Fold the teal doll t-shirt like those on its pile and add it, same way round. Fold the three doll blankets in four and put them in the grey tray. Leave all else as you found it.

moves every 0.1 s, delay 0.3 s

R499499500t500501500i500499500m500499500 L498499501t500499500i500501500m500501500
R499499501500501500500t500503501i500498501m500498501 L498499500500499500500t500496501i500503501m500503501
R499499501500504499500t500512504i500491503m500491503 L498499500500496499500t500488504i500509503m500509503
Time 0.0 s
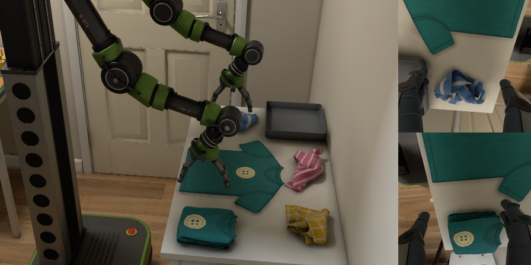C533 R503765592500600500600500490126t500425646i512574647m488574647e441677606 L529756695500600500400500510126t500575645i512426647m488426647e469665710

R499498502500506499500t500503500i500499500m500499500 L498498500500494499500t500497501i500502501m500502501
R500498502500508499500t500512504i500491503m500491503 L498498500500492499500t500488504i500510503m500510503
R500497502500510499500t500498497i500501498m500501498 L498498500500490499500t500502497i500500498m500500498
R501498503500512499500t500499498i500499498m500499498 L497499499499488499500t500502497i500500498m500500498
R501497504500513499500 L498498499499486499500t500504497i500498498m500498498
R501497504500514499500t500501499i500498499m500498499 L498498499499485499500t500498499i500502499m500502499
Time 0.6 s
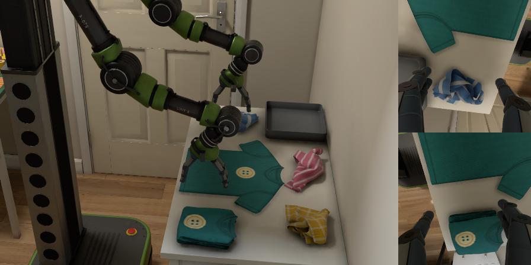C533 R503765592501600500599499484118t500433648i512569648m488569648e441677606 L529755694501600500400501504118t500567648i512432649m488432649e468666711

R501496504500516498500t500503500i500496500m500496500 L498497499500484498500t500496500
R501496505501517498500t500504500i500495500m500495500 L497498499499484498500t500496500i500504500m500504500
R501496505501518498500t500504500i500496500m500496500 L497498499499483498500t500496500i500504500m500504500
R502496506501518498500i500496500m500496500 L498497498499482498500t500496500i500504500m500504500
R503495506501519498500t500503500i500496500m500496500 L498497498499481499500t500496500i500504500m500504500
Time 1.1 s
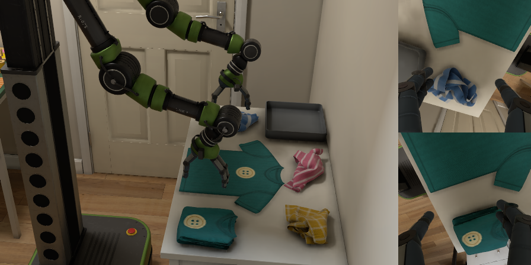C533 R504764593502600499594498465114t500434646i512565647m488565647e440678605 L529755694502600500401502483113t500565646i512435647m488435647e465669713

R503495506501519498500t500503500i500496500m500496500 L498497498499481499500t500496500i500504500m500504500
R503495506501519499500t500503500i500496500m500496500 L497497498499481499500t500496500i500504500m500504500
R502495506501519499500t500504500i500496500m500496500 L498497498499480498500t500496500i500504500m500504500
R503495506501520499500i500496500m500496500 L498497498498480499500t500496500i500504500m500504500
R503495507501520498500t500504500i500495500m500495500 L498497498498480499500t500496500i500504500m500504500
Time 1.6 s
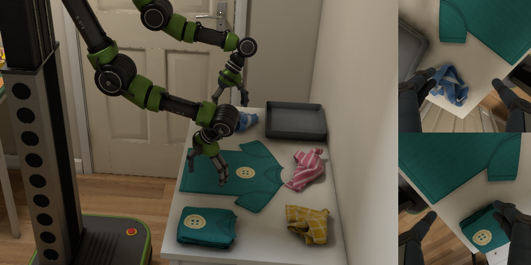C533 R506762596505600500580496440102t500439646i512559647m488559647e437679605 L528754693504600500410504457102t500559646i512441647m488441647e460673715

R503494507501520498500i500495500m500495500 L498496498498481499500t500496500i500504500m500504500
R503494507501519499500t500504500i500495500m500495500 L498496498499481499500t500496500i500504500m500504500
R504494507502518499500t500504500i500495500m500495500 L498496498499481499500t500496500i500504500m500504500
R504494507502518499500t500504500i500495500m500495500 L498497498498482499500t500496500i500504500m500504500
R504494507502518499500t500509500i500495500m500495500 L499496497498482500500t500496500i500504500m500504500
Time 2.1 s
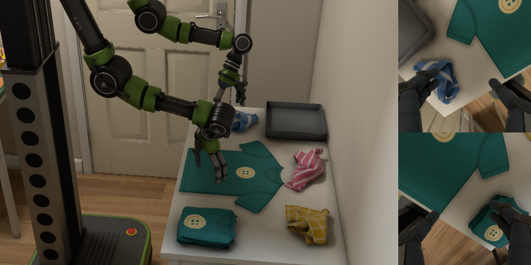C533 R507760598506600499559496419091t500444646i512552647m488552647e433681605 L528753692506600499427504432090t500554646i512447647m488447647e454676717

R503493508501518500500t500504500i500495500m500495500 L499496497498482500500t500496500i500504500m500504500
R505491509501518500500t500503500i500495500m500495500 L500494497499482500500t500496500i500505500m500505500
R506490510501518500500t500504500i500495500m500495500 L499493497499482500500t500496500i500505500m500505500
R506488511502519500500i500495500m500495500 L500491497499481500500t500496500i500505500m500505500
R506487511502520500500t500504500i500495500m500495500 L501490496498480500500t500496500i500505500m500505500
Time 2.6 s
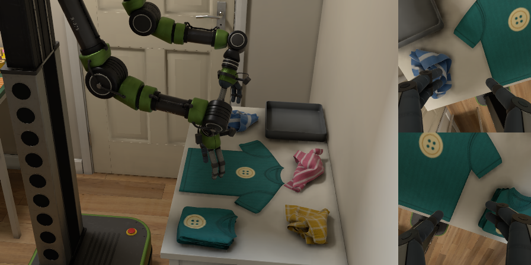C533 R509758601507600499534497406076t500453646i512545647m488545647e430682606 L528752691507600499448503415079t500548646i512452647m488452647e449679718

R508486512502521500500t500504499i500495500m500495500 L502489495498479501500t500495500i500505500m500505500
R509484513501521500500t500504500i500496500m500496500 L502488495498479501500t500495500i500505500m500505500
R509483514501522501500t500505500i500495500m500495500 L503486495499478501500t500495500i500505500m500505500
R509483514501522501500t500505500i500496500m500496500 L502486495499478501500t500495500i500505500m500505500
R510482515502522500500t500505500i500495500m500495500 L502485495499478501500t500495500i500505500m500505500
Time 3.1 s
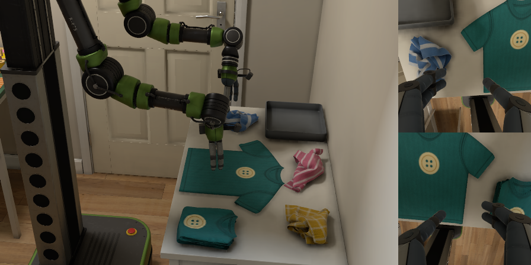C533 R513753606506600500506499400064t500457646i512538647m488538647e427683608 L528748689506600499475501403066t500542646i512459647m488459647e444681719

R510481515502522500500t500505500i500496500m500496500 L502485495499478501500t500495500i500505500m500505500
R510481515501521500500t500505500i500495500m500495500 L503484495499479501500t500495500i500505500m500505500
R510481514501521501500t500505500i500495500m500495500 L503485495499479501500t500494500i500505500m500505500
R510481515501521501500t500505500i500495500m500495500 L504485495499479501500t500494500i500505500m500505500
R510481514501520501500t500506500 L504485495499480501500t500496499i500503499m500503499
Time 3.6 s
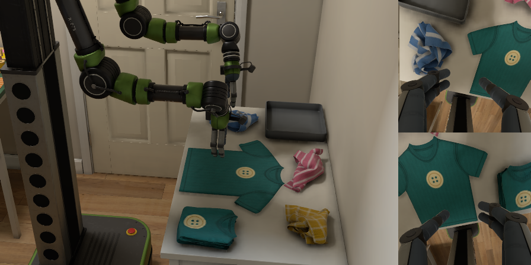C533 R517746612505600500473501404051t500464646i512532647m488532647e424684610 L530742687504600500508499400051t500534646i512466647m488466647e440682719

R509482514501519501500t500508498i500494499m500494499 L504484495500481501500t500488497i500510498m500510498
R509482513501518501500t500515495i500488497m500488497 L503485495500482501500t500499500i500501500m500501500
R508482513501518501500t500501500i500501500m500501500 L503485496500482501500t500493498i500505499m500505499
R508483513500517501500t500496502i500504501m500504501 L503486496500483500500t500505501i500498501m500498501
R507485512500515501500 L502487496500485500500
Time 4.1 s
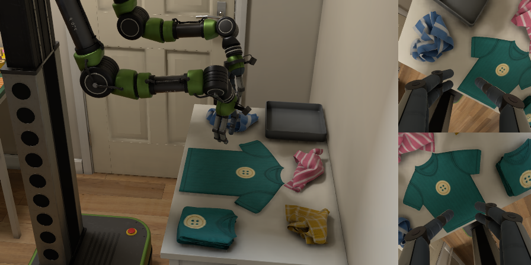C533 R522738618503600500444501417036t500473645i512526647m488526647e424684612 L532736684502600500539499408036t500526645i512473646m488473646e439683718

R507486510500513500500 L502488496500487500500
R506487509500512500500t500499500 L502490497500488501500
R506488508500511500500 L502490497500489501500
R504490507500509500500 L501492497500491501500
R503492506500507501500 L501493498500493500500
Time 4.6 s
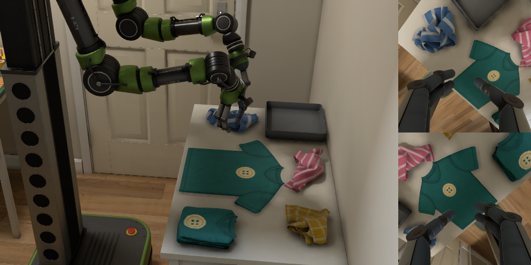C533 R526731623501600500426501433035t500473646i512526647m488526647e426683613 L533730683501600500560499420035t500527645i512474647m488474647e438683717

hold
R500497502500502500500 L499497500500498500500
hold
L499499500
hold
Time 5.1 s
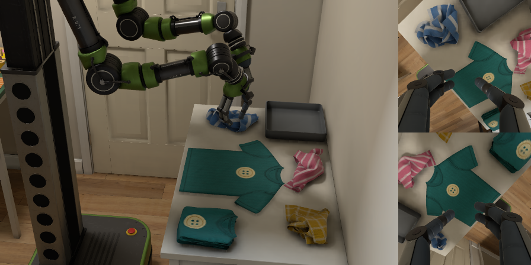C533 R528727626500600500418500443036t500473646i512526647m488526647e427683614 L534727681500600500570500428036t500527645i512474647m488474647e439682716

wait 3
R498499500 L498499501
hold
hold
L498499500
hold
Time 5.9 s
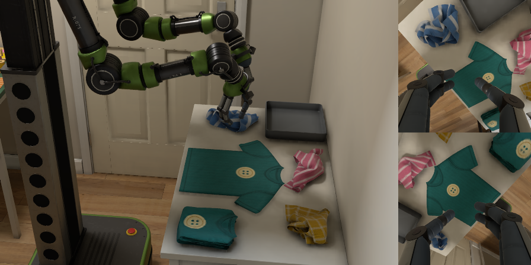C533 R528727626500600500418500443036t500473646i512526647m488526647e427683614 L534727681500600500570500429036t500527645i512474647m488474647e439682716

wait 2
B504498500
B513493500
B524487500
B535482500
B542478499
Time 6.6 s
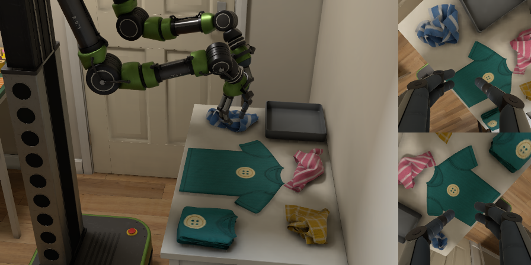C533 R528727626501600500418500443036t500473646i512526647m488526647e427683614 L535727681500600500570500429036t500527645i512474647m488474647e439682716

B545476499
B543477500
B538480500
B529485500
B517491500
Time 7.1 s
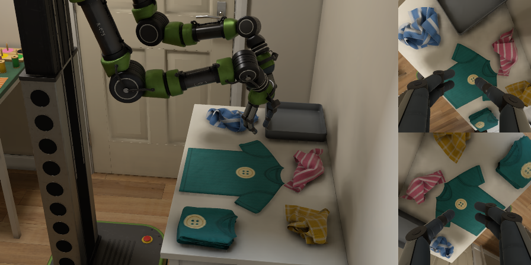C533 R549727612500600500417500444036t500473646i512526647m488526647e446683602 L556727667500600500570500429036t500527645i512474647m488474647e457682704

hold
hold
hold
hold
hold
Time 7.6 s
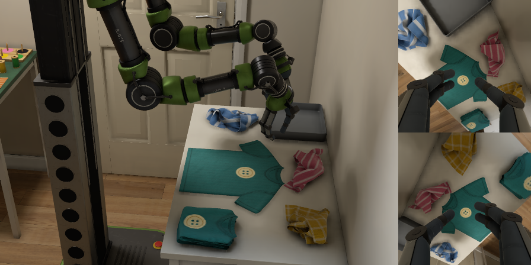C533 R559727605500600500417500444036t500473646i512526647m488526647e457683594 L565727660500600500570500429036t500527645i512474647m488474647e469683696

hold
hold
hold
hold
hold
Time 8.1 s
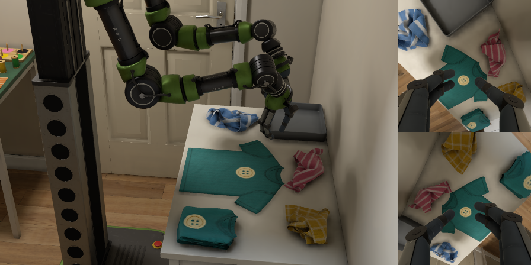C533 R559727606500600500417500444036t500473646i512526647m488526647e458683594 L565727661500600500570500429036t500527645i512474647m488474647e469682696

hold
hold
hold
R499502500 L499502500
R498506500e501506500 L498506500e501506500
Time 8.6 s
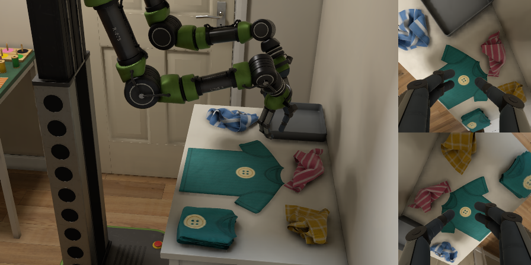C533 R558727606500600500417500444036t500473646i512526647m488526647e458683594 L564727661500600500570500429036t500527645i512474647m488474647e469683696

R498513500e501514500 L498513500e501514500
R498520500e502521500 L498520500e502521500
R499526500e502524500 L499526500e502524500
R500530500e501525500 L500530500e501525500
R500529500e501525500 L500529500e501525500
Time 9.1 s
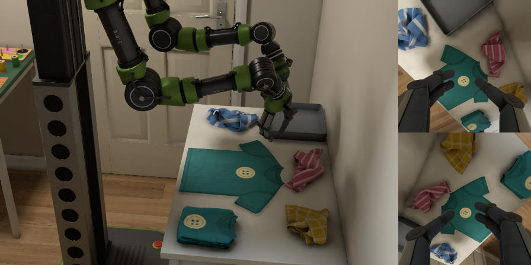C533 R558730606500600500417500444036t500473646i512526647m488526647e457685594 L564730661500600500570500429036t500527645i512474647m488474647e469684696

R499526500e501525500 L499526500e501525500
R498524500e501525500 L499524501e501525500
R498525501e501525500 L498525501e501525500
R498524501e502525500 L499524501e502525500
R499524500e502525500 L499524500e502525500
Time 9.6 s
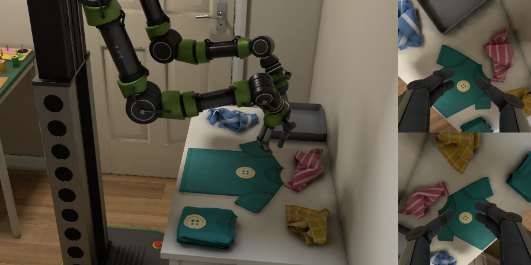C533 R558742606500600500417500444036t500473646i512526647m488526647e457696594 L565743661500600500570500429036t500527645i512474647m488474647e469695696

R499524500e502525500 L499524500e502525499
R500524500e502525500 L499524500e501525500
R499525500e502525500 L499525500e501525500
R499524500e502525500 L499524500e502525500
R499525500e501525500 L499525500e502525500
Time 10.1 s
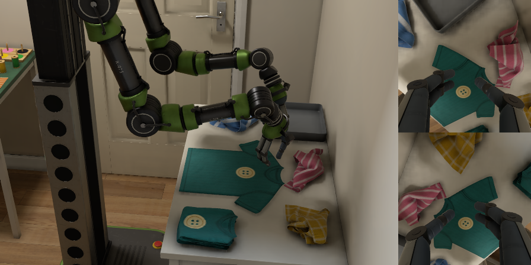C533 R558754606500600500417500444036t500473646i512526647m488526647e457707594 L565754661500600500570500429036t500527645i512474647m488474647e469706696

R499525500e501525500 L499524500e502525500
R499524500e502525500 L499524500e502525500
R499520500e502525500 L499520500e502525500
R499513500e502520500 L499514500e502520499
Re502512500 Le502512500
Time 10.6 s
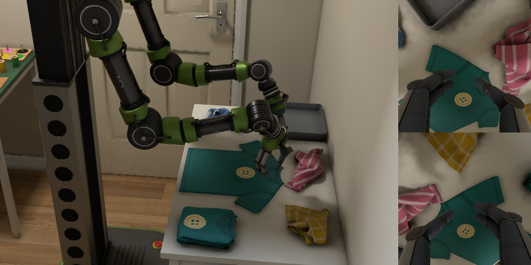C533 R558764606500600500417500444036t500473646i512526647m488526647e457718594 L565764661500600500570500429036t500527645i512474647m488474647e469717696

hold
hold
hold
R499504500 L499504500
R499508500 L499508500
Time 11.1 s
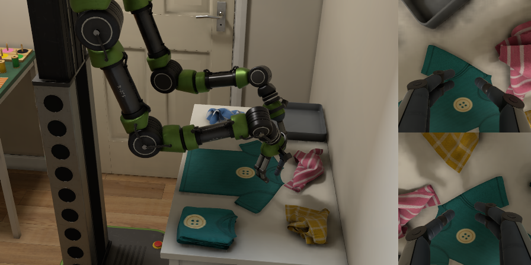C533 R558769606500600500417500444036t500473646i512526647m488526647e458726594 L565769661500600500570500429036t500527645i512474647m488474647e469725696

R499513500 L499513500
R499516500 L499516499
R498518500 L499518499
R499519499 L499518499
R498519499 L498518500
R499518499500500500500 L498518500
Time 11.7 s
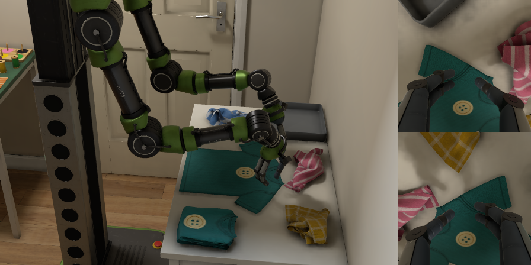C533 R558773606500600500417500444036t500473646i512526647m488526647e457726594 L565773661500600500570500429036t500527645i512474647m488474647e469725696

R499516500 L499516500
R499513500 L499513499
R499510500 L499510499
R499508500 L499508500
R499507500 L499507500
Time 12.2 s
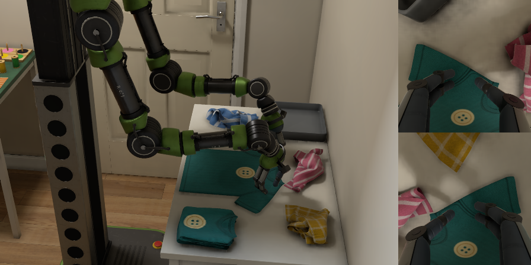C533 R558781605500600500417500444036t500473646i512526647m488526647e457726594 L564781661500600500570500429036t500527645i512474647m488474647e468725696

R499505500 L499505500
R499505500 L499505500
R499504500 L499504500
R499503500
R499503500 L499503500
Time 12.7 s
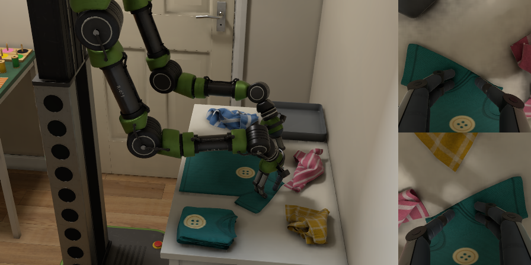C533 R558785605500600500417500443036t500473646i512526647m488526647e457726594 L564785660500600500570500429036t500527645i512474647m488474647e468725696

hold
hold
Rt500501500
Rt500507498i500495499m500495499 Lt500492498i500506499m500506499
Rt500514496i500490498m500490498 Lt500484495i500513497m500513497
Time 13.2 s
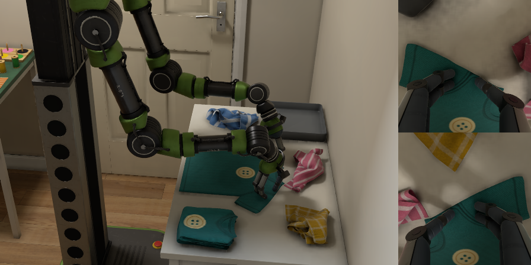C533 R558786605500600500417500444036t500473646i512526646m488526646e457726594 L564786660500600500570500429036t500527645i512474646m488474646e469725696

Rt500517494i500486496m500486496 Lt500478492i500517495m500517495
Rt500516494i500486496m500486496 Lt500483493i500515495m500515495
Rt500509497i500491498m500491498 Lt500492498i500508498m500508498
Rt500501501i500498501m500498501 Lt500502503i500501502m500501502
Rt500496503i500501502m500501502 Lt500506505i500497503m500497503
Rt500495503i500502502m500503502 Lt500506504i500497503m500497503
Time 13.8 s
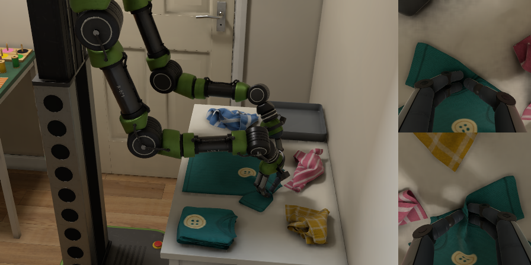C533 R558787605500600500417500444003t500492639i512512643m488512643e457726594 L564787660500600500570500429000t500506638i512491642m488491642e469725696

Rt500496503i500503502m500503502 Lt500505503i500497502m500497502
Rt500494503i500505502m500505502 Lt500506502i500494502m500494502
Rt500492502i500507502m500507502 Lt500509502i500491502m500491502
R499501500t500492502i500508502m500507502 Lt500509502i500491502m500491502
Rt500492502i500507502m500507502 Lt500509502i500491502m500491502
Ri500507502m500507502 Lt500507502i500492502m500492502
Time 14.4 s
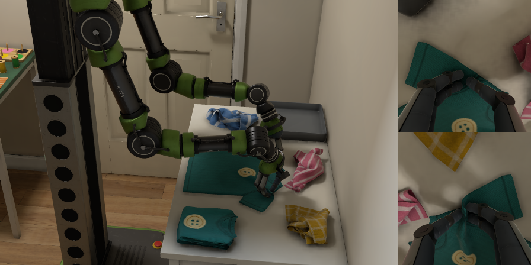C533 R558786605500600500417500444008t500487643i512512645m488513645e457726594 L564786660500600500570500429005t500512643i512489644m488489644e469725696

Rt500501500i500500501m500501501 Lt500505502i500494502m500494502
Rt500507498i500495499m500495499 Lt500500501i500500501m500499501
Rt500513495i500491497m500490497 Lt500493498i500506499m500506499
Rt500514495i500489497m500489497 Lt500487495i500510497m500510497
Rt500515494i500488496m500488496 Lt500480491i500516494m500516494
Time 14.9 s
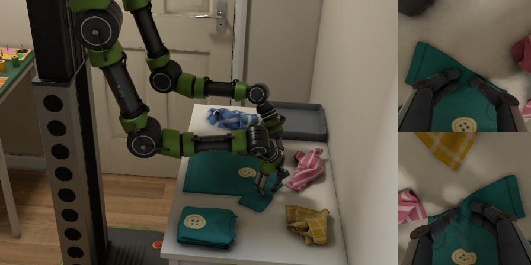C533 R558786605500600500417500444021t500480645i512518646m488518646e457726594 L564786660500600500570500429020t500519645i512482646m488482646e469725696

Rt500509497i500492498m500492498 Lt500485493
Rt500508497i500492498m500492498 Lt500488495i500511496m500511496
Rt500507497i500494498m500494498 Lt500495499i500506499m500506499
Rt500511495i500490496m500490496 Lt500494498i500507498m500507498
Lt500494498m500507498
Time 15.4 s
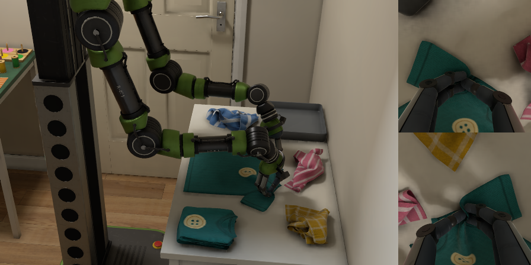C533 R558786605500600500417500444000t500494641i512508644m488508644e457726594 L564787660500600500570500429000t500502638i512495642m488495642e469725696

Rt500519490i500484493m500484493 Lt500490495i500510496m500510496
Rt500521487i500482491m500482491
Rt500522486i500481490m500481490 Lt500483490i500516492m500515492
Ri500481490 Lt500482488i500517491m500517491
Lt500481488i500517491
Li500517491
hold
Lm500516491
hold
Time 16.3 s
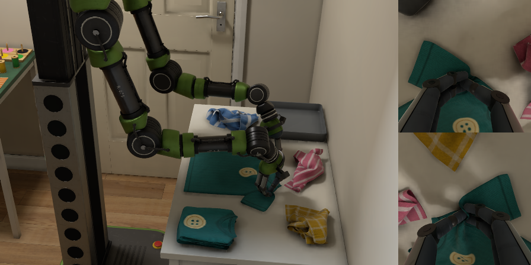C533 R558786605500600500417500443000t500495641i512507644m488507644e457726594 L564787660500600500570500429000t500501639i512498643m488498642e469725696

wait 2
R499498500 L500498501
R499496500 L500495501
R500493501 L500493501
R500491501m500481490 L499491500
R500489501 L499489500
R499488501 L499488500
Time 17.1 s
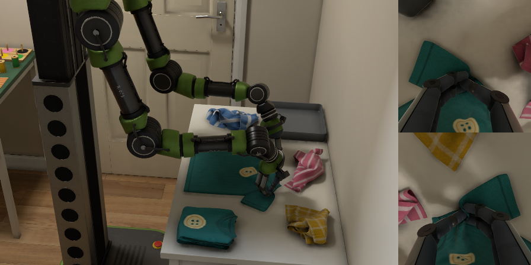C533 R558786605500600500417500443000t500495641i512507644m488507644e457726594 L564786660500600500570500429000t500500639i512498643m488498642e469725696

R499487501 L499487500i500517490
R500488501 L499488501
R500489500 L500489501
R500489500 L500490501
R499491500 L500491500
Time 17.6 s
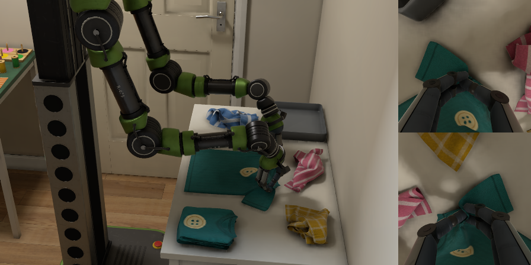C533 R558781606500600500417500444000t500495641i512507644m488507644e457726594 L564781660500600500570500429000t500500639i512498643m488498642e468725696

R499493501 L499493500
hold
hold
hold
hold
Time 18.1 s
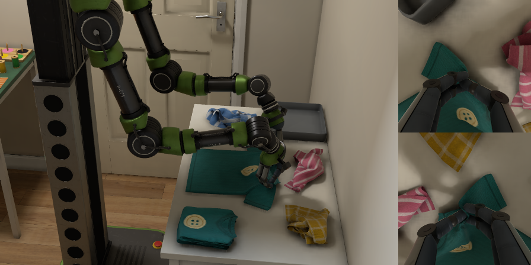C533 R558778606500600500417500443000t500495641i512507644m488507644e457726594 L565777661500600500570500429000t500500639i512498643m488498642e469725696

R500495500 L499495500
R500491500 L500491501
R500486501 L500486501
R499484501 L500483501
R500481501 L500480501
R500478501 L500478501
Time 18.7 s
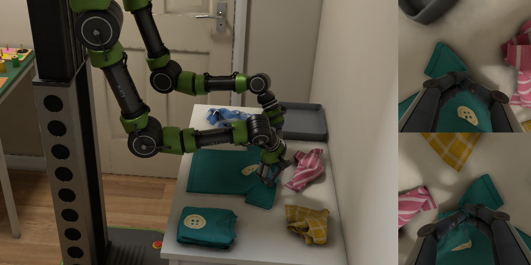C533 R558776606500600500417500444000t500495641i512507644m488507644e457726594 L565776661500600500570500429000t500500639i512498643m488498642e469725696

R500476502500500499500 L500476501500500499500
R500474502 L500475501
R501473502 L500473501
R501471502500500499500 L500471502
R501470502 L501471502500500499500
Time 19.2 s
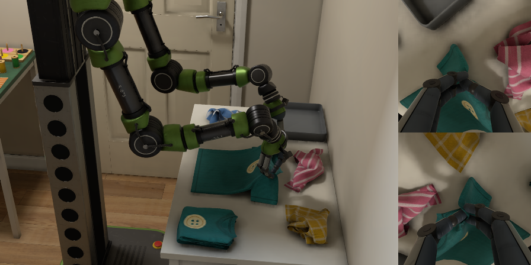C533 R559767606501600500417501444000t500495641i512507644m488507644e458725594 L565767661501600500570499429000t500500639i512498643m488498642e470725696

R501470502 L501470502
R501470502500500499500 L501470501500500499500
R501470502 L501469501500500499500
R501470502 L501470501
R501471502500500499500 L501471502500500499500
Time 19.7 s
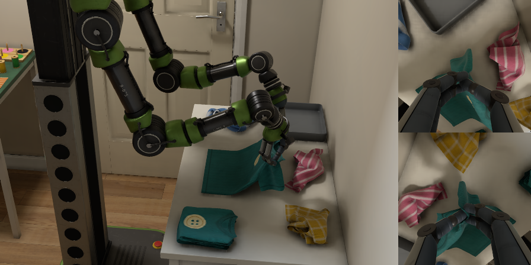C533 R560755607502600500418502443000t500495641i512507644m488507644e461725595 L566755662502600500570498429000t500500639i512498643m488498642e472724695

R501472502 L501472502500500499500
R501473502499500499500 L501472502
R502474502 L501474501500500499500
R501476502500500499500 L501476501500500499500
R502477501500500498500 L501477501500500498500
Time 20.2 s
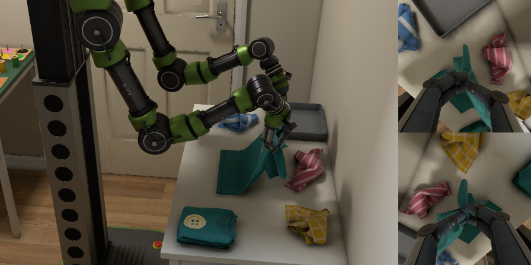C533 R561742608504600500418503443000t500495641i512507644m488507644e465723595 L567742662504600500570497429000t500500639i512498643m488498642e475723695

R502477501 L502478501
R503478501500500498500 L502478501500500498500
R504477502500500498500 L503478501
R505477502500500498500 L504477502500500498500
R505477501500500498500 L505477502500500498500
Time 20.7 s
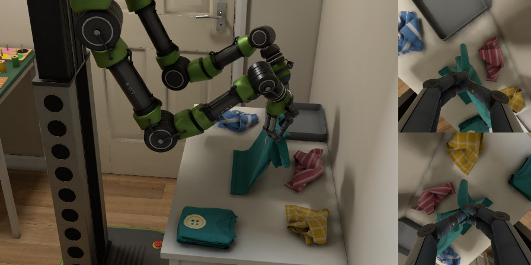C533 R562732609506600499418504443000t500495641i512507644m488507644e469721595 L568732663506600500570496429000t500500639i512498643m488498642e479721694

R505477501500500497500 L506477502499500497500
R505477501 L506477501
R506478501499500497500 L505478501500500497500
R507478501 L506478501500500497500
R506479501500500497500 L506479501500500497500
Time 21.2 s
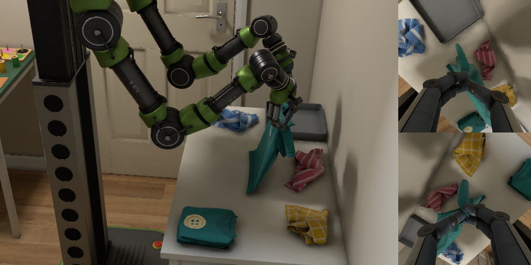C533 R564722609509600499418507443000t500495641i512507644m488507644e474719596 L570722663509600499570493429000t500500639i512498643m488498642e484719693

R506480501500500497500 L506480502
R506481501 L506480501500500498500
R506482501500500498500 L505482501500500497500
R505483501500500498500 L505483501
R504485501500500498500 L504485501500500498500
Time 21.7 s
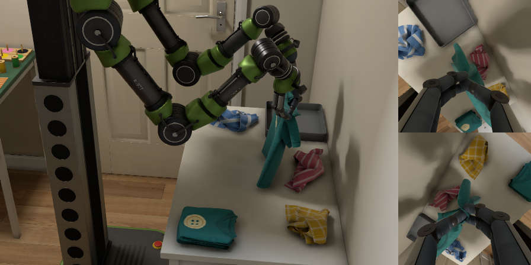C533 R568713610513599499418510443000t500495641i512507644m488507644e479716596 L573713664513599499569490429000t500500639i512498643m488498642e489716692

R504487501499500498500 L504487501500500498500
R504489501499500498500 L503489501
R503491500 L502491501
R502493500500500499500 L501493500499500499500
hold
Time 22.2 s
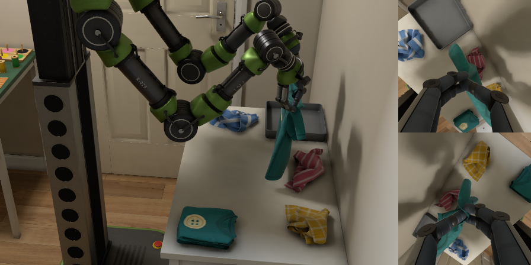C533 R570707610516599498419512443000t500495641i512507644m488507644e484713597 L576707664516599499569488429000t500500639i512498643m488498642e493713691

L500498500
hold
hold
hold
hold
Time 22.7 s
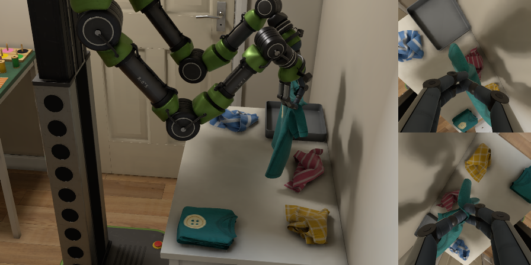C533 R572705610517599498419513443000t500495641i512507644m488507644e485712597 L577705664517599498569487429000t500500639i512498643m488498642e494712691

hold
hold
hold
hold
hold
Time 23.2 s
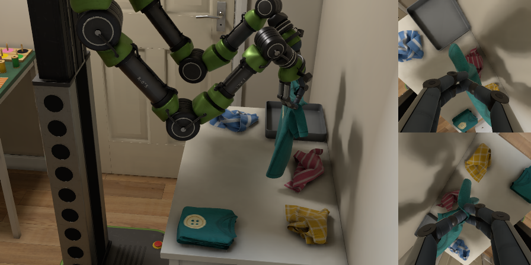C533 R572705610517599498419513443000t500495641i512507644m488507644e485712597 L577705664517599498569487429000t500500639i512498643m488498642e494712691

hold
hold
hold
hold
hold
hold
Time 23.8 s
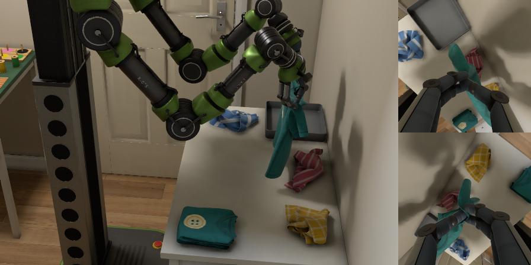C533 R572705610517599498419513443000t500495641i512507644m488507644e485712597 L577705664517599498569487429000t500500639i512498643m488498642e494712691

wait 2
R497501500 L497501500
R495503500 L495503501
R493506501500500499500 L492506501
R490509501 L490509502500500499500
R488512501 L488511502
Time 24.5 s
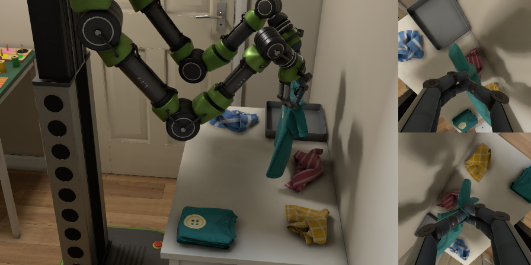C533 R571705610517599498419513443000t500495641i512507644m488507644e485712597 L577705664517599498569487429000t500500639i512498643m488498642e494712691

R486513501500500499500 L486513502
R485514501 L485514502500500499500
R484514502500500499500 L484514502
R482514502500500499500 L482514502500500498500
R480514502500500498500 L480515502
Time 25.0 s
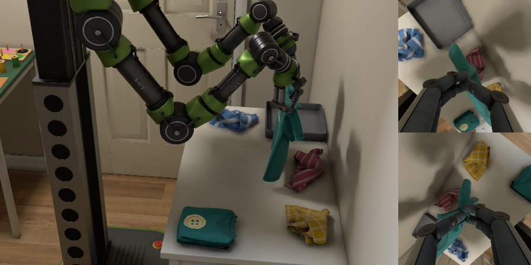C533 R568709610518598498419514443000t500495641i512507644m488507644e480716597 L573709665518598498569486429000t500500639i512498643m488498642e489716693

R477515502500499498500 L476516503500501498500
R474517502499499497500 L474516503500501498500
R471518503499499497500 L471517503500502497500
R469518503499498497500 L470518503500502497500
R469519503499498497500 L469519503500502496500
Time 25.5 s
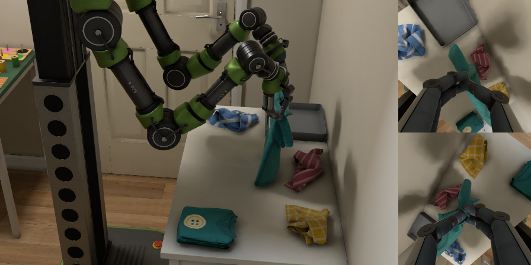C533 R560716611520598498419516443000t500495641i512507644m488507644e470721597 L565716666520598498568484429000t500500639i512498643m488498642e479721694

R469519503499498497500 L469520503501502497500
R469521502499498497500 L469521503501502497500
R469521503499497497500 L469521502501503497500
R468523503499497496500 L468522503500503496500
R468523503499496496500 L468523503500504496500
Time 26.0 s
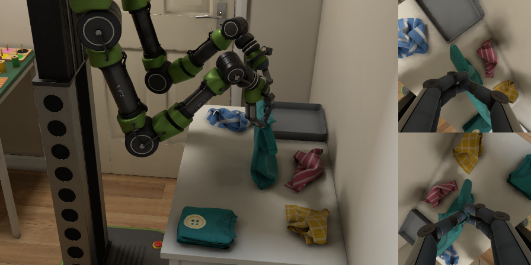C533 R548724612525597497422518441000t500495641i512507644m488507644e452727596 L553724667525597497565481427000t500500639i512498643m488498642e462727698

R468524503499496496500 L468524503501504496500
R469524503499496497500 L469524503501504496500
R471524502498496497500 L471524503501504496500
R473524502498496497500 L473524503501504496500
R474524502498496497500 L474524502501504497500
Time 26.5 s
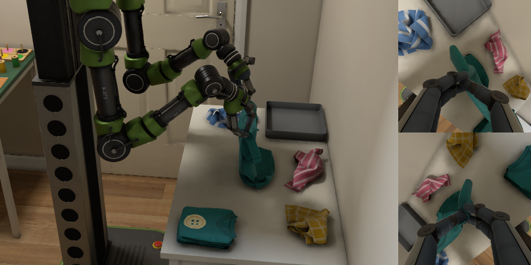C533 R534734614530595497426522437000t500495641i512507644m488507644e431730594 L540734668530595497561479423000t500500639i512498643m488498642e441730703

R475524502498496497500 L475524502501504497500
R475524502498496497500 L475524502501504497500
R476524502498496497500m500481490 L475524503501504497500
R476524502499496497500 L476524503501504497500
R477523502499496497500 L478523502502504497500
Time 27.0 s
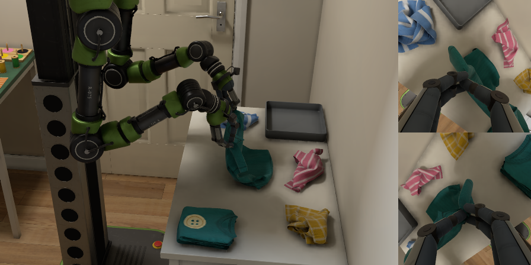C533 R523745615535594496431523432000t500495641i512507644m488507644e412728590 L528745669535594497555477420000t500500639i512498643m488498642e422727709

R478523502498496497500 L479523502502504497500
R480522502498496497500 L479523502501504497500
R481522502498496498500 L480522502501504497500
R482521502498496498500 L481521502501504497500
R482521501498496498500 L483521502502504497500
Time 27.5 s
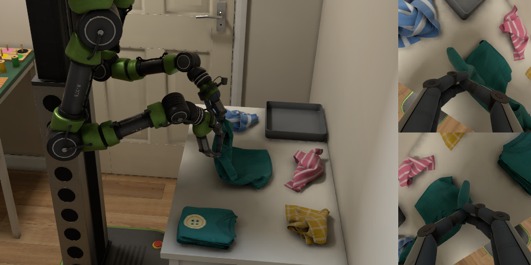C533 R513755616539592496436524427000t500495641i512507644m488507644e397723586 L518755670539592496548476416000t500500639i512498643m488498642e408723715

R483520501498496497500 L483520502502504497500
R484520501498496497500 L484520501502504497500
R485519502498496497500 L484520501501504497500
R485519501498496498500 L486519501501504497500
R486518502498496498500 L486518502501503498500
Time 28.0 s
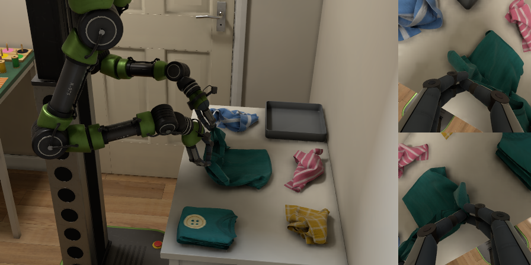C533 R505765616543590496441524423000t500495641i512507644m488507644e388719581 L511765671543590496542476413000t500500639i512498643m488499642e399718720

R487517501 L488516502501503498500
R488516501499498499500 L488515501
R489515501 L489514501
R490514501 L489515501
R491513501 L490514501
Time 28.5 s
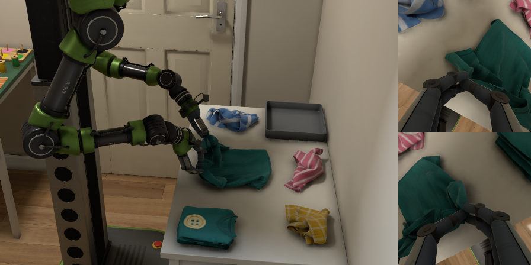C533 R499773617546589495447524419000t500495641i512507644m488507644e383715577 L504773672546589495536476410000t500500639i512498643m488499642e394714723

R490513501 L491513501501500500500
R491513501 L492513501
R492511501 L493511501
R494509500 L494509501
R496506500 L495506500
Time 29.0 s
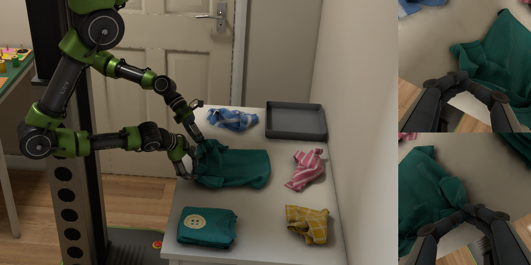C533 R495779618547588496448523418000t500495641i512507644m488507644e382714574 L500779672547588495535476410000t500500639i512498643m488499642e392712727

L497504500
R499502501
hold
R500500500
hold
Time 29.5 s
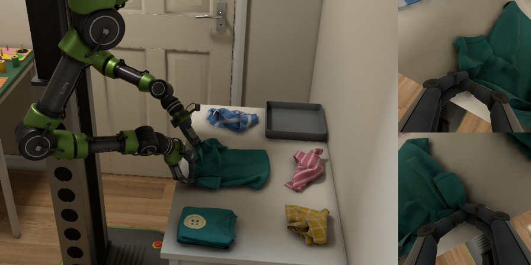C533 R492783618547588496448523418000t500495641i512507644m488507644e382713571 L497783673547588496535477409000t500500639i512498643m488499642e392712729

hold
hold
hold
R501500500 L502500500
hold
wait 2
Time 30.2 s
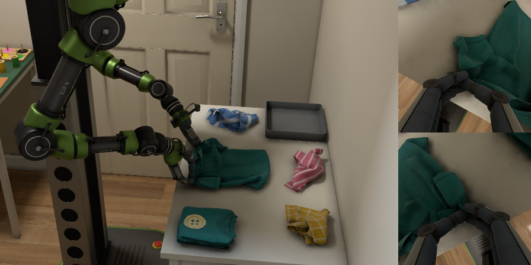C533 R492783618547588496448523418000t500495641i512507644m488507644e382713571 L497783673547588496535477409000t500500639i512498643m488499642e392712729

hold
Rt500519489i500483492m500483492 Lt500484490i500515492m500514493
Rt500517490i500485493m500485493 Lt500494498i500506497m500505498
R500500499t500515492i500487494m500487494 Lt500509505i500493502m500493503
Rt500506498i500495498m500494498 L499500501t500514506i500489504m500489504
R499500499t500493503i500505502m500505502 Lt500515505i500488503m500488503
R498500499t500489504i500509502m500509502 L498499502
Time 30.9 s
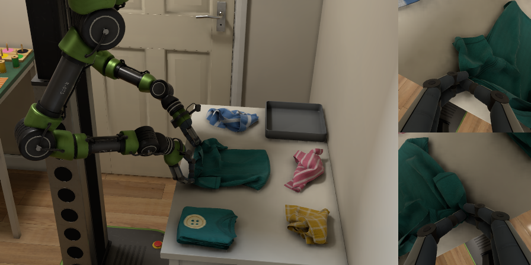C533 R492783618547588496448523418000t500494641i512507644m488507644e382713571 L498783673547588496535477409000t500500639i512498643m488498643e392712729

R498500498t500485504i500513502m500513502 Lt500508501i500493501m500492501
R498499498t500490502i500509501m500509501 L498499502m500495500
R498499498t500493501i500507501m500507501 L498499502t500506500i500494500m500494500
R497498498t500497500 L497499503500500501500
R496498498500500502500t500496500i500505500m500505500 L497498503500500502500t500505500i500494500m500495500
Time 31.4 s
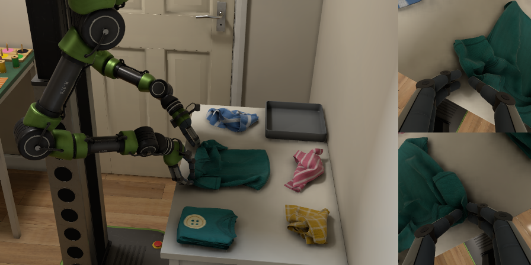C533 R492783617546588496448523418012t500485645i512514646m488514646e381713571 L497783673547588496535477409015t500516645i512485647m488485647e392711729

R495497498500500503500 L496497503500500503500i500496500
R494496498500500504500t500495500i500505500m500505500 L495496503500500504500t500505500i500495500m500495500
R494496498501500505500 L495496504500500505500
R495495497501500506500 L495495504501500505500
R497494497501500506500 L497494504501500506500
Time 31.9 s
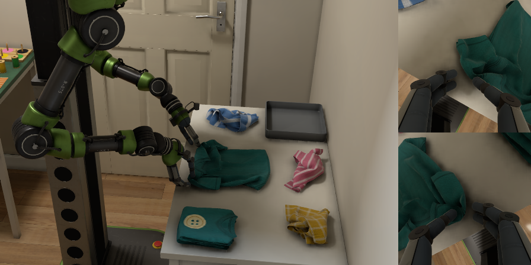C533 R490782616545589496447523418029t500477646i512523646m488523647e380712572 L496782674545589496536478409029t500524646i512477647m488478647e390711728

R498493497500500505500 L499493503501500506500
R500492497500500505500 L501492503500500506500
R502489496500499506500 L502489503500501506500
R503486495500499507500 L504487504501501506500
R504483495500499507500 L505483504501501507500
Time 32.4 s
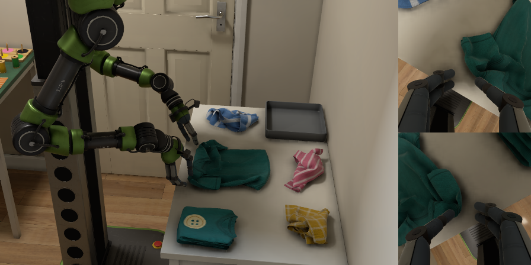C533 R488780615538592496446519418036t500473646i512526647m488526647e378712576 L494780676538592497538481409036t500527646i512474647m488474647e388710724

R505481494500498507500 L506481505501502507500
R506478494500498508500 L507478505501502508500
R506477494500498508500 L508477505502502508500
R507476495500498508500 L508476505502502508500
R507476494500498508500 L508476504501502508500
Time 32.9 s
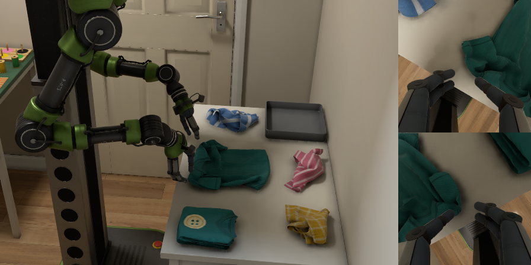C533 R489774613529596497445514417036t500473646i512526647m488526647e379714583 L495774677529596497538486408036t500527646i512474647m488474647e390713717

R507476494500498508500 L507477505501502507500
R506478494500497507500 L507478504501503507500
R506479496500497506500 L506479504501503506500
R505482496501498506500 L506481503501502506500
R505484497501499505500 L505484503501502505500
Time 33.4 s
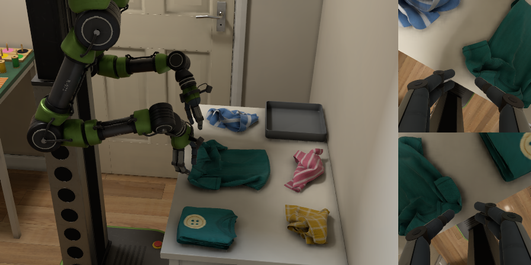C533 R491764611518598498447508416036t500473646i512526647m488526647e387719590 L498764679518598498536492407036t500527646i512474647m488474647e397718710

R504487497500499504500 L504487502501501504500
R502491498 L503491501
hold
hold
hold
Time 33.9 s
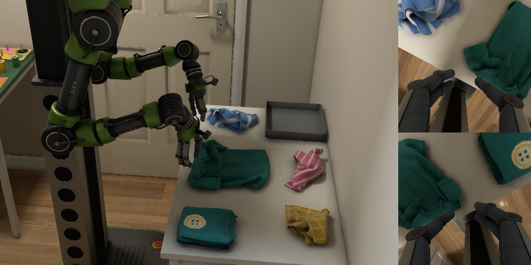C533 R493756609510600499449504414036t500473646i512526647m488526647e395723593 L500756681510600499533496406036t500527646i512474647m488474647e406723707

hold
hold
R505500501 L505500499
R511500501 L510500497500499500500
R517501502500501501500 L516501496500498501500
R521501502501502501500i500501500 L520501495500498501500
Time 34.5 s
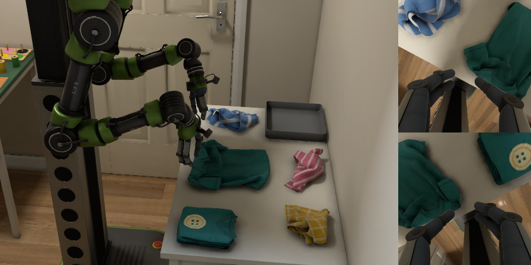C533 R494755609509600499449504414036t500473646i512526647m488526647e397723593 L501755681509600499533496406036t500527646i512474647m488474647e407723707

R525502502501503501500 L524502494500497501500
R528502502501503501500 L527502492499497500500
R530502503500503501500 L529502492499496500500
R532502503500503500500 L530502492500496501500
R533503503500503500500 L531503492500496501500
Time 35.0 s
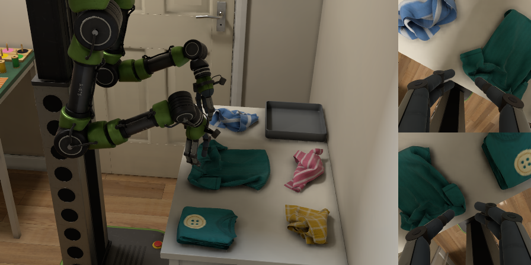C533 R501755609508600499447504415036t500473646i512526647m488526647e405726593 L508755679508600500536497407036t500527646i512474647m488474647e415726707

R533503503500504500500t500499500m500501500 L532503491500496501500t500501500i500499500m500499500
R532503503500504501500 L532503491499495500500
R531503503501504501500 L531503491500495500500
R530504503 L529504492500495501500
R528504503500503500500i500501500m500501500 L527504492500496501500
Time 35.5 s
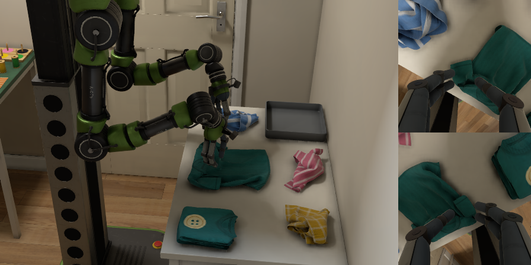C533 R515757610507600499443503418036t500473646i512527647m488526647e419729593 L521757676506600500541497409037t500527646i512474647m488474647e429729705

R527505503500503500500 L526505493500496501500
R526507503500503501500 L525507493500496501500
R525510503501503501500 L525510493500496501500
R526512503500504501500 L526512493499495501500
R526514503500504501500 L526514493499495501500
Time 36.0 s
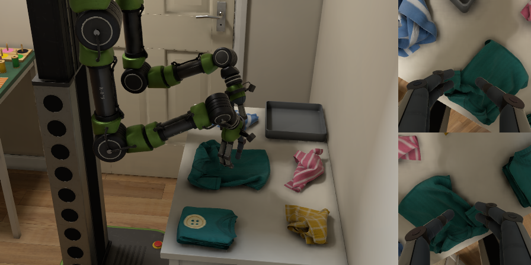C533 R528759612505600499439502421038t500472646i512527647m488527647e432730594 L534759672505600500548498412038t500528646i512473647m488473647e442730703

R526515503500504501500t500499500 L526515493500495501500i500499500m500499500
R524516503500503502500 L525516493500496501500
R523516502501503501500 L523516493500496501500
R520515502501503501500 L520515494500496501500
R517514502500503501500m500501500 L518513495500496501500t500501500
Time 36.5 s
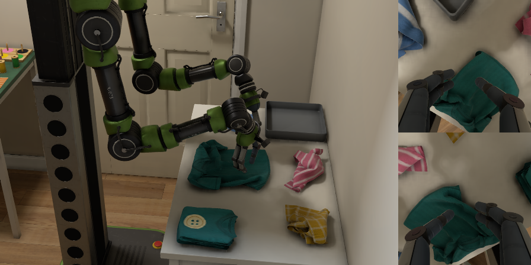C533 R540765613503600499435501424038t500472646i512527647m488527647e443729594 L546764669502600500554499416038t500528646i512473647m488473647e453729701

R513511502 L514511496
R510508501500502500500 L510508497500498500500
hold
L502501499
hold
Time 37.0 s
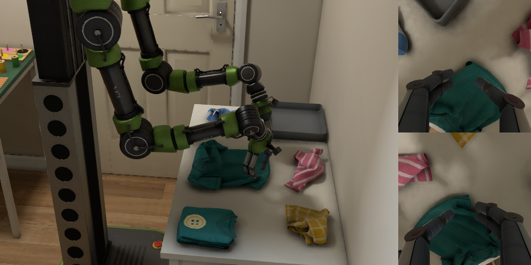C533 R549771614500600500432500427039t500471646i512527647m488528647e451727595 L555771666500600500558500419039t500529646i512472647m488472647e461727699

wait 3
R499499501 L498499501
hold
hold
R498499500
hold
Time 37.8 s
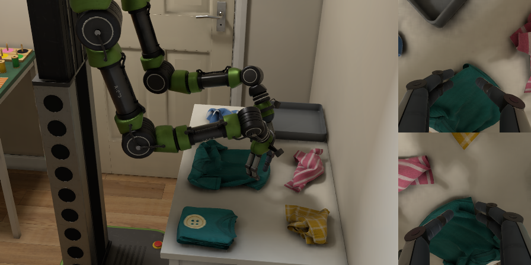C533 R550772614500600500431500428039t500471646i512527647m488528647e452727595 L557772666500600500559500419040t500529646i512472647m488472647e462727699

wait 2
R499502500 L499503499
R499506500 L499506499
R499510501 L499509499
R499512501 L500511499
R499513501 L500513499
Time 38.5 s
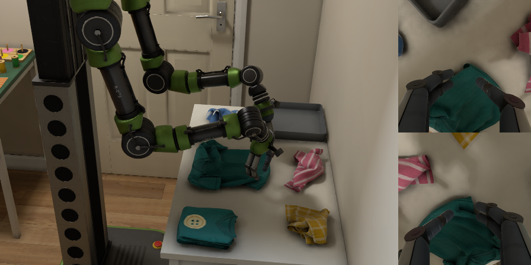C533 R550772614500600500431500428039t500471646i512527647m488528647e452727595 L556772666500600500559500419040t500529646i512472647m488472647e462727699

R498514501 L500515498
R499514501 L501515498
R499515501 L500514499
R499513500 L500512499
R499511500 L499511500
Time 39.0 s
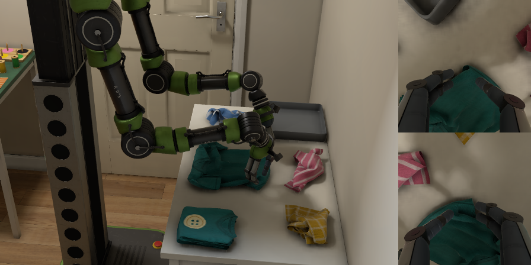C533 R550778614500600500431500428039t500471646i512527647m488528647e452727595 L556778665500600500559500419040t500529646i512472647m488472647e462727699

R499509500 L499509500
R499508500 L499508500
R499507500 L499507500
R499506500 L500506500
R499505500 L500505500
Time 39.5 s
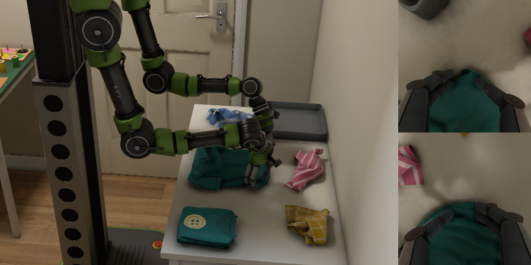C533 R550783615500600500431500428039t500471646i512527647m488528647e451727595 L557783665500600500559500419040t500529646i512472647m488472647e462727699

R499504500
L499502500
hold
Rt500499500
Rt500501500 Lt500499500i500501500m500501500
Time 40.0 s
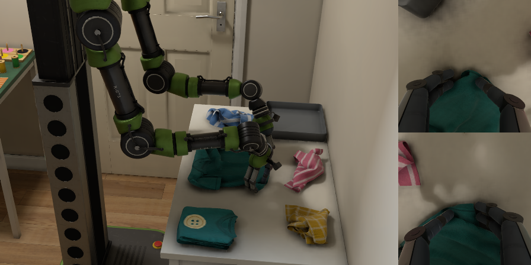C533 R550786615501600500431500428039t500471645i512527647m488528647e451727595 L557786665500600500559500419039t500529645i512472647m488472647e462727699

Rt500506499i500495499m500495499 Lt500494499i500505499m500505499
Rt500513497i500490498m500490498 Lt500489497i500509498m500509498
Rt500518494i500486496m500485496 Lt500486496i500512497m500511497
Rt500517494i500486496m500485496 Lt500487496i500511497m500511497
Rt500510497i500491498m500491498 Lt500492498
Rt500502501i500497501m500497501 Lt500497500i500504500m500504500
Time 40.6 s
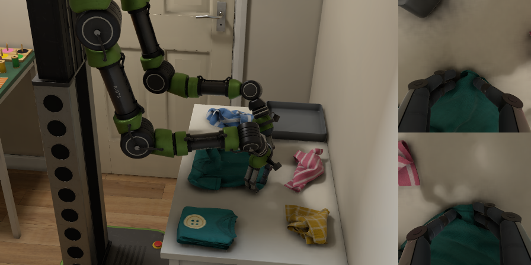C533 R550786615500600500431500428026t500479644i512521645m488523645e451727595 L557786665500600500559499419027t500522644i512478646m488478646e462727699

Rt500497503i500501502m500501502 Lt500501502i500501501m500501501
Rt500496503i500502502 L499500500t500500501i500501501m500501501
Rt500496502i500503501m500502501 Lt500500501
R500500500t500493503i500504502m500504502 Lt500498500i500502500m500502500
Rt500493503i500504502 Lt500494499i500505499m500505499
R499501500t500497503i500501502m500500502 Lt500491497i500507498m500507498
Rt500506498i500495498m500495498 Lt500485493i500513495m500513495
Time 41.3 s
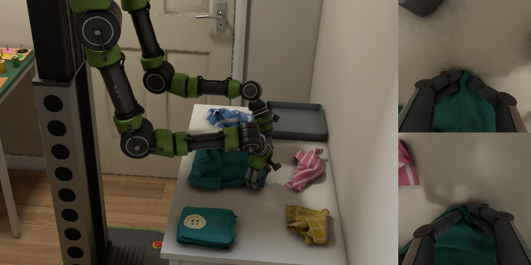C533 R550787615500600500431500428008t500488643i512513645m488513645e451727595 L557787665500600500559500419009t500513642i512487645m488486645e462727699

Rt500517493i500486495m500486495 L500501500t500488494i500510496m500511496
R499503500t500520490i500483493m500484493 Lt500494497i500506498m500507498
Rt500512495i500490497m500490497 L499500500t500497500i500503500m500503500
R499500500t500505498i500496499m500495499 Lt500500501i500501500m500501500
Ri500496499 Lt500499500i500502500m500502500
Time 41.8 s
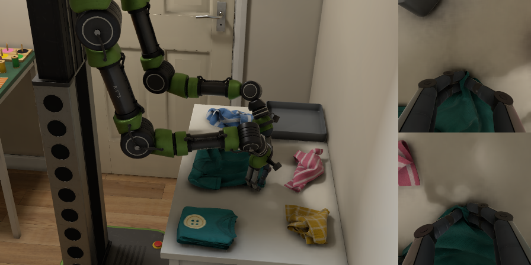C533 R550787615500600500431500428003t500490642i512510644m488510644e451727595 L557787665500600500559500419000t500507641i512492643m488492643e462727699

Rt500507497i500494498m500494498 Lt500493497i500506498m500506498
R499501500t500510496i500492497m500492497 Lt500491496i500508497m500508497
Rt500518490i500485493m500485493 Lt500482490i500515493m500515493
Rt500522487i500482491m500482491 Lt500478487i500518491m500519491
Rt500523486i500481490m500480490 Lt500477486i500519490m500520490
Ri500481490 Li500519490
Rt500522486m500480490 Li500520490
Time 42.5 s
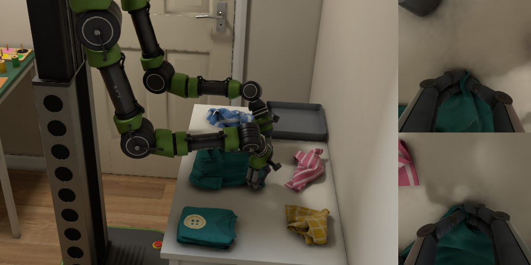C533 R550787615500600500431500428000t500494641i512507644m488508644e451727595 L557787665500600500559500419000t500506641i512493644m488492644e462727699

Lm500520490
hold
Lt500477486
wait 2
R499498500 L499498501
R498496500 L499495501
R498491499 L498491502
R498488499 L498488502
R498485499 L497486502
R497484499t500523486 L497484502
R497484499 L497484502
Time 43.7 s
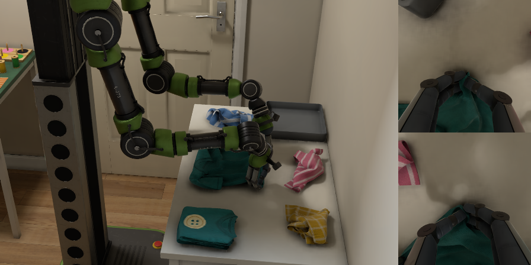C533 R550785614500600500431500428000t500494641i512507644m488507644e451727595 L557785665500600500559500419000t500506641i512494644m488493644e462727699

R498484498i500480490 L498484502
R498485499 L498485502
R498486499 L498486502
R498489499 L498489502
R499491499 L498491501
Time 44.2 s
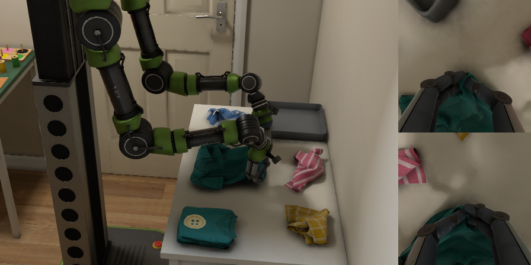C533 R549779614500600500431500428000t500495641i512507644m488507644e450727595 L556779666500600500559500419000t500506641i512494644m488493644e461727699

hold
R499497500
hold
hold
hold
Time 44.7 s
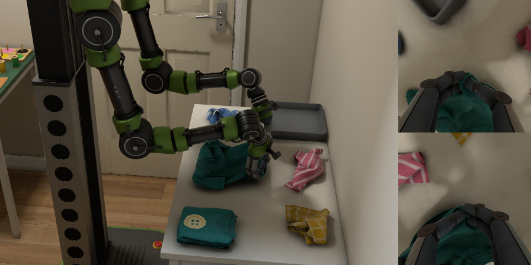C533 R549775614500600500431500428000t500494641i512507644m488507644e450727595 L555775666500600500559500419000t500506641i512494644m488493644e461728699

hold
R498495499 L498495501
R497491499500499500500 L496490502500501500500
R495486499 L494486503
R493483499500499501500 L492483503500502501500
R491480498500499501500 L491480504
R490478498500499501500 L489478504500502501500
R489477498500498501500 L488477505500502501500
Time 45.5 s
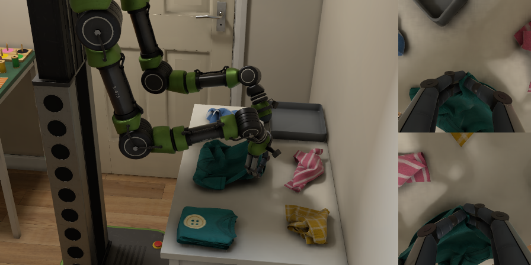C533 R548772614500600500431500427000t500494641i512507644m488507644e450728595 L554772667500600500559500419000t500506641i512494644m488493644e460728699

R488476499 L486476505500503502500
R486477499500498502500 L485477505501503502500
R485478499500498502500 L485478505501503502500
R485480499500498502500 L485480504500503501500
R485482499500498502500 L484481504500503501500
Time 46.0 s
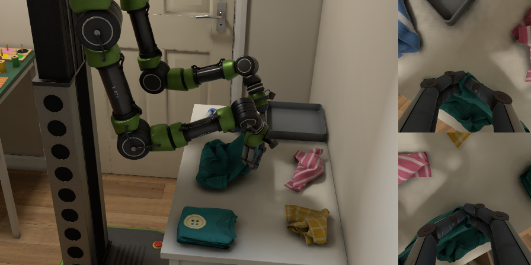C533 R544763613499600500433500426000t500494641i512507644m488507644e449728595 L550763668499600500556500417000t500506641i512494644m488493644e458728700

R484484500 L483484504500503502500
R482486500500498502500 L481486504501503502500
R480487501500498502500t500523485 L479487504500503502500
R478488501500497502500 L477487504500503502500
R475488501500497502500 L476488504500503502500i500520489
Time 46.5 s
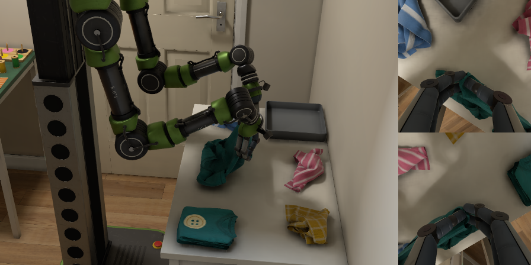C533 R538755613497600501435498424000t500494641i512506644m488507644e447728595 L543755670497600500552502415000t500506641i512494644m488493644e456728700

R473488501500497502500 L474489504501503502500
R472489501500497502500 L473489504500504502500
R471491501500497503500 L472490504500504503500
R471492501500497503500 L471492504500504503500
R471493502500497503500 L472493504500503503500
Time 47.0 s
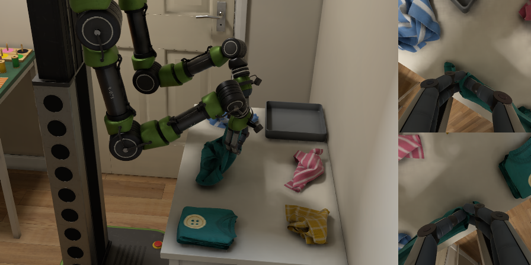C533 R528749614494600501438497421000t500494641i512506644m488507644e442729594 L534749671494600500548503412000t500506641i512494644m488493644e451729701

R472495502500497502500 L472495504500503502500
R472497502500497502500 L473496504500503502500
R472498502500497502500 L472498504501503502500
R471499502501497502500 L472499503500504502500
R470500502501497502500 L470500504500504502500
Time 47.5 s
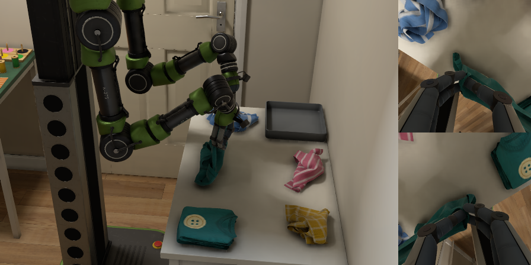C533 R516746615491600501442495419000t500494641i512506644m488507644e435729594 L522746672491600500543504410000t500506641i512494644m488494644e444730703

R469500502500497502500 L469500504500504503500
R468500502500497502500 L469500504500503503500
R468501502500497502500 L469500504500503502500
R469501502501497502500 L469501504500503502500
R471501502500497502500 L470501503500504502500
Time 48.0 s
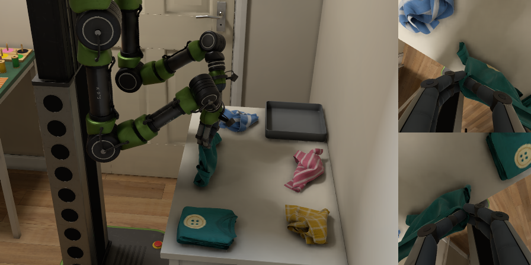C533 R504745616489599501446495416000t500494641i512506644m488506644e425729593 L510745674488599501538505408000t500506641i512494644m488494644e435729705

R473501502500497502500 L473501503
R477501501500498502500 L477501503500503502500
R482501501 L482501503
R486501500500499501500 L486501502500502501500
R491500500
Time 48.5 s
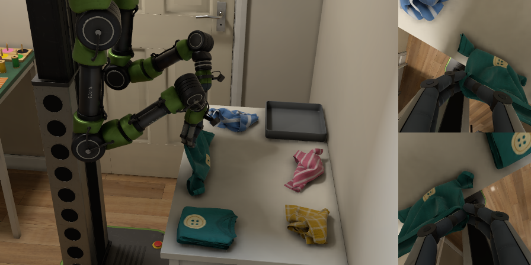C533 R492746617486599501450494414000t500494641i512506644m488506644e414728591 L497746675486599501533506406000t500506641i512494644m488494644e424728707

L496500501
hold
hold
hold
hold
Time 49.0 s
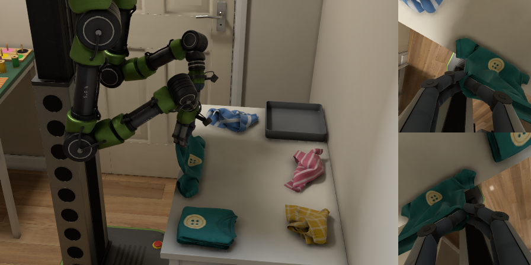C533 R486746618485599501451494413000t500494641i512506644m488506644e409727590 L492746676485599501531506405000t500506641i512494644m488494644e419727708

L499499500
R500496499e500496500 L499496500e500495500
R500490499e500489500 L500490501e500489500
R500483500e500482500 L500483501e500482500
R499477500e501477500 L500477501e501477500
R499471500e502475501 L499471501e502475499
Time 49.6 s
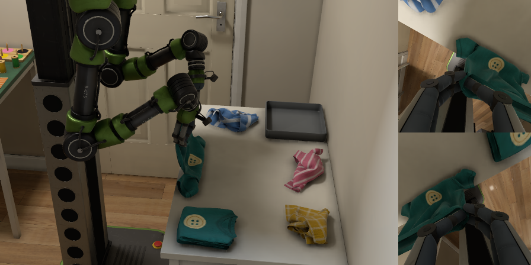C533 R486745618485599501451494413000t500494641i512506644m488506644e409727590 L492745675485599501531506405000t500506641i512494644m488494644e419727708

R499469499500500500500e503475501 L499469501e503475499
R500471499e503475501 L499471501e502475499
R500473499e502475501 L500473500e502475500
R500474499e501474500 L500474500e501475500
R499476499e499474500 L500475501e500474500
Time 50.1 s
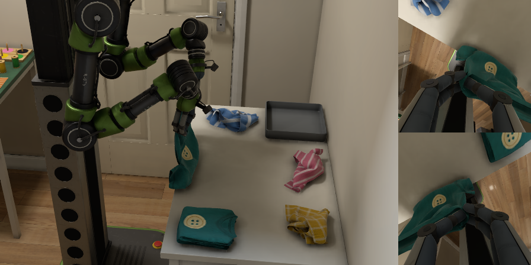C533 R486735618485599502451494413000t500494641i512506644m488506644e410718590 L492735676485599501531506405000t500506641i512494644m488494644e420717708

R499476499e499474500 L499475501e500474500
R499475499e500474500 L499474501e500474500
R499474499e500474500 L499474501e500474500
R499474499e500474500 L500474501e500474500
R499475499e500474500 L500475501e500474500
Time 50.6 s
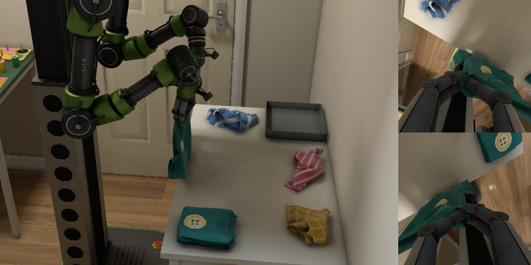C533 R486722618485599502451494413000t500494641i512506644m488506644e410707591 L492722676485599501531506405000t500506641i512494644m488494644e420706708

R499476499e499474500 L499475500e500474500
R499476499e500474500 L499475500e500474500
R499475499e500474500 L499475500e500474500
R499475500e500474500 L500475501e500474500
R499476500e499474500 L500476501e499474500
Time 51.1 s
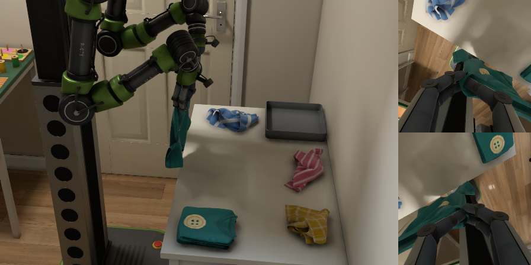C533 R486711618485599502451494413000t500494641i512506644m488506644e410695591 L492711675485599501531506405000t500506641i512494644m488494644e420695708

R499480499e497474500 L499479501e497473500
R499486499e497479500 L499485501e497479501
Re498488500 Le498488500
hold
R500499499
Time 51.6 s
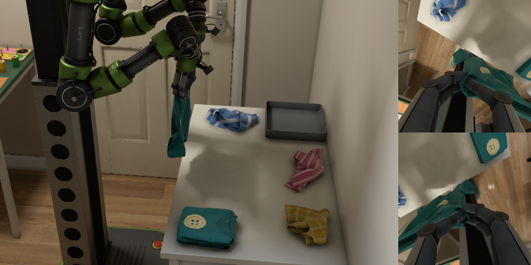C533 R486701618485599502451494413000t500494641i512506644m488506644e410684591 L492701676485599501531506405000t500506641i512494644m488494644e420684708

hold
hold
hold
hold
hold
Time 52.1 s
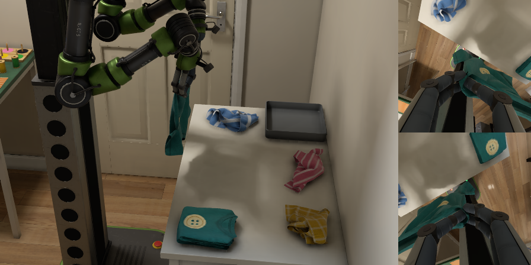C533 R486700618485599502451494413000t500494641i512506644m488506644e409681590 L492700676485599501531506405000t500506641i512494644m488494644e419681708

hold
hold
hold
hold
hold
hold
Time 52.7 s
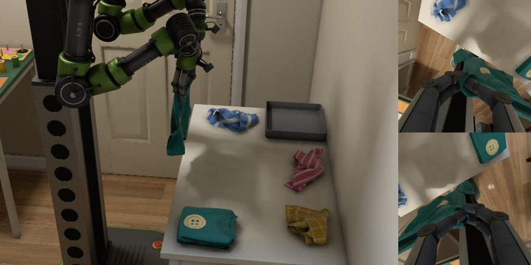C533 R486700618485599502451494413000t500494641i512506644m488506644e409681591 L492700676485599501531506405000t500506641i512494644m488494644e419681708

R500502499 L500502500
R501505499 L501505500
R502508499499500499500 L503508500500499499500
R504510499 L504510500
R505512499499501498500 L505512500500499498500
R506513499 L506513500
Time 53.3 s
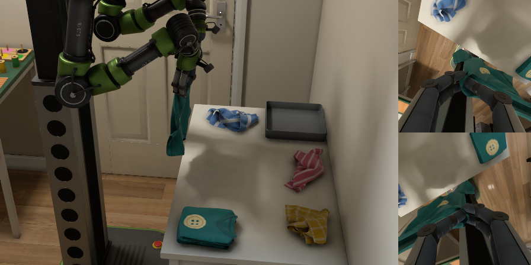C533 R486700618485599502451494413000t500494641i512506644m488506644e409681591 L492700675485599501531506405000t500506641i512494644m488494644e419681708

R507514499500501498500 L508514500501499498500
R509514498500501498500 L509514500
R511514498 L511514500500499498500
R513514498499502498500 L514514500500498498500
R517514498 L517514499500498498500
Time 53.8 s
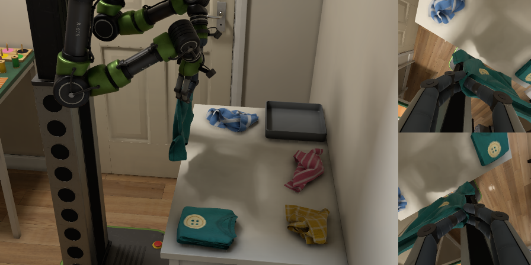C533 R489705618487599501450494414000t500494641i512506644m488506644e408681590 L495705675487599501532506406000t500506641i512494644m488494644e418680709

R520514497499502498500 L520514499500498498500
R523514497499502498500 L523514499500498498500
R525515497499503498500 L525515499501498498500
R526515497 L526515498501497498500
R525515496500503498500 L526515498
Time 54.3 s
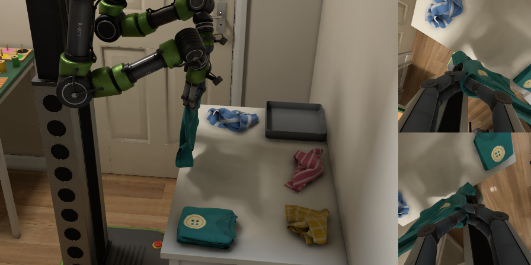C533 R495711617489599501448495415000t500494641i512506644m488506644e411681591 L501711674489599501535505406000t500506641i512494644m488494644e421681708

R525515496 L525515498500497498500
R524515497499502498500 L525515499
R524515497499502498500 L524515499500498498500
R524516497499503498500 L525515499500498498500
R525516497 L525515499500497498500
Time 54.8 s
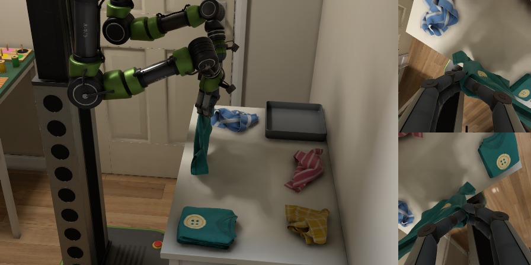C533 R506718616491600501445496417000t500494641i512506644m488506644e418683592 L512718673491600501538505408000t500506641i512494644m488494644e429683706

R525516497499502498500 L525515499500497498500
R524515497499502498500 L524515499
R523516497500503498500 L523516499500498498500
R522516497500502498500 L522517499500498498500
R521517497499502498500 L522518499500498497500
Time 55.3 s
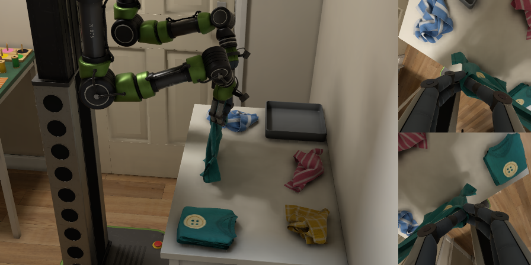C533 R517724615493600501442496418000t500494641i512506644m488506644e426683593 L523724672493600501541503409000t500506641i512494644m488494644e436683704

R521519496499502497500 L522519499501498497500
R522520496499503497500 L522519499501497497500
R522520496 L522520499500497497500
R521520497500502498500 L521520499
R519519497500502497500 L519519499500498498500
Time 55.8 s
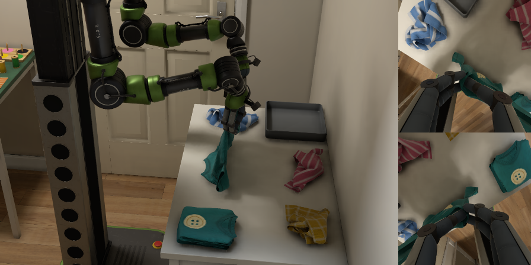C533 R527732614495600500440497420000t500494641i512506644m488506644e433683594 L533732671495600500544502410000t500506641i512494644m488494644e443683703

R516517497 L517516500500498498500
R512513498499502498500m500481490 L513513500
R509510498 L509510500500499498500
L505506501
hold
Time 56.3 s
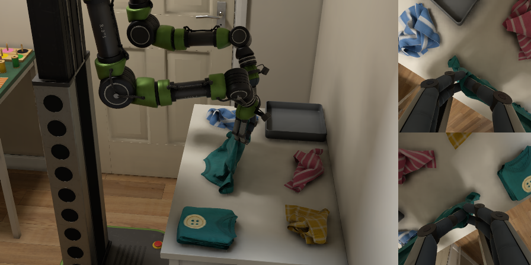C533 R537740613498600501437499422000t500494641i512506644m488506644e440683594 L542740670498600500547501412000t500506641i512494644m488494644e450683702

R500501499
L499500501
hold
hold
hold
hold
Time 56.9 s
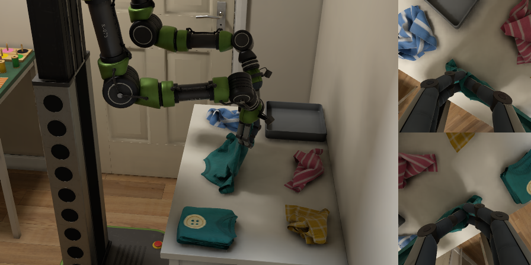C533 R539743613499600500437500423000t500494641i512506644m488506644e442683594 L545743670500600500547500412000t500506641i512494644m488494644e452683702

L499499501
R499499499e500504500 Le501504500
Re500507500 Le501507500
Re500511499 Le501511500
Re500513500 Le501513500
Re500516500 Le501515500
Re500518500 Le501518500
Re501520500 Le502520500
R499499499e501522500 Le502522500
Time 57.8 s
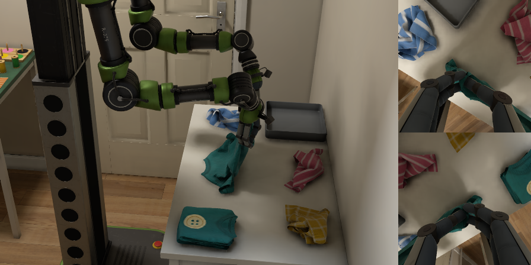C533 R539743613499600500437500423000t500494641i512506644m488506644e442686594 L545743670500600500547500412000t500506641i512494644m488494644e451686702

Re502523500 Le503523499
Re503524500 Le504524499
Re504525500 Le505525499
Re505525500 Le506525499
Re505525500 Le506525499
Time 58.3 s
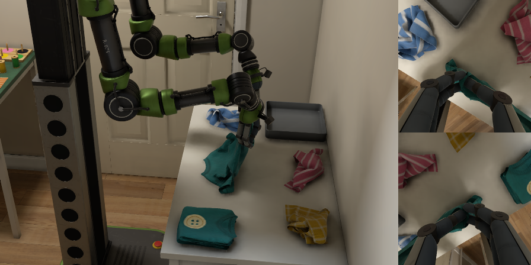C533 R539743613500600500436500423000t500494641i512506644m488506644e442695594 L545743670500600500547500412000t500506641i512494644m488494644e452695702

Re506525500 Le507525499
Re506525500 Le508524499
Re507524500 Le508524499
Re508524500 Le508524498
Re509524501 Le509524498
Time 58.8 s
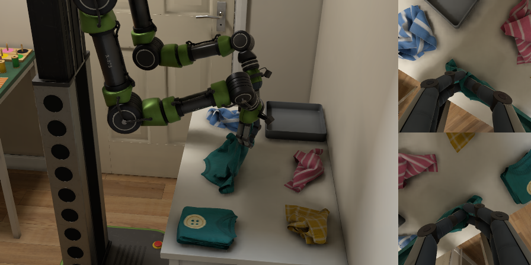C533 R539743613500600500436500423000t500494641i512506644m488506644e444706594 L545743670500600500548500412000t500506641i512494644m488494644e453706701

Re509524500 Le510524498
Re510523501 Le511524498
Re510523501 Le511523498
R499500499e510522500 Le511521498
Re508518500 Le510518498
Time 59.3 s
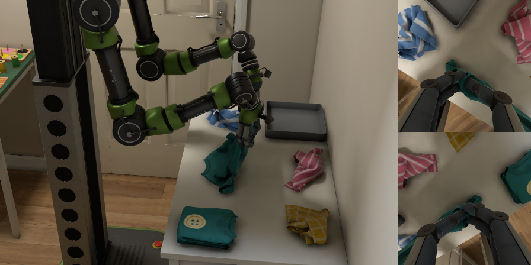C533 R539743613499600500437500423000t500494641i512506644m488506644e447716595 L545743670500600500547500412000t500506641i512494644m488494644e456716701

Re507514500 Le508514499
Re506510500 L499500501e506510499
Le505508499
hold
hold
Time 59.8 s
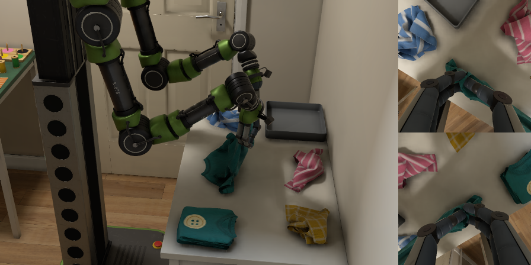C533 R539743613500600500437500423000t500494641i512506644m488506644e450725595 L545743670500600500548500412000t500506641i512494644m488494644e460725700

hold
hold
R499499499 L500499501
R499495499e500495500 L500495501e502495500
R499489499e500489500 L500488501e501489500
R499481499e500481500 L500481501e501481500
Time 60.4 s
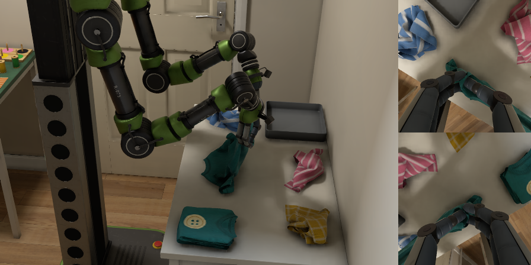C533 R539742613499600500437500423000t500494641i512506644m488506644e452727595 L545743670500600500547500412000t500506641i512494644m488494644e461727700

R499475499e501476500 L499475501e502476500
R499469499e503474500 L499469501e503473499
R499469499e503473500 L499468501e503473499
R500471499e502473500 L500471501e502473500
R500472499e501473500 L500472501e502473500
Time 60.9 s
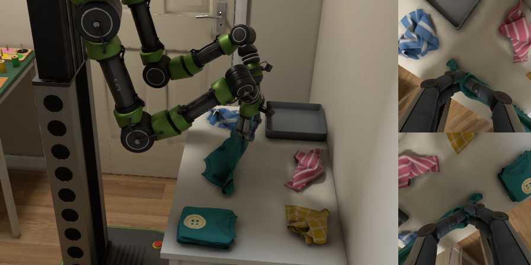C533 R539735613499600500437500423000t500494641i512506644m488506644e452722595 L545736670500600500547500412000t500506641i512494644m488494644e462722700

R500473499e501473500 L499473501e501473500
R499473499e500474500 L499473501e501473500
R499475499e499474500 L499475501e500474500
R499475499e499474500 L499475501e500474500
R499475499e500474500 L499475501e500474500
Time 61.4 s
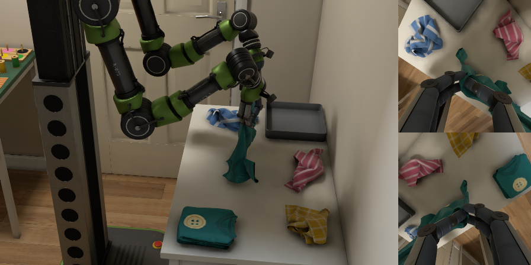C533 R539724613499600500437500423000t500494641i512506644m488506644e453710595 L545724670500600500547500412000t500506641i512494644m488494644e462710700

R499473499e501474500 L499473501e501474500
R499474499e500474500 L499474501e501474500
R499474499e500474500 L500474501e501474500
R499475499e500474500 L500475501e501474500
R499475499e500474500 L499475501e501474500
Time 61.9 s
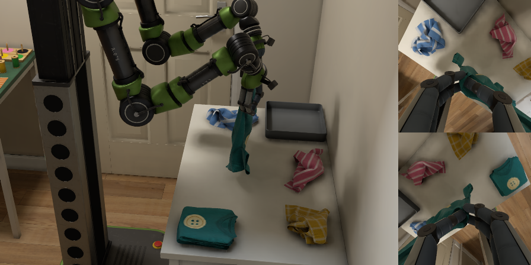C533 R539711613499600500437500423000t500494641i512506644m488506644e453698595 L545711670500600500548500412000t500506641i512494644m488494644e462699700

R500476499e500474500 L499476501e500474500
R500480500e498474500 L499480501e498474500
R499486500e498481500 L499486501e498480500
L499493501
hold
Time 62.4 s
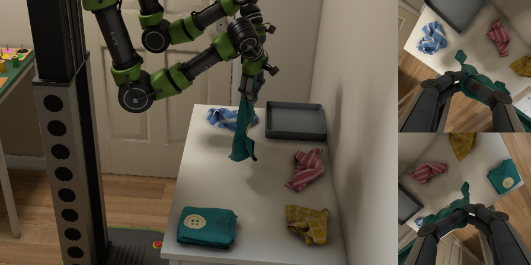C533 R539700613499600500437500423000t500494641i512506644m488506644e452687595 L545700670500600500547500412000t500506641i512494644m488494644e462687700

R499499499
hold
hold
hold
hold
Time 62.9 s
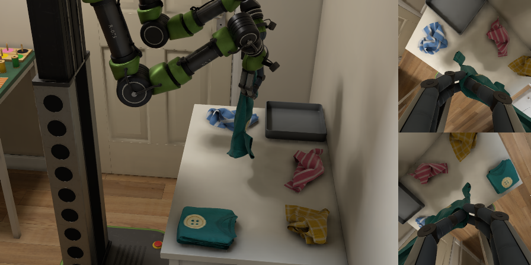C533 R539698613499600500437500423000t500494641i512506644m488506644e452682595 L545698670500600500547500412000t500506641i512494644m488494644e461682700

hold
hold
R496500499 L496499501
R492500499 L492499501
R487499500500499501500 L487499502501501501500
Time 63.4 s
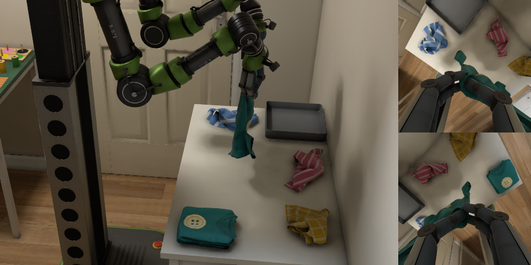C533 R539698613499600500437500423000t500494641i512506644m488506644e452682595 L545698670500600500547500412000t500506641i512494644m488494644e461682700

R483499500 L483499502
R480499501500498502500 L480499502500502502500
R478500501500498502500 L478500502500502502500
R476500501500498502500 L477499503500502503500
R475500501500498502500 L475500503501502503500
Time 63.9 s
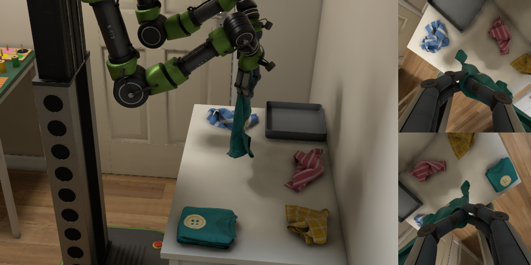C533 R535698613499600500437499422000t500494641i512506644m488506644e449683595 L540698671499600501547501412000t500506641i512494644m488494644e459683700

R474500501500498503500 L474499503501502503500
R473500502500498503500 L473500503500503502500
R473500502500498503500 L473499503500503502500
R473500501500497502500 L473500503500503503500
R474500501500497502500 L475500503
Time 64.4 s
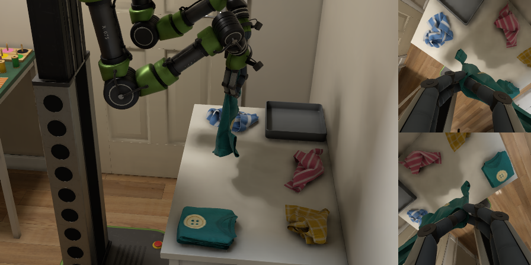C533 R525698614495600501440498420000t500494641i512506644m488506644e442684594 L530698671495600501544503410000t500506641i512494644m488494644e452684701

R475500501500498502500 L476500503500502502500
R476500502500498502500 L477500503500502502500
R477500502501498502500 L476500503500502502500
R476501502501498502500 L476501503501502502500
R475502501500498502500 L475501503501502502500
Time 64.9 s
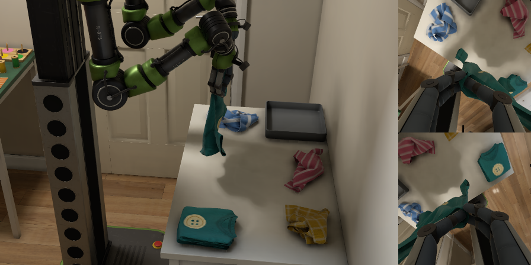C533 R514698615492600501443496418000t500494641i512506644m488506644e434684594 L520698672492600501540504408000t500506641i512494644m488494644e444685703

R474503501500498502500 L475502503500502502500
R474503502500497502500 L474502503500502502500
R474503502500497502500 L474503503500502502500
R474503502500498502500 L474503503500503502500
R475503502500498502500 L475504503500503502500
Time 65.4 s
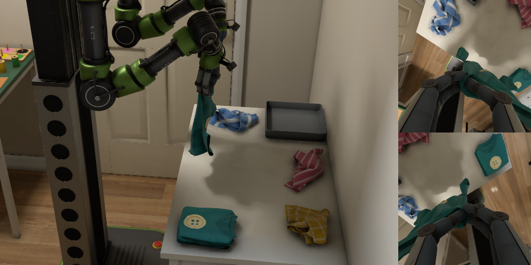C533 R504698616490599501446496416000t500494641i512506644m488506644e426684593 L509698673490599501537505407000t500506641i512494644m488494644e436684705

R476503502500498502500 L476503503500502502500
R477504501500498502500 L478503502500502502500
R479503501501498502500 L479503502500502502500
R482503501 L482503502
R484503501500499501500 L484503502500501501500
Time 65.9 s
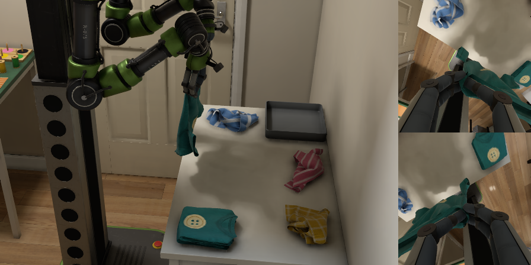C533 R493700617487599501449494414000t500494641i512506644m488506644e417684592 L499699675487599502534506406000t500506641i512494644m488494644e427683707

R488502500500499501500 L488502502500501501500
R490502500 L491502502
L494501502
hold
hold
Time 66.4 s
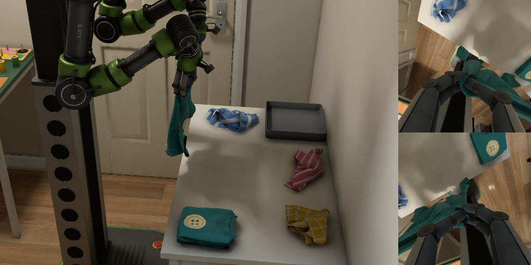C533 R487701618485599502451494413000t500494641i512506644m488506644e410682591 L492701675485599502532506405000t500506641i512494644m488494644e420682709

hold
hold
hold
R499504499e500504500 L500504500e501504500
R499512499e500512500 L500512500e501512500
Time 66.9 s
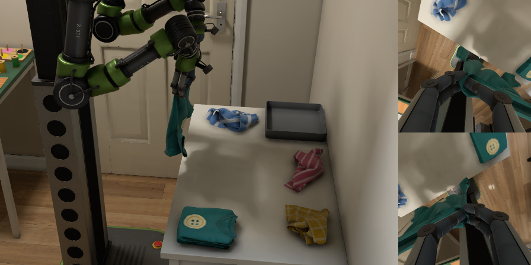C533 R486701618485599502451494413000t500494641i512506644m488506644e408682590 L491701675485599502532506405000t500506641i512494644m488494644e418682709

R499522499e499520500 L500522501e501520500
R499530500e498525500 L500529501e499525500
R499532500e498526499 L500532501e498526500
R499531499e498526500 L499531501e499526500
R499528499e499526500 L499528501e500526500
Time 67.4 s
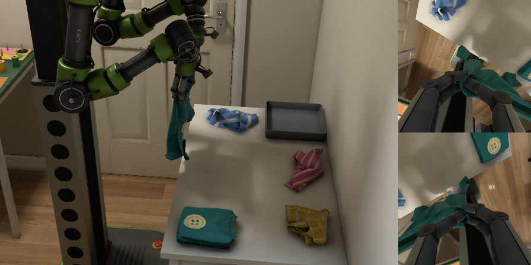C533 R486706618485599502451494413000t500494641i512506644m488506644e408685590 L491706675485599502531506405000t500506641i512494644m488494644e418685709

R499524499e501527500 L499524501e502527499
R500518500e504525500 L500517501e504525499
hold
R500503499
hold
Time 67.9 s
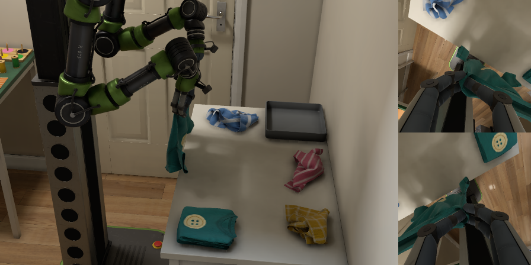C533 R486718618485599502451494413000t500494641i512506644m488506644e407697590 L491718675485599502531506405000t500506641i512494644m488494644e417696709

hold
hold
hold
hold
hold
hold
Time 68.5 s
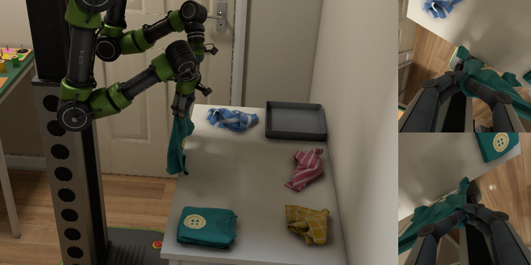C533 R486720618485599502451494413000t500494641i512506644m488506644e408701590 L491719675485599502532506405000t500506641i512494644m488494644e418700709

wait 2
R501503499 L501503500
R504505499 L504505500
R507508499499500499500 L508508500500500499500
R510510499 L511510500500499499500
R512512498499501498500 L513513500500499498500
R515514498 L515514500500499498500
R516515498499502498500 L516516500500499498500
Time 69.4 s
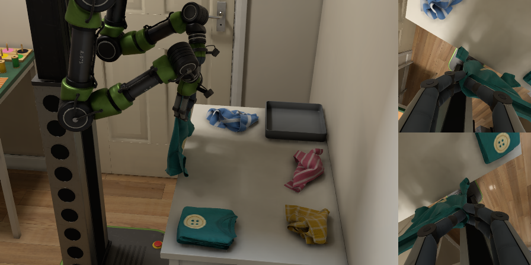C533 R487721618485599502451494413000t500494641i512506644m488506644e409701591 L493721675485599502531506405000t500506641i512494644m488494644e419700709

R517517498 L517516499500498498500
R517517498499501498500 L517517499
R517517497499501498500 L518517499501499498500
R517517497499502498500 L518518499501499498500
R518518497499502498500 L518518499500498498500
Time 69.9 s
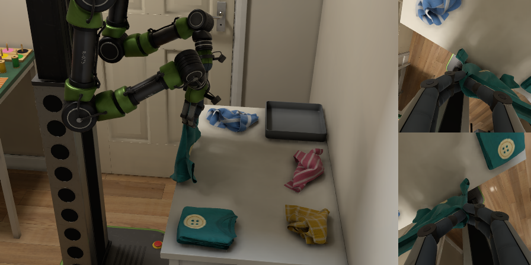C533 R494728617487599501449494414000t500494641i512506644m488506644e412701591 L500727674488599501534505406000t500506641i512494644m488494644e421701708

R518519497500502498500 L519518499500498498500
R520519497 L519519499500498498500
R521520497500502498500 L520520499
R521521497499502498500 L522521499500498498500
R522522497499502498500 L522522499
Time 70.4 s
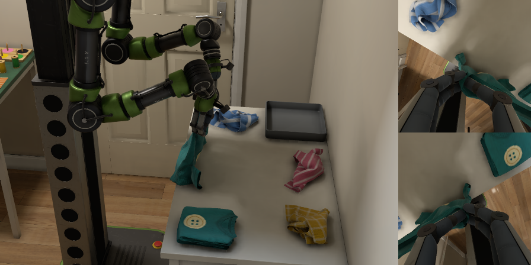C533 R502735616490599501447495415000t500494641i512506644m488506644e415702592 L508735674490599501536505407000t500506641i512494644m488494644e425702707

R522522497 L522522499500498498500
R522522497499502499500 L522521499500498498500
R522521497499502498500 L522521499
R521521497499502498500 L523520499501498498500
R522520497500502498500 L522520499501498498500
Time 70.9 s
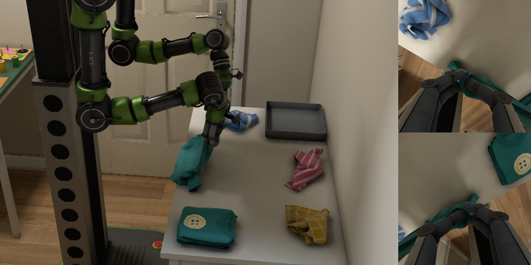C533 R512744615492600501445496417000t500494641i512506644m488506644e421703593 L517744673492600501538504408000t500506641i512494644m488494644e431703705

R522520497500502498500 L522520499500498498500
R522520497 L522521499500498498500
R522521497499502499500 L523521499500498498500
R523520497499502498500 L523520499500498499500
R523520497499503498500 L523520499500497499500
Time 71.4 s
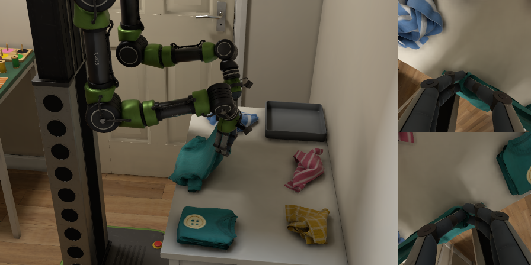C533 R522753615494600501442497418000t500494641i512506644m488506644e428703593 L527753672493600501541503409000t500506641i512494644m488494644e438703704

R523520496 L523519499
R522520496499502499500 L522519499500498498500
R522519496500502499500 L522518499500498498500
R521518497500502499500 L521518499
R521517497500502499500 L522517499501498499500
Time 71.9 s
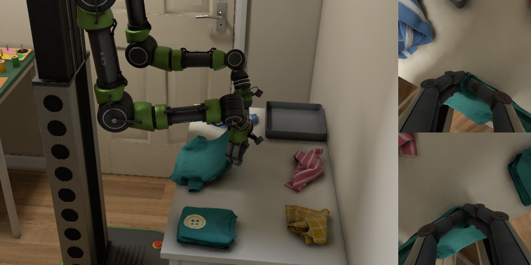C533 R532762614495600500440497420000t500494641i512506644m488506644e437703594 L537762671494600501543503410000t500506641i512494644m488494644e447703702

R520516497499502499500 L521517499501498499500
R520516497499502499500 L521516499500498499500
R520516497499502499500 L520516499500498499500
R520515497500502499500 L520515500500498500500
R519515497500502500500 L520515500500498500500
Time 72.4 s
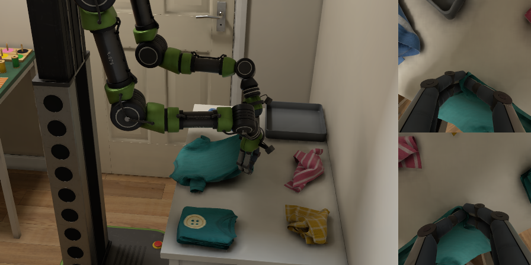C533 R541769613496600500438498422000t500494641i512506644m488506644e446702594 L547770670496600501546503411000t500506641i512494644m488494644e456702701

R519514497500502500500 L519514499500498499500
R518514497499502499500 L518514499501498499500
R517513497499502499500 L518512499501498499500
R516512497 L517511500
R515510497500502500500 L515510500500498500500
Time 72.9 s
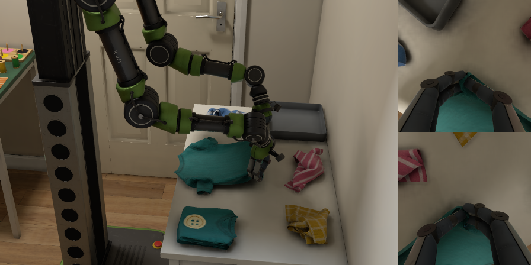C533 R550776612496600501436498423000t500494641i512506644m488506644e456700595 L555776669496600500548502412000t500506641i512494644m488494644e465700699

R514509497500502500500 L514510500500498500500
R514509497 L514509500500498500500
R514508497499502499500 L513508500500498499500
R513508497499502499500 L513507500500498499500
R511507498 L512507501501498499500
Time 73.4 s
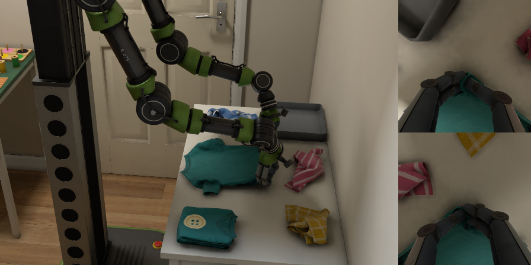C533 R557781611496600501434498425000t500494641i512506644m488506644e465697595 L562781668496600500550503414000t500506641i512494644m488494644e474697698

R510506498500502500500 L511506501501498500500
R508505498 L509505501
R506503498 L506503501500499500500
R502502498499501500500 L503502501
hold
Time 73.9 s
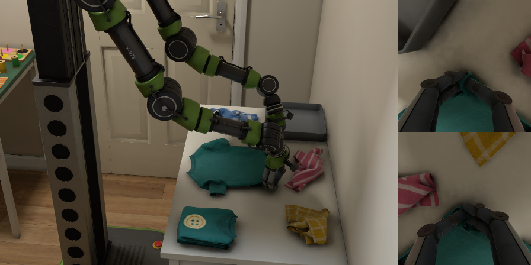C533 R562784611496600500432498427000t500494641i512506644m488506644e473693595 L568784668496600501553503415000t500506641i512494644m488494644e482694696

hold
hold
hold
hold
L500499502
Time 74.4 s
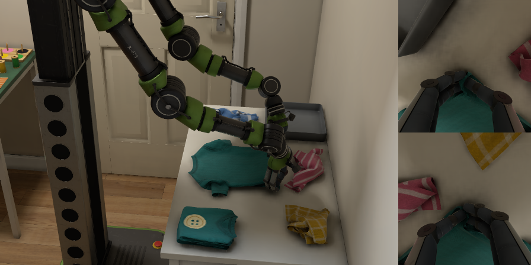C533 R564785610496600500431497427000t500494641i512506644m488506644e475692595 L569785668496600500553503415000t500506641i512494644m488494644e485692696

R499500498t500521487i500482491m500483491 Lt500479488i500518491m500518491
R499499497t500515492i500488494m500488494 L500499504t500485492i500512494m500512494
R499499496t500501500i500500499m500501500 Lt500499500i500500499m500500499
R499499495t500490504i500508502m500509502 L499499505t500509504i500492502m500492502
R499499494t500488504i500510502m500511502 L499499506t500512504i500489502m500490502
R499499495t500486503i500512502m500512502 L499499506t500513503i500487503m500487503
R498499496t500493501i500507501m500506501 L499499504t500506501i500493501m500493501
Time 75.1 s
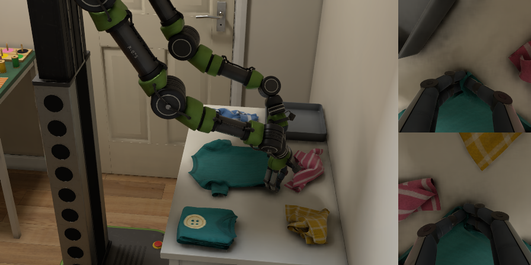C533 R564785610496600500431497427000t500493642i512507644m488507645e475692595 L570785668496600500553502415000t500508642i512493644m488493644e485692696

R498498496t500495500i500506500m500505500 L499498504t500505500i500495500m500495500
R498497496t500497500i500504500m500504500 L499496504i500497500m500497500
R498494496t500496500i500505500m500505500 L499494504t500504500i500495500m500496500
R497493495t500496500i500504500m500504500 L498493505t500503500m500496500
R496492495t500496500i500505500m500505500 L498492505t500505500i500495500m500495500
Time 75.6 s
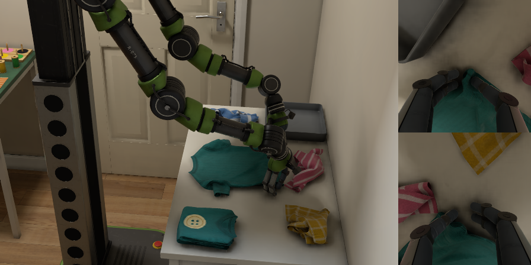C533 R564785608496600500431497427023t500479646i512519646m488519646e475692594 L570785670496600501553503415023t500521646i512481647m488480647e485692697

R496490495m500503500 L497490505
R495487496500499499500 L497487505500500499500
R495484496500498499500 L495484506500501499500
R492480496500497499500 L492480506500503499500
R490476495500495498500 L491475506500505498500
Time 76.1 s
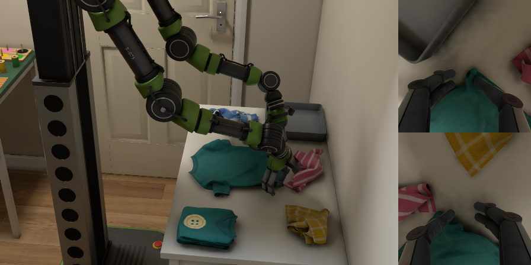C533 R563782606496600500431497427035t500473646i512526646m488525647e472693593 L569782672496600500553503415035t500527646i512475647m488475647e482694698

R488473495500494498500 L489473506500506498500
R487472495500493498500 L489472507500507498500
R487474496500493499500 L488474507500507499500
R487477496500493499500 L487477507500507499500
R485480496500493500500 L487480506500507500500
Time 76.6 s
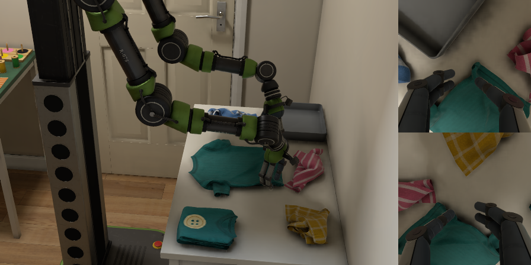C533 R559772604499600500436499423036t500473646i512526646m488526647e465697593 L566772675499600501548501412036t500527646i512474647m488474647e475697700

R484482496500493500500 L485483506500508500500
R481484496500492500500 L483483507500508500500
R479484496500491500500 L480484508500509500500
R477485496500491500500 L478485508500509500500
R477486497500491500500 L477486508500509501500
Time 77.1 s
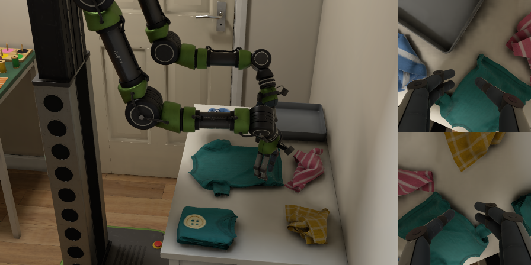C533 R553763602500600500445500417036t500473646i512526646m488526647e458699592 L561763678500600501538501408036t500527646i512474647m488474647e469699701

R476487497500491501500 L477487508500509501500
R477488497500492501500 L478488507500508501500
R479490497500492501500 L480490507500508500500
R481492497500493500500 L482491506500507500500
R484493498500495500500 L485493505500505500500
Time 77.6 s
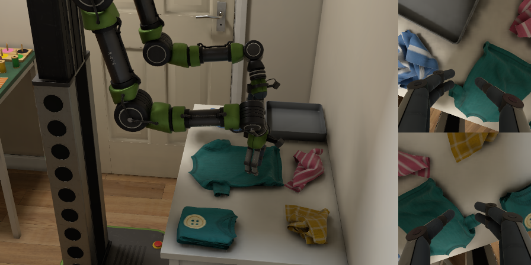C533 R545757601500600500455500411036t500473646i512526646m488526647e450701592 L552758681500600500527501404036t500527646i512474647m488474647e461701702

R488495499500496500500 L488495503500504500500
R492497499
hold
hold
hold
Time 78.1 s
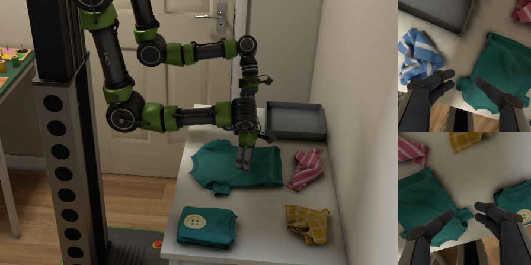C533 R537754599500600499464500407036t500473646i512526646m488526647e445702592 L545754684500600500517500402036t500527646i512474647m488474647e456702703

R498498501 L501497498
R495496501500499500500 L503495494
R493493501 L506493490
R492491501500498500500 L508492488500501500500
R490490501 L510491485
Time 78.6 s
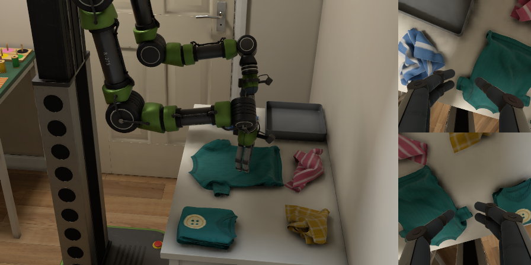C533 R536754599500600499465499406036t500473646i512526646m488526647e444702592 L545754683500600500516500401036t500527646i512474647m488474647e455702703

R489490501500498500500 L511490483500501500500
R488489501500498500500 L512489481500501500500
R488489501500498500500i500499500 L512488480t500499500i500501500m500501500
R487488501500498500500 L512488478500501500500
R487488501500498500500 L512488477
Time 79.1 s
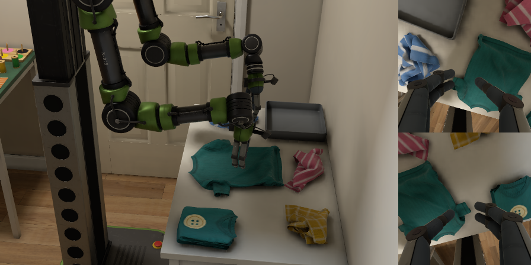C533 R532750600500600499467499405036t500473646i512526646m488526647e441703592 L549750677500600501515501401036t500527646i512474647m488474647e460701702

R487489501500498500500 L512488476499502500500
R487489501500498500500 L511489476
R488490501500498500500 L511489476500502500500
R488491501500498500500t500501500 L510490477
R490492501500498500500m500499500 L509491477
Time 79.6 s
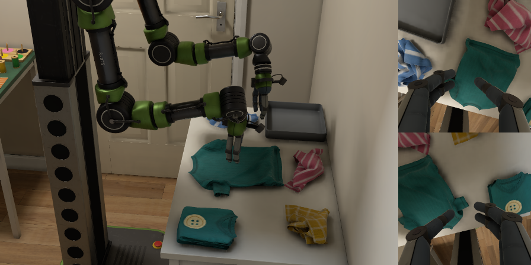C533 R527745600500600499470500405035t500473646i512525646m488526647e437703593 L555745668499600501513501401035t500526646i512475647m488475647e467699699

R491493501 L507493478500501500500
R492494501500498501500 L505494477499502499500
R492495501 L504496477
R492496502 L504496476
R492496502500499500500t500501500 L504496475500501500500t500499500
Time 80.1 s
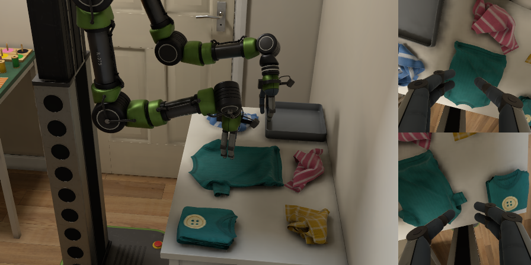C533 R523742601500600499473499404034t500474646i512525646m488525647e434703593 L559742657499600501511501401035t500526646i512475647m488475647e474697696

R493496502i500499500 L503496473500502500500
R493496502500499500500 L503496472500502500500
R493496502500499500500 L502496472500502500500
R493497503 L503496472500502500500
R493497503500499500500 L502496471
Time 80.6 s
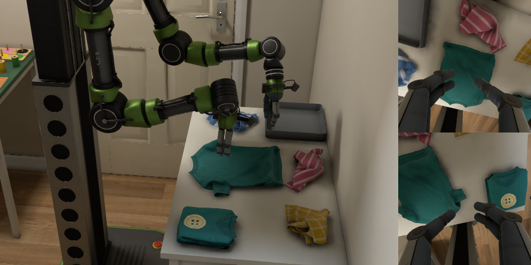C533 R520740601500600499475499403033t500475646i512525646m488525647e432703593 L561740646500600501509501400034t500526646i512475647m488475647e478695691

R494497503500498500500m500499500 L502497471499502500500i500501500m500501500
R494497503 L502497471
R494497503 L502497472500502500500
R494497502 L501497474
R495498502500499500500 L500497476500502499500
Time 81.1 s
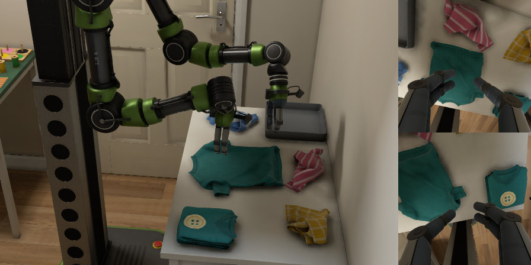C533 R518739602500600499477499403032t500475646i512525646m488524646e430703594 L563739633499600501506501400033t500526646i512475647m488475647e482692686

R496498502 L500498478
R496498503i500499500 L500498479t500499500
R496498502 L500498482499501500500
R496498502 L500498485
L500498488500501500500
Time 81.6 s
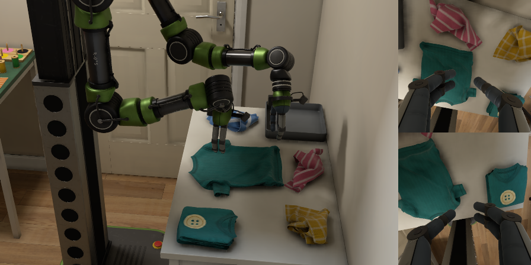C533 R516738603500600499478499402032t500475646i512524646m488524646e429703594 L564738622500600501504501400033t500526646i512476647m488476647e486689680

R498499502 L499498491500501500500
L499499495
hold
hold
hold
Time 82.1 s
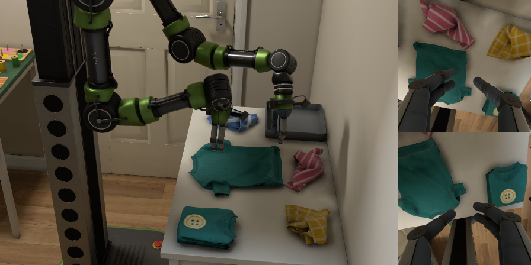C533 R515738603500600499478499402032t500475646i512524646m488524646e428703594 L564738616500600501503501400032t500525646i512476647m488476647e488686677

hold
R499503500e501504500 L499503501e501503500
R499510500e501511500 L499510501e501510500
R499518501e501519500 L499518501e501518500
R499525501e501524500 L499525500e501523500
R499531501e500526500 L499531500e501525500
R499530500e500526500 L499530500e501525500
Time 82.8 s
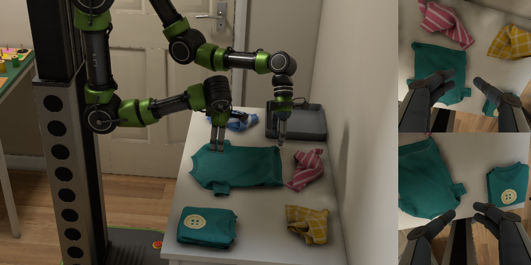C533 R515740603500600499478499402032t500475646i512524646m488524646e428704594 L564740616500600500502500400032t500525646i512476647m488476647e488687676

R499528500e500526500 L499527501e501525500
R499525501e501526500 L499524501e501525500
R499524501e501526500 L499524501e501525500
R499525501e501526500 L499525501e501525500
R499524501e502526500 L499524501e501525500
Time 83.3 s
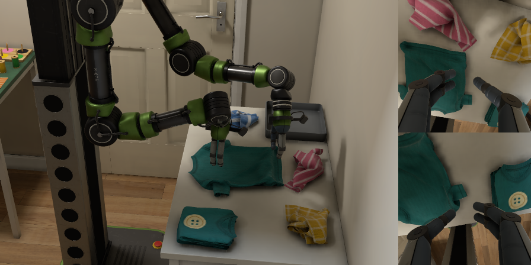C533 R515752603499600499478499402032t500475646i512524646m488524646e427715594 L564753616500600500502500400032t500525646i512476647m488476647e488698676

R499525501e501526500 L499525500e501525500
R499525501e501526500 L499525500e501525500
R499524500e502526500 L499523500e501525499
R499519500e503526500 L499519501e501525500
R499511500e503519500 L499511501e501518500
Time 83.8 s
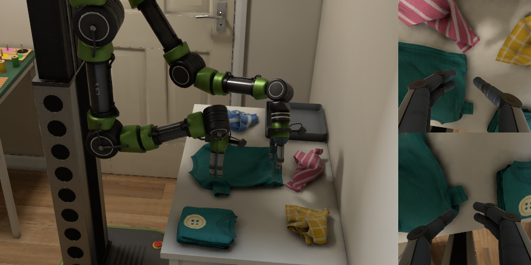C533 R515764604500600499478499402032t500475646i512524646m488524646e427726594 L564764616500600500502500400032t500525646i512476647m488476647e488709676

hold
hold
hold
R499501501 L499501501
R500504501 L500504500
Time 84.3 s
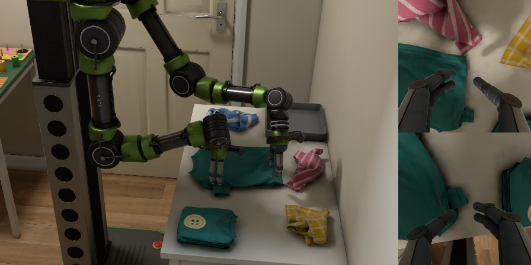C533 R515770603500600499478499402032t500475646i512524646m488524646e428736594 L564770616500600500503500400032t500525646i512476647m488476647e488718676

R500508500 L500507499
R500512500 L500511499
R499515499500499499500 L500514498
R499517499 L500516498
R499518499 L500517498
R500518500501500500500 L500517499
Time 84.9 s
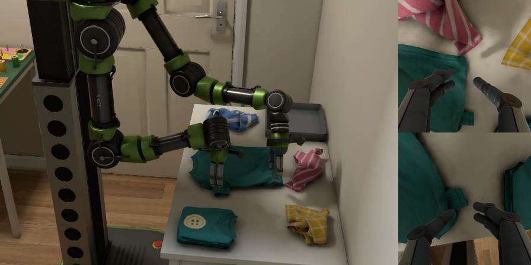C533 R515773603499600499478499402032t500475646i512524646m488524646e427736594 L564773615499600501503501400032t500525646i512476647m488476647e489718676

R499518500 L500517499
R500516500 L500515499
R499514500 L500513499499500499500
R499510500 L499511500
R499509500 L499509501
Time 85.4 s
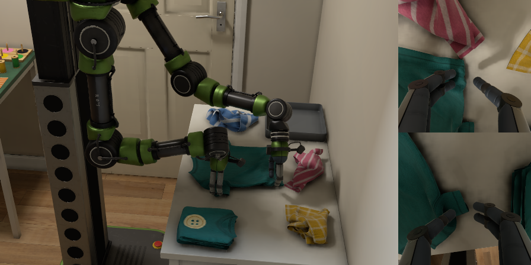C533 R515781603500600500479500402032t500475646i512524646m488524646e426736594 L564781614499600501502501400032t500525646i512476647m488476647e490717675

R499507501 L499507501500500500500
R499506501 L499506501
R499505501 L499505500m500501500
R499505500 L499504500
hold
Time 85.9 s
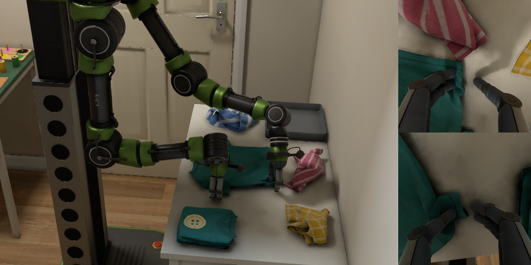C533 R515785603500600500479500402032t500475646i512524646m488524646e426736594 L565785614500600500502500400032t500525646i512476647m488476647e490717675

hold
R499504500499500500500
hold
hold
Rt500498501 Li500501500m500500501
Rt500501501i500498500m500497500 L499503501t500498500i500503500m500503501
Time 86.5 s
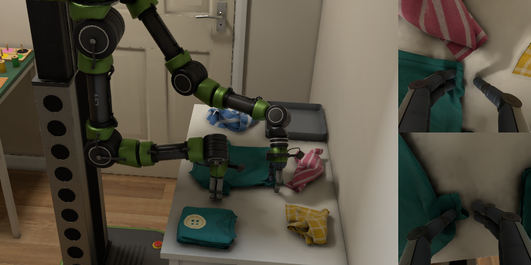C533 R515786603501600501479501402030t500476645i512524646m488524646e426736594 L565786614500600500502500400031t500525646i512476646m488476646e491716675

R499504501t500505499i500496499m500495499 L499503502t500494498i500504499m500503499
Rt500502500i500498500m500497500 L499503503t500497500i500503500m500502500
R499504502t500504499i500497499m500497499 L499503503t500495498i500503499m500503499
R499504502t500513496i500490497m500490497 L499503503t500487495i500510497m500509498
R500504503t500502502i500497501m500497501 L499503503t500498501i500503501m500502502
R500503503t500500502i500498501m500498501 L499502503t500500502
R499502503t500498503i500499502m500500502 L499502504t500503503i500500502m500500502
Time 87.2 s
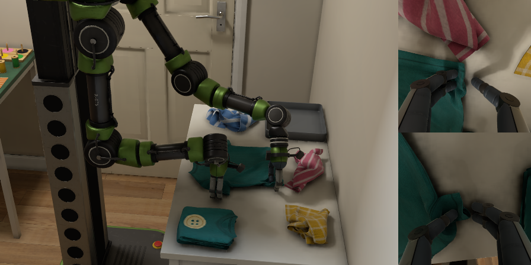C533 R515786604501600501479501402024t500479644i512521646m488520646e425736594 L565786615500600500502500400024t500520645i512480646m488479645e490717675

R500503503t500504499i500494498m500494498 L499503505t500498501i500503501m500502502
R500504504t500516493i500484494m500483494 L499504505m500502501
R500504504t500526485i500476489m500475488 L499504505t500495500i500503501m500502502
R500503503t500523486 L499504505i500502501m500502502
R500502503t500520488i500482491m500481490 L498504505t500495500i500503501m500502502
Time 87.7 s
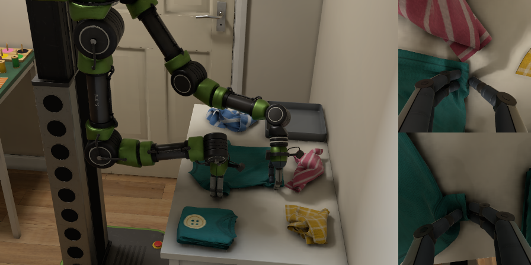C533 R516786605501600501479501402010t500488643i512515646m488515646e426736594 L565786616500600500502500400013t500516645i512486646m488485645e490717676

R500502503 Lt500495500i500503501m500502501
R500502504 L499505504t500495500i500503501m500502501
Lt500495500i500504501m500502502
Lt500494499i500504500m500502501
Lt500498499i500505500m500503501
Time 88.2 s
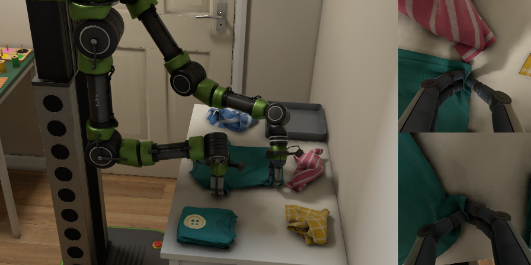C533 R516787606501600500479500402000t500495640i512508643m488508644e426736594 L565786617500600500502500400001t500510646i512492646m488492645e489718677

Lt500494498i500503499m500501500
L498506502t500481490i500513494m500511495
Lt500470482i500521488m500519490
Lt500466476i500526485m500523487
Li500525485
hold
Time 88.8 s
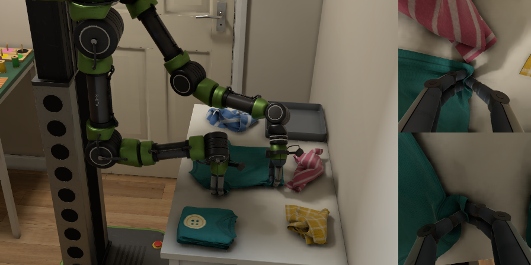C533 R516787607501600500479500402000t500496640i512508643m488508644e426736594 L565786618500600500502500400000t500509646i512495647m488495646e489718677

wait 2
R499499502 L498503501
R499496504 L498502502
R499491506 L498500502499500500500
R499487508 L498498503498500500500
R499483509 L498495504
R499481510 L499492504498500500500t500468478
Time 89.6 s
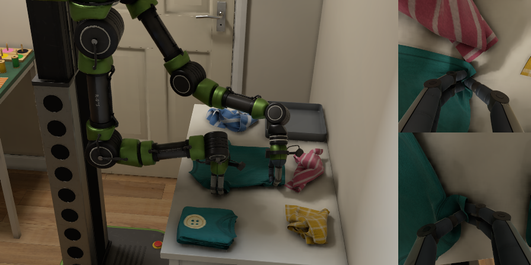C533 R516786607500600500479500402000t500495640i512508643m488508644e426736594 L565786618500600500502500400000t500507645i512496646m488495645e489718677

R499479511 L499491504498500500500
R499479511 L499490504497500501500
R499479511 L499490504497500501500
R499479511 L500490504
R499479511 L500491504498500500500
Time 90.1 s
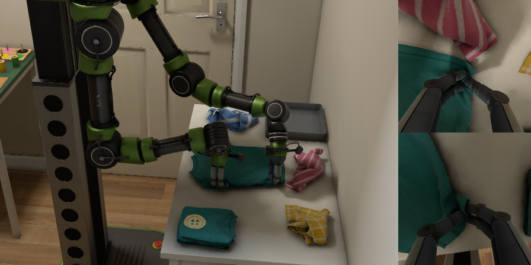C533 R516779611500600500479500402000t500495640i512507643m488507644e426736594 L565784619500600497502497400000t500507645i512496646m488495645e488720679

R499480510 L499492503498500500500
R499482509 L499492503498500500500
R498485508 L499493502498500500500
R498488507 L499494502
R499491505 L499496502499500500500
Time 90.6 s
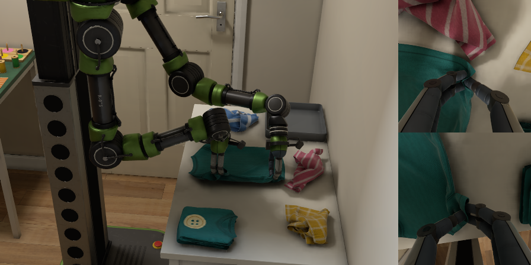C533 R516770615501600500479500402000t500495640i512507643m488507644e428736593 L565780621499600494502494400000t500507645i512496646m488495645e487720680

hold
L499499501
R499499501
hold
hold
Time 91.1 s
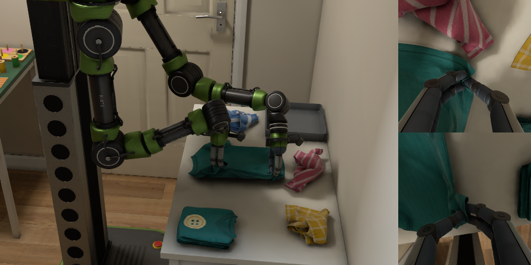C533 R516766618500600500479500402000t500495640i512507643m488507644e429736593 L565778621499600492502492400000t500507645i512496646m488495645e487721681

R499499503 L499499501499500500500
R500498505 L500499503498500500500
R500497508 L500499504497500500500
R500497510 L500498505497500500500
R500497512 L500498506496500500500
R500498513 L500498506496500500500
R500498514 L500499507495500501500
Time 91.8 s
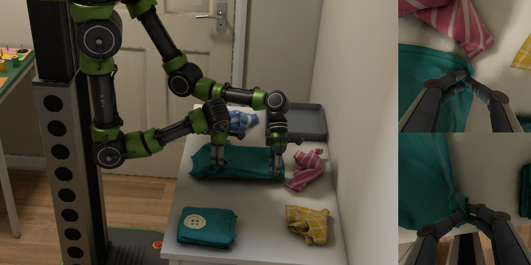C533 R516765619500600500479500402000t500495640i512507643m488507644e430736594 L565778622499599490502490401000t500507645i512496646m488495645e487721682

R500498515 L500499507495500501500
R500498515 L500499507495500501500
R501499515 L500499507495500500500
R501500515 L500500507495500500500
R501501515 L500500507495500500500
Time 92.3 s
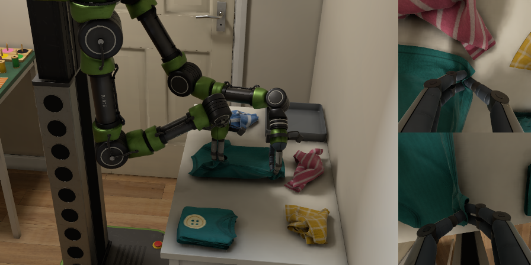C533 R516764625500600500479500402000t500495640i512507643m488507644e431736594 L565777624498599483503484401000t500507645i512496646m488495645e486722685

R500503515499501500500 L500500506495500500500
R501504516 L499501507496500500500
R501506516498502500500 L499502507496500501500
R501507517498502500500 L499502507495500501500
R501509516497502500500 L500502507495500501500
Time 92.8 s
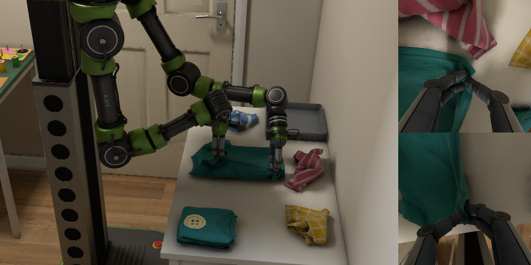C533 R517765631500600500478500402000t500495640i512507643m488507644e433736594 L566778627498597476502476403000t500507645i512496646m488495645e485723687

R500509516497502500500 L500503507495500500500
R501509514497502500500 L500503506496500500500
R500509513497502500500 L499502505496500500500
R500509512497502500500 L500502505496500500500
R500510511497502500500 L500503505496500500500
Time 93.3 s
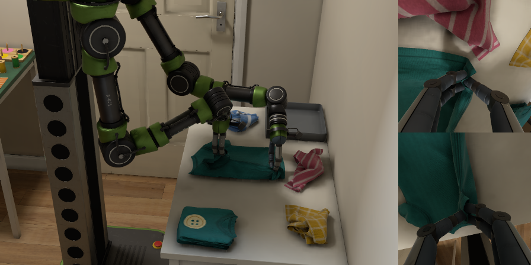C533 R518768638500600496476496403000t500495640i512507643m488507644e435736595 L566779630497595470503470405000t500507645i512496646m488495645e485724690

R500511511497502500500 L500503505496500500500
R501513510497503499500 L499503505495500501500
R500513510497502499500 L499504505495500501500
R500513509497502499500 L500504505496500500500
R500513509497502500500 L500504504496500500500
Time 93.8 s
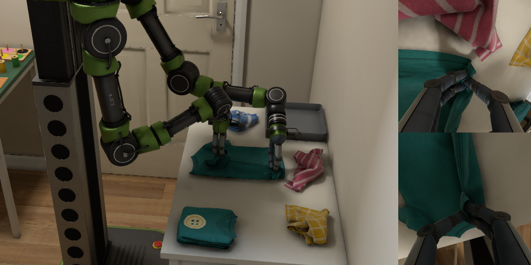C533 R518773643499600491473491404000t500495640i512507643m488507644e437735597 L566780632497593464503464407000t500507645i512496646m488495645e484724691

R500513508497503500500 L500503504496500500500
R500512507497502500500 L499503503
R500511506497502500500 L499503503497500500500
R500509504 L499502502
R500506503 L499502502
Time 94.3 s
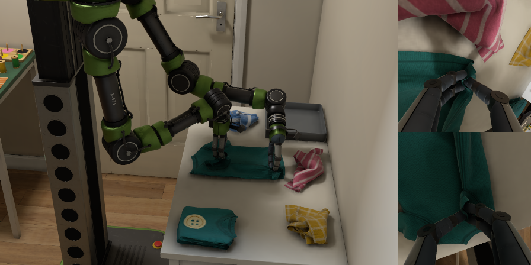C533 R519779647499599486469486406000t500495640i512507643m488507644e439735598 L566782633496590458503458409000t500507645i512496646m488495645e485724693

L499501501499500500500
R499501501 L499500500
hold
hold
R499497498 L499498499
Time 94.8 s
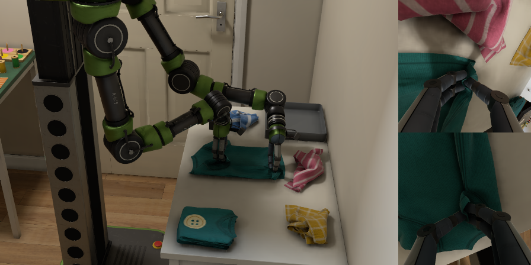C533 R519782649499599483467484407000t500495640i512507643m488507644e440735599 L566783634496589455503455411000t500507645i512496646m488495645e485724694

R499494497499500500500 L499496498
R499492495 L499495497
R499491494 L499495496
R498491493 L499494496
R498491493 L499494496
R498492493 L499495496
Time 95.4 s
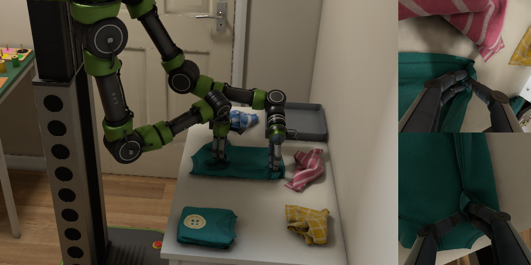C533 R519781648499599483468483407000t500495640i512507643m488507644e440735599 L566783634496589455503455411000t500507645i512496646m488495645e485724694

R499495494 L498497496
R499498495
R499502497 L499500498
R499505497 L499502498
R499508497 L499504497
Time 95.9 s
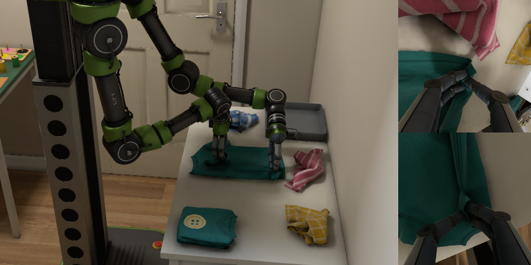C533 R519778645499598483468483407000t500495640i512507643m488507644e439735598 L566781632496589455503455411000t500507645i512496646m488495645e485724693

R499509497 L499505497
R499510498 L499505498
R499509498 L499504499
R499507499 L499503499
hold
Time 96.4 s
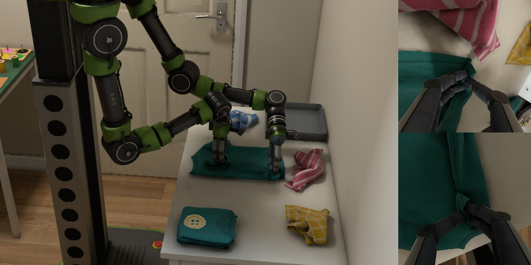C533 R519780644498598483468483407000t500495640i512507643m488507644e438735598 L566782631496589455503455411000t500507645i512496646m488495645e485724693

R499501500
hold
hold
R499499502 Lt500471480i500522487m500520489
R500499504t500518490i500483493m500482492 L499499501t500483490i500511494m500510495
R500499506t500515492i500486494m500485493 Lt500500498i500497499m500497500
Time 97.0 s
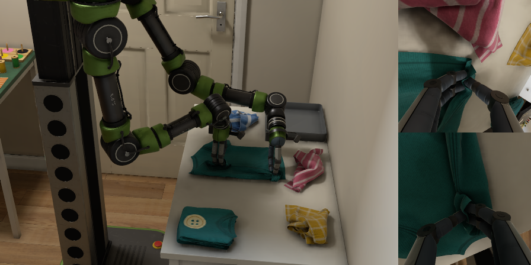C533 R519783644498598483468483407000t500495640i512507643m488507644e437735597 L566783631496589455503455411000t500507645i512496646m488495645e486724692

R500499508t500514493i500487495m500486494 L499498502t500505501i500494501m500494502
R500499509t500509496i500492496m500491496 L499497502t500510501i500488501m500489502
R500499509t500497502i500502500m500501500 L499497503i500491501
R499499507t500489504i500508502m500508502 L499497503t500508500i500492500m500492500
R499499507t500486505i500510503m500510502 L499498504t500503500i500497500m500496500
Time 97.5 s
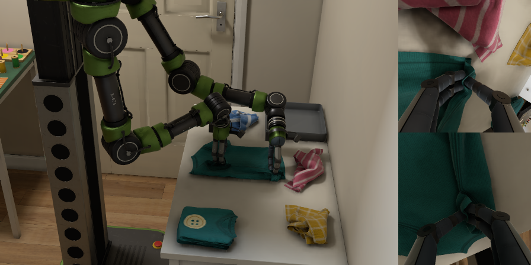C533 R519783646499598483467483407000t500495640i512507644m488507644e438735598 L566783631496589455503455411001t500509645i512492646m488492646e485724692

R499499506t500485504i500511503m500511502 L500498505t500504500i500496500m500496500
R500498507t500492502i500507501m500507501 L500498506t500504500i500496500m500496500
R500498506t500496500i500505500m500505500 L500497507t500504500i500496500m500496500
R500498505t500497500i500504500m500504500 L500497507t500504500i500496500m500496500
R499498504t500497500i500504500m500504500 L500497508t500503500i500496500m500496500
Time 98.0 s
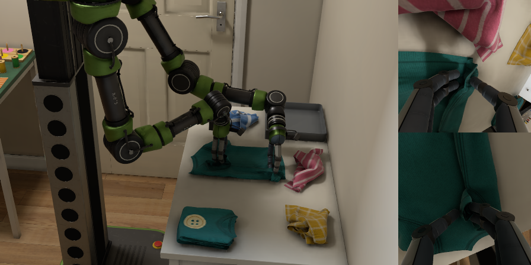C533 R519783649498598483467483407020t500480646i512518647m488518646e440735599 L566782633496589455503455411020t500519646i512482646m488482647e485724693

R499497503 L500496508
R499496501501500500500 L499495509501500500500
R500494500502500500500 L499493510502500500500
R500491499503499500500 L499490510504500500500
R500487499504499499500 L499488511506500500500
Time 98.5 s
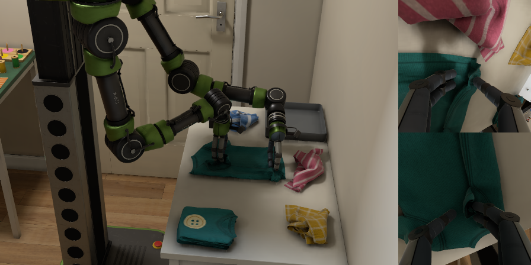C533 R519782651499598483468483407030t500476646i512523647m488523647e441735600 L566781636496589455503455411031t500524646i512477646m488477646e485725694

R500485499505499499500 L499486512507500499500
R500484499505498499500 L499485513508500499500
R501483499505498500500 L499484514508500499500
R501484499505498500500 L498485514508500499500
R501489500 L499489510
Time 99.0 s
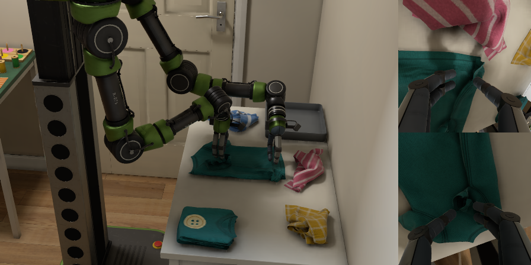C533 R520777651499599488468489406031t500476646i512524647m488524647e440735599 L566777641496592461503461408031t500524646i512476646m488476647e483725695

L499494506503500500500
hold
L499499500
hold
hold
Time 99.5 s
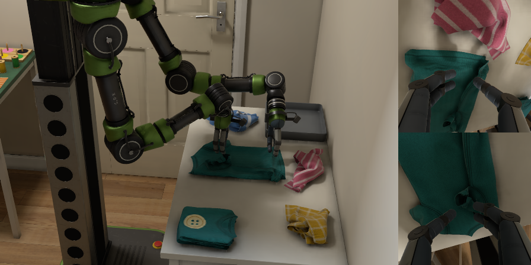C533 R520772651500600493471493405031t500476646i512524647m488524647e440735599 L566772646497595469503469405031t500524646i512476646m488476647e482726696

hold
R500494497501500500500 L498494508503500500500
R501488494502499500500 L498488516505500499500
R502484489503499500500 L497483524508499499500
R503482486503499500500 L497481528509499499500
R503482482503499500500 L496481531510499500500
R504482480503498499500 L495481532510499500500
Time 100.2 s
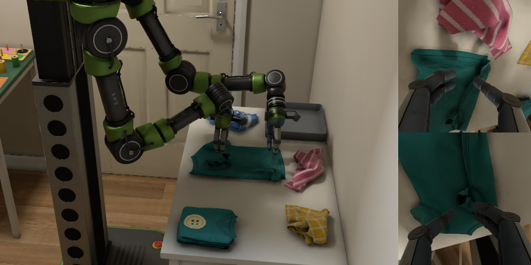C533 R520771650500600494471494405031t500476646i512524647m488524647e440735599 L566771648497596472503472404031t500524646i512476646m488476647e482726696

R505484480 L494483532509498500500
R506485482502499500500 L493485531508498500500
R507488486 L492488529507499500500
R508491489 L491491525506499500500
R510494493500499500500 L490495522505499500500
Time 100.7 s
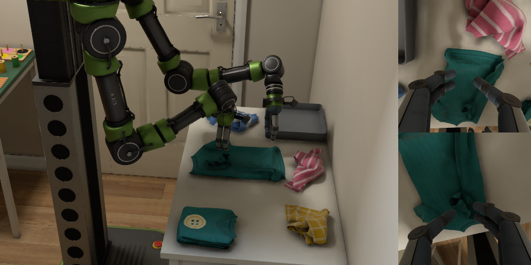C533 R522763643500600499473499404031t500476646i512524647m488524647e441735597 L565763662499599485504485401031t500524646i512476646m488476646e480727698

R512496496 L488498519504499499500
R516497498 L485499518503500499500
R519498498 L482500518503500500500
R522498498 L479500517503500500500
R524498498 L477500516
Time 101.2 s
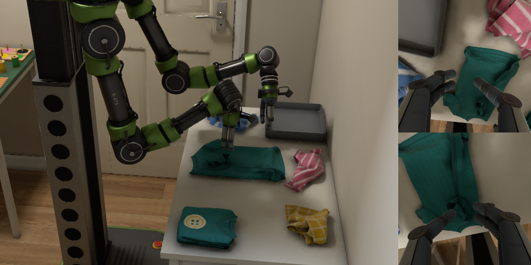C533 R527760638500600500474500403031t500476646i512524647m488524647e444735598 L561760673499600494506494400031t500524646i512476646m488476646e477729701

R525498497 L476500515502499500500
R526498497 L475501515502499500500
R527498497 L475501514502499500500
R526498497 L474501513
R524498498 L475501511
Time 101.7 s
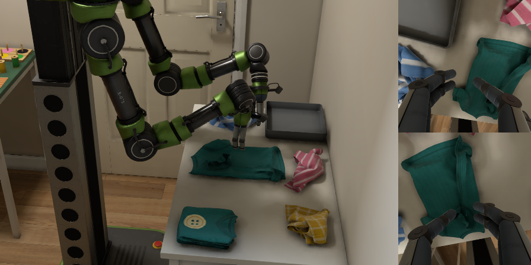C533 R536759638500600500474500403031t500476646i512524647m488524647e453733600 L553760681500600497507497400031t500524646i512476646m488476647e469731703

R522498498 L477501509501500500500
R520499498 L480501507
R517499498 L481501505
R514500500 L484501503
R512500502 L485501501
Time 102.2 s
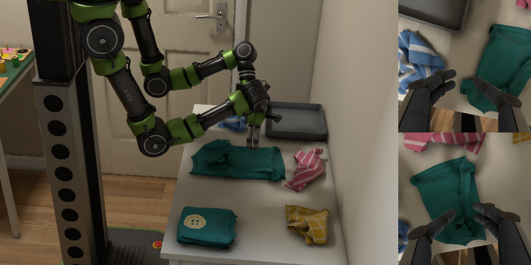C533 R548759637500600500474500403031t500476646i512524647m488524647e463730601 L542761686500600499508499400031t500524646i512476646m488476646e459734704

R510501505 L486501501
R510502508 L486502500
R510503512 L486503500
R511504515 L486504499501501500500
R510504518500499500500 L487504499
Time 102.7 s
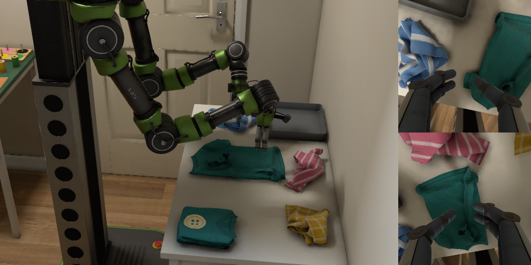C533 R555759637500600500474500403031t500476646i512524647m488524647e469727602 L535762688500600499507499400031t500524646i512476646m488476646e453735704

R510504520 L487504499
R510505522 L487504499500501500500
R510506523500499499500 L488505499
R509507524 L488505498500501500500
R509507525501498499500 L489505498500501500500
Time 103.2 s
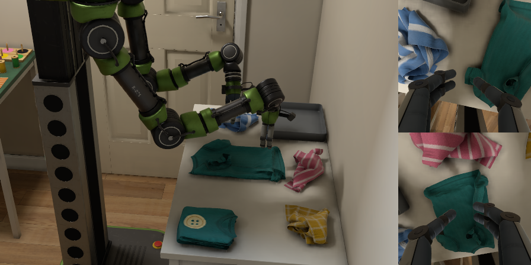C533 R559761644500600500475500403031t500476646i512524647m488524647e474724605 L530763688500600500507500400031t500524646i512476646m488476646e447736704

R509506525 L489504498500501500500
R508506525 L490504498500501500500
R507506524500499500500 L490504498500501500500
R506506523 L491504498500501500500
R506505521500499500500 L492504498500501500500
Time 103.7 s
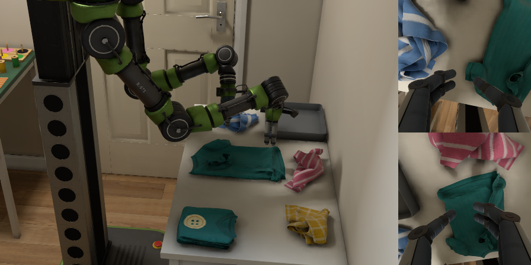C533 R564764654500600500477500403031t500476646i512524647m488524647e479721610 L525766687500600500505500400031t500524646i512476646m488476646e442736703

R505505520 L493504498500501500500
R504504518 L494503498500501500500
R503504516500499499500 L495502498500501500500
R502503513 L496501498
R501502510 L497501498
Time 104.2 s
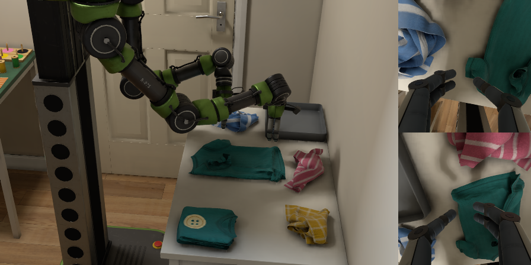C533 R567767664500600500478500402031t500476646i512524647m488524647e483716615 L522768687500600500504500400031t500524646i512476646m488476646e438736703

hold
hold
hold
hold
hold
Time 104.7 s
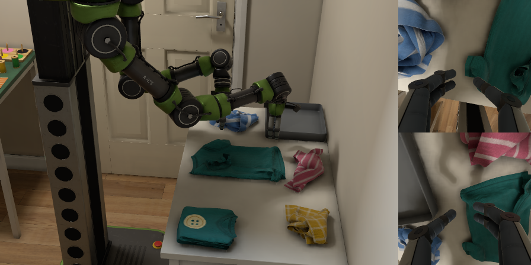C533 R569768670500600500479500402031t500476646i512524647m488524647e486714618 L521769686500600500503500400031t500524646i512476646m488476646e437736703

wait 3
R499504499 L498503499
R499508499 L498508499
R499513500 L497513499
R499516501 L497516500
R499518502501500500500 L497518500
R499519501 L497520500
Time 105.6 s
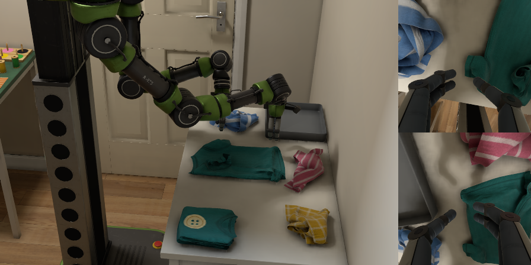C533 R569770670500600500479500402031t500476646i512524647m488524647e486714618 L520770686500600500503500400031t500524646i512476646m488476646e436736703

R499519501 L498520500
R499519501 L497519500
R499517501500501500500 L498516500
R499514500 L498514500
R499510500 L499511500
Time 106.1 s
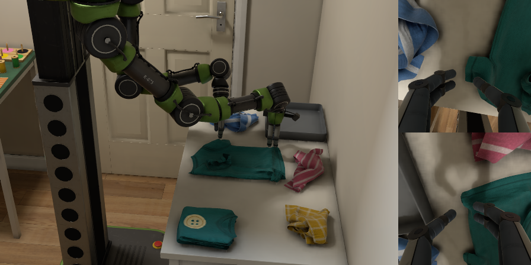C533 R569779671500600500479500402031t500476646i512524647m488524647e486713618 L519779686500600500503500400031t500524646i512476646m488476647e434735703

R499508500500500500500 L499509499
R499507500 L498507499
R499506499 L499506499
R499505499 L499505499
R499503499 L499503500500501500500
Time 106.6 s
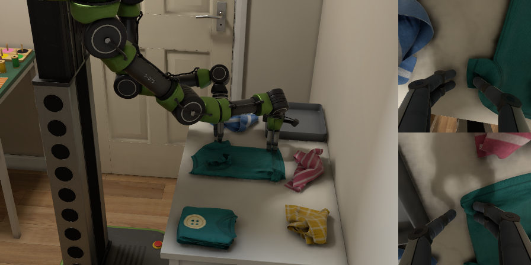C533 R569784671500600500478500402031t500476646i512524647m488524647e487712619 L519785686500600500503500400031t500524646i512476646m488476647e432735703

Lt500501500
hold
hold
L499502500t500502501
hold
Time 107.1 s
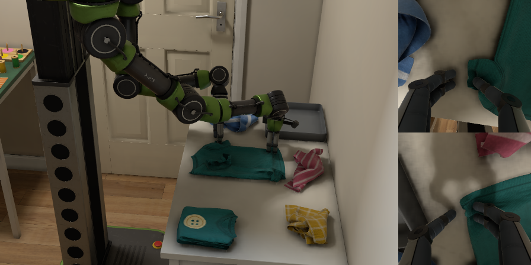C533 R569786671500600500478500402030t500476646i512523647m488523646e488711619 L519786686500600500502500400031t500524645i512476646m488476647e432735703

Rm500501501 L499503499
Rt500501500 L499504499
R498502498t500505498i500497499m500498500 L499504498t500495499i500505499m500505499
R498502497t500504500i500496500m500497501 L499504498t500497501i500504500m500504500
R498502496t500507498i500495499m500495499 L499504497t500500501i500501500m500501500
R498502496t500515495i500488497m500489497 L499504497t500491497i500507498m500507498
R498502496t500500501i500499500m500499500 L499504497t500498501i500503500m500503500
R498502497t500506498i500495499m500495499 Lt500496499i500504499m500504499
R498501497t500515493i500487495m500487496 L499503498t500488496i500510497m500510497
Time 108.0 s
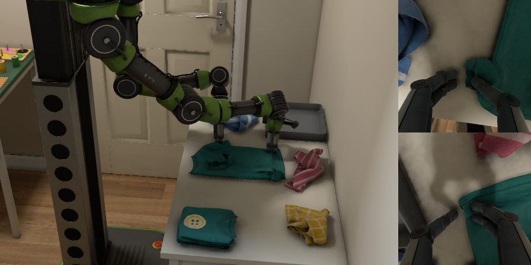C533 R569786671500600500478500402023t500480645i512520646m488520646e488712619 L519786685500600499502499400024t500520645i512479646m488479646e433735703

R498501496t500528483i500477490m500478491 L499503497t500500502i500502501m500503501
R498501496t500523486m500480492 L499503497t500502503i500501502
R499500496t500518489i500482492m500484493 L499502497t500504504i500500502m500500502
R499500496t500518490 L499503496t500502503i500502501m500502501
R499500496 L499504496t500501503i500503501m500503501
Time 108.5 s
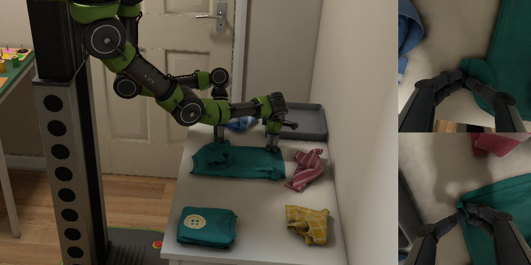C533 R568787669500600500478500402000t500496639i512509643m488508642e487713618 L519787684500600500502500400005t500510641i512488644m488488644e433735704

R498501496t500519489m500485493 L499505495t500501502i500504500m500504500
R498501496i500481491m500484492 Lt500500502i500505500m500505500
Rt500519488 Lt500500502i500505500m500505500
Lt500500502i500504500
Rt500520488m500484492 Lt500500502i500505500m500505500
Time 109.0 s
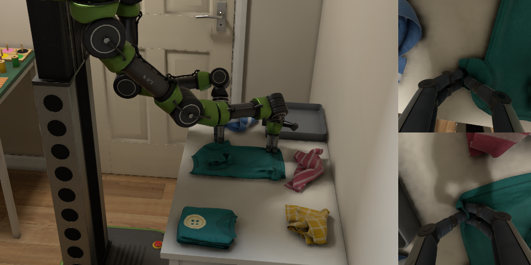C533 R568787668500600500478500402000t500496640i512508643m488507643e486713617 L519786683500600500502500400001t500507643i512489647m488489647e433735704

Lt500499502i500505500m500505500
Lt500504502i500506500m500506500
Li500507499m500507499
Lt500499500i500505498m500505498
L498507498t500486493i500514493m500514493
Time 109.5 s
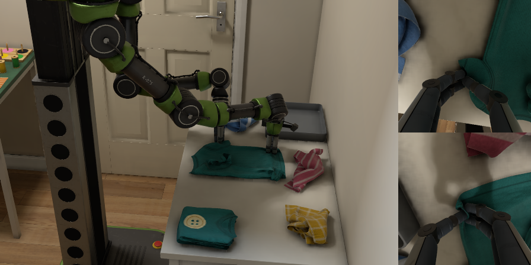C533 R568787667500600500478500402000t500496640i512508644m488506643e486714617 L519786682500600500502500400000t500504645i512492648m488492648e433735704

Lt500475484i500522487m500522487
Lt500470479i500527483m500527483
Lt500472480i500526484m500526484
L498504499t500474482i500525485m500525485
R499500499 L498501498i500523486
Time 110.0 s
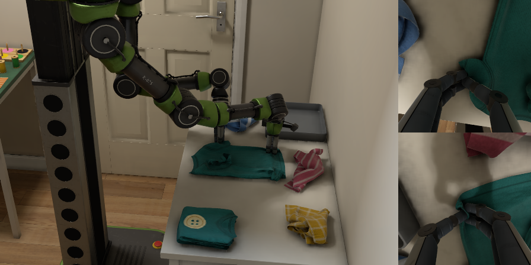C533 R568787667500600500478500402000t500497640i512508644m488506643e486714617 L519786682500600500502500400000t500503643i512496646m488496646e433735704

R499498498501500500500 L498498496m500524486
R499497497502500500500 L498493494
R498495496m500483492 L498488493
R498492495503500500500 L497484492
R499491495503500499500 L497482491
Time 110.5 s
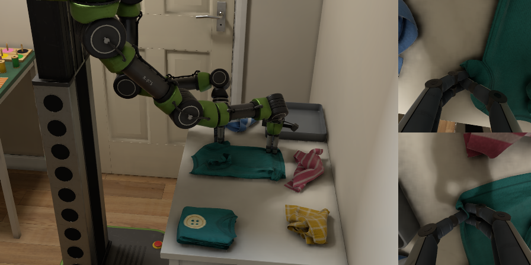C533 R568786667500600501478501402000t500497640i512508644m488507643e486714617 L519786682500600500502500400000t500500641i512498645m488496645e433735704

R499491495503500499500i500480490 L498481490i500520488
R499491495503500500500 L499481490
R499491495503500500500 L498481490
R499491495503500500500t500521487m500483491 L498481490
R498491495 L498481490
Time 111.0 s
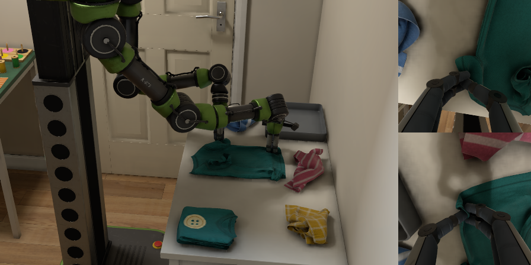C533 R568783665500600505478505403000t500496640i512508644m488506643e484716615 L519779678500600500502500400000t500500641i512501644m488496645e433735704

R498492495502500500500 L498482491
R499492496503500500500 L498484492
R499494496 L498487493
R499495497 L499490494
R499496498501500499500 L499492496
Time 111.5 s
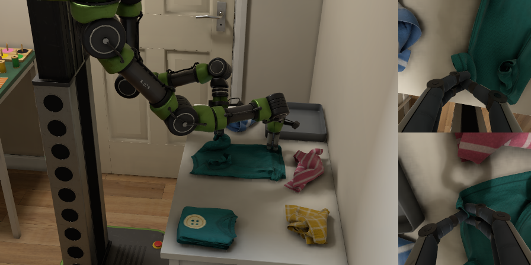C533 R568780664500600508478508403000t500497640i512508644m488506643e482718613 L518771674500600500502500400000t500500641i512501644m488496645e434735704

hold
hold
hold
hold
hold
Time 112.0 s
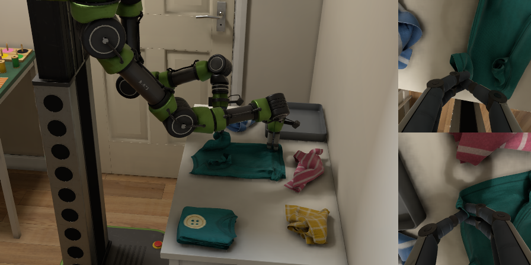C533 R568778663501599511478511403000t500497640i512508644m488506643e482719611 L518768672500600500502500400000t500500641i512501644m488496645e436736704

hold
R499499499 L499499498
R499498498501499500500 L498497495
R499498496502500500500 L498496493
R499498495503500500500 L498495491
R499498494504500500500 L498495489
R499498494504500500500 L498495488
R498498494504500499500 L498496487
R498498494504500499500 L498496487
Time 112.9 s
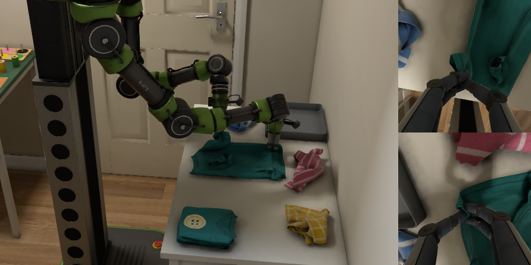C533 R568778662501599513478513403000t500497640i512508644m488506643e481719610 L518767670500600500502500400000t500500641i512501644m488496645e436736705

R499498494504500499500 L498496487
R499499493504500500500 L498497487
R499500494504500500500 L498499487
R498500494505500500500 L498501486
R498501495505500499500 L498502486500499500500
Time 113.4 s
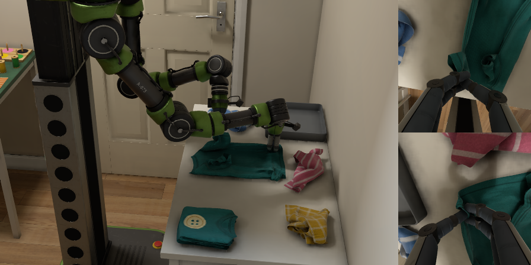C533 R567777660502598519478519404000t500497640i512508644m488506643e480721608 L517765665500600500502500400000t500500641i512501644m488496645e438736705

R498501494505500499500 L498504486500498500500
R499501494505500499500 L498505486501498500500
R499501494505500500500 L498506486501498499500
R499502495505500500500 L498507487501498499500
R499503495505500500500 L498508487501498499500
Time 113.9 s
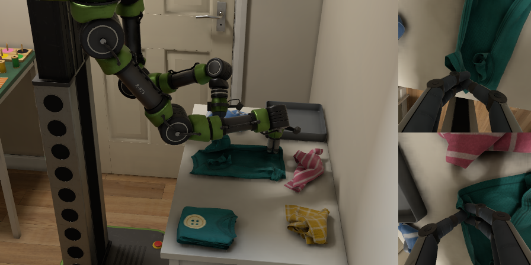C533 R567778657502597525478525406000t500497640i512508644m488506643e478722606 L517766659500600500503500400000t500500641i512501644m488496645e439736704

R498503495504500499500 L498508488501498500500
R498503495504500499500 L498507489501498500500
R498503496504500499500 L498508490501498500500
R499503496 L498508491501498499500
R499503496503500500500 L499510491502498499500
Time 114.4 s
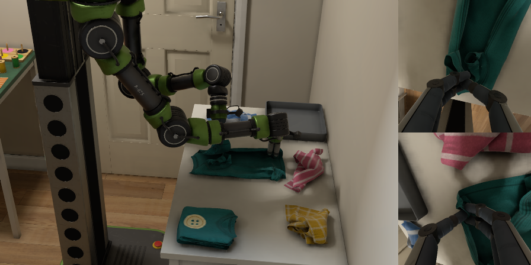C533 R567779655503595532478532408000t500497640i512508644m488506643e477723603 L516769653500600502506502400000t500500641i512501644m488496645e439736704

R499503496503500500500 L499510492502498499500
R499503496503500500500 L499511492502497500500
R499504496503500500500 L499511492
R499504496503500499500 L498511492501498500500
R499504496503500499500 L498511493501498499500
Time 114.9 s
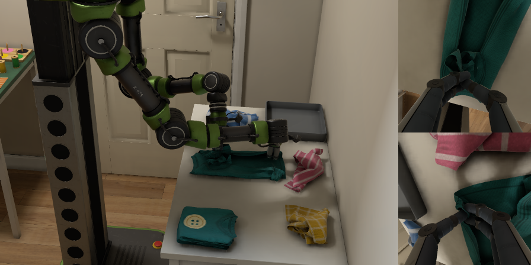C533 R567780654503593537479537410000t500497640i512508644m488506643e477723602 L516773649501600505509505401000t500500641i512501644m488496645e440736704

R498503497 L499510494502498499500
R498503498502500500500 L499508495501498499500
R498502498 L499507496501498500500
R499502498501500500500 L499505497
hold
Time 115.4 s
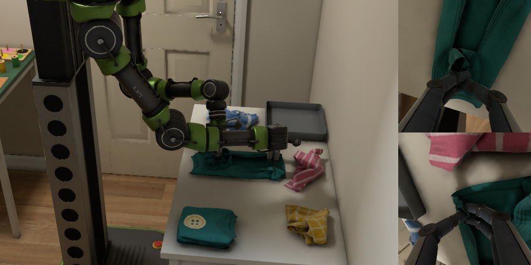C533 R567782652504591541479541411000t500497640i512508644m488506643e477723601 L516778646501600507513507401000t500500641i512501644m488496645e440736704

hold
hold
hold
hold
R499499501
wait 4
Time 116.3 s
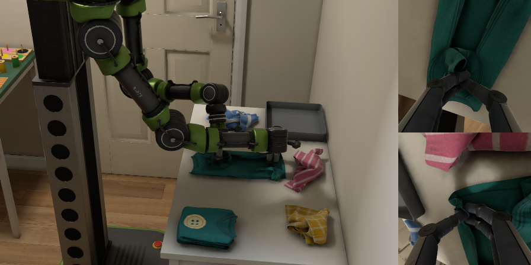C533 R567783651504591542479542412000t500497640i512508644m488506643e477723600 L516780645501600508514508401000t500500641i512501644m488496645e441736704

R499499499 L499499499
R499498498 L499499497
R499497497 L499498495
R499497496 L499498494
R499497495 L499498494
R499498495 L499498494
R499499495 L499499494
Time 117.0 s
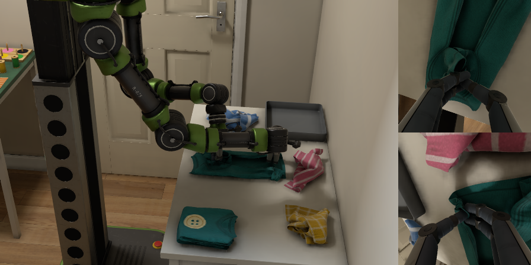C533 R567782651504591542479542412000t500497640i512508644m488506643e476723600 L516780644501600508514508401000t500500641i512501644m488496645e441736704

R498500495 L499501494
R498501496 L499502494501499500500
R499501496 L499503494
R499501497 L499503495501499499500
R499501497 L499504495501499499500
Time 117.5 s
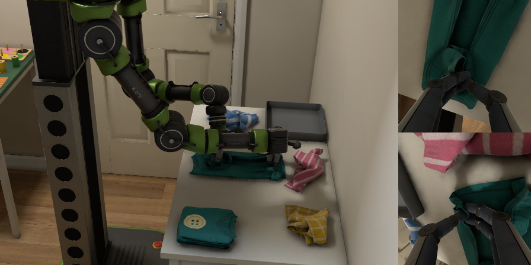C533 R566782649504591542479542412000t500497640i512508644m488506643e476724599 L516780641501600508514508401000t500500641i512501644m488496645e442736703

R498502497 L499503496
L499502497
L500501499
hold
hold
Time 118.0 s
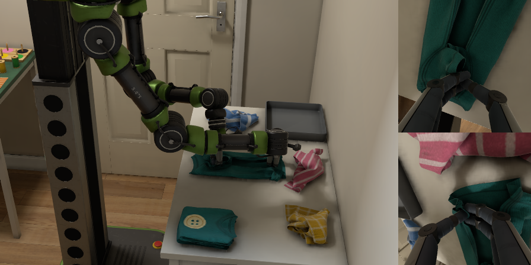C533 R566783647504591542479542412000t500497640i512508644m488506643e476724599 L515781639501600510516510402000t500500641i512501644m488496645e443736702

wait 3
Rt500518490i500482492m500485493 Lt500479486i500516490m500522488
Rt500516491i500484493m500487494 L499499499t500491495i500506496m500511494
Rt500515492i500485493m500488494 Lt500506502i500493501m500498500
Rt500513493i500486494m500489495 Lt500511504i500489502m500493501
Rt500511495i500488495m500490496 Lt500513504m500492501
Rt500510496i500489496m500492497 Lt500513505m500494501
Rt500509496i500490496 Lt500505502m500498501
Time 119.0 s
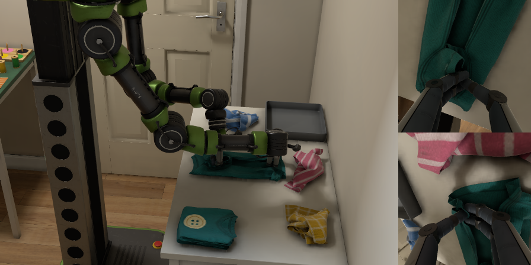C533 R566783647504591542479542412000t500497641i512508644m488506644e476724599 L516782639501600510516509402000t500501642i512498645m488496646e443736702

Rt500508497i500490496m500493497 Lt500499500
R499499499t500506497i500491496m500494497 Lt500500499i500498500m500499500
Rt500500501i500496499m500499500 Li500498500
R499498498t500490504i500504501m500506502 L499499499t500504499i500496500m500496499
Rt500487504i500506501m500508502 L499499498t500503500
R499498498t500485503i500509501m500510501 L499499498t500504500i500495500m500495500
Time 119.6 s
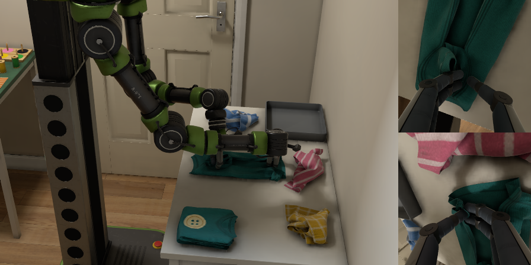C533 R566783647504591542479542412000t500497641i512509645m488507645e476724599 L516781639501600510516509402006t500512646i512489646m488489647e443736702

R499498497t500491501i500506501m500507501 L499499498
R499497496t500494500i500506500m500506500 L499498498t500504500i500495500m500496500
R499497495t500498500i500503500 L499498497m500497500
R499497494t500497500i500504500m500504500 L498497497t500504500i500496500m500496500
R499497492 L498497497t500503500
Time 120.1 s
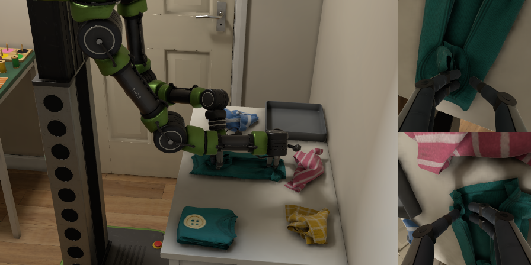C533 R566783646504591542479542412017t500482646i512516647m488516646e476724598 L516781638501600510516509402016t500517645i512484646m488484646e444736702

R498496492t500496500i500504500m500504500 L498497497t500505500i500496500m500495500
R498495492 L499496498
R498494492 L499495499t500502500
R499492491499500500500 L500493500m500499500
R499490491497501500500i500501500 L500490501499499500500
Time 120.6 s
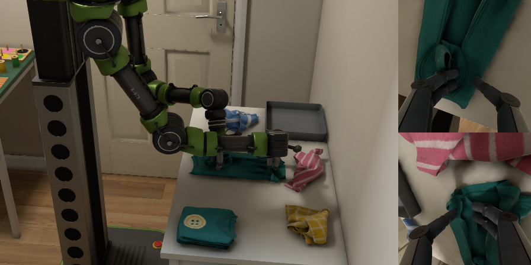C533 R566782643504591542479542412026t500478646i512521647m488521646e475724597 L515780637501600510516509402026t500522645i512479646m488479647e444736701

R499487491496501501500 L500487502498499500500
R498484490494502501500 L500484502497499501500
R498482490493502502500 L500483503496499501500
R499482489493502502500 L501482503496499500500
R499483489493502502500 L501482504497499500500
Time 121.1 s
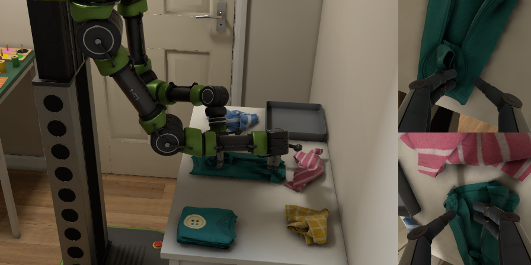C533 R566778640504592540478540411030t500476646i512523647m488523646e474725596 L516777637501600509517508402031t500525645i512477646m488476647e444736701

R499487490494502501500 L501486503498499500500
hold
R499497498499501500500
hold
L499499500
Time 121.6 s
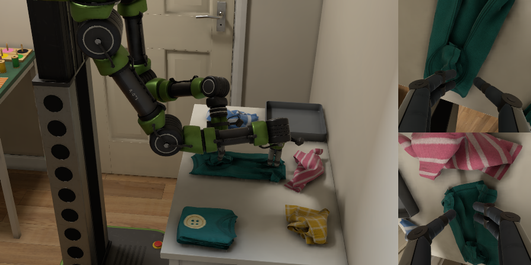C533 R565771635503595531474530408031t500476646i512523647m488523646e473725596 L516770638501600504518504402031t500525645i512477646m488476647e444736701

hold
R499498499 L499498501
R499495495498501501500 L501494505499500500500
R500492489496503501500 L503489510499499500500
R500489484495505502500 L506486518499498500500
R500489482494506502500 L508485524499497500500
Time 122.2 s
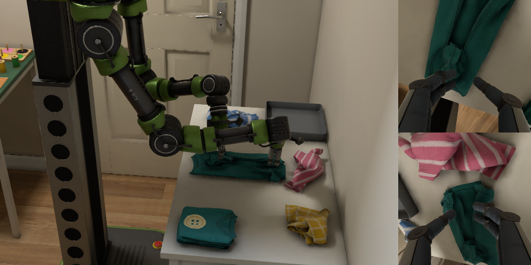C533 R565771634503595530473529408031t500476646i512523647m488523646e473726596 L516769638500600503518503402031t500525645i512477646m488476647e444736701

R500488481494506502500 L511484529499497500500
R500489481494507502500 L512484531499497500500
R501490481494508502500 L514485531499496500500
R501492484495508502500 L514488530499496500500
R501493488496508502500 L515491526499496500500
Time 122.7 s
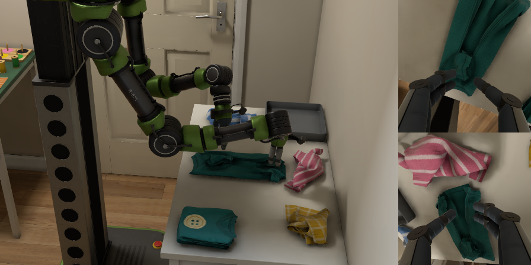C533 R566767627502598522466521408031t500476646i512523647m488523646e473726595 L520763647500600501521501402031t500525645i512477646m488476647e444736702

R501495492496507502500 L515493521500496500500
R502497495497507501500 L516496514500495500500
R502498498497507501500 L517498510499495500500
R502499500497507501500 L519499507499495500500
R501499501497507501500 L521500506499495500500
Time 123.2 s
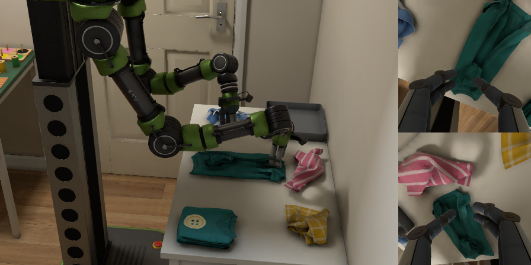C533 R566764621501599515455514412031t500476646i512523647m488523646e473726595 L527759659500600500527500404031t500525645i512477646m488476647e446736702

R501499501498508501500 L523500505499494500500
R501499501498508501500 L525500505499493500500
R501500501498508501500 L527500504499493500500
R501500501498507501500 L528500503499493500500
R501499501498507500500 L528500502499493500500
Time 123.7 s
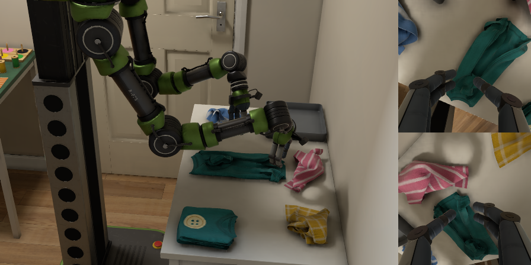C533 R568764620501599511445510417031t500476646i512523647m488523646e473726595 L536759661499600498535498406031t500525645i512477646m488476647e452735701

R501499501498507500500 L527500502499493500500
R501499501499508500500 L526501502499493500500
R501499501499508501500 L526501501499493499500
R501499502499507501500 L523501500499493500500
R501499502499507501500 L521500499499493500500
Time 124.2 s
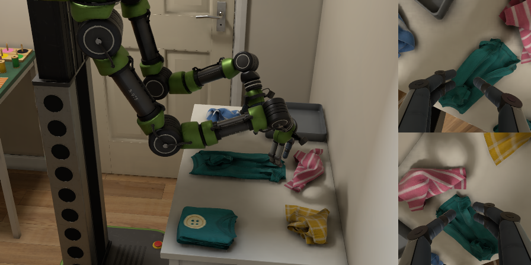C533 R569764621501600508436507424031t500476646i512523647m488523646e472726596 L548759663499600496545497411031t500525645i512477646m488476647e461734699

R501500502500507500500 L519501498499493500500
R501501503500507500500 L518502497499492500500
R501502504500507500500 L516504495499492500500
R501502505500507500500 L516505494499492500500
R502503506501508500500 L516507493499492500500
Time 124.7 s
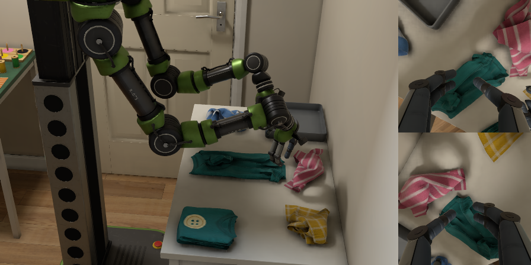C533 R569764621500600507428505431031t500476646i512523647m488523646e472726597 L559760662499600495554496416031t500525645i512477646m488476647e468732698

R502504506501508501500 L516508492499491500500
R502505507501508501500 L515508491499491500500
R501505507500507500500 L513509491499491500500
R501504507500507500500 L512509492499492500500
R501505506500506500500 L511508492499493500500
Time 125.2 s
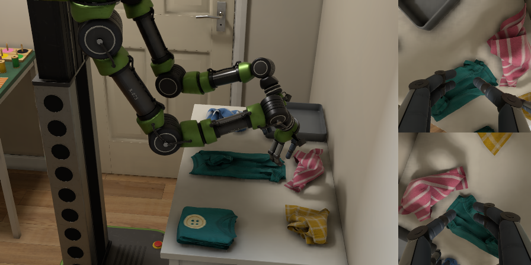C533 R571765624500600508420505440031t500476646i512523647m488523646e472726598 L566763659499600493565495424031t500525645i512477646m488476647e473730696

R501504506501506500500 L510507492499493500500
R501504506501505500500 L508507492499494500500
R500503505501504500500 L506506494500495500500
R500502504 L504504496500497500500
R500501502500502500500 L502502497500498500500
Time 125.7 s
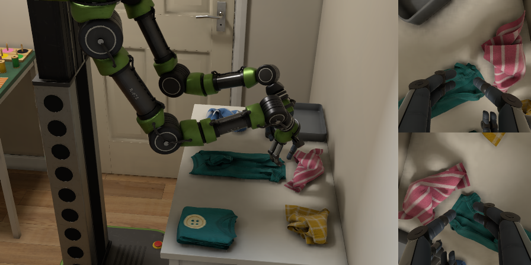C533 R572768627501600509415505448031t500476646i512523647m488523646e471726600 L571767656499600491573495432031t500525645i512477646m488476647e477728694

hold
R499499500
hold
hold
hold
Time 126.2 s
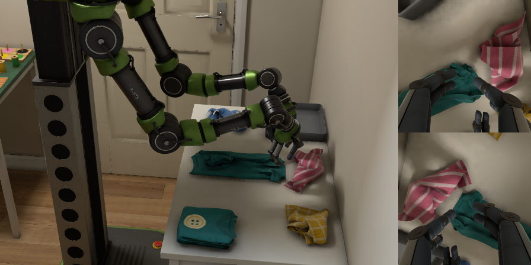C533 R572769628501600509413505451031t500476646i512523647m488523646e471726600 L573768654499600491576495435031t500525645i512477646m488476647e478728693

R500503500500500501500 L499503500500500501500
R501508501499500503500 L500508500501500503500
R502512501499500504500 L502513499501500504500
R503515502499500505500 L503516498502499505500
R503518502499500506500 L504518498502499505500
R503519502499500506500 L503519498502499506500
R503519502499500506500 L503519498502500506500
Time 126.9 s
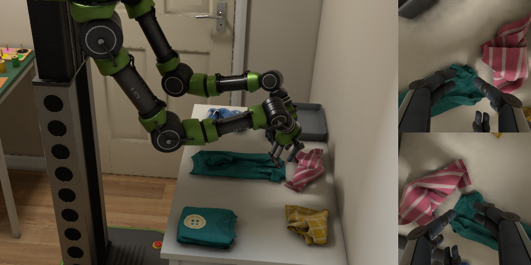C533 R572772628497600508413502451031t500476646i512523647m488523646e473725601 L574772654496600492576498435031t500525645i512477646m488476647e479727693

R503518502499500505500 L503518498502500505500
R502516502499500504500 L502516498
R501514501 L501514499501499502500
R500511501 L499511499
R499508500 L499509500
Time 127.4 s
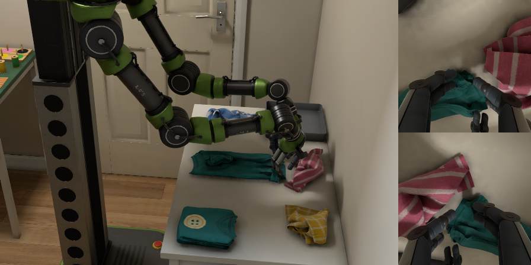C533 R574780629488599507413493451031t500476646i512523647m488523646e479722602 L575780653487599495576507436031t500525645i512477646m488476647e485724691

R499507500 L499506500
R499506500500500500500 L499506500
R499505500 L499504500
R499503500 L499503500
L499502500
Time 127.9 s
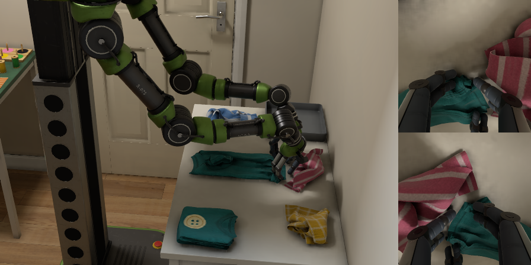C533 R574785629487599507413492452031t500476646i512523647m488523646e481720602 L575785653486599496577508436031t500525645i512477646m488476647e487723690

hold
Lt500501501
Rm500501500
Rt500498501 Lt500502501
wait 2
Rm500500501 Lt500503501
Rt500501500i500498500m500499500 Lt500499500i500501500m500502500
R497502499t500508498i500493499m500494499 L497502501t500493498i500505499m500506499
R496502498t500516494i500487496m500487496 L496502502t500485495i500512497m500512497
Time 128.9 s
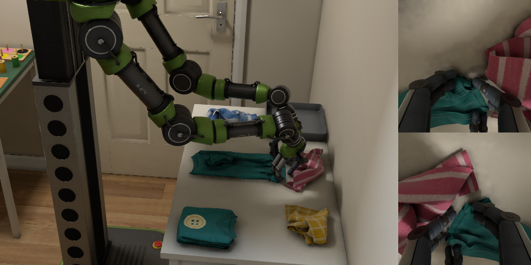C533 R575785629487599507413492452030t500476645i512523647m488524647e481720602 L576786653486599495577508436030t500523645i512477646m488476647e487723690

R495502498t500526488i500480492m500479492 L496502503t500475489i500520493m500520493
R496500498t500522490i500482493m500482493 L496500503t500471485i500524490m500524490
R496499498t500516493i500485495m500485495 L496499502t500480490i500518493
R496499498t500510496i500488496m500490497 L496499502t500491497i500507498m500512496
R496500498t500508497i500490497m500492498 L496499502t500496500i500501501m500509498
R496500498t500510496i500489496m500491497 L497500502t500501502i500498502m500505499
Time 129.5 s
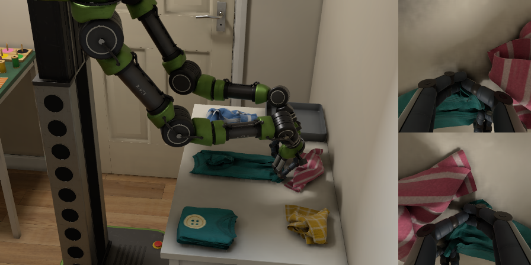C533 R574786629487599507413491452000t500498637i512507641m488506641e480721602 L575786653486599496577508436000t500502637i512496640m488490643e486724691

R496500498t500508497i500491497m500492497 L497500502t500501502m500505499
R496500498t500513493i500487494m500488495 L497500502t500498500i500502500m500507498
R496500498t500513493 L496500502t500496499m500508497
R496500499t500516491i500484492m500485493 L496500502i500504499m500508497
R496501499t500517490i500483492m500484492 L496501502t500495499m500509497
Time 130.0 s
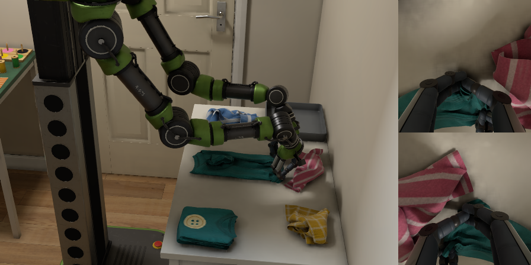C533 R572786628487599507413492452000t500500638i512504643m488504642e479722602 L574786654486599496577508436000t500504640i512495643m488490645e485724691

R496501499 L497501502
Rt500517489i500483491 Li500504499
Ri500483491m500484492 Lt500493497i500505498m500511496
Lt500489495i500508497m500514494
Rm500484491 Lt500486492i500511495m500517492
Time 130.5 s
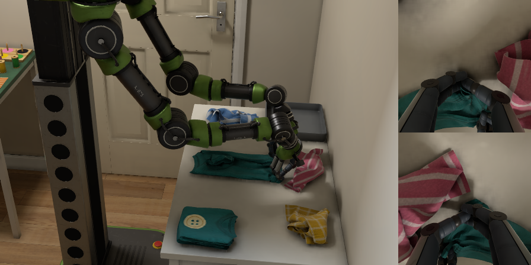C533 R571786627487599506413491452000t500501638i512502643m488502642e478723601 L573786655486599496577508436000t500503641i512496643m488490646e483725692

Rt500517489 Lt500483490i500513493m500520490
Lt500481488i500515492m500522489
Lt500478486i500516491m500525488
Ri500483491 Lm500525487
hold
Rm500484491
R499498500t500518489 L498499501500501500500
R498496500 L497496501
R497493500501499499500 L496493501500501499500
R496490500501499498500t500518488i500482490 L496491500499501498500t500483490i500511494m500521490
R495488500501498497500m500483491 L495488500499502498500t500488494i500507497m500517493
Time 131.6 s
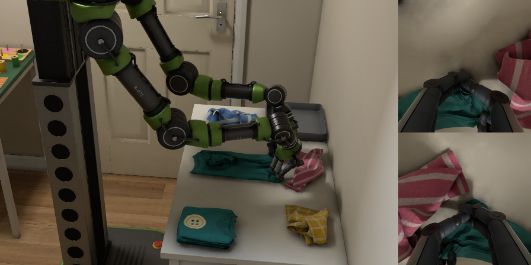C533 R571786627487599506413491452000t500502639i512502643m488501643e478723601 L572786655486599496576508436000t500502641i512499643m488490646e483725692

R494487500501498497500 L495487500499502498500t500494498i500503499m500512496
R493486500501498497500 L495486501499502498500
R494485500501498498500m500483490 L494486501498502497500t500493497m500512495
R494485501501498498500t500518488 L494485501498503497500
R494486501501497498500 L494485501
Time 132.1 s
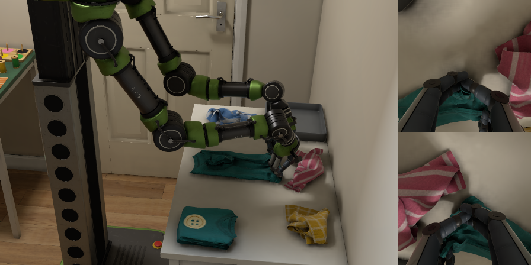C533 R569782627490599507414495449000t500502639i512501643m488501643e475724601 L571782655488599495575506434000t500502641i512498644m488490646e481726693

R494486500501498497500 L495485501499502498500
R495486500501498497500m500483490 L495487501499502498500
R495488500501498498500i500482490 L495488500499502498500
R496489500500498498500 L495489500499502498500
R496492500t500514492i500486493m500486493 L497491500
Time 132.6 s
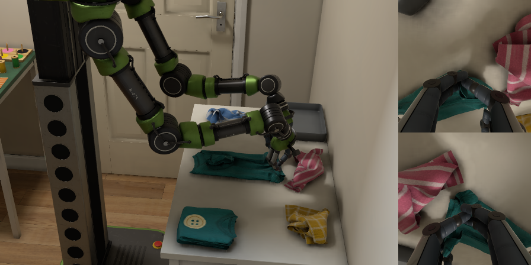C533 R567776628493599509415499447000t500503639i512501643m488501643e471726600 L569776656492599493573501432000t500502642i512497644m488490647e477728694

R497493500500499499500t500508495i500491496m500491496 L498494500499501499500
Rt500503498i500495498m500496498 L498496500
Rt500498501i500499500m500500501
Rt500492504i500504502m500505502
Ri500505502m500505502
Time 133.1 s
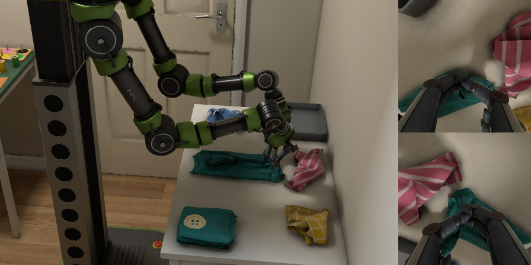C533 R566772628495600509417501445000t500502640i512502644m488502644e469727600 L568772656494599492571499430000t500502642i512497644m488490647e476729694

Rt500493503
hold
hold
hold
R500500501t500496501i500503500m500503500
R500501501499499500500t500493502i500506501m500506501
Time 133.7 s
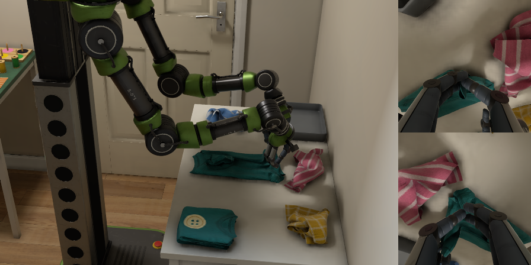C533 R566772628495599509417501445000t500493643i512507646m488507646e469727600 L568772656494599492571499430000t500502642i512497644m488490647e475729695

R501502501498499500500t500492502i500507501m500506501
R501502500497499500500t500493501i500507500m500507500
R501503500m500504500
R501503500498499500500t500496500i500505500m500505500
R501504500498499500500t500496500i500504500
R501504500t500496500i500504500m500505500
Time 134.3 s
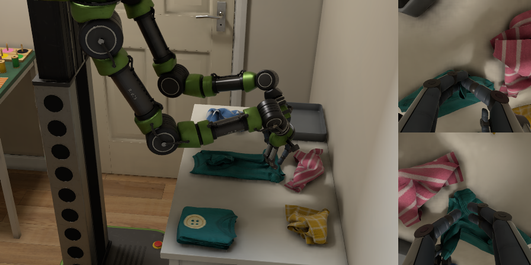C533 R566773628495600507417500444013t500484645i512514647m488514647e469727600 L568772656494599492571499430000t500502642i512497644m488490647e475729694

R501504500t500496500i500503500
R500504500t500496500i500505500m500505500
R500505501t500496500
R500506501t500495500i500505500m500505500
R500506501
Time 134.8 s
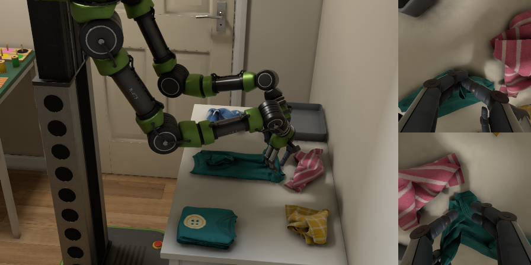C533 R567775628495600504418498443024t500479645i512520647m488520647e470727600 L568772656494599492571499430000t500502642i512497644m488490647e475729694

R499506500t500495500i500505500m500505500
R499507500
R499508500t500495500i500505500m500505500
R500508500t500497500
R500507500t500496500i500505500m500505500
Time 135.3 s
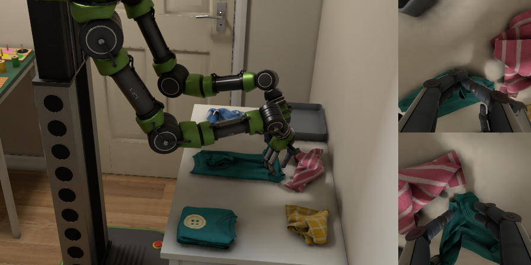C533 R568778628495600504418498443037t500472646i512526647m488526647e471726601 L568772656494599492571499430000t500502642i512497644m488490647e475729695

R499507500t500497500
R499507500
R499507500
R499507500
R499507500
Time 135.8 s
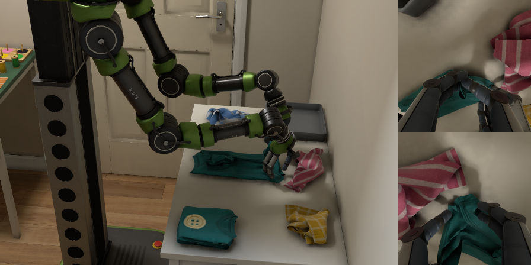C533 R568781628495600504418498443048t500467645i512532647m488532647e471726601 L568772656494599492571499430000t500502642i512497644m488490647e475729695

R499507500
R499506500
R499505500
R499504500
hold
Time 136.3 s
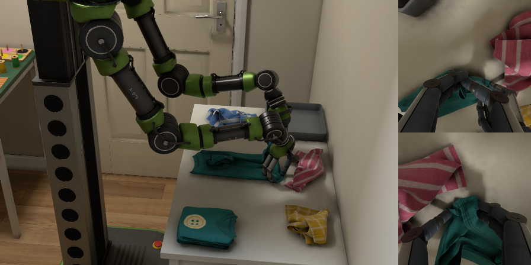C533 R568785628495600504418498443049t500466645i512533647m488533647e471726601 L568772656494599492571499430000t500502642i512497644m488490647e475729695

hold
hold
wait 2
Rt500507499i500494499m500494499
Rt500514497i500489498m500489498
Rt500519495i500485497m500485497
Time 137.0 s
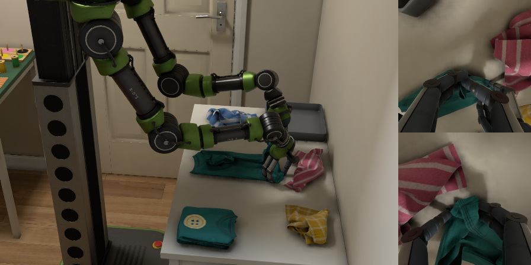C533 R568786628495600504418498443050t500466645i512533647m488533647e471726601 L568772656494599492571499430000t500502642i512497644m488490647e476729694

Rt500516495i500486497m500486497
Rt500508498i500492499m500491499
Rt500501502i500497501m500496501
Rt500497502i500500501m500500501
Rt500493503i500504502m500504502
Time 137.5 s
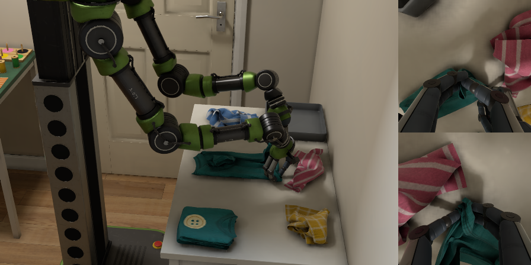C533 R568786628495600504418498443016t500485641i512518644m488519644e471726601 L568772656494599492571499430000t500502642i512497644m488490647e476729694

Rt500490503i500508502m500507502
Rt500490503i500509502m500508502
Rt500492501i500507501m500509502
Rt500494501i500503501m500508502
Rt500495501m500507502
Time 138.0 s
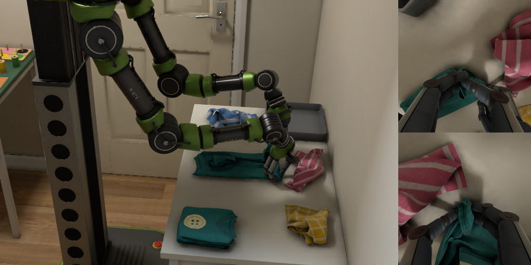C533 R568786628495600505418498443025t500478644i512522646m488520645e471726601 L568772656494599492571499430000t500502642i512497644m488490647e475729695

R498502500499500500500
Rt500503499i500497499m500499500
Rt500512496i500491497m500492498
Rt500520493i500485495m500486496
Rt500518494i500486496m500485496
Rt500517493i500485495m500484495
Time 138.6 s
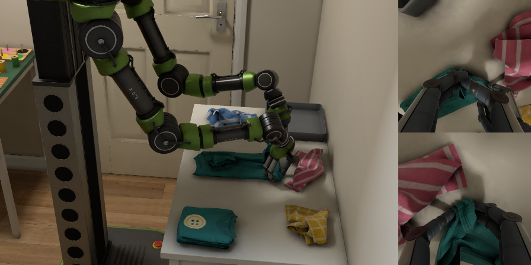C533 R568786628495600504418498443036t500472645i512526647m488525646e471726601 L568772656494599492571499430000t500502642i512497644m488490647e475729695

Rt500508498i500492498m500491498
Rt500503501i500495500m500495500
Rt500500502i500498501m500498501
Rt500504499i500495499m500494499
R499501500t500503499i500496499m500495499
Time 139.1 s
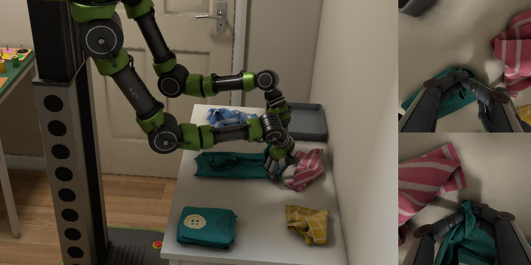C533 R568786628495600504418498443003t500492639i512511642m488511643e471726601 L568772656494599492571499430000t500502642i512497644m488490647e476729694

Rt500509497i500492498m500491498
hold
Rt500517492i500485494m500485494
Rt500520489i500482492m500481492
R500502500t500523487i500480490m500479490
Rt500523486i500479490m500478490
R499502500m500478489
Ri500480490
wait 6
R498500500
R497497500 L499499501
R496493500501500499500 L498498501500501499500
R495489500 L497497501
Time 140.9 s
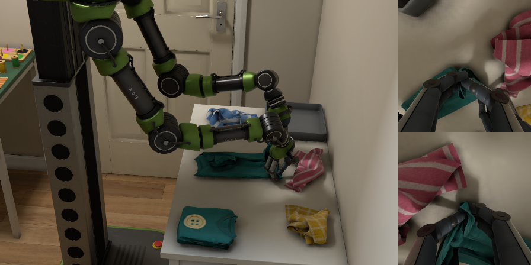C533 R568786628495600504418498443000t500495640i512508644m488509644e471726601 L568772656494599492571499430000t500502642i512497644m488490647e476729694

R494486500501500499500 L496496500
R494483500501500499500 L497495500500501499500
R494482500502499499500 L497496500
R494482500502499499500 L497496500500501499500
R494482500 L497496500
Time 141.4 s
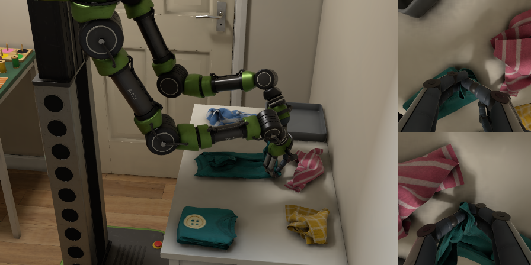C533 R566783628496600505418499443000t500495640i512508644m488509644e469727600 L567771656495599492571498429000t500502642i512497644m488490647e475729695

R494481500501500499500 L497495500500501499500
R494481500501500499500 L497496500500501498500
R494483500501500499500 L496496500
R494485501501500499500 L496496500
R495487501501500499500
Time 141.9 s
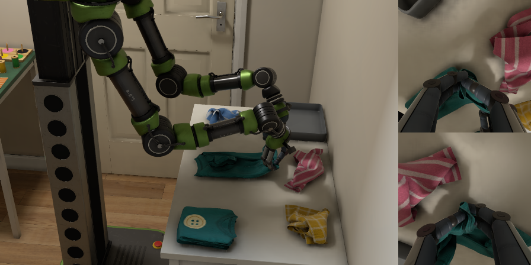C533 R564775628497600507418502442000t500495640i512508644m488509644e466728600 L566770656496600492570497428000t500502642i512497644m488490647e474730695

R496489501 L498498500
R497492500501499500500 L498498500500501500500
hold
hold
hold
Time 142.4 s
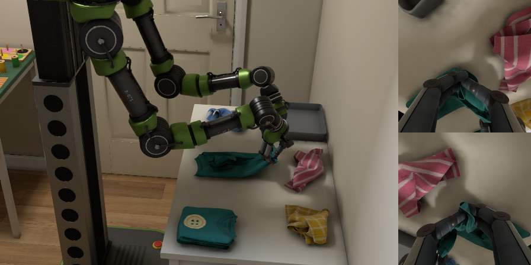C533 R562769629499600508418504442000t500495640i512508644m488509644e464729599 L565769656497600492569496428000t500502642i512497644m488490647e473730695

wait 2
R499499500
R498498500500500499500 L498498500500500499500
R496495500 L496496500
R493492500500499499500 L493493501499501499500
R490489501500498498500 L490489501499502498500
R487488501500498498500 L487487501500502498500
R485486501500497497500 L484486501500503497500
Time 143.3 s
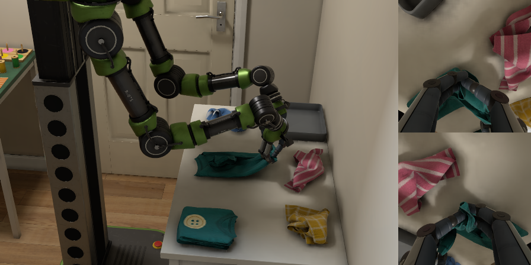C533 R562768629499600509419504442000t500495640i512508644m488509644e464729599 L565768656497600492569496427000t500502642i512497644m488490647e472730695

R484485501500497497500 L483486501500503497500
R483485501500497497500 L482485501500503497500
R482487501499497497500 L482486501500503497500
R482489501499497497500 L482488501500503497500
R482491502500497497500 L481491502500504497500
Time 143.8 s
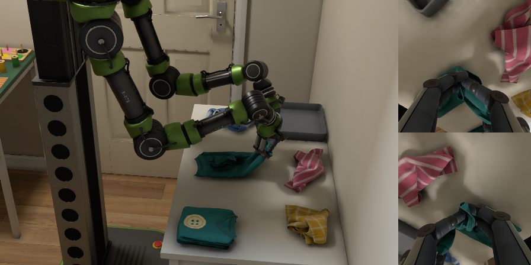C533 R557763629502600509421507439000t500495640i512508644m488509644e459731599 L560763657501600491566493425000t500502642i512497644m488491647e467732697

R482492502500497497500 L482493502500504497500
R482494501500496497500 L482494502500503497500
R482495501499496497500 L482495501500503496500
R482496501499497496500 L481496501500503496500
R482496502499497496500 L481496501500504496500
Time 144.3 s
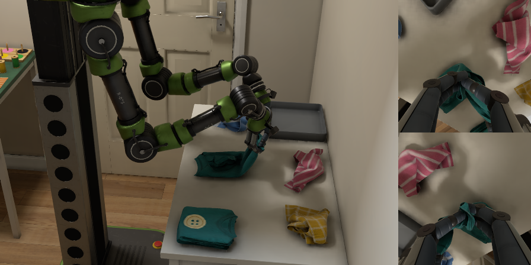C533 R549758630507599508424510435000t500495640i512508644m488509644e452733598 L552758657505599491562490422000t500502642i512497644m488491647e460734698

R481496502499497495500 L481496502500504496500
R480497502499496495500 L481497502499503496500
R480497502499496496500t500521487 L481497502499503496500
R480498501500497496500 L480498502500503495500
R481499501500497496500 L480499502500503495500
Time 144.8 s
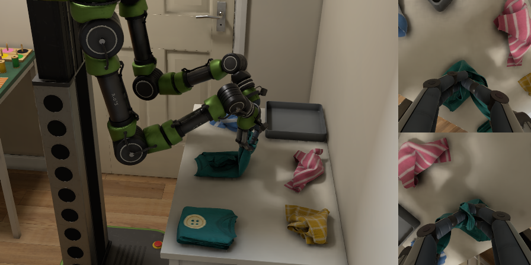C533 R542756630512599507429514431000t500495640i512508644m488509644e444735597 L544756658510599490557486419000t500502642i512497644m488491647e451735700

R481501502499497496500 L481501502500503495500
R480502502499497496500 L481502501500503496500
R480504502499497495500 L480504501501503496500
R480506501499497495500 L480506502501503496500
R480508501499497496500 L480508502500503496500
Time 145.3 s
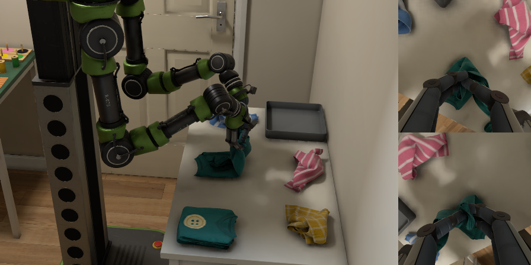C533 R534756631518598507433517428000t500495640i512508644m488509644e434736594 L537756659517598489552482417000t500502642i512497644m488491647e441736704

R480509502499497496500 L481509502500503495500
R481510502499498496500 L481510502500502495500i500505498
R482511502499498496500 L481511502500502496500
R482511502499498496500 L482511501500502496500t500492496
R483511501499497496500 L483511501500502496500
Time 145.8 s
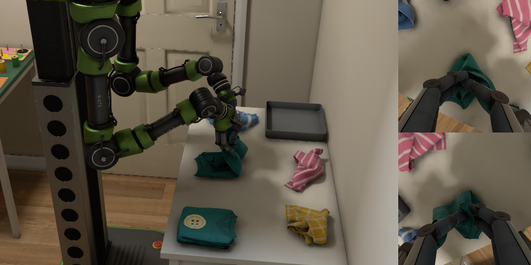C533 R526759632524597506438520424000t500495640i512508644m488509644e423735591 L528759660523597489547479414000t500502642i512497644m488491647e430735707

R484511501499497495500 L483512501500502496500
R484512501499498495500 L483512502500502496500
R484514501499498496500 L482514502501503495500
R484515501499498496500 L482515502501503495500
R485516501499498496500 L482516502501502495500
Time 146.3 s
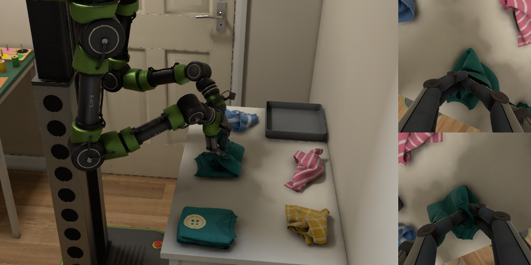C533 R519764632530595506442523422000t500495640i512508644m488509644e412734587 L521764660528595488543476413000t500502642i512497644m488491647e419733712

R486516501499498495500 L483516502500502496500
R486516501499498496500 L484516501500502496500
R487516501499498496500 L485515501500502496500
R489514501499498496500 L487514501500501496500
R491512501 L489512501500501497500
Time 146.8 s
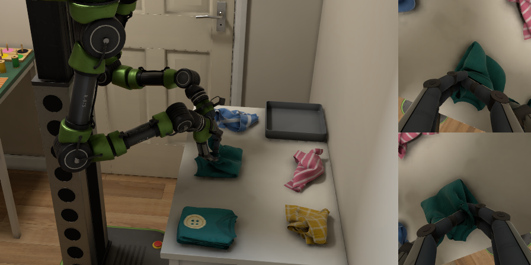C533 R512770633536593505446525420000t500495640i512508644m488509644e404731582 L514770661535593488538475411000t500502642i512497644m488491647e409729717

R493509501500499498500 L492510501500501498500
R495507501 L494506501
L497504500
hold
hold
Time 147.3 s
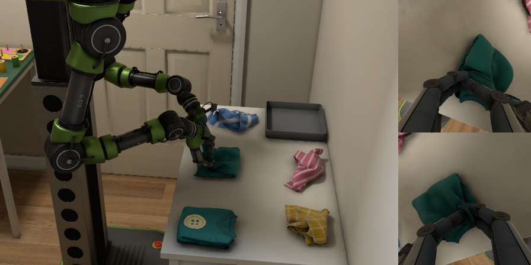C533 R508776633540591505449527418000t500495640i512508644m488509644e399729578 L509776661539591487535473410000t500502642i512497644m488491647e403726722

hold
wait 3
L500500501
hold
hold
hold
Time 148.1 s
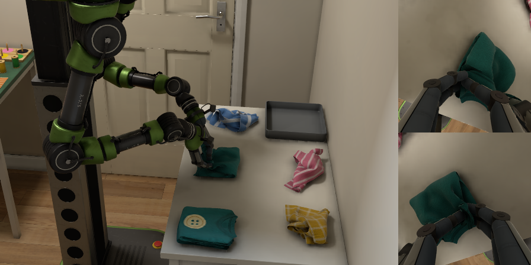C533 R507777633541591505449527418000t500495640i512508644m488509644e399729578 L508777661539591487534473410000t500502642i512497644m488491647e403725722

hold
R501498499 L501498500
R503496499 L502497500
R505494499 L503496500
R506493499 L503495500
R507492499 L504495500
R507493498 L504495501
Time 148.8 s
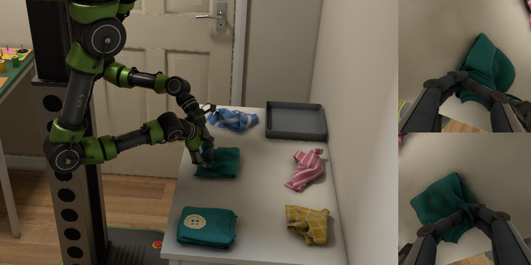C533 R508776633541591505449527418000t500495640i512508644m488509644e399729578 L508777662539591487534473410000t500502642i512497644m488491647e403726722

R507494498 L504496501
R506496498 L503497500
R505498499 L503499500500500499500
R505501499 L503501500
R505504499 L503503500
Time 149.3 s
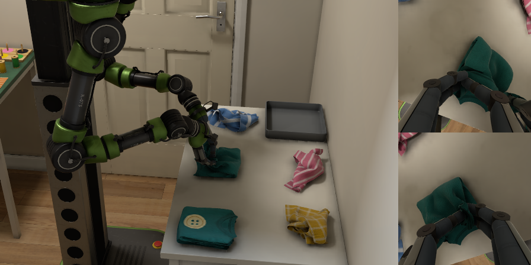C533 R511774633541591505449527418000t500495640i512508644m488509644e400730580 L510775662539591487534473410000t500502642i512497644m488491647e404726721

R505507499 L503504500
R504508499 L502505500
R504508499 L502506501
R503507500 L501505501
R502506500 L501504500
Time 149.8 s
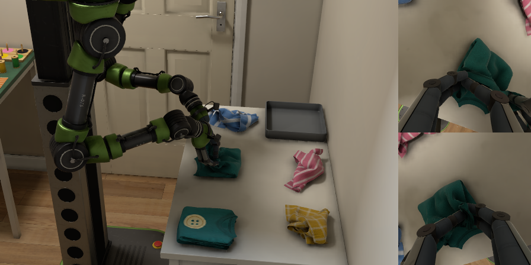C533 R513774632541591505449527418000t500495640i512508644m488509644e402730582 L512775662540591487534472410000t500502642i512497644m488491647e405727720

hold
hold
hold
hold
hold
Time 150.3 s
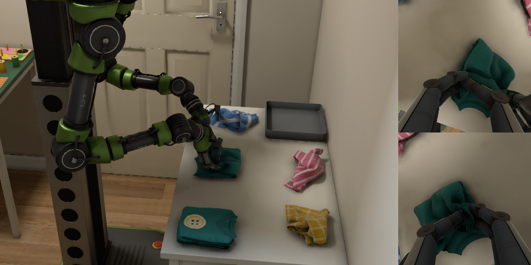C533 R514777632541591505449527418000t500495640i512508644m488509644e403731582 L512778662540591487534472410000t500502642i512497644m488491647e405727719

hold
R498500500 L499500500
R495501500 L497500500
R493501500 L496501500
R491501500 L495501500
R490501500 L495501501
R489501501 L494501501
R489501501 L494501500
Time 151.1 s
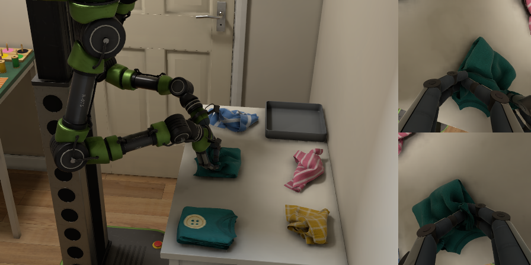C533 R513778632541591505449527418000t500495640i512508644m488509644e402731582 L511778662540591487534472410000t500502642i512497644m488491647e405727720

R489501501 L493501500
R490501500 L493501500
R491501500 L494500500
L496500500
hold
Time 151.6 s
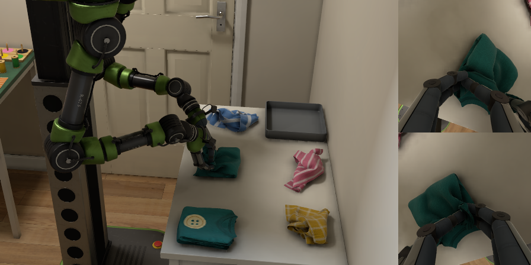C533 R508778632541591505449527418000t500495640i512508644m488509644e399729579 L509778662540591487534472410000t500502642i512497644m488491647e403726721

hold
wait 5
R498500501t500520488m500480490 L499500500t500494497i500504498m500511495
R497500501t500518490i500483492m500482492 L497499500t500501500i500498500m500505497
R496500501t500512494i500488495m500487494 L496499501t500509503i500492502m500499500
R496499500t500510496i500490496m500489496 L495499501t500511504i500490502m500496500
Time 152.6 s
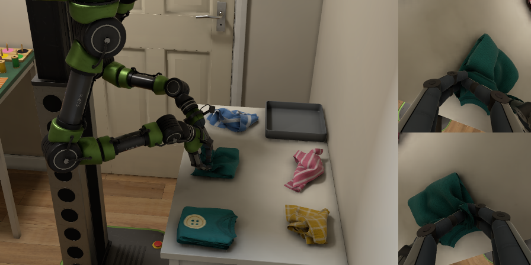C533 R507778632541591505449527418000t500495640i512508644m488509644e398728578 L508779662540591487534472410000t500502642i512497644m488491647e402725722

R495499500t500505498i500494497m500493497 Lt500514504i500489502m500493500
R495499500t500495502i500503500m500502500 L496499500t500509502i500494501m500495500
R496499500t500488504i500509502m500508501 L495499500t500507500i500494500m500494500
R496499500t500488504i500509502m500509501 L494499500t500503500i500496500
R495498500t500487503i500511502m500511502 L494499501500500501500t500503500i500495500m500496500
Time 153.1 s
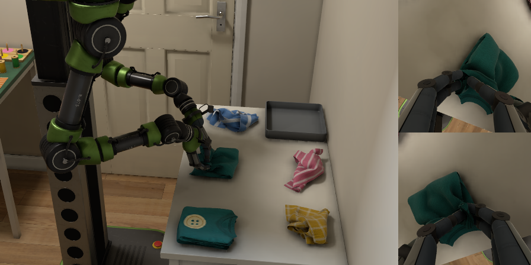C533 R505778633541591505449527418000t500494641i512508645m488509645e397728577 L506778662540591487534472410012t500515646i512487646m488486646e401724723

R493498500t500493501i500506501m500506501 L494498501t500503500i500495500m500496500
R492498500500500501500t500495500i500505500m500505500 L492497502500500502500t500504500i500495500m500496500
R491497500500500502500t500497500i500504500m500504500 L491497502501500502500
R491496500500500503500t500496500i500504500m500504500 L491496502501500503500t500504500i500496500m500496500
R492496499500500504500t500496500i500504500m500504500 L492496502500500503500t500504500i500496500m500496500
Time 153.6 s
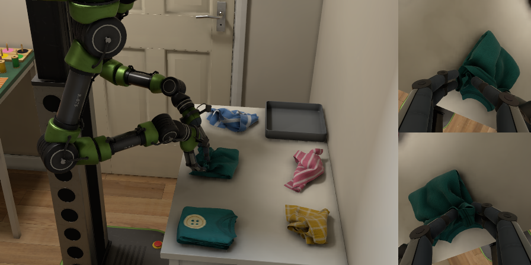C533 R503778633541591505449527418025t500478646i512520647m488520647e395727575 L504778663539591487534473410024t500521646i512480646m488480646e400723725

R493495499500500504500t500496500i500504500m500504500 L494496502500500504500t500505500i500496500m500495500
R495495499500500504500t500497500i500504500m500504500 L496495502500500504500i500497500
R498492499500500504500 L498492502500500504500i500497500m500497500
R500490498501500505500t500498500i500502500m500502500 L500489502500500504500t500502500m500498500
R501486498501500505500 L501486501501500505500i500498500
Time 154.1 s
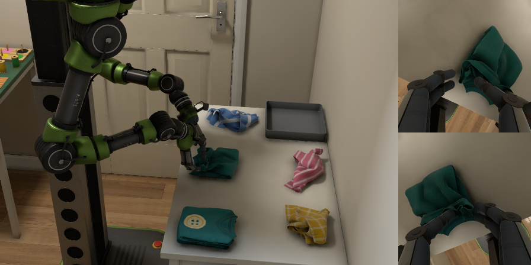C533 R499776632536593505448525418036t500473645i512526647m488526647e394726574 L500776664535593488536475410036t500527646i512474646m488474647e398722726

R501483498501501505500t500498500i500502500m500502500 L502483501501499506500t500502500i500498500m500498500
R502480499501501506500 L502481502500499507500
R502479498501501507500t500498500i500502500m500502500 L503479502500499507500t500502500i500498500m500498500
R503480498501501507500 L503480501500499507500
R503482499501502507500i500502500 L504481501500498506500i500498500m500498500
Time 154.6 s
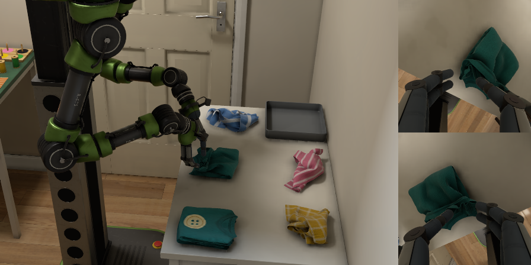C533 R499771632530595506446522419041t500470646i512529647m488529647e395727576 L500771664528595489538478410042t500530646i512471647m488471647e399724723

R504485499501502506500t500499500i500501500m500501500 L504485500500498506500t500501500i500499500m500499500
R504489499501502506500 L504489500500498506500
R505494499501503505500 L506494500500497506500
R508497499501503505500 L508497499500497505500
R512499499501504505500 L512499499500496505500
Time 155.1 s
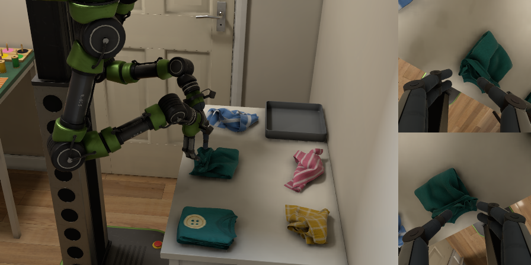C533 R500763631520598507442518420045t500468645i512531647m488530647e400730581 L502763665519598489542482411045t500532646i512469647m488469647e404727718

R516500499501505505500 L517500498500495505500
R520500499501506505500 L521500498500494506500
R523500499501506505500 L525500497500494505500
R526499499501507505500 L527499496500493505500
R527499498501507505500 L529499496500493505500
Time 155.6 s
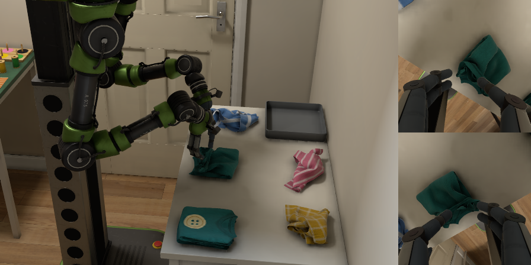C533 R505762631513599508436514424045t500468645i512531647m488531647e407732585 L506762664511599490548485414046t500532646i512469647m488469647e412730714

R528499498501507505500 L530499496500493505500
R528499498501507504500 L529500496500493504500
R527499499500507504500 L528499496500493504500
R525499499500507504500 L527499497500493504500
R523499499500506503500 L525499497500494503500
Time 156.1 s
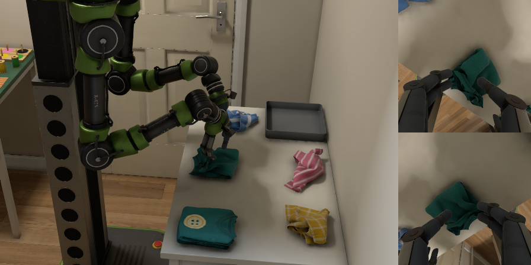C533 R515762630507599509429511431045t500468645i512531647m488531647e420735591 L517762663505599490557489419046t500532646i512469647m488469647e426734708

R520500499500506502500 L522499497500495502500
R516500499500505502500 L517500498501496502500
R512499499 L512499498501497501500
L507499499500498501500
R502499500 L502499499500499500500
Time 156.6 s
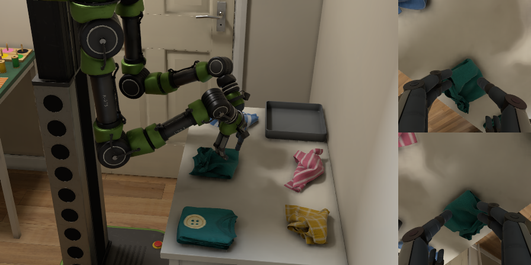C533 R527762629501600509421506439045t500468645i512531647m488531647e432736594 L530762661500600491566493425046t500532646i512469647m488469647e439736704

hold
hold
hold
hold
hold
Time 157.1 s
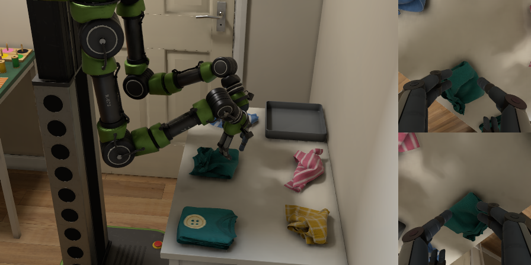C533 R529762629501600509420506440045t500468645i512531647m488531647e436736595 L533762661499600491567494426046t500532646i512469647m488469647e443736703

R499504500500501501500 L500504499500499501500
R499509501499502502500t500499500i500501500m500501500 L501509498501497502500i500499500m500499500
R498514502499503503500 L501514496502496503500
R498518503499503504500 L502518495503495504500
R497521503498503505500 L502521494503495504500
R497522502498503505500 L502522494503494504500t500501500
R498523502498503504500 L502523494503494504500
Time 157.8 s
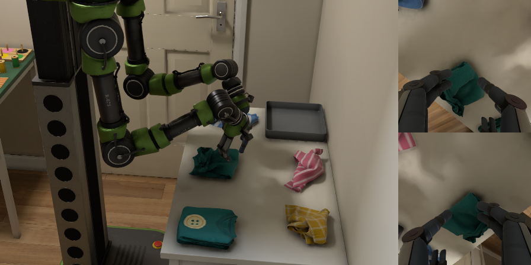C533 R529765629499600508419504442046t500468645i512531647m488531647e436736595 L533765660497600492570496428046t500532646i512469647m488469647e444736703

R498523502499503504500 L502522494503495504500
R498521501499502503500 L501521496502496503500
R498518501499501502500 L500518497501497502500
R498515501 L499516498
R498513501 L499513499
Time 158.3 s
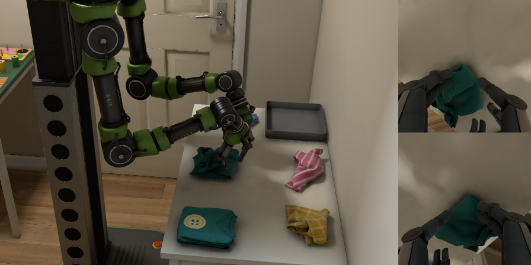C533 R529775631492600506416496446047t500467645i512531647m488531647e437735595 L534775658491600497575505434047t500533646i512469647m488469647e447736701

R499512500 L499512500
R499512500 L499511500
R499511500 L499511500
R499509500 L499509500
R499506500 L499507500
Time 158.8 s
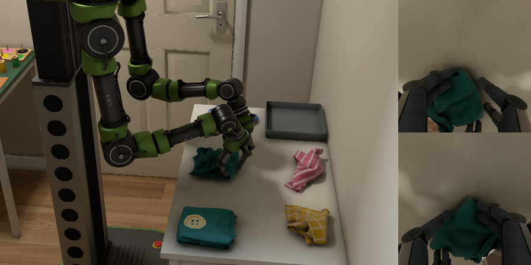C533 R528782631490599505416494446047t500467645i512531647m488531647e436735595 L534782657489599497577507436047t500533646i512469647m488469647e447735701

R499505500 L500505500
Lm500499500
Rm500501500
hold
Lt500501500
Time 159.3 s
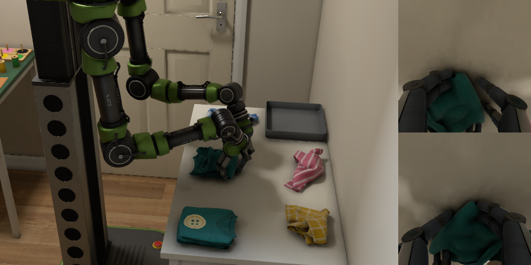C533 R528785631490599505416494446047t500467645i512532647m488531646e436735595 L534785657489599497577507436047t500533646i512469647m488469646e447735701

Rt500499500
Lm500500501
Rm500501501 Lt500502500
hold
Rt500502500i500498500m500499501 Lt500498500i500501500m500501500
Rt500508499i500493499m500494500 Lt500492498i500506499m500505499
Rt500514497i500489498m500490498 Lt500485497i500511498m500510498
Rt500499500i500499500m500499500 Lt500482495i500514497m500514497
Rt500497501i500501500m500499500 Lt500488497m500512498
Ri500503501m500501502 Lt500509503i500494502m500498502
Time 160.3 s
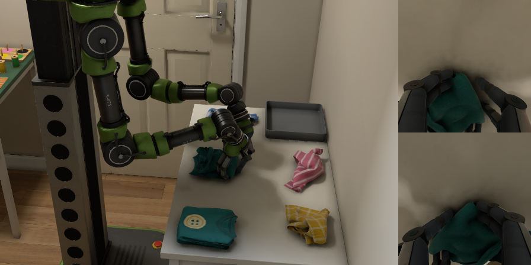C533 R528786631490599505416494446040t500472645i512528646m488530646e436735595 L534786657489599497577507436041t500528645i512472646m488469646e447735701

Lm500493503
Rt500499501 L498500500m500491503
Rt500499501m500501501 Lm500492503
L498501501t500502500i500499500m500492503
Lt500502500
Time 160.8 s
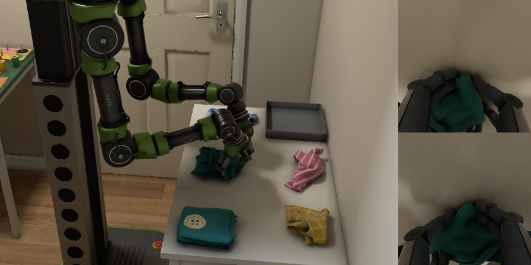C533 R528786631490599505416494446038t500472645i512528647m488527646e436735595 L535786657489599497577507436033t500526645i512474646m488477645e447735701

Rt500503499i500497499m500498500 Lt500498499i500502499m500500501
Rt500509498i500493499m500493499 Lt500492499i500506499m500505499
Rt500514495i500489497m500489497 Lt500497499i500502499m500503499
Rt500512497m500489498 Lt500492498i500507499m500508498
R499501500t500512496i500490497m500488497 Lt500499500i500501500m500501500
Rt500505499i500495499m500494499 L499501500t500493498i500505499m500506499
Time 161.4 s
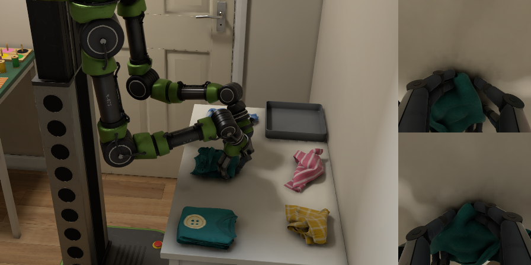C533 R528786631490599505416494446030t500477644i512524646m488525646e436735595 L534785657489599497577507436033t500525645i512475646m488475646e447735701

Rt500501501i500498501m500497501 Lt500500501i500500501m500500501
R499500500t500497503i500501502m500500502 Lt500495499i500505499m500505499
Rt500497502m500501501 L499501500t500488496i500511497m500511497
Rt500495502i500503501m500503501 Lt500482493i500515495m500515496
Rt500493502i500505502m500505502 L498501500t500488495i500510497m500512497
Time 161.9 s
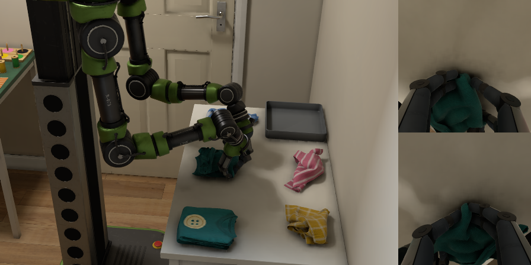C533 R528786631490599505416494446010t500487642i512515644m488515644e436736595 L534786657489599497577507436024t500520644i512479646m488478645e447736701

Rt500493502i500505501m500506502 Lt500497500i500503500m500505500
Rt500495501i500504501m500506502 Lt500501502i500500502m500502501
R498501500m500507502 Lt500503503i500498502m500500502
Rt500502499i500498499m500502501 Lt500503502i500498501
Rt500508498i500493499m500497500 Lt500505502i500496501m500497501
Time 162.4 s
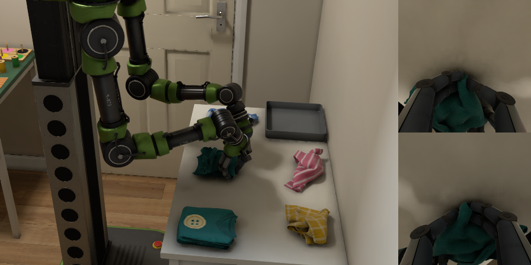C533 R528786631490599505416494446022t500479645i512520646m488517645e436736595 L534786657489599497577507436004t500509641i512489644m488487644e446736701

Rt500514495i500489497m500491498 Lt500507502i500494502m500495502
Rt500517493i500487495m500488496 Lt500507502i500494502m500494502
R499501500t500518492i500485494m500485495 Lt500504502i500498501m500496503
Rt500511496i500491497m500490497 L498501500t500499500i500501500m500497502
Rt500506498i500494499m500494499 Lt500493497i500506498m500501500
Rt500503500i500497500m500496500 Lt500488496i500509497m500505499
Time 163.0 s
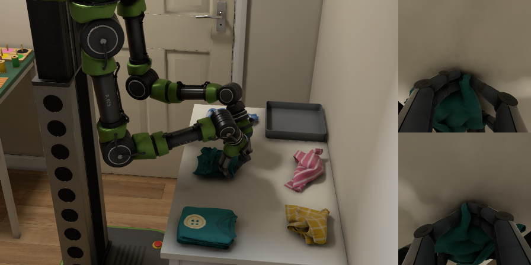C533 R528786631490599505416494446003t500491641i512511643m488511643e436736595 L534786657489599497577506436017t500518645i512483646m488486644e446736701

Rt500507498i500494499m500493499 Lt500483493i500513495m500510497
R498501500i500494498 Lt500481491i500515494m500514495
Rt500515493i500488495m500487495 L499501500t500478487i500518492m500519492
Rt500517492i500486494m500486494
Rt500515493i500487495m500487495 Lt500480489i500516493m500517493
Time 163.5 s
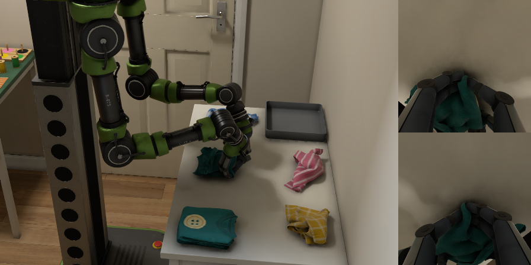C533 R528786631490599505416494446002t500491642i512510645m488511644e436736595 L534786657489599497577507436003t500509642i512491644m488488644e446736702

Rt500522487i500481491m500480491 L499501500t500477486i500518491m500519491
Rt500524485i500479490m500479490 Lt500476485i500519490m500520491
Rt500525484i500479489 L498501500
Rm500478490
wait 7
R499499500 L499499500
R499496500 L499496500
R499493500500500499500 L499493500500500499500
R500490500 L499490500
R500487499 L499487500500501498500
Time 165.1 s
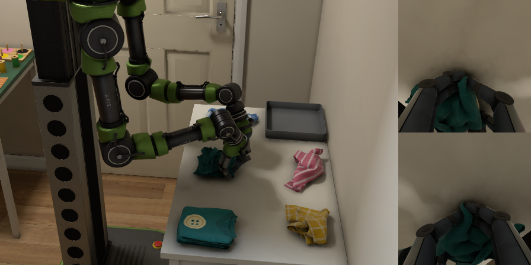C533 R527786631490599505416494446000t500492642i512509645m488510645e435736595 L533786657489599497577507436001t500509642i512492644m488490644e446736702

R500485499500499498500 L499485499
R500484499 L499484499499501499500
R500483499501499498500 L499483499499501499500
R501483499 L499483500499501498500
R501483499501499498500 L499483500
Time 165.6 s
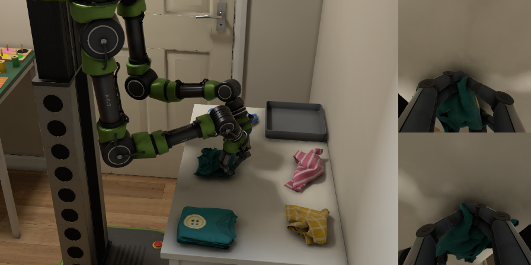C533 R527781631491599505416495446000t500492642i512509645m488509645e435736595 L533781657491600497576505436000t500508642i512492644m488490644e445736702

R501484499 L499484499
R500485499500499499500 L499485499499501499500i500518491
R500486499500499499500 L499486499
R500488499 L499488500499501499500
R500490499 L500490499
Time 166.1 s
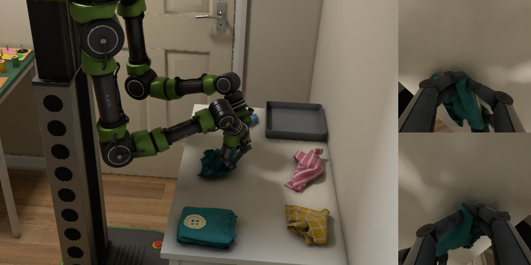C533 R528774630494600506417498445000t500492642i512509645m488509645e435736595 L533774656493600496576503435000t500507641i512493643m488490644e446736702

R500493499500500499500 L499493500500500499500
Lm500520490
R499498500 L499498500
hold
hold
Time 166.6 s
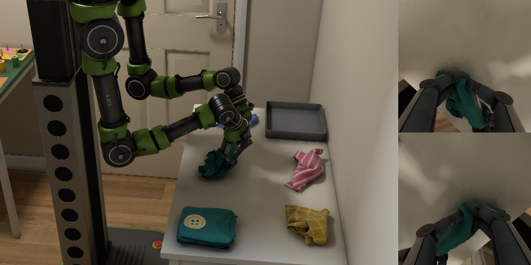C533 R529770630495600506417499444000t500492642i512509645m488509645e436736595 L533770656494600495575502434000t500507641i512494643m488490644e446736702

R499499500
hold
L499499500
R498499500
hold
hold
R499499500
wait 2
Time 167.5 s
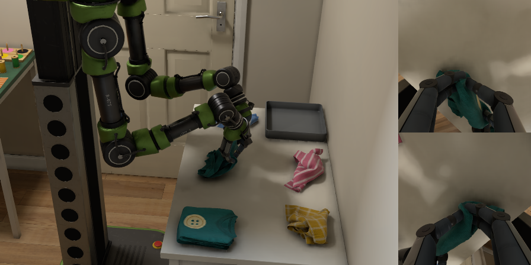C533 R528769630495600506417499444000t500492642i512509645m488509645e436736595 L533769656494600495575501434000t500507641i512494643m488490644e446736702

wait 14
R500495499 L500495499
R501490498501499499500 L501490498500501499500
R503485497 L502485497
R503482496501499498500 L503482497499502498500
R504479495 L503479496
R505477494500499498500t500524485 L504477495499502498500
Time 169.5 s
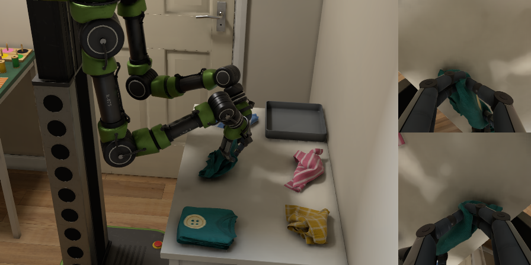C533 R529767629496600506418500443000t500492642i512509645m488509645e436736595 L534767655495600495575501433000t500507641i512494643m488490644e446736701

R506475493500498498500 L505475494499502498500
R507473493500498498500 L506473494499502498500
R508473492500499498500 L506473494499503498500
R508474493500499498500m500479489 L507474493
R508475492500499498500 L507475493499503498500
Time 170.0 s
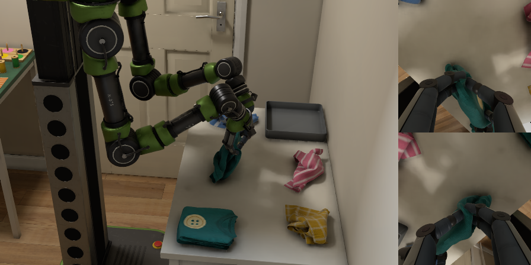C533 R531758627498600507419502442000t500492642i512508644m488509645e439735596 L536758653497600494573498431000t500507641i512494643m488490644e450735700

R508477492500498498500 L507476493
R509478492 L507479493500502498500
R509481493500499498500 L508481493500502498500
R509484492500499498500 L509484493500502498500
R510486491500499498500 L509486493499502498500
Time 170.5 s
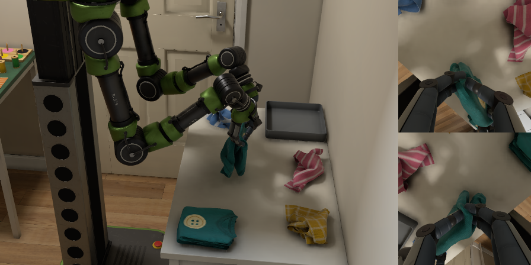C533 R535747623501600507420505440000t500492642i512508644m488509645e446734596 L539747650499600493570495429000t500507641i512494643m488490644e457734697

R511487491500499498500 L510487492500502498500
R513487491500499498500 L512488491500502498500
R514488490500499498500 L514488491500502498500
R516488489500499498500 L515488490499501498500
R516489488 L516488490499501498500
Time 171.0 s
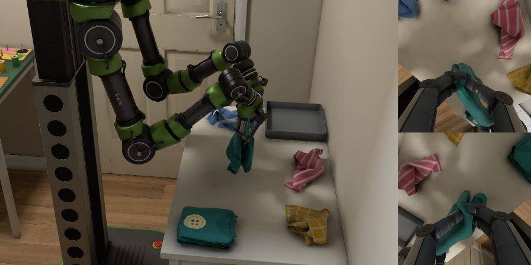C533 R540740620504600507421507439000t500492642i512508644m488509645e452733596 L544741647502600493568493427000t500507641i512494643m488490644e463733694

R517489488500499498500 L516489490500502498500
R516489489500499498500 L516489490500502497500
R516490490 L516490490
R515491490499500498500 L515491491500501498500
R514492491499500498500 L514492492500501498500
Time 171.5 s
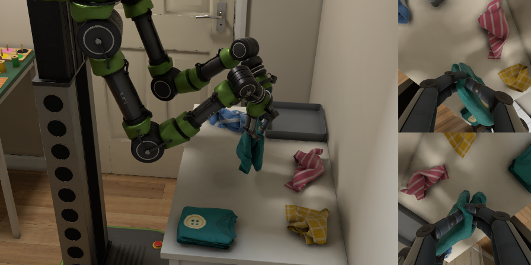C533 R548736615506600507422509438000t500492642i512508644m488509645e459731596 L551736642504600493565492425000t500507641i512494643m488490644e471730690

R512493492500500498500 L512493493
R511493493500499498500 L510494493500501499500
R508495494 L508495495500501499500
R506497496 L506497496
R503498498
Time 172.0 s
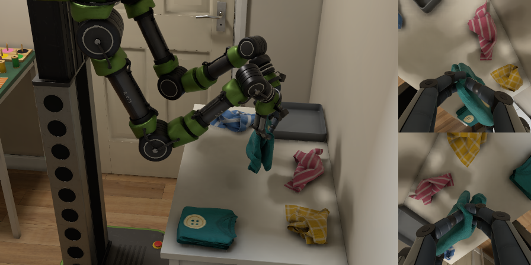C533 R554733611508599506423510438000t500492642i512508644m488509645e465729595 L557733639507599493564490424000t500507641i512494643m488491644e477727687

R501498499
hold
hold
hold
hold
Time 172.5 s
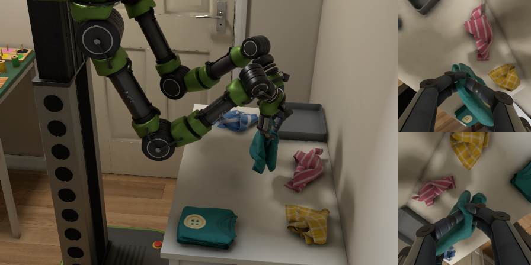C533 R557732609509599506423511437000t500492642i512508644m488509645e468728594 L560732637507599493563490423000t500507641i512494643m488491644e479726685

L499499501
hold
hold
L498499501
B500498500
B497491500
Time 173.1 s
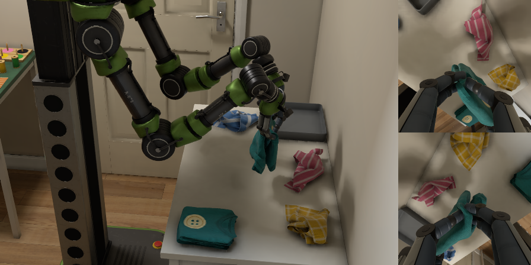C533 R557732609509599506423511437000t500492642i512508644m488509645e468728594 L560732637507599493563490423000t500507641i512494643m488491644e479726685

L499499500 B494480500
B491469500
B488458500
B485449499
B483443499
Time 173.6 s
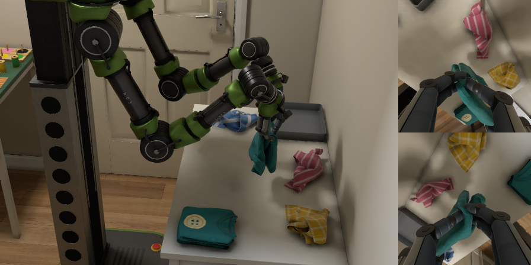C533 R556732607509599506423510437000t500492642i512508644m488509645e466728590 L558732635507599492563489423000t500507641i512494643m488491644e477726682

B482440499
B482439500
B482440500
B483443500
B484448499
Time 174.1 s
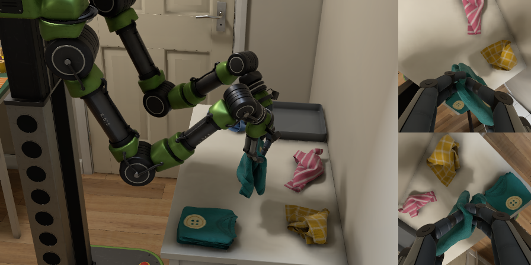C533 R543731575509599506423511437000t500492642i512508644m488509645e455728563 L546732602507599493563490423000t500507641i512494643m488491644e467726654

B487456499
B490465500
B493476500
B496487500
hold
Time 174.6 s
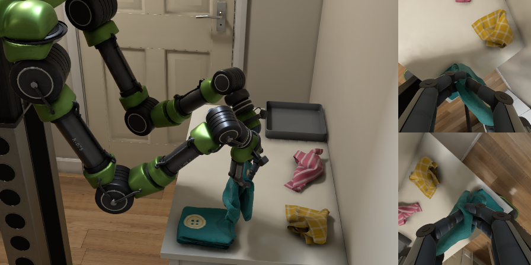C533 R531731546509599507423511437000t500492642i512508644m488509645e443728534 L534732574508599493563490423000t500507641i512494643m488491644e455726626

hold
hold
hold
hold
hold
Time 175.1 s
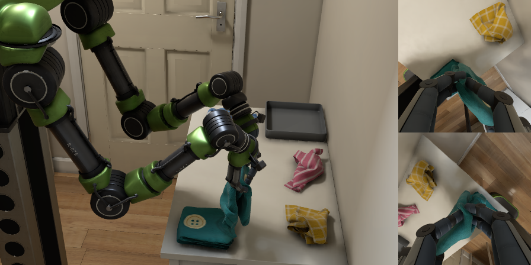C533 R530732543509599506423511437000t500492642i512508644m488509645e440728528 L533732571507599492563489423000t500507641i512494643m488491644e452726619

hold
hold
hold
hold
hold
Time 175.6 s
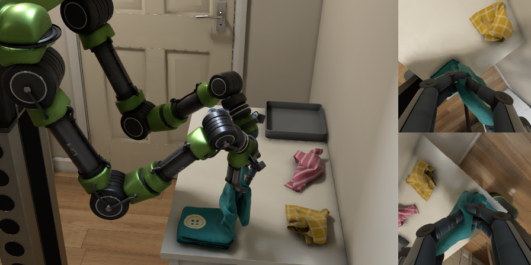C533 R529732542509599506423511437000t500492642i512508644m488509645e440728528 L532732570507599493563490423000t500507641i512494643m488491644e452726619

hold
hold
hold
hold
hold
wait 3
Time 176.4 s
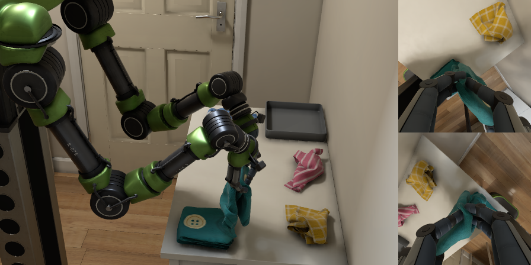C533 R529732543509599506423511437000t500492642i512508644m488509645e440728528 L532732570507599493563490423000t500507641i512494643m488491644e452726619

hold
R501500500 L500500500
R503502501 L502502500
R504504501500500499500 L504503501
R505505501 L506505501500500499500
R506506501500499499500 L506506501
R506506501500499498500 L506507501499501498500
R506507501499499498500 L505507502499501498500
R504508500499499498500 L505508502
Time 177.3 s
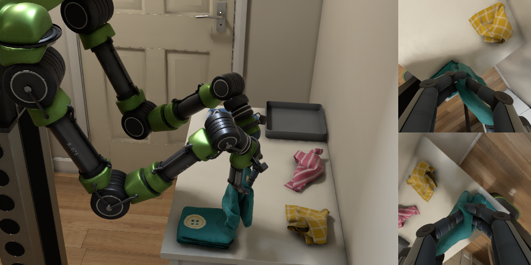C533 R531733543510599506423511437000t500492642i512508644m488509645e440728528 L534733570508599493563489423000t500507641i512494643m488491644e452726619

R503508500500499498500 L503508501500501498500
R502509500500499498500 L502508501500501497500
R500509501500499498500 L499508501
R498508501500499497500 L497509501500501497500
R495508501500499497500 L495509501500501497500
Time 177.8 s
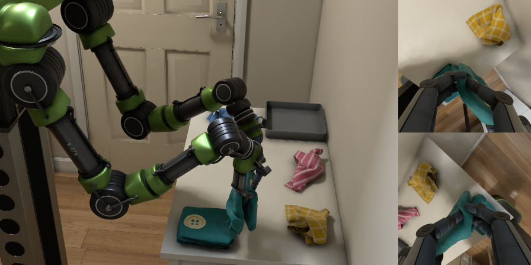C533 R534737543512599506424513436000t500492642i512508644m488509645e440728528 L537737571510599492562487422000t500507641i512494643m488491644e452726620

R492509501499499496500 L493509501500501496500
R491510501499499496500 L491510501499501496500
R489510501499498496500 L489510501499501496500
R489510501500498496500m500479489 L488510501500501496500
R488510501499498496500 L488509502500502496500
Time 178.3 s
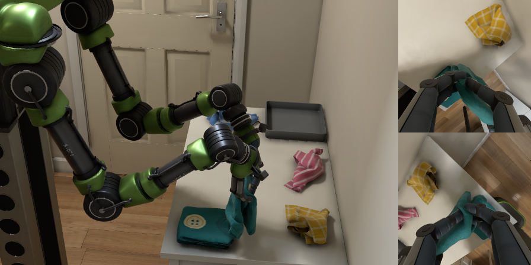C533 R533741543516599505426516435000t500493642i512508644m488509645e436730528 L536741571515599492560485421000t500507641i512494643m488491644e448728621

R488510501499499495500 L488509502500502495500
R487509501499498495500 L488509502500502495500
R486509501499498495500 L486509502500502495500
R484508501499498495500 L484509502500502495500
R483508502499498495500 L483509502500502495500
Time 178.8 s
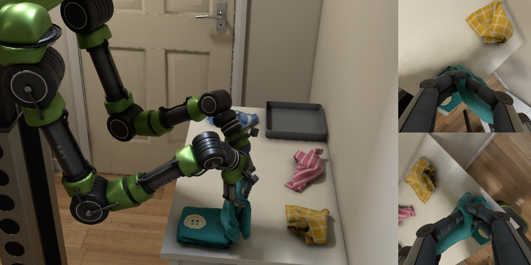C533 R528746544522597504429519433000t500493642i512508644m488509645e427733528 L531746571521597491557480420000t500507641i512494643m488491644e440731624

R482508502499497495500 L482508502500503494500
R481508502499497494500 L481509502500503494500
R481509501499497494500 L481508502500503494500
R481509502499497494500 L481509502501503494500m500519491
R481509502498497495500 L481509502501503494500
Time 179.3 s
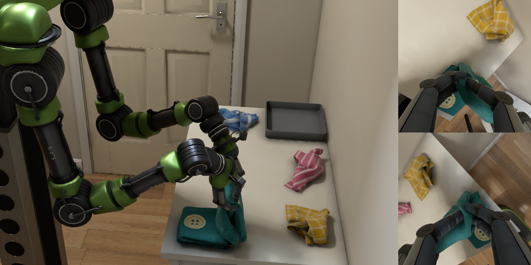C533 R522749544529596504433523430000t500493642i512507644m488509645e416735528 L525749572528595490552476418000t500507641i512494643m488491644e430734629

R481510502498497494500 L481510502500503494500
R480511501498497494500 L481511503500502494500
R480512501499498494500 L480512503500502494500
R479512502498498494500 L479512502501502494500
R479512502498498494500t500524485 L479512502501503494500
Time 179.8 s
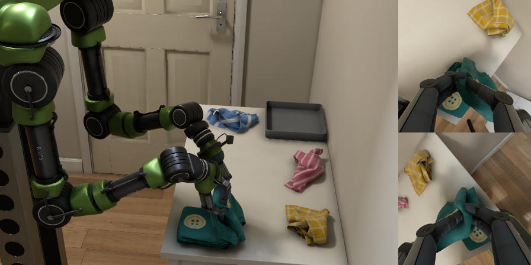C533 R514754545537593503438527426000t500493642i512507644m488509645e402736527 L517754572536593489546472416000t500507641i512494643m488491644e420736634

R479512502498497494500 L479512502501503494500
R480512502498497494500 L480512503500503493500
R480513502498497494500 L481512503500502493500
R481512501499498494500 L482512502500502494500
R483512501499498495500 L483511502501502495500
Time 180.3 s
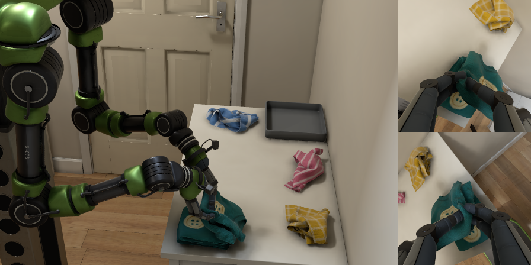C533 R506759546546589502444531423000t500493642i512507644m488509645e388734526 L508759573544589489541469414000t500507641i512494643m488491644e408735641

R484511501499498495500 L484511502501502495500
R486511501498498495500 L485511502501502495500
R486510501498498495500 L486511502501502495500
R486511501498498495500 L486510502500502495500
R486511502498498495500 L487510501500502495500
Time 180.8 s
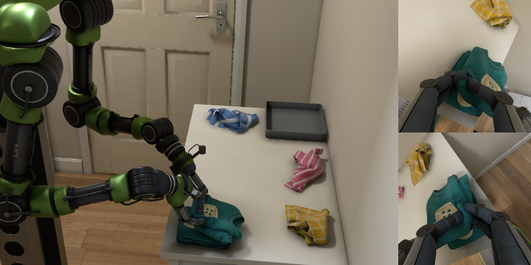C533 R499764546553585502449533421000t500493642i512507644m488509645e376732525 L501764574551585488535467412000t500507641i512495643m488491644e400734648

R487511501499498495500 L487511501501502495500
R487510501499499495500 L487511501501501495500
R488509501499499495500 L488511502501501495500
R489509501498499496500 L489509502500501495500
R490509501498499497500 L490508501500502496500
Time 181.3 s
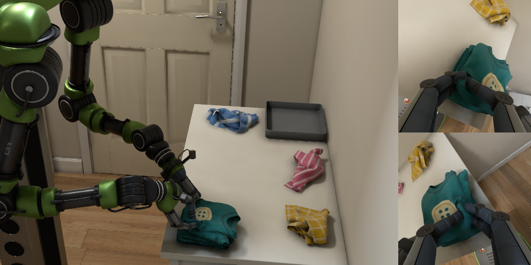C533 R493769547559581501454535419000t500493642i512507644m488508645e367728524 L496769575557581488530465411000t500507641i512495643m488491644e395732654

R491508500499499497500 L491507501500501497500
R492506500499499497500 L493507501501501497500
R494505500 L494506501
L496504501
R498502500500499499500 L497502500500500499500
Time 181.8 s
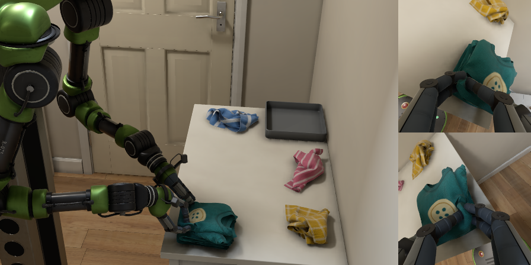C533 R489773547563577500457536417000t500493642i512507644m488508645e361726522 L492773575562578487526464411000t500507641i512495643m488491644e393730659

hold
hold
hold
hold
hold
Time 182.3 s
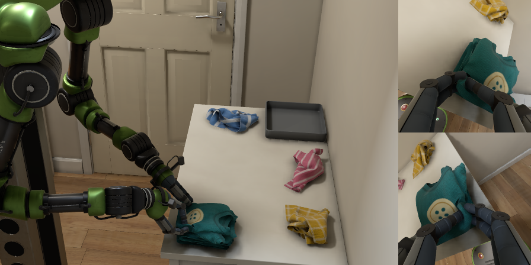C533 R488774547565576500458536417000t500493642i512507644m488508645e360725522 L490774575563576487525464410000t500507641i512495643m488491644e392730661

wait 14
R500501500 L500501501
R500502500 L501502501
R501503500 L501503500
R501504500 L501504500
R501504500i500481490 L501504500
R501504500t500523486m500481490
Rt500521488i500484492m500482491 Lt500478487i500516492
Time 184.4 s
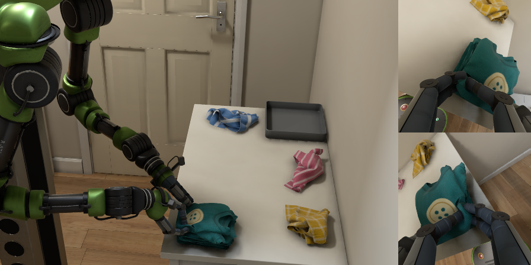C533 R488774547565576500458536417000t500493642i512507644m488508644e360725522 L491774575563576487526464410000t500507641i512495643m488491644e392730661

Rt500520489m500483492 L500502501t500480488i500514493m500517492
R501502499t500514493i500489495m500488495 Lt500485493i500510496m500512495
R500502498t500501500i500501500m500499500 L500501502t500487495i500508497m500510497
Rt500492503i500508502m500507502 Lt500492497i500504499m500506498
R500501498t500489504i500511502m500510502 L500501503t500503501i500494501m500497501
R500501498t500488503i500512502m500512502 L500500503t500511503i500488503m500491502
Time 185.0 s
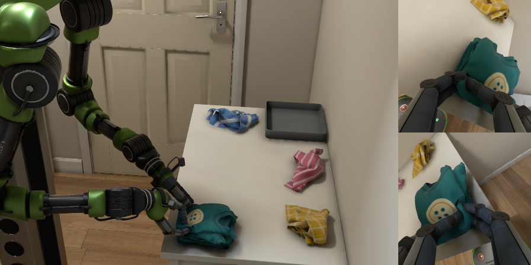C533 R488775547565576500458536417000t500492642i512507644m488508644e360725522 L491775575563576487525464410000t500507641i512495643m488491644e392730661

R500500498t500490502i500507501m500513502 Lt500511504i500488503
R500500498500500501500t500490501i500504500m500515502 L500499502t500514503i500487502m500488502
R499499498t500492500i500503500m500516502 L500499502t500508502i500494501m500489502
R499499498t500493500i500504500m500517502 L499499503500500501500t500506500i500494500m500485502
R498499498500500501500t500496499i500505500m500518502 L498499503m500487502
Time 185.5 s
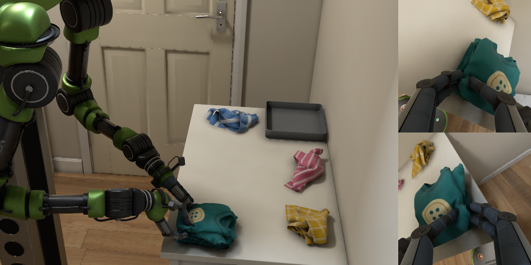C533 R488775546565576500458536417020t500479646i512519647m488514645e360725523 L491775576563576487525464410013t500516645i512485646m488487645e392730661

R498499498t500500499i500504500m500517502 L498497502500500501500t500504499i500495500m500493500
R498497498500500501500t500502500m500507501 L498496502m500500499
R497495498500500502500m500495500 L497495502500500501500t500502500
R495494498m500491499 L496494503500500502500m500502500
R494492498500500503500t500501500 L494492503501500503500
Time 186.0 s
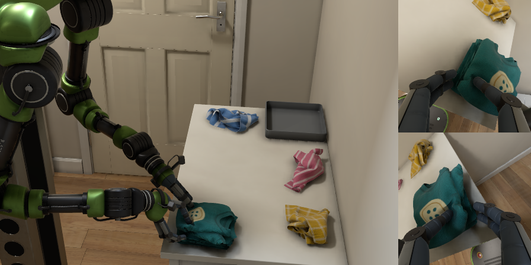C533 R487775546564577500458535417041t500471645i512525647m488533647e359725523 L490775577563577487526464410034t500525646i512476647m488471647e391729661

R493490499500500503500 L493490503501500503500
R492488499501500504500m500498500 L492488503500501503500
R491487499501500504500 L492487503500501504500
R491486499501500504500 L492486503500500505500
R492485499500500505500 L493485503501500505500
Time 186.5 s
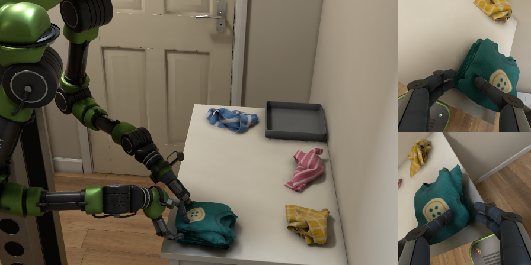C533 R485772545561579500457534417037t500473646i512526647m488527646e358724524 L488772578560579488527466410036t500527646i512474647m488473647e390729662

R494485499500500505500 L494485502501500505500
R496485498500500505500 L496485502501500505500
R500484498501499506500 L500484501500500506500
R503483498501499507500 L503483501501500507500
R506482498501500508500 L506482501501500508500
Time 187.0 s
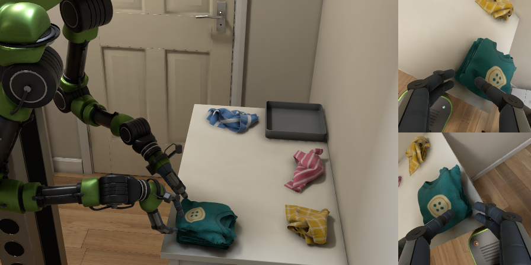C533 R482766544556583501454532417036t500473646i512526647m488526646e356723525 L485766580555583488529468410036t500527646i512474647m488474647e388728663

R508481498500500509500 L508480501501501508500
R510479498500500510500 L510479501501501509500
R512478497501500510500 L512478500501500510500
R513479497501500510500 L514479500501500510500
R513480498501500510500 L514479500501500510500
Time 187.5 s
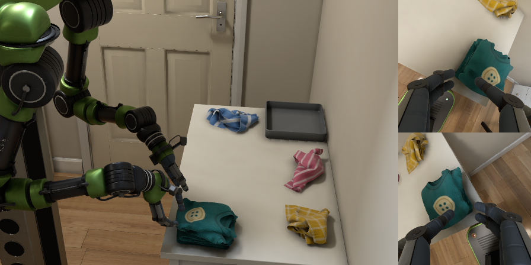C533 R483759544547588502452528417036t500473646i512526647m488526646e363727527 L486759580546588489531472409036t500527646i512474647m488474647e391730657

R512481498501499509500 L513481500501501509500
R511483498501500508500 L511483500501500509500
R509486498500500507500 L509487499501500507500
R507490499500500506500 L507490500501500505500
L503494500
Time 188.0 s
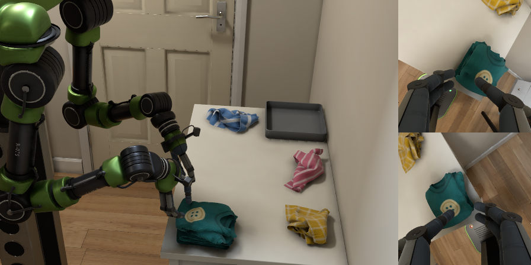C533 R487751543535594503449522417036t500473646i512526647m488526646e380733528 L491751580534594490534478409036t500527646i512474647m488474647e401734646

R501497500
hold
hold
hold
hold
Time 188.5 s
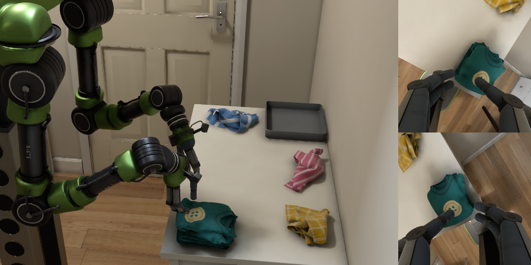C533 R491746542526596504447518417036t500473646i512526647m488526646e390735528 L494746580525596491536482408036t500527646i512474647m488474647e408735641

hold
hold
hold
L499500499
hold
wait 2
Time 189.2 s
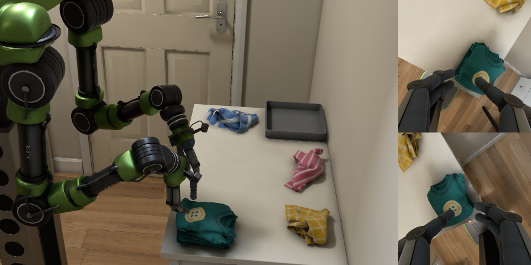C533 R491746542526596504447518417036t500473646i512526647m488526646e390735528 L494746580526596491536482408036t500527646i512474647m488474647e408735641

R502501498501499500500i500501500 L501501497499499501500t500501500i500499500m500499500
R506503496503497500500t500499500m500501500 L502503494499499502500t500502500i500498500m500498500
R510505493505496501500 L503506490499498503500
R512507491506495501500i500501500 L504508488500497503500t500503500i500497500m500498500
R514509490507494502500t500499500i500501500m500501500 L505510486500497504500
R516510489507493501500t500499500i500502500m500501500 L505511484500497504500t500502500i500497500m500498500
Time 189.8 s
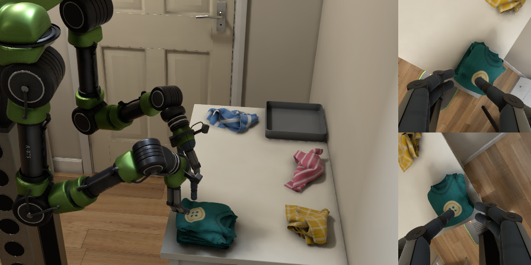C533 R491747541526596506448519417036t500473646i512526647m488526646e391735528 L495747579525596490537482409038t500528646i512473647m488473647e409735640

R517511489508493501500m500501500 L505512483499497504500
R518512488508493501500t500499500m500502500 L505513483499496504500t500502500i500498500m500497500
R517513489509492501500 L505513483499496504500
R517513489509492501500t500498500i500501500 L505514483500496503500t500503500i500498500m500497500
R516513490508493500500 L505514485500497503500
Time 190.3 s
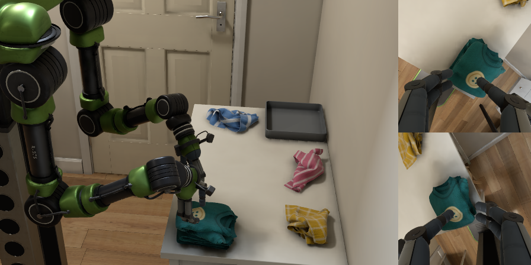C533 R498751537523596518455527415039t500471646i512528647m488528646e399736528 L497751573519598491542484410044t500531646i512470647m488470647e414736637

R515512491508493500500i500501500m500501500 L504514486500498503500t500503500i500497500m500498500
R513512494507494500500i500501500 L504513489
R510512495506495500500 L503513492500499501500t500501500
R508512497506495500500 L502513494
R506512499505496499500 L500513496
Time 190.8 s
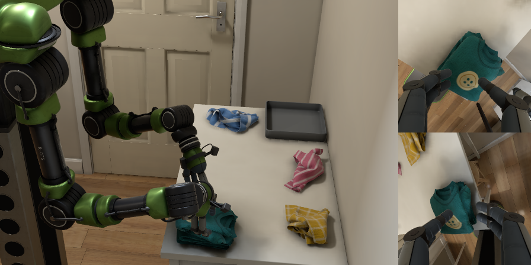C533 R506756533519593533465538414043t500469646i512529647m488529646e410735525 L499758565514599492547486413050t500534646i512468647m488467647e419736634

R506512499505496499500 L500513497
R505513500505496499500 L500514497
R505514500505496499500 L500514498
R505514500505496499500 L500515498
R505514500504496499500 L500514498
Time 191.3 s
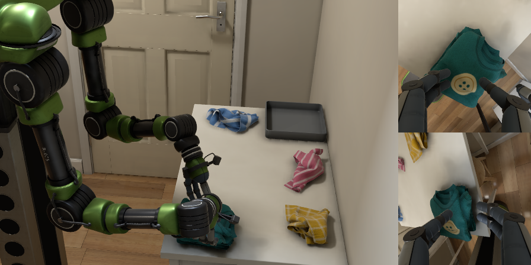C533 R510762532517589542471545416043t500469646i512530647m488530647e415735523 L501764562513599492548487413052t500535646i512466647m488467647e419735633

R504514500504496499500 L500514498
R503513500504497499500 L500513498
R503512500504497499500 L500512499
R502510501 L500510499m500499500
R502508501502498500500 L500509499
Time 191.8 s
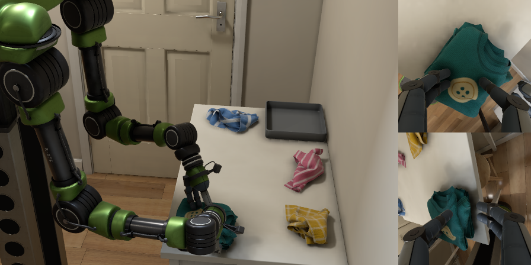C533 R512768532515586550477552418043t500469646i512530647m488530647e419734521 L501770561513599492548487413052t500535646i512466647m488467647e419736633

R501506502502498500500 L499508500
R501504501 L499508500
hold
hold
R500500500 L499507500
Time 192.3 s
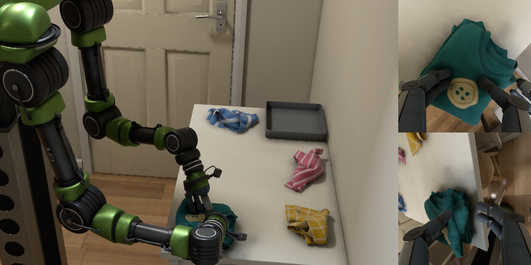C533 R513773532514583554480556419043t500469646i512530647m488530647e422733520 L501773560513599492548487413052t500535646i512466647m488466646e419735633

Lm500499502
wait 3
R500499502
R500499503 L499506500m500499503
R500500505 L499505500
R500500506 L499504500
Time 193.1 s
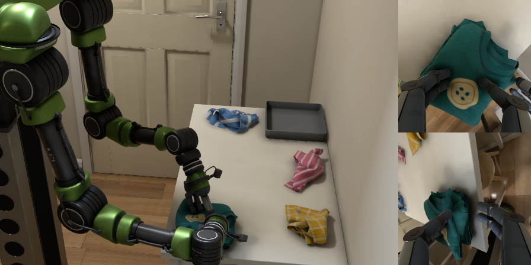C533 R514773532513583555481556420043t500469646i512530647m488530647e423733519 L501773560513599493548488413052t500535646i512466647m488466646e420735633

R499499508
R499499509
R500499510
R500499510 L498505501
R501499510 Lm500500501
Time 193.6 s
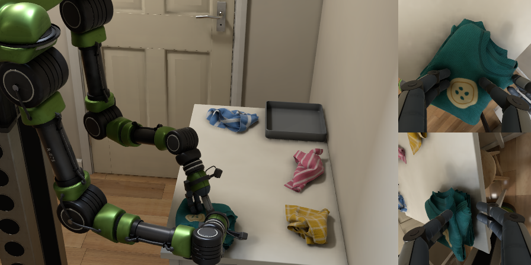C533 R514773534513583555481556420043t500469646i512530647m488530647e422733520 L502773560513599493548488413052t500535646i512466647m488465647e420735633

R500499511
R500499511
R500499511
R500499511
R500499511
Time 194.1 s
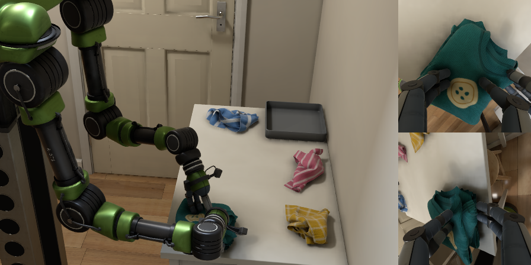C533 R514773539513583555481556420043t500469646i512530647m488530647e421734521 L501773560513599493548487413052t500535646i512466647m488466647e420735633

R500499510
R500500509
R500501509
R499501510m500494500
R499502510m500493500 L499505501i500500499
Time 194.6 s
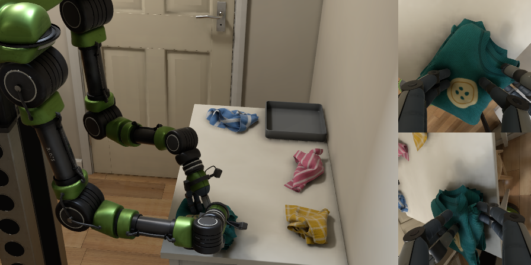C533 R514773543513583554481556419045t500469646i512530647m488534647e421734522 L501773560513599493548487413052t500535646i512466647m488466647e420735633

R498502509m500491500 Lm500501500
Rm500489500 Li500501499
Rm500488500 Li500502500m500503500
Rm500487500
Rm500486499 Lt500497499m500503500
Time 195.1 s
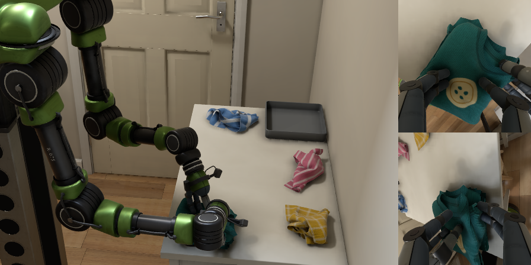C533 R515772545514583554481555419047t500469646i512531647m488536647e421734523 L501773560513599493548488413054t500535646i512465646m488464647e420735633

Rm500486499 Lt500493499i500504500m500505500
Rm500485499 Lt500490498i500507499m500508499
Rm500486498 Lm500508500
Lt500496500i500505500
hold
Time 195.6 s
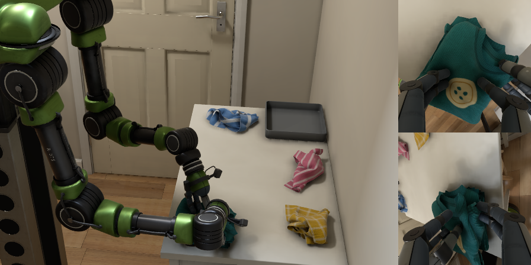C533 R515772545513583554481555419045t500469646i512530647m488532647e421734523 L501773560513599493548488413049t500531645i512466646m488464646e420735633

Lt500500501
Rm500493499 Lt500501501
Rm500494499 Lm500502501
Rm500497499
R500500499m500505500 Lt500501500m500501501
R500499497m500508501 Li500501501
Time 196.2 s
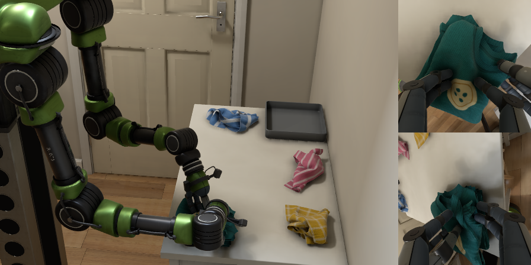C533 R514773546513583554481556419040t500469646i512530647m488523646e420734523 L501774561513599493548487413040t500526645i512470646m488469645e419735633

R499499494
R499498492m500505501
R499498491
R499497490
R498496490
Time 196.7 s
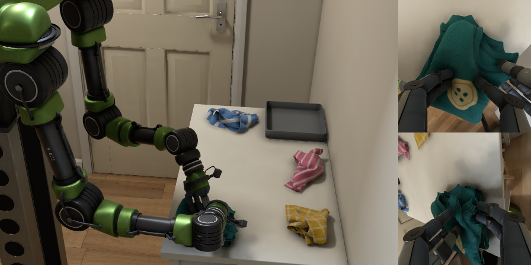C533 R514773545513583555481556420043t500469646i512530647m488528647e420734523 L501773561513599493548487413041t500527645i512470646m488469646e419735633

R498496489
R498495490
R499495491
R499494492 L500502500
R499493493499501500500 L500500500
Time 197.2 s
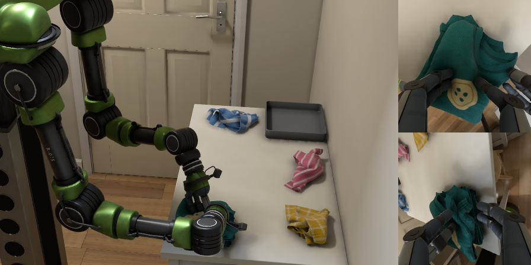C533 R514771540513583555481556420044t500469646i512530647m488530647e421734522 L501773561513599493548487413041t500527645i512470647m488469646e419735633

R499491494497502501500 L500496500
R499488495495503502500 L499491501
R499486496494504503500 L499486502
R498485497493504503500 L499482503
R498484498492505503500 L499480503t500505500i500498500m500499500
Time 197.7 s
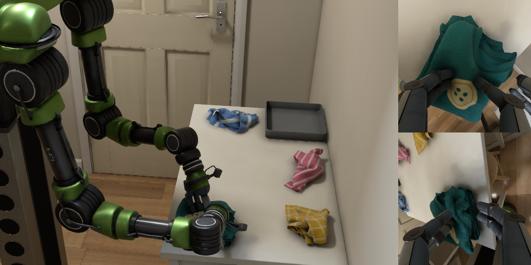C533 R514769537514584553479555419044t500469646i512530647m488530647e421734521 L501773560513599493548487413041t500527645i512470647m488469646e419736633

R499484499491505503500 L500480503t500508500i500495500m500496500
R499484500491505503500 L500481504t500506500i500496500m500497500
R499484501492505503500 L501482505
R499484502492506503500 L501481507501500501500
R499483502491506504500 L502481510501501501500
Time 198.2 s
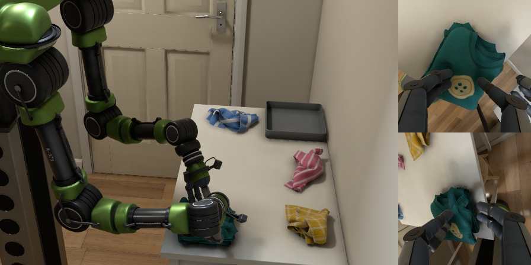C533 R513763535513589543472545415044t500469646i512530647m488530647e420734522 L501766561513599492548486413045t500531645i512469647m488469646e420735633

R499483502490506504500 L504480513502501501500t500499500i500502500m500501500
R499482503490506504500 L505480516503502501500t500495499i500505499m500504499
R499483503490507504500 L506480517503502502500t500499500i500502500m500501500
R499484504491507503500 L506481517503502502500t500494499i500505499m500505499
R498485503491506503500 L506483517503502502500t500501501i500499501m500500501
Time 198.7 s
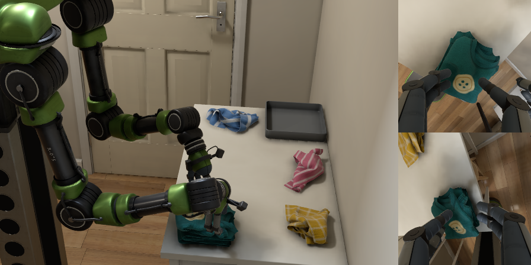C533 R513755535511595528462530413044t500469646i512530647m488530647e420734523 L503757565512599493547488413049t500534645i512468647m488468646e422735632

R498486503492505503500 L505484516503501501500t500501501
R498488503493505502500 L504487514503501501500t500502501i500499501m500499501
R499491502495504502500 L503489511502501501500
R499493502496502501500 L502493508
R499496501498501501500 L501496504
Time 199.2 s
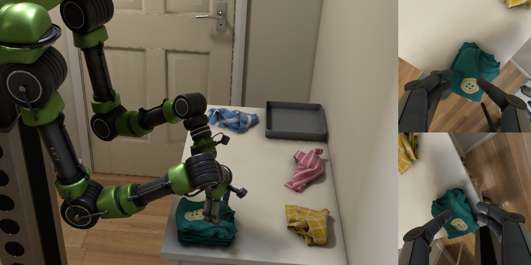C533 R513749536507599514452516414044t500469646i512530647m488530647e423734524 L505750572510599497545493411045t500531645i512470647m488470647e426735630

hold
hold
hold
B501502500
B504510500
B509522500
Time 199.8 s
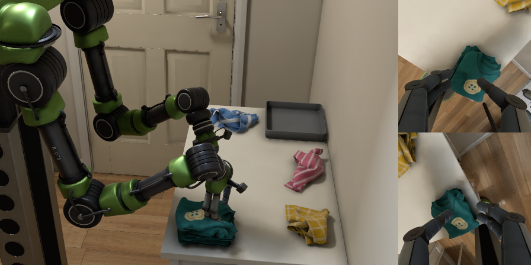C533 R513747537506599510450512414044t500469646i512530647m488530647e424733525 L507747575509600499544495411045t500532646i512470647m488470647e428734629

L501500504500500500500 B514534501
B518543501
B522551501
B524555501
B524557502
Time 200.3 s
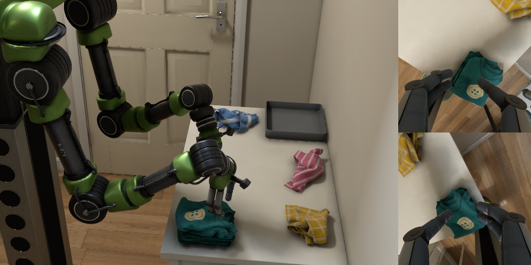C533 R517747544506599511450512414044t500469646i512530647m488530647e429733533 L510747582509600499545495411045t500532646i512470647m488470647e433734637

B523556502
B522553501
B520547501
B516538501
B512528501
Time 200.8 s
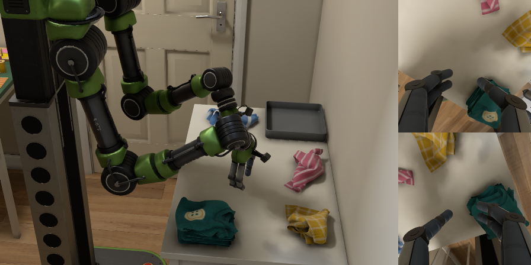C533 R533747574506599510450512414044t500469646i512530647m488530647e444733562 L527747612509600499545495411045t500532646i512470647m488470647e448734666

B507517500
L497499496
hold
hold
hold
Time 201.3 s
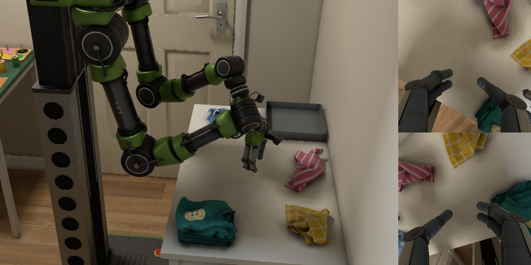C533 R543747593506599510450511414044t500469646i512530647m488530647e454733580 L537747632509600499545495411045t500532646i512470647m488470647e458734684

hold
hold
hold
hold
hold
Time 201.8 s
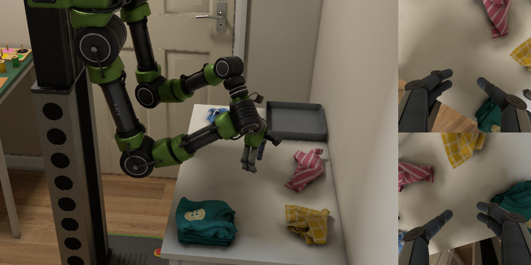C533 R543747592506599510450512414044t500469646i512530647m488530647e454733580 L536747630509600499545495411045t500532646i512470647m488470647e457734684

R501500497 L501500497t500499500
R504501495i500499500m500499500 L505501495i500501500m500501500
R507502492500501500500 L509502492499500500500
R509502489t500501500 L511503489t500499500
R511502486500501499500 L512504486498499499500
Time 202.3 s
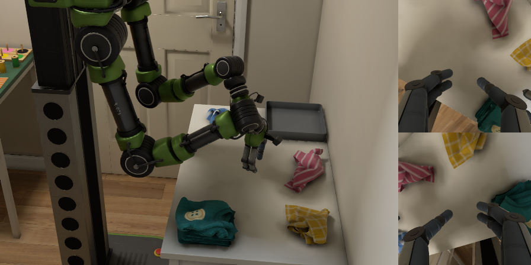C533 R543747592506599510450512414044t500469646i512530647m488530647e454733580 L536747630509600499545495411044t500531646i512470647m488470647e458734684

R512503485500501499500i500499500 L514505485m500501500
R513504483500502499500 L516505483498499499500
R514504482m500499500 L518505482498500499500t500499500
R516504480500502499500 L519506480498500499500
R517505479t500501500i500499500 L520506479498499499500i500502500m500501500
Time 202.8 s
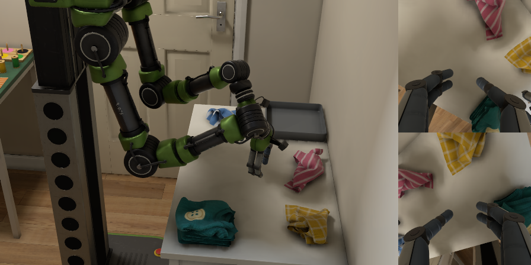C533 R547748587507599510449512415042t500470646i512529647m488529647e458732578 L541749625509600498546494411043t500530646i512471647m488471647e461733681

R517505479500502500500 L520506479498499499500i500501500
R517505478t500502500m500499500 L520506479497499499500t500499500i500502500
R517505478499502499500t500501500 L521506478i500500499
R518504478499502499500i500499500 L521507479497499499500i500501500m500501500
R517504479500502499500 L521506479
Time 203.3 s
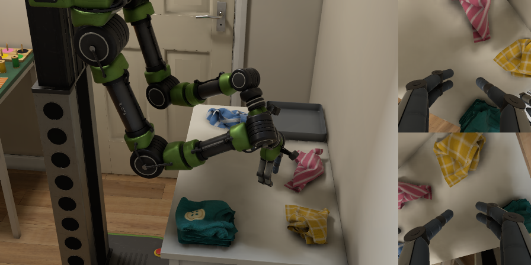C533 R555751578507599510447513416041t500471646i512528647m488528647e463731575 L550752616510599495547491412041t500530646i512472647m488472647e468731677

R517504480500502499500m500499500 L520506480498499498500t500499500i500501500
R516505480500502499500 L519505480498500498500
R515504481t500501500i500499500 L518505481498500499500m500501500
R514503483500502499500 L516505483498500499500
R512503485 L515504485498499499500
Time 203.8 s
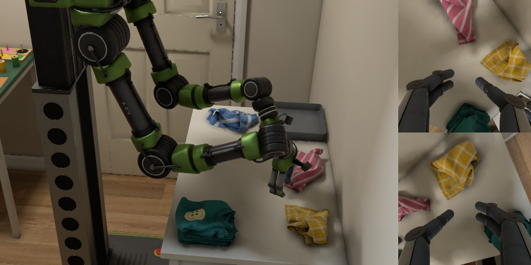C533 R563753569508599510445513418039t500471646i512527647m488528647e469728571 L560755607511599492548488413039t500529646i512473647m488473647e476728671

R511503487 L513503487498499499500
R509502489m500499500 L510503489t500499500i500501500m500501500
R507501492499501500500 L508502491498500499500
R505500494 L505502494
L503500497
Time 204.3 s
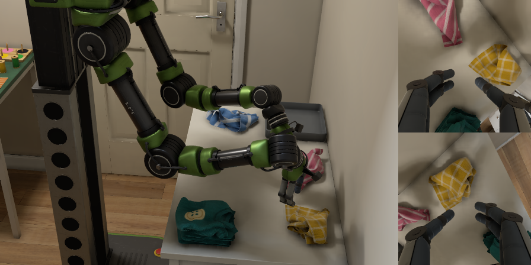C533 R569755561509599510443514419037t500472646i512527647m488527647e474725568 L567758599512599490548485414038t500528646i512473647m488473647e481724667

hold
hold
hold
hold
hold
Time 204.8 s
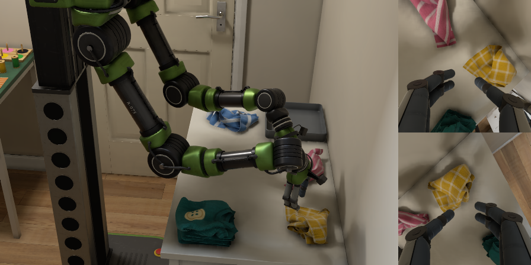C533 R571756558509599509442513419037t500472646i512527647m488526647e477724567 L570758596513598488548483414036t500527645i512474647m488474647e483723665

R499499502 L499499502
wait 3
R500500503499499500500 L499499505500499500500
R502500504497497500500 L498499509
R504501506495495501500 L497499513500498500500
R505501508494494501500 L497499517500497501500
R506502509492493502500 L496499520500497501500
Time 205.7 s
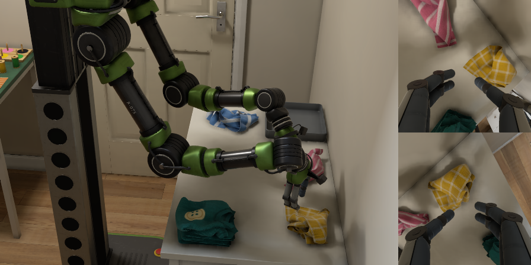C533 R571756558509599509443513419037t500472646i512527647m488526647e477724567 L570758596513598488548483414036t500527645i512474647m488474647e483723665

R506503510491492502500m500501500 L496499523500496500500
R506503510491492502500 L495499524500496500500
R506504510491492502500 L495500526501496500500
R506504509490492503500 L495499527501496500500
R506506510489491503500t500499500i500501500 L495499527501496501500
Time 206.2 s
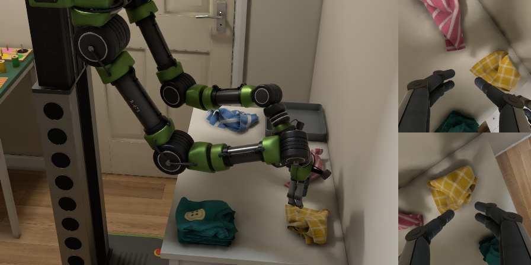C533 R574757561506600499451502413037t500472646i512527647m488526647e480722569 L569758604513599489552484416036t500527645i512474647m488474647e481725669

R506507511488491504500 L495499527500496501500
R507509511487491504500 L495499526500496501500
R507510512486491505500 L495500525500496500500
R507511512486491506500 L496499523500496500500
R506512511486491506500 L496500521501496500500
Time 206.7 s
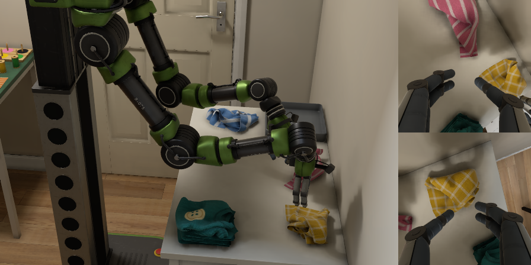C533 R577760565502599484463486408038t500472646i512527647m488527647e485720572 L567758616513599490557485419036t500527645i512474647m488474647e476728674

R506512511487491506500 L497499518501497500500
R505513510487492505500 L497500514
R504513509488493505500m500501500 L498499510500498500500
R503513506490493504500 L498499506
R502512505492494504500
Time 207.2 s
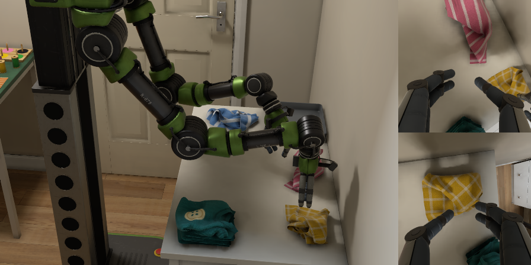C533 R580766569497593464478464409039t500471646i512527647m488527647e491716578 L566758625513599492562485423036t500527645i512474647m488474647e472730678

R500513502494495503500
R499513502495496503500
R499513501496497502500
R499513501496497502500
R499513500497497502500
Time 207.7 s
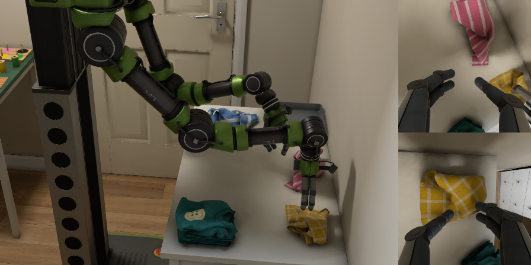C533 R582772571495587451489451414039t500471646i512527647m488528647e495712582 L565758627513599492563485424036t500527645i512474647m488474647e471731679

R499512500498497502500
R499510500498498501500
R499507501
R498504500
R499501498
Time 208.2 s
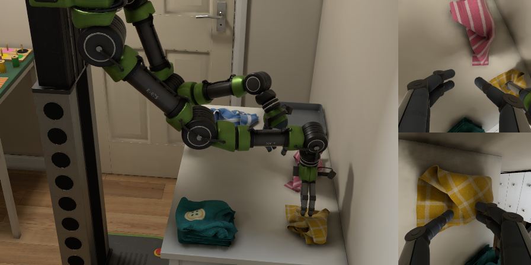C533 R582778571494584447495447416039t500471646i512527647m488528647e497710584 L565758627513599492563485424036t500527645i512474647m488474647e471731679

R498500495
R498500493
R498500493
R499499494
hold
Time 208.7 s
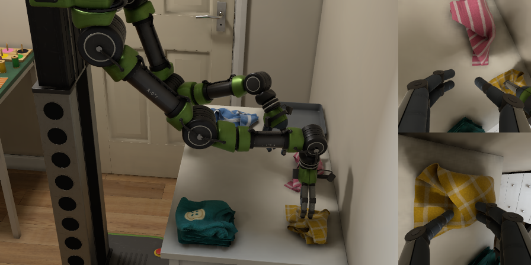C533 R582779570495584446495446416039t500471646i512527647m488528647e498710584 L565758627513599492563485424036t500527645i512474647m488474647e471731679

hold
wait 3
R498499500 L499499500
R498499499
hold
hold
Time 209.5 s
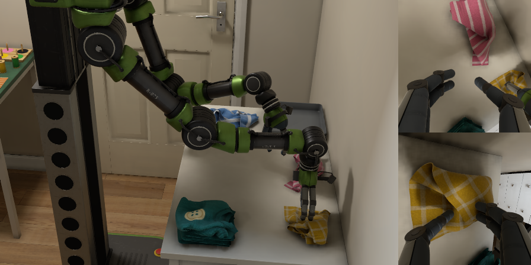C533 R581779568495584446495446416039t500471646i512527647m488528647e498710583 L565758627513599492563485424036t500527645i512474647m488474647e471731679

hold
R499499500498500500500
R499500500495500500500
R499501500492500501500
R499502500490500501500
R499502500490500501500
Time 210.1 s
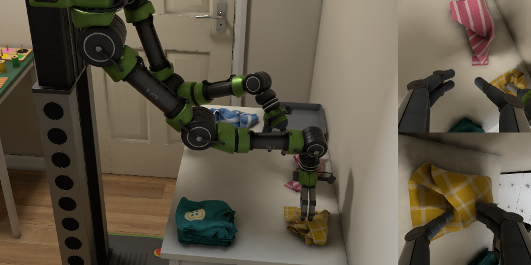C533 R581780568495584446495445416039t500471646i512527647m488528647e497710583 L565758627513599492563485424036t500527645i512474647m488474647e471731679

R499502500490500501500
R500501499492500501500
R499500499494499500500t500501500i500499500m500499500
Rt500506499i500496499m500496499
R498499499499500500500t500511497i500492498m500491498
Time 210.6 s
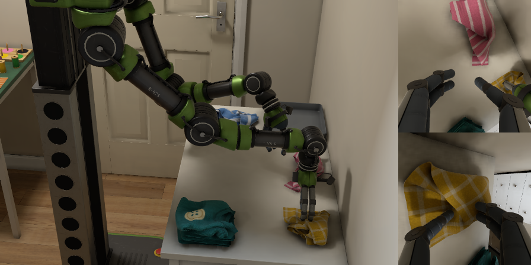C533 R581780567493576435496435424039t500471646i512527647m488528647e500708586 L565758627513599492563485424036t500527645i512474647m488474647e471731679

Rt500520493i500485496m500484496
Rt500526488i500479493m500478493
R499499499501500500500t500522490i500481494m500481494
Rt500510497i500489497m500490497
Rt500501502i500496500m500497500
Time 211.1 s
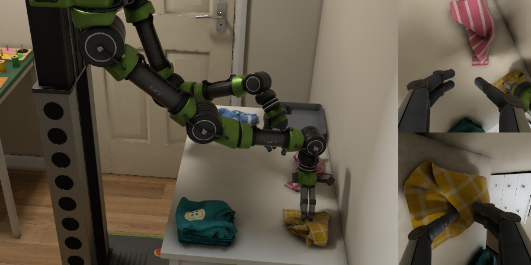C533 R581781567493572431497431428020t500482643i512520645m488520645e500707587 L565758627513599492563485424036t500527645i512474647m488474647e471731679

R498498500501500499500t500498503i500499501m500499501
R498498500502500499500t500496504i500500501m500500501
R499498499t500497503i500499501
R499498499
R499498500501500500500t500502500i500498500m500498500
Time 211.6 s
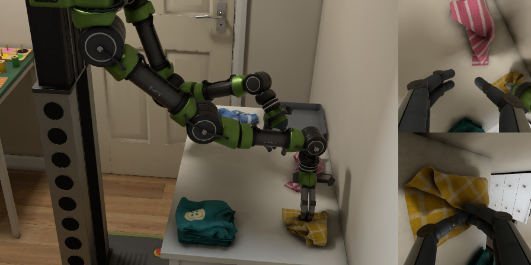C533 R581781567493573432496432427000t500496639i512509643m488508643e500708586 L565758627513599492563485424036t500527645i512474647m488474647e471731679

R499498500t500507497i500494498m500494498
R499498500502500500500t500510495i500491497m500491497
Rt500517490i500485493m500486494
Rt500519489i500483492m500485493
Rt500520487i500481490m500485492
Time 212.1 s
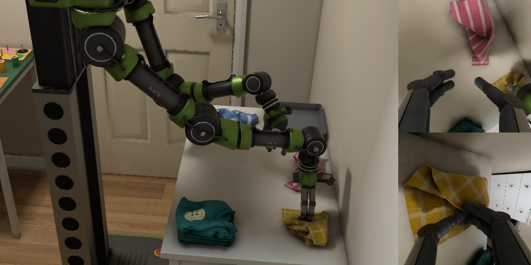C533 R581780566494574433496433426000t500495641i512508644m488507643e500708586 L565758627513599492563485424036t500527645i512474647m488474647e471731679

Ri500480490m500485492
Rt500519488
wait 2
Rm500485492
Rt500519488
hold
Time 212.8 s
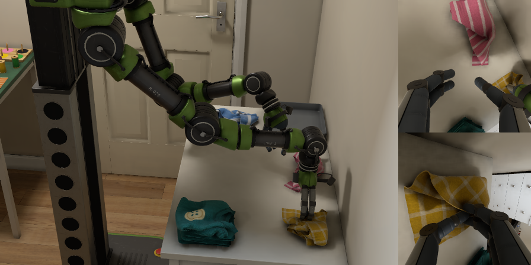C533 R582780566494575435496434425000t500499640i512506644m488502642e500708585 L565758627513599492563485424036t500527645i512474647m488474647e471731679

hold
R498498499502500500500
R497496497503500500500
R497495496505500499500
R497494495506500499500
R497493494507500499500
R496493494508500499500
R496492492509500499500
R496491492510500499500
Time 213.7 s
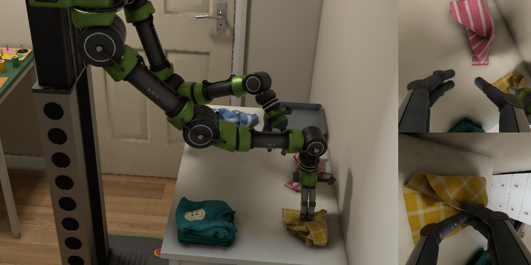C533 R581779565494579438496438421000t500499640i512506644m488502642e498710584 L565758627513599492563485424036t500527645i512474647m488474647e471731679

R496491491511500499500
R496491491511500499500
R496490491511500499500
R496490491511500499500
R496490490512500499500
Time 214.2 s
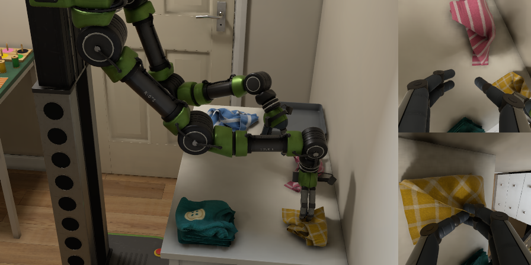C533 R580776562495587450495450414000t500499640i512506644m488502642e495713579 L565758627513599492563485424036t500527645i512474647m488474647e471731679

R496490490512500499500
R496490490511500499500
R496490491511500499500i500480490
R496491492511500499500i500480489
R496491492510500499500
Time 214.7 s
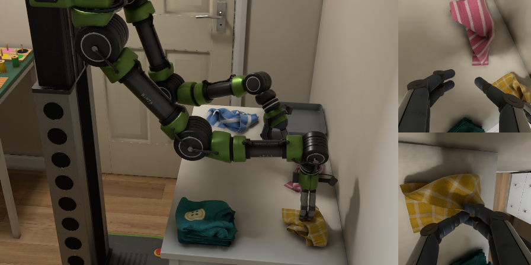C533 R579772558497594466495466406000t500500639i512506644m488502642e493713573 L565758627513599492563485424036t500527645i512474647m488474647e471731679

R496492493509500499500
R496492493508501499500
R497493494508500500500
R498494495507500500500
R498496497505500500500t500519488
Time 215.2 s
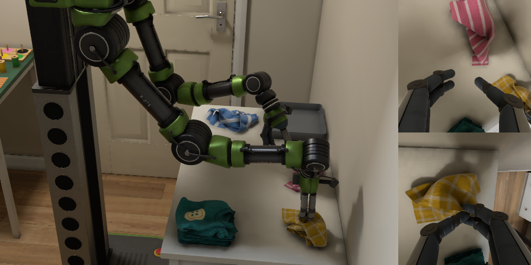C533 R577769555499598481494481402000t500500639i512506644m488502642e493713568 L565758627513599492563485424036t500527645i512474647m488474647e471731679

R498497498503500500500
R498497499502500500500m500484492
Ri500479489
hold
Rm500484491
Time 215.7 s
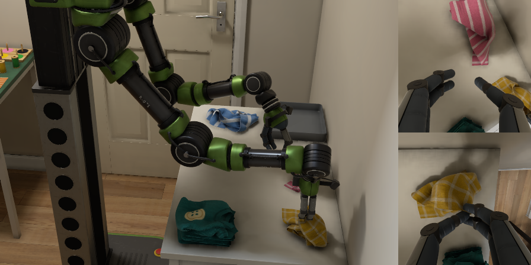C533 R577767553499600490494490401000t500500639i512506644m488502642e493712565 L565758627513599492563485424036t500527645i512474647m488474647e471731679

Rt500519487
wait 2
R499499501501500499500 L500500494500503500500
R499499501501501499500 L501501488499505500500
R499499500502501499500 L502501480499508499500
R499499500503501499500 L503502476499509499500
R499499500503501499500 L504503472499511499500
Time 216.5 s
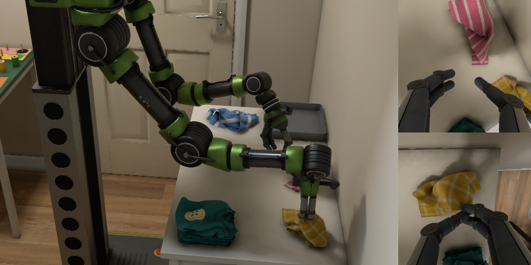C533 R576767553499600492494492401000t500500640i512506645m488501643e493712564 L565758626513599492561485422036t500527645i512474647m488474647e471731679

R499499500504501499500 L505504469499512499500t500499500i500501500m500501500
R499499500504501499500 L505505466499513498500
R499499500505502499500 L504506466499513498500
R498499500505502499500 L504507466499513498500
R498499500505502499500 L504507467499513498500t500499500i500501500m500501500
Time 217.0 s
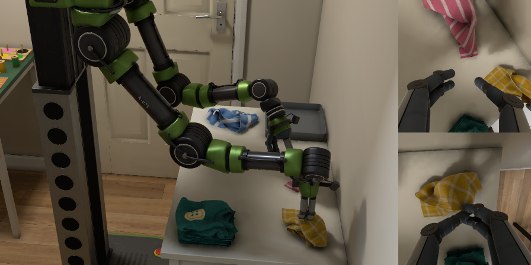C533 R577767553500600497492497400000t500500640i512506645m488501643e492713563 L567760614513599489549484414035t500527645i512475647m488475647e476728675

R498499500505501498500 L503507470499512499500
R499499501505501498500 L503508473500510499500
R499499501505501499500 L502509477501509499500
R499499501504502499500 L502511479502508499500
R499499500504502499500 L501513479502508500500
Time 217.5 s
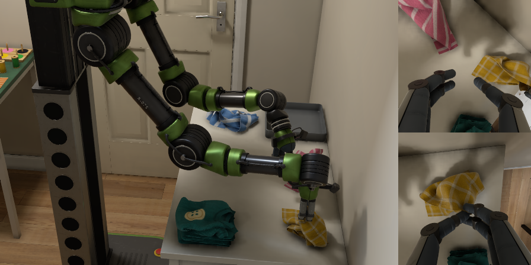C533 R576767553502600504490504401000t500500640i512506645m488501643e492713562 L569763599512598486531482407033t500526645i512476647m488476647e483724669

R499499500504501499500 L501515479503508501500
R499499500504501499500 L501517480504507501500
R499499501503501499500 L502518480505507501500t500499500i500501500m500501500
R499499501 L501519482506507502500
R499499501502501500500 L501520484506506502500
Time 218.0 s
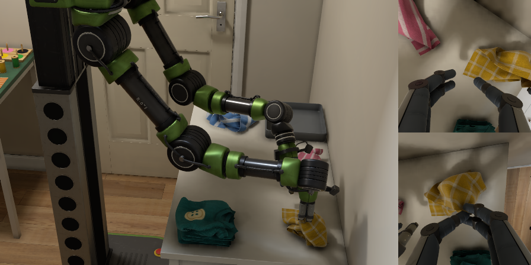C533 R576767552504599511488511401000t500500640i512506645m488501643e491713560 L571769589510599488519486403033t500525645i512476647m488476647e488719662

L500519486505505502500
L500518488504504502500t500499500m500501500
L500515491503503502500
L499512495502502501500
L499510498
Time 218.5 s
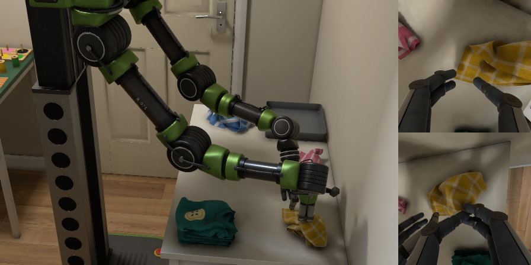C533 R577767552504599514487514402000t500500640i512506645m488501643e491713559 L571779582507600496510495401031t500524645i512477647m488477647e496710653

L499509500
L498508501
L498506501
L498504501
L499503502
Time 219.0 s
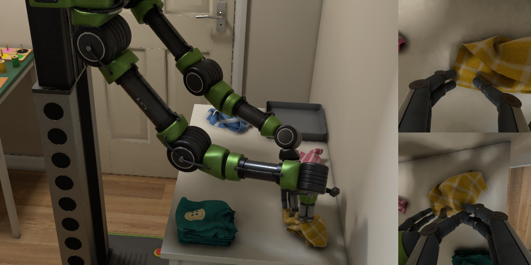C533 R577767552504599514487514402000t500500640i512506645m488501643e491713559 L572784579505600498508498400030t500524645i512477647m488477647e501702648

hold
L498501502m500499500
Lm500499501
Lm500498501
hold
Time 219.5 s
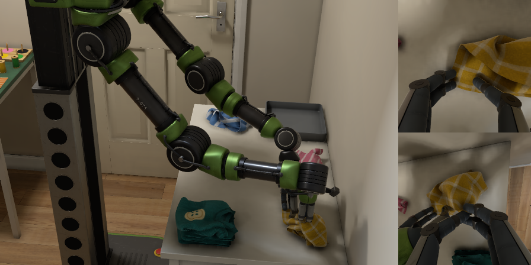C533 R576767553505599514487514402000t500500640i512506645m488501643e491712559 L572786579505600498508498400029t500524645i512477647m488478646e503700647

L498501502
hold
hold
hold
Lm500498502
Lm500497502
R499499502
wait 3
R500500501
R500501501 Lm500499501
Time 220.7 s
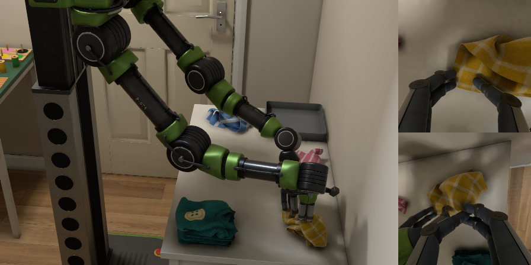C533 R576767553505599514487514402000t500500640i512506645m488501643e491713559 L572786579505600498508498400029t500524645i512477647m488478646e503699647

Lt500493498i500505499m500505499
Lt500486495i500511497m500510497
Lt500482493i500514495m500514495
Lt500504502i500498501m500497502
Lm500492503
Lm500490504
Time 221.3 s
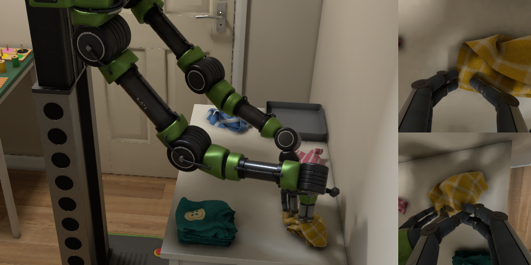C533 R577767553504599514487514402000t500500640i512506645m488501643e491712559 L572786579505600498508498400014t500514642i512483645m488484644e503699647

Lm500491503
R499499501 Li500496501m500492502
Lm500492502
L499499502t500501500i500497501m500492503
hold
L498499502
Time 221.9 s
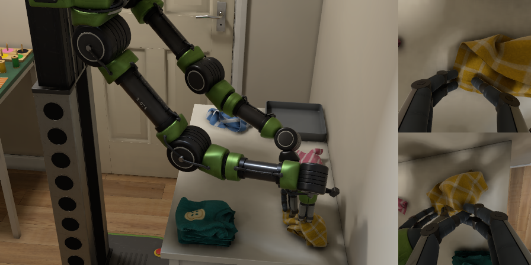C533 R577767553504599514487515402000t500500640i512506645m488501643e491712559 L572786579505600498508497400024t500521645i512480646m488481646e503700647

Li500501500
hold
Lt500495500i500506499m500504500
R499498501 L498498504m500506500
R498497501 L497495505t500495500i500506500m500506500
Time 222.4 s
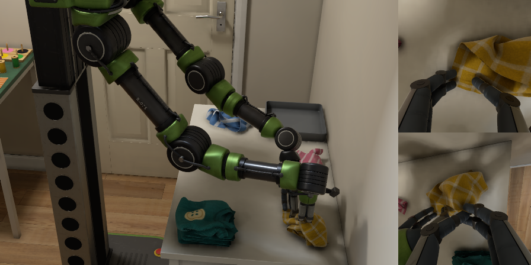C533 R577767553504599514487514402000t500500640i512506645m488501643e491712559 L572786579505600498508498400027t500522645i512478647m488478647e503700647

R497495501 L497491507499500499500t500495500i500505500m500506499
R497494501499500500500 L497487508t500495500i500505500m500507499
R497493501 L497484510t500495500i500505500m500506500
R497493501 L497482511499500499500t500495500i500505500m500505500
R496493500499500500500 L497481512t500495500i500505500m500505500
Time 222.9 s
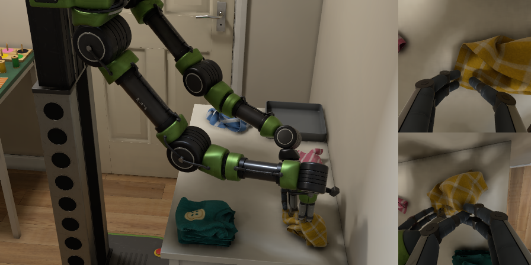C533 R576767553504599514487514402000t500500640i512506645m488501643e491713559 L572784580506600498508497400014t500515645i512485647m488484647e501703649

R496492500 L497480512t500495500i500505500m500506500
R496491500499500500500 L498480512499500499500t500495500i500505500m500505500
R496491500 L497480512t500499499i500501499m500501499
R496492500499500500500 L497480512499500499500t500486493i500511495m500511495
R496492500 L497480512t500475484i500520489m500520489
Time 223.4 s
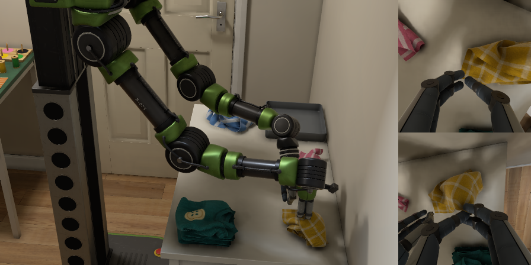C533 R575764552505599513487513402000t500500640i512506645m488501643e490714560 L571776585507600496508496400000t500508646i512492647m488493647e496710654

R496492500499500500500 L497482512499500500500t500470479i500525486m500525486
R497492500 L498483511499500500500t500479486i500518490m500518490
R497493501 L498485509t500488493i500511494m500511494
R497494501499500500500 L498487508t500495497i500505498m500505497
R497495501 L498490507t500501500i500501500m500501500
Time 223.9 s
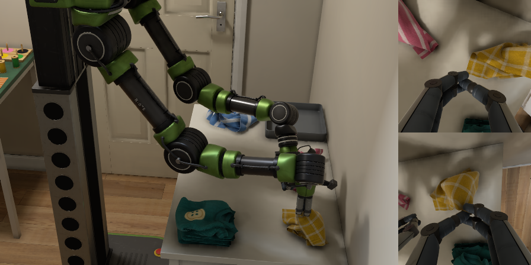C533 R574760552505599512487512402000t500500640i512506645m488501643e489714560 L570768589508600495508494400000t500498641i512500644m488500644e492715658

R498496501 L498492505499500499500t500506503i500496502m500496502
Lt500506502
L499497502i500496501m500497501
L499498501500500500500m500497501
hold
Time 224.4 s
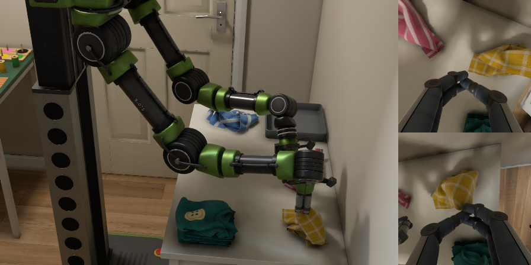C533 R573759552504599511487511401000t500500640i512506645m488501643e488715560 L570764592509599494508493401000t500501642i512497645m488497645e491716660

L499499501t500505502
hold
L499501500t500506502i500496502m500495501
L499502498500499500500t500508502i500494502m500494502
L500505496t500516502i500487502m500487502
L500507494501498500500t500512502i500492501m500491501
L500509493501498499500t500512501i500490500m500489500
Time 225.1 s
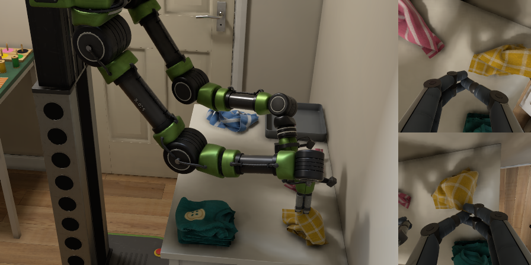C533 R573759552504599511487511401000t500500640i512506645m488501643e488715560 L570764592509599494508493401000t500502642i512497645m488497645e491717661

L500511491500498499500t500504501i500496500m500495500
L500512491500497499500t500506501i500493500m500493500
L501513491t500502501i500496500m500497500
L501513491500497499500t500506501i500493500m500494500
L501513491t500504500i500496500
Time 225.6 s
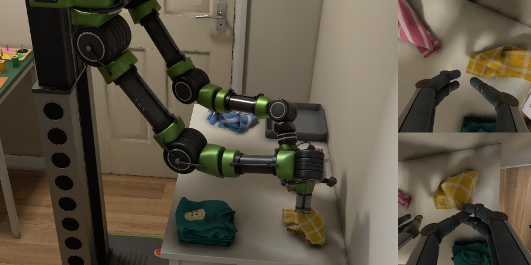C533 R573759552504599511487511401000t500500640i512506645m488501643e488715560 L570767589509599495510494401019t500519644i512484647m488483647e492715659

L500512491500498500500
L500512492500498500500m500499500
L501513492500498500500t500499500m500501499
L502514491499498500500
L502514491499498500500
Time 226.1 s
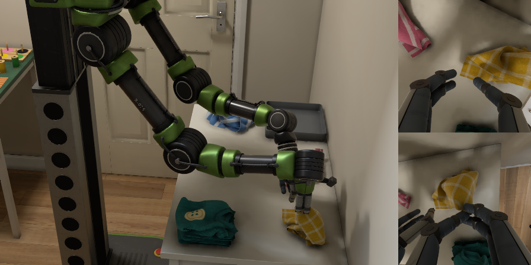C533 R573759552504599511487511401000t500500640i512506645m488501643e488715560 L571773585510599496514494401031t500525645i512477647m488476647e493713656

L501514492
L500512494
L499511496500499499500
L499510498
L499509500
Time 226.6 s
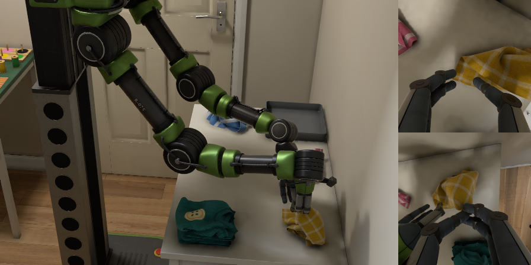C533 R573759552504599511487511401000t500500640i512506645m488501643e488715560 L572780580509599495517494402030t500524645i512477647m488478646e496709652

L499508501
L499507501
L499505501
L499504501
Lm500499501
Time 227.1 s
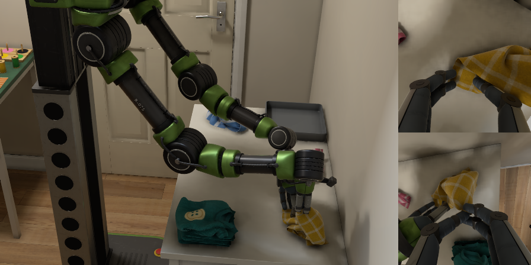C533 R573759552504599511487511401000t500500640i512506645m488501643e488715560 L572785579510599496518494402030t500524645i512477647m488478646e497707650

hold
Lm500498502
hold
hold
Lm500498502
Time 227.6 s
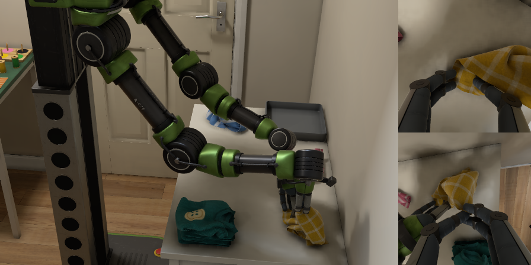C533 R573758552504599511487511401000t500500640i512506645m488501643e488715560 L572786579510599496518494402029t500524645i512477647m488478645e498706649

hold
Lm500498502
Li500501499m500498501
Lt500492498i500507498m500505499
Lt500485495i500513496m500511497
Lt500481492i500516495m500514496
Lt500487495
Lt500497500i500504500m500504500
Lt500504503i500499502m500499502
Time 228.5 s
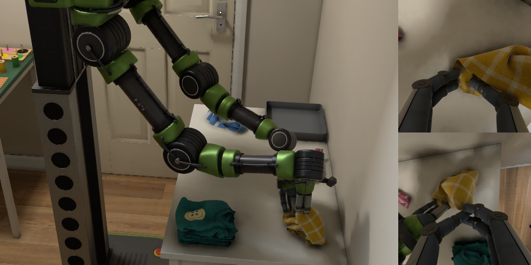C533 R573759552504599511487511401000t500500640i512506645m488501643e488715560 L572786579510599496518494402012t500514642i512485644m488484644e498706649

Lt500506504i500497503m500497503
Lt500505503i500497502m500496503
Lt500505503i500496502m500495503
Lt500507503i500493502m500492503
L499501502t500508502i500492501m500491503
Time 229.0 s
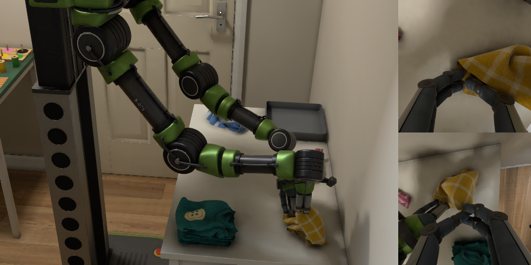C533 R573758552504599511487511401000t500500640i512506645m488501643e488715560 L572786579510599496518494402002t500510642i512490644m488491643e498706650

Li500493501m500490503
R499499501 Li500494501m500490503
Li500495501m500489503
Li500498501m500494503
Lt500493498i500505499m500501501
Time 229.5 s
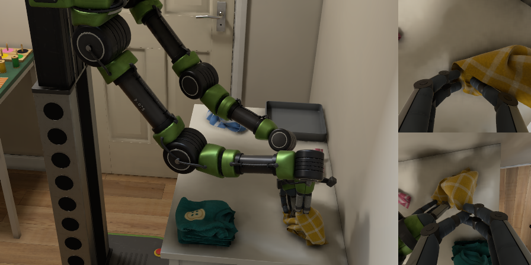C533 R573758552504599511487511401000t500500640i512506645m488501643e488715560 L572786579510599496518494402017t500519645i512483646m488488644e498706649

Lt500486494i500511496m500507498
Lt500480491i500516494m500512496
Lt500481491i500516494m500514495
hold
L498500501t500494498i500506499m500507498
Lt500492497i500507498m500509497
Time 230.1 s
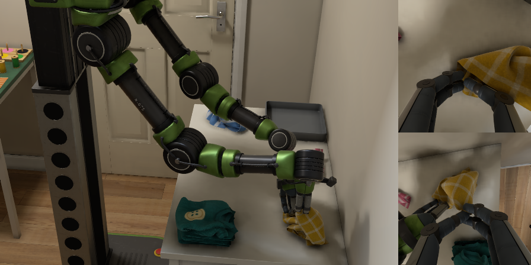C533 R573759552504599511487511401000t500500640i512506645m488501643e488715560 L572787579510599496518494402000t500505639i512493642m488493642e498706650

Lt500493497i500506498
L498501501t500485492i500512494m500515494
hold
Lt500482489i500515492m500517491
L498502501t500482489i500516492m500518491
Lt500483489i500516492
hold
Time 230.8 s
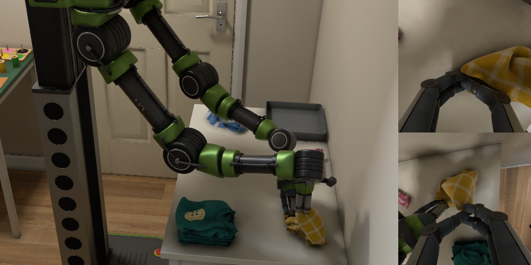C533 R573759552504599511487511401000t500500640i512506645m488501643e488715560 L572787579510599496518494402000t500502639i512496643m488496643e498706649

Lm500516492
hold
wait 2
L498498503t500483489
L498495505
L498491507500501501500
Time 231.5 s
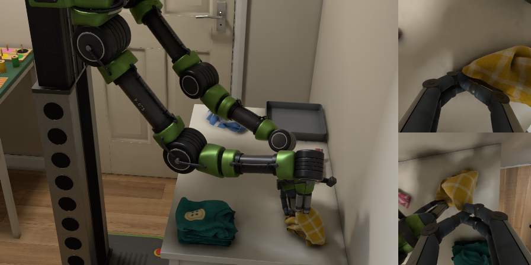C533 R573759552504599511487511401000t500500640i512506645m488501643e488715560 L572787579510599496518494402000t500500639i512498642m488499642e498705649

L498487508i500515492
L498484510500502500500t500483490
L497483511500502500500
L497481512500503500500i500516491m500516491
L497481512t500508507i500497504m500497504
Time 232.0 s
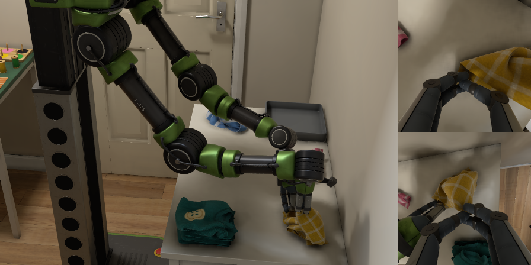C533 R573759552504599511487511401000t500500640i512506645m488501643e488715560 L572784581509599496517494402000t500499638i512499642m488499642e497708651

L497480513499503500500
L497480513t500506506
L497479513500503501500t500494497i500508496m500508496
L497482511t500497499i500505498m500505498
Lt500503501i500501499m500501499
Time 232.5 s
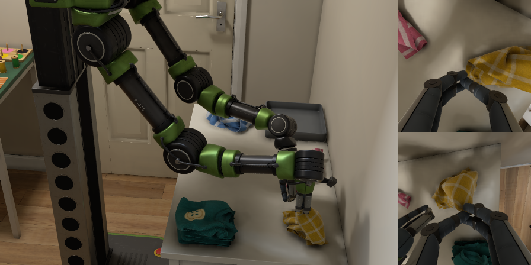C533 R573759552504599511487511401000t500500640i512506645m488501643e488715560 L571776586509599495513493401000t500502643i512496646m488496646e493713656

L499495503500501500500i500501500
Li500501500
hold
hold
L499499500t500504501i500500499m500499500
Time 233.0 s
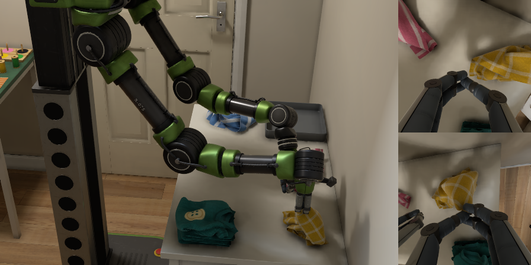C533 R573759552504599511487511401000t500500640i512506645m488501643e488715560 L570771589508600495511494401000t500502643i512496646m488497646e492715658

L499500498501500499500t500505501i500498500m500498500
L499501496503500499500t500513502i500490501m500490501
L499503494504500499500t500511502i500492501m500491501
L499504492505499498500t500512502i500489501m500489501
L499505491505499498500t500504501i500496500m500496500
L499505491505499498500t500507500i500493500m500493500
L500505491504500498500t500502500i500499500m500499500
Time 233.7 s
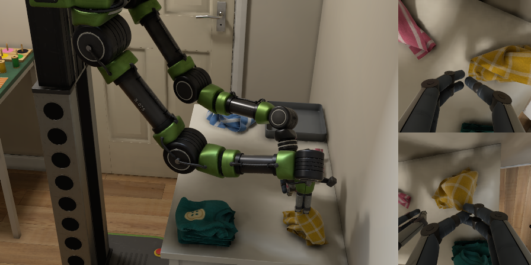C533 R573759552504599511487511401000t500500640i512506645m488501643e488715560 L571772587509600497510496401004t500511645i512490647m488490647e493714657

L499506491504500498500t500506500i500494500m500494500
L500507491504500498500t500501500i500498500m500498500
L500507492503500499500t500505500i500494499m500494499
L499507493502500499500
L499507493i500496500m500496500
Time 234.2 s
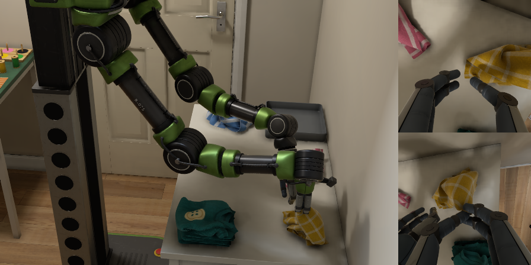C533 R573759552504599511487511401000t500500640i512506645m488501643e488715560 L571775583512599505511503401019t500519645i512483647m488483647e494710652

L499508494
L500508495
L500509495500500500500
L499509496
L499509497
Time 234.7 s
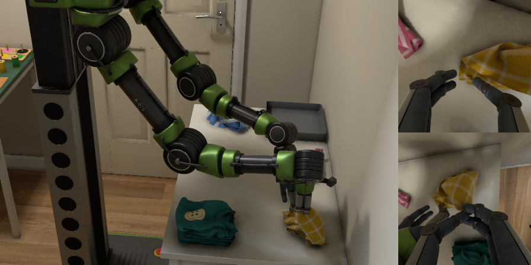C533 R573759552504599511487511401000t500500640i512506645m488501643e488715560 L571778579513599508511506401029t500524645i512477647m488477646e496706648

L499508499
L499508500
L499507501
L498507502
L498505502
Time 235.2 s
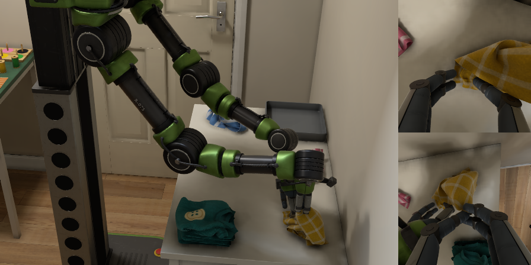C533 R573759552504599511487511401000t500500640i512506645m488501643e488715560 L571783577513599508511507401030t500524645i512477647m488477647e499701644

L499503501
L498502501
L498502502t500501501
Lt500502501
hold
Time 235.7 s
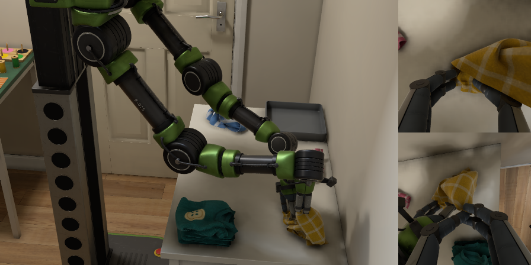C533 R573759552504599511487511401000t500500640i512506645m488501643e488715560 L571786577513599508511506401029t500523645i512477647m488477647e500699643

Lt500503501
Lt500504501
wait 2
Lt500502501i500501500m500501500
Lt500495499i500505499m500505499
Lt500490497i500510497m500509497
Lt500486495i500512496m500512496
Lt500490497m500509498
Lt500497500i500503500m500503500
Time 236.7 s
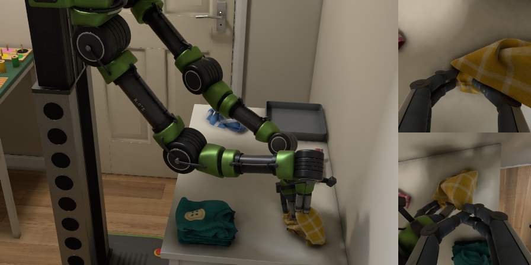C533 R573759552504599511487511401000t500500640i512506645m488501643e488715560 L572786577513599507511506401027t500522645i512478647m488478646e501698643

Lt500502502i500499502m500499502
Lt500503502
Lt500501501i500500501m500499501
L498500502t500499500i500502500m500500501
Lt500497499i500504499m500502500
L498501502t500492497i500507497m500506499
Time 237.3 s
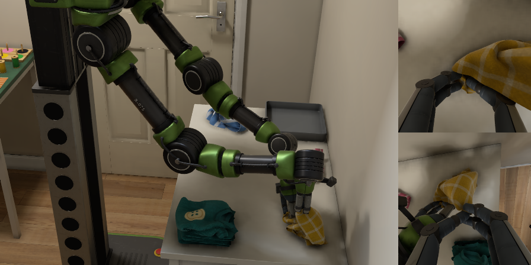C533 R573759552504599511487511401000t500500640i512506645m488501643e488715560 L572786577513599508511507401008t500512643i512487645m488488644e501698643

Lt500491496i500508497m500507498
L498501502
Lt500494498i500505499m500505499
hold
hold
L498501502t500494498i500505498m500505499
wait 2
Lt500494498m500505499
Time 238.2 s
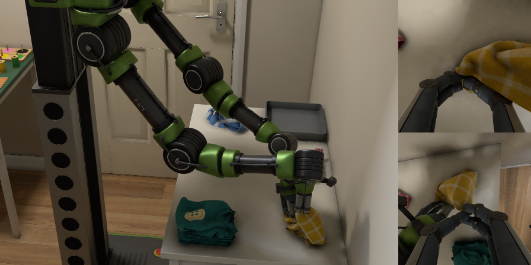C533 R573758552504599511487511401000t500500640i512506645m488501643e488715560 L572786577513599508511507401000t500507641i512493644m488492644e501697642

Li500504499m500505499
Lt500494498m500506499
Li500504499
hold
Lt500494497i500505498m500507498
hold
Lt500493497
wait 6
L498500503
L497498504
L497495505499500500500
L497491507498500500500
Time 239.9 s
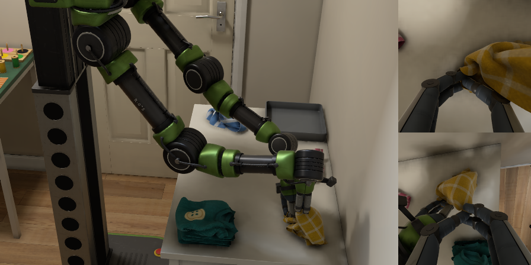C533 R573758552504599511487511401000t500500640i512506645m488501643e488715560 L572786577513599508511507401000t500505642i512496644m488493644e502697642

L497488508497500500500t500495498i500503499m500506498
L497486508t500499500i500500501m500502500
L497485508497500500500t500500501i500499501m500501500
L497484508
L497485508497500500500m500502500
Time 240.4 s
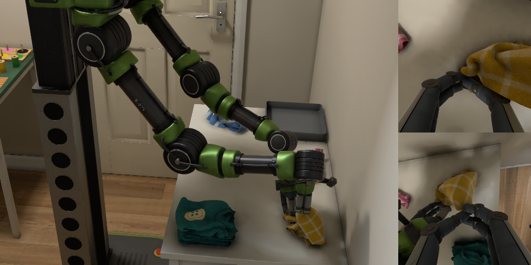C533 R573759552504599511487511401000t500500640i512506645m488501643e488715560 L571784578513599506511505401000t500505642i512496643m488493645e498703646

L497485507t500499500i500501500
L497485507497500500500m500503499
L497486507t500498499i500502500
L498487507498500501500
L498489506498500501500
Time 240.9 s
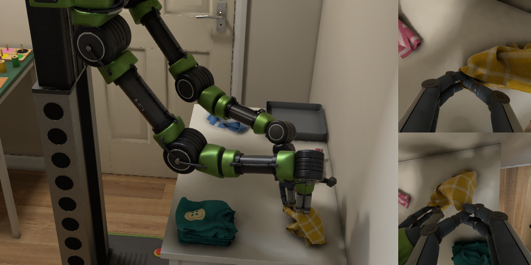C533 R573759552504599511487511401000t500500640i512506645m488501643e488715560 L570778581513599502511501401000t500506643i512495645m488493646e494710651

L499491505m500503499
L499493503
L499495502
hold
hold
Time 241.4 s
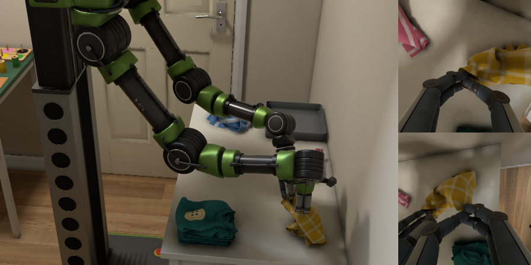C533 R573759552504599511487511401000t500500640i512506645m488501643e488715560 L570773583512599499511498401000t500506643i512496645m488493645e492713654

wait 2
R498497501 L499496503499500499500
R498494501499500499500 L499492506
R497491500499500498500 L499487509499500498500
R497490500499501497500 L499483510500501498500
R496488500499501496500 L499480511500501498500
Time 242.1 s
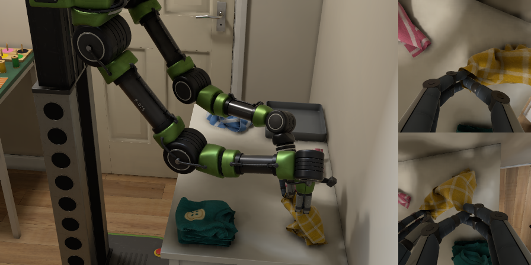C533 R573758552504599511487511401000t500500640i512506645m488501643e488715560 L570772584512599499511498401000t500506643i512496645m488493646e492713655

R496486501499501496500 L499478513500501498500
R496484501498500496500 L499477515500500497500
R496483501498500496500 L500474515500500496500
R495483500498500496500 L500473516500501496500
R495482500498501495500 L500472516500501496500
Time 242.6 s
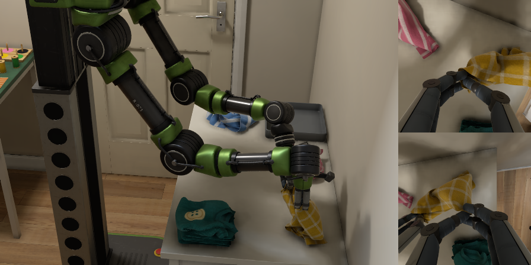C533 R572754551509599509486510401000t500500640i512506645m488501643e486717561 L570765588515599498510497401000t500506643i512496645m488493646e490716658

R495481500498501495500 L500471516500501496500
R495480501498501495500 L499471516500501496500
R495480501498501495500 L499472516500501496500
R495480501498501495500 L499472516500501496500
R496480501498501495500 L500473515500501496500
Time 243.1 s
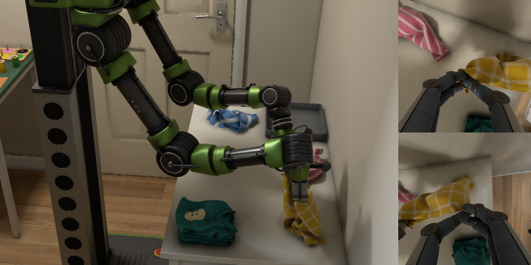C533 R571747551516599506486508401000t500500640i512505644m488501643e483719562 L570753594521598498509496400000t500506643i512496645m488493646e488719661

R496480501498501495500t500520487 L499474514500501496500
R496481501498500495500 L499475512500501496500
R495480502499500495500 L499475512500501496500
R495479503499501495500 L499474511500501496500
R495477503498501495500 L499473511500501496500
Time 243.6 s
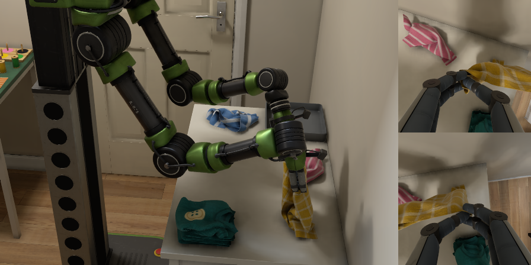C533 R570738551523597503486506401000t500500640i512505644m488501643e481720562 L570742600527596497507495400000t500506643i512496645m488493645e487720664

R496476504498501494500 L499473510500501495500
R496475505498501494500 L499473510500501495500
R496475505498501494500 L499473509500501494500
R496475506498501495500 L499473509500501494500
R496476506498501495500 L499474509500501495500
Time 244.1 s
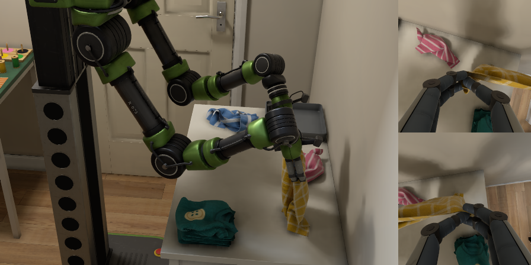C533 R568729552531595500485505401000t500500640i512505644m488501643e480721563 L571731605533594496505495400000t500506643i512496645m488493645e487721665

R496477507498501495500 L498476510500501495500
R496479507499500495500 L499478511500501496500
R496480507499500495500 L499480512500501496500
R496483508499500496500 L499483512501501496500
R496486508 L499485513
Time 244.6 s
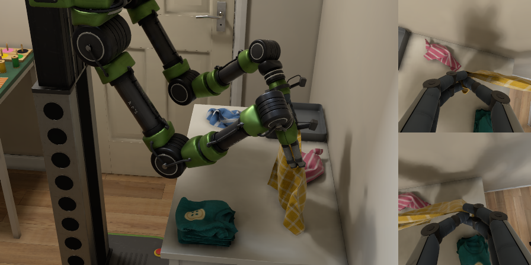C533 R567719554538592497484503401000t500500640i512505644m488501643e480721563 L571719608540591496503494400000t500506643i512496645m488493645e488720665

R496488509499500498500 L499488515500501498500t500497499
R496490511500500498500 L499490517500501498500
R496491514500500498500 L498491518
R496492517 L497492520500500498500
R496492520500500499500 L497492522
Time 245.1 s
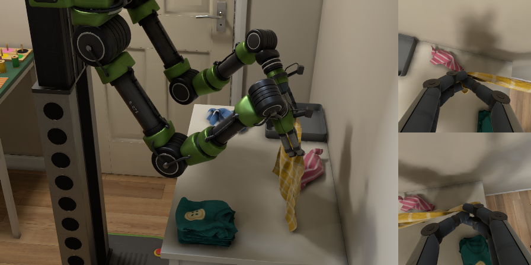C533 R566712557543590496484503401000t500500640i512505644m488501643e480721564 L571712613545589496501495400000t500506643i512496645m488493646e489720666

R497492523500500499500 L497493524
R497493524i500479489 L498493525500501499500
R497493525500500499500 L498494525
R497495525 L497495525
R497495525500500499500m500484491 L497496525501500499500
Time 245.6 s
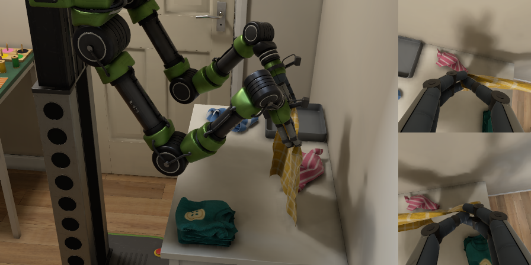C533 R565709564545589496484503401000t500500640i512505644m488501643e480722567 L570709622547588495500494400000t500506644i512496645m488493646e489721670

R497497525500500499500 L497497524
R497497523 L497498523
R497498523500500499500 L498498523
R497499522500500499500 L498499523
R497500523 L498499524
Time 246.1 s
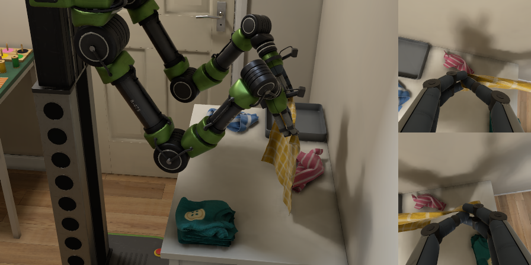C533 R564707574546589496484503401000t500500640i512505645m488500643e480723572 L570707632548587495499495400000t500506643i512496645m488493646e488722674

R498500524500500499500i500479488 L498500524
R498499524 L498500525
R497500524500500499500 L498500525
R497500524 L498500524
R498500523 L498500524
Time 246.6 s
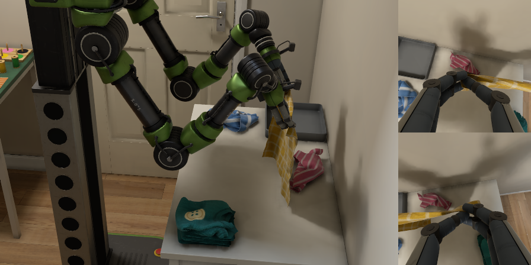C533 R563707584547588495484503401000t500500640i512505645m488500643e479724576 L569707642548587495499495400000t500506644i512496645m488493646e488724679

R498499522 L498500523
R498499520 L498500521
R498500518500500499500 L498500518
R498500515 L498500516
R498500512 L498499513
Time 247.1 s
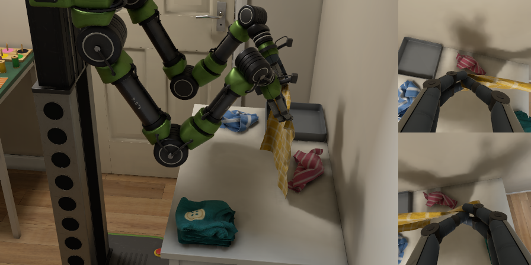C533 R563707594548588495484503401000t500500640i512505644m488500643e478724581 L569707653548587495499495400000t500506644i512496645m488493646e487725684

R498499509 L498499509
R499499505
L499500502
hold
hold
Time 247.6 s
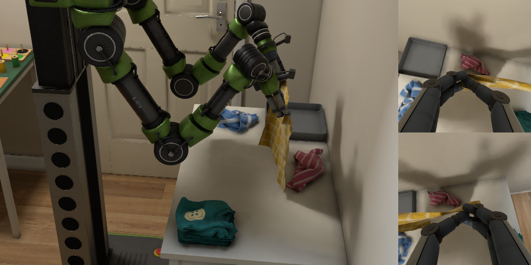C533 R563707601548587495484503401000t500500640i512505644m488500643e477725584 L569707659548587495499495400000t500506644i512496645m488493646e486725686

hold
hold
R498500499
hold
hold
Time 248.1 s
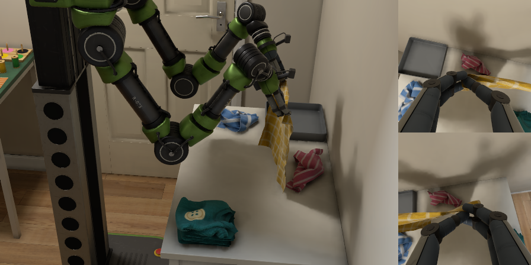C533 R563707601548587495484503401000t500500640i512505644m488500643e477725584 L569707660548588495499495400000t500506644i512496645m488493646e486725687

hold
hold
hold
hold
hold
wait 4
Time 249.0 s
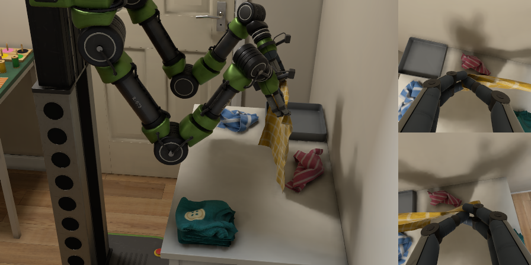C533 R563707601548587495484503401000t500500640i512505644m488500643e477725584 L569707660548588495499495400000t500506644i512496645m488493646e486725687

hold
Re498498500 Le498498501
Re496496500 Le495496501
Re493493499 L499500501e492493501
Re491491499 Le490492502
Re489489499 Le488489502
Re487488499 Le487488502
R499501500e485486499 L499500500e485485502
Re484484499 Le484484502
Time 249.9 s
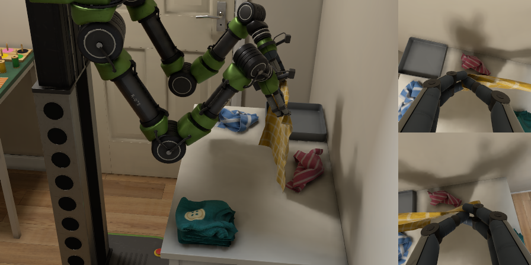C533 R563707601548588495484503401000t500500640i512505644m488500643e475723584 L569707660548587495499495400000t500506644i512496645m488493646e484723687

Re484482499 Le483482502
Re484481499 Le483481502
Re484480499 Le484480502
Re485480499 Le484480502
Re485480499 Le485479502
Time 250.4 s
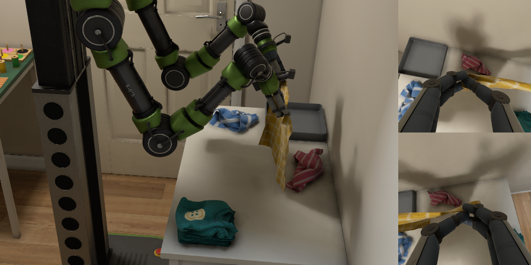C533 R563708601548588495484503401000t500500640i512505644m488500643e469717584 L569708660548588495499495400000t500506644i512496645m488493646e478717688

R499499499e486479499 Le486479502
Re486479499 Le486478502
Re487478499 Le487478502
R498499500e488478499 L498499500e488478502
R498499500e490480499 Le490480501
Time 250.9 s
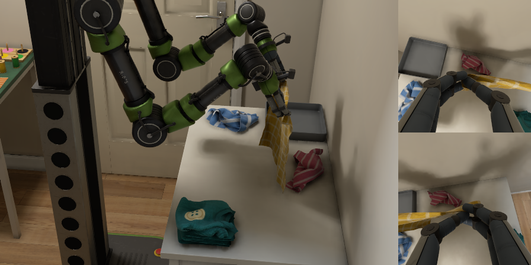C533 R563708601548588495484503401000t500500640i512505644m488500643e462708583 L569708660548588495499495400000t500506644i512496645m488493646e471708689

Re492483500 Le492483501
Re494486500 L499498500e494486501
Le496489501
R499498500
hold
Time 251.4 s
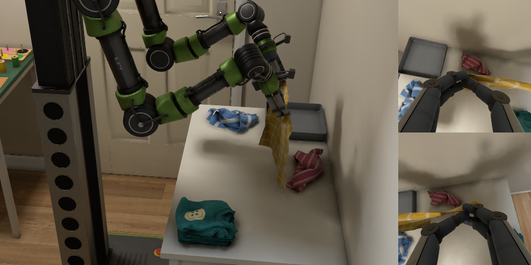C533 R563707601548588495484503401000t500500640i512505644m488500643e456699583 L568708660548588495499495400000t500506644i512496645m488493646e465699689

hold
hold
hold
hold
hold
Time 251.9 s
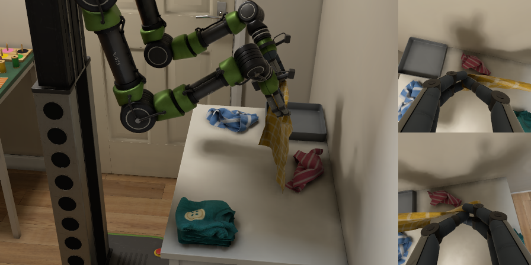C533 R563707601548587495484503401000t500500640i512505644m488500643e455696583 L568707660548588495499495400000t500506644i512496645m488493646e464697689

R495499500 L495499501
R490499500500500501500 L490499501500500501500
R484499501500500502500 L485498502500500502500
R481498502500500502500 L481498502500500502500
R478498502501501503500 L477498502500500503500
R475498502501501503500 L474499502500500503500
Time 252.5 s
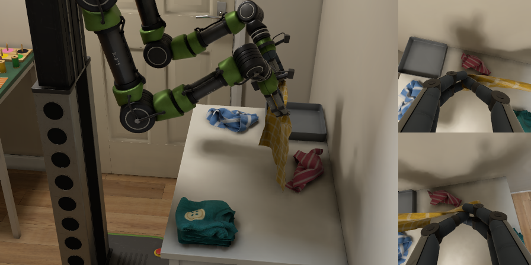C533 R562707601548588495484503401000t500500640i512505644m488500643e454697583 L567707660548588495499495400000t500506644i512496645m488493646e463697690

R472498502501501504500 L472498502500500504500
R471498502501500504500 L471499503500500504500
R469498503501500504500 L469498503501500505500
R468499503501501505500 L468499503501500505500
R467499503501501505500 L467498503501500505500
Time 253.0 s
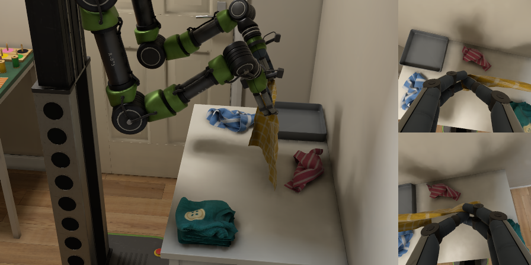C533 R552707602544590496483503401000t500500640i512505645m488500643e448698583 L558707661544590495500495400000t500506644i512496645m488493646e457698690

R467499503500501505500 L467499503500500505500
R468498503500501505500 L468499503500500505500
R468499502501501505500 L469499503500500505500
R470499502501501505500 L470499503501500505500
R471500502501501505500 L471499503501500505500
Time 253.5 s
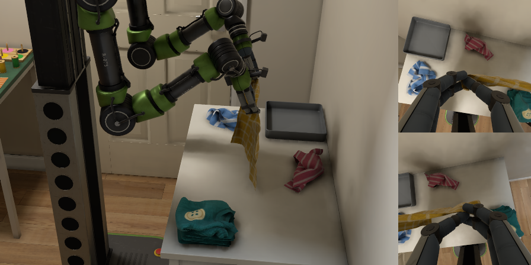C533 R538707604538592496482504402000t500500640i512505645m488500643e439699582 L544707662538592496500496400000t500506644i512496645m488493646e449699691

R472499503501501505500 L471500503501500505500
R471499503501501505500 L471499502500499505500
R471500503501502506500 L470500503500499506500
R469500502501502506500 L470500503500499506500
R468501502501502507500 L469501503500498507500
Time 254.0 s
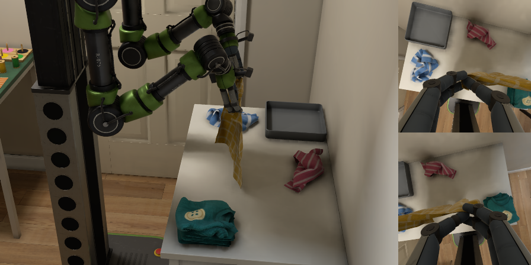C533 R525707605531595497480503402000t500500640i512505645m488500643e431699582 L531707663531595497500497400000t500506644i512496645m488493646e441699692

R468501503501502507500 L468501503500498507500
R468501503501502507500 L468501503500498507500
R468502503501502507500 L468502503501498508500
R469502502501503507500 L469502503501497507500
R471502502501503507500 L471502503501497507500
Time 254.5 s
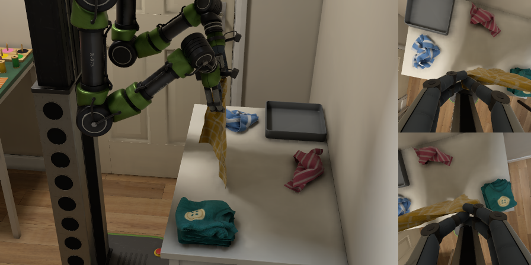C533 R512707606522598498478503403000t500500640i512505645m488500643e423698581 L518707665522597497503497400000t500506644i512496645m488493646e432698693

R473502502501502507500 L473503503500497507500
R475503502501502506500 L476503503500498506500
R479503502501502505500 L479503502500498505500
R483503502501502504500 L482503502500498504500
R487503501501501503500 L487504501
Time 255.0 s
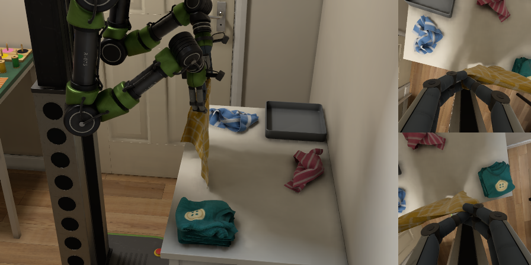C533 R499708607512599498474502404000t500500640i512505645m488500643e415697579 L505708666512599499507498400000t500506644i512496645m488493646e424697695

R491504501 L491504501500499502500
R496505500500500501500 L496505501
R500505500 L499505500501501500500
R503507499500498499500 L503507500501502499500
R505508499500497498500 L505508500500503498500
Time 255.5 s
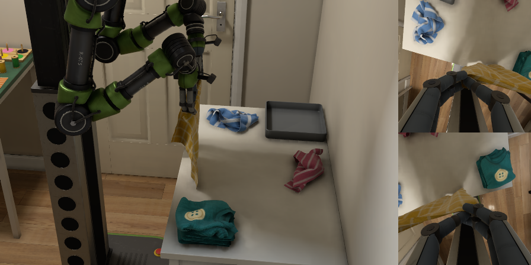C533 R492710608506600500472501404000t500500640i512505645m488500643e409696578 L498710667506600499509498400000t500506644i512496645m488493646e418695696

R506510499499497498500 L507510499500503498500
R507510499499496497500 L508510499500504497500
R509511499499496497500 L509511499500504497500
R509512499500496497500 L509512500500504497500
R510512499500496497500 L510512499500504497500
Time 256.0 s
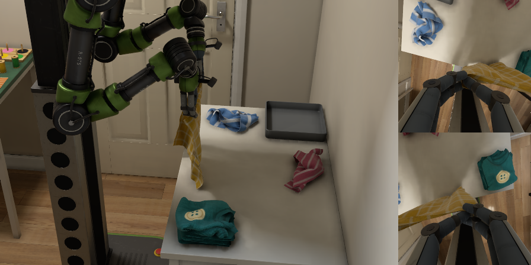C533 R493713608507600499474501403000t500500640i512505645m488500643e409696578 L499713667507600499506498400000t500506644i512496645m488493646e417695696

R510512499499496497500 L510511499500504497500
R510511499499496498500 L510511499500504498500
R510511499499497498500 L509511499500503498500
R510511499500497498500 L510512499501503498500
R510511499500497499500 L511512499501503498500
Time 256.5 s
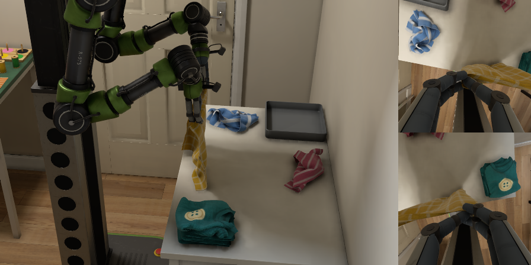C533 R498718607512599499481501402000t500500640i512505645m488500643e409696578 L504718666512599498500498400000t500506644i512496645m488493646e418695695

R511511499500497499500 L511512499
R512512499499497499500 L512512499500503499500
R513512499 L512512499500503499500
R513513498499498499500 L513512499500503499500
R512513498500497499500 L513512499500503498500
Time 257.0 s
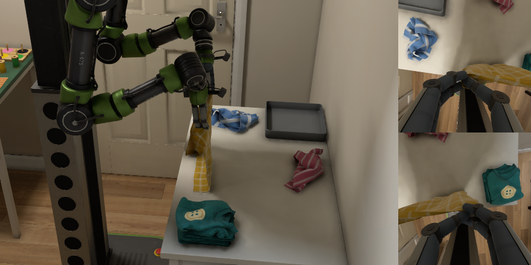C533 R502723607514599499485501401000t500500640i512505645m488500643e412696579 L508723665514599499495499400000t500506644i512496645m488493646e421696695

R512513498500497498500 L513513499
R513513499500497498500 L513514499500503499500
R513514499499497499500 L513514499501503499500
R514515499499497499500 L514514499501503499500
R515515498499497499500 L514515499501503499500
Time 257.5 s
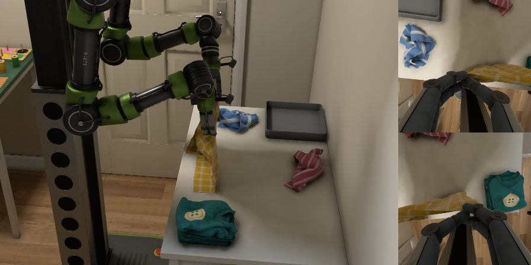C533 R508729606515599499490500401000t500500640i512505645m488500643e416697580 L514729665516599498491499400000t500506644i512496645m488493646e425697694

R515515498500497499500 L515516498500503499500
R514515498500497499500 L515515498500503499500
R514515499 L514515499500503499500
R513514499499498499500 L513513499
R512513499499498499500 L512513499501502499500
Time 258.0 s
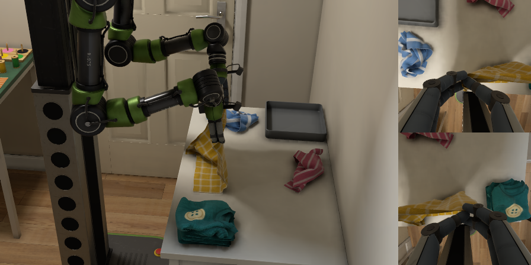C533 R515736606517599498494499400000t500500640i512505645m488500643e421698581 L521736664516599498487500401000t500506644i512496645m488493646e430698694

R512512499499497499500 L511512499501502499500
R511512499500497500500 L511512499501503499500
R511512499500497500500 L511512499500503500500
R512511499 L512511499500503500500
R511511499499498500500 L512511499
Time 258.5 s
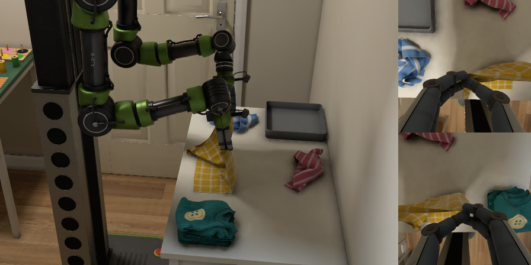C533 R521742605518598498498498400000t500500640i512505645m488500643e426699581 L527742664517598498483501401000t500506644i512496645m488493646e436699693

R511510499499498500500 L510510499500502500500
R509509499 L509509499
R508508499500498500500 L508508499500502499500
R507507499 L507508499
R506505499500498499500 L506505499
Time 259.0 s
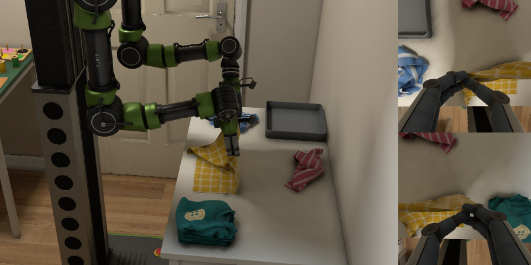C533 R527747605517598498501498400000t500500640i512505645m488500643e431699582 L532747663517598498479501402000t500506644i512496645m488493646e441699692

R503504499 L504504499501501500500
hold
R500501500
hold
hold
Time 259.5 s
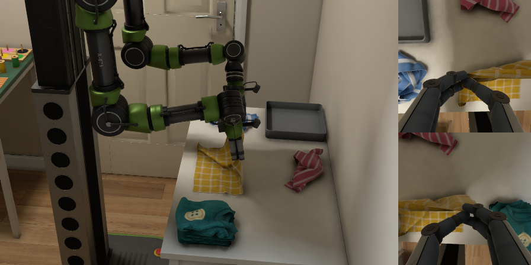C533 R530750604518598498504498400000t500500640i512504645m488500643e435699582 L536751663518598498477502403000t500506644i512496645m488493646e444699692

hold
hold
hold
hold
hold
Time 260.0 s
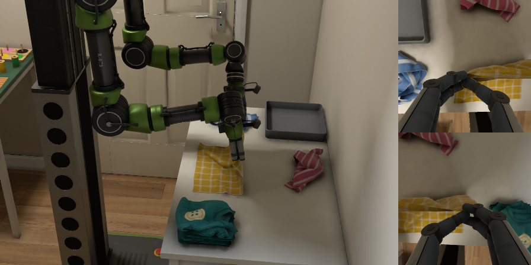C533 R530751604518598498504498400000t500500640i512504645m488500643e435699582 L536751663518598498477502403000t500506644i512496645m488493646e445699692

hold
R498500500500499500500 L498500501500501500500
R497501501499497500500 L496501502500502499500
R495502502499495499500 L494502502500504498500
R494503503499494498500 L493503503501505498500
R492504503499493498500 L492504503501506498500
R491505503498493498500 L492504504501507497500
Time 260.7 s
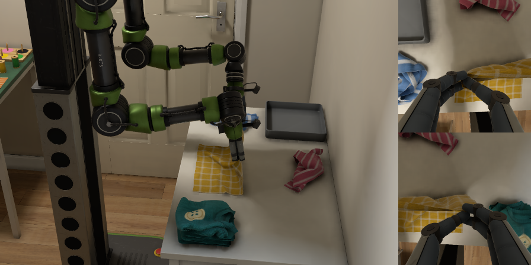C533 R530751604518598498506497400000t500500640i512504645m488500643e435699582 L535751663518598498475502403000t500506644i512496645m488493646e444699692

R491505503498492497500 L491505504501507497500
R491505503498491497500 L490506504501507497500
R490506504498491497500 L489506504502508497500
R490507504497491497500 L489506505502508497500
R489507504497491498500 L488507505502508497500
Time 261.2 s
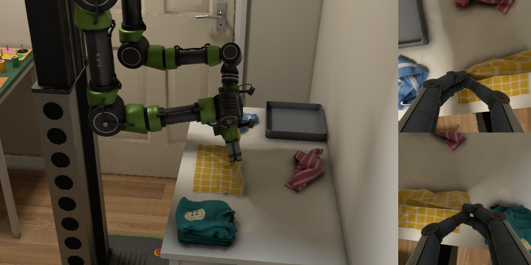C533 R527753606521598498517494402000t500501640i512504644m488500643e432699582 L532753665521598497466505406000t500506644i512496645m488493646e441699692

R490507503498491498500 L488507504502508497500
R490507503498492498500 L489507504502507497500
R490507503498492497500 L489507503502507497500
R489508503497492497500 L489508504502508497500
R489508503497492497500 L488508503502508497500
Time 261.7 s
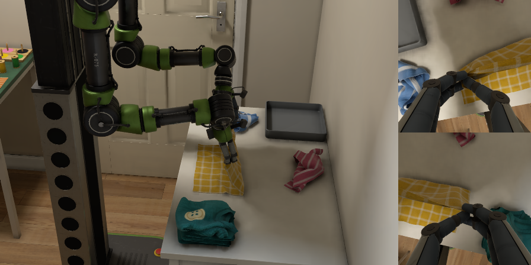C533 R523756607525597498530490405000t500501640i512504644m488500643e429699581 L528756666526597497456509411000t500506644i512496645m488493646e436699693

R489509503497492498500 L488509504502508497500
R488510504498492498500 L487510504502508497500
R487510504498491498500 L488511504503508497500
R487510503497491497500 L487511503503509497500
R488510503497492497500 L487511503503509497500
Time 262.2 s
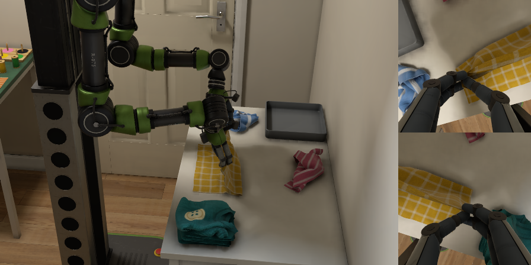C533 R519760609529596497540485410000t500501640i512504644m488500643e425699581 L523760668530595497446514417000t500506644i512496645m488493646e431698693

R488511503497492498500 L487510503502508497500
R488511503497492498500 L487510503502508498500
R488511503497492498500 L487511503503507498500
R489510503497493498500 L489510503503507498500
R489510503498494498500 L489510503502507497500
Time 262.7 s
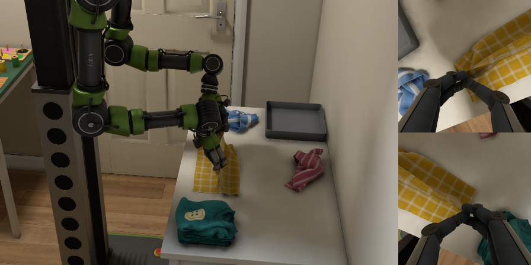C533 R514765610533594497551480416000t500501640i512504644m488500643e421698579 L518765669533594496437519425000t500506644i512496645m488493646e426697694

R490510502498494498500 L489510503502507498500
R490510502498494498500 L489510503502506498500
R490510502497494498500 L490510502502506498500
R490511502497493498500 L489511502503506498500
R489512502497493499500 L489512502503506498500
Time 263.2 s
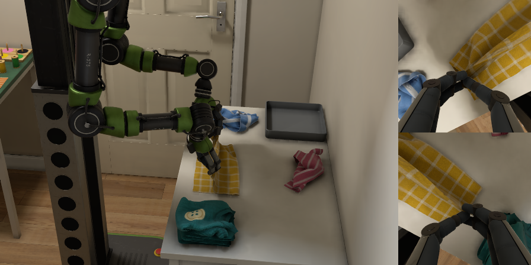C533 R510770611536593497558475423000t500501640i512504644m488500643e418698578 L514770671536593496430524433000t500506643i512496645m488493646e422696694

R489512502497493499500 L489512502503506498500
R490512502498494499500 L490512503502506498500
R490511502498494498500 L490512503502506498500
R491511502498494498500 L490511503502506498500
R491511502497495499500 L490511502502506498500
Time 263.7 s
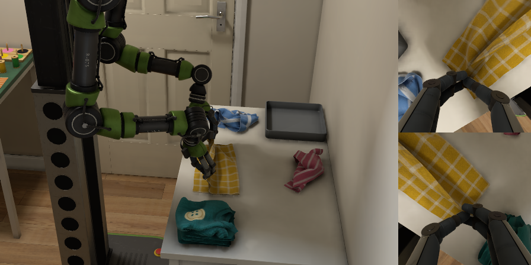C533 R505775612538592496565470430000t500501640i512504644m488500643e416697577 L509775672538592496425529441000t500506643i512496645m488493646e419696695

R491511502497495499500 L491510502502505498500
R491510502498495499500 L491510502502505499500
R492510501498495499500 L492510502502504499500
R493509501498496499500 L493509501502504499500
R494507501498496499500 L494507501502503499500
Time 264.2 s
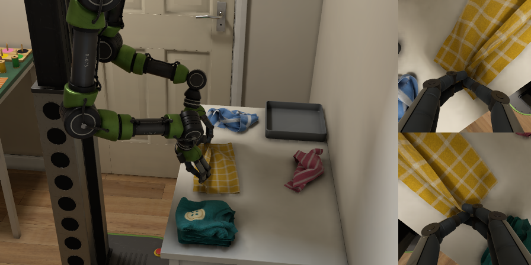C533 R502780613541591496570466437000t500501640i512503644m488500643e415697575 L505780673541591495421533448000t500506643i512496645m488493646e416695696

R495506501 L494506501502503499500
R496505501499498500500 L495505501501502499500
R497504501 L497504500
R498502501500499500500 L498502500500501499500
hold
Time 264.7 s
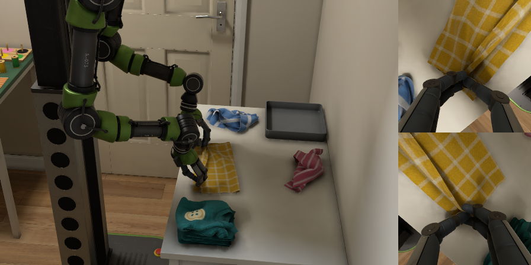C533 R499783614542591496573464442000t500501640i512503644m488500643e414697574 L503783673542591496419535454000t500506643i512496645m488493646e415694696

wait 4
L500500500
R500500500 L501500500
hold
hold
hold
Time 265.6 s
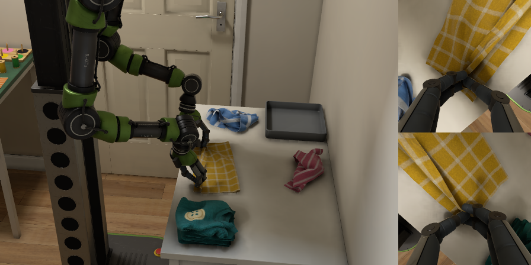C533 R499784614542591496573464442000t500501640i512503644m488500643e414697574 L502784673542590495418536455000t500506643i512496645m488493646e414694697

R502497500 L502497500500499501500
R505494500500501500500 L505495499
R509491499501502500500 L508492499499498501500
R511489499501503501500 L510490499499498501500
R513487499501503501500 L512488499499497502500
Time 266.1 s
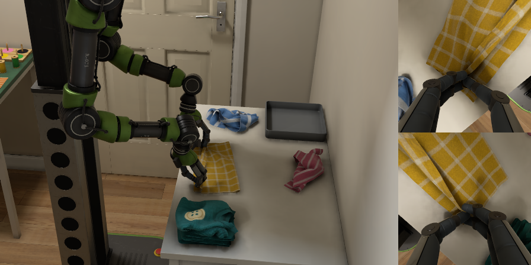C533 R499784614542591496573464442000t500501640i512503644m488500643e414697574 L503784673542591496419536454000t500506643i512496645m488493646e415694696

R514485499502503502500 L514487499499496502500
R516483499502504501500 L516486499498496502500
R517482499502504502500 L516485499498496502500
R517482499502504502500 L517485499498496502500
R518482499502504501500 L517486499498496501500
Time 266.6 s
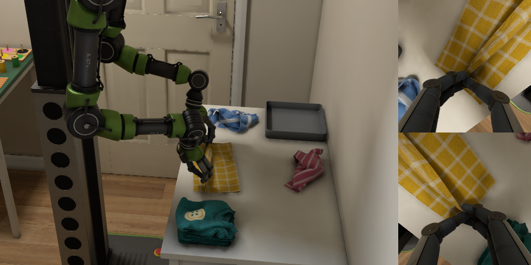C533 R504779614540592496571466439000t500501640i512503644m488500643e417697576 L508779673540592496420533450000t500506643i512496645m488493646e418695696

R517483499502504501500 L516487499498496501500
R516484499501504501500 L516487498499496501500
R516485499501504501500 L515488498499496502500
R516485499501504501500 L515488498499496502500
R517484499502505501500 L516489499498496501500
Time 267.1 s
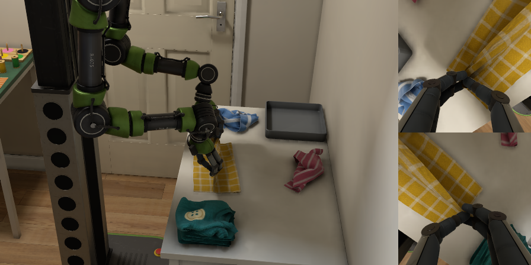C533 R512771613538593497568470433000t500501640i512504644m488500643e421698578 L516773672538592495422529444000t500506643i512496645m488493646e424697694

R518483499502505501500 L517489499498495501500
R518483499502505501500 L517489499498495501500
R519483499502505500500 L517489498498495501500
R519484499502505500500 L517489498498495501500
R519484499502505500500 L517489498498495501500
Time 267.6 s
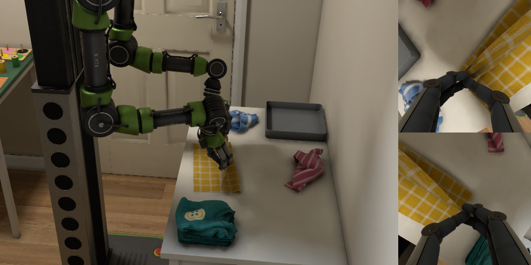C533 R520764613536593496564473428000t500501640i512504644m488500643e427699580 L523768672536593496425526439000t500506643i512496645m488493646e430698693

R517485499502504501500 L516489498499496501500
R516486500502504501500 L514491499499496501500
R514487500501503501500 L513492499499497501500
R512489499501503500500 L511493499499497500500
R510491499501503500500 L509494499499497500500
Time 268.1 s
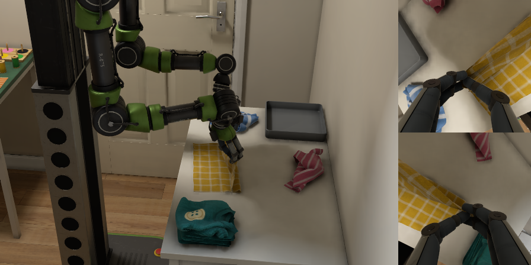C533 R528758612535594497559475423000t500501640i512504644m488500643e434699582 L530764671535594496430523433000t500506643i512496645m488493646e437699692

R507493499 L506495499
hold
hold
hold
hold
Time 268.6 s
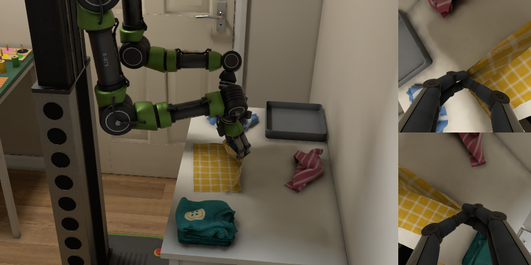C533 R533754612534594497556477420000t500501640i512504644m488500643e439699583 L535762671534594496432522430000t500506643i512496645m488493646e442699692

hold
hold
hold
hold
hold
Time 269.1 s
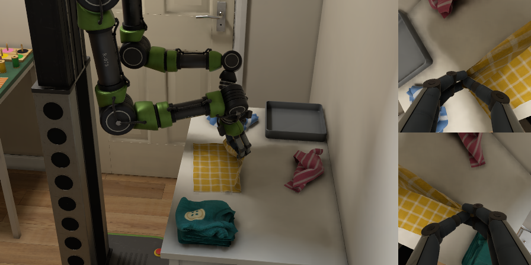C533 R533753612534594497556477420000t500501640i512504644m488500643e439699583 L535761671534594496432522430000t500506643i512496645m488493646e442699692

R500499500 L500497500
R500498500500501500500 L501494500500499500500
R501496501 L502491500
R501495501501501500500 L502488500499499500500
R501494501501501500500 L503486500499499500500
R501495500501502500500 L503486501499498500500
R501495500 L503486501
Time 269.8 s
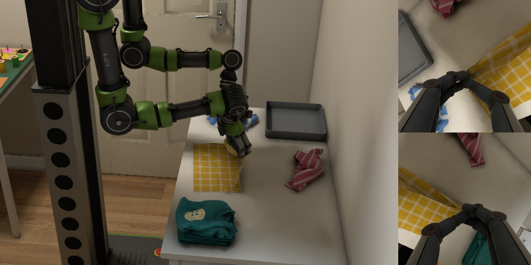C533 R534753612534594496555477420000t500501640i512504644m488500643e440699583 L536760671534594497433522429000t500506643i512496645m488493646e442699692

R501495500 L503487500
R501495500500501499500 L502489500500499500500
L501491500
R500498500
hold
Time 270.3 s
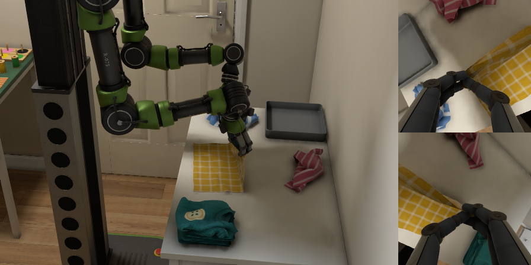C533 R535751612534594497554478419000t500501640i512504644m488500643e440699583 L537754671534594496434521428000t500506643i512496645m488493646e443699692

hold
hold
hold
hold
hold
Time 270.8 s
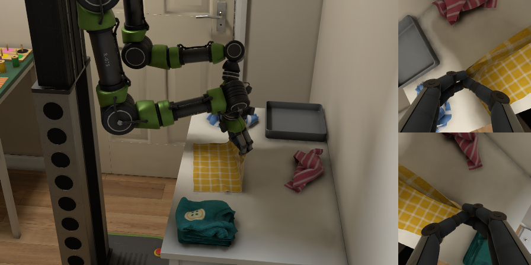C533 R535750612534594497553478418000t500501640i512504644m488500643e440699583 L538752671534594496435521427000t500506643i512496645m488493646e444699692

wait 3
R498500500 L499501500
R497501500 L499504500
R496502501 L499506500
R495503501500499500500 L498508500500501500500
R494504500 L498509501
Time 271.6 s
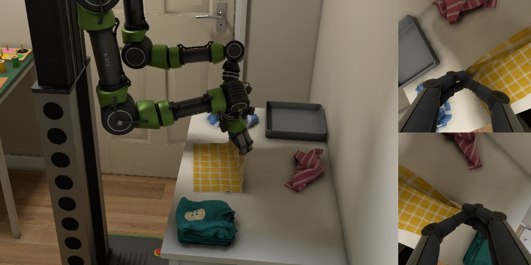C533 R535750612534594497553478418000t500501640i512504644m488500643e440699583 L538752671534594496435521427000t500506643i512496645m488493646e444699692

R493504500499498500500 L498511501501502500500
R493505500 L498511501
R493505501499498500500 L498510500501502499500
R492505500 L496509500
R492505500500498500500 L495509500501502500500
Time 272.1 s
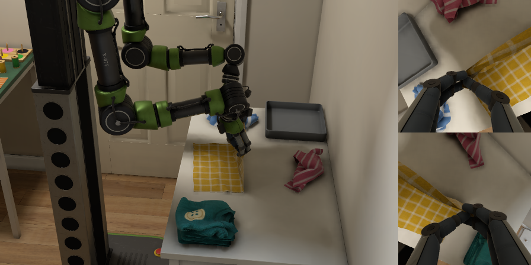C533 R533752613534594497554477419000t500501640i512504644m488500643e439699583 L537756671534594496434521428000t500506643i512496645m488493646e444699692

R491506500499498500500 L494508501501503499500
R490506501499498499500 L492508501
R489507501499497499500 L490508501501503499500
R488507501499497499500 L488507501
R488508501499497499500 L487507501501503499500
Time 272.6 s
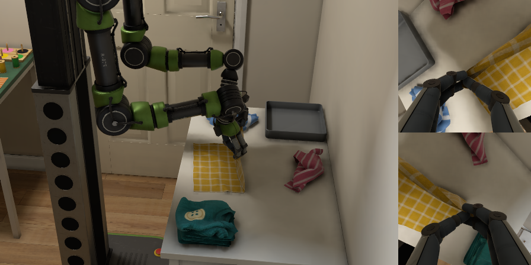C533 R530754613534594497556477421000t500501640i512504644m488500643e436699583 L536761671534594497432523431000t500506643i512496645m488493646e443699692

R487508501499497499500 L487507501501503498500
R487508500499497499500 L487508501501503498500
R488508500499497499500 L486508502501503499500
R487509500499497499500 L487508501501503499500
R487509501499497499500 L487508501501503499500
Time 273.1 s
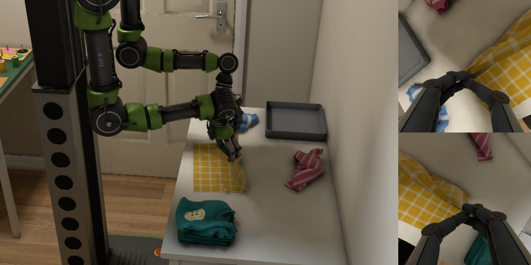C533 R525758613536593497559475424000t500501640i512504644m488500643e432699582 L532764672536593496429525434000t500506643i512496645m488493646e438699692

R487509501499497499500 L487508501501503499500
R487509501498497499500 L487508501501503499500
R487509501498497499500 L488508501501503499500
R487509501498497499500 L487508501501503498500
R486510501499496499500 L487508501501503498500
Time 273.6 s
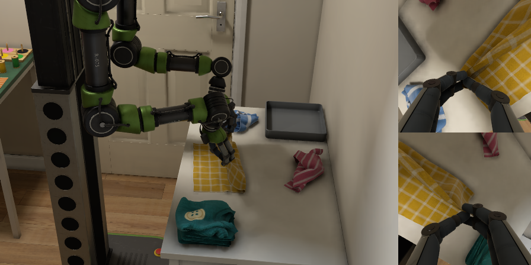C533 R520762614537593497562472427000t500501640i512504644m488500643e427699580 L526768672537593496427527437000t500506643i512496645m488493646e433698693

R486511501499496499500 L487508501501503498500
R486510501499496499500 L487509501502503499500
R486510501498496499500 L487509501502503499500
R486510501498496499500 L487508501502503499500
R486510501498496499500 L487508502501503499500
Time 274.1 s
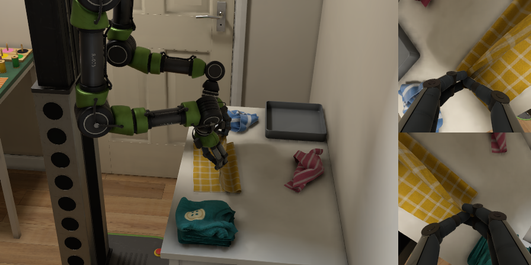C533 R515766614539592496566470431000t500501640i512504644m488500643e423698579 L521772673539592496425529441000t500506643i512496645m488493646e428698693

R487510500499497499500 L489507501501503499500
R488510500499497499500 L489507501501503499500
R488511501499497499500 L489507501501503499500
R489510501499497499500 L489508501501503499500
R489511501499497500500 L490508501
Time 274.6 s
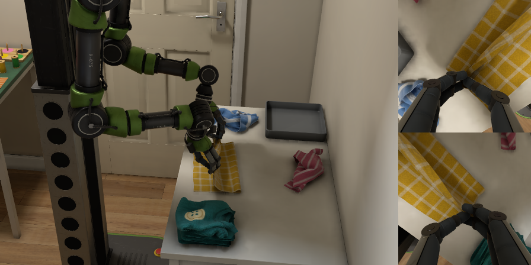C533 R509771614540592496569467436000t500501640i512504644m488500643e419698577 L516775673540591496422532446000t500506643i512496645m488493646e424697694

R489511501498497500500 L490508501501502500500
R489511501498497500500 L489507501501502500500
R488511500499497499500 L489507501501503499500
R489511500499497499500 L490507501501503499500
R490511500499497499500 L491507500
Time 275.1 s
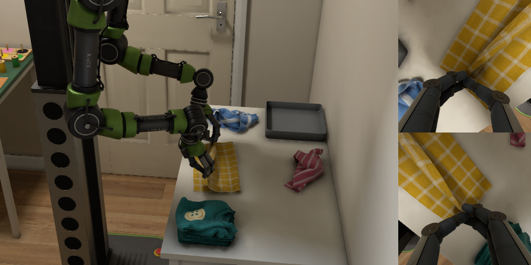C533 R505776615541591496571465439000t500501640i512504644m488500643e417697575 L512779674541591496421533449000t500506643i512496645m488493646e421696694

R490511501499497500500 L491506500501502499500
R491510501499498500500 L492506501
R492509501499498500500 L492505501501502500500
R493507500 L494505501
R494506500499498500500 L495504500
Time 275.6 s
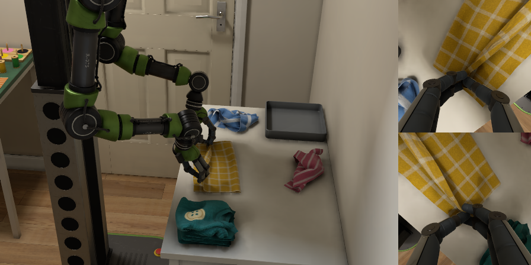C533 R500781615542591496574464443000t500501640i512504644m488500643e415697574 L508782674542591495419535452000t500506643i512496645m488493646e418695695

R496504500
L498501500
hold
hold
R499500500 L498500500
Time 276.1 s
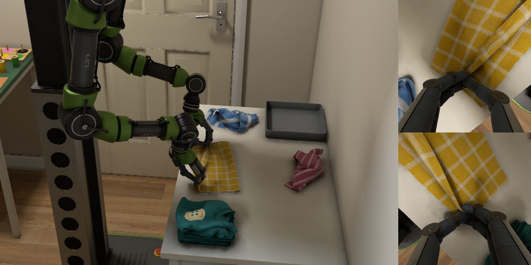C533 R498784615542591496575463446000t500501640i512504644m488500643e415697573 L505784674542591495418535454000t500506643i512496645m488493646e417695695

L496500500
R498501500 L495500501
L494500501500501499500
R498500500t500512493i500486493m500490495 L495500501t500499500i500499500m500502499
R498499501t500497501i500499499m500502501 L496500500t500505501i500495501m500497500
Rt500487505i500508502m500511503 L497499500t500508502i500492502m500494501
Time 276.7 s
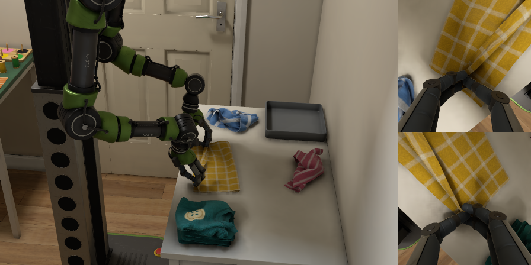C533 R497784615542591496575463446000t500501640i512504644m488500643e415697573 L504784674542591495418535454000t500506643i512496645m488493646e416695695

R499498501t500485506i500510502m500511503 Lt500508502i500493501
R499498500t500482506i500512502m500511503 L498499500t500507501i500493501m500494501
R498498500t500489503i500507501 L498499500i500495500
R498498501t500494500i500505500m500506500 L496498500t500505500i500494500m500495500
R497498501m500505500 L495498500i500496500
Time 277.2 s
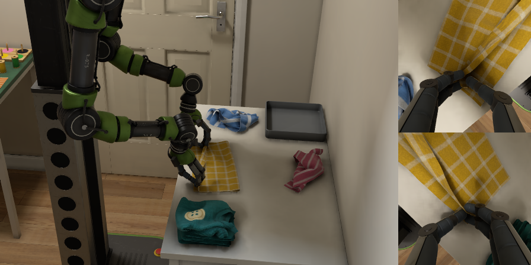C533 R497784615542591496575463446000t500492643i512510646m488508645e414696573 L503784675542590495418536455006t500512645i512490646m488489646e415694696

R496498501t500497499i500504500m500506500 L494498500t500505500i500495500m500495500
R495498501t500497500i500504500m500505500 L494499500m500496500
R494498502t500496500i500505500m500505500 L492499500t500505500i500495500m500494500
R494497502t500496500i500504500m500504500 L491498499m500496500
R492497502 L489498499t500503500i500496500m500497500
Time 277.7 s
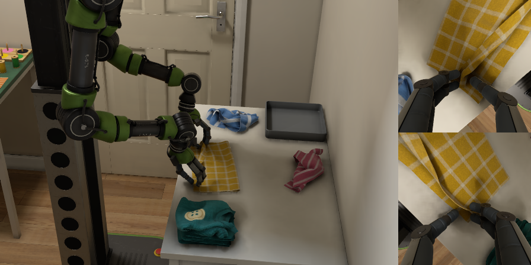C533 R496783616542591496575463446020t500480645i512518647m488518647e414696572 L501784675542590495418536455019t500519646i512482647m488483647e413694696

R491497502i500502500m500502500 L488498499500500501500t500502500m500498500
R490498503500500501500 L485498498
R489498504500500502500t500499500i500501500m500501500 L483498498501500502500t500501500i500499500m500498500
R489497504i500501500m500501500 L483498498501500502500t500501500
R489497504501500503500t500499500i500501500m500501500 L484497498500500503500t500501500i500499500
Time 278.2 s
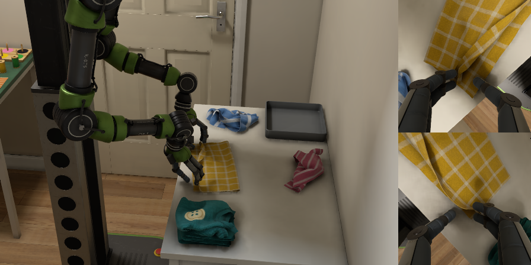C533 R493782617542591496575463446030t500475645i512523647m488523647e412696570 L497783674542591495418536455030t500524646i512477647m488477647e410693697

R491496503501500503500m500501500 L487497498500500503500t500501500
R494496502501500503500 L490497499500499503500
R497495501501501503500 L495496500500499503500
R499493500501502503500t500499500i500501500m500501500 L499494500499498503500t500501500i500499500m500499500
R501491499502504503500 L502491501499496503500
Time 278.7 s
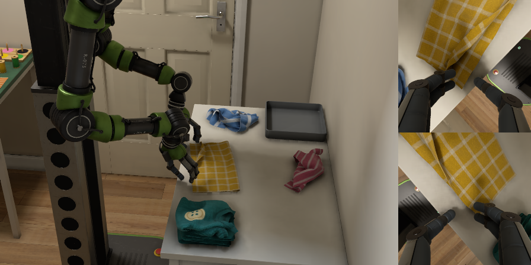C533 R489781618539592496576466445033t500474645i512524647m488524647e411695568 L490782674539592496417533455033t500526646i512476647m488475647e406691699

R502489498502506503500 L504489501498494503500
R503487498503509503500 L505486502497491504500
R504484498504511503500 L506484502497490504500
R504483498504512504500 L507482503496488504500
R504482497505513504500 L508481503496487504500
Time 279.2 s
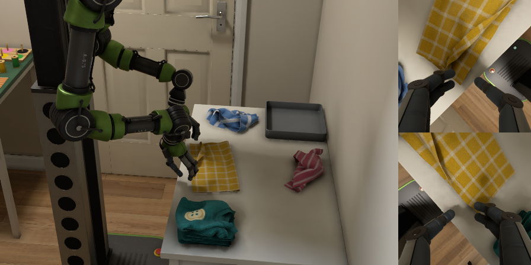C533 R488778618534594497576470442035t500473645i512525647m488525647e410695569 L490779674535594496418529451035t500527646i512475647m488475647e406691699

R504481497505514504500 L509480503496486505500
R504481497505515503500t500499500i500501500m500501500 L509480503496486505500t500501500i500499500m500499500
R505481497504515503500 L509480503496485504500
R505481497504514503500 L508480503496485504500
R505482497504514503500 L508481503497486504500
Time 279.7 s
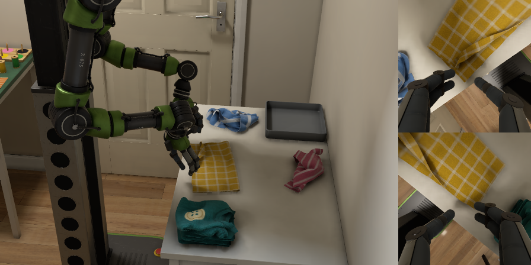C533 R490771617529596497565479427035t500473645i512525647m488525647e409695571 L493772675529596497426520435035t500527646i512475647m488474647e407691695

R504483497504513503500 L508482503497487504500
R504485497503512502500 L508484503498488503500
R503487497502511502500 L507486502498489503500
R503490498502509502500 L505489502498491502500
R502492499502507501500 L504491502498494501500
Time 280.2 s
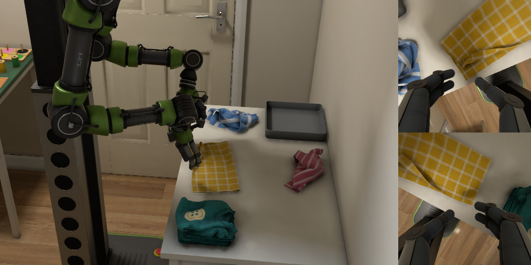C533 R492763616524597498548487414037t500472645i512526647m488526647e407695572 L496763676524597497441512420037t500528646i512474647m488474647e409692692

L503494501499496501500
hold
hold
L499500500
hold
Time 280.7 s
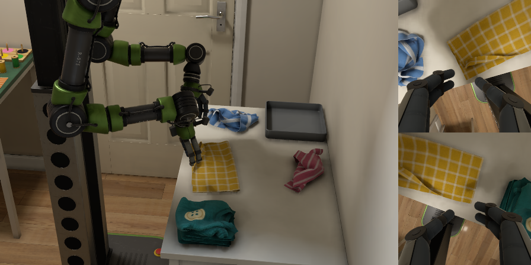C533 R493759615521598498537490408037t500472645i512526647m488526647e406694573 L499759677521598497451508413037t500528646i512474647m488474647e410693691

hold
R505501501500502501500 L501502498500502500500t500502500i500498500m500498500
R510502503501505501500 L502503496501505500500t500503500i500496500m500497500
R516504506502507502500 L503505494502507500500i500497500m500497500
R520505508503509502500 L504506493502508501500t500503500i500497500m500497500
R523507509504511502500 L504508491502510501500
R526507509504512502500 L505509490502511502500t500503500i500497500m500497500
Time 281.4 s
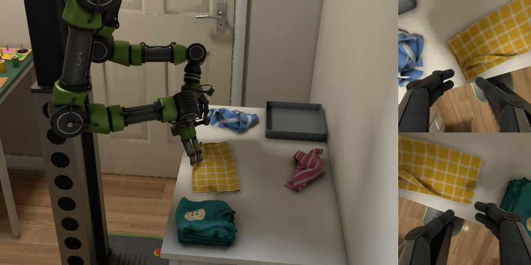C533 R494759615520598498535491407037t500472645i512526647m488526647e408695574 L499759676520598497450508414040t500529646i512472647m488472647e411693691

R527509509504513502500 L505510489502512502500
R528509510504514503500 L505510489503513502500t500503500i500497500m500497500
R528510511504514503500 L505511489503514502500
R528510511504514503500 L505512489502514502500t500503500i500497500m500497500
R526511511504514503500 L505512490502514502500
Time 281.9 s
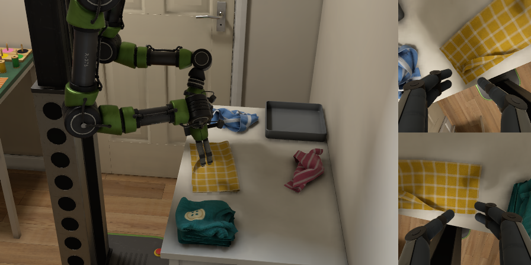C533 R504762619517599500520497402037t500472645i512526647m488526647e416697577 L501763673518598498437510423047t500533646i512468647m488469647e417695694

R524512510504514503500 L504512490502513502500t500503500i500497500m500497500
R522512509503513502500 L504512490502513502500
R519511509503512502500 L502512491502512503500t500503500i500497500m500497500
R515511508502511502500 L502512492502512503500
R510511506502510502500 L501512494501511503500
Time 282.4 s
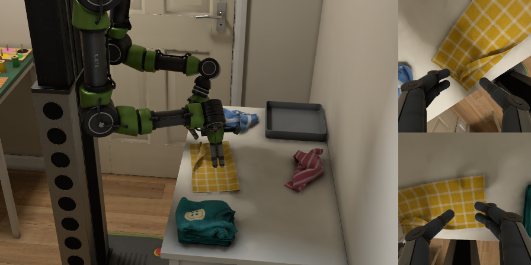C533 R516767624512599503498503400037t500472645i512526647m488526647e428699580 L504768668515599498422511438054t500536646i512465647m488465647e425697695

R507512505501508502500 L500512495501510503500
R504512504501507501500 L499513496501509503500
R503514504501507501500 L499514496501509503500
R502515504501507501500 L499516497501509504500
R502516504501506501500 L500516497501509504500
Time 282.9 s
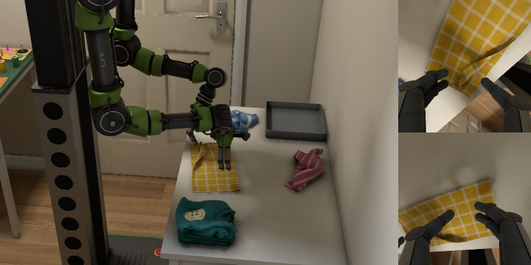C533 R523772627509600504482506402037t500472645i512526647m488526647e434699582 L505773665510599498412508453059t500539646i512463647m488463647e433698695

R501517503501506501500 L499516497501508504500t500499500
R501516503500505501500 L500514497501507504500
R501515503500505501500 L499512498500506504500
R501513502500504501500 L500509499500505503500
R501512502501504501500 L499506499500504502500i500501500m500501500
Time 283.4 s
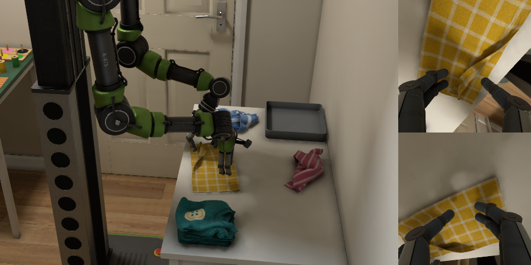C533 R525779629507600505472507404037t500472645i512526647m488526647e437699583 L505780663504600499406504465059t500539646i512463647m488463647e439699693

R500509501 L499503499
R499506501500502500500 L498501500
L497500500
Ri500501500m500501500 L496500501t500499500i500501500m500501500
L495500501
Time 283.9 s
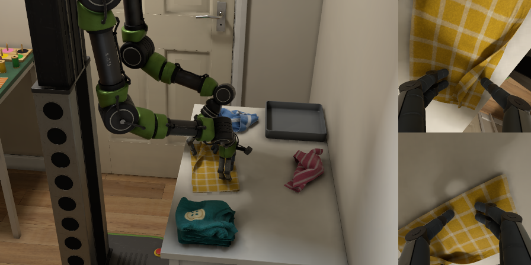C533 R525785630506600505466507406037t500472645i512526647m488526647e440699584 L505784663500600499404500472058t500538646i512463647m488463647e444699692

Rm500501501 L494500501
L492499502
L490499502
R499502500i500501500 L489499503
L488500504
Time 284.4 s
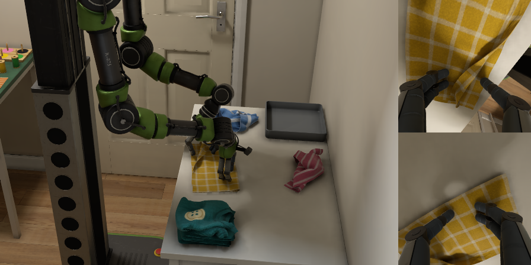C533 R525785630506600504465506407037t500472645i512526647m488526646e440699585 L503785663500600499404500472057t500538646i512464647m488464647e443699692

L488500505
L487500505t500499500i500501500m500501500
Ri500501500m500501502 L486500505
L486500505
L486500505
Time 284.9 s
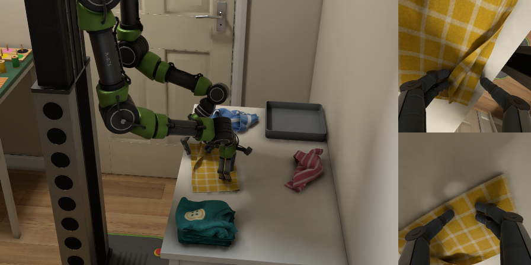C533 R525785630506600504465506406037t500472645i512527646m488527646e441699585 L499785665500600499404500472057t500538646i512464647m488464647e438699694

L486499504
L486499504
Rm500502501 L485500504
Ri500499500 L485500504
L483500505t500499500i500501500m500501500
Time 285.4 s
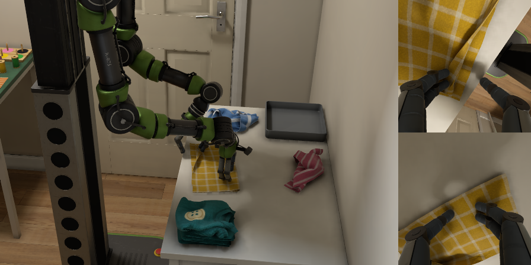C533 R525785630506600504465506406037t500472645i512527646m488526647e441699585 L493785667500600499404500472056t500537646i512464647m488464647e433698695

L482500504
L482500504
L482500504
L484500504
L485500504
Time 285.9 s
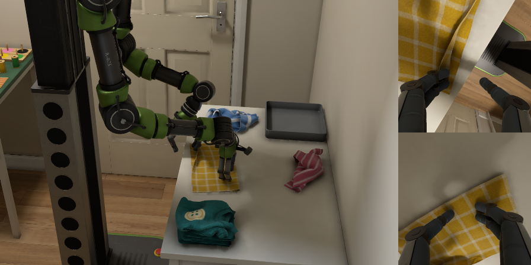C533 R525785630505600504465506406037t500472645i512527646m488527646e441699585 L486785669500600499404500472055t500536646i512465647m488465647e426697697

L487500503
L490499503
L494499502t500499500i500501500m500501500
R498500499 L497498502500498500500
R498497498 L499495502500496499500
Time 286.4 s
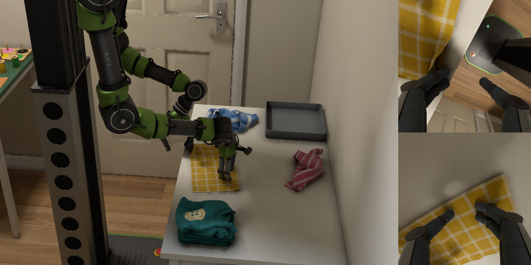C533 R525785630506600504465506406037t500472645i512527646m488527647e441699585 L479785670500600499404500472054t500536646i512465647m488465647e420696699

R497492497 L501490501500494498500
R496486496 L503485501500491497500i500501500
R495481494m500500499 L504481501500488497500
R494478493m500499499 L504479501499486497500
R495476493 L505477501499485496500
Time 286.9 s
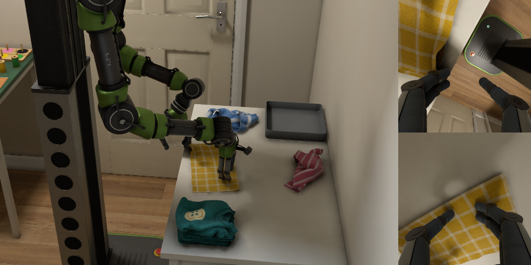C533 R525784629506600504465506406037t500472645i512526646m488528647e440699584 L478783671501600499405501468053t500535646i512466647m488466647e417695700

R494476493 L505477501499485496500t500498500i500501500m500501500
R495477493 L505478501499485496500t500499500
R495480494 L505480500499487496500
R496484495 L504484500499489497500
R497487496 L503487500499492498500
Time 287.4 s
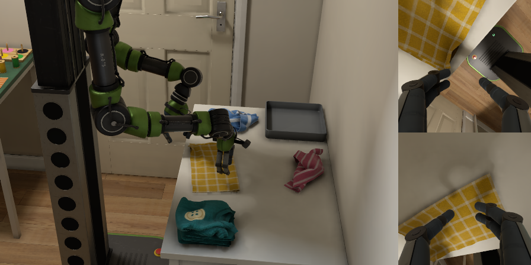C533 R523775627506600505465506406037t500472645i512526646m488527647e434699582 L481774672506600499414505450052t500535646i512466647m488466647e412693699

L502492500499495499500
hold
R499499500
hold
hold
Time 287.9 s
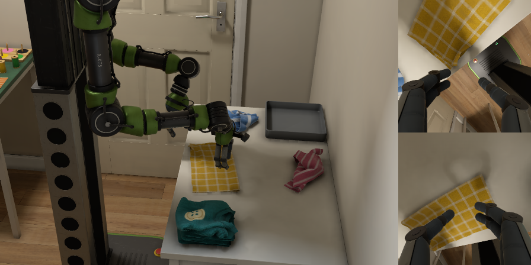C533 R522769625506600505465506406037t500472645i512526646m488527647e431699581 L483767672510599499423507437051t500534646i512467647m488466647e408692698

R495500500t500498500i500502500m500501500 L508500500500497500500
R491500501500499498500t500497500i500503500m500502500 L517499499500494501500
R485500501500498497500 L528499498499490503500
R482500502500497496500t500497500i500503500m500503500 L535499497499488504500i500499500
R479501503500497496500 L540499497499485505500
R477501504499497496500t500498500i500503500m500503500 L542498497500484505500
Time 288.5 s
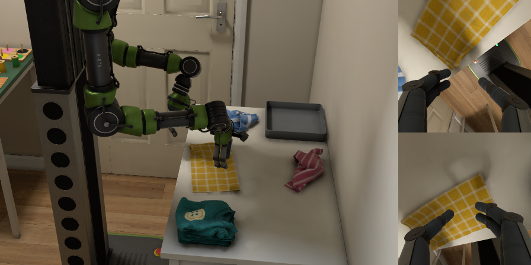C533 R520768625506600504465506406040t500471646i512528646m488528647e430699581 L485767672510599499425507434051t500534646i512467647m488466647e410692697

R476502504499497497500i500502500 L542498497500483505500
R476502504499497497500t500498500i500502500m500502500 L541499496500483505500
R477502504500497497500t500498500m500502500 L538500493500483505500
R477502505499497498500t500498500i500502500 L537502488501483505500
R478503509498497499500 L535504481503482506500
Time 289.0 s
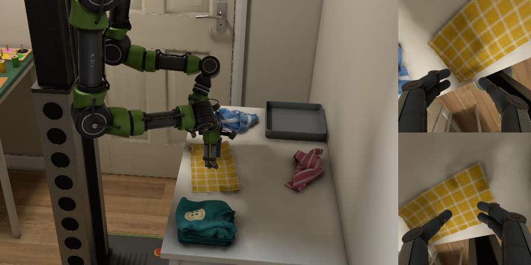C533 R512769626512599504470507405046t500468646i512531646m488531647e421698577 L502767670503600500441501420051t500534646i512466647m488466647e426697694

R480504514496497500500t500499500m500501500 L535507474503481506500
R481507521494498500500 L532509469504481506500
R482509526493498501500t500499500m500501500 L529511468504482505500
R485510527493499501500 L522511469503485504500
R490511524494499501500 L515512472503487503500
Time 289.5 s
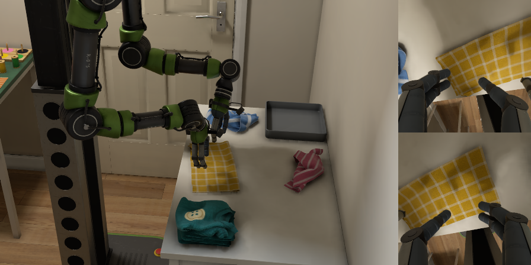C533 R503770629514599502474505403050t500466645i512533646m488533647e415697573 L518768664494600502464500407051t500534646i512466647m488466647e444699692

R494512519 L507513477502490501500
R498514514 L502515481501491500500
R500515511 L498517484500493499500
R500516508 L498518485500494499500
R501515506 L498517488500496499500
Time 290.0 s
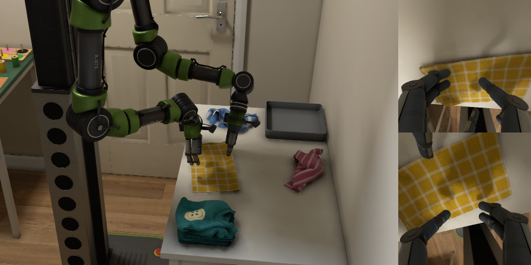C533 R497775639513599492476496403051t500465645i512533646m488534647e422698572 L528774652486599505486503401051t500534646i512466647m488466647e456698688

R501514504 L499516491500497499500
R500512503 L499513495
R499510502 L499511498
R499508501 L499509499
R499507500 L499507500500500500500
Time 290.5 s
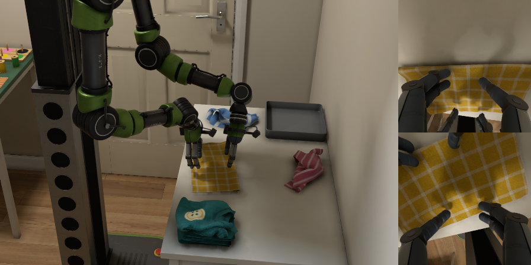C533 R498782643513599492476495403051t500465645i512533646m488534647e426698575 L527781646487599505495504400051t500534646i512466647m488466647e458698687

R499506500 L499505500
R499504500 L500503500
L499503500t500501500
R499502499
hold
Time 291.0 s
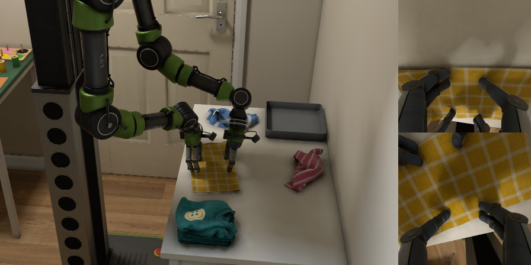C533 R498785644513599492476496403051t500465645i512533646m488534647e427698576 L527785645487599505495504400051t500534646i512466647m488466647e460697686

Lt500502500
hold
Rt500498500 Li500501499
Rt500498501 Lt500502501
Lt500503501
Rt500502500i500498500m500498500 Lt500498500i500502500m500503499
Rt500509498i500493499m500493499 Lt500492499i500506500m500508499
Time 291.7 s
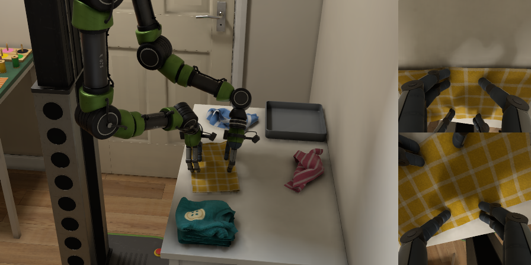C533 R498786644513599493476496403051t500466645i512533646m488534647e427699576 L527786645487599504495504400051t500534645i512466647m488466647e460697686

Rt500515497i500489498m500488498 Lt500486497i500511499m500512498
R499502499t500514497i500489498m500488498 Lt500487497m500510498
Rt500508499i500493499m500492499 L499501501t500492499
Rt500502500i500496500m500496500 Lt500498501i500504500m500503500
Rt500499501i500499501m500498501 Lt500501502i500502501m500501501
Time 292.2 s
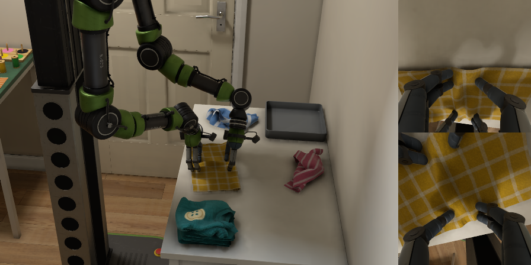C533 R498786644513599493476496403033t500476643i512526645m488527645e427699576 L527786645487599504495504400034t500525643i512473646m488475646e460697686

Rt500498501i500500501m500500501 Lt500502501i500500501m500499501
Rt500495502i500504501m500503501 Lt500505501i500497501m500496501
Rt500491502i500507501m500506501 Lt500509501i500495501m500493501
Rt500491502i500508501m500507502 Lt500509502i500494501m500492501
Rt500491502m500508502 Lt500508501i500493501
Rt500492501m500506501 Lt500507501i500494501m500497500
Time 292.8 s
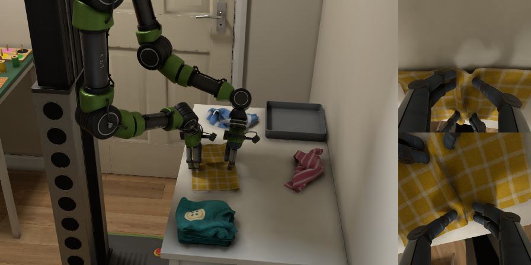C533 R498786644513599492476496403028t500478644i512523646m488523645e427699576 L527786645487599505495504400029t500523644i512476646m488477646e460697686

Rt500493501m500506501 Lt500507501i500495501
hold
Rt500502500i500498500m500499500 Lt500499500i500501500m500502500
Rt500509498i500494499m500493499 Lt500491499i500507499m500507499
Rt500515496i500489498m500488498 Lt500486497i500511498m500511498
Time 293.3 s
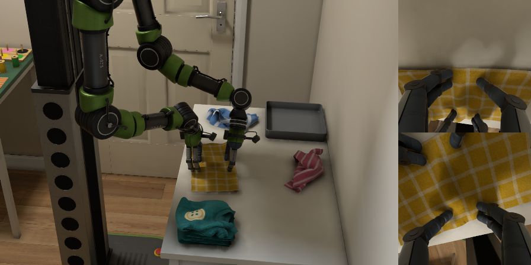C533 R498786644513599493476496403043t500469645i512529647m488530646e427698576 L527786645487599504495504400043t500531645i512470646m488470646e460697686

Rt500515495i500489497m500487497 Lt500485496i500512497m500511497
Rt500512497i500490498m500489498 Lt500488497i500511498m500510498
R499501500t500505499i500495499 Lt500495499i500506499m500505499
Rt500501502i500498501m500498501 L499500500t500499501i500502501m500502501
Rt500498502i500501501 Lt500503502i500499501m500498501
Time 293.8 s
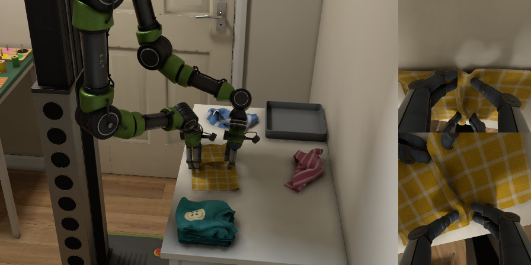C533 R498786643513599492476496403019t500483641i512519644m488520644e427699576 L527786645487599505495504400019t500517642i512480644m488481644e460697686

R499501500t500498502i500501501 Lt500506503i500497502m500496502
Rt500498502i500501501m500501501 L499501500t500507503i500496502m500495502
Rt500499501i500500501m500500501 Lt500505502i500496502
Rt500504499i500496499m500497500 Lt500498500i500500501m500502500
R499502499t500505499i500495499m500495500 Lt500492498i500505499m500508498
Rt500503499m500497500 Lt500488496i500508498m500511497
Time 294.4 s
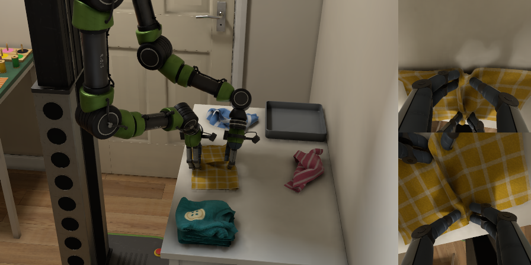C533 R498786644513599492476496403015t500485643i512517645m488516645e427699577 L527786645487599505495504400020t500518644i512482645m488480646e460697686

Rt500503500m500497500 Lt500489496i500509498m500510497
Rt500505498i500496499m500495499 Lt500492497i500508498m500507498
R499502500t500507498i500495499m500494499 L499501500t500495499m500506499
Rt500508497i500494498m500493498 Li500505499
R499502500i500494499m500494499 Lt500495498m500506498
Rt500506498m500494499 Lt500494498i500506499m500507498
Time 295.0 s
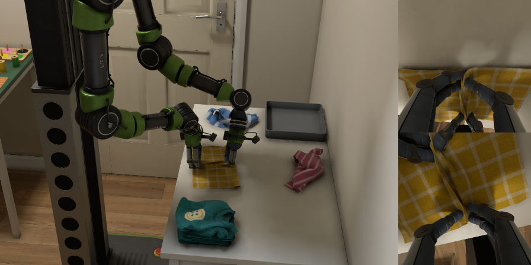C533 R498786643513599492476496403006t500489643i512512644m488513644e427699577 L527786645487599505495504400001t500507641i512490643m488489644e460697686

Rm500494499
Rt500507497i500494498
Rm500493498 L499502500i500507498m500507497
Rt500508497 Lt500493497
hold
Ri500494498
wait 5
R499499499 L499498500
R499494499 L499494500
R499488499i500493498m500493498 L499488500
R499482500 L499482500m500508497
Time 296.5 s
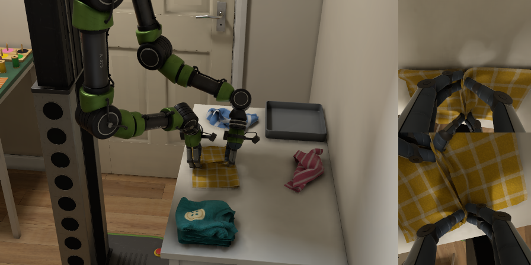C533 R498786644513599492476496403000t500492642i512509645m488509644e427699577 L527786645487599505495504400000t500507642i512490644m488490645e460697686

R499479500t500508497m500493498 L499478500
R499478500 L498477501
R499478500t500509496i500494497 L499478501
R499480500i500493497m500492497 L499480500
R499483500 L500484500
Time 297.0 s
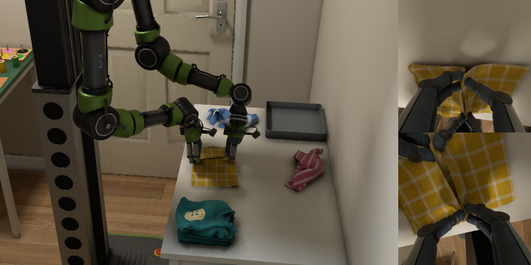C533 R498780643513599492476496403000t500493643i512508645m488508645e426698575 L527780645487599505495504400000t500507642i512490645m488490645e458698687

R499488500 L499488500
R499492500 L499492500
hold
hold
hold
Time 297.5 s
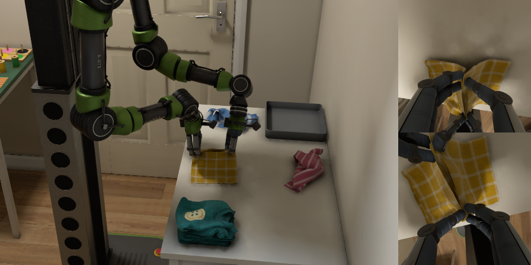C533 R498773643513599492476496403000t500493643i512508645m488508645e424698574 L527773645487599505495504400000t500507642i512490645m488490645e456698688

hold
R500494501 L499495500
R500488500 L499488500
R500481500 L499481500
R499477500 L499476501
R499472500 L500472501
R499469500 L500469501
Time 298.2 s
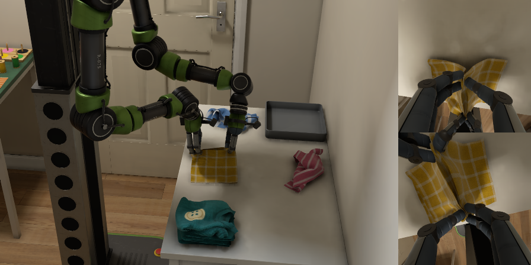C533 R498770643513599492476496403000t500493643i512508645m488508645e424698573 L527771645487599505495504400000t500507642i512490645m488490645e455698688

R500468500500499500500 L500467500500499500500
R500468500 L500467500
R500469500 L500469501
R501471500499499500500 L501471501500499500500
R502473499499498500500 L502473502500498500500
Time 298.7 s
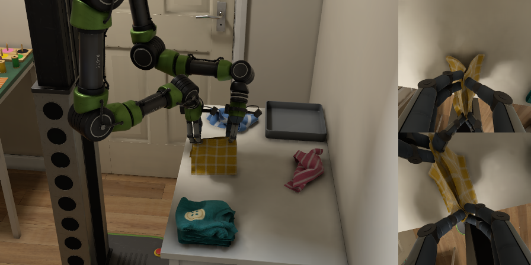C533 R498759643513599493477496403000t500493643i512508645m488508645e423698573 L527759645487599505495504400000t500507642i512490645m488490645e454698688

R504475499499497500500 L504474503499497500500
R507475500498495499500 L506475505498495500500
R509476500497493499500 L508476508497493500500
R512476500495491499500 L511476510496491500500
R515477499495489499500 L513477512495489499500
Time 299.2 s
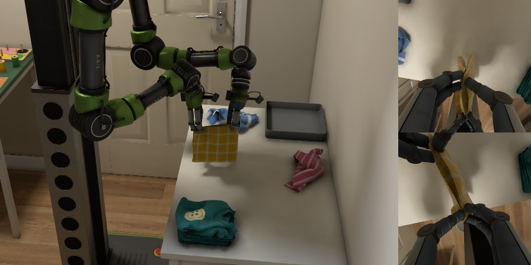C533 R499746643513599492479495402000t500493643i512508645m488508645e423698573 L528746646487599504498504400000t500507642i512490645m488490645e454698688

R518477499494488499500 L514478513495488499500
R519479499494487499500 L515479514495487498500
R520480499494487498500 L515480513494487498500
R521481499494487498500 L515481513494487498500
R521483499495487497500 L515483513495487498500
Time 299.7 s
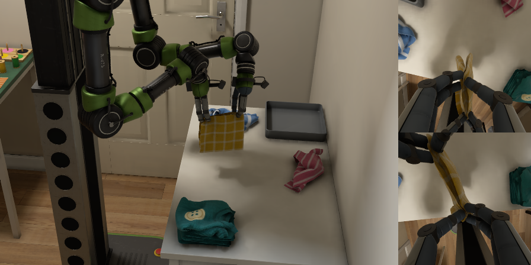C533 R505736643516598488493489401000t500493643i512508645m488508645e429699579 L533736650488599496512497401000t500507642i512490645m488490645e456698689

R521485499495487497500 L515485513495487497500
R521487499495488497500 L515487513496488497500
R522488499495488497500 L515488513496488496500
R524489500495487496500 L516489513496487496500
R526489500495486496500 L517489514496486496500
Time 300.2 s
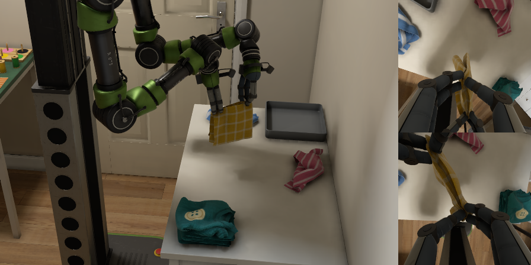C533 R515728642522596484512481403000t500493643i512507645m488508645e438699586 L541728655492599485531488406000t500507642i512490645m488490645e457698690

R529489501496486496500 L518490514496486496500
R530490501496486495500 L519490514496486495500
R531491501496486495500 L519490514496485494500
R530491501496486495500 L518491514497485494500
R529492501497486495500 L516492513497486495500
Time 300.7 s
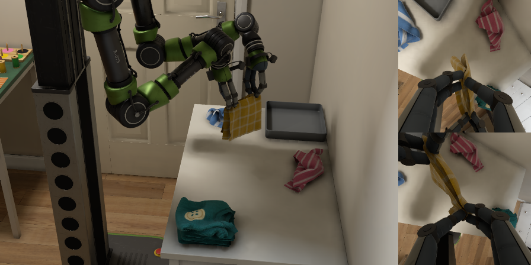C533 R526723642531594482529473408000t500493643i512507645m488508645e447697591 L548723661501598479548481414000t500507642i512490645m488490645e457698691

R527492502498487495500 L515493511498488495500
R525494501498489495500 L514493509498489495500
R522495501498491496500 L512494508498490496500
R517496501499492497500 L509496506499492497500
R512497501499494498500 L506497505499494497500
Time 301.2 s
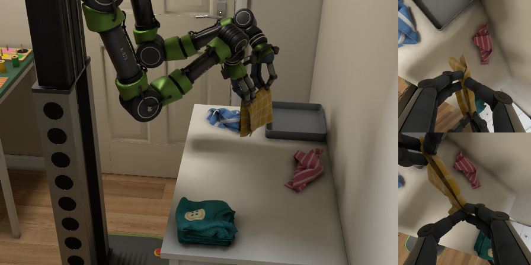C533 R540720643541590485546466418000t500493643i512507645m488508645e456695596 L557720667513596475563472427000t500507642i512490645m488491645e456698692

R507498500 L503498502
hold
hold
hold
hold
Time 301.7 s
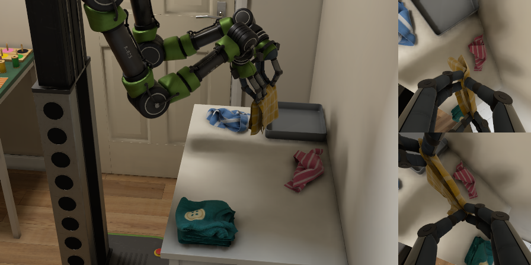C533 R548719644546588488553462424000t500493643i512507645m488508645e461693598 L561718670521595475569468436000t500507642i512490645m488491645e455698692

hold
R498499499
hold
hold
hold
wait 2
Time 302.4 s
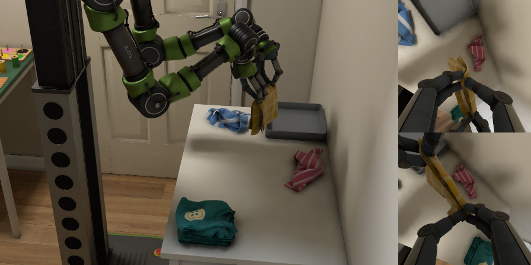C533 R548718644546588488553462424000t500493643i512507645m488508645e461693598 L562718670521594475569467436000t500507642i512490645m488491645e455698692

hold
B502501505
B507505519
B514511537
B520516551
B524518559
R501501503 L501501504 B524519562
B522517558
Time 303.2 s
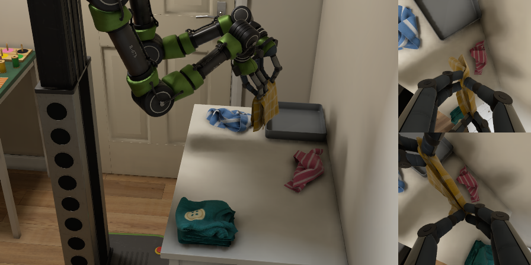C533 R550718652547588491557462427000t500493643i512507645m488507645e467693602 L562718679523594477573467440000t500507642i512490645m488491645e455698696

L496497498500500500500 B518514547
B512509532
B505504515
L498498496
hold
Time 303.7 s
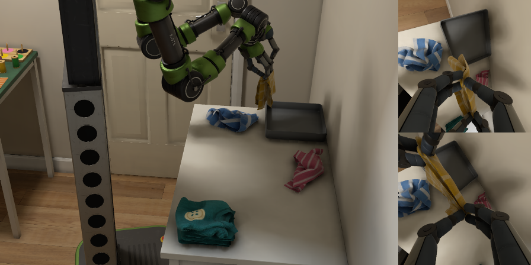C533 R558719691547588500571462441000t500493643i512507645m488507645e485693622 L564719720527594481584467457000t500507642i512490645m488491645e454698712

hold
hold
hold
hold
hold
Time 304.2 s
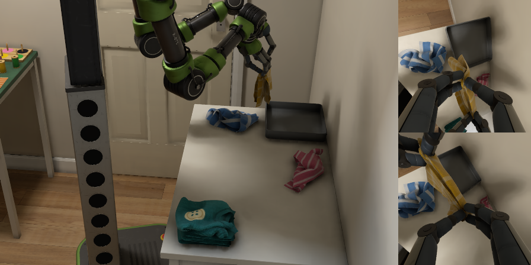C533 R557718693548588502573462443000t500493643i512507645m488507645e487693624 L562718722528594482585467459000t500507642i512490645m488491645e454698713

hold
hold
hold
hold
hold
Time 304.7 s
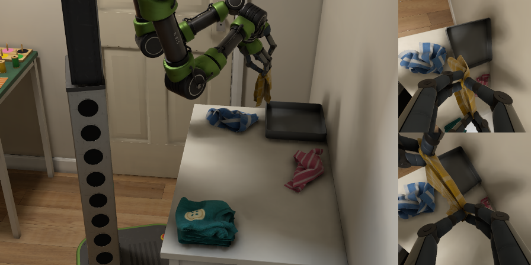C533 R557719694548588502573462443000t500493643i512507645m488507645e487693624 L562718723527594482585467459000t500507642i512490645m488491645e454698713

hold
R499501499 L499501499
R499506499e501507500 L499506499e501507500
R498515499e501516500 L498515499e501516500
R499524499e500524500 L499524499e501524500
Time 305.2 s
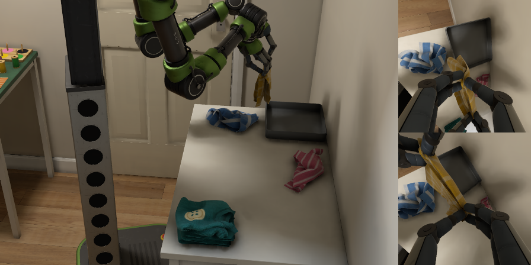C533 R557719694548588502573462443000t500493643i512507645m488507645e487693624 L562718723527594482585468459000t500507642i512490645m488491645e454698713

R499528499e500527500 L499528499e500526500
R500528499e500526500 L500528499e500526500
R499523499e501525501 L499523499e501525501
R499514499e501519501 L499514499e502519501
hold
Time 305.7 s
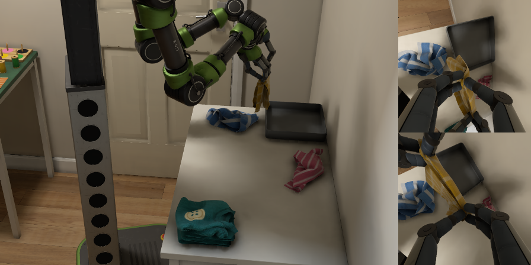C533 R557726694548588502573462443000t500493643i512507645m488507645e487700624 L562726723527595482585468459000t500507642i512490645m488491645e454705713

hold
hold
R504501500 L504500501
R510501502500499499500 L509501503500499499500
R517502504500499498500 L516502506500499498500
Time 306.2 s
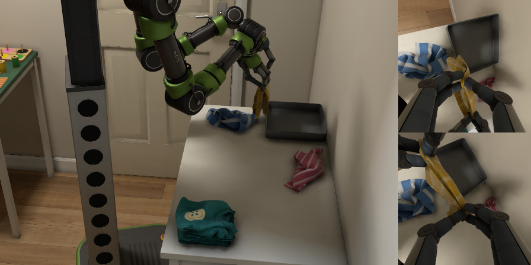C533 R557732694548588502573462443000t500493643i512507645m488507645e487707624 L562732723527594482585467459000t500507642i512490645m488491645e454712713

R522503506499498497500 L520504507500498497500
R527504507499498496500 L525504508499498496500
R530505508500498496500 L528505508499498496500
R532506508500498496500 L530505509499498496500
R534507508500498495500 L532506508500498495500
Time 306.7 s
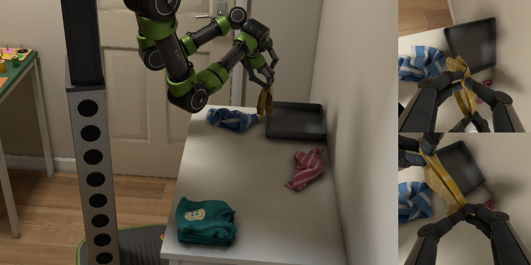C533 R562733696549587502573460444000t500493643i512507645m488507645e490706626 L567733725529594482585466460000t500507642i512490645m488491645e457711715

R535507507499498495500 L533506508500498495500
R534507506499498495500 L532507507500498495500
R533507505500498495500 L531507506500498495500
R532507504500498495500 L530507504500498495500
R531508502500499495500 L530508503500498494500
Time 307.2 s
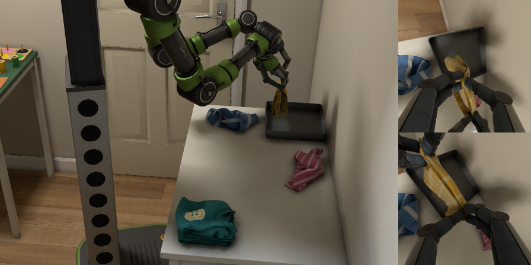C533 R577736700554584503572455447000t500493643i512507645m488507645e497702631 L581736729535592482584460463000t500507642i512490645m488491645e466709718

R531509501500499494500 L530509502500499494500
R532510501500499494500 L531510502499499494500
R533511500499499493500 L532511501499499494500
R532512500499499494500 L531511500499499493500
R530513499500499494500 L529512500500499494500
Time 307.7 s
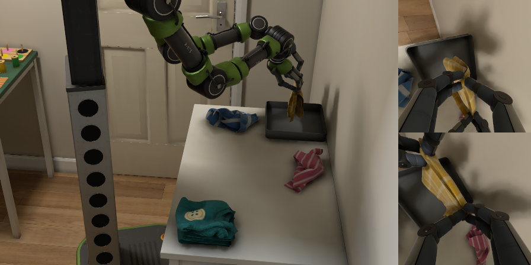C533 R592740702560580504569450448000t500493643i512507645m488507645e505697635 L595740731543589483582454465000t500507642i512490645m488491645e475707720

R525513499500499495500 L524513500500499495500
R519512499500499496500 L519512499500499496500
R513513498 L513513499
R509513498 L509513499
R506513498 L506513499
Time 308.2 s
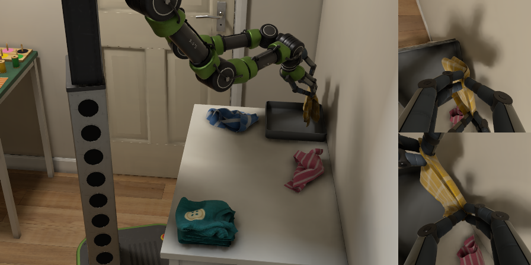C533 R606745702567574504565443450000t500493643i512507645m488507645e512692638 L609745731550585482578447467000t500507642i512490645m488491645e484702722

R504513498 L504512499
R500511498 L500511499
R496509499 L496508499
R491507499500500501500 L491506500501500501500
R488505500500500502500 L488505500500500502500
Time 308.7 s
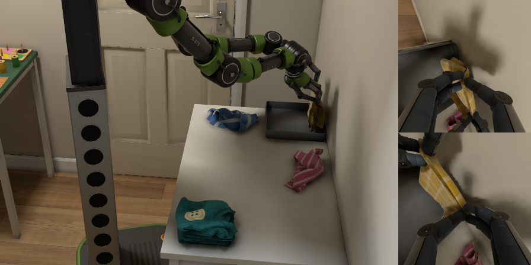C533 R611752702568573504565442450000t500493643i512507645m488507645e515689639 L614751731552584482577445467000t500507642i512490645m488491645e489700723

R486504500501500502500 L486505500500500502500
R486505500501500503500 L486506501500500503500
R485507500500500503500 L486506501501500503500
R486507500500500503500 L486506501501500503500
R485507500500500503500 L485507501501500503500
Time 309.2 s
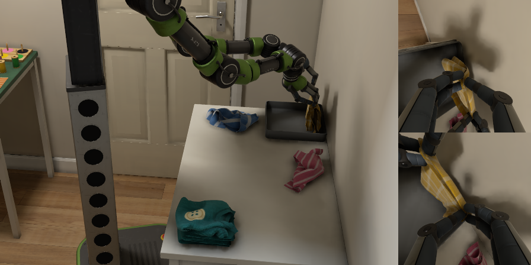C533 R608755702567574504566443450000t500493643i512507645m488507645e514690639 L610755731551584482578446467000t500507642i512490645m488491645e487701723

R485507500501500504500 L484507500500500504500
R485507500501500504500 L485507500500500504500
R486507500500500504500 L486507500500500504500
R490505500 L490505500
hold
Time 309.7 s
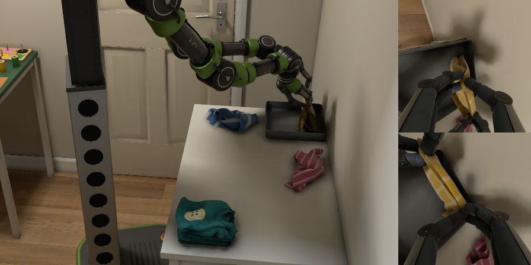C533 R601758703563577504568447450000t500493643i512507645m488507645e511693638 L604758732547587483580450467000t500507642i512490645m488491645e482703722

hold
hold
R499499498
hold
hold
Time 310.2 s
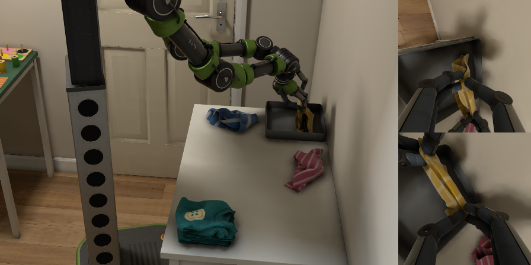C533 R598761703561579504570449450000t500493643i512507645m488507645e510693638 L601761732543588483582453467000t500507642i512490645m488491645e480704722

hold
R499499499
hold
R497501499501500501500 L497501500500500501500
R493504500501500502500 L493504500501500502500
R489508500501500504500 L489508500501500504500
R487510500500500504500 L487510500501500505500
R487512499500500505500 L487512500500500505500
R487513500500500505500 L487513501500500505500
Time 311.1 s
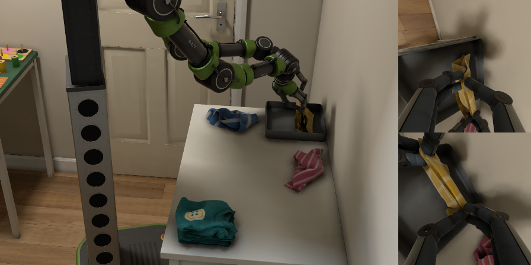C533 R597762703559580505571451450000t500493643i512507645m488507645e510694638 L600762733542589483583455467000t500507642i512490645m488491645e480704722

R488513500501500505500 L487514501500500505500
R488513500501500505500 L488513501501500505500
R487513500501500505500 L488513500501500505500
R487514500501500506500 L488513500501500505500
R487514500501500506500 L487514500501500506500
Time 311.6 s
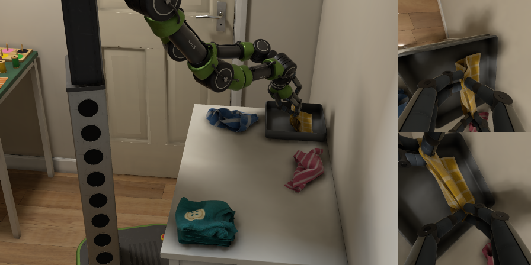C533 R591768704553584505574456449000t500493643i512507645m488507645e509694638 L594768733535592484586461466000t500507642i512490645m488491645e479705721

R488514500501500506500 L488515500500500506500
R488514499500500506500 L488514501500500506500
R488513499500500506500 L489513501501500506500
R489512500500500506500 L489511500501500506500
R490510500501500505500 L490510500501500506500
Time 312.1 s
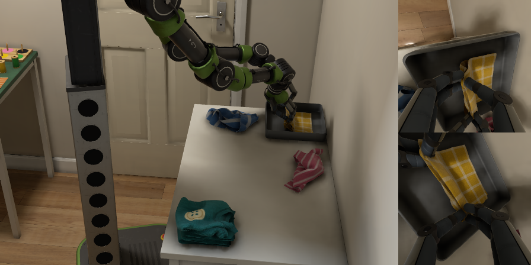C533 R586774704546589506578463449000t500493643i512507644m488507645e510693639 L589774733527595484589469466000t500507642i512490645m488491645e478705721

R491508500501500505500 L491508500500500505500
R492506499501500504500 L493506500501500504500
R494504499501500503500 L494504500500500503500
R496501499500500502500
hold
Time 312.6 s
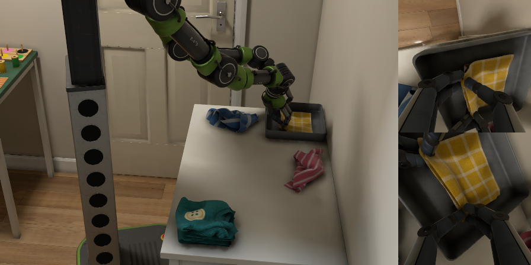C533 R582779705538592507581470449000t500493643i512507644m488507645e512690640 L585779734519597485591477466000t500507642i512490645m488491645e479705722

L499499499
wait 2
Rt500508497m500494498
Rt500507497i500495498
Ri500496498m500495498 Lt500495498i500505498m500505498
Rt500502500i500499500m500499500 L499498499t500497500i500504499m500503499
R499498498t500494502i500506502m500505502 Lt500498500i500503499
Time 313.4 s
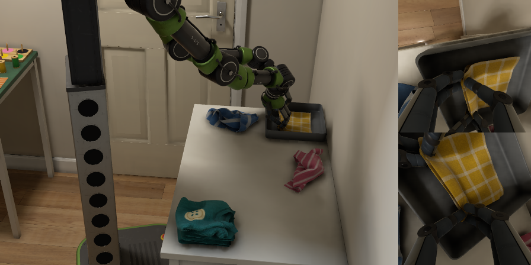C533 R581780705536593507581472449000t500493643i512507645m488507645e513689641 L584780734517597485592479466000t500507642i512490645m488491645e479705722

Rt500491503i500508502m500508502 L499497499t500502501i500501500m500499500
R499497499t500488502i500511502m500510501 Lt500509502i500495501m500494501
R499496499t500492501i500507501 L499497499t500511503i500493502m500492502
R499496499t500494500i500506500m500506500 L499497499t500511502i500491501m500491501
R499496499 L499496499
R499495499t500496500i500504500m500504500 L499495499t500506500i500494500m500494500
R498495499 L499494499
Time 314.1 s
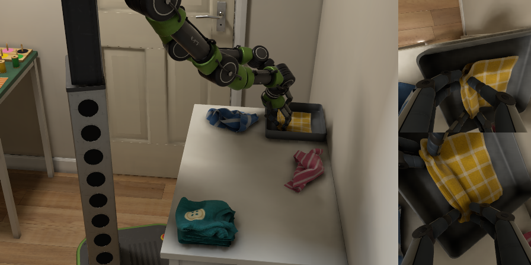C533 R581780705536593507581472449019t500481646i512517647m488517646e513690641 L584780734517597485592479466014t500516645i512485646m488485646e479705722

R498493499t500497500i500503500m500503500 L499493499t500503500i500496500m500497500
R498491498 L498490499i500498500
R498487498t500498500i500502500m500502500 L498487500t500502500i500498500m500498500
R497483498i500502500 L497483500
R497479499t500498500i500502500m500502500 L497479500t500502500i500498500m500498500
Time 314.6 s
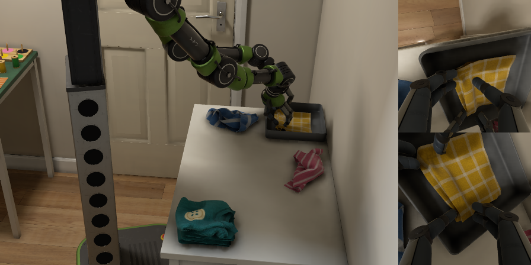C533 R580778705536593507581472449028t500477646i512522647m488522647e512691640 L583778734517597485592479466028t500523645i512478646m488478647e478705721

R496477498i500502500 L497477500
R496476498t500498500i500502500m500502500 L496476501t500502500i500498500m500498500
R496477498 L496477501
R494478498t500498500i500502500m500502500 L495478501501501500500t500502500i500498500m500498500
R493480497501501500500t500499500 L494480501501502500500
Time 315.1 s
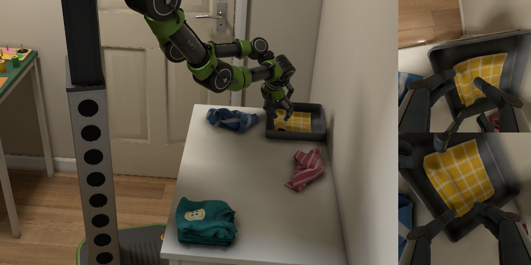C533 R580770705536593507581472449033t500474646i512525647m488524647e509694638 L583770734517597485592479466033t500526645i512476647m488476647e476706721

R489481495501502500500t500499500 L491481502501504500500
R485482493502504501500m500501500 L488481503501507500500t500501500i500499500m500499500
R482481493502505501500t500499500i500501500m500501500 L484481503501511499500t500501500i500499500m500499500
R479482491502506502500 L482481504502513499500
R476482490502507502500t500499500i500502500m500501500 L480482504502515499500t500501500i500498500m500499500
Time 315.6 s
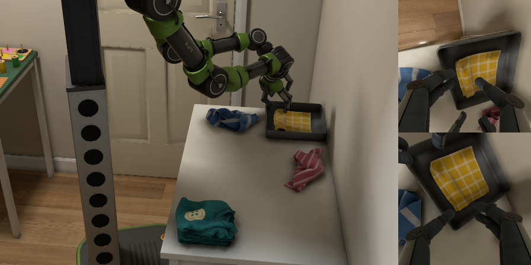C533 R577761703536593507580473447037t500472646i512527647m488526647e505697635 L580761736517598486590479463037t500528645i512474647m488473647e473707720

R475483490503508502500t500499500i500501500m500501500 L479482505502516500500t500501500i500499500m500499500
R474484489503508502500t500498500i500501500m500502500 L479483505502517500500t500501500i500499500m500498500
R475485489503508503500t500499500 L479484505502517499500t500501500i500499500m500499500
R476486490503508503500t500499500i500501500 L480486504502516499500t500501500m500499500
R478488491503507502500t500499500 L482488504502514499500t500501500i500499500m500499500
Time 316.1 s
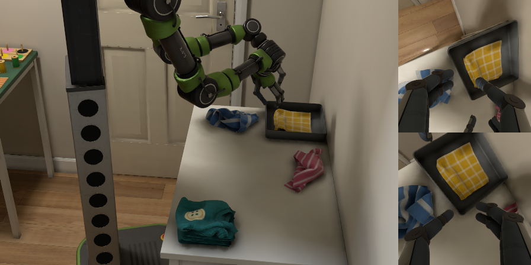C533 R567753700534594507575477438040t500471646i512528647m488528647e497703629 L572753738515598485581479444040t500529645i512472647m488472647e470708721

R481490492502506502500i500502500m500501500 L485490503502512500500t500502500i500499500
R485492493502505501500t500499500 L487492502501510500500t500501500i500499500m500499500
R489494495501504501500 L491494501501508500500
hold
hold
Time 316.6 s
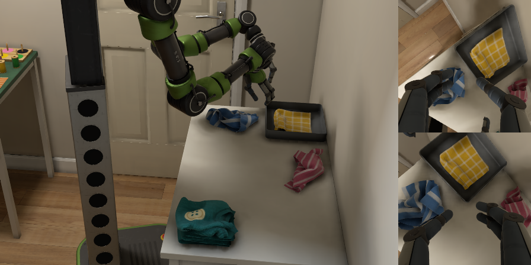C533 R558748696532594507569482430043t500470646i512529647m488529647e489707623 L564748740513598485566480428043t500531645i512471647m488471647e469708722

hold
R499500499
L499499499
L498499499
R497500495501500500500 L495503499500498501500
R496502491502501499500 L492508499501497501500
R494503486502502498500 L488514498501495502500t500499500i500501500m500501500
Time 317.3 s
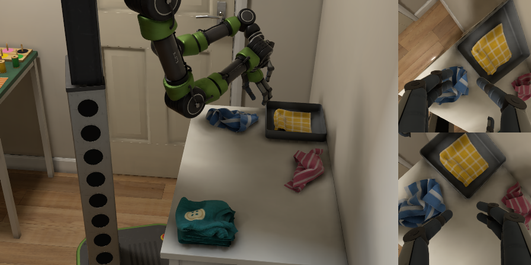C533 R556747696532595507567483428044t500469646i512530647m488530647e487708621 L563747740512598485562481424043t500531645i512471647m488470647e469708723

R493504483503503498500 L485519498502494503500t500498500
R491505479504504498500 L482522498502493503500t500496499i500503499m500503499
R490506476504504498500 L481525498503493503500t500498500i500502500m500502500
R489507473505505497500 L480527498503493503500t500497499i500503499m500503499
R488508471505505497500 L480528498504493504500t500500501i500501500m500501500
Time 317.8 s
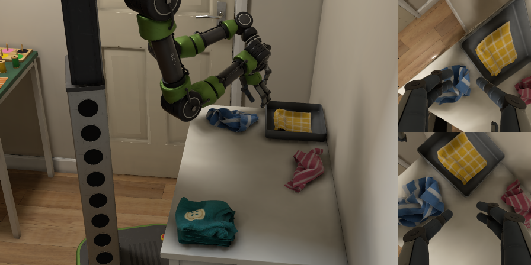C533 R554748692533594508565484426044t500469646i512530647m488530647e484710618 L559752740511599486566483427042t500530645i512471647m488471647e465709721

R487509469505505497500 L481527498504493504500t500497500i500502500m500502500
R487510467506505497500 L482527498504493504500t500500501i500500501m500501501
R486510466506505497500 L485525498503494503500t500497499i500503500m500502500
R486510465506506497500 L487523497503495503500t500501500i500500501m500500501
R485510465506506497500 L490520498503496503500i500499500
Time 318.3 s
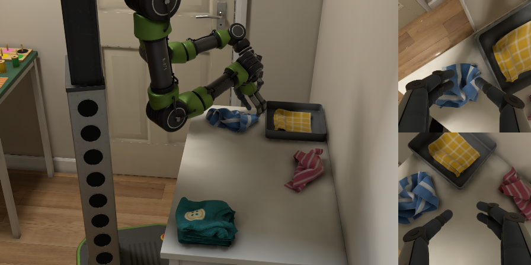C533 R550752681537592513560487421044t500469646i512530647m488530647e472712607 L551763740506599492575490434036t500527645i512474646m488474646e457711717

R485511465507506496500 L491519498503497503500i500499500m500499500
R485511465507506496500 L493517499503498502500
R486510465507506497500 L494517498503498503500
R486510466506505497500 L495516498503498502500
R486510467506505497500 L495515498503499502500
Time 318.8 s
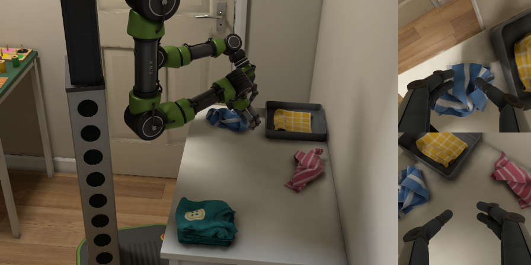C533 R544756666542589518552492415044t500469646i512530647m488530647e456712596 L546774739502600497580497440036t500527645i512474647m488474647e453712714

R487509469506505497500 L496513499502499502500
R487508471506505498500 L497511499
R488508473505504498500 L498510500
R489508475505504498500 L499510500
R491507478504503498500 L499509500
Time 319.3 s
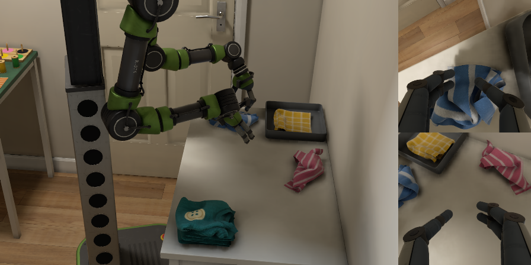C533 R538761651548585523545499411044t500469646i512530647m488530647e439708591 L544781739498600501581502441036t500527645i512474647m488474647e452712714

R492506481504503499500 L499507500
R494504485503502499500 L500505500
R495503489502502499500 L500504500
R496501494
R498500497
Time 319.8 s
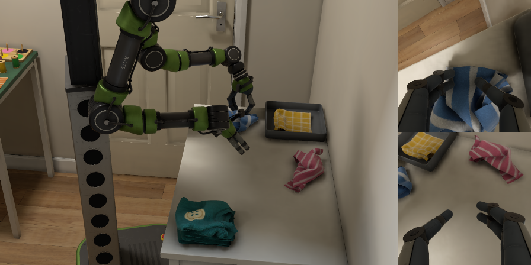C533 R534764641552581527540505409044t500469646i512530647m488530647e429705595 L543785739498600501581503442036t500527645i512474647m488474647e453712714

hold
Lt500501501
hold
R499500500
Lt500502501
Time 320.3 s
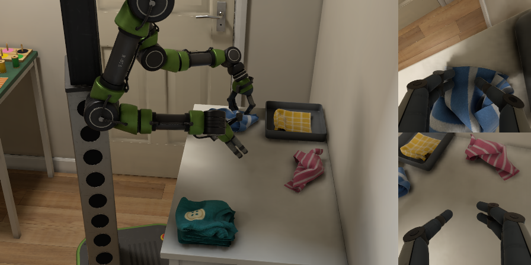C533 R533765638553580527539506408044t500469646i512530647m488530647e426704597 L544786739498600501581502442035t500526645i512474647m488474647e453712714

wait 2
R500500501
hold
Lt500502501
hold
Lt500503501
hold
Lt500503500
hold
Lt500498500i500502500m500502500
Lt500491498i500506499m500506499
Lt500485496i500511497m500511497
R499500500 Lt500485495i500511497m500511497
Lt500493498i500507499m500507499
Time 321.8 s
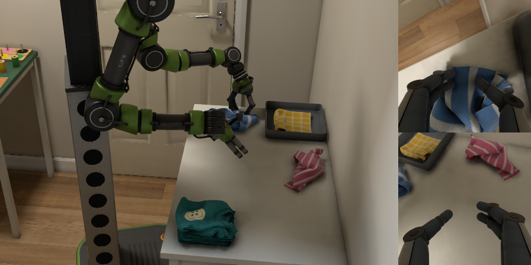C533 R533765638553580527539506408044t500469646i512530647m488530647e427704597 L544786739498600501581502442035t500526645i512475647m488475647e453712714

Lt500511503i500493502m500493502
Lt500511504i500493502m500494502
Li500494502m500494502
Lt500500501i500500501m500500501
L499501499t500493499i500506499m500506499
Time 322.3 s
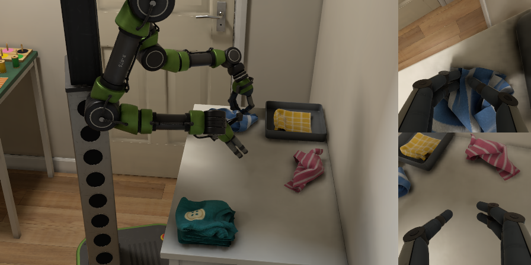C533 R533765639553580527539506408044t500469646i512530647m488530647e426704597 L544786739498600501581503442019t500518643i512482645m488482645e453712714

Lt500488496i500511497m500510497
Lt500487495i500511496m500511496
L499500500t500493497i500507498m500507498
Lt500498500i500503500m500503500
Lt500501502
L499500500t500500501i500501501m500501501
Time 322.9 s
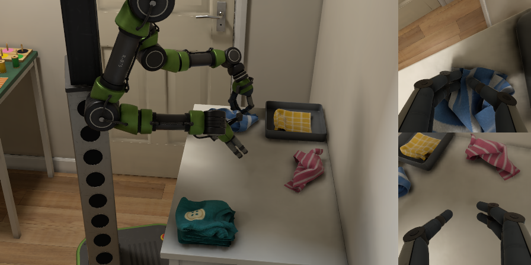C533 R533765639553580527539506408044t500469646i512530647m488530647e426704597 L544786739498600501581503442006t500511642i512488644m488487644e453712714

Lt500495499i500504499m500504499
Lt500494498i500505499m500505499
Lt500494498i500505499m500505499
Lt500494498i500505499m500505499
L499500500m500506498
Lt500494498i500505498
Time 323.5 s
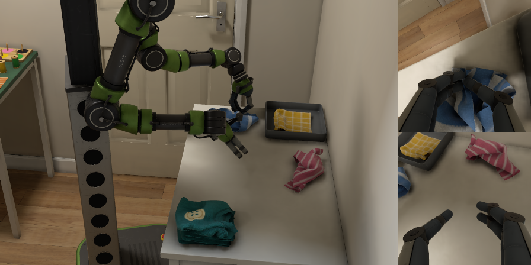C533 R533765639553580527539506408044t500469646i512530647m488530647e426704597 L544787739498600501581503442000t500507641i512493643m488492644e453712714

L499501500t500493497i500506498m500506498
hold
hold
Lm500507498
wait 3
L499497499
L499493498
L499487498i500506498
L499482498t500492497
L498479498
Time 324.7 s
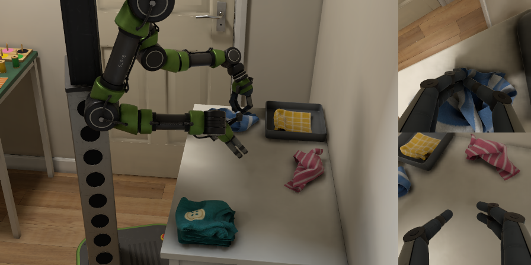C533 R533765639553580527539506408044t500469646i512530647m488530647e426704597 L543786739498600501581503442000t500506642i512494644m488493645e453712714

L497477497m500507497
L497476497i500507497
L498476497
L498477497
L498480498
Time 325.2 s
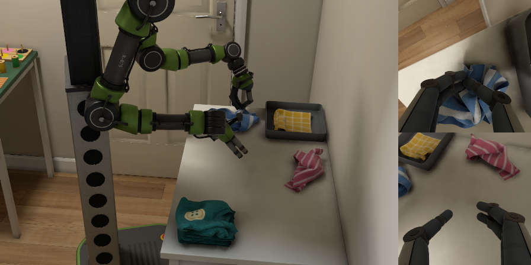C533 R533765639553580527539506408044t500469646i512530647m488530647e426704597 L543779738498600501581503442000t500506642i512494645m488493645e452712713

L499484498
L499488499
L499492499
hold
hold
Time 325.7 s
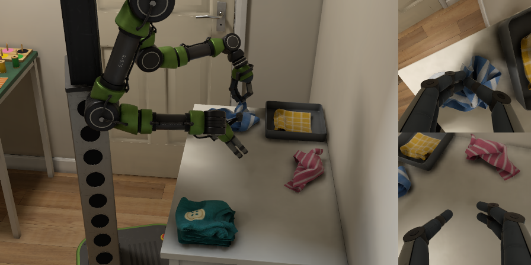C533 R533765639553580527539506408044t500469646i512530647m488530647e426704597 L543770737498600501581503442000t500506642i512494645m488493645e450712713

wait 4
L499500500
hold
hold
hold
R498500499 L499494498
R496500499 L498488496500501500500
R494501498500499500500 L496481494500502499500
R493501498 L495477492500503499500
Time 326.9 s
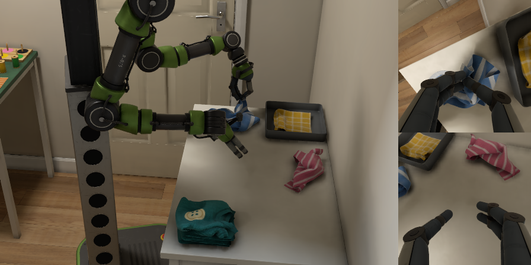C533 R533765639553580527539506408044t500469646i512530647m488530647e426704597 L542768737498600501581503442000t500506642i512494645m488493645e450712713

R492501498500498500500 L494473489499503499500
R491501498500498499500 L495470487499504499500
R491502498500497499500 L495467486499504498500
R490502498 L495466485499505498500
R489502498500497500500 L495465484499505498500
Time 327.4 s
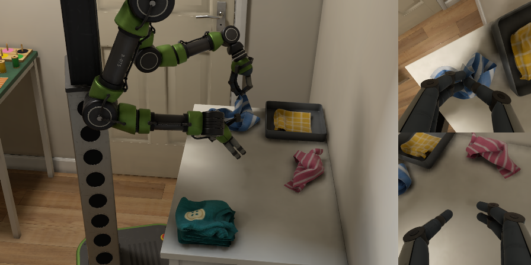C533 R531766638552581528540506408044t500469646i512530647m488530647e425703597 L541761735499600501580502439000t500506642i512494645m488493645e448713712

R488502497 L495466484499505498500
R488502497500497499500 L496467483500504498500
R488503497500497499500 L496469483500504498500
R488503497500497499500 L497470482500505498500
R487503497500497499500 L498470481500505498500
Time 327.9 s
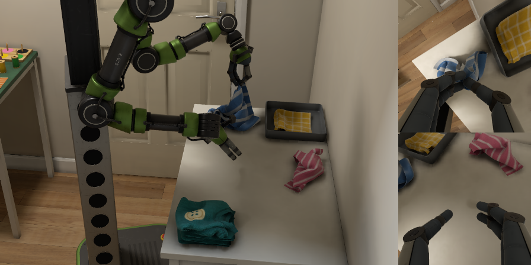C533 R527766637552580530543506410044t500469646i512530647m488530647e422702598 L539746728502600500575499434000t500506642i512494645m488493645e447713711

R487503497500497499500 L499470478500506498500
R488502498 L499469475500506498500
R492501498500498500500 L500469473501506498500
L501470474501506497500
L501479481
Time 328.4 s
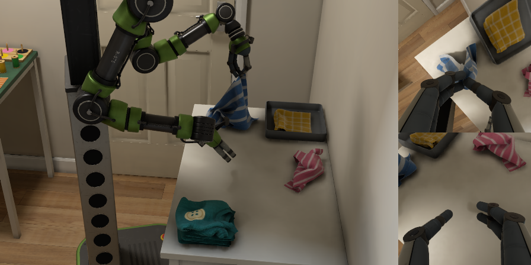C533 R522768636552579532548505412044t500469646i512530647m488530647e418700600 L539733720505600500570497429000t500506642i512494645m488493645e447713711

hold
hold
hold
R499500500 L499499500
hold
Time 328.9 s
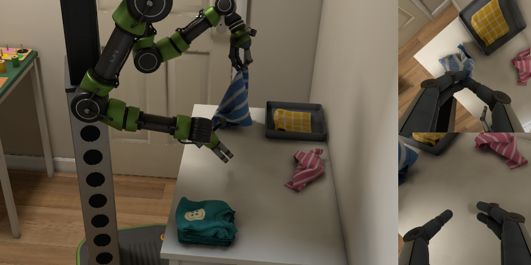C533 R520768636551579533549505413044t500469646i512530647m488530647e417699601 L539723711508600501565495424000t500506642i512494645m488493645e450712711

hold
R499499500 L499499500
R499494500e499494499 L499494500e500495500
R499486500e500486499 L499486500e500486500
R500477500e500478499 L499477500e501478500
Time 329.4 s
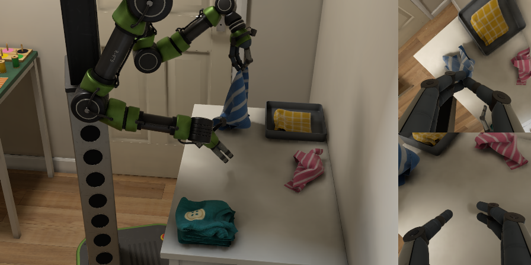C533 R520768636551579533549505413044t500469646i512530647m488530647e417699601 L539722711508600501565495424000t500506642i512494645m488493645e451712711

R499471500e499474499 L499471500e503474500
R499469500e499473499 L499469499e503474501
R499471500e499474499 L499471499e502474500
R500473500e500474499 L499473500e501474500
R500475500e500474500 L499474500e500474500
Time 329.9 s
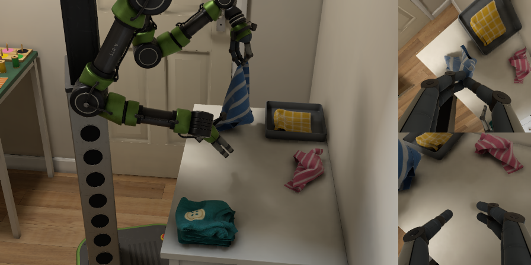C533 R520761636551579533549505413044t500469646i512530647m488530647e417693601 L539716711508600501565495424000t500506642i512494645m488493645e451706711

R500479499e501474500 L500478500e498474500
R499486499e501481500 L500486500e497480499
hold
R499498500
hold
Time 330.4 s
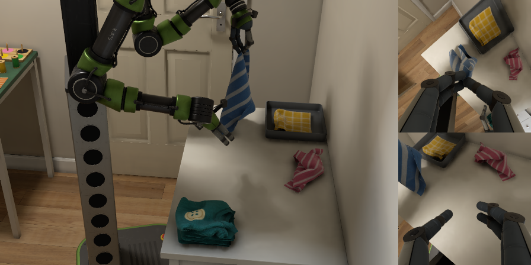C533 R520750636551579533549505413044t500469646i512530647m488530647e417682601 L539704711508600501565495424000t500506642i512494645m488493645e451695711

hold
hold
hold
hold
hold
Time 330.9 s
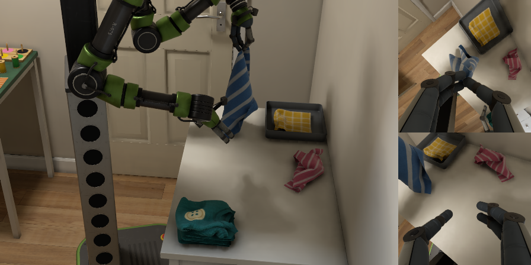C533 R520748636551579533549505413044t500469646i512530647m488530647e417679601 L539703711508600501565495424000t500506642i512494645m488493645e451692711

hold
hold
hold
hold
hold
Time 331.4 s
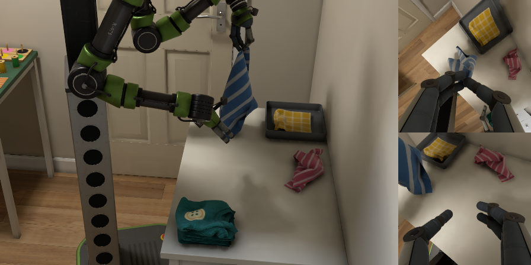C533 R520748636551579533549505413044t500469646i512530647m488530647e417679601 L539703711508600501565495424000t500506642i512494645m488493645e451692711

hold
hold
hold
hold
hold
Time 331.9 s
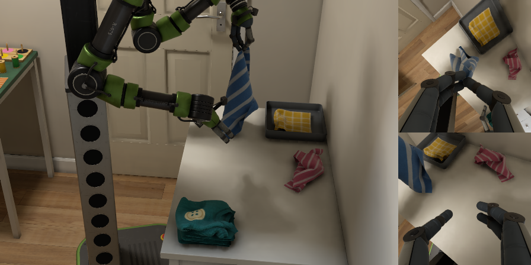C533 R520748636551579533549505413044t500469646i512530647m488530647e417679601 L539703711508600501565495424000t500506642i512494645m488493645e451692711

hold
hold
hold
hold
hold
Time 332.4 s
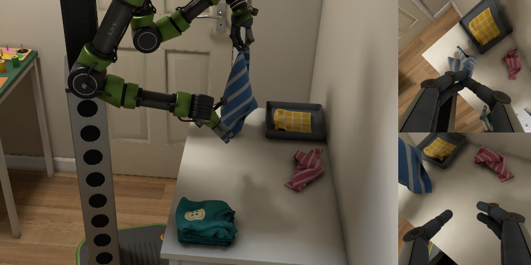C533 R520748636551579533549505413044t500469646i512530647m488530647e417679601 L539702711508600501565495424000t500506642i512494645m488493645e451692711

hold
hold
hold
hold
hold
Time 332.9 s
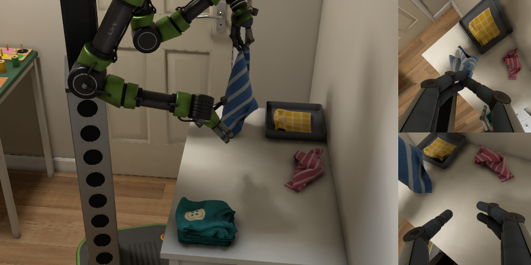C533 R520748636551579533549505413044t500469646i512530647m488530647e417679601 L539702711508600501565495424000t500506642i512494645m488493645e451692711

R501500500 L499499497500502499500
R502500499500501501500 L500498495500504499500
R504501499 L500497493501506498500
R504501499500501502500i500499500 L501496492501508497500
R506502499500500503500 L501496490501509496500
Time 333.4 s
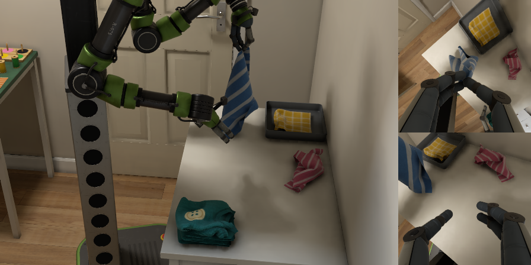C533 R520748636551579533549505413044t500469646i512530647m488530647e418680601 L539702711509600501564495423000t500506642i512494645m488493645e451692711

R507502498500500503500 L502496489501510496500
R508502498500501503500 L502496487502511495500
R508502498500501504500 L503495486502513495500
R509502498500501504500 L503494485502513494500
R510502498500501504500t500501500m500499500 L503494484502514494500
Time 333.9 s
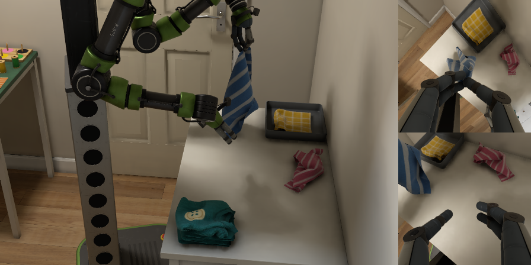C533 R522749635549581533548506413043t500469646i512530647m488530647e421681601 L540701707513599501555493416000t500506642i512494645m488493645e451692711

R510503498500501504500 L503494483503515494500
R510503497501501505500 L503494483503515494500
R510503497501501505500 L503493483504515493500
R511503498500501505500 L503493483504515493500
R511503498500501505500 L503493482504515493500
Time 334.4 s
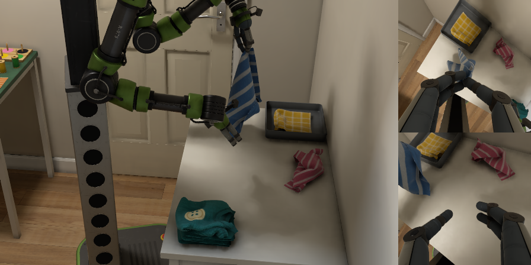C533 R526750635544584532546509412042t500470646i512529647m488529647e426684602 L542699701521598501536493407000t500506642i512494645m488493645e451692710

R511503498500501505500 L503494482504515494500
R510502498500501504500 L503494482505515494500
R510502498500501504500 L502494483505515494500
R509503498500501504500 L502494484505514494500
R510502498500501504500 L502494485505514494500
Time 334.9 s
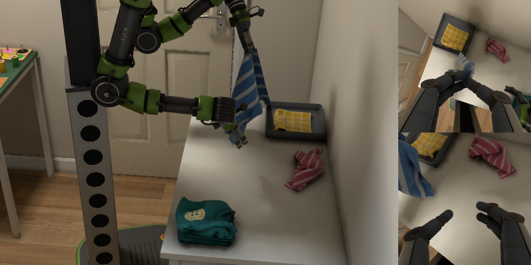C533 R531752634538587532544514411042t500470646i512529647m488529647e434687603 L544696693531595501513496401000t500506642i512494645m488493645e453692710

R509502498500501504500 L502495485505513494500
R508502498500501504500i500499500 L502495486505512495500
R507502498 L502495487505511495500
R507502499500501503500 L502495489505509496500
R506501499 L501496490504508496500
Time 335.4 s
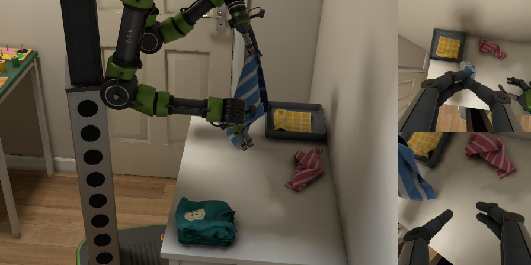C533 R536753633533589532542516411042t500470646i512529647m488529647e440689603 L546694686540592501492504400000t500506642i512494645m488493645e455692709

R505501499500500502500t500501500m500499500 L501497491503507497500
R503501499500500502500 L500498493503506497500
R502500500 L500498495502504498500
R500500500
hold
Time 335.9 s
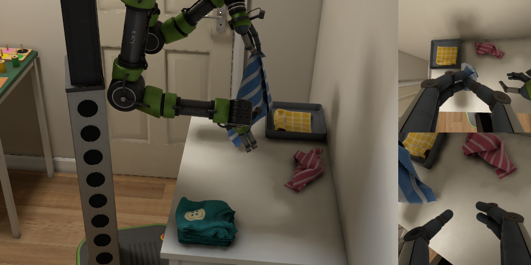C533 R539754632530590531540518410041t500470646i512529647m488529647e445690602 L547692681546589501479512403000t500506642i512494645m488493645e456692708

hold
hold
hold
hold
hold
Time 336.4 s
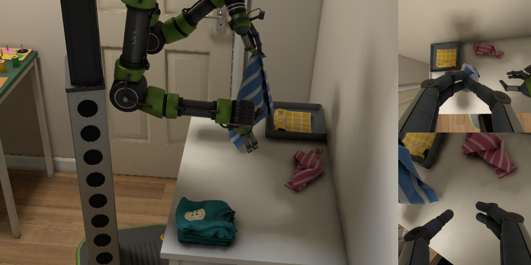C533 R540755632528591531540519410040t500471646i512529647m488528647e446691602 L547692680547588501475514404000t500506642i512494645m488493645e457692707

hold
hold
hold
hold
hold
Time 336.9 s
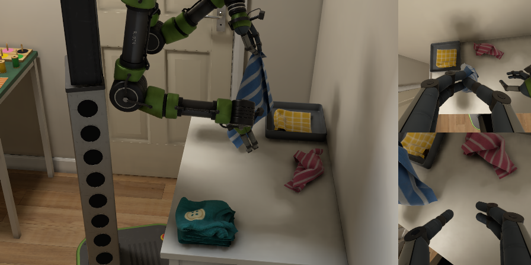C533 R540755632528591531540519410040t500471646i512529647m488528647e446691602 L547692680547588501475514404000t500506642i512494645m488493645e457692707

hold
hold
hold
hold
hold
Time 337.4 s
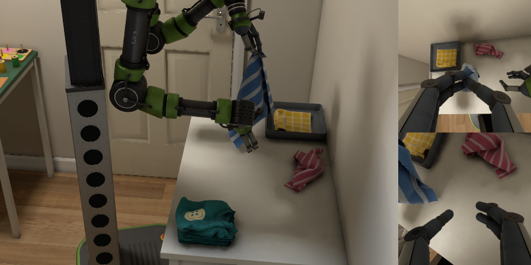C533 R540755632528591531540519410040t500471646i512529647m488528647e446691602 L547692680547588501475514404000t500506642i512494645m488493645e457692707

hold
hold
hold
hold
hold
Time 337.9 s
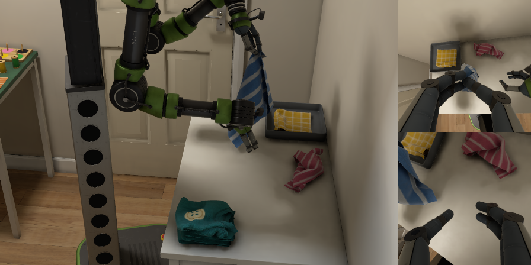C533 R540755632528591531540519410040t500471646i512529647m488528647e446691602 L547692680547588501475514404000t500506642i512494645m488493645e457692707

hold
hold
hold
hold
hold
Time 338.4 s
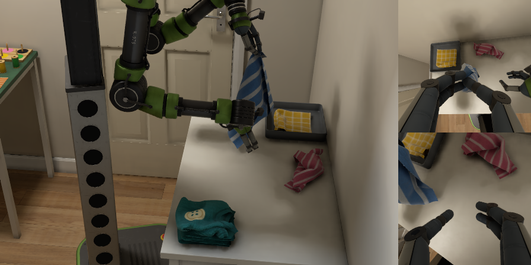C533 R540755632528591531540519410040t500471646i512529647m488528647e446691602 L547692680547588501475514404000t500506642i512494645m488493645e457692707

hold
hold
hold
R499500498 L499500498500500502500
R499500495500500501500 L500501495499500504500
R499501492499500501500 L501502491497499507500
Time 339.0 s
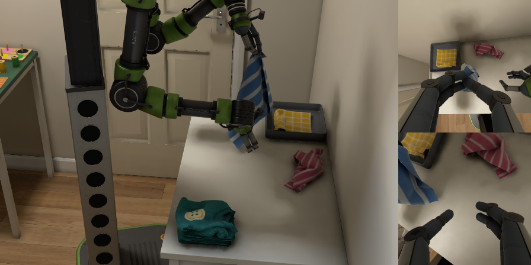C533 R540755632528591531540519410040t500471646i512529647m488528647e446691602 L547692680547588501475514404000t500506642i512494645m488493645e457692707

R499502490499500501500 L501504489496499509500
R498502488498500502500 L502505487495499511500
R498502486 L502505485495499512500
R498503485498500502500 L502505484494498513500
R498503484498500502500 L502505483494498514500
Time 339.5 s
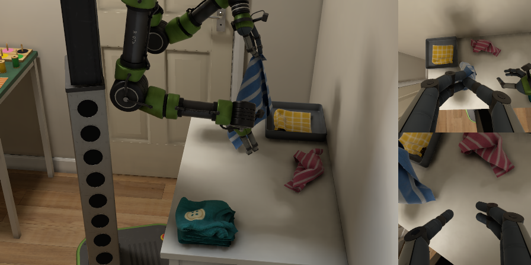C533 R539755629527591531540518410040t500471646i512529647m488528647e447691603 L548693676539592498475509404000t500506642i512494645m488493645e461691707

R498503484498500502500 L503506483494498515500
R497503484498500502500 L503506483494498515500
R497503485498500502500 L503506484494498514500
R498503486498500502500 L502506485495498513500
R498502487498500502500 L502505486495498512500m500508497
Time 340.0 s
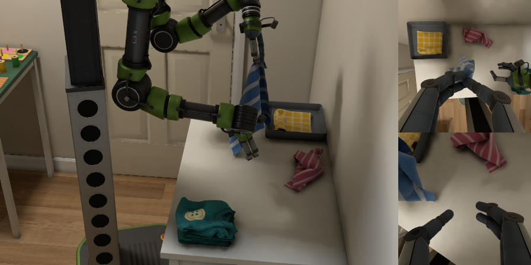C533 R539757622524593528539517410040t500471646i512529647m488528647e448691604 L549696669520598491477496403000t500506642i512494645m488493645e469689705

R498501489 L501504488496498511500
R498501491498500501500 L501503490497499508500t500492496
R499501493 L500502493498499506500
L500501496
hold
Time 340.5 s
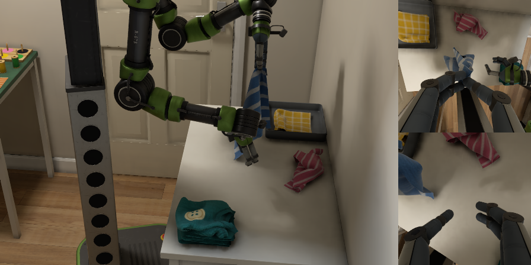C533 R538758617522594526539516409040t500471646i512529647m488528647e450691605 L550699663502599485482486403000t500506642i512494645m488493645e477686703

hold
hold
hold
hold
L498500501
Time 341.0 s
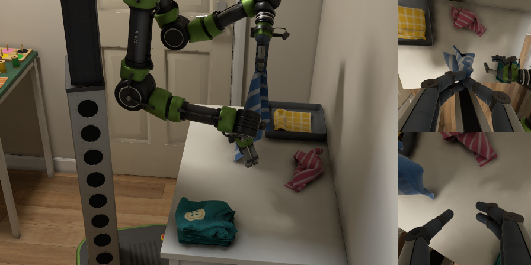C533 R538758615521594525539515409040t500471646i512529647m488528647e451691605 L550699661497599483484483403000t500506642i512494645m488493645e479685703

R499499501
hold
hold
hold
hold
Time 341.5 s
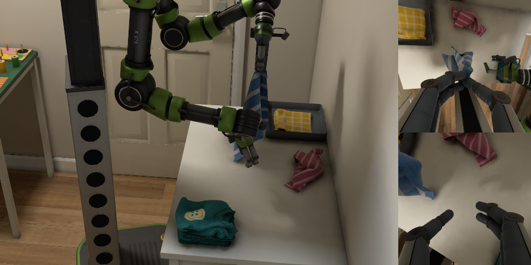C533 R538758615521594525539515409040t500471646i512529647m488528647e451691605 L550700661497599483484483403000t500506642i512494645m488493645e478686703

hold
hold
hold
hold
hold
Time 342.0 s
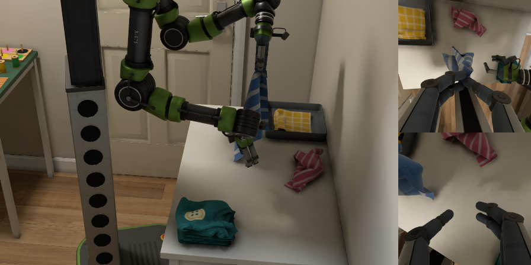C533 R538758615521594525539515409040t500471646i512529647m488528647e451691605 L550700661497599483484483403000t500506642i512494645m488493645e478686703

hold
hold
hold
hold
hold
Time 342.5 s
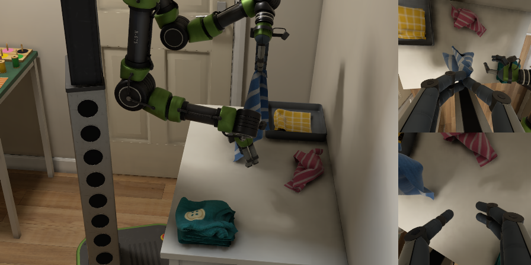C533 R538758615521594525539515409040t500471646i512529647m488528647e451691605 L550700661497599483484483403000t500506642i512494645m488493645e478686703

hold
hold
hold
R505498502500501502500
R511498504499501504500t500499500m500501500
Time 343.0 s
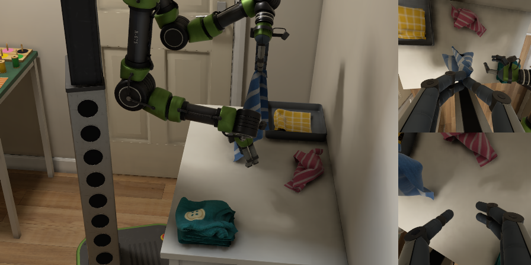C533 R538758615521594525539515409040t500471646i512529647m488528647e451691605 L550700661497599483484483403000t500506642i512494645m488493645e478686703

R519497507499501505500
R523497510498502507500
R528496512498502508500
R530496514498503509500i500501500
R532495516498503509500
R532495518498503510500t500499500m500501500
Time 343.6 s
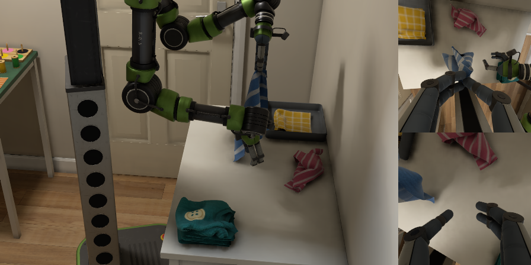C533 R544758617516596524536516408041t500470646i512529647m488529647e457692603 L550700661497599483484483403000t500506642i512494645m488493645e478686703

R531496519498503510500
R530496520498503510500
R527497521498503509500
R523497522498503508500
R519498523499503507500
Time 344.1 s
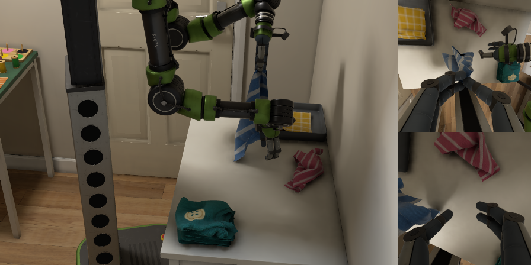C533 R558756624503598520530518406043t500469646i512529647m488529647e476692601 L550700661497599483484483403000t500506642i512494645m488493645e478686703

R517498525499503506500
R516499527500503506500
R515499530500503506500
R515499531500504505500
R514499533500503505500
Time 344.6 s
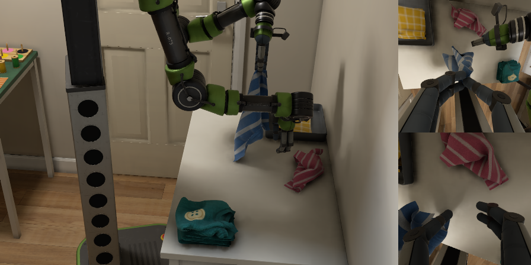C533 R568756633491598518523519405043t500469646i512529647m488530647e491689603 L550700661497599483484483403000t500506642i512494645m488493645e478686703

R512499533500503505500
R511499532500502505500
R508499531499502505500
R506499529500501505500
R502499528500500505500
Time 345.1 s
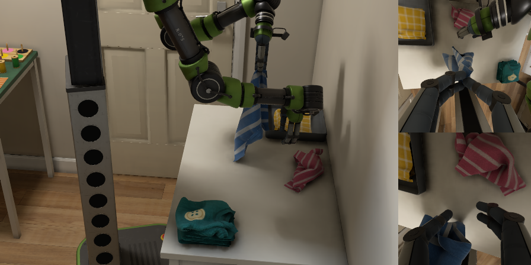C533 R575756647483597518517521404043t500469646i512529647m488530647e503684607 L550700661497599483484483403000t500506642i512494645m488493645e478686703

R498499527500500505500
R494499526500499505500
R491499525500499504500
R489499520500498504500
R487499515500499503500
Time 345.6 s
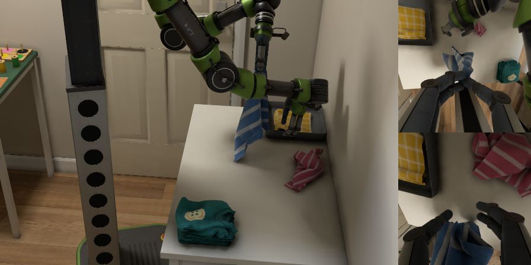C533 R577756660475595517514521403043t500469646i512529647m488530647e513679613 L550700661497599483484483403000t500506642i512494645m488493645e478686703

R485499508500499503500
R484499502500499502500
R483499497500499502500
R483499494500499502500
R482499492
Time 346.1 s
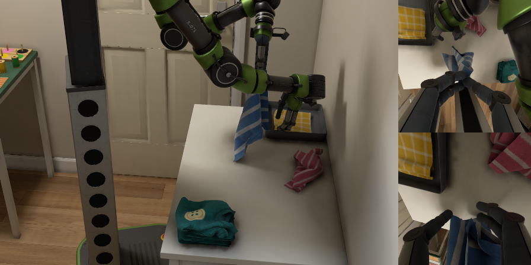C533 R573756668470594517514522403043t500469646i512529647m488530647e514678617 L550700661497599483484483403000t500506642i512494645m488493645e478686703

R482500491500499501500
R482500490499499501500
R484499491
R487499492
R490499493
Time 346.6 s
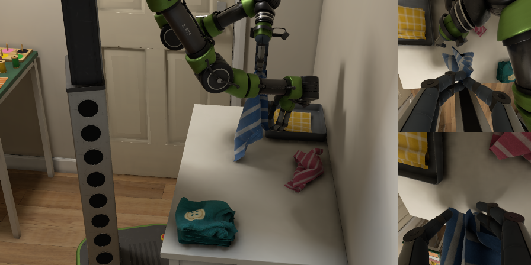C533 R565756665467593516515522404043t500469646i512529647m488530647e507682615 L550700661497599483484483403000t500506642i512494645m488493645e478686703

hold
hold
hold
hold
Rt500503499i500498499m500498499
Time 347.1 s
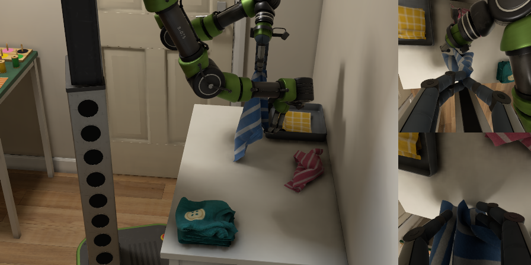C533 R560756662466593515515521404043t500469646i512529647m488530647e502685612 L550700661497599483484483403000t500506642i512494645m488493645e478686703

Rt500508498i500494499m500494499
Rt500501500i500499500m500499500
Rt500504499i500496499m500496499
Rt500500501i500499501m500499501
Rt500504499i500496499m500497499
Rt500510498i500492499m500493499
Rt500499500i500501500m500500501
Rt500498501i500501501m500501501
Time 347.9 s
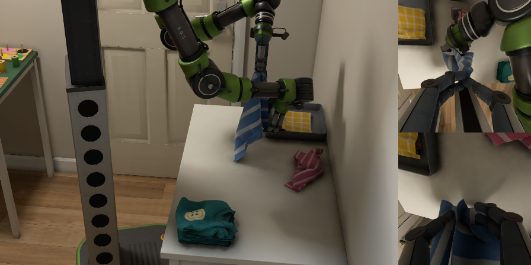C533 R560756662466593515515521404034t500474645i512525646m488525646e502685612 L550700661497599483484483403000t500506642i512494645m488493645e478686703

Rt500497502i500502501m500501501
hold
Rt500505499i500496499m500495499
Rt500501500i500499500m500499500
Rt500507498i500495499m500495499
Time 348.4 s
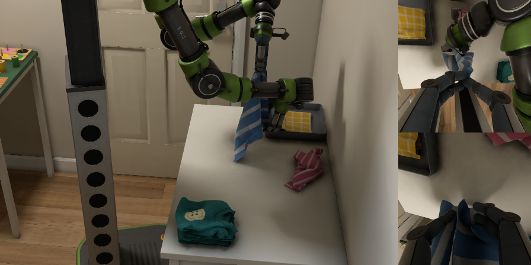C533 R560756662466593515515521404030t500476645i512523646m488524647e502685612 L550700661497599483484483403000t500506642i512494645m488493645e478686703

Rt500500501i500499501m500499501
Rt500504499i500497499m500496499
Rt500500501i500498500m500498500
Rt500503499m500498499
Rt500507498i500494499m500494499
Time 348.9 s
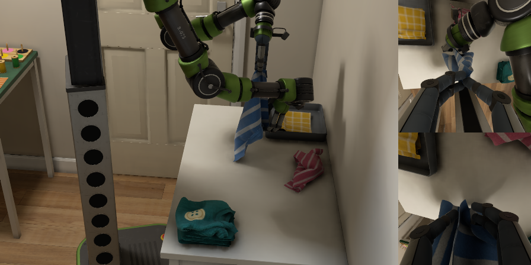C533 R560756662466593515515521404022t500480645i512520646m488519646e502685612 L550700661497599483484483403000t500506642i512494645m488493645e478686703

Rt500513495i500490497m500490497
Rt500512496i500490497m500490497
Rt500509497i500492498m500492498
Rt500505499i500495499m500495499
Rt500504499i500495499m500495499
Rt500505499i500494499m500495499
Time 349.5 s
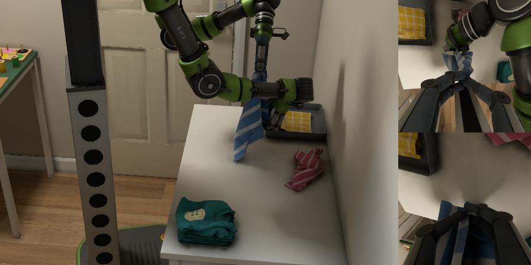C533 R560756662466593515515521404000t500493641i512509644m488509643e502685612 L550700661497599483484483403000t500506642i512494645m488493645e478686703

hold
Rt500506498i500494498m500495498
Ri500493498m500494498
Rt500507497i500493497
hold
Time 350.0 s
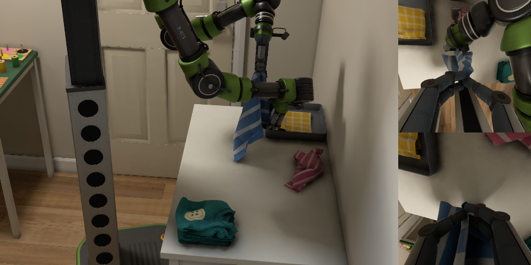C533 R560756662466593515515521404000t500495642i512508645m488507644e502685612 L550700661497599483484483403000t500506642i512494645m488493645e478686703

Ri500493497m500494498
hold
hold
Rm500494497
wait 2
R499498499 L498499505500499500500
R499496499500500499500 L496500510501497500500
R499494498500501498500 L495500516501496499500
R498492498 L494501519502495499500
R498490497500502497500 L494501523503494498500
R499489496500502497500 L493501524503493498500
R499488495500503496500 L493502527503492498500
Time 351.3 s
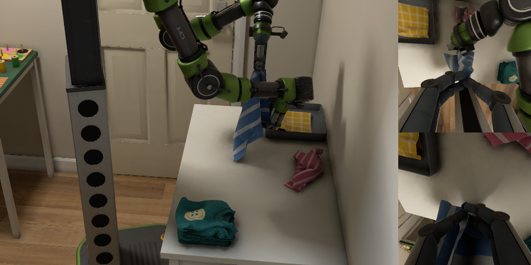C533 R560754661467593515515521403000t500495642i512508645m488506644e501685612 L549700665498599484487484402000t500506642i512494645m488493645e477686704

R499486495500503496500 L493502527503492498500
R499485495500503496500 L493502528503492498500
R499485495499502496500 L494501528502492497500
R499484495500502495500 L495502527502492497500
R499483495500503495500 L496502526502492497500
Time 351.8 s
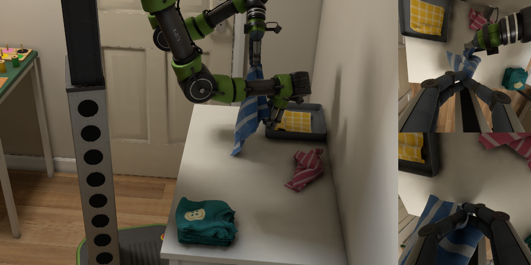C533 R560749660473595516513520403000t500495642i512508645m488506644e496687610 L547701676502599488497488401000t500506642i512494645m488493645e471688707

R499482494500503495500 L496502523501493498500
R498482494500503495500 L497501520501494498500
R498482494500502495500 L498502518500495498500
R498480494501502495500 L500502516500495498500
R498477493501502495500 L500501515500495498500
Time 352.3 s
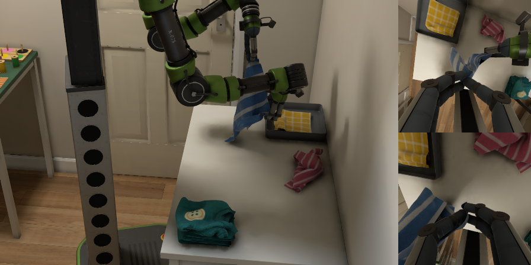C533 R561742657481597517510519402000t500495642i512508645m488506644e490689608 L546702687508599491508490401000t500506642i512494645m488493645e465690710

R498473493501503494500 L501501515500495497500
R498471492501503493500 L500502515499495497500
R498469491501503493500 L500502514499495497500
R497467491501503493500 L500502514499495498500
R497466491501503493500 L500501513499495498500
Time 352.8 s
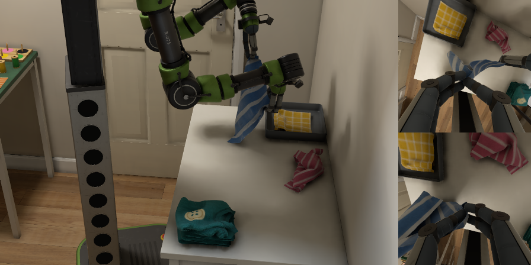C533 R560733655489598519508520402000t500495642i512508645m488506644e485691606 L546703694512599491515489402000t500506642i512494645m488493645e462691711

R498466491502503492500 L500501513499496498500
R498468491502503493500 L500501512499496497500
R498469491502503493500 L501501511500496497500
R497471492502502494500 L500501509500497498500
R497474493501502495500 L500501508500497498500
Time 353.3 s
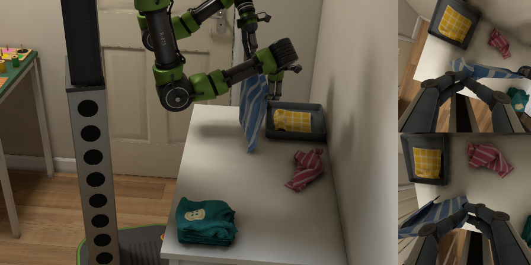C533 R560719651502598521506521402000t500495642i512508645m488506644e479692605 L547704700515598490522487403000t500506642i512494645m488493645e459691712

R498477493501502495500 L500501507t500491496
R499481494 L500501506500498499500
R499486495501501497500 L500500505500498499500
R499492497
R499496498
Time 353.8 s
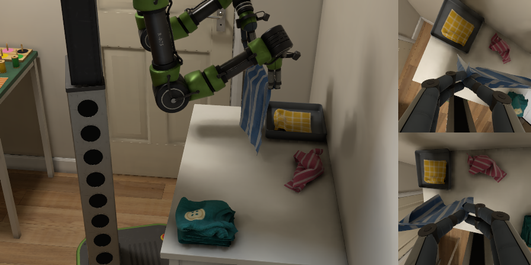C533 R560707648511597523504523403000t500494642i512506644m488506644e477692604 L547704704519598490526485404000t500507643i512495644m488493645e457692712

L498500501500500500500
Rm500495498
hold
hold
Rt500509496i500495498 L499499502
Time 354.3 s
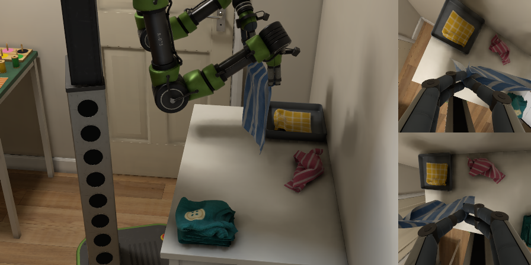C533 R560704647513596524504523403000t500494642i512506644m488505644e476692603 L548704704520598490527485405000t500507643i512495644m488494645e456692712

Rm500495498
hold
hold
Ri500495498
hold
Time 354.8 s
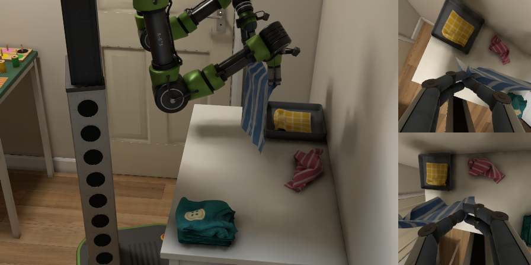C533 R560704647513596524504523403000t500493643i512505644m488505644e476692603 L548704705520597490527484405000t500507643i512495644m488494645e456692712

hold
hold
hold
Rm500495498
hold
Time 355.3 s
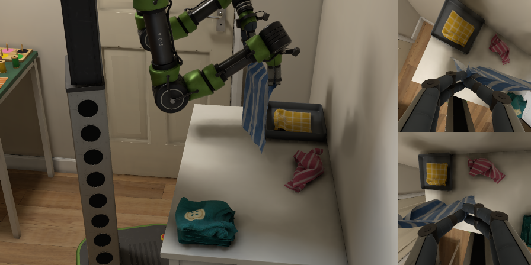C533 R560704647513596524504523403000t500493643i512505644m488505644e476692603 L548704705520597490527484405000t500507643i512495644m488494645e456692712

hold
hold
Rt500510496i500494498
hold
Rm500494497
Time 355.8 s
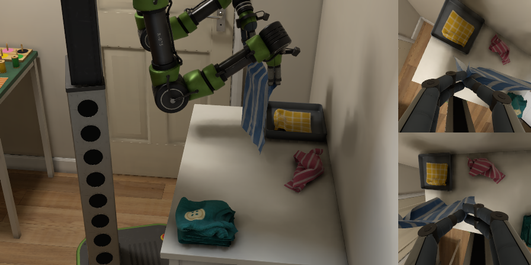C533 R560704647513596524504523403000t500493643i512505644m488505645e476692603 L548704705520597490527484405000t500507643i512495644m488494645e456692712

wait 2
Rt500511495
hold
L498500501
R500502500 L499503500
R500504500 L500506500
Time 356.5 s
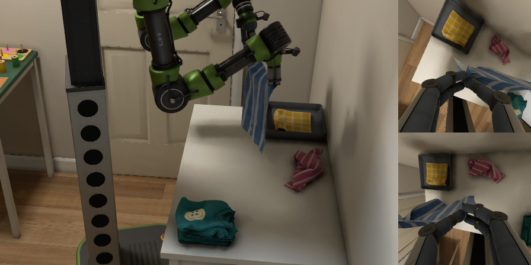C533 R560704647513596524504523403000t500493643i512505644m488505645e476692603 L548704705520597490527484405000t500507643i512495644m488494645e456692712

R500507501 L500510500
R500508502 L500513499
R500509502 L500515498
R499510501 L499514498
R498510500 L498512498
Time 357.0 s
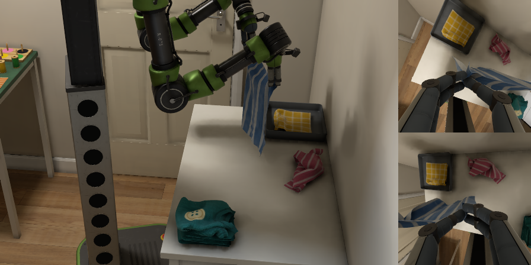C533 R560705648513596524504523403000t500493643i512505644m488505645e476692603 L548706704520598490527485405000t500507643i512495644m488494645e456692712

R496509499m500493497 L496510498
R493508499 L493509498
R490508498500500501500 L490508498500500501500
R488508497 L488508498
R487508497500500501500 L487507498500500501500
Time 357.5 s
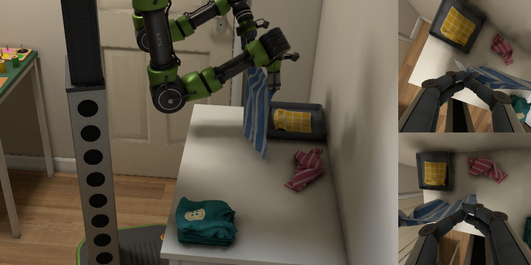C533 R560709648513596524504523403000t500494643i512505644m488505645e474692603 L548712704519598490527485405000t500507643i512495644m488494645e453692711

R487509497499500501500 L486508498500500501500
R487509497499500501500 L486509497
R486509497499500501500 L486509497501501501500
R485509497499501501500 L485510497
R485510497499501501500 L485510497501501501500
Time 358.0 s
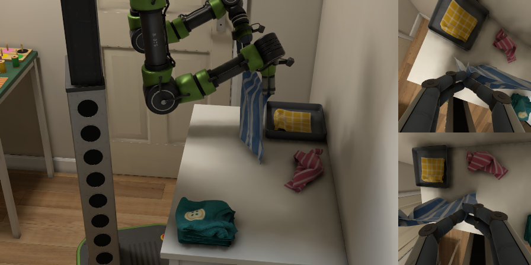C533 R555713647512597523504523403000t500494643i512505644m488505645e469693602 L543716703518598490527485405000t500507643i512495644m488494645e448693711

R484511497499501501500 L484511497501501501500
R484511497499501501500 L484511497501501502500
R483512496499500501500 L484512497501501502500
R483514496499500502500 L483514497501501502500
R483515496499500502500 L483515497501501502500
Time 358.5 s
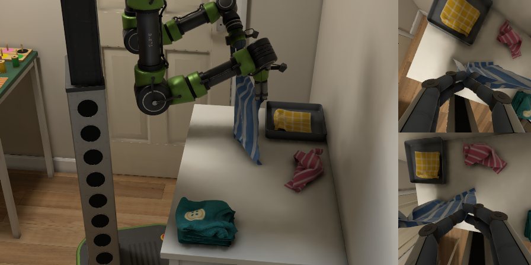C533 R549718646510597522502521402000t500494643i512505644m488505645e463693601 L537720702517598491526486404000t500507643i512495644m488494645e442693709

R483516496499500503500 L482516497501501502500
R483517496 L483517497501501503500
R483517496499500502500 L482518496500501503500
R482517496499501503500 L483517496500501503500
R482517496499501503500 L482517496500501503500
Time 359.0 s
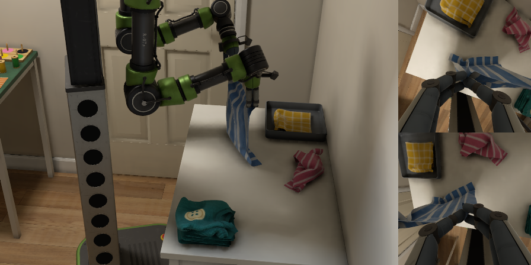C533 R542724645508598520501520402000t500494643i512505644m488505645e455692599 L530727700514599492525489404000t500507643i512495644m488494645e435692708

R482517496499500503500 L483517497501501503500
R483517497499500502500 L483517497501501502500
R484516497499500502500 L483516497501501502500
R483516496499500502500 L483516497500501502500
R483516496500500502500 L483516497500501502500
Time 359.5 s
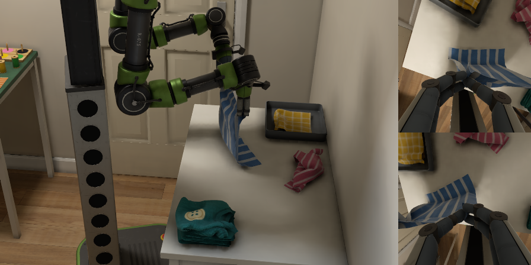C533 R535732643504598519500519402000t500494643i512505644m488505645e449691598 L523734699509599492524490403000t500507643i512495644m488494645e429692708

R482517496500501502500 L482517496500502502500
R482517496500501502500 L482517496501502502500
R482517496499501502500 L482517496501502502500
R483516496499500502500 L483517497501501502500
R484515497500500502500 L484515497500501502500
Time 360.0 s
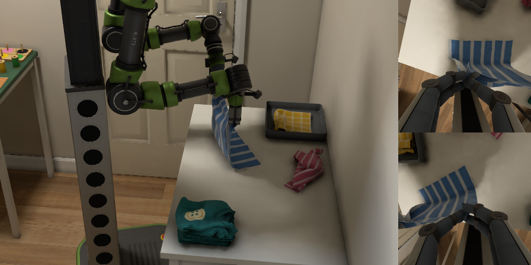C533 R528739642501598518499518402000t500494643i512505644m488505645e443690597 L516742697506600492522491403000t500507643i512495644m488494645e423691707

R486514497500500502500 L485514497500501502500
R489511497 L489511498
R492508498 L491508499500501501500
R495504499
hold
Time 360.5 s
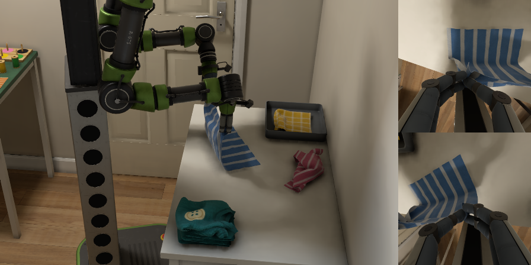C533 R521747640498598517498517402000t500494643i512505644m488505645e437688596 L509749696502600493520493402000t500507643i512495644m488494645e418689707

hold
hold
R502501500500501500500 L501501500
R505502501499502500500 L503502501
R509503503499503500500 L505504502
R512504504499504499500 L507505503501501499500
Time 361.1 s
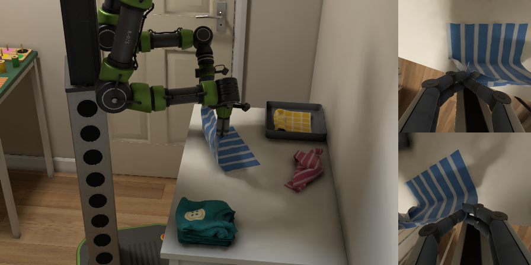C533 R519749640497599517498517401000t500494643i512505644m488505645e436688595 L506751695501600493520493402000t500507643i512495644m488494645e417689707

R514505505498505499500 L509506504
R515506505498506499500 L510506504
R515507506498506499500 L510507504
R516507506498507499500 L510508504501501499500
R515508505498507499500 L510509504
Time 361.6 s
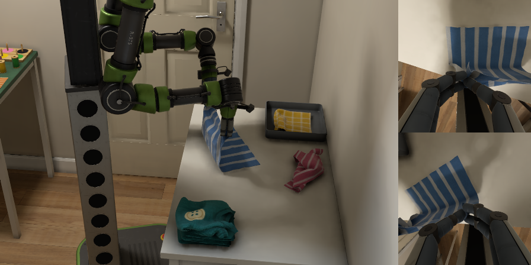C533 R523750641498599516493515401000t500494643i512505644m488505645e439689595 L509753696502600494519493402000t500507643i512495644m488494645e419690707

R515508505498507499500 L511508504
R514508505499507499500 L511509504
R514509505499507500500 L511509504501501500500
R514509504499508500500 L510509504
R514510504498508500500 L510510504
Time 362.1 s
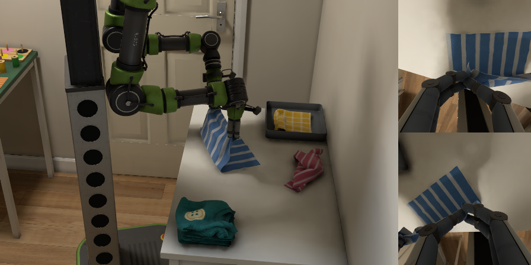C533 R530754644501599512482512402000t500494643i512505644m488505645e444690595 L514757698503600494518494402000t500507643i512495644m488494645e424691707

R513511504498509500500 L511510504
R513512504498509500500 L511511504501501499500
R512513504499509500500 L510512504
R512513504499509500500 L510512504
R512513504499509500500 L510512503
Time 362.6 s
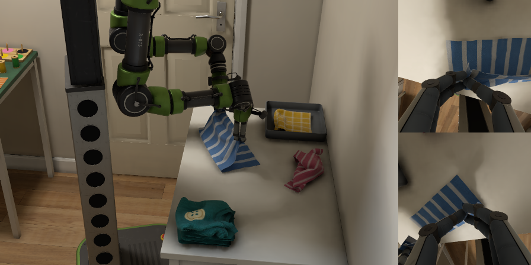C533 R537759646502600509470510405000t500494643i512505644m488505645e449691596 L519761700502600495517495402000t500507643i512495644m488494645e430692708

R511513504498508500500 L510512503501500500500
R511514504498508500500 L509513503
R510514503498508499500 L508513503
R509516503498508499500 L508514503502500500500
R509516503498507499500 L508514503
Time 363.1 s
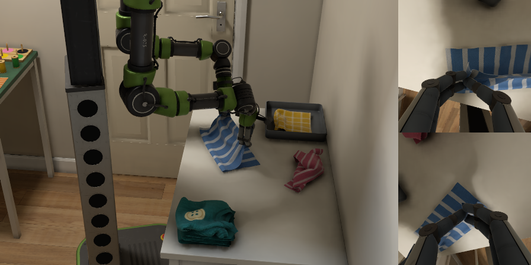C533 R542765648502600507458507410000t500494643i512505644m488505645e454692597 L524767701503600496516496401000t500507643i512495644m488494645e436692709

R509516503498507499500 L507514503502500500500
R508516502498506500500 L507514503502500500500
R507515502498506500500 L506514502
R506515502498505500500 L505514501501500501500
R504515502499505499500 L504514501501500501500
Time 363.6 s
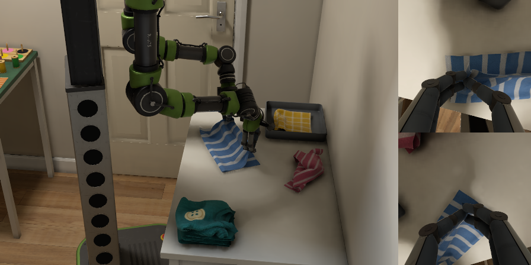C533 R547772649503600503448505415000t500494643i512505644m488505645e459692599 L528773703503600498516498401000t500507643i512495644m488494645e442693709

R504514502499504499500 L503514501
R503514501499504500500 L503513501501500501500
R503513501499503500500 L502512501
R502511500499503500500 L501510501500500501500
R501508500 L500508501
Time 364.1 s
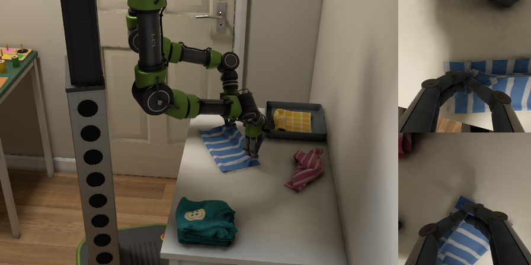C533 R550779650504600501442503419000t500494643i512505644m488505645e464693601 L531780704501600500516500401000t500507643i512495644m488494645e447693710

hold
L499502500
R499500500
hold
hold
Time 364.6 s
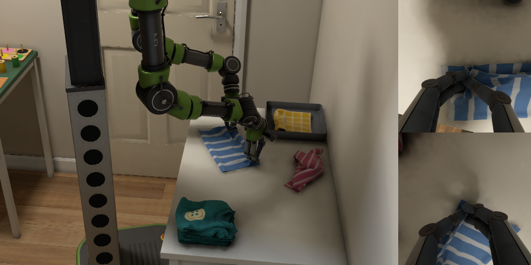C533 R551783650504600499439502421000t500494643i512505644m488505645e466693602 L531784704500600500516500401000t500507643i512495644m488494645e450692711

hold
Lt500492496i500505498m500507497
L499500501t500498499i500499500m500501499
L499500502t500505502i500494502m500496501
L498500502t500509502i500490502m500492501
L498500502t500511503i500490502m500491501
L498500502t500507502
L499500503t500505501i500495501m500495501
L499500503t500504500i500496500m500496500
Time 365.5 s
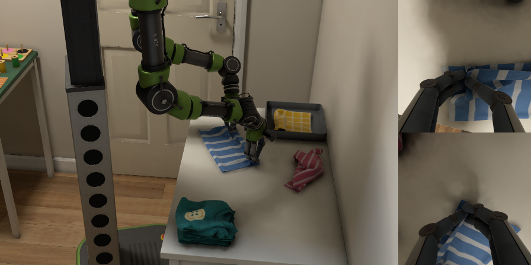C533 R551783650504600500439502421000t500494643i512505644m488505645e467693602 L531784704500600500516500401003t500511644i512490646m488490646e450692711

L499500504i500496500m500496500
L499500504t500503500
L499500504t500503500i500496500m500496500
L499500505
L498500506i500498500m500498500
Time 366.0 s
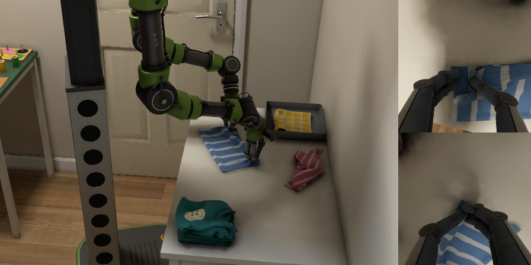C533 R550783650504600500439502421000t500494643i512505644m488505645e467693602 L531784706500600500516500401021t500520646i512482647m488482646e450692711

L498500508t500501500i500499500m500499500
L498499509
L498499511
Rt500506497i500496498m500496498 L497499513
Rt500498501i500503501m500503501 L497500514t500500499i500499500m500499500
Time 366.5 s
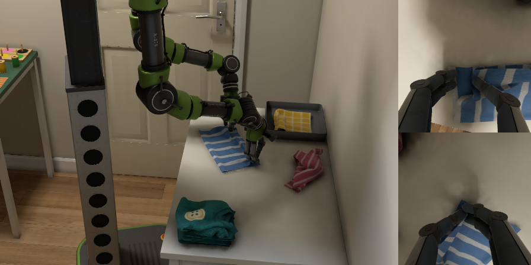C533 R550783650504600500439502421000t500494643i512505644m488505645e467693602 L530785708500600500516500401028t500523646i512478647m488478647e450692711

R500500499t500493502i500507502m500507502 L496500514t500498499
Rt500491502i500509502m500509502 L497500514
Rt500491501i500509501m500509501 L497499514t500496499
R500500499t500495501i500505501m500505501 L497498514
R501500498t500496500i500504500m500504500 L497497514
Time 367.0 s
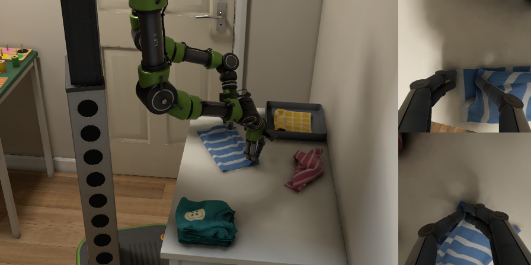C533 R550783650504600500439502421000t500490644i512508645m488508646e467693602 L530784713500600500516500401033t500528646i512477647m488477647e451692712

R502500498t500496500i500504500m500504500 L497496513t500501500i500499500m500499500
R502499497i500504500m500504500 L498496511
R503499496t500497500i500504500m500504500 L498495508t500502500i500498500m500498500
R503499496t500497500i500504500m500504500 L498494504
R504499496t500497500i500504500m500504500 L498491501t500502500i500498500m500498500
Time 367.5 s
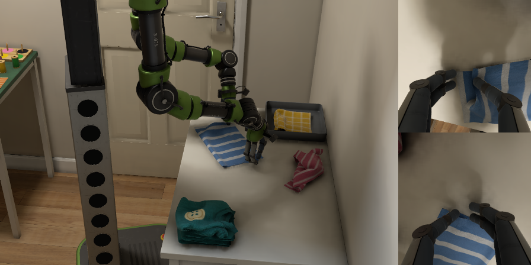C533 R551784650504600500439502421018t500481645i512517647m488517647e467693602 L529784720500600500516500401031t500524645i512477647m488477647e451692712

R505498494t500497500 L498489498500499500500
R507496493t500496500i500503500m500504500 L498485497500498500500t500502500i500498500m500498500
R508494492 L497483495t500501500
R507492492t500497500i500503500m500503500 L498481495500498500500t500502500i500498500m500498500
R504488493500499500500 L498480495500497500500t500501500
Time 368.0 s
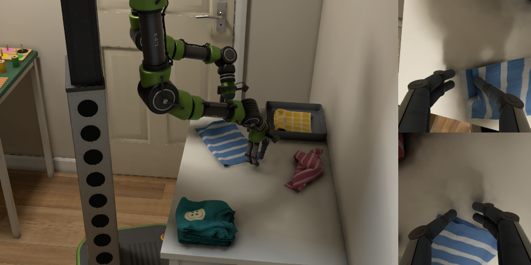C533 R553783648504600500439502421029t500477646i512523647m488522647e468693603 L528781722500600500516500401036t500527645i512474647m488474647e450692712

R501484495500497499500t500497500i500504500m500503500 L498479495500497500500t500502500i500498500m500498500
R499479496499494499500 L498479494500497500500
R498475496499491498500t500497500i500503500m500503500 L498480494500497500500t500502500i500498500m500498500
R498473497499489498500i500502500 L498482494
R498473497499489498500t500497500i500503500m500503500 L498484495500498500500t500502500i500498500m500498500
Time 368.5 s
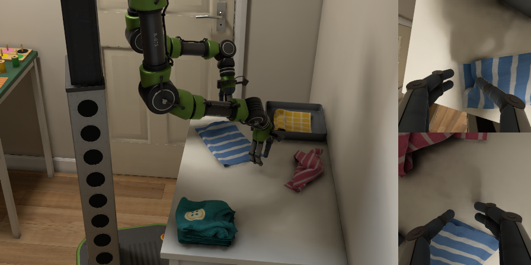C533 R556779645504600500440502420036t500472646i512526647m488526647e468693602 L527773720500600500520500402040t500529645i512472647m488472647e445693710

R499476498499490499500 L499486496500498500500
R499481499500492499500 L499489497
R499489499500495499500
L499497499
hold
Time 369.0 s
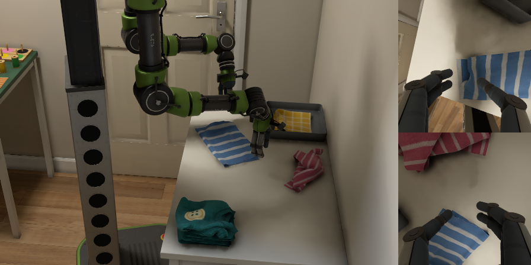C533 R555768644507600499453502412044t500469646i512530647m488530647e464693601 L527765718500600500523500403045t500532645i512470647m488470647e442693709

R499499500
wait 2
L500504499500499500500
L501509498500497500500t500499500
L502515497501496500500
L502518497501495500500i500501500m500501500
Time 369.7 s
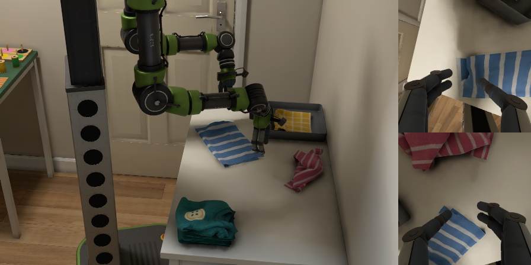C533 R555766644508600499457503410046t500468646i512531647m488531647e463693601 L527764717500600500524500403045t500532645i512469647m488469647e442693709

L502521497501495500500
L502523497501495500500t500499500i500502500
L502523497501495500500i500501500
L501522497501495500500m500501500
L501520498501496500500
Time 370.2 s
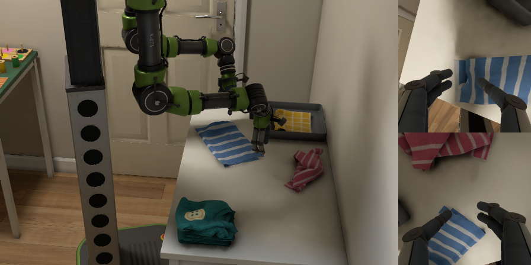C533 R555766644508600499457503410046t500468646i512531647m488531647e463693601 L528770716499600501530501404044t500531645i512470647m488470647e443693710

L500517499
L500514499
L500511499
L500510500
L499508500
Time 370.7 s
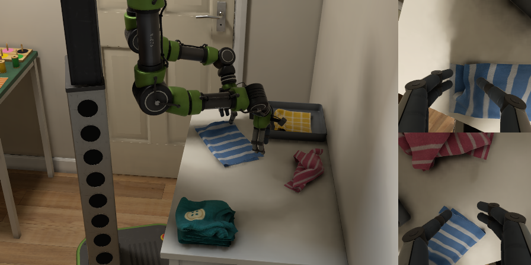C533 R555766644508600499457503410046t500468646i512531647m488531647e463693601 L529780715499600502536503407043t500530645i512471647m488471647e445693710

L498507500
L499504500
hold
L499501500
hold
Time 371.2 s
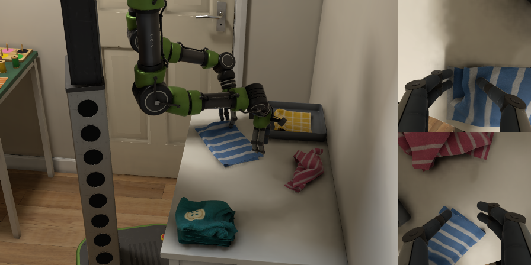C533 R555766644508600499457503410046t500468646i512531647m488531647e463693601 L529784715499600502536503407043t500530645i512471647m488471647e447693711

Lt500498500i500502500m500502500
Lt500493499i500506499m500505499
Lt500498499i500503499m500502499
Lt500493498i500507498m500506498
Lt500499500i500501500m500501500
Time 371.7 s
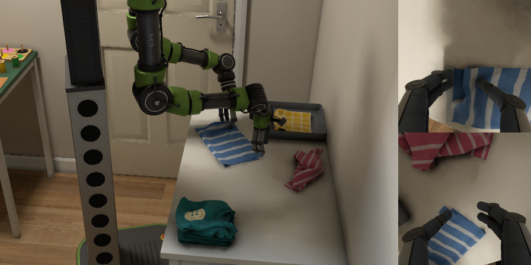C533 R555766644508600499457503410046t500468646i512531647m488531647e463693601 L529785715499600502536503407041t500529645i512472647m488472647e447693711

Lt500494499i500504499m500504499
Lt500501501i500499501m500500501
Lt500497500i500503500m500502500
Lt500500501i500501501m500501501
Lt500498500i500502500m500501500
Lt500493498i500506499m500506499
Lt500499500i500501500m500501500
Lt500496499i500504499m500504499
Lt500502501i500500501m500499500
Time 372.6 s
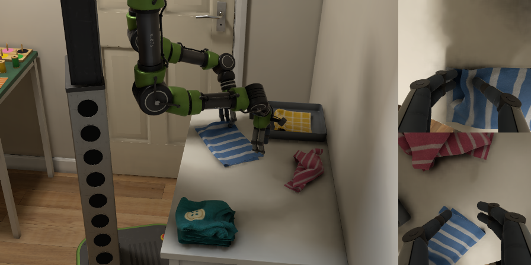C533 R555766644508600499457503410046t500468646i512531647m488531647e463693601 L529785715499600502536503407027t500522645i512479646m488478646e447693711

Lt500497500i500503500m500503500
Lt500502501i500499500m500498501
Lt500496499i500504499m500503500
Lt500500501i500500501m500501501
Lt500498500i500502500m500502500
Lt500493498i500506498m500506498
Lt500501500i500501500m500499500
Lt500498500i500502500m500502500
Lt500494498i500505499m500505499
Lt500488495i500509497m500510497
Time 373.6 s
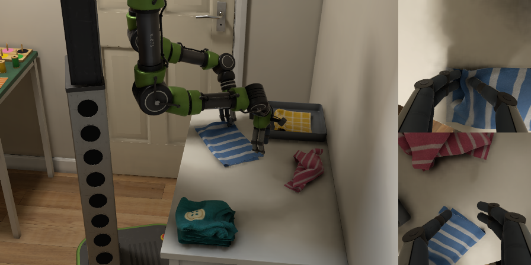C533 R555766644508600499457503410046t500468646i512531647m488531647e463693601 L529785715499600502536503407012t500514644i512486645m488485645e447693711

Lt500489496i500509497m500510497
Lt500494498m500506498
Lt500495499i500505499m500505499
Li500506498
Lt500494498m500506499
Li500507498m500506498
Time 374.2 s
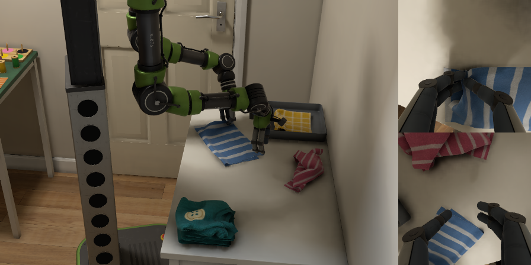C533 R555766644508600499457503410046t500468646i512531647m488531647e463693601 L529785715499600502536503407000t500506641i512493644m488491644e447693711

Lt500493498
Lt500493497m500506497
Lt500492497i500507497m500507498
hold
hold
Li500508497m500508497
Lt500492496
hold
Lt500491496
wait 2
L500498498502499501500
L500495497504499501500
L500492496507500503500
L500490495508500503500
L500488494510500504500
L500488494511500504500
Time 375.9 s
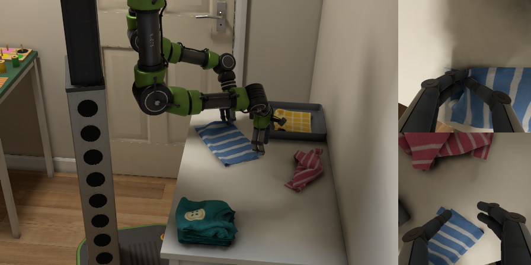C533 R555766644508600499457503410046t500468646i512531647m488531647e463693601 L529785715498600504536505407000t500506643i512493645m488492645e447693711

L501488494511500504500
L501488495510500504500
L500490495508500504500
L500492496506500503500
hold
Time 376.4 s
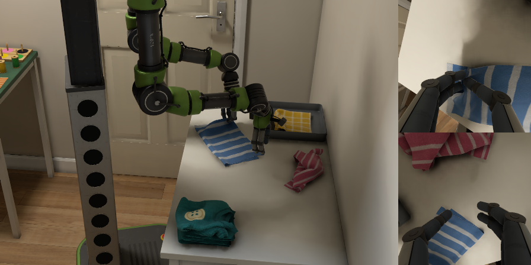C533 R555766644508600499457503410046t500468646i512531647m488531647e463693601 L529780713492598519535520409000t500506643i512493645m488492645e446693710

hold
hold
hold
hold
L499501500501500500500
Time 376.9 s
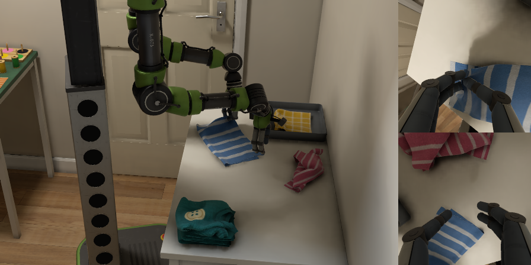C533 R555766644508600499457503410046t500468646i512531647m488531647e463693601 L530777712489596527534529411000t500506643i512493645m488492645e447693710

L499503499
L500505498502500501500
L500507497502500501500
L500507497502500501500
L500507497
L501506497500500499500
L501506496498500499500
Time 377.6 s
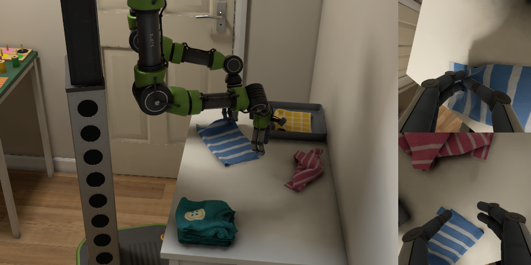C533 R555766644508600499457503410046t500468646i512531647m488531647e463693601 L530779711488595529534532412000t500506643i512493645m488492645e448693710

L501506495496500498500
L502506495494500497500
L501505497492500496500
L500504498490500495500i500508496
L499503499488500495500
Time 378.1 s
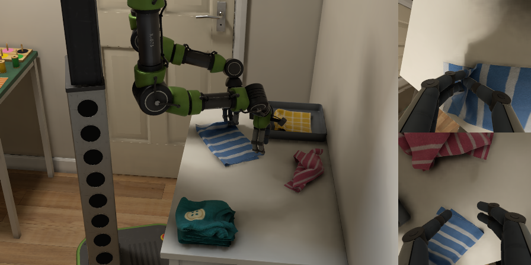C533 R555766644508600499457503410046t500468646i512531647m488531647e463693601 L530782710489596527534529411000t500506643i512493645m488492645e450692710

L499502501487500494500
L499502502486500494500
L499501502486500494500
L498501502487500495500t500495498i500505498m500505498
L498501502490500496500t500503501i500498500m500499500
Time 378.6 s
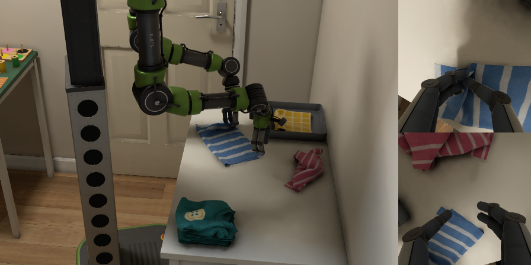C533 R555766644508600499457503410046t500468646i512531647m488531647e463693601 L531784709496599511536512407000t500506643i512494645m488492645e448693710

L498501502493500497500t500507502i500494501m500495501
L498500503495500498500t500510503i500492501m500493501
L498500503496500499500t500509502i500492501m500493501
L498499503t500506501i500494501m500494501
L498499502498500499500t500504500i500496500
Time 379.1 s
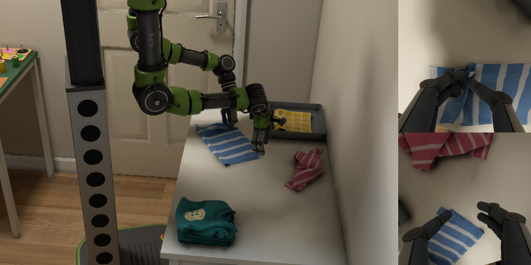C533 R555766644508600499457503410046t500468646i512531647m488531647e463693601 L531785709502600495536494407003t500510644i512490646m488490646e447693711

L498499503t500504500i500496500m500495500
L498500503t500504500i500496500
L498500503499500500500t500504500i500496500m500496500
L498500503t500504500i500496500m500496500
L498499503t500504500i500496500m500496500
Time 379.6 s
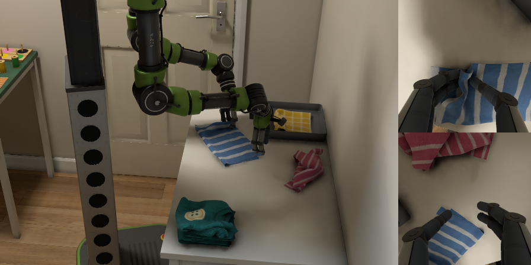C533 R555766644508600499457503410046t500468646i512531647m488531647e463693601 L530785711504600491536490407020t500519645i512482646m488482647e447693711

L498499504t500504500i500496500m500496500
L498499504t500504500i500496500m500496500
L497499504499500499500t500504500i500496500m500496500
L497499504
L497499505498500499500i500498500
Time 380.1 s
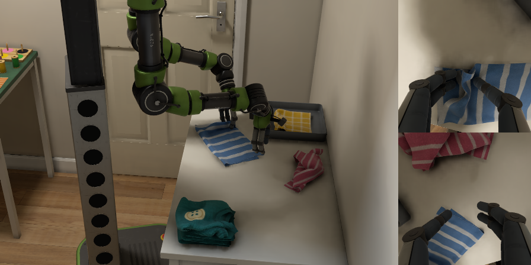C533 R555766644508600499457503410046t500468646i512531647m488531647e463693601 L530785712503599490536490407032t500525645i512477646m488476647e447693711

L497499506m500499500
L496500507498500499500i500499500m500499500
L496500507498500499500t500501500i500499500
L497499507498500499500
L498498505t500501500i500499500m500499500
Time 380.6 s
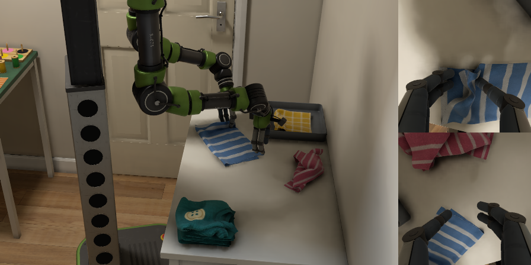C533 R555766644508600499457503410046t500468646i512531647m488531647e463693601 L529785714504599488536487408039t500529645i512473647m488473647e447693711

L498497503i500499500
L499494501501501500500t500501500i500498500m500498500
L499489500502501501500
L499485499503502501500t500501500
L499481499504503502500t500501500m500499500
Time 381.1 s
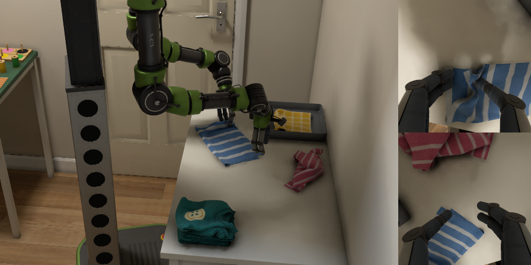C533 R555766644508600499457503410046t500468646i512531647m488531647e463693601 L528784717505599486536485408041t500529645i512472647m488472647e447693711

L499478499505503502500t500502500i500499500m500499500
L500476499506503502500m500499500
L499475499506503502500i500498500m500498500
L499476499505503501500t500501500
L499479499505503501500t500501500i500498500
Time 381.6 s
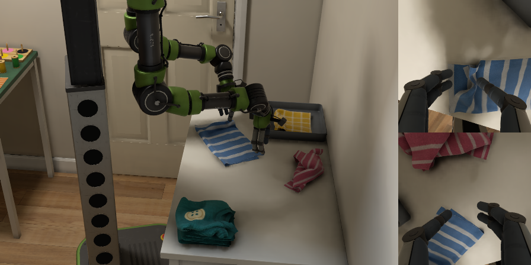C533 R555766644508600499457503410046t500468646i512531647m488531647e463693601 L528777717503600491533491406044t500531645i512470647m488470647e445693710

L500483499504503501500t500501500m500499500
L500486500503502502500
hold
hold
hold
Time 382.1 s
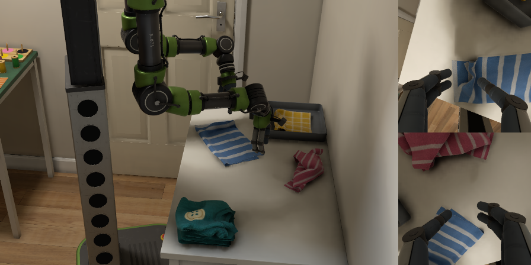C533 R555766644508600499457503410046t500468646i512531647m488531647e463693601 L528768717501600499528499404047t500533645i512468647m488468647e442693709

hold
L499499499
R498500501500499500500t500501500i500499500m500499500 L499499499500500499500t500501500i500499500m500499500
R497502507500497501500t500504499i500497499m500496499 L501501498498500497500
R495505515500495501500t500503500i500497500m500497500 L503504497495499494500t500502500i500498500m500498500
R493508524500492501500t500505499i500496499m500496499 L504507496492497492500i500499500
R491510531499490501500t500502500i500498500m500498500 L506509494490496490500t500502500i500498500m500498500
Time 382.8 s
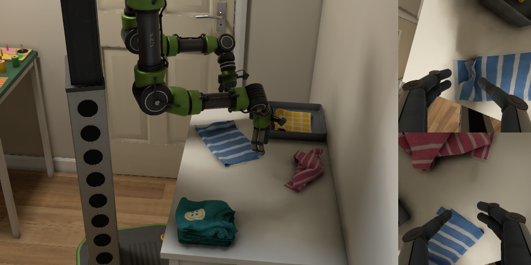C533 R555766644507600499457503410045t500468646i512531647m488530647e463693601 L528766717500600500528500404048t500533645i512468647m488468647e442693709

R491512536499489502500t500503500i500498500m500497500 L507510493489496488500i500499500
R490513537500488502500t500507499i500495500m500494499 L507511493489497487500t500502500i500498500m500498500
R490514537500488502500t500501500i500500501m500499500 L507512493489497488500
R490515534500488502500t500505499i500496499m500496499 L507512493490497489500t500502500i500498500m500498500
R492514530500489502500t500499501i500498501m500500501 L506511494491497492500
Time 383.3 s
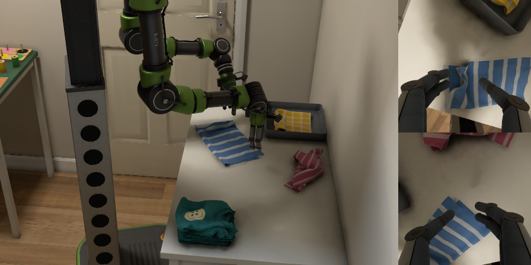C533 R552770656505600499469500405035t500474645i512527646m488526646e468693603 L531770714514598487531483406052t500535645i512466646m488466647e441693709

R493514525501491502500t500504499i500496499m500497499 L504511495494498494500
R494513519500492502500t500509497i500493498m500493498 L502510496
R496512513500494502500t500499500i500500501m500501500 L500509497
R496511510499495501500t500496502i500502501 L499508498
R497511508499495501500 L499508498
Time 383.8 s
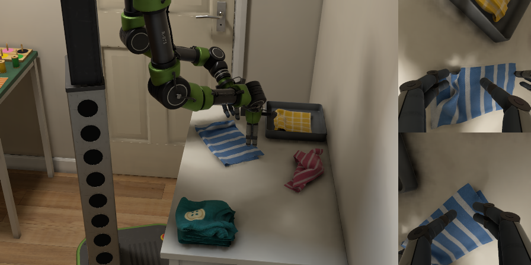C533 R549777670502600499485500401027t500478644i512522646m488522646e476692608 L534775711527593475531467411056t500537645i512464646m488464647e442693709

R498511506498496501500t500497501m500502501 L500507498
R499510505 L500507498
R499510502 L500506499
R499509501 L499506499
R499507500 L499506499
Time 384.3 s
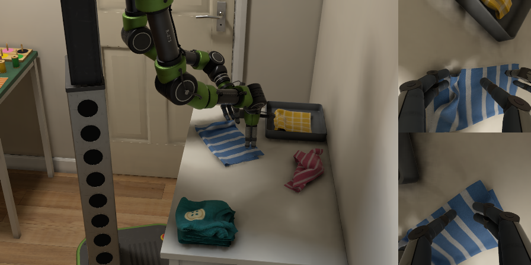C533 R548782674500600497493497400030t500476646i512523647m488523646e481691612 L534779710528593475531466411056t500537645i512464646m488464647e443693710

R499506499 L499505499
L499504499
L499503500
L499502500
hold
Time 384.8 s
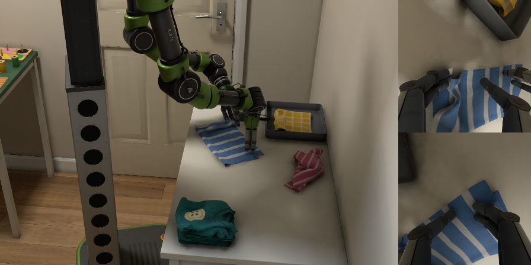C533 R548786674500600497493497400030t500476645i512523647m488523647e483690614 L534782710528593475531466411056t500537645i512464646m488464647e444693710

hold
L500500501
L500500503
L499500505
L499499507
L499499508
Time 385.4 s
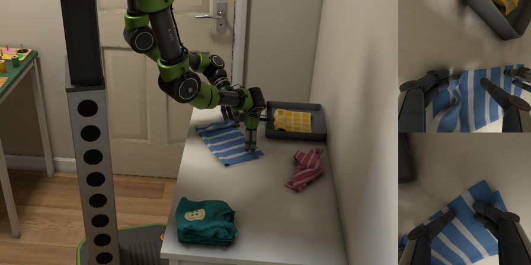C533 R548786674500600497493497400030t500476645i512523647m488523647e483690614 L534782710528593475531467411056t500537645i512464646m488464646e445693710

L499499508
Ri500501500 L499500509
L499500509
L499500509
Rt500500501 L499499509
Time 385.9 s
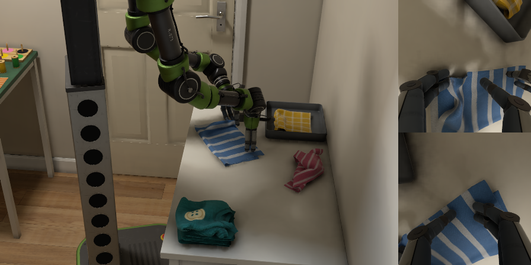C533 R548786674500600497493497400030t500476645i512523647m488523647e483690614 L534782713528593475531466411056t500537645i512464646m488465646e446693711

L499499509
L499499508
Rt500499500 L499500506m500498500
L499500505
hold
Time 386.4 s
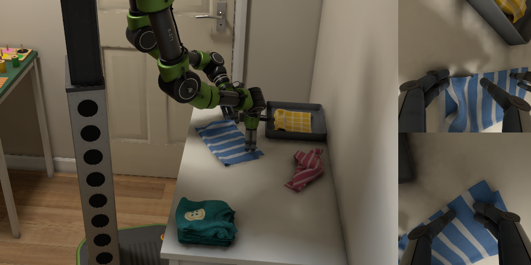C533 R548786674500600497493497400030t500476646i512523647m488523647e483690614 L534782718528593475531466411056t500537645i512464646m488465646e448693712

hold
L500499500
L500496500
Rt500499500 L500493500m500498501
R499498500 L499490500m500500501
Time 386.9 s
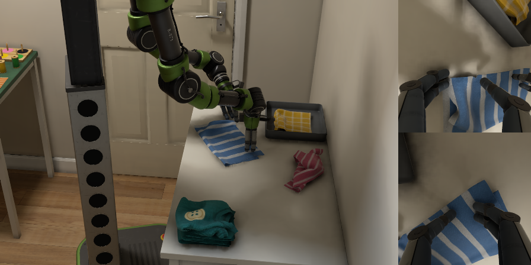C533 R548786674500600497493497400030t500476646i512523647m488523647e483690614 L534782720528593475531466411056t500537645i512464646m488464646e448692713

R499495499t500498500m500501500 L499488500t500499500i500501500m500501500
R499491499 L500485499500500501500i500500501
R498488499t500498500i500502500m500502500 L500483498501501503500i500501500
R496485498500499499500 L501481496503503507500m500501500
R493483496t500497500i500504500m500503500 L502480495505505510500t500499500
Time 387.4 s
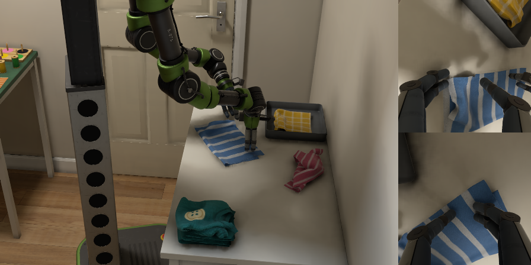C533 R548785674500600497493497400031t500475645i512523647m488524647e483690614 L534779720528593475531467411056t500537645i512464646m488464647e447693712

R489480492501498498500t500498500 L503478494506506512500
R485479489501498497500t500497500i500504500m500503500 L504478493506506513500
R482478487501497496500 L503479493506506513500m500501500
R481479487501497496500t500497500i500503500m500503500 L503480493506506513500
R484482489501497497500 L502484494505505511500i500501500
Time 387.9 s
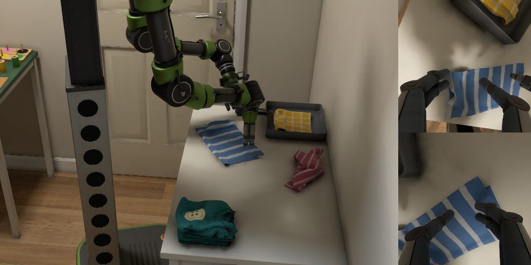C533 R545778673502600497495497400038t500472646i512527647m488527647e478691610 L535771719515597479529476408054t500536645i512465647m488465647e447693712

R487486491501498498500m500502500 L502488495503504509500
R492491494 L501493497502503506500
hold
L500498500
hold
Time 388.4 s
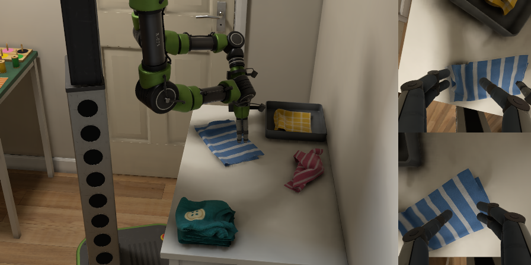C533 R538770668507600499499499400044t500469646i512530647m488530647e467693603 L536764716497599486525487404053t500536645i512466647m488465647e453692713

hold
hold
hold
R499500499 L499500498
hold
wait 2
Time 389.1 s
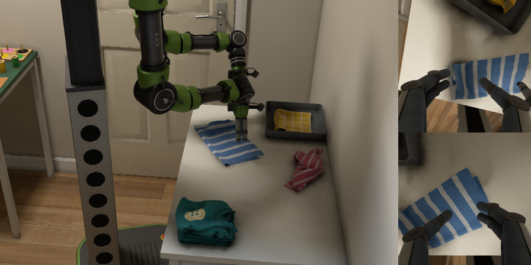C533 R538770668507600499499499400044t500469646i512530647m488530647e466693602 L536763716495599487524488404053t500536645i512466647m488465647e454692713

hold
R494500501500499499500t500499500m500501500 L501500497
R489500503i500501500 L502501495501499501500
R483501504499498498500 L503503492503499502500
R480501506499498498500t500499500i500502500m500501500 L503504489504499502500
R477502506499497498500i500501500 L504505487504499503500
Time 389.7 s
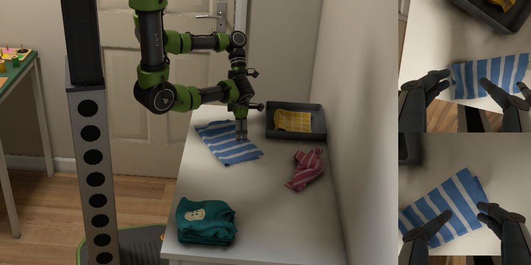C533 R538770668507600499499499400045t500469646i512530647m488530647e465693601 L536764716495599487524488404053t500536645i512466647m488465647e454692713

R474503507499497498500t500499500i500501500m500501500 L504506485504499503500
R473503508499496497500t500499500i500501500m500501500 L504508485504499503500
R473504509499496497500t500499500m500502500 L504509483505500503500
R474504509t500499500i500501500 L504509483505499503500
R475505509500497498500t500499500i500501500 L504509482504499502500
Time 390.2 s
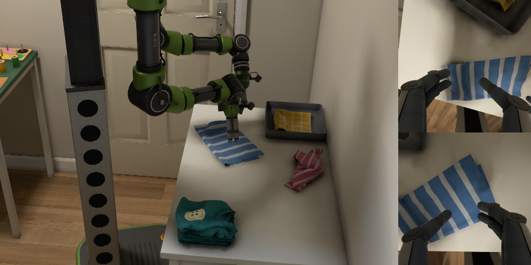C533 R530771670509600498502498400047t500467645i512532647m488531647e462693598 L538765712492599491526494404053t500536645i512466647m488465647e456692713

R477505509500497498500t500499500i500501500 L503510483503499502500
R479506509t500498500i500502500m500501500 L502511483503500502500
R484506509499498499500i500501500 L501511484
R488507508t500499500 L500511484502500501500
R492508508 L499512484
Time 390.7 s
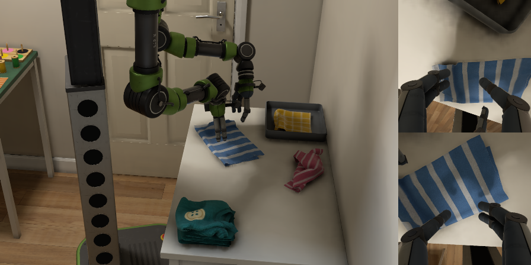C533 R518773674514599497507496400049t500466645i512533647m488533647e459692594 L540770704487599498528502404053t500536645i512466647m488465647e460691712

R495510508 L497514484
R497513508 L497516483
R497514507 L496517483
R498515506 L497516486
R498514505 L498514490
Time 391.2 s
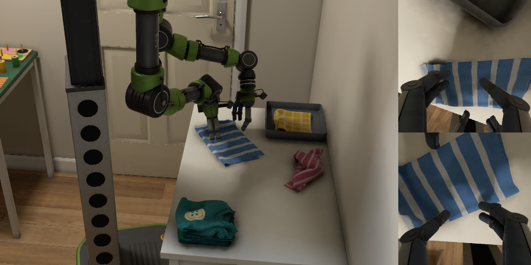C533 R514776678515599496509495401051t500465645i512534647m488534647e461692595 L540776697485599501527505404053t500536645i512466647m488465647e462691710

R499512503 L499512494
R499510501 L499510497
R499508500 L499508499
R499507500 L498507500
R499506500 L499506500
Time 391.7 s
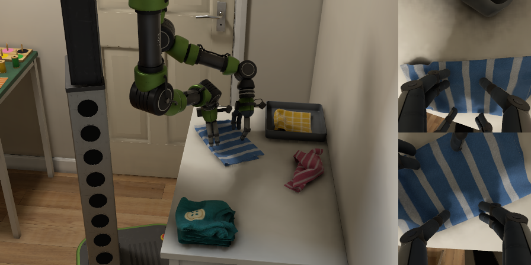C533 R513783681515599496509495401051t500465645i512534647m488534647e463693598 L539783692485599501527505404053t500536645i512466647m488465647e464690709

L499504500
R499502499
L499502500
hold
hold
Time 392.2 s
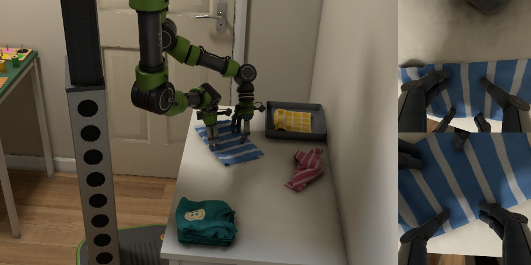C533 R513785681515599497509495401051t500465645i512534647m488534647e464693599 L539785692485599501527505404053t500535645i512466647m488465647e466690709

Lt500500501
hold
Rt500506499i500495499m500495499 Lt500494499i500505499m500505499
Rt500512497i500491498m500491498 Lt500488498i500509499m500510499
Rt500516497i500488498m500487498 Lt500484496i500513498m500513498
Rt500511498
Rt500505500i500495500m500494500 Lt500494499
Rt500500501 Lt500499501i500503500m500502500
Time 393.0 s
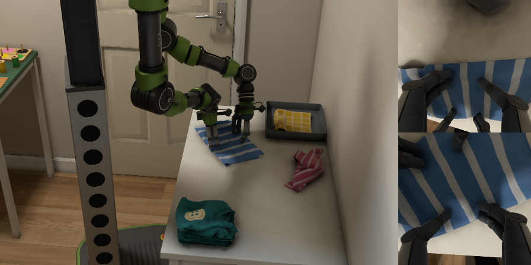C533 R513786681515599497509496401043t500470644i512530646m488530646e464693599 L539786692485599500527504404044t500531644i512470646m488469646e466690709

Rt500499502i500499501 Lt500502502i500500501m500500501
Rt500498501i500500501m500500501 Lt500503502m500499501
Rt500495501i500504501m500504501 Lt500506502i500496501m500496501
Rt500492501i500507501m500507501 Lt500509502i500493501m500493501
Rt500491501i500508501m500508501 Lt500510502i500492501m500493501
Rt500492501m500508501 Lt500509501i500493501
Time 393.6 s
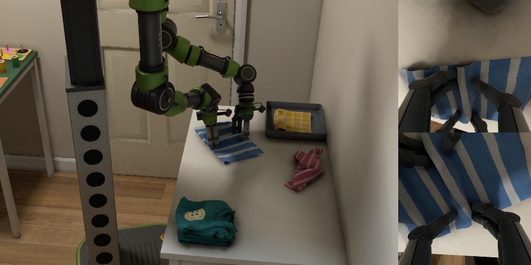C533 R513786681515599497509495401025t500479644i512521646m488521645e464693599 L539786692485599501527505404025t500520643i512479645m488478646e466690709

Rt500493501m500506501 Lt500508501i500497500
Rm500505500 Lt500507501i500499500
Rt500496501m500504500 Lt500506501
Rt500502500i500497499m500498499 Lt500499500i500502500m500502499
Rt500508499i500493499m500491499 Lt500492499i500506499m500507499
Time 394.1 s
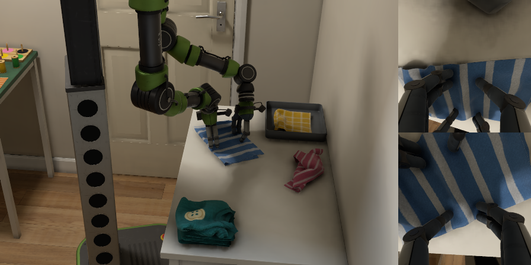C533 R513786681515599497509495401042t500470645i512529647m488529647e464693599 L539786692485599501528505404041t500529645i512471646m488471647e466690709

Rt500514497i500489498m500487498 Lt500486497i500510498m500511498
Rt500515496i500489498m500488498 Lt500485497i500511498m500511498
R500501500t500513497i500490498m500489498 Lt500488497i500510498m500510498
Rt500505499i500494499m500494499 Lt500494499i500506499m500506499
Rt500501501i500497500m500497500 Lt500498500i500503500m500503500
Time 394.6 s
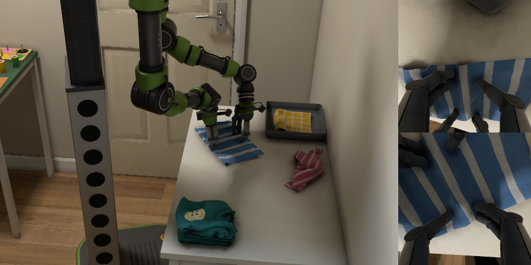C533 R513786681515599497509495401031t500476644i512524646m488525646e464693599 L539786692485599500528504404031t500524644i512475645m488476646e466690709

Rt500498502i500500501m500499501 Lt500502502i500500501m500500501
Rt500498502m500500501 L499500500
Rt500496502i500503502m500502502 Lt500504502i500498501m500497501
R499501500i500502501 Lt500504502i500497502m500498501
Rt500501500i500498500m500499501 Lt500499501i500501501m500501501
Rt500504499i500496499m500498500 Lt500495499i500504499m500505499
Rt500503499i500497499m500499500 Li500504499
Rt500506498i500495499m500496499 Lt500492497i500507498m500508497
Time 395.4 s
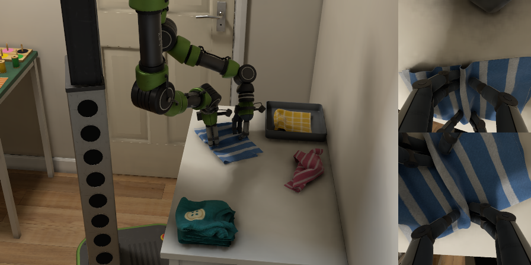C533 R513786681515599497509495401016t500483644i512517646m488516645e464693600 L539786692485599501527505404016t500516643i512483645m488483645e466690709

Rt500508497i500493498m500493498 L499501500m500506499
Rt500509497i500493498m500492498 Lt500493498i500506499m500506499
Rt500508497i500494498m500493498 Lt500494498i500505499m500506499
R499501499i500494498m500494499 Li500505499
Rt500506498 Lt500494498i500506499m500506498
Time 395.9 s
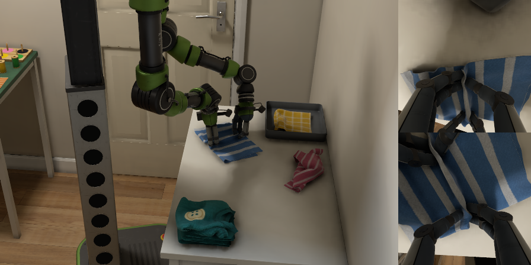C533 R513786681515599496509495401003t500490642i512510644m488512644e464693600 L539786692485599501527505404001t500508641i512489644m488490644e466690709

hold
Ri500494498 Lt500493498m500506498
Rt500507498m500495499 Li500506498m500507497
hold
Lt500492497i500507498
Rt500508497i500493498m500494498
Lm500508497
Ri500492497
hold
hold
Li500508497
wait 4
R499498499 L499498500
R499493499 L499493500
R499487499m500494498 L499487500
R499482500t500508497m500493498 L500482499t500491496
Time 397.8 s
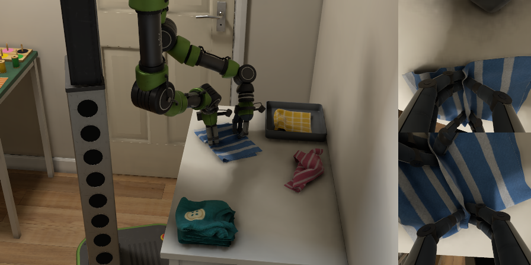C533 R513786681515599497509495401000t500492642i512509645m488509644e464693600 L539786692485599501528505404000t500507643i512491645m488492645e466690709

R499479500i500492497 L499479499
R499478500 L499478499
R499478500 L499478500
R499480500t500509496 L499480500
R499483500i500491497m500493497 L500483500
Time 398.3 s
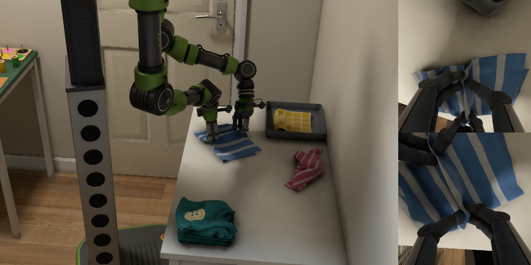C533 R513781681515599497509495401000t500493643i512508645m488508645e463693598 L539781692485599501527505404000t500507643i512491645m488492645e463691709

R499487500 L500487500
L500492500
hold
hold
hold
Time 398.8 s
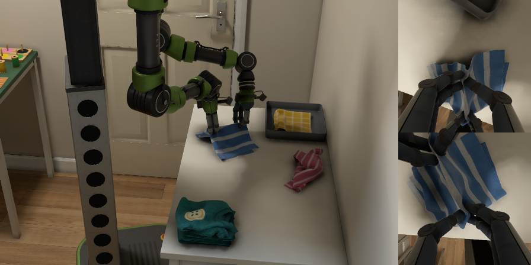C533 R513773681515599497509495401000t500493643i512508645m488508645e462692595 L539773692485599501527505404000t500507643i512491645m488492645e460691709

R499494499 L499494500
R499488499 L499488500
R499481499 L499481500
R499476500 L499476500
R499472500 L500472500500499500500
R500469500500499500500 L500469500
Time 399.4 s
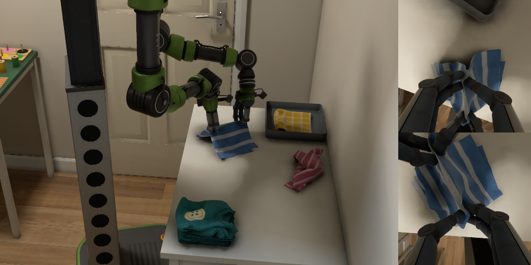C533 R513770681515599497509495401000t500493643i512508645m488508645e461692595 L539770692485599501528505404000t500507643i512491645m488492645e459691709

R500468500 L500467500
R500467500 L500467500
R500469500 L500469500500499500500
R500470500500499500500 L500471501
R501473500499498500500 L501473502499498500500
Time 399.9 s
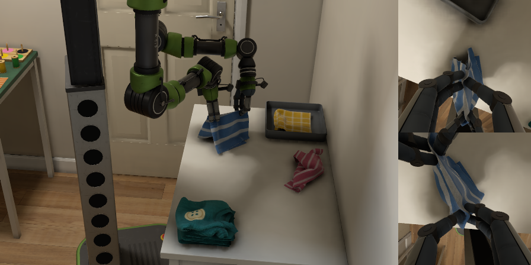C533 R513758681515599497510495401000t500493643i512508645m488508645e460692593 L539758692485599501528505404000t500507643i512491645m488492645e456692709

R503475500499497499500 L502475503499497500500
R506476500498496499500 L504476505498496499500
R509477501497494499500 L506477507497494499500
R512477502496492498500 L508477510496492498500
R514478502496490498500 L510478511496491498500
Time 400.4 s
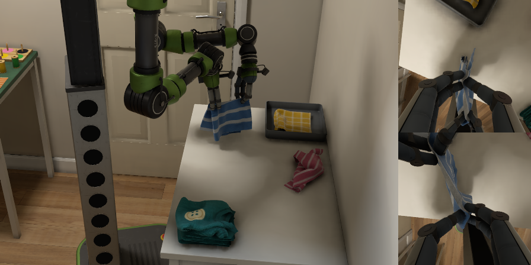C533 R514746681515599497512495401000t500493643i512508645m488508645e460692593 L540746692486599500531504405000t500507643i512491645m488492645e456692710

R516478502495489497500 L510478513496489497500
R518479502495489497500 L511479513496489497500
R520480502495488496500 L512480514495488496500
R520481502495488496500 L512481514495488496500
R521482503495488496500 L512482515496488496500
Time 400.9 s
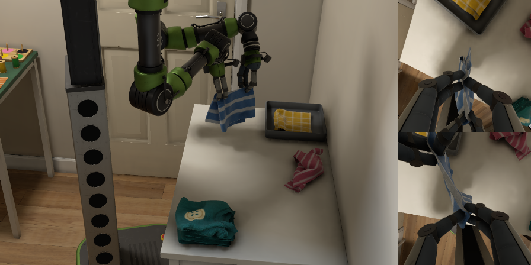C533 R520736681518598494524489403000t500493643i512508645m488508645e464693599 L544736696489599493541498409000t500507643i512491645m488492645e457692711

R521483504495488496500 L512483515496488496500
R522484505496488495500 L513484515496487495500
R524485506496487495500 L513484516496487495500
R527485507496486494500 L515485518497486494500
R531485508496485494500 L516485520497485494500
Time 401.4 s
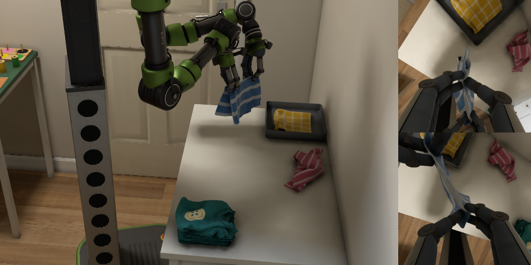C533 R529728683526596490540481410000t500493643i512508645m488507645e470692607 L549728703496599484557489418000t500507643i512491645m488492645e457692712

R533486509497485494500 L518486520497484493500
R535486511497484494500 L518486521498484493500
R535487511498484493500 L518487520498484493500
R534487511498485493500 L517488520499484493500m500508497
R531489511499486494500 L516489517499486494500
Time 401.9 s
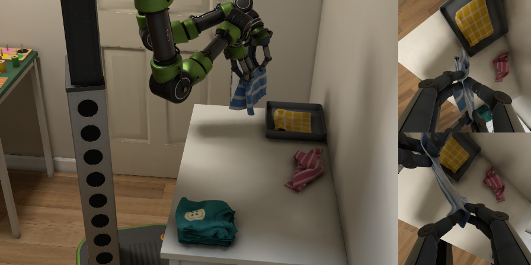C533 R542722686535593492556472422000t500493643i512508645m488507645e478691615 L557722711509597479572480433000t500507643i512491645m488492645e458691713

R528490510499488494500 L513491515499488494500
R522493507499490495500 L511492512500490495500
R516494505500492496500 L508495509500492496500
R509496503
L501498501
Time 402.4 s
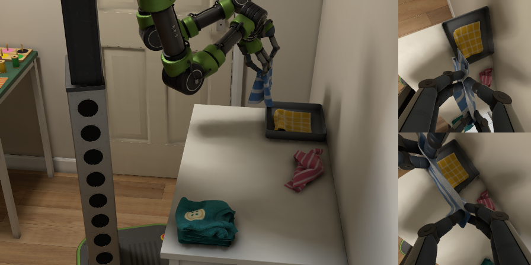C533 R557717692545589498569464437000t500493643i512508645m488507645e486688623 L565717719522595480582471451000t500507643i512491645m488492645e458691714

hold
hold
hold
hold
R499501498 L499500499
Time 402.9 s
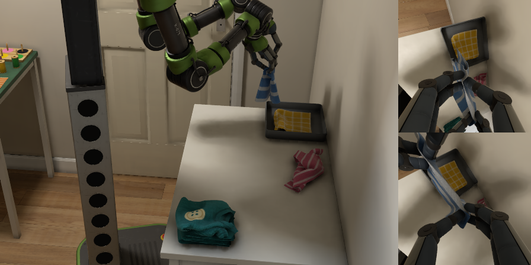C533 R562716693548588501572462442000t500493643i512508645m488507645e489687625 L567716721527595482584468457000t500507643i512491645m488492645e457691714

R499506498e501506500 L499506500e502506501
R499515499e501515500 L499514500e502515501
R499524499e501523500 L499524500e502523501
R499530499e500526500 L499530499e501526500
R499530499e500526499 L500530499e501526500
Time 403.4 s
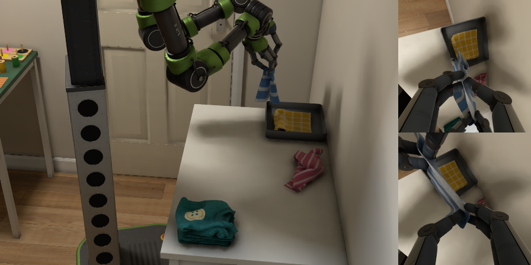C533 R562716693548588501572462442000t500493643i512508645m488507645e489687625 L567716721527595482584468457000t500507643i512491645m488492645e457692714

R499527499e500526500 L499527499e501525500
R499525499e501525500 L499525499e502525501
R499523498e501525501 L499523500e502525501
R499517498e502524502 L499517500e504525501
hold
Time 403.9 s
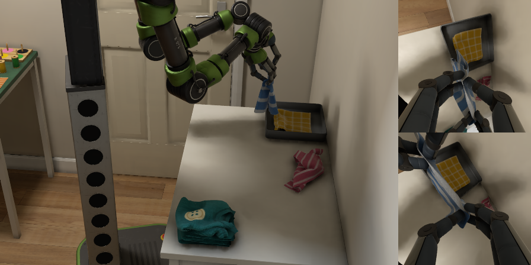C533 R562728693548588501572462442000t500493643i512508645m488507645e489698624 L567729721527595482584468457000t500507643i512491645m488492645e457702714

R499502499
hold
hold
hold
L499500499
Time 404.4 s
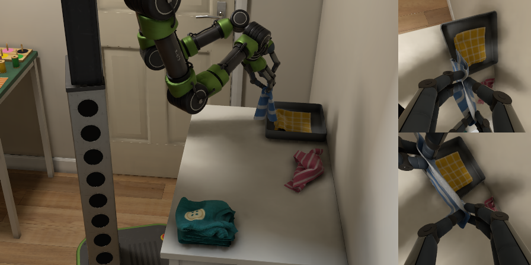C533 R562735693548588501572462442000t500493643i512508645m488507645e489706625 L567735721527595482584468457000t500507643i512491645m488492645e458711714

hold
hold
hold
hold
hold
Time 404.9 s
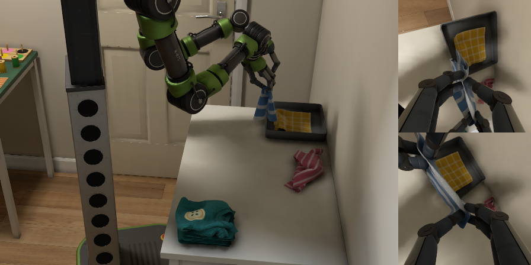C533 R562735693548588501572462442000t500493643i512508645m488507645e489706625 L567735721527595482584468457000t500507643i512491645m488492645e458711714

hold
hold
R504500501 L504499501500499500500
R509500502500499499500 L509500503500499499500
R516501504499498498500 L515500506500498498500
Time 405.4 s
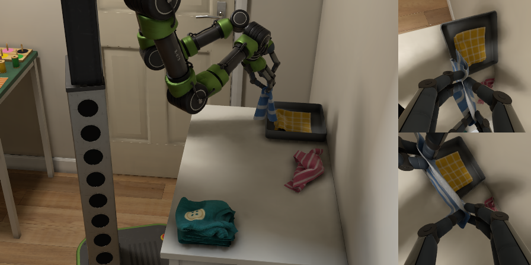C533 R562735693548588501572462442000t500493643i512508645m488507645e489706625 L567735721527595482584468457000t500507643i512491645m488492645e458711714

R521501506499498497500 L519502507500498497500
R525502507499498497500 L523501508500498496500
R528502508500498496500m500493497 L525502509499498496500
R530503507500498495500 L527502509499498496500
R532503507500497495500 L529503509500497495500
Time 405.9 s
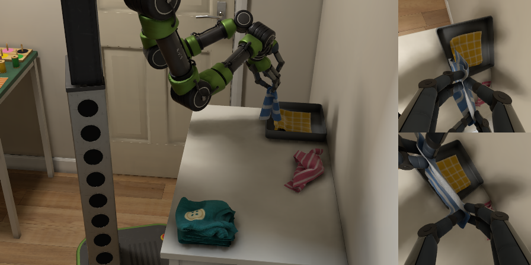C533 R568736695550587501572460443000t500493643i512508645m488507645e492705627 L573736723529594482585466459000t500507643i512491645m488492645e461710715

R532504506499497495500 L530504508500498495500
R532503506499498495500 L529504507500498495500
R531504505500498495500 L529504506500498495500
R529504503500498495500 L528504504500498495500
R528506502500498495500 L527505503500498494500
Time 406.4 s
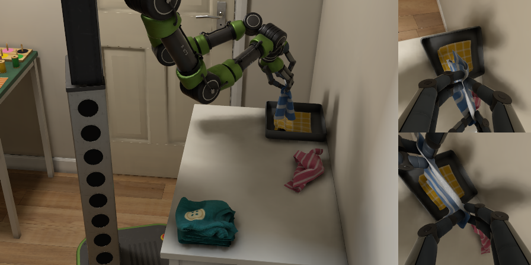C533 R582737699555583502571454446000t500493643i512508645m488507645e499701631 L586737727536592482583460462000t500507643i512491645m488492645e469708718

R528507501500499494500 L526506502499498494500
R528509500499499494500 L526509501499499494500
R529510499499499493500 L527510501500499493500
R528512499500499493500 L526513500500499493500
R526513499500499494500 L525513500500499494500
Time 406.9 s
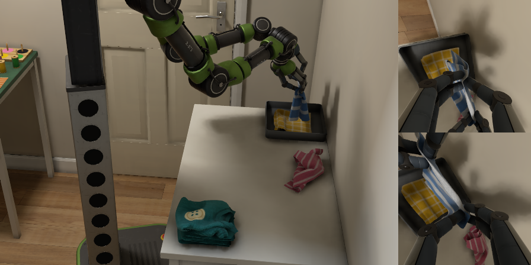C533 R595740701561579503569449448000t500493643i512508645m488507645e506696635 L598740729543588482581453465000t500507643i512491645m488492645e476706720

R522514498500499495500 L521514500500499495500
R518514498500500496500 L517513499
R513514498 L513514499500500498500
R510515498 L510514499
R507515498 L507515499
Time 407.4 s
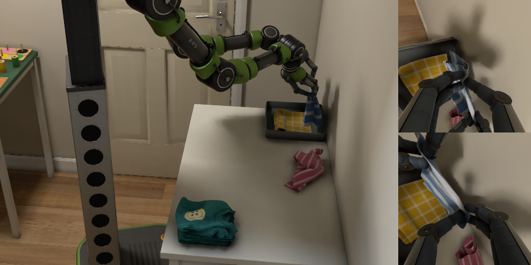C533 R607746701567574503565443450000t500493643i512508645m488507645e511692637 L610746729550585482577447466000t500507643i512491645m488492645e484702721

R504514498 L503514499
R499512498 L499512499
R495509498500500501500 L495509499
R490507499 L490507500500500501500
R486506500500500502500 L486506501500500502500
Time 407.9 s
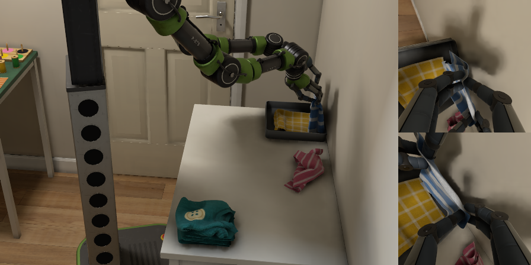C533 R611753701569573503564442449000t500493643i512508645m488507645e515689638 L614753729551584482577446466000t500507643i512491645m488492645e489699722

R484506500 L484505501
R483506500500500502500 L482505501501500502500
R483506500501500503500 L482505501501500503500
R483506500501500503500 L482505501501500504500
R482507500500500504500 L482506501500500504500
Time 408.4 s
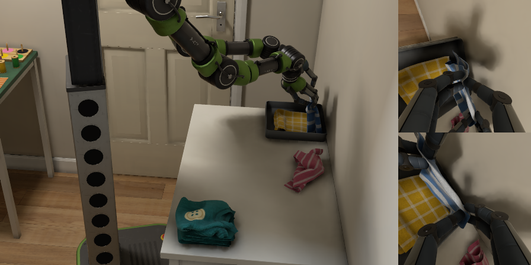C533 R606756701567574503565443449000t500493643i512508645m488507645e513691638 L609756729550585482578447466000t500507643i512491645m488492645e487701722

R482507500500500504500 L482506501500500504500
R482506500500500504500 L482507501500500504500
R483507500501500504500 L484506501500500504500
R488505499 L488504501
hold
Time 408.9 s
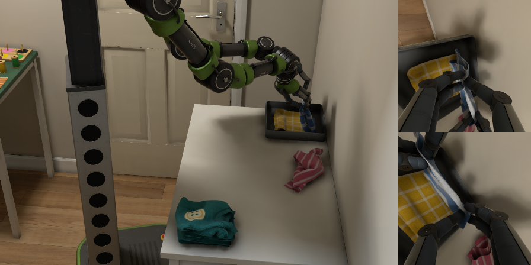C533 R600759702563577503568447449000t500493643i512508645m488507645e510693637 L602759730545587483580452465000t500507643i512491645m488492645e481703721

hold
hold
R499499499
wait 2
R497501499500500501500 L496501499501500501500
R494503499500500502500 L494503499501500502500
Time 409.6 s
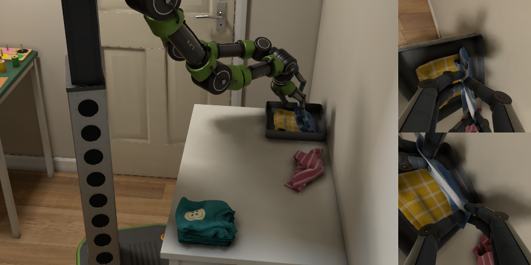C533 R596761702561579504569449449000t500493643i512507645m488507645e508695636 L599761730543589483582454465000t500507643i512491645m488492645e479704721

R491506499500500504500 L491506500501500504500
R489508499501500504500 L490508500500500504500
R488510500501500505500 L488510501500500505500
R487512500501500506500 L487511500501500506500
R487512500500500506500 L487511501501500506500
R488512499500500506500 L487512500501500506500
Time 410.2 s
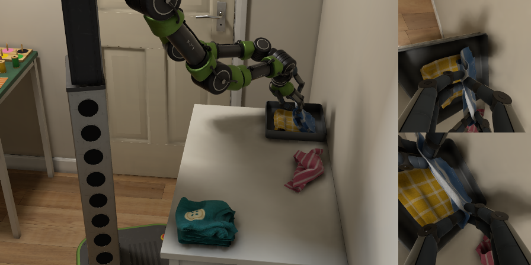C533 R594763702558581504571452449000t500493643i512508645m488507645e508695636 L597763731540590483583457465000t500507643i512491645m488492645e478705721

R489511499501500506500 L488512501501500506500
R489511499501500506500 L489511500501500506500
R489511499501500506500 L489511500501500506500
R489511499501500506500 L490511500500500506500
R490510499501500506500 L490510500500500506500
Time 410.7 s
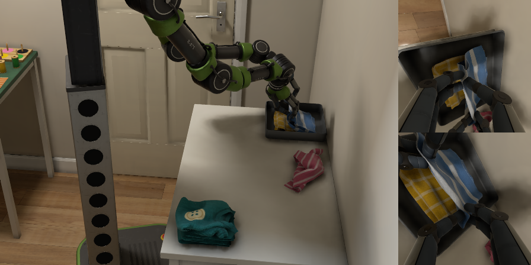C533 R588769703551586505575459448000t500493643i512508645m488507645e508694637 L591769731532594484587465465000t500507643i512491645m488492645e477705720

R491510499500500506500 L491509500500500506500
R492509499500500506500 L492508500501500506500
R493507499500500505500 L493507500501500505500
R493506499501500505500 L494506500501500504500
R494505499501500504500 L494504500501500504500
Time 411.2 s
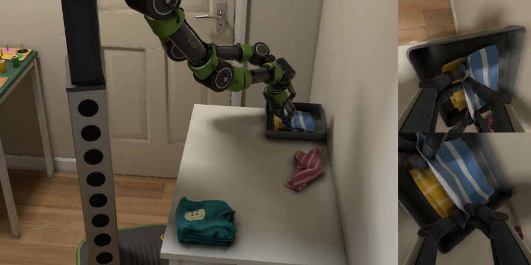C533 R585773703544590506578465448000t500493643i512508645m488507645e510693638 L588773731524596485589472465000t500507643i512491645m488492645e478705721

L496502500
hold
hold
hold
Rt500507497i500493497m500495498 Lt500492497
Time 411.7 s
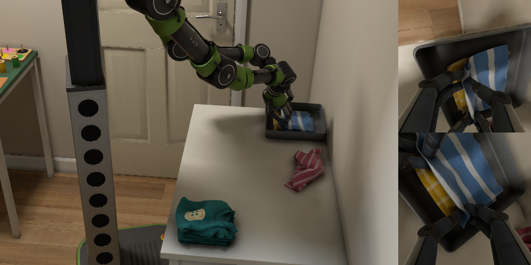C533 R582777703537593506580472448000t500493643i512507645m488507645e512691639 L585777732517598486591479464000t500507643i512491645m488492645e479704721

Rt500505498i500495498m500496499 Li500507498m500507497
R498498498i500496498m500497499 L498498499499500500500t500494497i500506498m500506497
Rt500500501i500500499m500500501 Lt500499500i500502499m500502499
R497498499t500493502i500506501m500506501 L497498500t500507502i500496501m500495501
R497498499t500491502i500507501m500507501 L497498500t500509502i500494501m500492501
R496498499t500489502i500510502m500509501 L496498500t500512502i500492501m500490501
R496498499t500494501i500506501 L496498499t500507501m500493501
R496498500t500495500i500506500m500506500 L496498499t500505500i500495500m500494500
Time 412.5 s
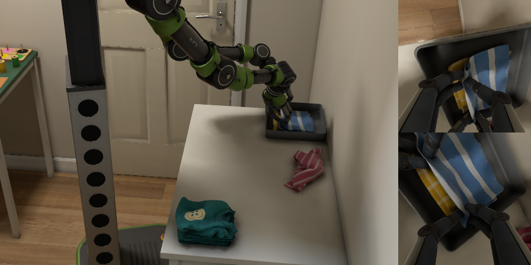C533 R581777703537593506580472448001t500491644i512509645m488509646e511691639 L584777732516598485591479464001t500509643i512490645m488492645e479704721

R496497500i500503500 L496498499t500502500m500497500
R495497500t500496500i500504500m500504500 L495498499t500504500i500495500m500496500
R495497499i500503500 L495497499
R496495499t500497500i500503500m500503500 L496495499t500503500m500497500
R496492499 L496492500
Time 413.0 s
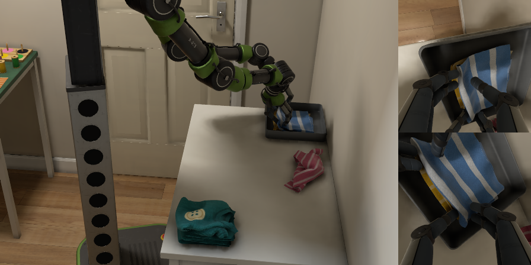C533 R580776704537593506580472448022t500480646i512519647m488519646e510692638 L583776732516598485591479465022t500520645i512482646m488481646e477705721

R496488499t500498500i500502500m500502500 L496489500t500502500i500498500m500498500
R496483498 L496484501
R496479498i500502500m500502500 L497480501m500498500
R496477498t500499500m500501500 L497478501t500501500
R496478497t500498500i500502500m500502500 L497478500t500501500i500499500m500498500
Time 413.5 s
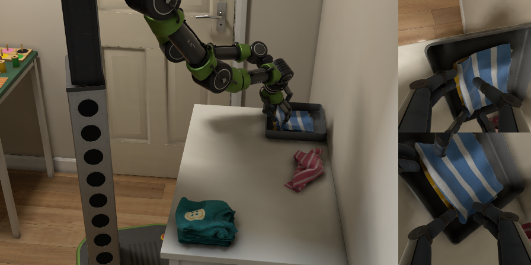C533 R579774704537593506580472448029t500476646i512522647m488523647e508694637 L581774732516597485591479465029t500524645i512477646m488478647e475706720

R497480496m500501500 L497479500t500501500m500499500
R498483495 L498481499i500499500
R498487492500502500500 L499483498500501499500
R498490487501504500500 L499485494500503499500t500501500i500499500m500499500
R498492480502507500500 L500486491500506498500
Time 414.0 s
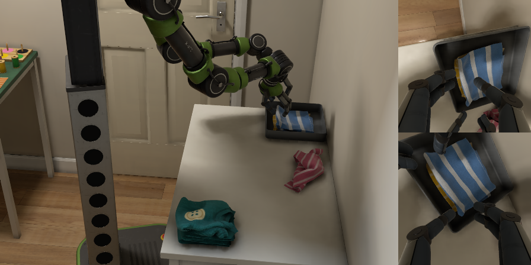C533 R577765703537593506580472448034t500474646i512525647m488525647e505697635 L580765733516598485591479465033t500526645i512476646m488475647e473707720

R498492473503509501500 L500486486500508497500
R497492467503511501500 L500486483501510495500
R496492462504514501500m500501500 L499486480501512494500t500501500i500499500
R496493457505516500500 L499487478500513493500
R496493453505518500500 L500487475500514493500
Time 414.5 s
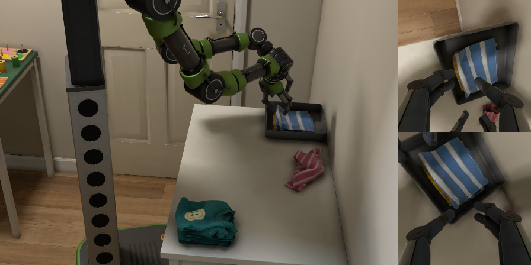C533 R577760697537593506577473442034t500474646i512525647m488525647e501700630 L580759730518597484589477459035t500527645i512475646m488474647e472707719

R496493451505519500500 L500487474500515493500
R496494448505520501500t500499500i500501500 L501487473501516492500i500499500m500499500
R495495447506521501500 L500488472501517491500
R495495446506521500500 L500489471502517491500
R495495446506521500500 L500490471502517491500
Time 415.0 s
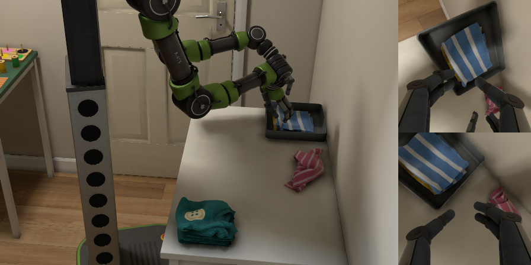C533 R575757678537593503561479423035t500474646i512525647m488526647e492707618 L581753721524595481576470443036t500527645i512474647m488474647e471708718

R496495447505521500500m500501500 L500490472502516491500t500501500m500499500
R496495449505520500500 L500491473502516491500
R496496452505519499500 L500492474502515491500
R496496454505518499500 L500493476502514492500
R496497458504516499500 L500493478502513492500i500499500
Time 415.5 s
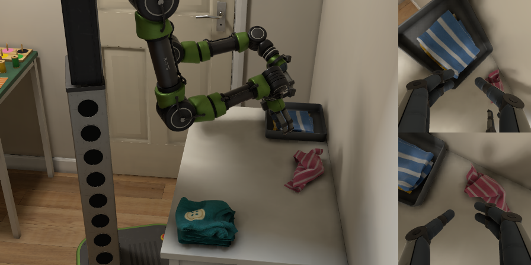C533 R574755655537593500534487407036t500473646i512526647m488526647e479711607 L581749708531592477555463425037t500528645i512473647m488473647e470708716

R496497463504514499500 L500494481502511493500
R497498470503512499500t500499500i500501500 L500495483502509494500
R498499476502510500500 L500497487501507495500
R498499483501507500500 L500498491501505497500
L499499495
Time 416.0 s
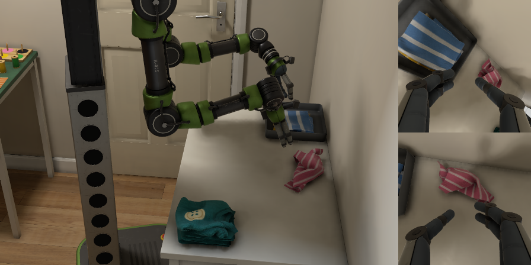C533 R572754636537593498509494401036t500473646i512526647m488526647e469712602 L582746698537589473533460415039t500528645i512473647m488473647e470708714

hold
R499499499
hold
L499499500
R500499501t500501500i500499500 L498499501
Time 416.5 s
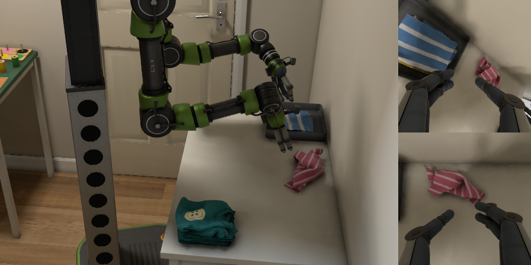C533 R572754628537593496499496400038t500472646i512527647m488526647e466712602 L582745694539588471526460412039t500528645i512472647m488473647e470708714

R504500505501498498500 L495500503
R508501510502496497500m500499500 L490501505501501499500
R512502515503493496500 L485502508502501499500
R516502518503491495500t500501500i500499500 L480502511503501499500
R519503521503489494500m500499500 L477503514504501499500
R521504523503488493500 L473504516504501499500
R523505525503488492500t500501500i500499500m500499500 L471504518505501499500
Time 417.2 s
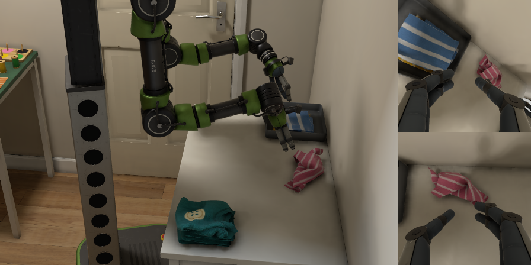C533 R574754631539592499503498400036t500473646i512526647m488526647e468712602 L579746696539588472525461411039t500528645i512472647m488473647e468709714

R524506525503487491500 L469504519505501498500
R525507526503487491500t500505499i500496499m500497499 L466505520505501498500
R525507526503488491500t500501500i500499500m500499500 L465506520505501499500
R524508525503489491500t500504499i500497499m500497499 L464506521506502499500
R524508523503490491500t500499500i500501500m500501500 L464506521506502499500
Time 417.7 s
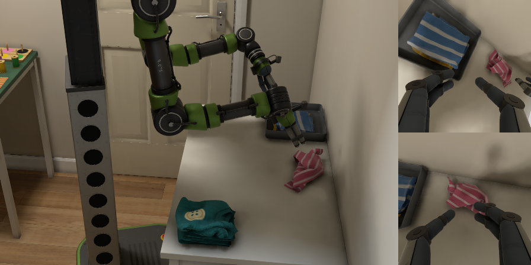C533 R584756642548587511520501402034t500474646i512525647m488525647e476712603 L568747703540589477523466409039t500528645i512472647m488473647e458711713

R522509520502491493500t500500501i500499500m500499500 L464505521506502499500
R520509517501493494500t500499500i500501500m500501500 L465505520505501499500
R518509514501495495500t500504499i500497500m500498500 L466505520505501499500
R516509511501496496500t500501500i500499501m500499501 L468505519505501499500
R513510507t500504499i500497500m500498500 L470505517505501499500
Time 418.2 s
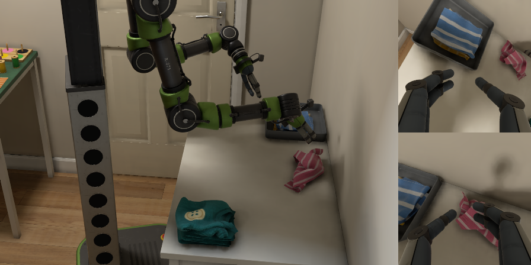C533 R596760652556580523536501407030t500476645i512523646m488523646e486710606 L553750713542589483520473406039t500528645i512472647m488473647e445712710

R512511504t500499500i500499500m500499500 L472504516505501499500
R511513502i500500499 L476503514504501499500
R510515502t500498501i500501500 L479503512503501499500
R509517502 L483503509503501500500
R508517501 L487502507
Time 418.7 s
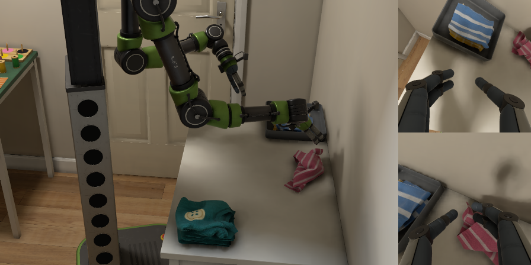C533 R603765657558577527541500409025t500479645i512521647m488522646e494707608 L540752721544589489518480404039t500528645i512472647m488473647e435712706

R506516501t500504499i500497499m500497499
R505515500t500501500i500499500m500499500
R503514500
R502513500
R501513500
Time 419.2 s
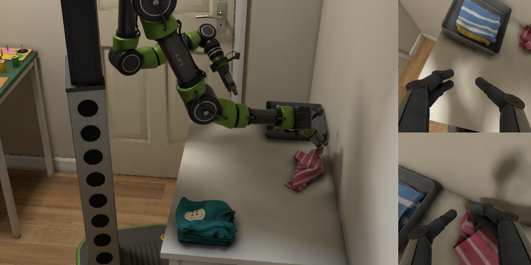C533 R607772658558577527542500409026t500478645i512521646m488521646e501705609 L533753725544589492516483403039t500528645i512472647m488473647e431711703

R500513500
R501511500
R500510500
R500508500
R500506500
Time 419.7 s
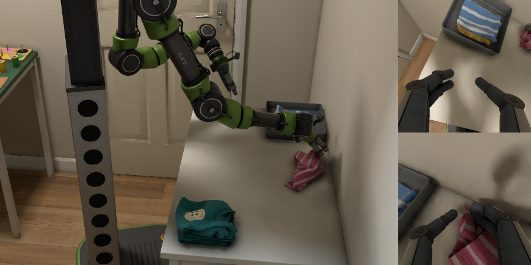C533 R609778658558577527541500409025t500478646i512521646m488521646e505703610 L533753725544590492517483403039t500528645i512472647m488473647e431711703

hold
hold
hold
hold
Rt500502499i500499500m500499500
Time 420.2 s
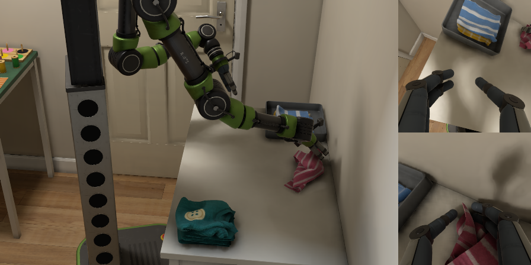C533 R609782658558577527541500409025t500478646i512521646m488521646e507702611 L533753725544590492517483403039t500528645i512472647m488473647e431711703

Rt500507498i500495499m500495499
R499500499t500501500i500499500m500501500
Rt500504499i500497499m500497499
R500499498t500500501i500498501m500498501
Rt500503499i500497499m500497499
Rt500508497i500493498m500493498
R499499500t500501500i500499500m500499500
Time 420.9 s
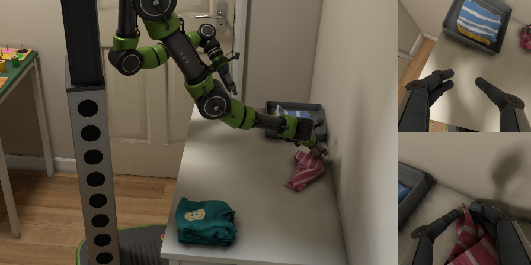C533 R609782658558577527541500409019t500482645i512518646m488519646e507702611 L533753725544590492517483403039t500528645i512472647m488473647e431711703

Rt500503500i500497500m500497500
Rt500496502i500502501m500503501
R499499499t500503499i500497499m500497499
Rt500498501i500501501m500500501
Rt500501500i500499500m500499500
Rt500500501i500499501m500500501
R499499499t500501500i500498500m500499500
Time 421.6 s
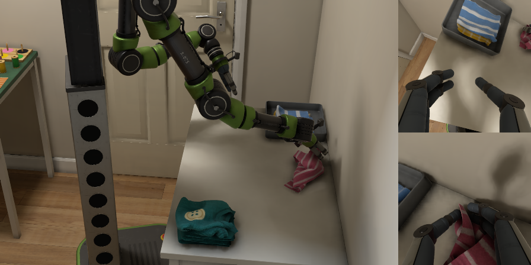C533 R609782658558577527541500409010t500487644i512513645m488514645e508702611 L533753725544590492517483403039t500528645i512472647m488473647e431711703

Rt500507497i500494498m500494498
Rt500501500i500499500m500499500
Rt500505499i500496499m500496499
Rt500496502i500503501m500503501
R500499499t500502500i500498500m500498500
Rt500507497i500494498m500494498
Rt500512494i500490496m500490496
Rt500510495i500491496
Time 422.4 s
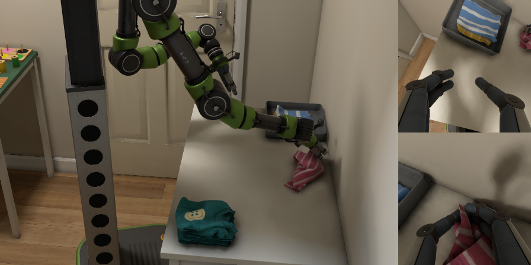C533 R609782658558577527541500409003t500490644i512510645m488511645e507702610 L533753725544590492517483403039t500528645i512472647m488473647e431711703

Rm500493497
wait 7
R499496502
R498493504
R497488507
R496485508
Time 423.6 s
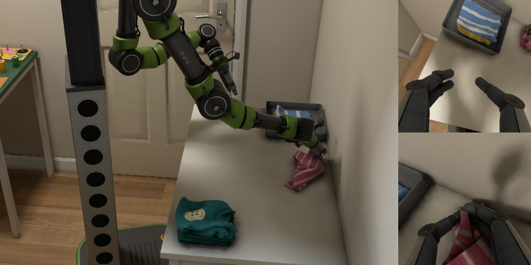C533 R609782657558577527541500409000t500494642i512507644m488508644e508702610 L533753725544590492517483403039t500528645i512472647m488473647e431711703

R496481510
R495479510
R493477510
R493476509
R492475507
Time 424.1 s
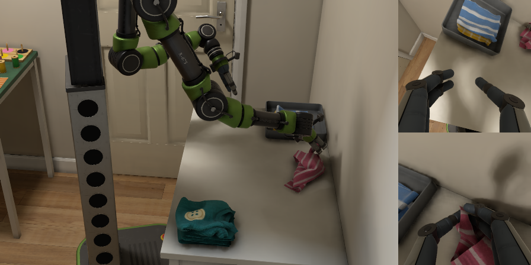C533 R609777660558577527541500409000t500494642i512507644m488508644e505703611 L533753725544590492517483403039t500528645i512472647m488473647e431711703

R492475505
R491474503
R490474502500501500500
R488472501499501500500
R486471500499502500500
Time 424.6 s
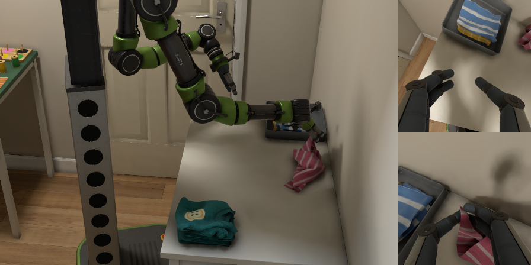C533 R606767664558577527541500409000t500494642i512507644m488508644e499706611 L533753725544590492517483403039t500528645i512472647m488473647e431711703

R484470500498502500500
R483469500498503500500
R482468501498503500500
R481468500498503500500
R480468500498503500500
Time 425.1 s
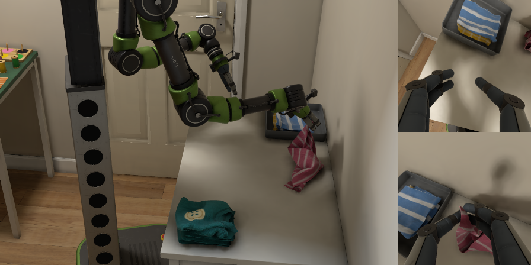C533 R601755665559577524540499408000t500494642i512507645m488508644e492708610 L533753725544590492517483403039t500528645i512472647m488473647e431711703

R480468500498503500500
R480468500498503500500
R479469499499503500500
R478470498499503501500
R476470497
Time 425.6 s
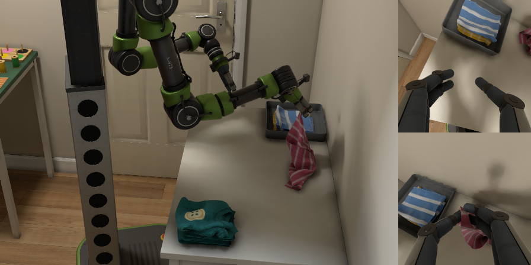C533 R593741665560578519535496407000t500494642i512507645m488508644e485710609 L533753725544590492517483403039t500528645i512472647m488473647e432711703

R473468496499502501500
R471467495499502501500
R470467495499503502500
R470469494500503502500
R472471494500503502500
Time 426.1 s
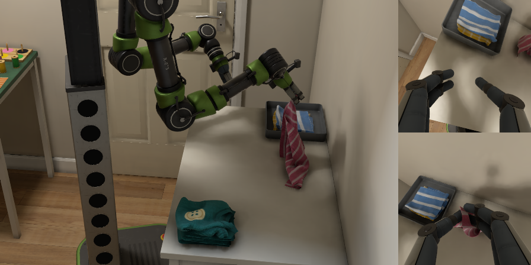C533 R583728664560579516532495405000t500494642i512507645m488508644e480711607 L533753725544590492517483403039t500528645i512472647m488473647e432711703

R474475494500502502500
R479479495
R484484496500501501500
R490491497
hold
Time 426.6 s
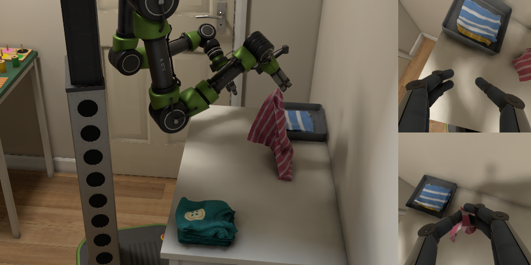C533 R571715662558580513528495404000t500494642i512507645m488508644e475712606 L533753725544590492517483403039t500528645i512472647m488473647e432711703

hold
hold
hold
R499499500
R499495500e501496501 L498496500e499496499
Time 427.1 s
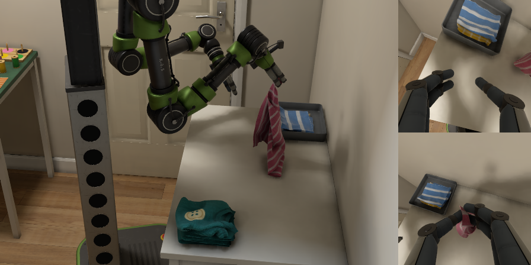C533 R567711661558581512527495404000t500494642i512507645m488508644e474712605 L533753725544590492517483403039t500528645i512472647m488473647e432711703

R499488500e501488501 L499488500e499488499
R499479500e501480501 L499479500e499480500
R499471499e503475501 L499471499e500475500
R498467499e504473502 L499468499e500474500
R499469499e503474502 L499469499e500474500
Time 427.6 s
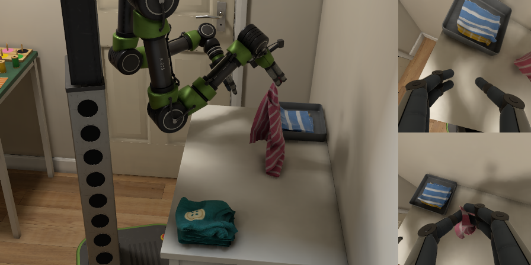C533 R567710661557581512527495404000t500494642i512507645m488508644e474710606 L533752725544590492517483403039t500528645i512472647m488473647e431710703

R499472500e502474501 L499472500e500474500
R499475500e501474500 L499475500e500474500
R499476500e500474500 L499476500e500474500
R499480499e497475499 L499480499e499474500
Re497482499 Le499482500
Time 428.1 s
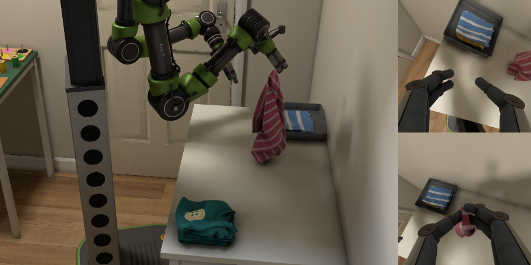C533 R567697661557581512527495404000t500494642i512507645m488508644e475699606 L533739725544590492517483403039t500528645i512472647m488473647e432699703

hold
hold
hold
R499498500
hold
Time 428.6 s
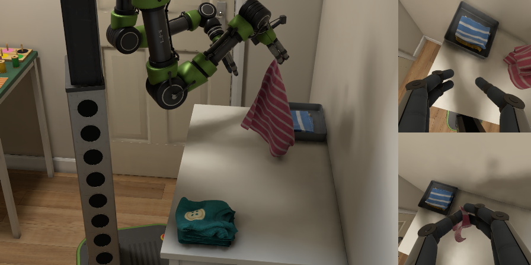C533 R567690661557581512527495404000t500494642i512507645m488508644e474690605 L533732725544590492517483403039t500528645i512472647m488473647e431690703

hold
hold
L499499500
hold
hold
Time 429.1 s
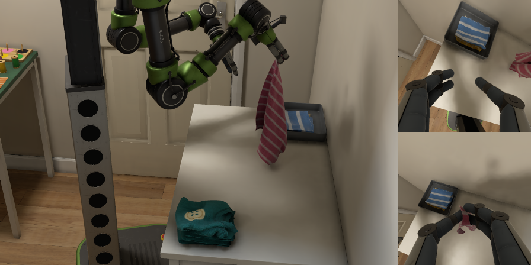C533 R567690661557581512527495404000t500494642i512507645m488508644e474690606 L533732725544590492517483403039t500528645i512472647m488473647e431690703

hold
hold
hold
hold
hold
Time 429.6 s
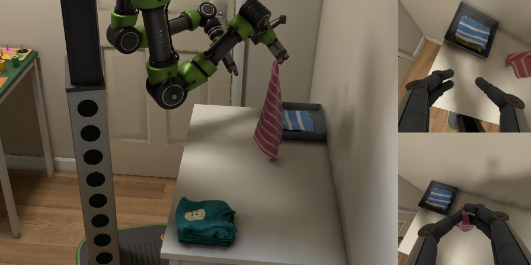C533 R567690661557581512527495404000t500494642i512507645m488508644e474690606 L533732725544590492517483403039t500528645i512472647m488473647e432690703

hold
hold
hold
hold
hold
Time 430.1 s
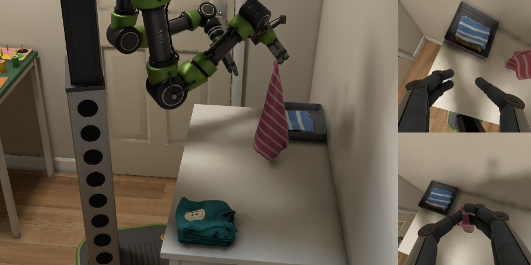C533 R567690661558581512527495404000t500494642i512507645m488508644e474690606 L533732725544590492517483403039t500528645i512472647m488473647e432690703

hold
hold
hold
hold
hold
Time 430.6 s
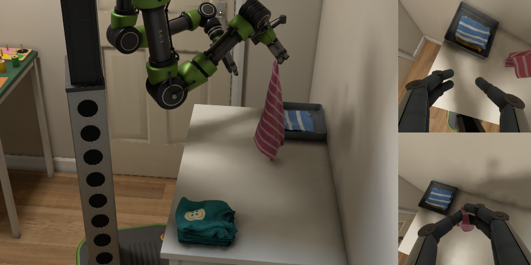C533 R567690661558581512527495404000t500494642i512507645m488508644e474690606 L533732725544590492517483403039t500528645i512472647m488473647e432690703

hold
hold
hold
hold
hold
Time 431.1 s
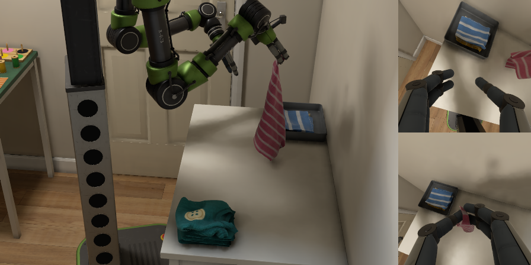C533 R567690661557581512527495404000t500494642i512507645m488508644e474690606 L533732725544590492517483403039t500528645i512472647m488473647e432690703

hold
hold
hold
hold
hold
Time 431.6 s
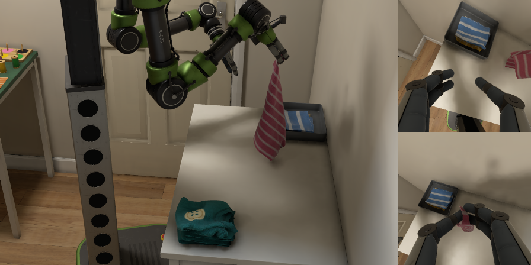C533 R567690661558581512527495404000t500494642i512507645m488508644e474690606 L533732725544590492517483403039t500528645i512472647m488473647e432690703

hold
hold
hold
hold
hold
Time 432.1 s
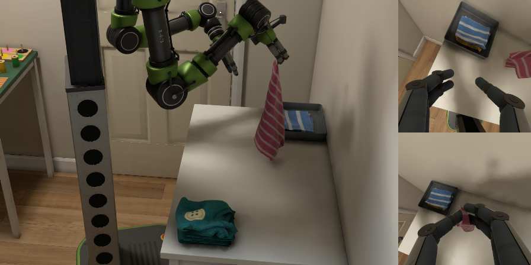C533 R567690661558581512527495404000t500494642i512507645m488508644e474690606 L533732725544590492517483403039t500528645i512472647m488473647e432690703

hold
hold
hold
hold
hold
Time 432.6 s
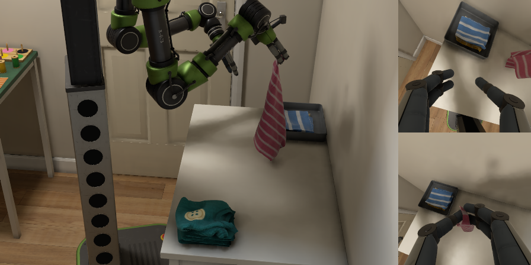C533 R567690661558581512527495404000t500494642i512507645m488508644e474690606 L533732725544590492517483403039t500528645i512472647m488473647e432690703

R499500499501499498500 L500500500499500500500
R499500499503498496500 L502501500498499500500
R499500499505496493500 L503502500496499501500
R499499499506495490500 L505504500495499502500
R499500498507493488500 L506504500494499502500
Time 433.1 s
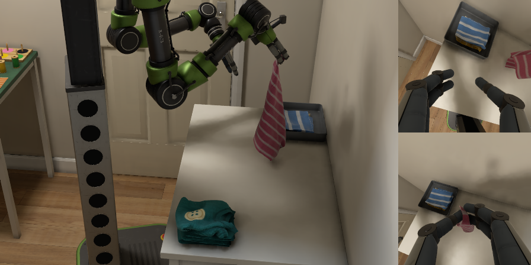C533 R567690661558581513528495404000t500494642i512507645m488508644e474690605 L533732725544590492517483403039t500528645i512472647m488473647e432690703

R499501498508493486500 L507505500493498502500
R499501498509492485500 L507506500492498503500
R499501499509492484500m500493498 L508506500492498503500
R499501499509492483500 L508506500492498503500
R499501499509493482500 L509506500491498503500
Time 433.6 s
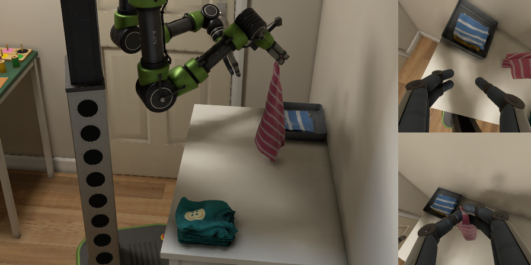C533 R567690661567570524535499406000t500494642i512507644m488508644e465691601 L535734725542590486519476405039t500528645i512472647m488473647e435690705

R499502498509493482500 L508507500491498503500
R499502499509493482500 L508507500492498503500
R500501499509494482500 L508507500492498503500
R499501499508495483500 L508506501493498503500
R500501498507496485500 L506505500494498503500
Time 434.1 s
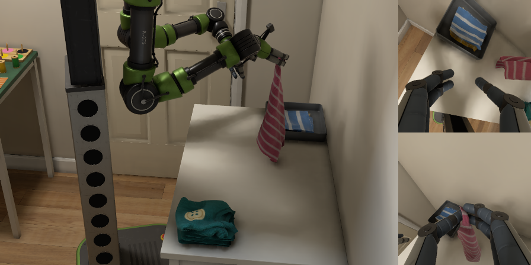C533 R567690661578547541546501411000t500494642i512506644m488507645e453690598 L539737725538589475523465409039t500528645i512472647m488473647e441691709

R499501498505497487500 L505504500495499503500
R500500499504498490500i500493498 L504503500496499502500
R499500499503498493500 L503502500497499501500
R499499500502499496500 L501501500498499501500
Rt500508497m500493497
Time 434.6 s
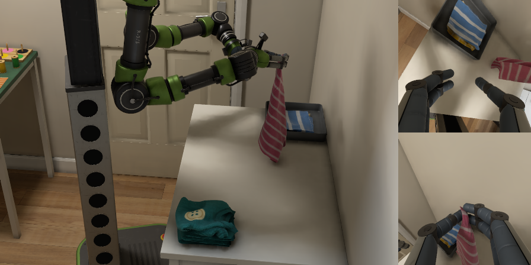C533 R568691661583522551553499415000t500494642i512506644m488507645e447689597 L543740725534588467528457414039t500528645i512472647m488473647e447691712

hold
hold
Ri500493497m500492497
Rt500509496
hold
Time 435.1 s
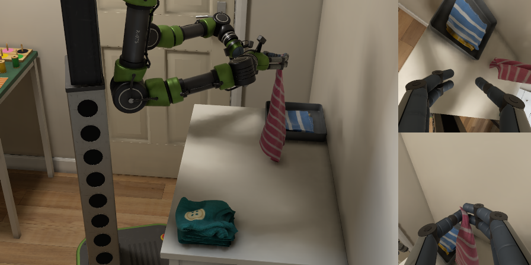C533 R568690661584516553554498416000t500494642i512506645m488507645e447689597 L544741725533587465529455416039t500528645i512472647m488473647e448691713

hold
hold
hold
hold
hold
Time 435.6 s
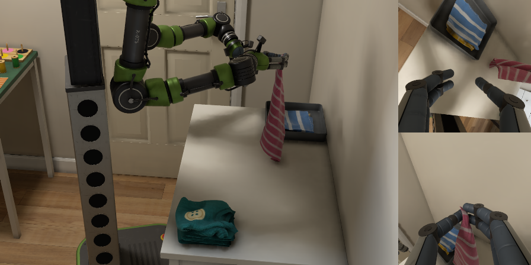C533 R568690661584516553554498416000t500494643i512506645m488507645e447689597 L544741725533587465529455416039t500528645i512472647m488473647e448691713

hold
hold
hold
hold
hold
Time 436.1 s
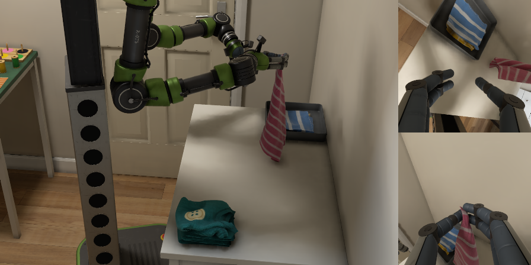C533 R568690661584516553554498416000t500494643i512506645m488507645e447689597 L544741725533587465529455416039t500528645i512472647m488473647e448691713

hold
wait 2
L504501496499498502500
L509504492497495505500
L515506489496493509500
L518508486495491511500
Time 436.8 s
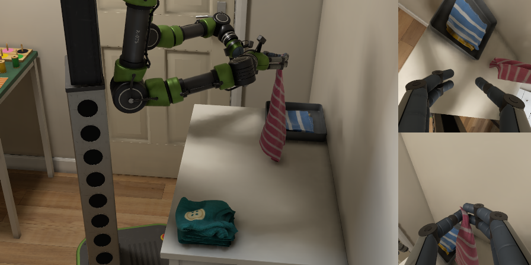C533 R568690661584516553554498416000t500494643i512506645m488507645e447689597 L544741725533587465529455416039t500528645i512472647m488473647e448691713

L521509483494489513500
L523510481494487514500
L525511479494486515500
L526511478494486515500t500499500i500501500m500501500
L525511476495486516500
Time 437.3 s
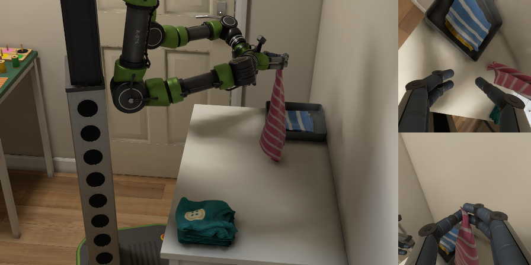C533 R568690661584516553554498416000t500494643i512506645m488507645e447689597 L550744721525589463544455422039t500528645i512472647m488473647e453690715

L524511476496486516500
L524511475496486516500
L522511475497486516500
L519511475498487515500
L516509476499488514500
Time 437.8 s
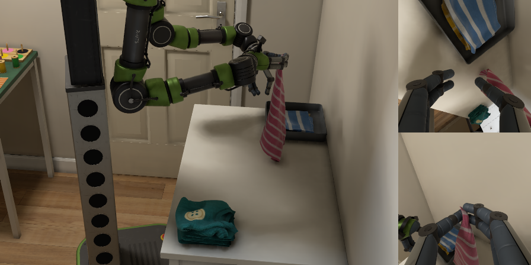C533 R568690661584516553554498416000t500494643i512506645m488507645e447689597 L561749711512590459569463438037t500528645i512473647m488473647e462689716

L513508477499490511500
L509507479499491510500
L505506479500493508500
L502505480501494507500
L501504480501495506500
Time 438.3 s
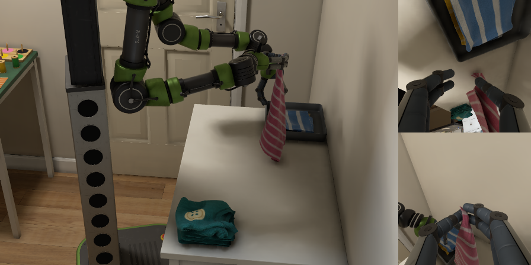C533 R568690661584516553554498416000t500494643i512506645m488507645e447689597 L569754700499590457586479453037t500527645i512473647m488474647e472686716

L500503480501495505500
L499503481500497504500
L498502482500498503500
L498501483500499502500
L497500483
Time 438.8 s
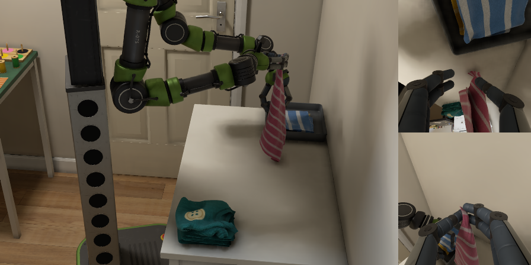C533 R568690661584516553554498416000t500494643i512506645m488507645e447689597 L571756691493590457592489462037t500527645i512473647m488474647e476685713

L497500484
L496499484
L496499486
L496499487
L497499490
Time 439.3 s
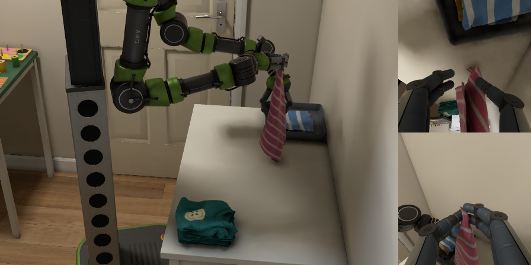C533 R568690661584516553554498416000t500494643i512506645m488507645e447689597 L570757684491590457593492463037t500527645i512473647m488474647e475685711

L497499493
L498499496
hold
hold
hold
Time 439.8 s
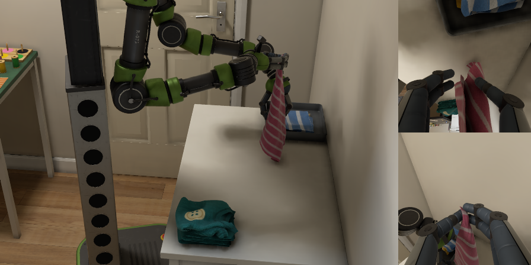C533 R568690661584516553554498416000t500494643i512506645m488507645e447689597 L569757679491590457593492463037t500527645i512473647m488474647e474686709

L498499499t500498500i500501500m500502500
Lt500494499i500504499m500505499
L497499499t500495500i500505500m500505500
L496499499t500496500m500505500
Lt500497500i500504500m500504500
L497499499t500499500i500501500m500501500
L498499499t500494499i500504499m500504499
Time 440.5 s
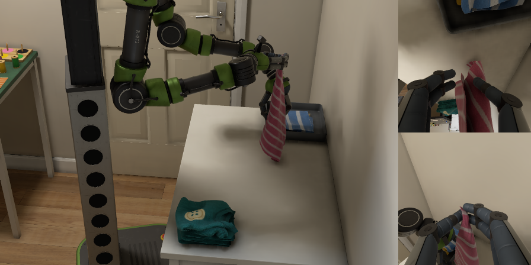C533 R568690661584516553554498416000t500494643i512506645m488507645e447689597 L569757678491590457593492463030t500523645i512476646m488477646e474686709

Lt500499500i500501500m500502500
Lt500493498i500505499m500506499
Lt500501500i500499500m500499500
Lt500496499i500503499m500502499
Lt500501502i500501501m500500501
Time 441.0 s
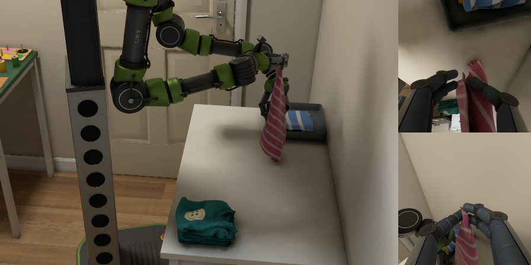C533 R568690661584516553554498416000t500494643i512506645m488507645e447689597 L568757678491590457593492463020t500518645i512480646m488482646e473686709

Lt500498500i500502500m500503500
Lt500493497i500506498m500507498
Lt500501500i500501500m500499500
Lt500502501i500499501m500499501
Lt500499500i500501500m500501500
Lt500501501i500499501m500500501
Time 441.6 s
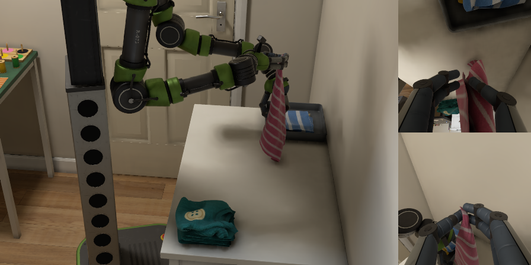C533 R568690661584516553554498416000t500494643i512506645m488507645e447689597 L568757678491590457593492463013t500515644i512484646m488486646e473686709

Lt500495499i500504499m500504499
Lt500500501i500501501m500501501
Lt500499500i500501500m500502500
Lt500494498i500505499m500506498
Lt500499500i500501500m500501500
Lt500497499i500503499m500503499
Lt500503502i500499501m500498501
Lt500497499i500503499m500503499
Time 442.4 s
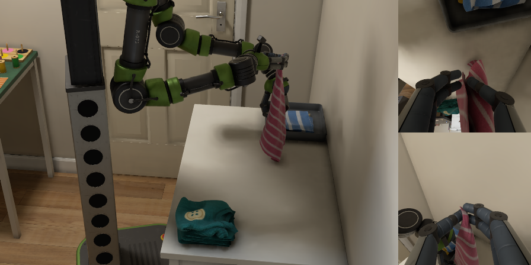C533 R568690661584516553554498416000t500494643i512506645m488507645e447689597 L568757678491590457593492463007t500512644i512486646m488489646e473686709

Lt500501501i500501501m500499501
Lt500498500i500502500m500502500
Lt500494497i500505498m500505498
Lt500487494i500510496m500510496
Lt500490496i500508497m500508497
Lt500492497i500506498m500508497
Lt500492496
Lt500491496i500507498m500509497
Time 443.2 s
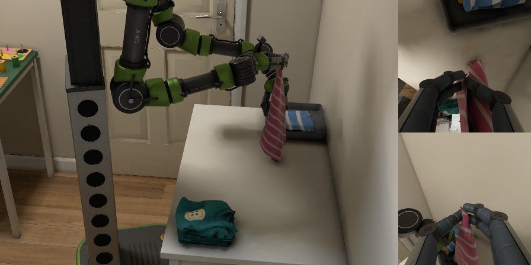C533 R568690661584516553554498416000t500494643i512506645m488507645e447689597 L568757678491590457593492463000t500506643i512493644m488493645e473686709

hold
Li500507497
Lm500509496
Lt500490495
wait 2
R498500498500500502500 L498497503500500499500
R498501496500500504500 L497495506500500498500
R497501494500500507500 L495493509500501497500
R497501493500501509500 L494491511501501496500
R497502493499501510500 L494489514501502496500
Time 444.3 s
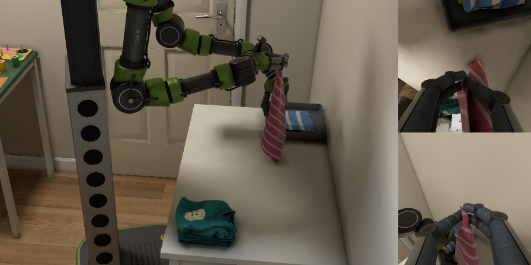C533 R568690660583517553554499416000t500494643i512506645m488507645e447689597 L568757678491590457593491463000t500506643i512494645m488493645e473686709

R497502492499501512500 L493488516501502495500
R497503491499501513500 L493486517501503495500
R497503490499502514500 L491485517501503495500
R496503489499502515500 L491483518501503494500
R496503489499502516500 L490483518502503494500
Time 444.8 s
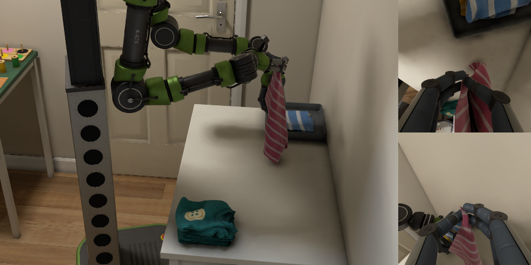C533 R567692657580529552552506415000t500494643i512506645m488507645e447689598 L566753684496591458591486461000t500506643i512494645m488493645e468688710

R496504489499503516500 L490482518502503494500
R496504490499503516500 L490482518502503494500
R496504490498503516500 L491482517502504494500
R497505491498503515500 L491481516502504494500
R497505492498503515500 L491481514502504495500
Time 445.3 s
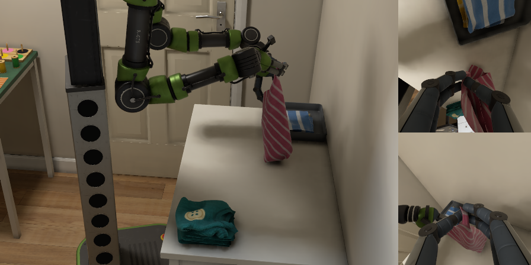C533 R565694653573548549547516413000t500494643i512506645m488507645e449689599 L562745691502592460588479457000t500506643i512494645m488493645e460689711

R497505492498503514500 L490482513503504495500
R496505493498503514500 L490482512503505496500
R496505494498504514500 L490481510504505496500
R496506494498504514500 L490478509504506495500
R497506495497504514500 L489477509505506495500
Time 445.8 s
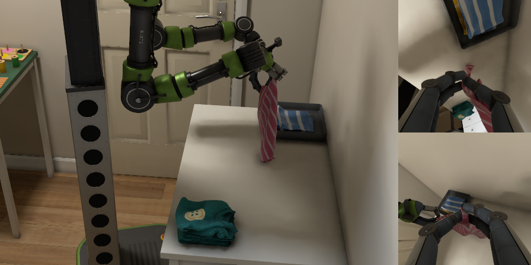C533 R564697649562564544539524411000t500495642i512506645m488508645e453690600 L558738698508593463583473451000t500506643i512494645m488494645e455690712

R497507494497504515500 L489475510505507495500
R497508495497504516500 L489474509506507495500
R497509495496505516500 L489474509506508495500
R497509495496505515500 L489474508506508495500
R496509495496505514500 L489474508506508495500
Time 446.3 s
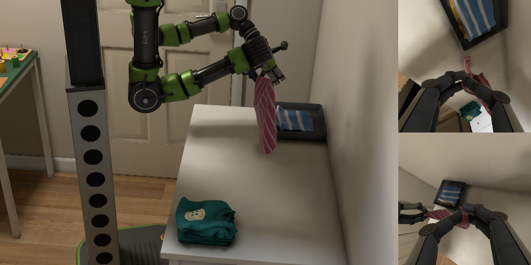C533 R563700646549578538527528408000t500495642i512506645m488508645e459691601 L554728703512594469576471442000t500506643i512494645m488494645e451691711

R496508496496504514500i500492496 L489474507506508496500
R496508496496504513500 L489476507506508496500m500509496
R497507497497504512500 L490477506506507497500
R497507497497504510500 L492480505506506497500
R498505497497503509500 L493482504505506497500
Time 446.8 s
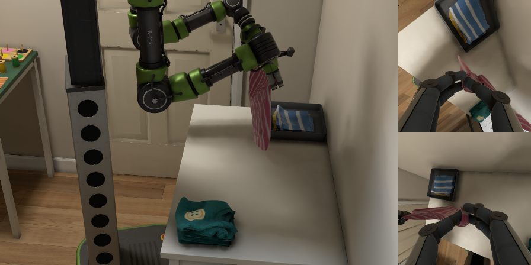C533 R561705644533589531514527405000t500495642i512506645m488508645e465691601 L550717707516596476566472430000t500506643i512494645m488494645e449691711

R498504498497502507500 L494486503504505498500
R498503499498502505500 L495490502
R499502499499501503500 L497494501502502500500
L498497501501501500500
hold
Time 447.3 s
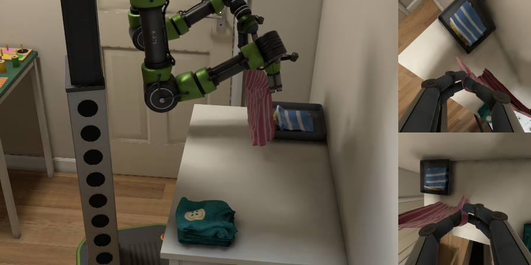C533 R560708643521595525506524403000t500495642i512506645m488508645e470691602 L547709709518597482558475423000t500506643i512494645m488494645e449691711

hold
hold
hold
hold
hold
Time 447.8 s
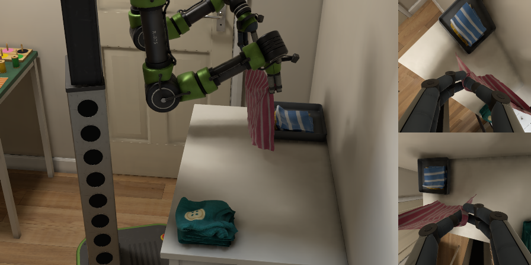C533 R560708643519595525505524403000t500495642i512506645m488508645e471691602 L547708709518597483557476422000t500506643i512494645m488494645e449691711

hold
hold
hold
hold
hold
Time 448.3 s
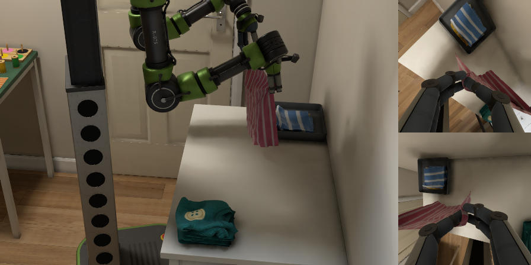C533 R560708643519595525505524403000t500495642i512506645m488508645e471691602 L547708709518597483557476422000t500506643i512494645m488494645e449691711

hold
hold
hold
hold
hold
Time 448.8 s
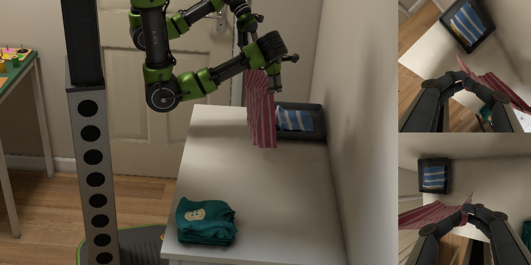C533 R560708643519595525505524403000t500495642i512506645m488508645e471691602 L547708709518597483557476422000t500506643i512494645m488494645e449691711

hold
hold
hold
hold
hold
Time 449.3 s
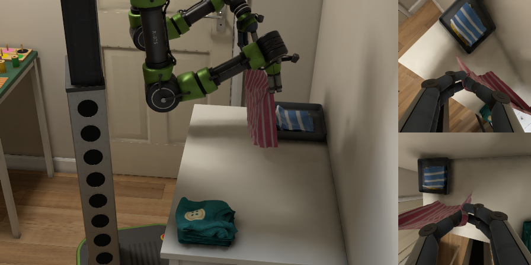C533 R560708643519595525505524403000t500495642i512506645m488508645e471691602 L547708709518597483557476422000t500506643i512494645m488494645e449691711

hold
hold
hold
hold
hold
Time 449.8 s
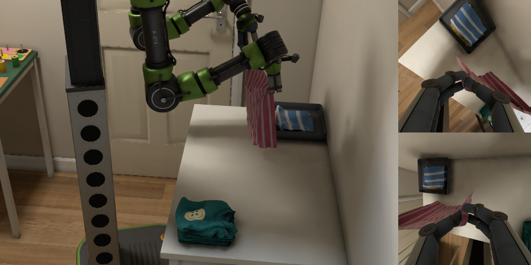C533 R560708643519595525505524403000t500495642i512506645m488508645e471691602 L547708709518597483557476422000t500506643i512494645m488494645e449691711

hold
hold
hold
hold
hold
R498499500500501500500
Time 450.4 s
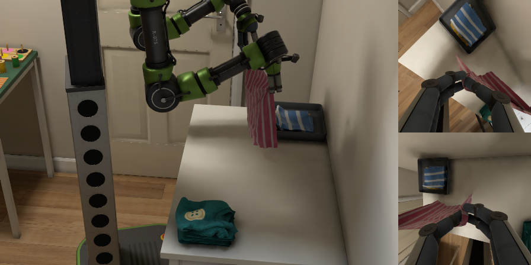C533 R560708643519595525505524403000t500495642i512506645m488508645e471691602 L547708709518597483557476422000t500506643i512494645m488494645e449691711

R499500500501503501500 L499500500499498499500
R499501500502506502500 L499500500498496499500
R499501499504510503500 L498501500497493500500
R499502499505513504500i500492497 L499502500496491500500
R499503499506516505500 L499503501496489500500
R500503499507518505500 L499503501495488499500
R500503499507519506500 L499503501495487499500
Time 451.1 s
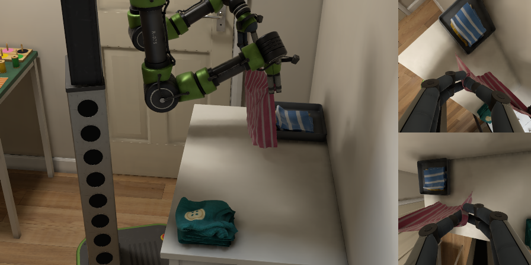C533 R561709643519595525499526403000t500495642i512506645m488508645e469691602 L547709709519596482561474425000t500506643i512494645m488494645e448691711

R500503498507519506500m500491496 L499503501494487500500
R499504498507519506500 L499503501494487500500
R500504499507518506500 L499504501494488500500
R499503499506517506500 L499503501495489500500
R500503499505515506500 L499503501496490500500
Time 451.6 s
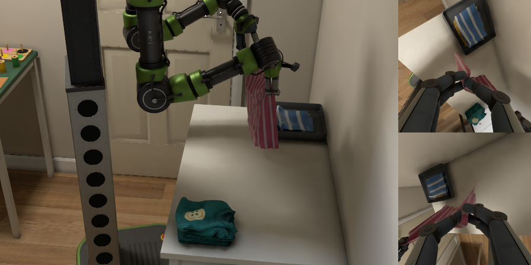C533 R561710642518594530471534410000t500495642i512505645m488508645e464691601 L547710709523595478573469439000t500506643i512494645m488494645e443691710

R499502499504512504500 L499502501496492500500
R499502499503508503500 L499501500497494500500
R499500499502505502500
hold
R499499500 L499500500
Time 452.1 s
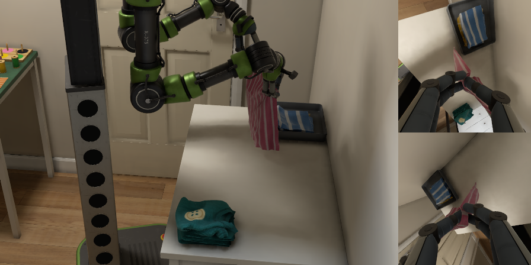C533 R561712642517592534448538424000t500495642i512505645m488508645e460691601 L547712710526593475582465454000t500506643i512494645m488494645e439691708

hold
hold
hold
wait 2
R500504500 L499501500
R500510500 L500503500
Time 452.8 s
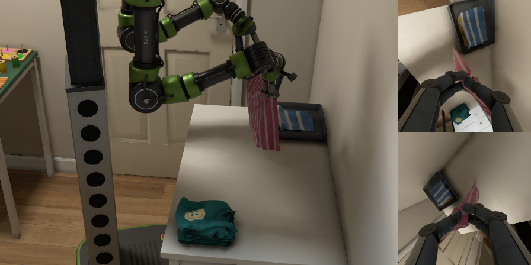C533 R561712642517592535444538427000t500495642i512505645m488508645e459691601 L547712710527593475583464457000t500506643i512494645m488494645e438691708

R501515501 L501506500
R501518501 L501507500
R501518500 L501508500
R500518500 L500509499
R498515499 L498509499
R495512499499500500500 L496508499
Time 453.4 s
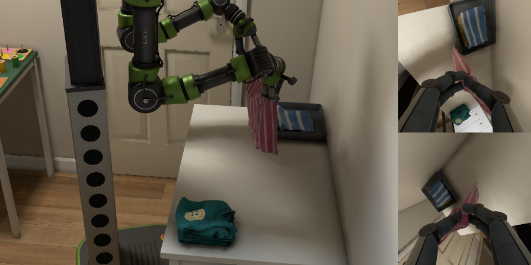C533 R562716642517592535444538427000t500495642i512505645m488508645e458691601 L548714710527593475583465457000t500506643i512494645m488494645e438691708

R492509498499499500500 L493507499
R490508498498499500500 L490507498501501501500
R488507498 L488508498
R488507498499499501500 L487508497502501501500
R487508497499499501500 L487509497501501501500
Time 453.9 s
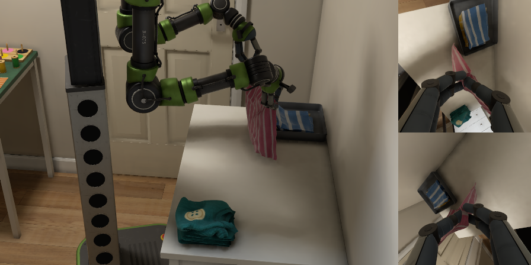C533 R561723642517593534444537426000t500495642i512505645m488508645e457690601 L547718710527593474583464457000t500506643i512494645m488494645e437691708

R486508497499499501500 L487508497501501501500
R486508497498499500500 L486508497501501501500
R485509497 L485509497501501501500
R484510497499499500500 L485509497501501501500
R484510497499499501500 L484510497501501501500
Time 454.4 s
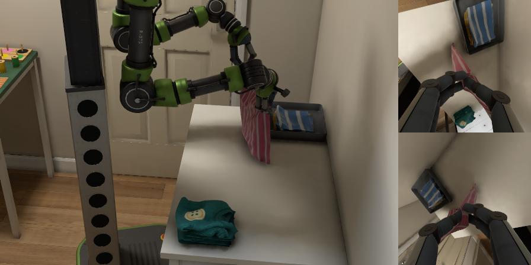C533 R556727641515593532445535425000t500495642i512505645m488508645e452690600 L542722709525594476583467455000t500506643i512494645m488494645e432690706

R484511497499498501500 L484511497501501501500
R484512496498498501500 L484513496501502501500
R484514496498498500500 L483514496501502501500
R483515496498498501500 L483515496502502501500
R483516497498498501500 L482516496502502502500
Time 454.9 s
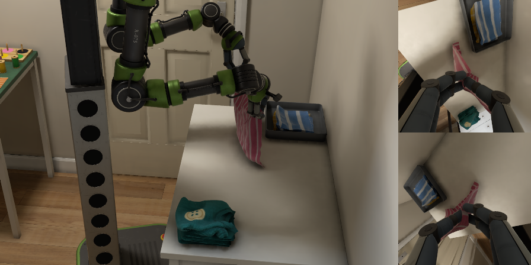C533 R549731640514594531446533423000t500495642i512505645m488508645e446689599 L536726707523595477583469453000t500506643i512494645m488494645e426689705

R482516496497498501500 L483517496502502502500
R482517496497498501500 L482517496502503502500
R482517496497497500500 L483517497502503502500
R482517497498497500500 L482517497502503502500
R482517497498497500500 L482517496
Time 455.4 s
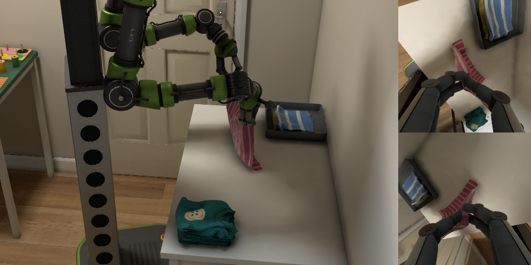C533 R542738638512595528448530420000t500495642i512505645m488508645e441688599 L529733706520596479582472450000t500506643i512494645m488494645e420688703

R481517496497498501500 L481518496502503501500
R480518496497497501500 L480518495502503501500
R479518496497497501500 L479519495503503502500
R478519496497497500500 L479519495503503502500
R479518496497497500500 L479519496503503502500
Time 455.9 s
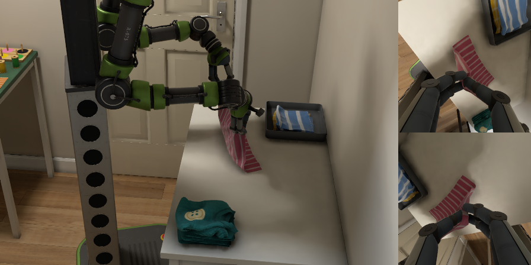C533 R535746637511596525451527417000t500495642i512505645m488508645e435686598 L521741704517597481580475446000t500506643i512494645m488494645e415686702

R480517496497497500500 L481517496502503501500
R484514497498497500500 L484514496502503501500
R488511497498498500500 L488510497
R492506498 L493506499
hold
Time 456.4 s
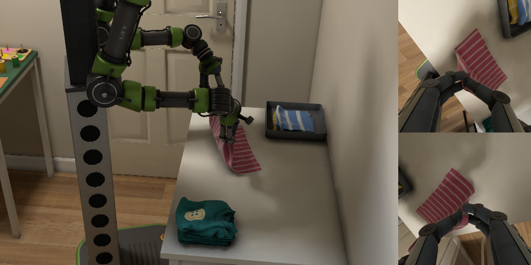C533 R526754635509597521454522414000t500495642i512505645m488508645e430684596 L512749702514598484578479441000t500506643i512494645m488494645e409684701

R499500500
L500500500
hold
R500500500
hold
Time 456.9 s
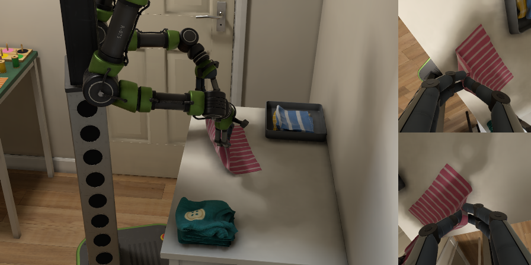C533 R522756634509598519456521413000t500495642i512505645m488508645e428683596 L509752702513598485577481440000t500506643i512494645m488494645e407683700

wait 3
R502501501 L504501501
R504501501499500501500 L507502502501500501500
R507502502499501501500 L511504503
R509503503498501501500 L513505504501500501500
R510505504498502501500 L516507504501500501500
R511505504498502501500 L517507505501499501500
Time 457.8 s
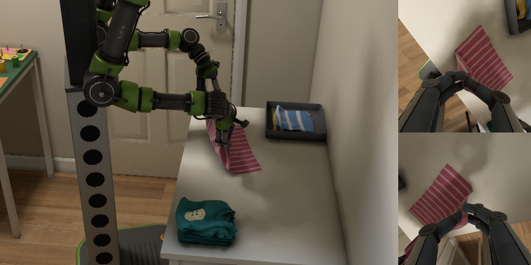C533 R523757635508598519456521413000t500495642i512505645m488508645e429683596 L510752702513598485577481440000t500506643i512494645m488494645e408684701

R512506504498502501500 L518508505502499501500
R512506504498502501500 L518508505
R512506504498502501500 L517509505502500501500
R511506503498503501500 L516509505
R512506503498503500500 L515509504502500501500
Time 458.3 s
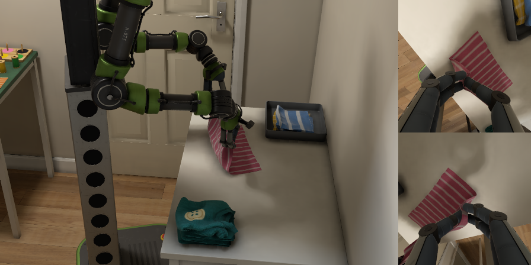C533 R528759636507598516453517413000t500495642i512505645m488508645e434685595 L517755704511599487578483440000t500506643i512494645m488494645e415686703

R511507503498502501500 L514509503
R511508504498502501500 L512509503502500501500
R511508504498502501500 L512509504
R510509504498502501500 L511510504502500501500
R511509503498502501500 L512510504
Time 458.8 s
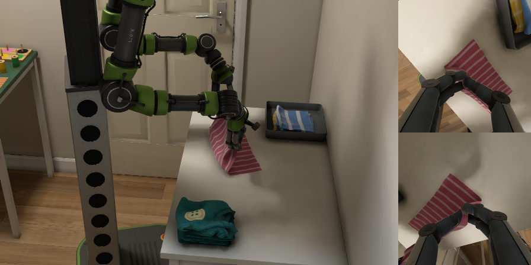C533 R533762638506599513450514415000t500495642i512505645m488508645e440687595 L524759706509599489578486440000t500506643i512494645m488494645e423689705

R511510503498502501500 L511511503502500501500
R511510503498503501500 L510511503502500501500
R510510503497503500500 L510511503
R509510503 L510511503502500500500
R508510503498502500500 L509512503502500501500
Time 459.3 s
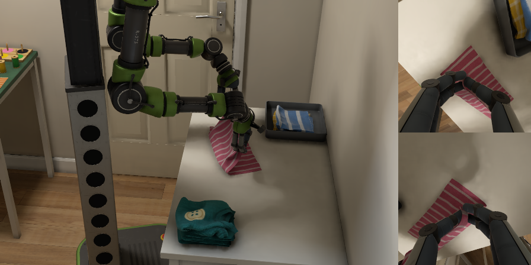C533 R538766639504599509447510416000t500495642i512505645m488508645e446689596 L530764708508599492579489439000t500506643i512494645m488494645e429690707

R508510502498502501500 L508512502502500501500
R508511502498503501500 L509513502502499501500
R508512502498503500500 L509513502502499501500
R508512502498503500500 L508514502502500502500
R507512502498502500500 L507513502
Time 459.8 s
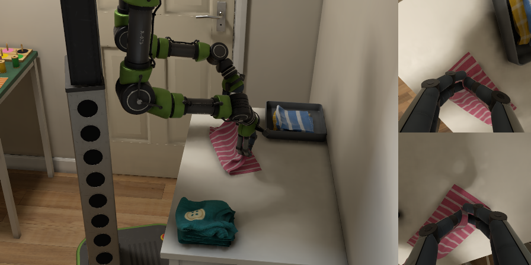C533 R542771640504600506444507417000t500495642i512505645m488508645e452690597 L534769709506600495579492439000t500506643i512494645m488494645e435691708

R505512502498502500500 L506513502502500501500
R505511502498502500500 L505512502
R504511501 L504513501
R503511500498501500500 L504512501501500500500
R502510500 L503512500
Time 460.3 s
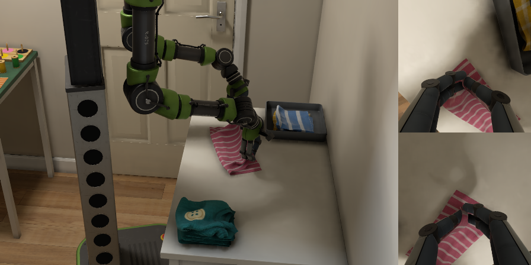C533 R546776641503600502441504419000t500495642i512505645m488508645e457691599 L538775710504600497579495439000t500506643i512494645m488494645e442691709

R502510500499501500500 L502511500501500500500
R501509500499501500500 L502510500
R501507500 L501507500501500500500
L501504500
hold
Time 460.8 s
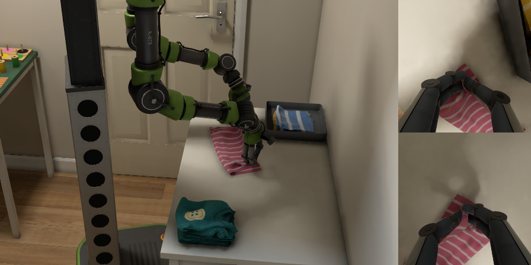C533 R548781641503600500439502420000t500495642i512505645m488508645e461691600 L540781710504600499579496439000t500506643i512494645m488494645e446691710

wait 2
Rt500507497i500493497m500492497 Lt500492497i500505498m500508497
Rt500502500i500498499m500496499 Lt500497499i500501500m500503499
Rt500494502i500506501m500503500 Lt500506502i500495502m500496501
Rt500491503i500508502m500506501 Lt500508502i500493502m500494501
Rt500491503i500508501 Lt500509502i500492501m500493501
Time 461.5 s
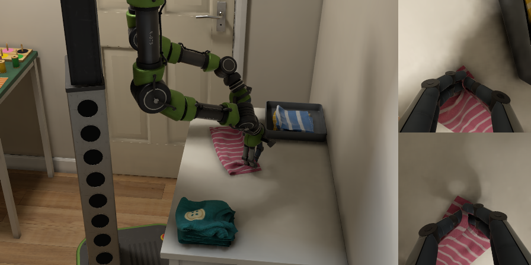C533 R548783641503600499439501421000t500495642i512505645m488508645e462691600 L540783711504600500579497439000t500506643i512494645m488494645e447691710

Ri500504501 Lt500505501i500496500m500496500
Rt500498500 Lm500498500
hold
Rt500498500i500502500m500502500 Lt500502500i500498500m500498500
hold
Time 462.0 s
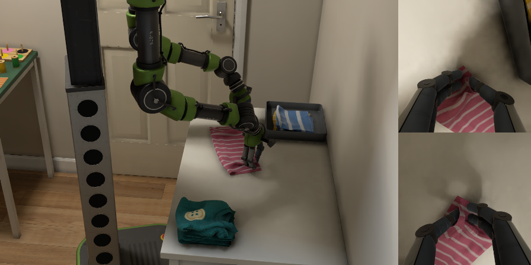C533 R548783641503600499439501421011t500485646i512513647m488513647e462691600 L540783711504600500579497439010t500514645i512487646m488487646e447691710

L499499501m500498500
hold
R500499499t500498500i500503500m500503500 Lt500502500i500497500m500497500
R501499498 L500500501
R501499497t500496500i500504500m500505500 L500500502t500504500i500495500m500496500
R502500497m500503500 L501499504
R502500496t500495500i500504500m500504500 L501499504t500505500i500496500m500496500
R502500496m500503500 L501499505
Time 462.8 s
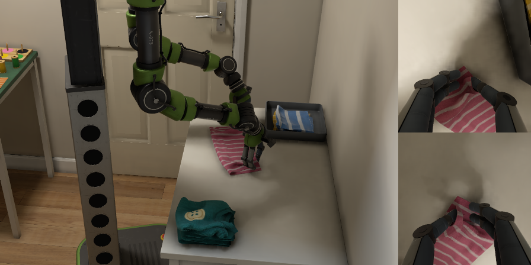C533 R548783641503600499439501421017t500482646i512517647m488516647e462691600 L540783711504600500579497439017t500518645i512484646m488483646e447691710

R503499495t500496500i500504500m500504500 L502499506t500504500i500496500m500496500
R505497493 L503497509
R506495492t500497500i500504500m500503500 L503495510t500503500i500497500m500496500
R506493492 L503493509i500498500
R504491493t500498500i500503500m500503500 L502491507500501500500t500503500i500497500m500497500
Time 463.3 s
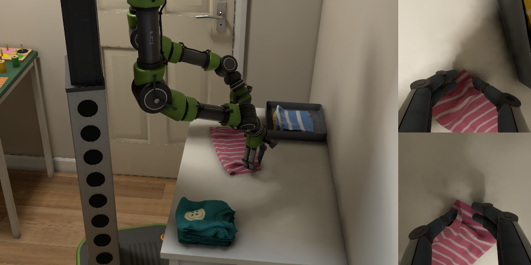C533 R550783640503600499439501421028t500477646i512521647m488522647e463691601 L541783713504600500579497439028t500523645i512478646m488479646e448691711

R502488495500499499500 L501488504501503500500t500502500
R499485497500497499500t500498500i500502500m500503500 L499484501501506500500t500502500i500497500m500498500
R497482499500494499500 L498481498501509501500
R497479499499492499500t500497500i500502500m500502500 L498478497500512501500t500502500i500498500m500498500
R497477500499491499500 L498476497500514501500m500498500
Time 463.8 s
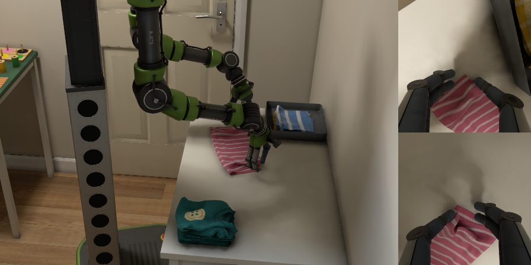C533 R552781637503600499439502421035t500474646i512526647m488525647e463691601 L543781716504600500579497439035t500527645i512475646m488474647e449691711

R496477499499491499500t500497500i500503500m500502500 L498476497500515502500t500503500i500498500m500497500
R496478500500491499500m500502500 L498477497500516502500t500502500m500498500
R496480500500492499500t500498500i500503500m500503500 L498479497500514502500t500502500i500497500m500497500
R497484500500493499500 L498483497500511501500i500498500m500498500
R497489500499495499500 L498488498500508501500t500501500
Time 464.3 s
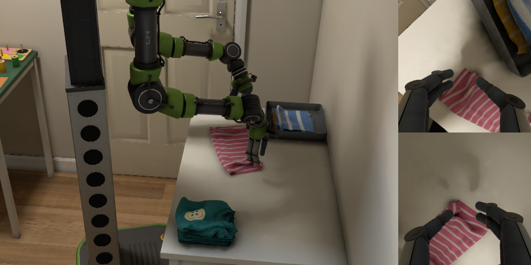C533 R551771636505600499448502414041t500470646i512528647m488528647e459691600 L542771715502600500566499425041t500530646i512472646m488472647e448691711

hold
hold
hold
hold
R493500505500498499500 L501500495500502501500t500501500i500499500
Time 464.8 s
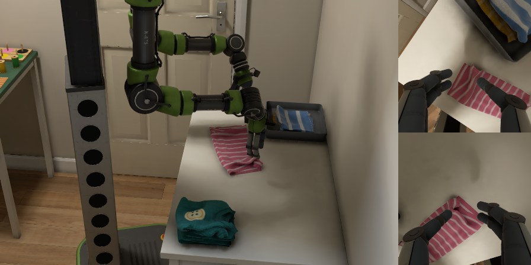C533 R550765636507600499457502410045t500468646i512531647m488531647e457691599 L542764715500600500554500416045t500532646i512469646m488469647e449691711

R486501511499496499500t500499500m500501500 L503501490501504502500m500499500
R478503518499493498500 L504501485501507503500
R473504522498492498500t500498500i500501500 L505502483501509503500t500501500i500499500
R468505525498491498500m500501500 L506503480500510504500
R466505528498490498500 L506504477500511504500t500501500m500499500
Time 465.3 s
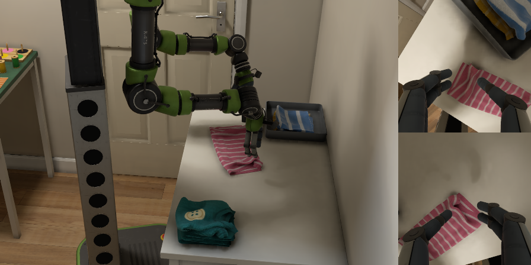C533 R547765639507600498459501409046t500468646i512531647m488531647e456690599 L542765713499600501551501414047t500532645i512469646m488469647e451691711

R465506530497489498500i500501500 L507505475500512505500
R464507531497489497500i500501500m500501500 L506506474500512505500t500501500i500499500
R465508530497489497500 L506506473499512505500
R467509529498490498500t500499500i500501500m500501500 L506507472499511505500t500501500i500499500m500499500
R471509527498491499500m500501500 L506508473499511505500
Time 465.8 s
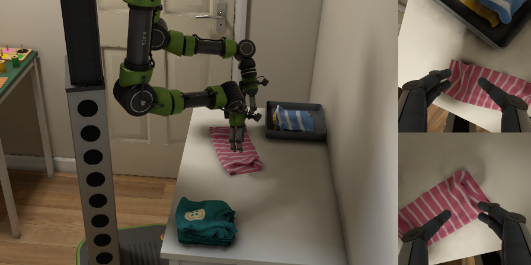C533 R534768650511599495473498404048t500466646i512532647m488532647e452690594 L545767703493600502536505407048t500533645i512468646m488468647e458690711

R475509526498492499500i500502500m500501500 L505508473499510504500t500501500i500499500m500499500
R481509522499494499500m500501500 L504508474499509504500
R487509518500496499500t500499500 L503509476499507503500t500501500i500499500m500499500
R493509514500498500500 L502509478499506502500
R497509512 L500509480499504502500
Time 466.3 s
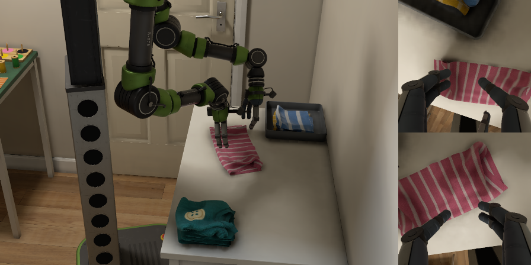C533 R521772663515599493487495401050t500466646i512533647m488533647e454689589 L548770691486599503520506402050t500534645i512467646m488467647e469687709

R499511511 L498511482
R499512509 L497513483
R500512509 L495515484
R500512507 L495516486
R500512505 L494516489
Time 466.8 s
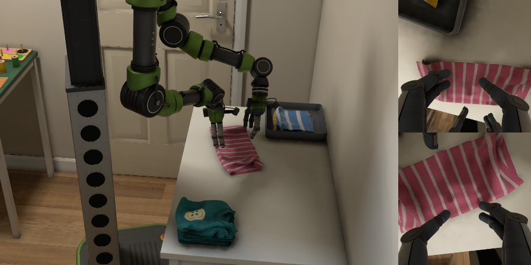C533 R519777669516599493489495401052t500465646i512534647m488533647e458690592 L548775682482598503513506401051t500535645i512467646m488466647e477685706

R500511503 L495515492
R499510502 L497513495
R499509501 L499510498
R499508500 L499508499
R499507500 L499507500
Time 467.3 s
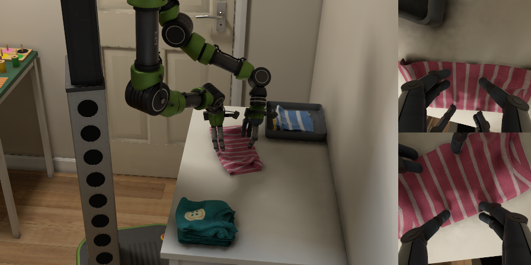C533 R520782671516599493490495401052t500465646i512534647m488533647e461691595 L546782677482598503513506401051t500535645i512467646m488466647e479683704

R499505500 L499506500
R499504500 L499504500
hold
hold
hold
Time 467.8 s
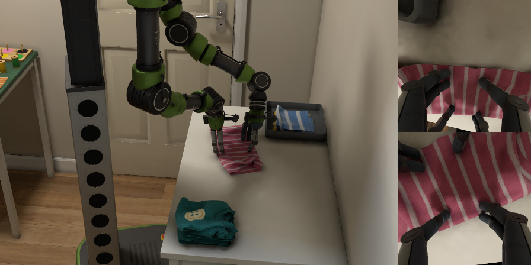C533 R519785671516599493489495401052t500465646i512534647m488534647e462691596 L546785677482598503513505401051t500534645i512467646m488466647e482682704

Rt500499500 Lt500502501
Rt500501500i500499500m500499500 Lt500501501
Rt500506499i500495499m500495499 Lt500495499i500504499m500505499
Rt500511497i500491498m500491498 Lt500488498i500509499m500509499
Rt500514497i500489498m500489498 Lt500484496i500512498m500512498
Rt500509498m500493499 Lt500489498
Rt500503500i500496500 Lt500495500i500506500
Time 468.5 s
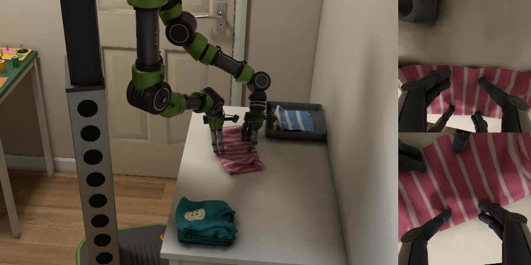C533 R520786671516599494490495401046t500468645i512532647m488531646e462691597 L546785677482598502513505401047t500532645i512468646m488468646e483682704

Rm500498501 Lt500500502i500502501m500502501
Rt500499502i500500501m500499501 Lt500501502
Rt500498502i500502501m500501501 Lt500504501i500498501m500498501
Rt500494502i500505501m500505501 Lt500508502i500495501m500495501
Rt500492501i500506501m500507501 Lt500510502i500493501m500492501
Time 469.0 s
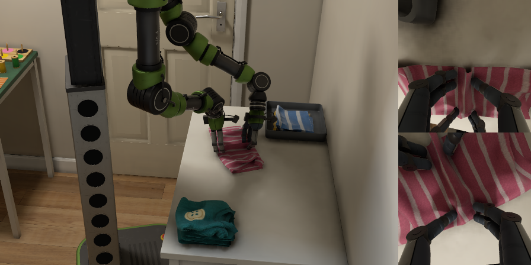C533 R520786671516599493490495401028t500478643i512523645m488523645e462691597 L546786677482598503513505401024t500520643i512478645m488478645e483682704

Rt500492501 Lt500510502i500493501
Rt500493501i500503500 L499501500t500510501
Rt500494501 Lt500509501
Rt500494501 Lt500509501
hold
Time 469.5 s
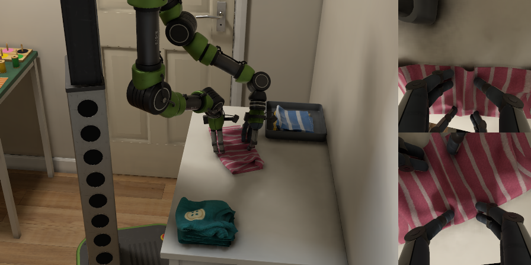C533 R519785671516599493490495401039t500472645i512528647m488529647e462691597 L546786677482598503513505401037t500526645i512472647m488472647e483682704

Rt500502500i500498500m500497500 Lt500499500i500503499m500502499
Rt500510498i500493499m500493498 Lt500491499i500507499m500507499
Rt500516496i500489497m500488497 Lt500485497i500511498m500511498
Rt500515496i500489497m500489497 Lt500485496i500511497m500511497
Rt500507498i500494499m500494499 Lt500491498i500508498m500508498
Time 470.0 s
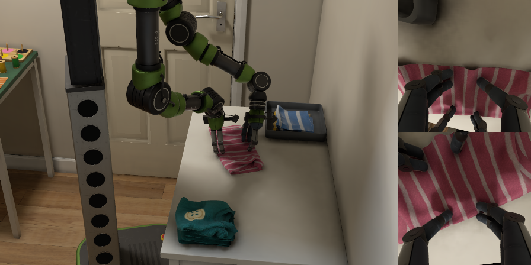C533 R519785671516599494490495401041t500470645i512529646m488528647e462691596 L547786677482598503513505401042t500531645i512472646m488472646e483682704

R499500500t500501501i500498501m500498501 Lt500497501i500504500m500504500
Rt500498502 Lt500502502i500500501m500500501
Rt500497502i500501501m500501501 Lt500503502
Rt500495502i500503501m500504501 Lt500506502i500496502m500496502
Rt500492502i500506501m500507501 Lt500508502i500493502m500493502
Rt500492501i500506501m500507501 Lt500509502i500492501m500492501
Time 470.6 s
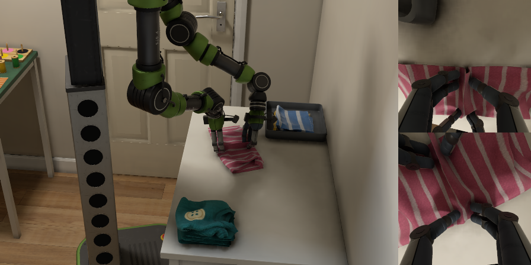C533 R519786671516599493490495401018t500483643i512518645m488518645e462691597 L546786677482598503513505401016t500516643i512483645m488483645e483682703

Rt500493501i500505501 Lt500509502i500493501
Rt500494501 Lt500508502i500494501
Rt500495501 Lt500507502i500498501
Rt500495501 Lt500507502
Rt500501500i500498500m500498500 L498502500t500499500i500503499m500501500
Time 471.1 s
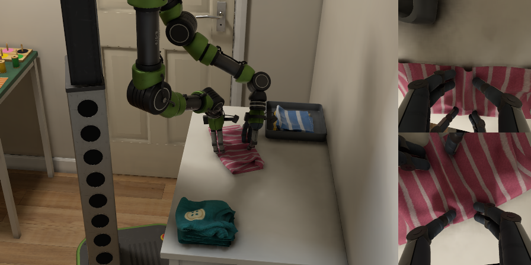C533 R519786671516599493490495401032t500475645i512525646m488525646e462691597 L546786677482598503513505401031t500523645i512475646m488475646e483682704

Rt500508498i500493498m500494498 Lt500492498i500507498m500506499
Rt500514496i500489497m500490497 Lt500487496i500511497m500510498
Rt500514496i500489497m500489497 Lt500486495i500511497m500511497
Rm500493499 Lt500491497m500507498
Rt500502500i500497500m500497500 L499500500t500498501i500503500m500503500
R499500500t500499502i500500501m500500501 Lt500502502i500500501m500500501
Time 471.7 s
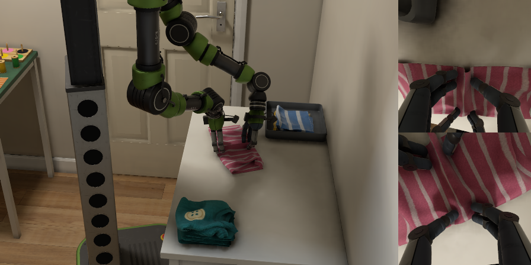C533 R519786671516599493490495401018t500483643i512518645m488518644e462691597 L546786677482598503513505401018t500516643i512481645m488481645e483682704

Rt500496503i500502502m500502502 Lt500505503i500498502m500498502
Rt500493503i500504502m500505502 Lt500506503i500497502m500497502
Rt500494503i500505502m500504502 Lt500507503i500495502m500497502
Rt500496502i500503501 L499501500t500505502i500496502
R499501500t500503499i500497499m500498500 Lt500498500i500502500m500503499
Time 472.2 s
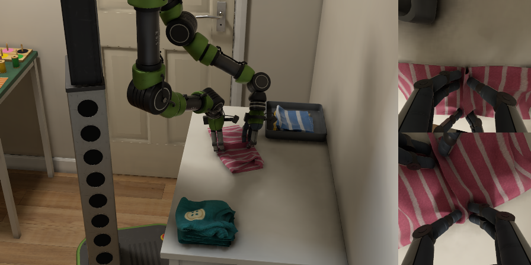C533 R519786671516599493490495401012t500486643i512515645m488515645e462691597 L546786677482598503513505401011t500513643i512486645m488484645e483682703

Rt500509497i500492498m500493498 Lt500492497i500507498m500508497
Rt500513495i500489497m500490497 Lt500489496i500510497m500510496
Rt500509497 Lt500492497i500507498m500507498
Rt500503499i500496499m500496499 Lt500498500i500502500m500502500
Rt500500501i500499500m500499501 Lt500499501i500502501m500501501
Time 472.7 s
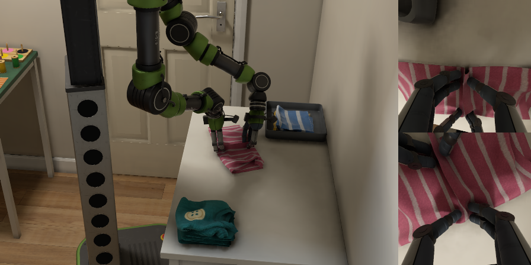C533 R519786671516599493490495401008t500488643i512513645m488514645e462691597 L546786677482598503513505401007t500511642i512487645m488487645e483682703

Rt500499501m500501501 Li500502500
Rt500500501m500500501 L499501500t500496499i500504499m500503499
Rt500506498i500495499m500496499 Lt500493497i500507498m500506498
Rt500508497i500493498m500494498 Li500506498
Ri500494498 Lt500495498i500506499
Rt500508497i500493498m500494498 Lt500493497i500507498m500506498
R499501500
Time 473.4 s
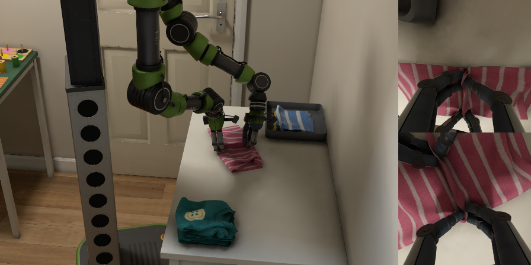C533 R519786671516599493490495401000t500492643i512509644m488509644e462691597 L546786677482598503513506401000t500507642i512490644m488491644e483682703

Rt500509496 Lt500492497
Ri500492497m500493498 Li500508498
Lm500506498
hold
hold
Rt500510496 Lm500507497
Lt500491496
hold
Rm500492497
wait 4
R499497499 L499498501
R499493499 L499493501
R499487499 L499487500
R499482500t500506498i500495498m500496499 L499482500i500508497
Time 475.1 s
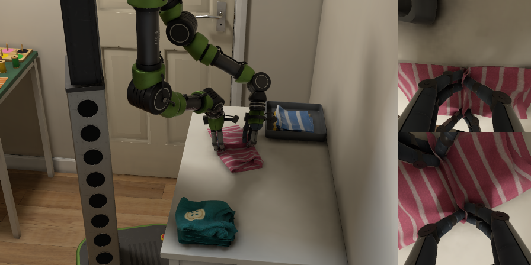C533 R519786671516599493490495401000t500492643i512508645m488508645e462691597 L546786677482598503513506401000t500507643i512491645m488492645e483682703

R499479500t500502499i500498499m500498500 L499479500
R499478500 L499478500
R499478500t500503499i500497499 L499478500
R499480500 L499480500
R500483500 L500483500
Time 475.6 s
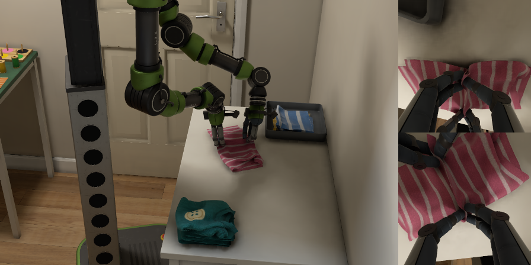C533 R520780671516599493490495401000t500492644i512508645m488508645e460691595 L546780677482598503513505401000t500506642i512491645m488493644e478684704

R499487500 L499487500
L499492500i500508497
R499497500
hold
hold
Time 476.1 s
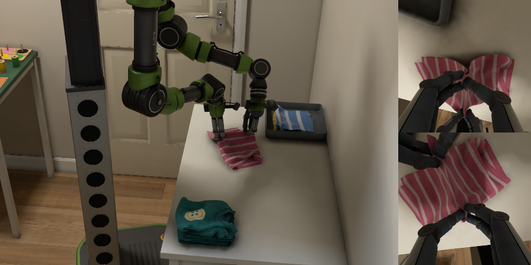C533 R520772671516599493490495401000t500492644i512508645m488508646e459690592 L546773677482598503513505401000t500506642i512491645m488493644e474686705

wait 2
R499493500 L499494500
R499487500 L499487500
R499479500 L499479500
R499475500 L499474500
R499470500500499500500 L499470500
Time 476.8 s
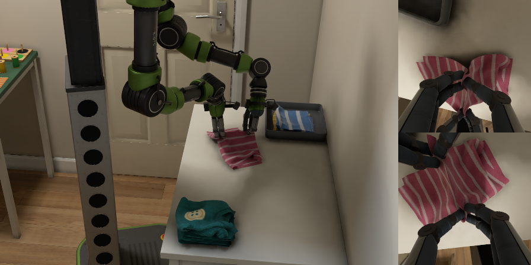C533 R520772671516599493490495401000t500492644i512508645m488508646e458690592 L546772677482598503513505401000t500506642i512492645m488493644e474686705

R499467500 L500467500
R499466500 L500466500500499500500
R499466500 L499466500
R499468500 L499468501
R500470500500499500500 L499470501500499500500
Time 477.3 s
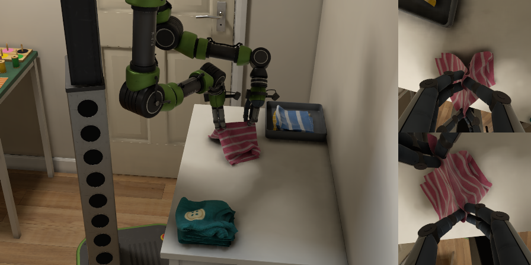C533 R520760671516599494490495401000t500492644i512508645m488508646e457690590 L546761677483598503513505401000t500506642i512492645m488493644e470687705

R500473501499498500500 L500472502500498500500
R501475501499497500500 L501475503499497500500
R503476502498495499500 L502476506498495500500
R505477503498493499500 L502477509498494500500
R507478504497491499500 L504478512497492499500
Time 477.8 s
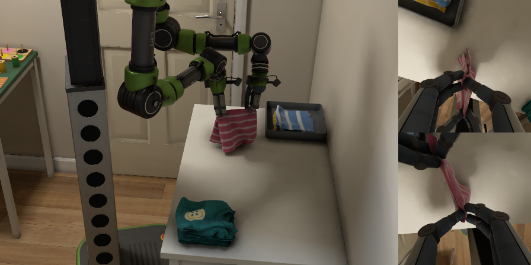C533 R520747671516599494491495400000t500492644i512508645m488508646e456690589 L546747677483598503515505401000t500506642i512492645m488493644e468688706

R508478505496490499500 L505479515497490499500
R509479505496489498500 L505479517496488498500
R510480505495488498500 L506479518496487498500
R512480506495487498500 L506480519496487498500
R513481507495486498500 L507481520496486497500
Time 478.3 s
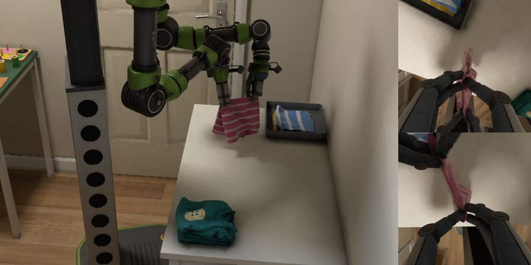C533 R523737673518598492502491400000t500492644i512508645m488508646e459690593 L548737681484599497525502403000t500506642i512492645m488493644e467688707

R514482507496486497500 L507482520495486497500
R515483507496486497500 L506482520495486497500
R515483507496486497500 L506483519496486497500
R515483508496486497500 L506484519497487496500
R516484508496487497500 L507484519497487496500
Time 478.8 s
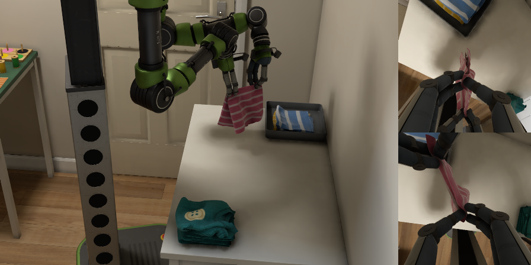C533 R528729675523597489521484403000t500492644i512508645m488508646e464691600 L551729689489599488544494410000t500506642i512492645m488493644e465688710

R517485509496487496500 L507484519497487496500m500506498
R520485510497486496500 L509485521497486496500
R522485512497485495500 L510485522497485495500i500508497
R525485513497484495500 L511485524497484495500
R526485514497484494500 L511485524497484494500
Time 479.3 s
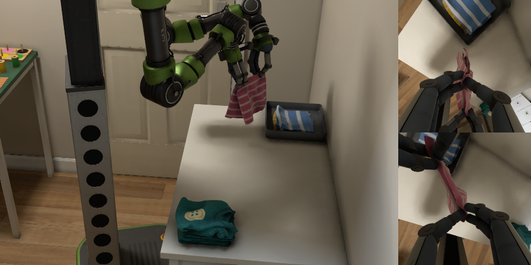C533 R536722679530595489539477411000t500492644i512508645m488508646e471691608 L555722698497598481560486421000t500506642i512492645m488493644e462689712

R527485515497484494500 L512485524498484494500t500491496
R527486515498484494500 L512486523498484494500
R526487514498485494500 L512487522499485494500
R525489513499486495500 L511488520499486494500m500507497
R523490512499488495500 L510489517499488495500
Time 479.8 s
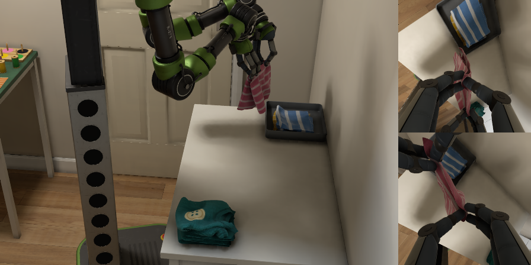C533 R547716685539592493557470424000t500492644i512508645m488508646e479689616 L560715708510597477576478438000t500506642i512492645m488493644e460689714

R520491511500489496500 L508491515499489495500
R515493509500491496500 L506493511500491496500
R511494506500494497500 L504495508500493497500
R506496503500496498500 L502496505
hold
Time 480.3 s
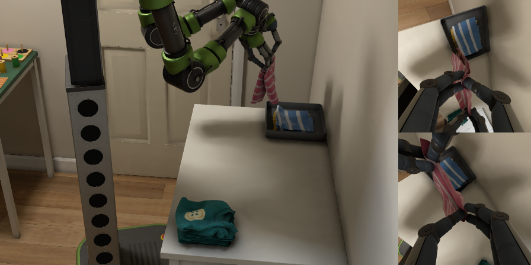C533 R558711691547588500569463437000t500492644i512508645m488508646e487686623 L566711717522595478584470455000t500506643i512492645m488493644e459689714

hold
hold
hold
hold
L499499498
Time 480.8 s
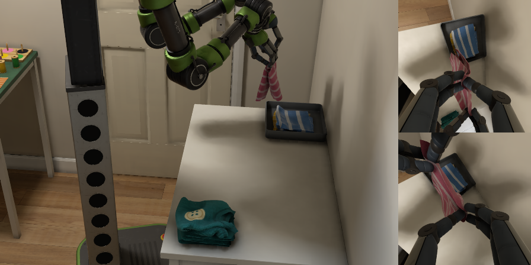C533 R562709693549587503572461442000t500492644i512508645m488508646e489685625 L567709719526594479586468461000t500506643i512492645m488493644e459689714

R499499498
hold
hold
hold
hold
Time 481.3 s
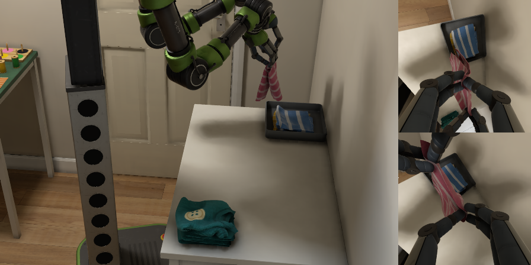C533 R562709693549587503572461442000t500492644i512508645m488508646e489685625 L567709719526594479586468461000t500506643i512492645m488493644e459689714

R499500499
R499504499e501504501 L498504499e501504500
R499512499e501512501 L498511499e501512500
R499521499e501520501 L499521499e501520500
R499528499e500525500 L499528499e500525500
R499530499e500526500 L500530499e500526500
R499528499e500526500 L499528499e500526500
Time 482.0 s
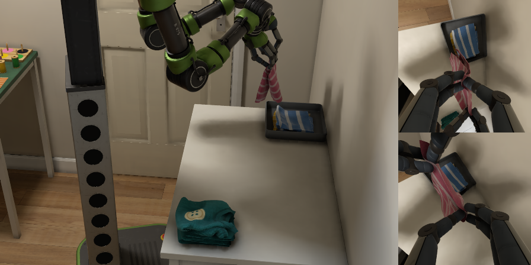C533 R562712693549587503572461442000t500492644i512508645m488508646e489686624 L567712719526594479586468461000t500506643i512492645m488493644e459691714

R499526499e501525501 L499525499e501526500
R499525499e501525501 L499525499e501526500
R499521499e502525502 L499521499e502525501
R499514499e503520502 L499514500e503521501
hold
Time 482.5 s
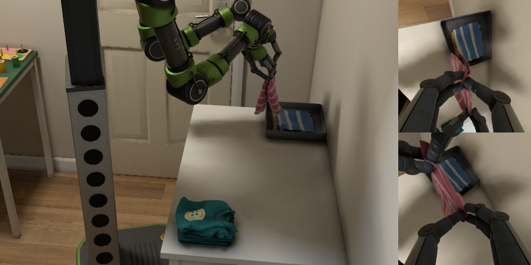C533 R562725693549587503572461442000t500492644i512508645m488508646e489698624 L567725719526594479586468461000t500506643i512492645m488493644e458702714

hold
hold
hold
hold
hold
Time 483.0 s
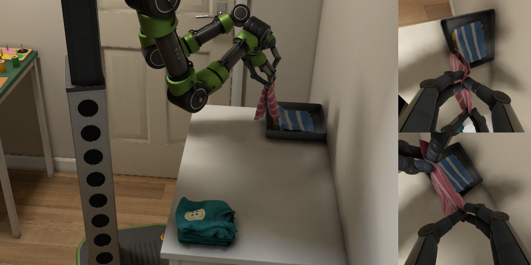C533 R562729693549587503572462442000t500492644i512508645m488508646e489705625 L567729719526594479586468461000t500506643i512492645m488493644e459710714

hold
R499499499
hold
R503499501 L503499500
R508500502500499499500 L507499502500499499500
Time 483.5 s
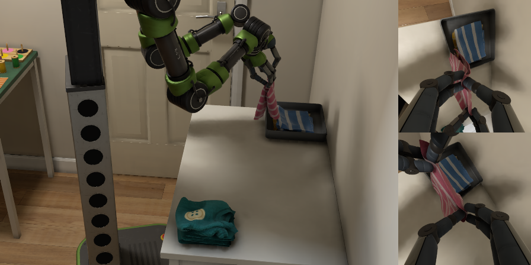C533 R562730693549587503572462442000t500492644i512508645m488508646e489705625 L567729719526594479586468461000t500506643i512492645m488493644e459710714

R515500505500499498500 L513500505500498498500
R519501506499498497500 L517501507500498497500
R523501508499497496500 L521501508499497496500
R526501508499497496500 L523501509499497495500
R528501508500497495500 L526501509499497495500
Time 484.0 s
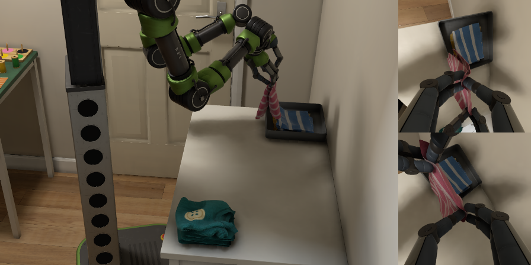C533 R564730694550587503572461442000t500492644i512508645m488508646e491704626 L569729720527594479586467461000t500506643i512492645m488493644e461709715

R530502508500497495500 L527502509500497495500
R530503507499497494500 L528502508500497494500
R531502507499498494500 L528503508500497494500
R529503506499498494500t500505498i500496498m500496498 L527502507499498494500
R528502505500498495500t500506497i500495498m500495498 L526503505499498494500
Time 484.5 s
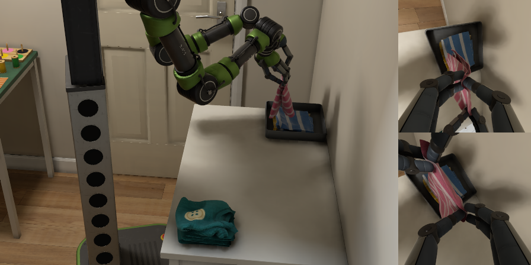C533 R578731698556583504571455446000t500492644i512508645m488508646e497701630 L582730724534592479585461466000t500506643i512492645m488493644e467708717

R527504503500498494500t500508497i500493498m500494498 L526504504500498494500
R528505502500499494500t500509496i500492497m500493497 L526505503500499494500
R528508501499499493500t500507497i500493498m500494498 L527507502500499493500
R528509501499499493500t500509496i500492497m500493497 L527509502499499493500
R527511500499499493500t500511495i500491496m500492497 L526511501499499493500
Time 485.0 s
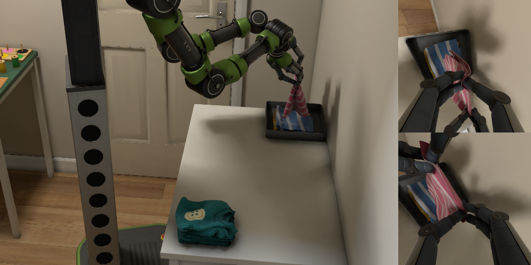C533 R591732701562578505569449449000t500492644i512508646m488507645e503697634 L594732727542588479583453469000t500506643i512492645m488493644e473706719

R526511500500499493500i500490496 L525512501499499493500
R522513499500499494500 L522512500500499494500
R519513499t500512495 L519513500500499495500
R515514498500500497500m500491496 L515513499
R512514498 L511514498
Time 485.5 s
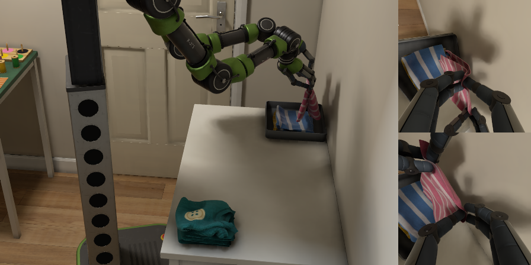C533 R604737702570572505564441450000t500492644i512508646m488507645e508694636 L606737728551583479578445470000t500506643i512492645m488494644e480703721

R508514498t500512494 L508514498
R505514498 L505514499
R500513498t500510495i500491496m500492497 L501512499
R496510499500500501500t500506498i500494498m500496499 L497509499
R491508499t500504498i500495498m500497499 L491507500501500501500
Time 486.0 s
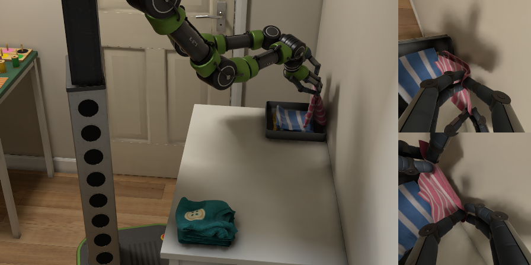C533 R610743701572569505562439451000t500493644i512508646m488507646e512691637 L613743728554582479576442471000t500506643i512492645m488494644e485700721

R487506500500500502500 L487506501501500502500
R484506500501500502500 L484506501500500503500
R483506501501500503500 L483506501500500503500
R483506501501500503500 L483506501500500503500
R483506501500500503500 L483506501501500503500
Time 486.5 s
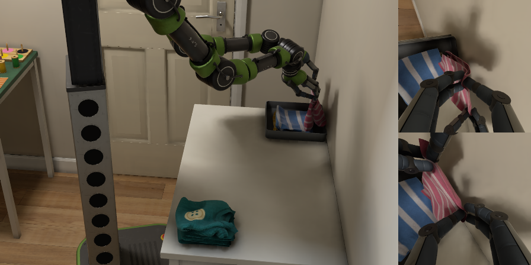C533 R607748702571570505563440451000t500492644i512508646m488507646e511691637 L610748728553582479577443471000t500506643i512492645m488494644e485701721

R482507500500500504500 L482507501501500504500
R482507500501500505500 L482507501500500505500
R482507500501500505500 L482508501500500505500
R483508500501500505500 L483507501500500505500
R488506500 L488505500
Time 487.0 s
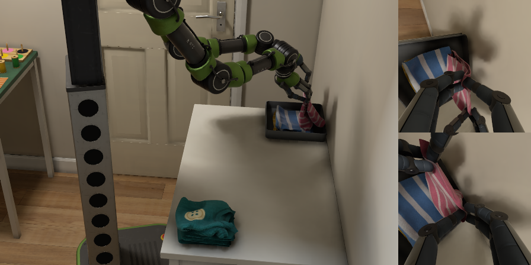C533 R600751702567574505566444450000t500492644i512507646m488507646e507694636 L603751729548585480580448470000t500506643i512492645m488494644e480703721

R494502500500500502500 L493502500501500502500
hold
R499499499 L499499499
hold
hold
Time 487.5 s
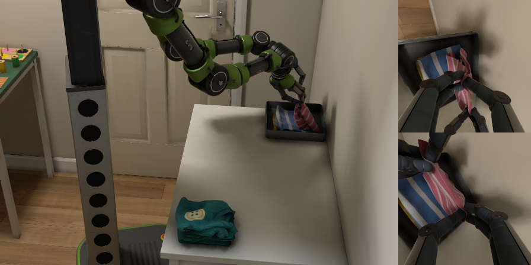C533 R595754703563577506569448450000t500492644i512507646m488507646e505695635 L598754730544588480583452470000t500506643i512492645m488494644e476704720

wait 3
R497502499500500501500 L497502499500500501500
R494505499500500502500 L494505500500500502500
R490509500500500503500 L491509500500500503500
R488511500501500504500 L488511500500500504500
R486513500501500505500 L486513500501500505500
R485514500501500506500 L486514501501500506500
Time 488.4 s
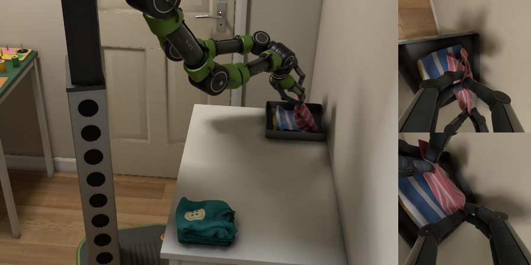C533 R594755703562578506570449450000t500492644i512507646m488507646e506695635 L597755729542588480583453470000t500506643i512492645m488494644e476704720

R485515500501500506500 L486514501501500506500
R486514500501500506500 L486514500501500506500
R487513500501500506500 L487514500501500506500
R488512500501500507500 L488513500501500507500
R488512500501500508500 L488512501501500508500
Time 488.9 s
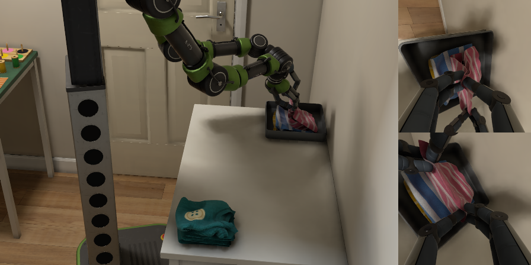C533 R589761703556583507573454449000t500492644i512507646m488507646e505696635 L592761730536591481586460470000t500506643i512492645m488493644e474705720

R489512500501500508500 L489511501500500508500
R490511500501500508500 L490511500501500508500
R491510500501500508500 L491510500501500508500
R491509499501500507500 L491509500501500507500
R492508499501500507500 L492508500501500507500
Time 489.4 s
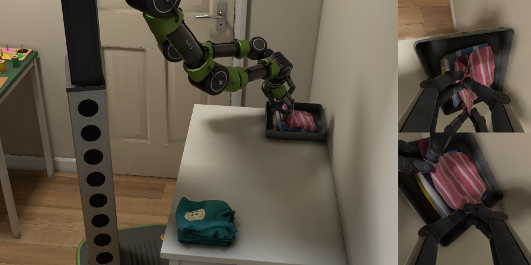C533 R583767704547588508578463449000t500492644i512507646m488507646e506695636 L586767731526595482590470469000t500506643i512492645m488493644e474705720

R493506499500500506500 L494506500501500506500
R495505499500500505500 L495504499501500505500
L497503499
R498501499
hold
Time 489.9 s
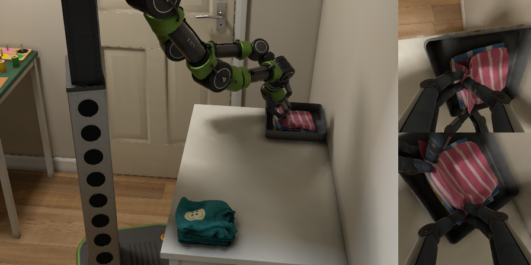C533 R580771704537592509581472448000t500492644i512507646m488507646e509693637 L583771731515597483593480469000t500506643i512492645m488493644e476704720

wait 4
Rt500504499i500497499m500498499 Lt500493497i500507497m500505498
Rt500500501i500501500m500501500 L498499499t500500501i500502499m500500501
R498499499t500495501i500505501m500505501 Lt500507502i500496501m500495502
Rt500496501i500503501m500503501 L497499500t500507503m500495502
R497499499t500492500i500507500m500507500 L497499500t500511502i500492501m500492501
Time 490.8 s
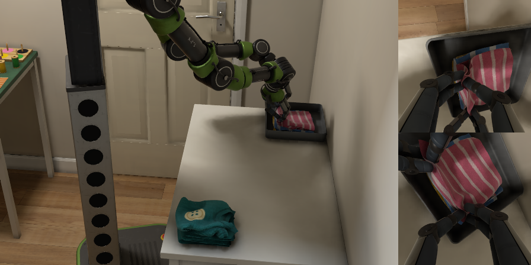C533 R579772704535593509582474448000t500492644i512507646m488507646e509692638 L582772731513598483593483469000t500506643i512492645m488493645e477704720

R496499499t500498500i500502500m500502500 L497499499t500504501i500497501m500496501
R496499499t500494500i500506500m500506500 L496499499t500506500i500494500m500494500
R496499499t500498500i500502500m500502500 L496499499t500501500i500498500m500498500
R495499499t500494500i500506500m500506500 L495499500t500505500i500495500m500495500
R495499500t500498500i500502500m500502500 L495498500t500502500i500498500m500498500
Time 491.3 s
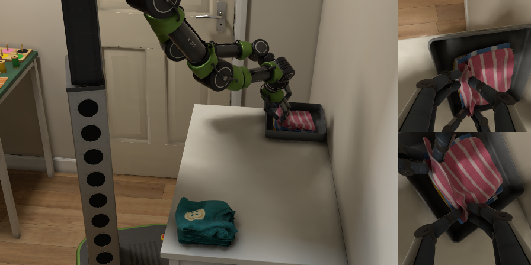C533 R578772704535593509582474448011t500485645i512513646m488513646e509692637 L581772731513598483593483469013t500516646i512486647m488486647e476704720

R494499500t500494500i500506500m500506500 L495498500t500505500i500494500m500494500
R494498500t500498500i500502500m500502500 L495498499t500501500i500498500m500498500
R494497499t500496500i500505500m500505500 L494498499t500504500i500496500m500495500
R493495499t500498500i500502500m500502500 L493496500t500502500i500499500m500498500
R493493499t500497500i500504500m500504500 L493493500t500504500i500497500m500496500
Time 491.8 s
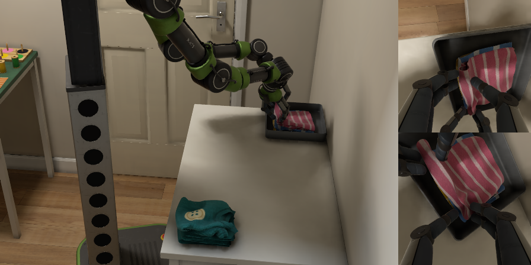C533 R577772705535593509582474448023t500479645i512519647m488519646e508693637 L579772731513598483593482469023t500521646i512480646m488481647e475705720

R492491499i500502500m500502500 L493491501t500501500m500499500
R494488499t500497500i500503500m500503500 L494487501t500503500i500497500m500497500
R495484498t500498500 L495484501t500501500m500499500
R496480497t500498500i500502500m500502500 L496480501t500503500i500497500m500497500
R497476496i500502500m500502500 L497476501t500501500i500499500m500499500
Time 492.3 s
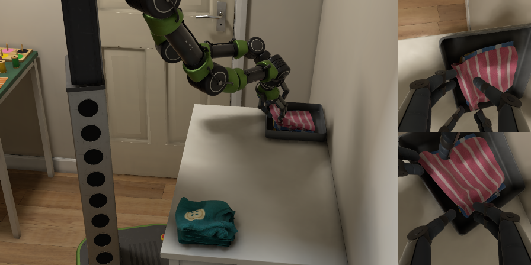C533 R574770705535593509582474448031t500475645i512523647m488523647e505695635 L577770732513598484593482469030t500524646i512477647m488477647e472706719

R497475496t500498500i500502500m500502500 L498474502t500502500i500498500m500498500
R498475495 L498475502
R498477493501501500500t500498500i500502500m500502500 L499477503500501500500t500502500i500498500m500498500
R498479492502502500500 L499479504500503499500
R498481490503505500500t500498500i500502500m500502500 L500480505500506497500t500502500i500498500m500498500
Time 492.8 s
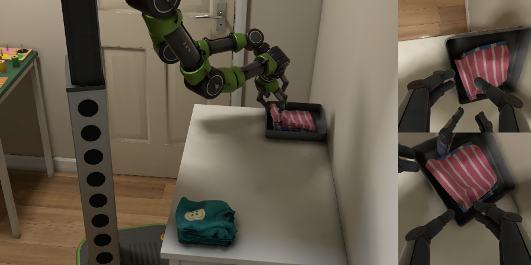C533 R573761704535593509582474448037t500473645i512526647m488526647e502697633 L576761733513598484593482469036t500527646i512474647m488474647e470707719

R498482488504507500500 L500481506500509495500
R498482485506510499500i500502500m500502500 L500482508500512493500t500502500i500498500m500498500
R498482484507512498500t500499500 L500483509500515491500t500501500
R497484483508514498500t500498500m500502500 L500484509500516491500t500502500i500498500m500498500
R497485483509514499500i500501500 L499485510501517490500t500501500
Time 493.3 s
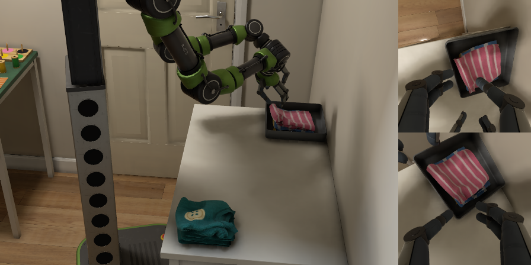C533 R572752700535593510578476442041t500470645i512529647m488528647e500700630 L576752735515597482590479462041t500529646i512472647m488472647e470706720

R498487484509514499500i500502500 L500486509501516490500t500502500i500498500m500498500
R499488484508513499500t500499500m500501500 L500488508502515491500
R498491487507511499500t500498500i500502500m500502500 L500490507501512492500t500502500i500498500m500498500
R498493490506508499500 L500493505501510494500
R499495493504505499500t500499500m500501500 L499496503501507496500
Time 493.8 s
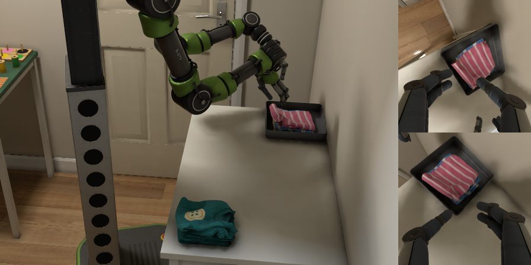C533 R572746693540591514564483425045t500468645i512531647m488530647e493705622 L576746739525595478574467442045t500531646i512470647m488470647e472706723

hold
R499499498
hold
hold
hold
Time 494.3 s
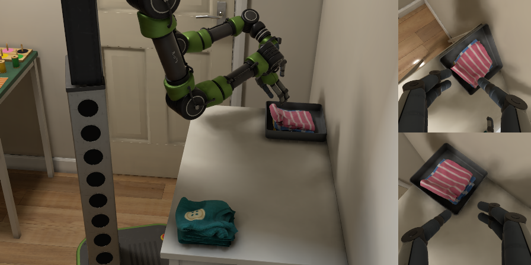C533 R571743690542589516557488418048t500467645i512532647m488532647e488707618 L576744741528593477564463433048t500533646i512468647m488468647e473705726

R501502502500500501500t500501500i500499500m500499500 L500502498500498502500t500498500i500501500m500502500
R503506505t500505499i500496499m500496499 L502505496500495505500t500494499i500504499m500505499
R506510508499499502500t500503500i500496500m500496500 L503509494500493508500t500497499i500502499m500502499
R507513510499499502500t500503500i500497500m500497500 L504512493500491511500t500493498i500506499m500506499
R508515511498499503500t500507499i500494499m500494499 L505514492501490512500t500500501i500500501m500500501
R508516512498499503500t500504500i500495500m500495500 L505516491501489513500t500496500i500503500m500503500
R509517513498499503500t500501500i500499500m500499500 L505517491502488514500t500499501i500502501
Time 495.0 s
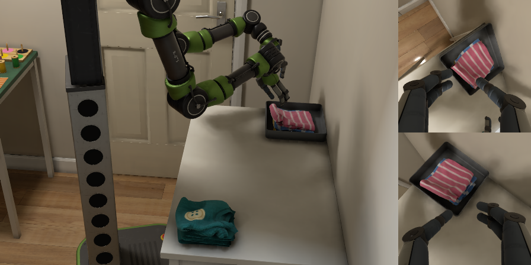C533 R572745692541590516557488419042t500470645i512529646m488529646e490706619 L577745741525594478569467436041t500529645i512471646m488471646e474704725

R509518514499499503500t500504500i500497500m500497500 L506519491502487514500t500498500i500502500
R510520514499498503500t500502500i500497500m500498500 L506519491503487514500t500493498i500506499m500506499
R509521514499498503500i500498500 L505520491503488513500t500496500i500505500m500504500
R509520513499498503500t500506499i500495499m500495499 L505520491504489512500m500504500
R508520512499499503500t500504501i500496501m500496501 L505520492504489511500i500501500m500501500
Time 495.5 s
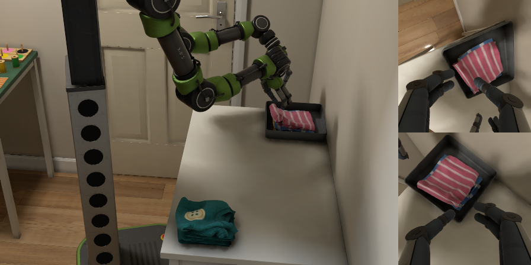C533 R577753697537592514559488420033t500474645i512525646m488525646e497703624 L579753737509598482584483448035t500526645i512474647m488474646e479703724

R507519510499499502500 L504519493504490510500t500494498i500505499m500505499
R505519509499499502500t500503501i500496501m500497501 L503519494503492509500t500496500i500504500m500504500
R504517506t500501500i500499500m500499500 L502518495502494506500m500503501
R503516504500500501500t500506498i500495498m500495498 L501516496502496504500t500501501i500500501m500499501
R501515501t500502500i500497500m500496500 L500515497t500495499i500504499m500504499
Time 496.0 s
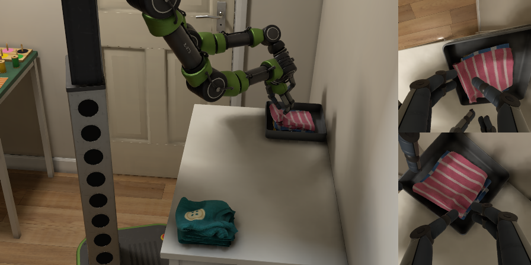C533 R581762703532594513561490421022t500480645i512520647m488520647e505697631 L581762734493599487593502463025t500521645i512479646m488479646e486700723

R500513500t500505499i500495499m500496499 L500514499t500498500i500502500m500502500
R498513499t500509497i500492498m500493498 L499514499t500494498i500505498m500506498
R499512499t500499500i500501500m500500501 L499513499500500500500t500503501i500500501m500500501
R499512499i500502501m500501501 L499512499i500499501
R499511499t500495502m500503501 L499512500
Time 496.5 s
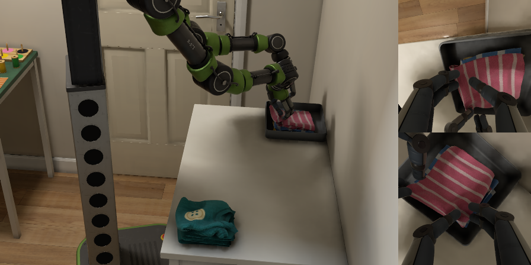C533 R582770705530594512562490422013t500485645i512515646m488515646e509694634 L582770733487599489595509469015t500515644i512484646m488483646e490697722

R499511499 L499511500
R499510499i500501500 L499510499
R499509499 L499509499
R499507499 L499508499
R499506499 L499507499
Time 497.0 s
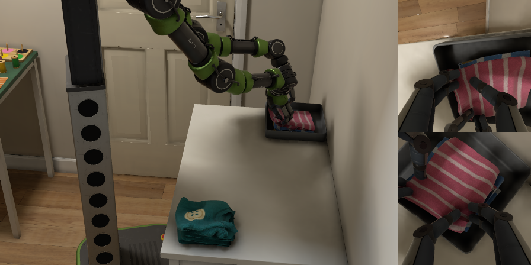C533 R582776705530594512561490422013t500484645i512514647m488515646e510692635 L582776733487598489595509469018t500518645i512483647m488484647e492696723

R499505499 L499506499
R499505499 L499505499
R499505499 L499505499
Rt500499500
R499502499 L499502499
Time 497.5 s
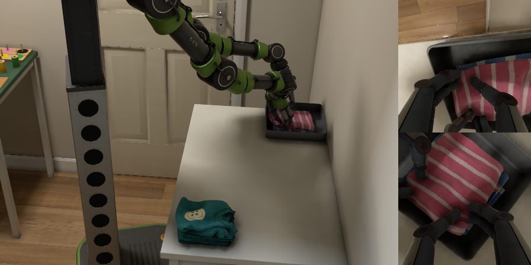C533 R582779705531594512562490422013t500484645i512515646m488515646e512691637 L582780733487598489595509469018t500518645i512483647m488483647e493695723

hold
hold
Rt500499501
hold
hold
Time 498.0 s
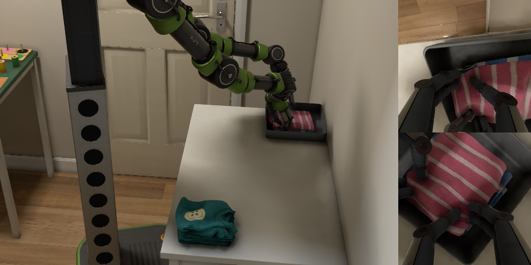C533 R582781706530594512562490422014t500484645i512515646m488515646e513690637 L582782733487599489595509469018t500518645i512483647m488483647e494695723

hold
hold
Rm500501501
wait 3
Lt500500501
hold
R498500499 L499500500
R498501499 L499501500
R499502499 L499502499t500501500
R499504499m500499499 L499503499
R499504499 L499504499
R499504498 Lt500502500
L498504499
hold
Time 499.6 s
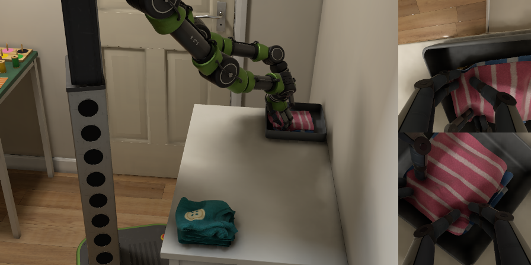C533 R582782706531594512561490422014t500484646i512515646m488515647e514689638 L582782733487599489595509469017t500517646i512483647m488483647e495694724

Lt500503501
Rm500500501
Lt500504502i500499500
hold
Lt500505502
Rt500500499m500501500
Lt500505502
Rt500499500
R498502499m500501501 Lt500506502
Ri500499500m500500501
Rt500504499i500496499m500497499 L498502499
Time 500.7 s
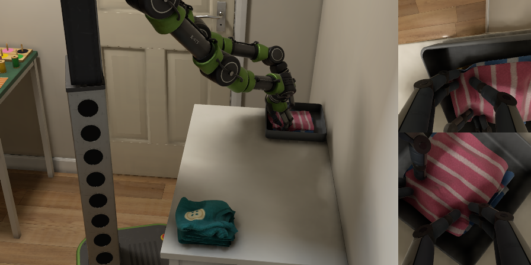C533 R582782706531594512561490422014t500484645i512515646m488515646e515688638 L582783733487599489595509469017t500517645i512483647m488483647e495694724

R499499499t500507498i500493498m500493498 L498500499t500506502
R499496498t500507498 L498497499
R499492499t500504499i500497499m500495499 L498493499t500506502
R498489499t500501500 L498489499
R498485499t500499501i500501501m500499500 L499484499
R499482499t500498501m500501500 L499481499t500501500
R499480499t500498501m500501501 L499480499t500496499
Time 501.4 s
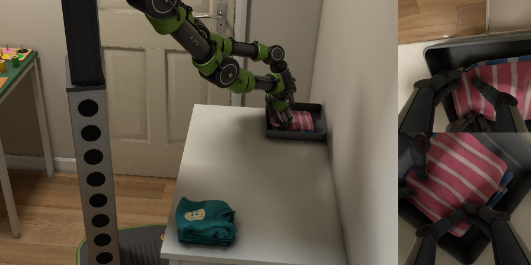C533 R582781705530594512562490422002t500490643i512509645m488510645e513689638 L582781733487599489595509469021t500521647i512483647m488483647e494695723

R499479499t500498501 L499480499
R499479499t500495501i500505501m500505501 L499479499t500496499
R499480499 L499479499t500498499
R499480499 L499479499
R499481499t500496500i500505500m500504500 L499480499t500502500i500498500m500497500
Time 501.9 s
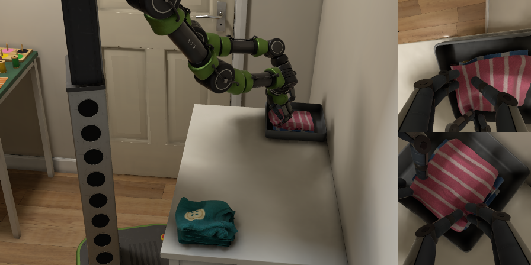C533 R582773705531594512562490422005t500488644i512510646m488511646e510693635 L582774733487599489595509469020t500520646i512483647m488483647e491697723

R498481498 L498481500499501499500
R497481496500501499500t500496500i500505500m500505500 L497481501499502498500t500503500i500497500m500496500
R495480493501502499500t500496500 L495480503498504495500t500504500i500496500m500496500
R492480490502503498500t500495500i500505500m500505500 L493479505497507493500
R490479487502503498500m500504500 L490479506496509490500t500505500i500495500m500495500
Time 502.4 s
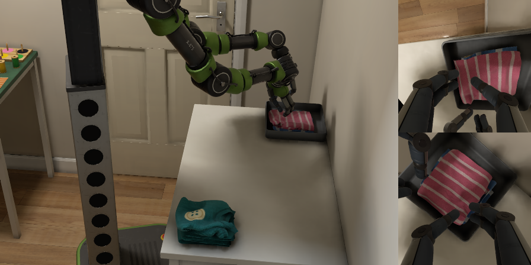C533 R582765705531594512561490422018t500482645i512517646m488517646e508695633 L582765733488599489595508469022t500520646i512481647m488481647e489698722

R489479485502504497500t500496500i500505500m500505500 L488479507495511489500t500503500i500497500m500497500
R488479483503504497500t500496500i500504500m500504500 L487479508495512487500t500505500i500495500m500495500
R486481481503504497500t500495500i500505500m500505500 L486480508496513486500t500503500i500497500
R486482480503504497500i500504500m500504500 L485481507497513486500t500505500i500494500m500494500
R486483480503504498500t500496500i500505500m500505500 L485482507497513487500t500503500i500497500m500497500
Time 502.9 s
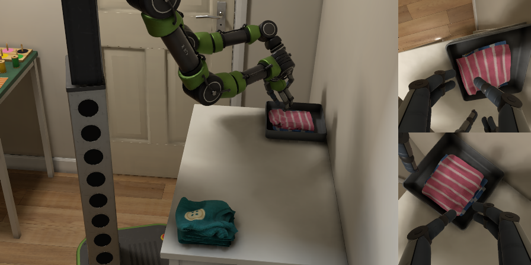C533 R579756701534593513558490419030t500476645i512523646m488523646e501700628 L579756736499599484590494457033t500526646i512476647m488476647e483701723

R486484480503503498500t500496500i500504500m500504500 L484484506498512487500t500505500i500494500m500494500
R487486480503502499500t500496500i500504500m500504500 L483487504499512488500t500503500i500497500m500497500
R486488480503501499500t500496500i500504500m500504500 L482488502501511489500t500505500i500495500m500495500
R486489479t500496500i500504500m500504500 L480489501502510491500
R485490478503500499500t500496500i500504500m500504500 L476490500503510491500t500505500i500495500m500495500
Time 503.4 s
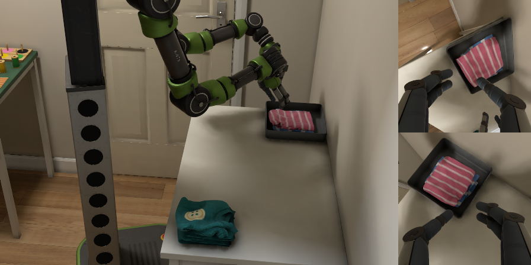C533 R573749692538591516553493415043t500469645i512529647m488530646e491706620 L573749739515596478577475442046t500532646i512469647m488469647e474705724

R484491476504500499500t500496500i500504500m500504500 L472491500504510491500
R482491474504500499500t500495500i500505500m500505500 L468491500506511490500t500505500i500495500m500495500
R481491472504500500500 L466491500507511490500
R481491472504500500500t500495500i500505500m500505500 L464491500507511491500t500505500i500495500m500495500
R481492472505499500500i500504500m500504500 L463492500507510491500
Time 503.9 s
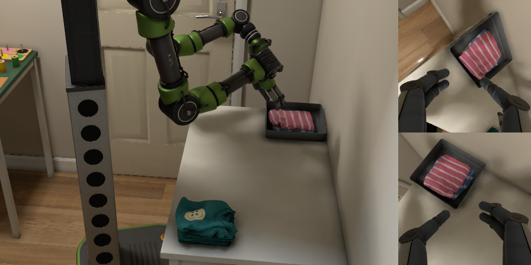C533 R567744683540590520552496415054t500464645i512535647m488535646e483709612 L564744740526594479563467430057t500538646i512464647m488464647e464708722

R482493472505499499500t500495500i500505500m500505500 L463493500508510492500t500504500i500495500m500495500
R483493473505499499500i500504500 L463493500508509492500t500504500i500496500
R483494474504499499500t500495500i500505500m500505500 L465493499508509493500t500504500i500496500m500496500
R484494476504500499500 L467494499508508494500t500504500i500496500m500496500
R486495479504500500500t500495500i500505500m500505500 L471495499508507495500t500504500i500496500m500496500
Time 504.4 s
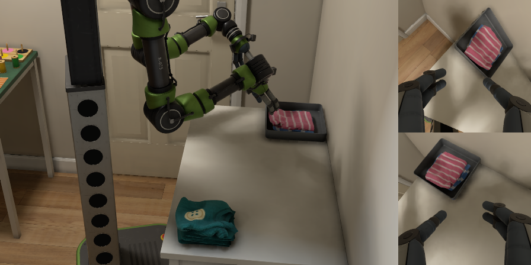C533 R559741672540588527553502415067t500457645i512541647m488541646e471711605 L548741740537592485546468417069t500544646i512458647m488458647e451710715

R488496482503500500500 L474496500507506496500t500504500i500495500m500495500
R490498485503499500500t500495500i500505500m500505500 L479497500505504497500t500504500
R493498489 L484499499504503498500
R495499493 L490499499
hold
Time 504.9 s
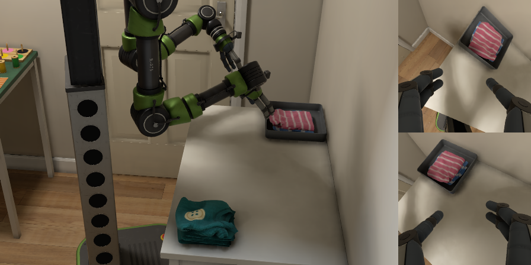C533 R553739662540586532553506416079t500451645i512547647m488547647e461711600 L535739740543590491534474409081t500550646i512452647m488452647e441711708

hold
hold
hold
hold
hold
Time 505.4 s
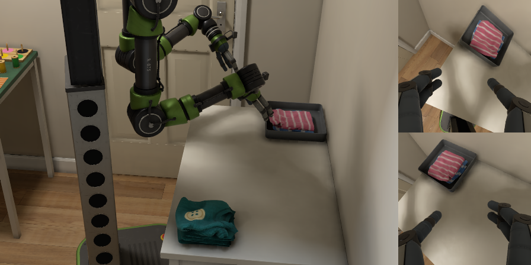C533 R551738660540585533554507416084t500448645i512550647m488550647e459711599 L532738740544589492532476408084t500551646i512450647m488450647e438711705

hold
hold
hold
hold
hold
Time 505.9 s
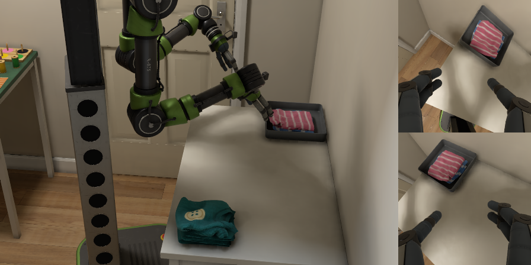C533 R551738660540585533554507416084t500448645i512550647m488550647e459711599 L532738740544589492532476408084t500551646i512450647m488450647e438711705

done
